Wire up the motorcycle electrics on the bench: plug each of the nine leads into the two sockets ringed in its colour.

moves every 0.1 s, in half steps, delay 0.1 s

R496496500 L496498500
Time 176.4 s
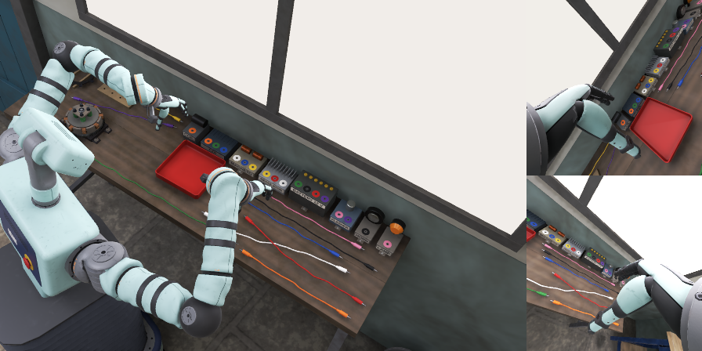C553 R512795446500600500576500565081t513490603i518589604m503590605e484783364 L451809528500600500424500435080t513510603i518411604m503410605e374778558

R496490500 L496490500e493480494
R495476498e498482501 L495476498e480440482
R495466498e497468499 L495464498e477422475
R495468498e498470501 L495468498e482434477
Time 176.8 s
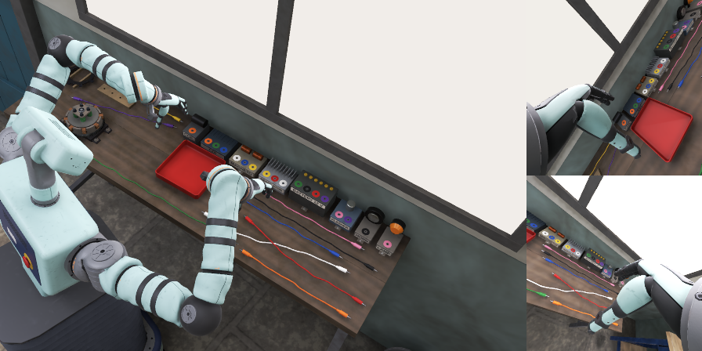C553 R512792446500600500576500565081t513490603i518589604m503590605e484781364 L451806528500600500424500435080t513510603i518411604m503410605e372772556

R498484501e502484504 L498486501e490460485
R502498504 Le498486494
hold
hold
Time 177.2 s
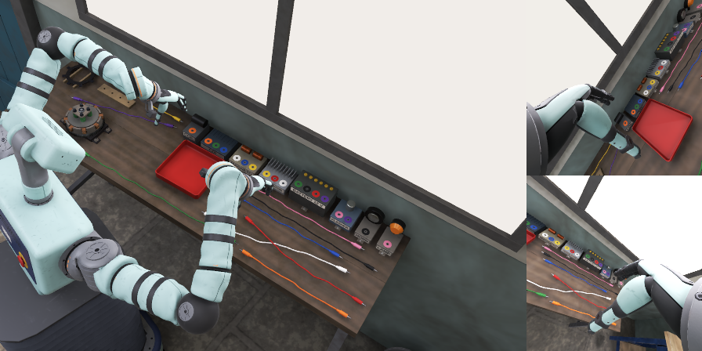C553 R512789446500600500576500565081t513490603i518589604m503590605e484777364 L451804528500600500424500435080t513510603i518411604m503410605e369762552

hold
hold
B500497501
B501489504
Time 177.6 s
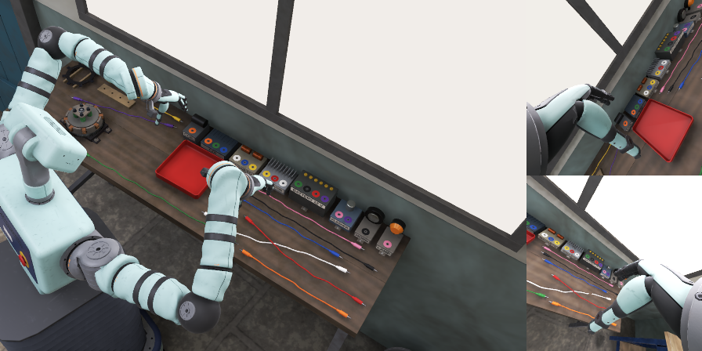C553 R512789446500600500576500565081t513490603i518589604m503590605e484777364 L451804528500600500424500435080t513510603i518411604m503410605e369762552

B503480508
R506502493 B504470512
B505461515
B506454519
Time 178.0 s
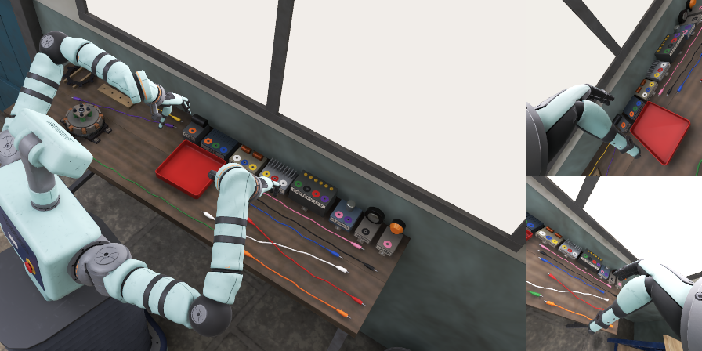C553 R520789443500600500574500568081t513490603i518589604m503590605e496777359 L457804523500600500426500432080t513510603i518411604m503410605e375762543

B507448521
B508442523
B509437525
B509435526
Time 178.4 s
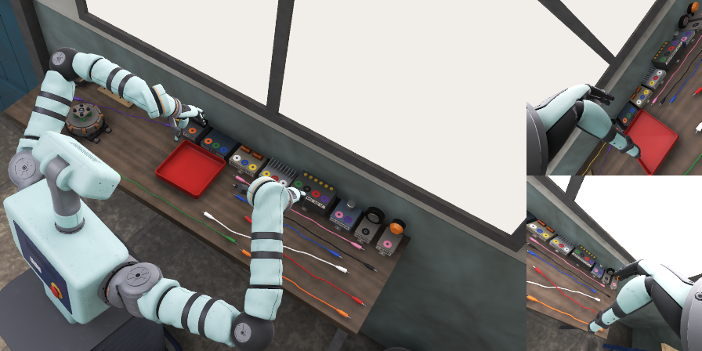C553 R538789436500600500569500573081t513490603i518589604m503590605e520777352 L470804512500600500431500427080t513510603i518411604m503410605e386762527

B510433527
B510433527
B509434526
B508438525
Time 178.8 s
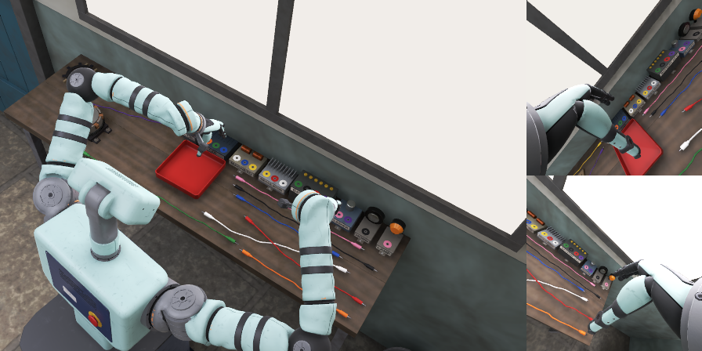C553 R559789431499600500563500577081t513490603i518589604m503590605e542777347 L485804501500600500437500423080t513510603i518411604m503410605e397762513

B508442523
B507447521
B506453519
B506461516
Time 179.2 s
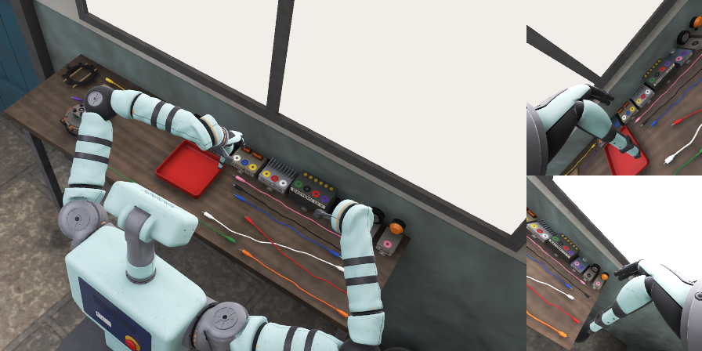C553 R578789427500600500558500582081t513490603i518589604m503590605e568777342 L499804492500600500442500418080t513510603i518411604m503410605e411762497

B504470512
B503479508
B502488505
hold
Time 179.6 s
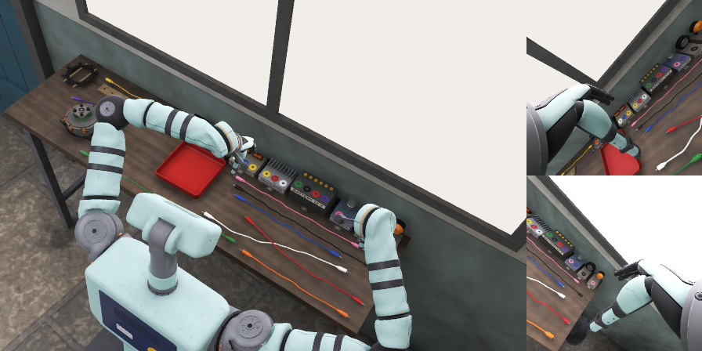C553 R588789426499600500555500584081t513490603i518589604m503590605e583777341 L506804488500600500445500416080t513510603i518411604m503410605e420762489

hold
hold
hold
hold
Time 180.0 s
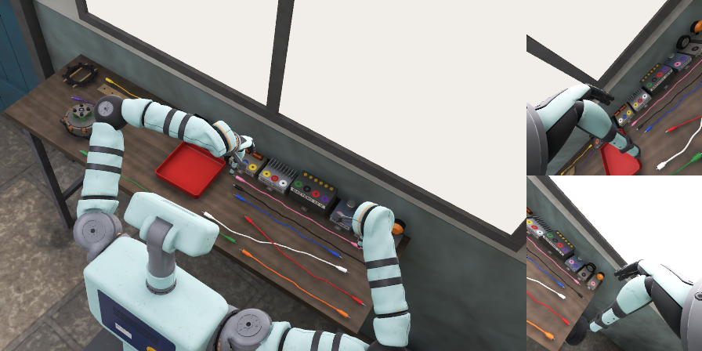C553 R586789427500600500555500584081t513490603i518589604m503590605e583777340 L505804489500600500445500416080t513510603i518411604m503410605e420762489

hold
hold
hold
hold
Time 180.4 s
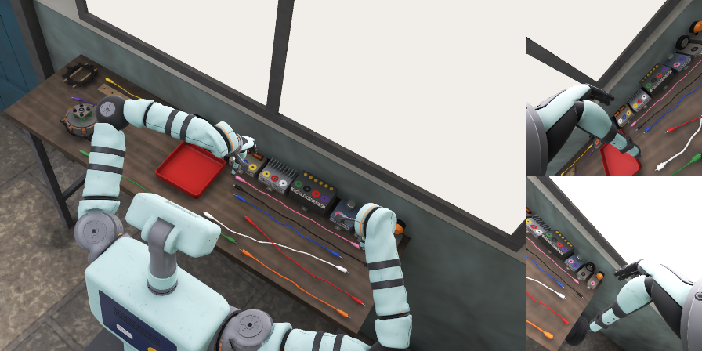C553 R587789426500600500555500584081t513490603i518589604m503590605e583777340 L506804488500600500445500416080t513510603i518411604m503410605e420762489

L496498500500502500500
L503502503503508503500
L513510512510520504500e513532516
L522518523516536508500e518560529
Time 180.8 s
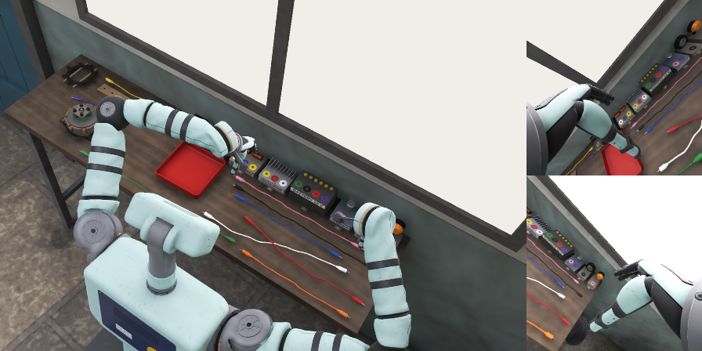C553 R587789426500600500555500584081t513490603i518589604m503590605e583777340 L507804489498600502441501419080t513510603i518411604m503410605e421762489

L527526539523546510500e518578534
Re501500502 L526534552531550511500e514598535
L518540566535550512500e507618534
L506546579536546514500e500628526
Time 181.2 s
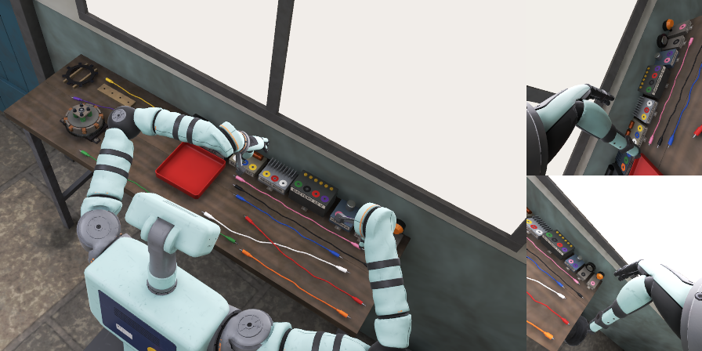C553 R587789427500600500555500584081t513490603i518589604m503590605e583777340 L513812502494596526414509449080t513510603i518411604m503410605e425785497

L490550588537536517500e493632516
L473554593537526517500e489624505
L462554587532516520500e481612497
L458546571525510518500e484588492
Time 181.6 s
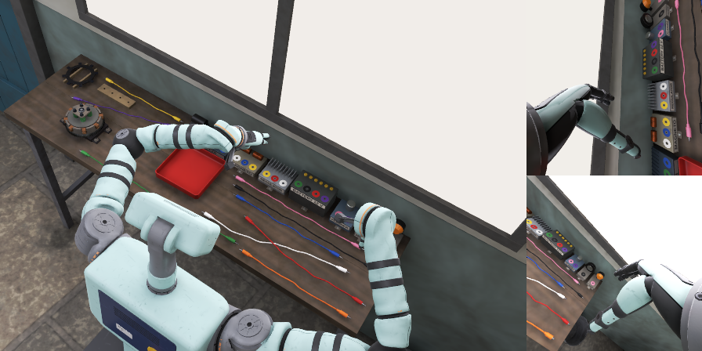C553 R587789427500600500555500584081t513490603i518589604m503590605e583777340 L509824523490585551404506471080t513510603i518411604m503410605e422811499

L466534548517506515500e488560492
L480516525509502507500e496530495
L491504506
hold
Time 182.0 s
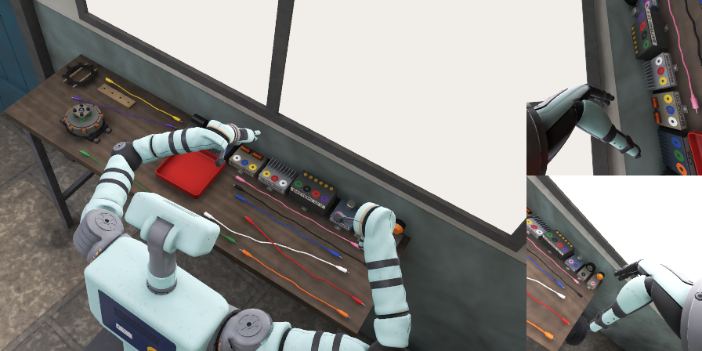C553 R587789427500600500555500584081t513490603i518589604m503590605e583777340 L505829530486580558403502474080t513510603i518411604m503410605e420819498

hold
L499496498
hold
R495500504501500502500
R493506516505500507500
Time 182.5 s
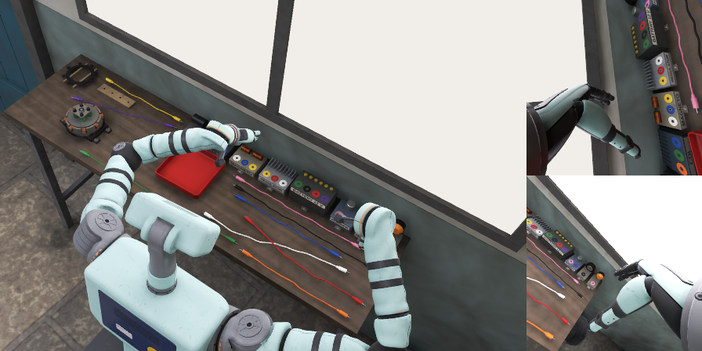C553 R587789427500600500555500584081t513490603i518589604m503590605e583777340 L505829530486580558403502474080t513510603i518411604m503410605e420820498

R490514528510502515500
R482520542513502523500
R478526552517504530500e511514526
R472532563520508539500e510514524
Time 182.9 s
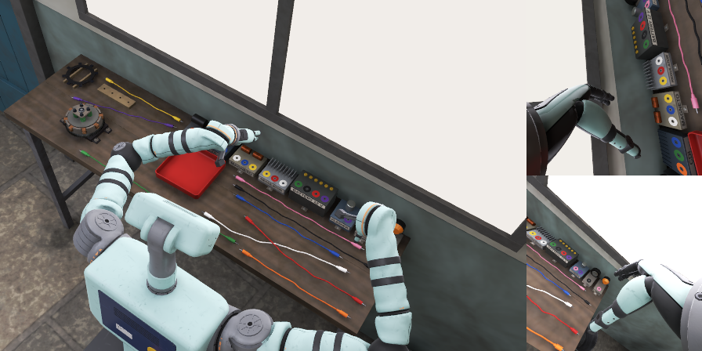C553 R584793435486599508556501583081t513490603i518589604m503590605e585780344 L505829530486580558403502474080t513510603i518411604m503410605e420819498

R465536573525512550500e512522530
R461536579527516562500e515534531
R458534582530520574500e515542531
R459528584531526587500e514546533
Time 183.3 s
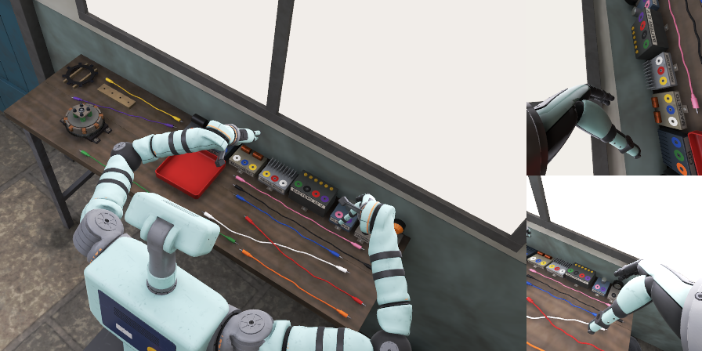C553 R576801452450582528562511578081t513490603i518589604m503590605e588786350 L505829530486580558403502474080t513510603i518411604m503410605e420819498

R465516583528532601500e512554536
R477498581528538616500e511558532
R491472573528544633500e508556529
R514444561529544646500e504550526
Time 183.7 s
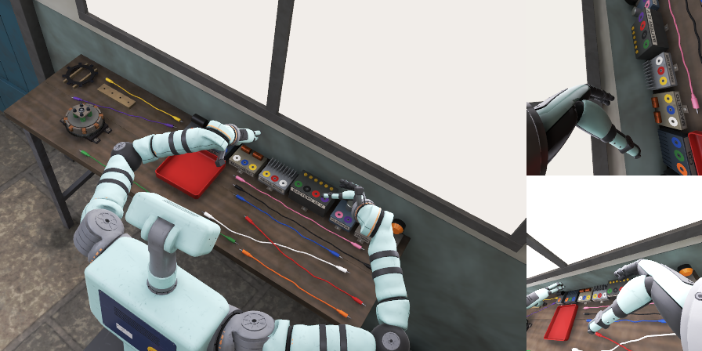C553 R569801471420516558558546568081t513490603i518589604m503590605e590797357 L505829530486580558403502474080t513510603i518411604m503410605e420820498

R539422547528542653500e502546527
R562416531526538654500e501540528
R578426516522532651500e499532524
R587448506519528648500e498524522
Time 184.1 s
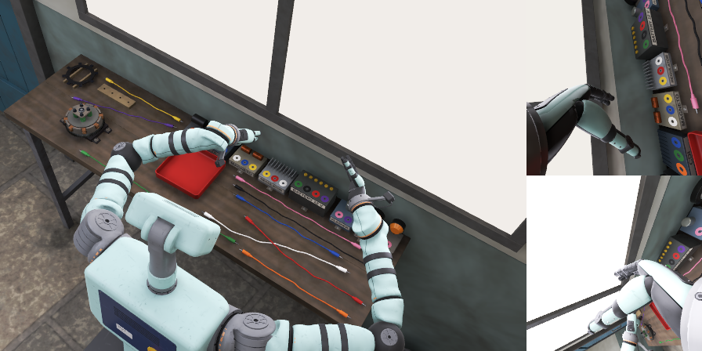C553 R581783481474433570505571570081t513490603i518589604m503590605e590805362 L505829530486580558403502474080t513510603i518411604m503410605e420819498

R591480500516528645500
R585510496512528642500
R572540492508526637500
R555566491503526628500
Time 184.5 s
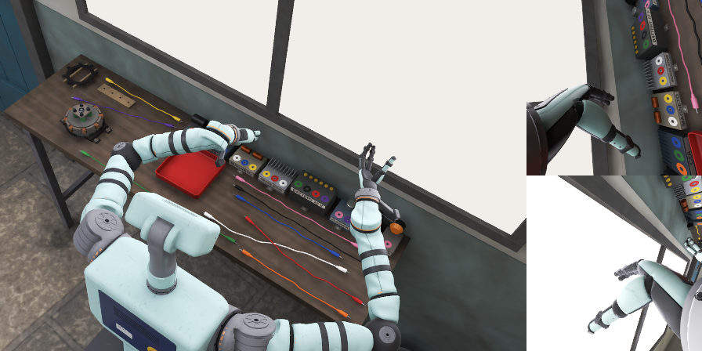C553 R601780481552440560460545580081t513490603i518589604m503590605e590808364 L505829530486580558403502474080t513510603i518411604m503410605e420819498

R535584486497528620500
R518590480492528609500
R499590477487528596500
R488586475485526584500e496518517
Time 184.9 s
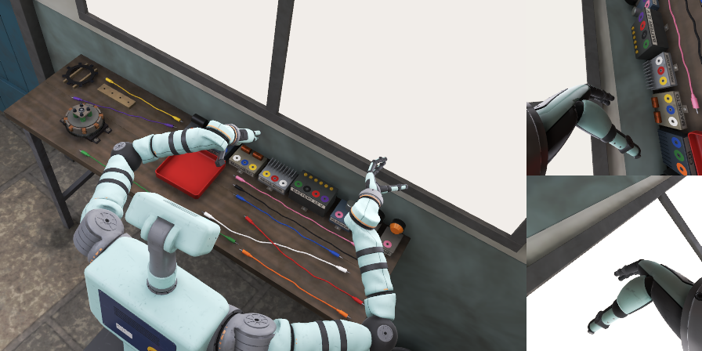C553 R611801478589509544455503589081t513490603i518589604m503590605e589812367 L505829530486580558403502474080t513510603i518411604m503410605e420819498

R478578472483524574500e495520515
R473566472482520561500e496514512
R472554473483516548500e496510512
R475542476484514539500e497510510
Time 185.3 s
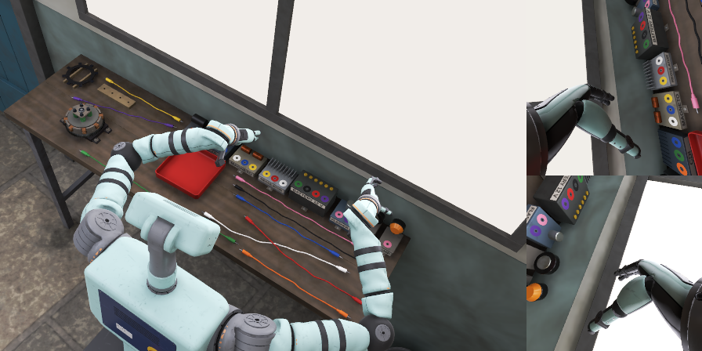C553 R607820471575562524474493596081t513490603i518589604m503590605e589815369 L505829530486580558403502474080t513510603i518411604m503410605e420819498

R479528480486510529500e497506510
R483516485490506519500e499504507
R490506491495504509500e498504505
hold
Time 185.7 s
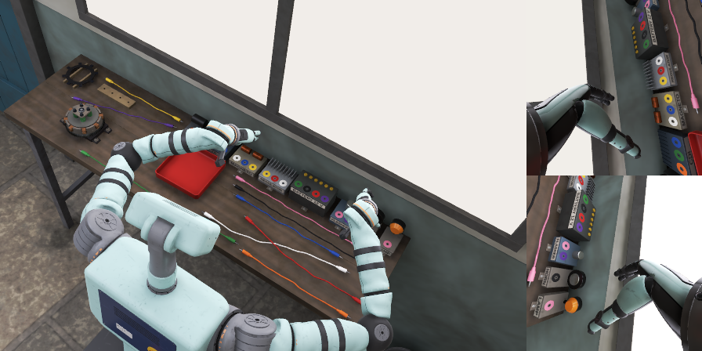C553 R602829467560579512483498599081t513490603i518589604m503590605e588816370 L505829530486580558403502474080t513510603i518411604m503410605e420819498

hold
hold
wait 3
R497494497
R495492498
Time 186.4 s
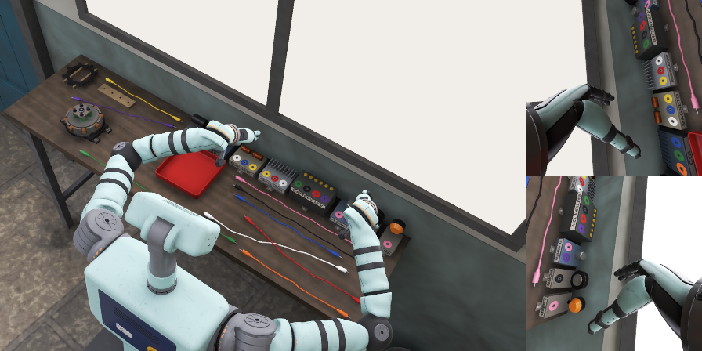C553 R602829467559580511484499599081t513490603i518589604m503590605e588817370 L505829530486580558403502474080t513510603i518411604m503410605e420819498

hold
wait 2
Lm500501500
Li498500500m500513500
Li497500500m500540488
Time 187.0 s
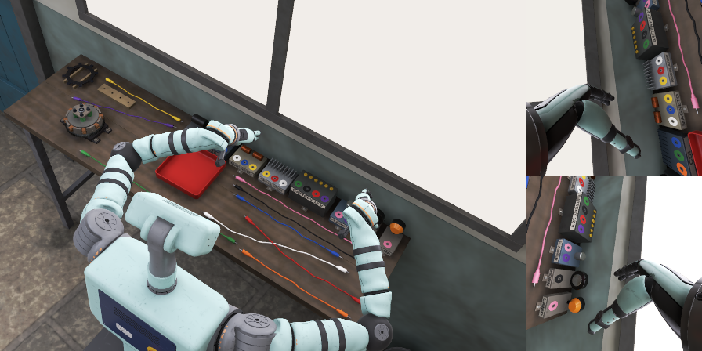C553 R602829466559580511484499599081t513490603i518589604m503590605e588816370 L505829530486580558403502474080t513510603i517411604m503414605e420819498

Li496500500m501546471
Li497500500m502535461
Lm502515469
Li499500500
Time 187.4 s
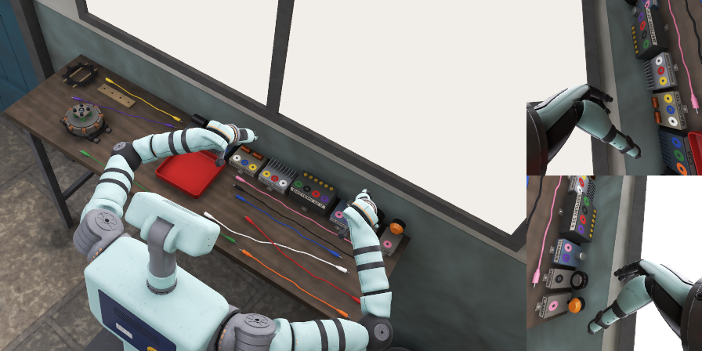C553 R602829466559580511484499599081t513490603i518589604m503590605e588816370 L505829530486580558403502474061t513510603i513411604m505462568e420819498

hold
hold
Rm500499500
Ri498500500m500487500
Ri497500500m500460488
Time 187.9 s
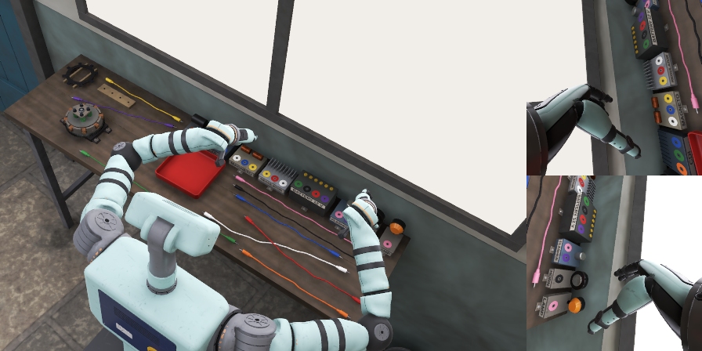C553 R602829466559580511484499599081t513490603i518589604m503589605e588816370 L505829530486580558403502474061t513510603i513411604m505463563e420819498

Ri496500500m501454471
Ri497500500m502465461
Rm502485469
Ri499500500
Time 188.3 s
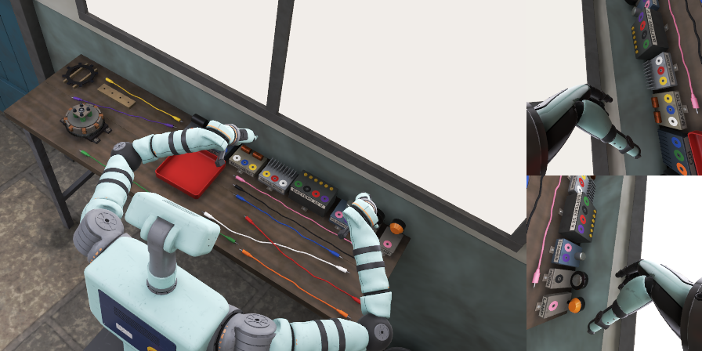C553 R602829466559580511484499599062t513490603i514589604m505539572e588816370 L505829530486580558403502474061t513510603i513411604m505463563e420819498

hold
hold
R499536498t500505501i500495501 L497536499t500495501i500505501
R500574500t500509500i500490498 L497574499501500502500t500491500i500510498
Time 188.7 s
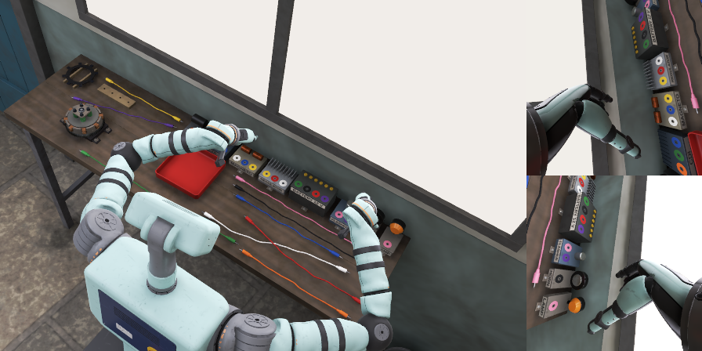C553 R602832466559580511484499599059t513491604i513587604m505537563e588818370 L505832530486580558403502474059t513509604i513413604m505463563e419821497

R500588500t500511495i500489495 L498588501t500489495i500511495
R500590500t500513489i500488488 L498588501t500487489i500512488
R498588501t500512488i500489489 L498586501t500488488i500511489
R499584503t500511491i500490492 L498584501t500489491i500510493
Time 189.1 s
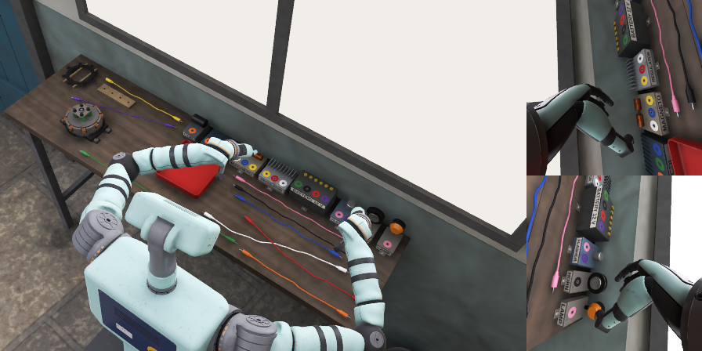C553 R602850467559580511484499599037t513505597i513572596m505537563e586826368 L505850530485580558403501474036t513495597i513428596m505463563e417829495

R502578504t501511495i501490497 L499580503t501489495i501510497
R502576506t501509498i501494499 L502576504500498500500t501491498i501506499
R503572507t501505499i501495500 L502572504t501495499i501505499
R503566507i500497500 L502566504i500503500
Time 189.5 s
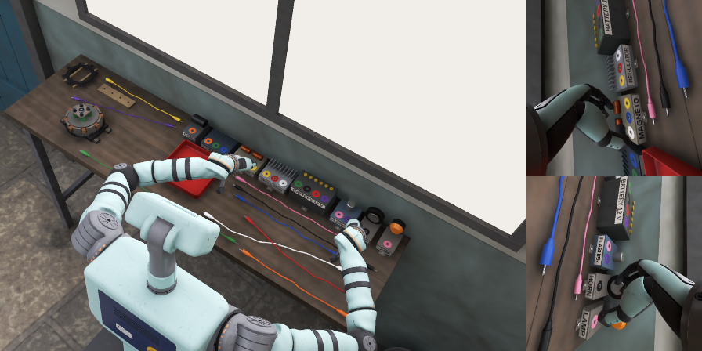C553 R603870469559580511484499599019t514518591i514561591m505537563e582837368 L505870531484580558404501473018t514482591i514439591m505463563e417840491

R502540504 L501538502
R500512500t500501500 L500512500t500499500
Rt499499500i500499500 Lt499501500i500501500
Rt500503499i501495498m500500498 Lt500497499i501505498m500500498
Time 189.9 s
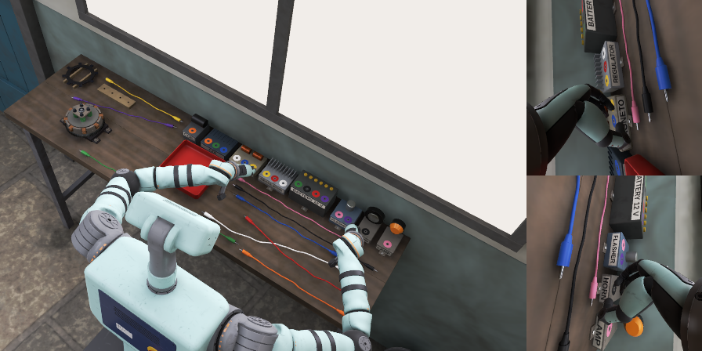C553 R604876469559580511484499599017t514519590i514559591m505537563e581840368 L506876532484580558404501473016t514481590i514441592m505463563e417842489

Rt500501500i500499500m500499500 Lt500499500i500501500m500501500
Rt500505499i500496499m500500499 Li500499500
Rt500500501i500503501m500500501 Lm500500501
hold
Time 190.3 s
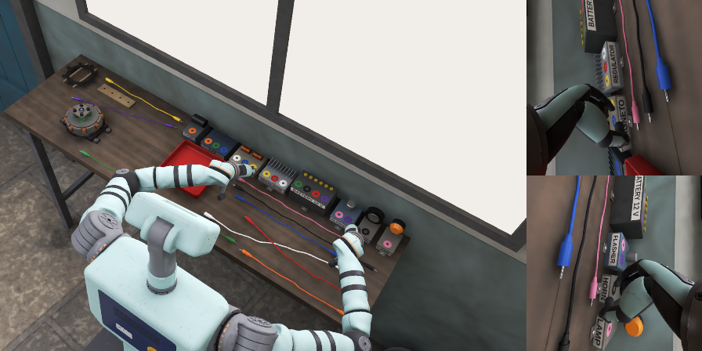C553 R604876469559580511484499599012t514522590i515556591m505537562e581840369 L506876532485580558404501473014t514480590i514442591m505464562e417842489

L497496497
Rt500499500 L497494497
L497494497
hold
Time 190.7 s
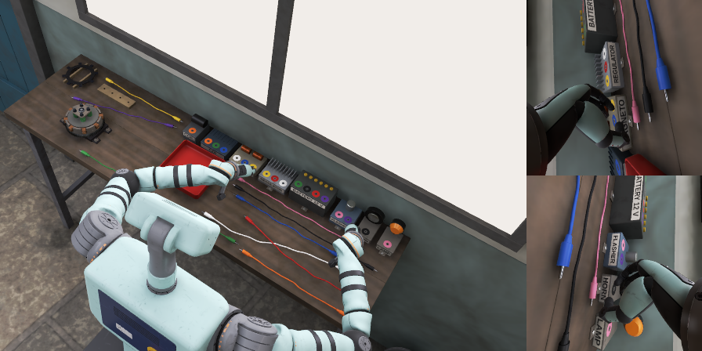C553 R604876469559580511484499599015t514520591i514559591m505537563e581840369 L505875532485580558404501473015t514480590i514441591m505463563e417842490

hold
Rt501502500i500498500
R497500499501502502500t500502499 L500500500
R497502499501506502500t500501500 L500506500
R499504498500508500500t500503499i500497499m500500499 L497508499
R497504499501508497500t500500501i500499500m499500500 L497508499
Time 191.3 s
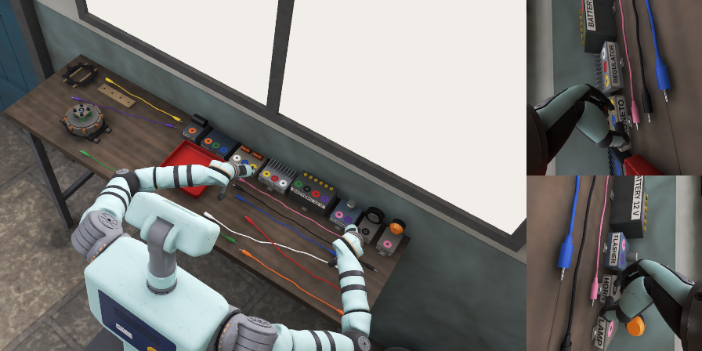C553 R603877469559580509487498599013t514522590i515557591m505537562e580841369 L506877532484580558404501473015t514480590i514441591m505463563e417842489

R497504499502508499500 L499508498501498497500
R497504499500508500500i500501501 L499508498
R497504497500508500500 L498508501
R497502497500508500500 L498508501
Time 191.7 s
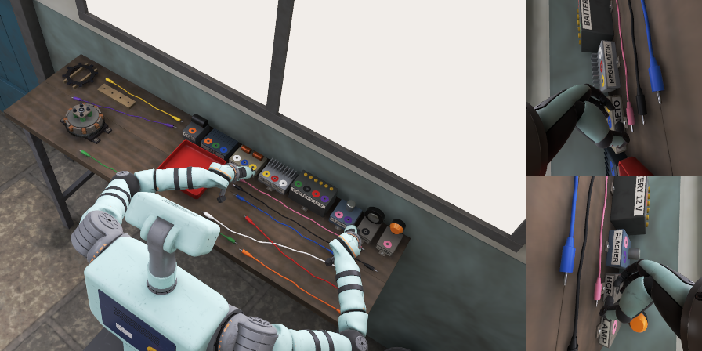C553 R603878469560580506492498600012t514522591i515556591m505537562e579842370 L506879532485580558404502472015t514480590i514441591m505463563e417844489

R497504499500508500500 L497508499500498500500
R497506499500510500500 L499506498
R497508499500510500500 L499502498
R497508499500508500500 L499500498
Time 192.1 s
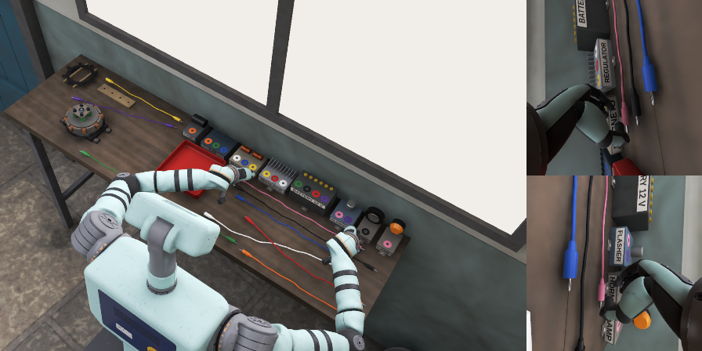C553 R603880469560580502499498600013t514522591i515557592m505537562e578844371 L506881532484580558404502471015t514480590i514441591m505463563e417845488

R497506499499506498500 L497502499
R499504498 L497502499
R499504498 L499502498
R497504499 L499502498
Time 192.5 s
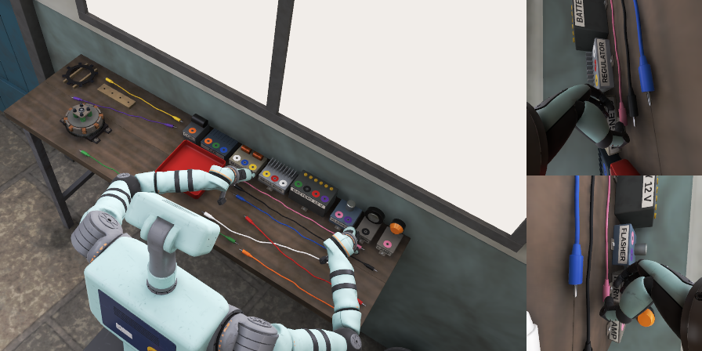C553 R603882469560580499503498600013t514522591i515557592m505537562e576846372 L506882532484580558404502471015t514480590i514441591m505463563e417845488

R497502499 L499502498
R497502499 L499504498
R497502499 L497504499
R499502498 L497502499
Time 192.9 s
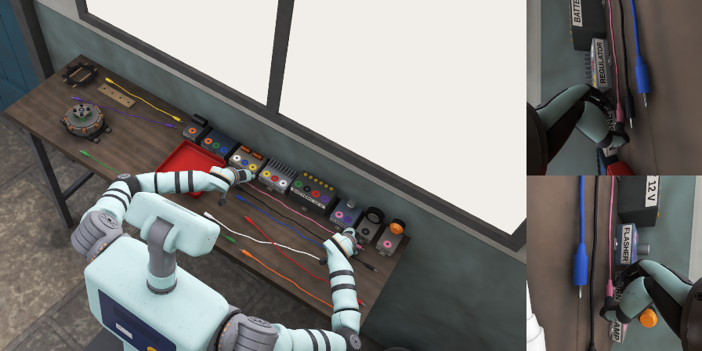C553 R603884469560580499503498600013t514522591i515557592m505537562e576847372 L506884532484580558404502471015t514480590i514441591m505463563e418846487

R499504498 L497502499
R497504499 L499502498
R497502499 L499502498
R499502498 L499504498
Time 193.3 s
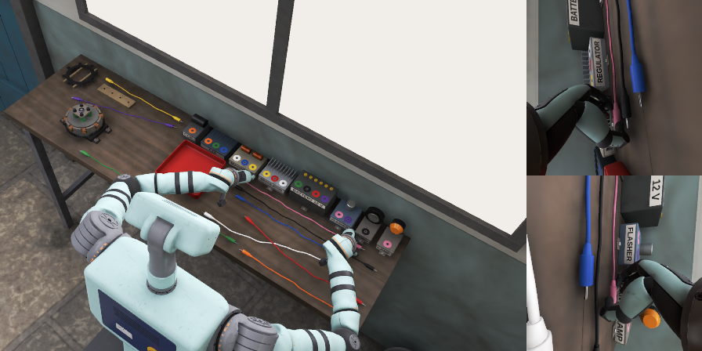C553 R603885469560580499503498600013t514522591i515557592m505537562e576847372 L506885532484580558404502471015t514480590i514441591m505463563e418846487

R499504498t501500500 L499504498
R499498498 L500498500
L498496501
hold
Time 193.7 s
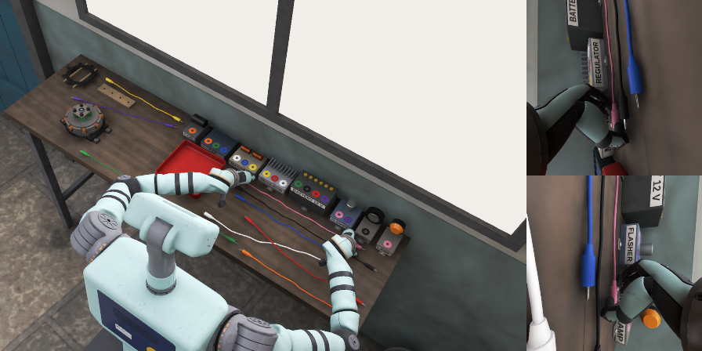C553 R603885469560580500503498600012t513522591i514557592m505537562e575847372 L506885532484580558404502471015t513480590i514441591m505463563e418846487

Lt501500501
Rt502500500
L499498498
hold
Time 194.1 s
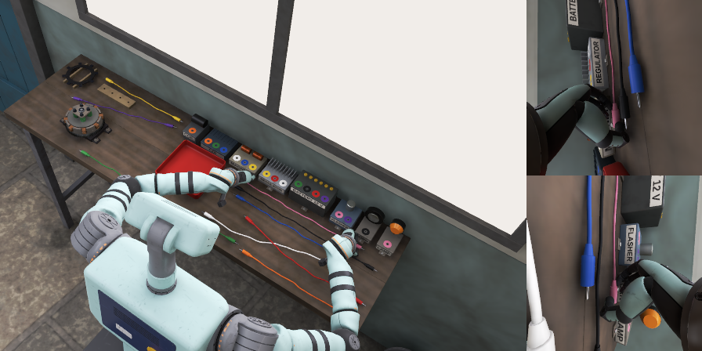C553 R603885469560580500503498600012t514522590i515557592m505537562e576847372 L506885532484580558404502471014t514480590i514441591m505463563e418846487

Ri499500500
hold
R501498502
R503498503t501501500i500499500m501500500 L501500502t501499500i500501500
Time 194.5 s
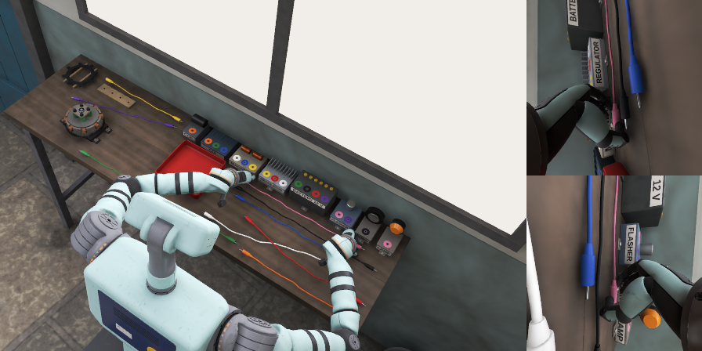C553 R603885469560580499503498600012t514522590i514557592m505537562e576847372 L506885532484580558404502471015t514480591i514441591m505463563e418846487

Rt501505500i501495500 Lt501495500i500504500
R503500501t500505500i501495500
Ri501495500 Li500504500
Ri500495500 Li500504500
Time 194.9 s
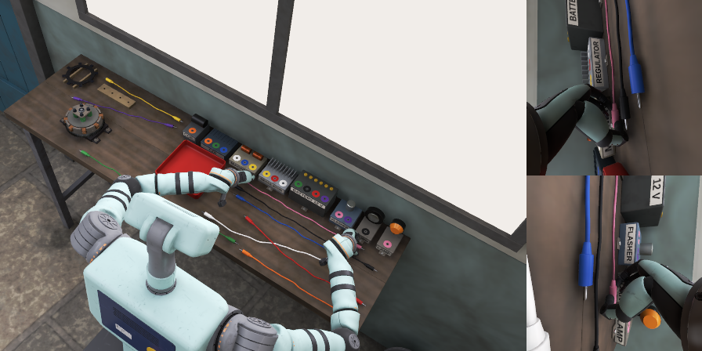C553 R604885469560580500503498600008t515525590i515553592m505537562e575847373 L506885532484580558404502471010t513477590i514444591m505463563e418846487

Ri500495500 Li500504500
Rt500499500i500499500 Lt501498500i501505500
Rt501502499i501497498m500500499 Lt501497500i501505500
Rt501506497i502493496m500500497 Lt501499500i500499500
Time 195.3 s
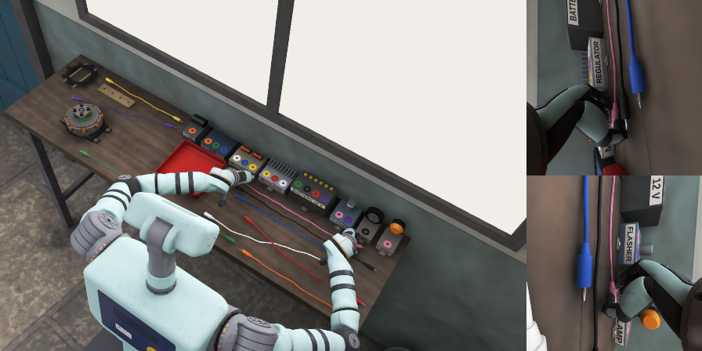C553 R604885470560580500503498600005t515526590i515550592m506537562e575847373 L506885532485580558404502471006t514475590i515449591m506463563e418846487

Rt501509496i502491495 Lt501499499i500502499m500500499
Rm500500497 Lt501495497i501506497m500500497
R499498498t502510496i501492497m500500497 Lt502491496i502510495
Lm500500497
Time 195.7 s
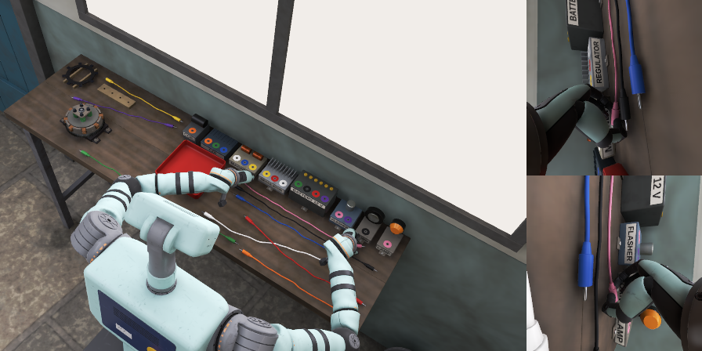C553 R604885469560580500503498600003t514528590i516548590m506537559e575847373 L506885532485580558404502471003t514473589i515451590m506463561e418846487

Ri501491497m500500497 Lt501491497i501508497m500500497
Rt502511495i501491496
Lt501491496i501508497m500500497
Rm500500498 Lt501490496
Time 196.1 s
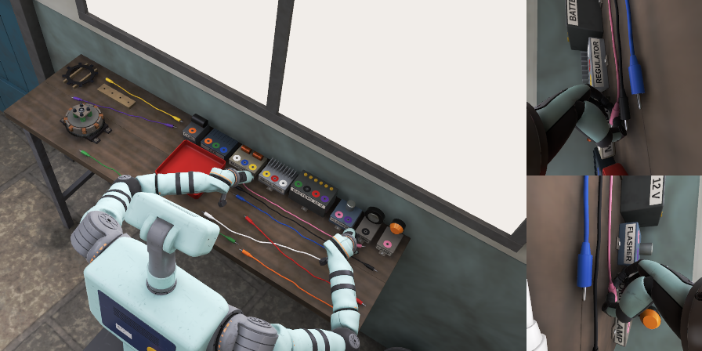C553 R604885469560580500503498600002t515528590i517548591m506537556e575847373 L506885532484580558404502471002t514472589i515452590m506463557e418846487

hold
R499492498 L498490501i502509496m500500498
R497480499500500500500i499491495m500501498 L498476501
R496460500504506505500t501510495 L503456497498494494500t501493497i501507497m500500498
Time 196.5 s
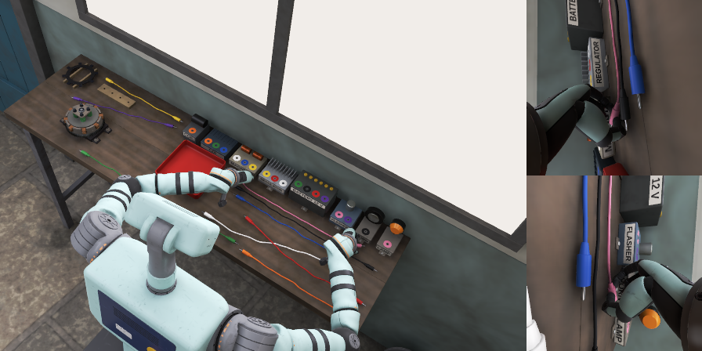C553 R604884470560580500503498600002t515528590i518548591m506537554e576847373 L506884533484580558404502471001t515471590i516452591m506463555e418845487

R489444500506514510500t501507496i500494497 L506440489492484486500t500496498i499504498m500499498
R484434502509518516500t500504497i500497499 L509432485488478481500
R478430505510522520500 L511430485487476479500i501504499
R479436506510524520500 L513436484488476477500
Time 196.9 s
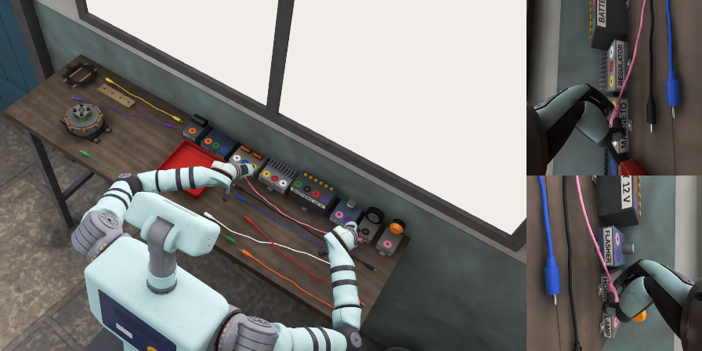C553 R601872470552585498515493599003t515528590i515548591m506538552e576845376 L508872530486585551409510459002t514472590i515452591m506462553e421845488

R479444506511524521500t501505498 L513444484488474477500
R475450508513522521500 L512452487487474479500
R475456508512522519500 L514458486487476479500
R474462511510524520500 L513464484488476477500
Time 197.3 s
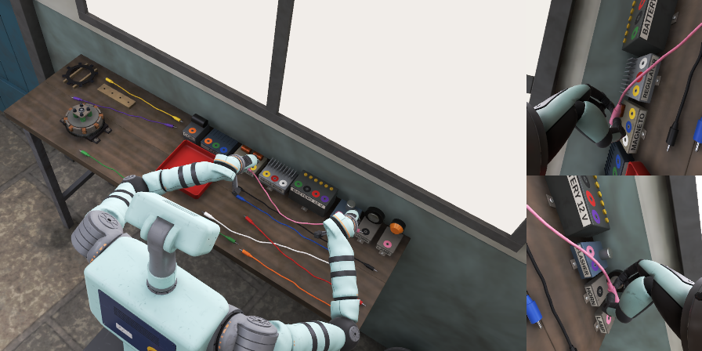C553 R596861472537593498533488594003t515528590i515548591m506538552e574845381 L511861527493592540421519441002t514472590i516452592m506462553e426846486

R474468511511524521500 L511470485488474477500e525506492
R474474511513524521500 L512474487487474479500
R472476511512524519500 L512476487487476479500t502496499i500504498
R472478511510524520500 L511478485488476477500
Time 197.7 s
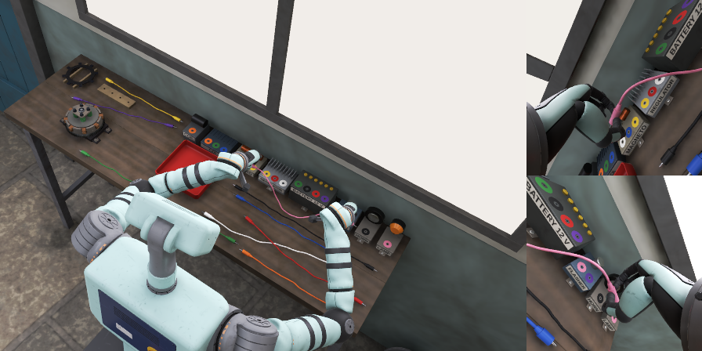C553 R590855475522598501552487584003t515528590i515548591m506538552e571846388 L515855524502596530438524425002t514472590i516452592m506462553e432848484

R472480511510522520500 L509480485488474477500
R472482511512522519500e484500524 L509482485489474479500
R472482511513524521500 L511482485489474479500
R472484511511524521500 L511482485487476477500
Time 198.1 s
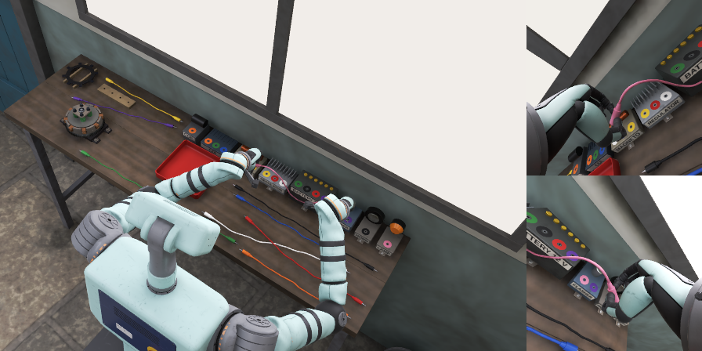C553 R584852478508599507568489573003t515528590i515548591m506538552e567847393 L518851521514597522459526413003t514472590i515452592m506462553e438851479

R473484509510522520500 L512484487487476477500
R471484509512522519500 L512484487489474479500
R472484511513524521500 L511484485489474479500e524502486
R472482511511524521500 L510484483487476477500e516496496
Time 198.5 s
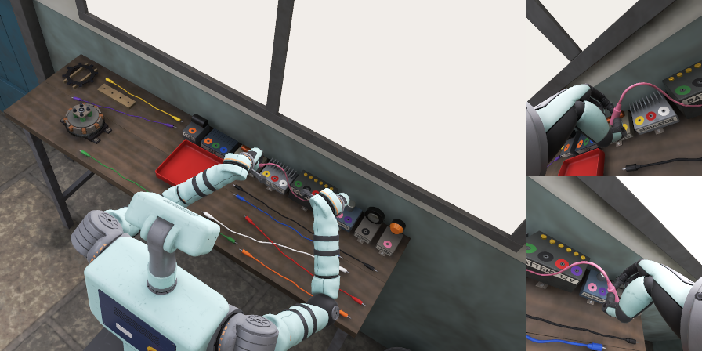C553 R577849481494598516581496559003t515528590i515548591m506538552e561848399 L521848518526595516481521404003t514472590i515452592m506462553e444853474

R470484510510524520500 L511484485487476477500e514492498
R470484510512524519500 L509484485489474479500e514492498
R471484509513522521500 L509484485489474479500e516492498
R471484509511522521500 L510484483487476477500e516492498
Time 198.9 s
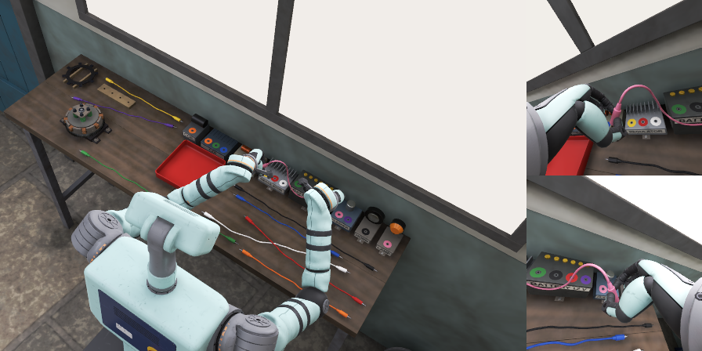C553 R571846484482595527590505543003t515528590i515548591m506538552e555850404 L524845515539591513503513401003t514472590i515452592m506462553e448852473

R470484510510524520500 L512484482487476477500e516492496
R470484512512524519500e479498517 L511484485489476479500e517492495
R471484509513524521500e492496512 L511484485489474479500e521496489
R471486509511524521500e496494510 L510484483487474477500e528500480
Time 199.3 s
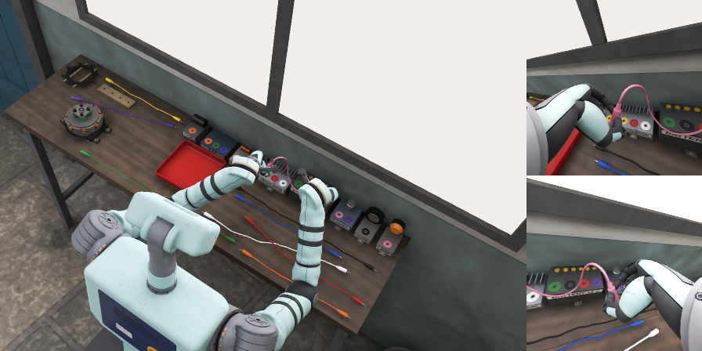C553 R566843487475589538595515529003t515528590i515548591m506538552e550850407 L527842512551585513520503402003t515472590i515452592m506462553e450851472

R471486509511522521500e495492509 L512484482487476477500
R471484509512522519500e497492508 L512484482489476479500t501495498
R470484510512522519500e499492507 L510486483489474479500
R478488505508516514500e500494506 L508490488491482484500
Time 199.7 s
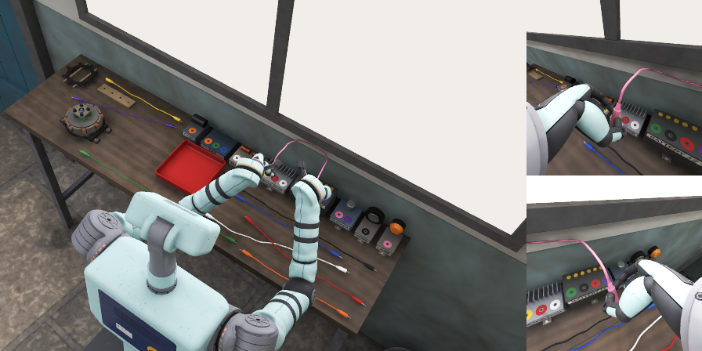C553 R560840490469581551595528514003t515528590i515548591m506538552e548849409 L530839508562577516538489408003t515472590i515452592m506462553e456851466

R491492499
L499496498
L497496499500500500500
hold
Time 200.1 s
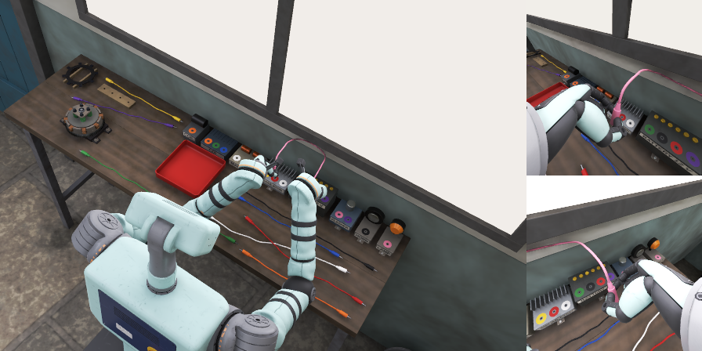C553 R557839491468577556594533508003t515528590i515548591m506538552e548849410 L531838507565573518544482412003t515472590i515452592m506462553e459852463

B500496500
B500488500
R501498497501500502500 L502496495 B500478500
B500467500
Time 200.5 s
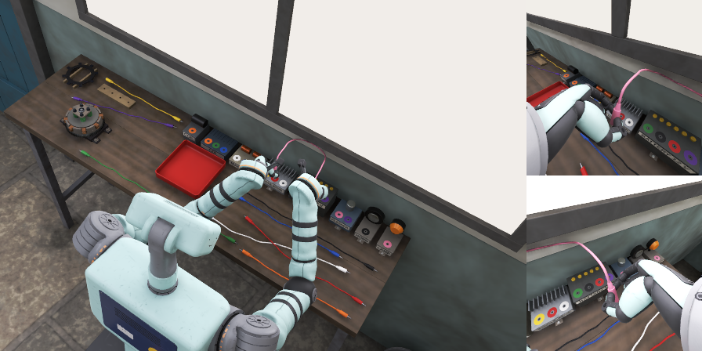C553 R560839489468577555594533508003t515528590i515548591m506538552e552849407 L534838505566573517544481412003t515472590i515452592m506462553e464851461

B500458500
B501450500
R502496495 B501443499
B500439499
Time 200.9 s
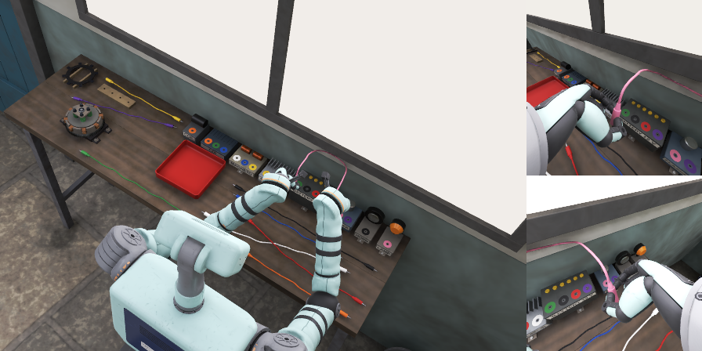C553 R579839477468577556594534508003t515528590i515548591m506538552e570849396 L554838493566573518544482412003t515472590i515452592m506462553e482851449

B500436500
B500434500
B500434500
B501437499
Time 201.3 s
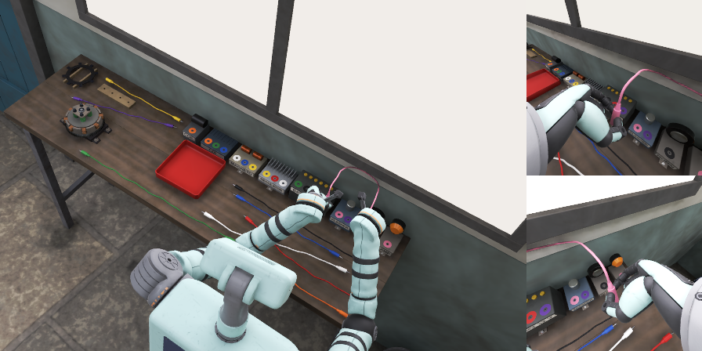C553 R604839461467576556594534508003t515528590i515548591m506538552e594849380 L578838477565573518544482412003t515472590i515452592m506462553e506852433

B501441499
B500447500
B500454500
B500463500
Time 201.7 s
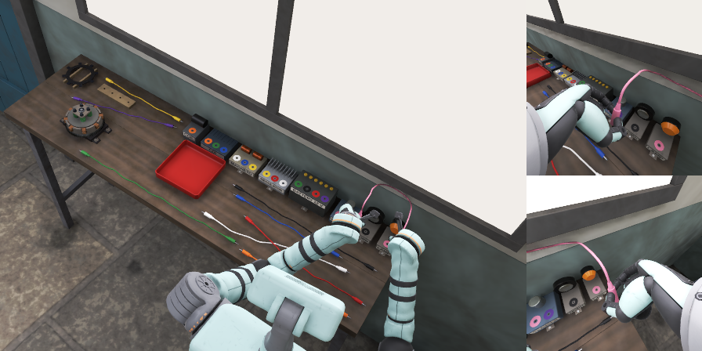C553 R624839448467576556594534508003t515528590i515548591m506538552e614848367 L599838463565574518544482412003t515472590i515452592m506462553e526852420

B500473500
B500483500
B500493500
hold
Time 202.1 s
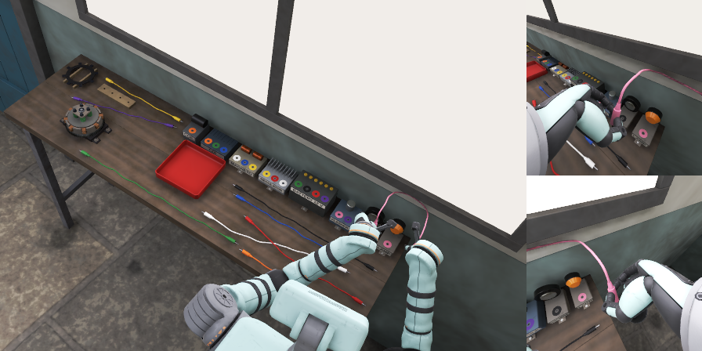C553 R631839443467576556594534508003t515528590i515548591m506538552e621848363 L605838459565574518544482412003t515472590i515452592m506462553e533852416

hold
Rt500505498i501496499
hold
hold
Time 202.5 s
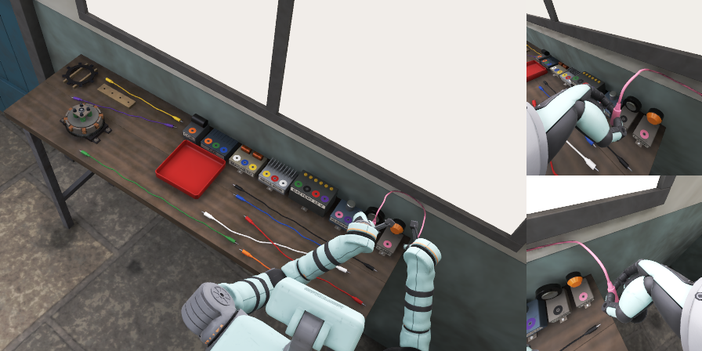C553 R630839444468576556594534508003t515528590i516548592m506538552e621849362 L605838459566573518544482412003t515472590i515452592m506462553e533852416

hold
hold
hold
R500502496503502497500 L516520507513504495500
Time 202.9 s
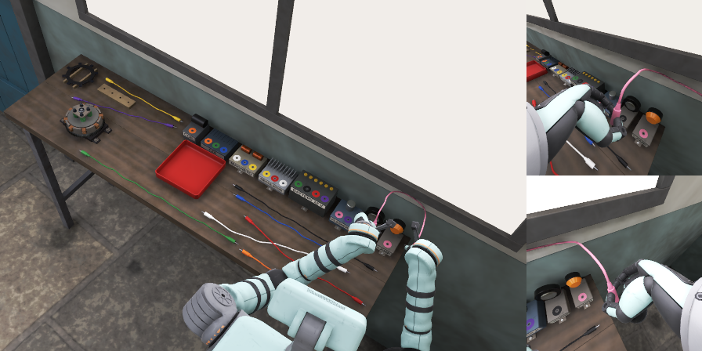C553 R631839443468576556594534508003t515528590i516548592m506538552e621849362 L605838459565574518544482412003t515472590i515452592m506462553e533851416

R505506491503504492500 L534544514526506489500
R507508491503506492500 L538554519530508488500t500495498i501505497
R508510493503506492500 L538554519530508488500t500494497
R507510491503506492500 L540554518530508488500t500493496i501507496e471492529
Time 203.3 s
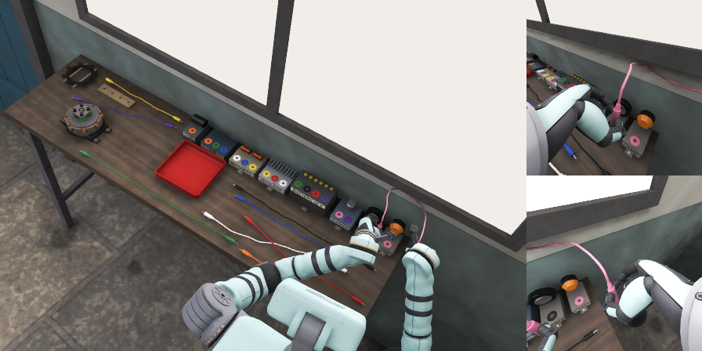C553 R632842442474577559596528505003t515528590i516548592m506538552e623851359 L614849463572563528539497408002t514472590i515452591m506462553e524853423

R509508490505506491500 L540552518530510488500t501492496
R509510490505506491500 L538554519530510488500t501491496i501508496
R507510491503504492500 L537554517530508488500t502490495i502509495
R508508493503504492500 L532552515522506491500
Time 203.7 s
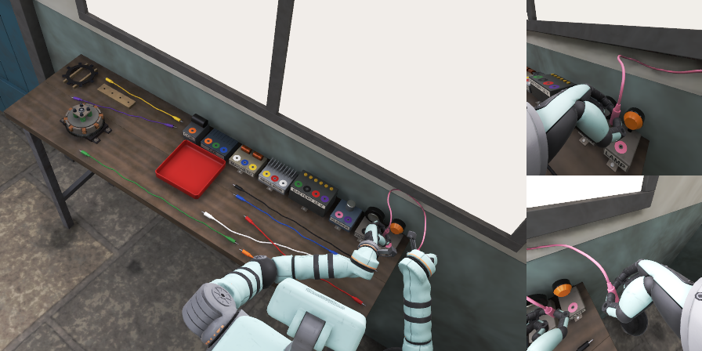C553 R635844441481576562597523502003t515528590i516548592m506538552e624853356 L622859467578551536534513407002t514472590i515453591m506462553e522851425

R508508493503506492500 L524548512514506492500t502489495i502509495
R507508491503506492500 L516542507e517492495
R503508492503504492500 L508532503504502498500
R502504495 L503518501
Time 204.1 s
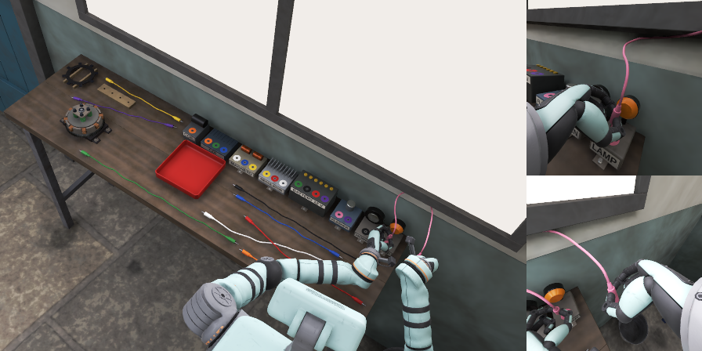C553 R637847439488575565599516499003t515528590i516548592m506538552e626855352 L627871470582544538532520407001t513471590i518453591m506462553e526850424

R501500497501502497500 L500508500500500500500t502493497i499506497
L499502498t502496499i498504499
hold
Lt502495498
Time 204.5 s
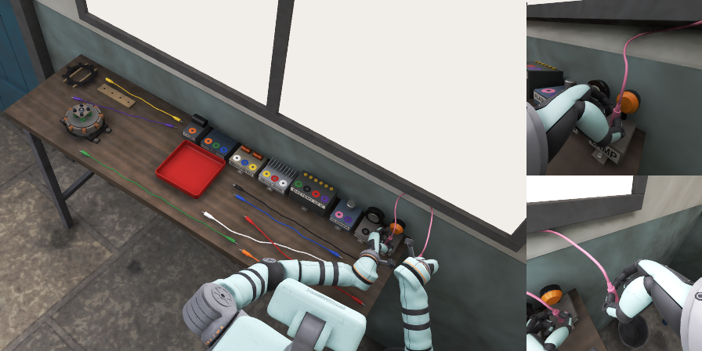C553 R637847439490575565599515498003t515528590i516548592m506538552e626856352 L628872470582544538532521407002t514472591i515452591m506462553e527850423

hold
hold
L499498498488498503500
L499502498480498504500
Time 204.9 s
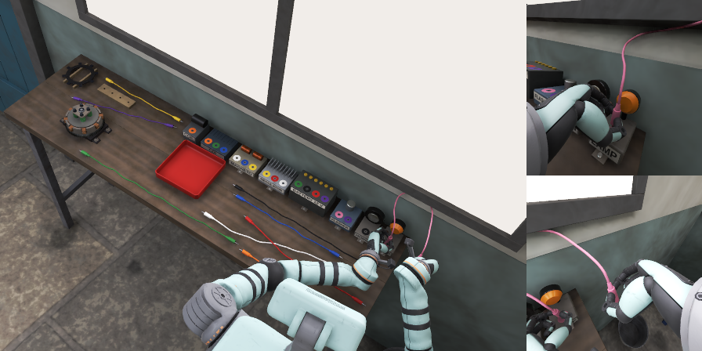C553 R637847439490575565599515498003t515528590i516548592m506538552e626856352 L628872470582544537532519407002t514472591i515452592m506462553e527850423

L499504498486500502500
L499504498494500500500
L497504499
L497504499
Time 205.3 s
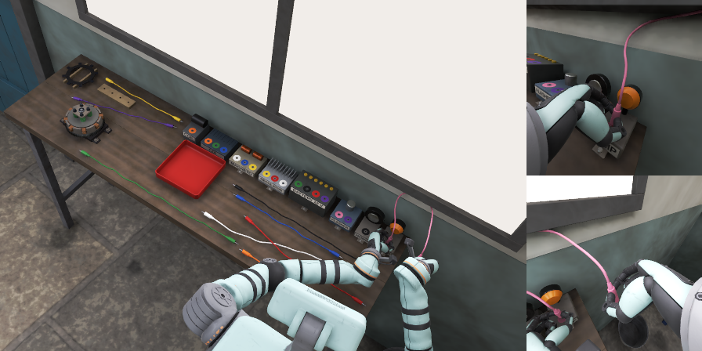C553 R637847439490575565599515498003t515528590i516548592m506538552e626856352 L628874470581549533532511406002t515472591i515452592m506462553e528850423

hold
Lt500494497i501506497
Lt500493497i501507496
Lt501492496
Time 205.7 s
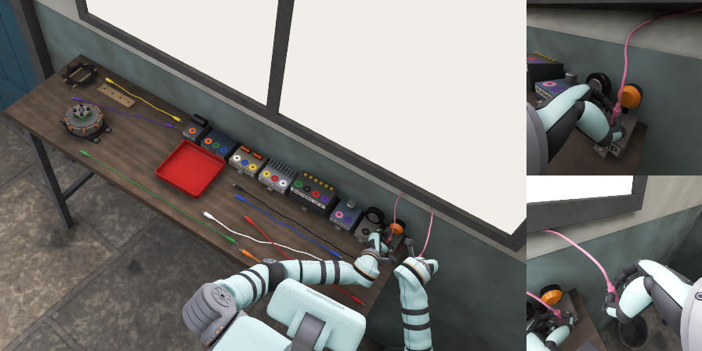C553 R637847439490575565599515498003t515528590i516548592m506538552e626856352 L628875470581549533532511406002t515472590i515452591m506462553e528850422

L497500499t501489495i502510494
L497504499504500500500t502485492i503514491
L497510499507500501500t501484491
L497514497
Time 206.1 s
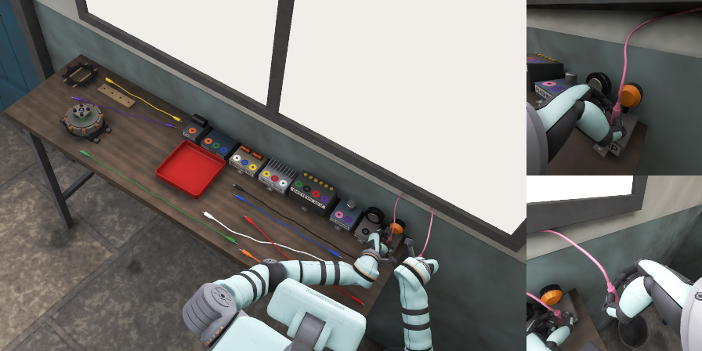C553 R637847439490575565599515498003t515528590i516548592m506538552e626855352 L628876470580548535532514406001t516472590i516453591m506462553e528850422

L497514499
L497516499
L497520499
L496524500t499486493i503515491
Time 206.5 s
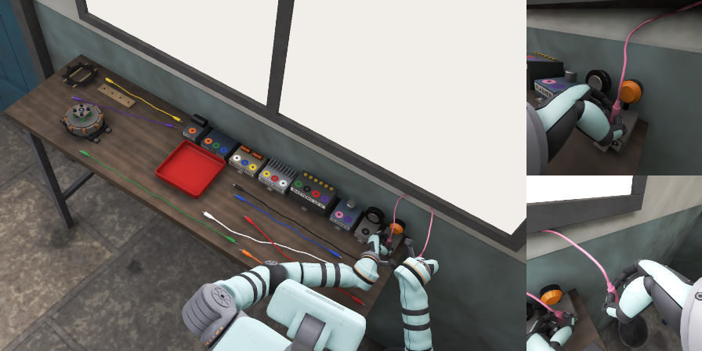C553 R637847439490575565599515498003t515528590i516548592m506538552e626855352 L628877470580548535532514406000t517470589i516452591m506462553e528850421

L496524500
hold
hold
hold
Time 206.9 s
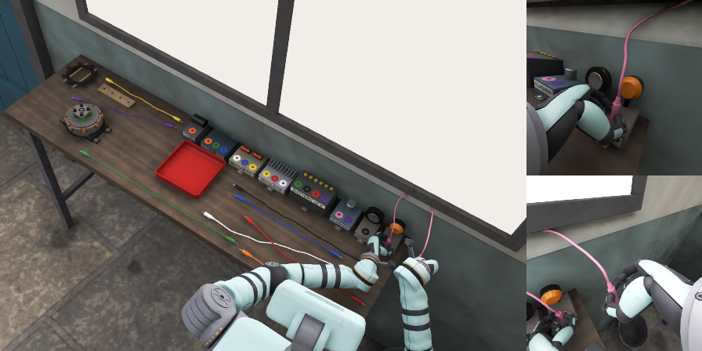C553 R637847439490575565599515498003t515528590i516548592m506538552e626855352 L628879470580549535532515406000t519469589i515452592m505462553e529850421

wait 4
L496516500499498498500
L496514500t499489495i503513493
L496508500t499496498i501505497
L494500500t500501500i500501500
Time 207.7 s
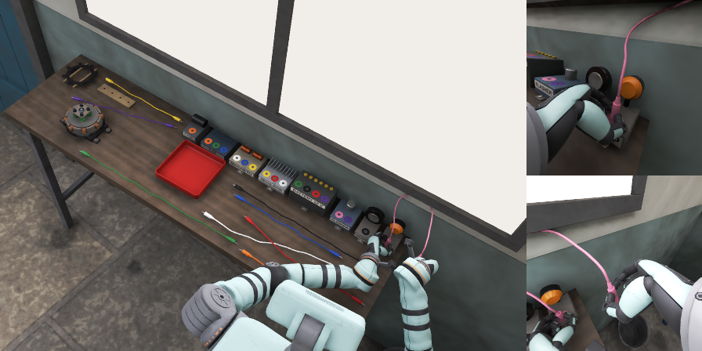C553 R637847439490575565599515498003t515528590i516548592m506538552e626855352 L628879470580549535532515406000t519469589i515452592m505462553e529850420

L496498500i500499500e496496506
L496498500t500502500i500499500e500494504
Lt499502500i500498500
Lt499504501i499496499
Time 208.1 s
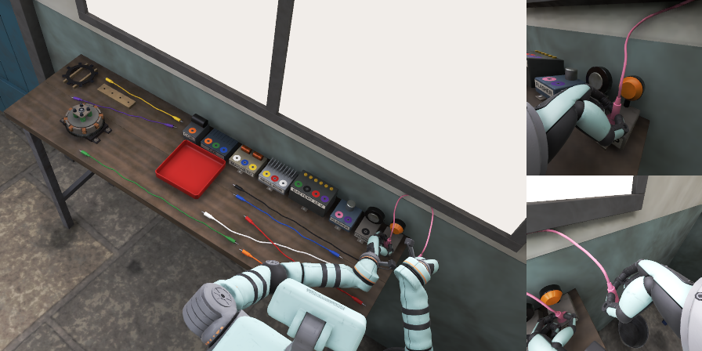C553 R637847439490575565599515498003t515528590i516548592m506538552e626856352 L628879470580549535532514407002t519471589i515450592m505462552e529850421

Lt499504501
hold
Lt499502499
Lt499502499
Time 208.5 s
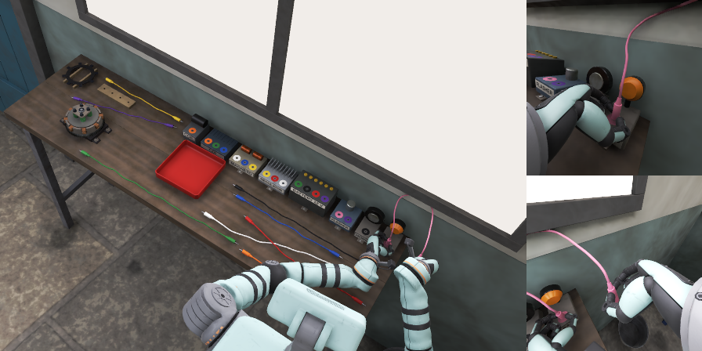C553 R637847439490575565599515498003t515528590i516548592m506538552e626855352 L628879470580548535533514407009t518476589i515446591m506462553e529850421

hold
Lt500501500
Rt501504498i500495497 Lm499500500
hold
Lt500499500
L497496499t499501500i500498500m500500502
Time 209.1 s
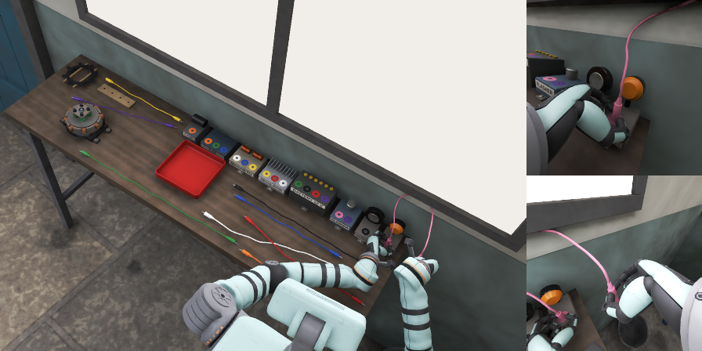C553 R637847439490575565599515498003t515528590i515548591m506538552e626855352 L628879470580548535533514407009t519476589i515446591m505462552e529850421

L497490499493500499500t497502501m500501505
L496482500486500497500t495503502m500501508
L496476500481500497500t497501501m501501507
L496476500481502497500t499499501
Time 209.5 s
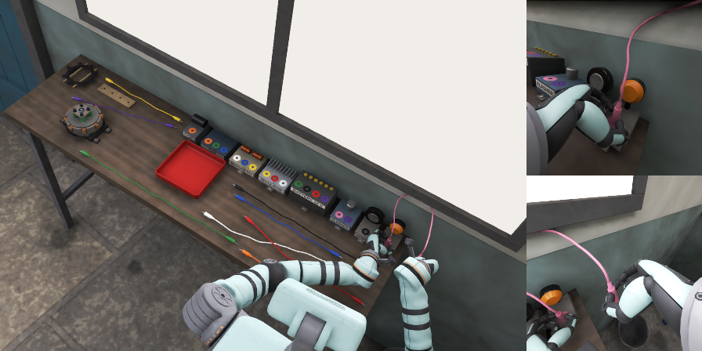C553 R637847439490575565599515498003t515528590i515548591m506538552e626855352 L628876470581550531533505406012t515478590i515444591m505464560e527850423

L496484500m500500502
L496492500497500499500t500499500
hold
Lt500498500i500502500m500500501
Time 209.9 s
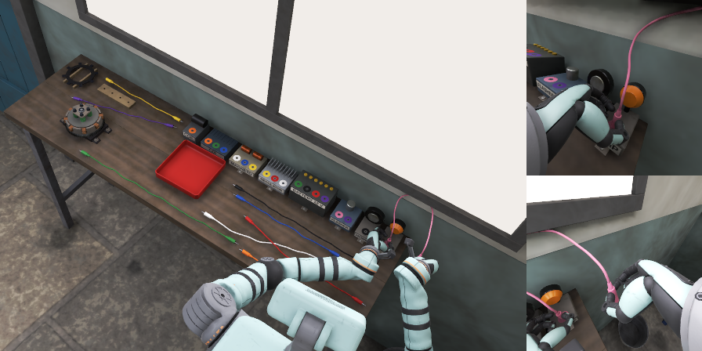C553 R637847439490575565599515498003t515528590i515548591m506538552e626856352 L627874470581551528532500405010t515477590i515444591m505464562e526850424

Lt500496500i501505500
Lt500496500
Lt500497500i501505500
Lt499502500i500505500
Li500505500
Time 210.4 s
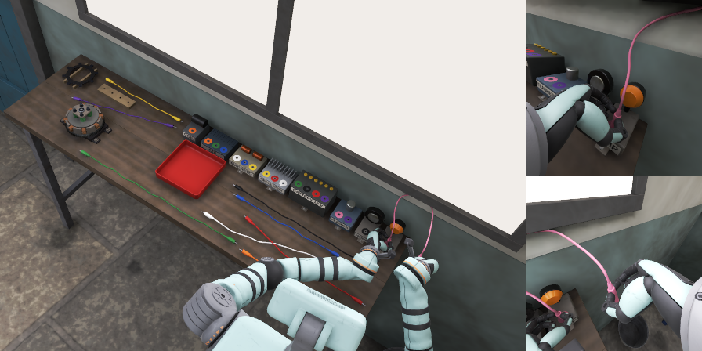C553 R637847439490575565599515498003t515528590i515548591m506538552e626856352 L627874470581551528532500405004t515474591i516450592m505464562e526850424

Lt500503500i500505500
Li500505500
Lt500498499i500502499
Lt501491497i502506496m500500498
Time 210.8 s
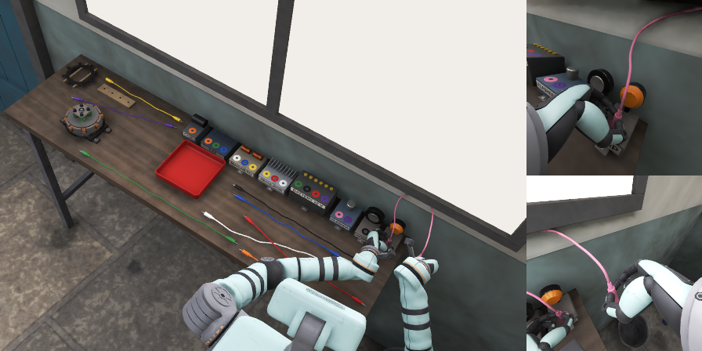C553 R637847439490575565599515498003t515528590i515548591m506538552e626856352 L627874470581551528532500405005t515477591i516454592m505464562e526850424

Lt502484493i503512491m500500497
Lt502481490i503516487
L499498498i503516487m500500497
L499502498t503480489i504518486m500500497
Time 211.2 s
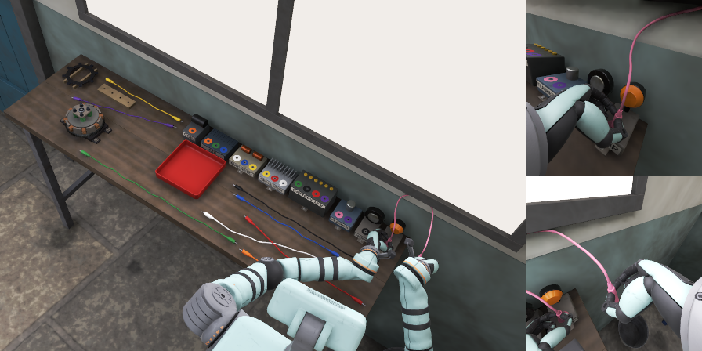C553 R637847439490575565599515498003t515528590i515548591m506538552e626856352 L627874470581551528532500405002t514474590i516454592m505464560e526850424

L499506498
L499512498m500500497
L501516497
L501516497
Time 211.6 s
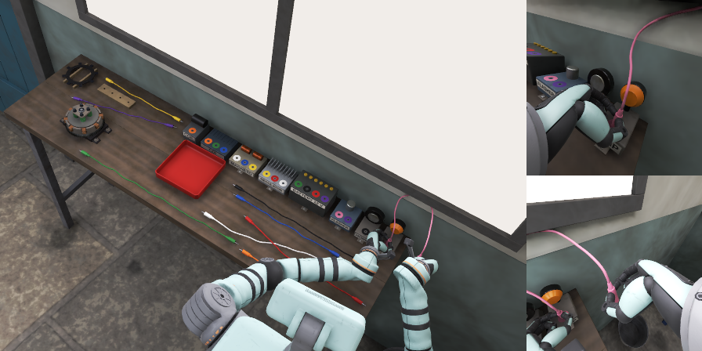C553 R637847439490575565599515498003t515528590i515548591m506538552e626855352 L627876470582551528532500405002t517474591i516454592m505464556e527850423

L500514496t499480488i504518487m500500498
Rt501505498i501497498 L501516497
R502498499 L501514497
Lt499480488m500499499
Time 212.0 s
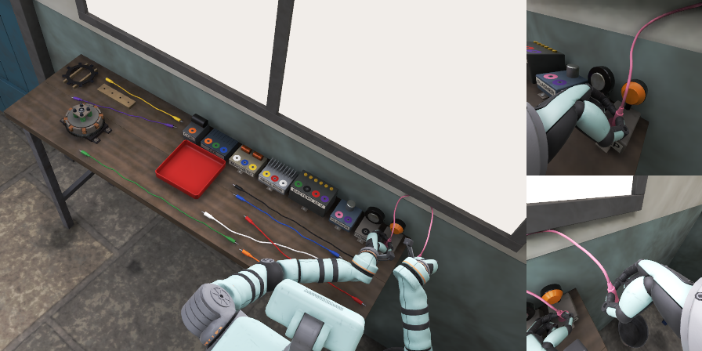C553 R637847439490575565599515498003t515528590i516548591m506538552e626855352 L627876470582550528532500405002t518473591i516454592m505464554e527850423

hold
Lt499484491i503516490
L501506497t499493497i501507496
L501500497t500501500i499500500m500501501
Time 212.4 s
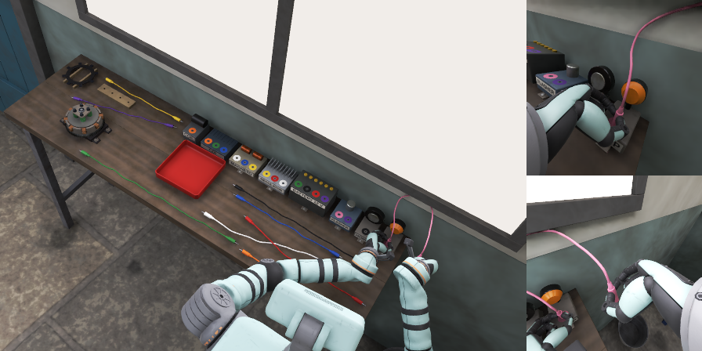C553 R637847439490575565599515498003t515528590i516548591m506538552e626855352 L627876470582551528532500405002t519473590i516454592m505463553e527850423

L501498497t500502500i500499500
Lt500503500i500498500
Lt500503500i500498500
Lt499505500i500494499m500500501
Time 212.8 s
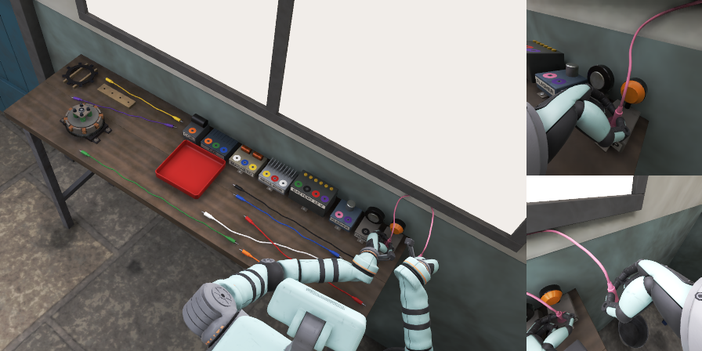C553 R638847439490575565599515498003t515528590i516548591m506538552e626856352 L628877470581551528532500405005t519476590i515452592m505464554e527851423

Lt497502500i499492499m500500504
Lt497499501i499494500m500500505
Lt497497500i499498500m500500505
Lm500500504
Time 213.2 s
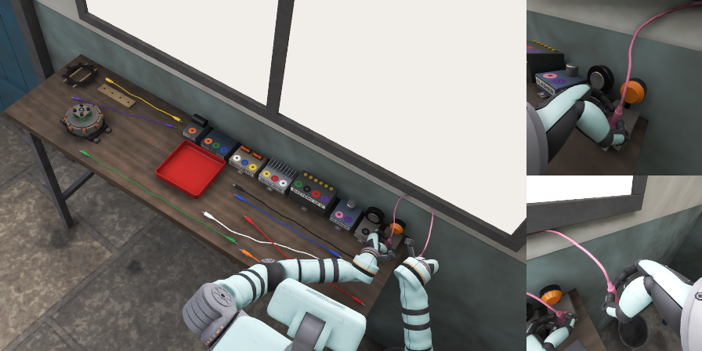C553 R637847439490575565599515498003t515528590i516548591m506538552e626856352 L628877470581551528532500405011t516478591i515445591m505464558e527851423

R487492505 L484494492m500500503
R474484511498500501500 L465492484t500502500i500498500
R467480515 L445484481t500503500i500497500
R466482516e485486526 L432472480500500500500e438538497
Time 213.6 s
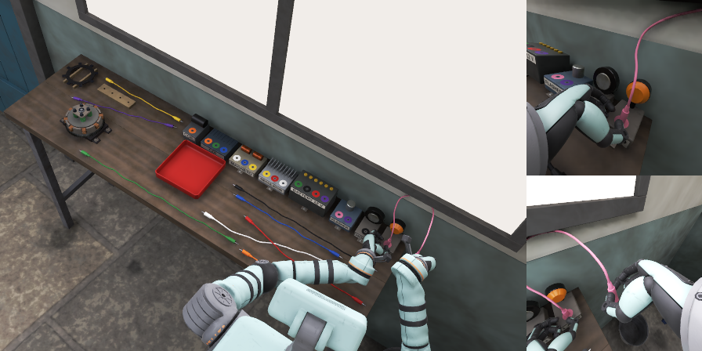C553 R634846441489576564599516498003t515528590i516548591m506538552e624855354 L623876467581551528532500405010t515477590i514444591m505464562e523853423

R467482515e486486525 L426454478e442548478
R471482514498500501500e482486525 L425436481e451550464
R471480514e480486525 L423426486e456538472
R469482515e480486525 L423422486e462522487
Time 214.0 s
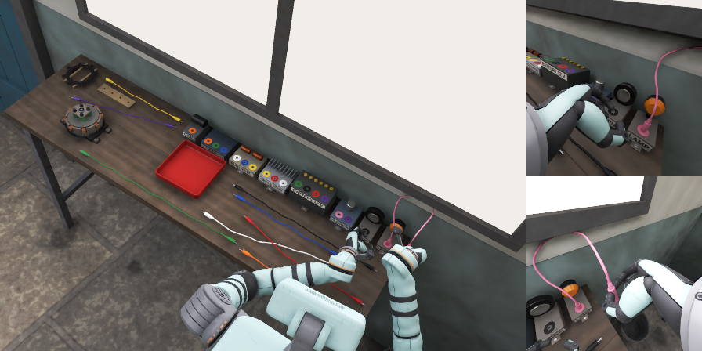C553 R627842445489576564599516497003t515528590i516548591m506538552e618852361 L604863463581551527532500405013t515479590i514442591m505464562e507865418

R469482515e479486524 L425422485e467514494
R473482513498500501500e480486521 L429426486e474508495
R481488508e489490515 L455452490e487504499
R492494501e498496505 L485480495e498500501
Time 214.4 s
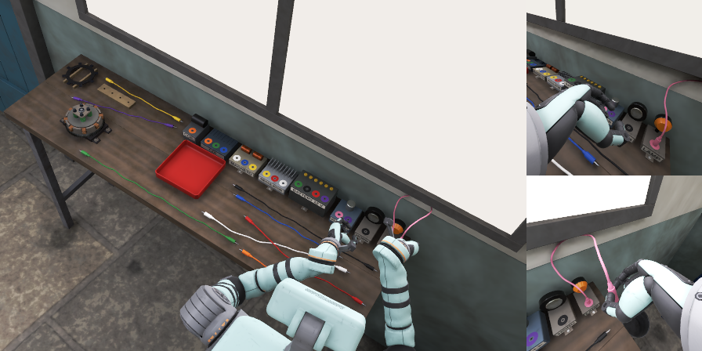C553 R621839448489577563599516497003t515528590i516548591m506538552e615850365 L591849461581551528532500405013t515479590i514442591m505464562e501867417

Re503498501 Le503498501
hold
hold
R498496496
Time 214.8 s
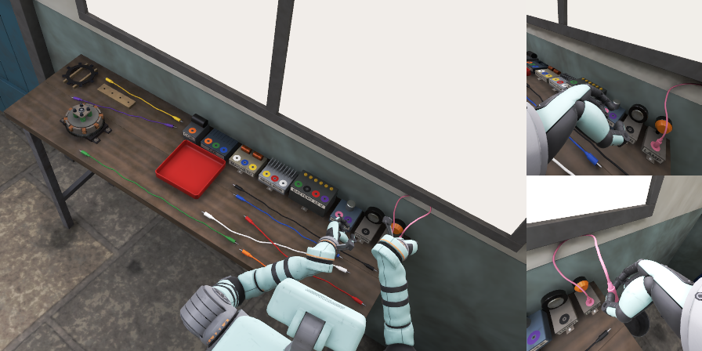C553 R621839449489577563599516497003t515528590i516548591m506538552e614849366 L590848461581551528532500405013t515479590i514442591m505464562e501868417

B500503500
B500513500
B501528500
B501542500
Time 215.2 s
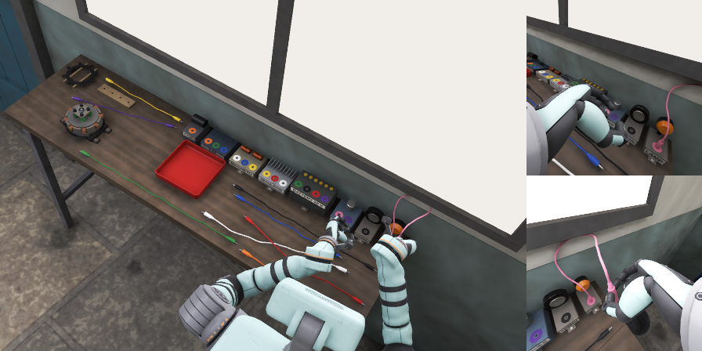C553 R618839450488577563598517497003t515528590i516548591m506538552e609849369 L587848463581552528532501405013t515479590i514442591m505464562e496868420

L484500509 B502551499
B502555499
B501554500
B501547500
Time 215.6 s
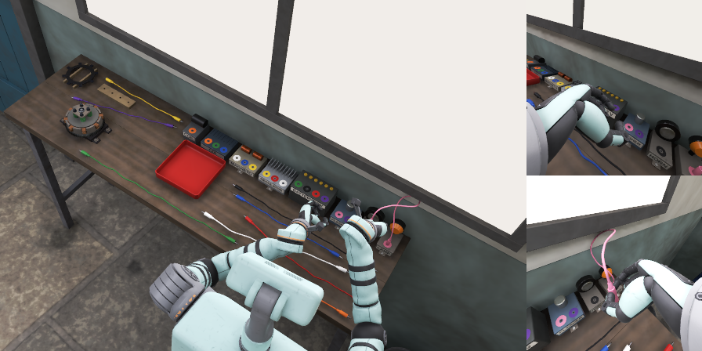C553 R599839464489577563599516497003t515528590i516548591m506538552e595849379 L568849477581551528532500405013t515479590i514442591m505464562e482868430

B501536500
Ri500497499 B501521500
hold
hold
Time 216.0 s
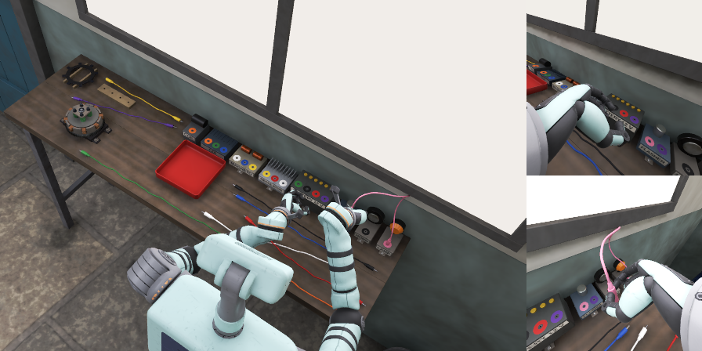C553 R588839472489577563599516497003t515528590i516548591m506538552e582850388 L557848484582551527532500405013t515479590i514442591m505464562e469868439

hold
hold
hold
hold
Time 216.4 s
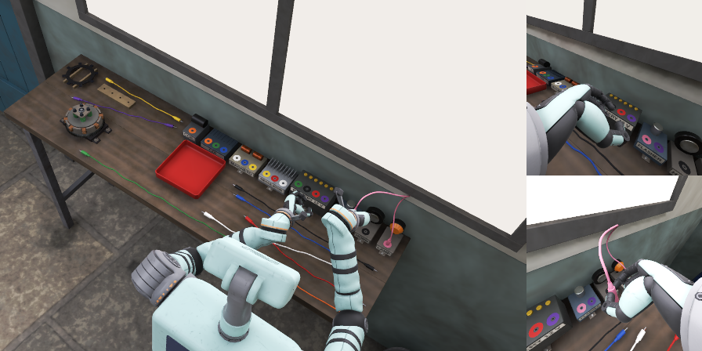C553 R589839471489577563599516497003t515528590i515548591m506538552e582850388 L558848483581551528532500405013t515479590i514442591m505464562e469868439

hold
hold
hold
hold
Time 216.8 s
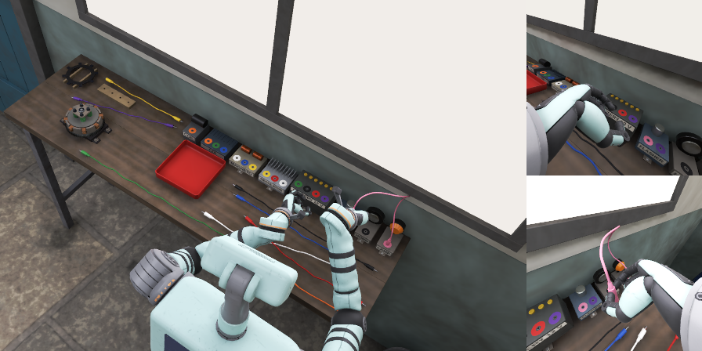C553 R589839471489577563599516497003t515528590i515548591m506538552e582850388 L558848484581551528532500405013t515479590i514442591m505464562e469868439

hold
R496520521513500490500 L472492511
R496546543525500481500 L447488524
R496554549530498479500t501506497i501496499 L438486527e448496515
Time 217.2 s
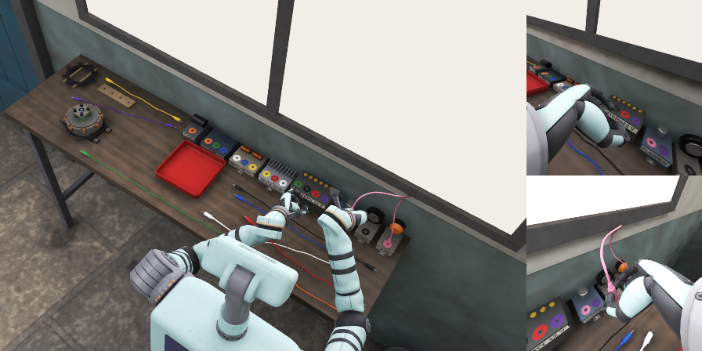C553 R589842475493573568599512498003t515528590i515548591m506538552e584850387 L554848486581551528532500405013t515479590i514442591m505464562e467868440

R497554551533498480500i501495498 L441488526e448494517
R497556551532500478500t501508496i501494498e501508493 L466490516
R496556549530500479500t501509496i501493497 L489496505
R496554543527498482500t501510495i501492496
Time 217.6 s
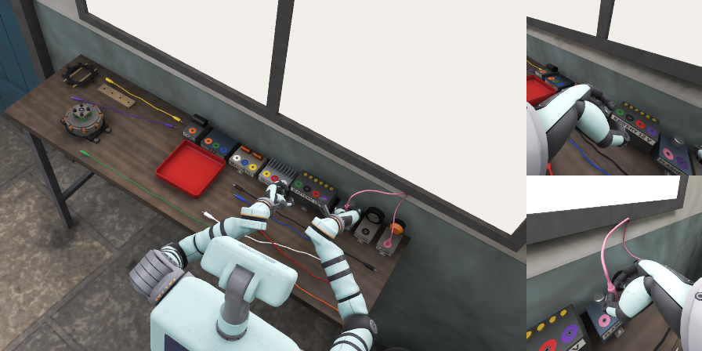C553 R589856488505554584600494498002t515528590i516548592m506538552e588851384 L545846490581551528532500405013t515479590i514442591m505464562e457867442

R499554535520498485500t501511494i502491495
R501548523511498491500
R498536512t501512494i502490496
R499522503t501510495i500491496
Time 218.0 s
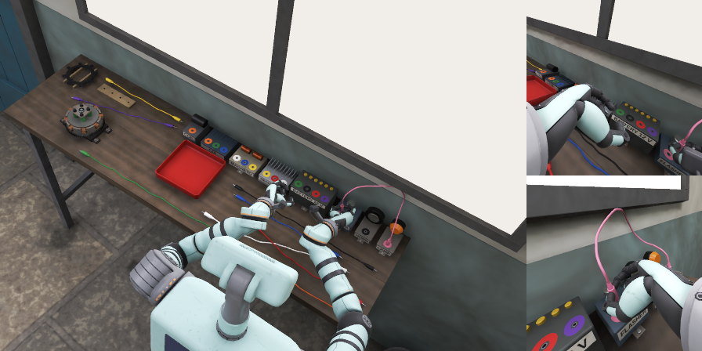C553 R589866494508545589599487498002t515529590i517548592m506538552e585851386 L545846490581551528532500405013t515479590i514442591m505464562e457867442

R500510500t501506497i498495498
R500504500t502505498
Ri500496498
Rt502506497
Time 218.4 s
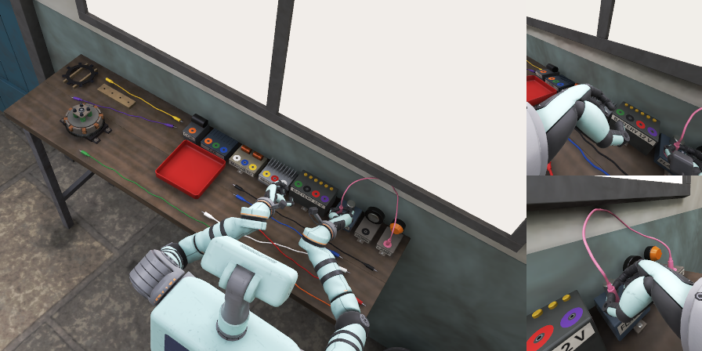C553 R589869495508545589599487498002t515528590i515548592m506538552e584851386 L545846490581551528532500405013t515479590i514442591m505464562e457867442

hold
hold
hold
hold
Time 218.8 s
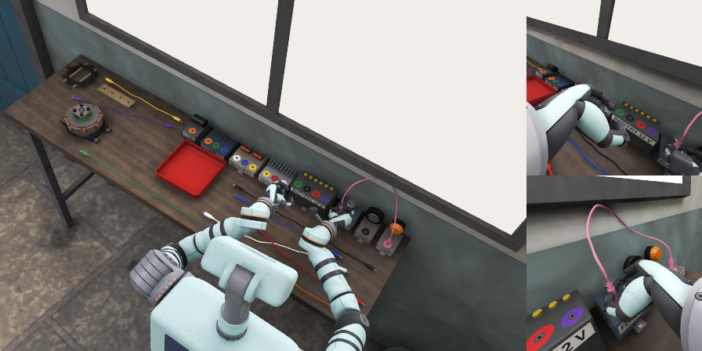C553 R589869495508545589599487498002t515528590i515548592m506538552e584851386 L545846490581551528532500405013t515479590i514442591m505464562e457867442

R500496496
hold
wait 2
R501498497508500503500
R500500496513498505500e494512491
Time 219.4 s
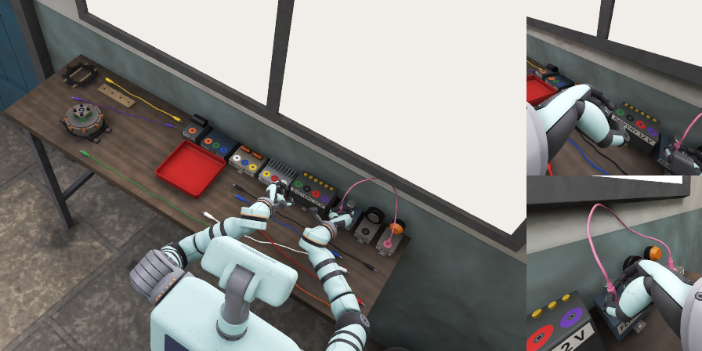C553 R589868495507544589599487498002t515528590i515548592m506538552e584851386 L545846490581551528532500405013t515479590i514442591m505464562e457867442

R500504496
R501504497
R501506497
R499504498e491506499 L499496498
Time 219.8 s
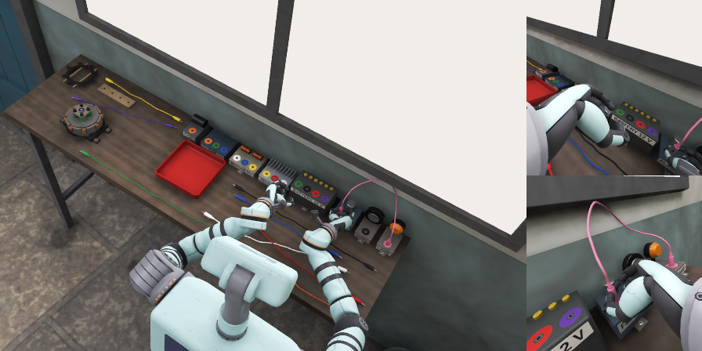C553 R589870495506540591599489499002t515528590i515548592m506538552e583853384 L545846490581551528532500405013t515479590i514442591m505464562e457867442

R499502498
R500500496t500506497i501495498
Rt500507497i501494497
Rt500508496i501493496
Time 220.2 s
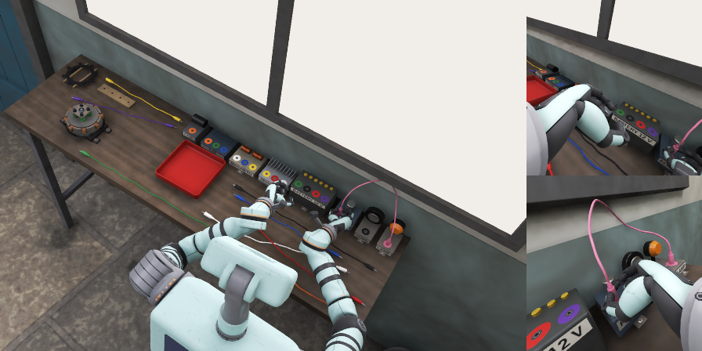C553 R589871495506540591599489499002t516528590i515548592m506538552e582854384 L545846490581551528532500405013t515479590i514442591m505464562e457867442

Rt500510495i501492496
Rt500512493i502489494m500500501
R502502499t501518489i503484490
R502508499
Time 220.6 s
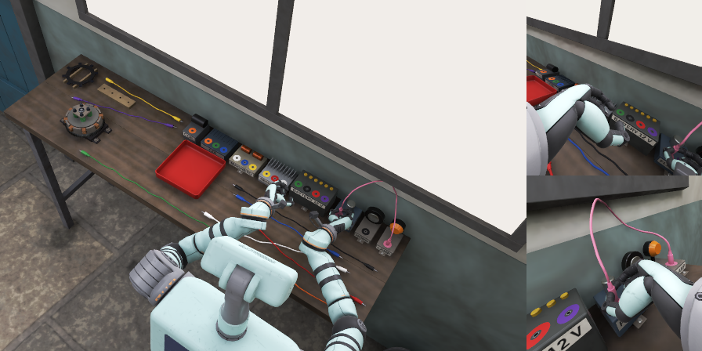C553 R589871495506540591599489499002t516528590i517547592m506538553e582854384 L545846490581551528532500405013t515479590i514442591m505464562e457867442

R501512497t501519489
R501512497
R501514497m500500499e487508499
R499518498e482510499
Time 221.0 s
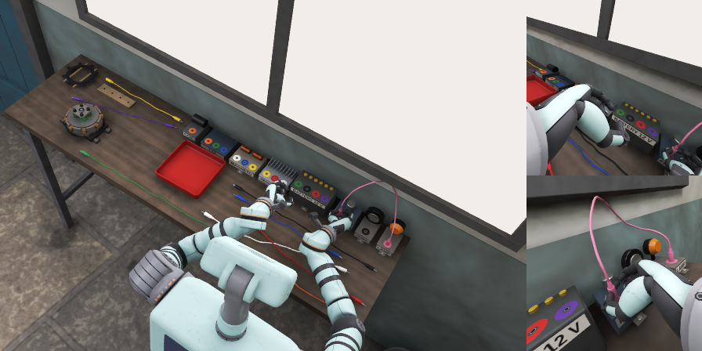C553 R589872495506540591599489498001t517529590i516547592m506538553e582854384 L544846490581551528532500405013t515479590i514442591m505464562e457867442

R499518498e487508499
R500520496
Rt499517489i503483489
R501514497t498516491i503483488
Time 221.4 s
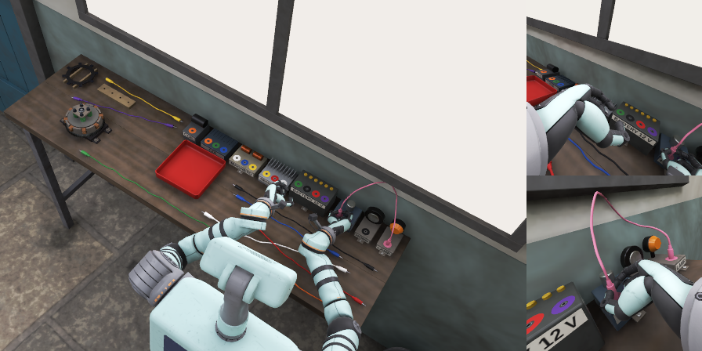C553 R589874495506540592599489499000t519530590i516548592m506538552e579856384 L544846490581551528532500405013t515479590i514442591m505464562e457867442

hold
hold
R500504496t498512493i503486491
R500496496t499504498i501495497
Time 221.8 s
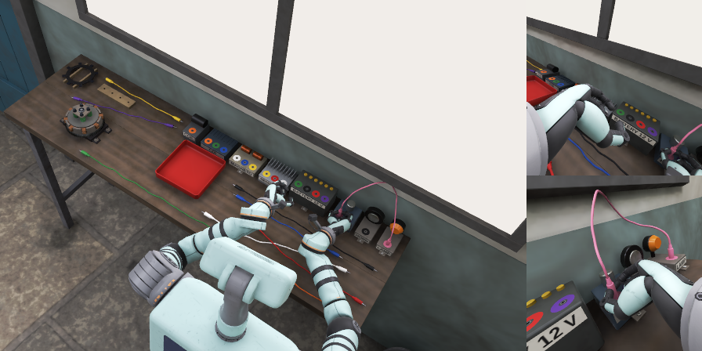C553 R589875495506540591599489499000t520530589i515548592m506538552e579856384 L544846490581551528532500405013t515479590i514442591m505464562e457867442

R500496496t500499500i500501500
Rt500499500
Rt500499500i500502500
Rt500498500i500502500
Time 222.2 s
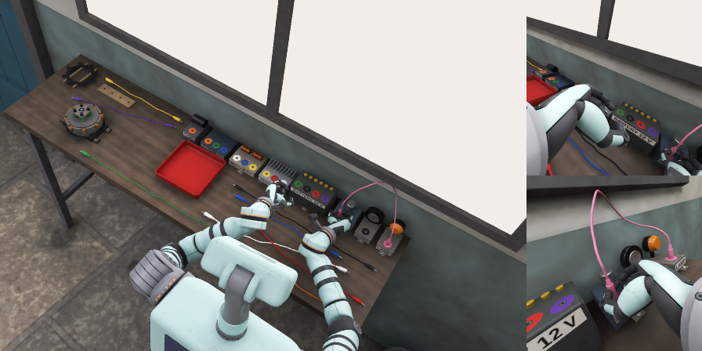C553 R589875495506540591599489499003t520528590i515550592m506538552e579856383 L545846490581551528532500405013t515479590i514442591m505464562e457867442

Rt499495500i500506499m500500502
Rt496494501m500499505
Rt495496501i499503500
R500494496t496500501m500500505 L497498499501502502500
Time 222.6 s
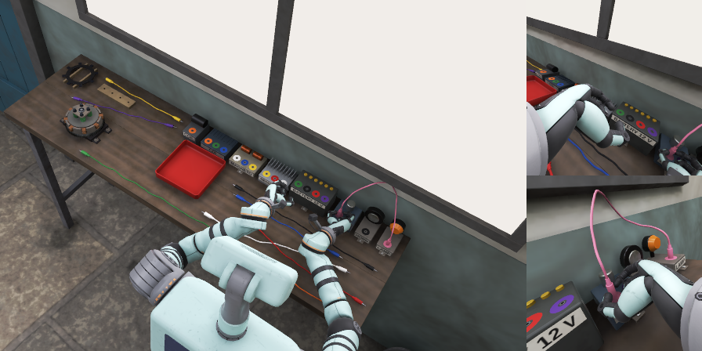C553 R589875495506540591599489499011t517523590i515555592m506537556e579856383 L545846490581551528532500405013t515479590i514442591m505464562e457867442

R498494479m500500505 L488500507505506511500
R495492461t499498500i500503500m500500505 L480500515508512520500
R498484442t499497500 L475500519508514525500
R502472430 L473502519509514527500
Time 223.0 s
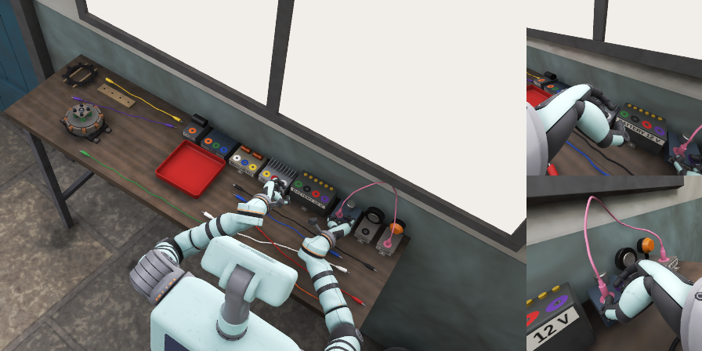C553 R588873487506541591599489499013t515522591i514557592m506537562e582861376 L541847494576560524524508403013t515479590i514442591m505464562e452864446

R506450424 L475502519509516527500
R508432423e510530444 L475502519510516524500e463466530
R513426426497500497500 L475502519510514524500e464464528
R518428428491498493500 L476502521509514527500
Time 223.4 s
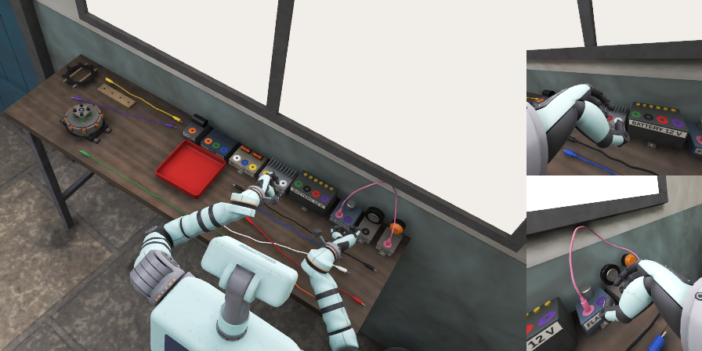C553 R590860471506542591599489499014t514521591i514558592m506537562e585868364 L535849498566572521511519402013t515479590i514442591m505464562e444857452

R521442440481494490500 L476504521509514527500
R523460456472490485500 L475504519509516527500
R522476469467488483500 L475502519509516527500
R519486477468490485500 L475502519510514524500
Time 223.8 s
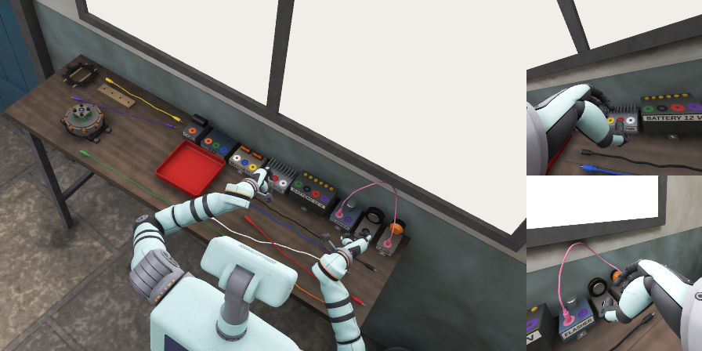C553 R594852460504558581598480509014t514521591i514558592m506537562e590867360 L529851503552583520494526404013t515479590i514442591m505464562e437850457

R518492482468490485500e526482507 L477502518510514524500
R517496484468488485500 L477502518508516525500
R517500489468488485500 L475504519509516527500
R518500491467490483500 L477504518509514527500
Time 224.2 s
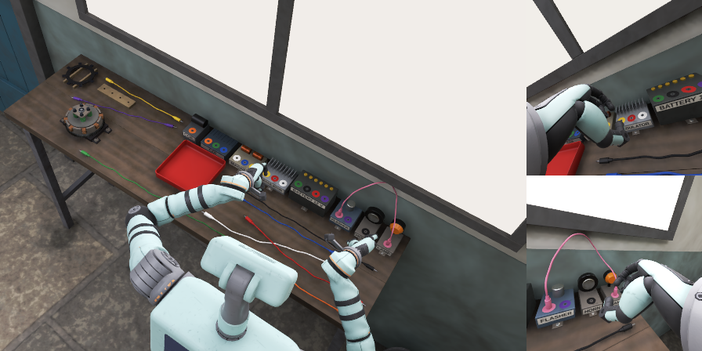C553 R598852457505574567594474521014t514521591i514558592m506537562e594864361 L524852507540590520480530407013t515479590i514442591m505464562e434845459

R518502491467490483500 L477502518508514525500
R516504491468488485500 L475502519510514524500
R515504494468488485500e519478514 L475504519511514526500
R515504494468490485500e518476517 L477504518509516527500
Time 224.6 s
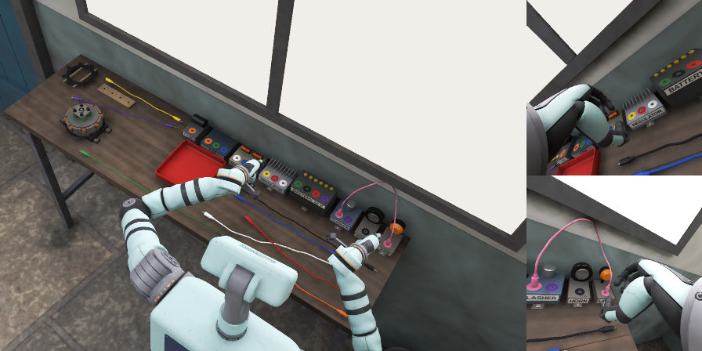C553 R602854455511589545587470539014t514521591i514558592m506537562e598859364 L518854513522595524462531413013t515479590i514442591m505464562e429837462

R517504493468490485500 L476504516508516525500
R515504494468488485500 L476504516510514524500
R514506492468488485500 L477504518511514526500
R514506492468490485500 L478506515509514527500
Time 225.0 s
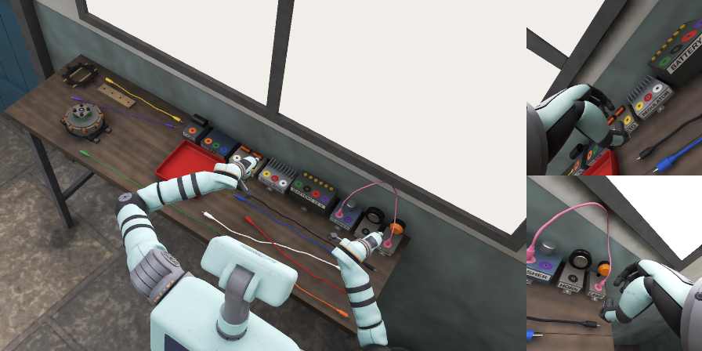C553 R606856453519595523580471553014t514521591i514558592m506537562e600855367 L512856517506595529446528421013t515479590i514442591m505464562e426832463

R514508492470490484500 L480510515508514525500
R513510495470488484500 L483514511508516525500
R513516495468488485500 L485518510511516526500
R510520494468488485500e510480513 L487522510511514526500
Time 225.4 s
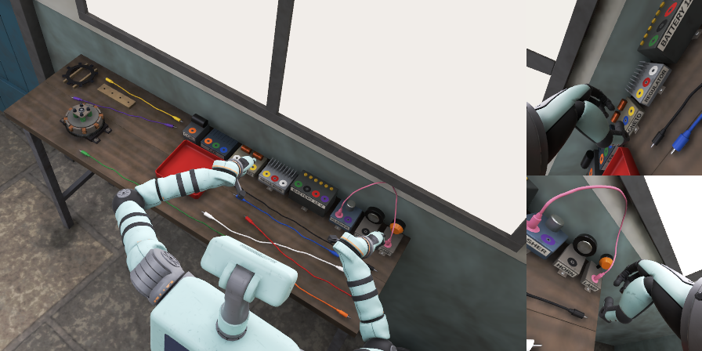C553 R609859452528596505572476565014t514521591i514558592m506537562e601853369 L508859521493593535434522428013t515479590i514442591m505464562e426830463

R509526494468490485500 L491528506508514525500
R507532497468490485500 L494534502509514527500
R504542498468488485500 L497540499511514526500
R502552499468488485500 L500544496510516524500
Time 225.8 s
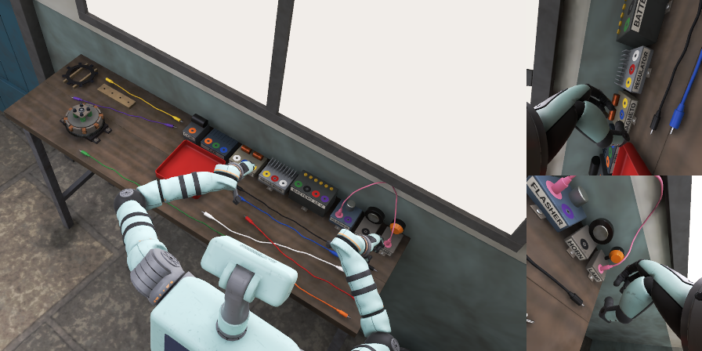C553 R611867451541589481563487577014t514521591i514558592m506537562e602850373 L505868523478587544422512439013t515479590i514442591m505464562e427831464

R500558500470488484500 L502546495508516525500
R497556499472490485500 L502542495507512523500
R499534498484494492500 L501526497506508515500
R499510498
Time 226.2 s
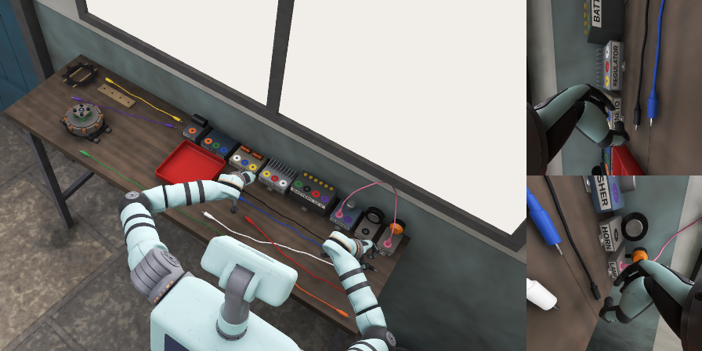C553 R611878451551580468557497582014t514521591i514558592m506537562e600850375 L505876523470581551416502446013t515479590i514442591m505464562e429834463

Re504492505
hold
R499496498500500500500
hold
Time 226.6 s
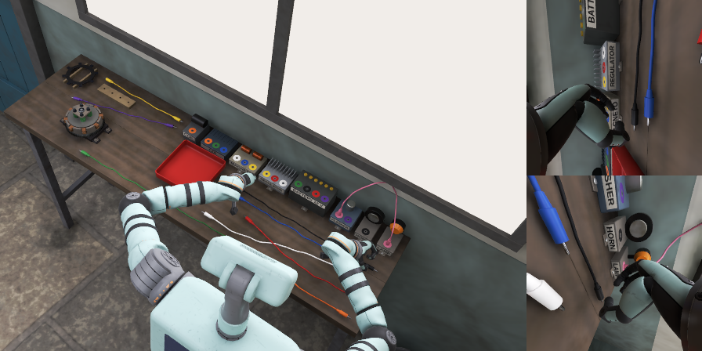C553 R611878451551579468557497582014t514521591i514558592m506537562e600849375 L505877523469580552415502447013t515479590i514442591m505464562e430834463

R501500497 L501500497
R502512495499498503500 L498514496500496500500e507504501
R501524493 L498528496500494500500
R500522496 L498528496
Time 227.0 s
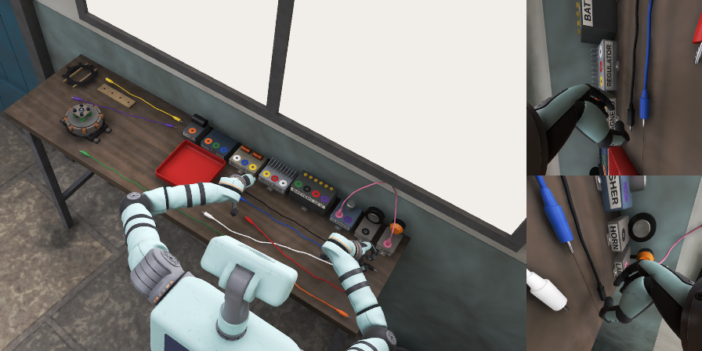C553 R611882450551580467556498583014t514521591i514558592m506537562e600849375 L505880523468580551417502445013t515479590i514442591m505464562e430835463

R501514497 L500520496
R500510496 L500514496
R500508496 L499512498
R499504498
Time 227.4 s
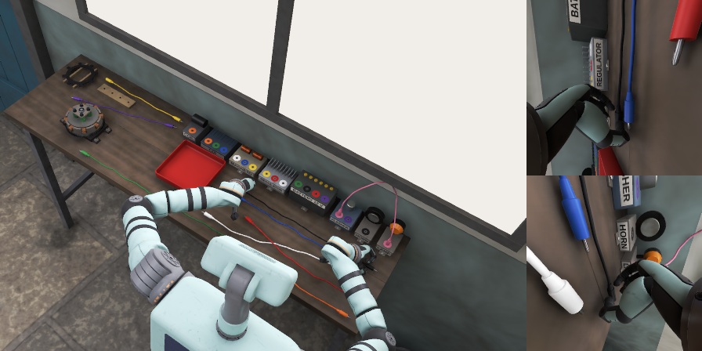C553 R611885450551580467556498583014t514521591i514558592m506537562e600850374 L505884522468580551417502445013t515479590i514442591m505464562e431837462

hold
L501498497t500501500
Rt501503500i500497500 Lt500498500i500503500
Rt501505500i500495500 Lt500496500i500505500
Ri501495500
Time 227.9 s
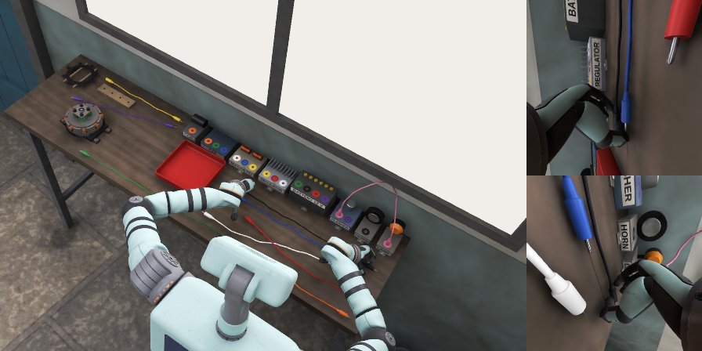C553 R611885450551580468556498583012t514523590i514556592m506537562e600850374 L505885522468580551417502445011t514478590i514444591m505464562e431838462

Ri501495500 Lt501497500i501505500
Ri501495500 Lt501498500i501505500
R501500497498500501500t500502500i500495500 Lt500498500
Rt500502500i500495500 Lt500498500i500505500
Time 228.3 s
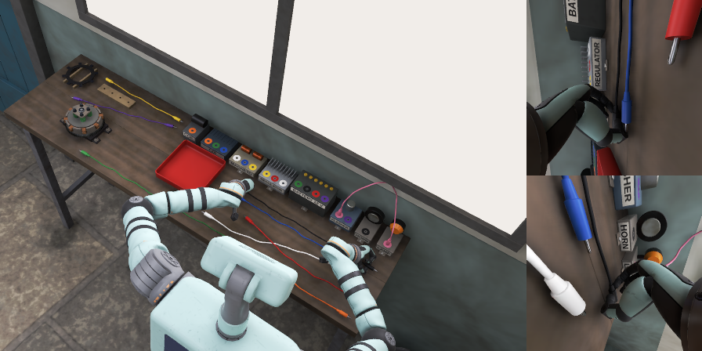C553 R611885450551580467556499583006t514526590i515551592m506537562e600850374 L505885522468580551417502445005t515474590i515449591m505464562e431838462

Rt500503500i500495500 Lt500497500i500505500
Ri500495500 Lt500501500i500501500
Rt500500499i500498499 Lt501497499i501503498
Rt501504497i501494496m500500498 Lt501493497i501506496m500500498
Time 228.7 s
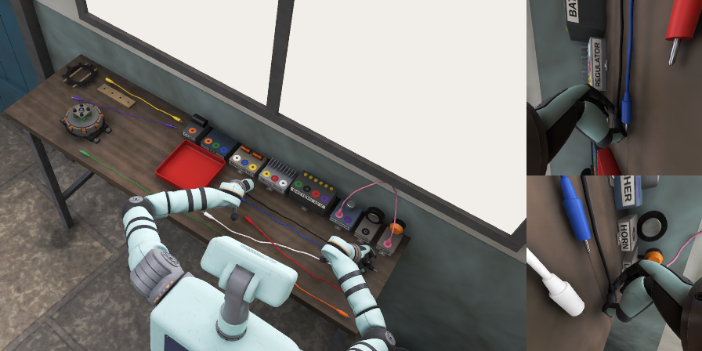C553 R611885450551580467556499583003t514527591i515548592m506537562e600850375 L505885522468580551417502445003t514474590i515451591m505464562e431838462

R500500496t501509495i502491494m500500497 Lt501490496i502509495m500500497
Lt501491496
Rt501510496i502490495m500500497 Lt502489495i502509496m500500497
Li501509496
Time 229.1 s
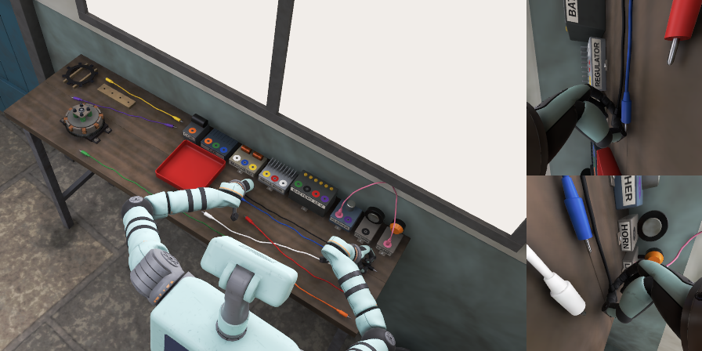C553 R611885450551580467556499583003t515528590i516548591m506537559e600850374 L505885522468580551417502445002t514473590i517452591m505464559e431838462

Rm500500497 Lm500500497
hold
hold
R499488498t501510495m500500498 L499486498m500500498
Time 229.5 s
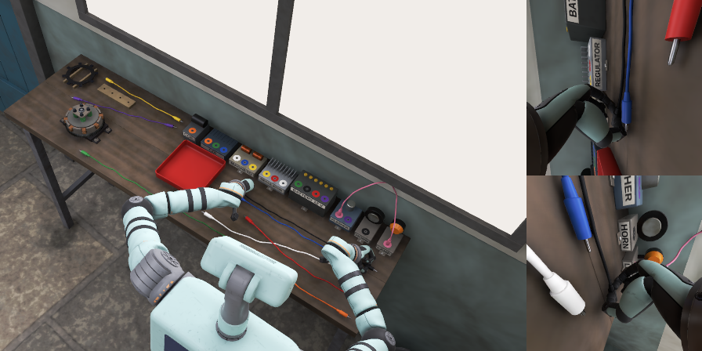C553 R611885450551580467556499583002t515528590i516548591m506537556e600850374 L505885522468580551417502445001t514472590i517452591m505464556e431838462

R499474498503500501500 L501468497499496498500
R494454500507506506500t501509496i501491495m500500498 L507446495496490491500t502492496i500506497m500499498
R490438502510512509500t501505498i501494497m500500498e493492514 L513428490492482481500t501495498i499504499
R485428506515516511500i501495498e487492521 L516422487491478478500m500499499
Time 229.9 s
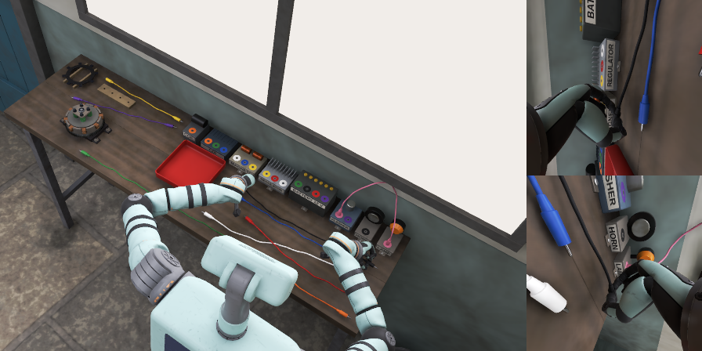C553 R610876451546583468560498580002t515528590i515548592m506537554e599849376 L507875521471584546421506439002t515473590i516452591m505463554e431835464

R484424509519520514500t501504498m500501498e479494524 L520426485490476476500m500499499
R484432509521520515500t501505498i501494497m500501499 L520438485489476474500
R486444508521520513500t501507497i501493496 L521446487491476473500
R490454506519522514500t501508496 L523456487491476473500
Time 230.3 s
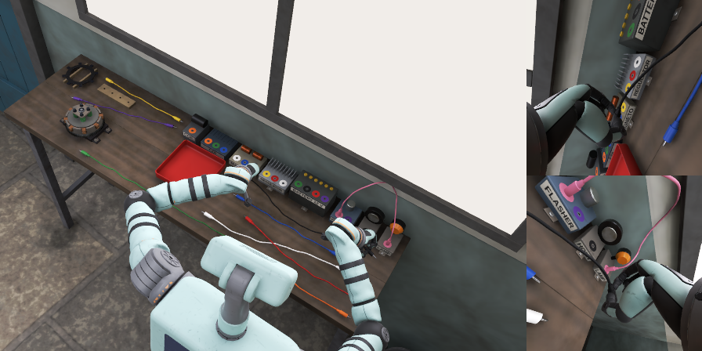C553 R606862454532592476571493570003t515527590i516548592m506538552e594849380 L511862519481592534436515425003t515473590i515452592m505462553e434833465

R491460506519520514500t500504498i500496497 L522464485489476474500
R491466506519520514500t500505498i500495497 L520470485489476474500
R493470505519520514500t500504498 L522472485489474474500
R493474505521520513500 L522476485489474474500
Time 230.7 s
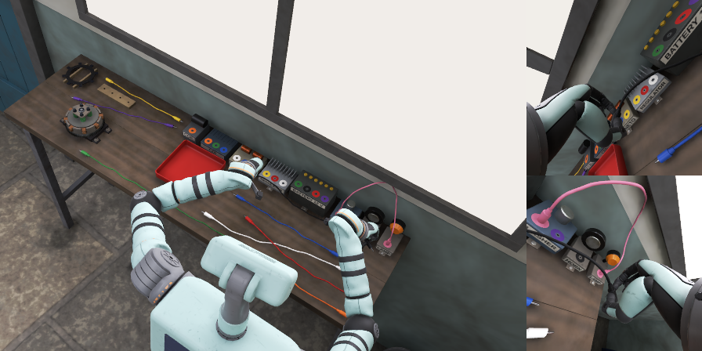C553 R604855456518597486582493557003t515527590i515548592m506538552e588850384 L516855515494597524455519413003t515473590i515452592m505462553e438835466

R493476505521520515500 L522478485491476473500
R493476505519520516500e487496512 L522482485491476473500
R493478505519520514500 L521484483490476476500
R495480504521520513500 L521484483490476476500
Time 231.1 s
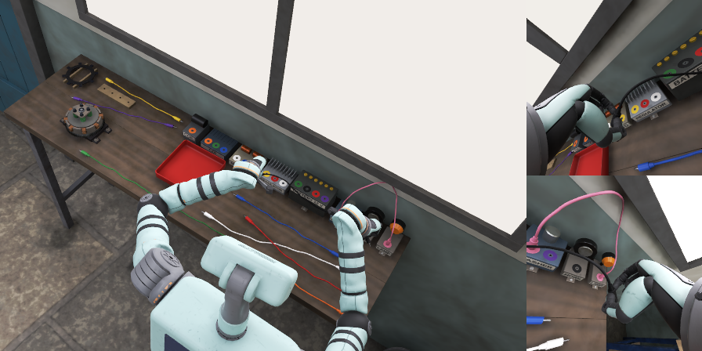C553 R602851458507600498590495544003t515527590i515548592m506538552e585850386 L521852513508598517474519405003t514473590i515452592m505462553e442838465

R495482504521520513500 L522484485491476473500e522510500
R493482505519520516500 L524484484489476474500
R495482504519520516500 L521484483489476474500
R495482504519520514500 L521484483491476473500
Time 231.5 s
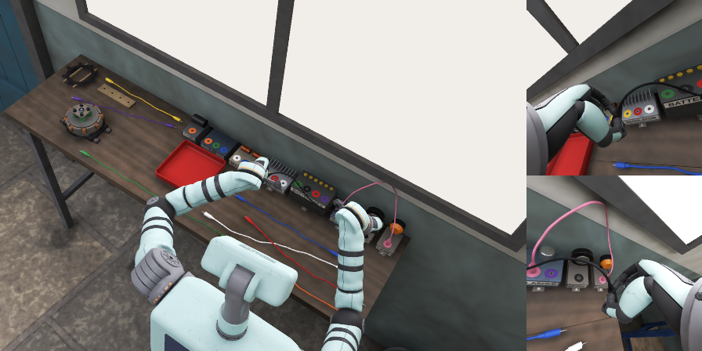C553 R601848460496599513596500529003t515527590i515548592m506538552e581850388 L526849509525596512495514401003t514473590i515452592m505462553e447840465

R495482504521522513500 L521484483491476473500
R493482503521522515500 L521484483489476474500
R493482503519520516500e493498503 L521486483489476474500
R493482505519520514500e503496501 L523486482489476474500
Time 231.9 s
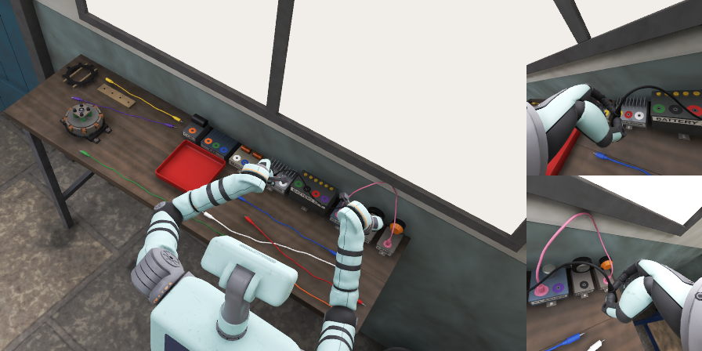C553 R599844463487594531599509512003t515527590i515548592m506538552e576850390 L532846506544589511518503402003t514473590i515452592m505462553e454845463

R493484505521520513500e504496500 L523486482490476476500
R493484505521520515500e500498500 L523486482492476475500
R494482502519520516500e501498502 L523484482491476473500
R493482503519518514500e504498500 L521486483489476474500i501504498
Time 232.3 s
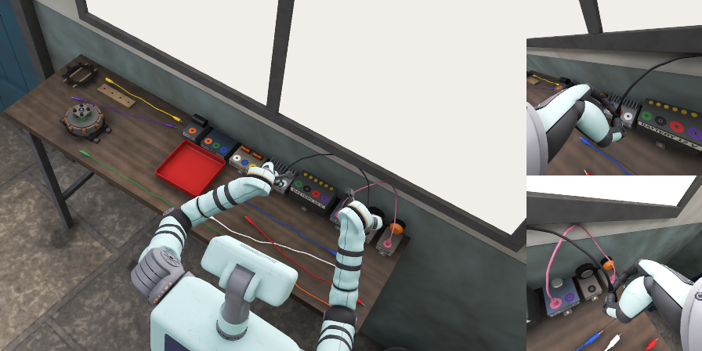C553 R598841465484588545598518500003t515527590i515548592m506538552e576850390 L537844503557581513533492406003t514473590i515452592m505462553e459848461

R493484503518518512500e502500499 L519486484491478478500
R496490502512512508500 L513490488494486485500
L504494494
R499496498501500502500
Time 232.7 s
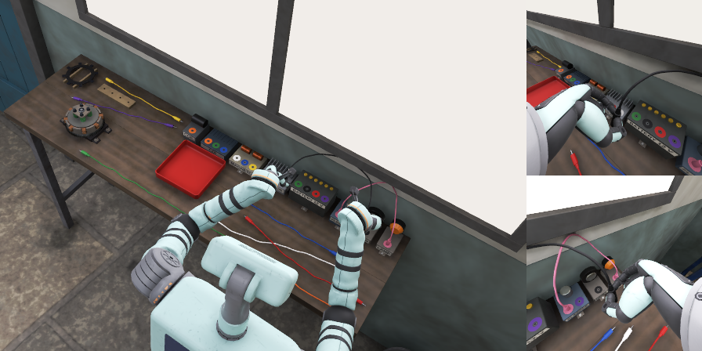C553 R597839466483581556596526492003t515527590i515548592m506538552e575850390 L541842501566574517544481412002t514473590i516452592m505462553e465851458

hold
hold
hold
R507504491499500498500 L523508508512500493500
R514510486499498498500 L544520519525500488500
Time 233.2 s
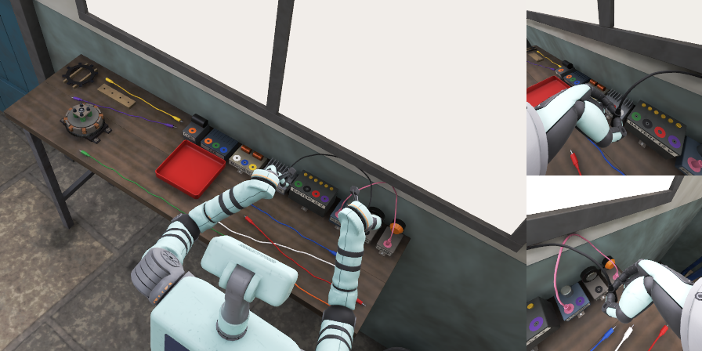C553 R597839466482581556596526492003t515527590i515548592m506538552e576850390 L541842501566573518544482412002t514473590i516452592m505462553e465851458

R517512484499498498500 L550522521529500486500t502494497
R520512485 L550522521530500483500t502493497i501505497
R518512486497498499500 L550524523530500483500t502492496i501506496e499496503
R516510485 L548524522528500484500t501491496i501507496e509504496
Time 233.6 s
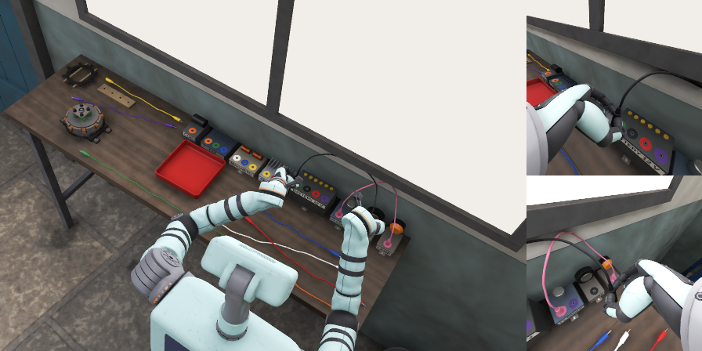C553 R600842463483581555596525493003t515527590i515548592m506538552e578852387 L551847506573562530543494410002t515473590i516452592m505462553e464851458

R517510484499498498500 L540530518523502487500t501490495i501508496e519518484
R517512484498498496500 L531536513516502491500t502489494i502509495e521524476
R516510487 L520534507509500494500e519522477
R513508488 L510530503t502488494i502510495e513516484
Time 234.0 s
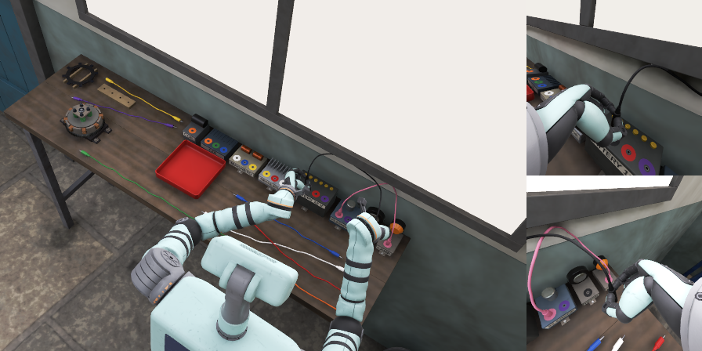C553 R605845460483583554597523494003t515527590i515548592m506538552e582855383 L561854511578549539542506409002t515472590i517453592m505462553e468855454

R507506491 L504520500t501492496i499507496
R504500494499500498500 L502508499t501495498i497505498
L500502500
hold
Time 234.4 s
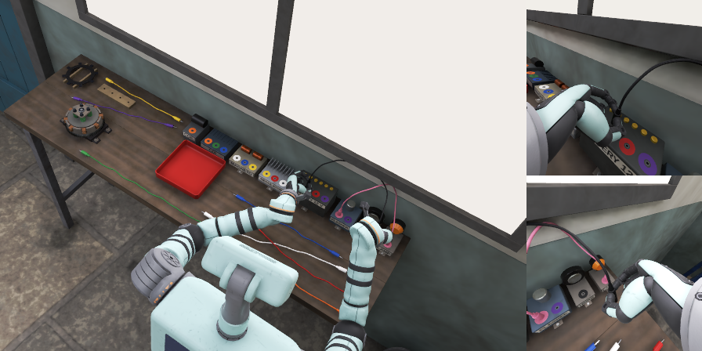C553 R606847459484583553597523494003t515527590i515548592m506538552e583856382 L562859512578548540542506410002t515472590i517452592m505462553e469857453

R499498498
hold
hold
hold
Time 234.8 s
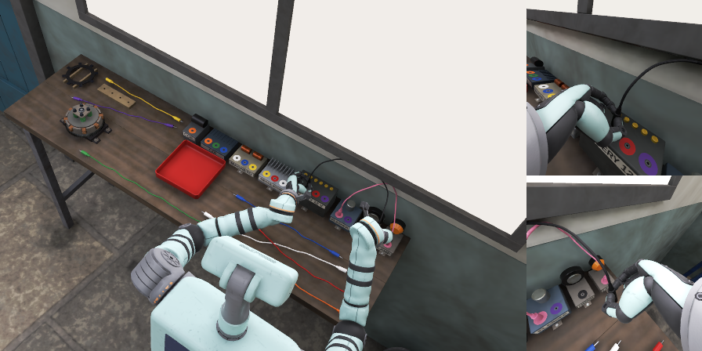C553 R606847459484583553597523494003t515527590i515548592m506538552e583856382 L562859512578548540542506410002t515472591i516453592m505462553e469857453

L498496496498500501500
L497498497495500504500
L497502497
L499506498498500501500
L499506498
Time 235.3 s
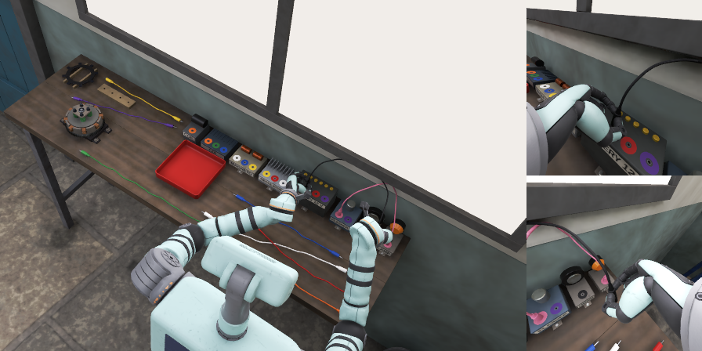C553 R606847459484583553597523494003t515527590i515548592m506538552e583856382 L562860512578550539542504409002t515472591i516453592m505462553e469857453

L499504498
hold
L499500498
hold
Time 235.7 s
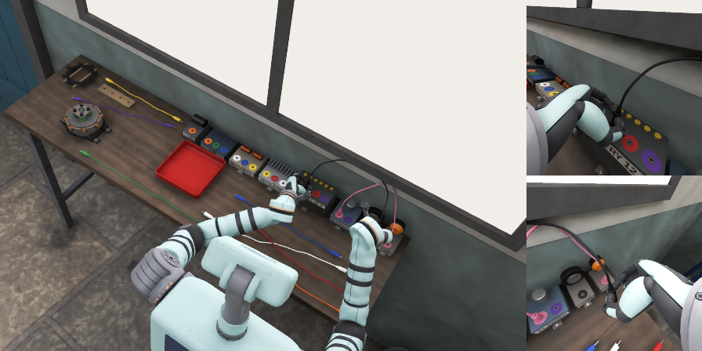C553 R606847459484583553597523494003t515527590i515548592m506538552e583856382 L562861512578550538542504409002t516472591i516453592m505462553e469857452

Lt501493497i500505497
R499496498 Lt501491496i500507496
L501504497t502487493i502511493m500500501
L501508497502500499500t502484491i503514491
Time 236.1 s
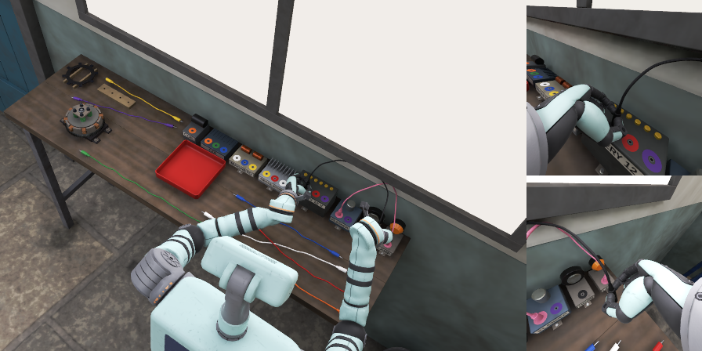C553 R606847459484583553597523494003t515527590i515548592m506538552e583856382 L562861512578550538542504409002t516472590i515452592m505462553e469857452

L500512496t502482490i504516490
L498512496t502482489i504517489m500500499
L498514496
L501518497i504517488
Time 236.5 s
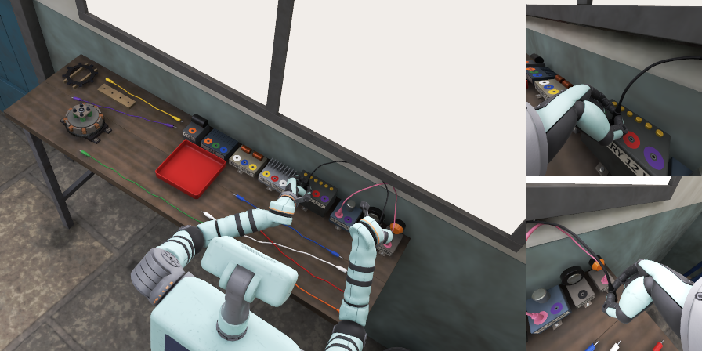C553 R606847459484583553597523494003t515527590i515548592m506538552e583856382 L562863512578549539542505410001t518471590i515452592m505462553e468858452

L501520497
L498518496
L498516496t498484491
hold
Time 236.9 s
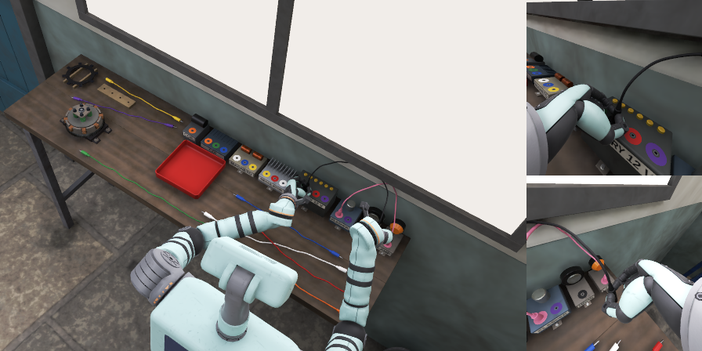C553 R606847459484583553597523494003t515527590i515548592m506538552e583856382 L562865512578549539542505410000t520470589i515452592m505462552e469858451

hold
L499506498t498492496i502510494
L499500498t501500500i500501500
L499498498t500501500i500499500
Lt500502500i499498500
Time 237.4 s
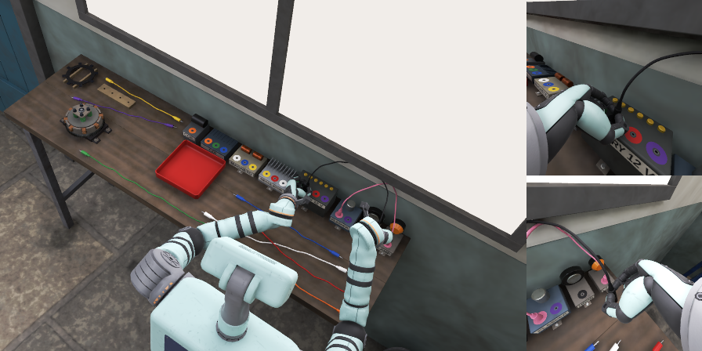C553 R606847459484583553597523494003t515527590i515548592m506538552e583856382 L562865512578550539542505409001t520470589i516451592m505462552e469858451

Lt499502500i499498500
Lt499502500i499497500
Lt497505500i499495499m500501504
Lt496504501m500502506
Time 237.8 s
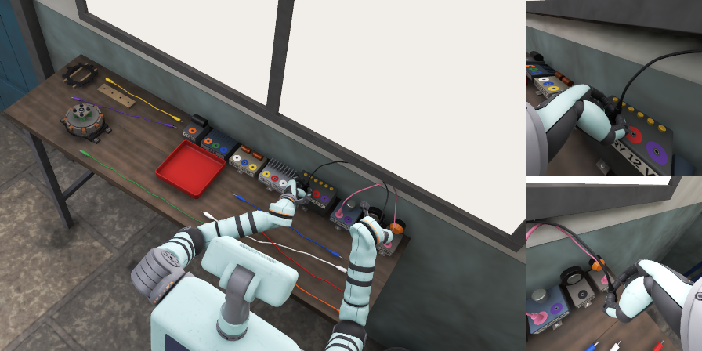C553 R606847459484583553597523494003t515527590i515548592m506538552e583856382 L562866512578550539542504409005t520473589i515449593m505462552e469858451

Lt496502501i500498499m500502506
R500500500502500499500 L496496495t497500501m500500505
R503514518512500493500e541500475 L485496489m500499504
R506530536524500486500e564500457 L471494482m500499503
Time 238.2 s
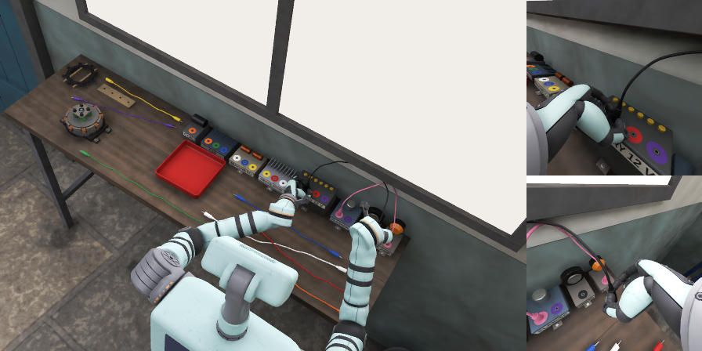C553 R606847459484583554597522494003t515527590i515548592m506538552e583856382 L562865512578550539542504409009t516476590i515445592m505464559e468859451

R508540542529500482500t500505498e557500455 L456486472t499500500
R507542543531498481500t500506498i501494497 L444474464t499503500i500497500
R507540545533498480500t500507497i502493496 L445456451
R507540545531498481500t500508496i502492495 L454442439
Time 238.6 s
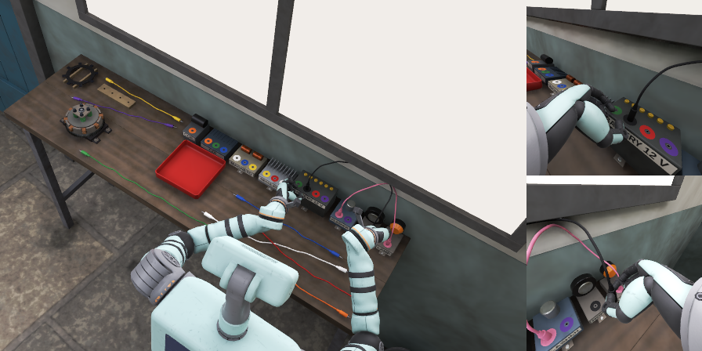C553 R608855469494572569599510497003t515527590i515548592m506538552e594856373 L553863506578549539542504409010t515477590i515444592m505463562e460862448

R506544541526498485500t501509496i502491494 L460434434e489518479
R505548535521500487500t501510496i501490494 L466436438e499514481
R505544522514500492500 L482460460e504508488
R502536510t501510496i499489494 L494486485
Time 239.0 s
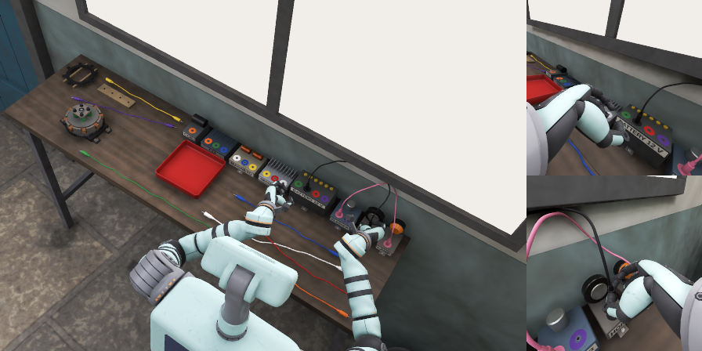C553 R610866480503557582600498498002t514528590i518547592m506538552e595856372 L543849492578549539542504409013t514479590i515442592m505463562e456867443

R500522504t502508497i499491495
R499510503t502505498i498494496
Rt502504499i497495497
hold
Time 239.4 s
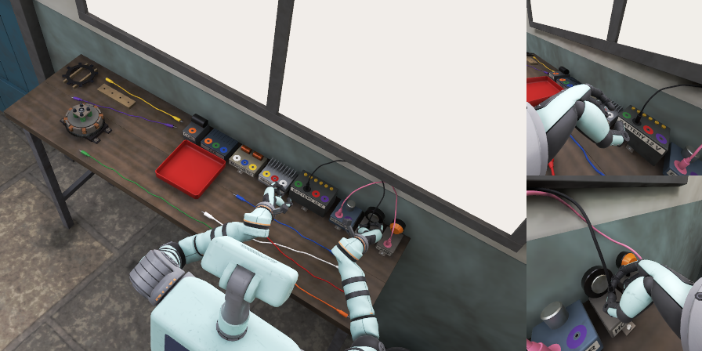C553 R611871481503556583600497499002t514528590i518547592m506538552e594857372 L543848491578550539542504410013t514479590i515442592m505463562e456867442

hold
R499498498t501505498
L499496498
R498498496499500503500
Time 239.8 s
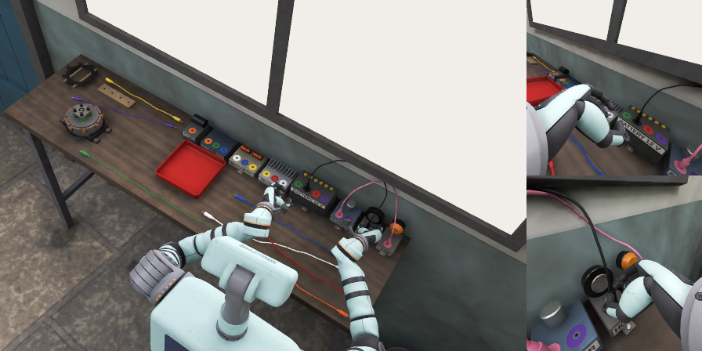C553 R611871481503556583600497499003t515527591i515547592m506538552e594857372 L543848491578550539542504410013t514479590i515442592m505463562e456867442

R498498494497500508500
R498500496497500510500
R499504498
R499506498
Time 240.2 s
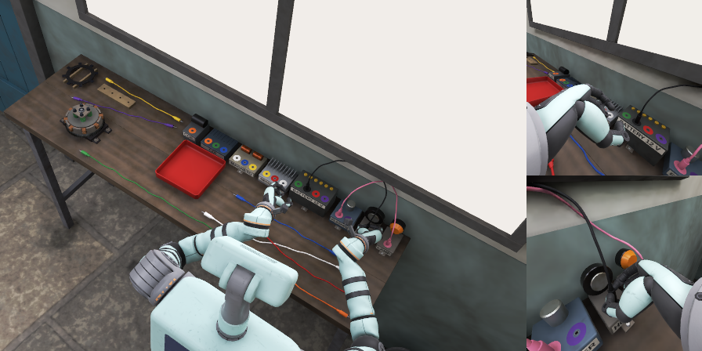C553 R610872481500557582600502499003t515527591i515547592m506538552e594857372 L543848491578549539542504410013t514479590i515442592m505463562e456867443

R499506498
R499506498t500507497i501494497
R499504498t500508497i502493496
Rt500509496i502492495
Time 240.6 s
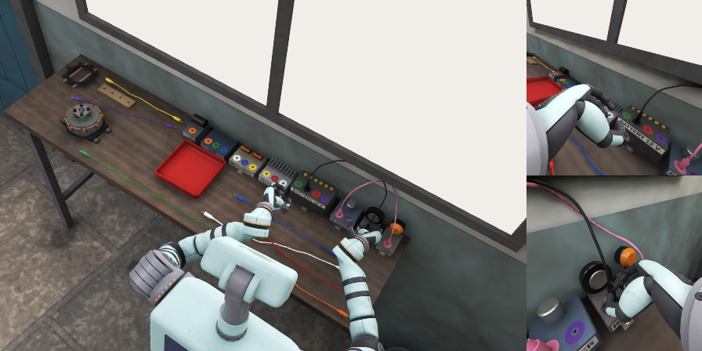C553 R610873481500557582600502499003t516527591i515547592m506538552e594857372 L543848491578549539542504410013t514479590i515442592m505463562e456867443

Rt500510496i502491495
Rt500511495i501490494
Rt500509496i499491495
Rt500506497i498494496
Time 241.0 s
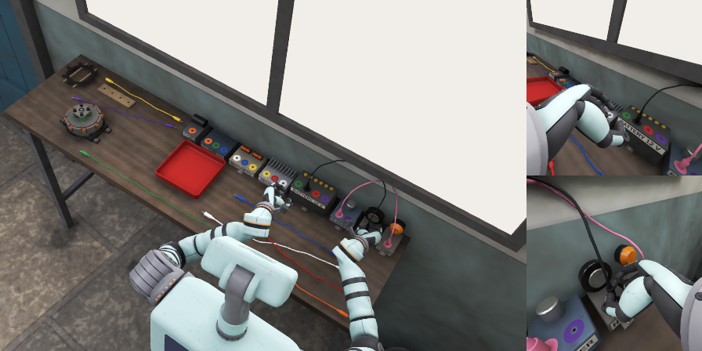C553 R610873481500557582600502499002t516528591i518547592m506538552e594857372 L543848492578550539542504410013t514479590i515442592m505463562e456867443

Rt501505498i501495497
Rt501506497i502493496
R497500499t501508496i502492495
R498506496503502503500i501491495
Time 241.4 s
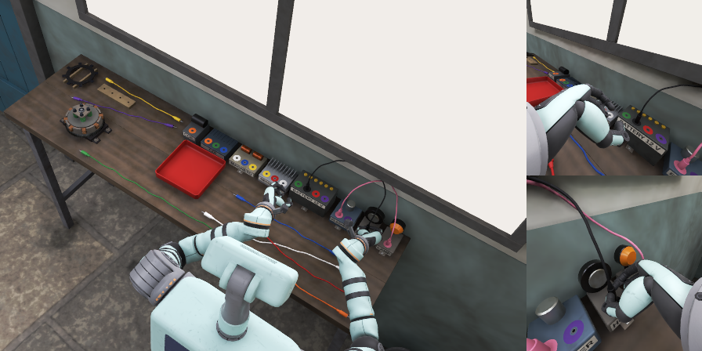C553 R610873481500557582600502499003t515528590i516548592m506538552e594857371 L543848491578550539542504410013t514479590i515442592m505463562e456867443

R498510496506502504500t501509496
R499514498t501511495i502489493
R499518498t500513494i503487491
R497518499t500514493i503485490e487510499
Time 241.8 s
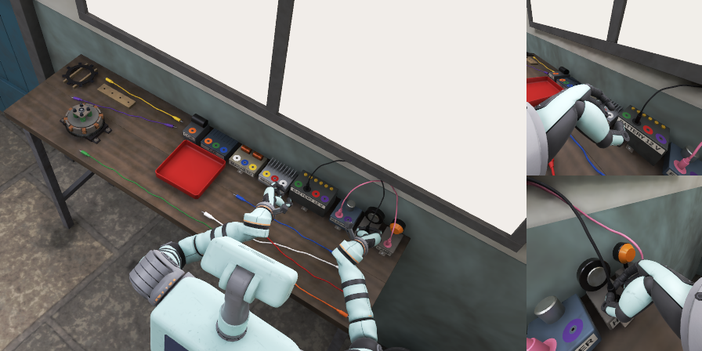C553 R610875481500555584600504498003t516528590i515548592m506538552e593858371 L543848491578549539542504410013t514479590i515442592m505463562e456867443

R497520499t500516492i504484489e485512500
R497520497t500517490i504482487
R497518497
Rt500517491
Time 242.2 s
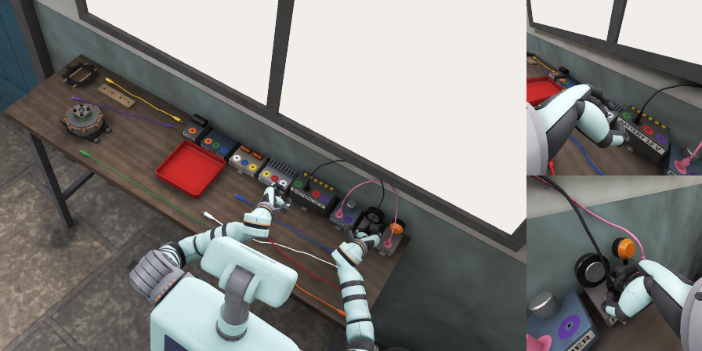C553 R610878481500555584600504498002t517528590i515548592m506538552e591860371 L543848491578549539542504410013t514479590i515442592m505463562e456867443

hold
hold
hold
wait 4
R498502496t498513493i503485489
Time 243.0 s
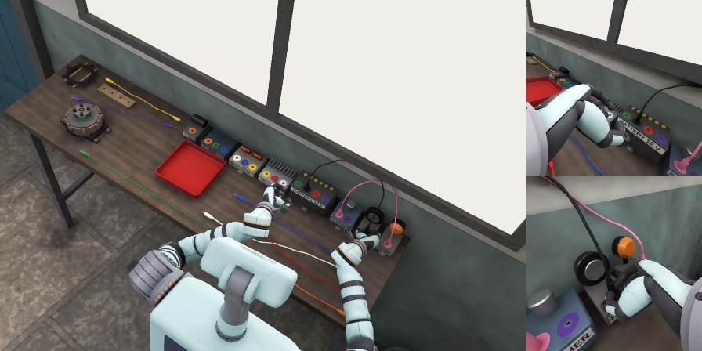C553 R610878481500555583600503498002t518529590i515548592m505538553e591860371 L543848491578549539542504410013t514479590i515442592m505463562e456867443

R498498496t499505498i501494497
Rt500499500i500501500
hold
R499498498t500498500i500502500
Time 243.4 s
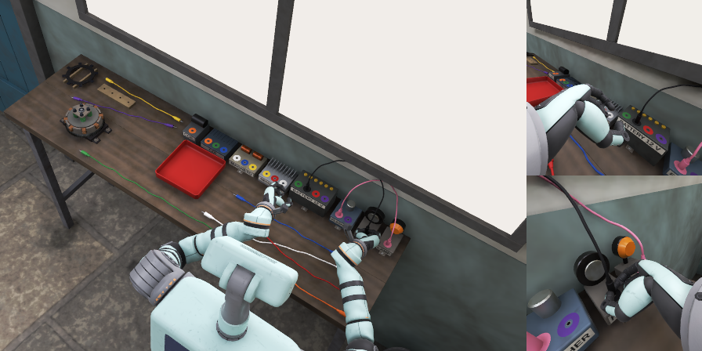C553 R610878480499555583600504498003t517528590i515549592m506538553e591860371 L543848491578550539542504410013t514479590i515442592m505463562e456867443

Rt500498500i500502500
Rt499495500i499505499m500500501
Rt498495500i499505499m500499505
Rt498498500
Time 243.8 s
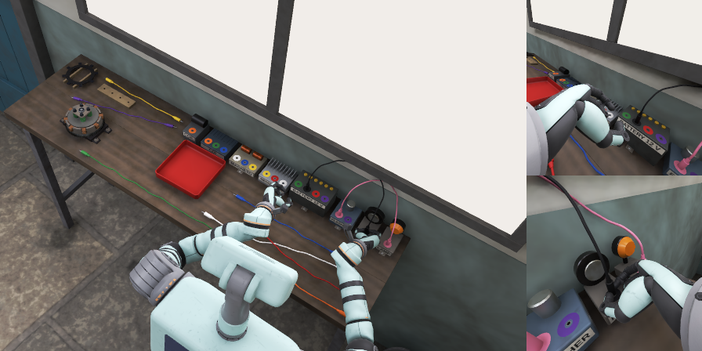C553 R610878481500555583600504498009t517524590i515553592m506538553e591860371 L543848491578549539542504410013t514479590i515442592m505463562e456867443

Ri500501500m499499508
Rt499501501m499500507
Rm499501507
Rm500501506
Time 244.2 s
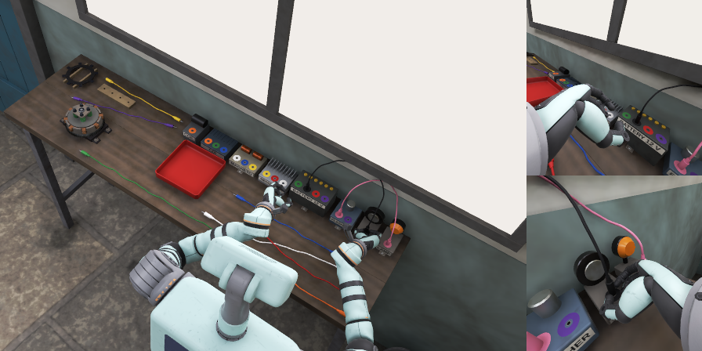C553 R610878481500555583600504498010t515524590i515555592m505536563e591860371 L543848491578550539542504410013t514479590i515442592m505463562e456867443

hold
Rt500499500i500501500
R501490497504500498500
R504482498505500496500
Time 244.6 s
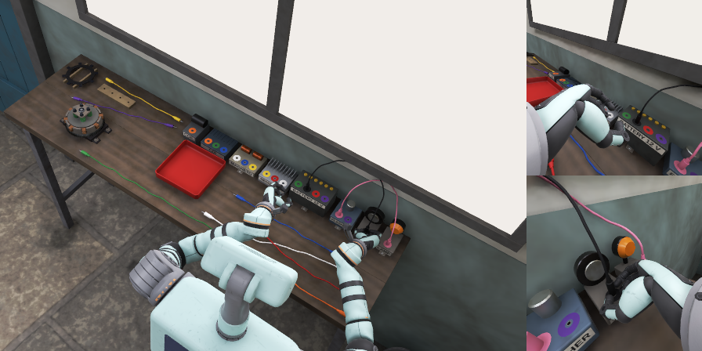C553 R610878481500554584600503498011t515523591i515556592m505537566e591860370 L543848491578549539542504410013t514479590i515442592m505463562e456867443

R502480499507500495500m500500498
R499480498507498495500m500500497
R499486498
Rm500500498
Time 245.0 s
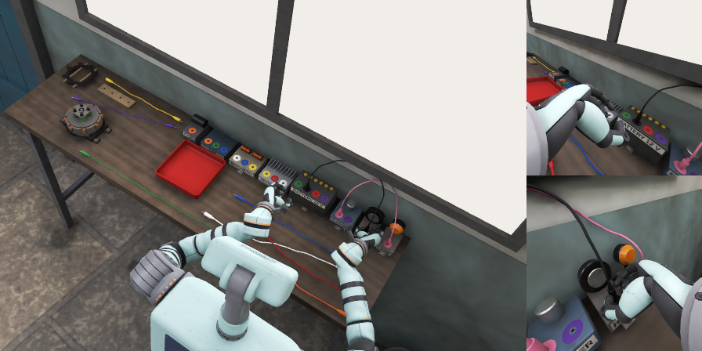C553 R611874481501551586600500499012t515523591i515556592m505537564e592860370 L543848491578549539542504410013t514479590i515442592m505463562e456867443

hold
Rt500503500i500497500
Rt500505500i500495500
Ri500495500
Ri501495500
Rt500497500i501495500
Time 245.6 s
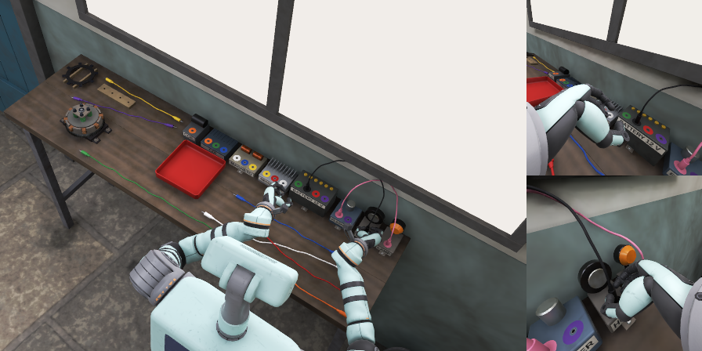C553 R611874481501551586600500499006t515526591i515552592m505537563e592860370 L543848491578549539542504410013t514479590i515442592m505463562e456867443

Ri501495500
R501496497i500495500
Ri500495499
Rt500507497i501494496m500500499
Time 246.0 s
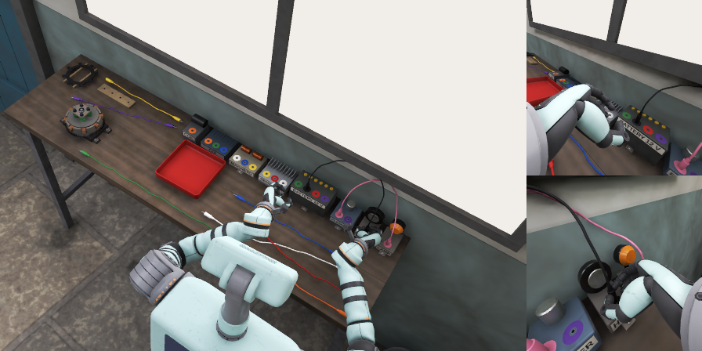C553 R611874481501551586600500499006t515524591i516547592m505537563e592860370 L543848491578550539542504410013t514479590i515442592m505463562e456867443

Rt501515493i503488491m500500497
Rt502520489i504485487
R497502499m500500497
R497506499t502520489i504482486m500500497
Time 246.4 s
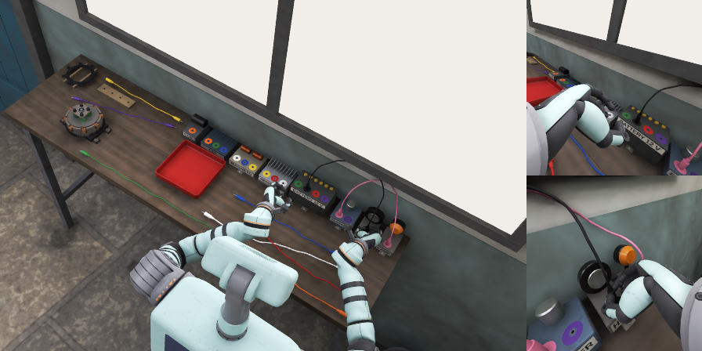C553 R611874481501551586600500499003t515526590i516546592m505537560e592860370 L543848491578550539542504410013t514479590i515442592m505463562e456867443

R497512499t502518491i504483488
R499518498t502519489i504482487m500500497
R499520498t501518490i504481486
R499520498m500500498
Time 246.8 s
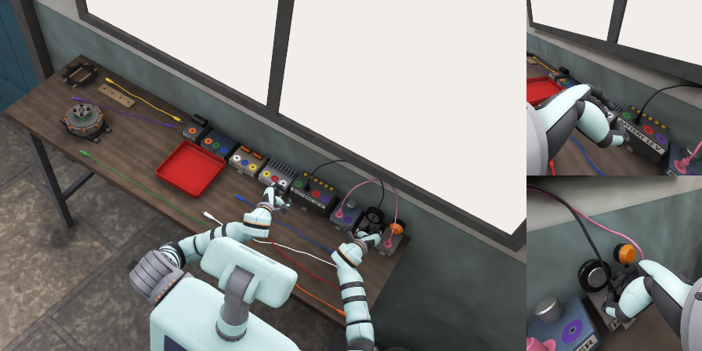C553 R611876481501551586600500499002t517528589i516546592m505537557e591860370 L543848491578549539542504410013t514479590i515442592m505463562e456867443

R498514496i504481485m500500498
hold
Rt500518490i504481486m500500498
hold
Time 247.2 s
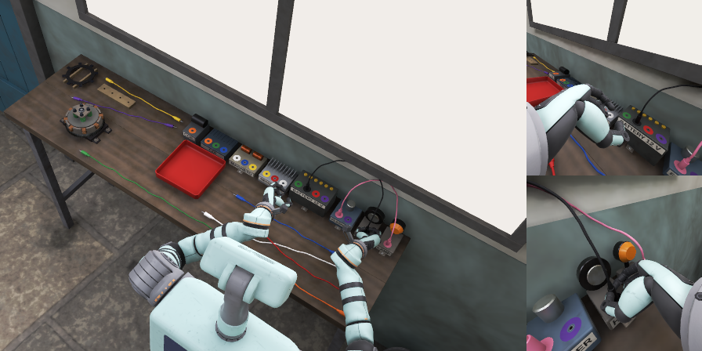C553 R611876481501551586600500499002t517528589i516546592m505537554e591860370 L543848491578549539542504410013t514479590i515442592m505463562e456867443

R498512496t500514493i503485490
R498506496t500505498i501494497
R498498496t500499500i501500500m500500501
Rt500498500i500501500
Rt500498500i500502500
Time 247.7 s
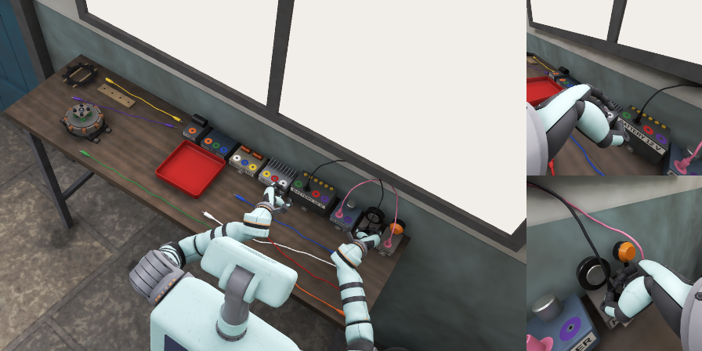C553 R611876481501551586600500499003t518527589i516547593m505537554e591861370 L543848491578550539542504410013t514479590i515442592m505463562e456867443

Rt499498500i499502499
Rt499495501i499507499m500500501
Rt498495501i499507499m500499504
R499496498t498498501i499505500m500499506
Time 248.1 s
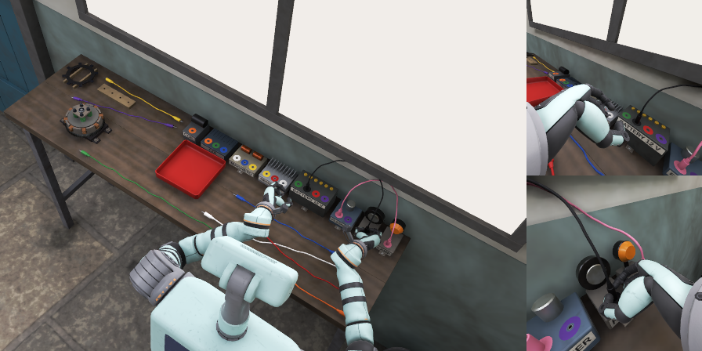C553 R611877481501551586600500499011t517522590i515554592m505537556e591861370 L543848491578549539542504410013t514479590i515442592m505463562e456867443

Rt498502500m500500505
R498496496t499503500m500500504 L499498498501500502500
R497494482 L492498497503506512500
R498492464t499498500i499503500m500500502 L486500497503512523500
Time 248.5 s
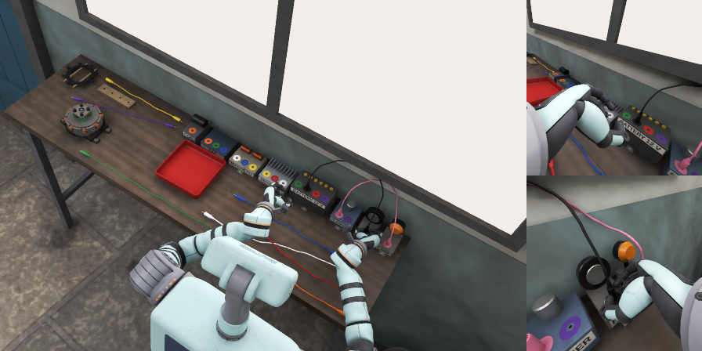C553 R610876479501551586600500499010t515523590i515555592m505536561e591862368 L542849491576552538540507409013t514479590i515442592m505463562e456867443

R497484445 L481500497504512526500
R495470435 L481500497504512526500
R483446438 L481500497504514526500e479480522
R472426442 L481500497504514526500e479478524
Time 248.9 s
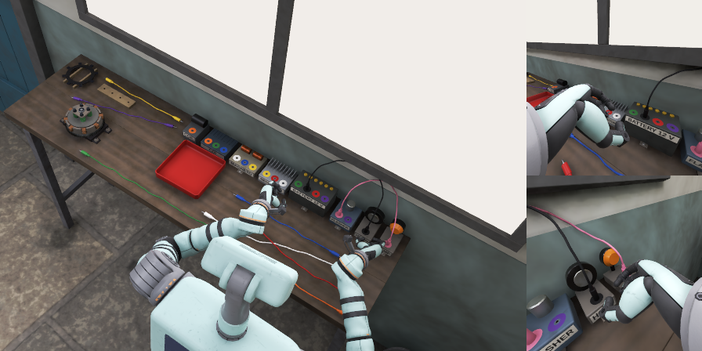C553 R608870467501551586600500499014t514521590i514558592m505536562e592867358 L538850491568566533529517406013t514479590i515442592m505463562e451863447

R467420446497500497500 L482502499502512527500e482480520
R466422449491496493500 L482502499502512527500
R473438450481492490500e498500501 L482500499505514528500
R480458452473488487500 L483502496505514528500
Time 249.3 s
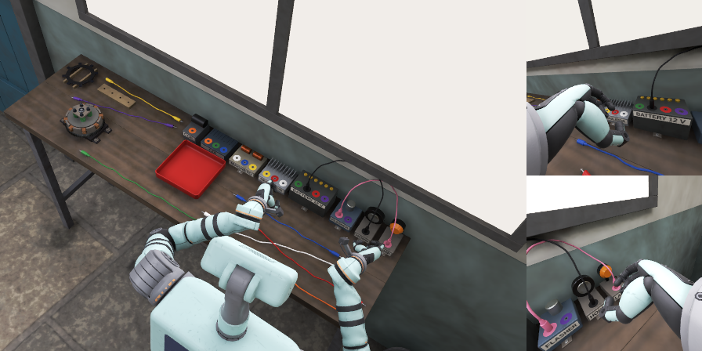C553 R602854455500558582600496502014t514521590i514558592m505536562e590868356 L534851491556578529515525404013t514479590i515442592m505463562e447859451

R487474458470486484500 L483502496504512526500
R491484463469486482500 L483502496504512526500
R494492468470486484500 L484502498504514526500
R496496469470486484500 L484500498504514526500
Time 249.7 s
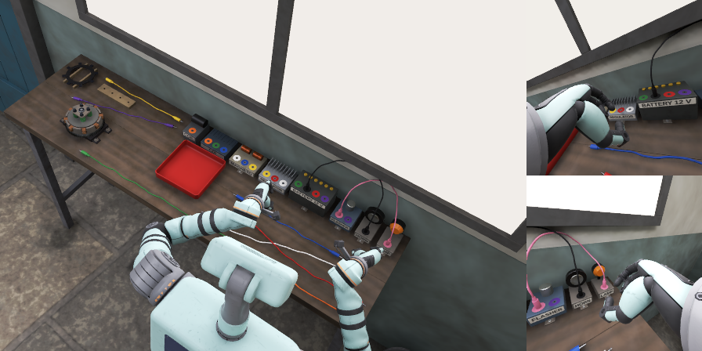C553 R600852446501575566598486515014t514521590i514558592m505536562e590868356 L530852490542587527500530404013t514479590i515442592m505463562e444856454

R497500471470486484500e510494503 L483500496504512526500
R499502470470488484500e510494504 L483502496504512526500
R499504472470488484500 L483502496502512527500e490478517
R498504473470486484500 L483502496502512527500
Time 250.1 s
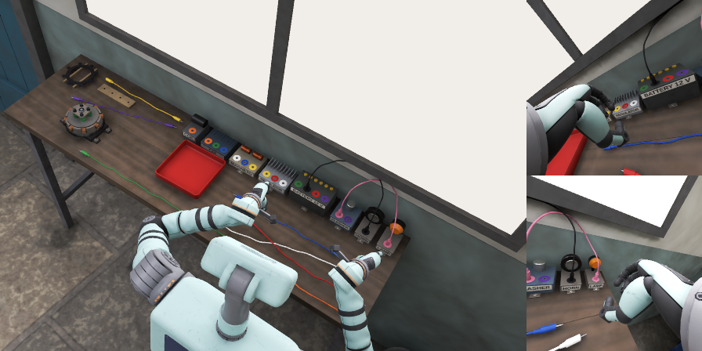C553 R599853441504586550594480527014t514521590i514558592m505536562e592867357 L526854490528592526486531406013t514479590i515442592m505463562e443853456

R498504473470486484500 L483502496504514526500
R499504472470486484500 L483502496504514526500
R500506474470488484500 L483502496504512526500
R498506475470488484500 L485504495504512526500
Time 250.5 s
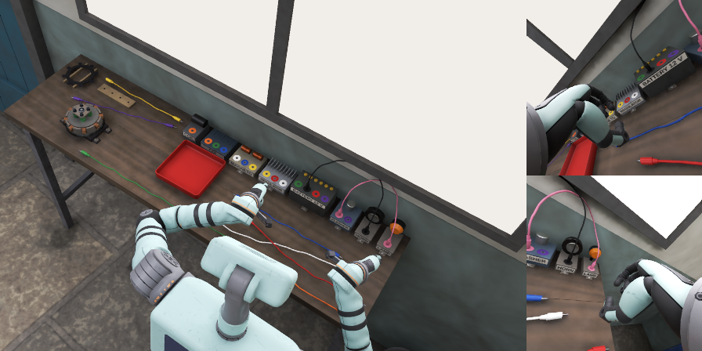C553 R600855434512596527587477543014t514521590i514558592m505536562e590868358 L521855490509596528469529410013t514479590i515442592m505463562e441848459

R496506474471486486500 L486506497504514526500
R498508473471486486500 L486508497504514526500
R498510475470488484500e496502502 L486510497504512526500
R497512476470488484500e496502500 L488512496503512529500
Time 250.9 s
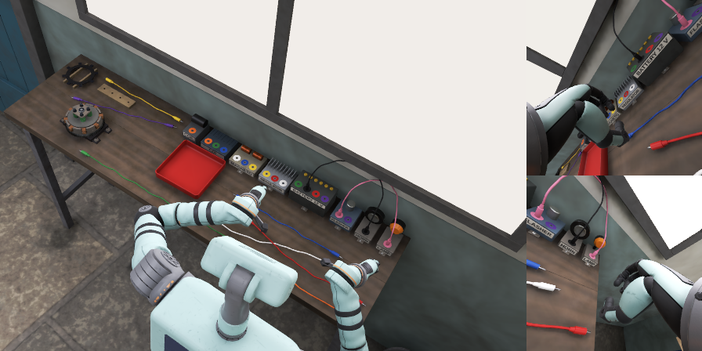C553 R599857428520598509580479556014t514521590i514558592m505536562e588869358 L518857490495595531456525414013t514479590i515442592m505463562e440846460

R497516477470486484500e484508498 L490516496503512529500
R498520479470486484500e475514497 L491520495504512526500
R499526481470486484500e478512494 L494528496504514526500
R498532486470488484500e485510489 L496534495504514526500
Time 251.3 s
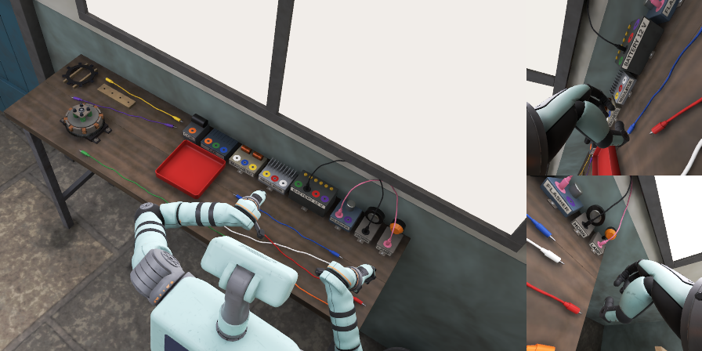C553 R599862423533593487570485570014t514521590i514558592m505536562e584871357 L515863489476590536442516420013t514479590i515442592m505463562e440844462

R496542491470488484500e494508485 L498538496504512526500
R498552494470486484500e507504484 L501544497504512526500
R499558498472486485500e520498485 L503548497504514526500
R498556501475488486500e524492490 L503544497503512523500
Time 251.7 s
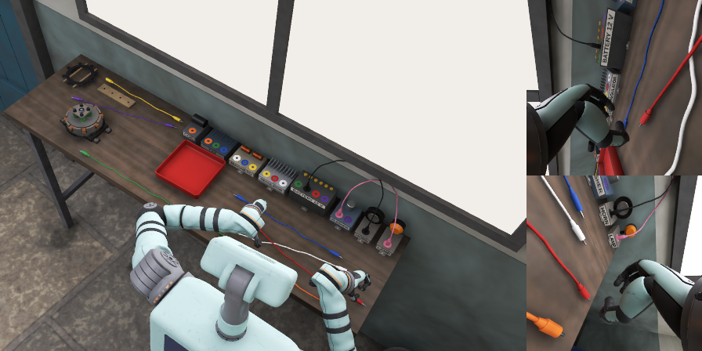C553 R599872421545585472563493578014t514521590i514558592m505536562e583872354 L515871489464584541433507426013t514479590i515442592m505463562e441844462

R497534499484492492500 L500526496502508514500
R499510498
R499500498 L499498498
hold
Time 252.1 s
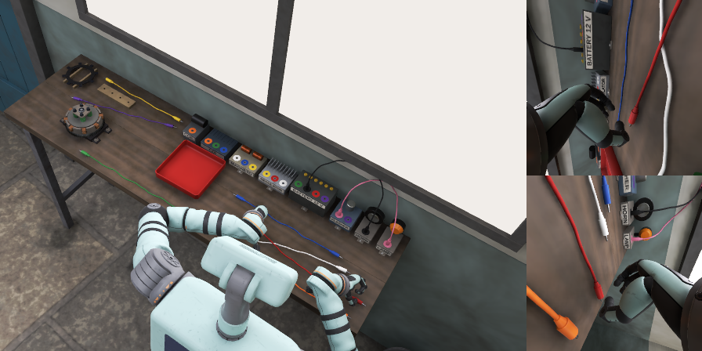C553 R599878421551579466559498581014t514521590i514558592m505536562e586871353 L515877489458579544429502430013t514479590i515442592m505463562e443845461

hold
R497512499501500502500 L499514498500498500500
R496524500 L497530497500496500500
R497522499499500503500 L497530497499496498500
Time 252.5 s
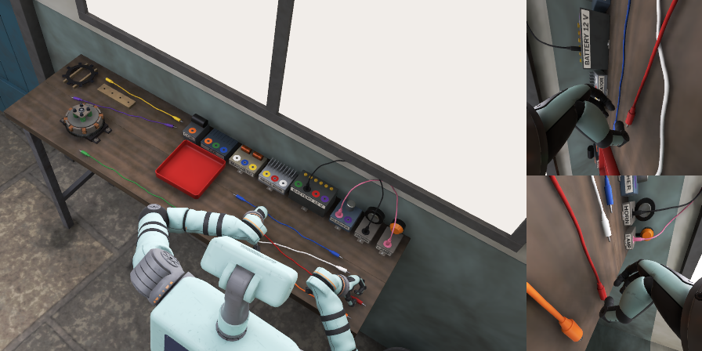C553 R599881421550580466559498581014t514521590i514558592m505536562e587871352 L515879489458580543430502429013t514479590i515442592m505463562e443845461

R499514498 L499522498
R499510498 L499514498
R499508498 L499510498
R499504498 L499506498
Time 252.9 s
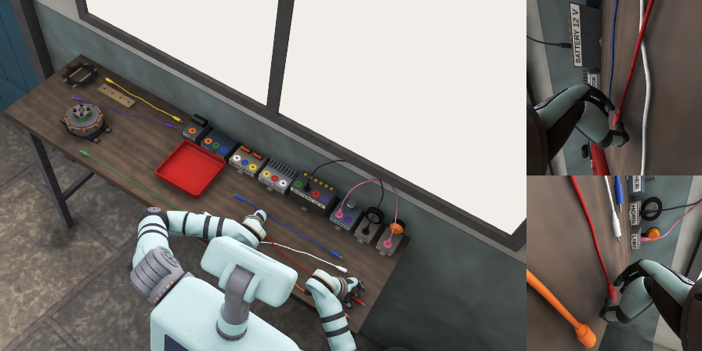C553 R599884421549580466559499581014t514521590i514558592m505536562e587871351 L514884489458580543431502428013t514479590i515442592m505463562e442847460

hold
R499498498 Lt500501500
Rt500502500i500497499 Lt501498500i500503500
Rt501505500i501495500 Lt501495500i500505500
Ri501495500
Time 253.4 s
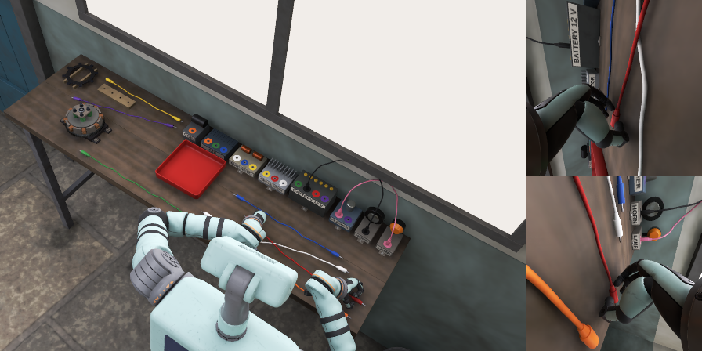C553 R598885421549580466559499581013t514522590i514557591m505536562e588871351 L514885489458580543431502428012t514478590i514443591m505463562e442848460

Ri501495500 Li500505500
Ri500495500 Li500505500
Rt500501500i500495500 Li501505500
Rt500502500i501495500 Lt500498500i501505500
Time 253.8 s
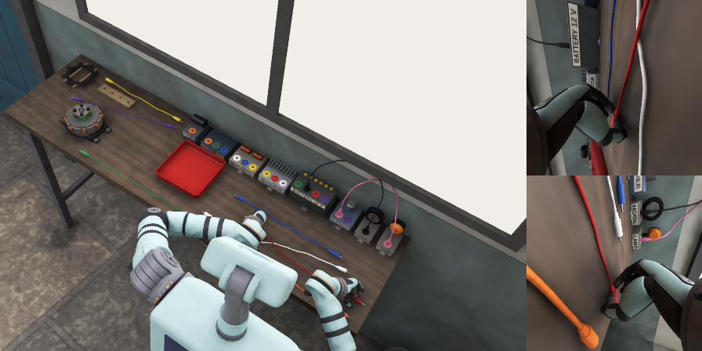C553 R598885421549580466559499581006t515526590i515551592m505536562e588871351 L514885489458580543431502428005t515474590i515449592m505463562e442848460

Rt500502500i501495500 Lt500497500i501505500
Rt500503500i501495500 Li500505500
Rt500502499i500497498m500500499 Lt500498499i500503498
Rt501506497i501494496m500500497 Lt501494497i501506496m500500497
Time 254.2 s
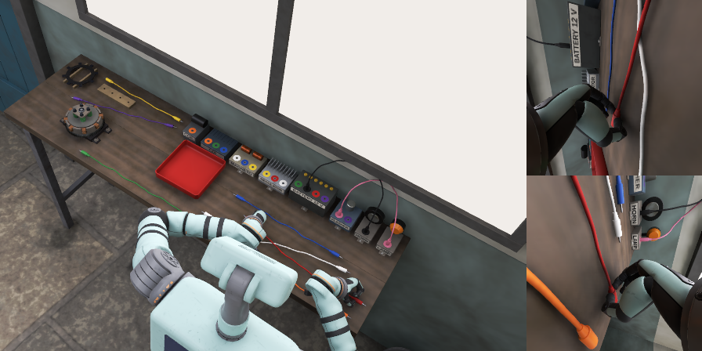C553 R598885422549580466559499581003t515527591i515548592m505536562e588871351 L515885489458580543431502428002t515473590i515452592m505463562e442848460

Rt501509495i502491494 Lt501491495i502509494
Rm500500497
Rt501510495i502489494m500500497 Lt501490495i502511494m500500497
hold
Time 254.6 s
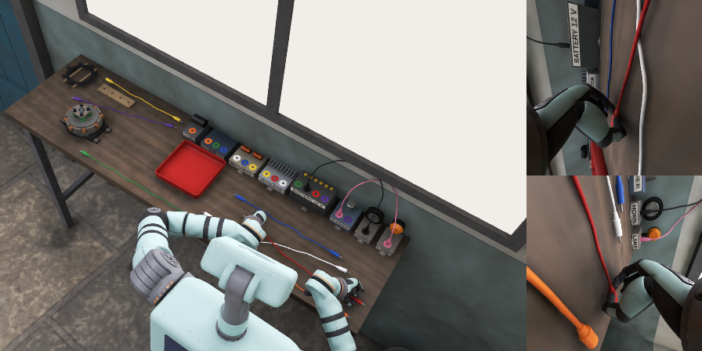C553 R598885421549580466559499581002t515528590i516548591m505536558e588871351 L514885489458580543431502428002t515472590i516452591m505463559e442848460

Rm500500497 Lm500500497
Rt501509496i502490495
Rt501510495m500500497 Lm500500498
hold
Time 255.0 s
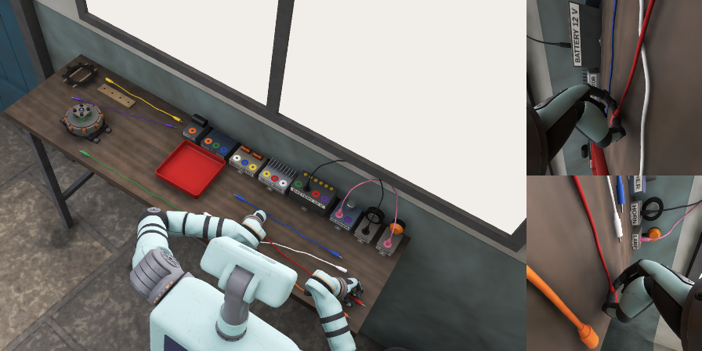C553 R598885421549580466559499581002t515528590i515548592m505536555e588871351 L514884490458580543431502428001t514471589i519453591m505463556e442847460

Lt503491496m500500498
Rm500501499
R501498497 L500500496
R501486497 L500492496m500499499
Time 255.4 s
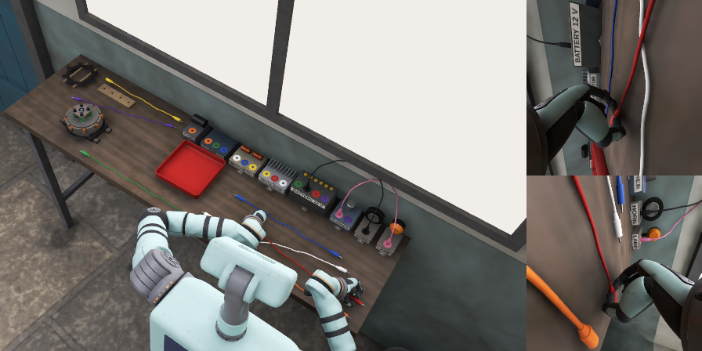C553 R598885421549580466559499581003t515528590i515548592m505537553e588871351 L514884490458580543431502428001t514472589i519453591m505463554e442848460

R502472499 L501478497e505492507
R504450505t501507497i502493496m500501499e494496522 L501458502501498502500t502492497i498509495m500499499e508486510
R507434512t501504498i501495497e493490535 L504444505t503495499i498506497e513486510
R514430524501498497500t501505498 L507436512500494500500t503496499i499505497e521486513
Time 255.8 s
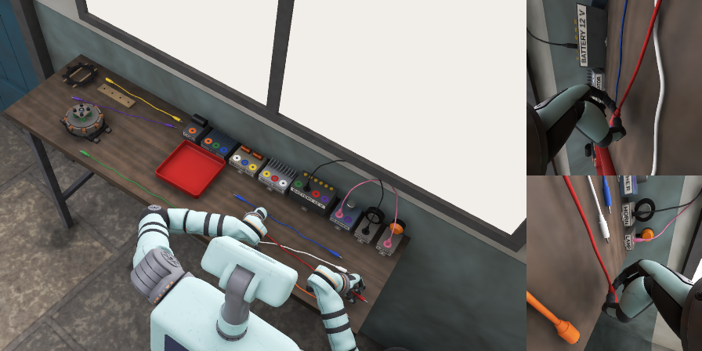C553 R599877423549580466558499581003t515528590i516548592m505538553e586871353 L515879490457580542431502427002t515472590i516453592m505462553e443846461

R522438538t500506497i500494496 L513436523500490500500i501504498
R533462556500498500500t500505498i500495498 L523452540500488500500t500495498
R538486567500496500500 L531476554501486502500
R541498570t500506497i501494497e553440541 L535498559501486502500
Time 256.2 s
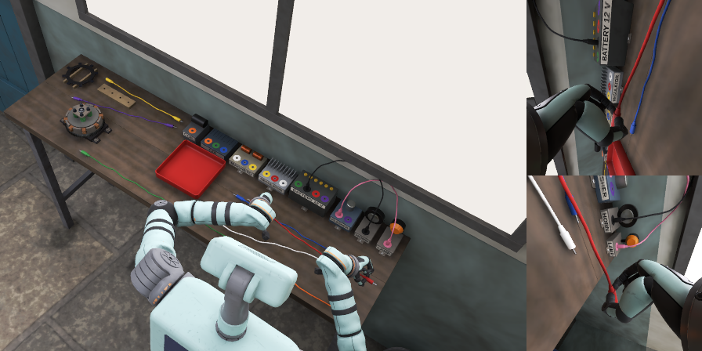C553 R605867433550580466557499582003t515527590i515548592m505538552e588866364 L519868497454580539437501422002t517473590i516453592m505462553e449843464

R542504567502496499500t501507497i502493496 L532514556500486500500t500494497i501506497
R537518558t501508496i502492495 L523528540502490499500t500492496i501507496
R527534545t501509496i502491495 L513542523502494499500i501508496
R518548529502496499500t501510495i501490494 L505550513t501490496i502509495
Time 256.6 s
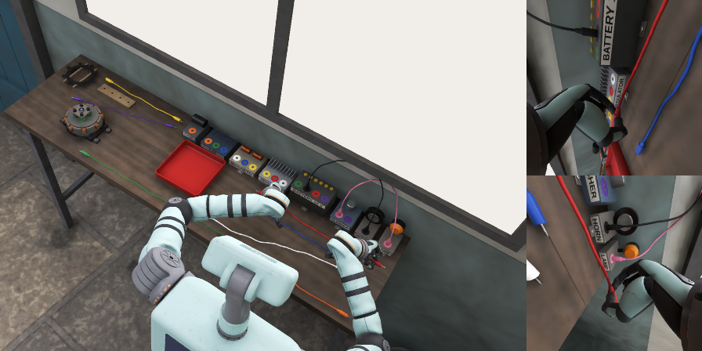C553 R614870447551580467556499583003t515528590i517548592m505538552e597854372 L525873508450580534445501417002t516473590i515453592m505462553e459841465

R510554515 L502550506502498499500t501489495i502510494
R506548504t501511495i500489494 L500538500
R503538501 L502524499t501493497i499507496
R500528500t501510496i500490494 L501516497t501496498i497505497e503498501
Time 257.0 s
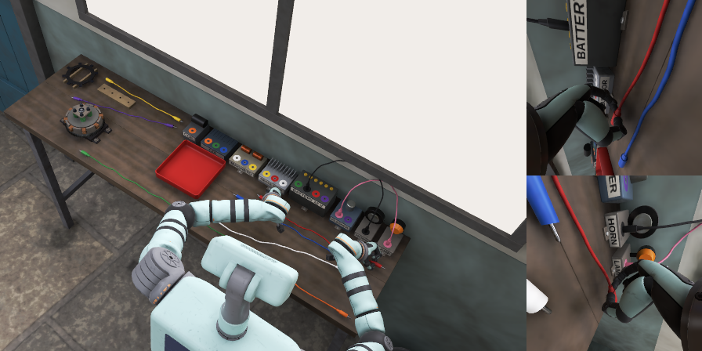C553 R616881451552579468555498584003t515528590i516548592m505538552e598852373 L525883509449580533446501416001t515472590i519453592m505462553e461844463

R499518498t501506497i501494496 L499512498t501497499i498504497
Rt500502499i501498499 Lt500499499i501502499
R499500498t500500499i501500500 Lt500499500i503500501
Rt500499500i501501500 Lt500501500i502499501
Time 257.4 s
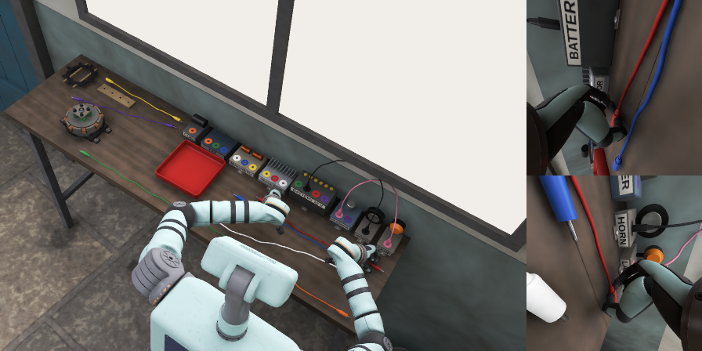C553 R616885451552580468555498584004t515527590i516548592m505538552e598853373 L525885510450580534446502416003t515473590i518453591m505462553e461844464

Rt500498500i500502500 Lt500501500i501498501
Rt500497500i500503500 Lt500502499i501497500
Rt500494500i499508500m500499501 Lt500505500i501491501m500501503
Ri499509500m500499505 L500504496t499505500i499489501m500501506
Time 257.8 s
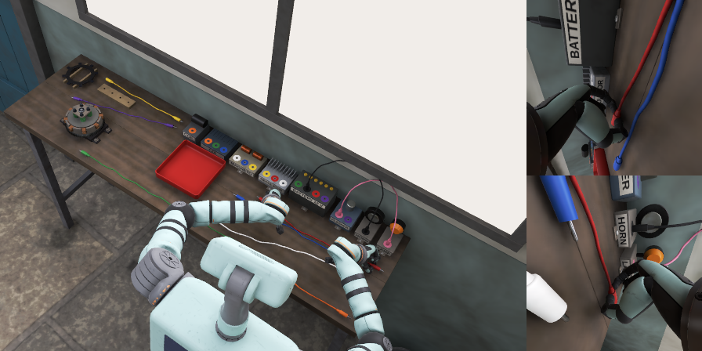C553 R616885451552580468554498584008t514524590i516551591m505538553e598853373 L525885510450580534446502416006t515476590i519452590m505462553e461844464

Ri498509500m500498506 Li497489502m500502506
Ri498506500m500499506 Lt499499500i495490502m500500506
Rt500501500i499502500m500500506 Li496495502m500500505
R499498498t500503500i500496499m500500504 Lt500497500i498503500m500500502
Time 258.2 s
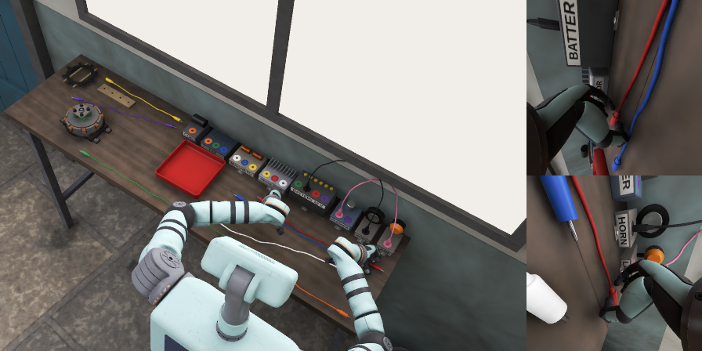C553 R616885451551580468554498584015t514521590i514559591m505536560e598853373 L526885509450580534446502416013t514478590i514441591m505463561e461844463

Rt500507498i501491497m500500499 Lt501494498i501509497m500500498
Rt501510497i502489496 Lt501491497i502512496
Rt501509497i501491497 Lt502491497i502510497m500500497
Rm500500497 Lt501495499i501504499m500500497
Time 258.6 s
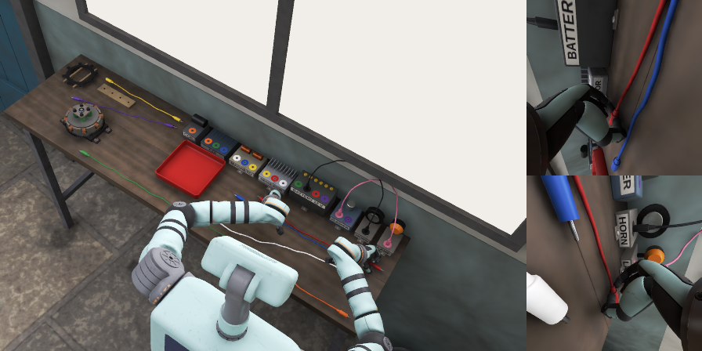C553 R616885451551580468554498584003t514528588i516550588m505536559e598853373 L526885509450580534446501416002t514472588i516450589m505464559e461844463

R499494498t500493503i499508504m500500502 L499494498t500499500i500501500m500500498
R499484498t500491503i499509504m500499503 L499480498t500500499m500500501
R497472497i499509503e506490504 L494462496
R490464496i499504500m500501502 L466454486t499500500i500500499
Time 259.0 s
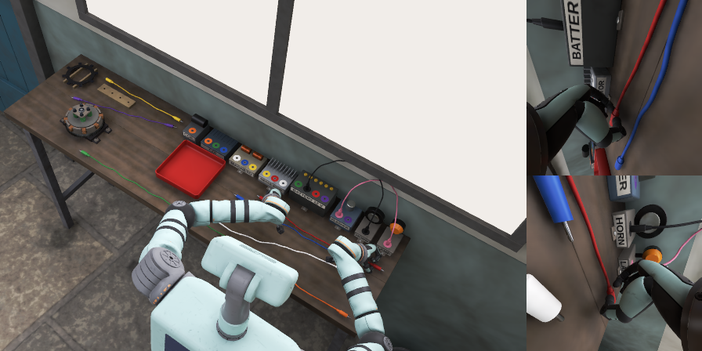C553 R616882451552580468554498584013t514521591i514558593m505535561e599852373 L525882509450580534446501416002t514472588i515450589m505464558e460843464

R480460493500498500500t500499499i500500499 L435454473t500501501i500499499
R462458492500494500500i500499499 L417458465t500502501i500498500
R446458490500492500500 L411462463500500500500t500503502i500498500e415490493
R440466485500494500500 L410474463t500503501i499495501m500500501e414486490
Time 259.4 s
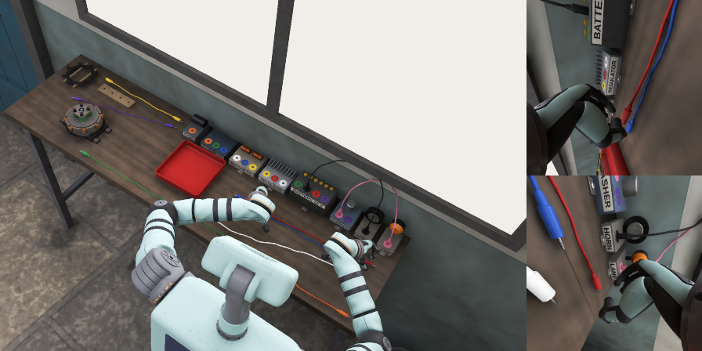C553 R610875450552580470552498586015t514520590i514558592m505537562e597853373 L511874504451580534445502416005t514473589i515449589m505464559e448843464

R438478486500494500500 L411488463t500503501i499495502m500500502e415486483
R439496488500494500500 L416504463t500503500i499495502m500500503
R443510487500494500500 L419514466t500503500
R447520487500496500500 L422520467500500500500
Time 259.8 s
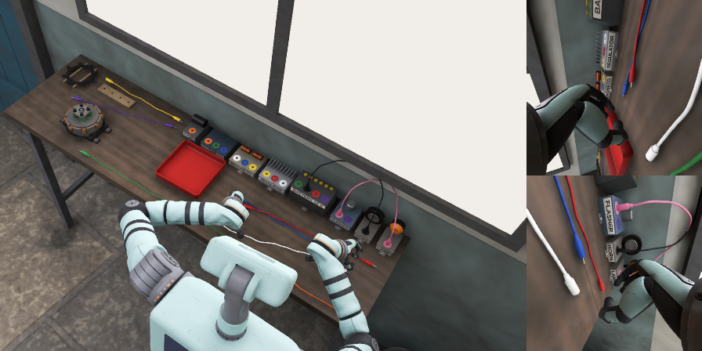C553 R596872448554580473547498588015t514520590i514558591m505537562e591858374 L492873496451580534445502417011t514477590i514443591m505464561e429840460

R451522490500496500500 L429520468
R471514492 L457512479t500501501
R490504496 L485502491
L499498498
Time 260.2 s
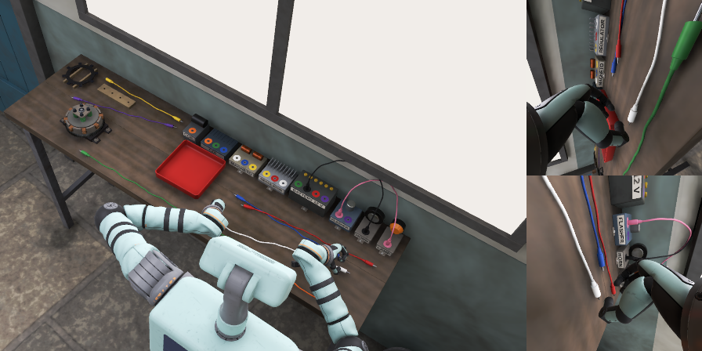C553 R588876446555580475545498589015t514520590i514558591m505537562e585862373 L480877491451580535445502417013t514479591i514442591m505464562e414835454

hold
hold
hold
R502516499 L501514497
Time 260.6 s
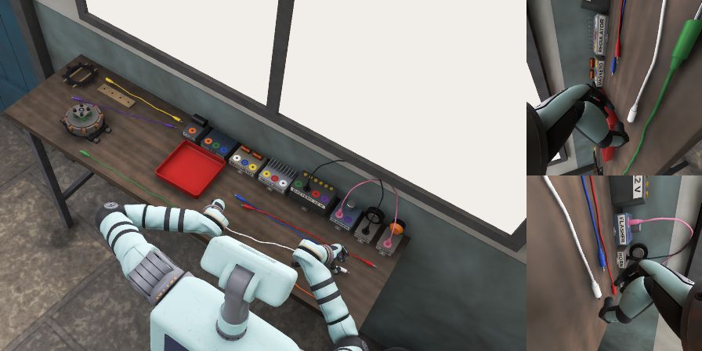C553 R588876446554580474545498589015t514520590i514558591m505537562e585862373 L480877492451580534445502417014t514479591i514442591m505464562e414835454

R507532501498500501500e517494500 L504530498
R507530501 L504528498501498502500
R502522499 L504520498
R501516497 L501514497500500500500
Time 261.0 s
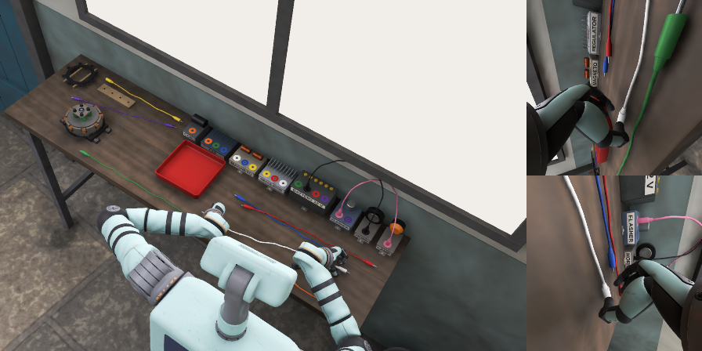C553 R589882447554580473545499589015t514520590i514558591m505537562e587861373 L480883492450580534446502416014t514479591i514442591m505464562e415838454

R501512497 L500510496
L499504498
R499500498
hold
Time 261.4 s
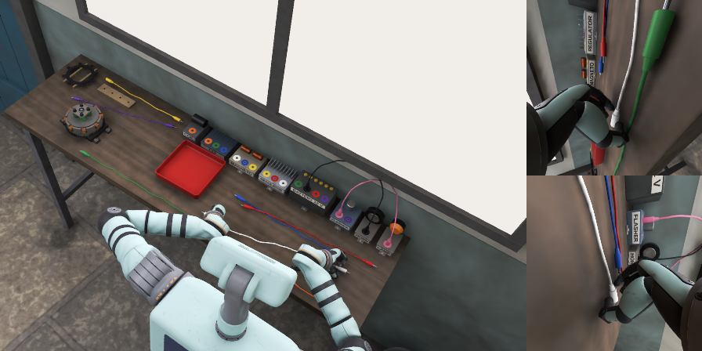C553 R589885447554580474545499589015t514520590i514558591m505537562e587862372 L480885492450580534445502416014t514479591i514442591m505464562e416839453

Rt500502500i500497500 Lt501497500i500502501
R501498497t500505500i500495500 Lt501495500i500504501
Li501505500
Ri501495500 Li501505500
Ri501495500 Li501505500
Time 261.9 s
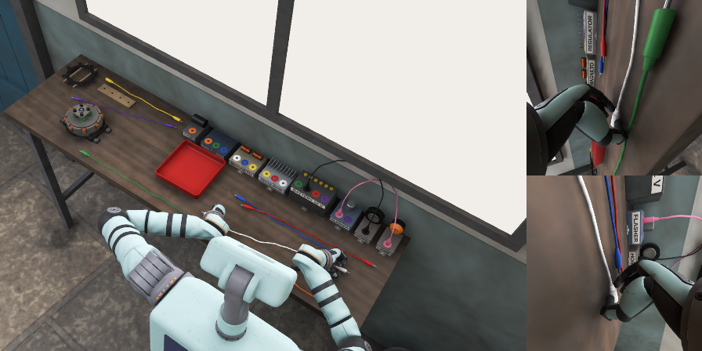C553 R589885447554580474545499589009t514524590i515554591m505537562e587862372 L480885492450580534445502416008t514475591i515446592m505464562e416839453

Rt501502500i501495500 Lt500498500i500505500
Ri500495500 Lt500498500i500505500
Rt500503500i500495500 Lt500497500i500505500
Ri500495500 Lt500499500i500501500
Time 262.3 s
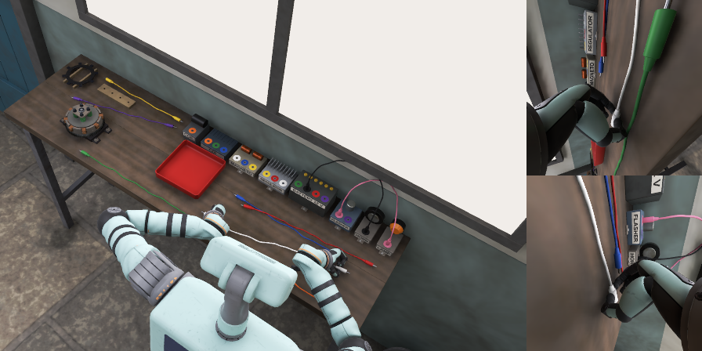C553 R589885447554580474545499589004t515527590i515549592m505537562e587862372 L480885492450580534445502416003t514473591i515451592m505464562e416839453

Rt500500499i500499499 Lt501498498i501503498
Rt501504498i501495497m500500498 Lt501494496i501507495m500500498
Rt501508496i502492495m500500497 Lt501491495i502510494m500500497
Rt501509496i502491495 Lt501493497i502508496
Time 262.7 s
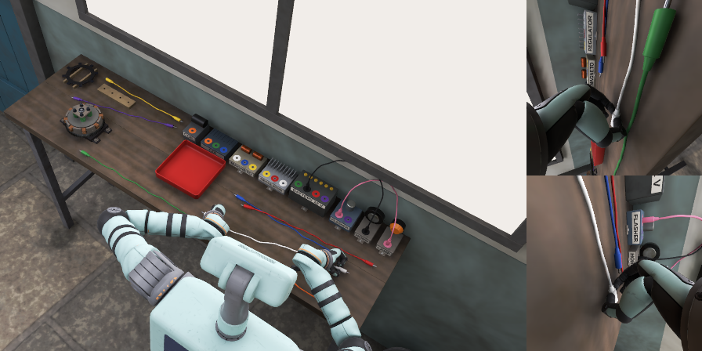C553 R589885447554580474545499589003t515527590i515548591m505537561e587862372 L480885492450580534445502416002t515473590i515452591m506464561e416839453

Rt501510496i502490495m500500497 Lt500495498i501506498m500500497
Lt501496499i501505499
Rm500500497 Lt500495498i500506497m500500497
Rt502510496 Lt501494497i501507496
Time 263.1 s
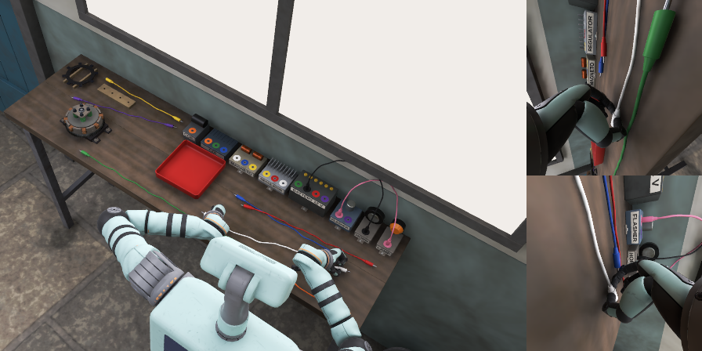C553 R589884447554580474545498589001t514528589i519547591m505537557e587861372 L480885492450580534445502416002t515473590i516452592m506463557e416839453

Lt501493497i502508496m500500497
R497502497i498491495m500500498 L501496497
R497490497 L501486497t501492497m500500498e500490506
R497474499501500502500 L502472499499498498500t501491496i500509495m500499498
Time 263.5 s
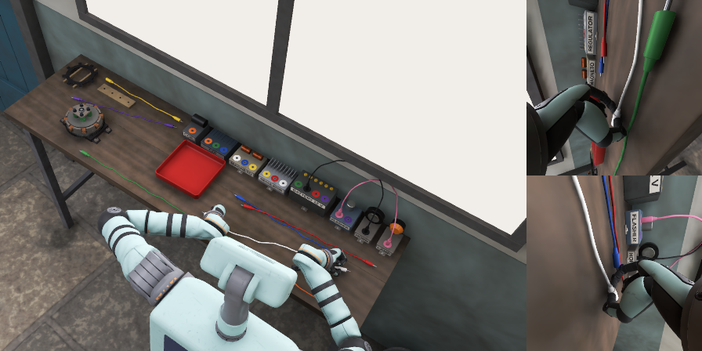C553 R589884447554580474545499589000t514529590i521546591m505537555e587862372 L480884492450580534445501416002t515473590i518453592m506463554e416838454

R494448502509508507500t503508497i497492495m500500498 L510448498496492491500t501494498i499506497
R487428505516516513500t503504498i496494497 L517430495493488483500t501496498i499504497
R484420509521518515500i496495497m500501498e464498528 L524420495494484479500
R485424510524520516500t503505498e465494530 L528420495493480477500i501505497
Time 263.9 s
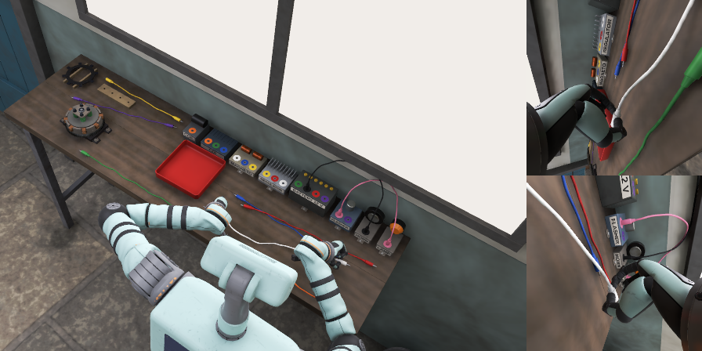C553 R586871449544587478554493584002t515527590i516547592m505537553e581862376 L484871491457586526453504412003t515473590i515453592m506462553e417836456

R489436511524522516500t502507497i500493496e464492528 L535428496490480476500t500494498i501506497e534490525
R492448512522522517500t501509496e467490524 L540436499489480474500t500495498i501505498
R496456512522522517500t500508497i501494497 L547448498491480473500t500496498i501504498
R499462513524522516500t500505498i500496498 L551460499492480475500
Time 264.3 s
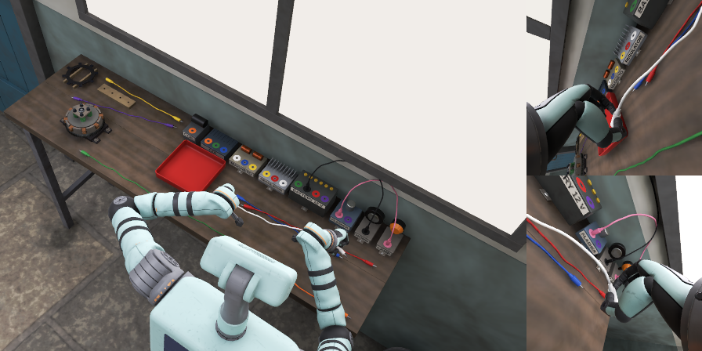C553 R584860452531594487567489574003t517527590i515547591m505538552e575861380 L492859491470594515466504406003t515473590i515453592m506462553e423834460

R499466513524520516500e496488517 L556468499492480475500t501495498i501505497
R501472513524520516500i501496498e506486515 L559474497491480473500t501494498i501506497
R503474514525522518500e510486513 L561478497491480473500t501493497i501507496
R503476514525522518500e507486512 L561480497491480473500t501492496i501508495
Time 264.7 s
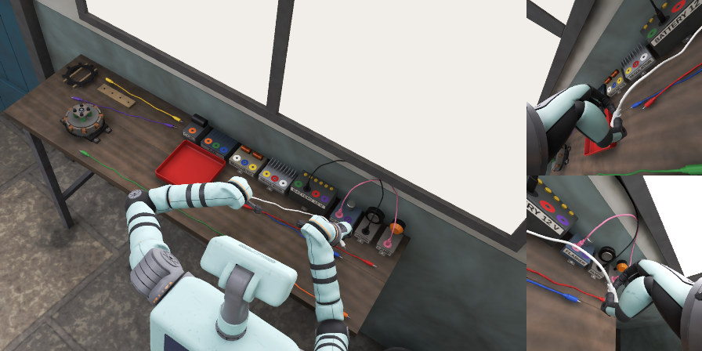C553 R583853457515599503581486557003t516527590i516547592m505538552e572858385 L507853491489599504484502401002t515473590i516453592m506462553e436833466

R503478514525520518500e506488509 L561480497491482473500t501491496i501509495
R503478514525520518500e512486508 L559480497491482473500t501490495i502510494
R503480514522522517500e510488509 L559480497491480473500
R503482514522522517500e503492507 L561480497491480473500
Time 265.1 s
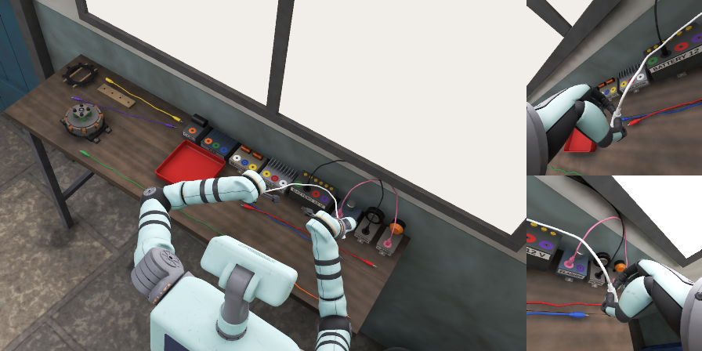C553 R584849461504598519591489540003t516527590i516547592m505538552e574855386 L521849491509599496499496400002t515473590i517453592m506462553e447833469

R503480514525520518500e510490504 L562480499491480473500
R503480514525520518500t500506497i501494497e512490504 L561480497491480473500
R505482511525522518500t500505498i501495498e504494505 L561480495491482473500
R503482512525522518500e498496505 L559480497491482473500
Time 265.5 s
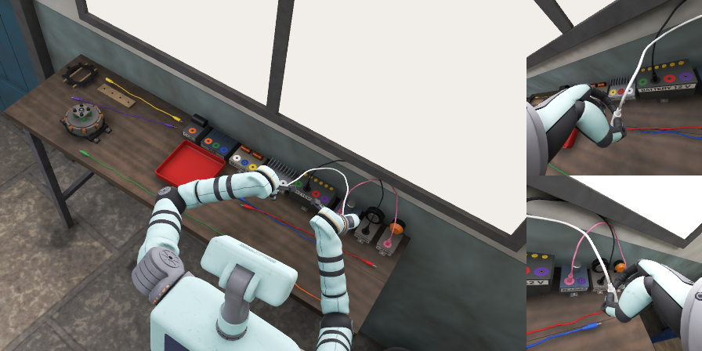C553 R584846465496594534596495526003t516527590i516547592m505538552e574854387 L533846490527596492511489401002t515473590i517453592m506462553e455833469

R502480514524520516500t500506497i501494497e502494506 L559482497491480473500
R502480514524520516500t500505498i500495497e513490505 L561480497491480473500
R503482514523522519500t500506497i500494497e512490504 L561482497491480473500
R503482512523522519500t500505498i500495498 L559482496491480473500
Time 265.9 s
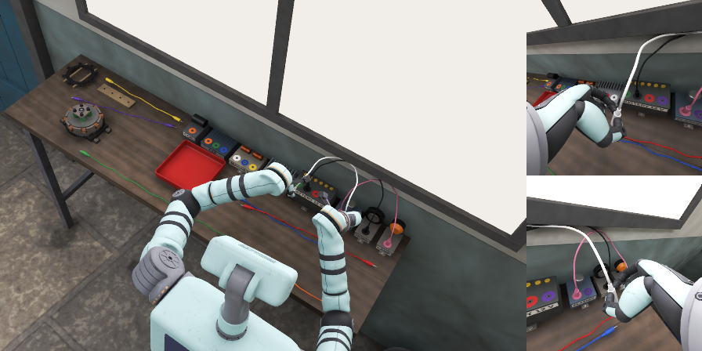C553 R584842469491585552599505510003t516527590i515547592m505538552e575853388 L547842490547588490522478405002t515473590i517453592m506462553e465834468

R501482513525520518500 L559482496491480473500
R501482513524520516500t500506497i501494497e506496504 L556482494492482475500
R500488506515512509500t501508497i502493496e510494503 L535488496496488484500
Rt500505498i501496497e507496501
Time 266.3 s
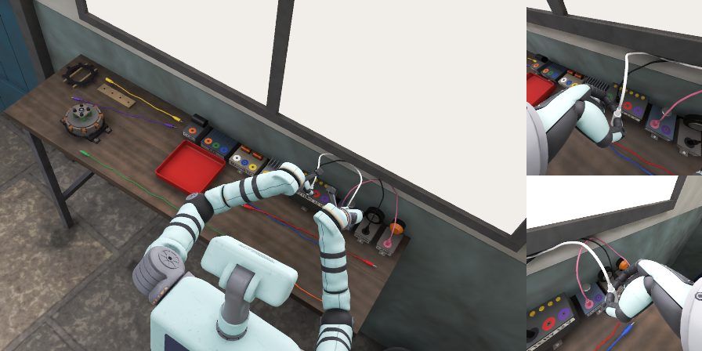C553 R585838473490574567598517496003t516527590i515547592m505538552e574852389 L560839490563577493530466411002t515473590i517453592m506462553e475835466

Lt502492497i500508495
R498496496500500500500 L497496497t501495498i499505496
Lt501496499i499504497
hold
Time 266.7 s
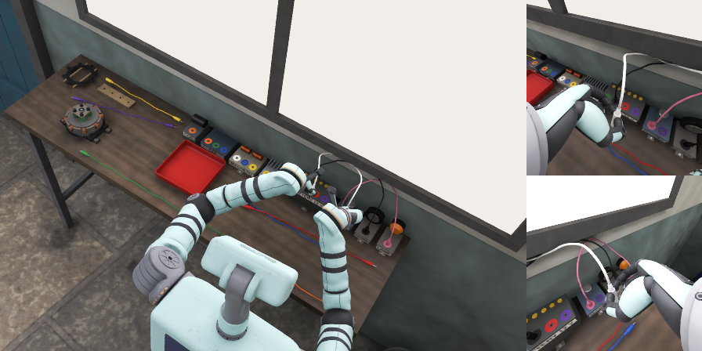C553 R585838473490573567598518496003t515528590i516548592m505538552e575852389 L561839490564576493531466411002t515473590i515453591m506462553e476835466

hold
hold
B500502500
B500509500
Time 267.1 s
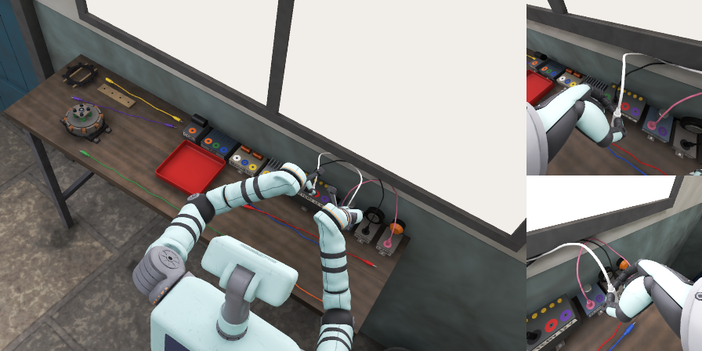C553 R585838473490573567598518496003t515528590i516548592m505538552e575852389 L561839490564576493531466411003t515473590i515453591m506462553e476835466

B500519500
B500529500
B499538499
B499546499
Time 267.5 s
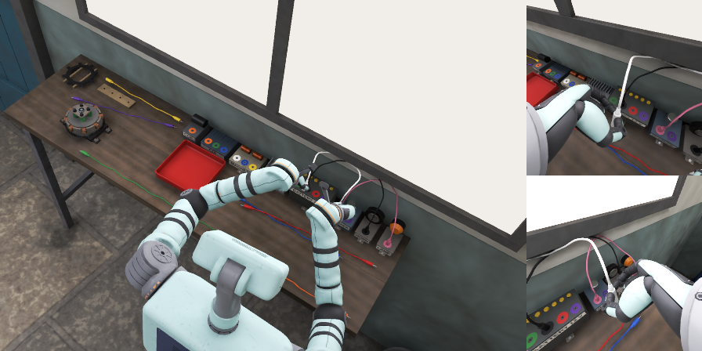C553 R578838478489573568598518496003t515528590i516548592m505538552e568852393 L554839495564577493531467411003t515473590i515453591m506462553e469835470

B499553500
B499559500
B499563499
B500566499
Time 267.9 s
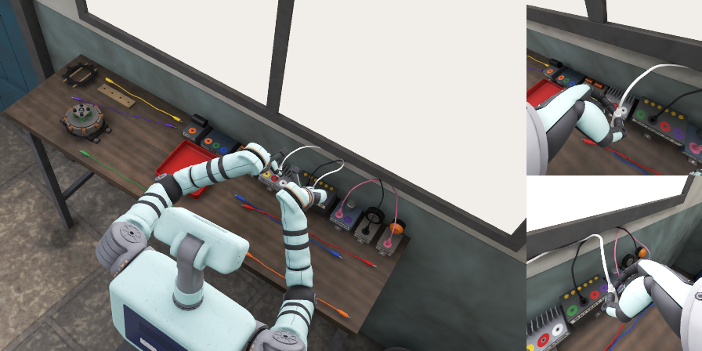C553 R554838493490573568598518496003t515528590i516548592m505538552e543852409 L530839510564577493531466411003t515473590i515453591m506462553e445835486

B500567499
B499567499
B499565500
R500496496 B499561500
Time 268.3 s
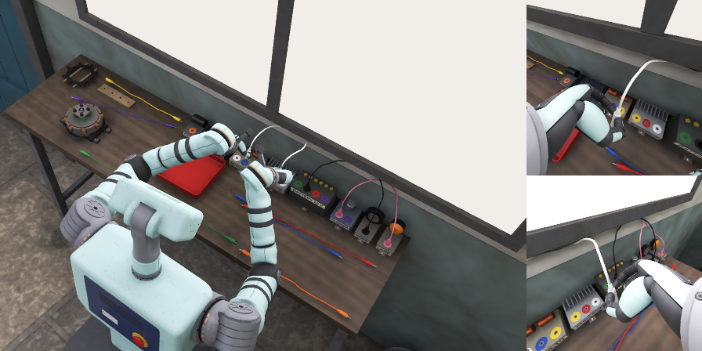C553 R529838509490573567598518495003t515528590i516548592m505538552e519852425 L505839527564576493530466411003t515473590i515453591m506462553e420835502

B499557499
B499551499
B500543500
B500535500
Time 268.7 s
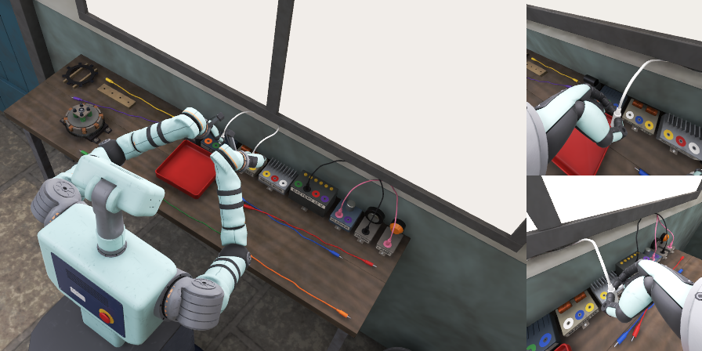C553 R512838520490573567598517495003t515528590i516548592m505538552e503852435 L487839538564576493530466411003t515473590i515453591m506462553e405835512

B499526500
B499516500
hold
hold
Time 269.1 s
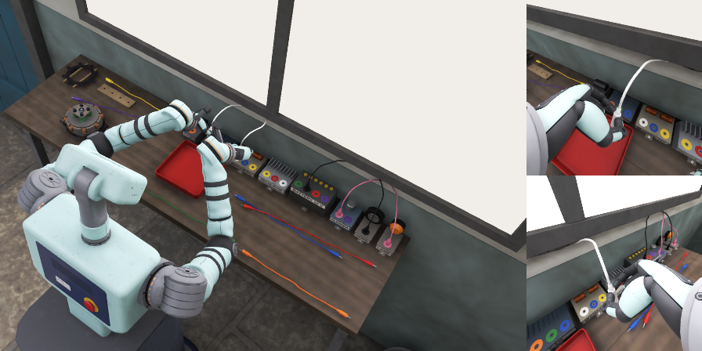C553 R503838526490573567598517495003t515528590i516548592m505538552e493852442 L479839543564576493530466411003t515473590i515453591m506462553e395835519

hold
hold
hold
hold
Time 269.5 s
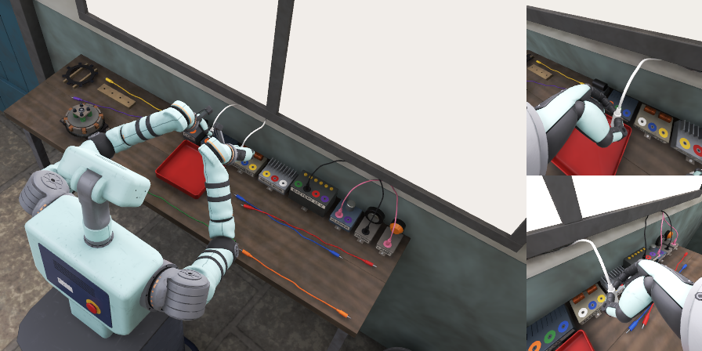C553 R504838525490573567598518495003t515528590i516548592m505538552e493852442 L480839543564576493530466411003t516473590i515453591m506462553e395835519

hold
L500496496
hold
hold
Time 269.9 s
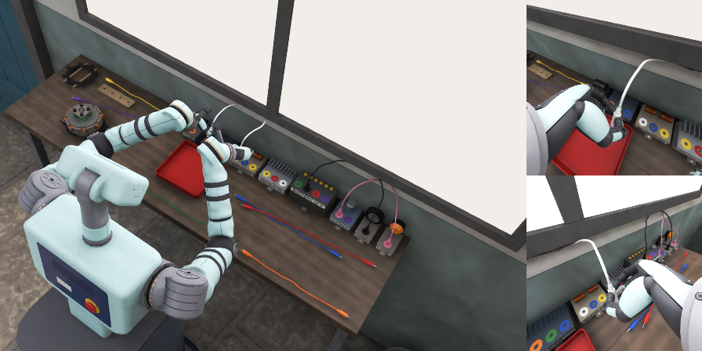C553 R504838525490573567598518495003t515528590i516548592m505538552e493852442 L480839543564576493530466411003t516473590i515453591m506462553e395835519

R496524523511500491500 L490504502
R494554550521500483500 L481510506503500501500
R494566559524498479500i501495498 L480512508504502500500t499496498
R494564559527498481500t500506497i501494497 L480512508504502500500
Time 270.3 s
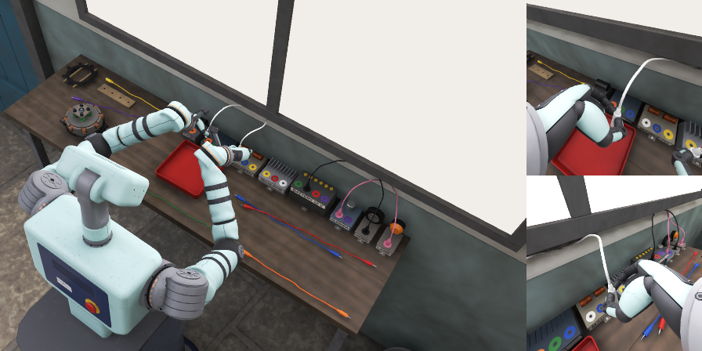C553 R503848535498565576600507497003t515528590i516548592m505538552e499852439 L477841544564577494530468410003t515473590i515453591m506462553e391837519

R496564558527498481500t500507496i501493496e520486502 L479514506
R494564554525498481500t500508496i501492496 L479512506503500501500
R496558543518498486500t501509496i502491495 L479512506503500501500
R497548529511498491500t501510495i502490494 L479512506504502500500
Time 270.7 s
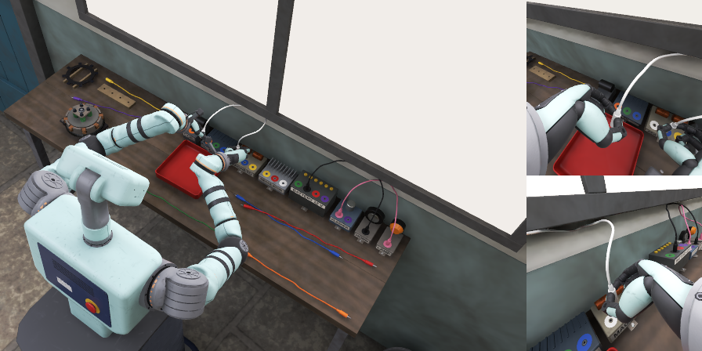C553 R503860546505553585600495497003t515528590i515548592m505538552e501850440 L473844546564577495530469410003t515473590i515453591m506462553e388839519

R499538518507498495500 L481510506
R499530509t501511495i502489494 L484508504
R501520502t501510496i502491495 L490506502503500501500
R499508498t500506497i501494497 L496502500
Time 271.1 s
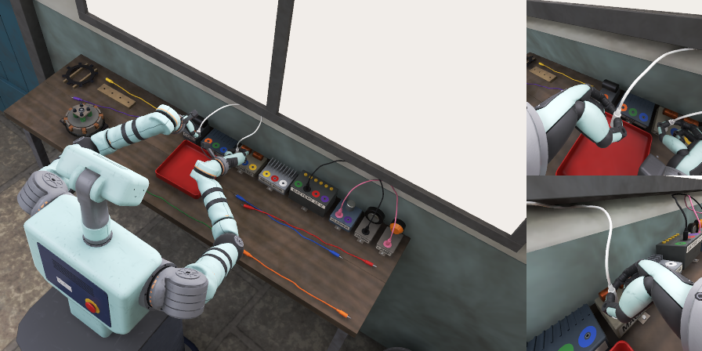C553 R503869551505549587600492498003t515528590i516547592m505538552e498850442 L469847548563577496529472409003t515473590i515453591m506462553e382841518

R499502498t500505498 L497498499
hold
hold
hold
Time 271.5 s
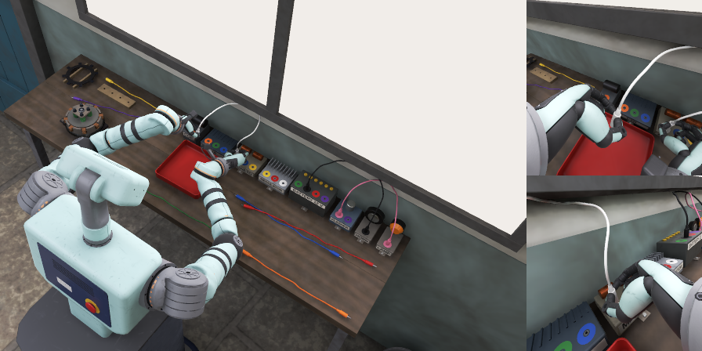C553 R503870551505549587600492498003t515527590i515547592m505538552e497850442 L468848549563577496529472408003t515473590i515453591m506462553e382841518

hold
hold
L502496495
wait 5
R500498496498500505500
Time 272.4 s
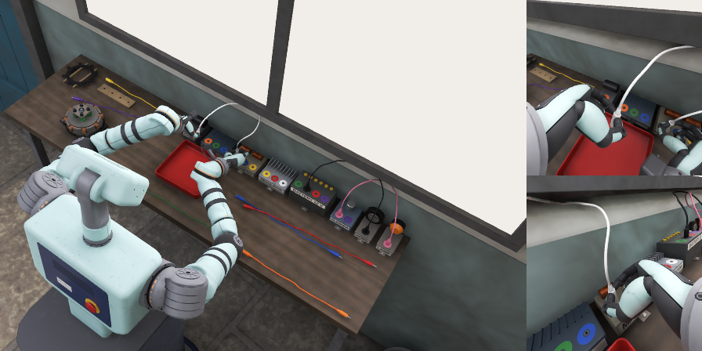C553 R503870551505549587600492498003t515527590i515547592m505538552e497850442 L469848548563577496529472408003t515473590i515453591m506462553e382841518

R500500496497500508500
R501502497
R501504497
R500504496
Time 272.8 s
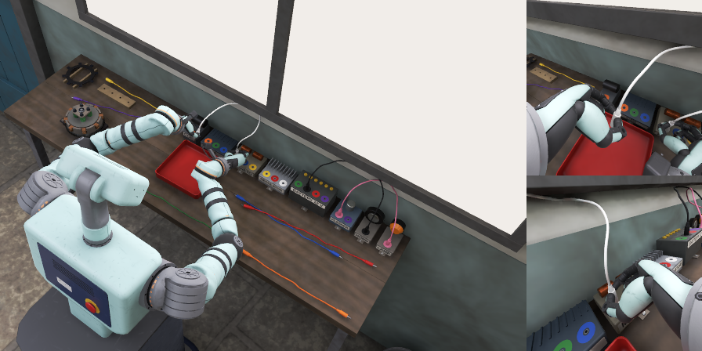C553 R503871551504551586600496498003t515527590i515547592m505538552e497850442 L469848548563577496529472408003t515473590i515453591m506462553e382841518

R500504496
R501502497
hold
Rt501507497
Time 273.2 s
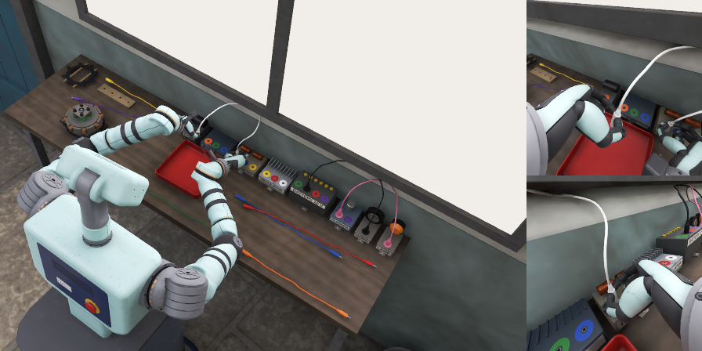C553 R503872550504551586600496498003t515527590i515547592m505538552e497850442 L469847548563577496529472408003t515473590i515453591m506462553e382841518

Rt501508496i502493496
R501500497t501511495i502490495
R499504498t502516492i503486491m500500501e503494503
R498508496501500497500t501515492e502494504
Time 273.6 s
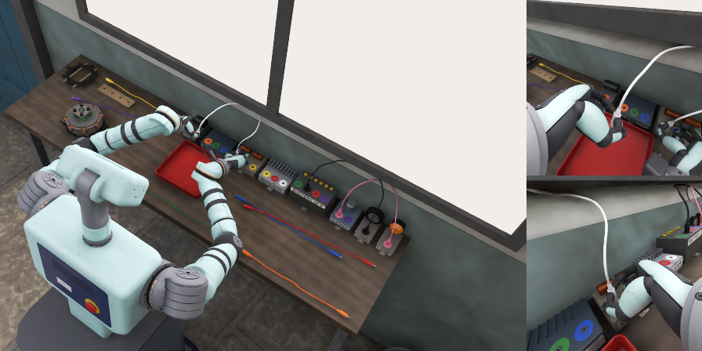C553 R503872550503551586600496498003t516527590i517547592m505538552e497850442 L469848548563577496529472408003t515473590i515453591m506462553e382841518

R501512497t501517491i502485490
R501512497t501518489i504483488
R498514496m500500499
R499518498
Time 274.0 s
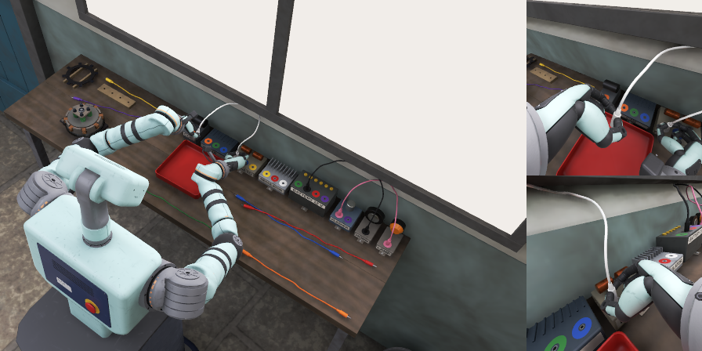C553 R503874550504550586600495498002t517528590i516547592m505538553e497849442 L469847548563577496529472408003t515473590i515453591m506462553e382841518

R499520498t499517491
R498518496
hold
R500516496498500501500
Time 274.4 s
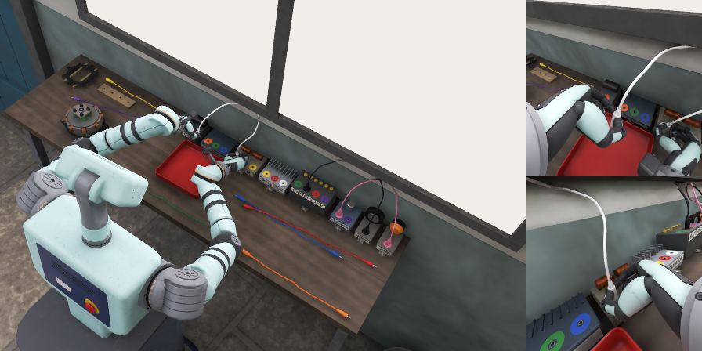C553 R502876551504550587600494498001t519529589i515548592m505538552e496849442 L469847548563577496529472408003t515473590i515453591m506462553e382841518

hold
hold
R500504496t498512494i503486491
R500496496t499504498i501495497
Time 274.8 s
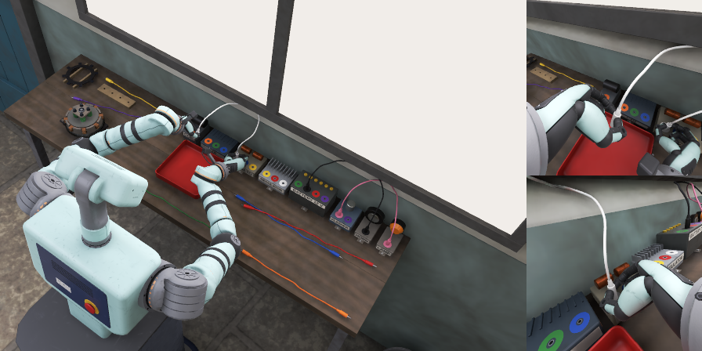C553 R502876551504550586600494499001t519530589i515548592m505538552e496850442 L469848548563577496529472408003t515473590i515453591m506462553e382841518

R500494496t500499500i500501500
Rt500499500
Rt500498500i500502500
Rt500498500i500502500
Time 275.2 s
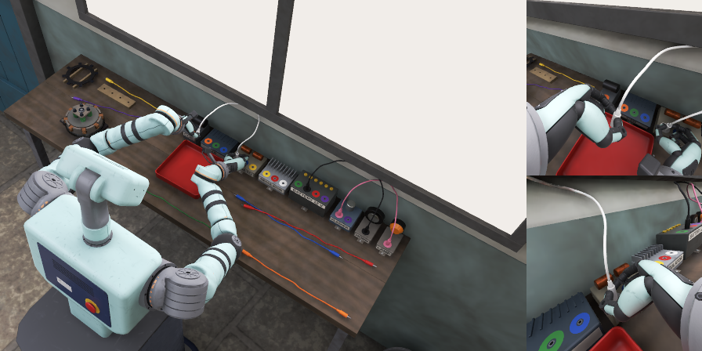C553 R502876550504551586600494498003t519528589i515549593m505538552e496850442 L469848548563577496529472408003t515473590i515453591m506462553e382841518

Rt499495501i499506499m500500502
Rt497495501m500499505
Rt496498501
R500496494t497501500i500501500m500500505 L502496495
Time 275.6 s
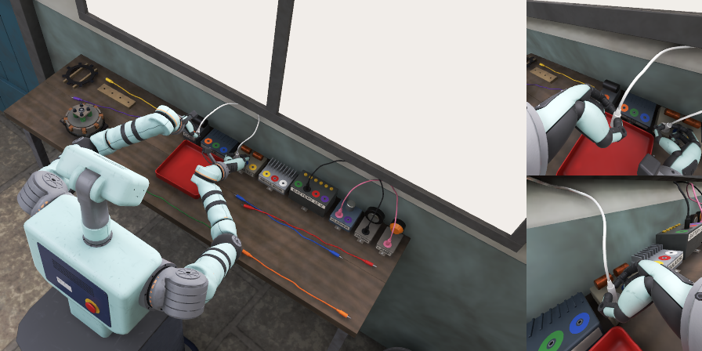C553 R503876550504551586600494498011t517523590i514555592m505537556e496850442 L469848548563577496529472408003t515473590i515453591m506462553e382841518

R498496479m500500505 L514490488500496500500
R498492462t499497500i500503500m500500505 L527484481501492502500
R501482444 L532480478502490504500
R504472429t499497500e535532447 L534480478502492504500
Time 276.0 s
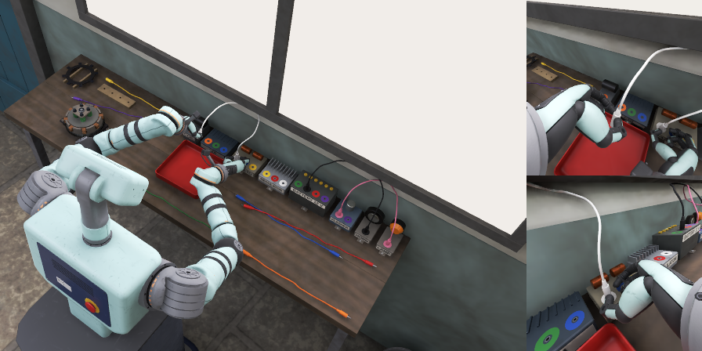C553 R502875546504551586600494498011t515523590i515556592m505537561e498853438 L471846547563578498532472409003t515473590i515453591m506462553e386840518

R508452423e536530444 L533480476501492502500
R513434426e519534445 L531482476501490502500
R517426426e499538449 L530482479501490502500
R520424427e492534454 L532480478501492502500e556502477
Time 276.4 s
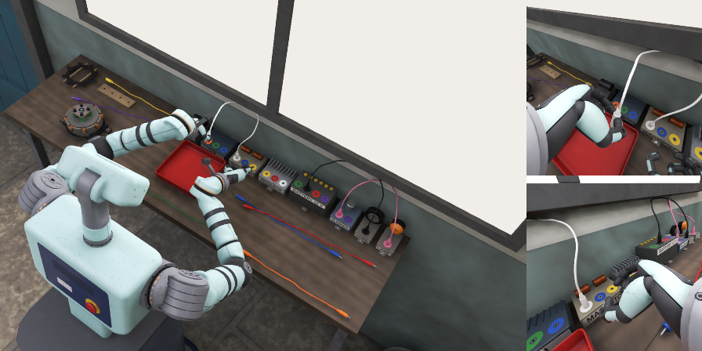C553 R504864529504551586600495499015t514521590i514558592m505537562e504863423 L480842542561579504540473412003t515473590i515453591m506462553e398837517

R521422429e498522464 L532480478501492502500e570526454
R519428434e505512474 L528482480501490502500t500495498i501505498e571528447
R511454459 L517490484t500494497i501506497e542516466
R505482485 Lt500493497i501507497e513504488
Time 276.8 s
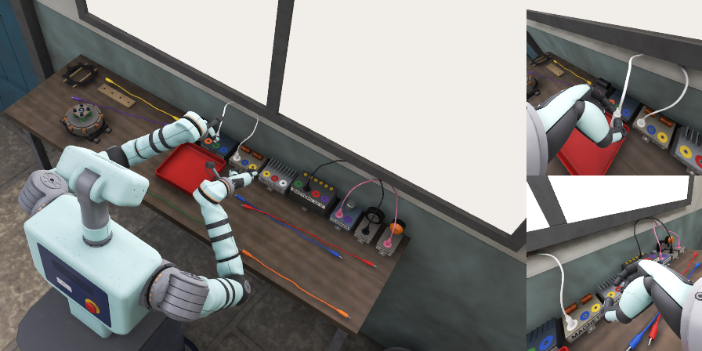C553 R508850515504551586600495499015t514521590i514558592m505537562e504867417 L486839538560580507545474415003t515473590i515453591m506462553e410841509

Lt500496498i501504498
hold
hold
hold
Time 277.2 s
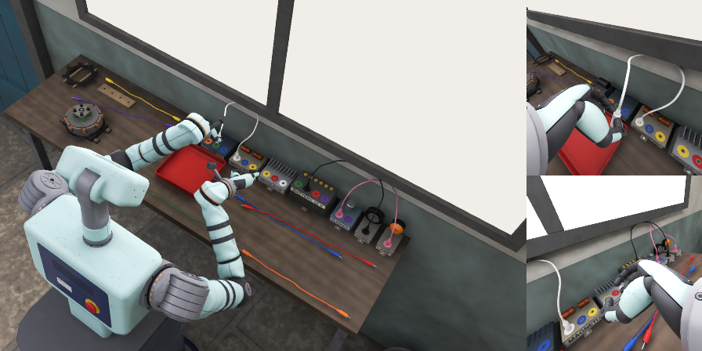C553 R509848514504551586600495498015t514521590i514558592m505537562e504867416 L487839538559580508546474415003t514473590i516453592m506462553e411841507

L497496499
hold
R497498499
hold
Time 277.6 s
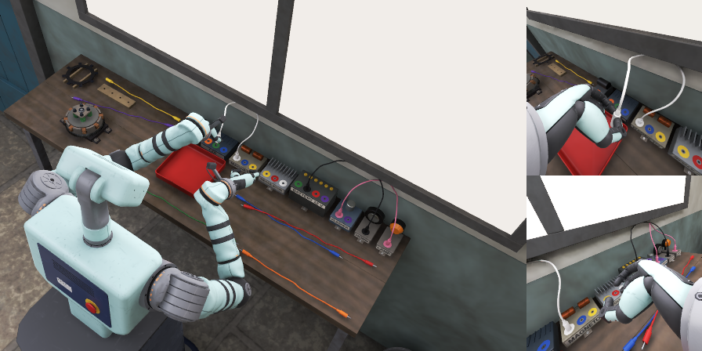C553 R509848513504551586600495498015t514521590i514558592m505537562e504867416 L486839538559580508546474415002t514473590i516453592m506462553e411841507

hold
hold
B500496500
B500486501
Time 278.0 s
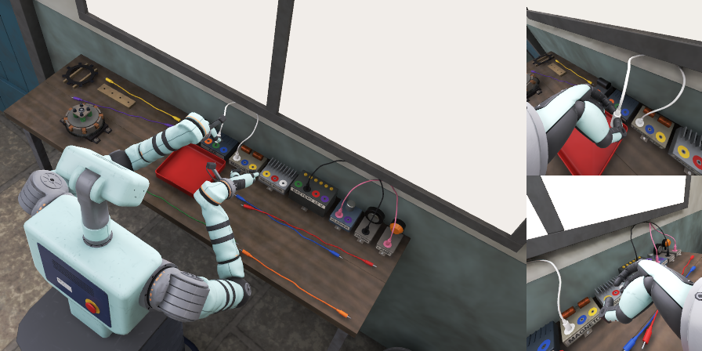C553 R509848513504551586600494498015t514521590i514558592m505537562e504867416 L486839538560580508546474415002t514473590i516453592m506462553e412841507

B500471502
B500458503
L512496487 B500448503
B501443503
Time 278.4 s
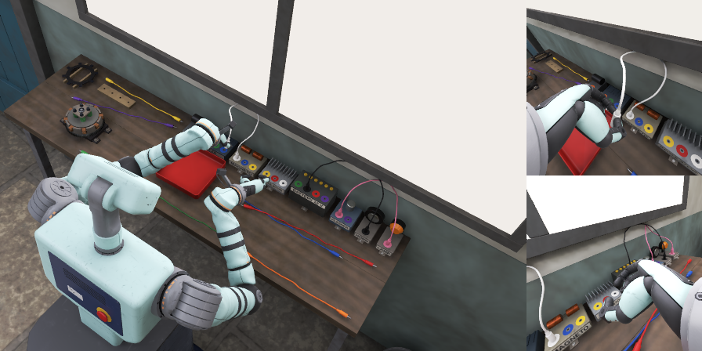C553 R519848507504551586600494499015t514521590i514558592m505537562e514867410 L497839531560580508546474415002t514473590i516453592m506462553e421841501

B501444503
B500450503
B500459502
B500472501
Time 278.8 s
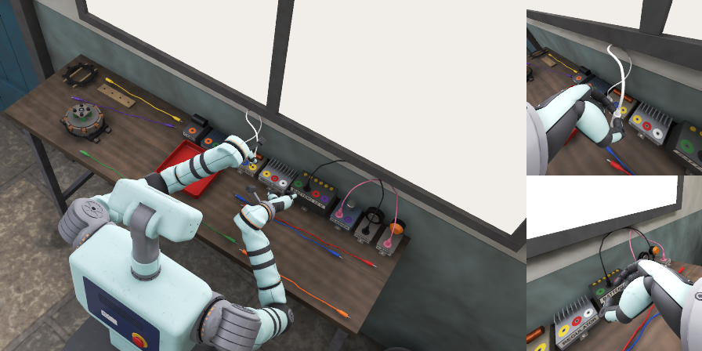C553 R541848493503550586600495500015t514521590i514558592m505537562e537867396 L518839517559580509547475415003t514473590i516453592m506462553e443842485

B500487501
hold
hold
hold
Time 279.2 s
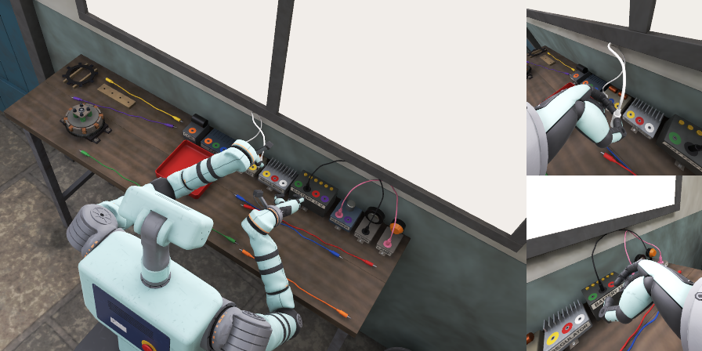C553 R543848492503551586600495500015t514521590i514558592m505537562e540867395 L520839516559580509547474416003t514473590i516453592m506462553e445842484

hold
hold
hold
hold
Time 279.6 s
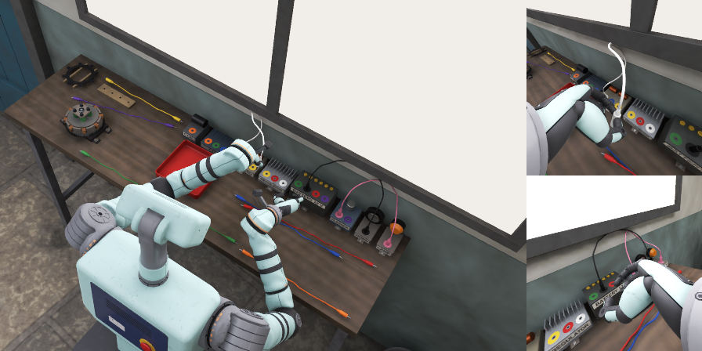C553 R543848491503550586600495500015t514521590i514558592m505537562e540867394 L520839515559580509547475416003t514473590i516453592m506462553e445842484

hold
hold
hold
R508496493 L521522504512500493500e490508502
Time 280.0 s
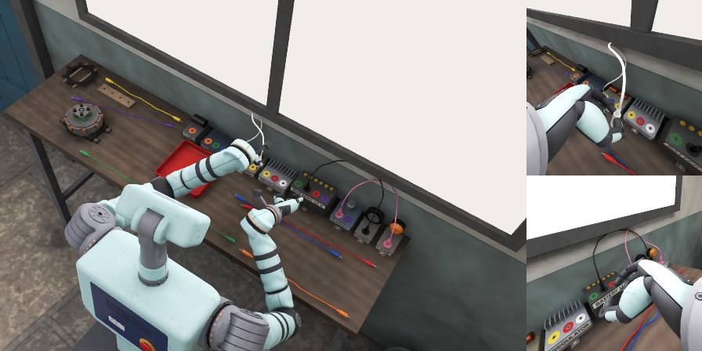C553 R543848492503551586600495500015t514521590i514558592m505537562e540867394 L520839516559580509547474416003t514473590i516453592m506462553e445842484

R516494487 L546548512526500485500e486518497
R518492486 L552556518531502481500t501495498i501505497e489524489
R518492486 L552554518531504481500t501494498i501506496e493524483
R518494486 L552556516533502480500t501493498i501507496e501524480
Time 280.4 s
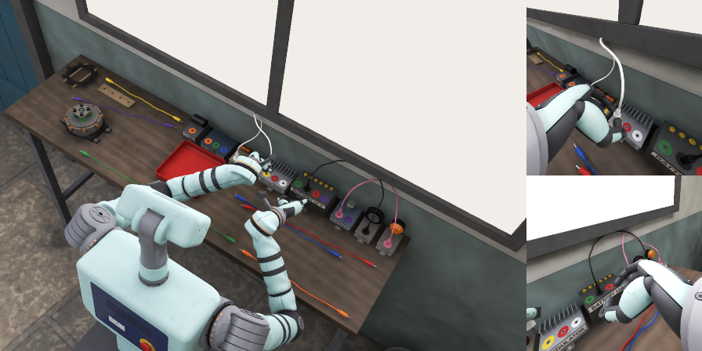C553 R546848489502551586600495500015t514521590i514558592m505537562e542867393 L530849519567571522545485412002t514473590i516453592m506462553e443845482

R516494487 L551556514531502481500t501492497i501508495e507516484
R518494486 L546556512526502485500t502491496i502509495
R518492486 L537554511519502488500t501490495i502510494
R514492488 L523546508511502491500
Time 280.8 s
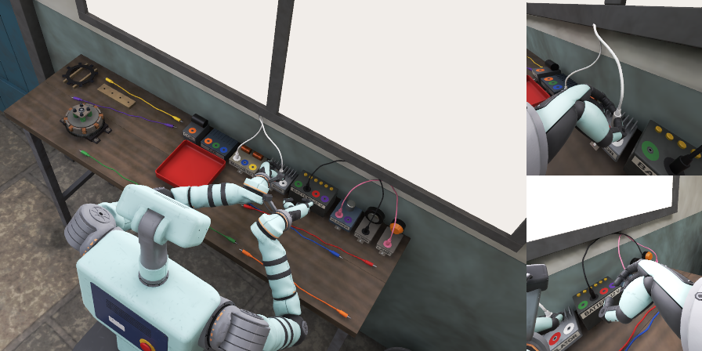C553 R551847486503551586600495500015t514521590i514558592m505537562e545867389 L542863523576555535542499409002t515473590i518453592m506462553e445848478

R513494490 L510534503t501489495i499511493
R508496493 L503520501t501491496i498509494
R502496495 L500510500t502494498i498507496
R501496497 Lt502495499i497506497
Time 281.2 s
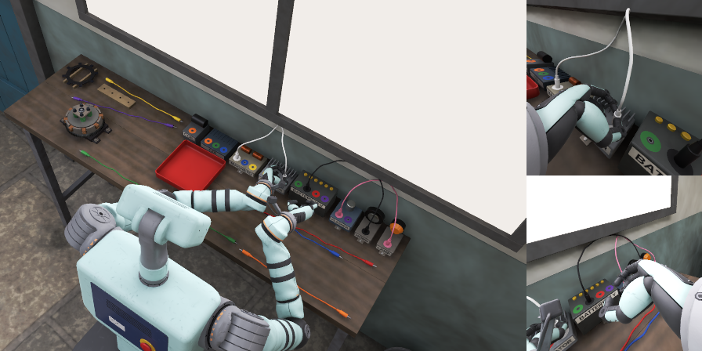C553 R553846485502551586600495500015t514521590i514558592m505537562e546867387 L543869524577553536542500409001t514472590i520454592m506462553e446849477

hold
L497498499i500505497
Lt501494497i501505497
hold
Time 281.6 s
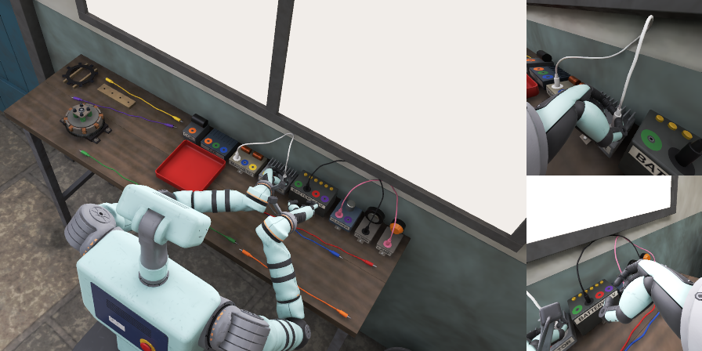C553 R553846485503551586600495500015t514521590i514558592m505537562e546867387 L543869524577553535542500409002t515473591i516453592m506462553e446849477

hold
hold
L497496499505498502500
L497498499510498503500
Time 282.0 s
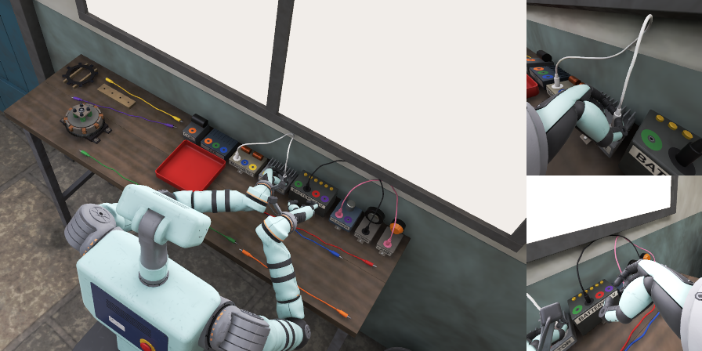C553 R553846485503551586600495500015t514521590i514558592m505537562e546867387 L543869524577553536542500409002t516473591i515453592m506462553e446849477

L497500499
L497504497
L497506499
L497506499
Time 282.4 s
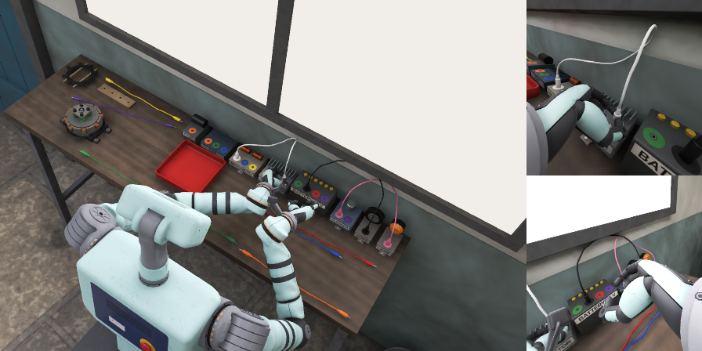C553 R553846485503551586600495500015t514521590i514558592m505537562e546867387 L543871524576552538543504410002t516473591i515453592m506462553e447850476

hold
Li501506497
Lt499493497i501507496
Lt500491497i502508496
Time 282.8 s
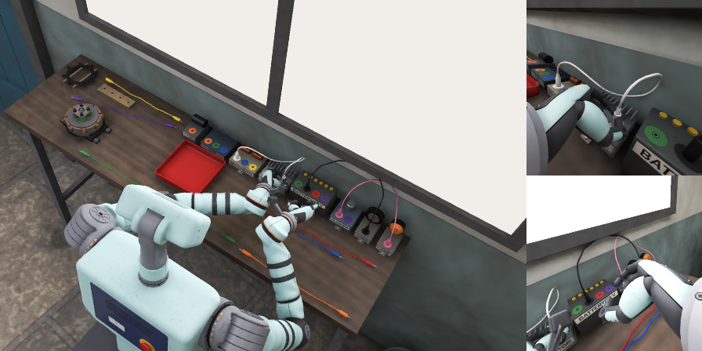C553 R553846485503551586600495500015t514521590i514558592m505537562e546867387 L543871524576552538543504410002t516473591i515453592m506462553e447850476

Lt500490496i502509495
Lt500489495i502510494
Lt500488494i501511493
hold
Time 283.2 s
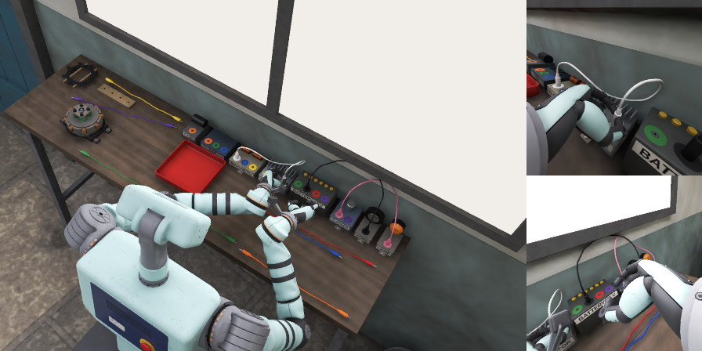C553 R553846485503551586600495500015t514521590i514558592m505537562e546867387 L543871524576552538543504410002t516473591i516453592m506462553e447850476

hold
Lt500489494
Lt500487493i502512492
L499504498502500499500t501482489i503516488
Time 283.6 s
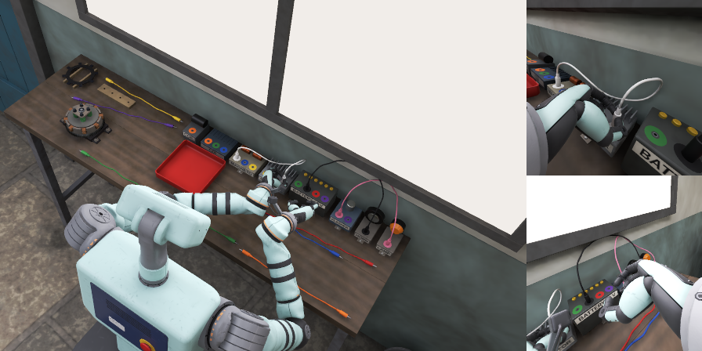C553 R553846485503551586600495500015t514521590i514558592m505537562e546867387 L543871524576552538543504410002t516473591i516453592m506462553e447850476

L499508498502502499500t501481489i503517488e502496504
L497512499502502499500e502496504
L497514499
L497518499
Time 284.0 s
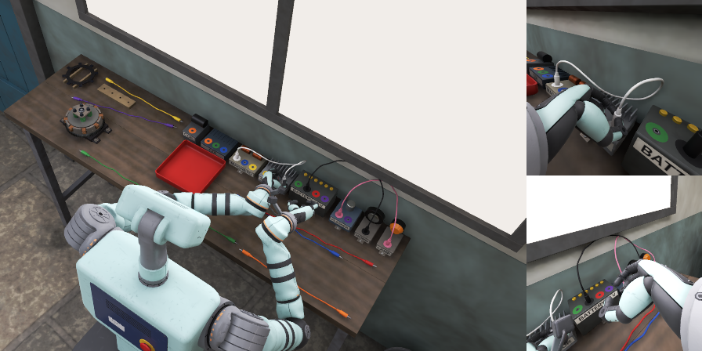C553 R553846485503550586600495500015t514521590i514558592m505537562e546867387 L543872524577551539542505409002t516472591i516453592m506462553e446849477

L499518498
L499520498
L497518499
L497518499
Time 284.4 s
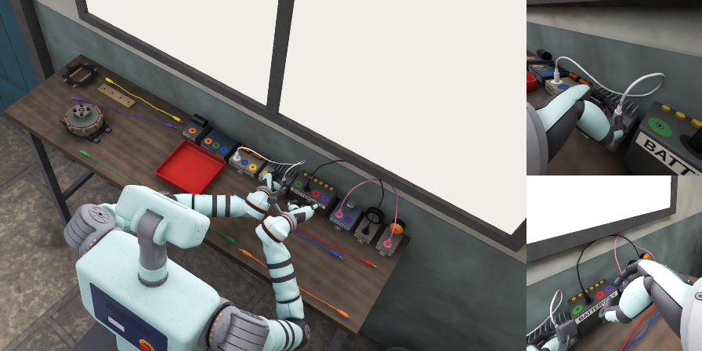C553 R553846485503550586600495500015t514521590i514558592m505537562e546867387 L543875524577551539542506409001t519471590i516453592m506462553e447850476

hold
hold
L499506498t498485492i502515490
L499498498t499494498i501506497
L499496498t500501500i500499500
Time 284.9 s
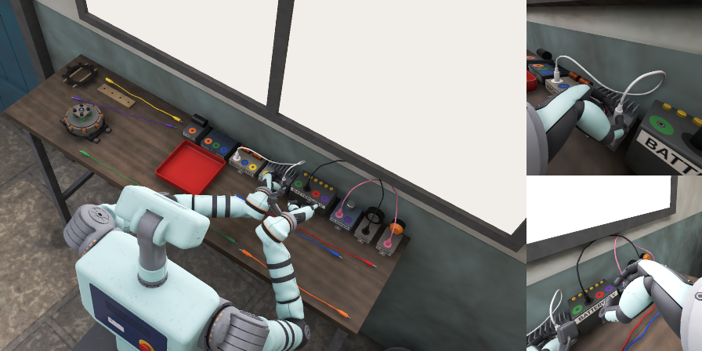C553 R553846485503551586600495500015t514521590i514558592m505537562e546867387 L543875524577551539542506409001t519471590i516453592m506462553e447850476

hold
Lt500502500i499498500
Lt500502500i500498500
Lt499506501i499494500m500500501
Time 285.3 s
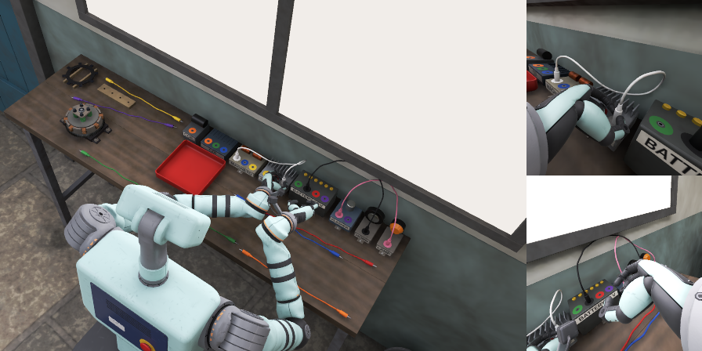C553 R553846485503551586600495500015t514521590i514558592m505537562e546867387 L543875524577552538542505409005t519474590i516450592m506462553e447850476

Lt497505500i499494499m500501505
Lt496502500i499496499m500502506
L495496498t497499500m500501506
L483496490t498498500m500500505
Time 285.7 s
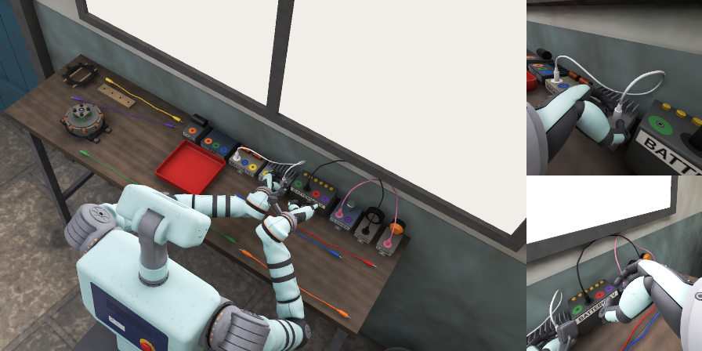C553 R553846485503551586600495500015t514521590i514558592m505537562e546867387 L543875524577551538542505409010t516477591i515445591m506464559e446850476

L469494482
L453486476
L440474470t499503500i499497500e447548481
L433456473e447556465
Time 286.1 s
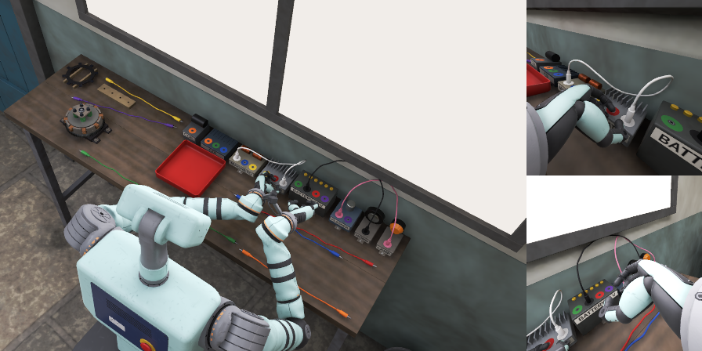C553 R553846485503551586600495500015t514521590i514558592m505537562e546867387 L534872519577552538542505409010t515477591i515444591m506464562e437858474

L431438478e454544471
L432428480e463536472
L432424482
L432424482
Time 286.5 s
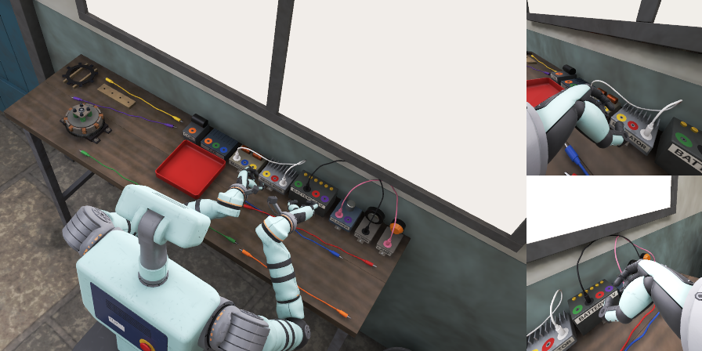C553 R553846485503551586600495500015t514521590i514558592m505537562e546867387 L521860515577552538542505409013t514479591i514442591m506464562e429865469

L437428483
L461454488
hold
hold
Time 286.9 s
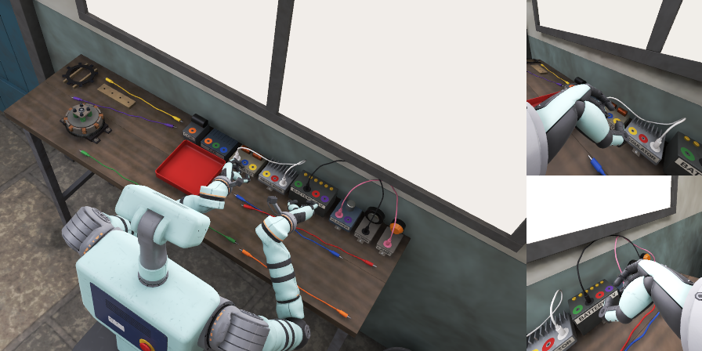C553 R553846485503551586600495500015t514521590i514558592m505537562e546867387 L510848513577551538542505409013t514479591i514442591m506464562e425868466

hold
hold
hold
B500495500
B499483500
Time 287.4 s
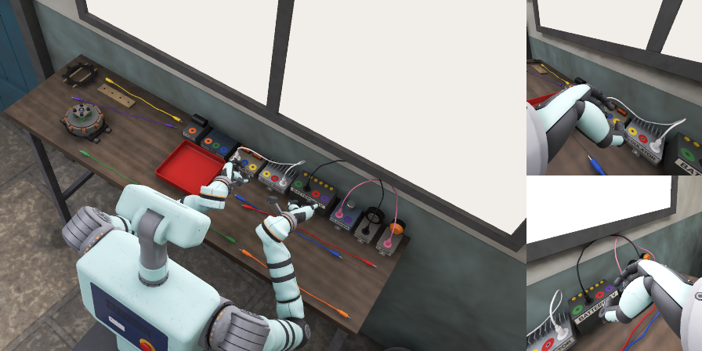C553 R553846485503551586600494500015t514521590i514558592m505537562e547867387 L510848513577551538542505409013t514479591i514442591m506464562e426868466

B499469500
B499459500
B498457500
B498465500
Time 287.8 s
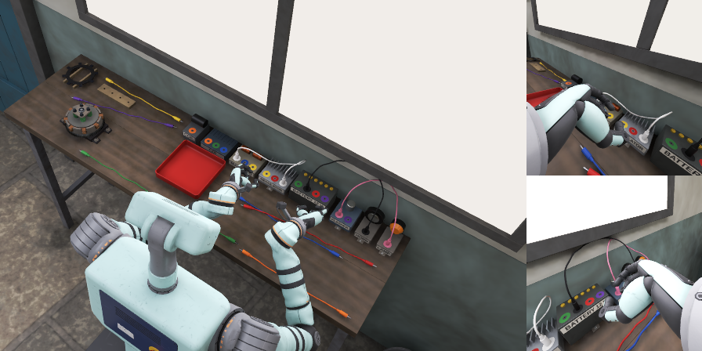C553 R562846478503551586600494500015t514521590i514558592m505537562e556867380 L519848506577551538542505409013t514479591i514442591m506464562e435868459

B499481500
hold
hold
hold
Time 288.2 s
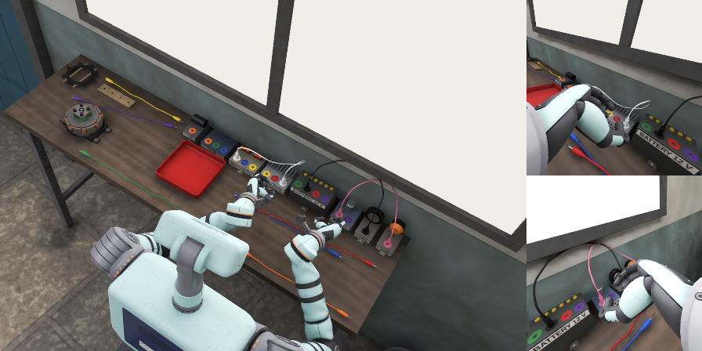C553 R571846472502550586600495500015t514521590i514558592m505537562e563867376 L528848500577551539542505409013t514479591i514442591m506464562e442868454

hold
hold
hold
hold
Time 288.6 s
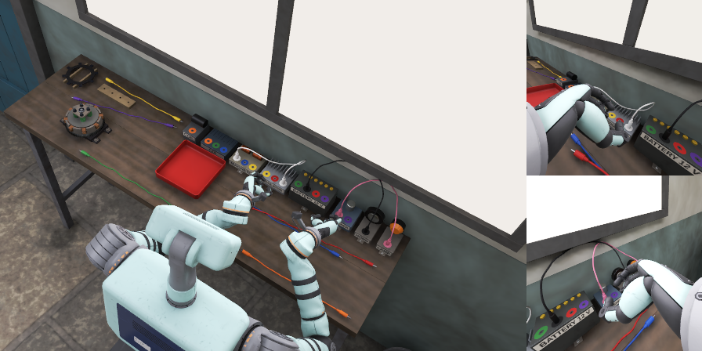C553 R571846472503551586600495500015t514521590i514558592m505537562e564867375 L528848500577552539542505409013t514479591i514442591m506464562e442868454

hold
hold
R501498497497500499500 L497498499499500503500t500499500
R514500492489494494500 L495498498496502512500i500501500
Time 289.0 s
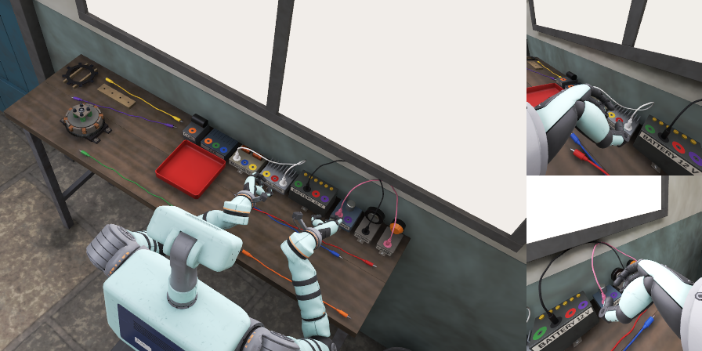C553 R571846473503551586600494500015t514521590i514558592m505537562e564867375 L527848500576552538542505409013t514479591i514442591m506464562e443868454

R527500487478488487500 L490500497495504524500t501495498i501505498m500500499
R533502485474486483500 L488500498492504529500t500499500i500501500m500500501
R531504485472486483500 L489500500491504530500t500496499i500504499m500500499
R531502485472486483500e540472492 L489502500491504532500t500501501i500500501m500500501e522484513
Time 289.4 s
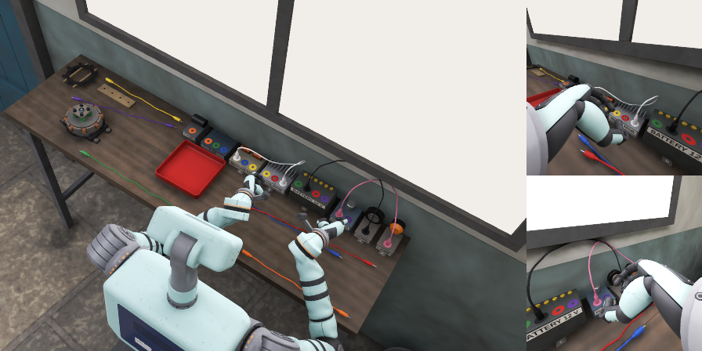C553 R576848470501562578599487509015t514521590i514558592m505537562e569864373 L526849500569564535539508408009t515476590i515445590m506464562e445868453

R531502485472486483500e542470492 L487502501491504532500t500499499i500503499m499500500e517480521
R531502485472486483500e537470491 L487500501492504529500t500502501i500499501m500500501e522484513
R531504485472488483500e534472493 L489502500492504529500e528488499
R531502485472488485500 L489502500491504530500e531490496
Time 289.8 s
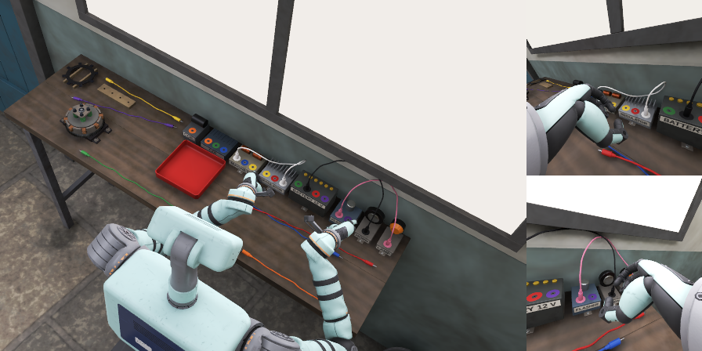C553 R583850467503578563595478523015t514521590i514558592m505537562e577858371 L523851501553580528534510406008t514476590i515446591m505464562e450865455

R529502486472486485500 L489502500491502530500e531488496
R530504488472486483500 L489502500492502529500e532488494
R530504488474486483500 L489502500493504531500e529490492
R529504486474486483500 L489502500491504532500e530488494
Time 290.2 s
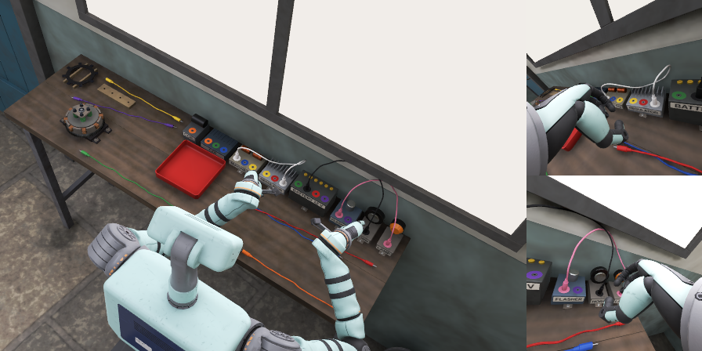C553 R591852463508590543588473540015t514521590i514558592m505537562e585850369 L520853501531593520528511405010t514477591i515445592m506464562e458862453

R529504486472486483500 L489504500491504530500
R529504486472486483500 L489504500492504529500
R529504486472488483500 L487504501492504529500
R528504489472488485500 L489504500492504529500
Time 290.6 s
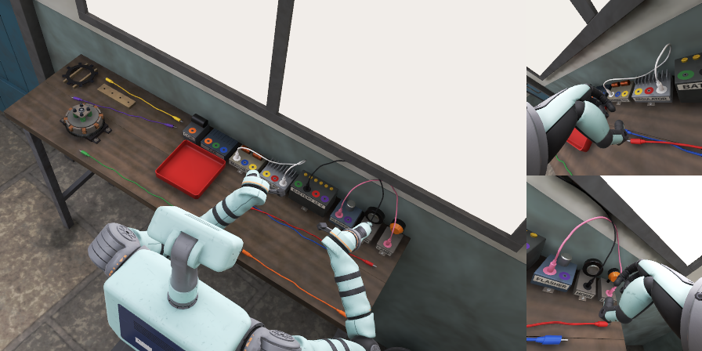C553 R598854459516596525579473554015t514521590i514558592m505537562e590844368 L517854501509599513522511403010t514477591i515445592m506464562e464860451

R526506489472486485500 L489506500492504529500e517484504
R525506488472486483500 L489510500491504530500e515486505
R525510488474486483500 L490512502491504530500e518488497
R522514491474486483500 L490514502492504529500e520492492
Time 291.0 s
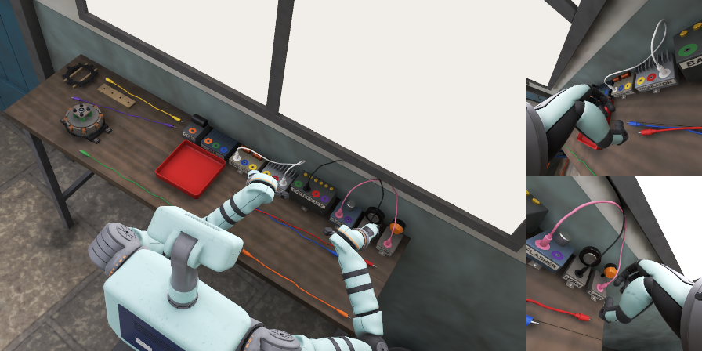C553 R604856457525597508571476566015t514521590i514558592m505537562e592840367 L515856501489599508518510402010t514477591i515445592m506464562e467858451

R518518491472486483500 L491518499492504529500
R514526492472488483500 L493526499492504529500
R511532495472488483500 L494530500492504529500
R506542498472486483500 L496540502492504529500
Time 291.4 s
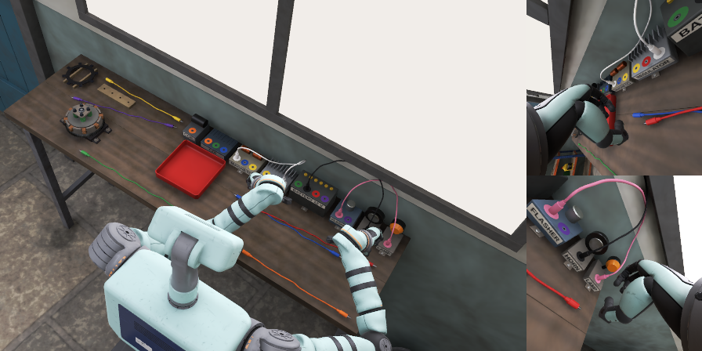C553 R610862454538592489560485579015t514521590i514558592m505537562e593837369 L513862501464593502512506401010t514477591i515445592m506464562e471856449

R500550500474486485500 L500550500492504529500
R496556500474486485500 L500556500492504529500
R496552500474488485500 L500554500492502527500e502482521
R496530500485492491500 L497532499495502515500e499484520
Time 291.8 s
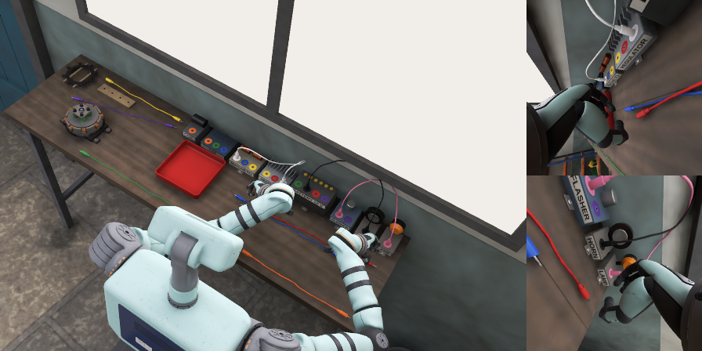C553 R611874454551582475550496586015t514521590i514558592m505537562e591840372 L513874501443582498508503400010t514477591i515445592m506464562e472854451

R496508500495498498500 L496510500e498492512
L497498497500500500500e500496506
R496496500
hold
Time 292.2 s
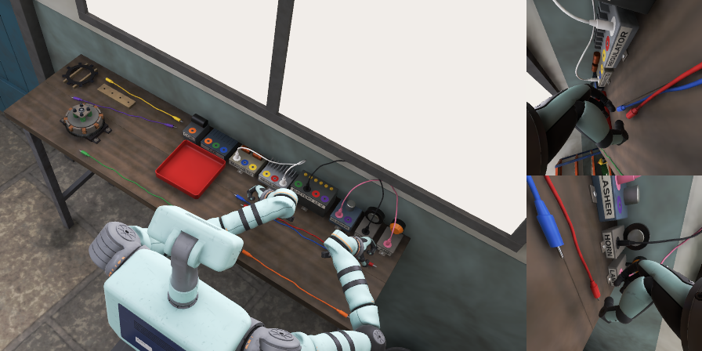C553 R611876454553580472548499588015t514521590i514558592m505537562e590840372 L512877501439580497508502400010t514477591i515445592m506464562e472853452

L498496501499500498500
hold
hold
hold
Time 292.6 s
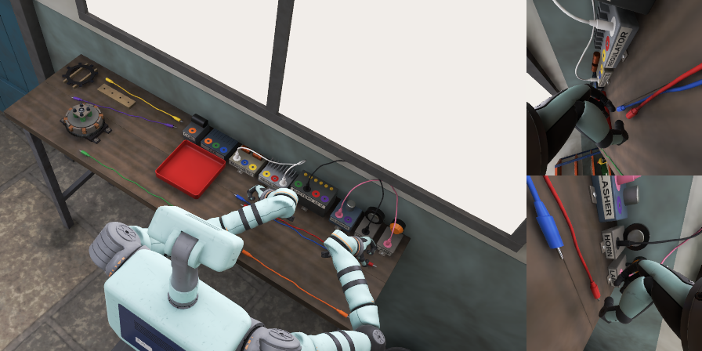C553 R611876454553580472548499588015t514521590i514558592m505537562e590840372 L513877501440580497508502400010t514477591i515445592m506464562e472853452

R496496500
hold
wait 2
R497504499 L496502500500514500500
R497514499 L497508499500528500500
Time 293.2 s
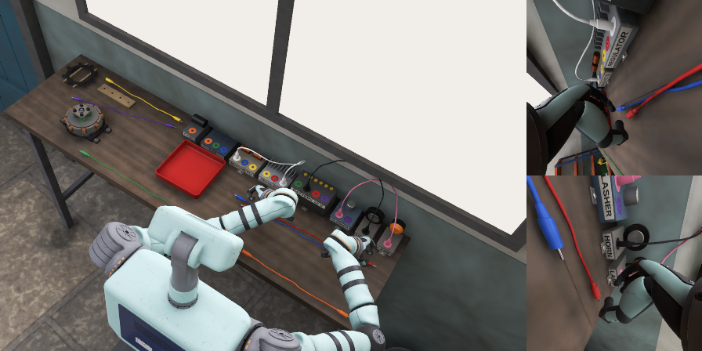C553 R611877454553580472548499587015t514521590i514558592m505537562e590840373 L513877501440580498506502400010t514477591i515445592m506464562e472853452

R496516500 L497512497500534500500
R495516498 L495510498499534498500
R495516498 L495512498499534498500
R497512499 L497512497500530500500
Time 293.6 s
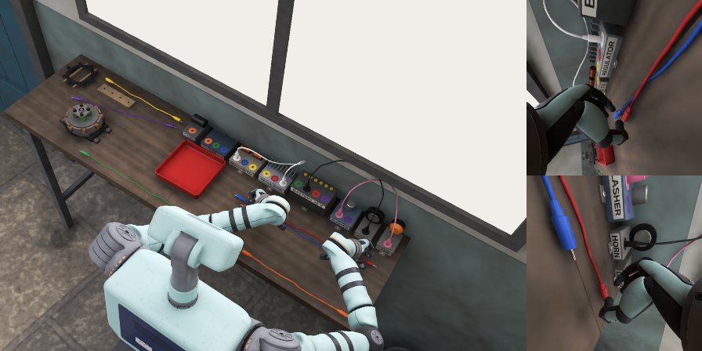C553 R611881454553580472548499587015t514521590i514558592m505537562e590842372 L512880502441580513481502402010t514477591i515445592m506464562e463856458

R497506499 L497512497498522501500
R497504499 L497514497497512499500
R499504498e501494502 L496510495499504498500
R499504498 L494506491
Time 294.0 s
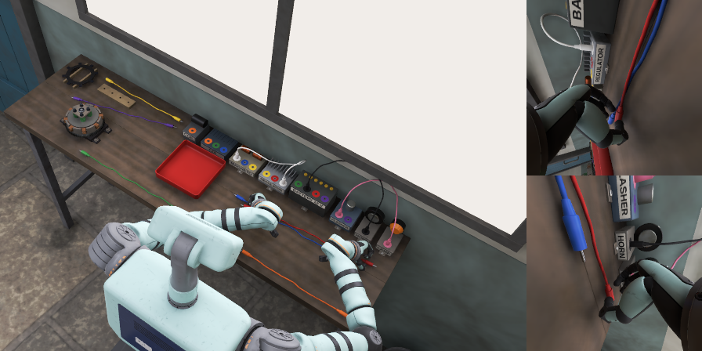C553 R610884454553580472548499588015t514521590i514558592m505537562e589843372 L512883501444580521467501406010t514477591i515445592m506464562e456857463

R497504499 L496504491
R497504499 L497506493
hold
hold
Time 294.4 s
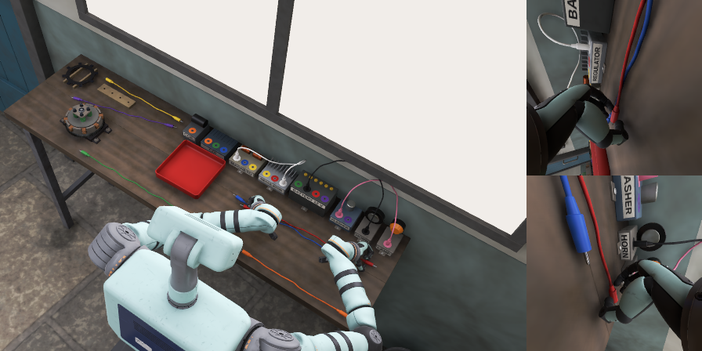C553 R611885454553580472548499587015t514521590i514558592m505537562e589842373 L512885500444580521467502406011t514477591i514444592m506464562e455857462

Rt500502500i500497500 Lt500497500i500503500
Rt500505500i500495500 Lt500495500i500505500
Ri500495500 Li501505500
Ri501495500 Li500500499
Ri501495500
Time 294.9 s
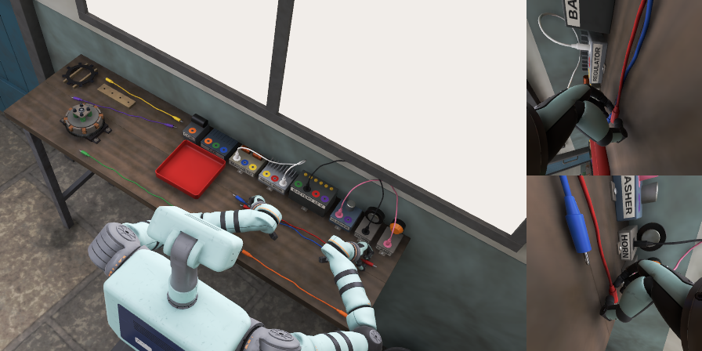C553 R611885454553580472548499587009t514524590i515554592m505537562e589842373 L512885500444580521467502406006t514473591i514445592m506464562e455857462

Rt500502500i500495500
Rt500502500i500495500 Lt500499499
Rt500503500i500495500 Lt500499500i500500501
Rt500499500i500499500 Lt500499500
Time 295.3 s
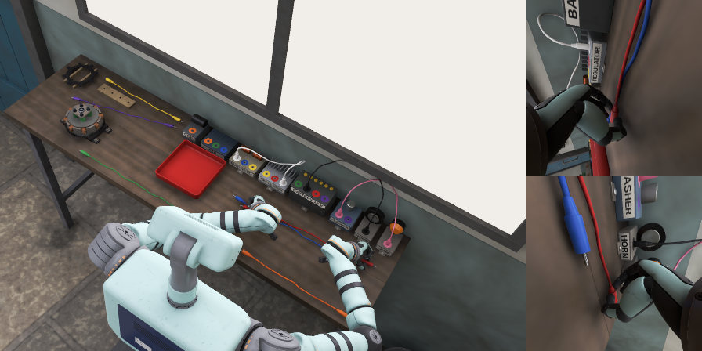C553 R610885454553580472548499588004t514527590i515549592m505537562e589842373 L512885500444580521467502406005t515472591i514443591m506464562e455857462

Rt501503498i501496497m500500499 Lt500499500
Rt501507496i502493495m500500497 Lt500498500
Rt501510495i502491494
Rt501506498i501494497m500500497
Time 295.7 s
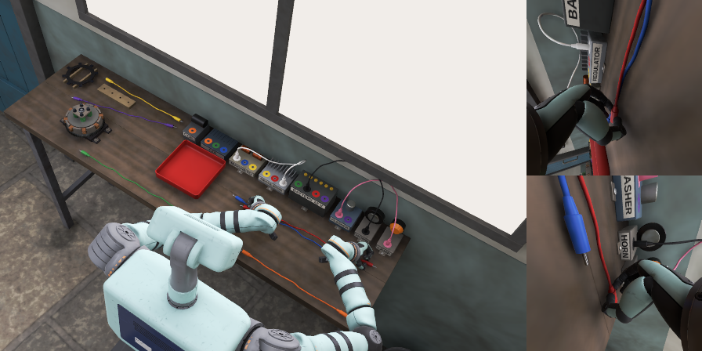C553 R610885454553580472548499587003t515527590i516548591m505537561e589842373 L512885500444580521467502406004t515471591i514443591m506464562e455857462

Rt500502499i500497498m500500497 Lt500499500
Lt500499500
Rm500500497 Lt500498500
Rt501505498i501495498
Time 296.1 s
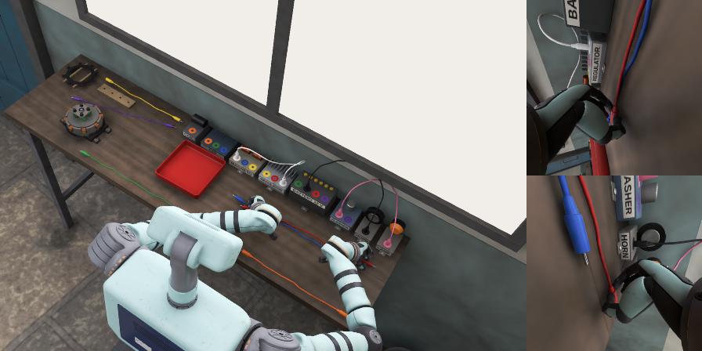C553 R610885454553580472548499587003t515527590i516548591m506537557e589842373 L512885500444580521467502406003t515469591i514443591m506464562e455857462

Lt500498500
Rm500500498
Lt500498500
hold
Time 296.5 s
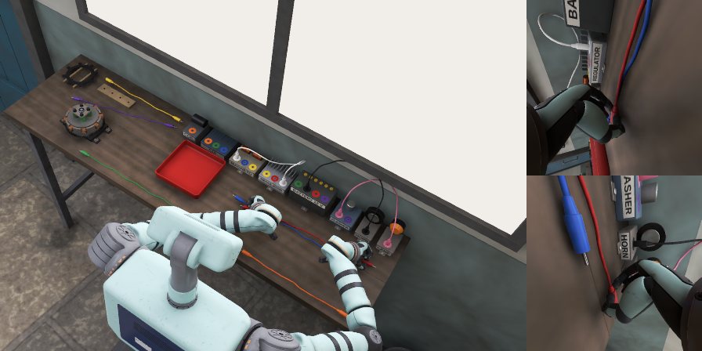C553 R610885454553580472548499587003t515527590i516547591m506537555e589842373 L512885500444580521467502406001t515467591i514443591m506464562e455857462

Rm500501498 Lt500498500
Lt500502499
Lt501498498i501505499m500500499
Lt501494496i502509497m500500497
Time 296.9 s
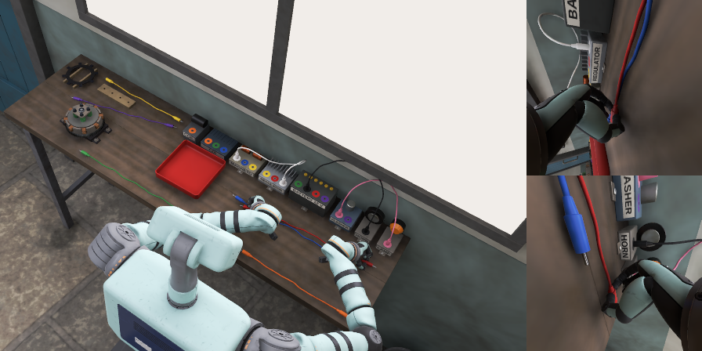C553 R610885454553580472548499587003t515527590i516547591m506538553e589842373 L512885500444580521467502406000t515466591i514443592m506464562e455857462

Lt501491494i502511495
Lt501492495m500500497
Lm500500497
hold
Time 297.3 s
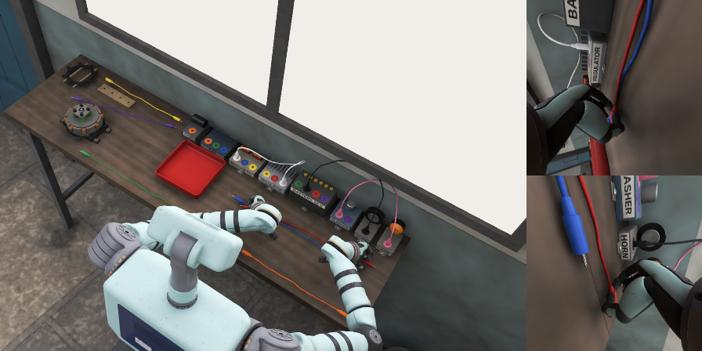C553 R610885454553580472548499587003t515527590i516547591m506538552e589842373 L512885500444580521467502406000t515466589i515445591m506464559e455857462

Lm500500497
hold
hold
Lm500500498
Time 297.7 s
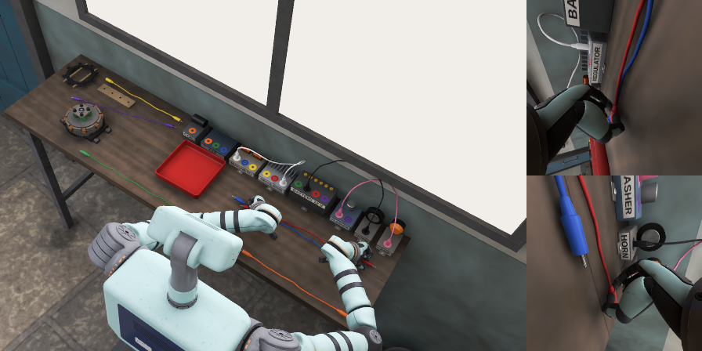C553 R610885454553580472548499587003t515527590i516547591m506538552e589842373 L512885500444580521467502406000t515466590i515445591m506464556e455857462

R499498498
R499500498
Lm500499499
Rt501507498i501494497
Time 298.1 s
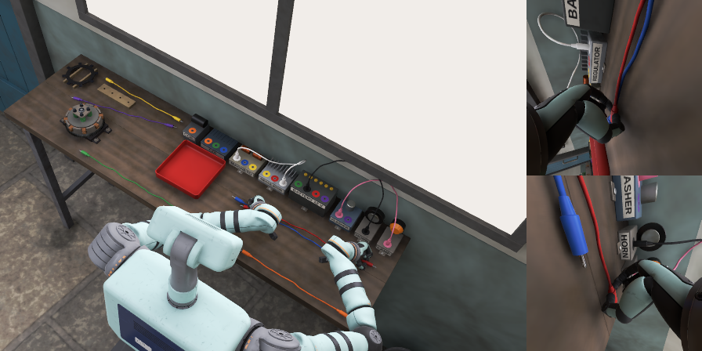C553 R611885454553580472548498587003t515527590i516547591m506538552e589842372 L512885500444580521467502406000t515466590i515445591m506464554e455857462

Rt501508497i501493496
Rt501509497i501492496
Rt501510496i501491495
Rt501511495i501490494
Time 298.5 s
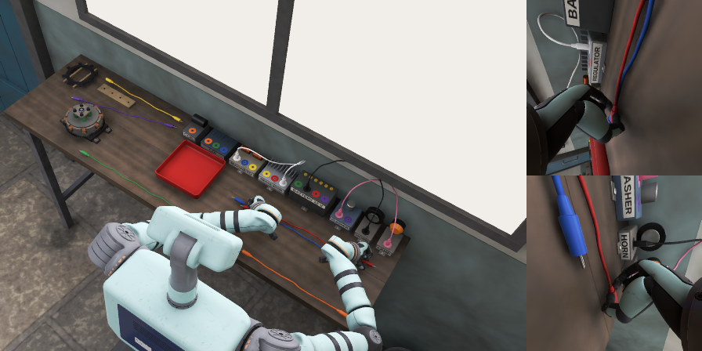C553 R610885454553580472548499588003t515527590i516547591m506538552e589842373 L512885500444580521467502406000t515466590i515445591m506463553e455857462

hold
hold
R497506499500498500500i496492495
hold
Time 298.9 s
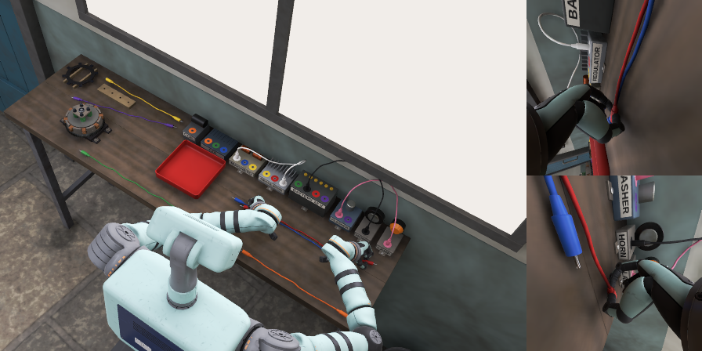C553 R611884454553580473549498587001t513528590i522545590m506538552e589842372 L512885500444580521467502406000t515466590i515445591m506463553e455857462

hold
R497506499t505510495i496492495
hold
hold
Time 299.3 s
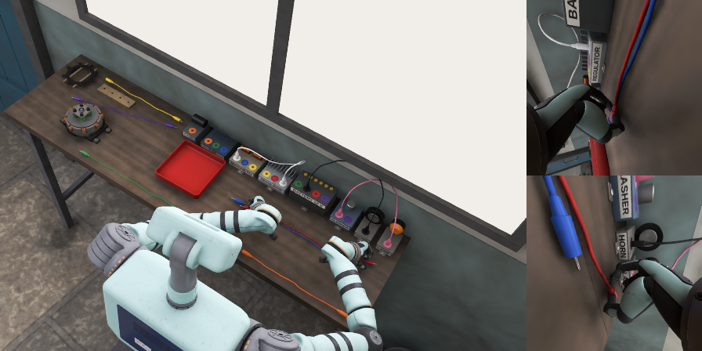C553 R610885454553580473548497588002t514528590i518546591m506538552e589842372 L512885500444580521467502406000t515466590i515445591m506463553e455857462

hold
Ri502491495
hold
R497496499 L497496499
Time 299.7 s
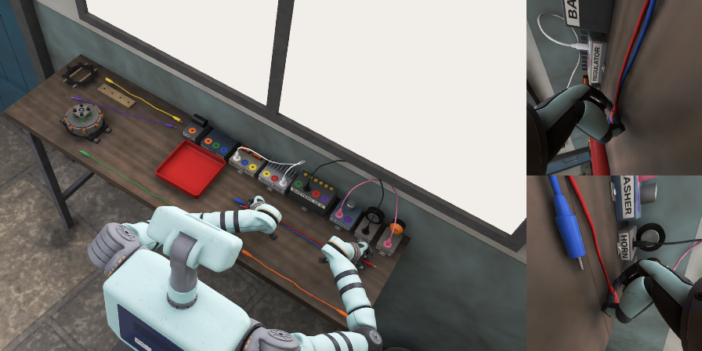C553 R611885454553580473548498588003t515527590i516547591m506538552e589842372 L512885500444580521467502406000t516466590i515445591m506463553e455857462

R497486499 L497486499
R497472499 L499472498e506496504
R496456500t501509496i500492496 L500456496e512494502
R492454501t501505498i499495498 L500454496
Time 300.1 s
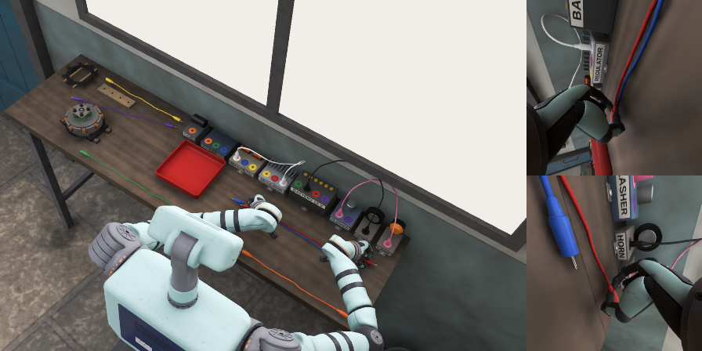C553 R611881454553580473548498588003t516527590i518547591m506538552e590841372 L512881500444580521467502406000t516466590i515445591m506463553e456857462

R494470500i499496498 L498472496
R497488499
hold
Rt500505498i500496498
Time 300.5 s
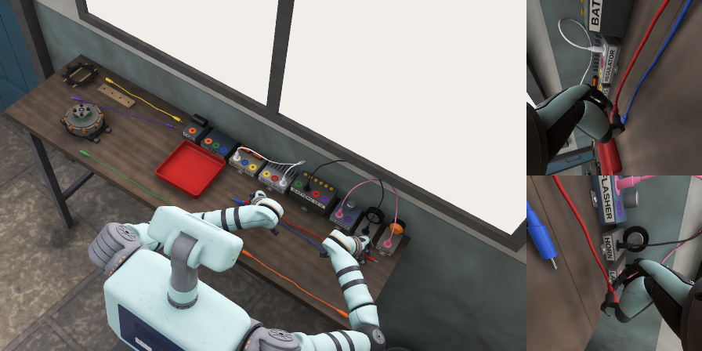C553 R610876454553580473548498588003t517527590i516547592m506538552e590840373 L512876499444580521467502406000t516466590i515445591m506463553e457857461

hold
L499496498
R491476504506508504500 L504474494501496491500
R484448509513518512500 L513446488500488478500
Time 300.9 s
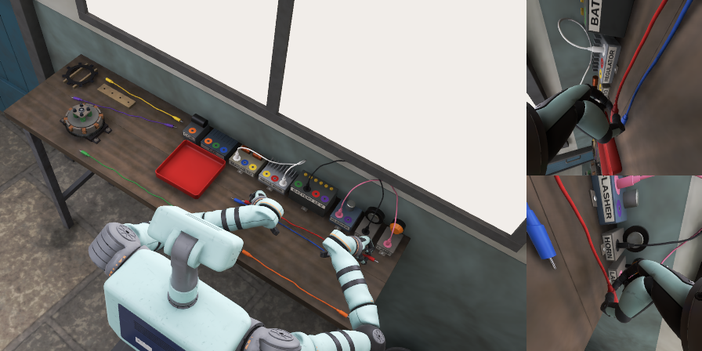C553 R610876454553580473549498587003t516527590i515547592m506538552e590840373 L513876499444581521467502406000t516466590i515445591m506463553e458858460

R479434511519522516500 L514436488498484473500
R475432512519522516500e493492526 L513438490499484472500
R474440515519522516500 L509444496499484472500
R471450518520524518500 L504452500499484472500
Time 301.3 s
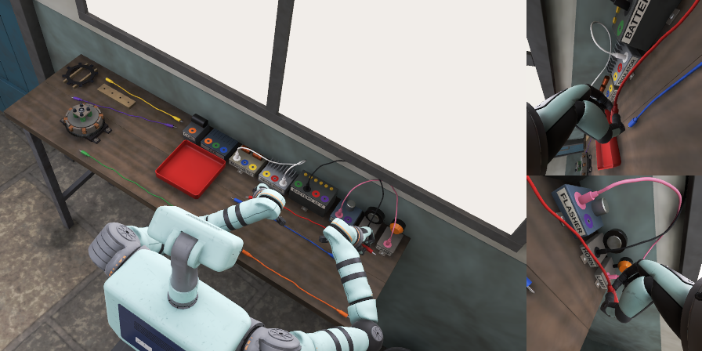C553 R606864457541588476561493579003t516527590i515547592m506538552e589839377 L516865497458589515478506403000t516466590i515445591m506463553e463858455

R467458520520524518500 L500460506499486472500
R463464521519522516500 L499466509499486472500
R460470525519522516500 L496470510499484472500e500492511
R460476525519524516500 L495472513499484472500
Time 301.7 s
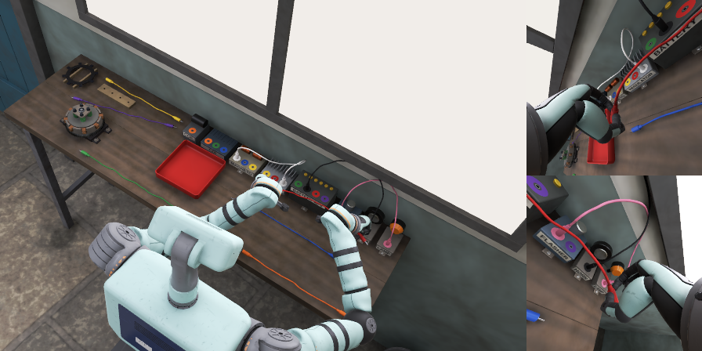C553 R599856462525596485575491566003t516527590i515547592m506538552e585841384 L518856498477597510491508401000t516466590i515445591m506463553e467857453

R459480525519524516500 L493474516499484472500
R456480524519522516500 L495478515499484472500
R458480524520522518500 L493480516499484472500
R460480523520522518500e469502530 L493480516499484472500
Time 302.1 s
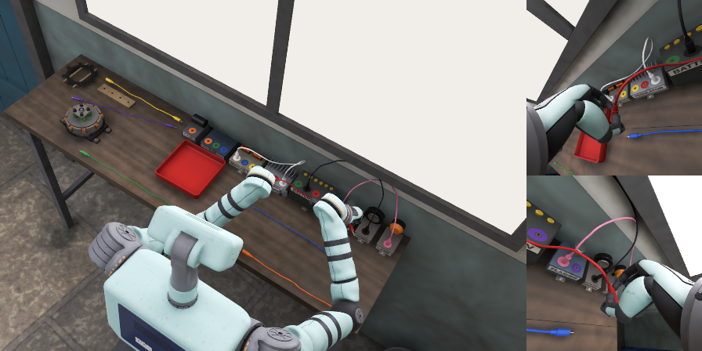C553 R589851469509600498587493548003t516527590i515547592m506538552e575844394 L518851502500600507506507400000t516466590i515445591m506463553e466856455

R458480524519522516500e469502530 L493480516499486472500
R458480524521522515500e466504529 L492480516499486472500
R458482524521524515500e465504530 L492482516499484472500
R458480524519524516500t499505498 L493480516499484470500
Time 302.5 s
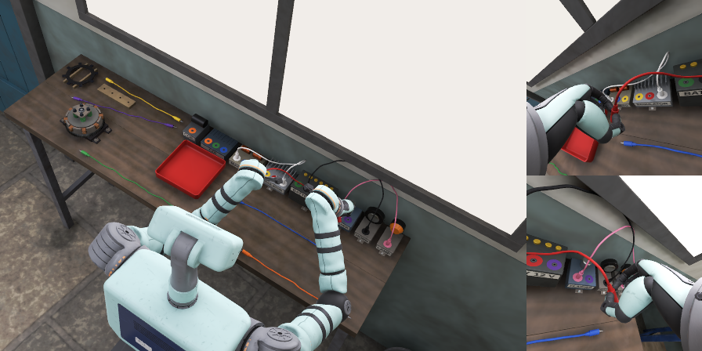C553 R581848474498599512594498534003t516527590i515547592m506538552e570845399 L518847506518598507517504402000t516466590i515445591m506463553e465856456

R458482524519522516500t499506497i501495497 L493480516499484470500
R458482524520522518500t499505498 L493480514499484472500
R460480523520522518500t500506497i501494497 L493482514499484472500
R457480522519522516500t500507497 L495482515499484472500e483502511
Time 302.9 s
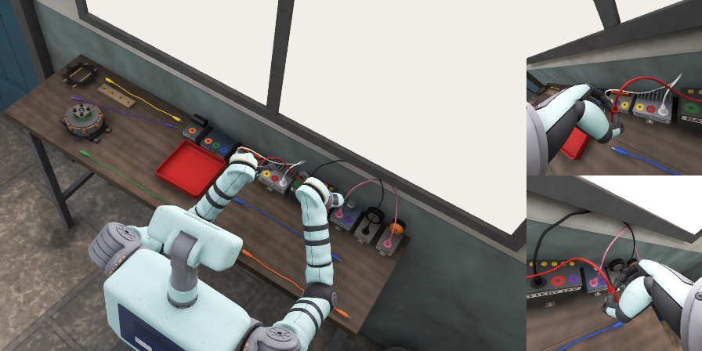C553 R570844482488595530599508514003t515527590i515547592m506538552e558846406 L517843510540591509531496405000t516466590i515445591m506463553e463857457

R457482522521522515500t501509496i502492496 L495482515499486472500
R458482524522522517500t500507497i501494496 L493482516499486472500e479502513
R458482524520522518500t500505498i500495497 L495482513499484470500e473500519
R459482521519522516500i500495497 L495482513499484470500e469498524
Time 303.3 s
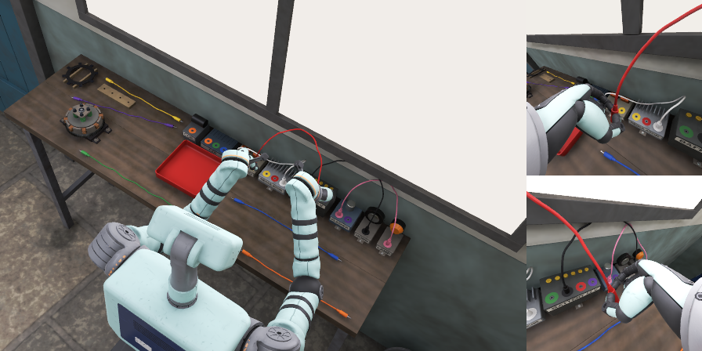C553 R561840488483587547598520500003t515527590i516547592m506538552e550845411 L517839514558580514540487409000t516466590i515445591m506463553e458857460

R469486515513516512500 L497486508501490480500e476498516
L499492503e490498508
R499496498503502501500 Le497498503
L501498497500500500500
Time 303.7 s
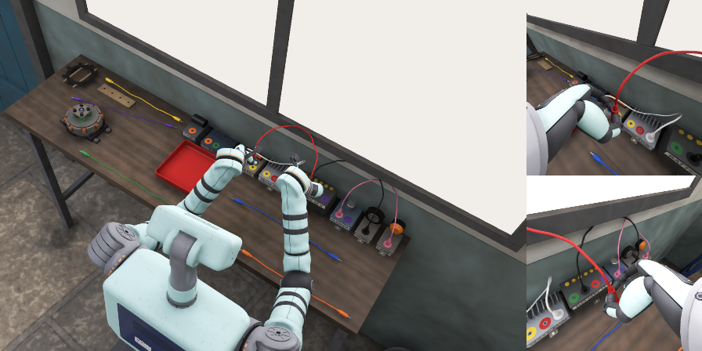C553 R556838491482581555596527492003t515527590i515547592m506538552e547845412 L516837516566573518544482412000t516466590i515445591m506463553e455857462

hold
L498496496
hold
hold
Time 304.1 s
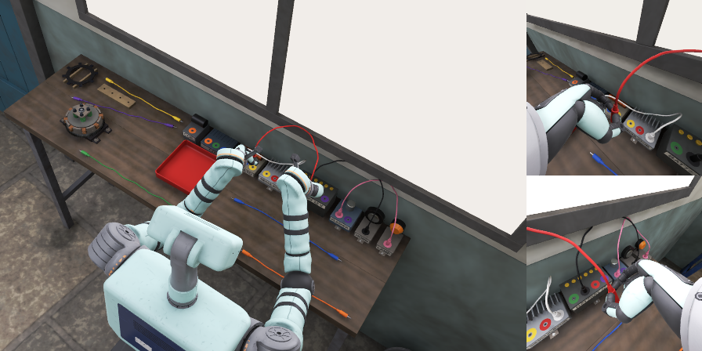C553 R556838491482581556596527492003t515527590i515547592m506538552e547845412 L516837516566573518544482412000t516466590i515445591m506463553e456857462

R500498496
hold
hold
hold
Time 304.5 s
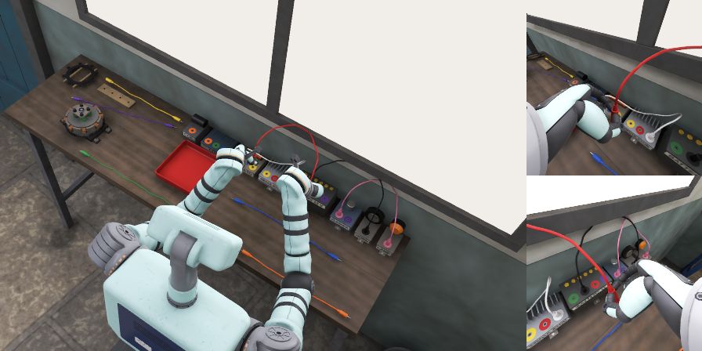C553 R556838491482581556596527492003t515527590i515547592m506538552e547845412 L516837516566573518544482412000t516466590i515445591m506463553e456857462

hold
hold
B501502500
B501506500
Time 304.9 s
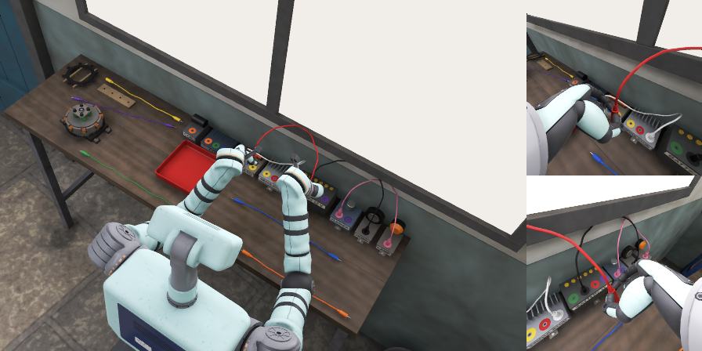C553 R556838491482581556596527492003t515527590i515547592m506538552e547845412 L516837516566573518544482412000t516466590i515445591m506463553e456857462

B501508500
hold
hold
L504496494500500500500
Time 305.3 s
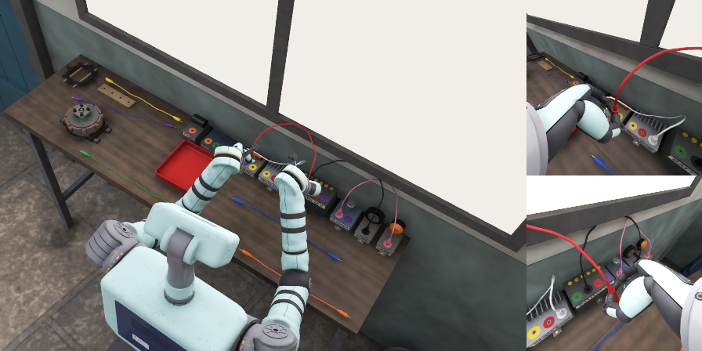C553 R554838493482581556596527492003t515527590i515547592m506538552e545845413 L514838518566573518544482412000t516466590i515445591m506463553e454857463

hold
hold
hold
hold
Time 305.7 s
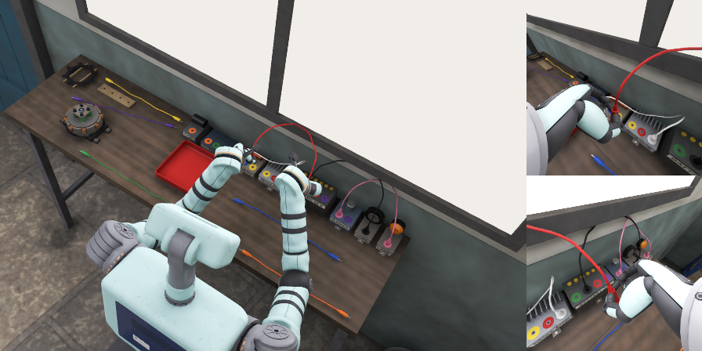C553 R555838493482581556596527492003t515527590i515547592m506538552e545845413 L515837518566573518544482412000t516466590i515445591m506463553e454857463

hold
hold
R500496496
R504498494 L509506501504500498500e483498511
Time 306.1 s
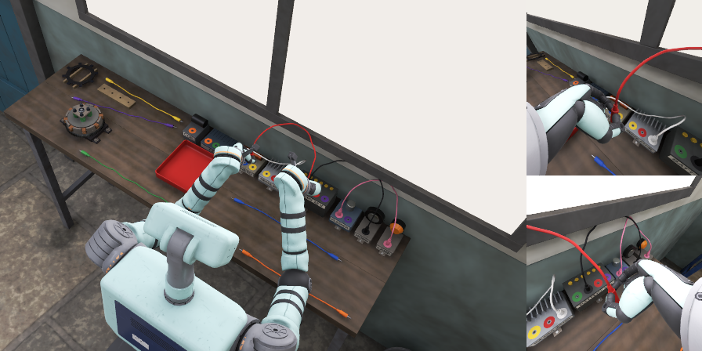C553 R555838493482581556596527492003t515527590i515547592m506538552e545845413 L515838518566573518544482412000t516466590i515445591m506463553e454857463

R511502491504500498500 L530534509512500497500e460498523
R518504486506500498500 L548558517518502497500e455500523
R520506485508502499500 L553564519520502496500e466498518
R522506485508502499500 L553564519520502496500e482494514
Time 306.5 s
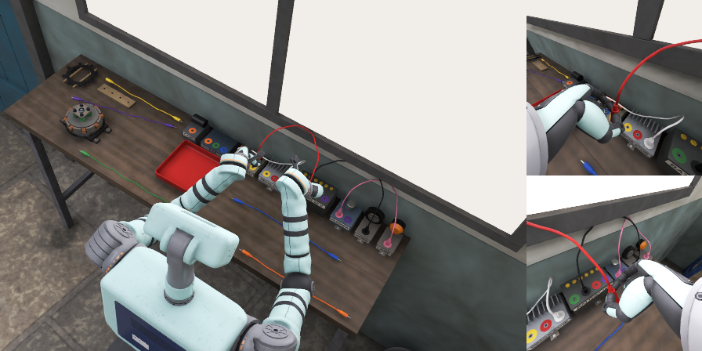C553 R557839491483580558596526493003t515527590i515547592m506538552e548847411 L521845520567571523544488411000t516466590i515445591m506463553e448857467

R521506483506500498500 L555564519520502496500e493492509
R521506483506500498500 L550560516518502497500e502492506
R520504485506502500500 L536552514514502497500e508496503
R520504485506502498500 L525546507507502497500e508498499
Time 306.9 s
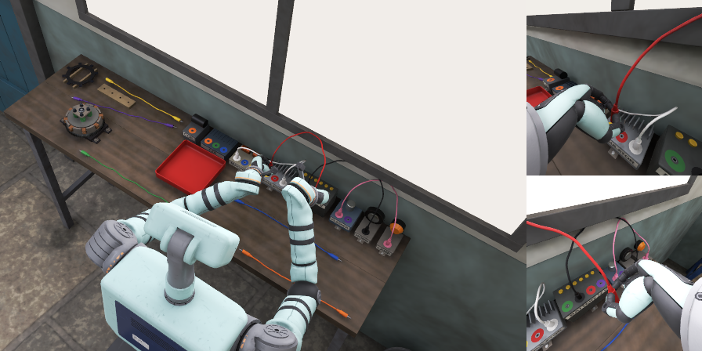C553 R562841489484577562597525493003t515527590i515547592m506538552e553850406 L533859525568565532543500410000t516466590i515445591m506463553e446856468

R518504486506500498500 L515538505504500498500e508498499
R513504488506500498500 L507526501
R507502491504500498500 L502514499
R504498494 L500506500
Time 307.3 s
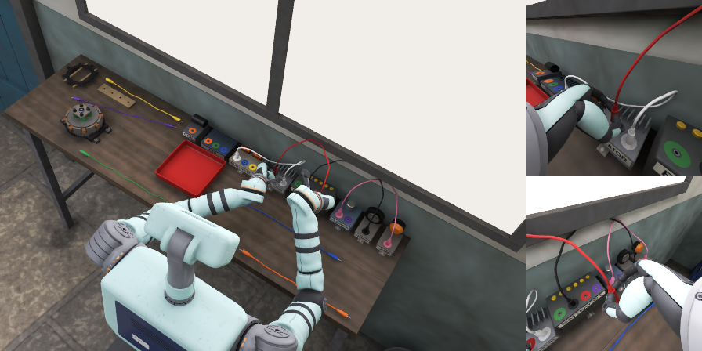C553 R566843486486575565597524493003t515527590i515547592m506538552e557852402 L537868527569563535542503409000t516466590i515445591m506463553e447856468

L499500498
hold
L499496498
hold
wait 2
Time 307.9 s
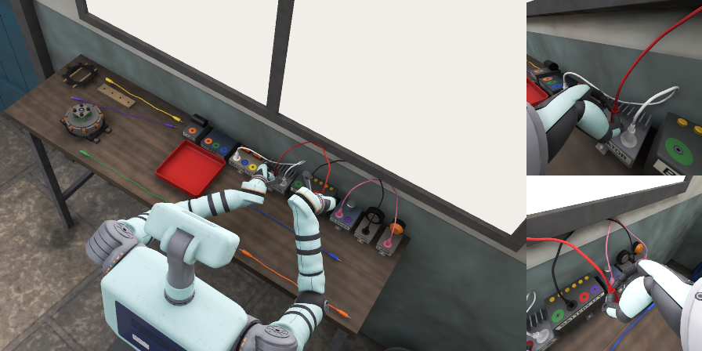C553 R567843486486574566597524494003t515527590i515547592m506538552e557853402 L537870527569563534542503409000t516466590i515445591m506463553e447856468

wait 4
L499500498
L499502498498500501500
L499502498
L499504498
L498506496
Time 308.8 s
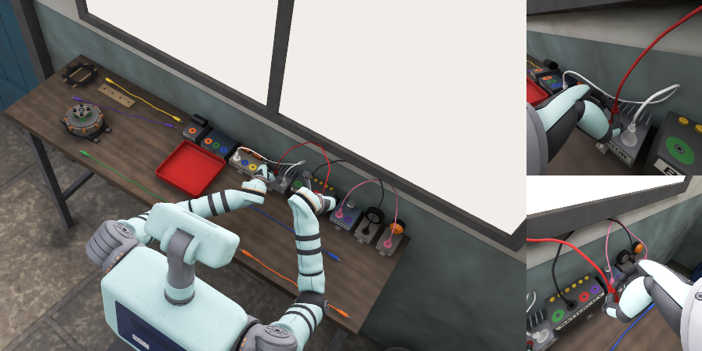C553 R567843486486574566597524494003t515527590i515547592m506538552e557853402 L537870527569564534542502409000t516466590i515445591m506463553e447856468

L497504497
L499504498
hold
hold
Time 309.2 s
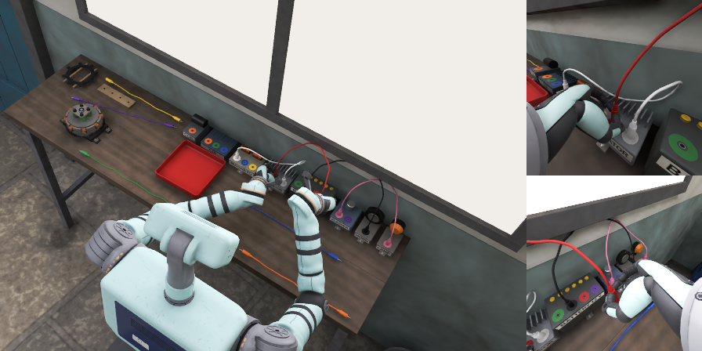C553 R566843486486574566597524494003t515527590i515547592m506538552e557853402 L537872527569564534542502409000t516466590i515445591m506463553e447857467

L500504500497500499500t500490494i502511495
L498510501497500497500t501486490i503515492
L497514499497500497500t501485490
L499514498i503516492m500499499
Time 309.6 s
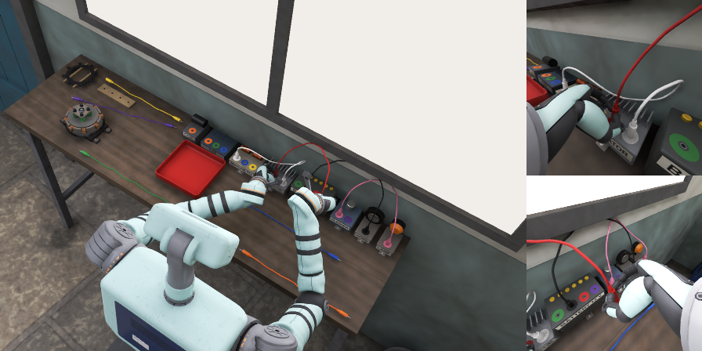C553 R567843486486574566597524494003t515527590i515547592m506538552e557853401 L537873527570564533542501409000t516466590i515446590m506463553e447857467

L499514498
L499516498
L499516498
L499516498
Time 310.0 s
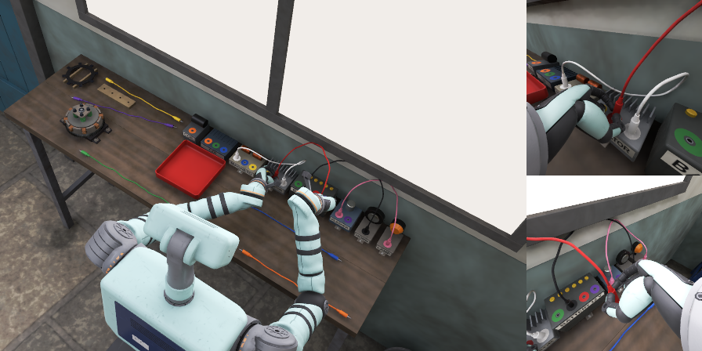C553 R567843486486574566597524494003t515527590i515547592m506538552e557853401 L537876527570563533542500409000t516466589i517446591m506462552e446858467

hold
L502504499
L502504499
hold
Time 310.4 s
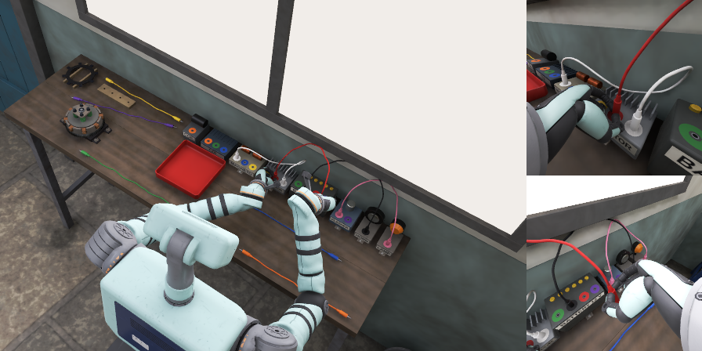C553 R566843486486574566597524494003t515527590i515547592m506538552e557853402 L536877527570564533542500409000t515465589i517448590m505462552e446858466

hold
hold
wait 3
Lt503485490i501513494
hold
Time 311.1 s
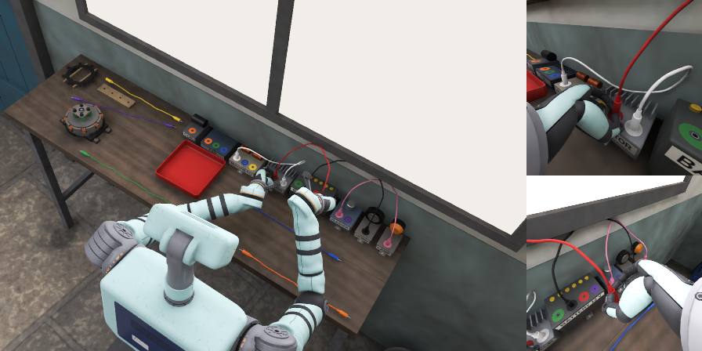C553 R566843486486574566597524494003t515527590i515547592m506538552e557853402 L536877527570564533542500409000t515465589i519448590m505462552e446858466

L502504499
Lt504487492i495513492
hold
Lt505488494i495514490
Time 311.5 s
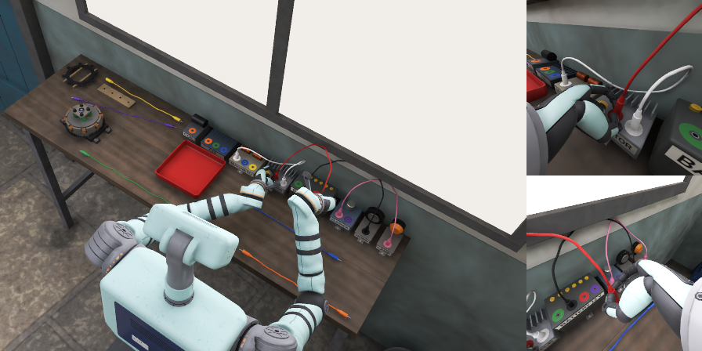C553 R566843486486574566597524494003t515527590i515547592m506538552e557853402 L536877527570564533542500409000t514462586i521448591m505462552e446858466

hold
hold
Lt503489494i503512494
hold
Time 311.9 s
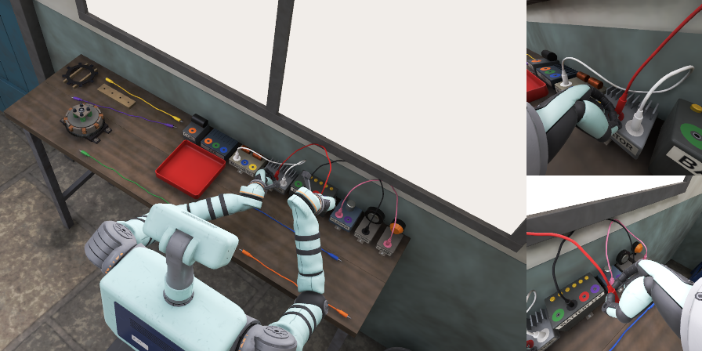C553 R566843486486574566597524494003t515527590i515547592m506538552e557853402 L536877527570564533542500409000t515460586i516451589m505462552e446858466

L501504497m500500501
L497502497t502490495i502510496
Lm500501502
L497504499t502489493i502511494
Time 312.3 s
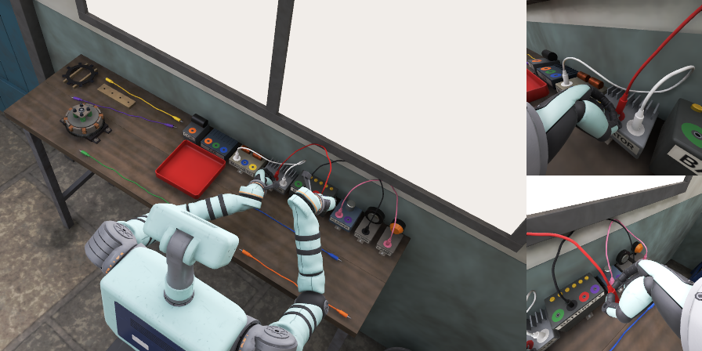C553 R567843486486574566597524494003t515527590i515547592m506538552e557853402 L536877527570564533542500409000t515460587i516452589m505462552e446858466

Lt503488492i502512493
Li502513493
Lt503487491i502514492
hold
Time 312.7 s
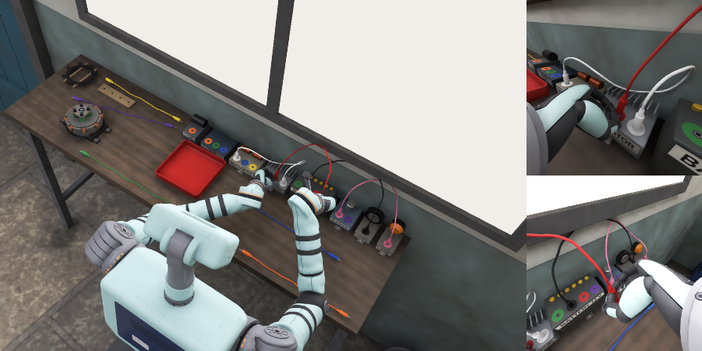C553 R567843486486574566597524494003t515527590i515547592m506538552e557853402 L536877527570564533542500409000t514459588i516452589m505463553e445859466

Lt503486490i503515491
Lt504485489
Li503516490
Lt504484488
Li503517489
Lt504483487m501499500
Rt500504499 L497504499t504485489i503516490
L493502499t503487491i502514492m500499499
L491504499t502489492i502513493
Li502511493
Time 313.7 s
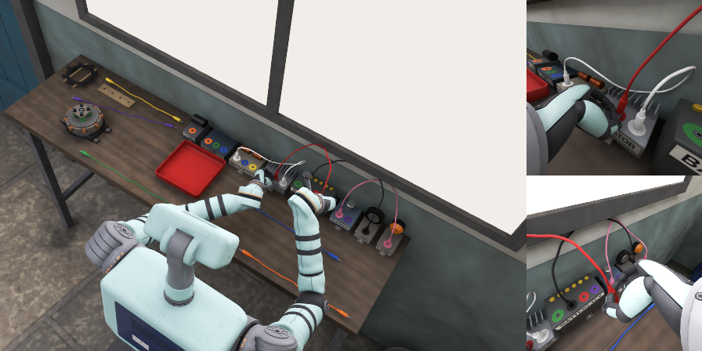C553 R567843486486574566597524494003t515527591i515547592m506538552e557853402 L535877527570564533542500409000t515460589i516453590m505462553e445859466

Lt502490493i502510494
Lt502491494
Li502509495
Lt502492495i502508496
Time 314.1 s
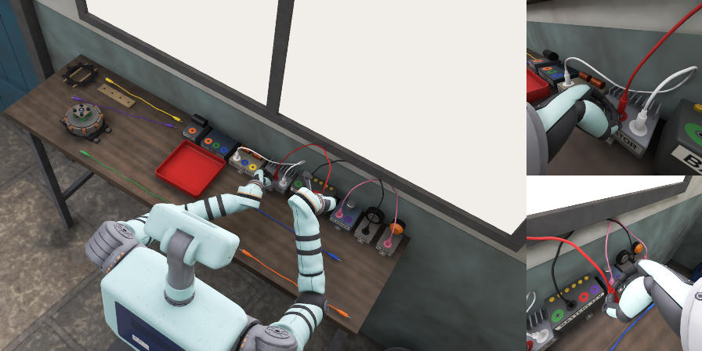C553 R567843486486574566597524494003t515527591i515547592m506538552e557853402 L535877527570564533542500409000t515460589i516453590m505462552e444859466

hold
hold
hold
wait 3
L495502498e494496507
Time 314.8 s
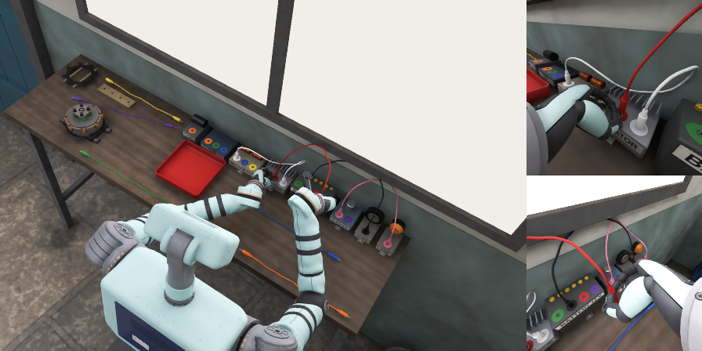C553 R567843486486574566597524494003t515527591i515547592m506538552e557853402 L534877527570564533542500409000t516460589i518453591m505462552e444859466

L492502497e491498506
L493502499t500495497i499506497m501499499
Lt499500499i498501499m501499498
Lt499502500i499499500m501500501
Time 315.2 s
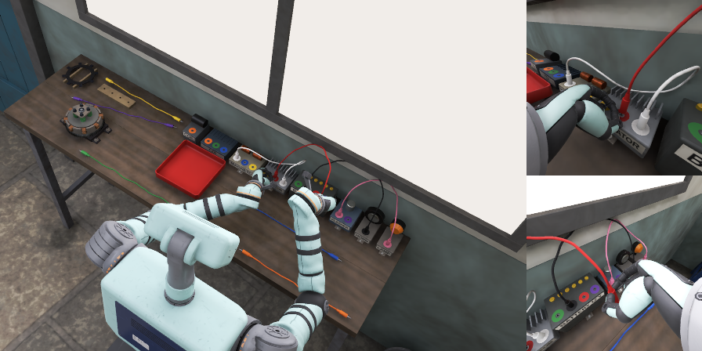C553 R567843486486574566597524494003t515527591i515547592m506538552e557853402 L534877526570564533542500409000t515460589i516453591m505462552e443859467

L499498498500500500500i500499500m500501503
Lm500501504
Lm500501504
hold
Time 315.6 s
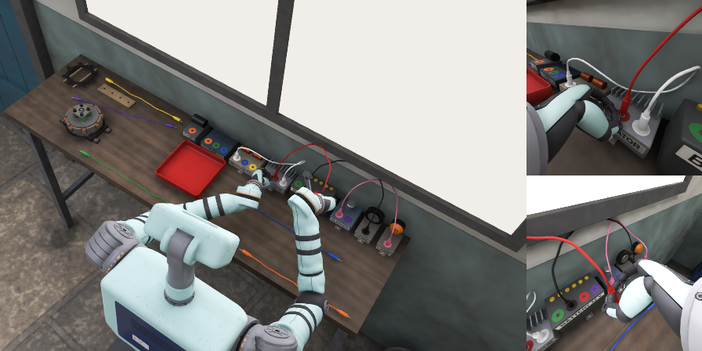C553 R567843486486574566597524494003t515527591i515547592m506538552e557853402 L534877526570564533542500409000t515462589i516451591m505463554e443859467

Li500501500m500500502
Lt500499500
L497496499t500501501m500500502
Lt500503501i500501500m500500504
L500494500t500511501i499496500m500500504
Lt500513501i499494500m500500504
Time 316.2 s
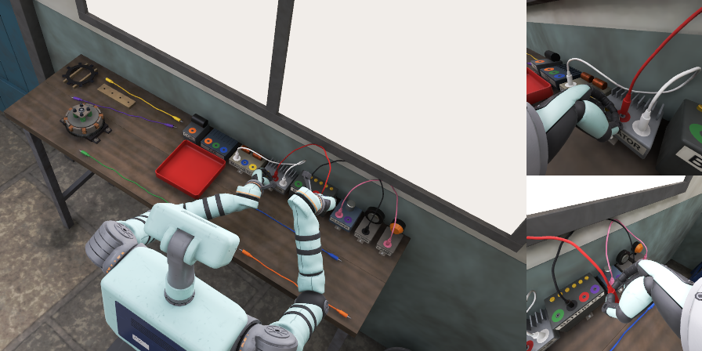C553 R567843486486574566597524494003t515527591i515547592m506538552e557853402 L533877527570564533542500409000t515464590i516452591m505464558e443859467

Li499494500m500500503
hold
hold
hold
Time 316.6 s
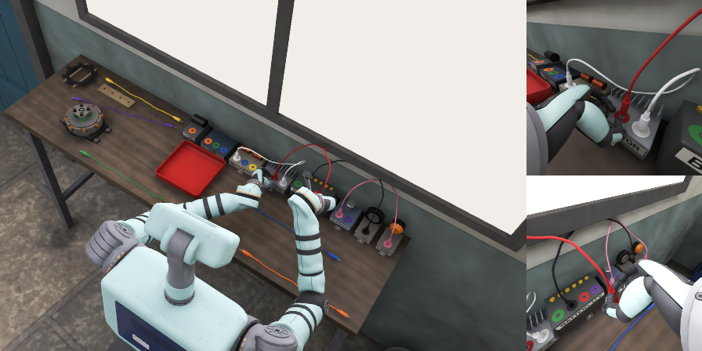C553 R567843486486574566597524494003t515527591i515547592m506538552e557853402 L534877527570564533542500409008t515475591i515445591m505464562e443859467

hold
L502490499502500495500t500501500i500499500
L505484502504500490500
L506480504505500487500
L504480505506500489500
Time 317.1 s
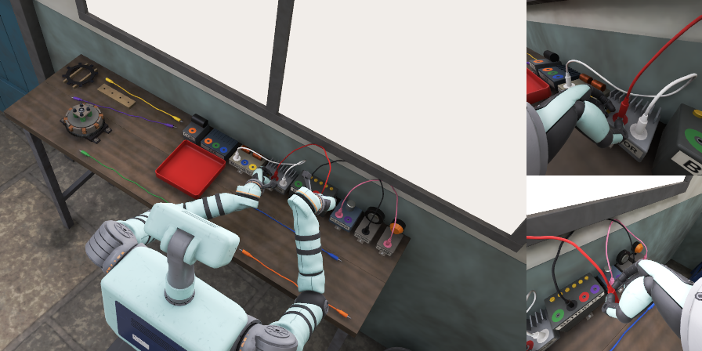C553 R567843486486574566597524494003t515527591i515547592m506538552e557853402 L535875527573560534542500409009t515476591i515444592m505464562e443859467

L506480504506500489500
L506482504505500487500
L503488503
L500494500
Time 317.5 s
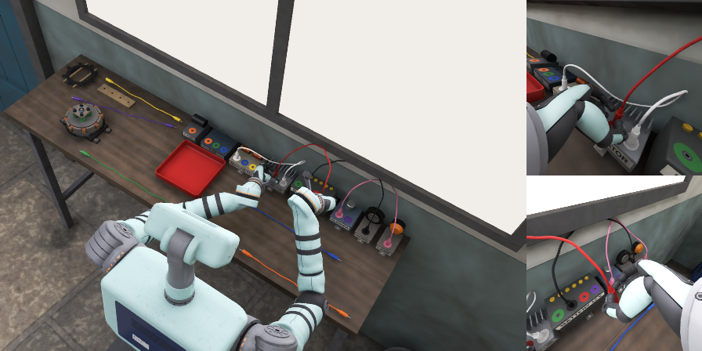C553 R567843486486574566597524494003t515527591i515547592m506538552e557853402 L536871529578552536542500409010t515476591i515444592m505464562e443859467

hold
Lt500497500i500503500
Lt500495500i500505500
hold
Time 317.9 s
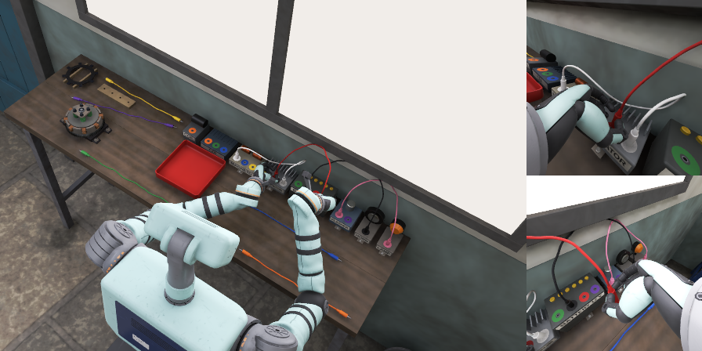C553 R567843486486574566597524494003t515527591i515547592m506538552e557853402 L536871529578552536542500409008t515475591i515446592m505464562e443859467

Li501505500
Li501505500
Lt500504500i501505500
Lt500500498i500503498
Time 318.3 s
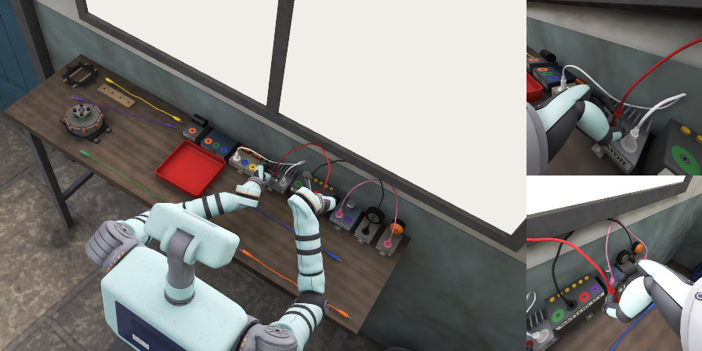C553 R567843486486574566597524494003t515527591i515547592m506538552e557853402 L536871529578552536542500409002t515472591i516451592m505464562e443859467

Lt501491494i501508494m500500498
Lt502482490i503513490m500500497
Lt502482490i503515490
Lt503480489i504517489m500500497
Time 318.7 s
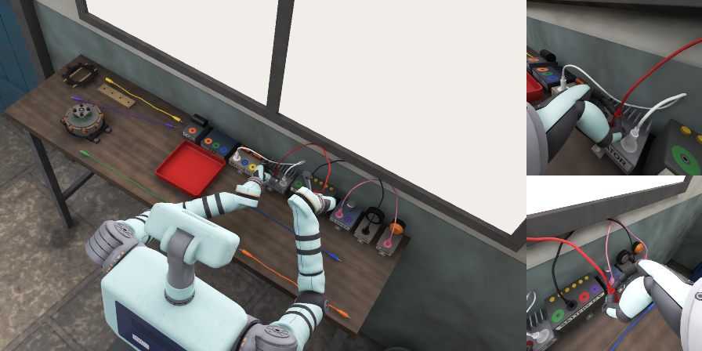C553 R567843486486574566597524494003t515527591i515547592m506538552e557853402 L536871529578552536542500409002t515473590i516452591m505463560e443859467

L497500499t502482490i503516490
L497506499t501486493i502512493m500500497
L498512496t501490495i502509495
L499514498t501488493i502511493m500500497
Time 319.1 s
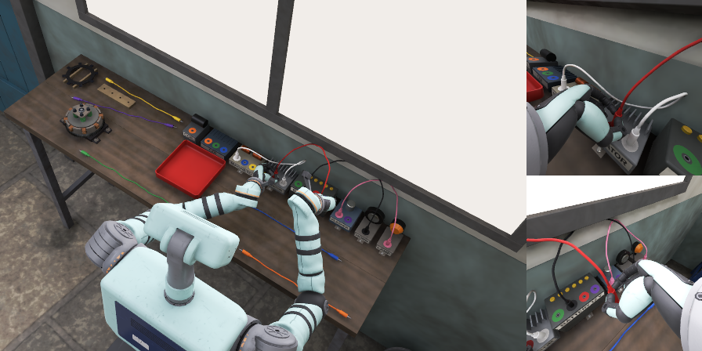C553 R566843486486574566597524494003t515527591i515547592m506538552e557853402 L536872529578551536542500409002t516472591i516453592m505463557e443859467

L500514500t501486492i501512492e506508489
L499516498t501484491i501514491m500500498e507512486
L499516498t501482490i504516490m500499498e504508490
L501516497t501480488i504517488e504502494
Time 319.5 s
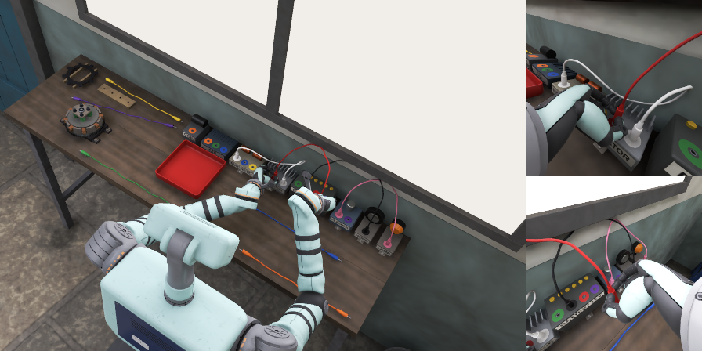C553 R567843486486574566597524494003t515527591i515547592m506538552e557853402 L536874529578551536542500409002t517472590i516452592m506463554e443860465

Rt500505498
Lt500481488
L502506499500500500500
hold
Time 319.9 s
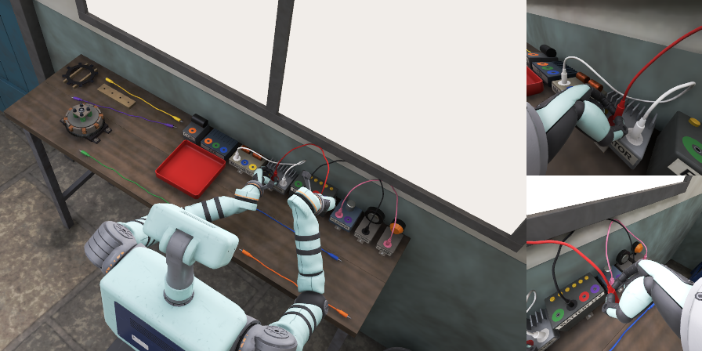C553 R566843486486574566597524494003t514527590i515547592m506538552e557853402 L536875529578551536542500409002t517472591i515452592m505462553e443861465

L501504497
hold
hold
hold
hold
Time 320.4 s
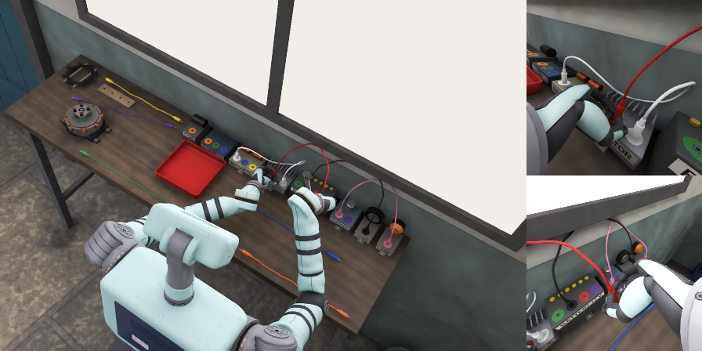C553 R566843486486574566597524494003t514527590i515547592m506538552e557853402 L536876529578551536542500409002t518472591i515452591m505462553e443861464

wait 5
L502504495
L501502491t499478485i505520485
L501504491t499478484i505520484
L501506493
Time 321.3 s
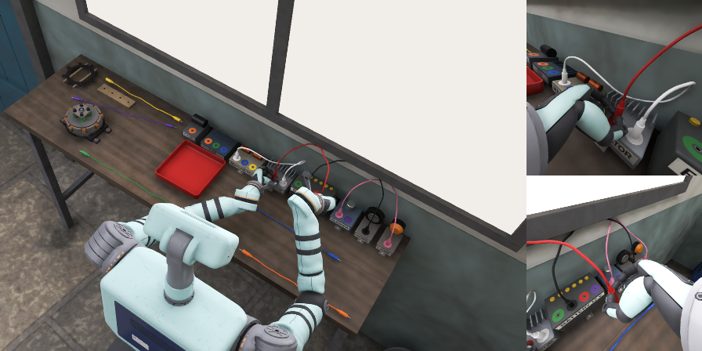C553 R566843486486574566597524494003t514527590i515547592m506538552e557853402 L536875528578551537542500409002t517472591i515452592m505462553e443861464

Li505521483
L501506493
hold
hold
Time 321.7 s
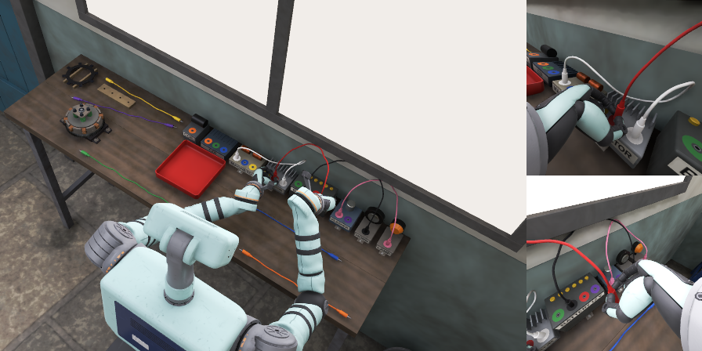C553 R566843486486574566597524494003t514527590i515547592m506538552e557853402 L536875528578551537542500409002t517472591i516452592m505462553e443861464

hold
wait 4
L501502493t499487492i502513492
L501496493t500499499i500502499
Lt500501500i500499500
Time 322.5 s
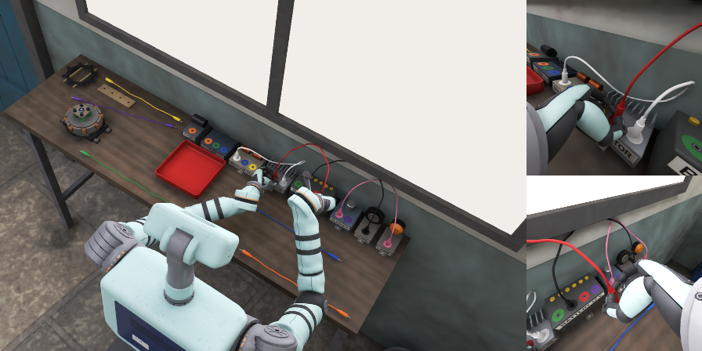C553 R567843486486574566597524494003t514527590i515547592m506538552e557853401 L536875528578551536542500409001t517471591i516452592m505462553e443861464

Lt500502500i499499500
Lt501503500i500498499
Lt501504500i500498500
Lt499505500i499494499m500501503
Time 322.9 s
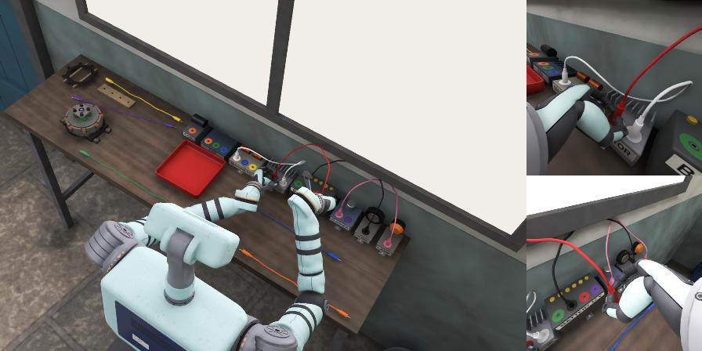C553 R567843486486574566597524494003t514527590i515547592m506538552e557853402 L536875528578551536542500409005t517474591i516449592m505462553e443861464

Lt498503500m500500505
Lt498501500i499497500m500500505
Lm500500505
Lt499499500i500501500m500500504
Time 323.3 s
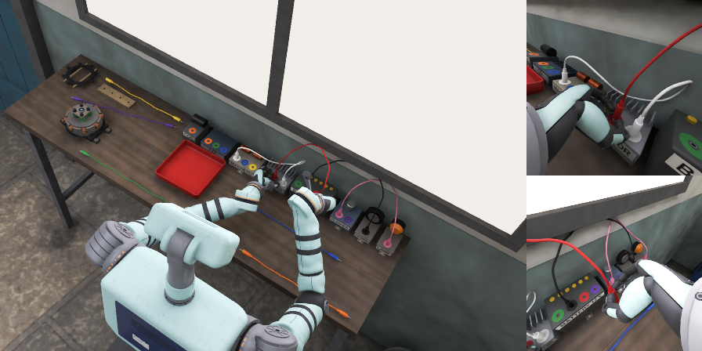C553 R567843486486574566597524494003t514527590i515547592m506538552e557853402 L536875528578551536542500409010t516477591i514444591m505463558e443861464

Lm500500504
Lm500500502
hold
L499496498t500501500i500499500
L500488500
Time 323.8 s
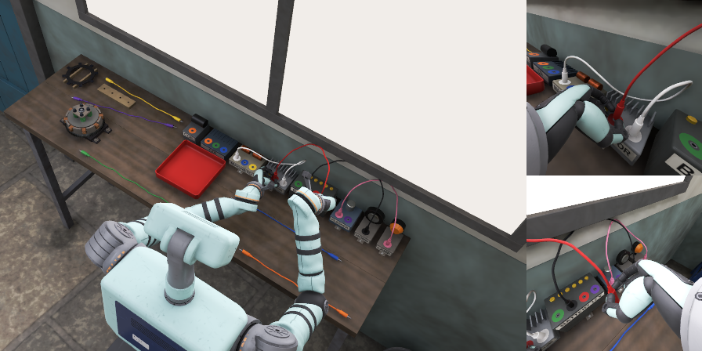C553 R567843486486574566597524494003t514527590i515547592m506538552e557853402 L536875528578551536542500409009t515476591i515445591m505463562e443861464

L499480503
L499478503
Rt501505497i501496498 L500478500
L500478500
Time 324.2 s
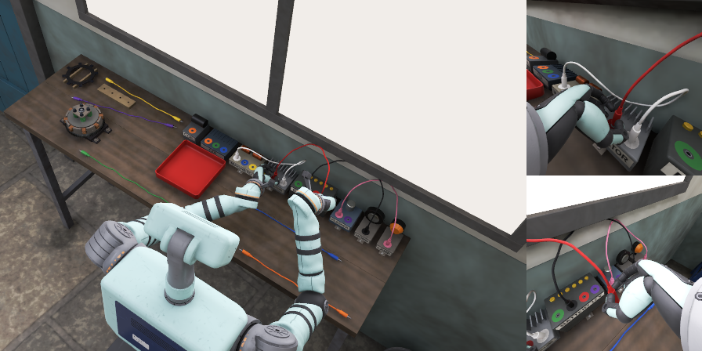C553 R567843486486574566597524494003t514527590i515547592m506538552e557853402 L536872528578551536542500409010t515477591i515444591m505463562e444861464

L499480503
L500486500
L499492498
L499496498
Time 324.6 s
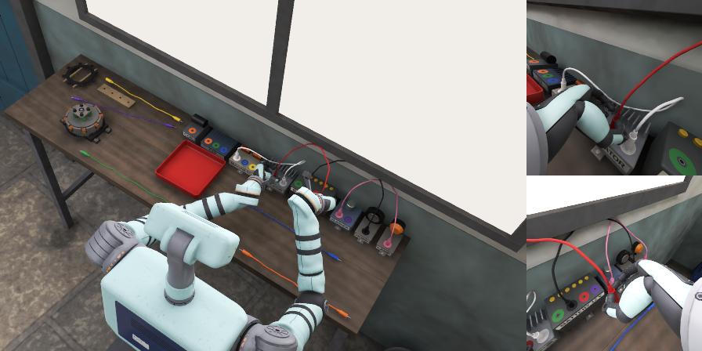C553 R567843486486574566597524494003t515527590i516547592m506538552e557853402 L536869529578551536542500409011t515477591i515444591m505463562e444860465

Lt500497500i500503500
Lt500495500i501505500
hold
Li501505500
Li500505500
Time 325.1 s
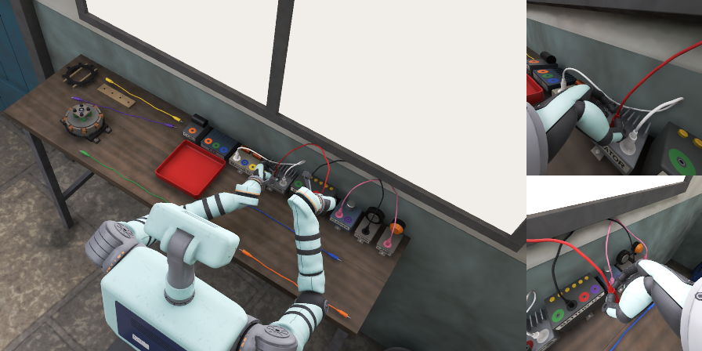C553 R567843486486574566597524494003t515527590i516547592m506538552e557853402 L536869529578551536542500409004t515473591i515449592m505463562e444860465

Lt500499500i500505500
Lt499498500i500505500
Lt500501500i500501500
Lt500496497i501505497m500500499
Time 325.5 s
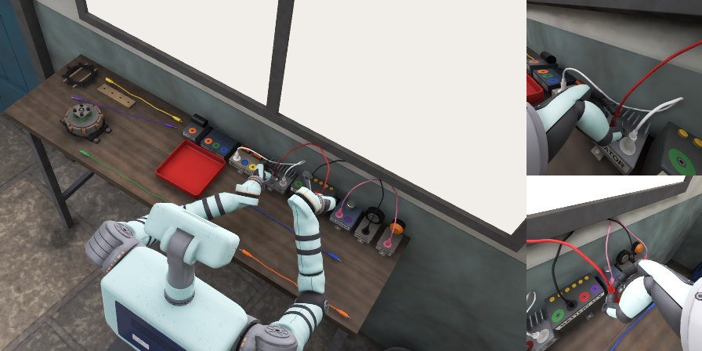C553 R567843486486574566597524494003t515527590i516547592m506538552e557853402 L536869529578551536542500409002t515472591i515453592m506463562e444860465

Lt501491495i502508494m500500497
Lt501494497i501505497
L497500499m500500497
L497504499m500500497
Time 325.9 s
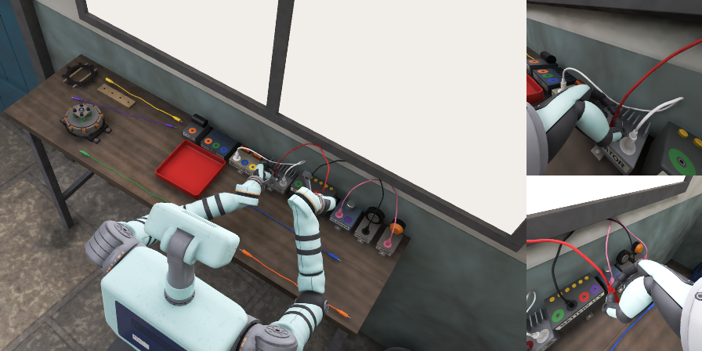C553 R567843486486574566597524494003t515527590i516547592m506538552e557853402 L536869529578551536542500409001t515472590i516453592m506463559e444860465

L499508498i501505497
L499510498t500494497i501506496m500500497
L499512498t499493497i501507495
L500516500t499492497i502508495m500500498e500498504
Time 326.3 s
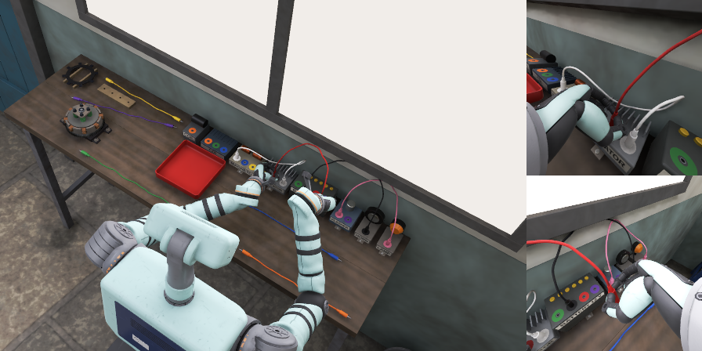C553 R567843486486574566597524494003t515527590i516547592m506538552e557853401 L536870529578551536542500409000t517471589i516454591m506463556e444860465

L500518500t499491496i502510494m500500498
L498520501t498490496i502511494
Lt498490496m500499498
L498518501
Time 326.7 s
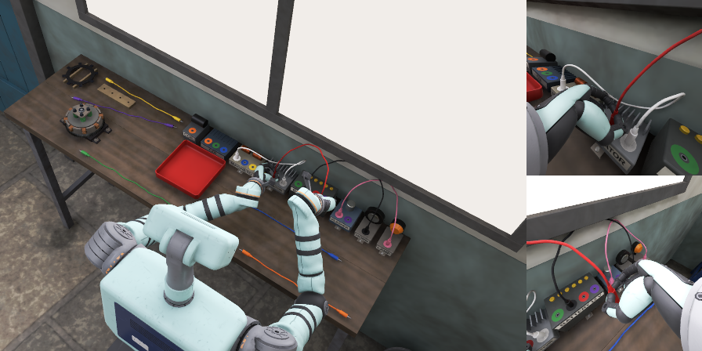C553 R566843485486574566597524494003t515527590i516547592m506538552e557853402 L537871529578551536542500409000t518470588i517454591m506463554e444860465

hold
hold
hold
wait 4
L501514502
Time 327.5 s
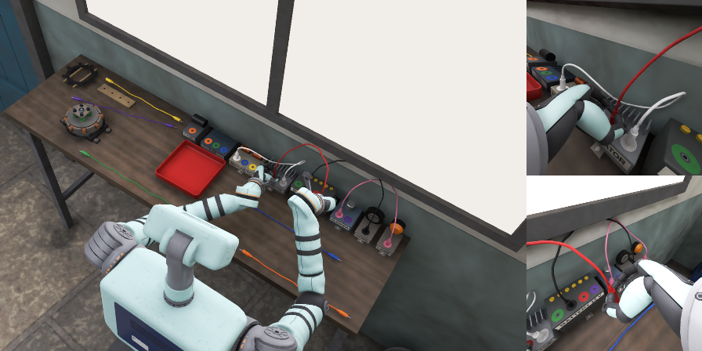C553 R567843485486574566597524494003t515527590i516547592m506538552e557853402 L537871529578551536542500409000t519470588i516453591m506462552e444860465

L503514503t497489495i503512492
L502518504i503513492
L501524502
hold
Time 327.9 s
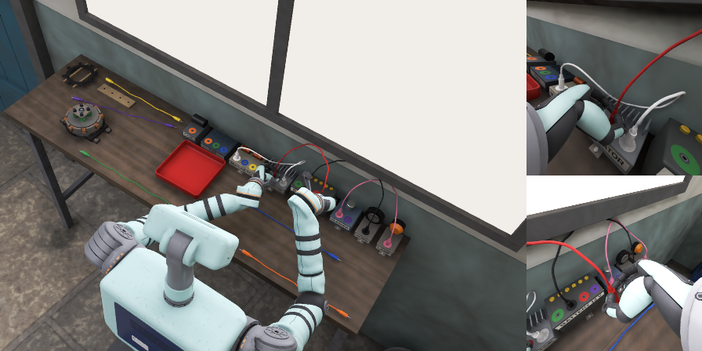C553 R567843486486574566597524494003t515527590i516547592m506538552e557853402 L537872529578551536542500409000t520469587i516454591m506462552e445860465

hold
L498516501
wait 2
L498506501t498492497i502509495
L498500501t499497499i501504498
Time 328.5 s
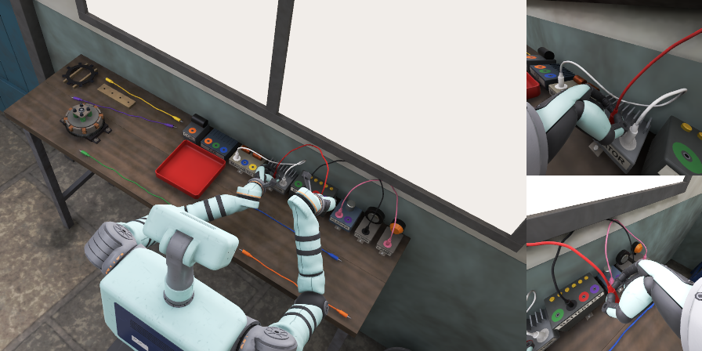C553 R567843485486574566597524494003t515527590i516547592m506538552e557853402 L537873529578551536542500409000t520469587i516454590m506462552e445860465

L498498501t500501500i500499500
Lt500501500
Lt500501500i499498500
Lt500501500i500498500
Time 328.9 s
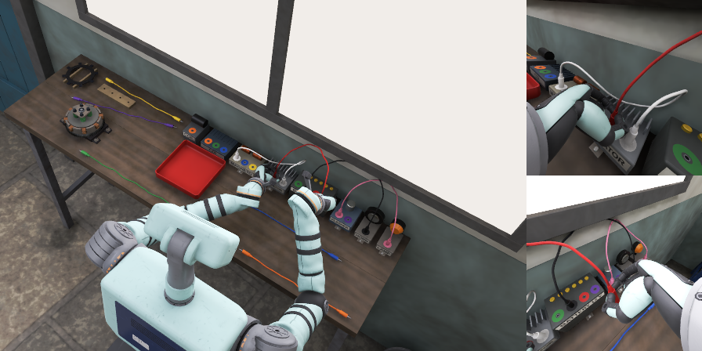C553 R567843486486574566597524494003t515527590i516547592m506538552e557853402 L537873529578551536542500409002t520472588i516453591m506462552e445860465

Rt502504499 Lt500503501i500496500
Lt500503501i500497500
Lt500503501
R498498501502500499500 L497498497t500501500
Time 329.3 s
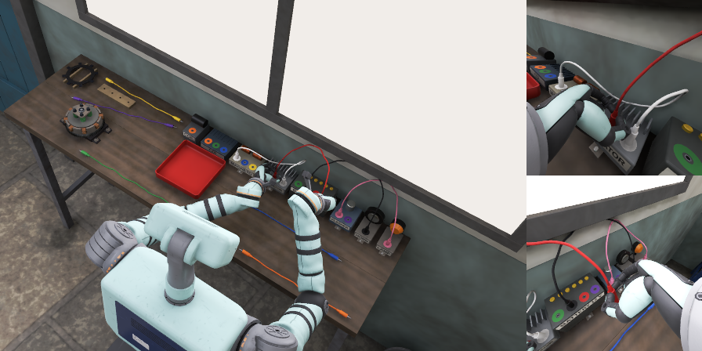C553 R567843486486574566597524494003t516527590i516547592m506538552e557853402 L537873530578551536542500409007t520475589i515449591m506462552e445860465

R500506517512500493500 L487496490t499500499
R504514537524500486500 L474494485t497499500i499497500m500501504
R504516546529500482500t500505498i501495497 L461488477t496499501m500501505e462514496
R504518546531500481500t500506497i501494496e512504487 L447480472t496502502i499495501m500500505
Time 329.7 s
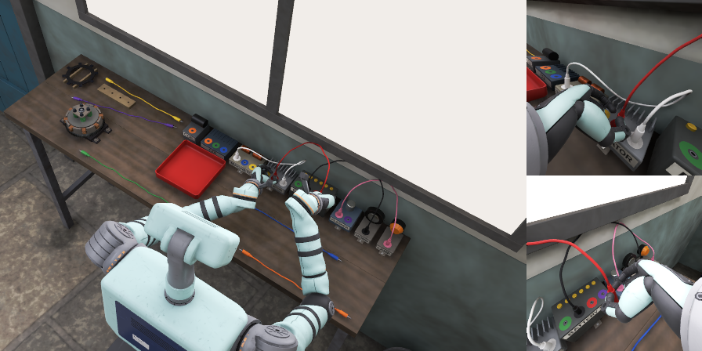C553 R568846493493565576599515496003t516527590i516547592m506538552e563852399 L532872527578551536542500409007t518475589i515447591m506463556e439863464

R504518546532500483500t500508497i501493496e494512491 L450462462t497504502i499495501m500500505
R504518546532500483500t500509496i501492495e490510496 L458444455t498504501m500500505
R502526542528500484500t501510496i502491495e487510499 L467434451
R502534536523500487500t501511495i502490494e483512500 L473430449
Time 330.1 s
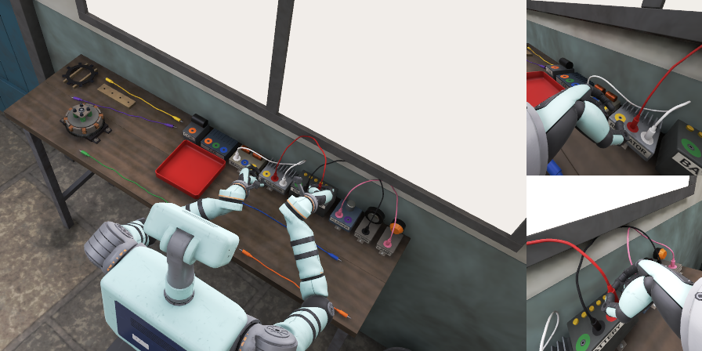C553 R569850504500548588600503498003t515527590i516547592m506538552e560854398 L522861518578551536542500409014t515479590i514442592m506463561e432866460

R501536523514500492500 L476434451
R500532511 L480442456
R500522504t502508496 L487458469
R498510501t501505498i498494497 L493474483
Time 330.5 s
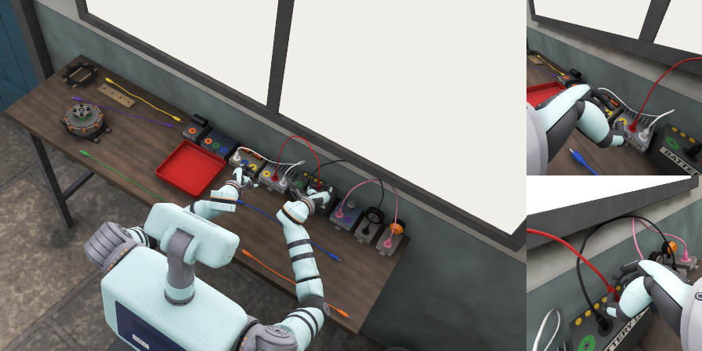C553 R569857508502542591600500498002t515528590i519547592m506538552e558855398 L518850510578551536542500409014t514479590i514442592m506463562e433869457

Rt501503498i498495497 L497488493
L498494496
R499498498
Rt501505498i500496498
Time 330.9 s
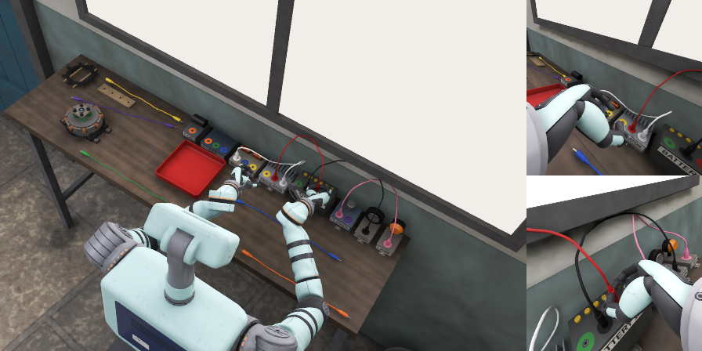C553 R569858508502542591600500498003t515527590i516547592m506538552e558856398 L517849508578551536542500409014t514479590i514442592m506463562e434869456

hold
R499496498
hold
hold
R498498496503498497500
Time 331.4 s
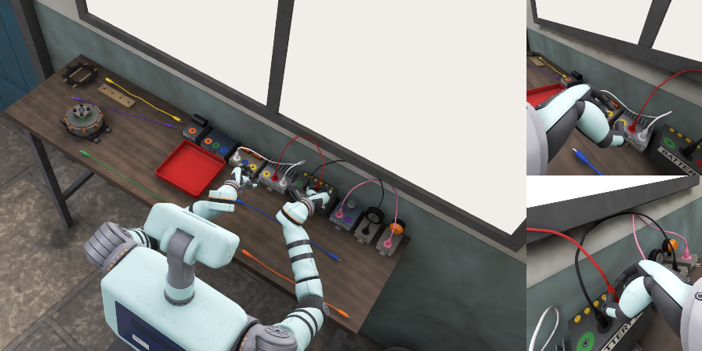C553 R569858508502542591600500498003t515527590i515547592m506538552e558856398 L517848508578551536542500409014t514479590i514442592m506463562e434869456

R500500494506498493500e495508493
R500502494
R498504496e488508498
R499506498502500499500
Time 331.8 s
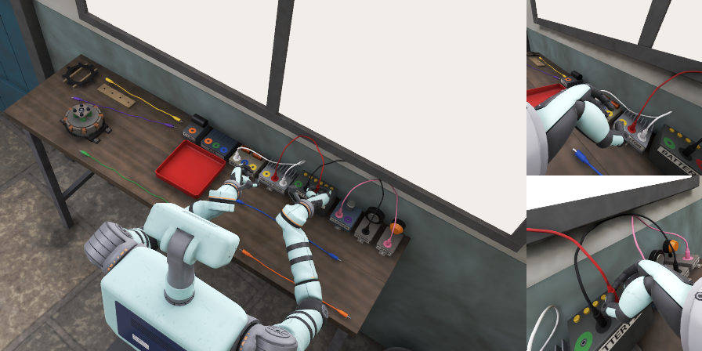C553 R569859508502540592600497499003t516527590i515547592m506538552e557857397 L517848508578551536542500409014t514479590i514442592m506463562e434869456

R499506498
hold
Ri501495497
R499500498t500506498i501494497
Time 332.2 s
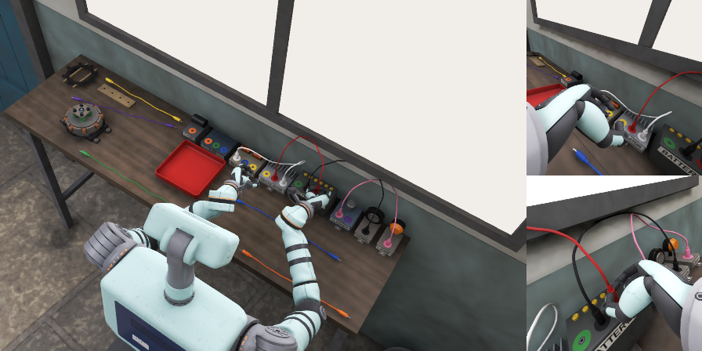C553 R569860508503539592600496499003t516527590i515547592m506538552e556858396 L517848508578551536542500409014t514479590i514442592m506463562e434869456

Rt500507497i501493496
R499502498t500510496i502491495
R499506498t501515492i503486491m500500501
R499510498501500497500t501518491i503484489
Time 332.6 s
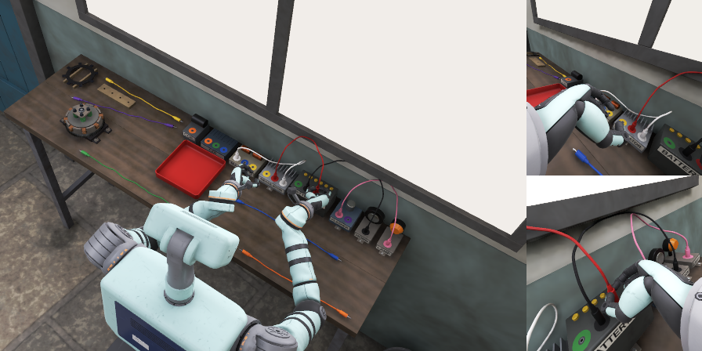C553 R569860508503539592600496499003t516527590i516547592m506538552e556858396 L517849508578551536542500409014t514479590i514442592m506463562e434869456

R499514498t501518490i503483488
R499516498
R499518498m500500499
R499522498
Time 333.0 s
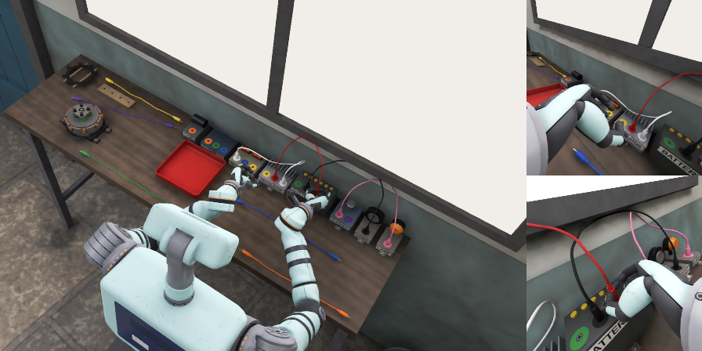C553 R569862508503538592600495499001t517529590i516547592m506538553e556859396 L517848508578551536542500409014t514479590i514442592m506463562e434869456

R499524498
R499524498
R499520498
hold
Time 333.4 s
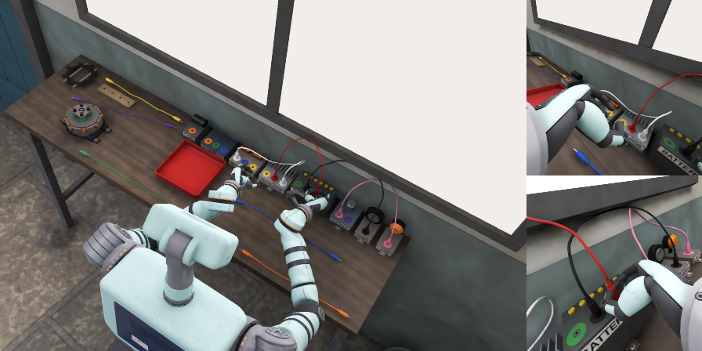C553 R569864508503538592600495499001t519529589i515547592m506538552e555859396 L517848508578551536542500409014t514479590i514442592m506463562e434869456

hold
R500504496t498512494i503486491
R500498496t499504498i501495497
R500496496t500499500i500501500
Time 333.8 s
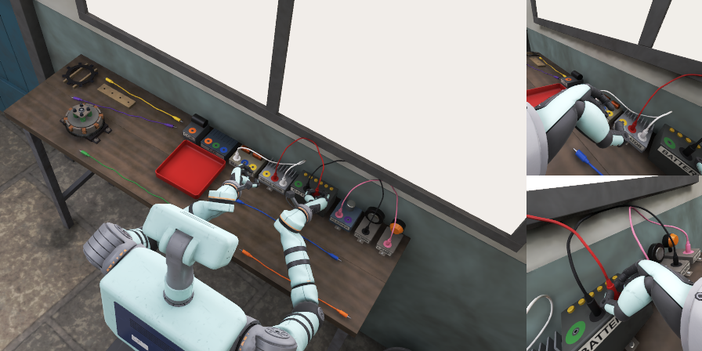C553 R569864508503539592600495499001t519529589i515547592m506538552e555859396 L517849508578551536542500409014t514479590i514442592m506463562e434869456

Rt500499500
Rt500499500i500502500
R499498498t500498500
Rt499495501i499506499m500500502
Rt496494502m500499505
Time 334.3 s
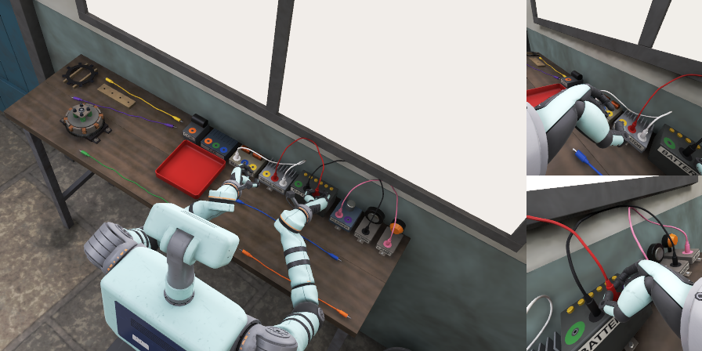C553 R569864508503539592600495499005t519526589i515550592m506538552e555859396 L517848508578551536542500409014t514479590i514442592m506463562e434869456

Rt496497501
R500496494t497501500m500500505 L499498498501500502500
R498496479t498502500m500500505 L497498499501506513500
R496492463t499498500i500503500e509514475 L496498500503510523500e496486521
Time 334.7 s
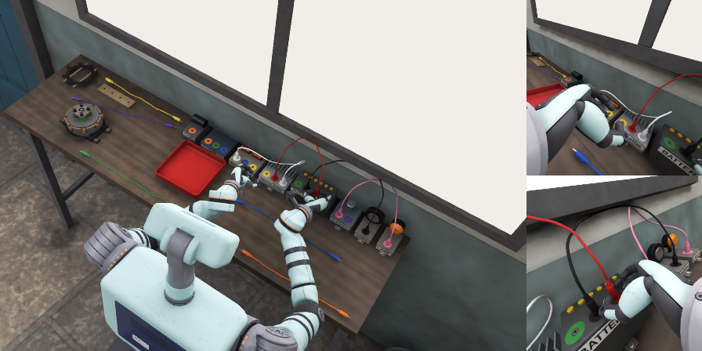C553 R569864507503539592600495499011t516523590i514555592m506537558e555861394 L517849508577553536542501409014t514479590i514442592m506463562e434869457

R497484445t499497500m500499503e507524458 L493500499502512525500
R496474431e492538449 L494502500502512525500
R485458422 L494500500502512527500
R477446421497500499500 L492500501502510527500
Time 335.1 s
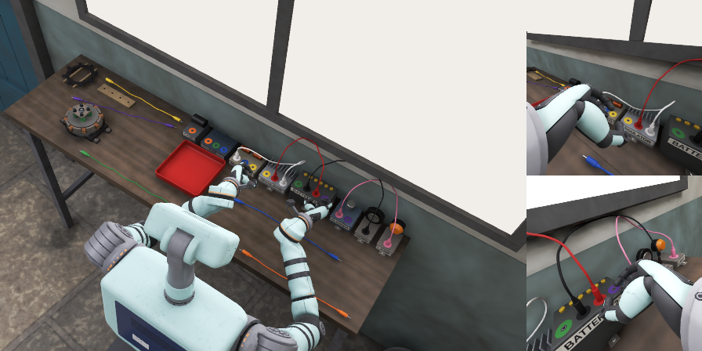C553 R568861496503539592600495499014t515521590i514558592m506536562e555866386 L516850509570564531534508406014t514479590i514442592m506463562e433867460

R481448428489496494500 L492500501502510527500
R491458437479492487500e510504477 L494500500502512527500
R502472452472490485500e521496487 L496500502502512525500
R510486466470490484500e524490495 L494502502502512525500
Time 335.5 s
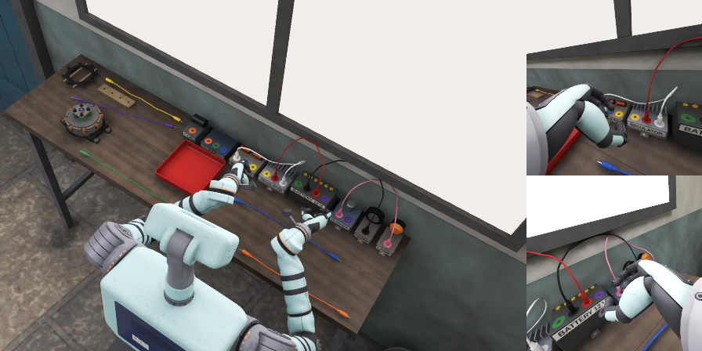C553 R564851481502546589600491503014t514521590i514558592m506536562e554870378 L514851509558577527523516404014t514479590i514442592m506463562e434864463

R514496475469488482500 L494502500502512527500
R515498479469488482500 L494500500502510527500
R516500481468488485500 L494502500502510525500
R517502482468488485500 L496502500502512525500e505484517
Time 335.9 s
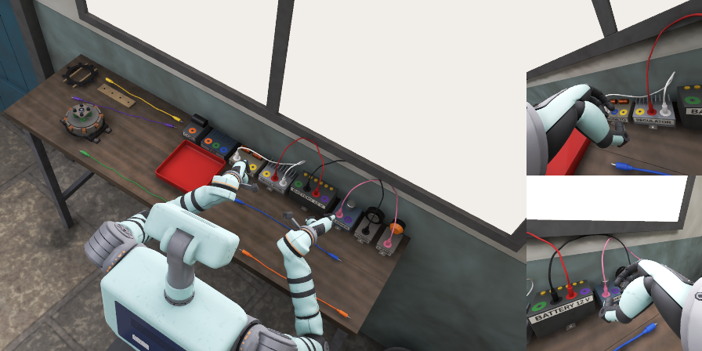C553 R567851474502565576597480515014t514521590i514558592m506536562e559868377 L513852510543587524511522403014t514479590i514442592m506463562e435861466

R517504482470488484500 L496502500502512527500
R517502484469488482500 L494502500502510527500
R517502484467488483500e523482508 L494500500502510525500
R517504482468490485500e523482508 L494502500500512526500
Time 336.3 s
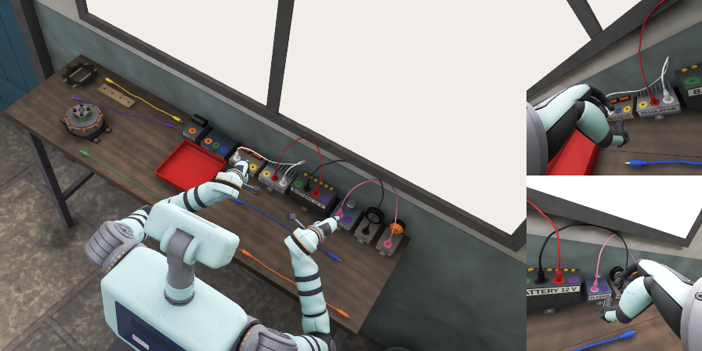C553 R571853470504581558592474529014t514521590i514558592m506536562e563865378 L511853510527594523498524403014t514479590i514442592m506463562e436859469

R516504485470490484500 L494502500502512527500
R516506485470488484500 L496502500502512527500
R516504485470488484500 L495502498502512525500e505484513
R516504485469488482500 L495502498502512525500
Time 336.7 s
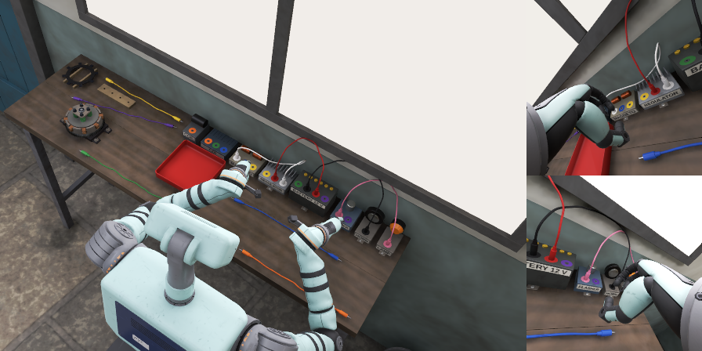C553 R576855466512593535585472545014t514521590i514558592m506536562e568861379 L509855510507597522482523404014t514479590i514442592m506463562e438855472

R513506484467488483500 L496506500502510525500
R513506484468488485500 L496508500502510527500
R514508486470488484500 L496510500502512527500
R514512486470490484500 L496514500502512525500
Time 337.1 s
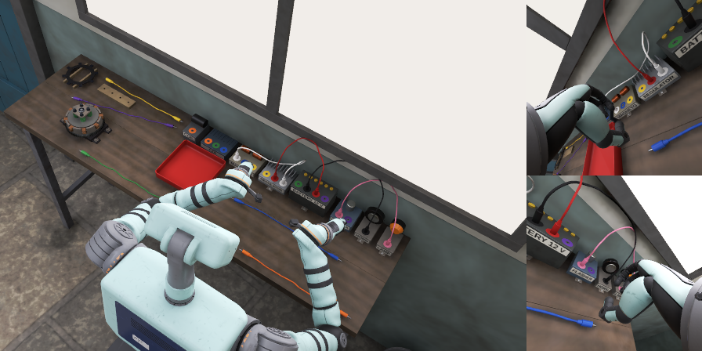C553 R579857462521597513577475559014t514521590i514558592m506536562e570859381 L508857511489596524470520407014t514479590i514442592m506463562e440853473

R513516488470490484500e515484505 L496516500502512525500
R511520489470488484500 L497520497502510525500
R509524490470488484500 L497526499502510525500
R506532493470488484500 L499532498502512527500
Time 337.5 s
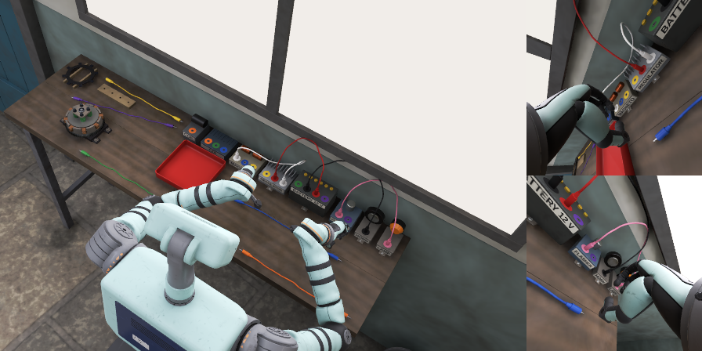C553 R583862459533594493568482571014t514521590i514558592m506536562e573856381 L507862511472592527458514410014t514479590i514442592m506463562e440852474

R501542497469488482500 L499540498502512525500e499488509
R497550499470488484500 L501546497502512525500e501490508
R497556499470488484500 L501546497502512525500e506492504
R497554499471490486500 L501542497501510523500e508494503
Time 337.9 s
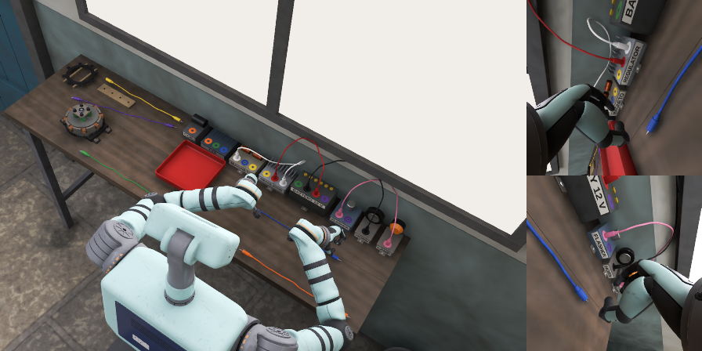C553 R584872458546585475560492580014t514521590i514558592m506536562e573855382 L507871511457584532448506415014t514479590i514442592m506463562e441851475

R497532499482494492500 L498526496500506515500
R497510499 L498508496
hold
hold
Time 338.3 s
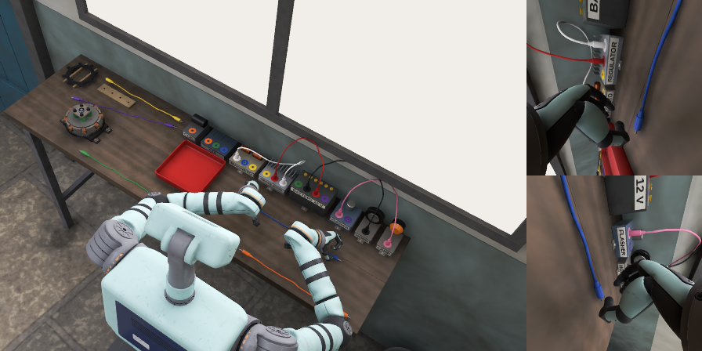C553 R584879458551580467556498583014t514521590i514558592m506536562e573855383 L507876511450580534445501417014t514479590i514442592m506463562e442850475

L499498498
hold
hold
hold
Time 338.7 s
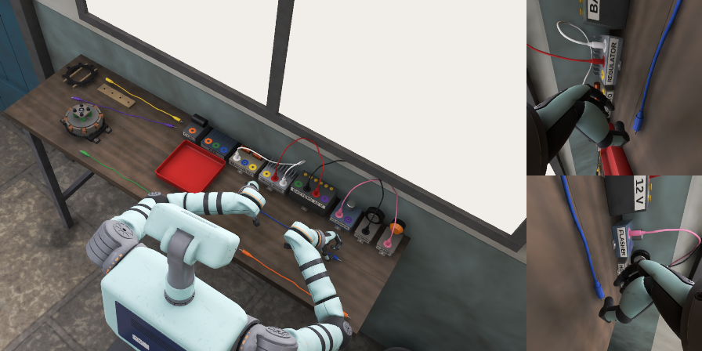C553 R584879458551580468556498583014t514521590i514558592m506536562e573855383 L507877511450580534445501417014t514479590i514442592m506463562e442850475

R497512499 L493512488502490499500
R496524500500498500500 L489526479502480499500
R496522500 L492528481500480500500
R497514499 L495522487500488500500
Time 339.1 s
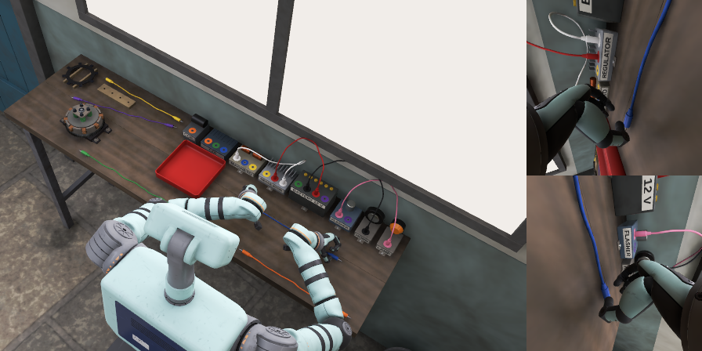C553 R583882458551580468555498583014t514521590i514558592m506536562e573855383 L505881508448580530453502412014t514479590i514442592m506463562e443854472

R497510499 L497518493500494500500
R498508501 L498514496
L497506499
R499498498
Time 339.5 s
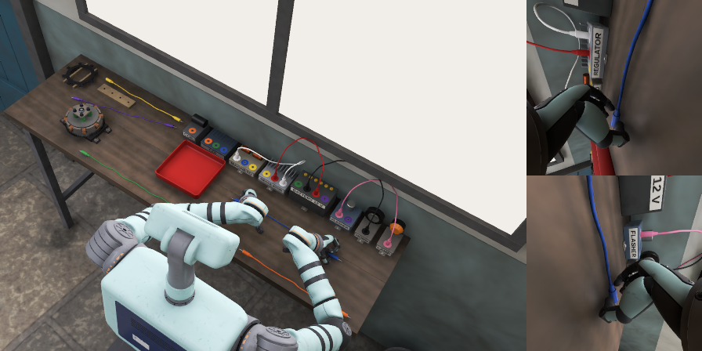C553 R583885458551580468555498583014t514521590i514558592m506536562e572856383 L505885507446580527457502410014t514479590i514442592m506463562e444856469

hold
Rt500502500i500497500 Lt500497500i500503500
Rt500505500i500495500 L499498498t500495500i501505500
Li501505500
Ri501495500 Li501505500
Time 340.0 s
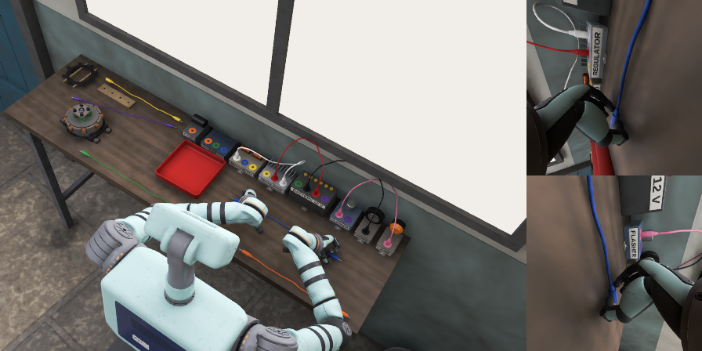C553 R583885458551580468555498583010t514523590i514555592m506536562e572856383 L505885507446580527456502410009t514476590i515445592m506463562e444856470

Ri501495500 Li500505500
Rt501501500i501495500 Lt500499500i500505500
Rt500502500i500495500 Lt500498500i500505500
Rt500503500i500495500 Lt500497500i500505500
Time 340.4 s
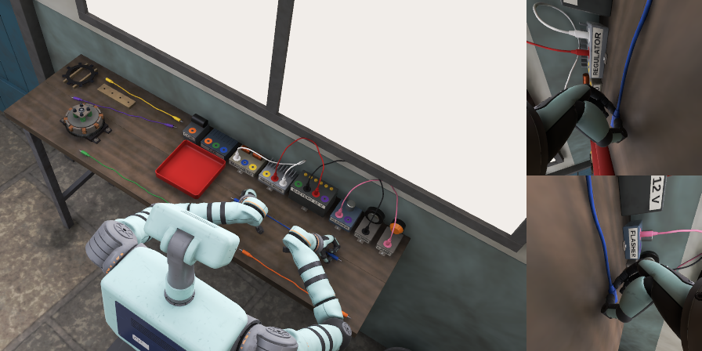C553 R583885458551580468555498583004t514526590i515549592m506536562e573856383 L505885507446580527456502410004t514474590i515451592m506463562e444856470

Rt500501500i500497500 Lt500499500i500501500
Rt501502499i501497498 Lt501498499i501503498
Rt501506497i501493496m500500498 Lt501494496i502507495m500500497
Rt501510495i502491494m500500497 Lt501491495i502510494
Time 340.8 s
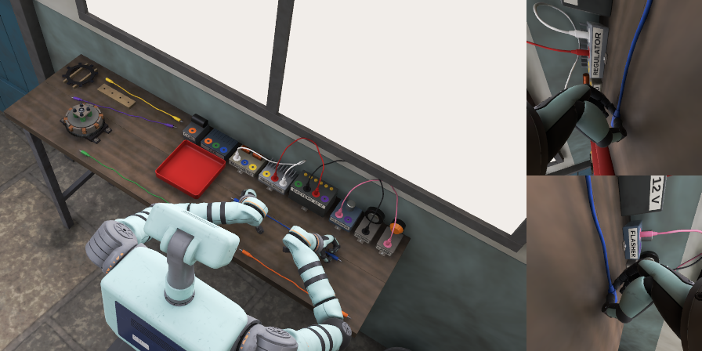C553 R583885458551580468555498583003t514527590i515548591m506536562e572856383 L505885507446580527456502410003t514473590i516452592m506463562e444856470

hold
Rt501511495i502490494m500500497 Lt501490496i502510495m500500497
Rm500500497 Lt501493497i502507497
Lt500494498i499506498m500500497
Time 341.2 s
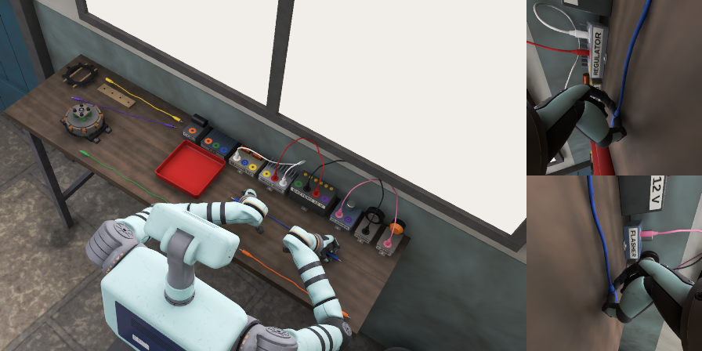C553 R583885458551580468555498583002t514528590i516548591m506536558e573856383 L505884507447580528457502410001t514472590i519453591m506463558e444856470

Rt501507497i501492497m500500497 Lt502494498i497506497
Rt501506497i501493497 Lt502492497i499508496m500500498
Rt501507497m500500497 Lt502491496i501509495m500500498
Rt501509496i502492495 Lt501490495i501510495m500500498
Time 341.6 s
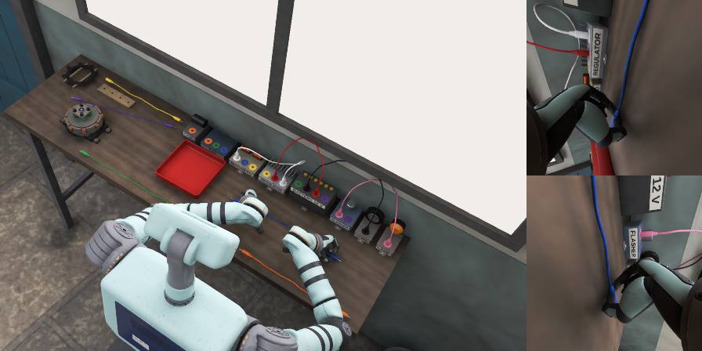C553 R583885458551580468555498583002t514527590i515548592m506536555e572856383 L505885507447580527456502410002t515473590i516453591m506463555e444856470

Rt501510496i502491495m500501498 Lm500500498
Rt501511495i502490494 Lm500499498
Rm500501499
hold
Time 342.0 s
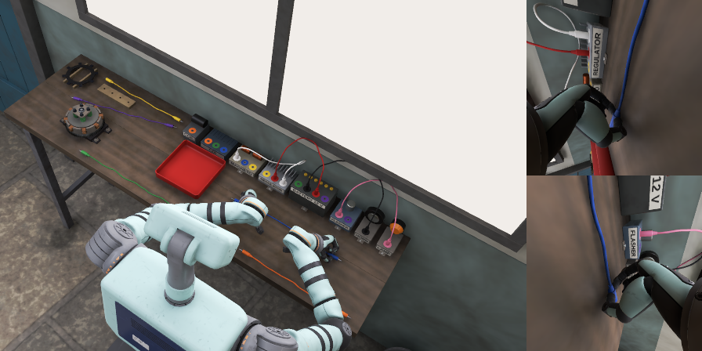C553 R583885458551580468555498583002t514528590i517548592m506537553e573856383 L505885507446580527456502410002t515473590i515453592m506462553e444856470

R497490499t502510495 L497488499
R497476499e502492506 L499474498499500498500
R493452503506506504500t501508496i500491495e496494512 L505452496501494491500t501492496i501508495
R485428506513514512500t501505498i500495497e481502523 L511428489499488481500t501495498i501505497
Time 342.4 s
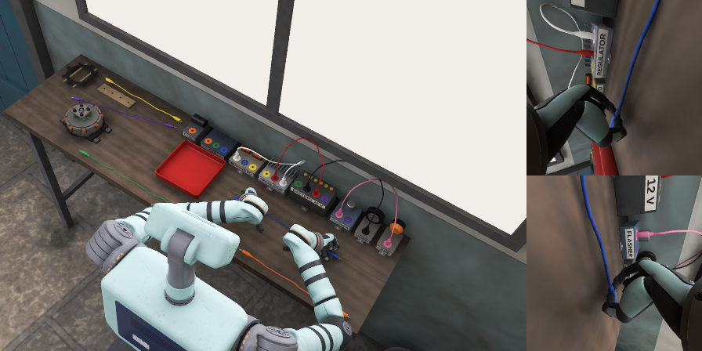C553 R583880459549581469557497582003t515528590i516548592m506538552e572855384 L506880507449582526458503409002t515473590i515453592m506462552e445856469

R480416510518518517500e468508532 L516418487498484475500
R477414513520522518500t501506497i501493497e458506541 L517418489497482471500t501494497i501506497
R474426517520522518500t501508497i501492496 L514430492496482469500t501492496i502507496
R474440521520522518500t501509496i501491495 L512444497498482468500t501491496i502508495
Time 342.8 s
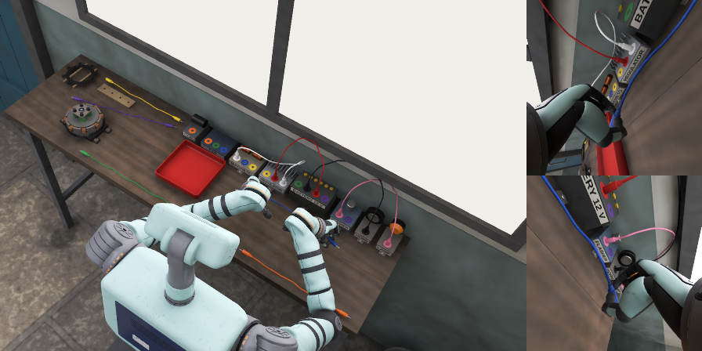C553 R578863462533591475569494572003t515527590i515547592m506538552e563857392 L510863505465592518471507404002t515473590i516453592m506462552e453857464

R473450524523522519500t501510495 L509454501499480470500e521494494
R474460526523522519500i502490494 L508460503499480470500t500495498i500505497
R473466528520522518500t501507497i502493496 L506466504498480468500t500496498i499504497
R471472529520522518500t501505498i501495498 L505468507498480468500
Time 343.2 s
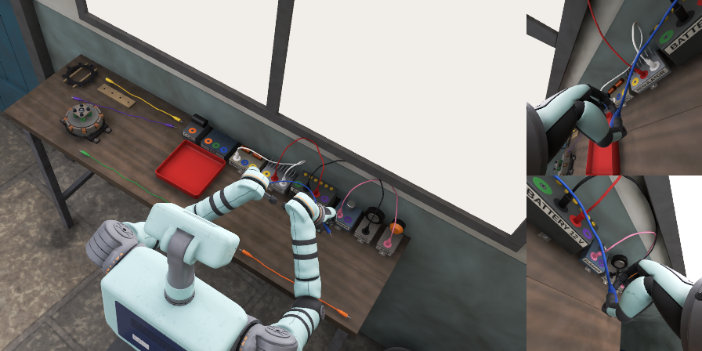C553 R572854469515598487581495558003t515527590i516547592m506538552e552856401 L513855506486598512489510401002t515473590i516453592m506462552e457857462

R471476529523522519500i501495497 L505472507499482470500i500504498
R473478528523522519500 L505476507497482471500
R473478528522522517500t501507497i501494496 L505478507496482469500
R473480528523522519500t501508496i501493496e487484521 L505478507498480468500
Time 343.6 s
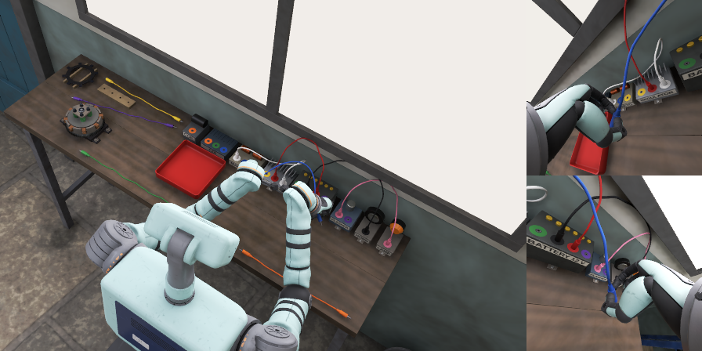C553 R565850476500600502591499542003t515527590i516547592m506538552e544853407 L515850508508599508505508400003t515473590i515453592m506462552e459857460

R473478528523522519500t501509496i501492495e500482517 L503478507498480468500e496498506
R471478529523522519500t500510495i501491494e506480515 L504478509498482468500
R471480529523522519500i501490494e512480513 L504480509498482468500
R472480527523522519500t501511495e509480511 L505480507496480469500
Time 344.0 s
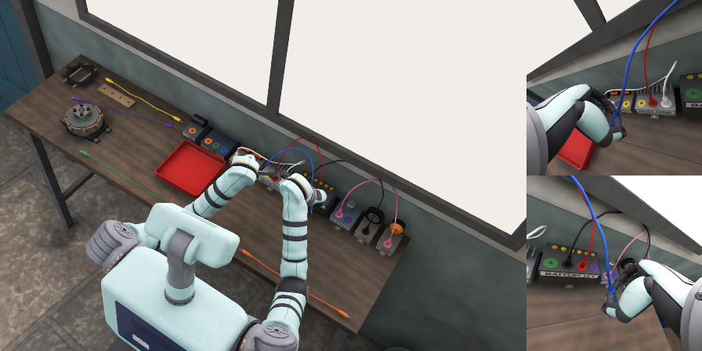C553 R559846484487597520596507527003t515527590i516547592m506538552e544849411 L517846510530595509521502402003t515473590i515453592m506462552e459857461

R472480527523522519500e507480512 L505480507496480469500
R470480527522522521500e506482510 L505480507498482468500
R470480527521522520500e501484513 L505480507499482470500
R471480529523522519500e505484511 L505480507499480470500
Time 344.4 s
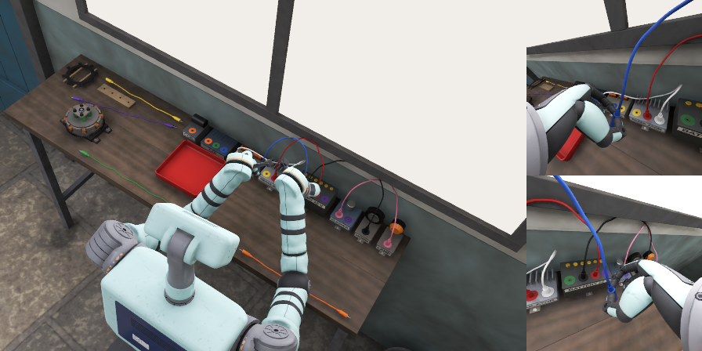C553 R553843491479591537598517513001t514529590i520547592m506538552e545846413 L518842512548587511533494406003t515473590i515453592m506462552e459857460

R471480529523522519500e504484509 L505480507498480468500
R472480527523520519500e501484508 L505480507496482469500
R479484517516514513500e504488505 L503486503498488479500
R491492506507506506500 L500492500501494491500
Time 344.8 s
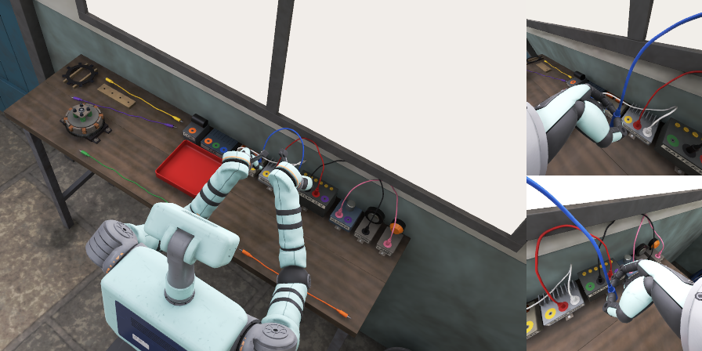C553 R546839498475579555596529501001t514529590i520547592m506538552e544843415 L520838514565574518544483412003t515473590i515453592m506462552e460858459

Rt503507497i498492495
Rt503504499i497495497 L501496497500500500500
Rt503503499
Ri498495497
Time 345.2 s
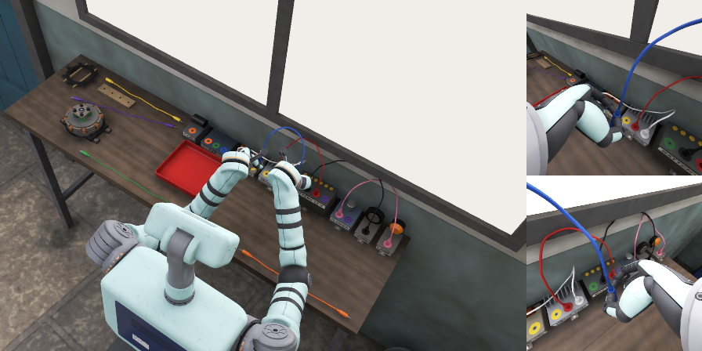C553 R546839499475579556595530501003t516527591i517547592m506538552e545843415 L520838514566573518544482412003t515473590i515453592m506462552e460858459

Ri500496498
Rt500505498
hold
hold
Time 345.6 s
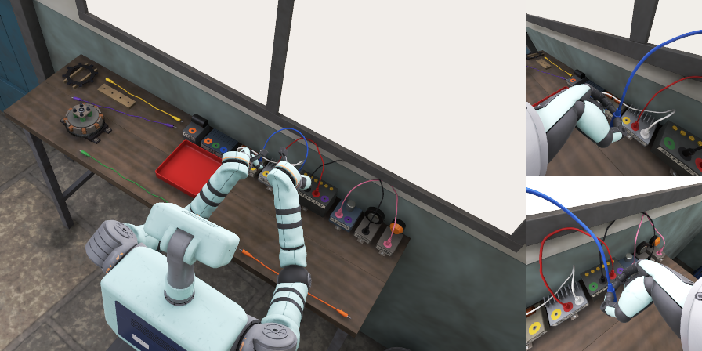C553 R546839498475579556595530501003t517527591i516547592m506538552e545843415 L520838514566573518544482412003t515473590i515453592m506462552e460858459

hold
B500502500
B500510500
B500523500
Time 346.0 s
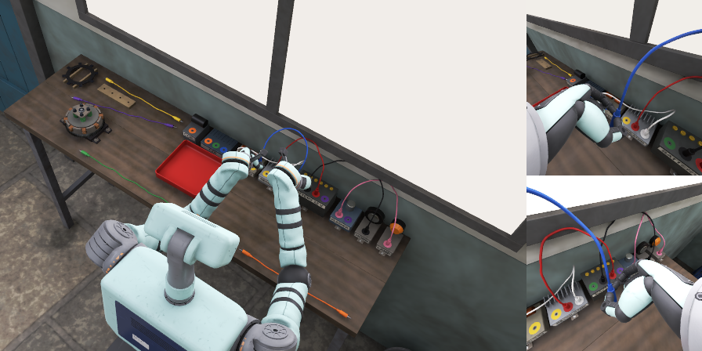C553 R546839499475579556595530501003t517527591i516547592m506538552e544843415 L520838514565573518544482412003t515473590i515453592m506462552e459858459

B500535500
B500546499
B501554499
B501560500
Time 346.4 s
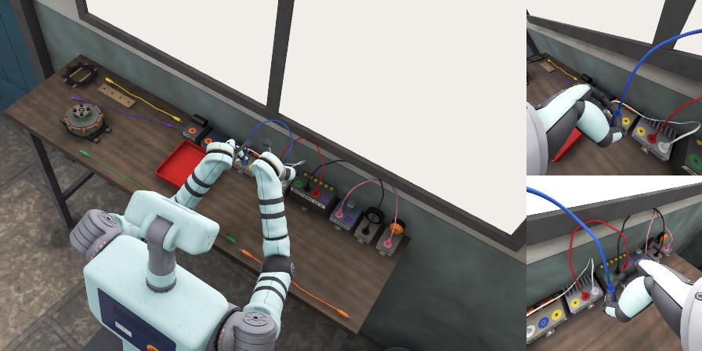C553 R532839508475579556595530501003t517527591i516547592m506538552e532842423 L506838524565573518544482412003t515473590i515453592m506462552e447858467

B500562500
B500561499
B500556499
L500496496 B500549500
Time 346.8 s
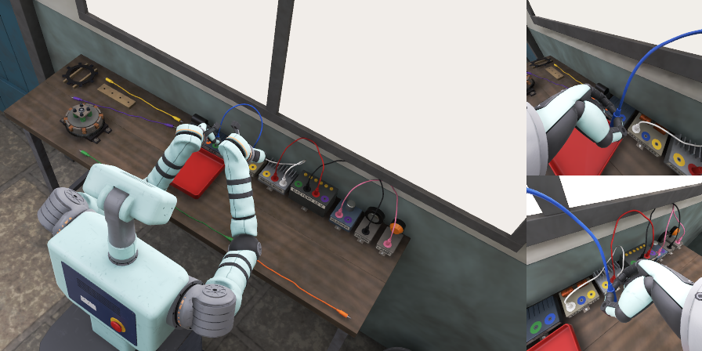C553 R507839525475579556595530500003t517527591i516547592m506538552e505843441 L481838540566573518544482412003t515473590i515453592m506462552e420858485

B500539500
B501528500
B501515500
hold
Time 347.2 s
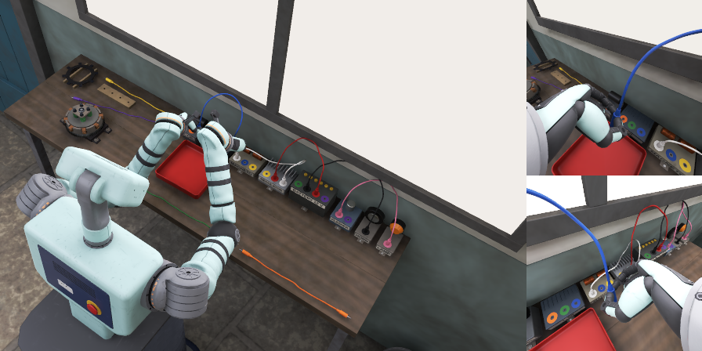C553 R496839532475579556596530500003t517527591i516547592m506538552e495843447 L470838548566573518544482412003t515473590i515453592m506462552e411858491

hold
hold
R495496498
Rt499505498
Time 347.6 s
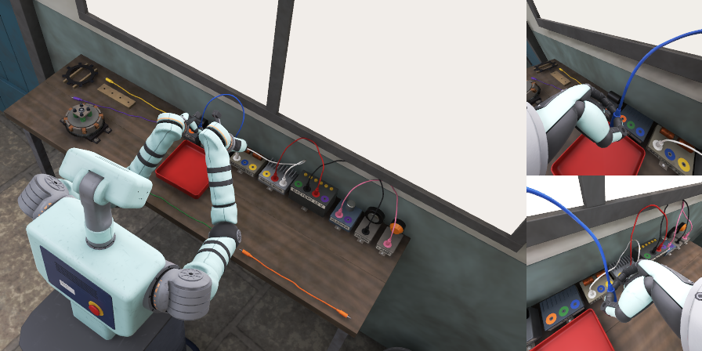C553 R497839531475579556595530501003t517527591i516547592m506538552e494843448 L471838547565573518544482412003t515473590i515453592m506462552e410858492

hold
hold
hold
hold
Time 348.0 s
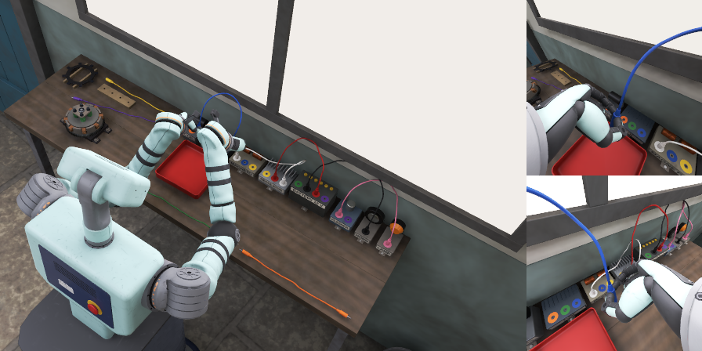C553 R496839532475579556595530501003t516527591i516547592m506538552e494843448 L470838547566573518544482412003t515473590i515453592m506462552e409858492

hold
hold
R506502493499500498500 L519522510512500493500e456506524
R514510486498502496500 L541550520524500486500e428510536
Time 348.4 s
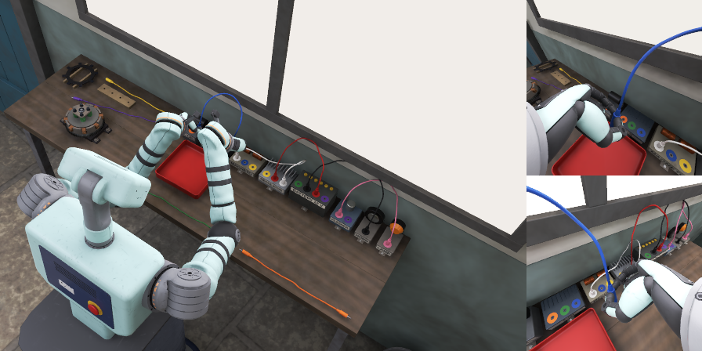C553 R497839531475579556596530500003t516527591i516547592m506538552e495843448 L472840548567571521544485411003t515473590i515453592m506462552e406858494

R516512485496502495500 L547564524528500484500i501506497e434508529
R516512487496502495500 L548564523527502482500t500494498
R516512485496502495500 L548562523529502482500t500493497i502507496
R516512485496502495500 L548560522528502484500t500492497i502508495
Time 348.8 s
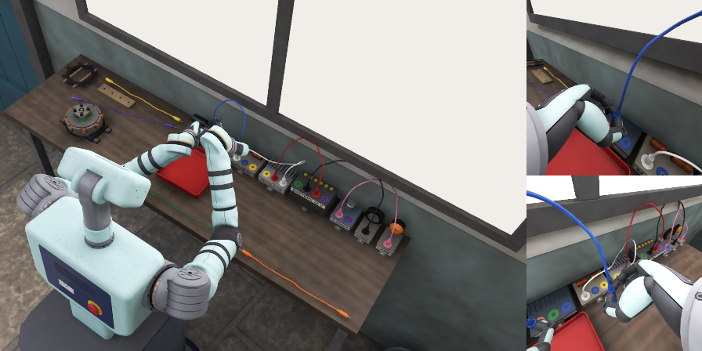C553 R501843528479582554597526498003t516527591i516547592m506538552e496846446 L483854555575557534543498410003t515473590i516453592m506462552e396860498

R516512485498504494500 L536558515521502487500t501491496i502509494e496496506
R516512485498504496500 L526552511513502490500t501490496i501510494
R514510486497502497500 L517542506507502495500
R513508488497502497500 L510532503t501490496i499511494
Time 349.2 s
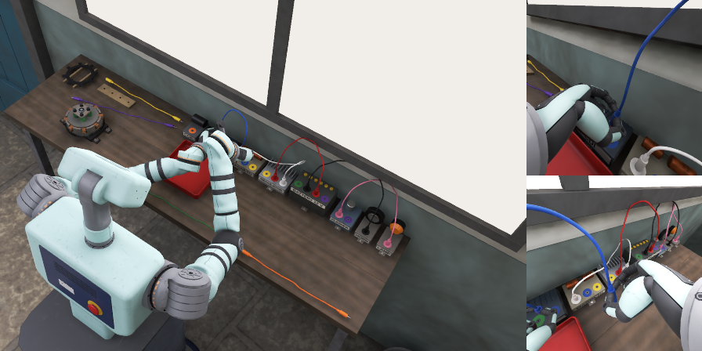C553 R504846526482583553597523496003t516527591i516547592m506538552e497848444 L490864558579548539542505409002t514472590i518453592m506462552e395859499

R509504490 L504520500t502491496i500510494
R504500494499500498500 L501508497t502495498i500507496
L501502497t502496498i500506496
Li500506497
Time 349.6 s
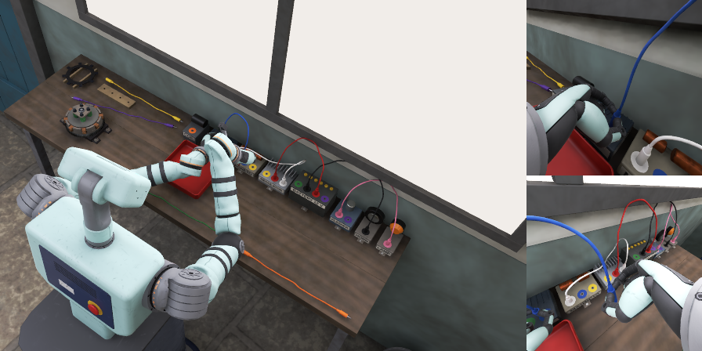C553 R506847524484584552597522495003t516527591i516547592m506538552e498849443 L491869558579547539542505409002t514472590i516453592m506462552e396860498

R498498496 L499496498t501495498
Li501505497
hold
R499496498
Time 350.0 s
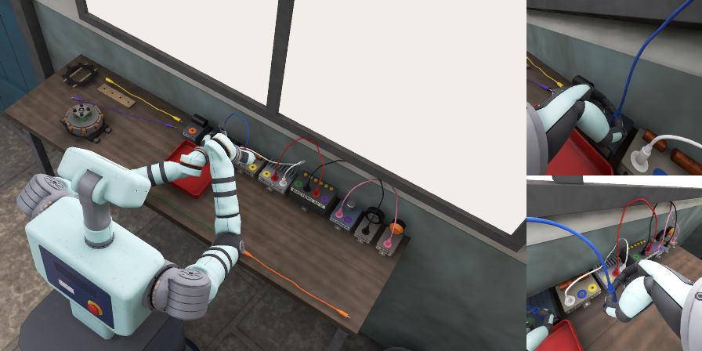C553 R506847524484584552597522495003t516527591i516547592m506538552e498849443 L491869558579547539542505409003t515473590i515453592m506462552e396860498

hold
L499498498503500497500e504508490
L499500498502498495500e507512484
L498504496500498496500e505510487
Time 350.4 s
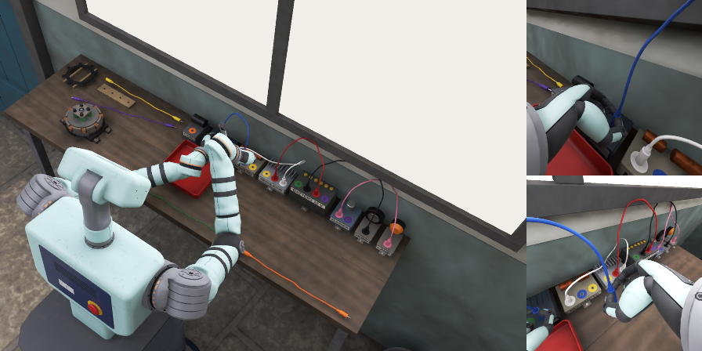C553 R506847524484584552597522495003t516527591i516547592m506538552e498849443 L491869558579546540542506409003t515473590i515453592m506462552e396861497

L499504498e504506490
L497504499e504502494
L499506498
hold
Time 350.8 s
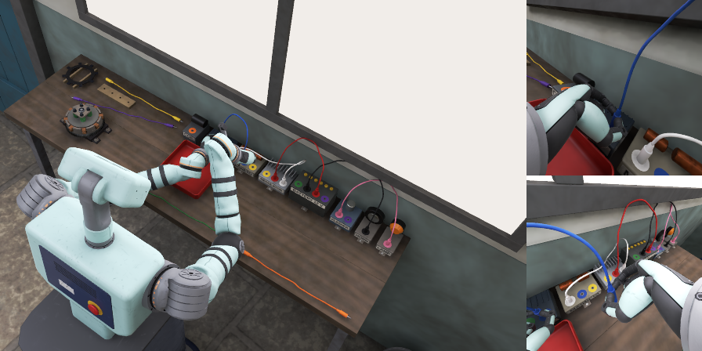C553 R506847524484584552597522495003t516527591i516547592m506538552e498849443 L491871558580545540543505410003t515473590i515453592m506462552e397862494

Lt500494498i501506497
Lt500493497
Lt500492497i502508496
L499500498t500489495i502510494m500500501
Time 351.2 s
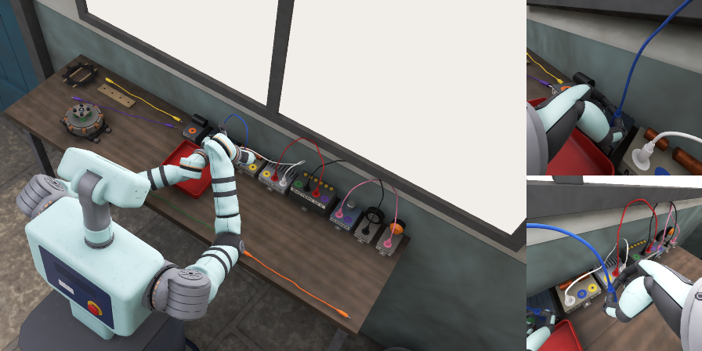C553 R506847524484584552597522495003t516527591i516547592m506538552e498849443 L491871558580545540543505410003t516473590i515453592m506462552e397862494

L499504498502500499500t501484491i503515490
L497508499t501481489i502516488
L497514499501502502500i502517488
L499514498i503517488
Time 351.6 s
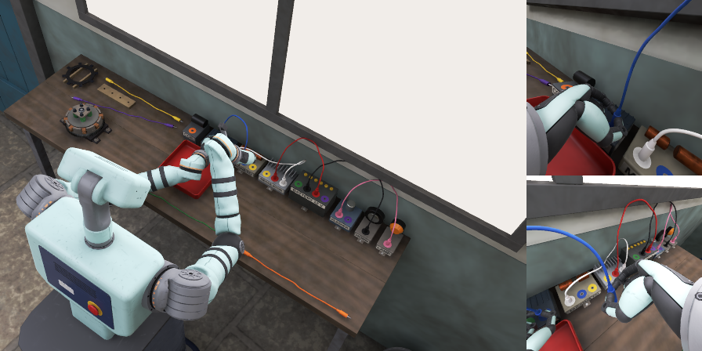C553 R506847524484584552597522495003t516527591i516547592m506538552e498849443 L491872558580544540542506409002t516473590i516454592m506462553e397863494

L499516498500500500500
L499520498
L499522498
L497522497
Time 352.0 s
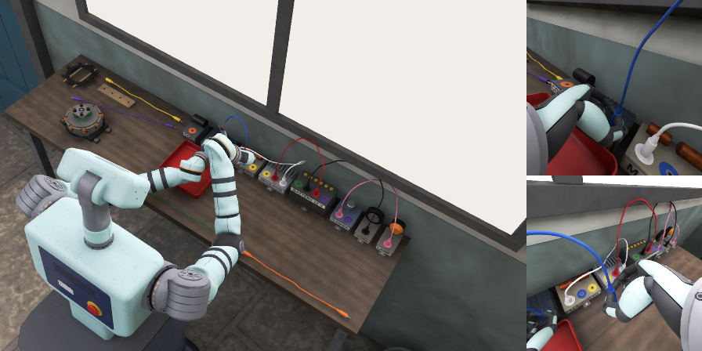C553 R506847524484584552597522495003t516527591i516547592m506538552e498849443 L491874558580544540542506409001t517472590i516453592m506462553e397863494

hold
L497518499
L497516499
hold
Lt498487494i502514491
L497506499t499495498i500505497
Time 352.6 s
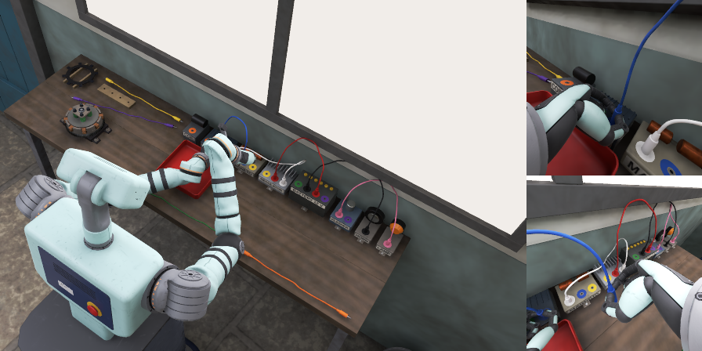C553 R506847524484584552597522495003t516527591i516547592m506538552e498849443 L491875558580544540542506409001t519471589i516453592m506462553e397863493

L497498499t500501500i500499500
L497496499t500501500
Lt500502500i501498500
Lt500502500i500498500
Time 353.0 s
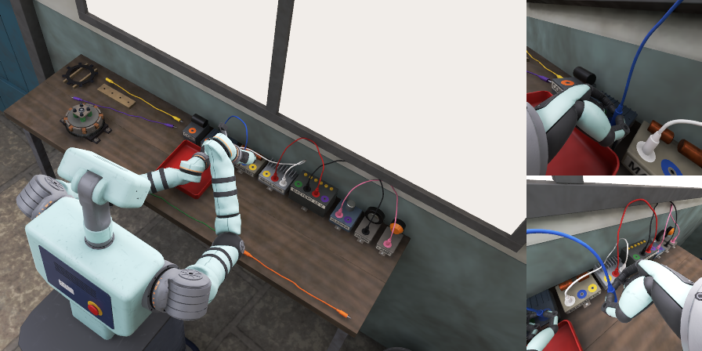C553 R506847525484584552597522495003t516527591i516547592m506538552e498849443 L491875558580544540542506409004t520473590i516451592m506462553e397863493

Lt498505501i499493500m500500501
Lt496505501m500501504
Lt496503500i499496499m500502506
Lt497499500m500501506
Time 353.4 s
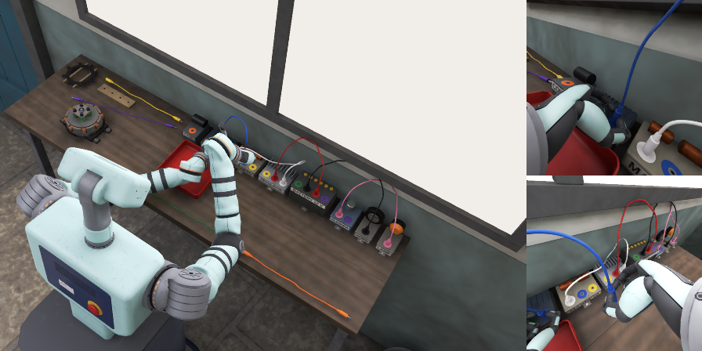C553 R506847524484584552597522495003t516527591i516547592m506538552e498849443 L491875558580544540542506409012t516478590i515445592m506463557e397863493

R500500500502500499500 L497496497m500500505
R502514516514500492500 L487496490
R505528535526500483500 L475496482
R508534542531500481500t499505497i500495497 L460488475e468526474
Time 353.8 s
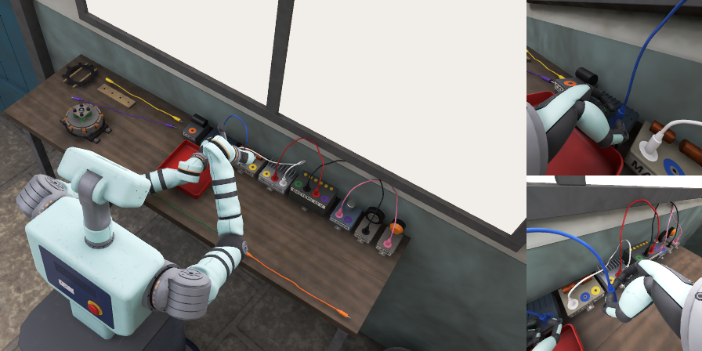C553 R506850528488581557598518496003t516527591i516547592m506538552e500849441 L489875557580544540542506409010t515477590i515445591m506463561e395864493

R507536543534500482500t499507497i500494497 L447476472t499503500i499497500
R507536543533500480500t500508496i501493496e530494488 L445458466
R507538543533500480500t501509495i502492495e520492496 L450440462
R508542540530498483500t501510495i502491495 L458428461
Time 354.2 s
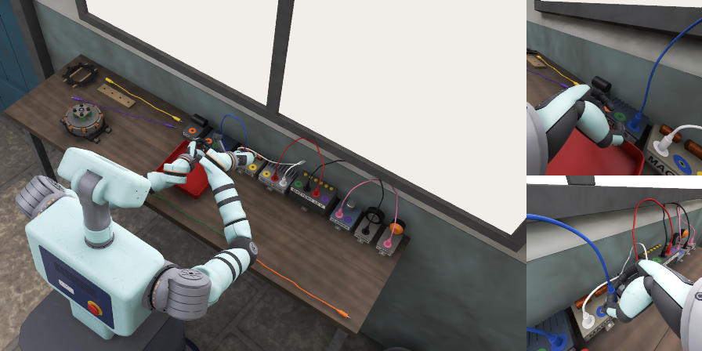C553 R509859540501564577600501498003t515527590i516547592m506538552e508848438 L476866549580544540542506409014t514479590i514442591m506463562e385871486

R507546534523498487500t501511495i502490494 L462424459
R505542522514500492500 L465430462e495506489
R500534511i501489493 L469438467e500502496
R500522504t502509496i501490494 L480456478
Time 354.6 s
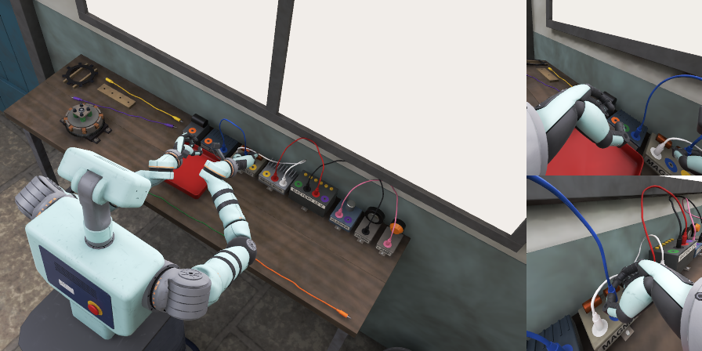C553 R510867545504555583600495498002t514528590i517547592m506538552e507848439 L469853543580544540542506409014t514479590i514442591m506463562e383873484

R501512502t501506498i500493497 L490474487
Rt501505498i499494497
R499498498i499494497 L498494496
hold
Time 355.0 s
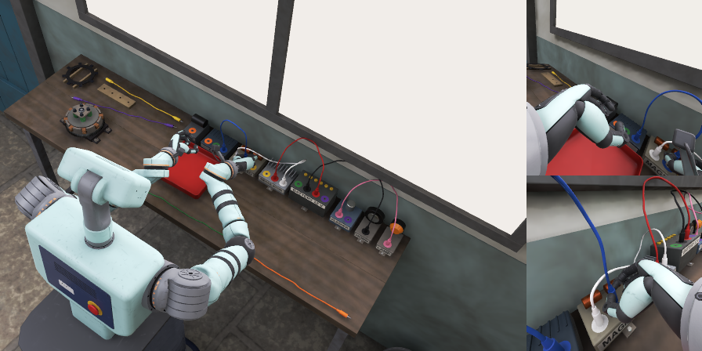C553 R510870546504555584600495498003t514527590i515547592m506538552e506848439 L467849540580544540542506409014t514479590i514442591m506463562e384873483

hold
hold
R499498498
hold
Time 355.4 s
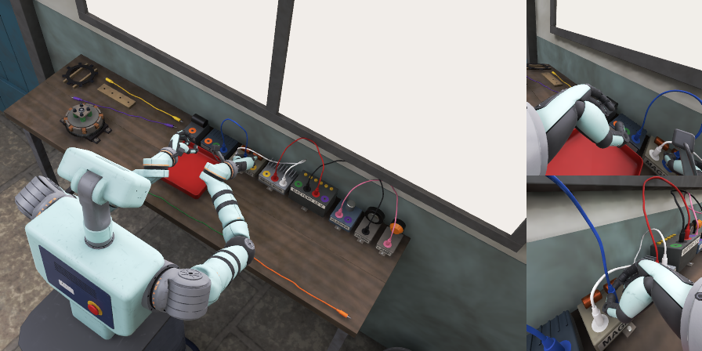C553 R510870546504555584600495498003t514527590i515547592m506538552e506848439 L467849540580544540542506409014t514479590i514442591m506463562e384873483

hold
hold
R498496496504500505500
R498498494507498508500
R500502494506498504500
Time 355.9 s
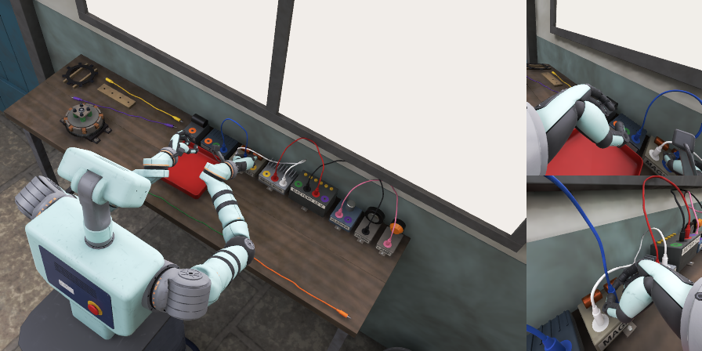C553 R510870546503554584600497498003t514527590i515547592m506538552e506848439 L467849540580544540542506409014t514479590i514442591m506463562e384873483

R500506496503500501500
R499506498
R499504498
R499502498
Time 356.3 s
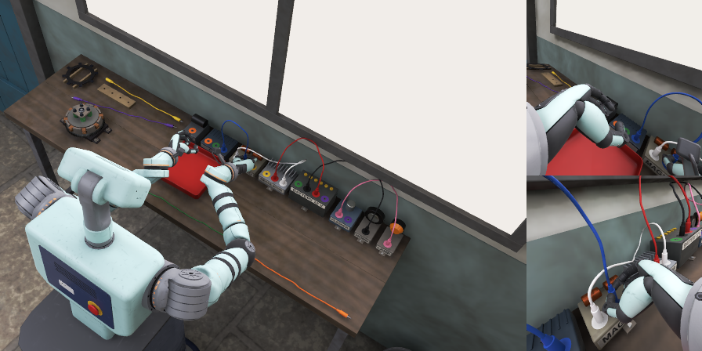C553 R510872546502552586600499499003t514527590i515547592m506538552e506850438 L467849540580544540542506409014t514479590i514442591m506463562e384873483

hold
Rt499506498i501493496
Rt499507497i501492495
R499500498t500510496i502490494
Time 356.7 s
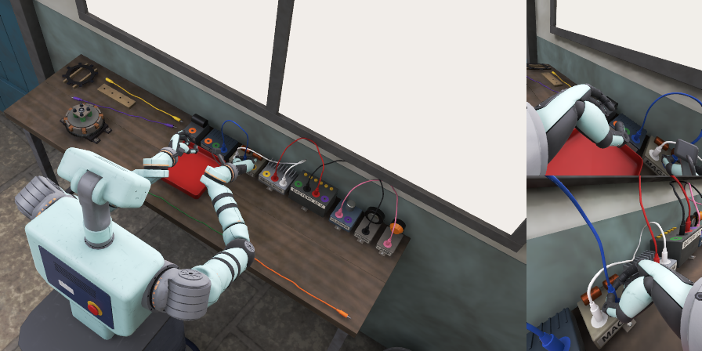C553 R510872546502552586600499499003t514527590i515547592m506538552e506850438 L467849540580544540542506409014t514479590i514442591m506463562e384873483

R501504497t501514493i503486491m500500501
R501508497502500499500t502518490i504483488
R499510498t502519489i504482487
R499512498
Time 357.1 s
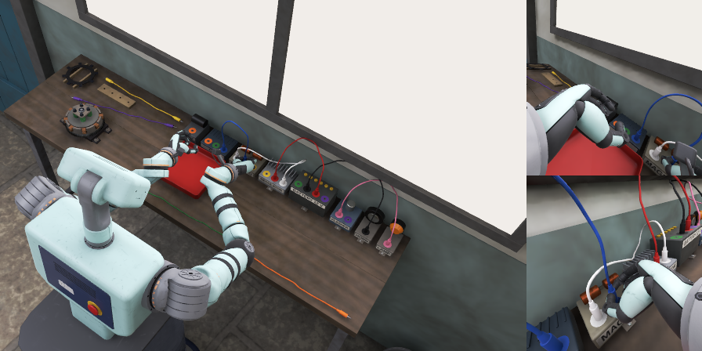C553 R510873546502551586600498499003t514527590i516547592m506538553e506850438 L467849540580544540542506409014t514479590i514442591m506463562e384873483

R499516498m500500499
R501516497e486510497
R500518496e486510497
R500522496e491506499
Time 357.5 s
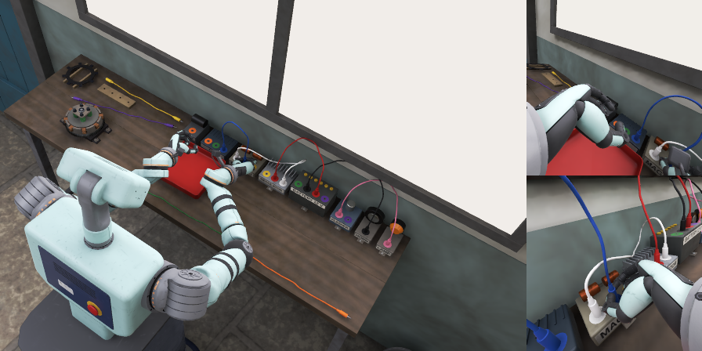C553 R509875546502551586600498499002t515528590i516547592m506538553e504851438 L467848540580544540542506409014t514479590i514442591m506463562e383873483

R500520496t501518490e496506500
R500516496
L502496499
hold
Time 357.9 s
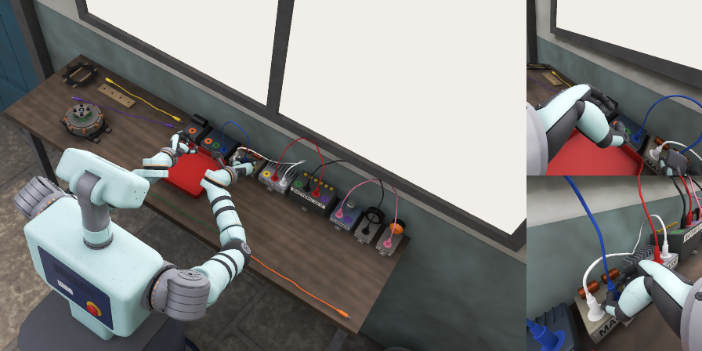C553 R509876546502551586600498499001t518529589i516547592m506538552e504851438 L467849540580544540542506409014t514479590i514442591m506463562e383873483

R500510496t499513494i502486491
R500504496t500505498i501495497
R500498496t500499500i500501500
R500496496t500498500
Rt499498500i499502500
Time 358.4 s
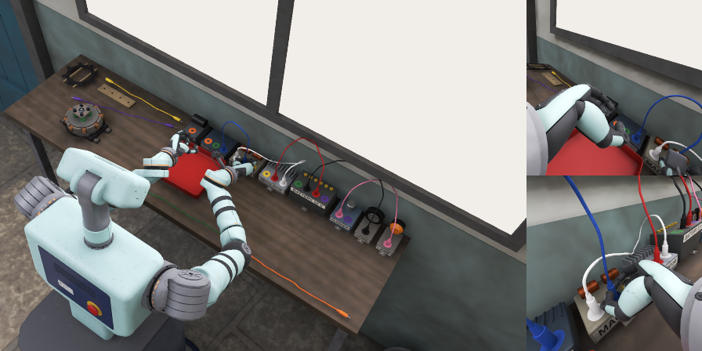C553 R509876546502551586600498499002t518528589i516548592m506538552e504852437 L467849540580544540542506409014t514479590i514442591m506463562e384873483

Rt499498500
R499494498t499495501i499506499m500500502
Rt498495500m500499505
R499496498t497498500m500499507
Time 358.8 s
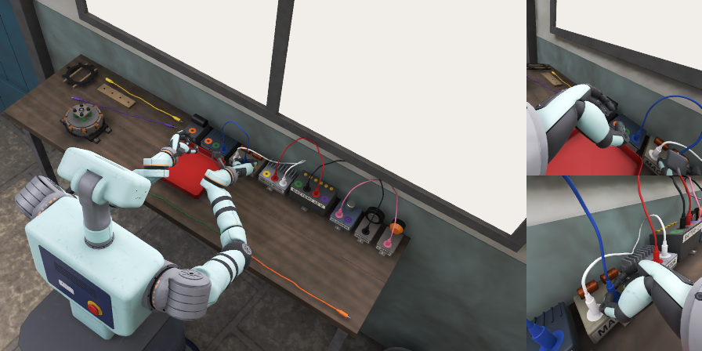C553 R510876546502551586600498499007t517525590i515551592m506538553e504852437 L467848540580544540542506409014t514479590i514442591m506463562e384873483

Rt498501500m500499506
R498496494m500500505
R497496482
R498494464
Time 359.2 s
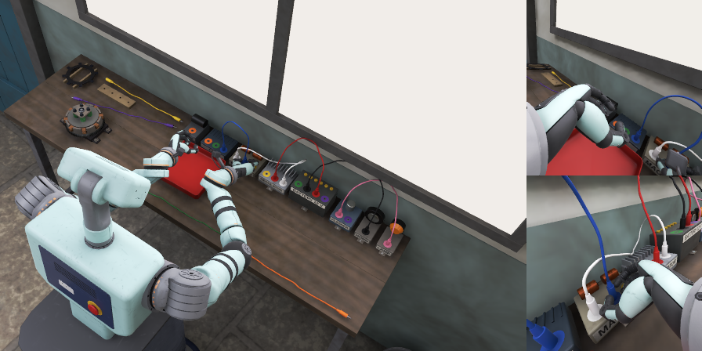C553 R509876545502551586600498499010t515523590i515555592m506536561e504853436 L467849540580544540542506409014t514479590i514442591m506463562e384873483

R500486446
R500474435t499497501i499503500e510542446
R502454430e494548442
R504434429t499498500e483546447
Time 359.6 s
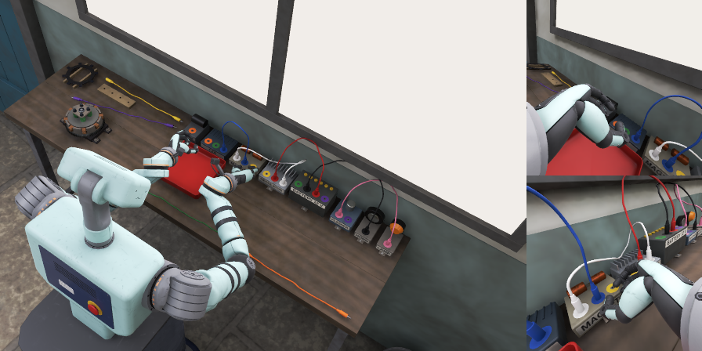C553 R509873535502551586600498499011t515523590i515556592m506536562e507859428 L467849540580544540542506409014t514479590i514442591m506463562e383873483

R505424433e481536458
R506422435e490524470
R506420435e495514478
R506426439e497508486
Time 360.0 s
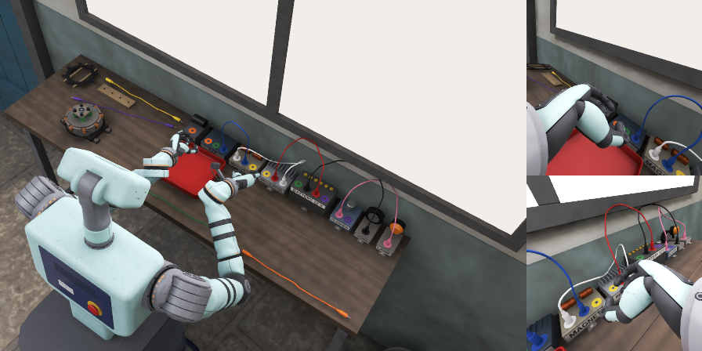C553 R510856518502551586600498499014t514521590i514558592m506536562e503868416 L467849540580544540542506409014t514479590i514442591m506463562e384873483

R502454462
R499482487
hold
hold
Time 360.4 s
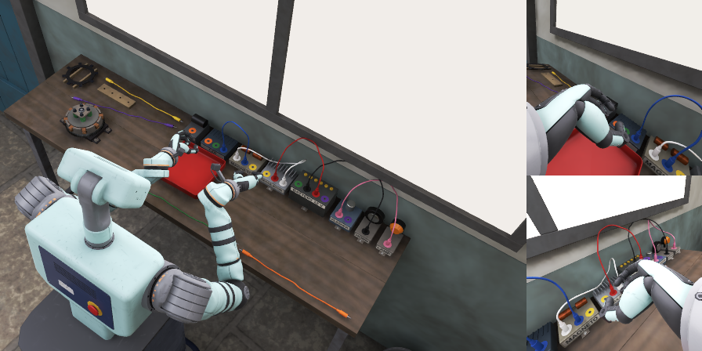C553 R511848512502551586600498499014t514521590i514558592m506536562e503869415 L467848540580544540542506409014t514479590i514442591m506463562e384873483

hold
hold
B497503500
B487510500
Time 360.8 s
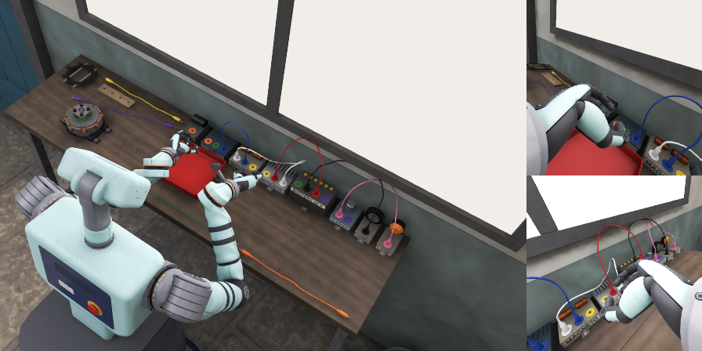C553 R511848512502551586600498499014t514521590i514558592m506536562e502869415 L467849540580544540542506409014t514479590i514442591m506463562e383873482

B474519500
B464526500
B461529500
B464526500
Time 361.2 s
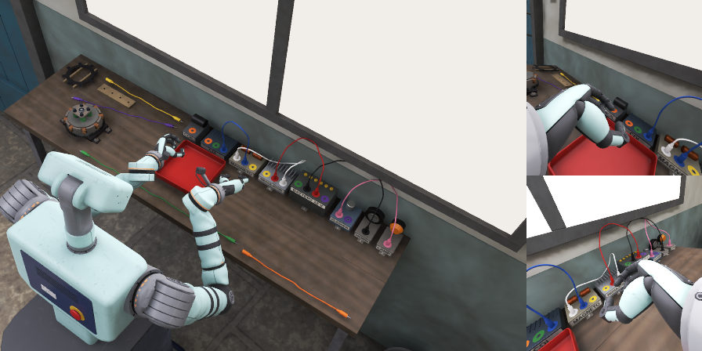C553 R497848506502551586600498499014t514521590i514558592m506536562e491869411 L453848535580544540542506409014t514479590i514442591m506463562e372873478

B473520500
B486510500
hold
hold
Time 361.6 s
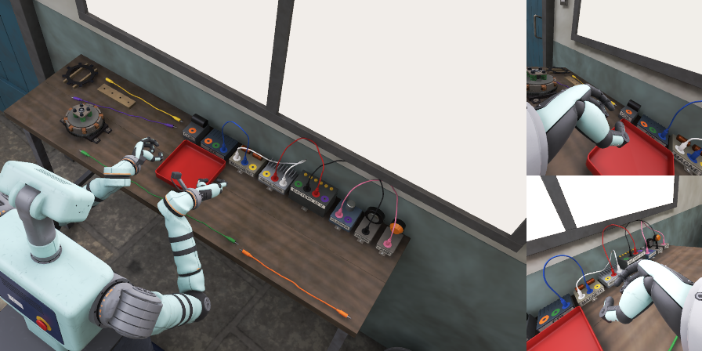C553 R484847502503551586600498498014t514521590i514558592m506536562e478868406 L440848530580544540542506409014t514479590i514442591m506463562e358873473

hold
hold
hold
hold
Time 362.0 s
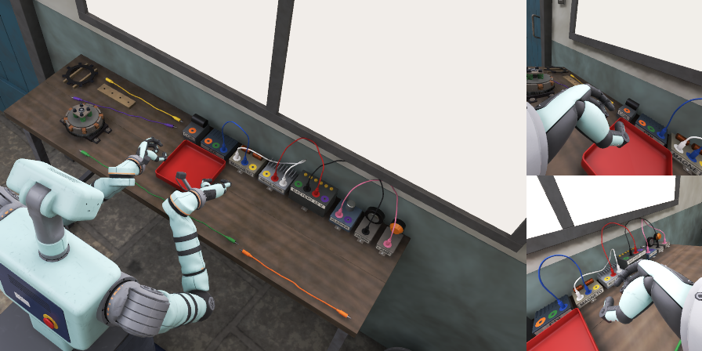C553 R486848503502551586600498499014t514521590i514558592m506536562e478869406 L442849531580544540542506409014t514479590i514442591m506463562e358873473

hold
hold
hold
R504498488489494494500 L474498504502506514500
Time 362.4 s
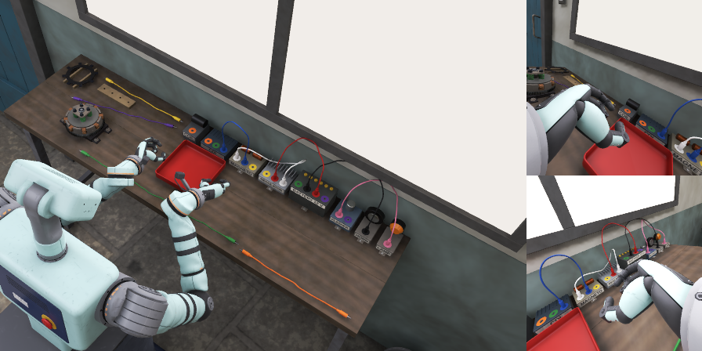C553 R486848503502551586600498499014t514521590i514558592m506536562e478868406 L442849531580544540542506409014t514479590i514442591m506463562e358873473

R507500475477488486500 L446500511501510528500
R510500472472486483500 L439500514501512534500e453488528
R513500473472486483500 L441500515501512534500e452484530
R514502475472486485500 L441502515501512534500e453484528
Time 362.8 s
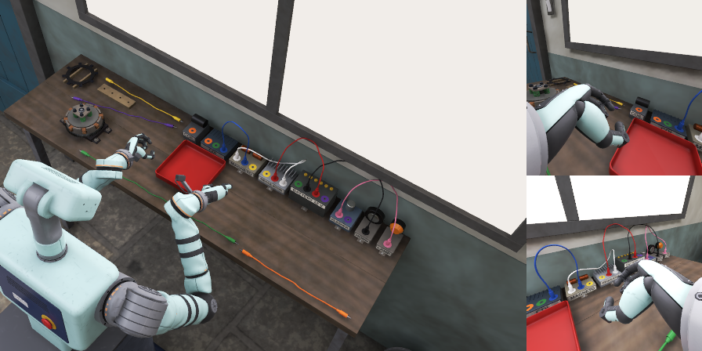C553 R488849497501567575599488510014t514521590i514558592m506536562e482867404 L430850534571562534532515406014t514479590i514442591m506463562e349871478

R514504475472486485500 L441502515501512534500e454482525
R512502476472488483500 L443500514501512534500e456480524
R511500474472488483500 L443500514501512534500e455478523
R511502474471486486500 L441502515503512533500e454478521
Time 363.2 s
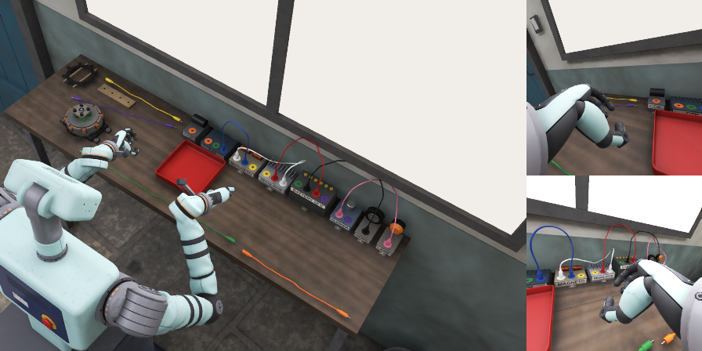C553 R491851491503581558595480523014t514521590i514558592m506536562e485866403 L417851538556578529517523404014t514479590i514442591m506463562e338867483

R511502474472486485500 L443502514502512532500e454476521
R512502476472486483500 L443502514500512532500e456472520
R512502476472486483500 L443502514501510534500e457470517
R511502474472488485500 L444502512501512534500e457468515
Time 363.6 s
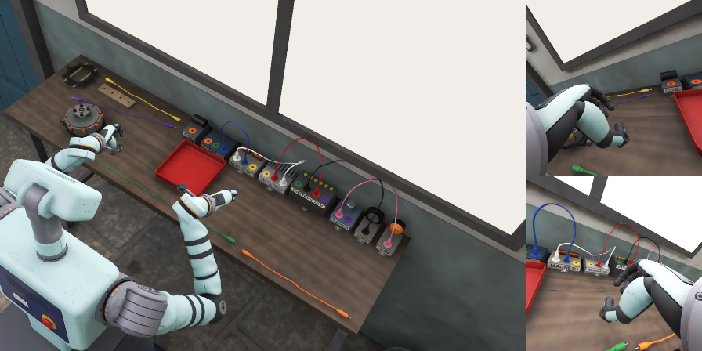C553 R494853485508591540589475538014t514521590i514558592m506536562e488865403 L403853541537589526502527404014t514479590i514442591m506463562e328861487

R511504474472488485500 L444502512501512534500e456468514
R511504474472486483500 L443502513501512534500
R511504474472486483500 L443504514501512534500
R512504476472488485500e511492500 L445504514501512534500
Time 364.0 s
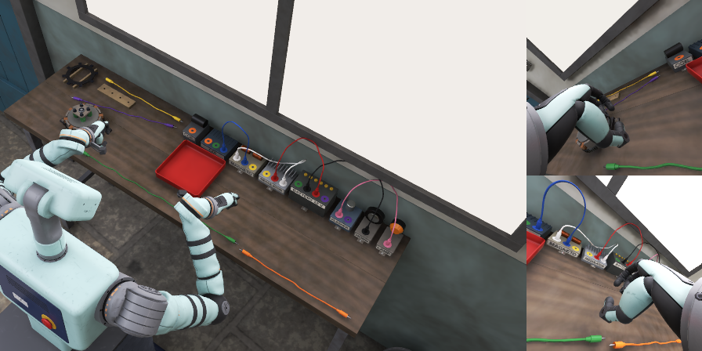C553 R496854480515596523582475551014t514521590i514558592m506536562e489864402 L392854544518595524488527404014t514479590i514442591m506463562e320855489

R512506476472488485500e511492500 L445504514501510534500
R510508477472486483500e507494497 L445502514503510533500
R508510477470486484500e507496497 L446504511502512532500
R508514477471486486500 L450510510500512532500
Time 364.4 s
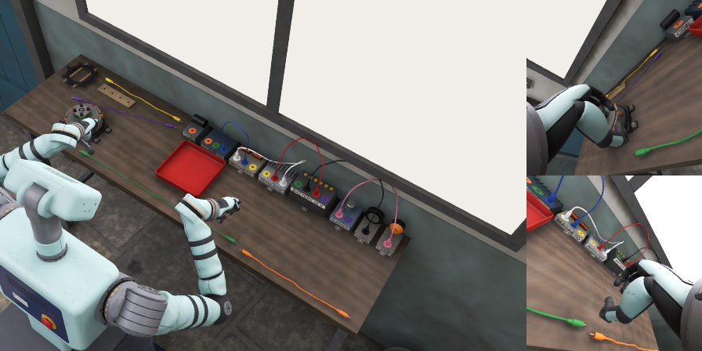C553 R499856475525597504574478564014t514521590i514558592m506536562e491863402 L379856548495597525473523407014t514479590i514442591m506463562e311848490

R507520480472488485500 L458516508501512534500
R507526484472488485500 L468526506501512534500
R505534487472486485500 L478536505501512534500
R503542492472486485500 L490546502503512533500
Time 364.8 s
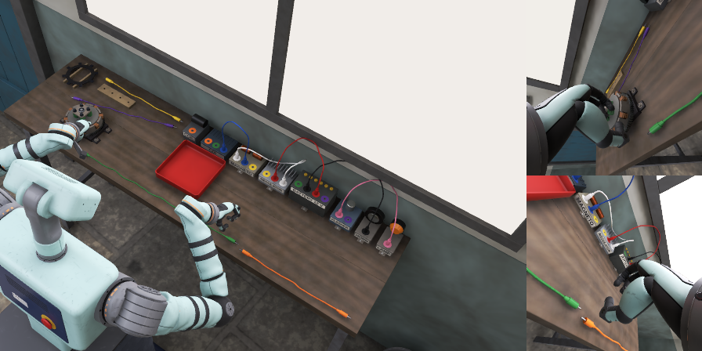C553 R501863470538591484563487576014t514521590i514558592m506536562e494862399 L369863550470591528458514410014t514479590i514442591m506463562e305842490

R500550496472486485500 L497552499502512532500
R499556498472486485500e521484498 L501556497500512532500
R497554499475488486500e518484501 L505552496501510530500
R499532498485492491500 L503532497501506519500
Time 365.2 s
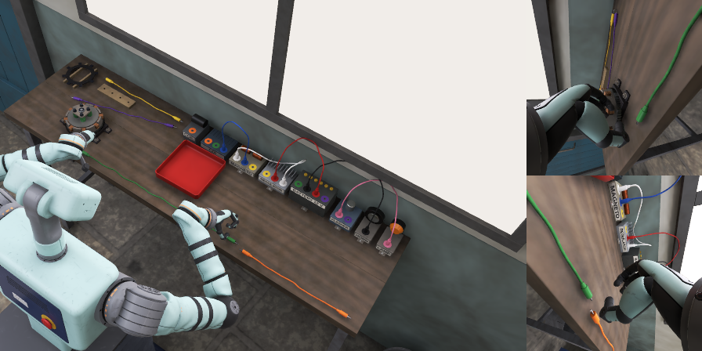C553 R501874470549582472555496583014t514521590i514558592m506536562e496860398 L368874551454583532449504414014t514479590i514442591m506463562e307844490

R499508498 L501508497
L500498496
L500496496500500500500
hold
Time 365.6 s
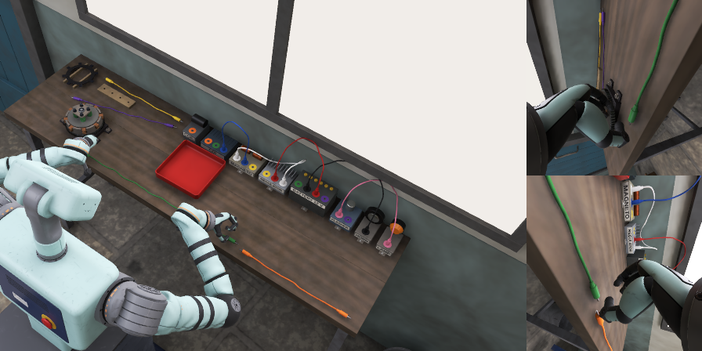C553 R501876470552580470553498585014t514521590i514558592m506536562e498859398 L368877550450580533447502415014t514479590i514442591m506463562e309845490

hold
R501516497 L499514498
R498534496498500501500 L501530497500498500500
R498530496 L501530497
R499522498 L501522497502498499500
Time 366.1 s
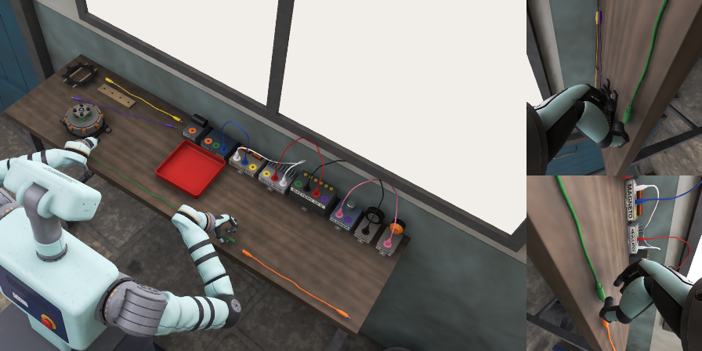C553 R501881470552580469553499585014t514521590i514558592m506536562e498859397 L368881551449580532448501415014t514479590i514442591m506463562e309847489

R499516498 L501516497
R499514498 L499512498
R501506497
hold
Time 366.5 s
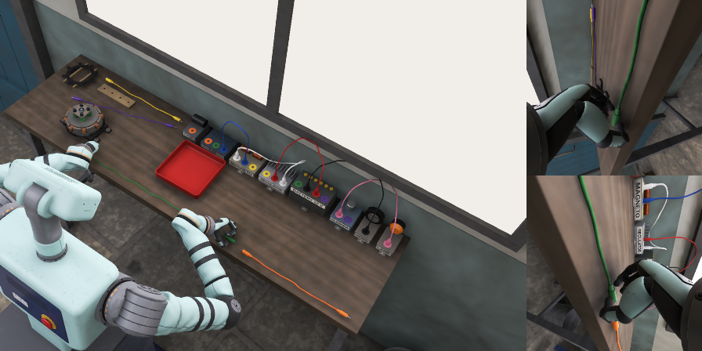C553 R500885470552580469553499585014t514521590i514558592m506536562e498859397 L368885551449580533448502414014t514479590i514442591m506463562e310849488

L501498497
Rt501502500i501497500 Lt500498500i500503500
Rt501505500i501495500 Lt501496500i501505500
hold
Ri500495500 Lt501496500i501505500
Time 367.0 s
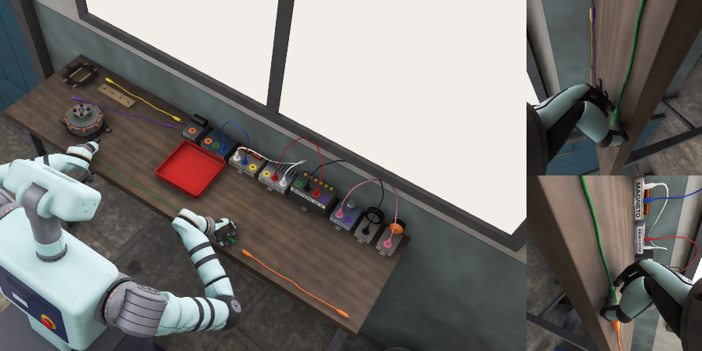C553 R501885470552580469553499585009t514524590i515555591m506536562e498859397 L369885551449580533448502414009t514477590i515445591m506463562e310849488

Ri500495500 Li500505500
Ri500495500 Li500505500
Rt500502500i500495500 Lt500498500i500505500
Rt500503500i500495500 Lt500498500i500505500
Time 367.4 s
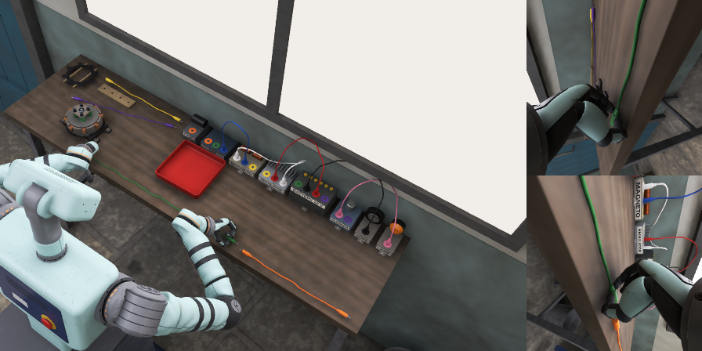C553 R501885470552580469553499585005t514526590i515550591m506536562e498859397 L369885551449580533448502414005t514474590i515450591m506463562e310849488

Lt500497500
Rt500500499i500498499 Lt500500499i500502499
Rt501504498i501495497m500500498 Lt501496498i501505497m500500498
Rt501508496i502491495m500500497 Lt501492496i502509495m500500497
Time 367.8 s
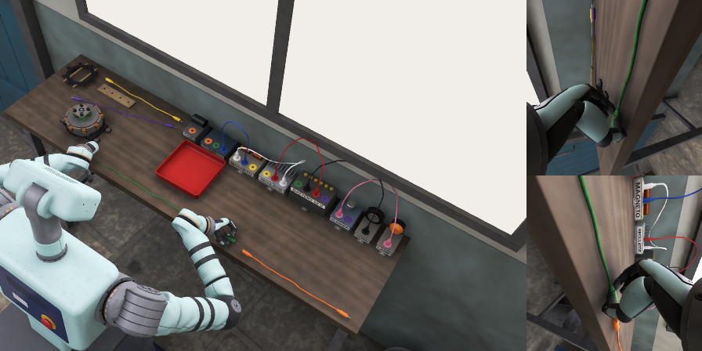C553 R501885470552580469553499585003t514527590i515549591m506536562e498859397 L369885551449580533448502414003t514473590i515452592m506463562e310849488

Rt502509496 Lt501491496i502509495
Rt501510496i502490495m500500497 Lt501490496i502510495m500500497
hold
Rm500500497 Lt501490496m500500497
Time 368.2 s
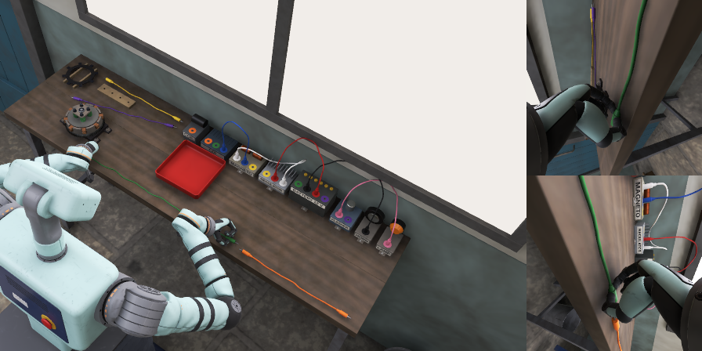C553 R501885470552580469553499585002t515528590i517548591m506537558e498859397 L368885551449580533449502414001t514472590i518453591m506463558e310848488

L501502497498500501500
hold
Rt502510495m500500498 Lt502490496m500500498
hold
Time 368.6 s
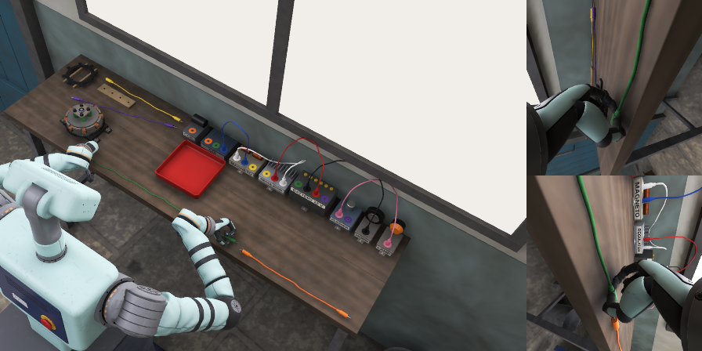C553 R501885470552580469553498585002t514528590i518548591m506537556e498859397 L368885551449580532449502414001t514472590i518453591m506463556e310849489

hold
Rm500501498 Lt503490495i499510494m500499498
hold
hold
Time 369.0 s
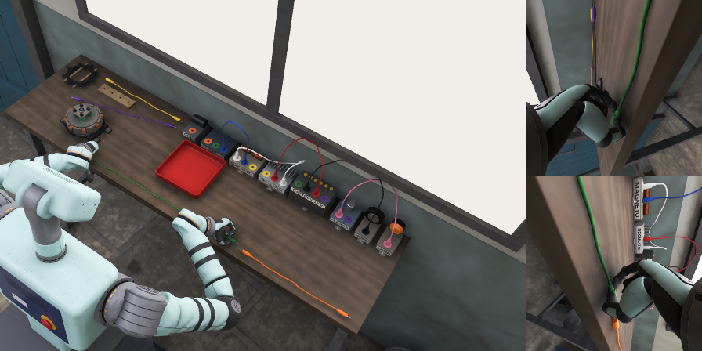C553 R501885470552580469553498585002t515528590i518548591m506537553e498859397 L368884551449580532449502414002t514472590i518453591m506462553e310849489

hold
hold
hold
R499488498500500500500 L501490497
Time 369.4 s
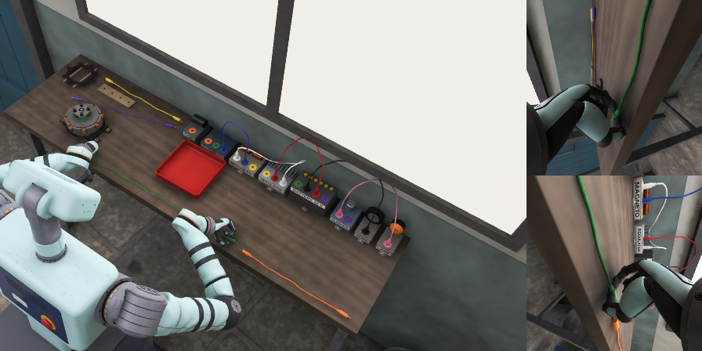C553 R501885470552580469553498585002t515528590i518548591m506538553e498859397 L368884551449580532449502414002t515472590i518453591m506462553e310849489

R497472499502502499500e497500508 L501476497499500498500
R491448504511512500500t502508496i499491495e479510517 L505452496499494492500t503492497i499509495e501490508
R483430507517520500500t502505498i499494497e456522529 L511436489498490484500t503495498i498506497e506494510
R483424507522526500500t502504498e437530536 L514426486498486479500t502496498i497505497e515502509
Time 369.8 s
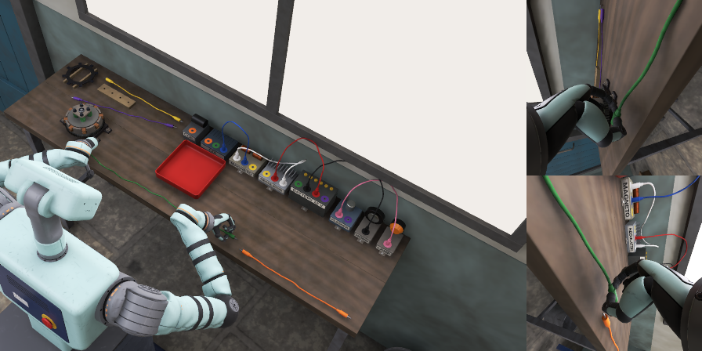C553 R499877471550582471558494581002t515528590i515548592m506538553e496860399 L370878550452583530451503413002t515472590i519453592m506462553e310848489

R486426508525528498500t501506498e423532540 L518424486497482476500e524508512
R494436507525528498500t501507497i501493496e427524538 L527430487496482474500t501494498
R504446505523530499500t501508496i501492495e446510533 L533438486496482474500t501495498i501504498
R514456503524530497500t501509496e468498528 L542448485496482474500
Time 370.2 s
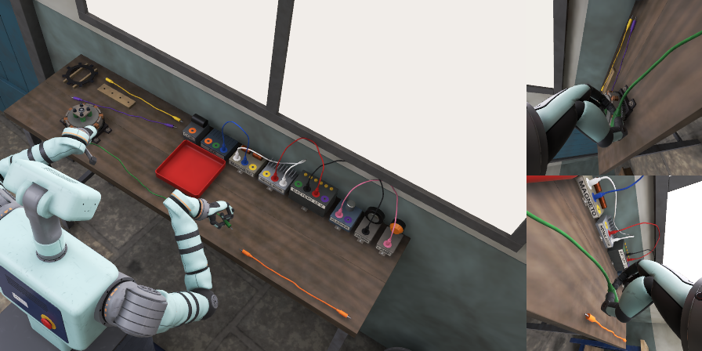C553 R497863473544587476573481565003t516528590i516548592m506538553e481867407 L375863547466591522464509407003t516473590i515453592m506462553e314849492

R520462502524528497500t501511495i502490495 L550456484496482474500
R525468503525528498500t500509496i501492496 L558466483496482474500
R527472502525528498500t500505498i501495498 L563474485496482474500t500495498
R530478501525528498500t500504498i501496498 L567478484498482473500
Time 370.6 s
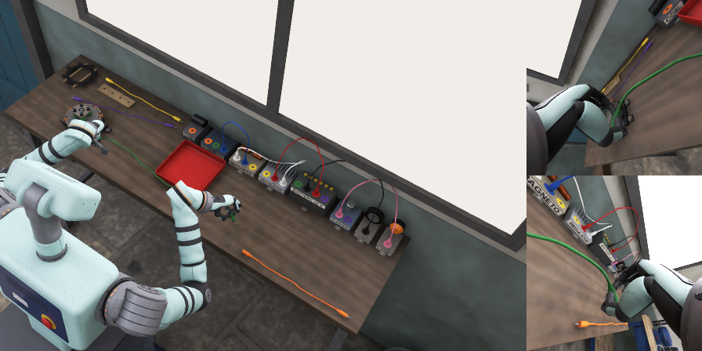C553 R502855474540590483585470543002t516528590i515547592m506538553e476866412 L387855544483597515479511403003t516473590i516453592m506462553e327853495

R534480499525528498500 L567480484498482473500t500494497i500505497
R534480499525528498500 L566480482496482474500t500494498
R534482499523528499500 L566480482496482474500t500493497i501506497
R534482499523528499500 L567482484498482473500t501492497
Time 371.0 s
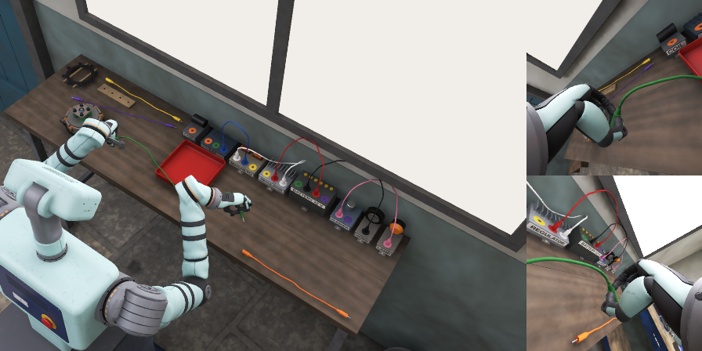C553 R509851475538592492592464517003t516528590i516548592m506538553e475864415 L402851541502599510496511401003t516473590i515453592m506462553e345858495

R535482501525528498500e510486513 L567482484498484473500t501491496i502508496
R535482501525528498500e512486513 L566480482496484474500t501490496i502509495
R536480498525528498500t500505498i501495497e508486514 L564480483496482474500t501489495i502510494e556496494
R534482499525528498500e504486516 L566482482498482473500
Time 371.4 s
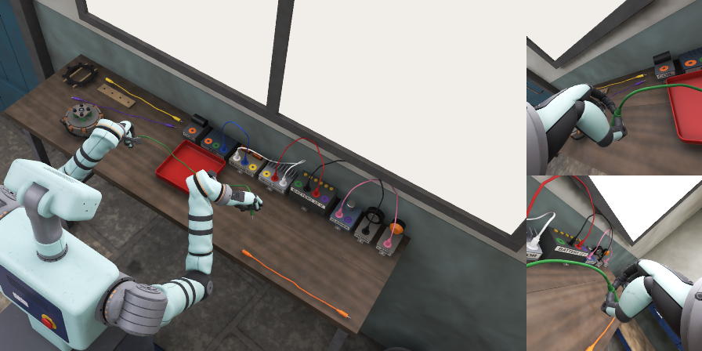C553 R518848476538593502592463486003t516528590i516547592m506538553e476861419 L420847537523597509513506401002t516472590i517453592m506462553e363859492

R534482499525528498500e503484518 L566482482497482471500
R534482499525528498500t500506497i501494496e503482518 L564482483497482471500
R532482500523528499500t500507497i501493496e506482519 L564482483498482473500
R532482500523528499500t500508496i501492495 L566480482496484474500
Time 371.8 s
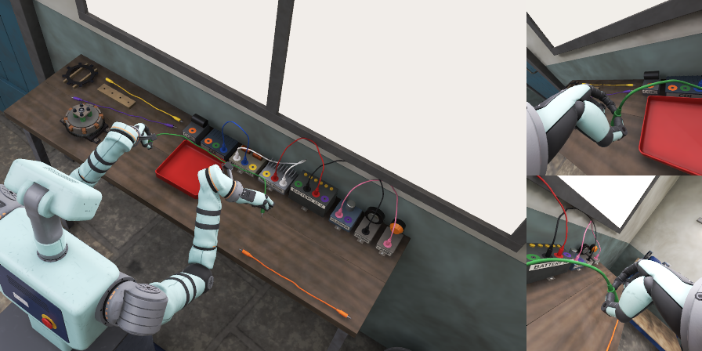C553 R525845476540591510587467463003t516528590i516547591m506538553e477859422 L433844534539591510526500403002t516472590i517453592m506462553e371858490

R533482502525528498500t501510496i502491495 L566482482495484472500
R533480502525528498500t501511495i502490494 L564482483497482471500
R532482500525528498500 L564482483498482473500e533482495
R532482500525528498500i498489494 L564482483498482473500e532480498
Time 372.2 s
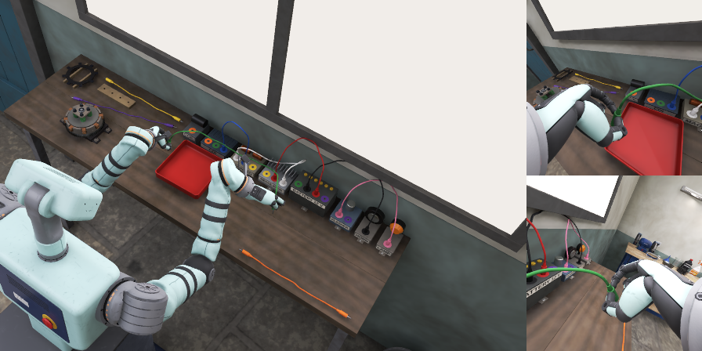C553 R534841477544588519574477437001t515529590i520547592m506538553e477853427 L451840530557581514539489408002t516472590i517453592m506462553e383855487

R530482501523526499500 L560484482496484474500e531482496
R517488500513516499500 L537490489498490484500
R504494498 L511494495
R497496499502500499500t503509496i497491493 Lt501491496i501509495
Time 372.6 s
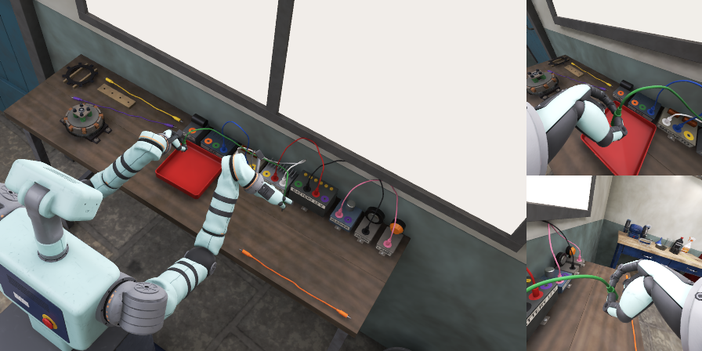C553 R539839478547586522565484426000t514529590i520546592m506538553e478849430 L460838528565573518544482412002t516472590i517453592m506462553e388853486

Rt503505498i496493496 Lt501495498i500506497
Rt503504498i496495496 Lt500496498i498505497
Li498505497
Ri501496497
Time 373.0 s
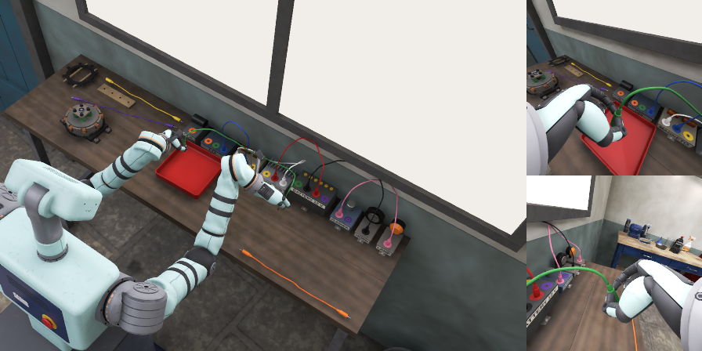C553 R538839478547585523565484426003t516527590i515547592m506538553e478850430 L459838528566573518544482412002t516473590i516453592m506462553e388853486

Li501504498
hold
hold
hold
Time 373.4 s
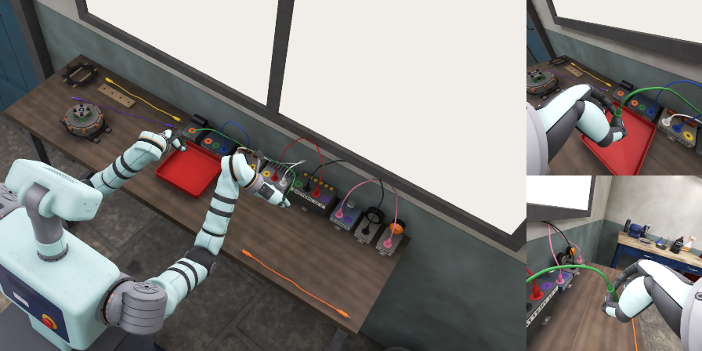C553 R538839478547585523565484426003t516527590i516547592m506538553e478850430 L459838528566573518544482412002t516473590i516453592m506462553e388853486

hold
hold
B504502500
B515508500
B529514500
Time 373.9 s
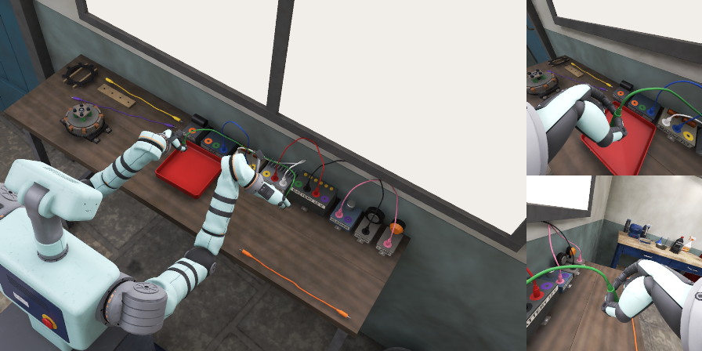C553 R538838478547585524565485426003t516527590i516547592m506538553e478850433 L460838529566573518544483412002t516473590i516453592m506462553e388853489

B538519500
B540520500
B535517500
B522510500
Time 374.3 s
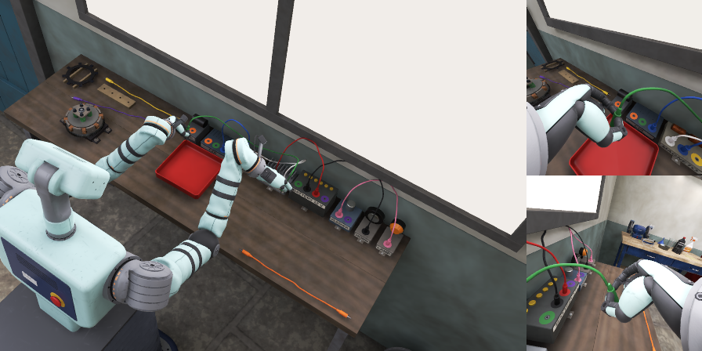C553 R541840499547586523565484426003t516527590i516547592m506538553e481849451 L462839549565574518544482412002t516473590i516453592m506462553e390852507

hold
hold
hold
hold
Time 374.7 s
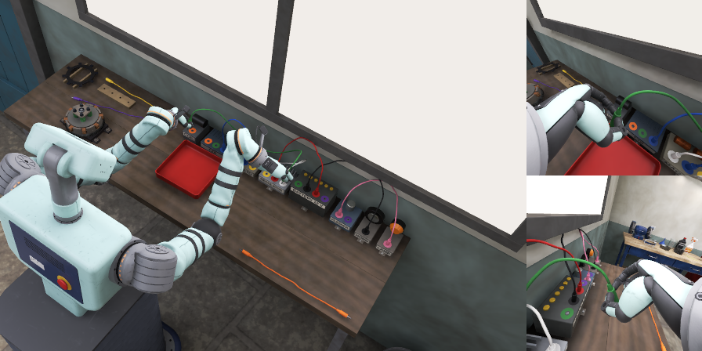C553 R541838500547585523565485426003t516527590i516547592m506538553e480850453 L462838551566573518544482412002t516473590i516453592m506462553e391853508

hold
R500502511
hold
hold
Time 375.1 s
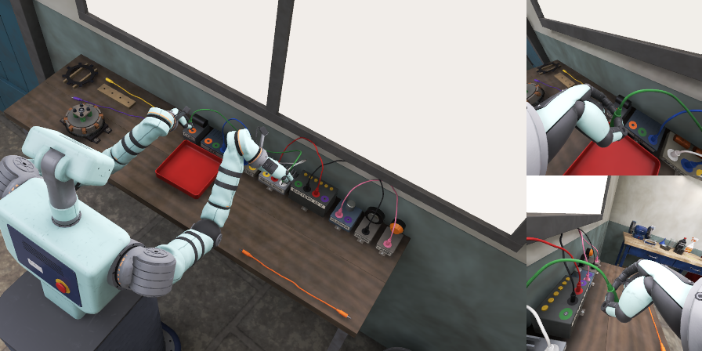C553 R541839502547585523565484426003t516528590i516547592m506538553e481849453 L462839552565573518544482412002t516473590i516453592m506462553e391853509

hold
hold
hold
R504500498501498497500t500505498 L521524513512500493500
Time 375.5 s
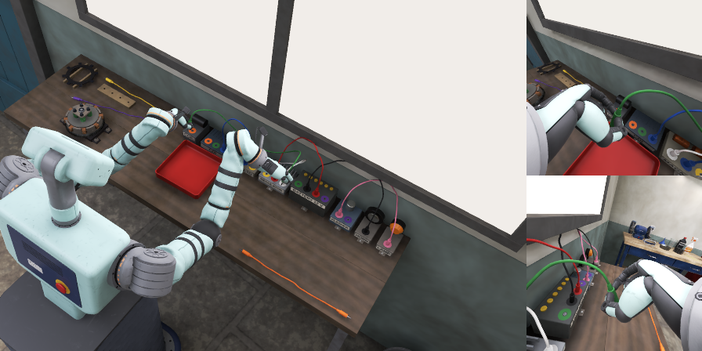C553 R541839500547585523565484426003t516528590i516547592m506538553e481850453 L462838551566573518544482412002t516473590i516453592m506462553e391853509

R507504495500496494500 L541552522524500484500
R508506493500496494500 L547562524528500480500t500495498i501505497
R508506493501498493500 L547562524528502480500t500494497i501506496e473508509
R510504492501498493500 L547560524528502480500t500493497i501507496
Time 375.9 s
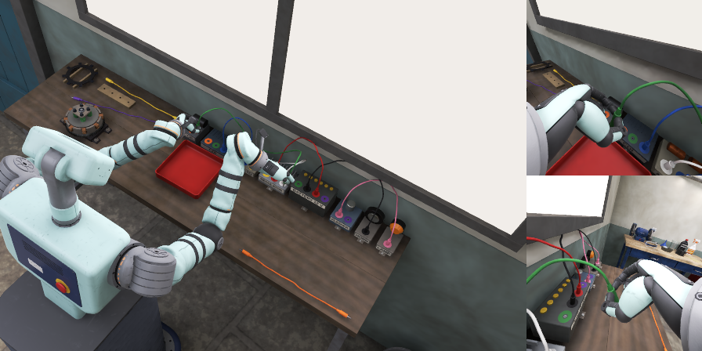C553 R543840500549583524566482427003t516528590i516547592m506538553e483852450 L471849556573561530543493410002t516473590i516453592m506462553e383854513

R510504492501496493500 L547560524529502482500t500491496i501508495e502504495
R510506492501496493500 L539558521524502484500i502509495e512506487
R510506492500496494500 L529554514515502490500t501489495i502510494
R508504493500496494500 L518544508509500494500
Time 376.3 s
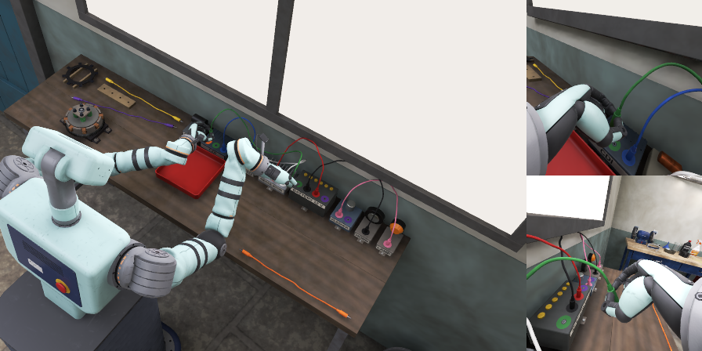C553 R546842499553580526567479429003t516528590i516547592m506538553e486854445 L481862562580546539542504409002t515472590i517453592m506462553e384855511

R507502495502498495500 L510534503i500511493
R502500495500498496500 L504520500t502491496i499510494
R498500496 L500510500t502494498i499507496
R499498498 Lt502495498i501506497
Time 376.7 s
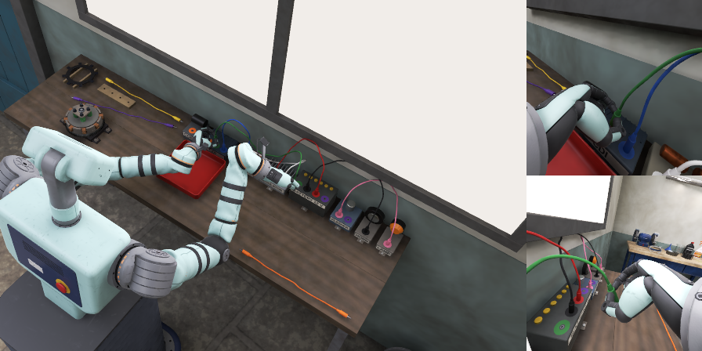C553 R547843498556578527568476430003t516528590i516547592m506538553e487856443 L484869563580544540542506410002t515472590i515453592m506462553e386855510

Lt501495498
hold
Li500506497
Rt499505498i501495497
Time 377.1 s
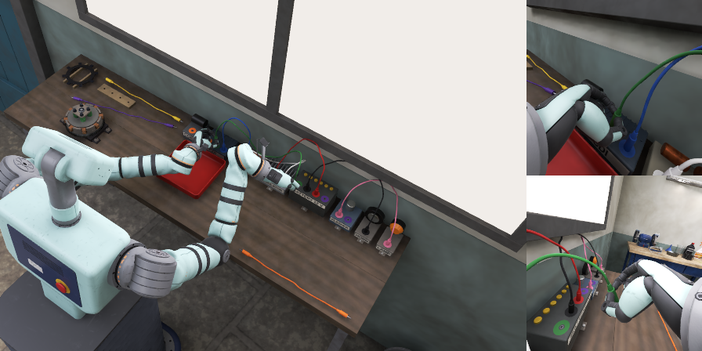C553 R547843498556578527568476430003t516528590i516547592m506538553e487856443 L484869563580544540542506410002t515472590i516453592m506462553e386855510

hold
hold
hold
L498498496
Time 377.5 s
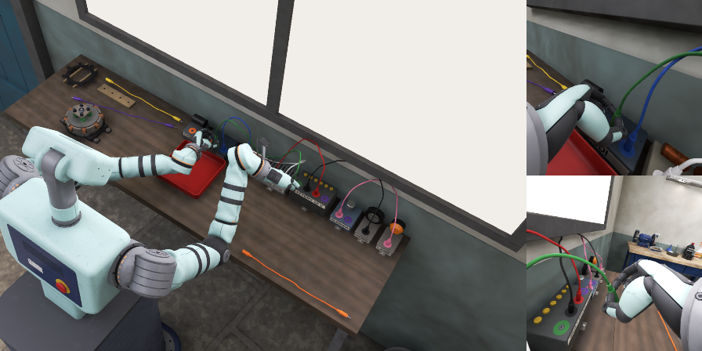C553 R547843498556579527568476430003t515528590i516547592m506538553e487856443 L484869563580544540542506410002t515473591i515453592m506462553e386855510

L498500494501500497500
L498502496
L499504498
L499504498
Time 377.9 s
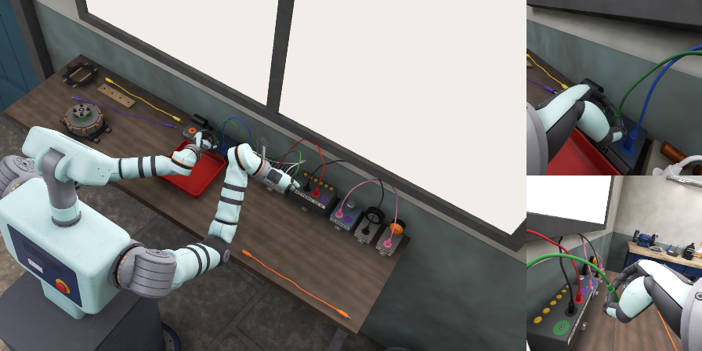C553 R547843498556579527568476430003t515528590i516547592m506538553e487856443 L484870563581543541542506410002t515473591i515453592m506462553e386855509

L497504499
hold
L497500499t500494498
Lt500493497i502507496
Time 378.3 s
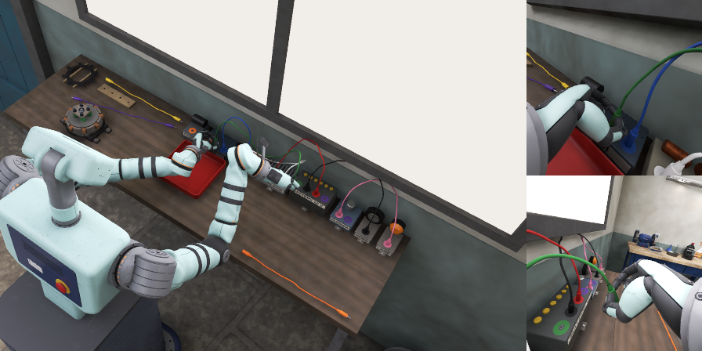C553 R547843498556578527568476430003t515528590i516547592m506538553e487856443 L484871563581543540542506410002t516472590i515453592m506462553e386855509

Lt500492496i502508495
L497500499t500489495i502511493
L497504499t501484492i502515490m500500501
L498510501t502482490i503517488
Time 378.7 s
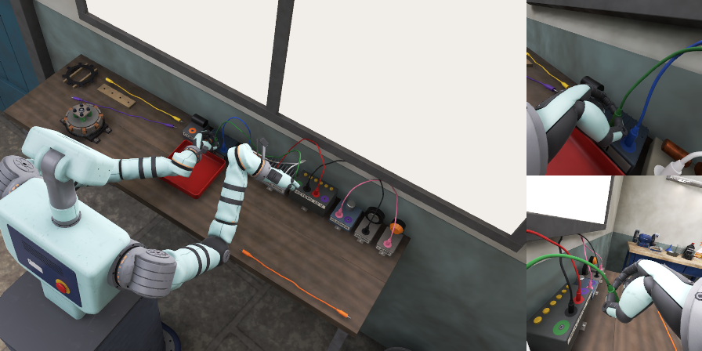C553 R547843498556579527568476430003t515528590i516547592m506538553e487856443 L484871562581543540542506410002t516472590i517453592m506462553e386855509

L498514501499500498500
L497514499
L497516497t500483490m500500499
L497518499
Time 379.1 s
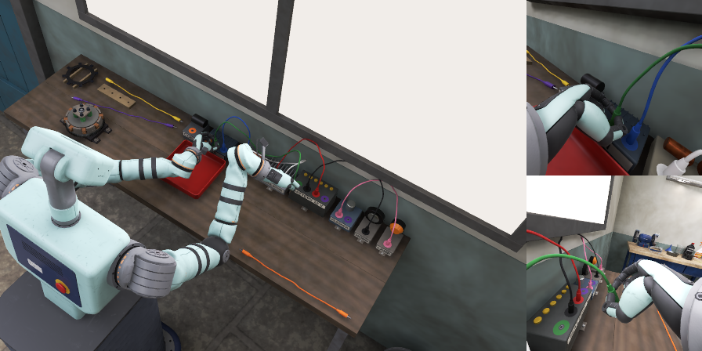C553 R547843498556578527568476430003t515528590i516547592m506538553e487856443 L484873563581542540542505409001t518471590i515453592m506462553e386856509

L497522499
L497520499
L497520497
hold
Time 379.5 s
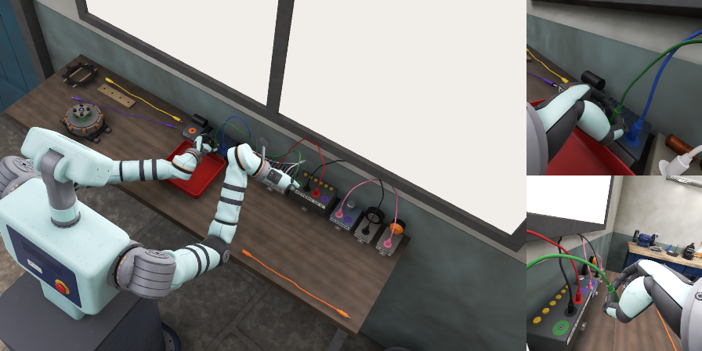C553 R547843498556578527568476430003t515528590i516547592m506538553e487856443 L484875563582541540542505409001t519471589i515452592m506462552e387856508

hold
L495512498
hold
Lt499488494i503514491
L495504498t499496498i501505497
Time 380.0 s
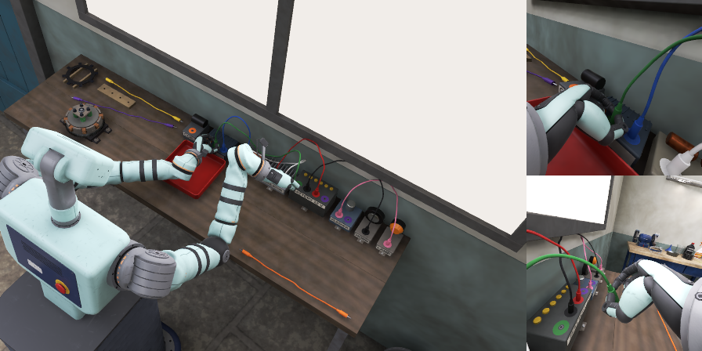C553 R547843498556578527568476430003t515528590i516547592m506538553e487856443 L484876563581542540542505409001t519470589i515452592m506462552e387856508

L495496498t500501500i500499500e497496508
L496494500e499496507
L497496499500500500500t500502500i500499500
Lt500502500i500498500
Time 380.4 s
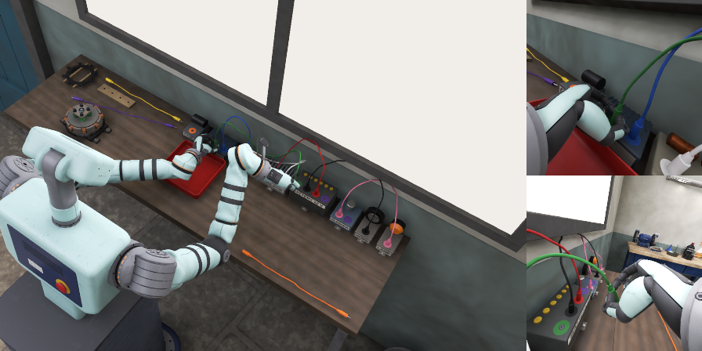C553 R547843498556579527568476430003t515528590i516547592m506538553e487856443 L484876563581542540542505409003t519472589i515450593m506462552e386856509

Lt499505501i499494499m500500502
Lt497505501i499494499m500501505
Lt496503501i499496499
Lt497500501i500499500m500500505
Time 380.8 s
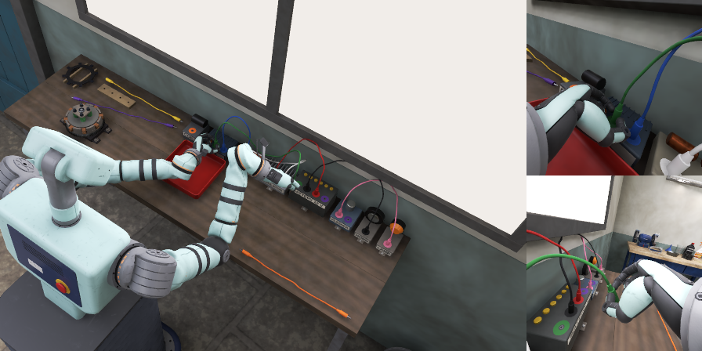C553 R547843498556578527568476430003t515528590i516547592m506538553e487856443 L484875562581542540542505409011t517477590i514445592m506463556e386856509

R498498501504500498500 L495496498t498499500m499500505
R504504516515502494500 L484496492
R510512530528502489500 L472494483m500501503
R512516536533502485500 L455486475m500500501
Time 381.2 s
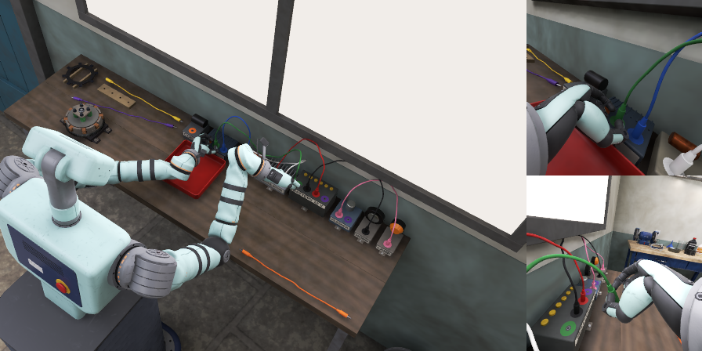C553 R549845502559572535566481427003t515528590i516547592m506538553e488856442 L481875561581542540542505409010t515476590i515445592m505463561e383858508

R512516536534502484500t501506498i501494497 L441476472t499503500i499497500m500500501
R511516537535500486500t501508497i501492496 L439454471e449540475
R511518537533500486500t501509497e500500500 L439436471e459536469
R514526533531500487500t501510496i501490495e493500505 L441426472e467528472
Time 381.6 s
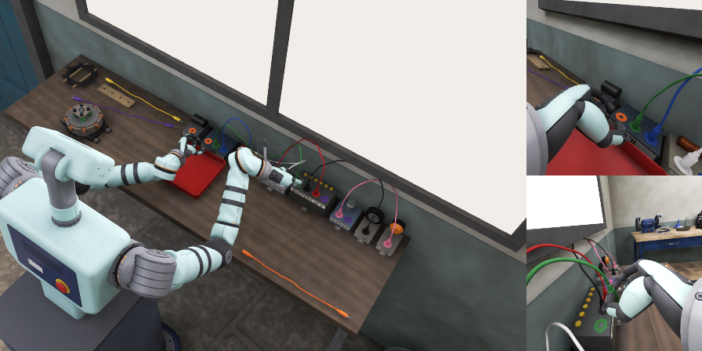C553 R552848510567556549564491423002t515528590i516547592m506538553e489856441 L469868555581543540542505409013t514479590i514442592m505463562e373865506

R512532530526500489500t502511495i502489494e491500506 L444424473e475518482
R510534520517500493500e493500505 L449428475e480512489
R506534510i502489493e495500504 L454436478e488508492
R503522503t501510495i501491494e497500503 L470454484
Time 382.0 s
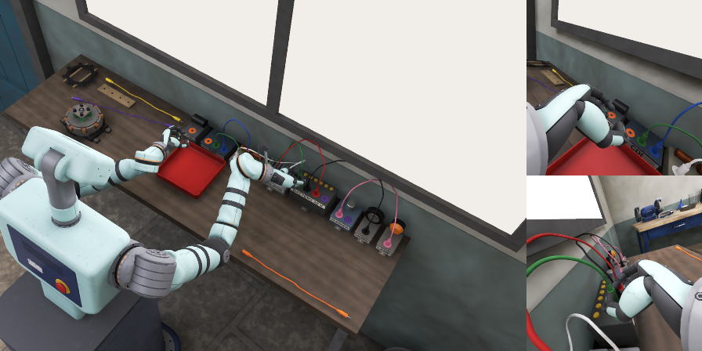C553 R555856516570543556563499422002t515528591i517547592m506538553e487857442 L456851550581543540542505409014t514479590i514442592m505463562e366870501

R500510500t501506497i500494496 L484474492
R500502500t500505498i499495497 L494488496
R499500498 L497494497
hold
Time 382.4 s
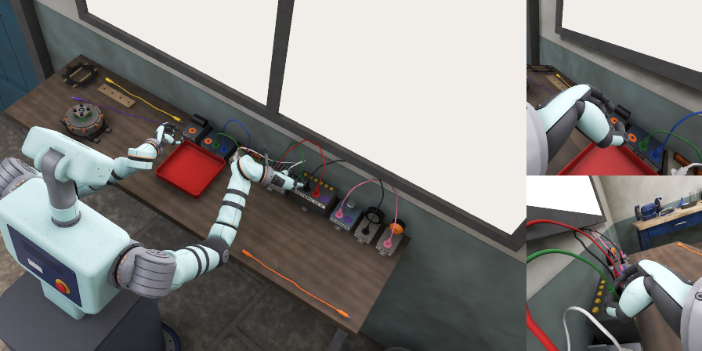C553 R555858516570543556563499422002t515528591i515547592m506538553e487857442 L454848549581542540542505409014t514479590i514442592m505463562e366870500

hold
L499496498
hold
R499496498499500498500
R497498499501500491500e490506502
R497500497504500483500e478512500
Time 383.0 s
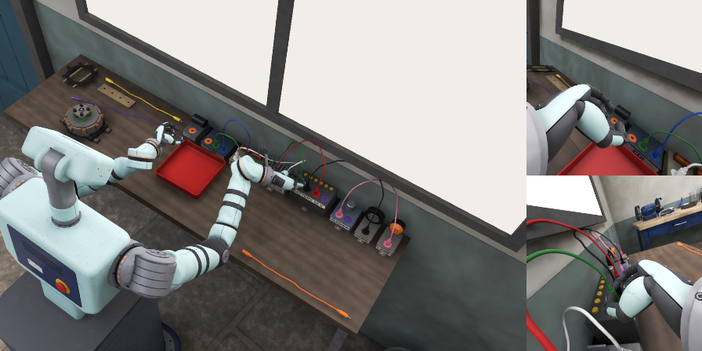C553 R556858516570543556563499422002t515528591i515547592m506538553e487857442 L454848549581542540542505409014t514479590i514442592m505463562e366870500

R497502497
R497504497
R498506496e493502503
R499506498e491502506
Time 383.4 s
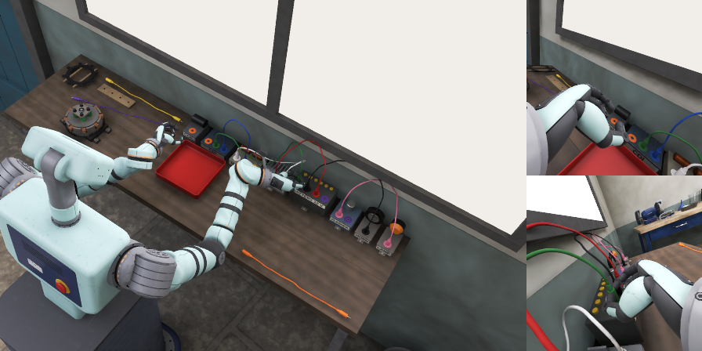C553 R555859516573537557563496422002t515528591i515547592m506538553e484859442 L454848549581542540542505409014t514479590i514442592m505463562e366870500

Re495500504
R497500499499500498500i501494496
Rt500507497i501493496
Rt501508496i502492495
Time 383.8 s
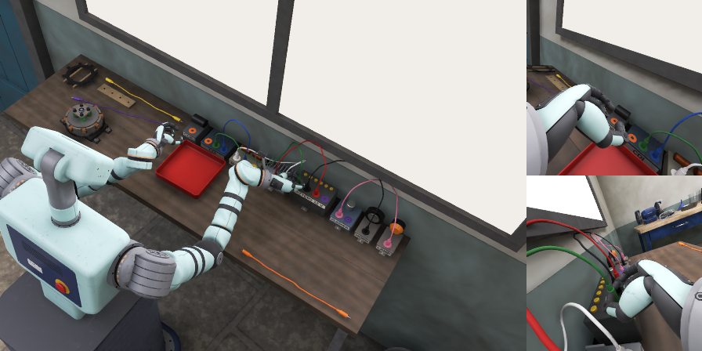C553 R555860516573537557563495422002t515528591i515547592m506538553e482859442 L454848548581542540542505409014t514479590i514442592m505463562e366870500

Rt501511495i502489494
R501504497t501516492i503485490
R501508497t502518490i503483488
R501512497t501519489
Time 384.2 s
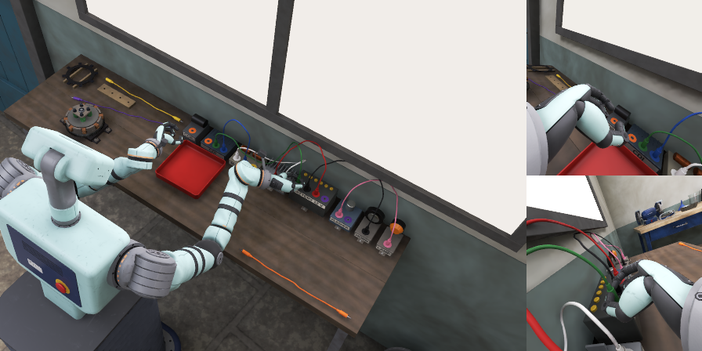C553 R555861516574536557563495422002t516528590i517547592m506538553e482860442 L454848549581542540542505409014t514479590i514442592m505463562e366870500

R499516498e491502504
R500516500i504483487e487502505
R498520501t501518490e489502505
R498524501e490504502
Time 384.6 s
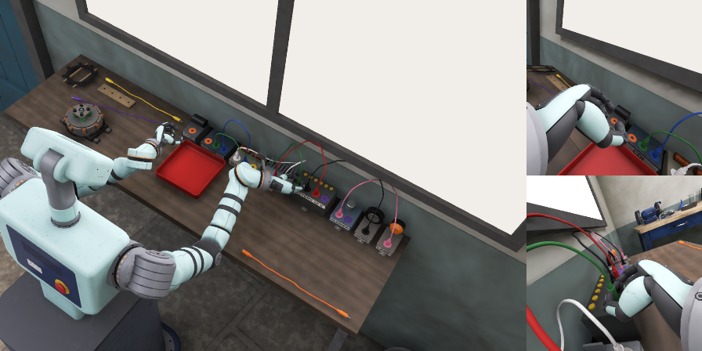C553 R555862516574536557563495422001t517529590i515547592m506538553e481860443 L454848548581542540542505409014t514479590i514442592m505463562e366870500

R499524498e490504502
R497520499
R497516499
hold
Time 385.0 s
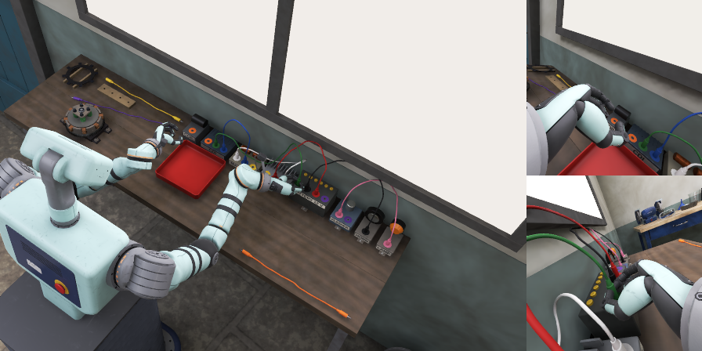C553 R555865516574536557563494422000t519530590i516548592m506538553e479860443 L454848548581542540542505409014t514479590i514442592m505463562e366870500

hold
R497504499t499509496i502490495
R497498499t500500499i500499500
R499496498501500502500t500499500i499501500
Rt500498500i498501499
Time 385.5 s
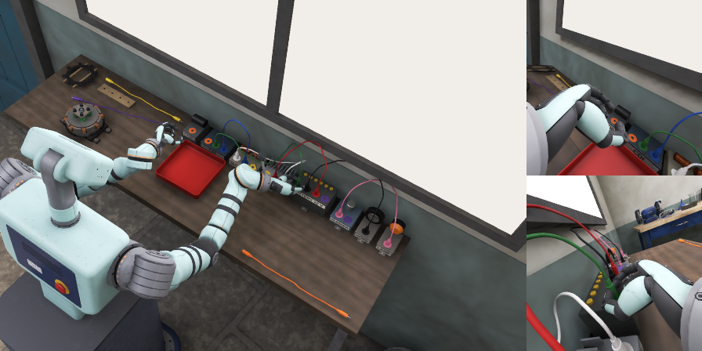C553 R555864516573537557563495422002t520529590i517549593m506538553e479860443 L454848549581542540542505409014t514479590i514442592m505463562e366870500

Rt500498500i500502499
Rt500498500i500502499
Rt497495501i499506500m500499504
Rt496495501i499505500m500499506
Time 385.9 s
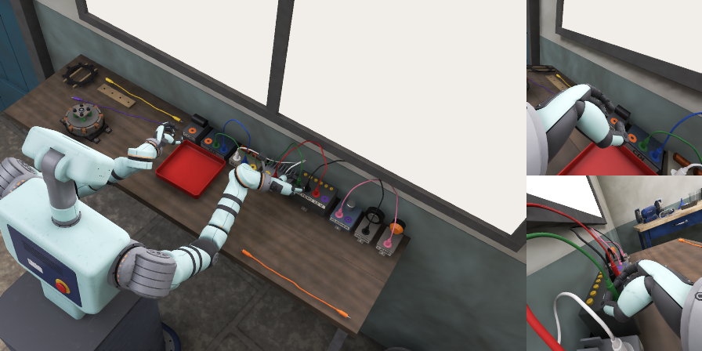C553 R555865516573537557563495422007t519526590i515552592m506537554e479860443 L454848549581542540542505409014t514479590i514442592m505463562e366870500

Rt496498501i499503500m500499507
R497496497m500500505
R485496489m499500504
R471492477t499498500i500503500
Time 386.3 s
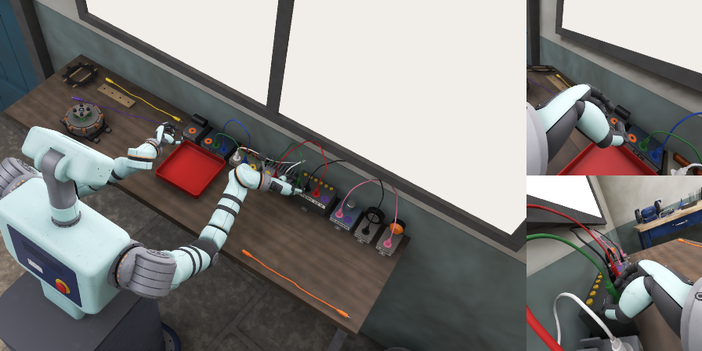C553 R554864515573537557563495422010t515523591i514555592m506536561e478862442 L454848549581542540542505409014t514479590i514442592m505463562e366870500

R459484463t499497500
R454474452
R467458436
R482444423
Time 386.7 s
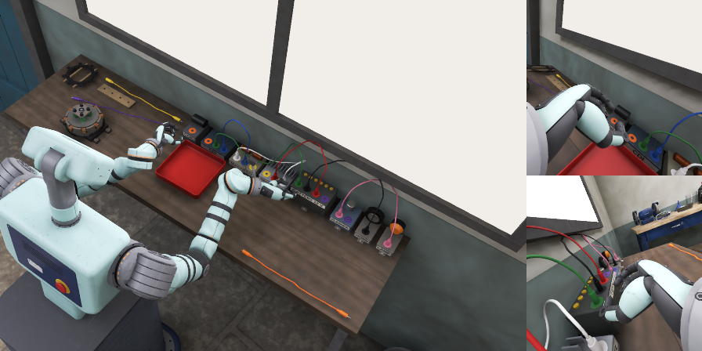C553 R546859505573537557563495423014t514521591i514558592m505536562e471869434 L454848549581542540542505409014t514479590i514442592m505463562e366870500

R493438419e496522458
R497440424e503516464
R497462451
hold
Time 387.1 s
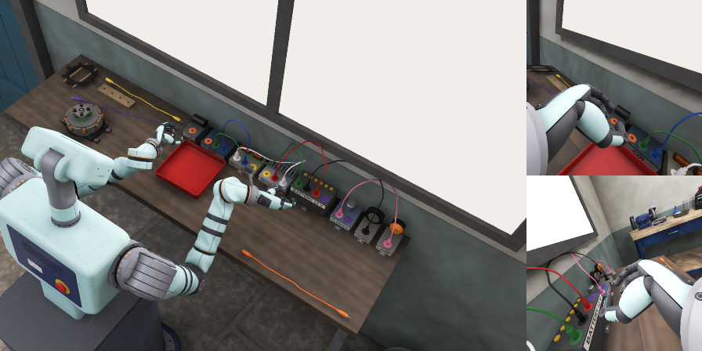C553 R544848491573537557563496423014t514521591i514558592m505536562e470873428 L454848548581542540542505409014t514479590i514442592m505463562e366870500

R499496498
hold
hold
hold
B501502500
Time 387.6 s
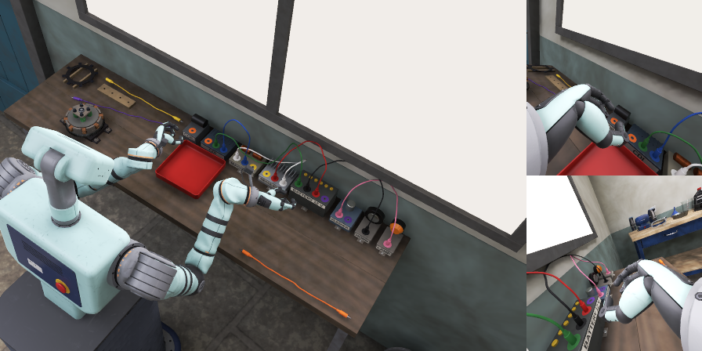C553 R545848490573537557563495422014t514521591i514558592m505536562e470873427 L454848549581542540542505409014t514479590i514442592m505463562e366870500

B501509500
B502519500
B504529500
B506538499
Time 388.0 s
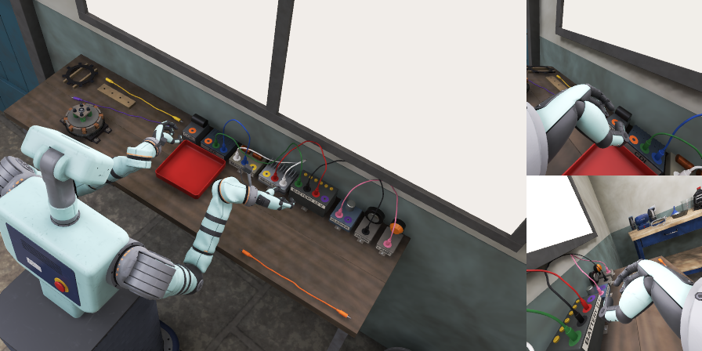C553 R543848492573537557563496422014t514521591i514558592m505536562e467873430 L452848550581543540542505409014t514479590i514442592m505463562e363870503

B506546499
B507553499
B508558499
B508562499
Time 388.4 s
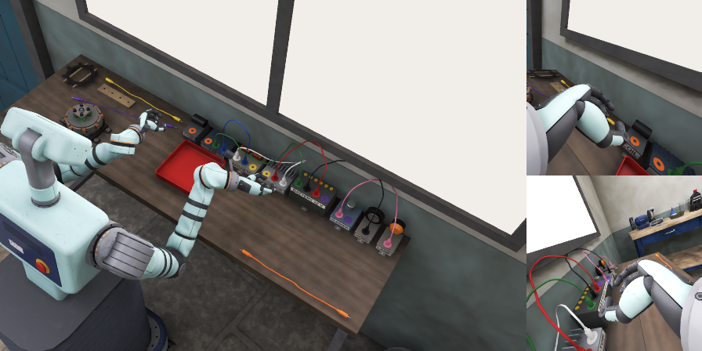C553 R524848508573537557563495422014t514521591i514558592m505536562e447873447 L434848566581542540542505409014t514479590i514442592m505463562e343870520

B508565500
B509566500
B509565499
B509564499
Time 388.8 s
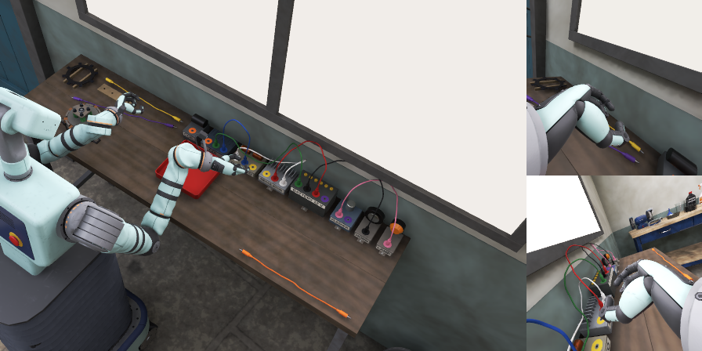C553 R505848524574537557562495422014t514521591i514558592m505536562e430873461 L415848583581542540542505409014t514479590i514442592m505463562e327870535

B508561499
B508555499
B507549499
B506542500
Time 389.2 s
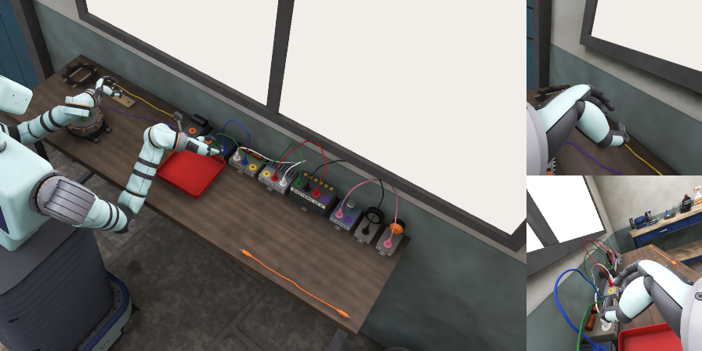C553 R482848543574537556562495422014t514521591i514558592m505536562e406873482 L393848602582542539541505409014t514479590i514442592m505463562e303870556

B504533500
B503524500
B502514499
hold
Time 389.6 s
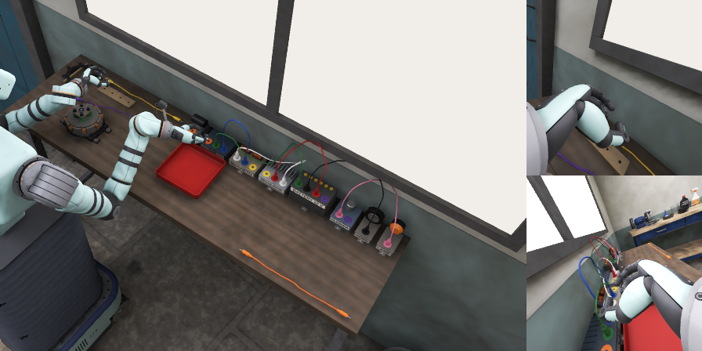C553 R472848552574537556562495422014t514521591i514558592m505536562e398873490 L383848611582542539541505409014t514479590i514442592m505463562e295870563

hold
hold
hold
hold
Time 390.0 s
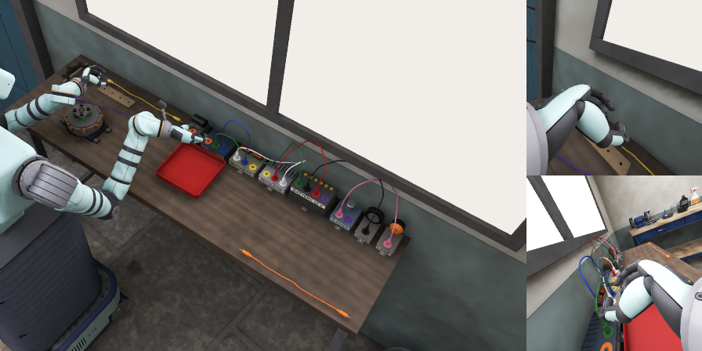C553 R473848552574537556562495422014t514521591i514558592m505536562e398873490 L384848611582542539541505409014t514479590i514442592m505463562e294870564

R485498510487492501500 L492500512505508511500
R477500518473486502500 L493500520508514525500
R475500519468484502500 L492500523510516530500
R473500519468482502500 L492500523510518530500
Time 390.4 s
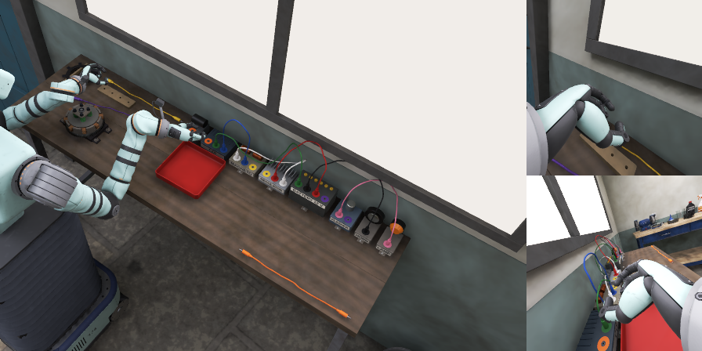C553 R470849554571543556566488426014t514521591i514558592m505536562e398873490 L382849613580548536536511407014t514479590i514442592m505463562e292868567

R473500519467482503500e524494497 L494500522509518529500e476468547
R474500521467482503500e533492497 L494500522509516529500
R474500521468482502500e532490500 L492502523509516529500
R474502521468482502500e537486500 L494502522509518529500
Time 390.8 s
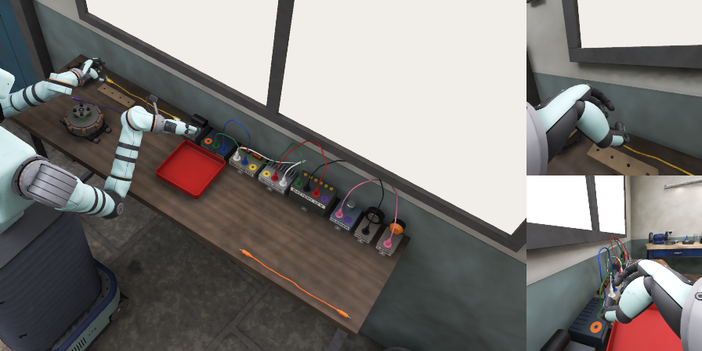C553 R464850559562558552575472440014t514521591i514558592m505536562e402872490 L381850618571563531519525405014t514479590i514442592m505463562e288862576

R474502521468482502500e534484504 L494500522509518529500
R473500519469482504500e520486511 L494500522512518530500
R473500519469482504500 L493500520512518530500
R474500521469482504500 L493500520509516529500
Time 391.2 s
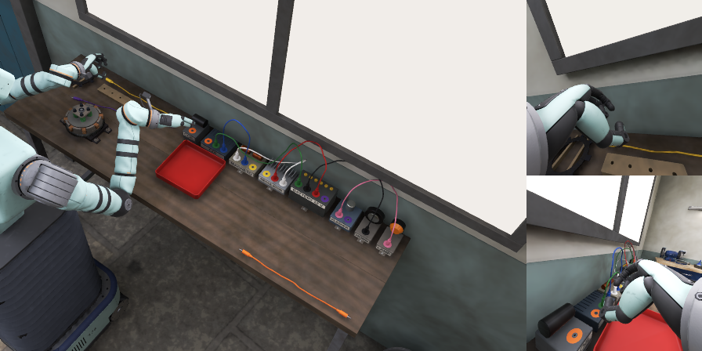C553 R458851564554573543584461462014t514521591i514558592m505536562e408868492 L379852624558577528497536407014t514479590i514442592m505463562e283853586

R475502523468482502500 L494502522509516529500
R474502521468482502500 L496502521509518529500
R474502521468482502500 L496500521509518529500
R474502521467482503500 L495500519509516529500
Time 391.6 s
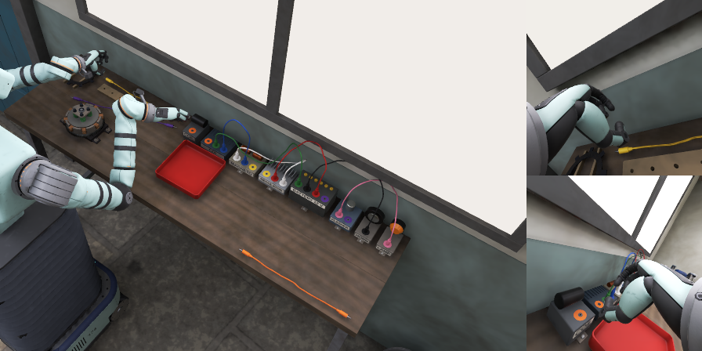C553 R453853569548582532588456481014t514521591i514558592m505536562e408867495 L378853629545585528479540411014t514479590i514442592m505463562e282847590

R474500521469482504500 L493502520510516530500
R474502521469482504500 L495502519510518530500e500460522
R474504521468482502500 L495500519509518529500e502460521
R473504524468482502500 L495502519509516529500e504466516
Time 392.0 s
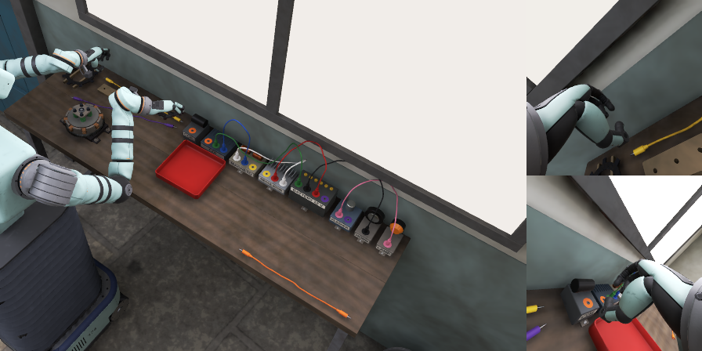C553 R446854574542590515590457507014t514521591i514558592m505536562e406863502 L376854635527591530456540419014t514479590i514442592m505463562e281837596

R475504523469484504500 L495504519509516529500
R479506522469484504500 L497504519509518529500
R481510523468482502500e506478526 L496508517509518529500
R482512525468482502500 L497512514511516528500
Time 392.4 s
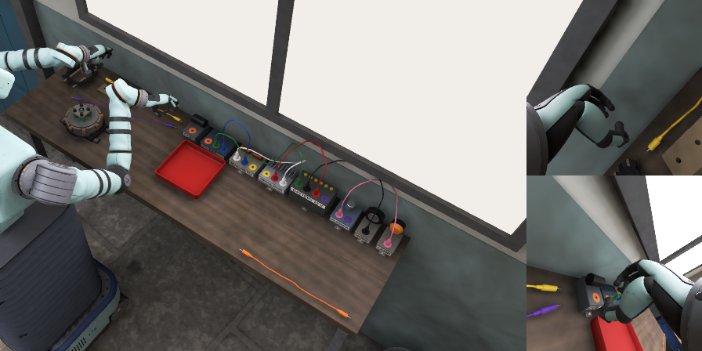C553 R442856579539592499589462526014t514521591i514558592m505536562e405860506 L375856639512593534440535428014t514479590i514442592m505463562e282832598

R487516527469482504500 L499516513512516530500
R490518528469482504500 L498520512510518530500
R496524528468482502500 L499524507509518529500
R502532532468482502500 L499532503509516529500
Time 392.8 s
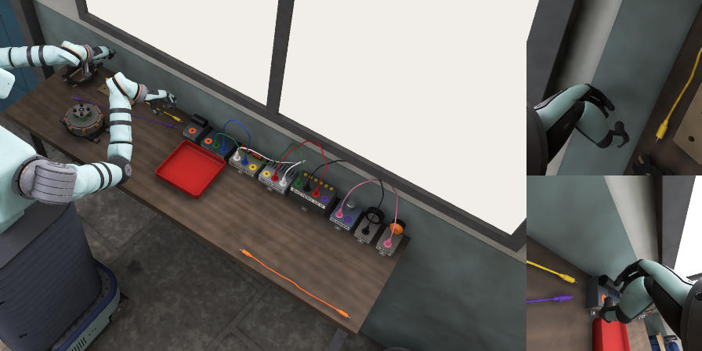C553 R438861585539590480584475549014t514521591i514558592m505536562e406853513 L374861643495590542423523441014t514479590i514442592m505463562e285829599

R512540534471482503500 L502540499509516529500
R517546536471482503500 L503546497509516529500
R521550537469482504500 L501550497509516529500
R522546532474484504500 L501546497511516526500
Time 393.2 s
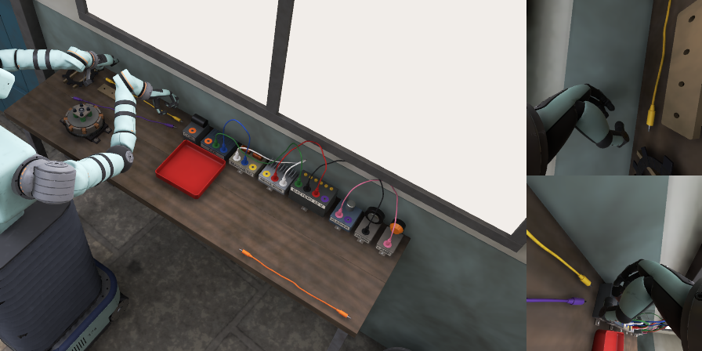C553 R441869592541584465577488562014t514521591i514558592m505536562e407846519 L374870644483585549414511451014t514479590i514442592m505463562e288829599

R514526518484490502500 L500528496507510517500
R504506505
hold
hold
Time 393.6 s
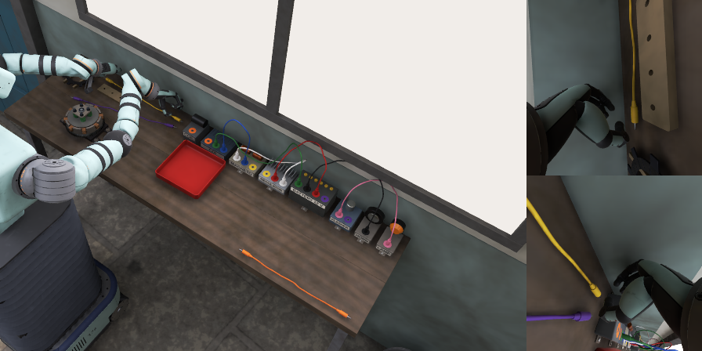C553 R444876597543579457573498569014t514521591i514558592m505536562e406838525 L374877644476580555409502458014t514479590i514442592m505463562e291831598

hold
hold
hold
hold
R500496496
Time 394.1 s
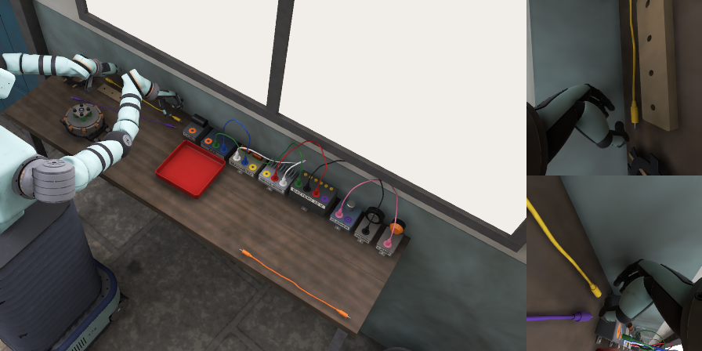C553 R444876597542580457573498569014t514521591i514558592m505536562e406838524 L374876644476580555409502458014t514479590i514442592m505463562e291831598

hold
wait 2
R501514493500496500500 L501516497
R503532492 L502532495e513510495
R504532494500498500500 L502530495
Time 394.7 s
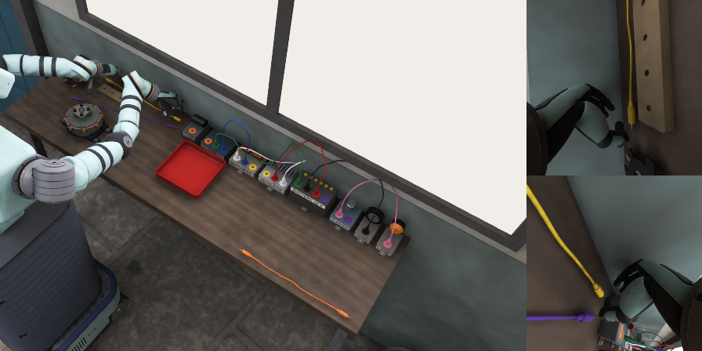C553 R445880596543580458571498570014t514521591i514558592m505536562e407839523 L374880644476580555409502458014t514479590i514442592m505463562e292832597

R502522495500498500500 L500520496
R500516496 L498514496
R498510496 L499510498
R498504496 L499506498
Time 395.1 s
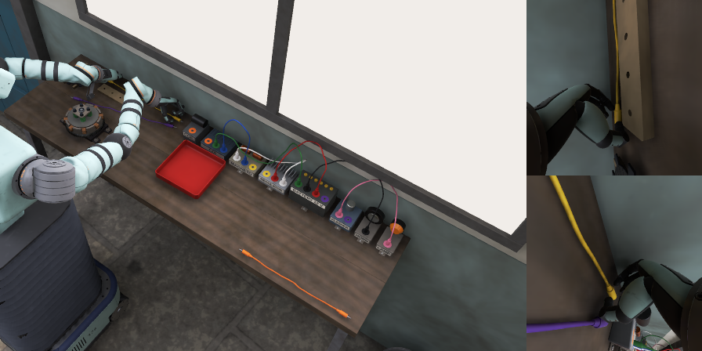C553 R445885596544580458571498571014t514521591i514558592m505536562e406840524 L374885644476580555409502458014t514479590i514442592m505463562e292834596

hold
R500498496
Rt501503500i500497500 L501498497t501498500i501503499
Rt501505500i501495500 Lt501495501i501505500
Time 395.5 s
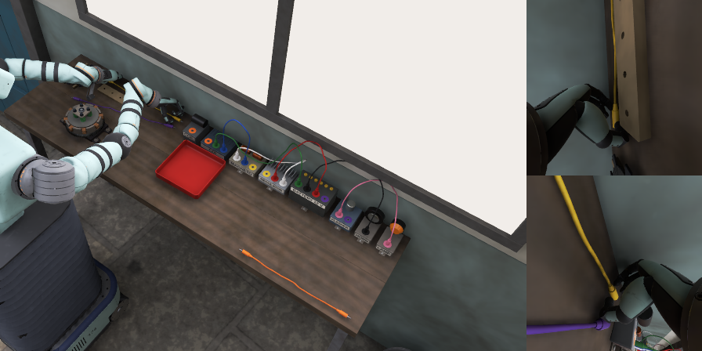C553 R445885596544580458571498571014t514521591i514558592m505536562e406840524 L374885644476580555409502458014t514479590i514442592m505463562e292834596

Ri501495500 Li501505500
Ri500494500 Lt501497500i500505500
Ri500495500 Lt501498500i501505500
Rt500501500i500495500 Li501505500
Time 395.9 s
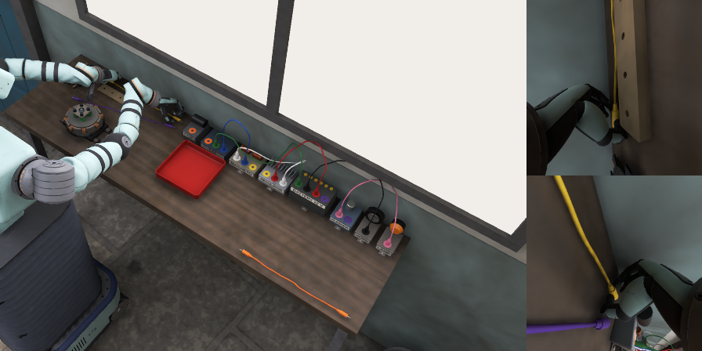C553 R445885596544580458571498571007t514525590i515553592m505536562e406840524 L374885644476580555409502458007t514475590i515447592m505463562e292834596

Rt500502500i501494500 Lt501498500i501505500
Rt500503500 Lt500497500i500505500
Rt500503500 Lt500500499i500502499
Rt500502498i500496497 Lt501496497i501505497m500500498
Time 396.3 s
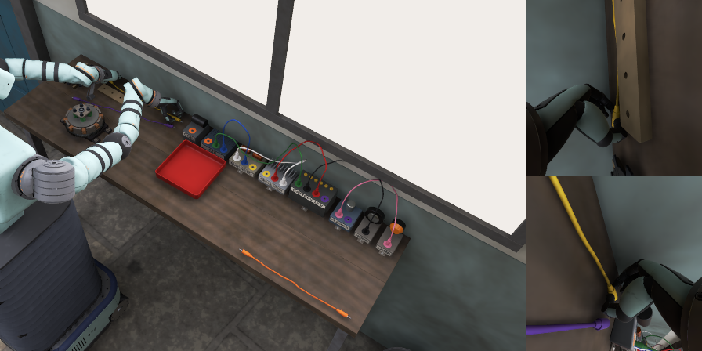C553 R445885596544580458571498571003t515527591i515549593m505536562e406840524 L374885644476580555409502458004t514474591i515451592m505463562e292834596

Rt501506496i502493495m500500498 Lt502492496i502508495m500500497
Rt501509495i502490494m501500497 L499498498501500502500t502490495i502508495
Lt501490496i501508496m500500497
Rt501509496i502489495m500500497 Lt501491497i500507498
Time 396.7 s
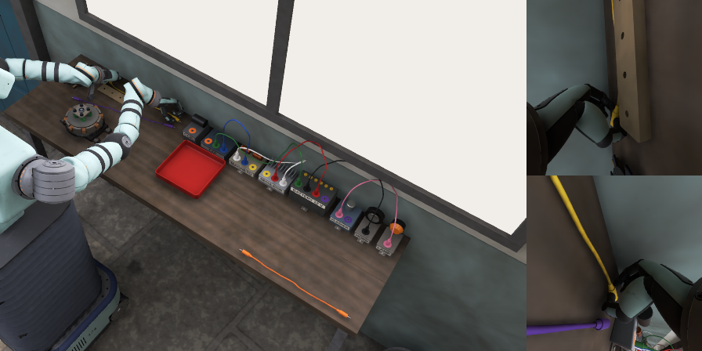C553 R445885596544580458571498571002t515528589i515548591m505536560e406840524 L374885644476580555409502458002t515473589i517452590m505463559e293834596

Lt501493497i500506498m500500497
Rm500500497 Lt501492496i501507497
L499498498t501493497i501506497m500500497
Lt501496498i501503499
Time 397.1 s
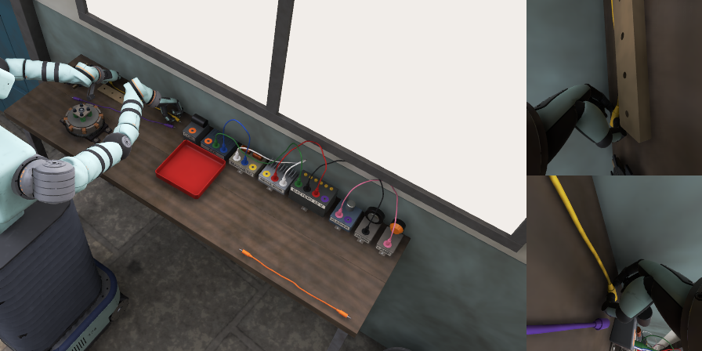C553 R445885596544580458571498571002t515528590i516548592m505536557e406840524 L374885644476580555409501458002t514473590i515452591m505463556e293834596

Rm500500498 Lm500500498
Lt501495498i501504498m500499498
R498498496 L499496498t501493497i501506497
R498490496m500501498 L499486498t501492497i501507497
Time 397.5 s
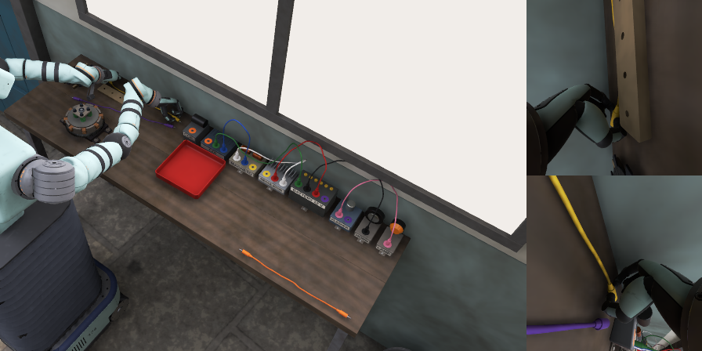C553 R445885596544580458571498571002t515528590i517548592m505536555e406840524 L374885644476580555409501458002t515473590i516452591m505463553e293834596

R498478494503500501500 L501470497499498498500t501493497i501506498
R491462489506502504500t501508497i501491495 L505450496494490491500t501496498i500503499
R481450480509506507500t500504498i500494496m500501499e517516482 L508434493490482487500
R473438472515510509500t501506498i500493496 L511426489487478484500
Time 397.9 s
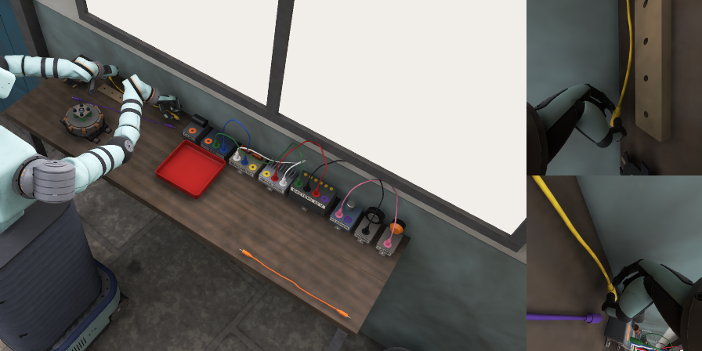C553 R443879595541582460572498570002t515528590i518547592m505537553e407842522 L375878643476582551412504453003t515473590i516452591m505462553e292832597

R468432468517512510500t501507497i500492495 L511426491484478481500
R466432469520512511500t501508496i501491494 L511434491483476479500e513478505
R466438475521514513500t501509496 L508446488484476481500e512482504
R467448483521514513500t501510496i501490493 L505454487485476480500e512488502
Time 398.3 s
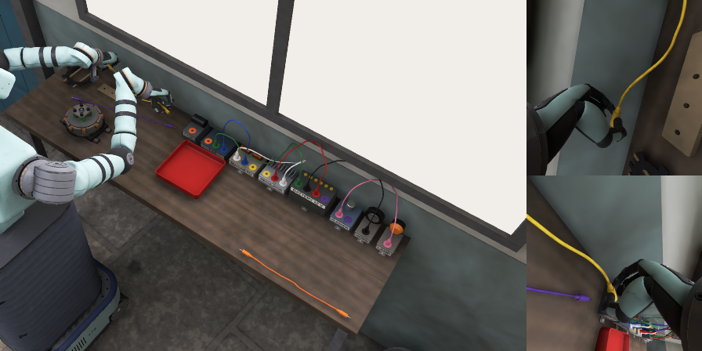C553 R435864589529591472578494562003t515527590i516547592m505538552e406850517 L378862641482592535424509436003t515473590i516452591m505462553e294827599

R470456491521514513500 L505462487485474480500
R474464495521514513500 L503466486484474481500
R473468498521514515500t501508496i500491494 L502470484484476481500
R474470500521514515500t500506497i499492495e486496508 L502474484485476480500
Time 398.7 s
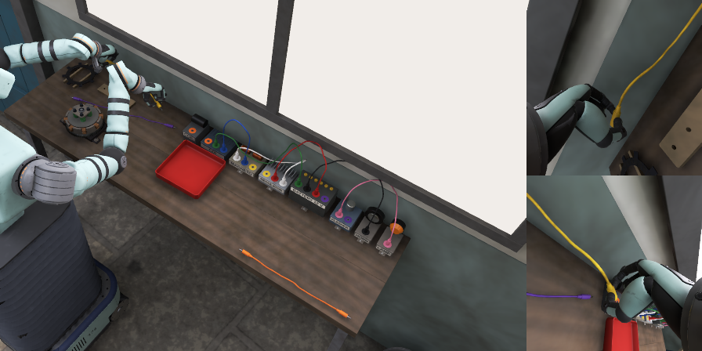C553 R430857589518597483584493553002t515528590i518547592m505538552e401851517 L379856638490597522438511423003t515473590i516452591m505462553e295826599

R476474503521514513500t500503499i499495497e496494506 L502476484485476480500
R476476505521514513500e498494505 L501478482484476481500
R477478507522514513500i501496497e500496504 L501482482484476481500
R478480509522512513500e503496503 L500484483485476480500
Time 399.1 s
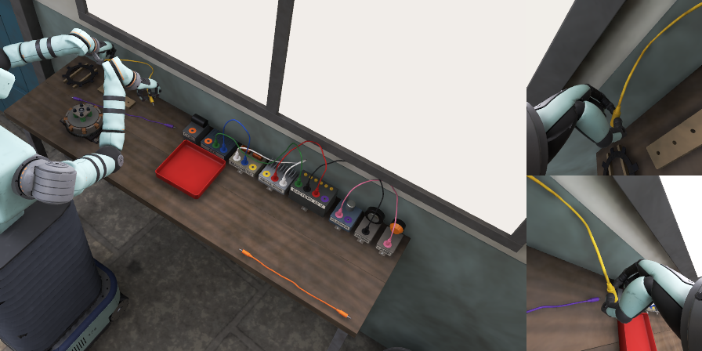C553 R424852591507600498590495543003t515527590i516547592m505538552e399851519 L380852634502600509455509411003t515473590i516452591m505462553e296826599

R478480509521512515500e505496502 L500482483485476480500
R480480508521514515500e505496502 L501482482484476481500
R480482508523514514500e504496500 L501482480484476481500
R478482509523512514500e506498498 L499482481484476481500
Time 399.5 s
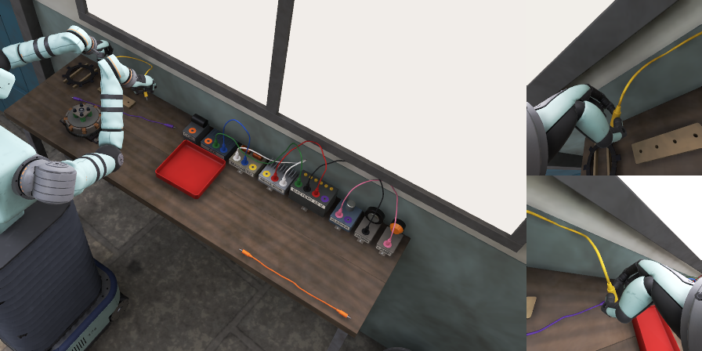C553 R419849594497599515594498533003t515527590i516547592m505538552e399850519 L380849631516599498473503404003t515473590i516452591m505462553e295828598

R477482507521512515500e508498499 L499484481484476481500
R477484507521512513500e510498498 L501484480485476480500
R478484509522514513500e508498499 L501484482485476480500
R478484509523514514500e502500499 L500482483484476481500
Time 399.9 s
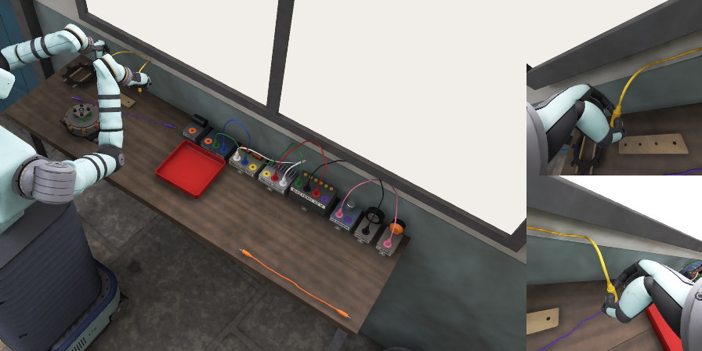C553 R414845597489594532597503523003t515527590i516547592m505538552e399850519 L381845627532594491491494401003t515473590i516452591m505462553e295829598

R478482509523512514500e504500498 L499484481484476481500
R476482510521512515500e508498499 L501484480484476481500
R476484510521512515500e502500499 L501484480484476481500
R478484509523514514500e496502500 L501484480485476480500
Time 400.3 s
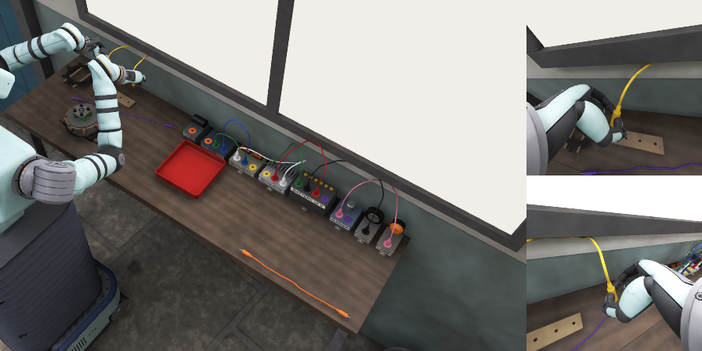C553 R408842600483586549598511515003t515527590i516547592m505538552e400850519 L381842623548587487508481402003t515473590i516452591m505462553e294830598

R478482509522514513500e502500499 L501484480485474480500
R475482508522512513500e508498499 L500484478484476481500
R477484507521512513500e504500498 L501486480484478483500
R488490503512508508500 L499490487492486490500
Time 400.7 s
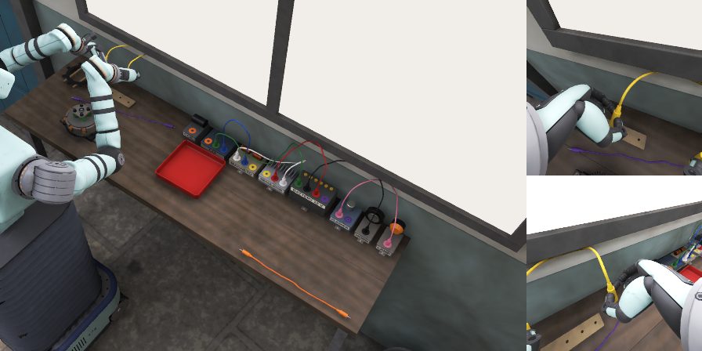C553 R403838604481573566598520506003t515527590i516547592m505538552e399851518 L382839619564575488523465409003t515473590i516452591m505462553e293832597

L500494494
R499496498
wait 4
L500496496
L500496496499500498500
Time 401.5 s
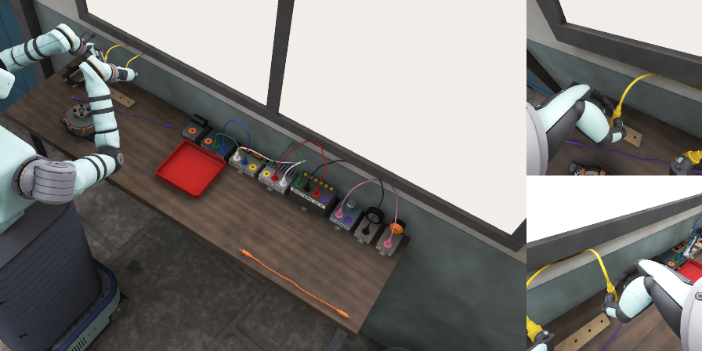C553 R402838604481572567598521505003t515527590i516547592m505538552e399851518 L382839618566575488525464410003t515473590i516452591m505462553e293832597

hold
hold
B500498500
B500493500
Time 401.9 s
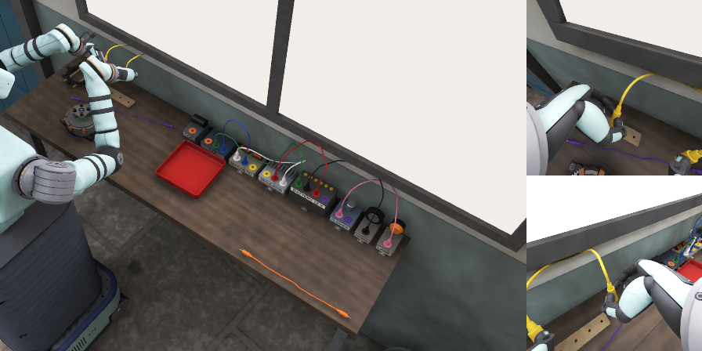C553 R402838604481572567598520505003t515527590i516547592m505538552e399851518 L382838618566574488524463410003t515473590i516452591m505462553e293832597

B499486500
L506496493 B498478500
B498471500
B498464500
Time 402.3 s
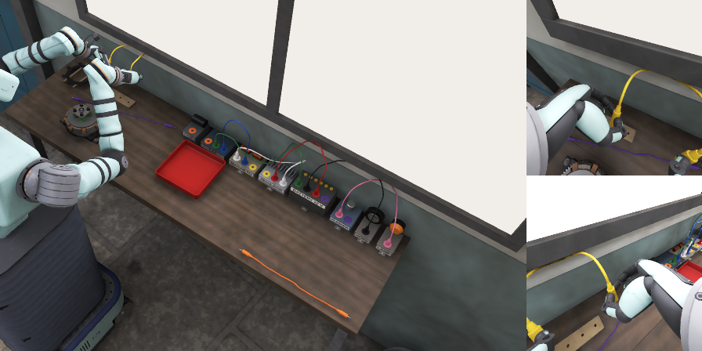C553 R408838600481572567598520505003t515527590i516547592m505538552e404851515 L388839614566574488524463410003t515473590i516452591m505462553e298832593

B497458500
B496452500
B496447500
B496442500
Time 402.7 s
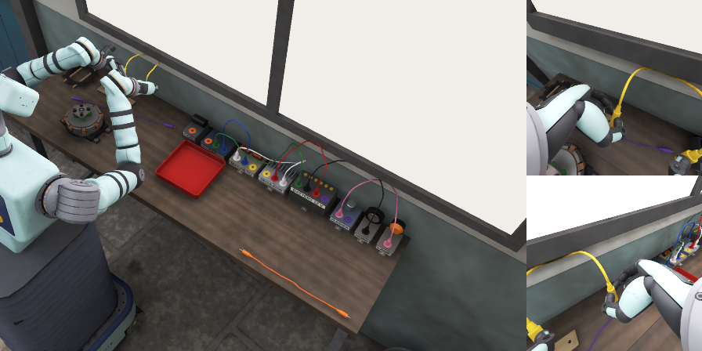C553 R423838588481572567598520505003t515527590i516547592m505538552e418851504 L403839602566574488524463410003t515473590i516452591m505462553e312832582

Lt500496498 B496438500
B495434500
B495432500
B495431500
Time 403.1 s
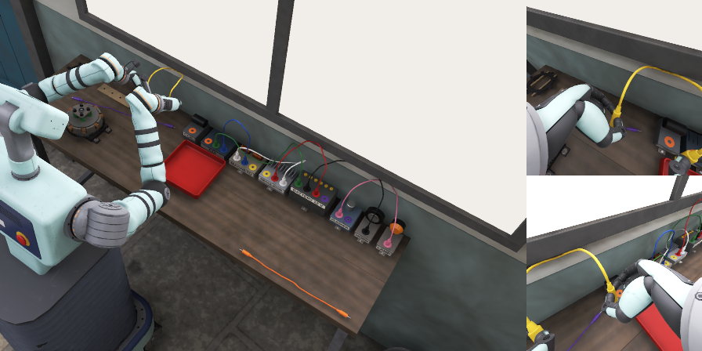C553 R446838570481572567598521505003t515527590i516547592m505538552e439851487 L426839585566574488524463410003t515473590i516452591m505462553e334832565

B495430500
B495430500
B495430500
B495432500
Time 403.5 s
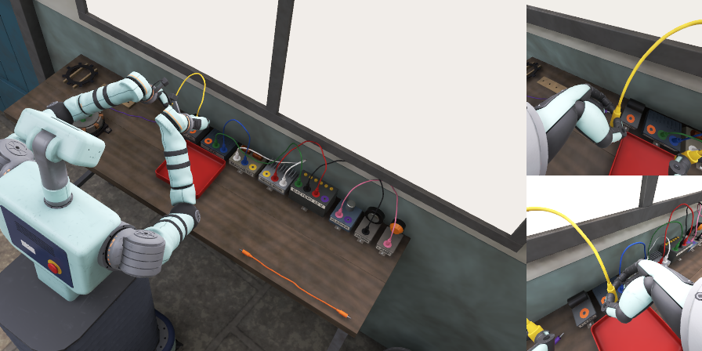C553 R470838551481572567598521505003t515527590i516547592m505538552e464851468 L450838566566574488524463410003t514473590i516452591m505462553e358832546

B496434500
B496438500
B496442500
B496446499
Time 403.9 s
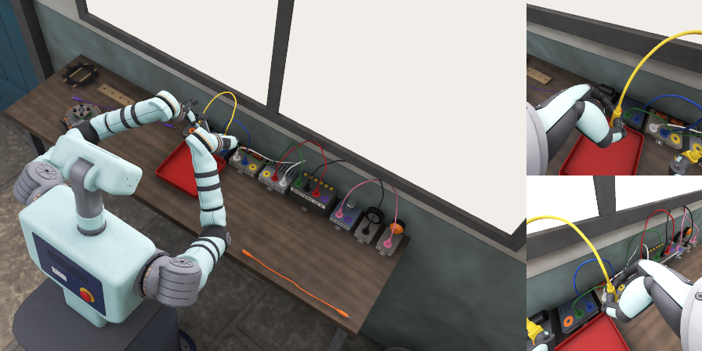C553 R496838532481572567598521505003t515527590i516547592m505538552e492851446 L476839546566574488524464410003t514473590i516452591m505462553e387832525

B496451500
B497458500
B498464500
R494498502500500500500 B498471500
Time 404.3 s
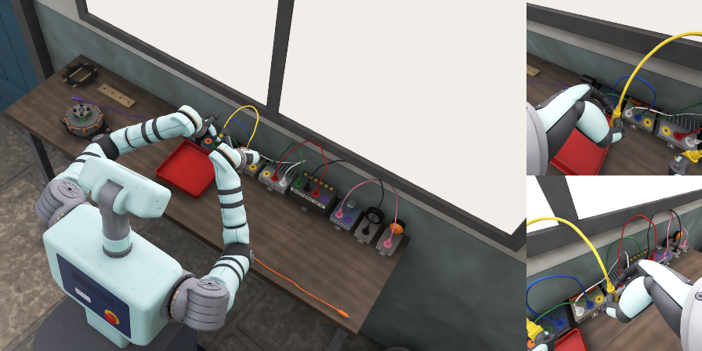C553 R511838520481572567598521505003t515527590i516547592m505538552e508851434 L491838534566574488524464410003t514473590i516452591m505462553e402832513

B498478500
B499485500
Lt500495498i501505498 B499492500
hold
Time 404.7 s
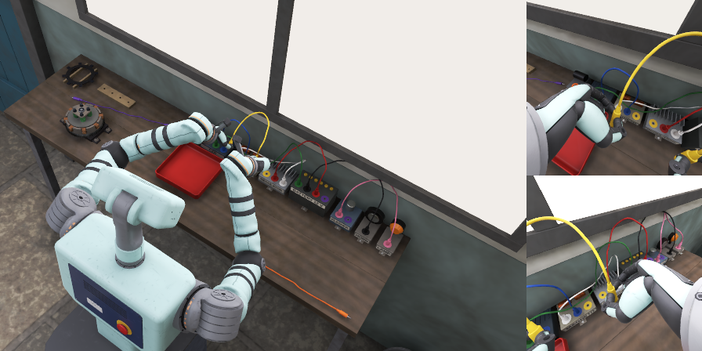C553 R517838515481571567598521505003t515527590i516547592m505538552e513851430 L497838530566574488524464410003t514473590i516452591m505462553e407832509

hold
hold
hold
hold
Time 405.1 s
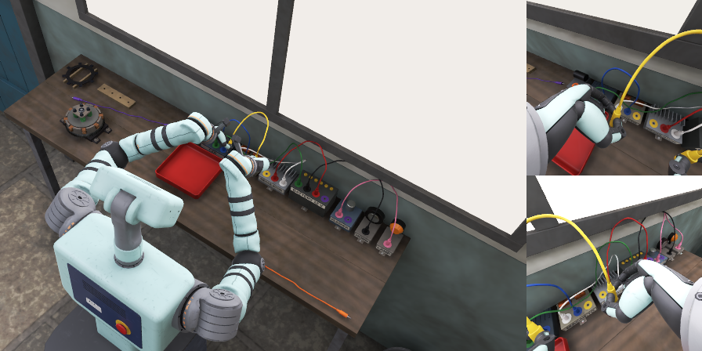C553 R516838516481572567598521505003t515527590i516547592m505538552e513851430 L496839530566574488524463410002t514473590i516453591m505462553e408832508

R502500499502500499500 L500498496
R500526522510500494500 L492504501503496501500
R500554548519500488500 L482510509507494501500
R500564558522498485500t500505498 L479512511507494501500
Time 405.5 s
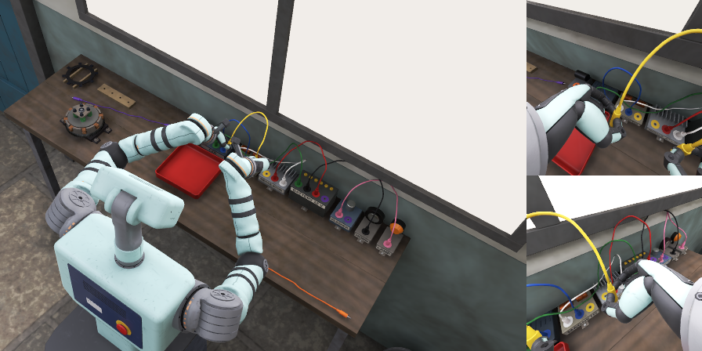C553 R516842520484569571598517506003t515527590i516547592m505538552e515851429 L495840531566574490526465410002t514473590i516453591m505462553e407833508

R501566560522498485500t500506498i501494497e531490496 L479514511507492501500
R502568558523500487500t500507497i501493496e517486504 L480514510507492501500
R501566556523500487500t500508496i502492495e502486510 L480514510507492501500
R501558545517498489500t500509496i502491495 L478514509508492503500
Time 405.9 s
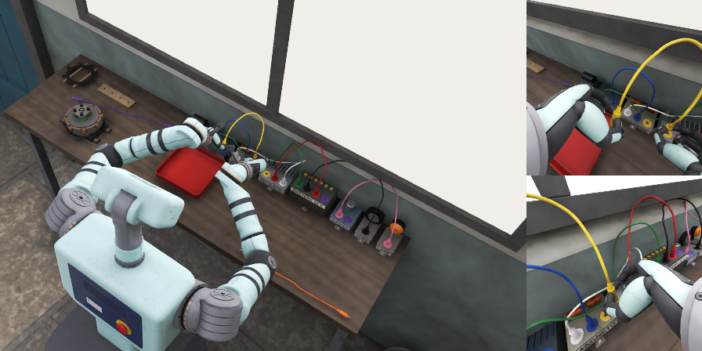C553 R517859535492557582600503508003t515527590i516548592m505538552e521849429 L490844534566575499532471410002t514473590i516453591m505462553e402836508

R499552530512498493500t500510495i502490494 L478514509508492503500
R499542518 L482512509505494502500
R499532507t501511496i501489494 L485510506505494502500
R501518502t501509497i500490495 L490506502
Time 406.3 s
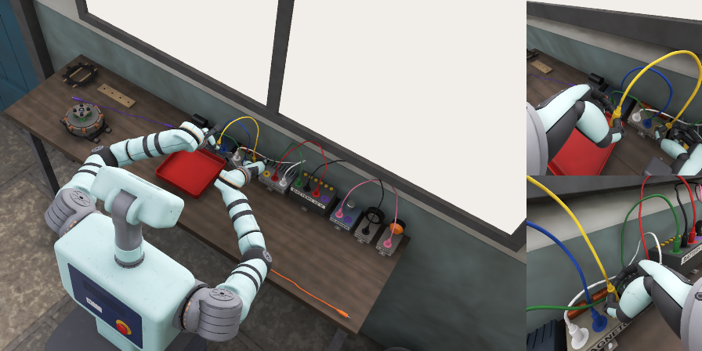C553 R517869541493552585600499509002t514528589i516548592m505538552e518848430 L486847537564577506537475411002t514473590i516453591m505462553e399838507

R500508500t501505499i500493497 L494502500502498499500
Rt501504499i501494497 L497498499502498499500
Rt501504498
R500498496
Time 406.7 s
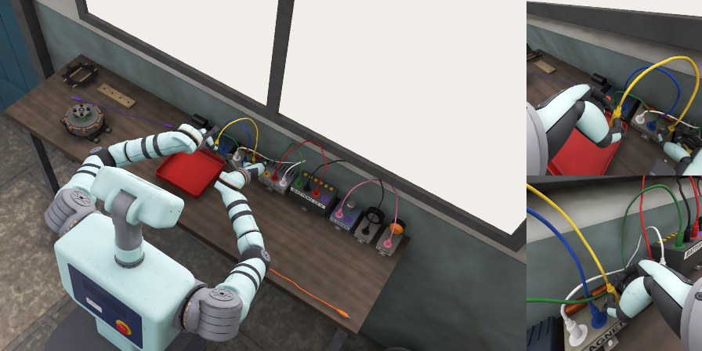C553 R517871541493552585600500509003t515528590i515547593m505538552e517848431 L485848538564576507538476411002t514473590i516453591m505462553e398838507

hold
R501496497
hold
R499496498503500501500
R498498496510500503500
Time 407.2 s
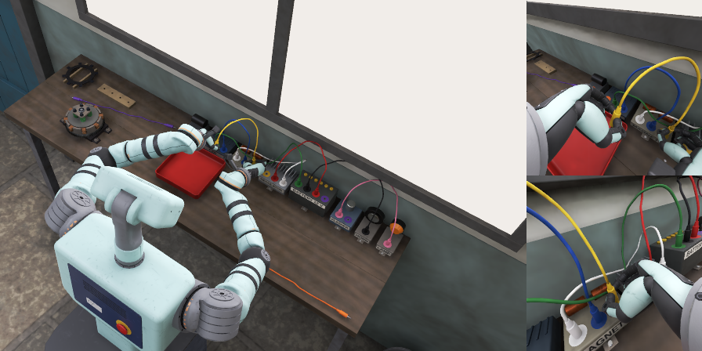C553 R517871541493552585600500509003t515527590i515547592m505538552e517848431 L485848538564576507538476411002t514473590i516453591m505462553e398838507

R498502494514500503500
R498502496510500503500 L501496497
R501504497
R500506496
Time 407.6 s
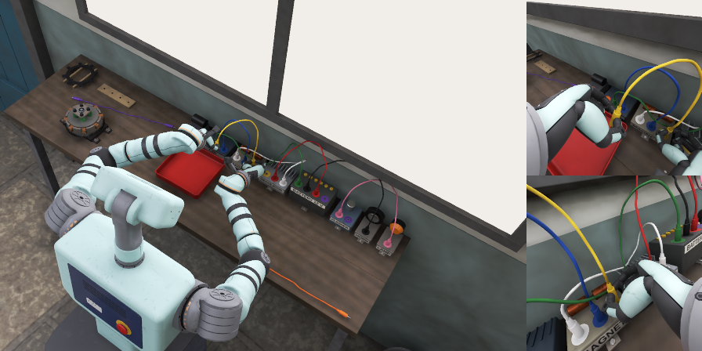C553 R517872541492546588600501509003t515527590i515547592m505538552e517850430 L485848538564576507538476411002t514473590i516453591m505462553e398838507

R500506496
hold
Rt500507498i501493496
Rt500508497i502492495
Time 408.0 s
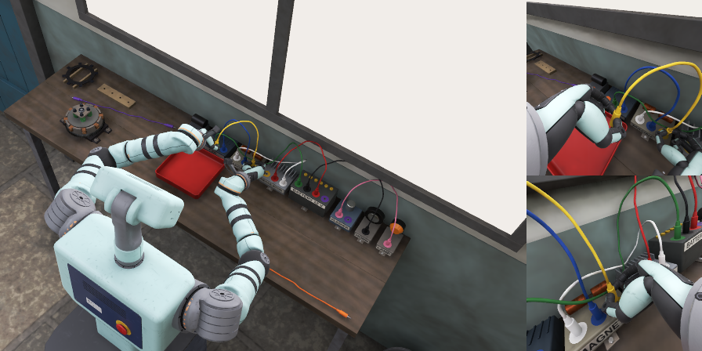C553 R517873541492546588600501509003t515527590i515547592m505538552e517850429 L485848538564576507538476411002t514473590i516453591m505462553e398838507

Rt500509497i502491495
R499500498t501512495i503488493m500500501 Lt502495498
R499504498497500499500t502517491i503484489
R500510500t502518489i504482487
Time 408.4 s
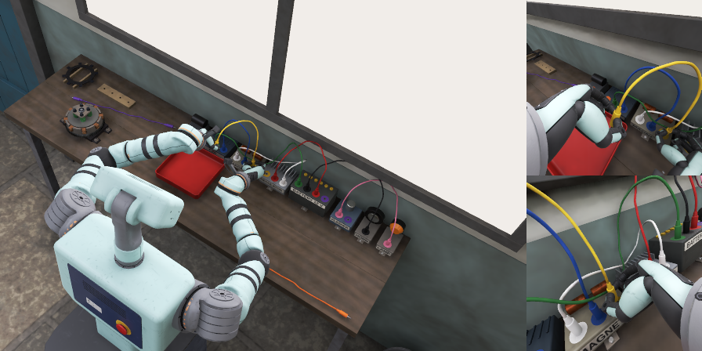C553 R517873541492547588600500509002t516528590i515547592m505538553e517850430 L485848538564576507538476411003t514473590i516453591m505462553e398838507

R499514498497500499500t501519489
R499514498
R499518498m500500499
R501522497e497496503
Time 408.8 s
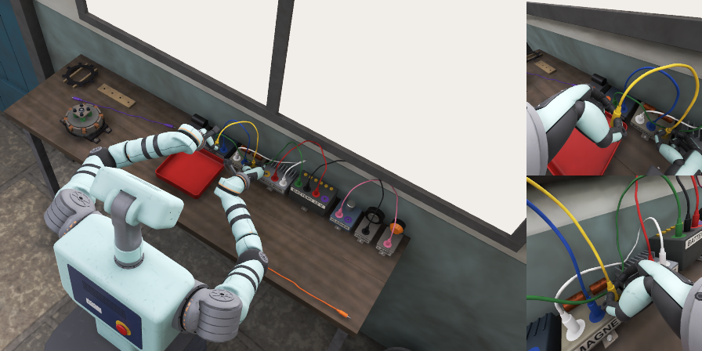C553 R517875541492547588600500509002t516529590i515547592m505538553e516850430 L485848538564576507538476411003t515473590i516453591m505462553e398838507

R501524497e497496503
R500522496
hold
hold
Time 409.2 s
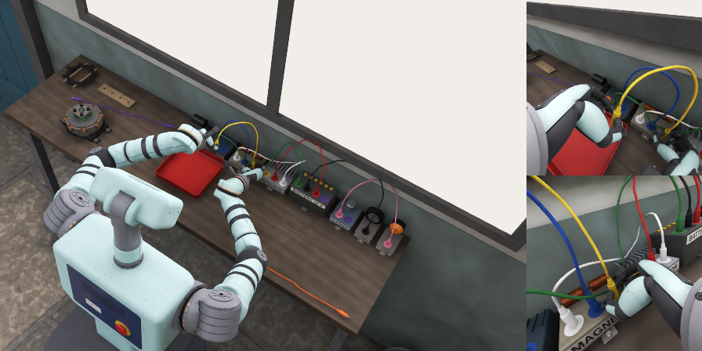C553 R516877542492548588600499509000t518530589i516548592m505538552e515849431 L485848538564576507538476411003t515473590i516453591m505462553e398838507

Rt500516491
hold
Rm500500501
R502504495t499512495i503486491m500499502
R504496494t498504499i501496496m500499506
R504494494t496495501i499506499m500499509
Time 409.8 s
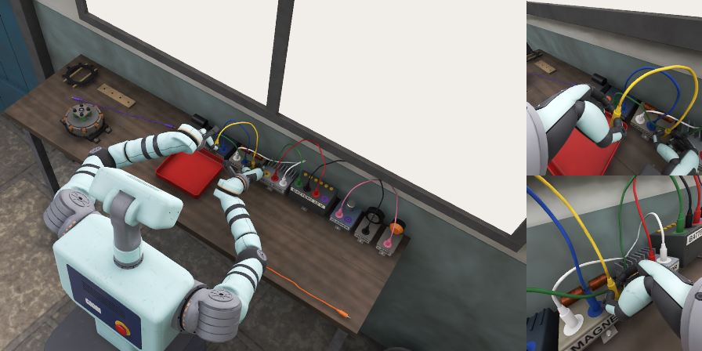C553 R516877542493548587600499509000t518530589i515548592m505537552e515849431 L485848538564576507538476411003t515473590i516453591m505462553e398838507

R502496495t497494501i499507499m500500508
Rt497494501i499507499m500501506
Rm500502505
Rt500499500i500501500m500501504
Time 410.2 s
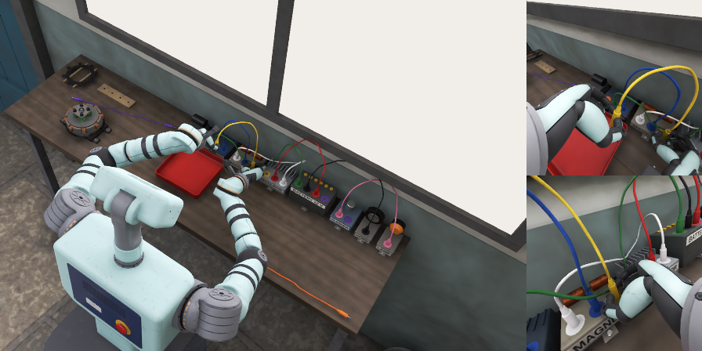C553 R516877542492548587600500509008t515525590i515554591m505535560e515850430 L485848538564576507538476411003t515473590i516453591m505462553e398838507

R505500491m500502504
R507498480i500499501
R509496464
R512492443i500499500
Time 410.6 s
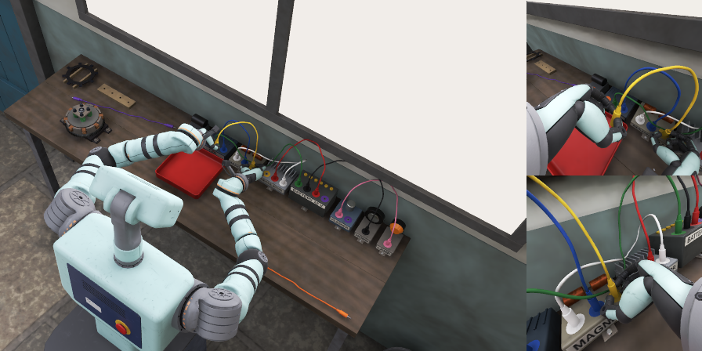C553 R516876541492548587600499509010t514524590i515556591m505536563e516851429 L485848538564576507538476411003t515473590i516453591m505462553e398838507

R516482433t500497500i500503499e539532447 L507498495502500499500
R525468429m500500499 L536508492513496495500
R533460428i500502500e528536437 L568520487524492490500e563544470
R542454427m500500498e509546432 L586528484528490489500t501494497e582562452
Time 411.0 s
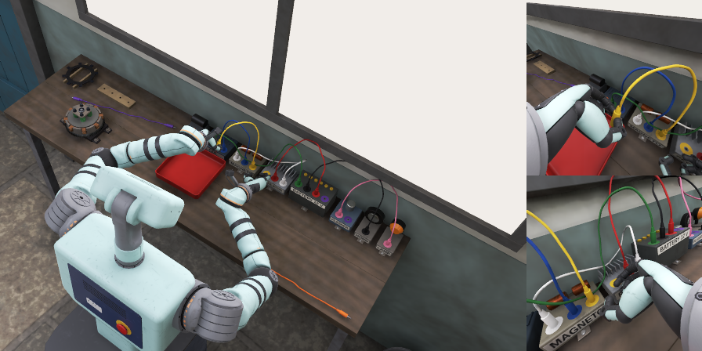C553 R520871525492548587600500509014t514521590i515558591m505537565e525860414 L491850537566574513540481410003t515473590i516453591m505462553e405842504

R548450427m500499498e498544436 L588528484529490486500t501493497e582558443
R552448427e508530441 L586528484531490485500t501491496i501506497e577548441
R550448428e526514446 L586528484531490485500i501507497e577534439
R547448429e534504450 L586528484531490485500t502490495i502508496e575520441
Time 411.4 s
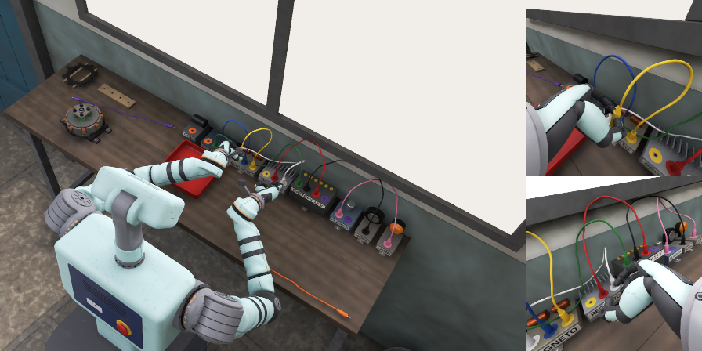C553 R529863512492548587600500509014t514521590i515558591m505537563e526867403 L508855536570564531544494411002t514473590i516453591m505462553e418851494

R547450429e534500452 L584530483530492488500t502489495i502509495e572500454
R547450429e532498452 L566534488522494491500
R545452434e530496457 L548536496516496491500t502489495i499510495
R525468460e520496475 L526536500509498494500
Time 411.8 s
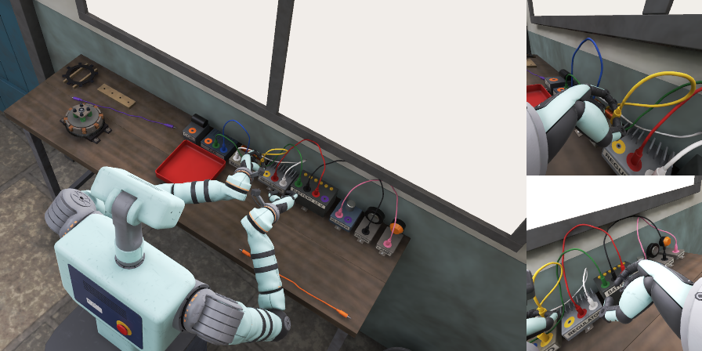C553 R540852496492548587600500509014t514521590i515558591m505536562e533867392 L525862533573550546550507414001t514471590i520453591m505462553e432853484

R505486487 L510530503
L501520502500500500500t502491496
L499510503t502494498i498507497m500500499
Lt502495498i498506497
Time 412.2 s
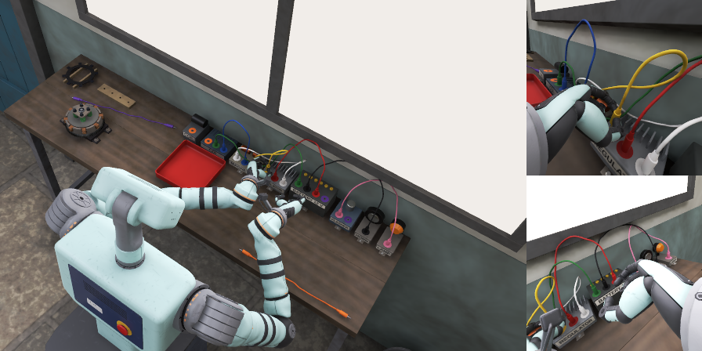C553 R543849491492548587600500509014t514521590i515558591m505536562e535867388 L530869534574547549551509415001t513471590i518453592m505462553e437851482

L497498499
hold
hold
hold
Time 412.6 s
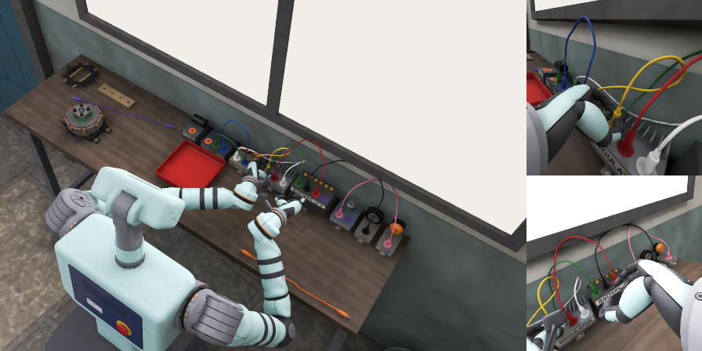C553 R543849491492548588600500509014t514521590i515558591m505536562e535867388 L530870534574547549551509414002t514472591i515453592m505462552e437851482

hold
L496498500
R498498501 L494498502
hold
hold
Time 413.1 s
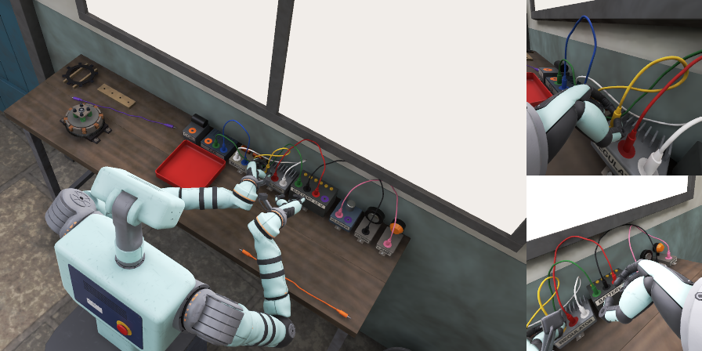C553 R543849491492548587600500509014t514521590i515558591m505536562e535867389 L529870534574547549551509414002t514473591i515453592m505462552e436851482

R497496499
hold
L497496497499500498500
L496496495498498496500e500508489
L494500496498498496500e501510487
L496502495498500496500
L498504496
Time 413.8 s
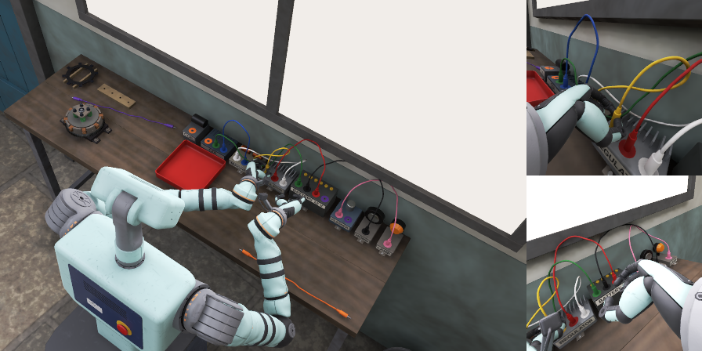C553 R543849491492548588600500509014t514521590i515558591m505536562e535867389 L529870534574546549552507415002t514473591i515453592m505462552e436853480

L499506498
L497504499
hold
Lt500492497
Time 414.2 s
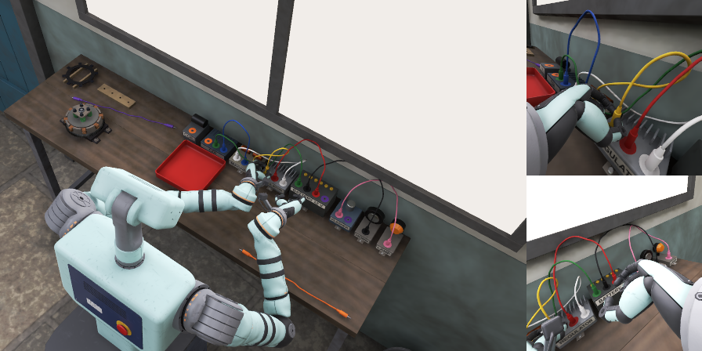C553 R543849491492548588600500509014t514521590i515558591m505536562e535867389 L529871534575545549552507415002t515473591i515453592m505462552e436853480

Lt500491496i502508496
Lt500490495i502509495
L498502501t501486493i502513492m500500501
L496508502501500502500t502481489i503517488
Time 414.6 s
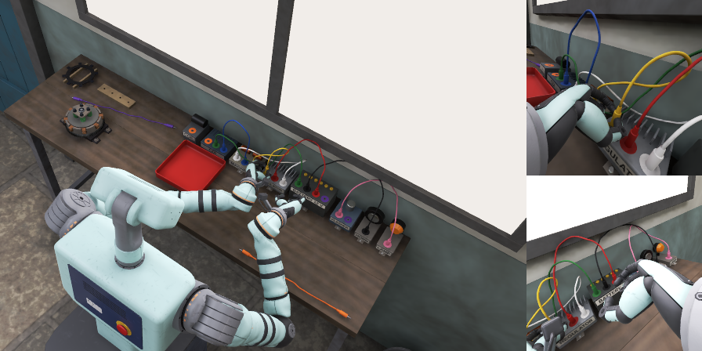C553 R543849491492548587600500509014t514521590i515558591m505536562e535867389 L529871533575545549552507415002t514473591i517453592m505462552e436853480

L496512502499500503500
L496514502t502480488
L496516500e503506490
L497520499t501481489e503508486
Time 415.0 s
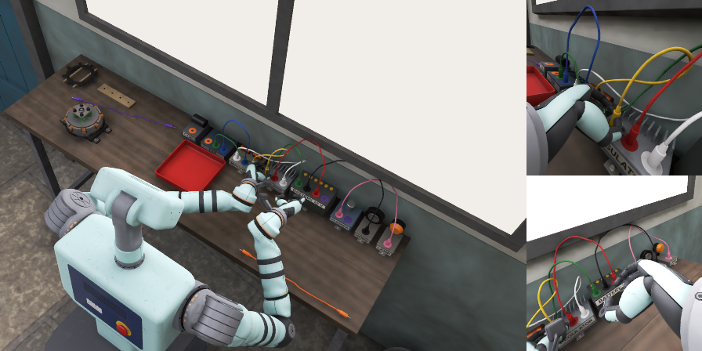C553 R543849491492548588600500509014t514521590i515558591m505536562e535867389 L529873534574546549551507415001t515472590i515453592m505462553e436854479

L497522499e504506488
L496520500e503506490
L496522500e501506491
Lt500482490e500504494
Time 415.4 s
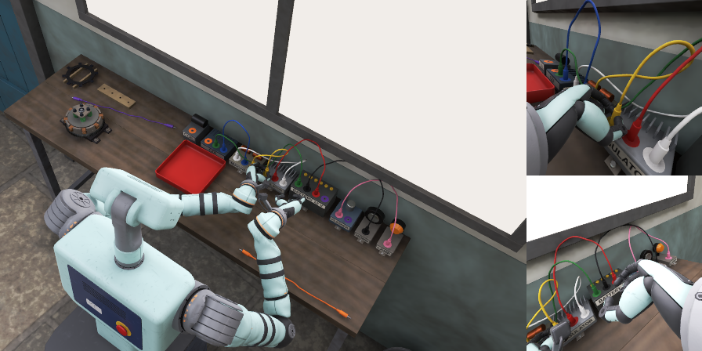C553 R543848491492548588600500509014t514521590i515558591m505536562e535867389 L529876534574546549551507415001t517471590i515453592m505462553e437855477

L496516500
hold
hold
L496506500t499491496i502510494
L494498500t499500500i500501500
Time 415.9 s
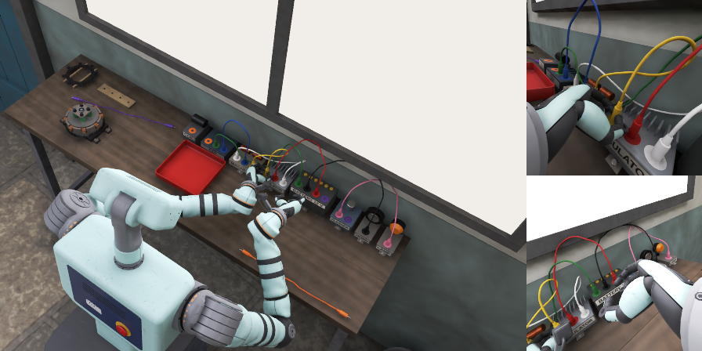C553 R543849491492548588600500509014t514521590i515558591m505536562e535867389 L529876533574546549551507415000t518470589i515453592m505462553e437855477

L494496500t500501500i500499500
Lt500501500i500499500
Lt500502500i500498500
Lt500502500i500497500
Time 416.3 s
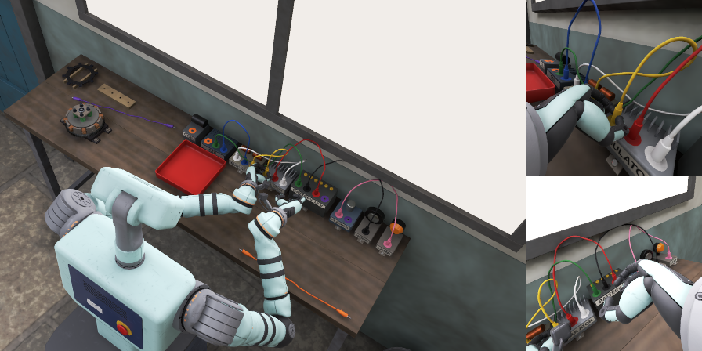C553 R543849491492548587600500509014t514521590i515558591m505536562e535867389 L529876534574547548552507415004t519473590i515451593m505462553e437855477

Lt497505500i499493499m500501503
Lt496505500i499495499m500501506
Lt496503500m500501506
L495496498t498499501m500500505
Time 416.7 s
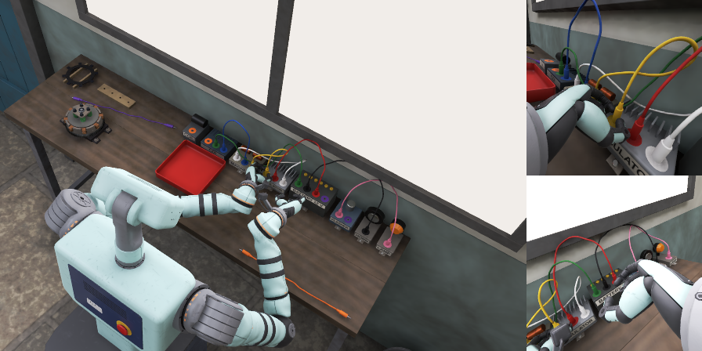C553 R543849491492548588600500509014t514521590i515558591m505536562e535867389 L529876534574547548552507415010t516478590i515446592m505463557e437855477

L483496490m500500504
L470494480t499501500i499495499m500500502
L452484472i499494500m500500502
L441472466t500502500i500497500
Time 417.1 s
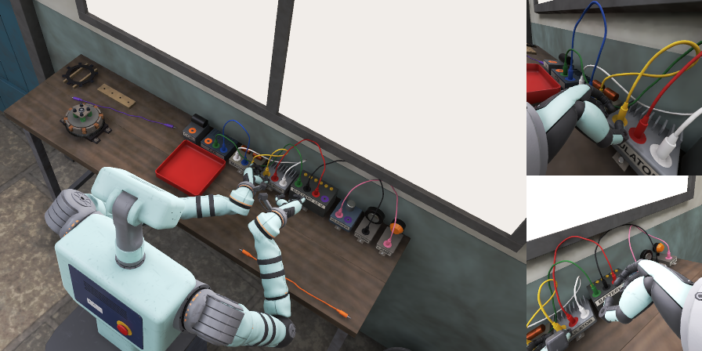C553 R543849491492548587600500509014t514521590i515558591m505536562e535867389 L525875531574547548552507415012t514478590i514443591m505464561e430861475

L434454471e442534496
L431436478i500501500e444524501
L429426484e452520498
L429422484e462518496
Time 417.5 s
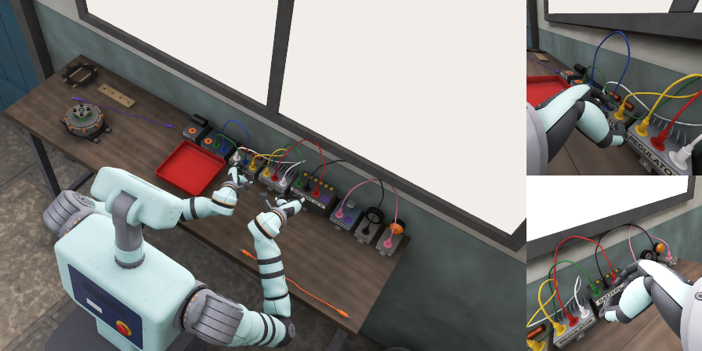C553 R543848491492548588600500509014t514521590i515558591m505536562e535866389 L510864525574547548551507414014t514479591i514441591m505464562e418868474

L430422483e470514495
L436428485
L459454491
hold
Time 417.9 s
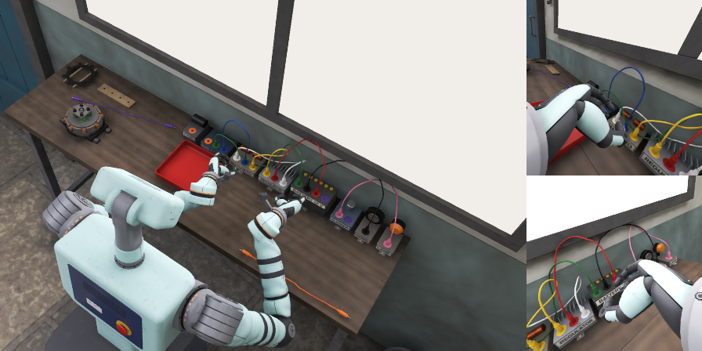C553 R543848491492548588600500509014t514521590i515558591m505536562e535867389 L496849522574547548551507414014t514479591i514442591m505464562e413870473

hold
hold
hold
hold
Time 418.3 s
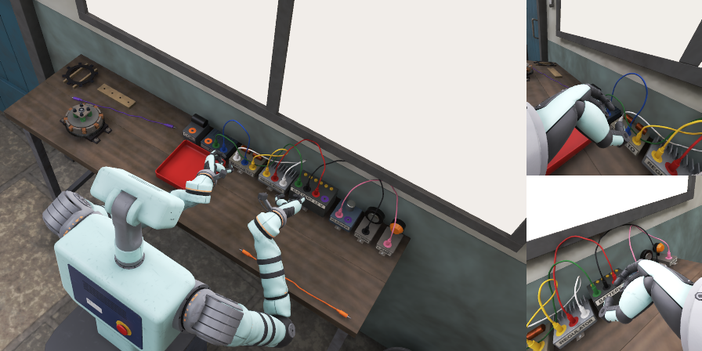C553 R543849491492548587600500509014t514521590i515558591m505536562e535867389 L496848522574547549552507415014t514479591i514442591m505464562e413870473

hold
L499496498
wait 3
B498494500
B494482500
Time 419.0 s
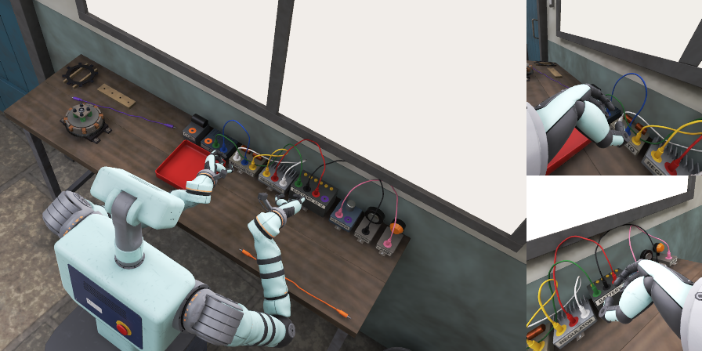C553 R543849491492548587600500509014t514521590i515558591m505536562e535867389 L496848522574547549552507415014t514479591i514442591m505464562e413870473

B490470501
B486460501
B483452501
B481445501
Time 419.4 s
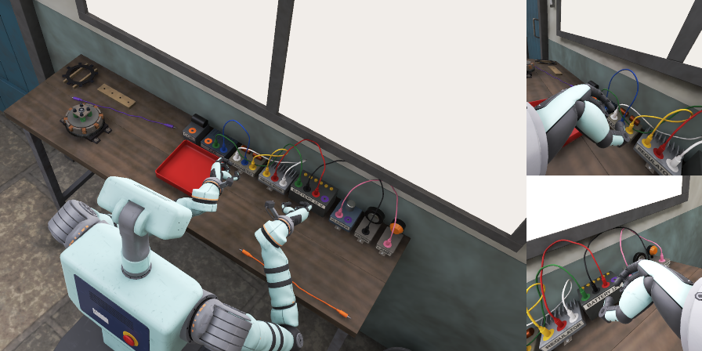C553 R550849482492548587600500509014t514521590i515558591m505536562e543867378 L503848512574546548552507415014t514479591i514442591m505464562e421870462

B480441501
B480441501
B481443501
B483448501
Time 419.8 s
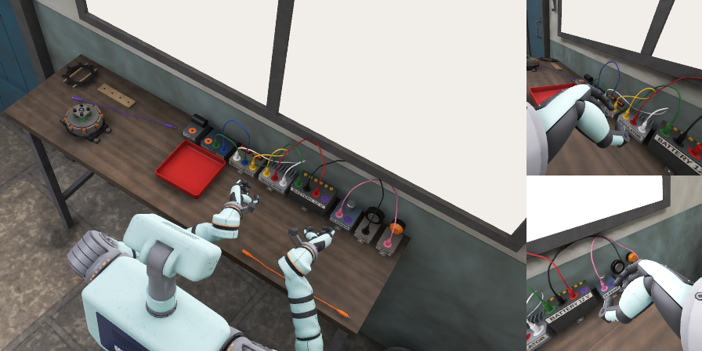C553 R569849458492548587600500509014t514521590i515558591m505536562e563867353 L521848488574547549552507415014t514479591i514442591m505464562e441870436

B485455500
B488464500
B491475501
B495488500
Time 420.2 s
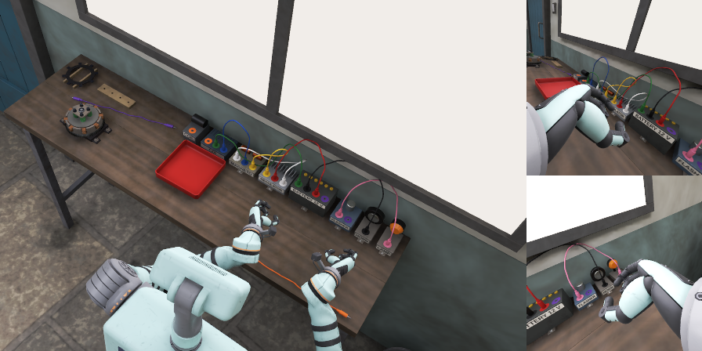C553 R581849443491548588600500510014t514521590i515558591m505536562e574867340 L533848473574547549552507415014t514479591i514442591m505464562e451870423

hold
hold
hold
hold
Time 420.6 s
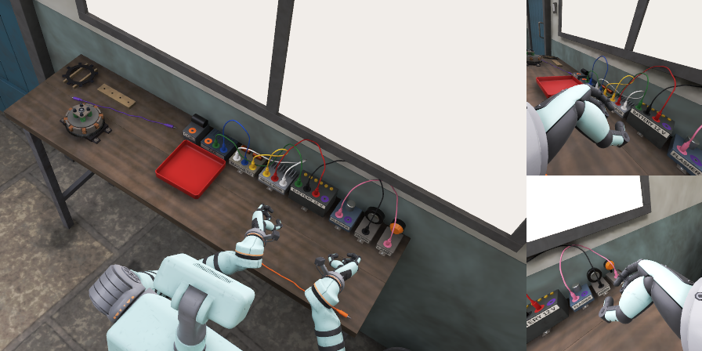C553 R581849442492548587600500510014t514521590i515558591m505536562e574867339 L533848472574547549552507415014t514479591i514442591m505464562e451870422

hold
hold
hold
hold
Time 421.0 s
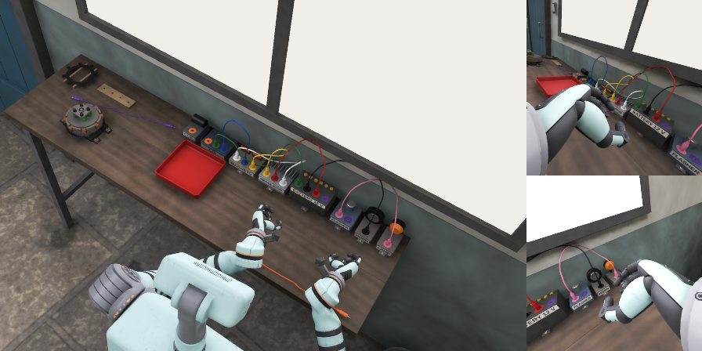C553 R582849441492548587600500509014t514521590i515558591m505536562e574867339 L534848471574547549552507415014t514479591i514442591m505464562e452870422

R498498490488494492500 L490500496499506513500
R502500480477490486500 L485500491501512528500
R503500475474488483500 L484500487500514532500
R503500475473488481500 L482500488498514533500
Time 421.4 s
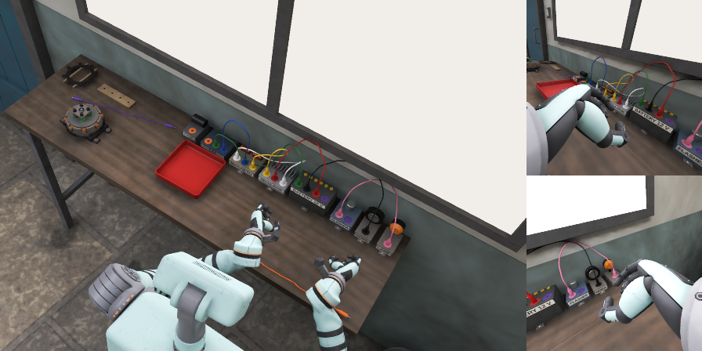C553 R582849439491558581599495515014t514521590i515558591m505536562e577865338 L532849470569556545546514412014t514479591i514442591m505464562e451870423

R503500475471488482500e527480498 L483502490499514535500e495492515
R502500478472488483500 L484502492501514534500e494488522
R502502478472488483500 L483502490500514532500e495490519
R502502478471488482500 L483502490498514533500e498490520
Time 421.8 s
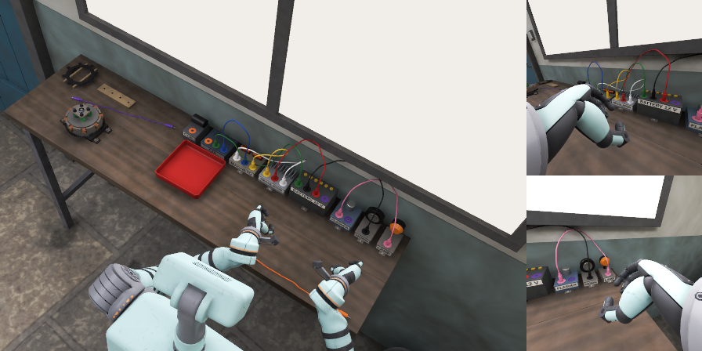C553 R583851434493573568596487524014t514521590i515558591m505536562e581862337 L528851468559571539533523408014t514479591i514442591m505464562e450869425

R502502478471488482500 L485502489498514533500e502490514
R502502478474488483500 L485500489498514533500e505494507
R501502476474488483500 L485502489498514533500e508496503
R501502476472488483500 L485502489500512532500e509498501
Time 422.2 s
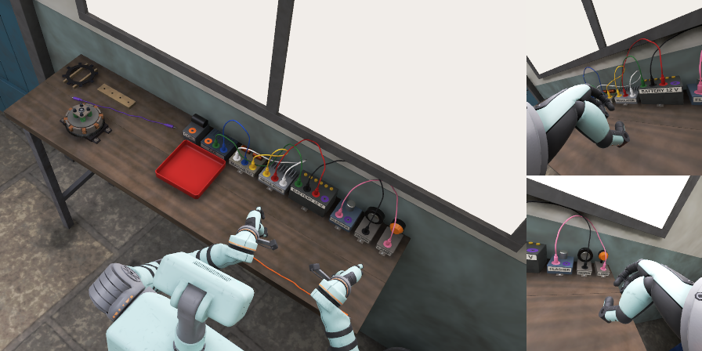C553 R584852429498586550591480537014t514521590i515558591m505536562e585858338 L525852466543584533516528406014t514479591i514442591m505464562e450867428

R502502478472488483500 L485502489500512532500e511498500
R502502478472488483500 L485504489498514533500e510498498
R500502478472488483500 L485504489498514533500e512498497
R500502478473488481500 L484502487500514532500
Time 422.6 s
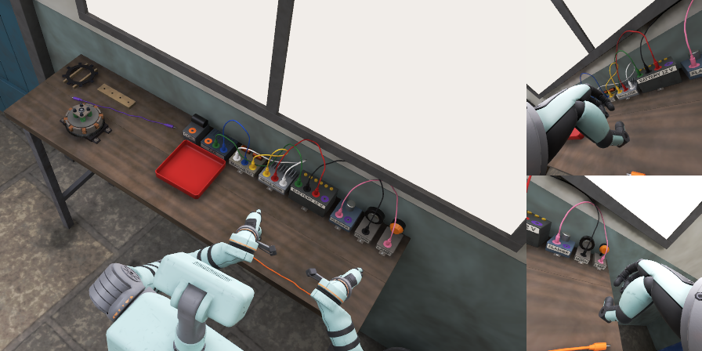C553 R585854423506595531584478550014t514521590i515558591m505536562e587856338 L521854464523593529499530405014t514479591i514442591m505464562e452867428

R500504478473488481500 L484504487500514532500
R500504478472488483500 L487506488498514533500
R500506478472488483500 L487508490498512533500
R501510480474488483500 L487510490501512534500
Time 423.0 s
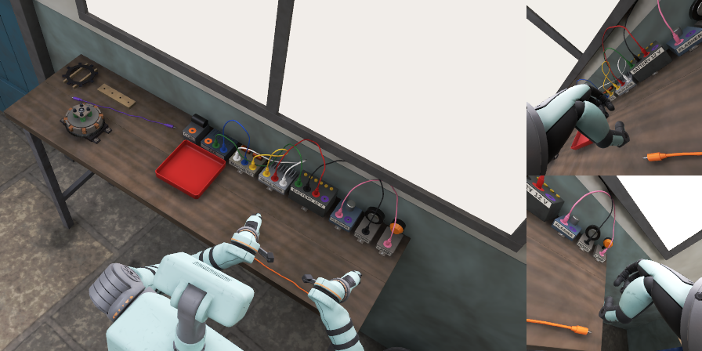C553 R585855418517598511576480562014t514521590i515558591m505536562e588854340 L517855461503596527481527406014t514479591i514442591m505464562e454867426

R500516483474488483500e505492502 L487516488501514534500
R500520483471488482500e505492502 L487520490498514533500
R498524486471488482500 L491526493498514533500
R495530489472488483500 L493532494498514533500
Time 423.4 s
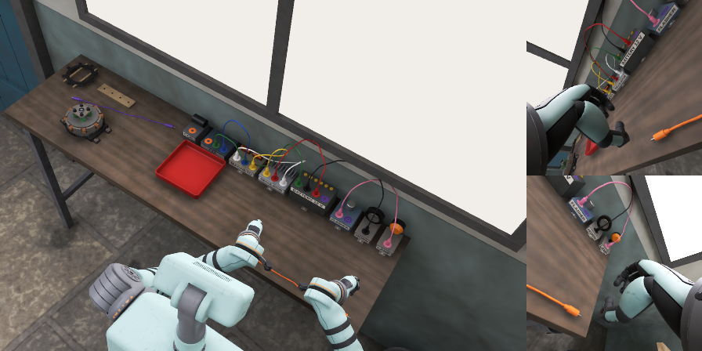C553 R586860413532594490566485574014t514521590i515558591m505536562e588853340 L514860459478593529463519409014t514479591i514442591m505464562e455868424

R495542493474488483500 L496542495500514532500
R497550497474488483500 L498550496499514530500
R496554500474488483500 L499556498498512531500
R494554502474488485500e505492511 L501554497499512530500
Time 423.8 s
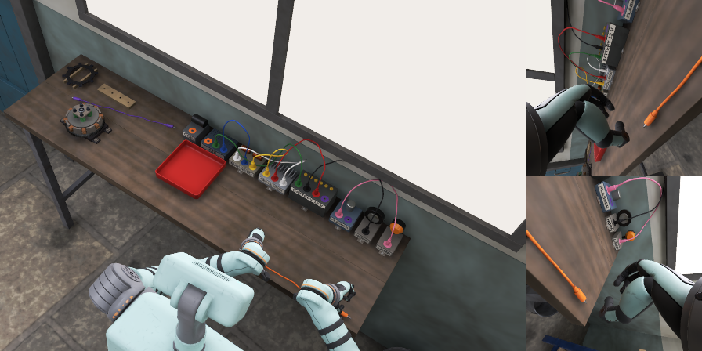C553 R586869411544587477558492581014t514521590i515558591m505536562e588853341 L513869459461586532452510413014t514479591i514442591m505464562e454868425

R498532501485494491500e504492509 L501532497499508518500
R497508499495498498500e503496503
R497498497 L497498499500500500500
hold
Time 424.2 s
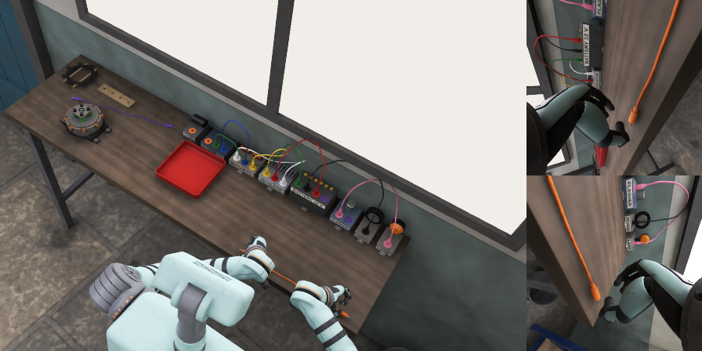C553 R586877411552580469553499585014t514521590i515558591m505536562e589852342 L513877459450580534446502416014t514479591i514442591m505464562e453867427

hold
L499496498
R500500500 L499500498
R499514498502502499500 L498514496
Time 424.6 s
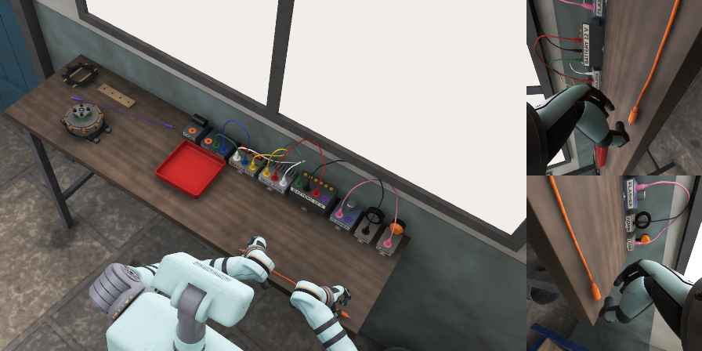C553 R586877411552580469553499585014t514521590i515558591m505536562e589852342 L513877459450580534446502416014t514479591i514442591m505464562e453867427

R500528496502504499500 L497528497499498498500
R500528496 L497528497e490496513
R498522496500502500500 L497522499
R499516498 L499516498
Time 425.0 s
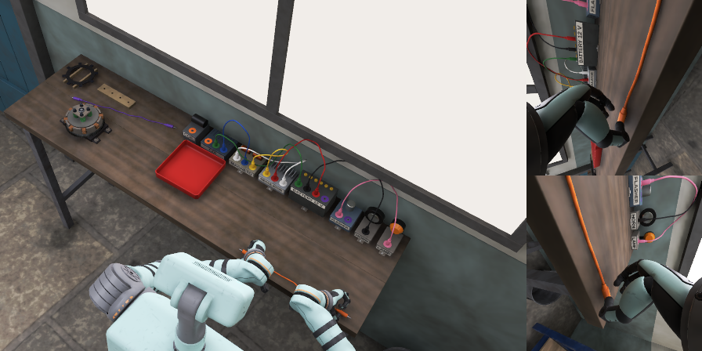C553 R587883411551580468555498584014t514521590i515558591m505536562e589853341 L513882458450580533447502415014t514479591i514442591m505464562e451867428

R497510499 L499512498
R497504499
hold
hold
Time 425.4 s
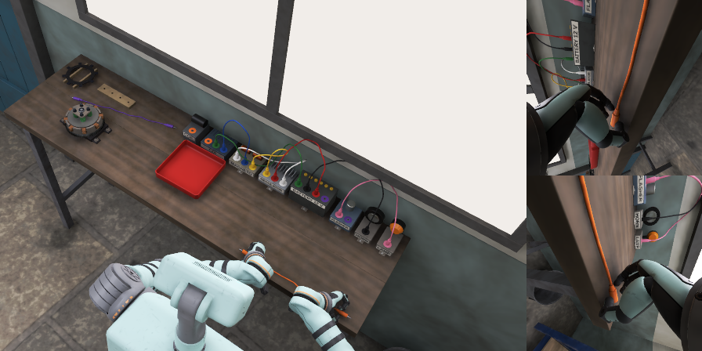C553 R587885411551580468555498583014t514521590i515558591m505536562e589853341 L513885458450580533447502415014t514479590i514442591m505464562e450867429

Rt500502501i500497500 Lt500498500i500503500
Rt500504500i500495500 Lt501495500i501505500
hold
Rt501504500i501495500 Li501505500
Ri501495500 Li500505500
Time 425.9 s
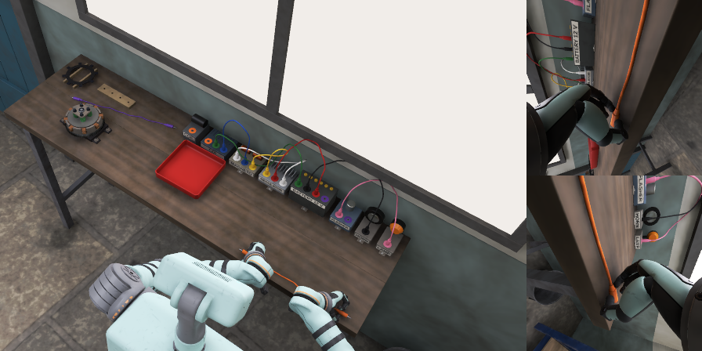C553 R587885411551580468555498583008t514524590i515553592m505536562e589853341 L513885458450580533447502415007t514475590i515447592m505464562e450867429

Lt500499500i500505500
Rt500502500i500495500 Lt500498500i500505500
Rt500502500i500495500 Lt500497500i501505500
Rt500503500i500495500 Lt500497500i500501500
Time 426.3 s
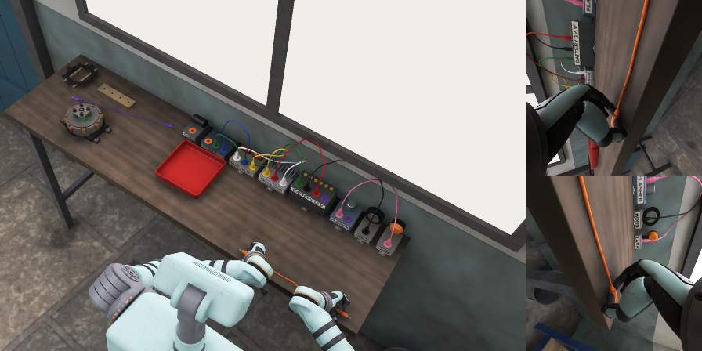C553 R587885411551580468555498583003t514527590i515549592m505536562e589853341 L513885458450580533447502415003t514473591i515452592m505464562e450867429

Rt500500499i500498499 Lt501498499i501503498m500500499
Rt501505497i501495496m500500498 L497500499t501494497i501507496m500500497
Rt501509495i502491494m500500497 Lt501491495i502510494
Rt501508497i502493496 Lt501492496i502509495m500500497
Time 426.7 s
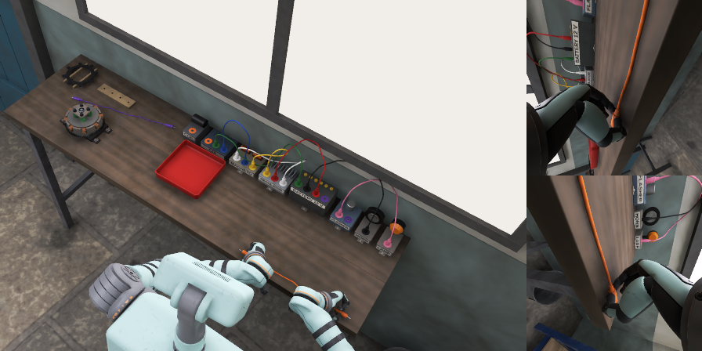C553 R587885411551580468555498583003t515527590i515548591m505536561e589853341 L513885458450580533447502415002t515473590i515452591m505464561e450867429

Rt501504499i501496498m500500497 Lt501491496m500500497
Rt500503499
Rt500504498i500495497m500500497 Lt501490495i501511494m500500497
Rt500505497
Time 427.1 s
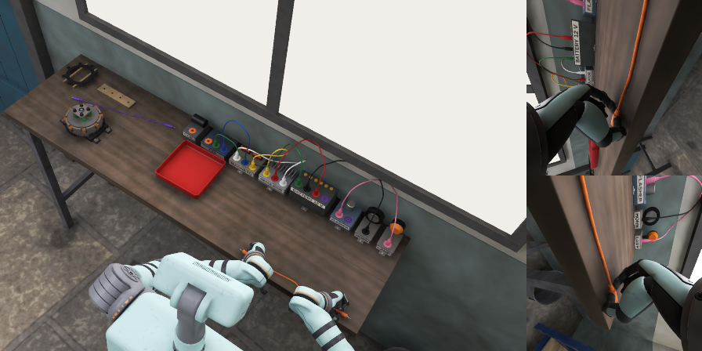C553 R587885411551580468555498583002t515527590i516548591m505536557e589853341 L513885458451580533447502415002t515472590i516452591m505463557e450867429

Rt501507497i501493496m500500497
Rt501505498i501495498 L497496499m500500498
R497486499t501503499i501497499m500500498 L497486499
R497470499503502501500m500501498e502496504 L501470497499498498500t502491496i502509495m500499498
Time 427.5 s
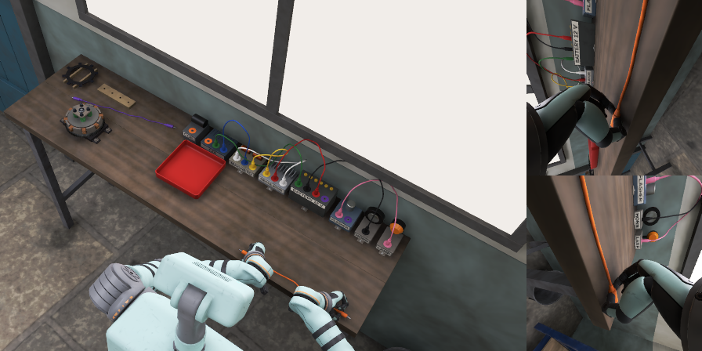C553 R587884411551580468555498583003t515527590i516547591m505536554e589853341 L513884458450580533447502415002t514473590i515452592m505463554e450867428

R493450503507506506500t500503499e493502509 L506448493498494490500t501494498i501506497
R487432505512512513500t500505499i500495498e476518516 L511430491497488482500t501496498m500499499
R480422510518516517500t500506498i500494497 L515422490497482476500t501495498
R480418515520518518500t501507498i501493497e413560540 L516422491498480473500t501494497i502507496
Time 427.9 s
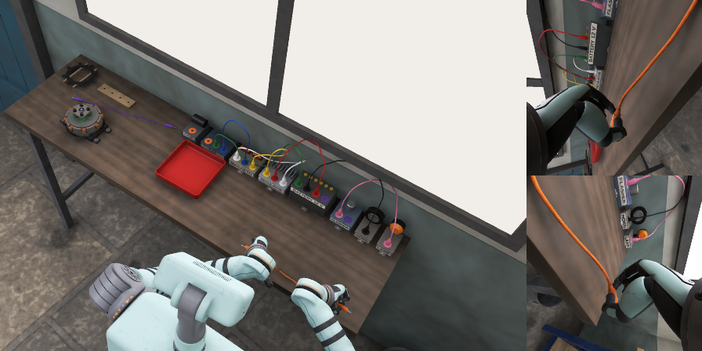C553 R585873412543585471561497579003t515527590i515547592m505537553e586855342 L515873457457586528453505412003t515473590i515453592m505462553e455868424

R484428519520520518500t501508497i502492496e376570555 L517432495497480471500t501492497i502508496
R489444520518522518500t501509496i502491495e379546562 L519444499497480471500t501491496
R489454522518522517500t501510495i502490494e409516558 L521454504497480471500t501490495i501509494e537482496
R491460525518520517500t501511495e439494553 L522462506495482472500t501491496i500509495e527480508
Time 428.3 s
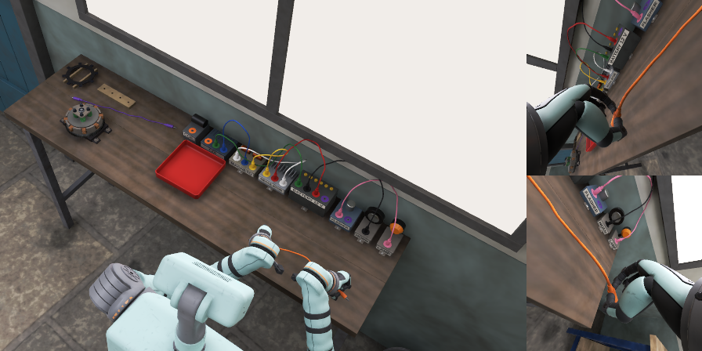C553 R581860417525594479573496569002t515527590i517547592m505537553e563867353 L520859456473594519469510406002t515472590i517453592m505462553e467867416

R494466528518520518500i501489493 L523468508495482472500t500495498i498506497m500500499e521480513
R495470530520520518500t501510496i500490495 L523470510498480473500t501496498i498505497e517482515
R495474530520520518500t501509496i501491495 L524474512497480471500t501495498e512482519
R495478530520520518500t501508497i502492496 L524476512497482471500t501494497i501507496e507482523
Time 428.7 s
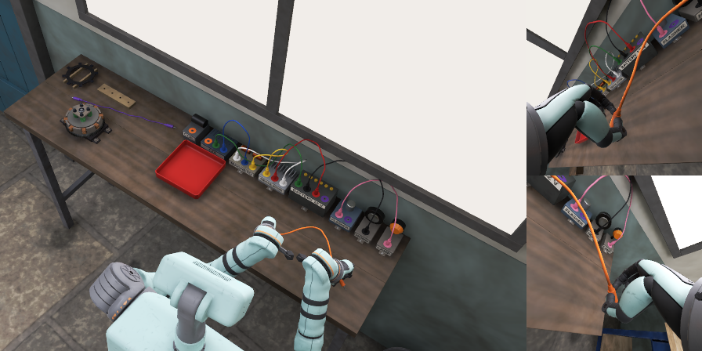C553 R580853424507599492584499554003t515527591i515547592m505537553e552864366 L527853458494599512488511401002t515473590i515453592m505462552e473862419

R496478532520518518500t501507497i501493496 L522478513497480471500t501492497e504482526
R498480531520518518500t501508496i500492495e508480520 L522480513494480470500t501491496i502508495e503482529
R498480531520520518500t501509496i501491495e516482517 L524480512494482470500t501490495i502509494e501482528
R498480531521520520500t501510495i502490494e517480515 L524480512497482471500t501489495i502510494e501482523
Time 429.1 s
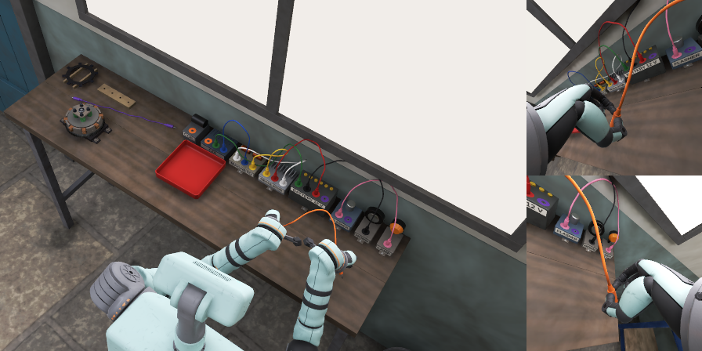C553 R579849432494600505590503543003t515527591i516547592m505537553e551861370 L533849461512599509503509400002t515473590i516453592m505462552e474859422

R495480530521520520500t502511494i502489493e512482514 L524480512497480471500e503484518
R495480530520520518500 L522480513495480472500
R497480529521518520500 L522480513497482471500
R497482529521518520500t501512494e515484509 L524480512496482469500
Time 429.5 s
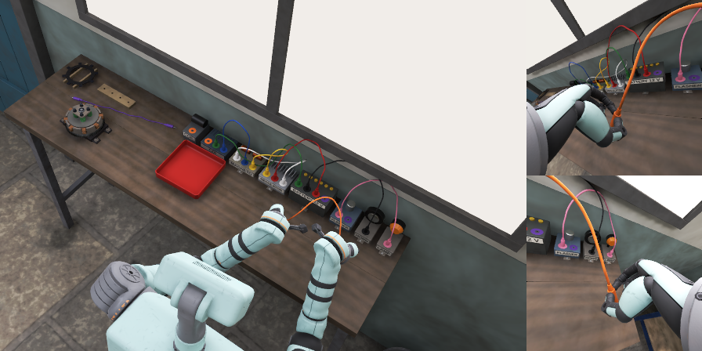C553 R578845440480595524595513528002t516527591i515547592m505537553e552856375 L540845465534593509521502402002t515472590i516453592m505462552e476855426

R496482532520520518500e524484505 L524480512496480469500
R495482530518520518500e520486507 L524482512495480472500
R497480529519520520500 L524482512495482472500
R497480529521520520500 L523480510497482471500
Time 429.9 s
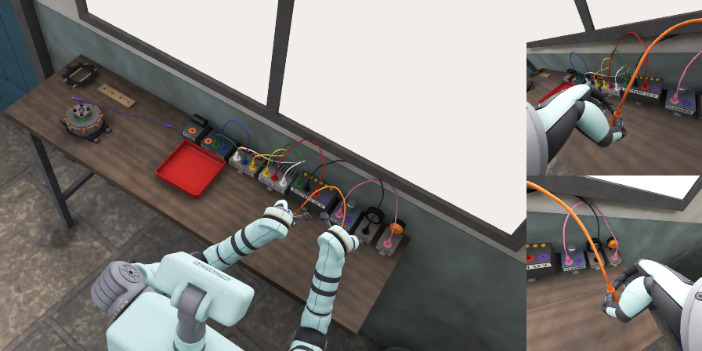C553 R578842447473588539596522518002t516527591i515547592m505537553e555854376 L545842467551586512533493406002t515472590i516453592m505462552e477853427

R495482530521518520500 L523482510497480471500
R494484528520518518500e516490502 L523484508495482472500e502488510
R496488517513512510500e516494498 L513488505497490482500
Lt501491496i501509495
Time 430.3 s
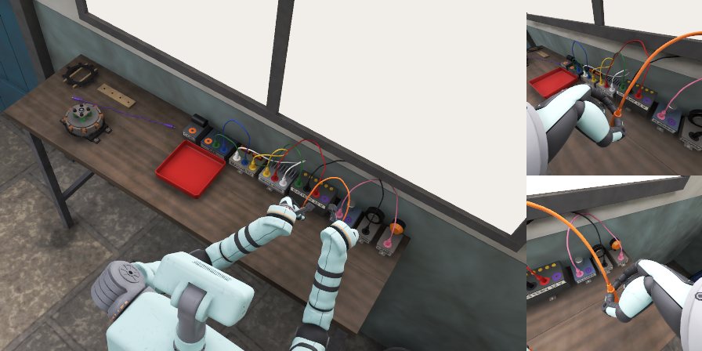C553 R577839455468577555594533508002t516527591i515547592m505537553e556852378 L551838470565574517543482412002t515472590i516453592m505462552e478851428

Rt500508496i502492495 Lt501495498i501506497
R498496496t499505498i501494497 Lt501496498i500505497
hold
hold
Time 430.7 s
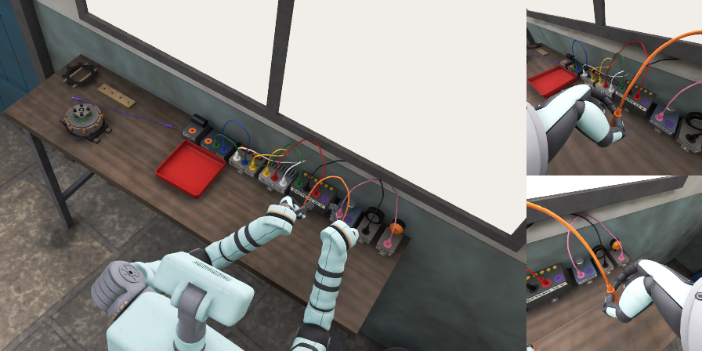C553 R577839455468576556594533508003t515527591i515547592m505537553e557851378 L552838470566573517543481412002t516473590i516453592m505462552e478851429

L499496498t500495498
R498498496
hold
hold
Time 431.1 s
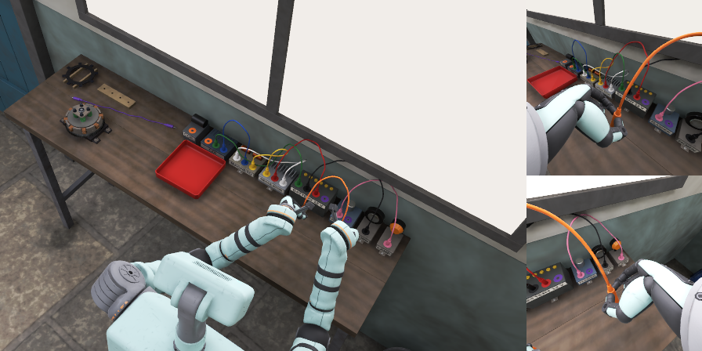C553 R577839454468576556594533508003t515527591i515547592m505537553e557852378 L552838470566573517543482412003t515473590i515453592m505462552e478851429

hold
B500502500
B501507500
B502514500
B503522500
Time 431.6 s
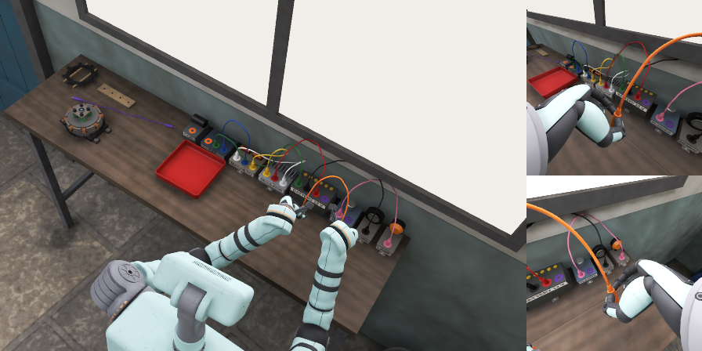C553 R576839456468576556594534508003t514527591i515547592m505537553e554852380 L550838471566574517543482412003t515473590i515453592m505462552e476851431

B504529500
B505536500
B506542500
B507548500
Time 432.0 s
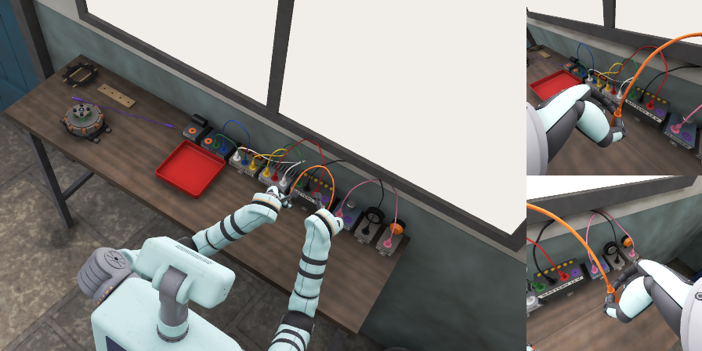C553 R565839465468576556594533508003t514527591i515547592m505537553e546851387 L540838481566573517543482412003t515473590i515453592m505462552e468851438

R497496499 B507553501
B508558501
B508562500
B509565500
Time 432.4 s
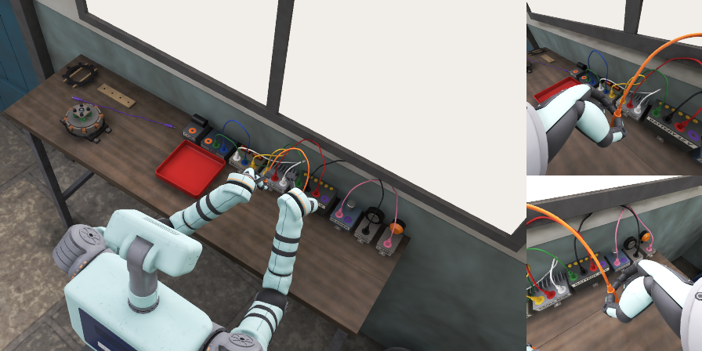C553 R547839481468576556594533508003t514527591i515547592m505537553e529851402 L521838497566573517543482412003t515473590i515453592m505462552e450851453

B509567501
B509569501
B509570500
B510570500
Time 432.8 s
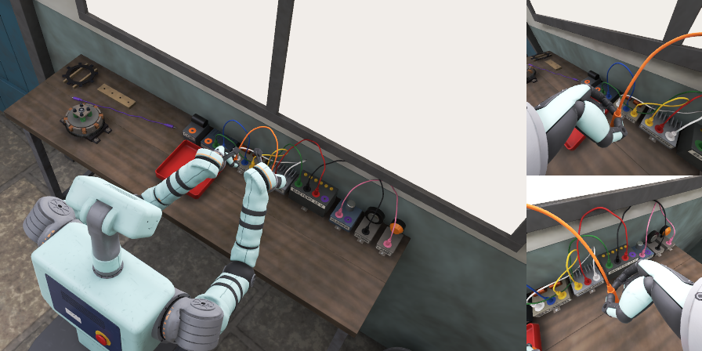C553 R524839501468576556594533508003t514527591i515547592m505537553e506852422 L498838517566573517543482412003t515473590i515453592m505462552e427851473

B510569501
B509567501
B509564500
B508561500
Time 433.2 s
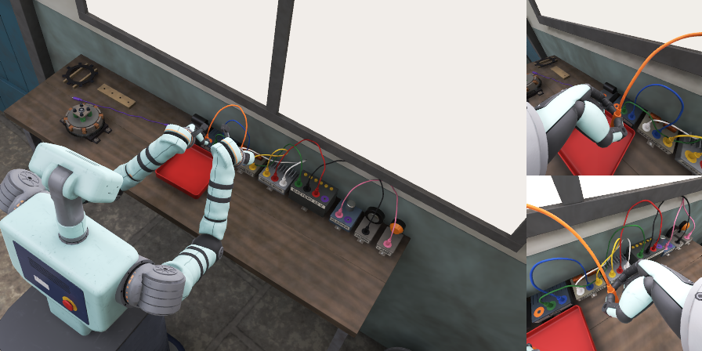C553 R500839522468576556594533508003t514527591i515547592m505537553e483852442 L474838537566573517543481412003t515473590i515453592m505462552e404851493

B508558500
B507553500
B506547501
B506541501
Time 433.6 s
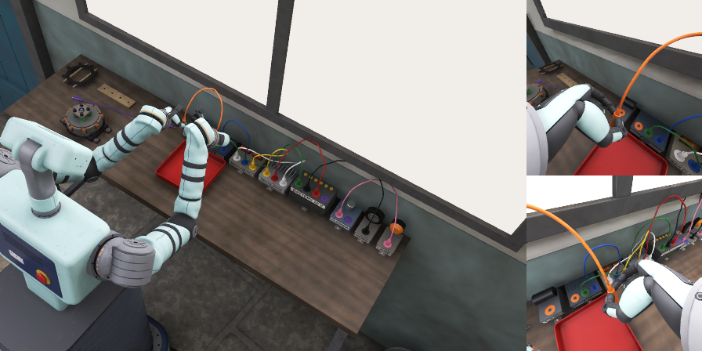C553 R481839538468577556594533508003t514527591i515547592m505537553e463852459 L455838554566573517543481412003t515473590i515453592m505462552e384851510

B505535500
B504528500
B503521500
B502513500
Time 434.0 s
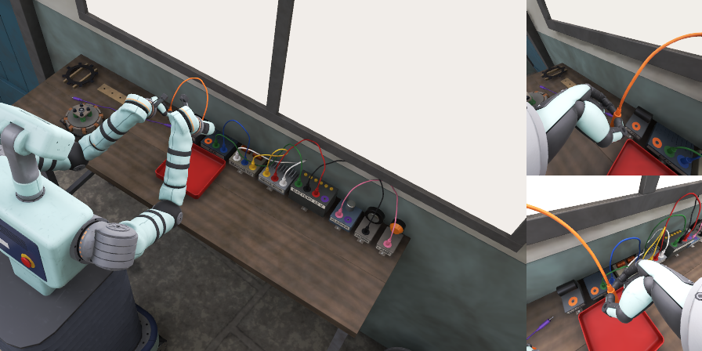C553 R469839548468577556594533508003t514527591i515547592m505537553e449852471 L443838564566573517544481412003t515473590i515453592m505462552e371851522

B500506500
hold
hold
hold
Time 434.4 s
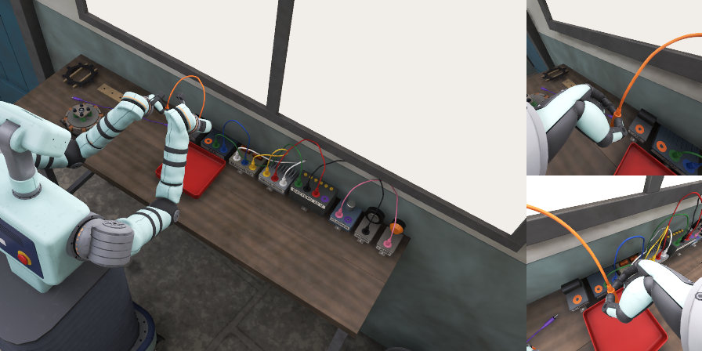C553 R468839549468576556594533509003t514527591i515547592m505537553e448852472 L443838564566573517544482412003t515473590i515453592m505462552e369851523

L498498501500498500500
hold
hold
L497496497
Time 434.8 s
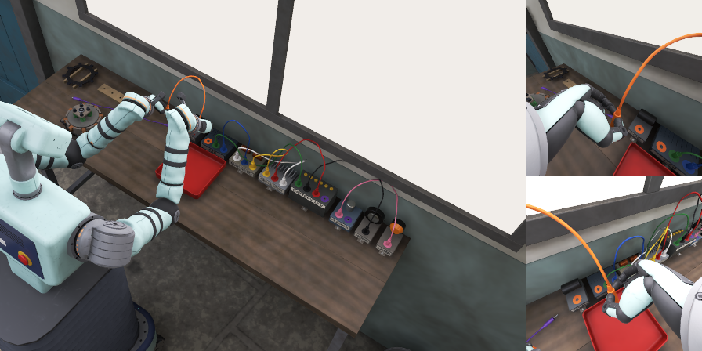C553 R468839549468576556594533509003t514527591i515547592m505537553e448852472 L443838565566573518544482412003t515473590i515453592m505462552e370851522

hold
hold
R502502495502500499500 L517522510512500493500
R508510493504500498500e525508481 L538548524524500486500
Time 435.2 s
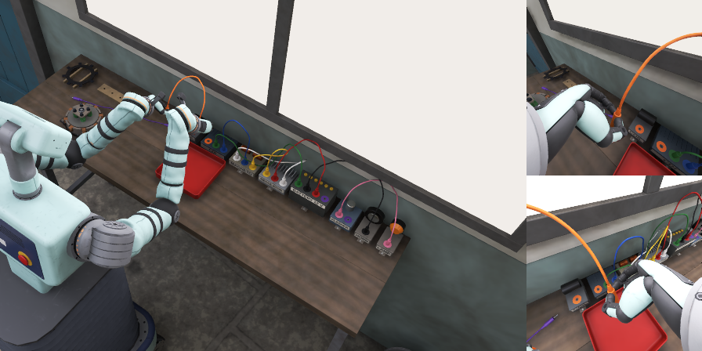C553 R469839548468576556594533509003t514527591i515547592m505537553e448852471 L444840565567571521544484412003t515473590i515453592m505462552e368851524

R510512492504502500500e533510476 L543558530528502484500t499495498
R508512493504502500500e530508477 L543558530528502484500t499493497i501507496
R508512493e528508478 L544558528528502484500t500492497
R510510492504500500500e528506478 L541556527528502484500t501491496i502509495
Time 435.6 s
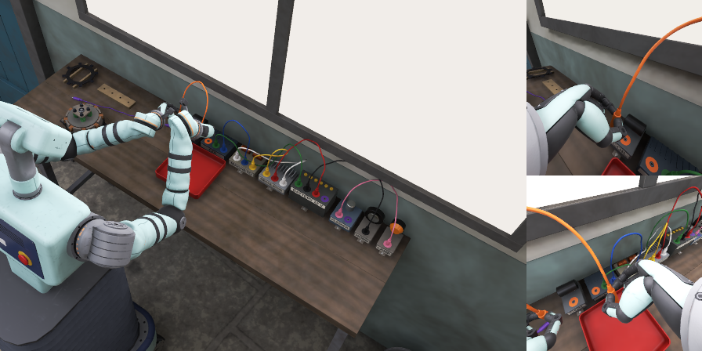C553 R471842548469575559594533509003t514527591i515547592m505537553e453854467 L453851572574559532543496410002t514473590i515453592m505462552e362851530

R509512490504500500500e527506476 L532554521521502487500t501490495i502510494
R509512490504500498500e525506477 L524548516514502492500t501489495
R508510493504502498500e518506480 L515540509
R506508493504502500500 L508530503
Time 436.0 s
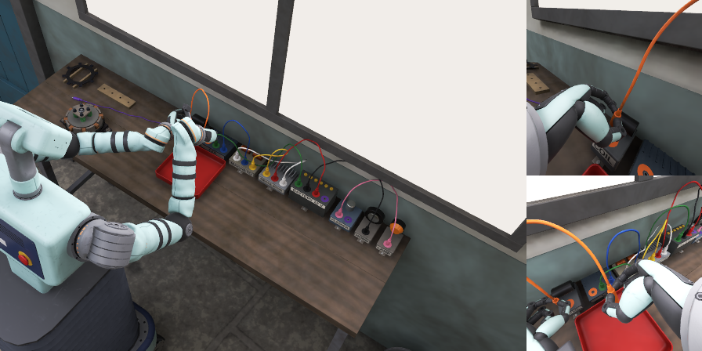C553 R473846546469573561594532509003t514527591i515547592m505537553e458856462 L461863577578549539542506409001t514472590i518453592m505462552e363849530

R502504495 L503518501t502492496i499509494
L500508500t502495498i498506496
R499498498 L497502499t502496499i499505497
Li500505497
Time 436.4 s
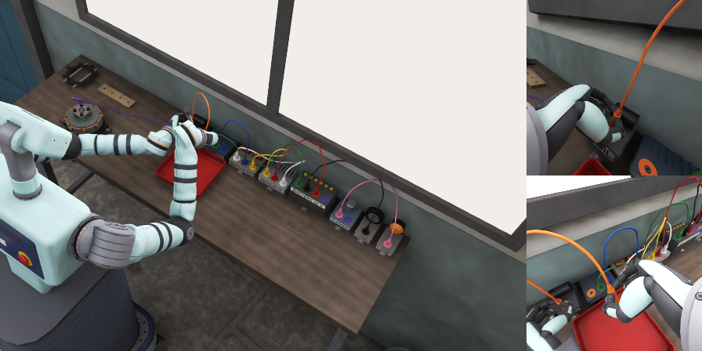C553 R474847546470572562594532509003t514527591i515547592m505537553e460857460 L462867577578548539542506409002t515473590i516453592m505462552e364849529

L497498499
hold
hold
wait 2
R497496499
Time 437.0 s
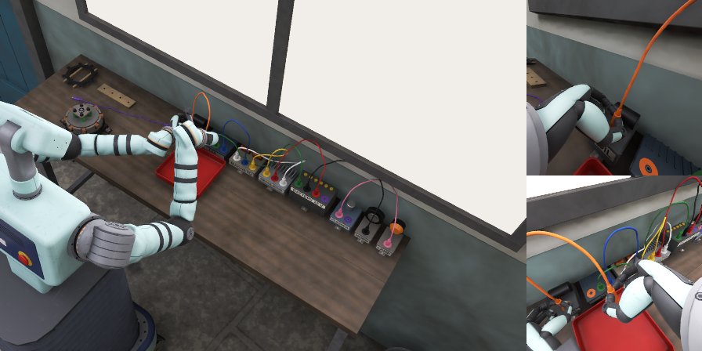C553 R474847546470572562594532509003t514527591i515547592m505537553e460857460 L462867577578549539542506409002t515473591i515453592m505462552e364849529

hold
R497496499
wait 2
L497496499501500493500
L497498497502500488500
L497502497501500493500
L499504498
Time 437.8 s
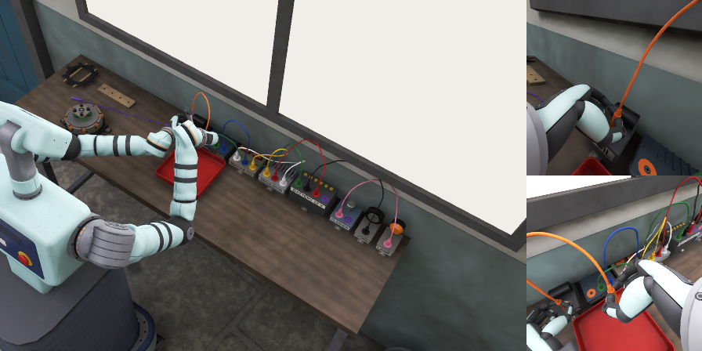C553 R474847546470572562594532509003t514527591i515547592m505537553e460857460 L462868577580544540542504409002t515473591i515453592m505462552e363850529

L499506498
L497504499
L497502499
Lt500494497
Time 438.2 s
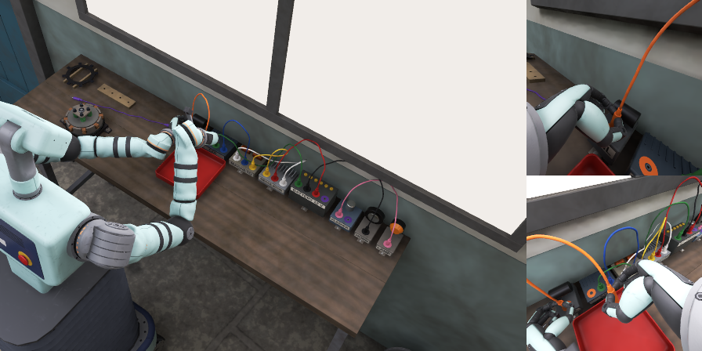C553 R474847546470572562594532509003t514527591i515547592m505537553e460857460 L462869577580544540542505409002t515473591i515453592m505462552e363850529

Lt500493497i501506497
Lt500492497i502507496
Lt500490495i502510494m500500501
L499504498t501485492i503514491
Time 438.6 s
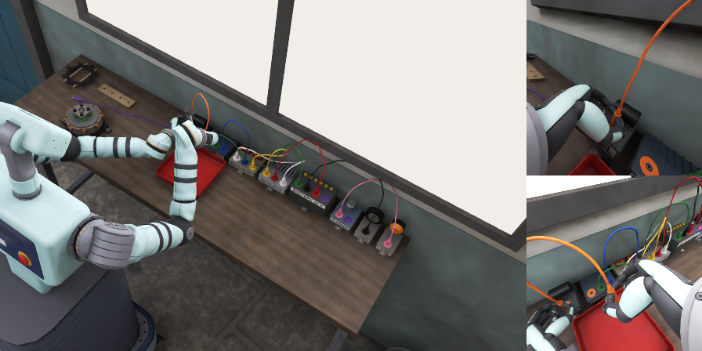C553 R474847546470572562594532509003t514527591i515547592m505537553e460857460 L462869577580544540542505409002t516473590i516453592m505462552e363850529

L497508499500498500500t501483490i502516489
L498512501t501482490
L499514498
L498516496
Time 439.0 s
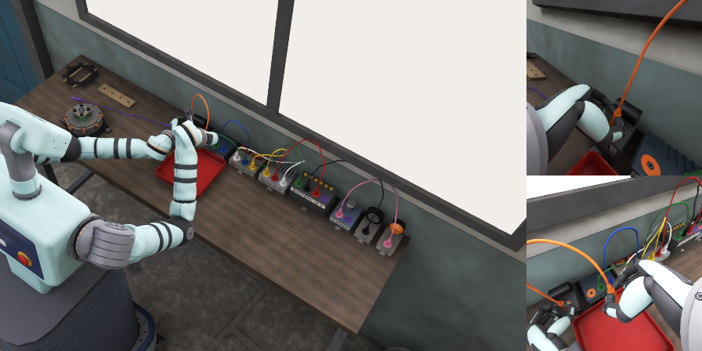C553 R474847545470572562594532509003t514527591i515547592m505537553e460857460 L462871577580544540543505410002t516472590i516453592m505462553e364851528

L497520499498500501500i503517488
L497522499
L497522499
L497516499
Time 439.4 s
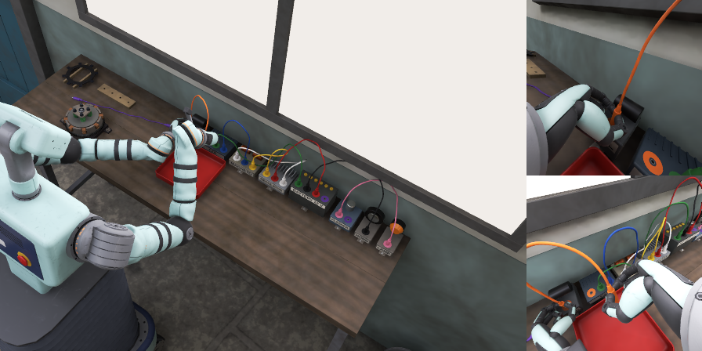C553 R474847545470572562594532509003t514527591i515547592m505537553e460857460 L462873577580544540543505410001t518471589i516453592m505462553e364851527

hold
hold
hold
L497504499t499492496i501510494
L497498499t499500500i500501500
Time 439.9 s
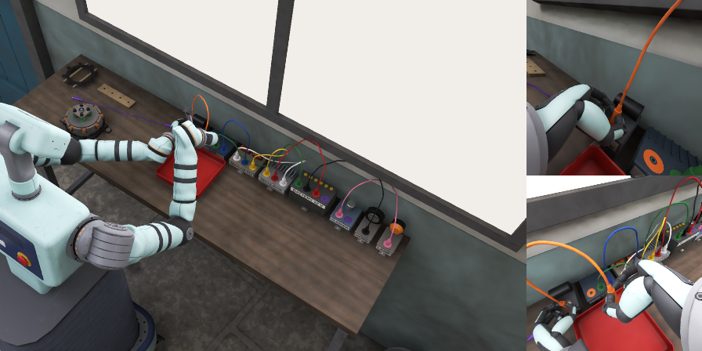C553 R474847545470572562594532509003t514527591i515547592m505537553e460857460 L462873577580544540543505410001t519471589i516453592m505462553e365851526

L497496499t500501500i500499500
Lt500501500i500498500
Lt500502500i500498500
L497496497t500502500i500498500
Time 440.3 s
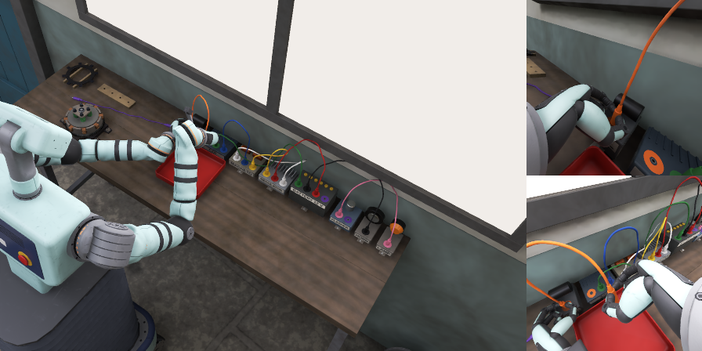C553 R474847546470572562594532509003t514527591i515547592m505537553e460857460 L462873577580545540543504410004t519473590i516450592m505462553e364852526

Lt498505501i499494499m500501503
L497496499t497504501i499495499m500501506
Lt497501501m500501506
R497496499499502498500t501505499i501494496 L497496497t498499500i499499500m500500505
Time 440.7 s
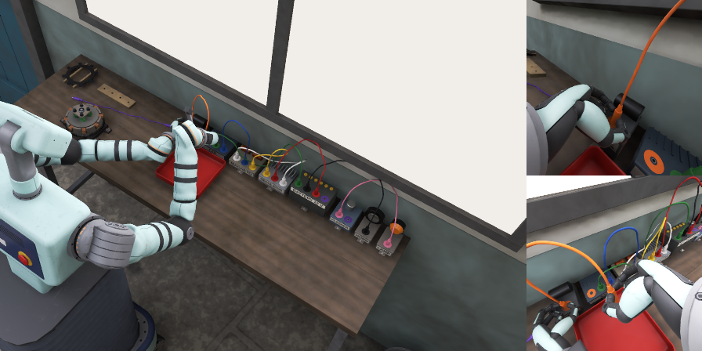C553 R474847546470572562594532509003t514527591i515547592m505537553e460857460 L462873577580545540543504410010t517477590i515445592m505463557e364852526

R500492496497512493500 L488498492m500500504
R501486493493524488500 L478496487
R501482493490530487500 L462490481t499500500
R501482493490532485500t501507497i502493495 L449482475t499503500i500497500
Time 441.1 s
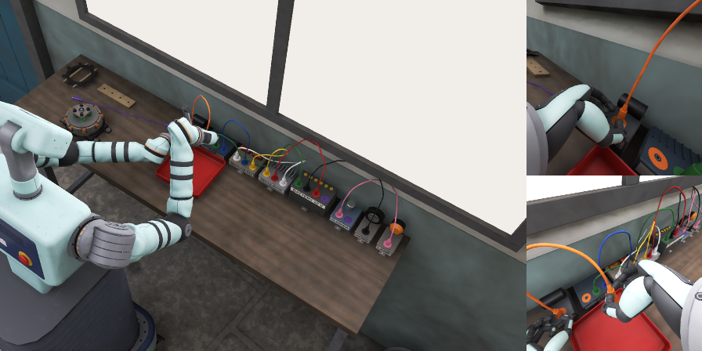C553 R475845545484577562597525493003t515527591i515547592m505537553e456856464 L457872574580545540543504410009t515476590i514445592m505464562e359856526

R503482492491532484500t501508497i502492495 L443472478
R503482492491530484500t501509496i502491494 L442462478
R503484492490530485500t501510495i501490493 L440452481e453530487
R503482492491530484500t501509496i500491494 L440446485e459530480
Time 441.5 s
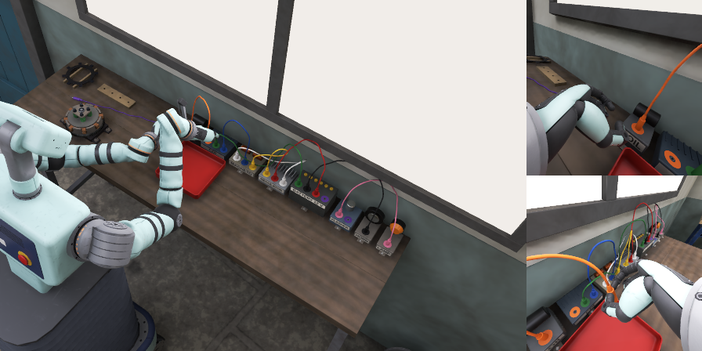C553 R477842543507582557594513469002t515527591i518546592m505537553e448854470 L444865570580545540543504410013t514479590i514442592m505463562e348863525

R503484492491530484500i500490493 L439442488e468530474
R504484494490532485500t501506498i500493496 L439440488e472526475
R504484494490532485500t501505498i501494497e484476524 L440440485e474516485
R504484494492528486500t500505498e490478519 L445446486
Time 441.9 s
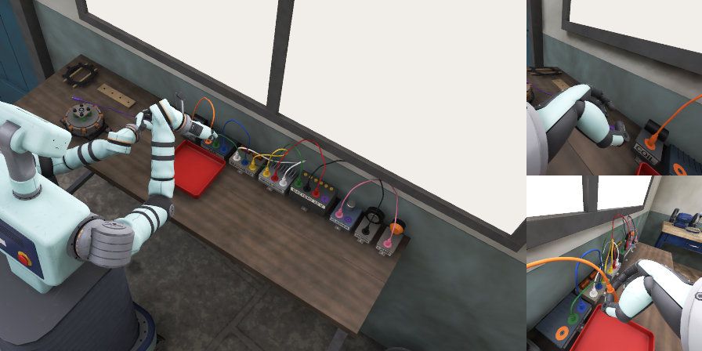C553 R479839542530583547585499447003t516527591i516547592m505537553e443849475 L431852567580545540543504410013t514479590i514442592m505463562e340868520

R502490495496516491500 L467466492
R500496496498506496500
R501498497 L499496498
hold
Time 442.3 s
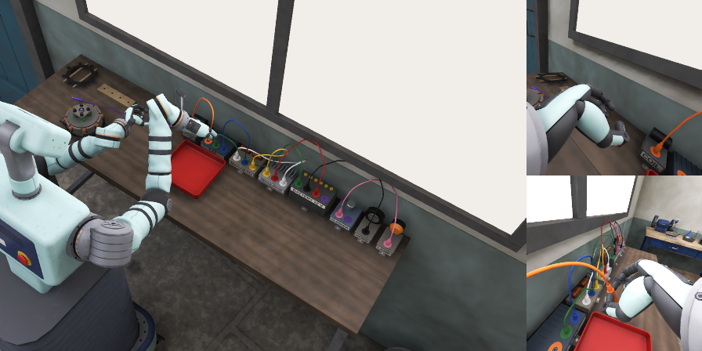C553 R479838541536583542581495441003t515527591i516547592m505537553e442848477 L426848567580545540543504410013t514479590i514442592m505463562e339869520

hold
hold
B500503500
B500512500
L497496499 B500525500
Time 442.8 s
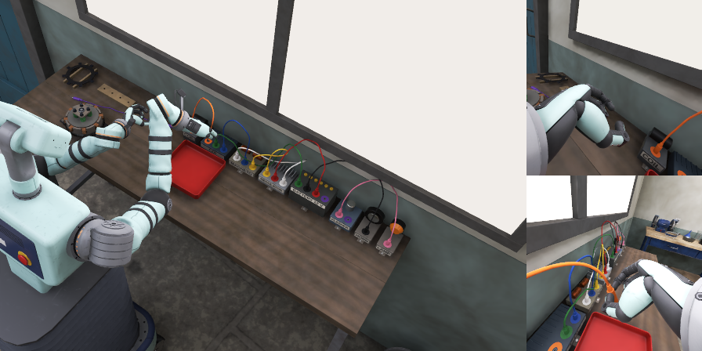C553 R479838541536583542581495441003t515527591i516547592m505537553e440848478 L426848567580545540543504410013t514479590i514442592m505463562e337869521

B501538500
B501548501
B501556501
B501560501
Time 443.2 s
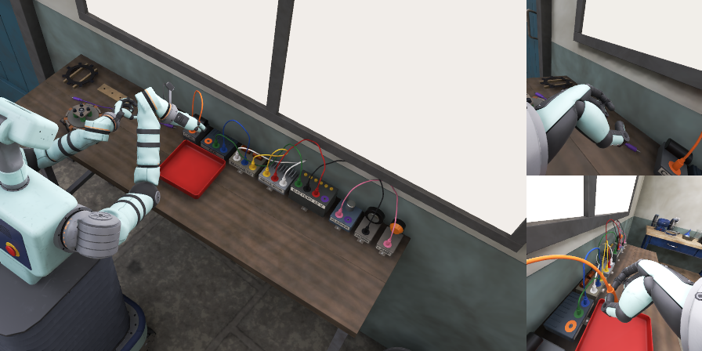C553 R467838550536583542581495441003t515527591i516547592m505537553e428848486 L414848575580545540543504410013t514479590i514442592m505463562e325869528

B501561500
B501559500
B501554501
B501546501
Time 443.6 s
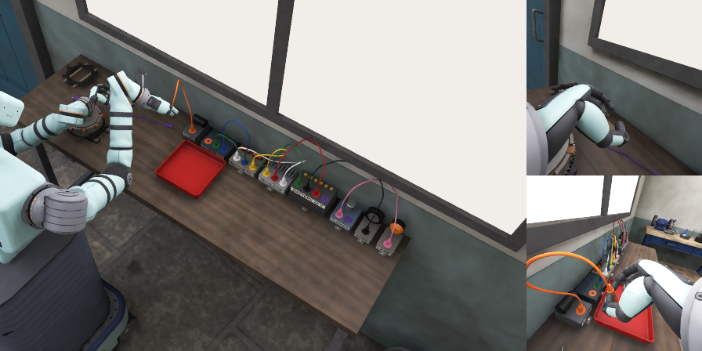C553 R444838565536583542581495441003t515527591i516547592m505537553e407848501 L391848591580544540543504410013t514479590i514442592m505463562e303869543

B501536500
B500524500
B500511500
hold
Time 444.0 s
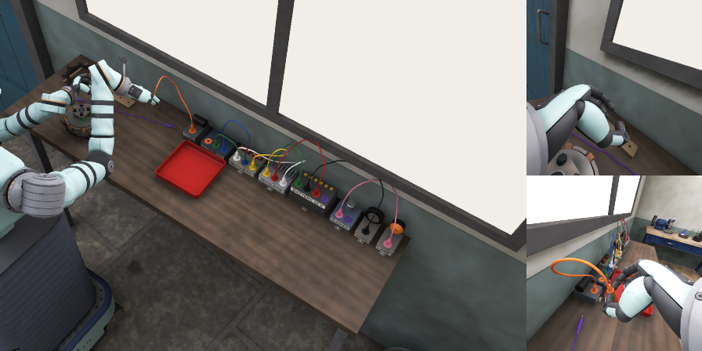C553 R429838575537583542581494441003t515527591i516547592m505537553e393848510 L376849600580544540543504410013t514479590i514442592m505463562e290869552

hold
hold
hold
hold
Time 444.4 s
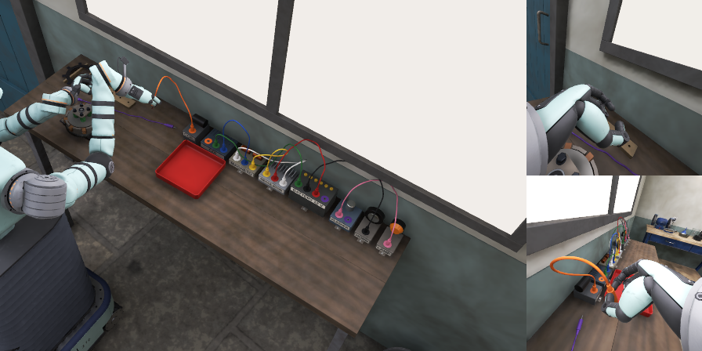C553 R431838574536583543581495441003t515527591i516547592m505537553e393848510 L378848599580545540543504410013t514479590i514442592m505463562e289869553

hold
hold
hold
R539518489510506492500e530516479
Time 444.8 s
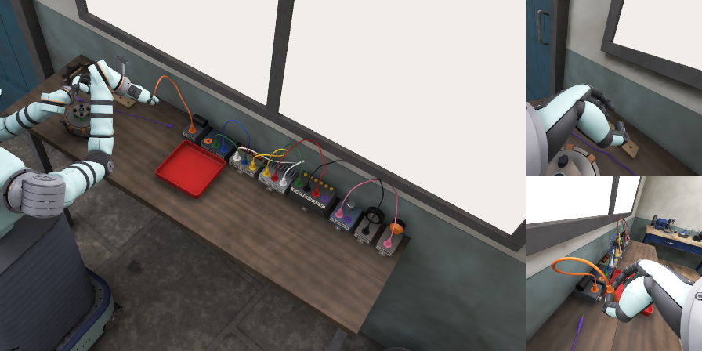C553 R430838575536583542581495441003t515527591i516547592m505537553e392848510 L377848600580544540543504410013t514479590i514442592m505463562e289869553

R574538481518512486500e554530457
R588544477521512483500e553532450
R588544477522512480500e543530452
R588544477522514480500t500507497
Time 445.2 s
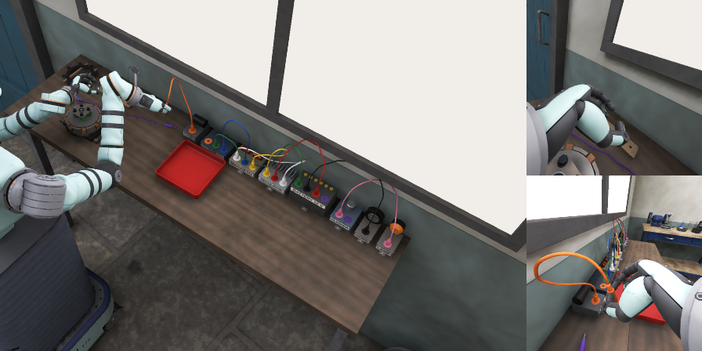C553 R446846571548573549575494434003t515527591i516547592m505537553e403855500 L377848600580545540543504410013t514479590i514442592m505463562e289869553

R587544480523514482500t501508496i501493496
R587544480523512482500t501509496i501492495e538510461
R584544479521512483500t501510495i501491494e520512470
R571546484518510486500t501511495i501490494e500512485
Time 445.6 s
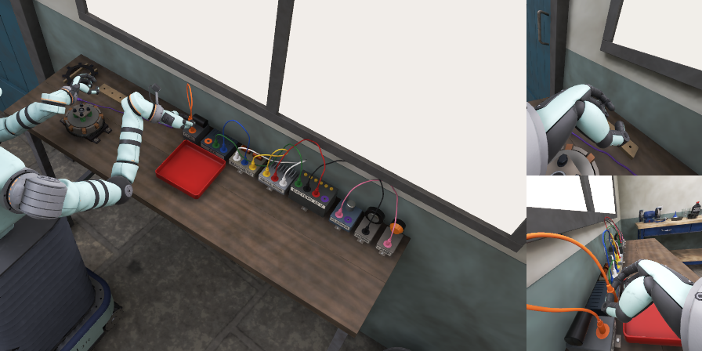C553 R466856567563556554567496426002t515527591i517547592m505537553e410858491 L377848600580545540543504410013t514479590i514442592m505463562e289869553

R555546491513508488500t501512494i500489493e487510499
R531542496508506493500i501489493e481506508
R512536502e482502509
R502522504t501510495i501490494e489500509
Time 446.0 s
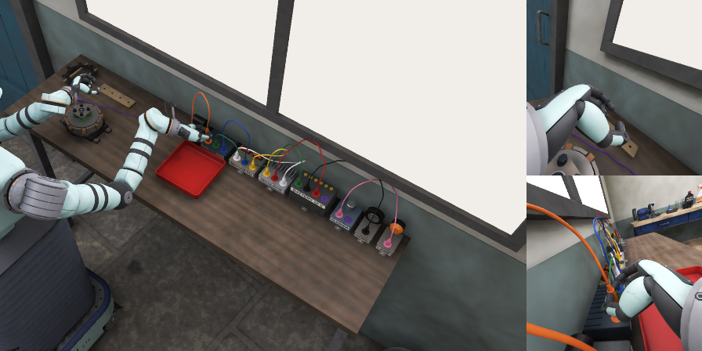C553 R477865565569547554563497422002t515528591i517547592m505537553e408860491 L377848600580545540543504410013t514479590i514442592m505463562e289869553

R498510501t501507497i501493496e494498507
R499502498t500505498i501494497e498498505
hold
Rt500506497
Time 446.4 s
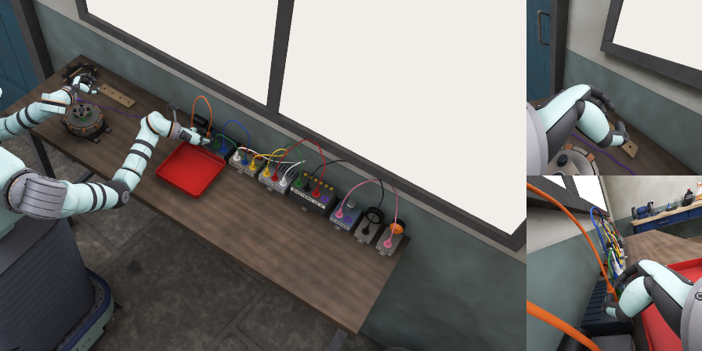C553 R477869566570547554563497422002t516527591i515547592m505537553e406860492 L377848600580544540543504410013t514479590i514442592m505463562e289869553

hold
hold
R496496502500500494500e493500505
R494498502497498486500e485502506
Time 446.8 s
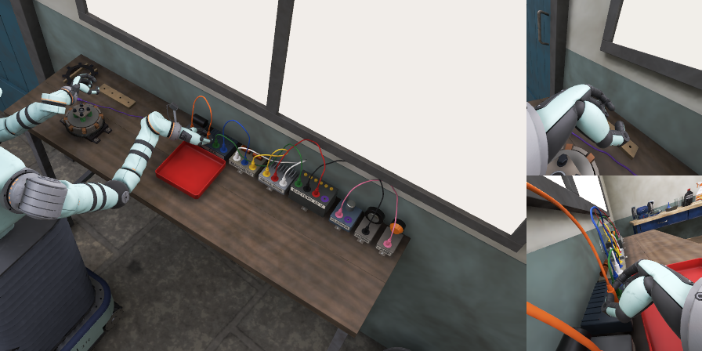C553 R477869566570546554563497422003t515527591i515547592m505537553e406860492 L377848600580545540543504410013t514479590i514442592m505463562e289869553

R496502500
R497504499
R497506499e491500506
R497506499
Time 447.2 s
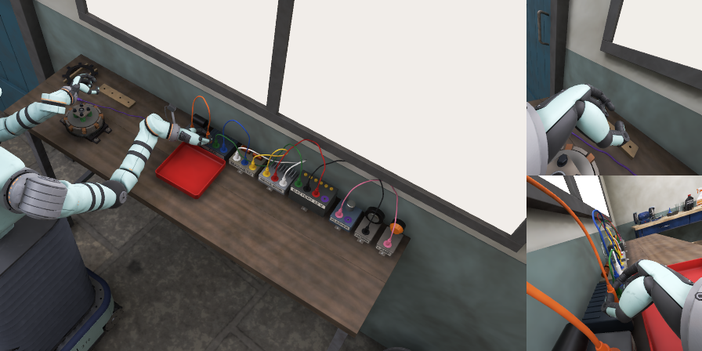C553 R477870567572544554563492423003t515527591i515547592m505537553e404861493 L377848600580545540543504410013t514479590i514442592m505463562e289869553

hold
Rt500507497i501493496
Rt501508496i502492495
Rt501509496i502491495
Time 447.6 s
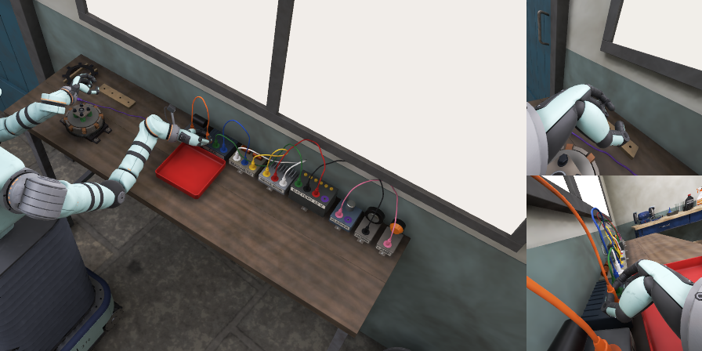C553 R477871567572544554563492423003t515527591i515547592m505537553e403861493 L377848600580544540543504410013t514479590i514442592m505463562e289869553

Rt501510495i502490494
Rt500511495i501489493
hold
R501498497t500514493i501487491
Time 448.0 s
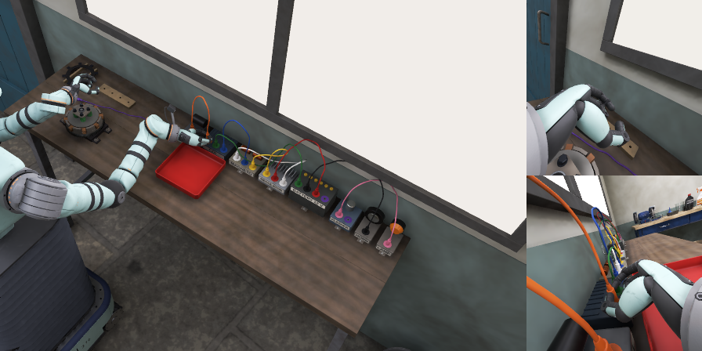C553 R477871567572544554563492423002t516527591i517547592m505537553e403861493 L377848600580545540543504410013t514479590i514442592m505463562e289869553

R502502495503502503500t501517490i502484488
R502508495507502506500t501518490
R501514497i503483488
R500516500e490500506
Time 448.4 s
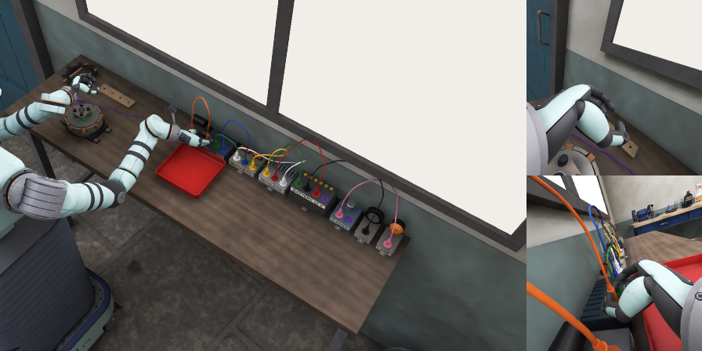C553 R477872566571544555563496422002t516528591i516547592m505537553e403861493 L377848600580544540543504410013t514479590i514442592m505463562e289869553

R498516501e486500508
R498520501e490500506
R497522499e491500506
R497524499e489502505
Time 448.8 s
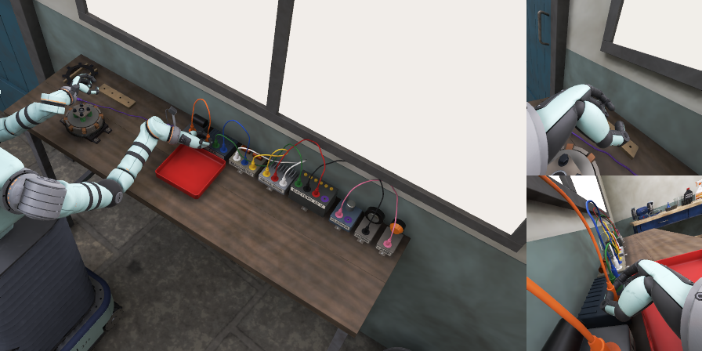C553 R477874566571543555563496422001t519529590i515547592m505537553e401861494 L377848600580544540543504410013t514479590i514442592m505463562e289869553

R497520499499500503500
hold
hold
hold
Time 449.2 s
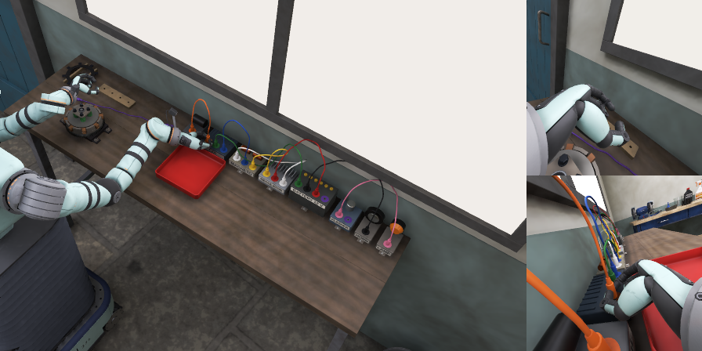C553 R477875566571544555563496422000t519529590i515547592m505537553e400861495 L377848600580544540543504410013t514479590i514442592m505463562e289869553

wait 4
R497512503t498519489i504480485
R497512508t499521486i505478482
R496516506t499522486e491496510
R497516503i505477481e486498508
hold
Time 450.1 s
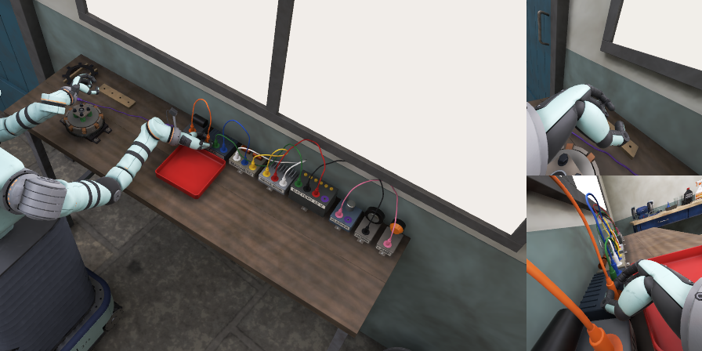C553 R477876567571544555563496422000t519530589i516548593m505537553e398860496 L377848600580544540543504410013t514479590i514442592m505463562e289869553

hold
R496514502
hold
hold
R496506502t499516491i504481487
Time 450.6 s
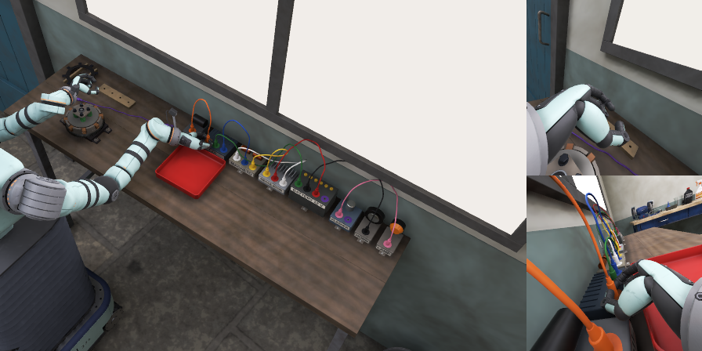C553 R477876567571544555563496422000t519531589i516548593m505537553e398860496 L377848600580544540543504410013t514479590i514442592m505463562e289869553

R496500502t499506497i501493496
R496498502t500499500i500499500
R498500501i501500500
Rt500498500i500500499
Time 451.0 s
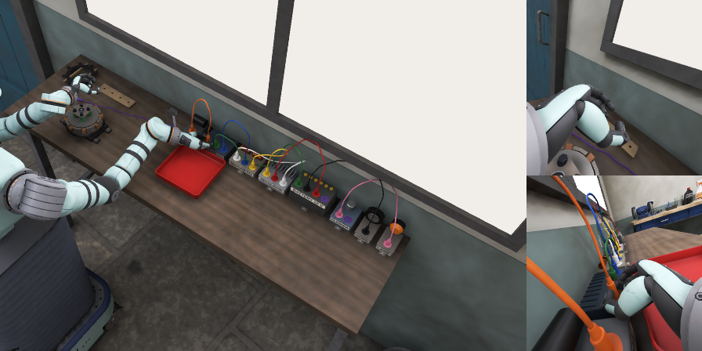C553 R477876567571545555563496422002t519530589i515550593m505537553e398861496 L377848600580545540543504410013t514479590i514442592m505463562e289869553

Rt500497500i500501499
Rt499494501i499505499m500500502
Rt497494501i499506499m500498504
Rt497497501i499505498m500499507
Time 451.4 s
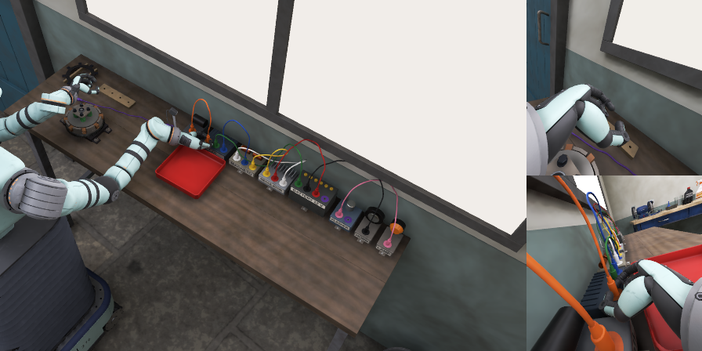C553 R477876568571544555563496422007t519526589i515554593m505537554e398861496 L377848600580544540543504410013t514479590i514442592m505463562e289869553

R495498498t496498501i500501499m500500507 L497498499
R483498490t495498501i500499500m500501505 L493498503497502510500
R469494478t494494501i499502500 L485500506494502517500
R455484464t493493501e474536463 L483500507493502520500
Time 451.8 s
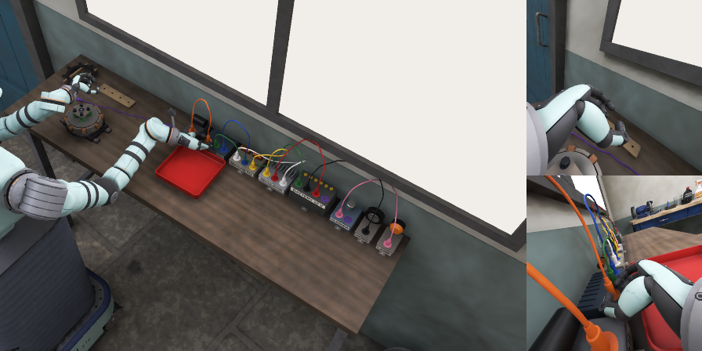C553 R475876566571544555563497422008t518526590i515556591m505537561e397862495 L376849600578549539542505409013t514479590i514442592m505463562e289869553

R450470451t493492501i500502500e484540450 L484500509493502520500
R466446443t495495500e493532451 L486500508493502520500
R483426438t501500500e496522463 L485500506494502522500
R489416440495496498500t503502500e498514473 L485500506494502522500
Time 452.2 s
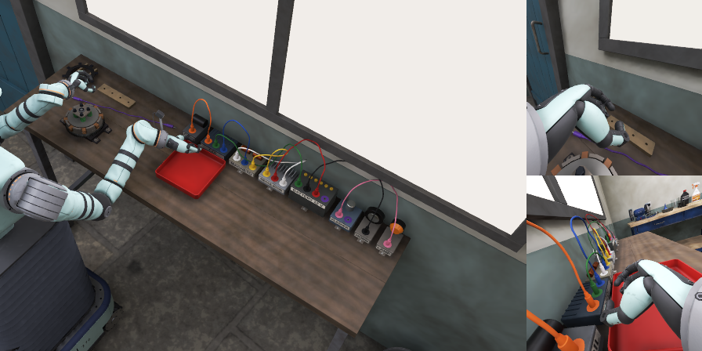C553 R467867556570545555563497422018t511518591i514558591m505537562e392870486 L372850602570562535540507409013t514479590i514442592m505463562e291868554

R488418449488492496500e502510480 L485500506496502521500
R483438470479486496500 L484500509495502519500e505486517
R479460491472482494500t501501500 L486500508493502520500e502482525
R479474506471480492500 L486500508494502522500e506484519
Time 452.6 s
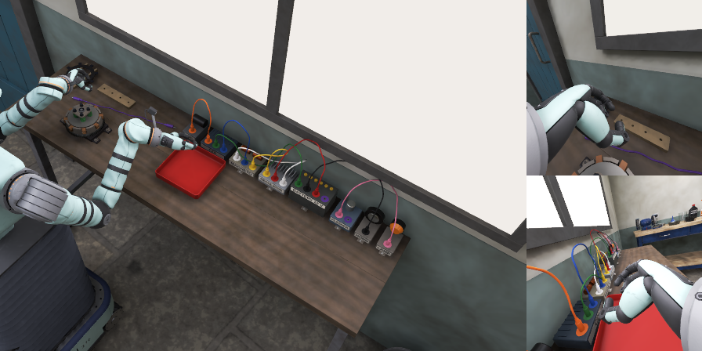C553 R463852547566551555570484431015t514520591i514558591m505537562e393872480 L369851604558575530537509407013t514479590i514442592m505463562e293865557

R479486513471478492500e529498486 L486502508494502522500
R480492515471478492500e544494482 L486500508493502520500
R479496517472478494500e542492487 L485498506493502520500
R480500521470478495500e528492495 L485500506494502522500e520496496
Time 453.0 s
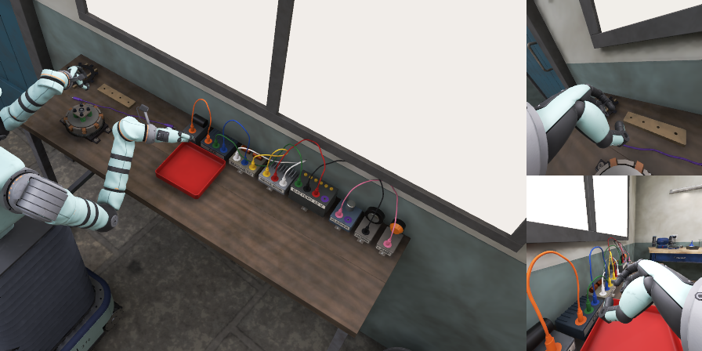C553 R459851550561559553578468446015t514520591i514558591m505537562e398872477 L366852606547584526534510406013t514479590i514442592m505463562e295864558

R479500524470478495500e520492501 L486502508494502522500e519496494
R477500524472478494500e519490503 L486500508495502519500
R477504524472478494500e519490503 L483500507495502519500
R479504524470478495500e519490505 L485502506493502520500
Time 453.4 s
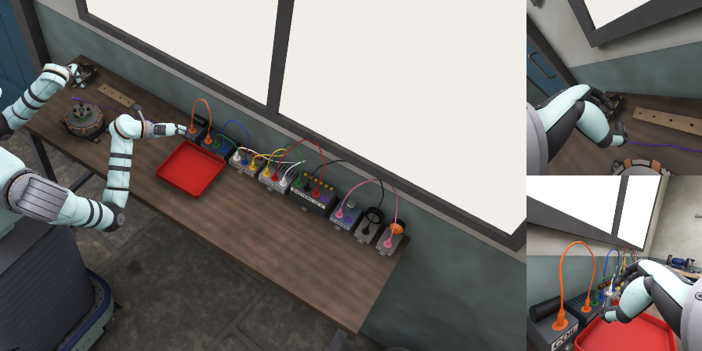C553 R454852556555568548584455469015t514520591i514558591m505537562e403870477 L362853608534592521530511405013t514479590i514442592m505463562e299863557

R479502524470478495500e518488508 L486502508494502522500
R477502524472478496500e517488510 L486500508494504522500
R477502524472478496500 L486500508493502520500
R477502524470478495500 L485502506495502519500
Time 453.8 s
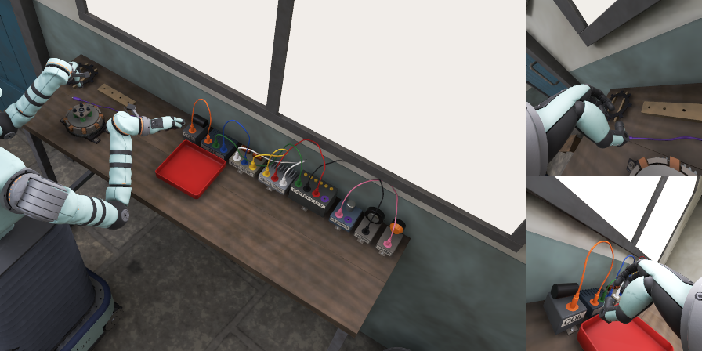C553 R450854561550577540585448494015t514520591i514558591m505537562e407868478 L359854610518597516526511404013t514479590i514442592m505463562e303861558

R479502524470478495500 L485502506496502521500
R479502524472478494500 L486502508494502522500
R477502524472478494500 L486502508493502520500
R478504526472478494500 L487502505495502519500
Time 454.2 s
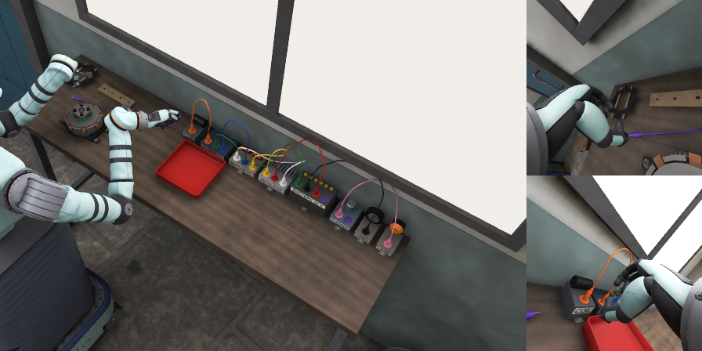C553 R445856567547583529581446523015t514520591i514558591m505537562e411864482 L355855612501599511523510403013t514479590i514442592m505463562e307859558

R478504526470478495500 L487504505494504522500
R477502524470480495500 L488506507494502522500
R477504524472480494500e513476521 L488508507495502519500
R478506526472478496500 L487508505495502519500
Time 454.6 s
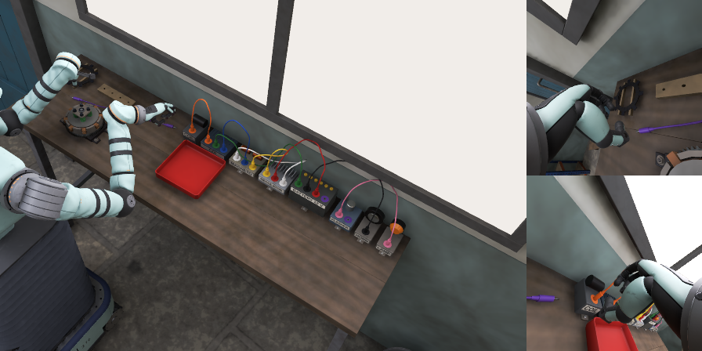C553 R440857573548586516573451548015t514520591i514558591m505537562e413860486 L352857614485599506519509402013t514479590i514442592m505463562e308857558

R480506525471478497500 L489510505493502520500
R483510522470478495500 L491514504493502520500
R486514523472478494500 L491516504494502522500
R488518524472478496500 L493518503496502521500
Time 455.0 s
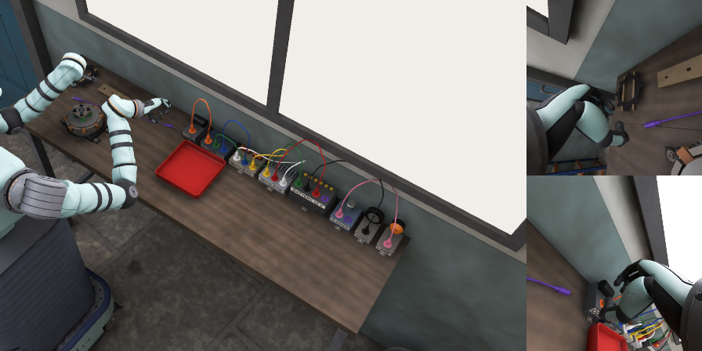C553 R437860578549587506563460567015t514520591i514558591m505537562e414857490 L350860615471596502517507402013t514479590i514442592m505463562e309856559

R489522522471478497500 L494520502495504519500
R496526521470478495500 L496526502493504520500
R500532522472478494500 L498532501493502520500
R504538520472478496500 L499536498493502520500e499490513
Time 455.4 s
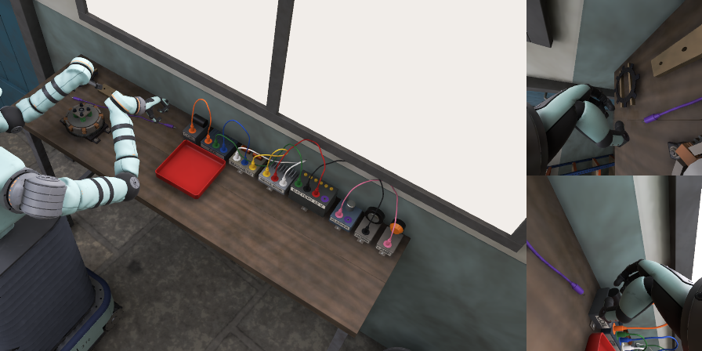C553 R436867584553585493547478585015t514520591i514558591m505537562e416851495 L348867616454589498513505401013t514479590i514442592m505463562e310855560

R508544519472478496500 L501538497493502520500
R509546518472478494500 L502538499495502519500
R509542516472480496500 L500534500496504517500
R504524509484488498500 L497520499496502510500
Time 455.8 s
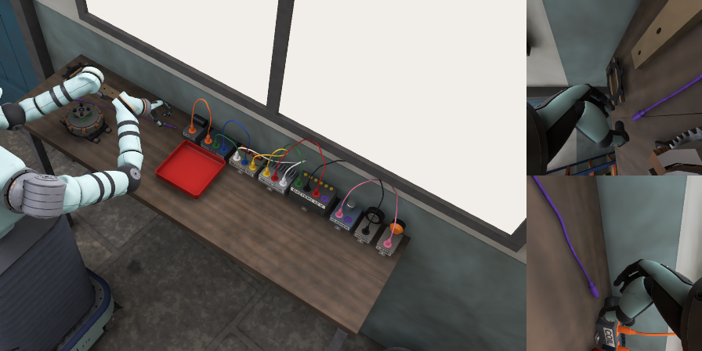C553 R438876587557581485534494594015t514520591i514558591m505537562e416847498 L349875616443582496511503401013t514479590i514442592m505463562e311853561

R501504502 L498506496
hold
R499496498500500500500
hold
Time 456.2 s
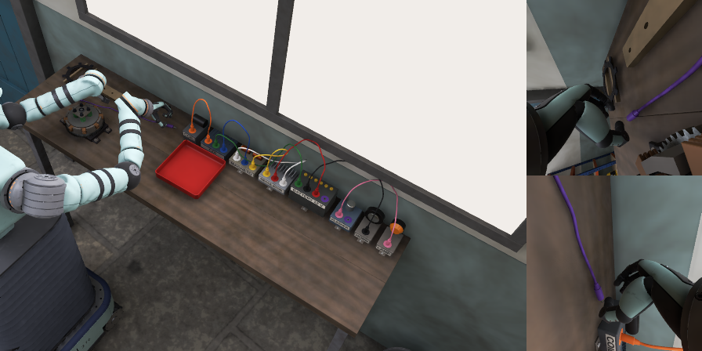C553 R439879588558579483531498595015t514520591i514558591m505537562e416846500 L349877615440580495511502401013t514479590i514442592m505463562e311853561

L497496499
hold
Le495488515
Le490482523
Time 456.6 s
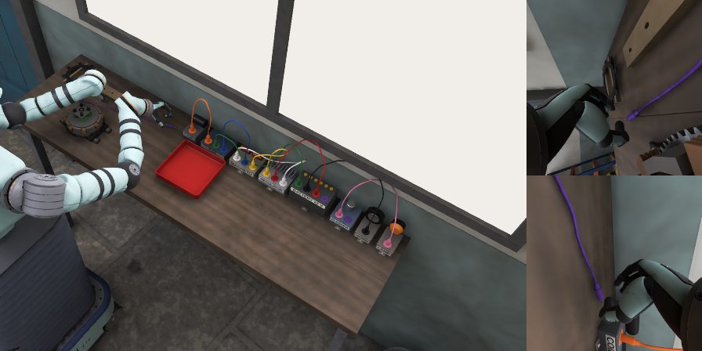C553 R439879588558579483530498595015t514520591i514558591m505537562e416845500 L349877616440580495511502401013t514479590i514442592m505463562e310852562

Le489480526
Le490478528
L499496498500500500500
hold
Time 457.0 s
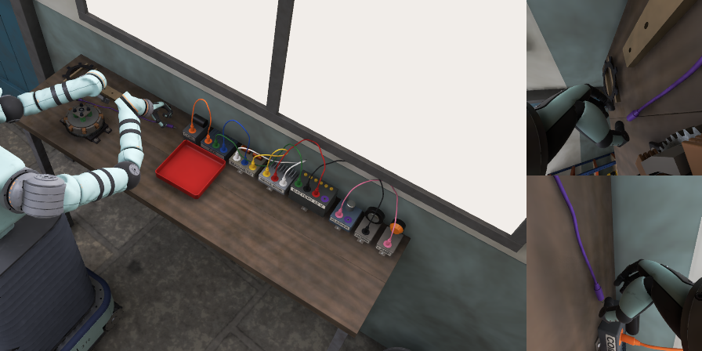C553 R439879588558579483531498595015t514520591i514558591m505537562e416845500 L348877616440580495511502401013t514479590i514442592m505463562e308849566

L498496496
R498496496
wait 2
R498506496 L496508495500498500500e495492509
R498520494501500502500 L494526491
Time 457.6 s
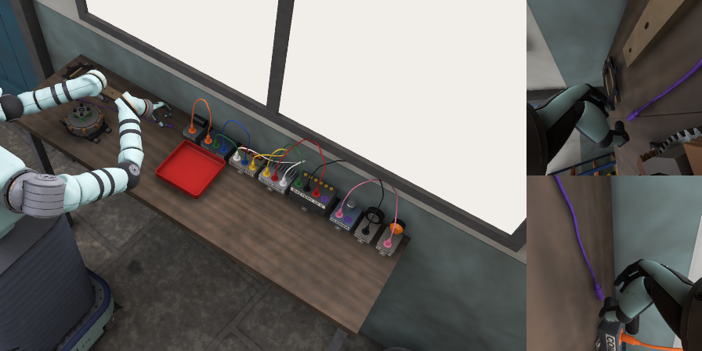C553 R439879588558579483531498595015t514520591i514558591m505537562e416845500 L349877616440580495511502401013t514479590i514442592m505463562e308849567

R498522494e502500499 L494528491500496500500
R497514497 L494520496
R498510496 L497514497
R498510496 L497512497
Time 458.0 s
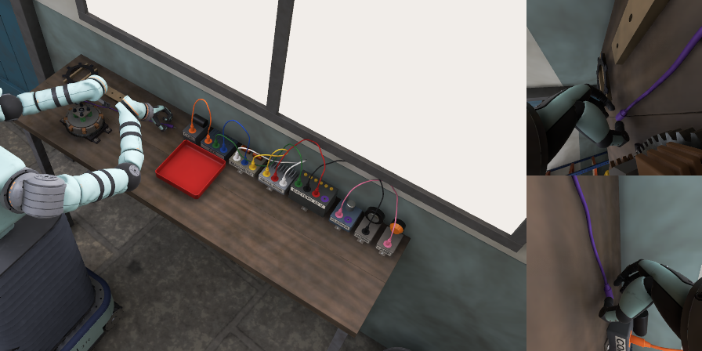C553 R438884588558580483531498595015t514520591i514558591m505537562e416846499 L348883615440580494513502401013t514479590i514442592m505463562e307849568

R499506498 L498506496499500498500
L498500496
Lt500501500
Ri500499500 Lt500499500i500501500
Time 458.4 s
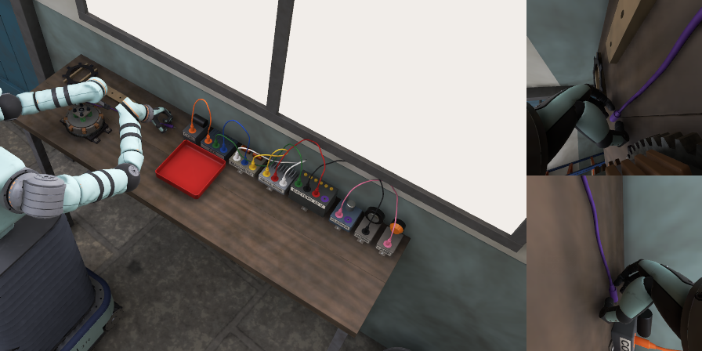C553 R438885588558580483531498595015t514520590i514558591m505537562e416847499 L348885615440580494513502401013t514479590i514442592m505463562e307849568

Rt501505500i500495500 Lt500496500i500505500
hold
Ri501495500 Lt500496500i500505500
Ri501495500 Li501505500
Ri501495500 Li501505500
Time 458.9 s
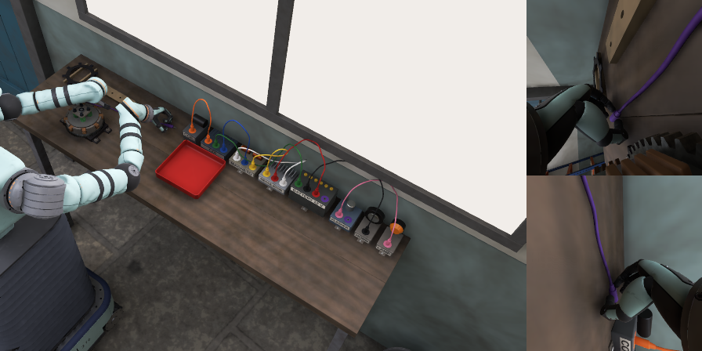C553 R438885588558580483531498595009t514524590i515554592m505537562e416847499 L348885615440580494513502401008t514475590i515446592m505463562e307849568

Rt500502500i500495500 Lt500498500i500505500
Rt500503500i500495500 Lt500498500i500505500
Ri500495500 Lt500501500i500501500
Rt500499500i500499500 Lt501497498i501504497m500500499
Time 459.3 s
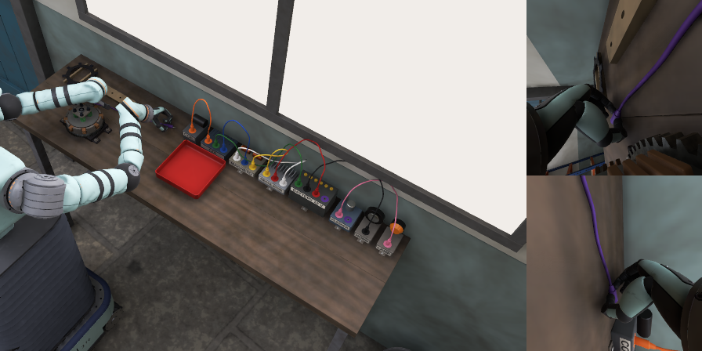C553 R438885588558580483531498595004t514527590i515549592m505537562e416846499 L348885615440580494513502401004t514473591i515451592m505463562e307849568

Rt501503498i501496498m500500499 Lt501493496i502508495m500500497
Rt501507496i501493495m500500497 Lt501490495i502509494
Rt501510495i502491494 Lt501494498i501506497m500500497
Rt501509496i502491495m500500497 Li501507497m500500497
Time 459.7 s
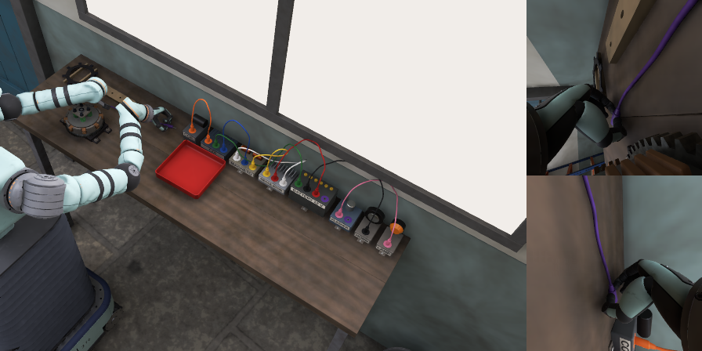C553 R438885588558580483531498595003t515527590i515548591m505537561e416847499 L348885615440580494513502401002t515472589i516452591m505463560e307849568

Rt501510496i502490495m500500497 Lt500497500i500504499
Lt500497499m500500497
Rm500500497 Lt500495498i501505497
Lt500494497i501507496m500500498
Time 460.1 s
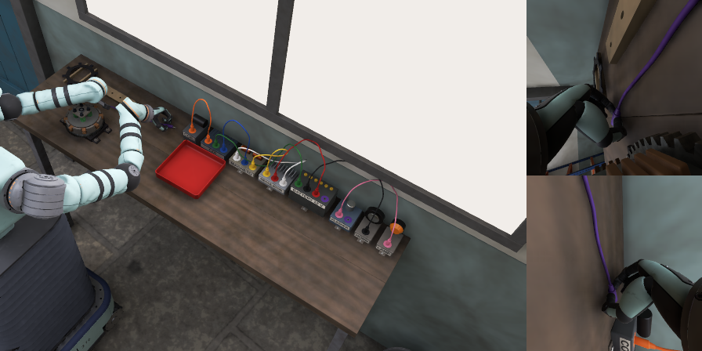C553 R438885588558580483531498595002t515528590i516548591m505537557e416846499 L348885615440580494513502401002t515473590i515452591m505463556e307849568

R497490497 L498490496t500493497m500500498
R497476497m500500498 L499482498t500497499i501504498
R491454495506506504500t501508496i501492495 L500470496501500497500m500499498
R481434490513514510500t501505498i500495497m500501498 L503458492501498493500
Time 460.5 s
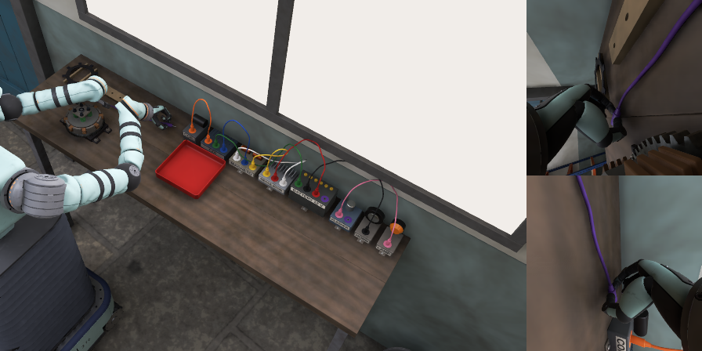C553 R438882588557580483531498595002t515527590i516548592m505537554e416846499 L348883615441580494513501401002t515472590i515452591m505463554e307849568

R469426489518518517500 L509444490502496488500t500496499i501505498
R467424488520520518500t501506498i500494497 L512432487501494482500t500495498i501506497
R469432489520522518500t501508497i501492496 L514430486502492480500t500493497i501507496
R473442492520524518500t501509496e482500514 L516432485502492478500i501508495
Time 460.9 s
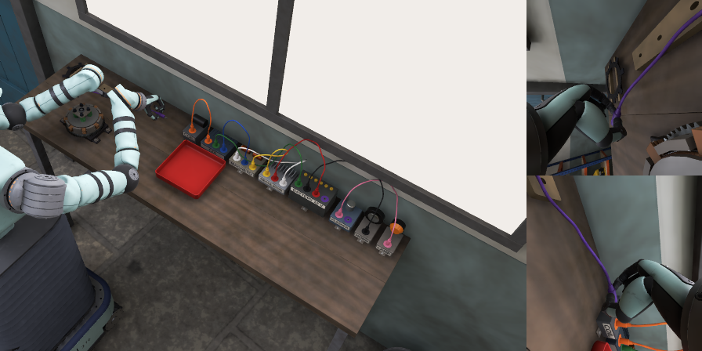C553 R431865585543590489547489588003t515527590i515548592m505538553e413849499 L351869613453588492517500402002t515472590i516452592m505462553e314853559

R476454495518524518500t501510495i502491494 L517442489502492478500t501491496i502509495
R477460496518522518500t501508496i502492495e483500511 L516452491504492477500i502510494
R478466498520522518500t500504498i501495498e491496510 L516458491503492475500t501493497i501508496
R478470498520522518500e497494508 L517464493501492476500t501496498i500505497
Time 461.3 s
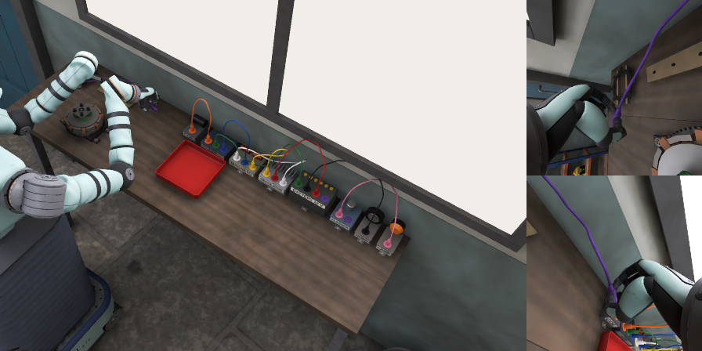C553 R426857585530595496561485577003t515527590i516547592m505538553e410849501 L355859611468594491523498403002t515472590i516452592m505462553e319852555

R480472498520522518500e499492507 L517468493501492476500t500497499i501504498
R481474497520522518500e500494504 L517472493503490475500
R482476499521522520500e500494504 L517474493503490475500
R480480499521522520500e500494504 L517476495501492476500t500495498i501506497
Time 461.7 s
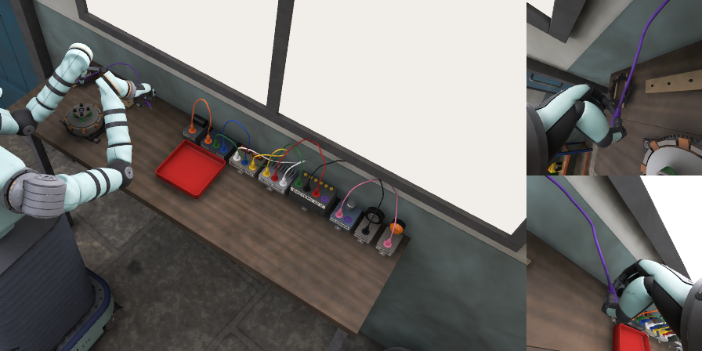C553 R421852586514599509577483561003t515527590i516547592m505538553e409848503 L360853610490599490529493405003t515473590i516452592m505462553e324849552

R480480499520522518500e500494504 L517478495501492476500e499494509
R483480500520522518500e500496504 L517478495503492475500e494496511
R483482500520522518500e500496504 L516480496503492475500e494498511
R480482499521522520500e499496503 L515480494501492476500e494498511
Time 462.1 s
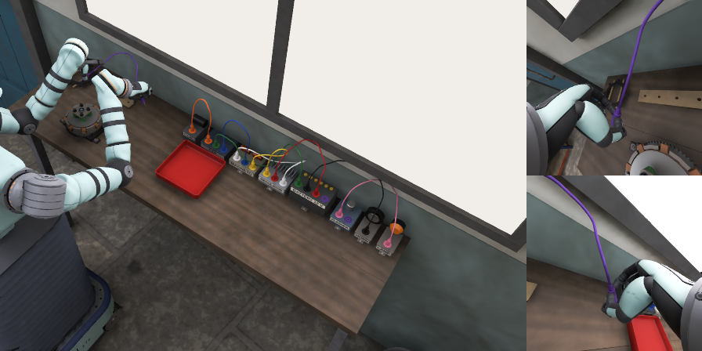C553 R417848586504598521587486546003t515527590i516547592m505538553e409847503 L365849609507599491533489406002t515473590i515452592m505462553e324849553

R480482499521522520500e499498503 L517482493501492476500e490500513
R482480499520522518500e499496503 L517482495503492475500e486500514
R480482499520522518500e497498503 L516482496502492473500e485500517
R480482499521522520500e491502504 L516480496500492474500e482500520
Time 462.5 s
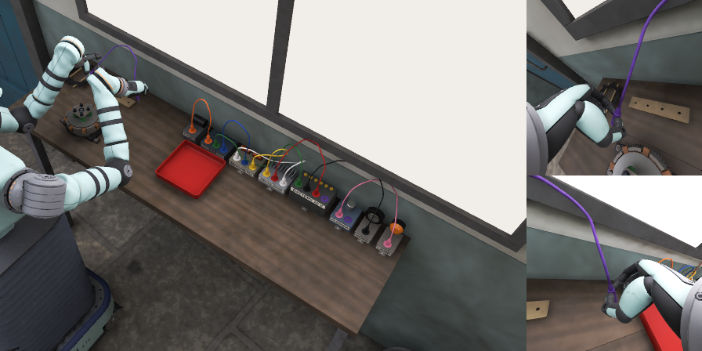C553 R413844587495592539596494527003t515527590i516547592m505538553e408847504 L370845608528596493536483408002t515473590i515452592m505462553e322849555

R480482499521522520500e481508506 L515482494500492474500e483500518
R480482499520522518500e474510506 L517482493501492476500e486502512
R480484498520522518500e472510505 L517482493501492476500
R480484498520522518500e472510505 L517482495502492473500
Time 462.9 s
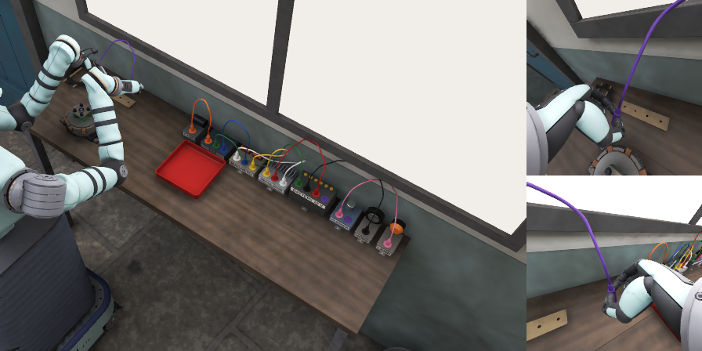C553 R408841588490583554599506510003t515527590i516547592m505538553e402850505 L374842607546589496538476411002t515473590i515452592m505462553e319849558

R480484499520524518500e472508505 L517482495502492473500
R480484499520522518500 L515482494501492476500
R487486499514514514500 L511486495501494482500
hold
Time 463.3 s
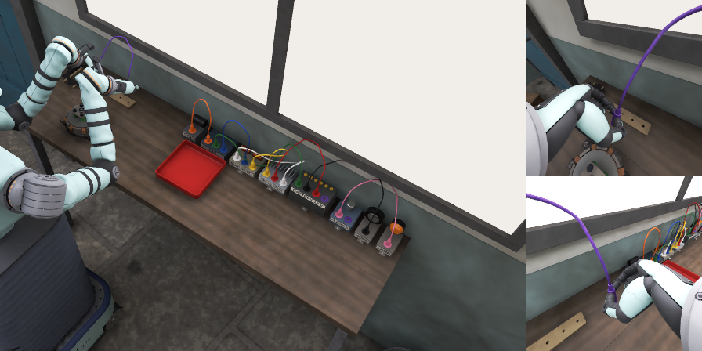C553 R405838589489574567598518497003t515527590i516547592m505538553e396852506 L378839607561579500539470413002t515473590i515452592m505462553e317851559

hold
R499498498
hold
R498496496500502500500
hold
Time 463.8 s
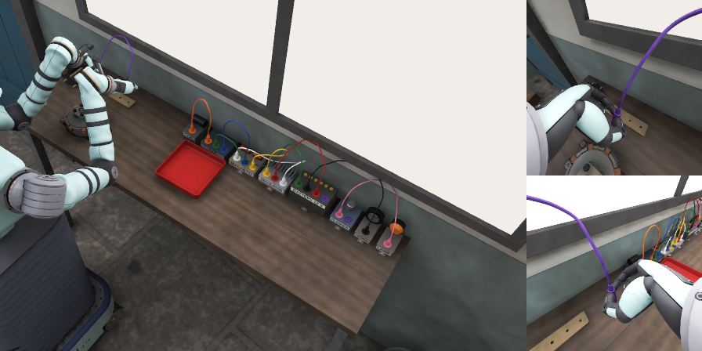C553 R405838589489574567598518496003t515527590i516547592m505538553e396852506 L379839607561579500539470413002t515473590i515452592m505462553e317851559

B500497500
B500491500
B500486500
B500481500
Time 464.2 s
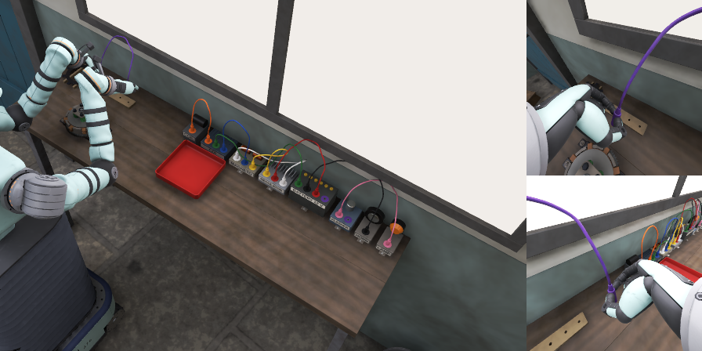C553 R406838588490574567598518495003t515527590i516547592m505538553e397852505 L380839606562579500538470413002t515473590i515452592m505462553e318851558

B500476500
B500471500
B499466500
B499461500
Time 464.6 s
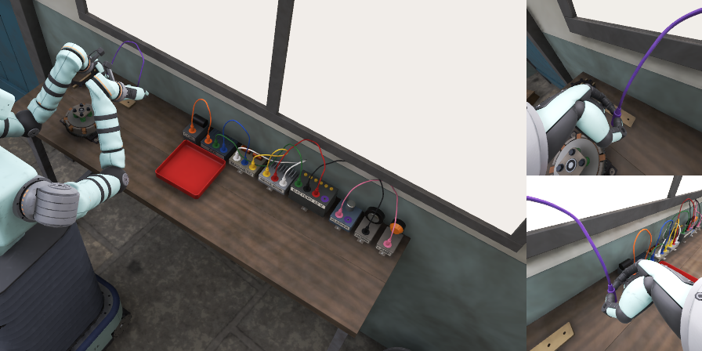C553 R416838581490574567598518495003t515527590i516547592m505538553e406852500 L390839600561579500538470413002t515473590i515452592m505462553e327851552

R500496496 B500457500
B500453499
B499449499
B499445500
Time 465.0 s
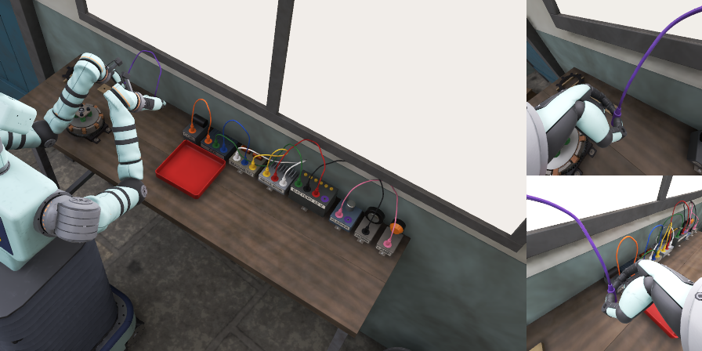C553 R433838570490574567598518495003t515527590i516547592m505538553e421852489 L407839589561579500538470413002t515473590i515452592m505462553e342851542

B500442500
B500439500
B500436500
B499433499
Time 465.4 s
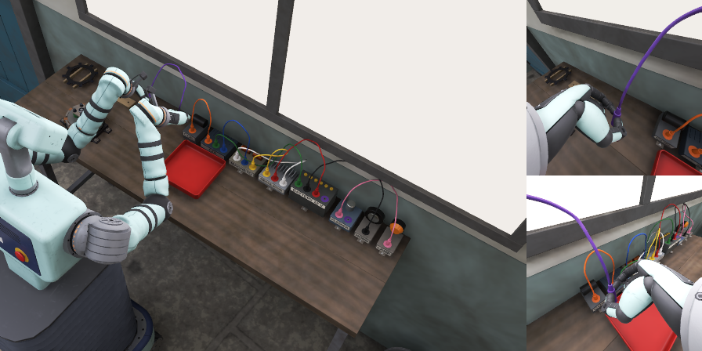C553 R455838556490574567598518495003t515527590i516547592m505538553e443852475 L429839574561579500538470413002t515473590i515452592m505462553e364851528

B499431499
B499430500
B500429500
B500428500
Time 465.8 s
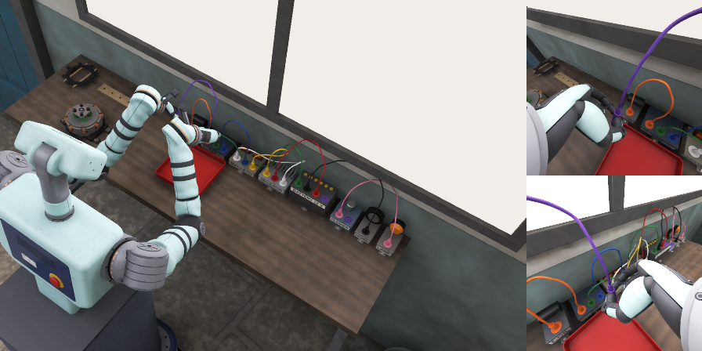C553 R484838536490574567598518495003t515527590i516547592m505538553e475852454 L458838555561579500538470413002t515473590i515452592m505462553e396851507

B499427499
B499426499
B500426500
B500428500
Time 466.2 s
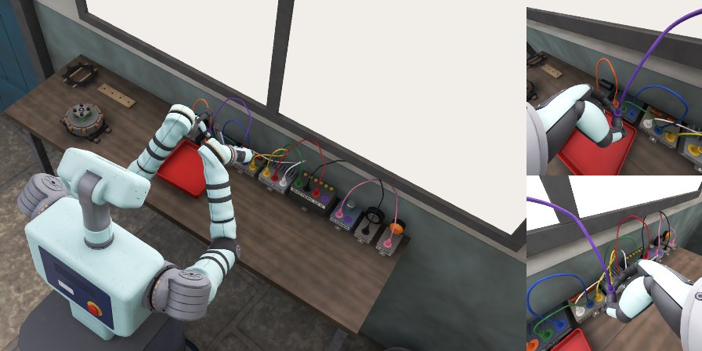C553 R511838518490574567598518495003t515527590i516547592m505538553e502852436 L485838537561579500538470413002t515473590i515452592m505462553e423851489

B499429500
L496496500 B499430500
B499431499
B499433499
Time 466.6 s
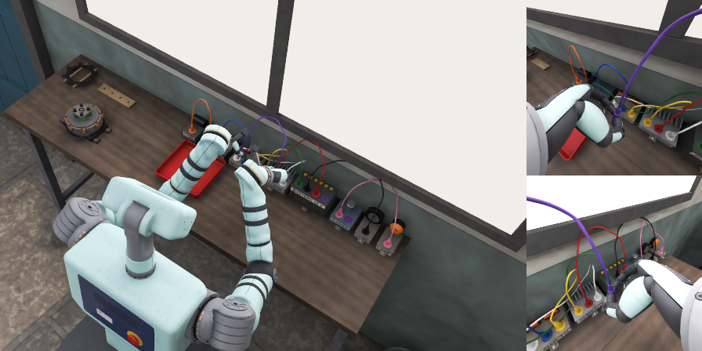C553 R534838503490574567598518495003t515527590i516547592m505538553e522852423 L508838522561579500538470413002t515473590i515452592m505462553e443851476

B500436500
B500439500
B500441500
B499445500
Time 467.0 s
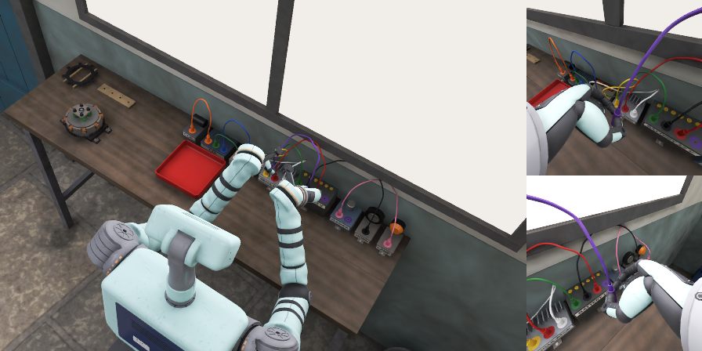C553 R561838486490574567598518495003t515527590i516547592m505538553e551852404 L535838504561579500538470412002t515473590i515452592m505462553e472851456

B499449500
B500453499
B500457499
B499461500
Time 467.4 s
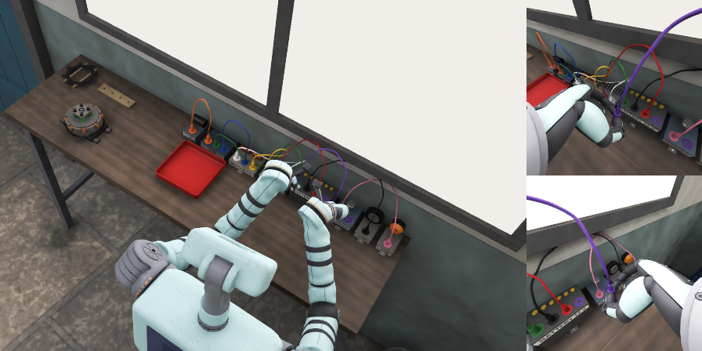C553 R577838475490573567598518495003t515527590i516547592m505538553e565852394 L551838493561579500538470412002t515473590i515452592m505462553e486851447

B500466500
B500471500
B500475500
B500480500
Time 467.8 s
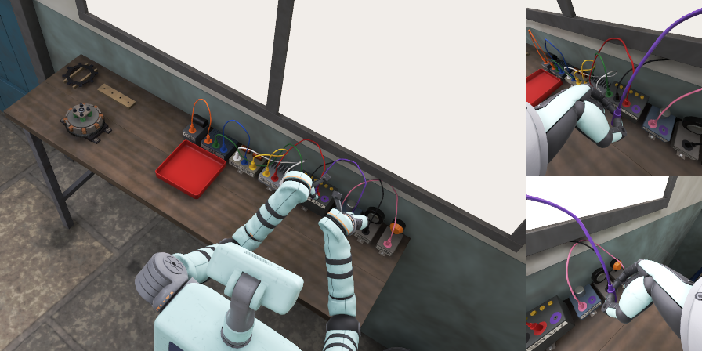C553 R589838467490574567598518495003t515527590i516547592m505538553e578852386 L563838486561579500538470412002t515473590i515452592m505462553e499851439

B500486500
Rt499504498i501495496 B500492500
B500496500
hold
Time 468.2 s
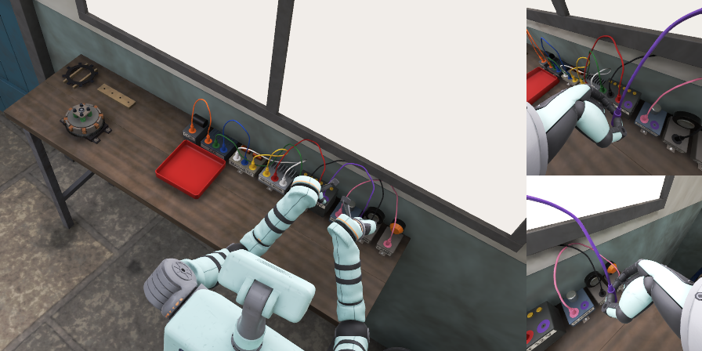C553 R594838464490573567598518495003t514527590i516547591m505538553e583852382 L568838483561579500538470412002t515473590i515452592m505462553e505851435

hold
hold
hold
hold
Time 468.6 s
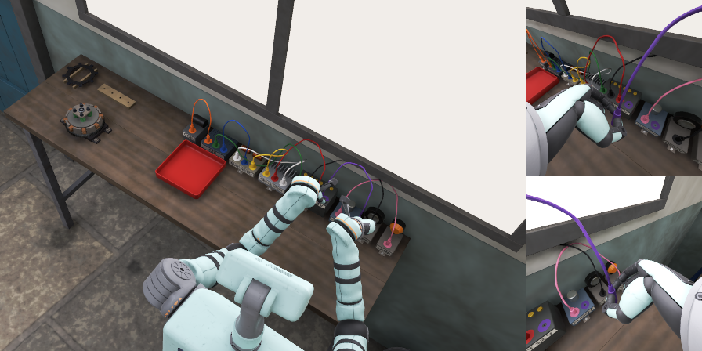C553 R593838464490574567598518495004t514527590i516547591m505538553e584852382 L567838483561579500538470412002t515473590i515452592m505462553e505851435

hold
Lt499495499
hold
hold
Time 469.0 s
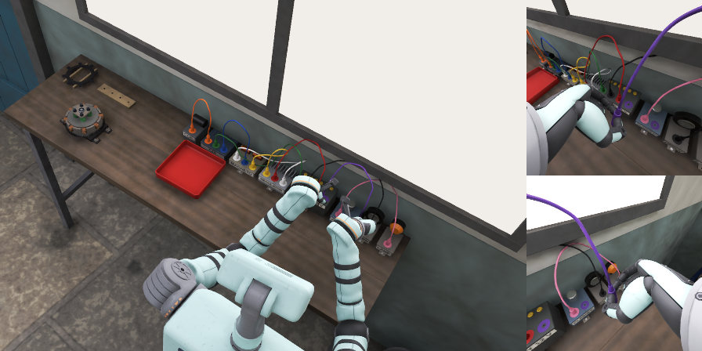C553 R593838464490574567598518495004t514527590i516547591m505538553e584852382 L567838483561579500538470412002t514473590i515452592m505462553e505851435

hold
hold
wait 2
R502522525508500493500 L494500502
R504550552514498488500 L489506505
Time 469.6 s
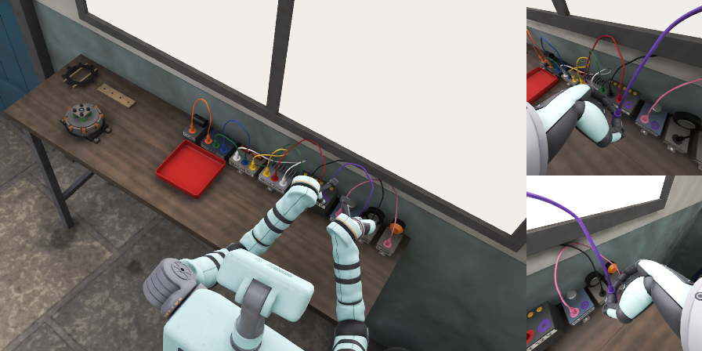C553 R593838464490574567598518495004t514527590i516547591m505538553e584852382 L567838483561579500538470412002t514472591i515452592m505462553e505851435

R507562560518498486500t501506498i501495498 L490508506499500503500
R508560562520498485500t501507498i501494497 L490508506
R508560562519498484500t501508497i501493496e524480505 L490506506498500501500
R506558556518498486500t501509496i501492495e512478513 L488506507498500501500
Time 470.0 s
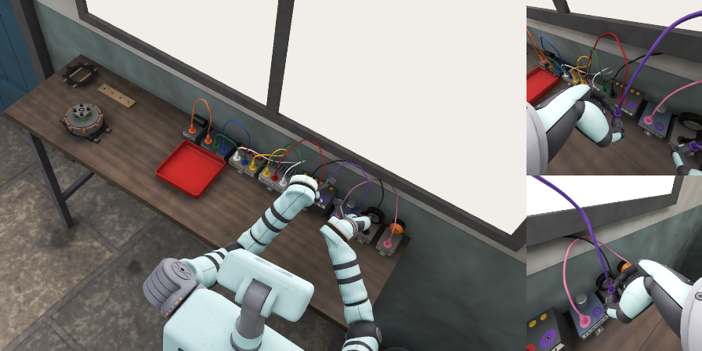C553 R595850478497566575600508497003t514527590i516547591m505538553e592850380 L565841485560580499538470413002t514472591i515452592m505462553e503852436

R505552543513498490500t501510496i502491495e499484513 L488506507499500503500
R501548530509498494500t501511495i502490494e492490512 L487506505
R500540517 L489506505
R499530509502500499500t502510495 L491504504498500501500
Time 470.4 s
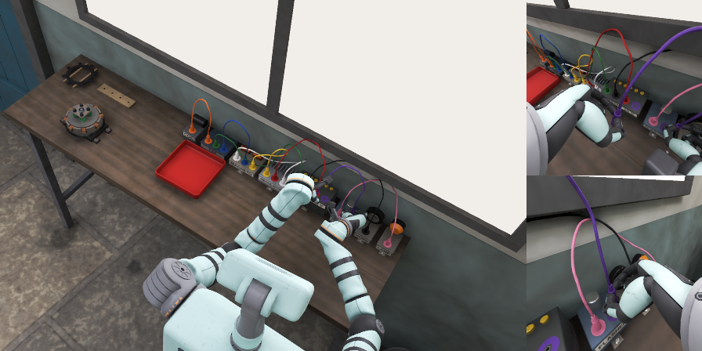C553 R596863488502558581600500498003t514527590i517547592m505538553e592847382 L563843487560580498539470413002t514472591i515452592m505462553e501852436

R499518503t502508497i499491495 L494502502
R500508500t502504499i498494497 L497500499
Rt502503499i498495497
R499498498
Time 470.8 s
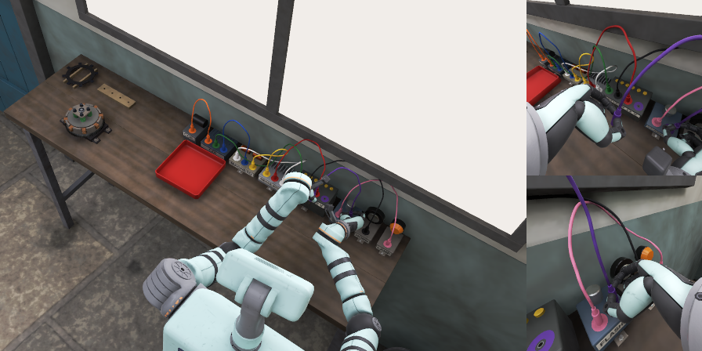C553 R596868490502558582600500498003t514528590i516547592m505538553e590847383 L562844488559581498539469413002t514472591i515452592m505462553e500853437

L499496498
Ri501496497
hold
hold
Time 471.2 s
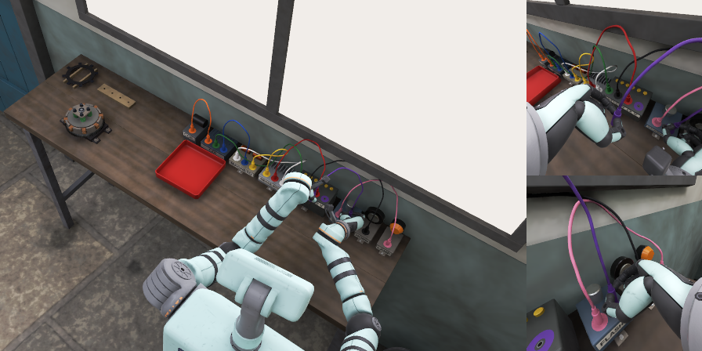C553 R596868490502558582600500498003t515527591i516547591m505538553e590847383 L562844488559581498539469413002t514472591i515452592m505462553e500853437

hold
hold
R500496496
hold
hold
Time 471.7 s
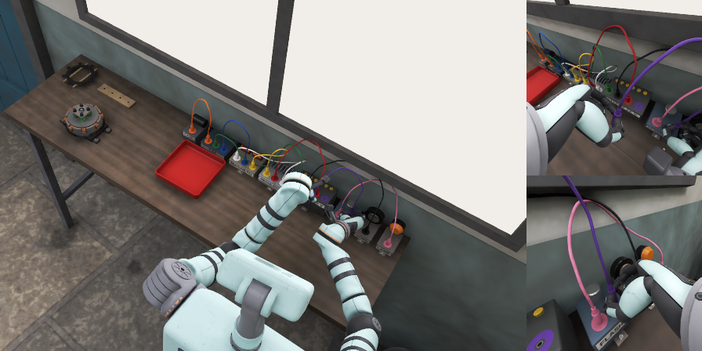C553 R597868490502558582600500498003t515527590i516547591m505538553e590847383 L562844488559581498539469413002t514472591i515452592m505462553e500853437

hold
R498500496509498494500
R498504496516498491500
R500504496513500495500 Lt501495498
R501504497
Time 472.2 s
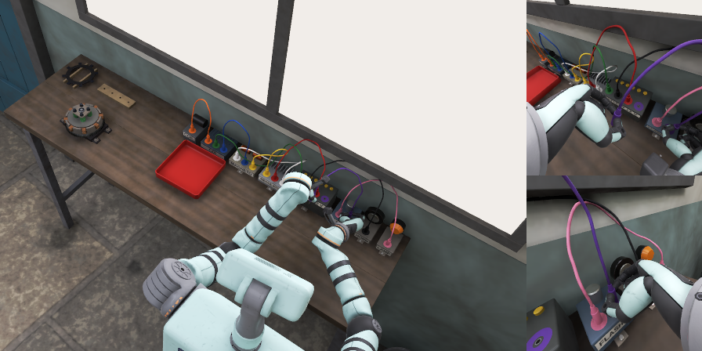C553 R596869490503552585600496499003t515527590i516547591m505538553e591849381 L562844488559581498539469413002t514472591i515452592m505462553e500853437

R499506498
R499506498
hold
Rt500506498i501495498
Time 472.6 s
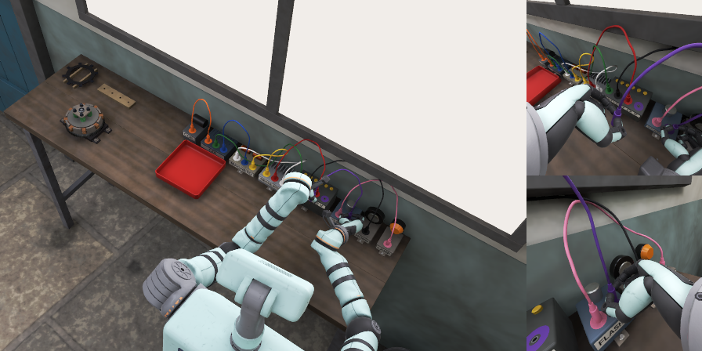C553 R597870490504551586600495499003t516527590i516547591m505538553e591849381 L562844488559581498539469413002t514472591i515452592m505462553e500853437

Rt500507497i501494497
Rt499508497i501493497
Rt499509496i501492496
Rt500510495i502491495
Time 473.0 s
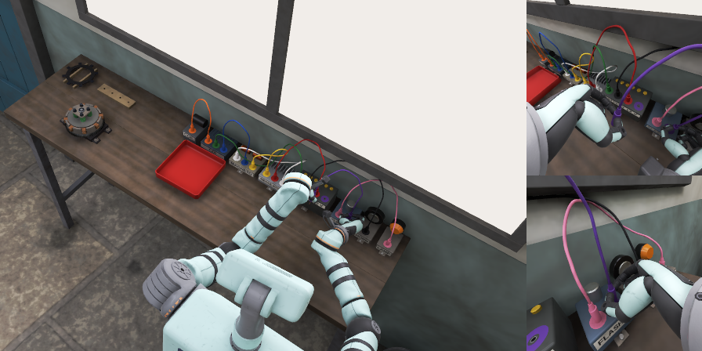C553 R597870490504551586600495499003t516527590i516547591m505538553e591849381 L562844488559581498539469413002t514472591i515452592m505462553e500853437

R499500498t500513493i502488493
R499504498497500497500t501517490i503485490
R499508498495500493500i501485490
R499514498497500493500t501519489i502484489
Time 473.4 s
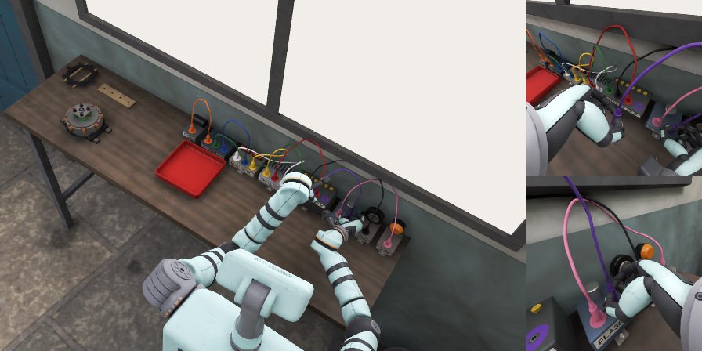C553 R596871490504552585600495499003t516527590i517547591m505538553e590849381 L562844488559581498539469413002t514472591i515452592m505462553e500853437

R499516498
R497518499
R497520499t498517490
R499522498
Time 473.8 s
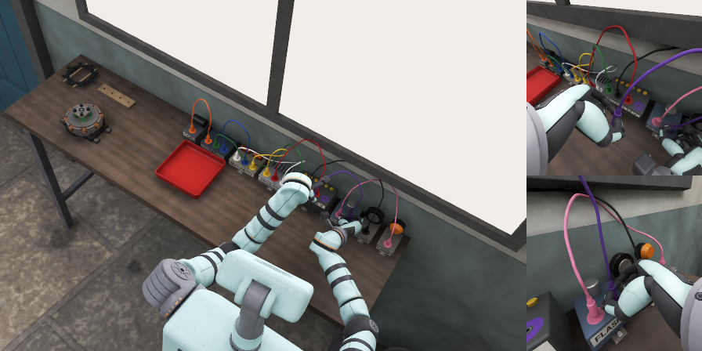C553 R596873490506552585600491499000t519530589i516548592m505538553e589849382 L562844487559581498539469413002t514472591i515452592m505462553e500853437

R498524496
hold
R500516496
Rt498515492
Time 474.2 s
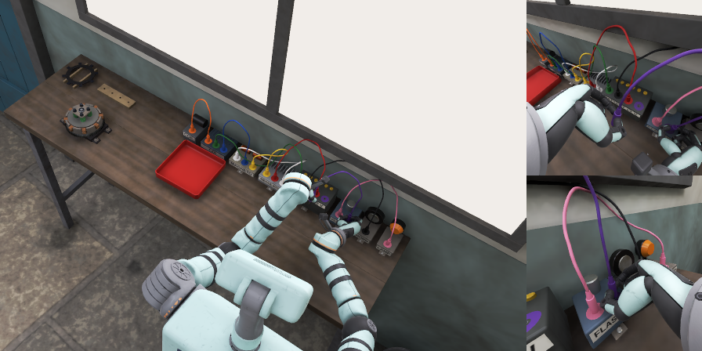C553 R596875490506552585600491499000t519530589i516548592m505538553e588849382 L562844487559581498539469413002t514472591i515452592m505462553e500853437

R500514496499502503500
hold
hold
hold
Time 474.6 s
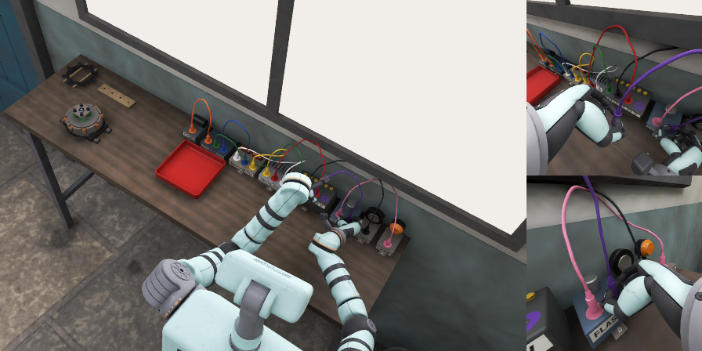C553 R596875490506553585600491498000t520530589i516548592m505538553e588849382 L562844487559581498539469413002t514472591i515452592m505462553e500853437

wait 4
R497510499
R494510500t498519489i505479485
R494514500t498520488i505479484
R494516500i505478483e498496505
Re499496503
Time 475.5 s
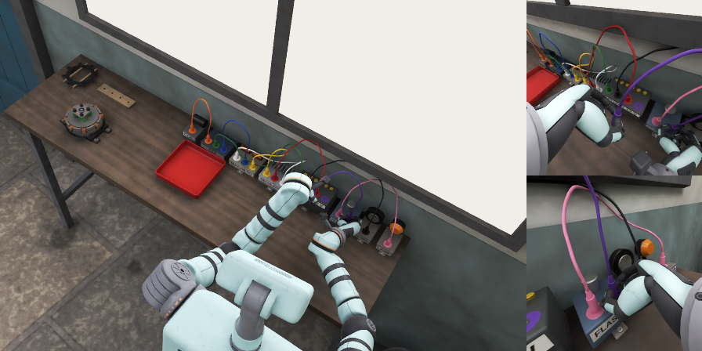C553 R596875490506553585600491498000t520531588i515548592m505538553e587849383 L562844487559581498539469413002t514472591i515452592m505462553e500853437

hold
hold
hold
hold
hold
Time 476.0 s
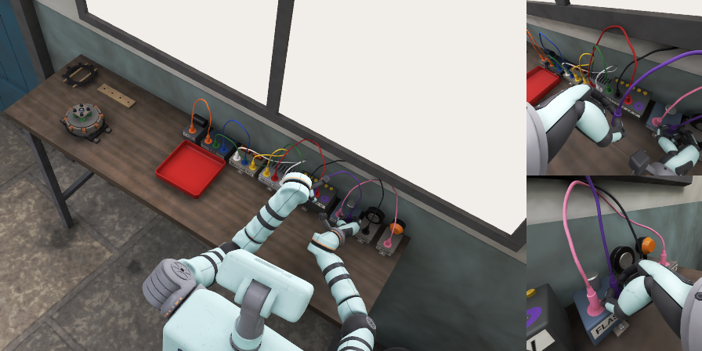C553 R596876491506553585600491498000t520532588i516548592m505538553e588848383 L562844488559581498539469413002t514472591i515452592m505462553e500853437

R496502495t499514493i504482488
R498496494t499505498i501493497
Rt500499500i500499500
Ri500500499
R497498497t500499499i500501499
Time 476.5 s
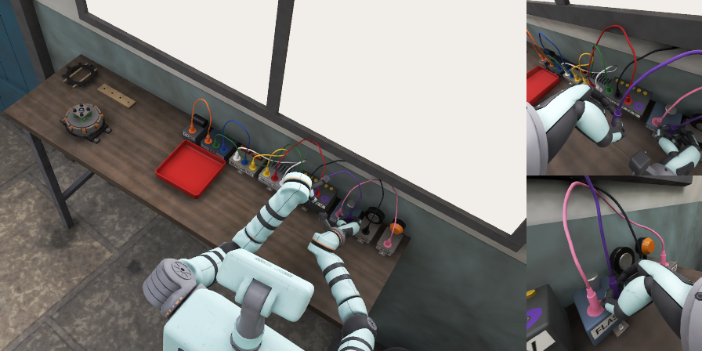C553 R596876491506553585600492498000t519531588i515549593m505538553e588849383 L562844488559581498539469413002t514472591i515452592m505462553e500853437

Rt500498500i500501499
Rt499495501i500505499m500500501
Rt497493502m500499505
Rt496496502i500504499m500498506
R500496496i500501499m500499506 L497496497501498502500
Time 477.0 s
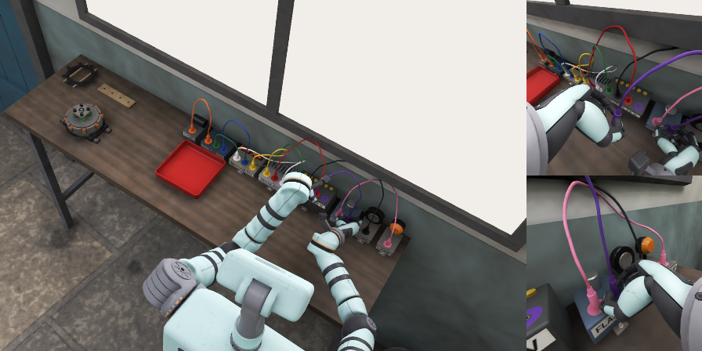C553 R595876491506553585600492498009t518525589i515555592m505537556e588849383 L562844488559581498539469413002t514472591i515452592m505462553e500853437

R498496486t498500501i500499500m500500505 L491494499505488507500
R495496472 L486490502509476511500
R496490454t499500500 L483488500510470515500
R500480442t499497500i499503500m500500501 L483488500509468516500t501494498i501507496
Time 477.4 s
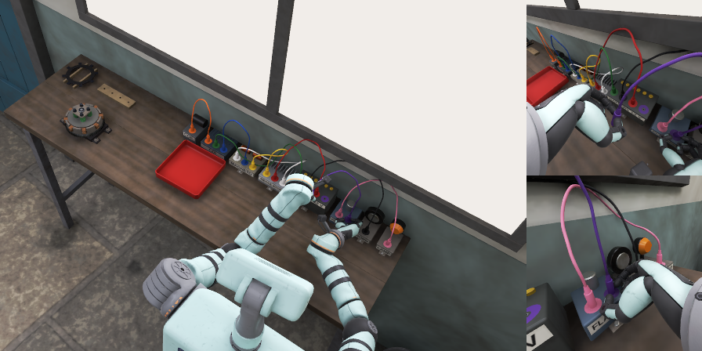C553 R595876487506553585600492498009t515524591i515555592m505536561e591853378 L559843489554584508551475418002t514472591i515452592m505462553e504852434

R502468436t499496500 L483488500509468516500t501493497i501508495
R505456438t499497500e517532452 L484490502510470515500t501492497i502509495
R508444441e503534454 L484490502510470515500t501491496i502510494e513488501
R511436442e496532458 L482490503510468515500t501494497i502507496e514484503
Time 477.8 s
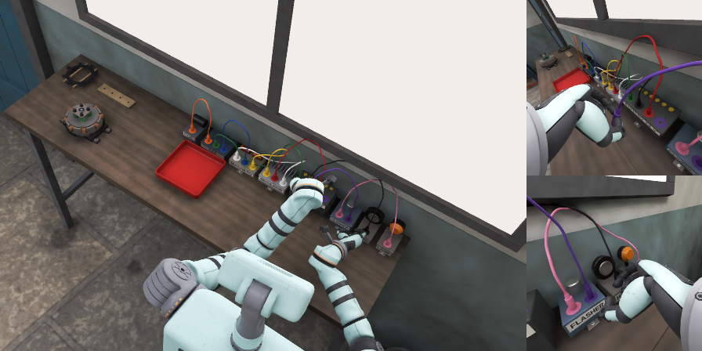C553 R595869475506553585600492498014t514521590i514558592m505536562e594859369 L556842490542588523569486429002t515473591i515452592m505462553e508851431

R511434442 L481490506510468513500t501495498i501506497
R513434441 L483490505510470513500t500495498
R512434439 L483490505509470516500
R510438444e508506482 L484490504508472514500
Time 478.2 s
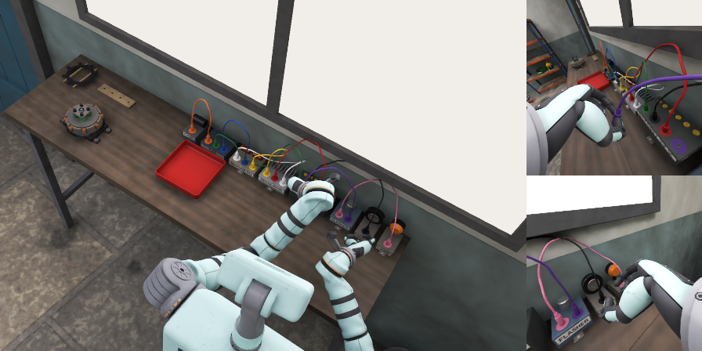C553 R598856462505553585600492498014t514521590i514558592m505536562e594865361 L551840492525589538585499447002t515473591i516452592m505462553e512848430

R506460467e508500493 L490492502506482509500i501506496
Re502500499
R497496499 L497498499
hold
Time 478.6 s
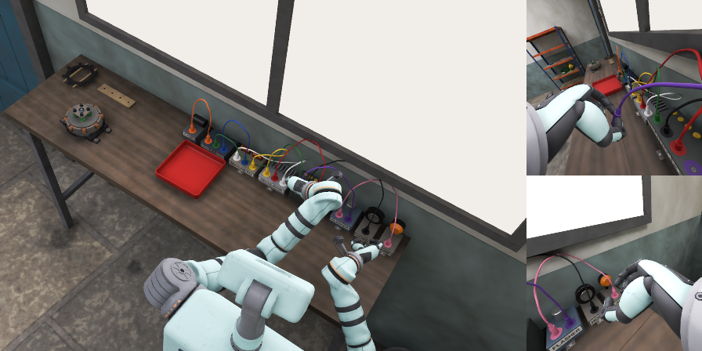C553 R600848454506553585600492498014t514521590i514558592m505536562e595866358 L549839493513589544591507459002t515473591i515452592m505462553e516845428

B500499500
B501491500
B502477500
B502462500
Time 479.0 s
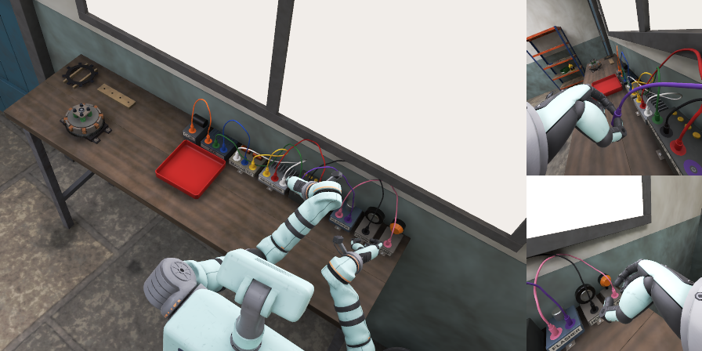C553 R600847454506553585600492498014t514521590i514558592m505536562e596866357 L549839493513589544591507459002t515473591i515452592m505462553e517845427

B503452500
B504447500
B503448500
B503456500
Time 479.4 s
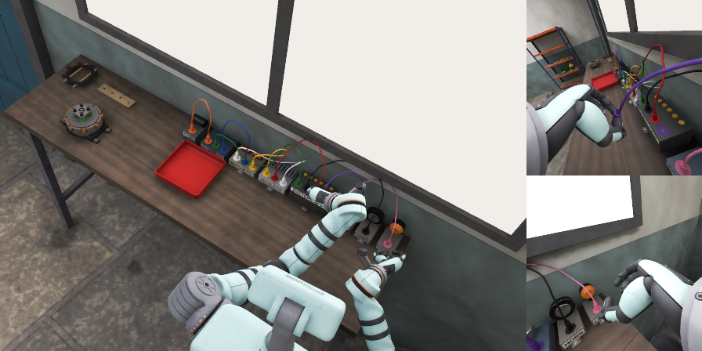C553 R618848443506553585600492498014t514521590i514558592m505536562e613866347 L568839482513589544591507459002t515473591i515452592m505462553e535845418

B502469500
B501485500
hold
hold
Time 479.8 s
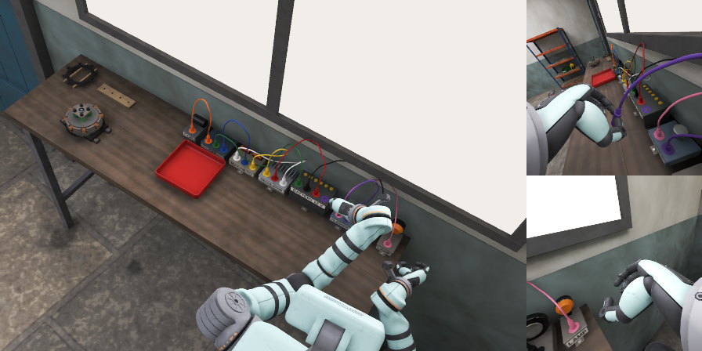C553 R631848436506553585600492498014t514521590i514558592m505536562e625866341 L581839475513589544591507459002t515473591i515452592m505462553e546846411

hold
hold
hold
hold
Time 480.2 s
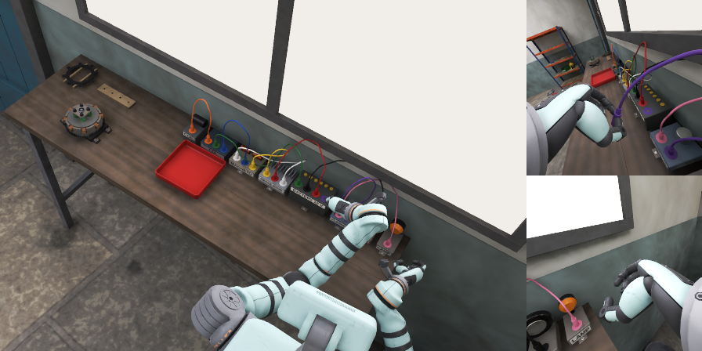C553 R629848437506553585600492498014t514521590i514558592m505536562e625866341 L579839476513589544591507459002t515473591i515452592m505462553e546845411

hold
hold
L488510524514498492500
L484524550528496484500
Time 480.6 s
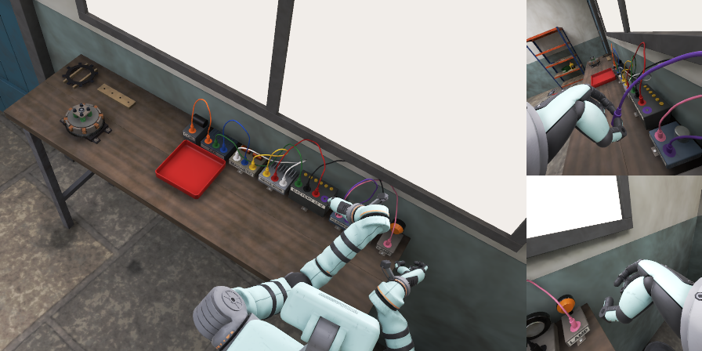C553 R630848437506553585600492498014t514521590i514558592m505536562e625866341 L580839476514588545591507459002t515473591i515452592m505462553e544847413

L481532560531496481500
L481532560531498481500t500493497i501507496
L482530557534498482500t501492496i502508495
L484530556534496482500t500491496i502509495
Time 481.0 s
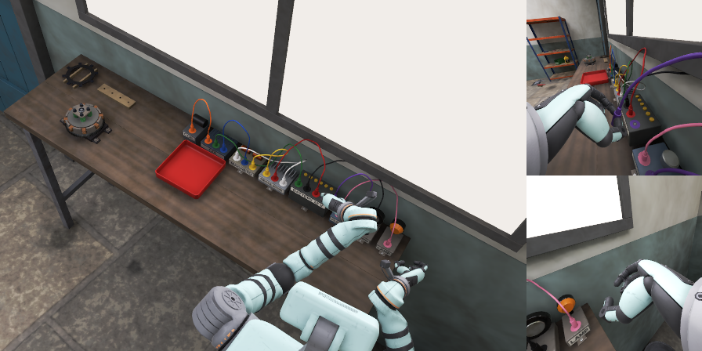C553 R630848437506553585600492498014t514521590i514558592m505536562e625866341 L577845488522575563593504463002t515473591i515452592m505462553e533850421

L486534551530498483500t500490495i502510494
L489540543523498487500t501489495i502511493
L494540528513498490500
L499534513
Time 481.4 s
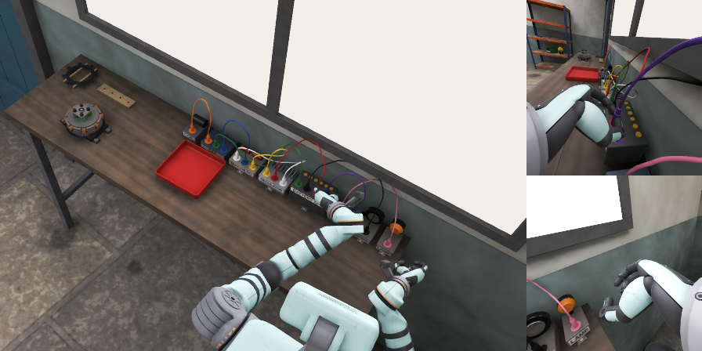C553 R630848437506553585600492498014t514521590i514558592m505536562e625866341 L574853501528556578594500466002t514472590i515452592m505462553e525854422

L502522504t501491496i502510494
L500510500t500494497i501507496
L498502501t500495498i501506497
hold
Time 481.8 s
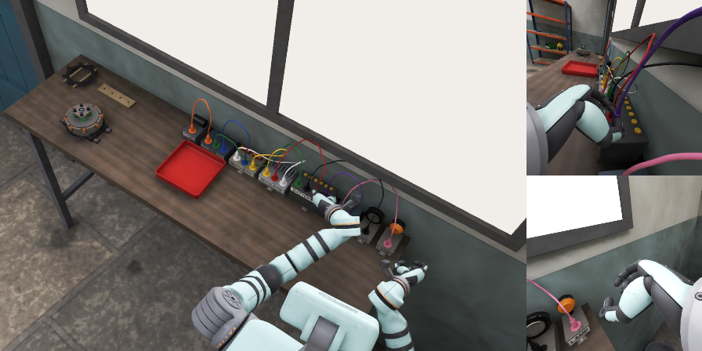C553 R630848437506553585600492498014t514521590i514558592m505536562e625866341 L575859503529554579594500466002t515472591i515452592m505462553e525856421

hold
hold
L503498497
L505500496503502501500
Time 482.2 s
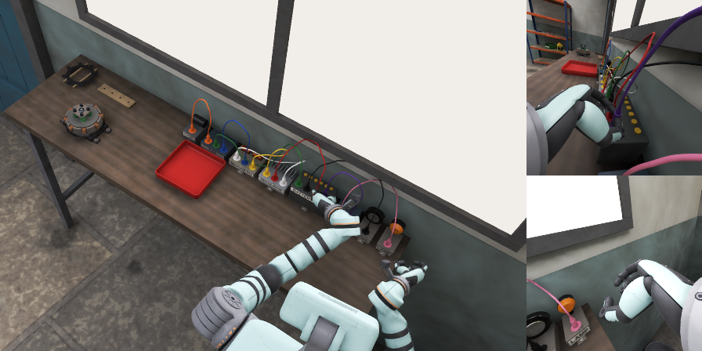C553 R630848437506553585600492498014t514521590i514558592m505536562e625866341 L575859503529554579594499466002t514473591i515452592m505462553e525856421

L503504497e508502493
L498506496
L498506496
L499504498
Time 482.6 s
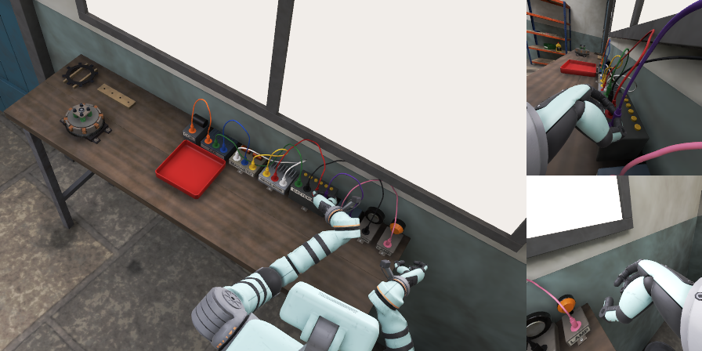C553 R630848437506553585600492498014t514521590i514558592m505536562e625866341 L575861503529554579594500465002t514473591i515452592m505462553e526856419

L499502498
Li501506496
Lt500493497i501507495
Lt500492497i502508495
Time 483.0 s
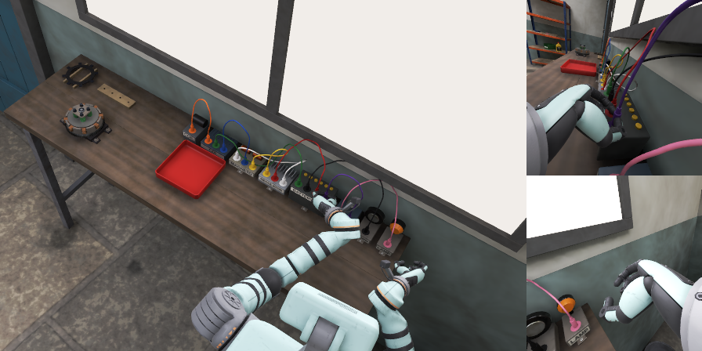C553 R630848437506553585600492498014t514521590i514558592m505536562e625866341 L575861503529554579594500465002t515473591i515452592m505462553e526856419

L498500501t500490495i502511493
L498504501498498501500t501484492i503515490m500500501
L498506501t502482490i503517488
L497510499t502481489
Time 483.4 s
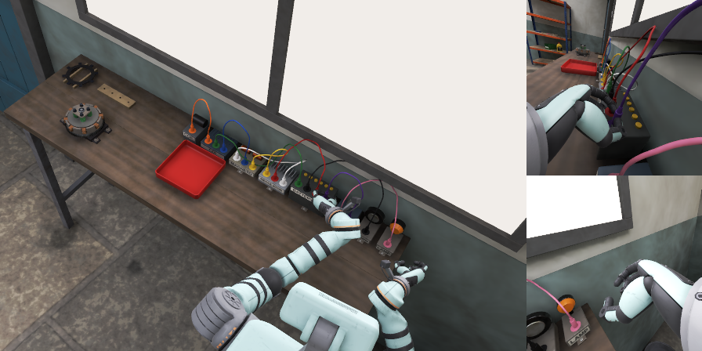C553 R630848437506553585600492498014t514521590i514558592m505536562e625866341 L576862503528554579594500466002t514473591i517453592m505462553e526856419

L497514499i503517488m500500499
L497516499498500501500e508502493
L500518500e508504493
L501518502e505502496
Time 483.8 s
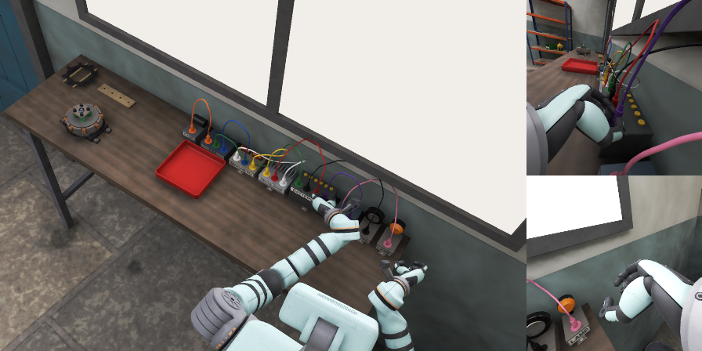C553 R630847437506553585600492498014t514521590i514558592m505536562e625866341 L575865503528555579594501466002t516473591i515453592m505462552e527857418

L501518502e503502497
hold
hold
hold
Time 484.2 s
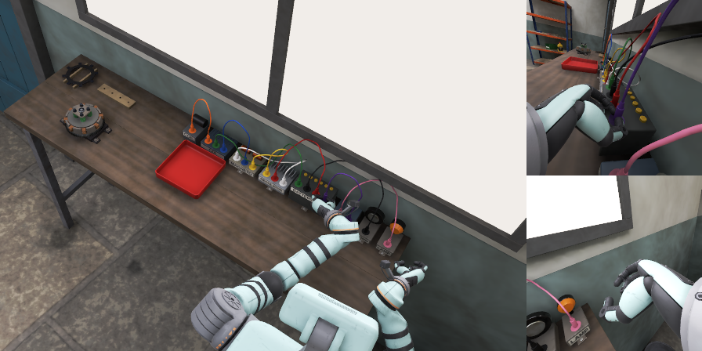C553 R630847437506553585600492498014t514521590i514558592m505536562e625866341 L575866503528555579594501466002t516473591i515453592m505462552e527857417

L500502500t500485492i503513492
L500498500t500495498i501505498
Lt500501500i500499500
Lt500502500
Lt500503500i500498500
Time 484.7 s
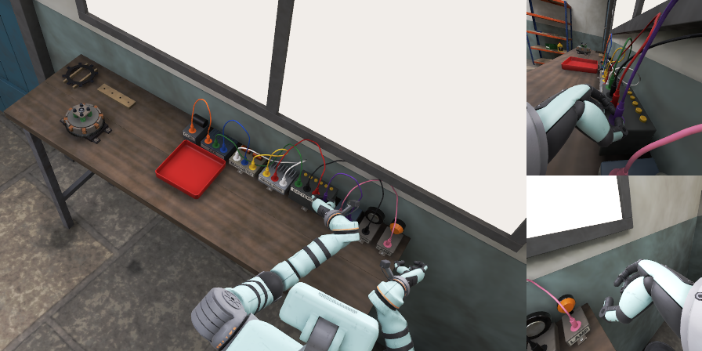C553 R630848437506553585600492498014t514521590i514558592m505536562e625866341 L575866503528555579594501466003t516473591i515452592m505462552e527858417

Lt500503500i500497500
Lt500504500i499493500m500500502
L499496498t499502500m500502504
Lt498500500i499496500m500500506
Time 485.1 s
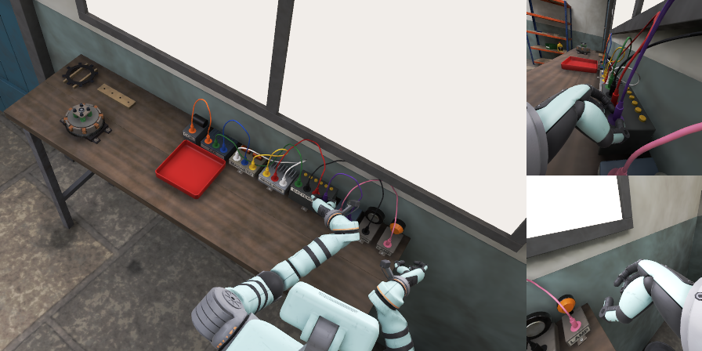C553 R630848437506553585600492498014t514521590i514558592m505536562e625866341 L575866503528555579594501466010t516477591i515446592m505463554e527858417

L498496496m500500507
L494496485m500500506
L489494468
L480486452
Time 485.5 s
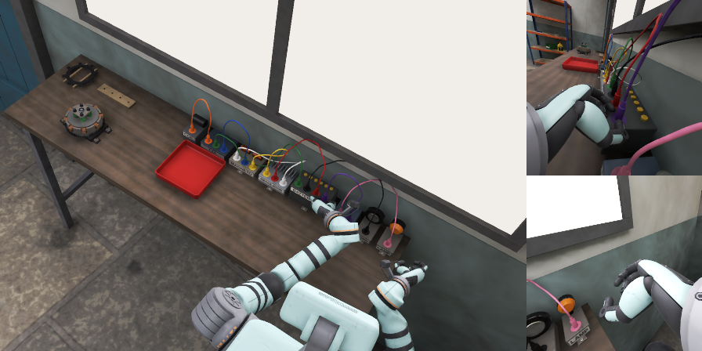C553 R630848437506553585600492498014t514521590i514558592m505536562e625866341 L575866501528555579594501466010t515477591i514445592m505464561e527858416

L471478440t500503500i500497500
L452472440
L435466447e460536466
L426462450e456532472
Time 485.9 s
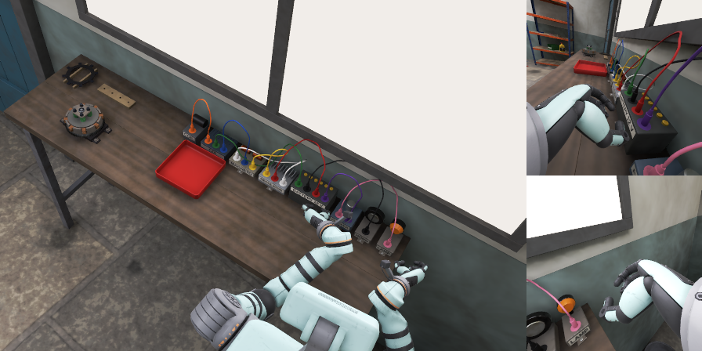C553 R630848437506553585600492498014t514521590i514558592m505536562e625866341 L564861487529555578594500466013t514479591i514442592m505464562e520869406

L423460454e460528471
L421460454e463524472
L420460453e465522473
L420458453e468518474
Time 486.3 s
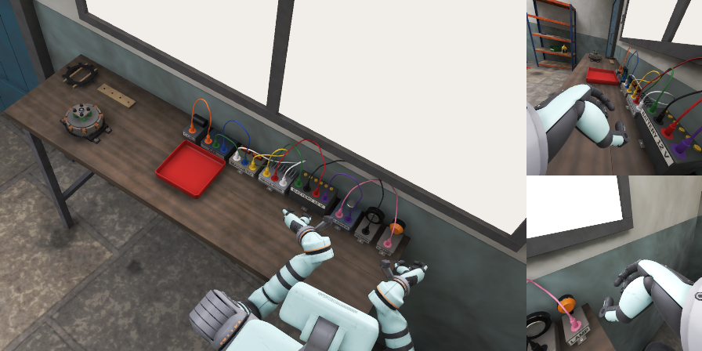C553 R630848437506553585600492498014t514521590i514558592m505536562e625866341 L549853479529555578594500465014t514479591i514442592m505464562e513873401

L426460457e471514477
L455476473
hold
L499496498
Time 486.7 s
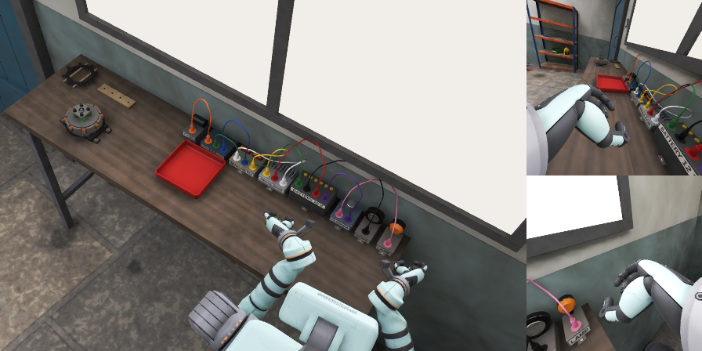C553 R630847437506553585600492498014t514521590i514558592m505536562e625866341 L537848472528555579594500466014t514479591i514442592m505464562e507877395

L500496500
hold
hold
hold
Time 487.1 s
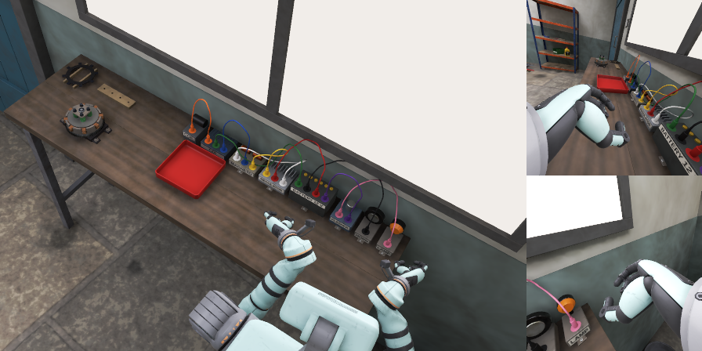C553 R630848437506553585600492498014t514521590i514558592m505536562e625866341 L537847472528555579594500466014t514479591i514442592m505464562e507877396

hold
hold
hold
hold
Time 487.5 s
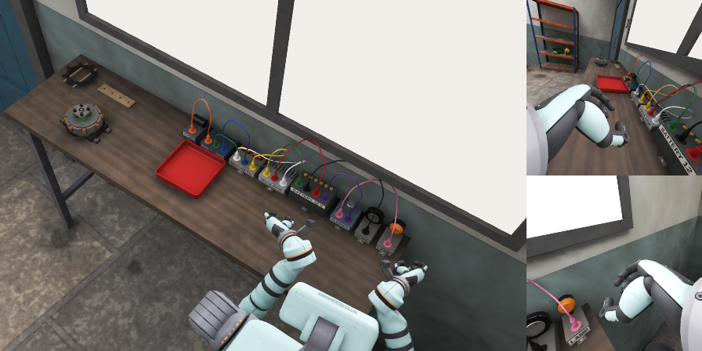C553 R630848437506553585600492498014t514521590i514558592m505536562e625866341 L537847472528555579594500466014t514479591i514442592m505464562e507877396

hold
hold
hold
hold
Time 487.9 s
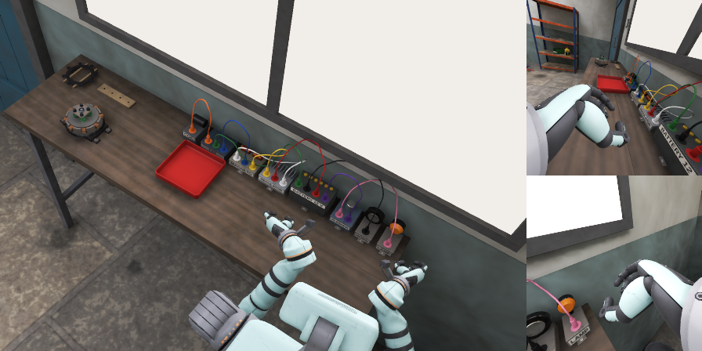C553 R630848437506553585600492498014t514521590i514558592m505536562e625866341 L537847472528555579594500466014t514479591i514442592m505464562e507877396

done
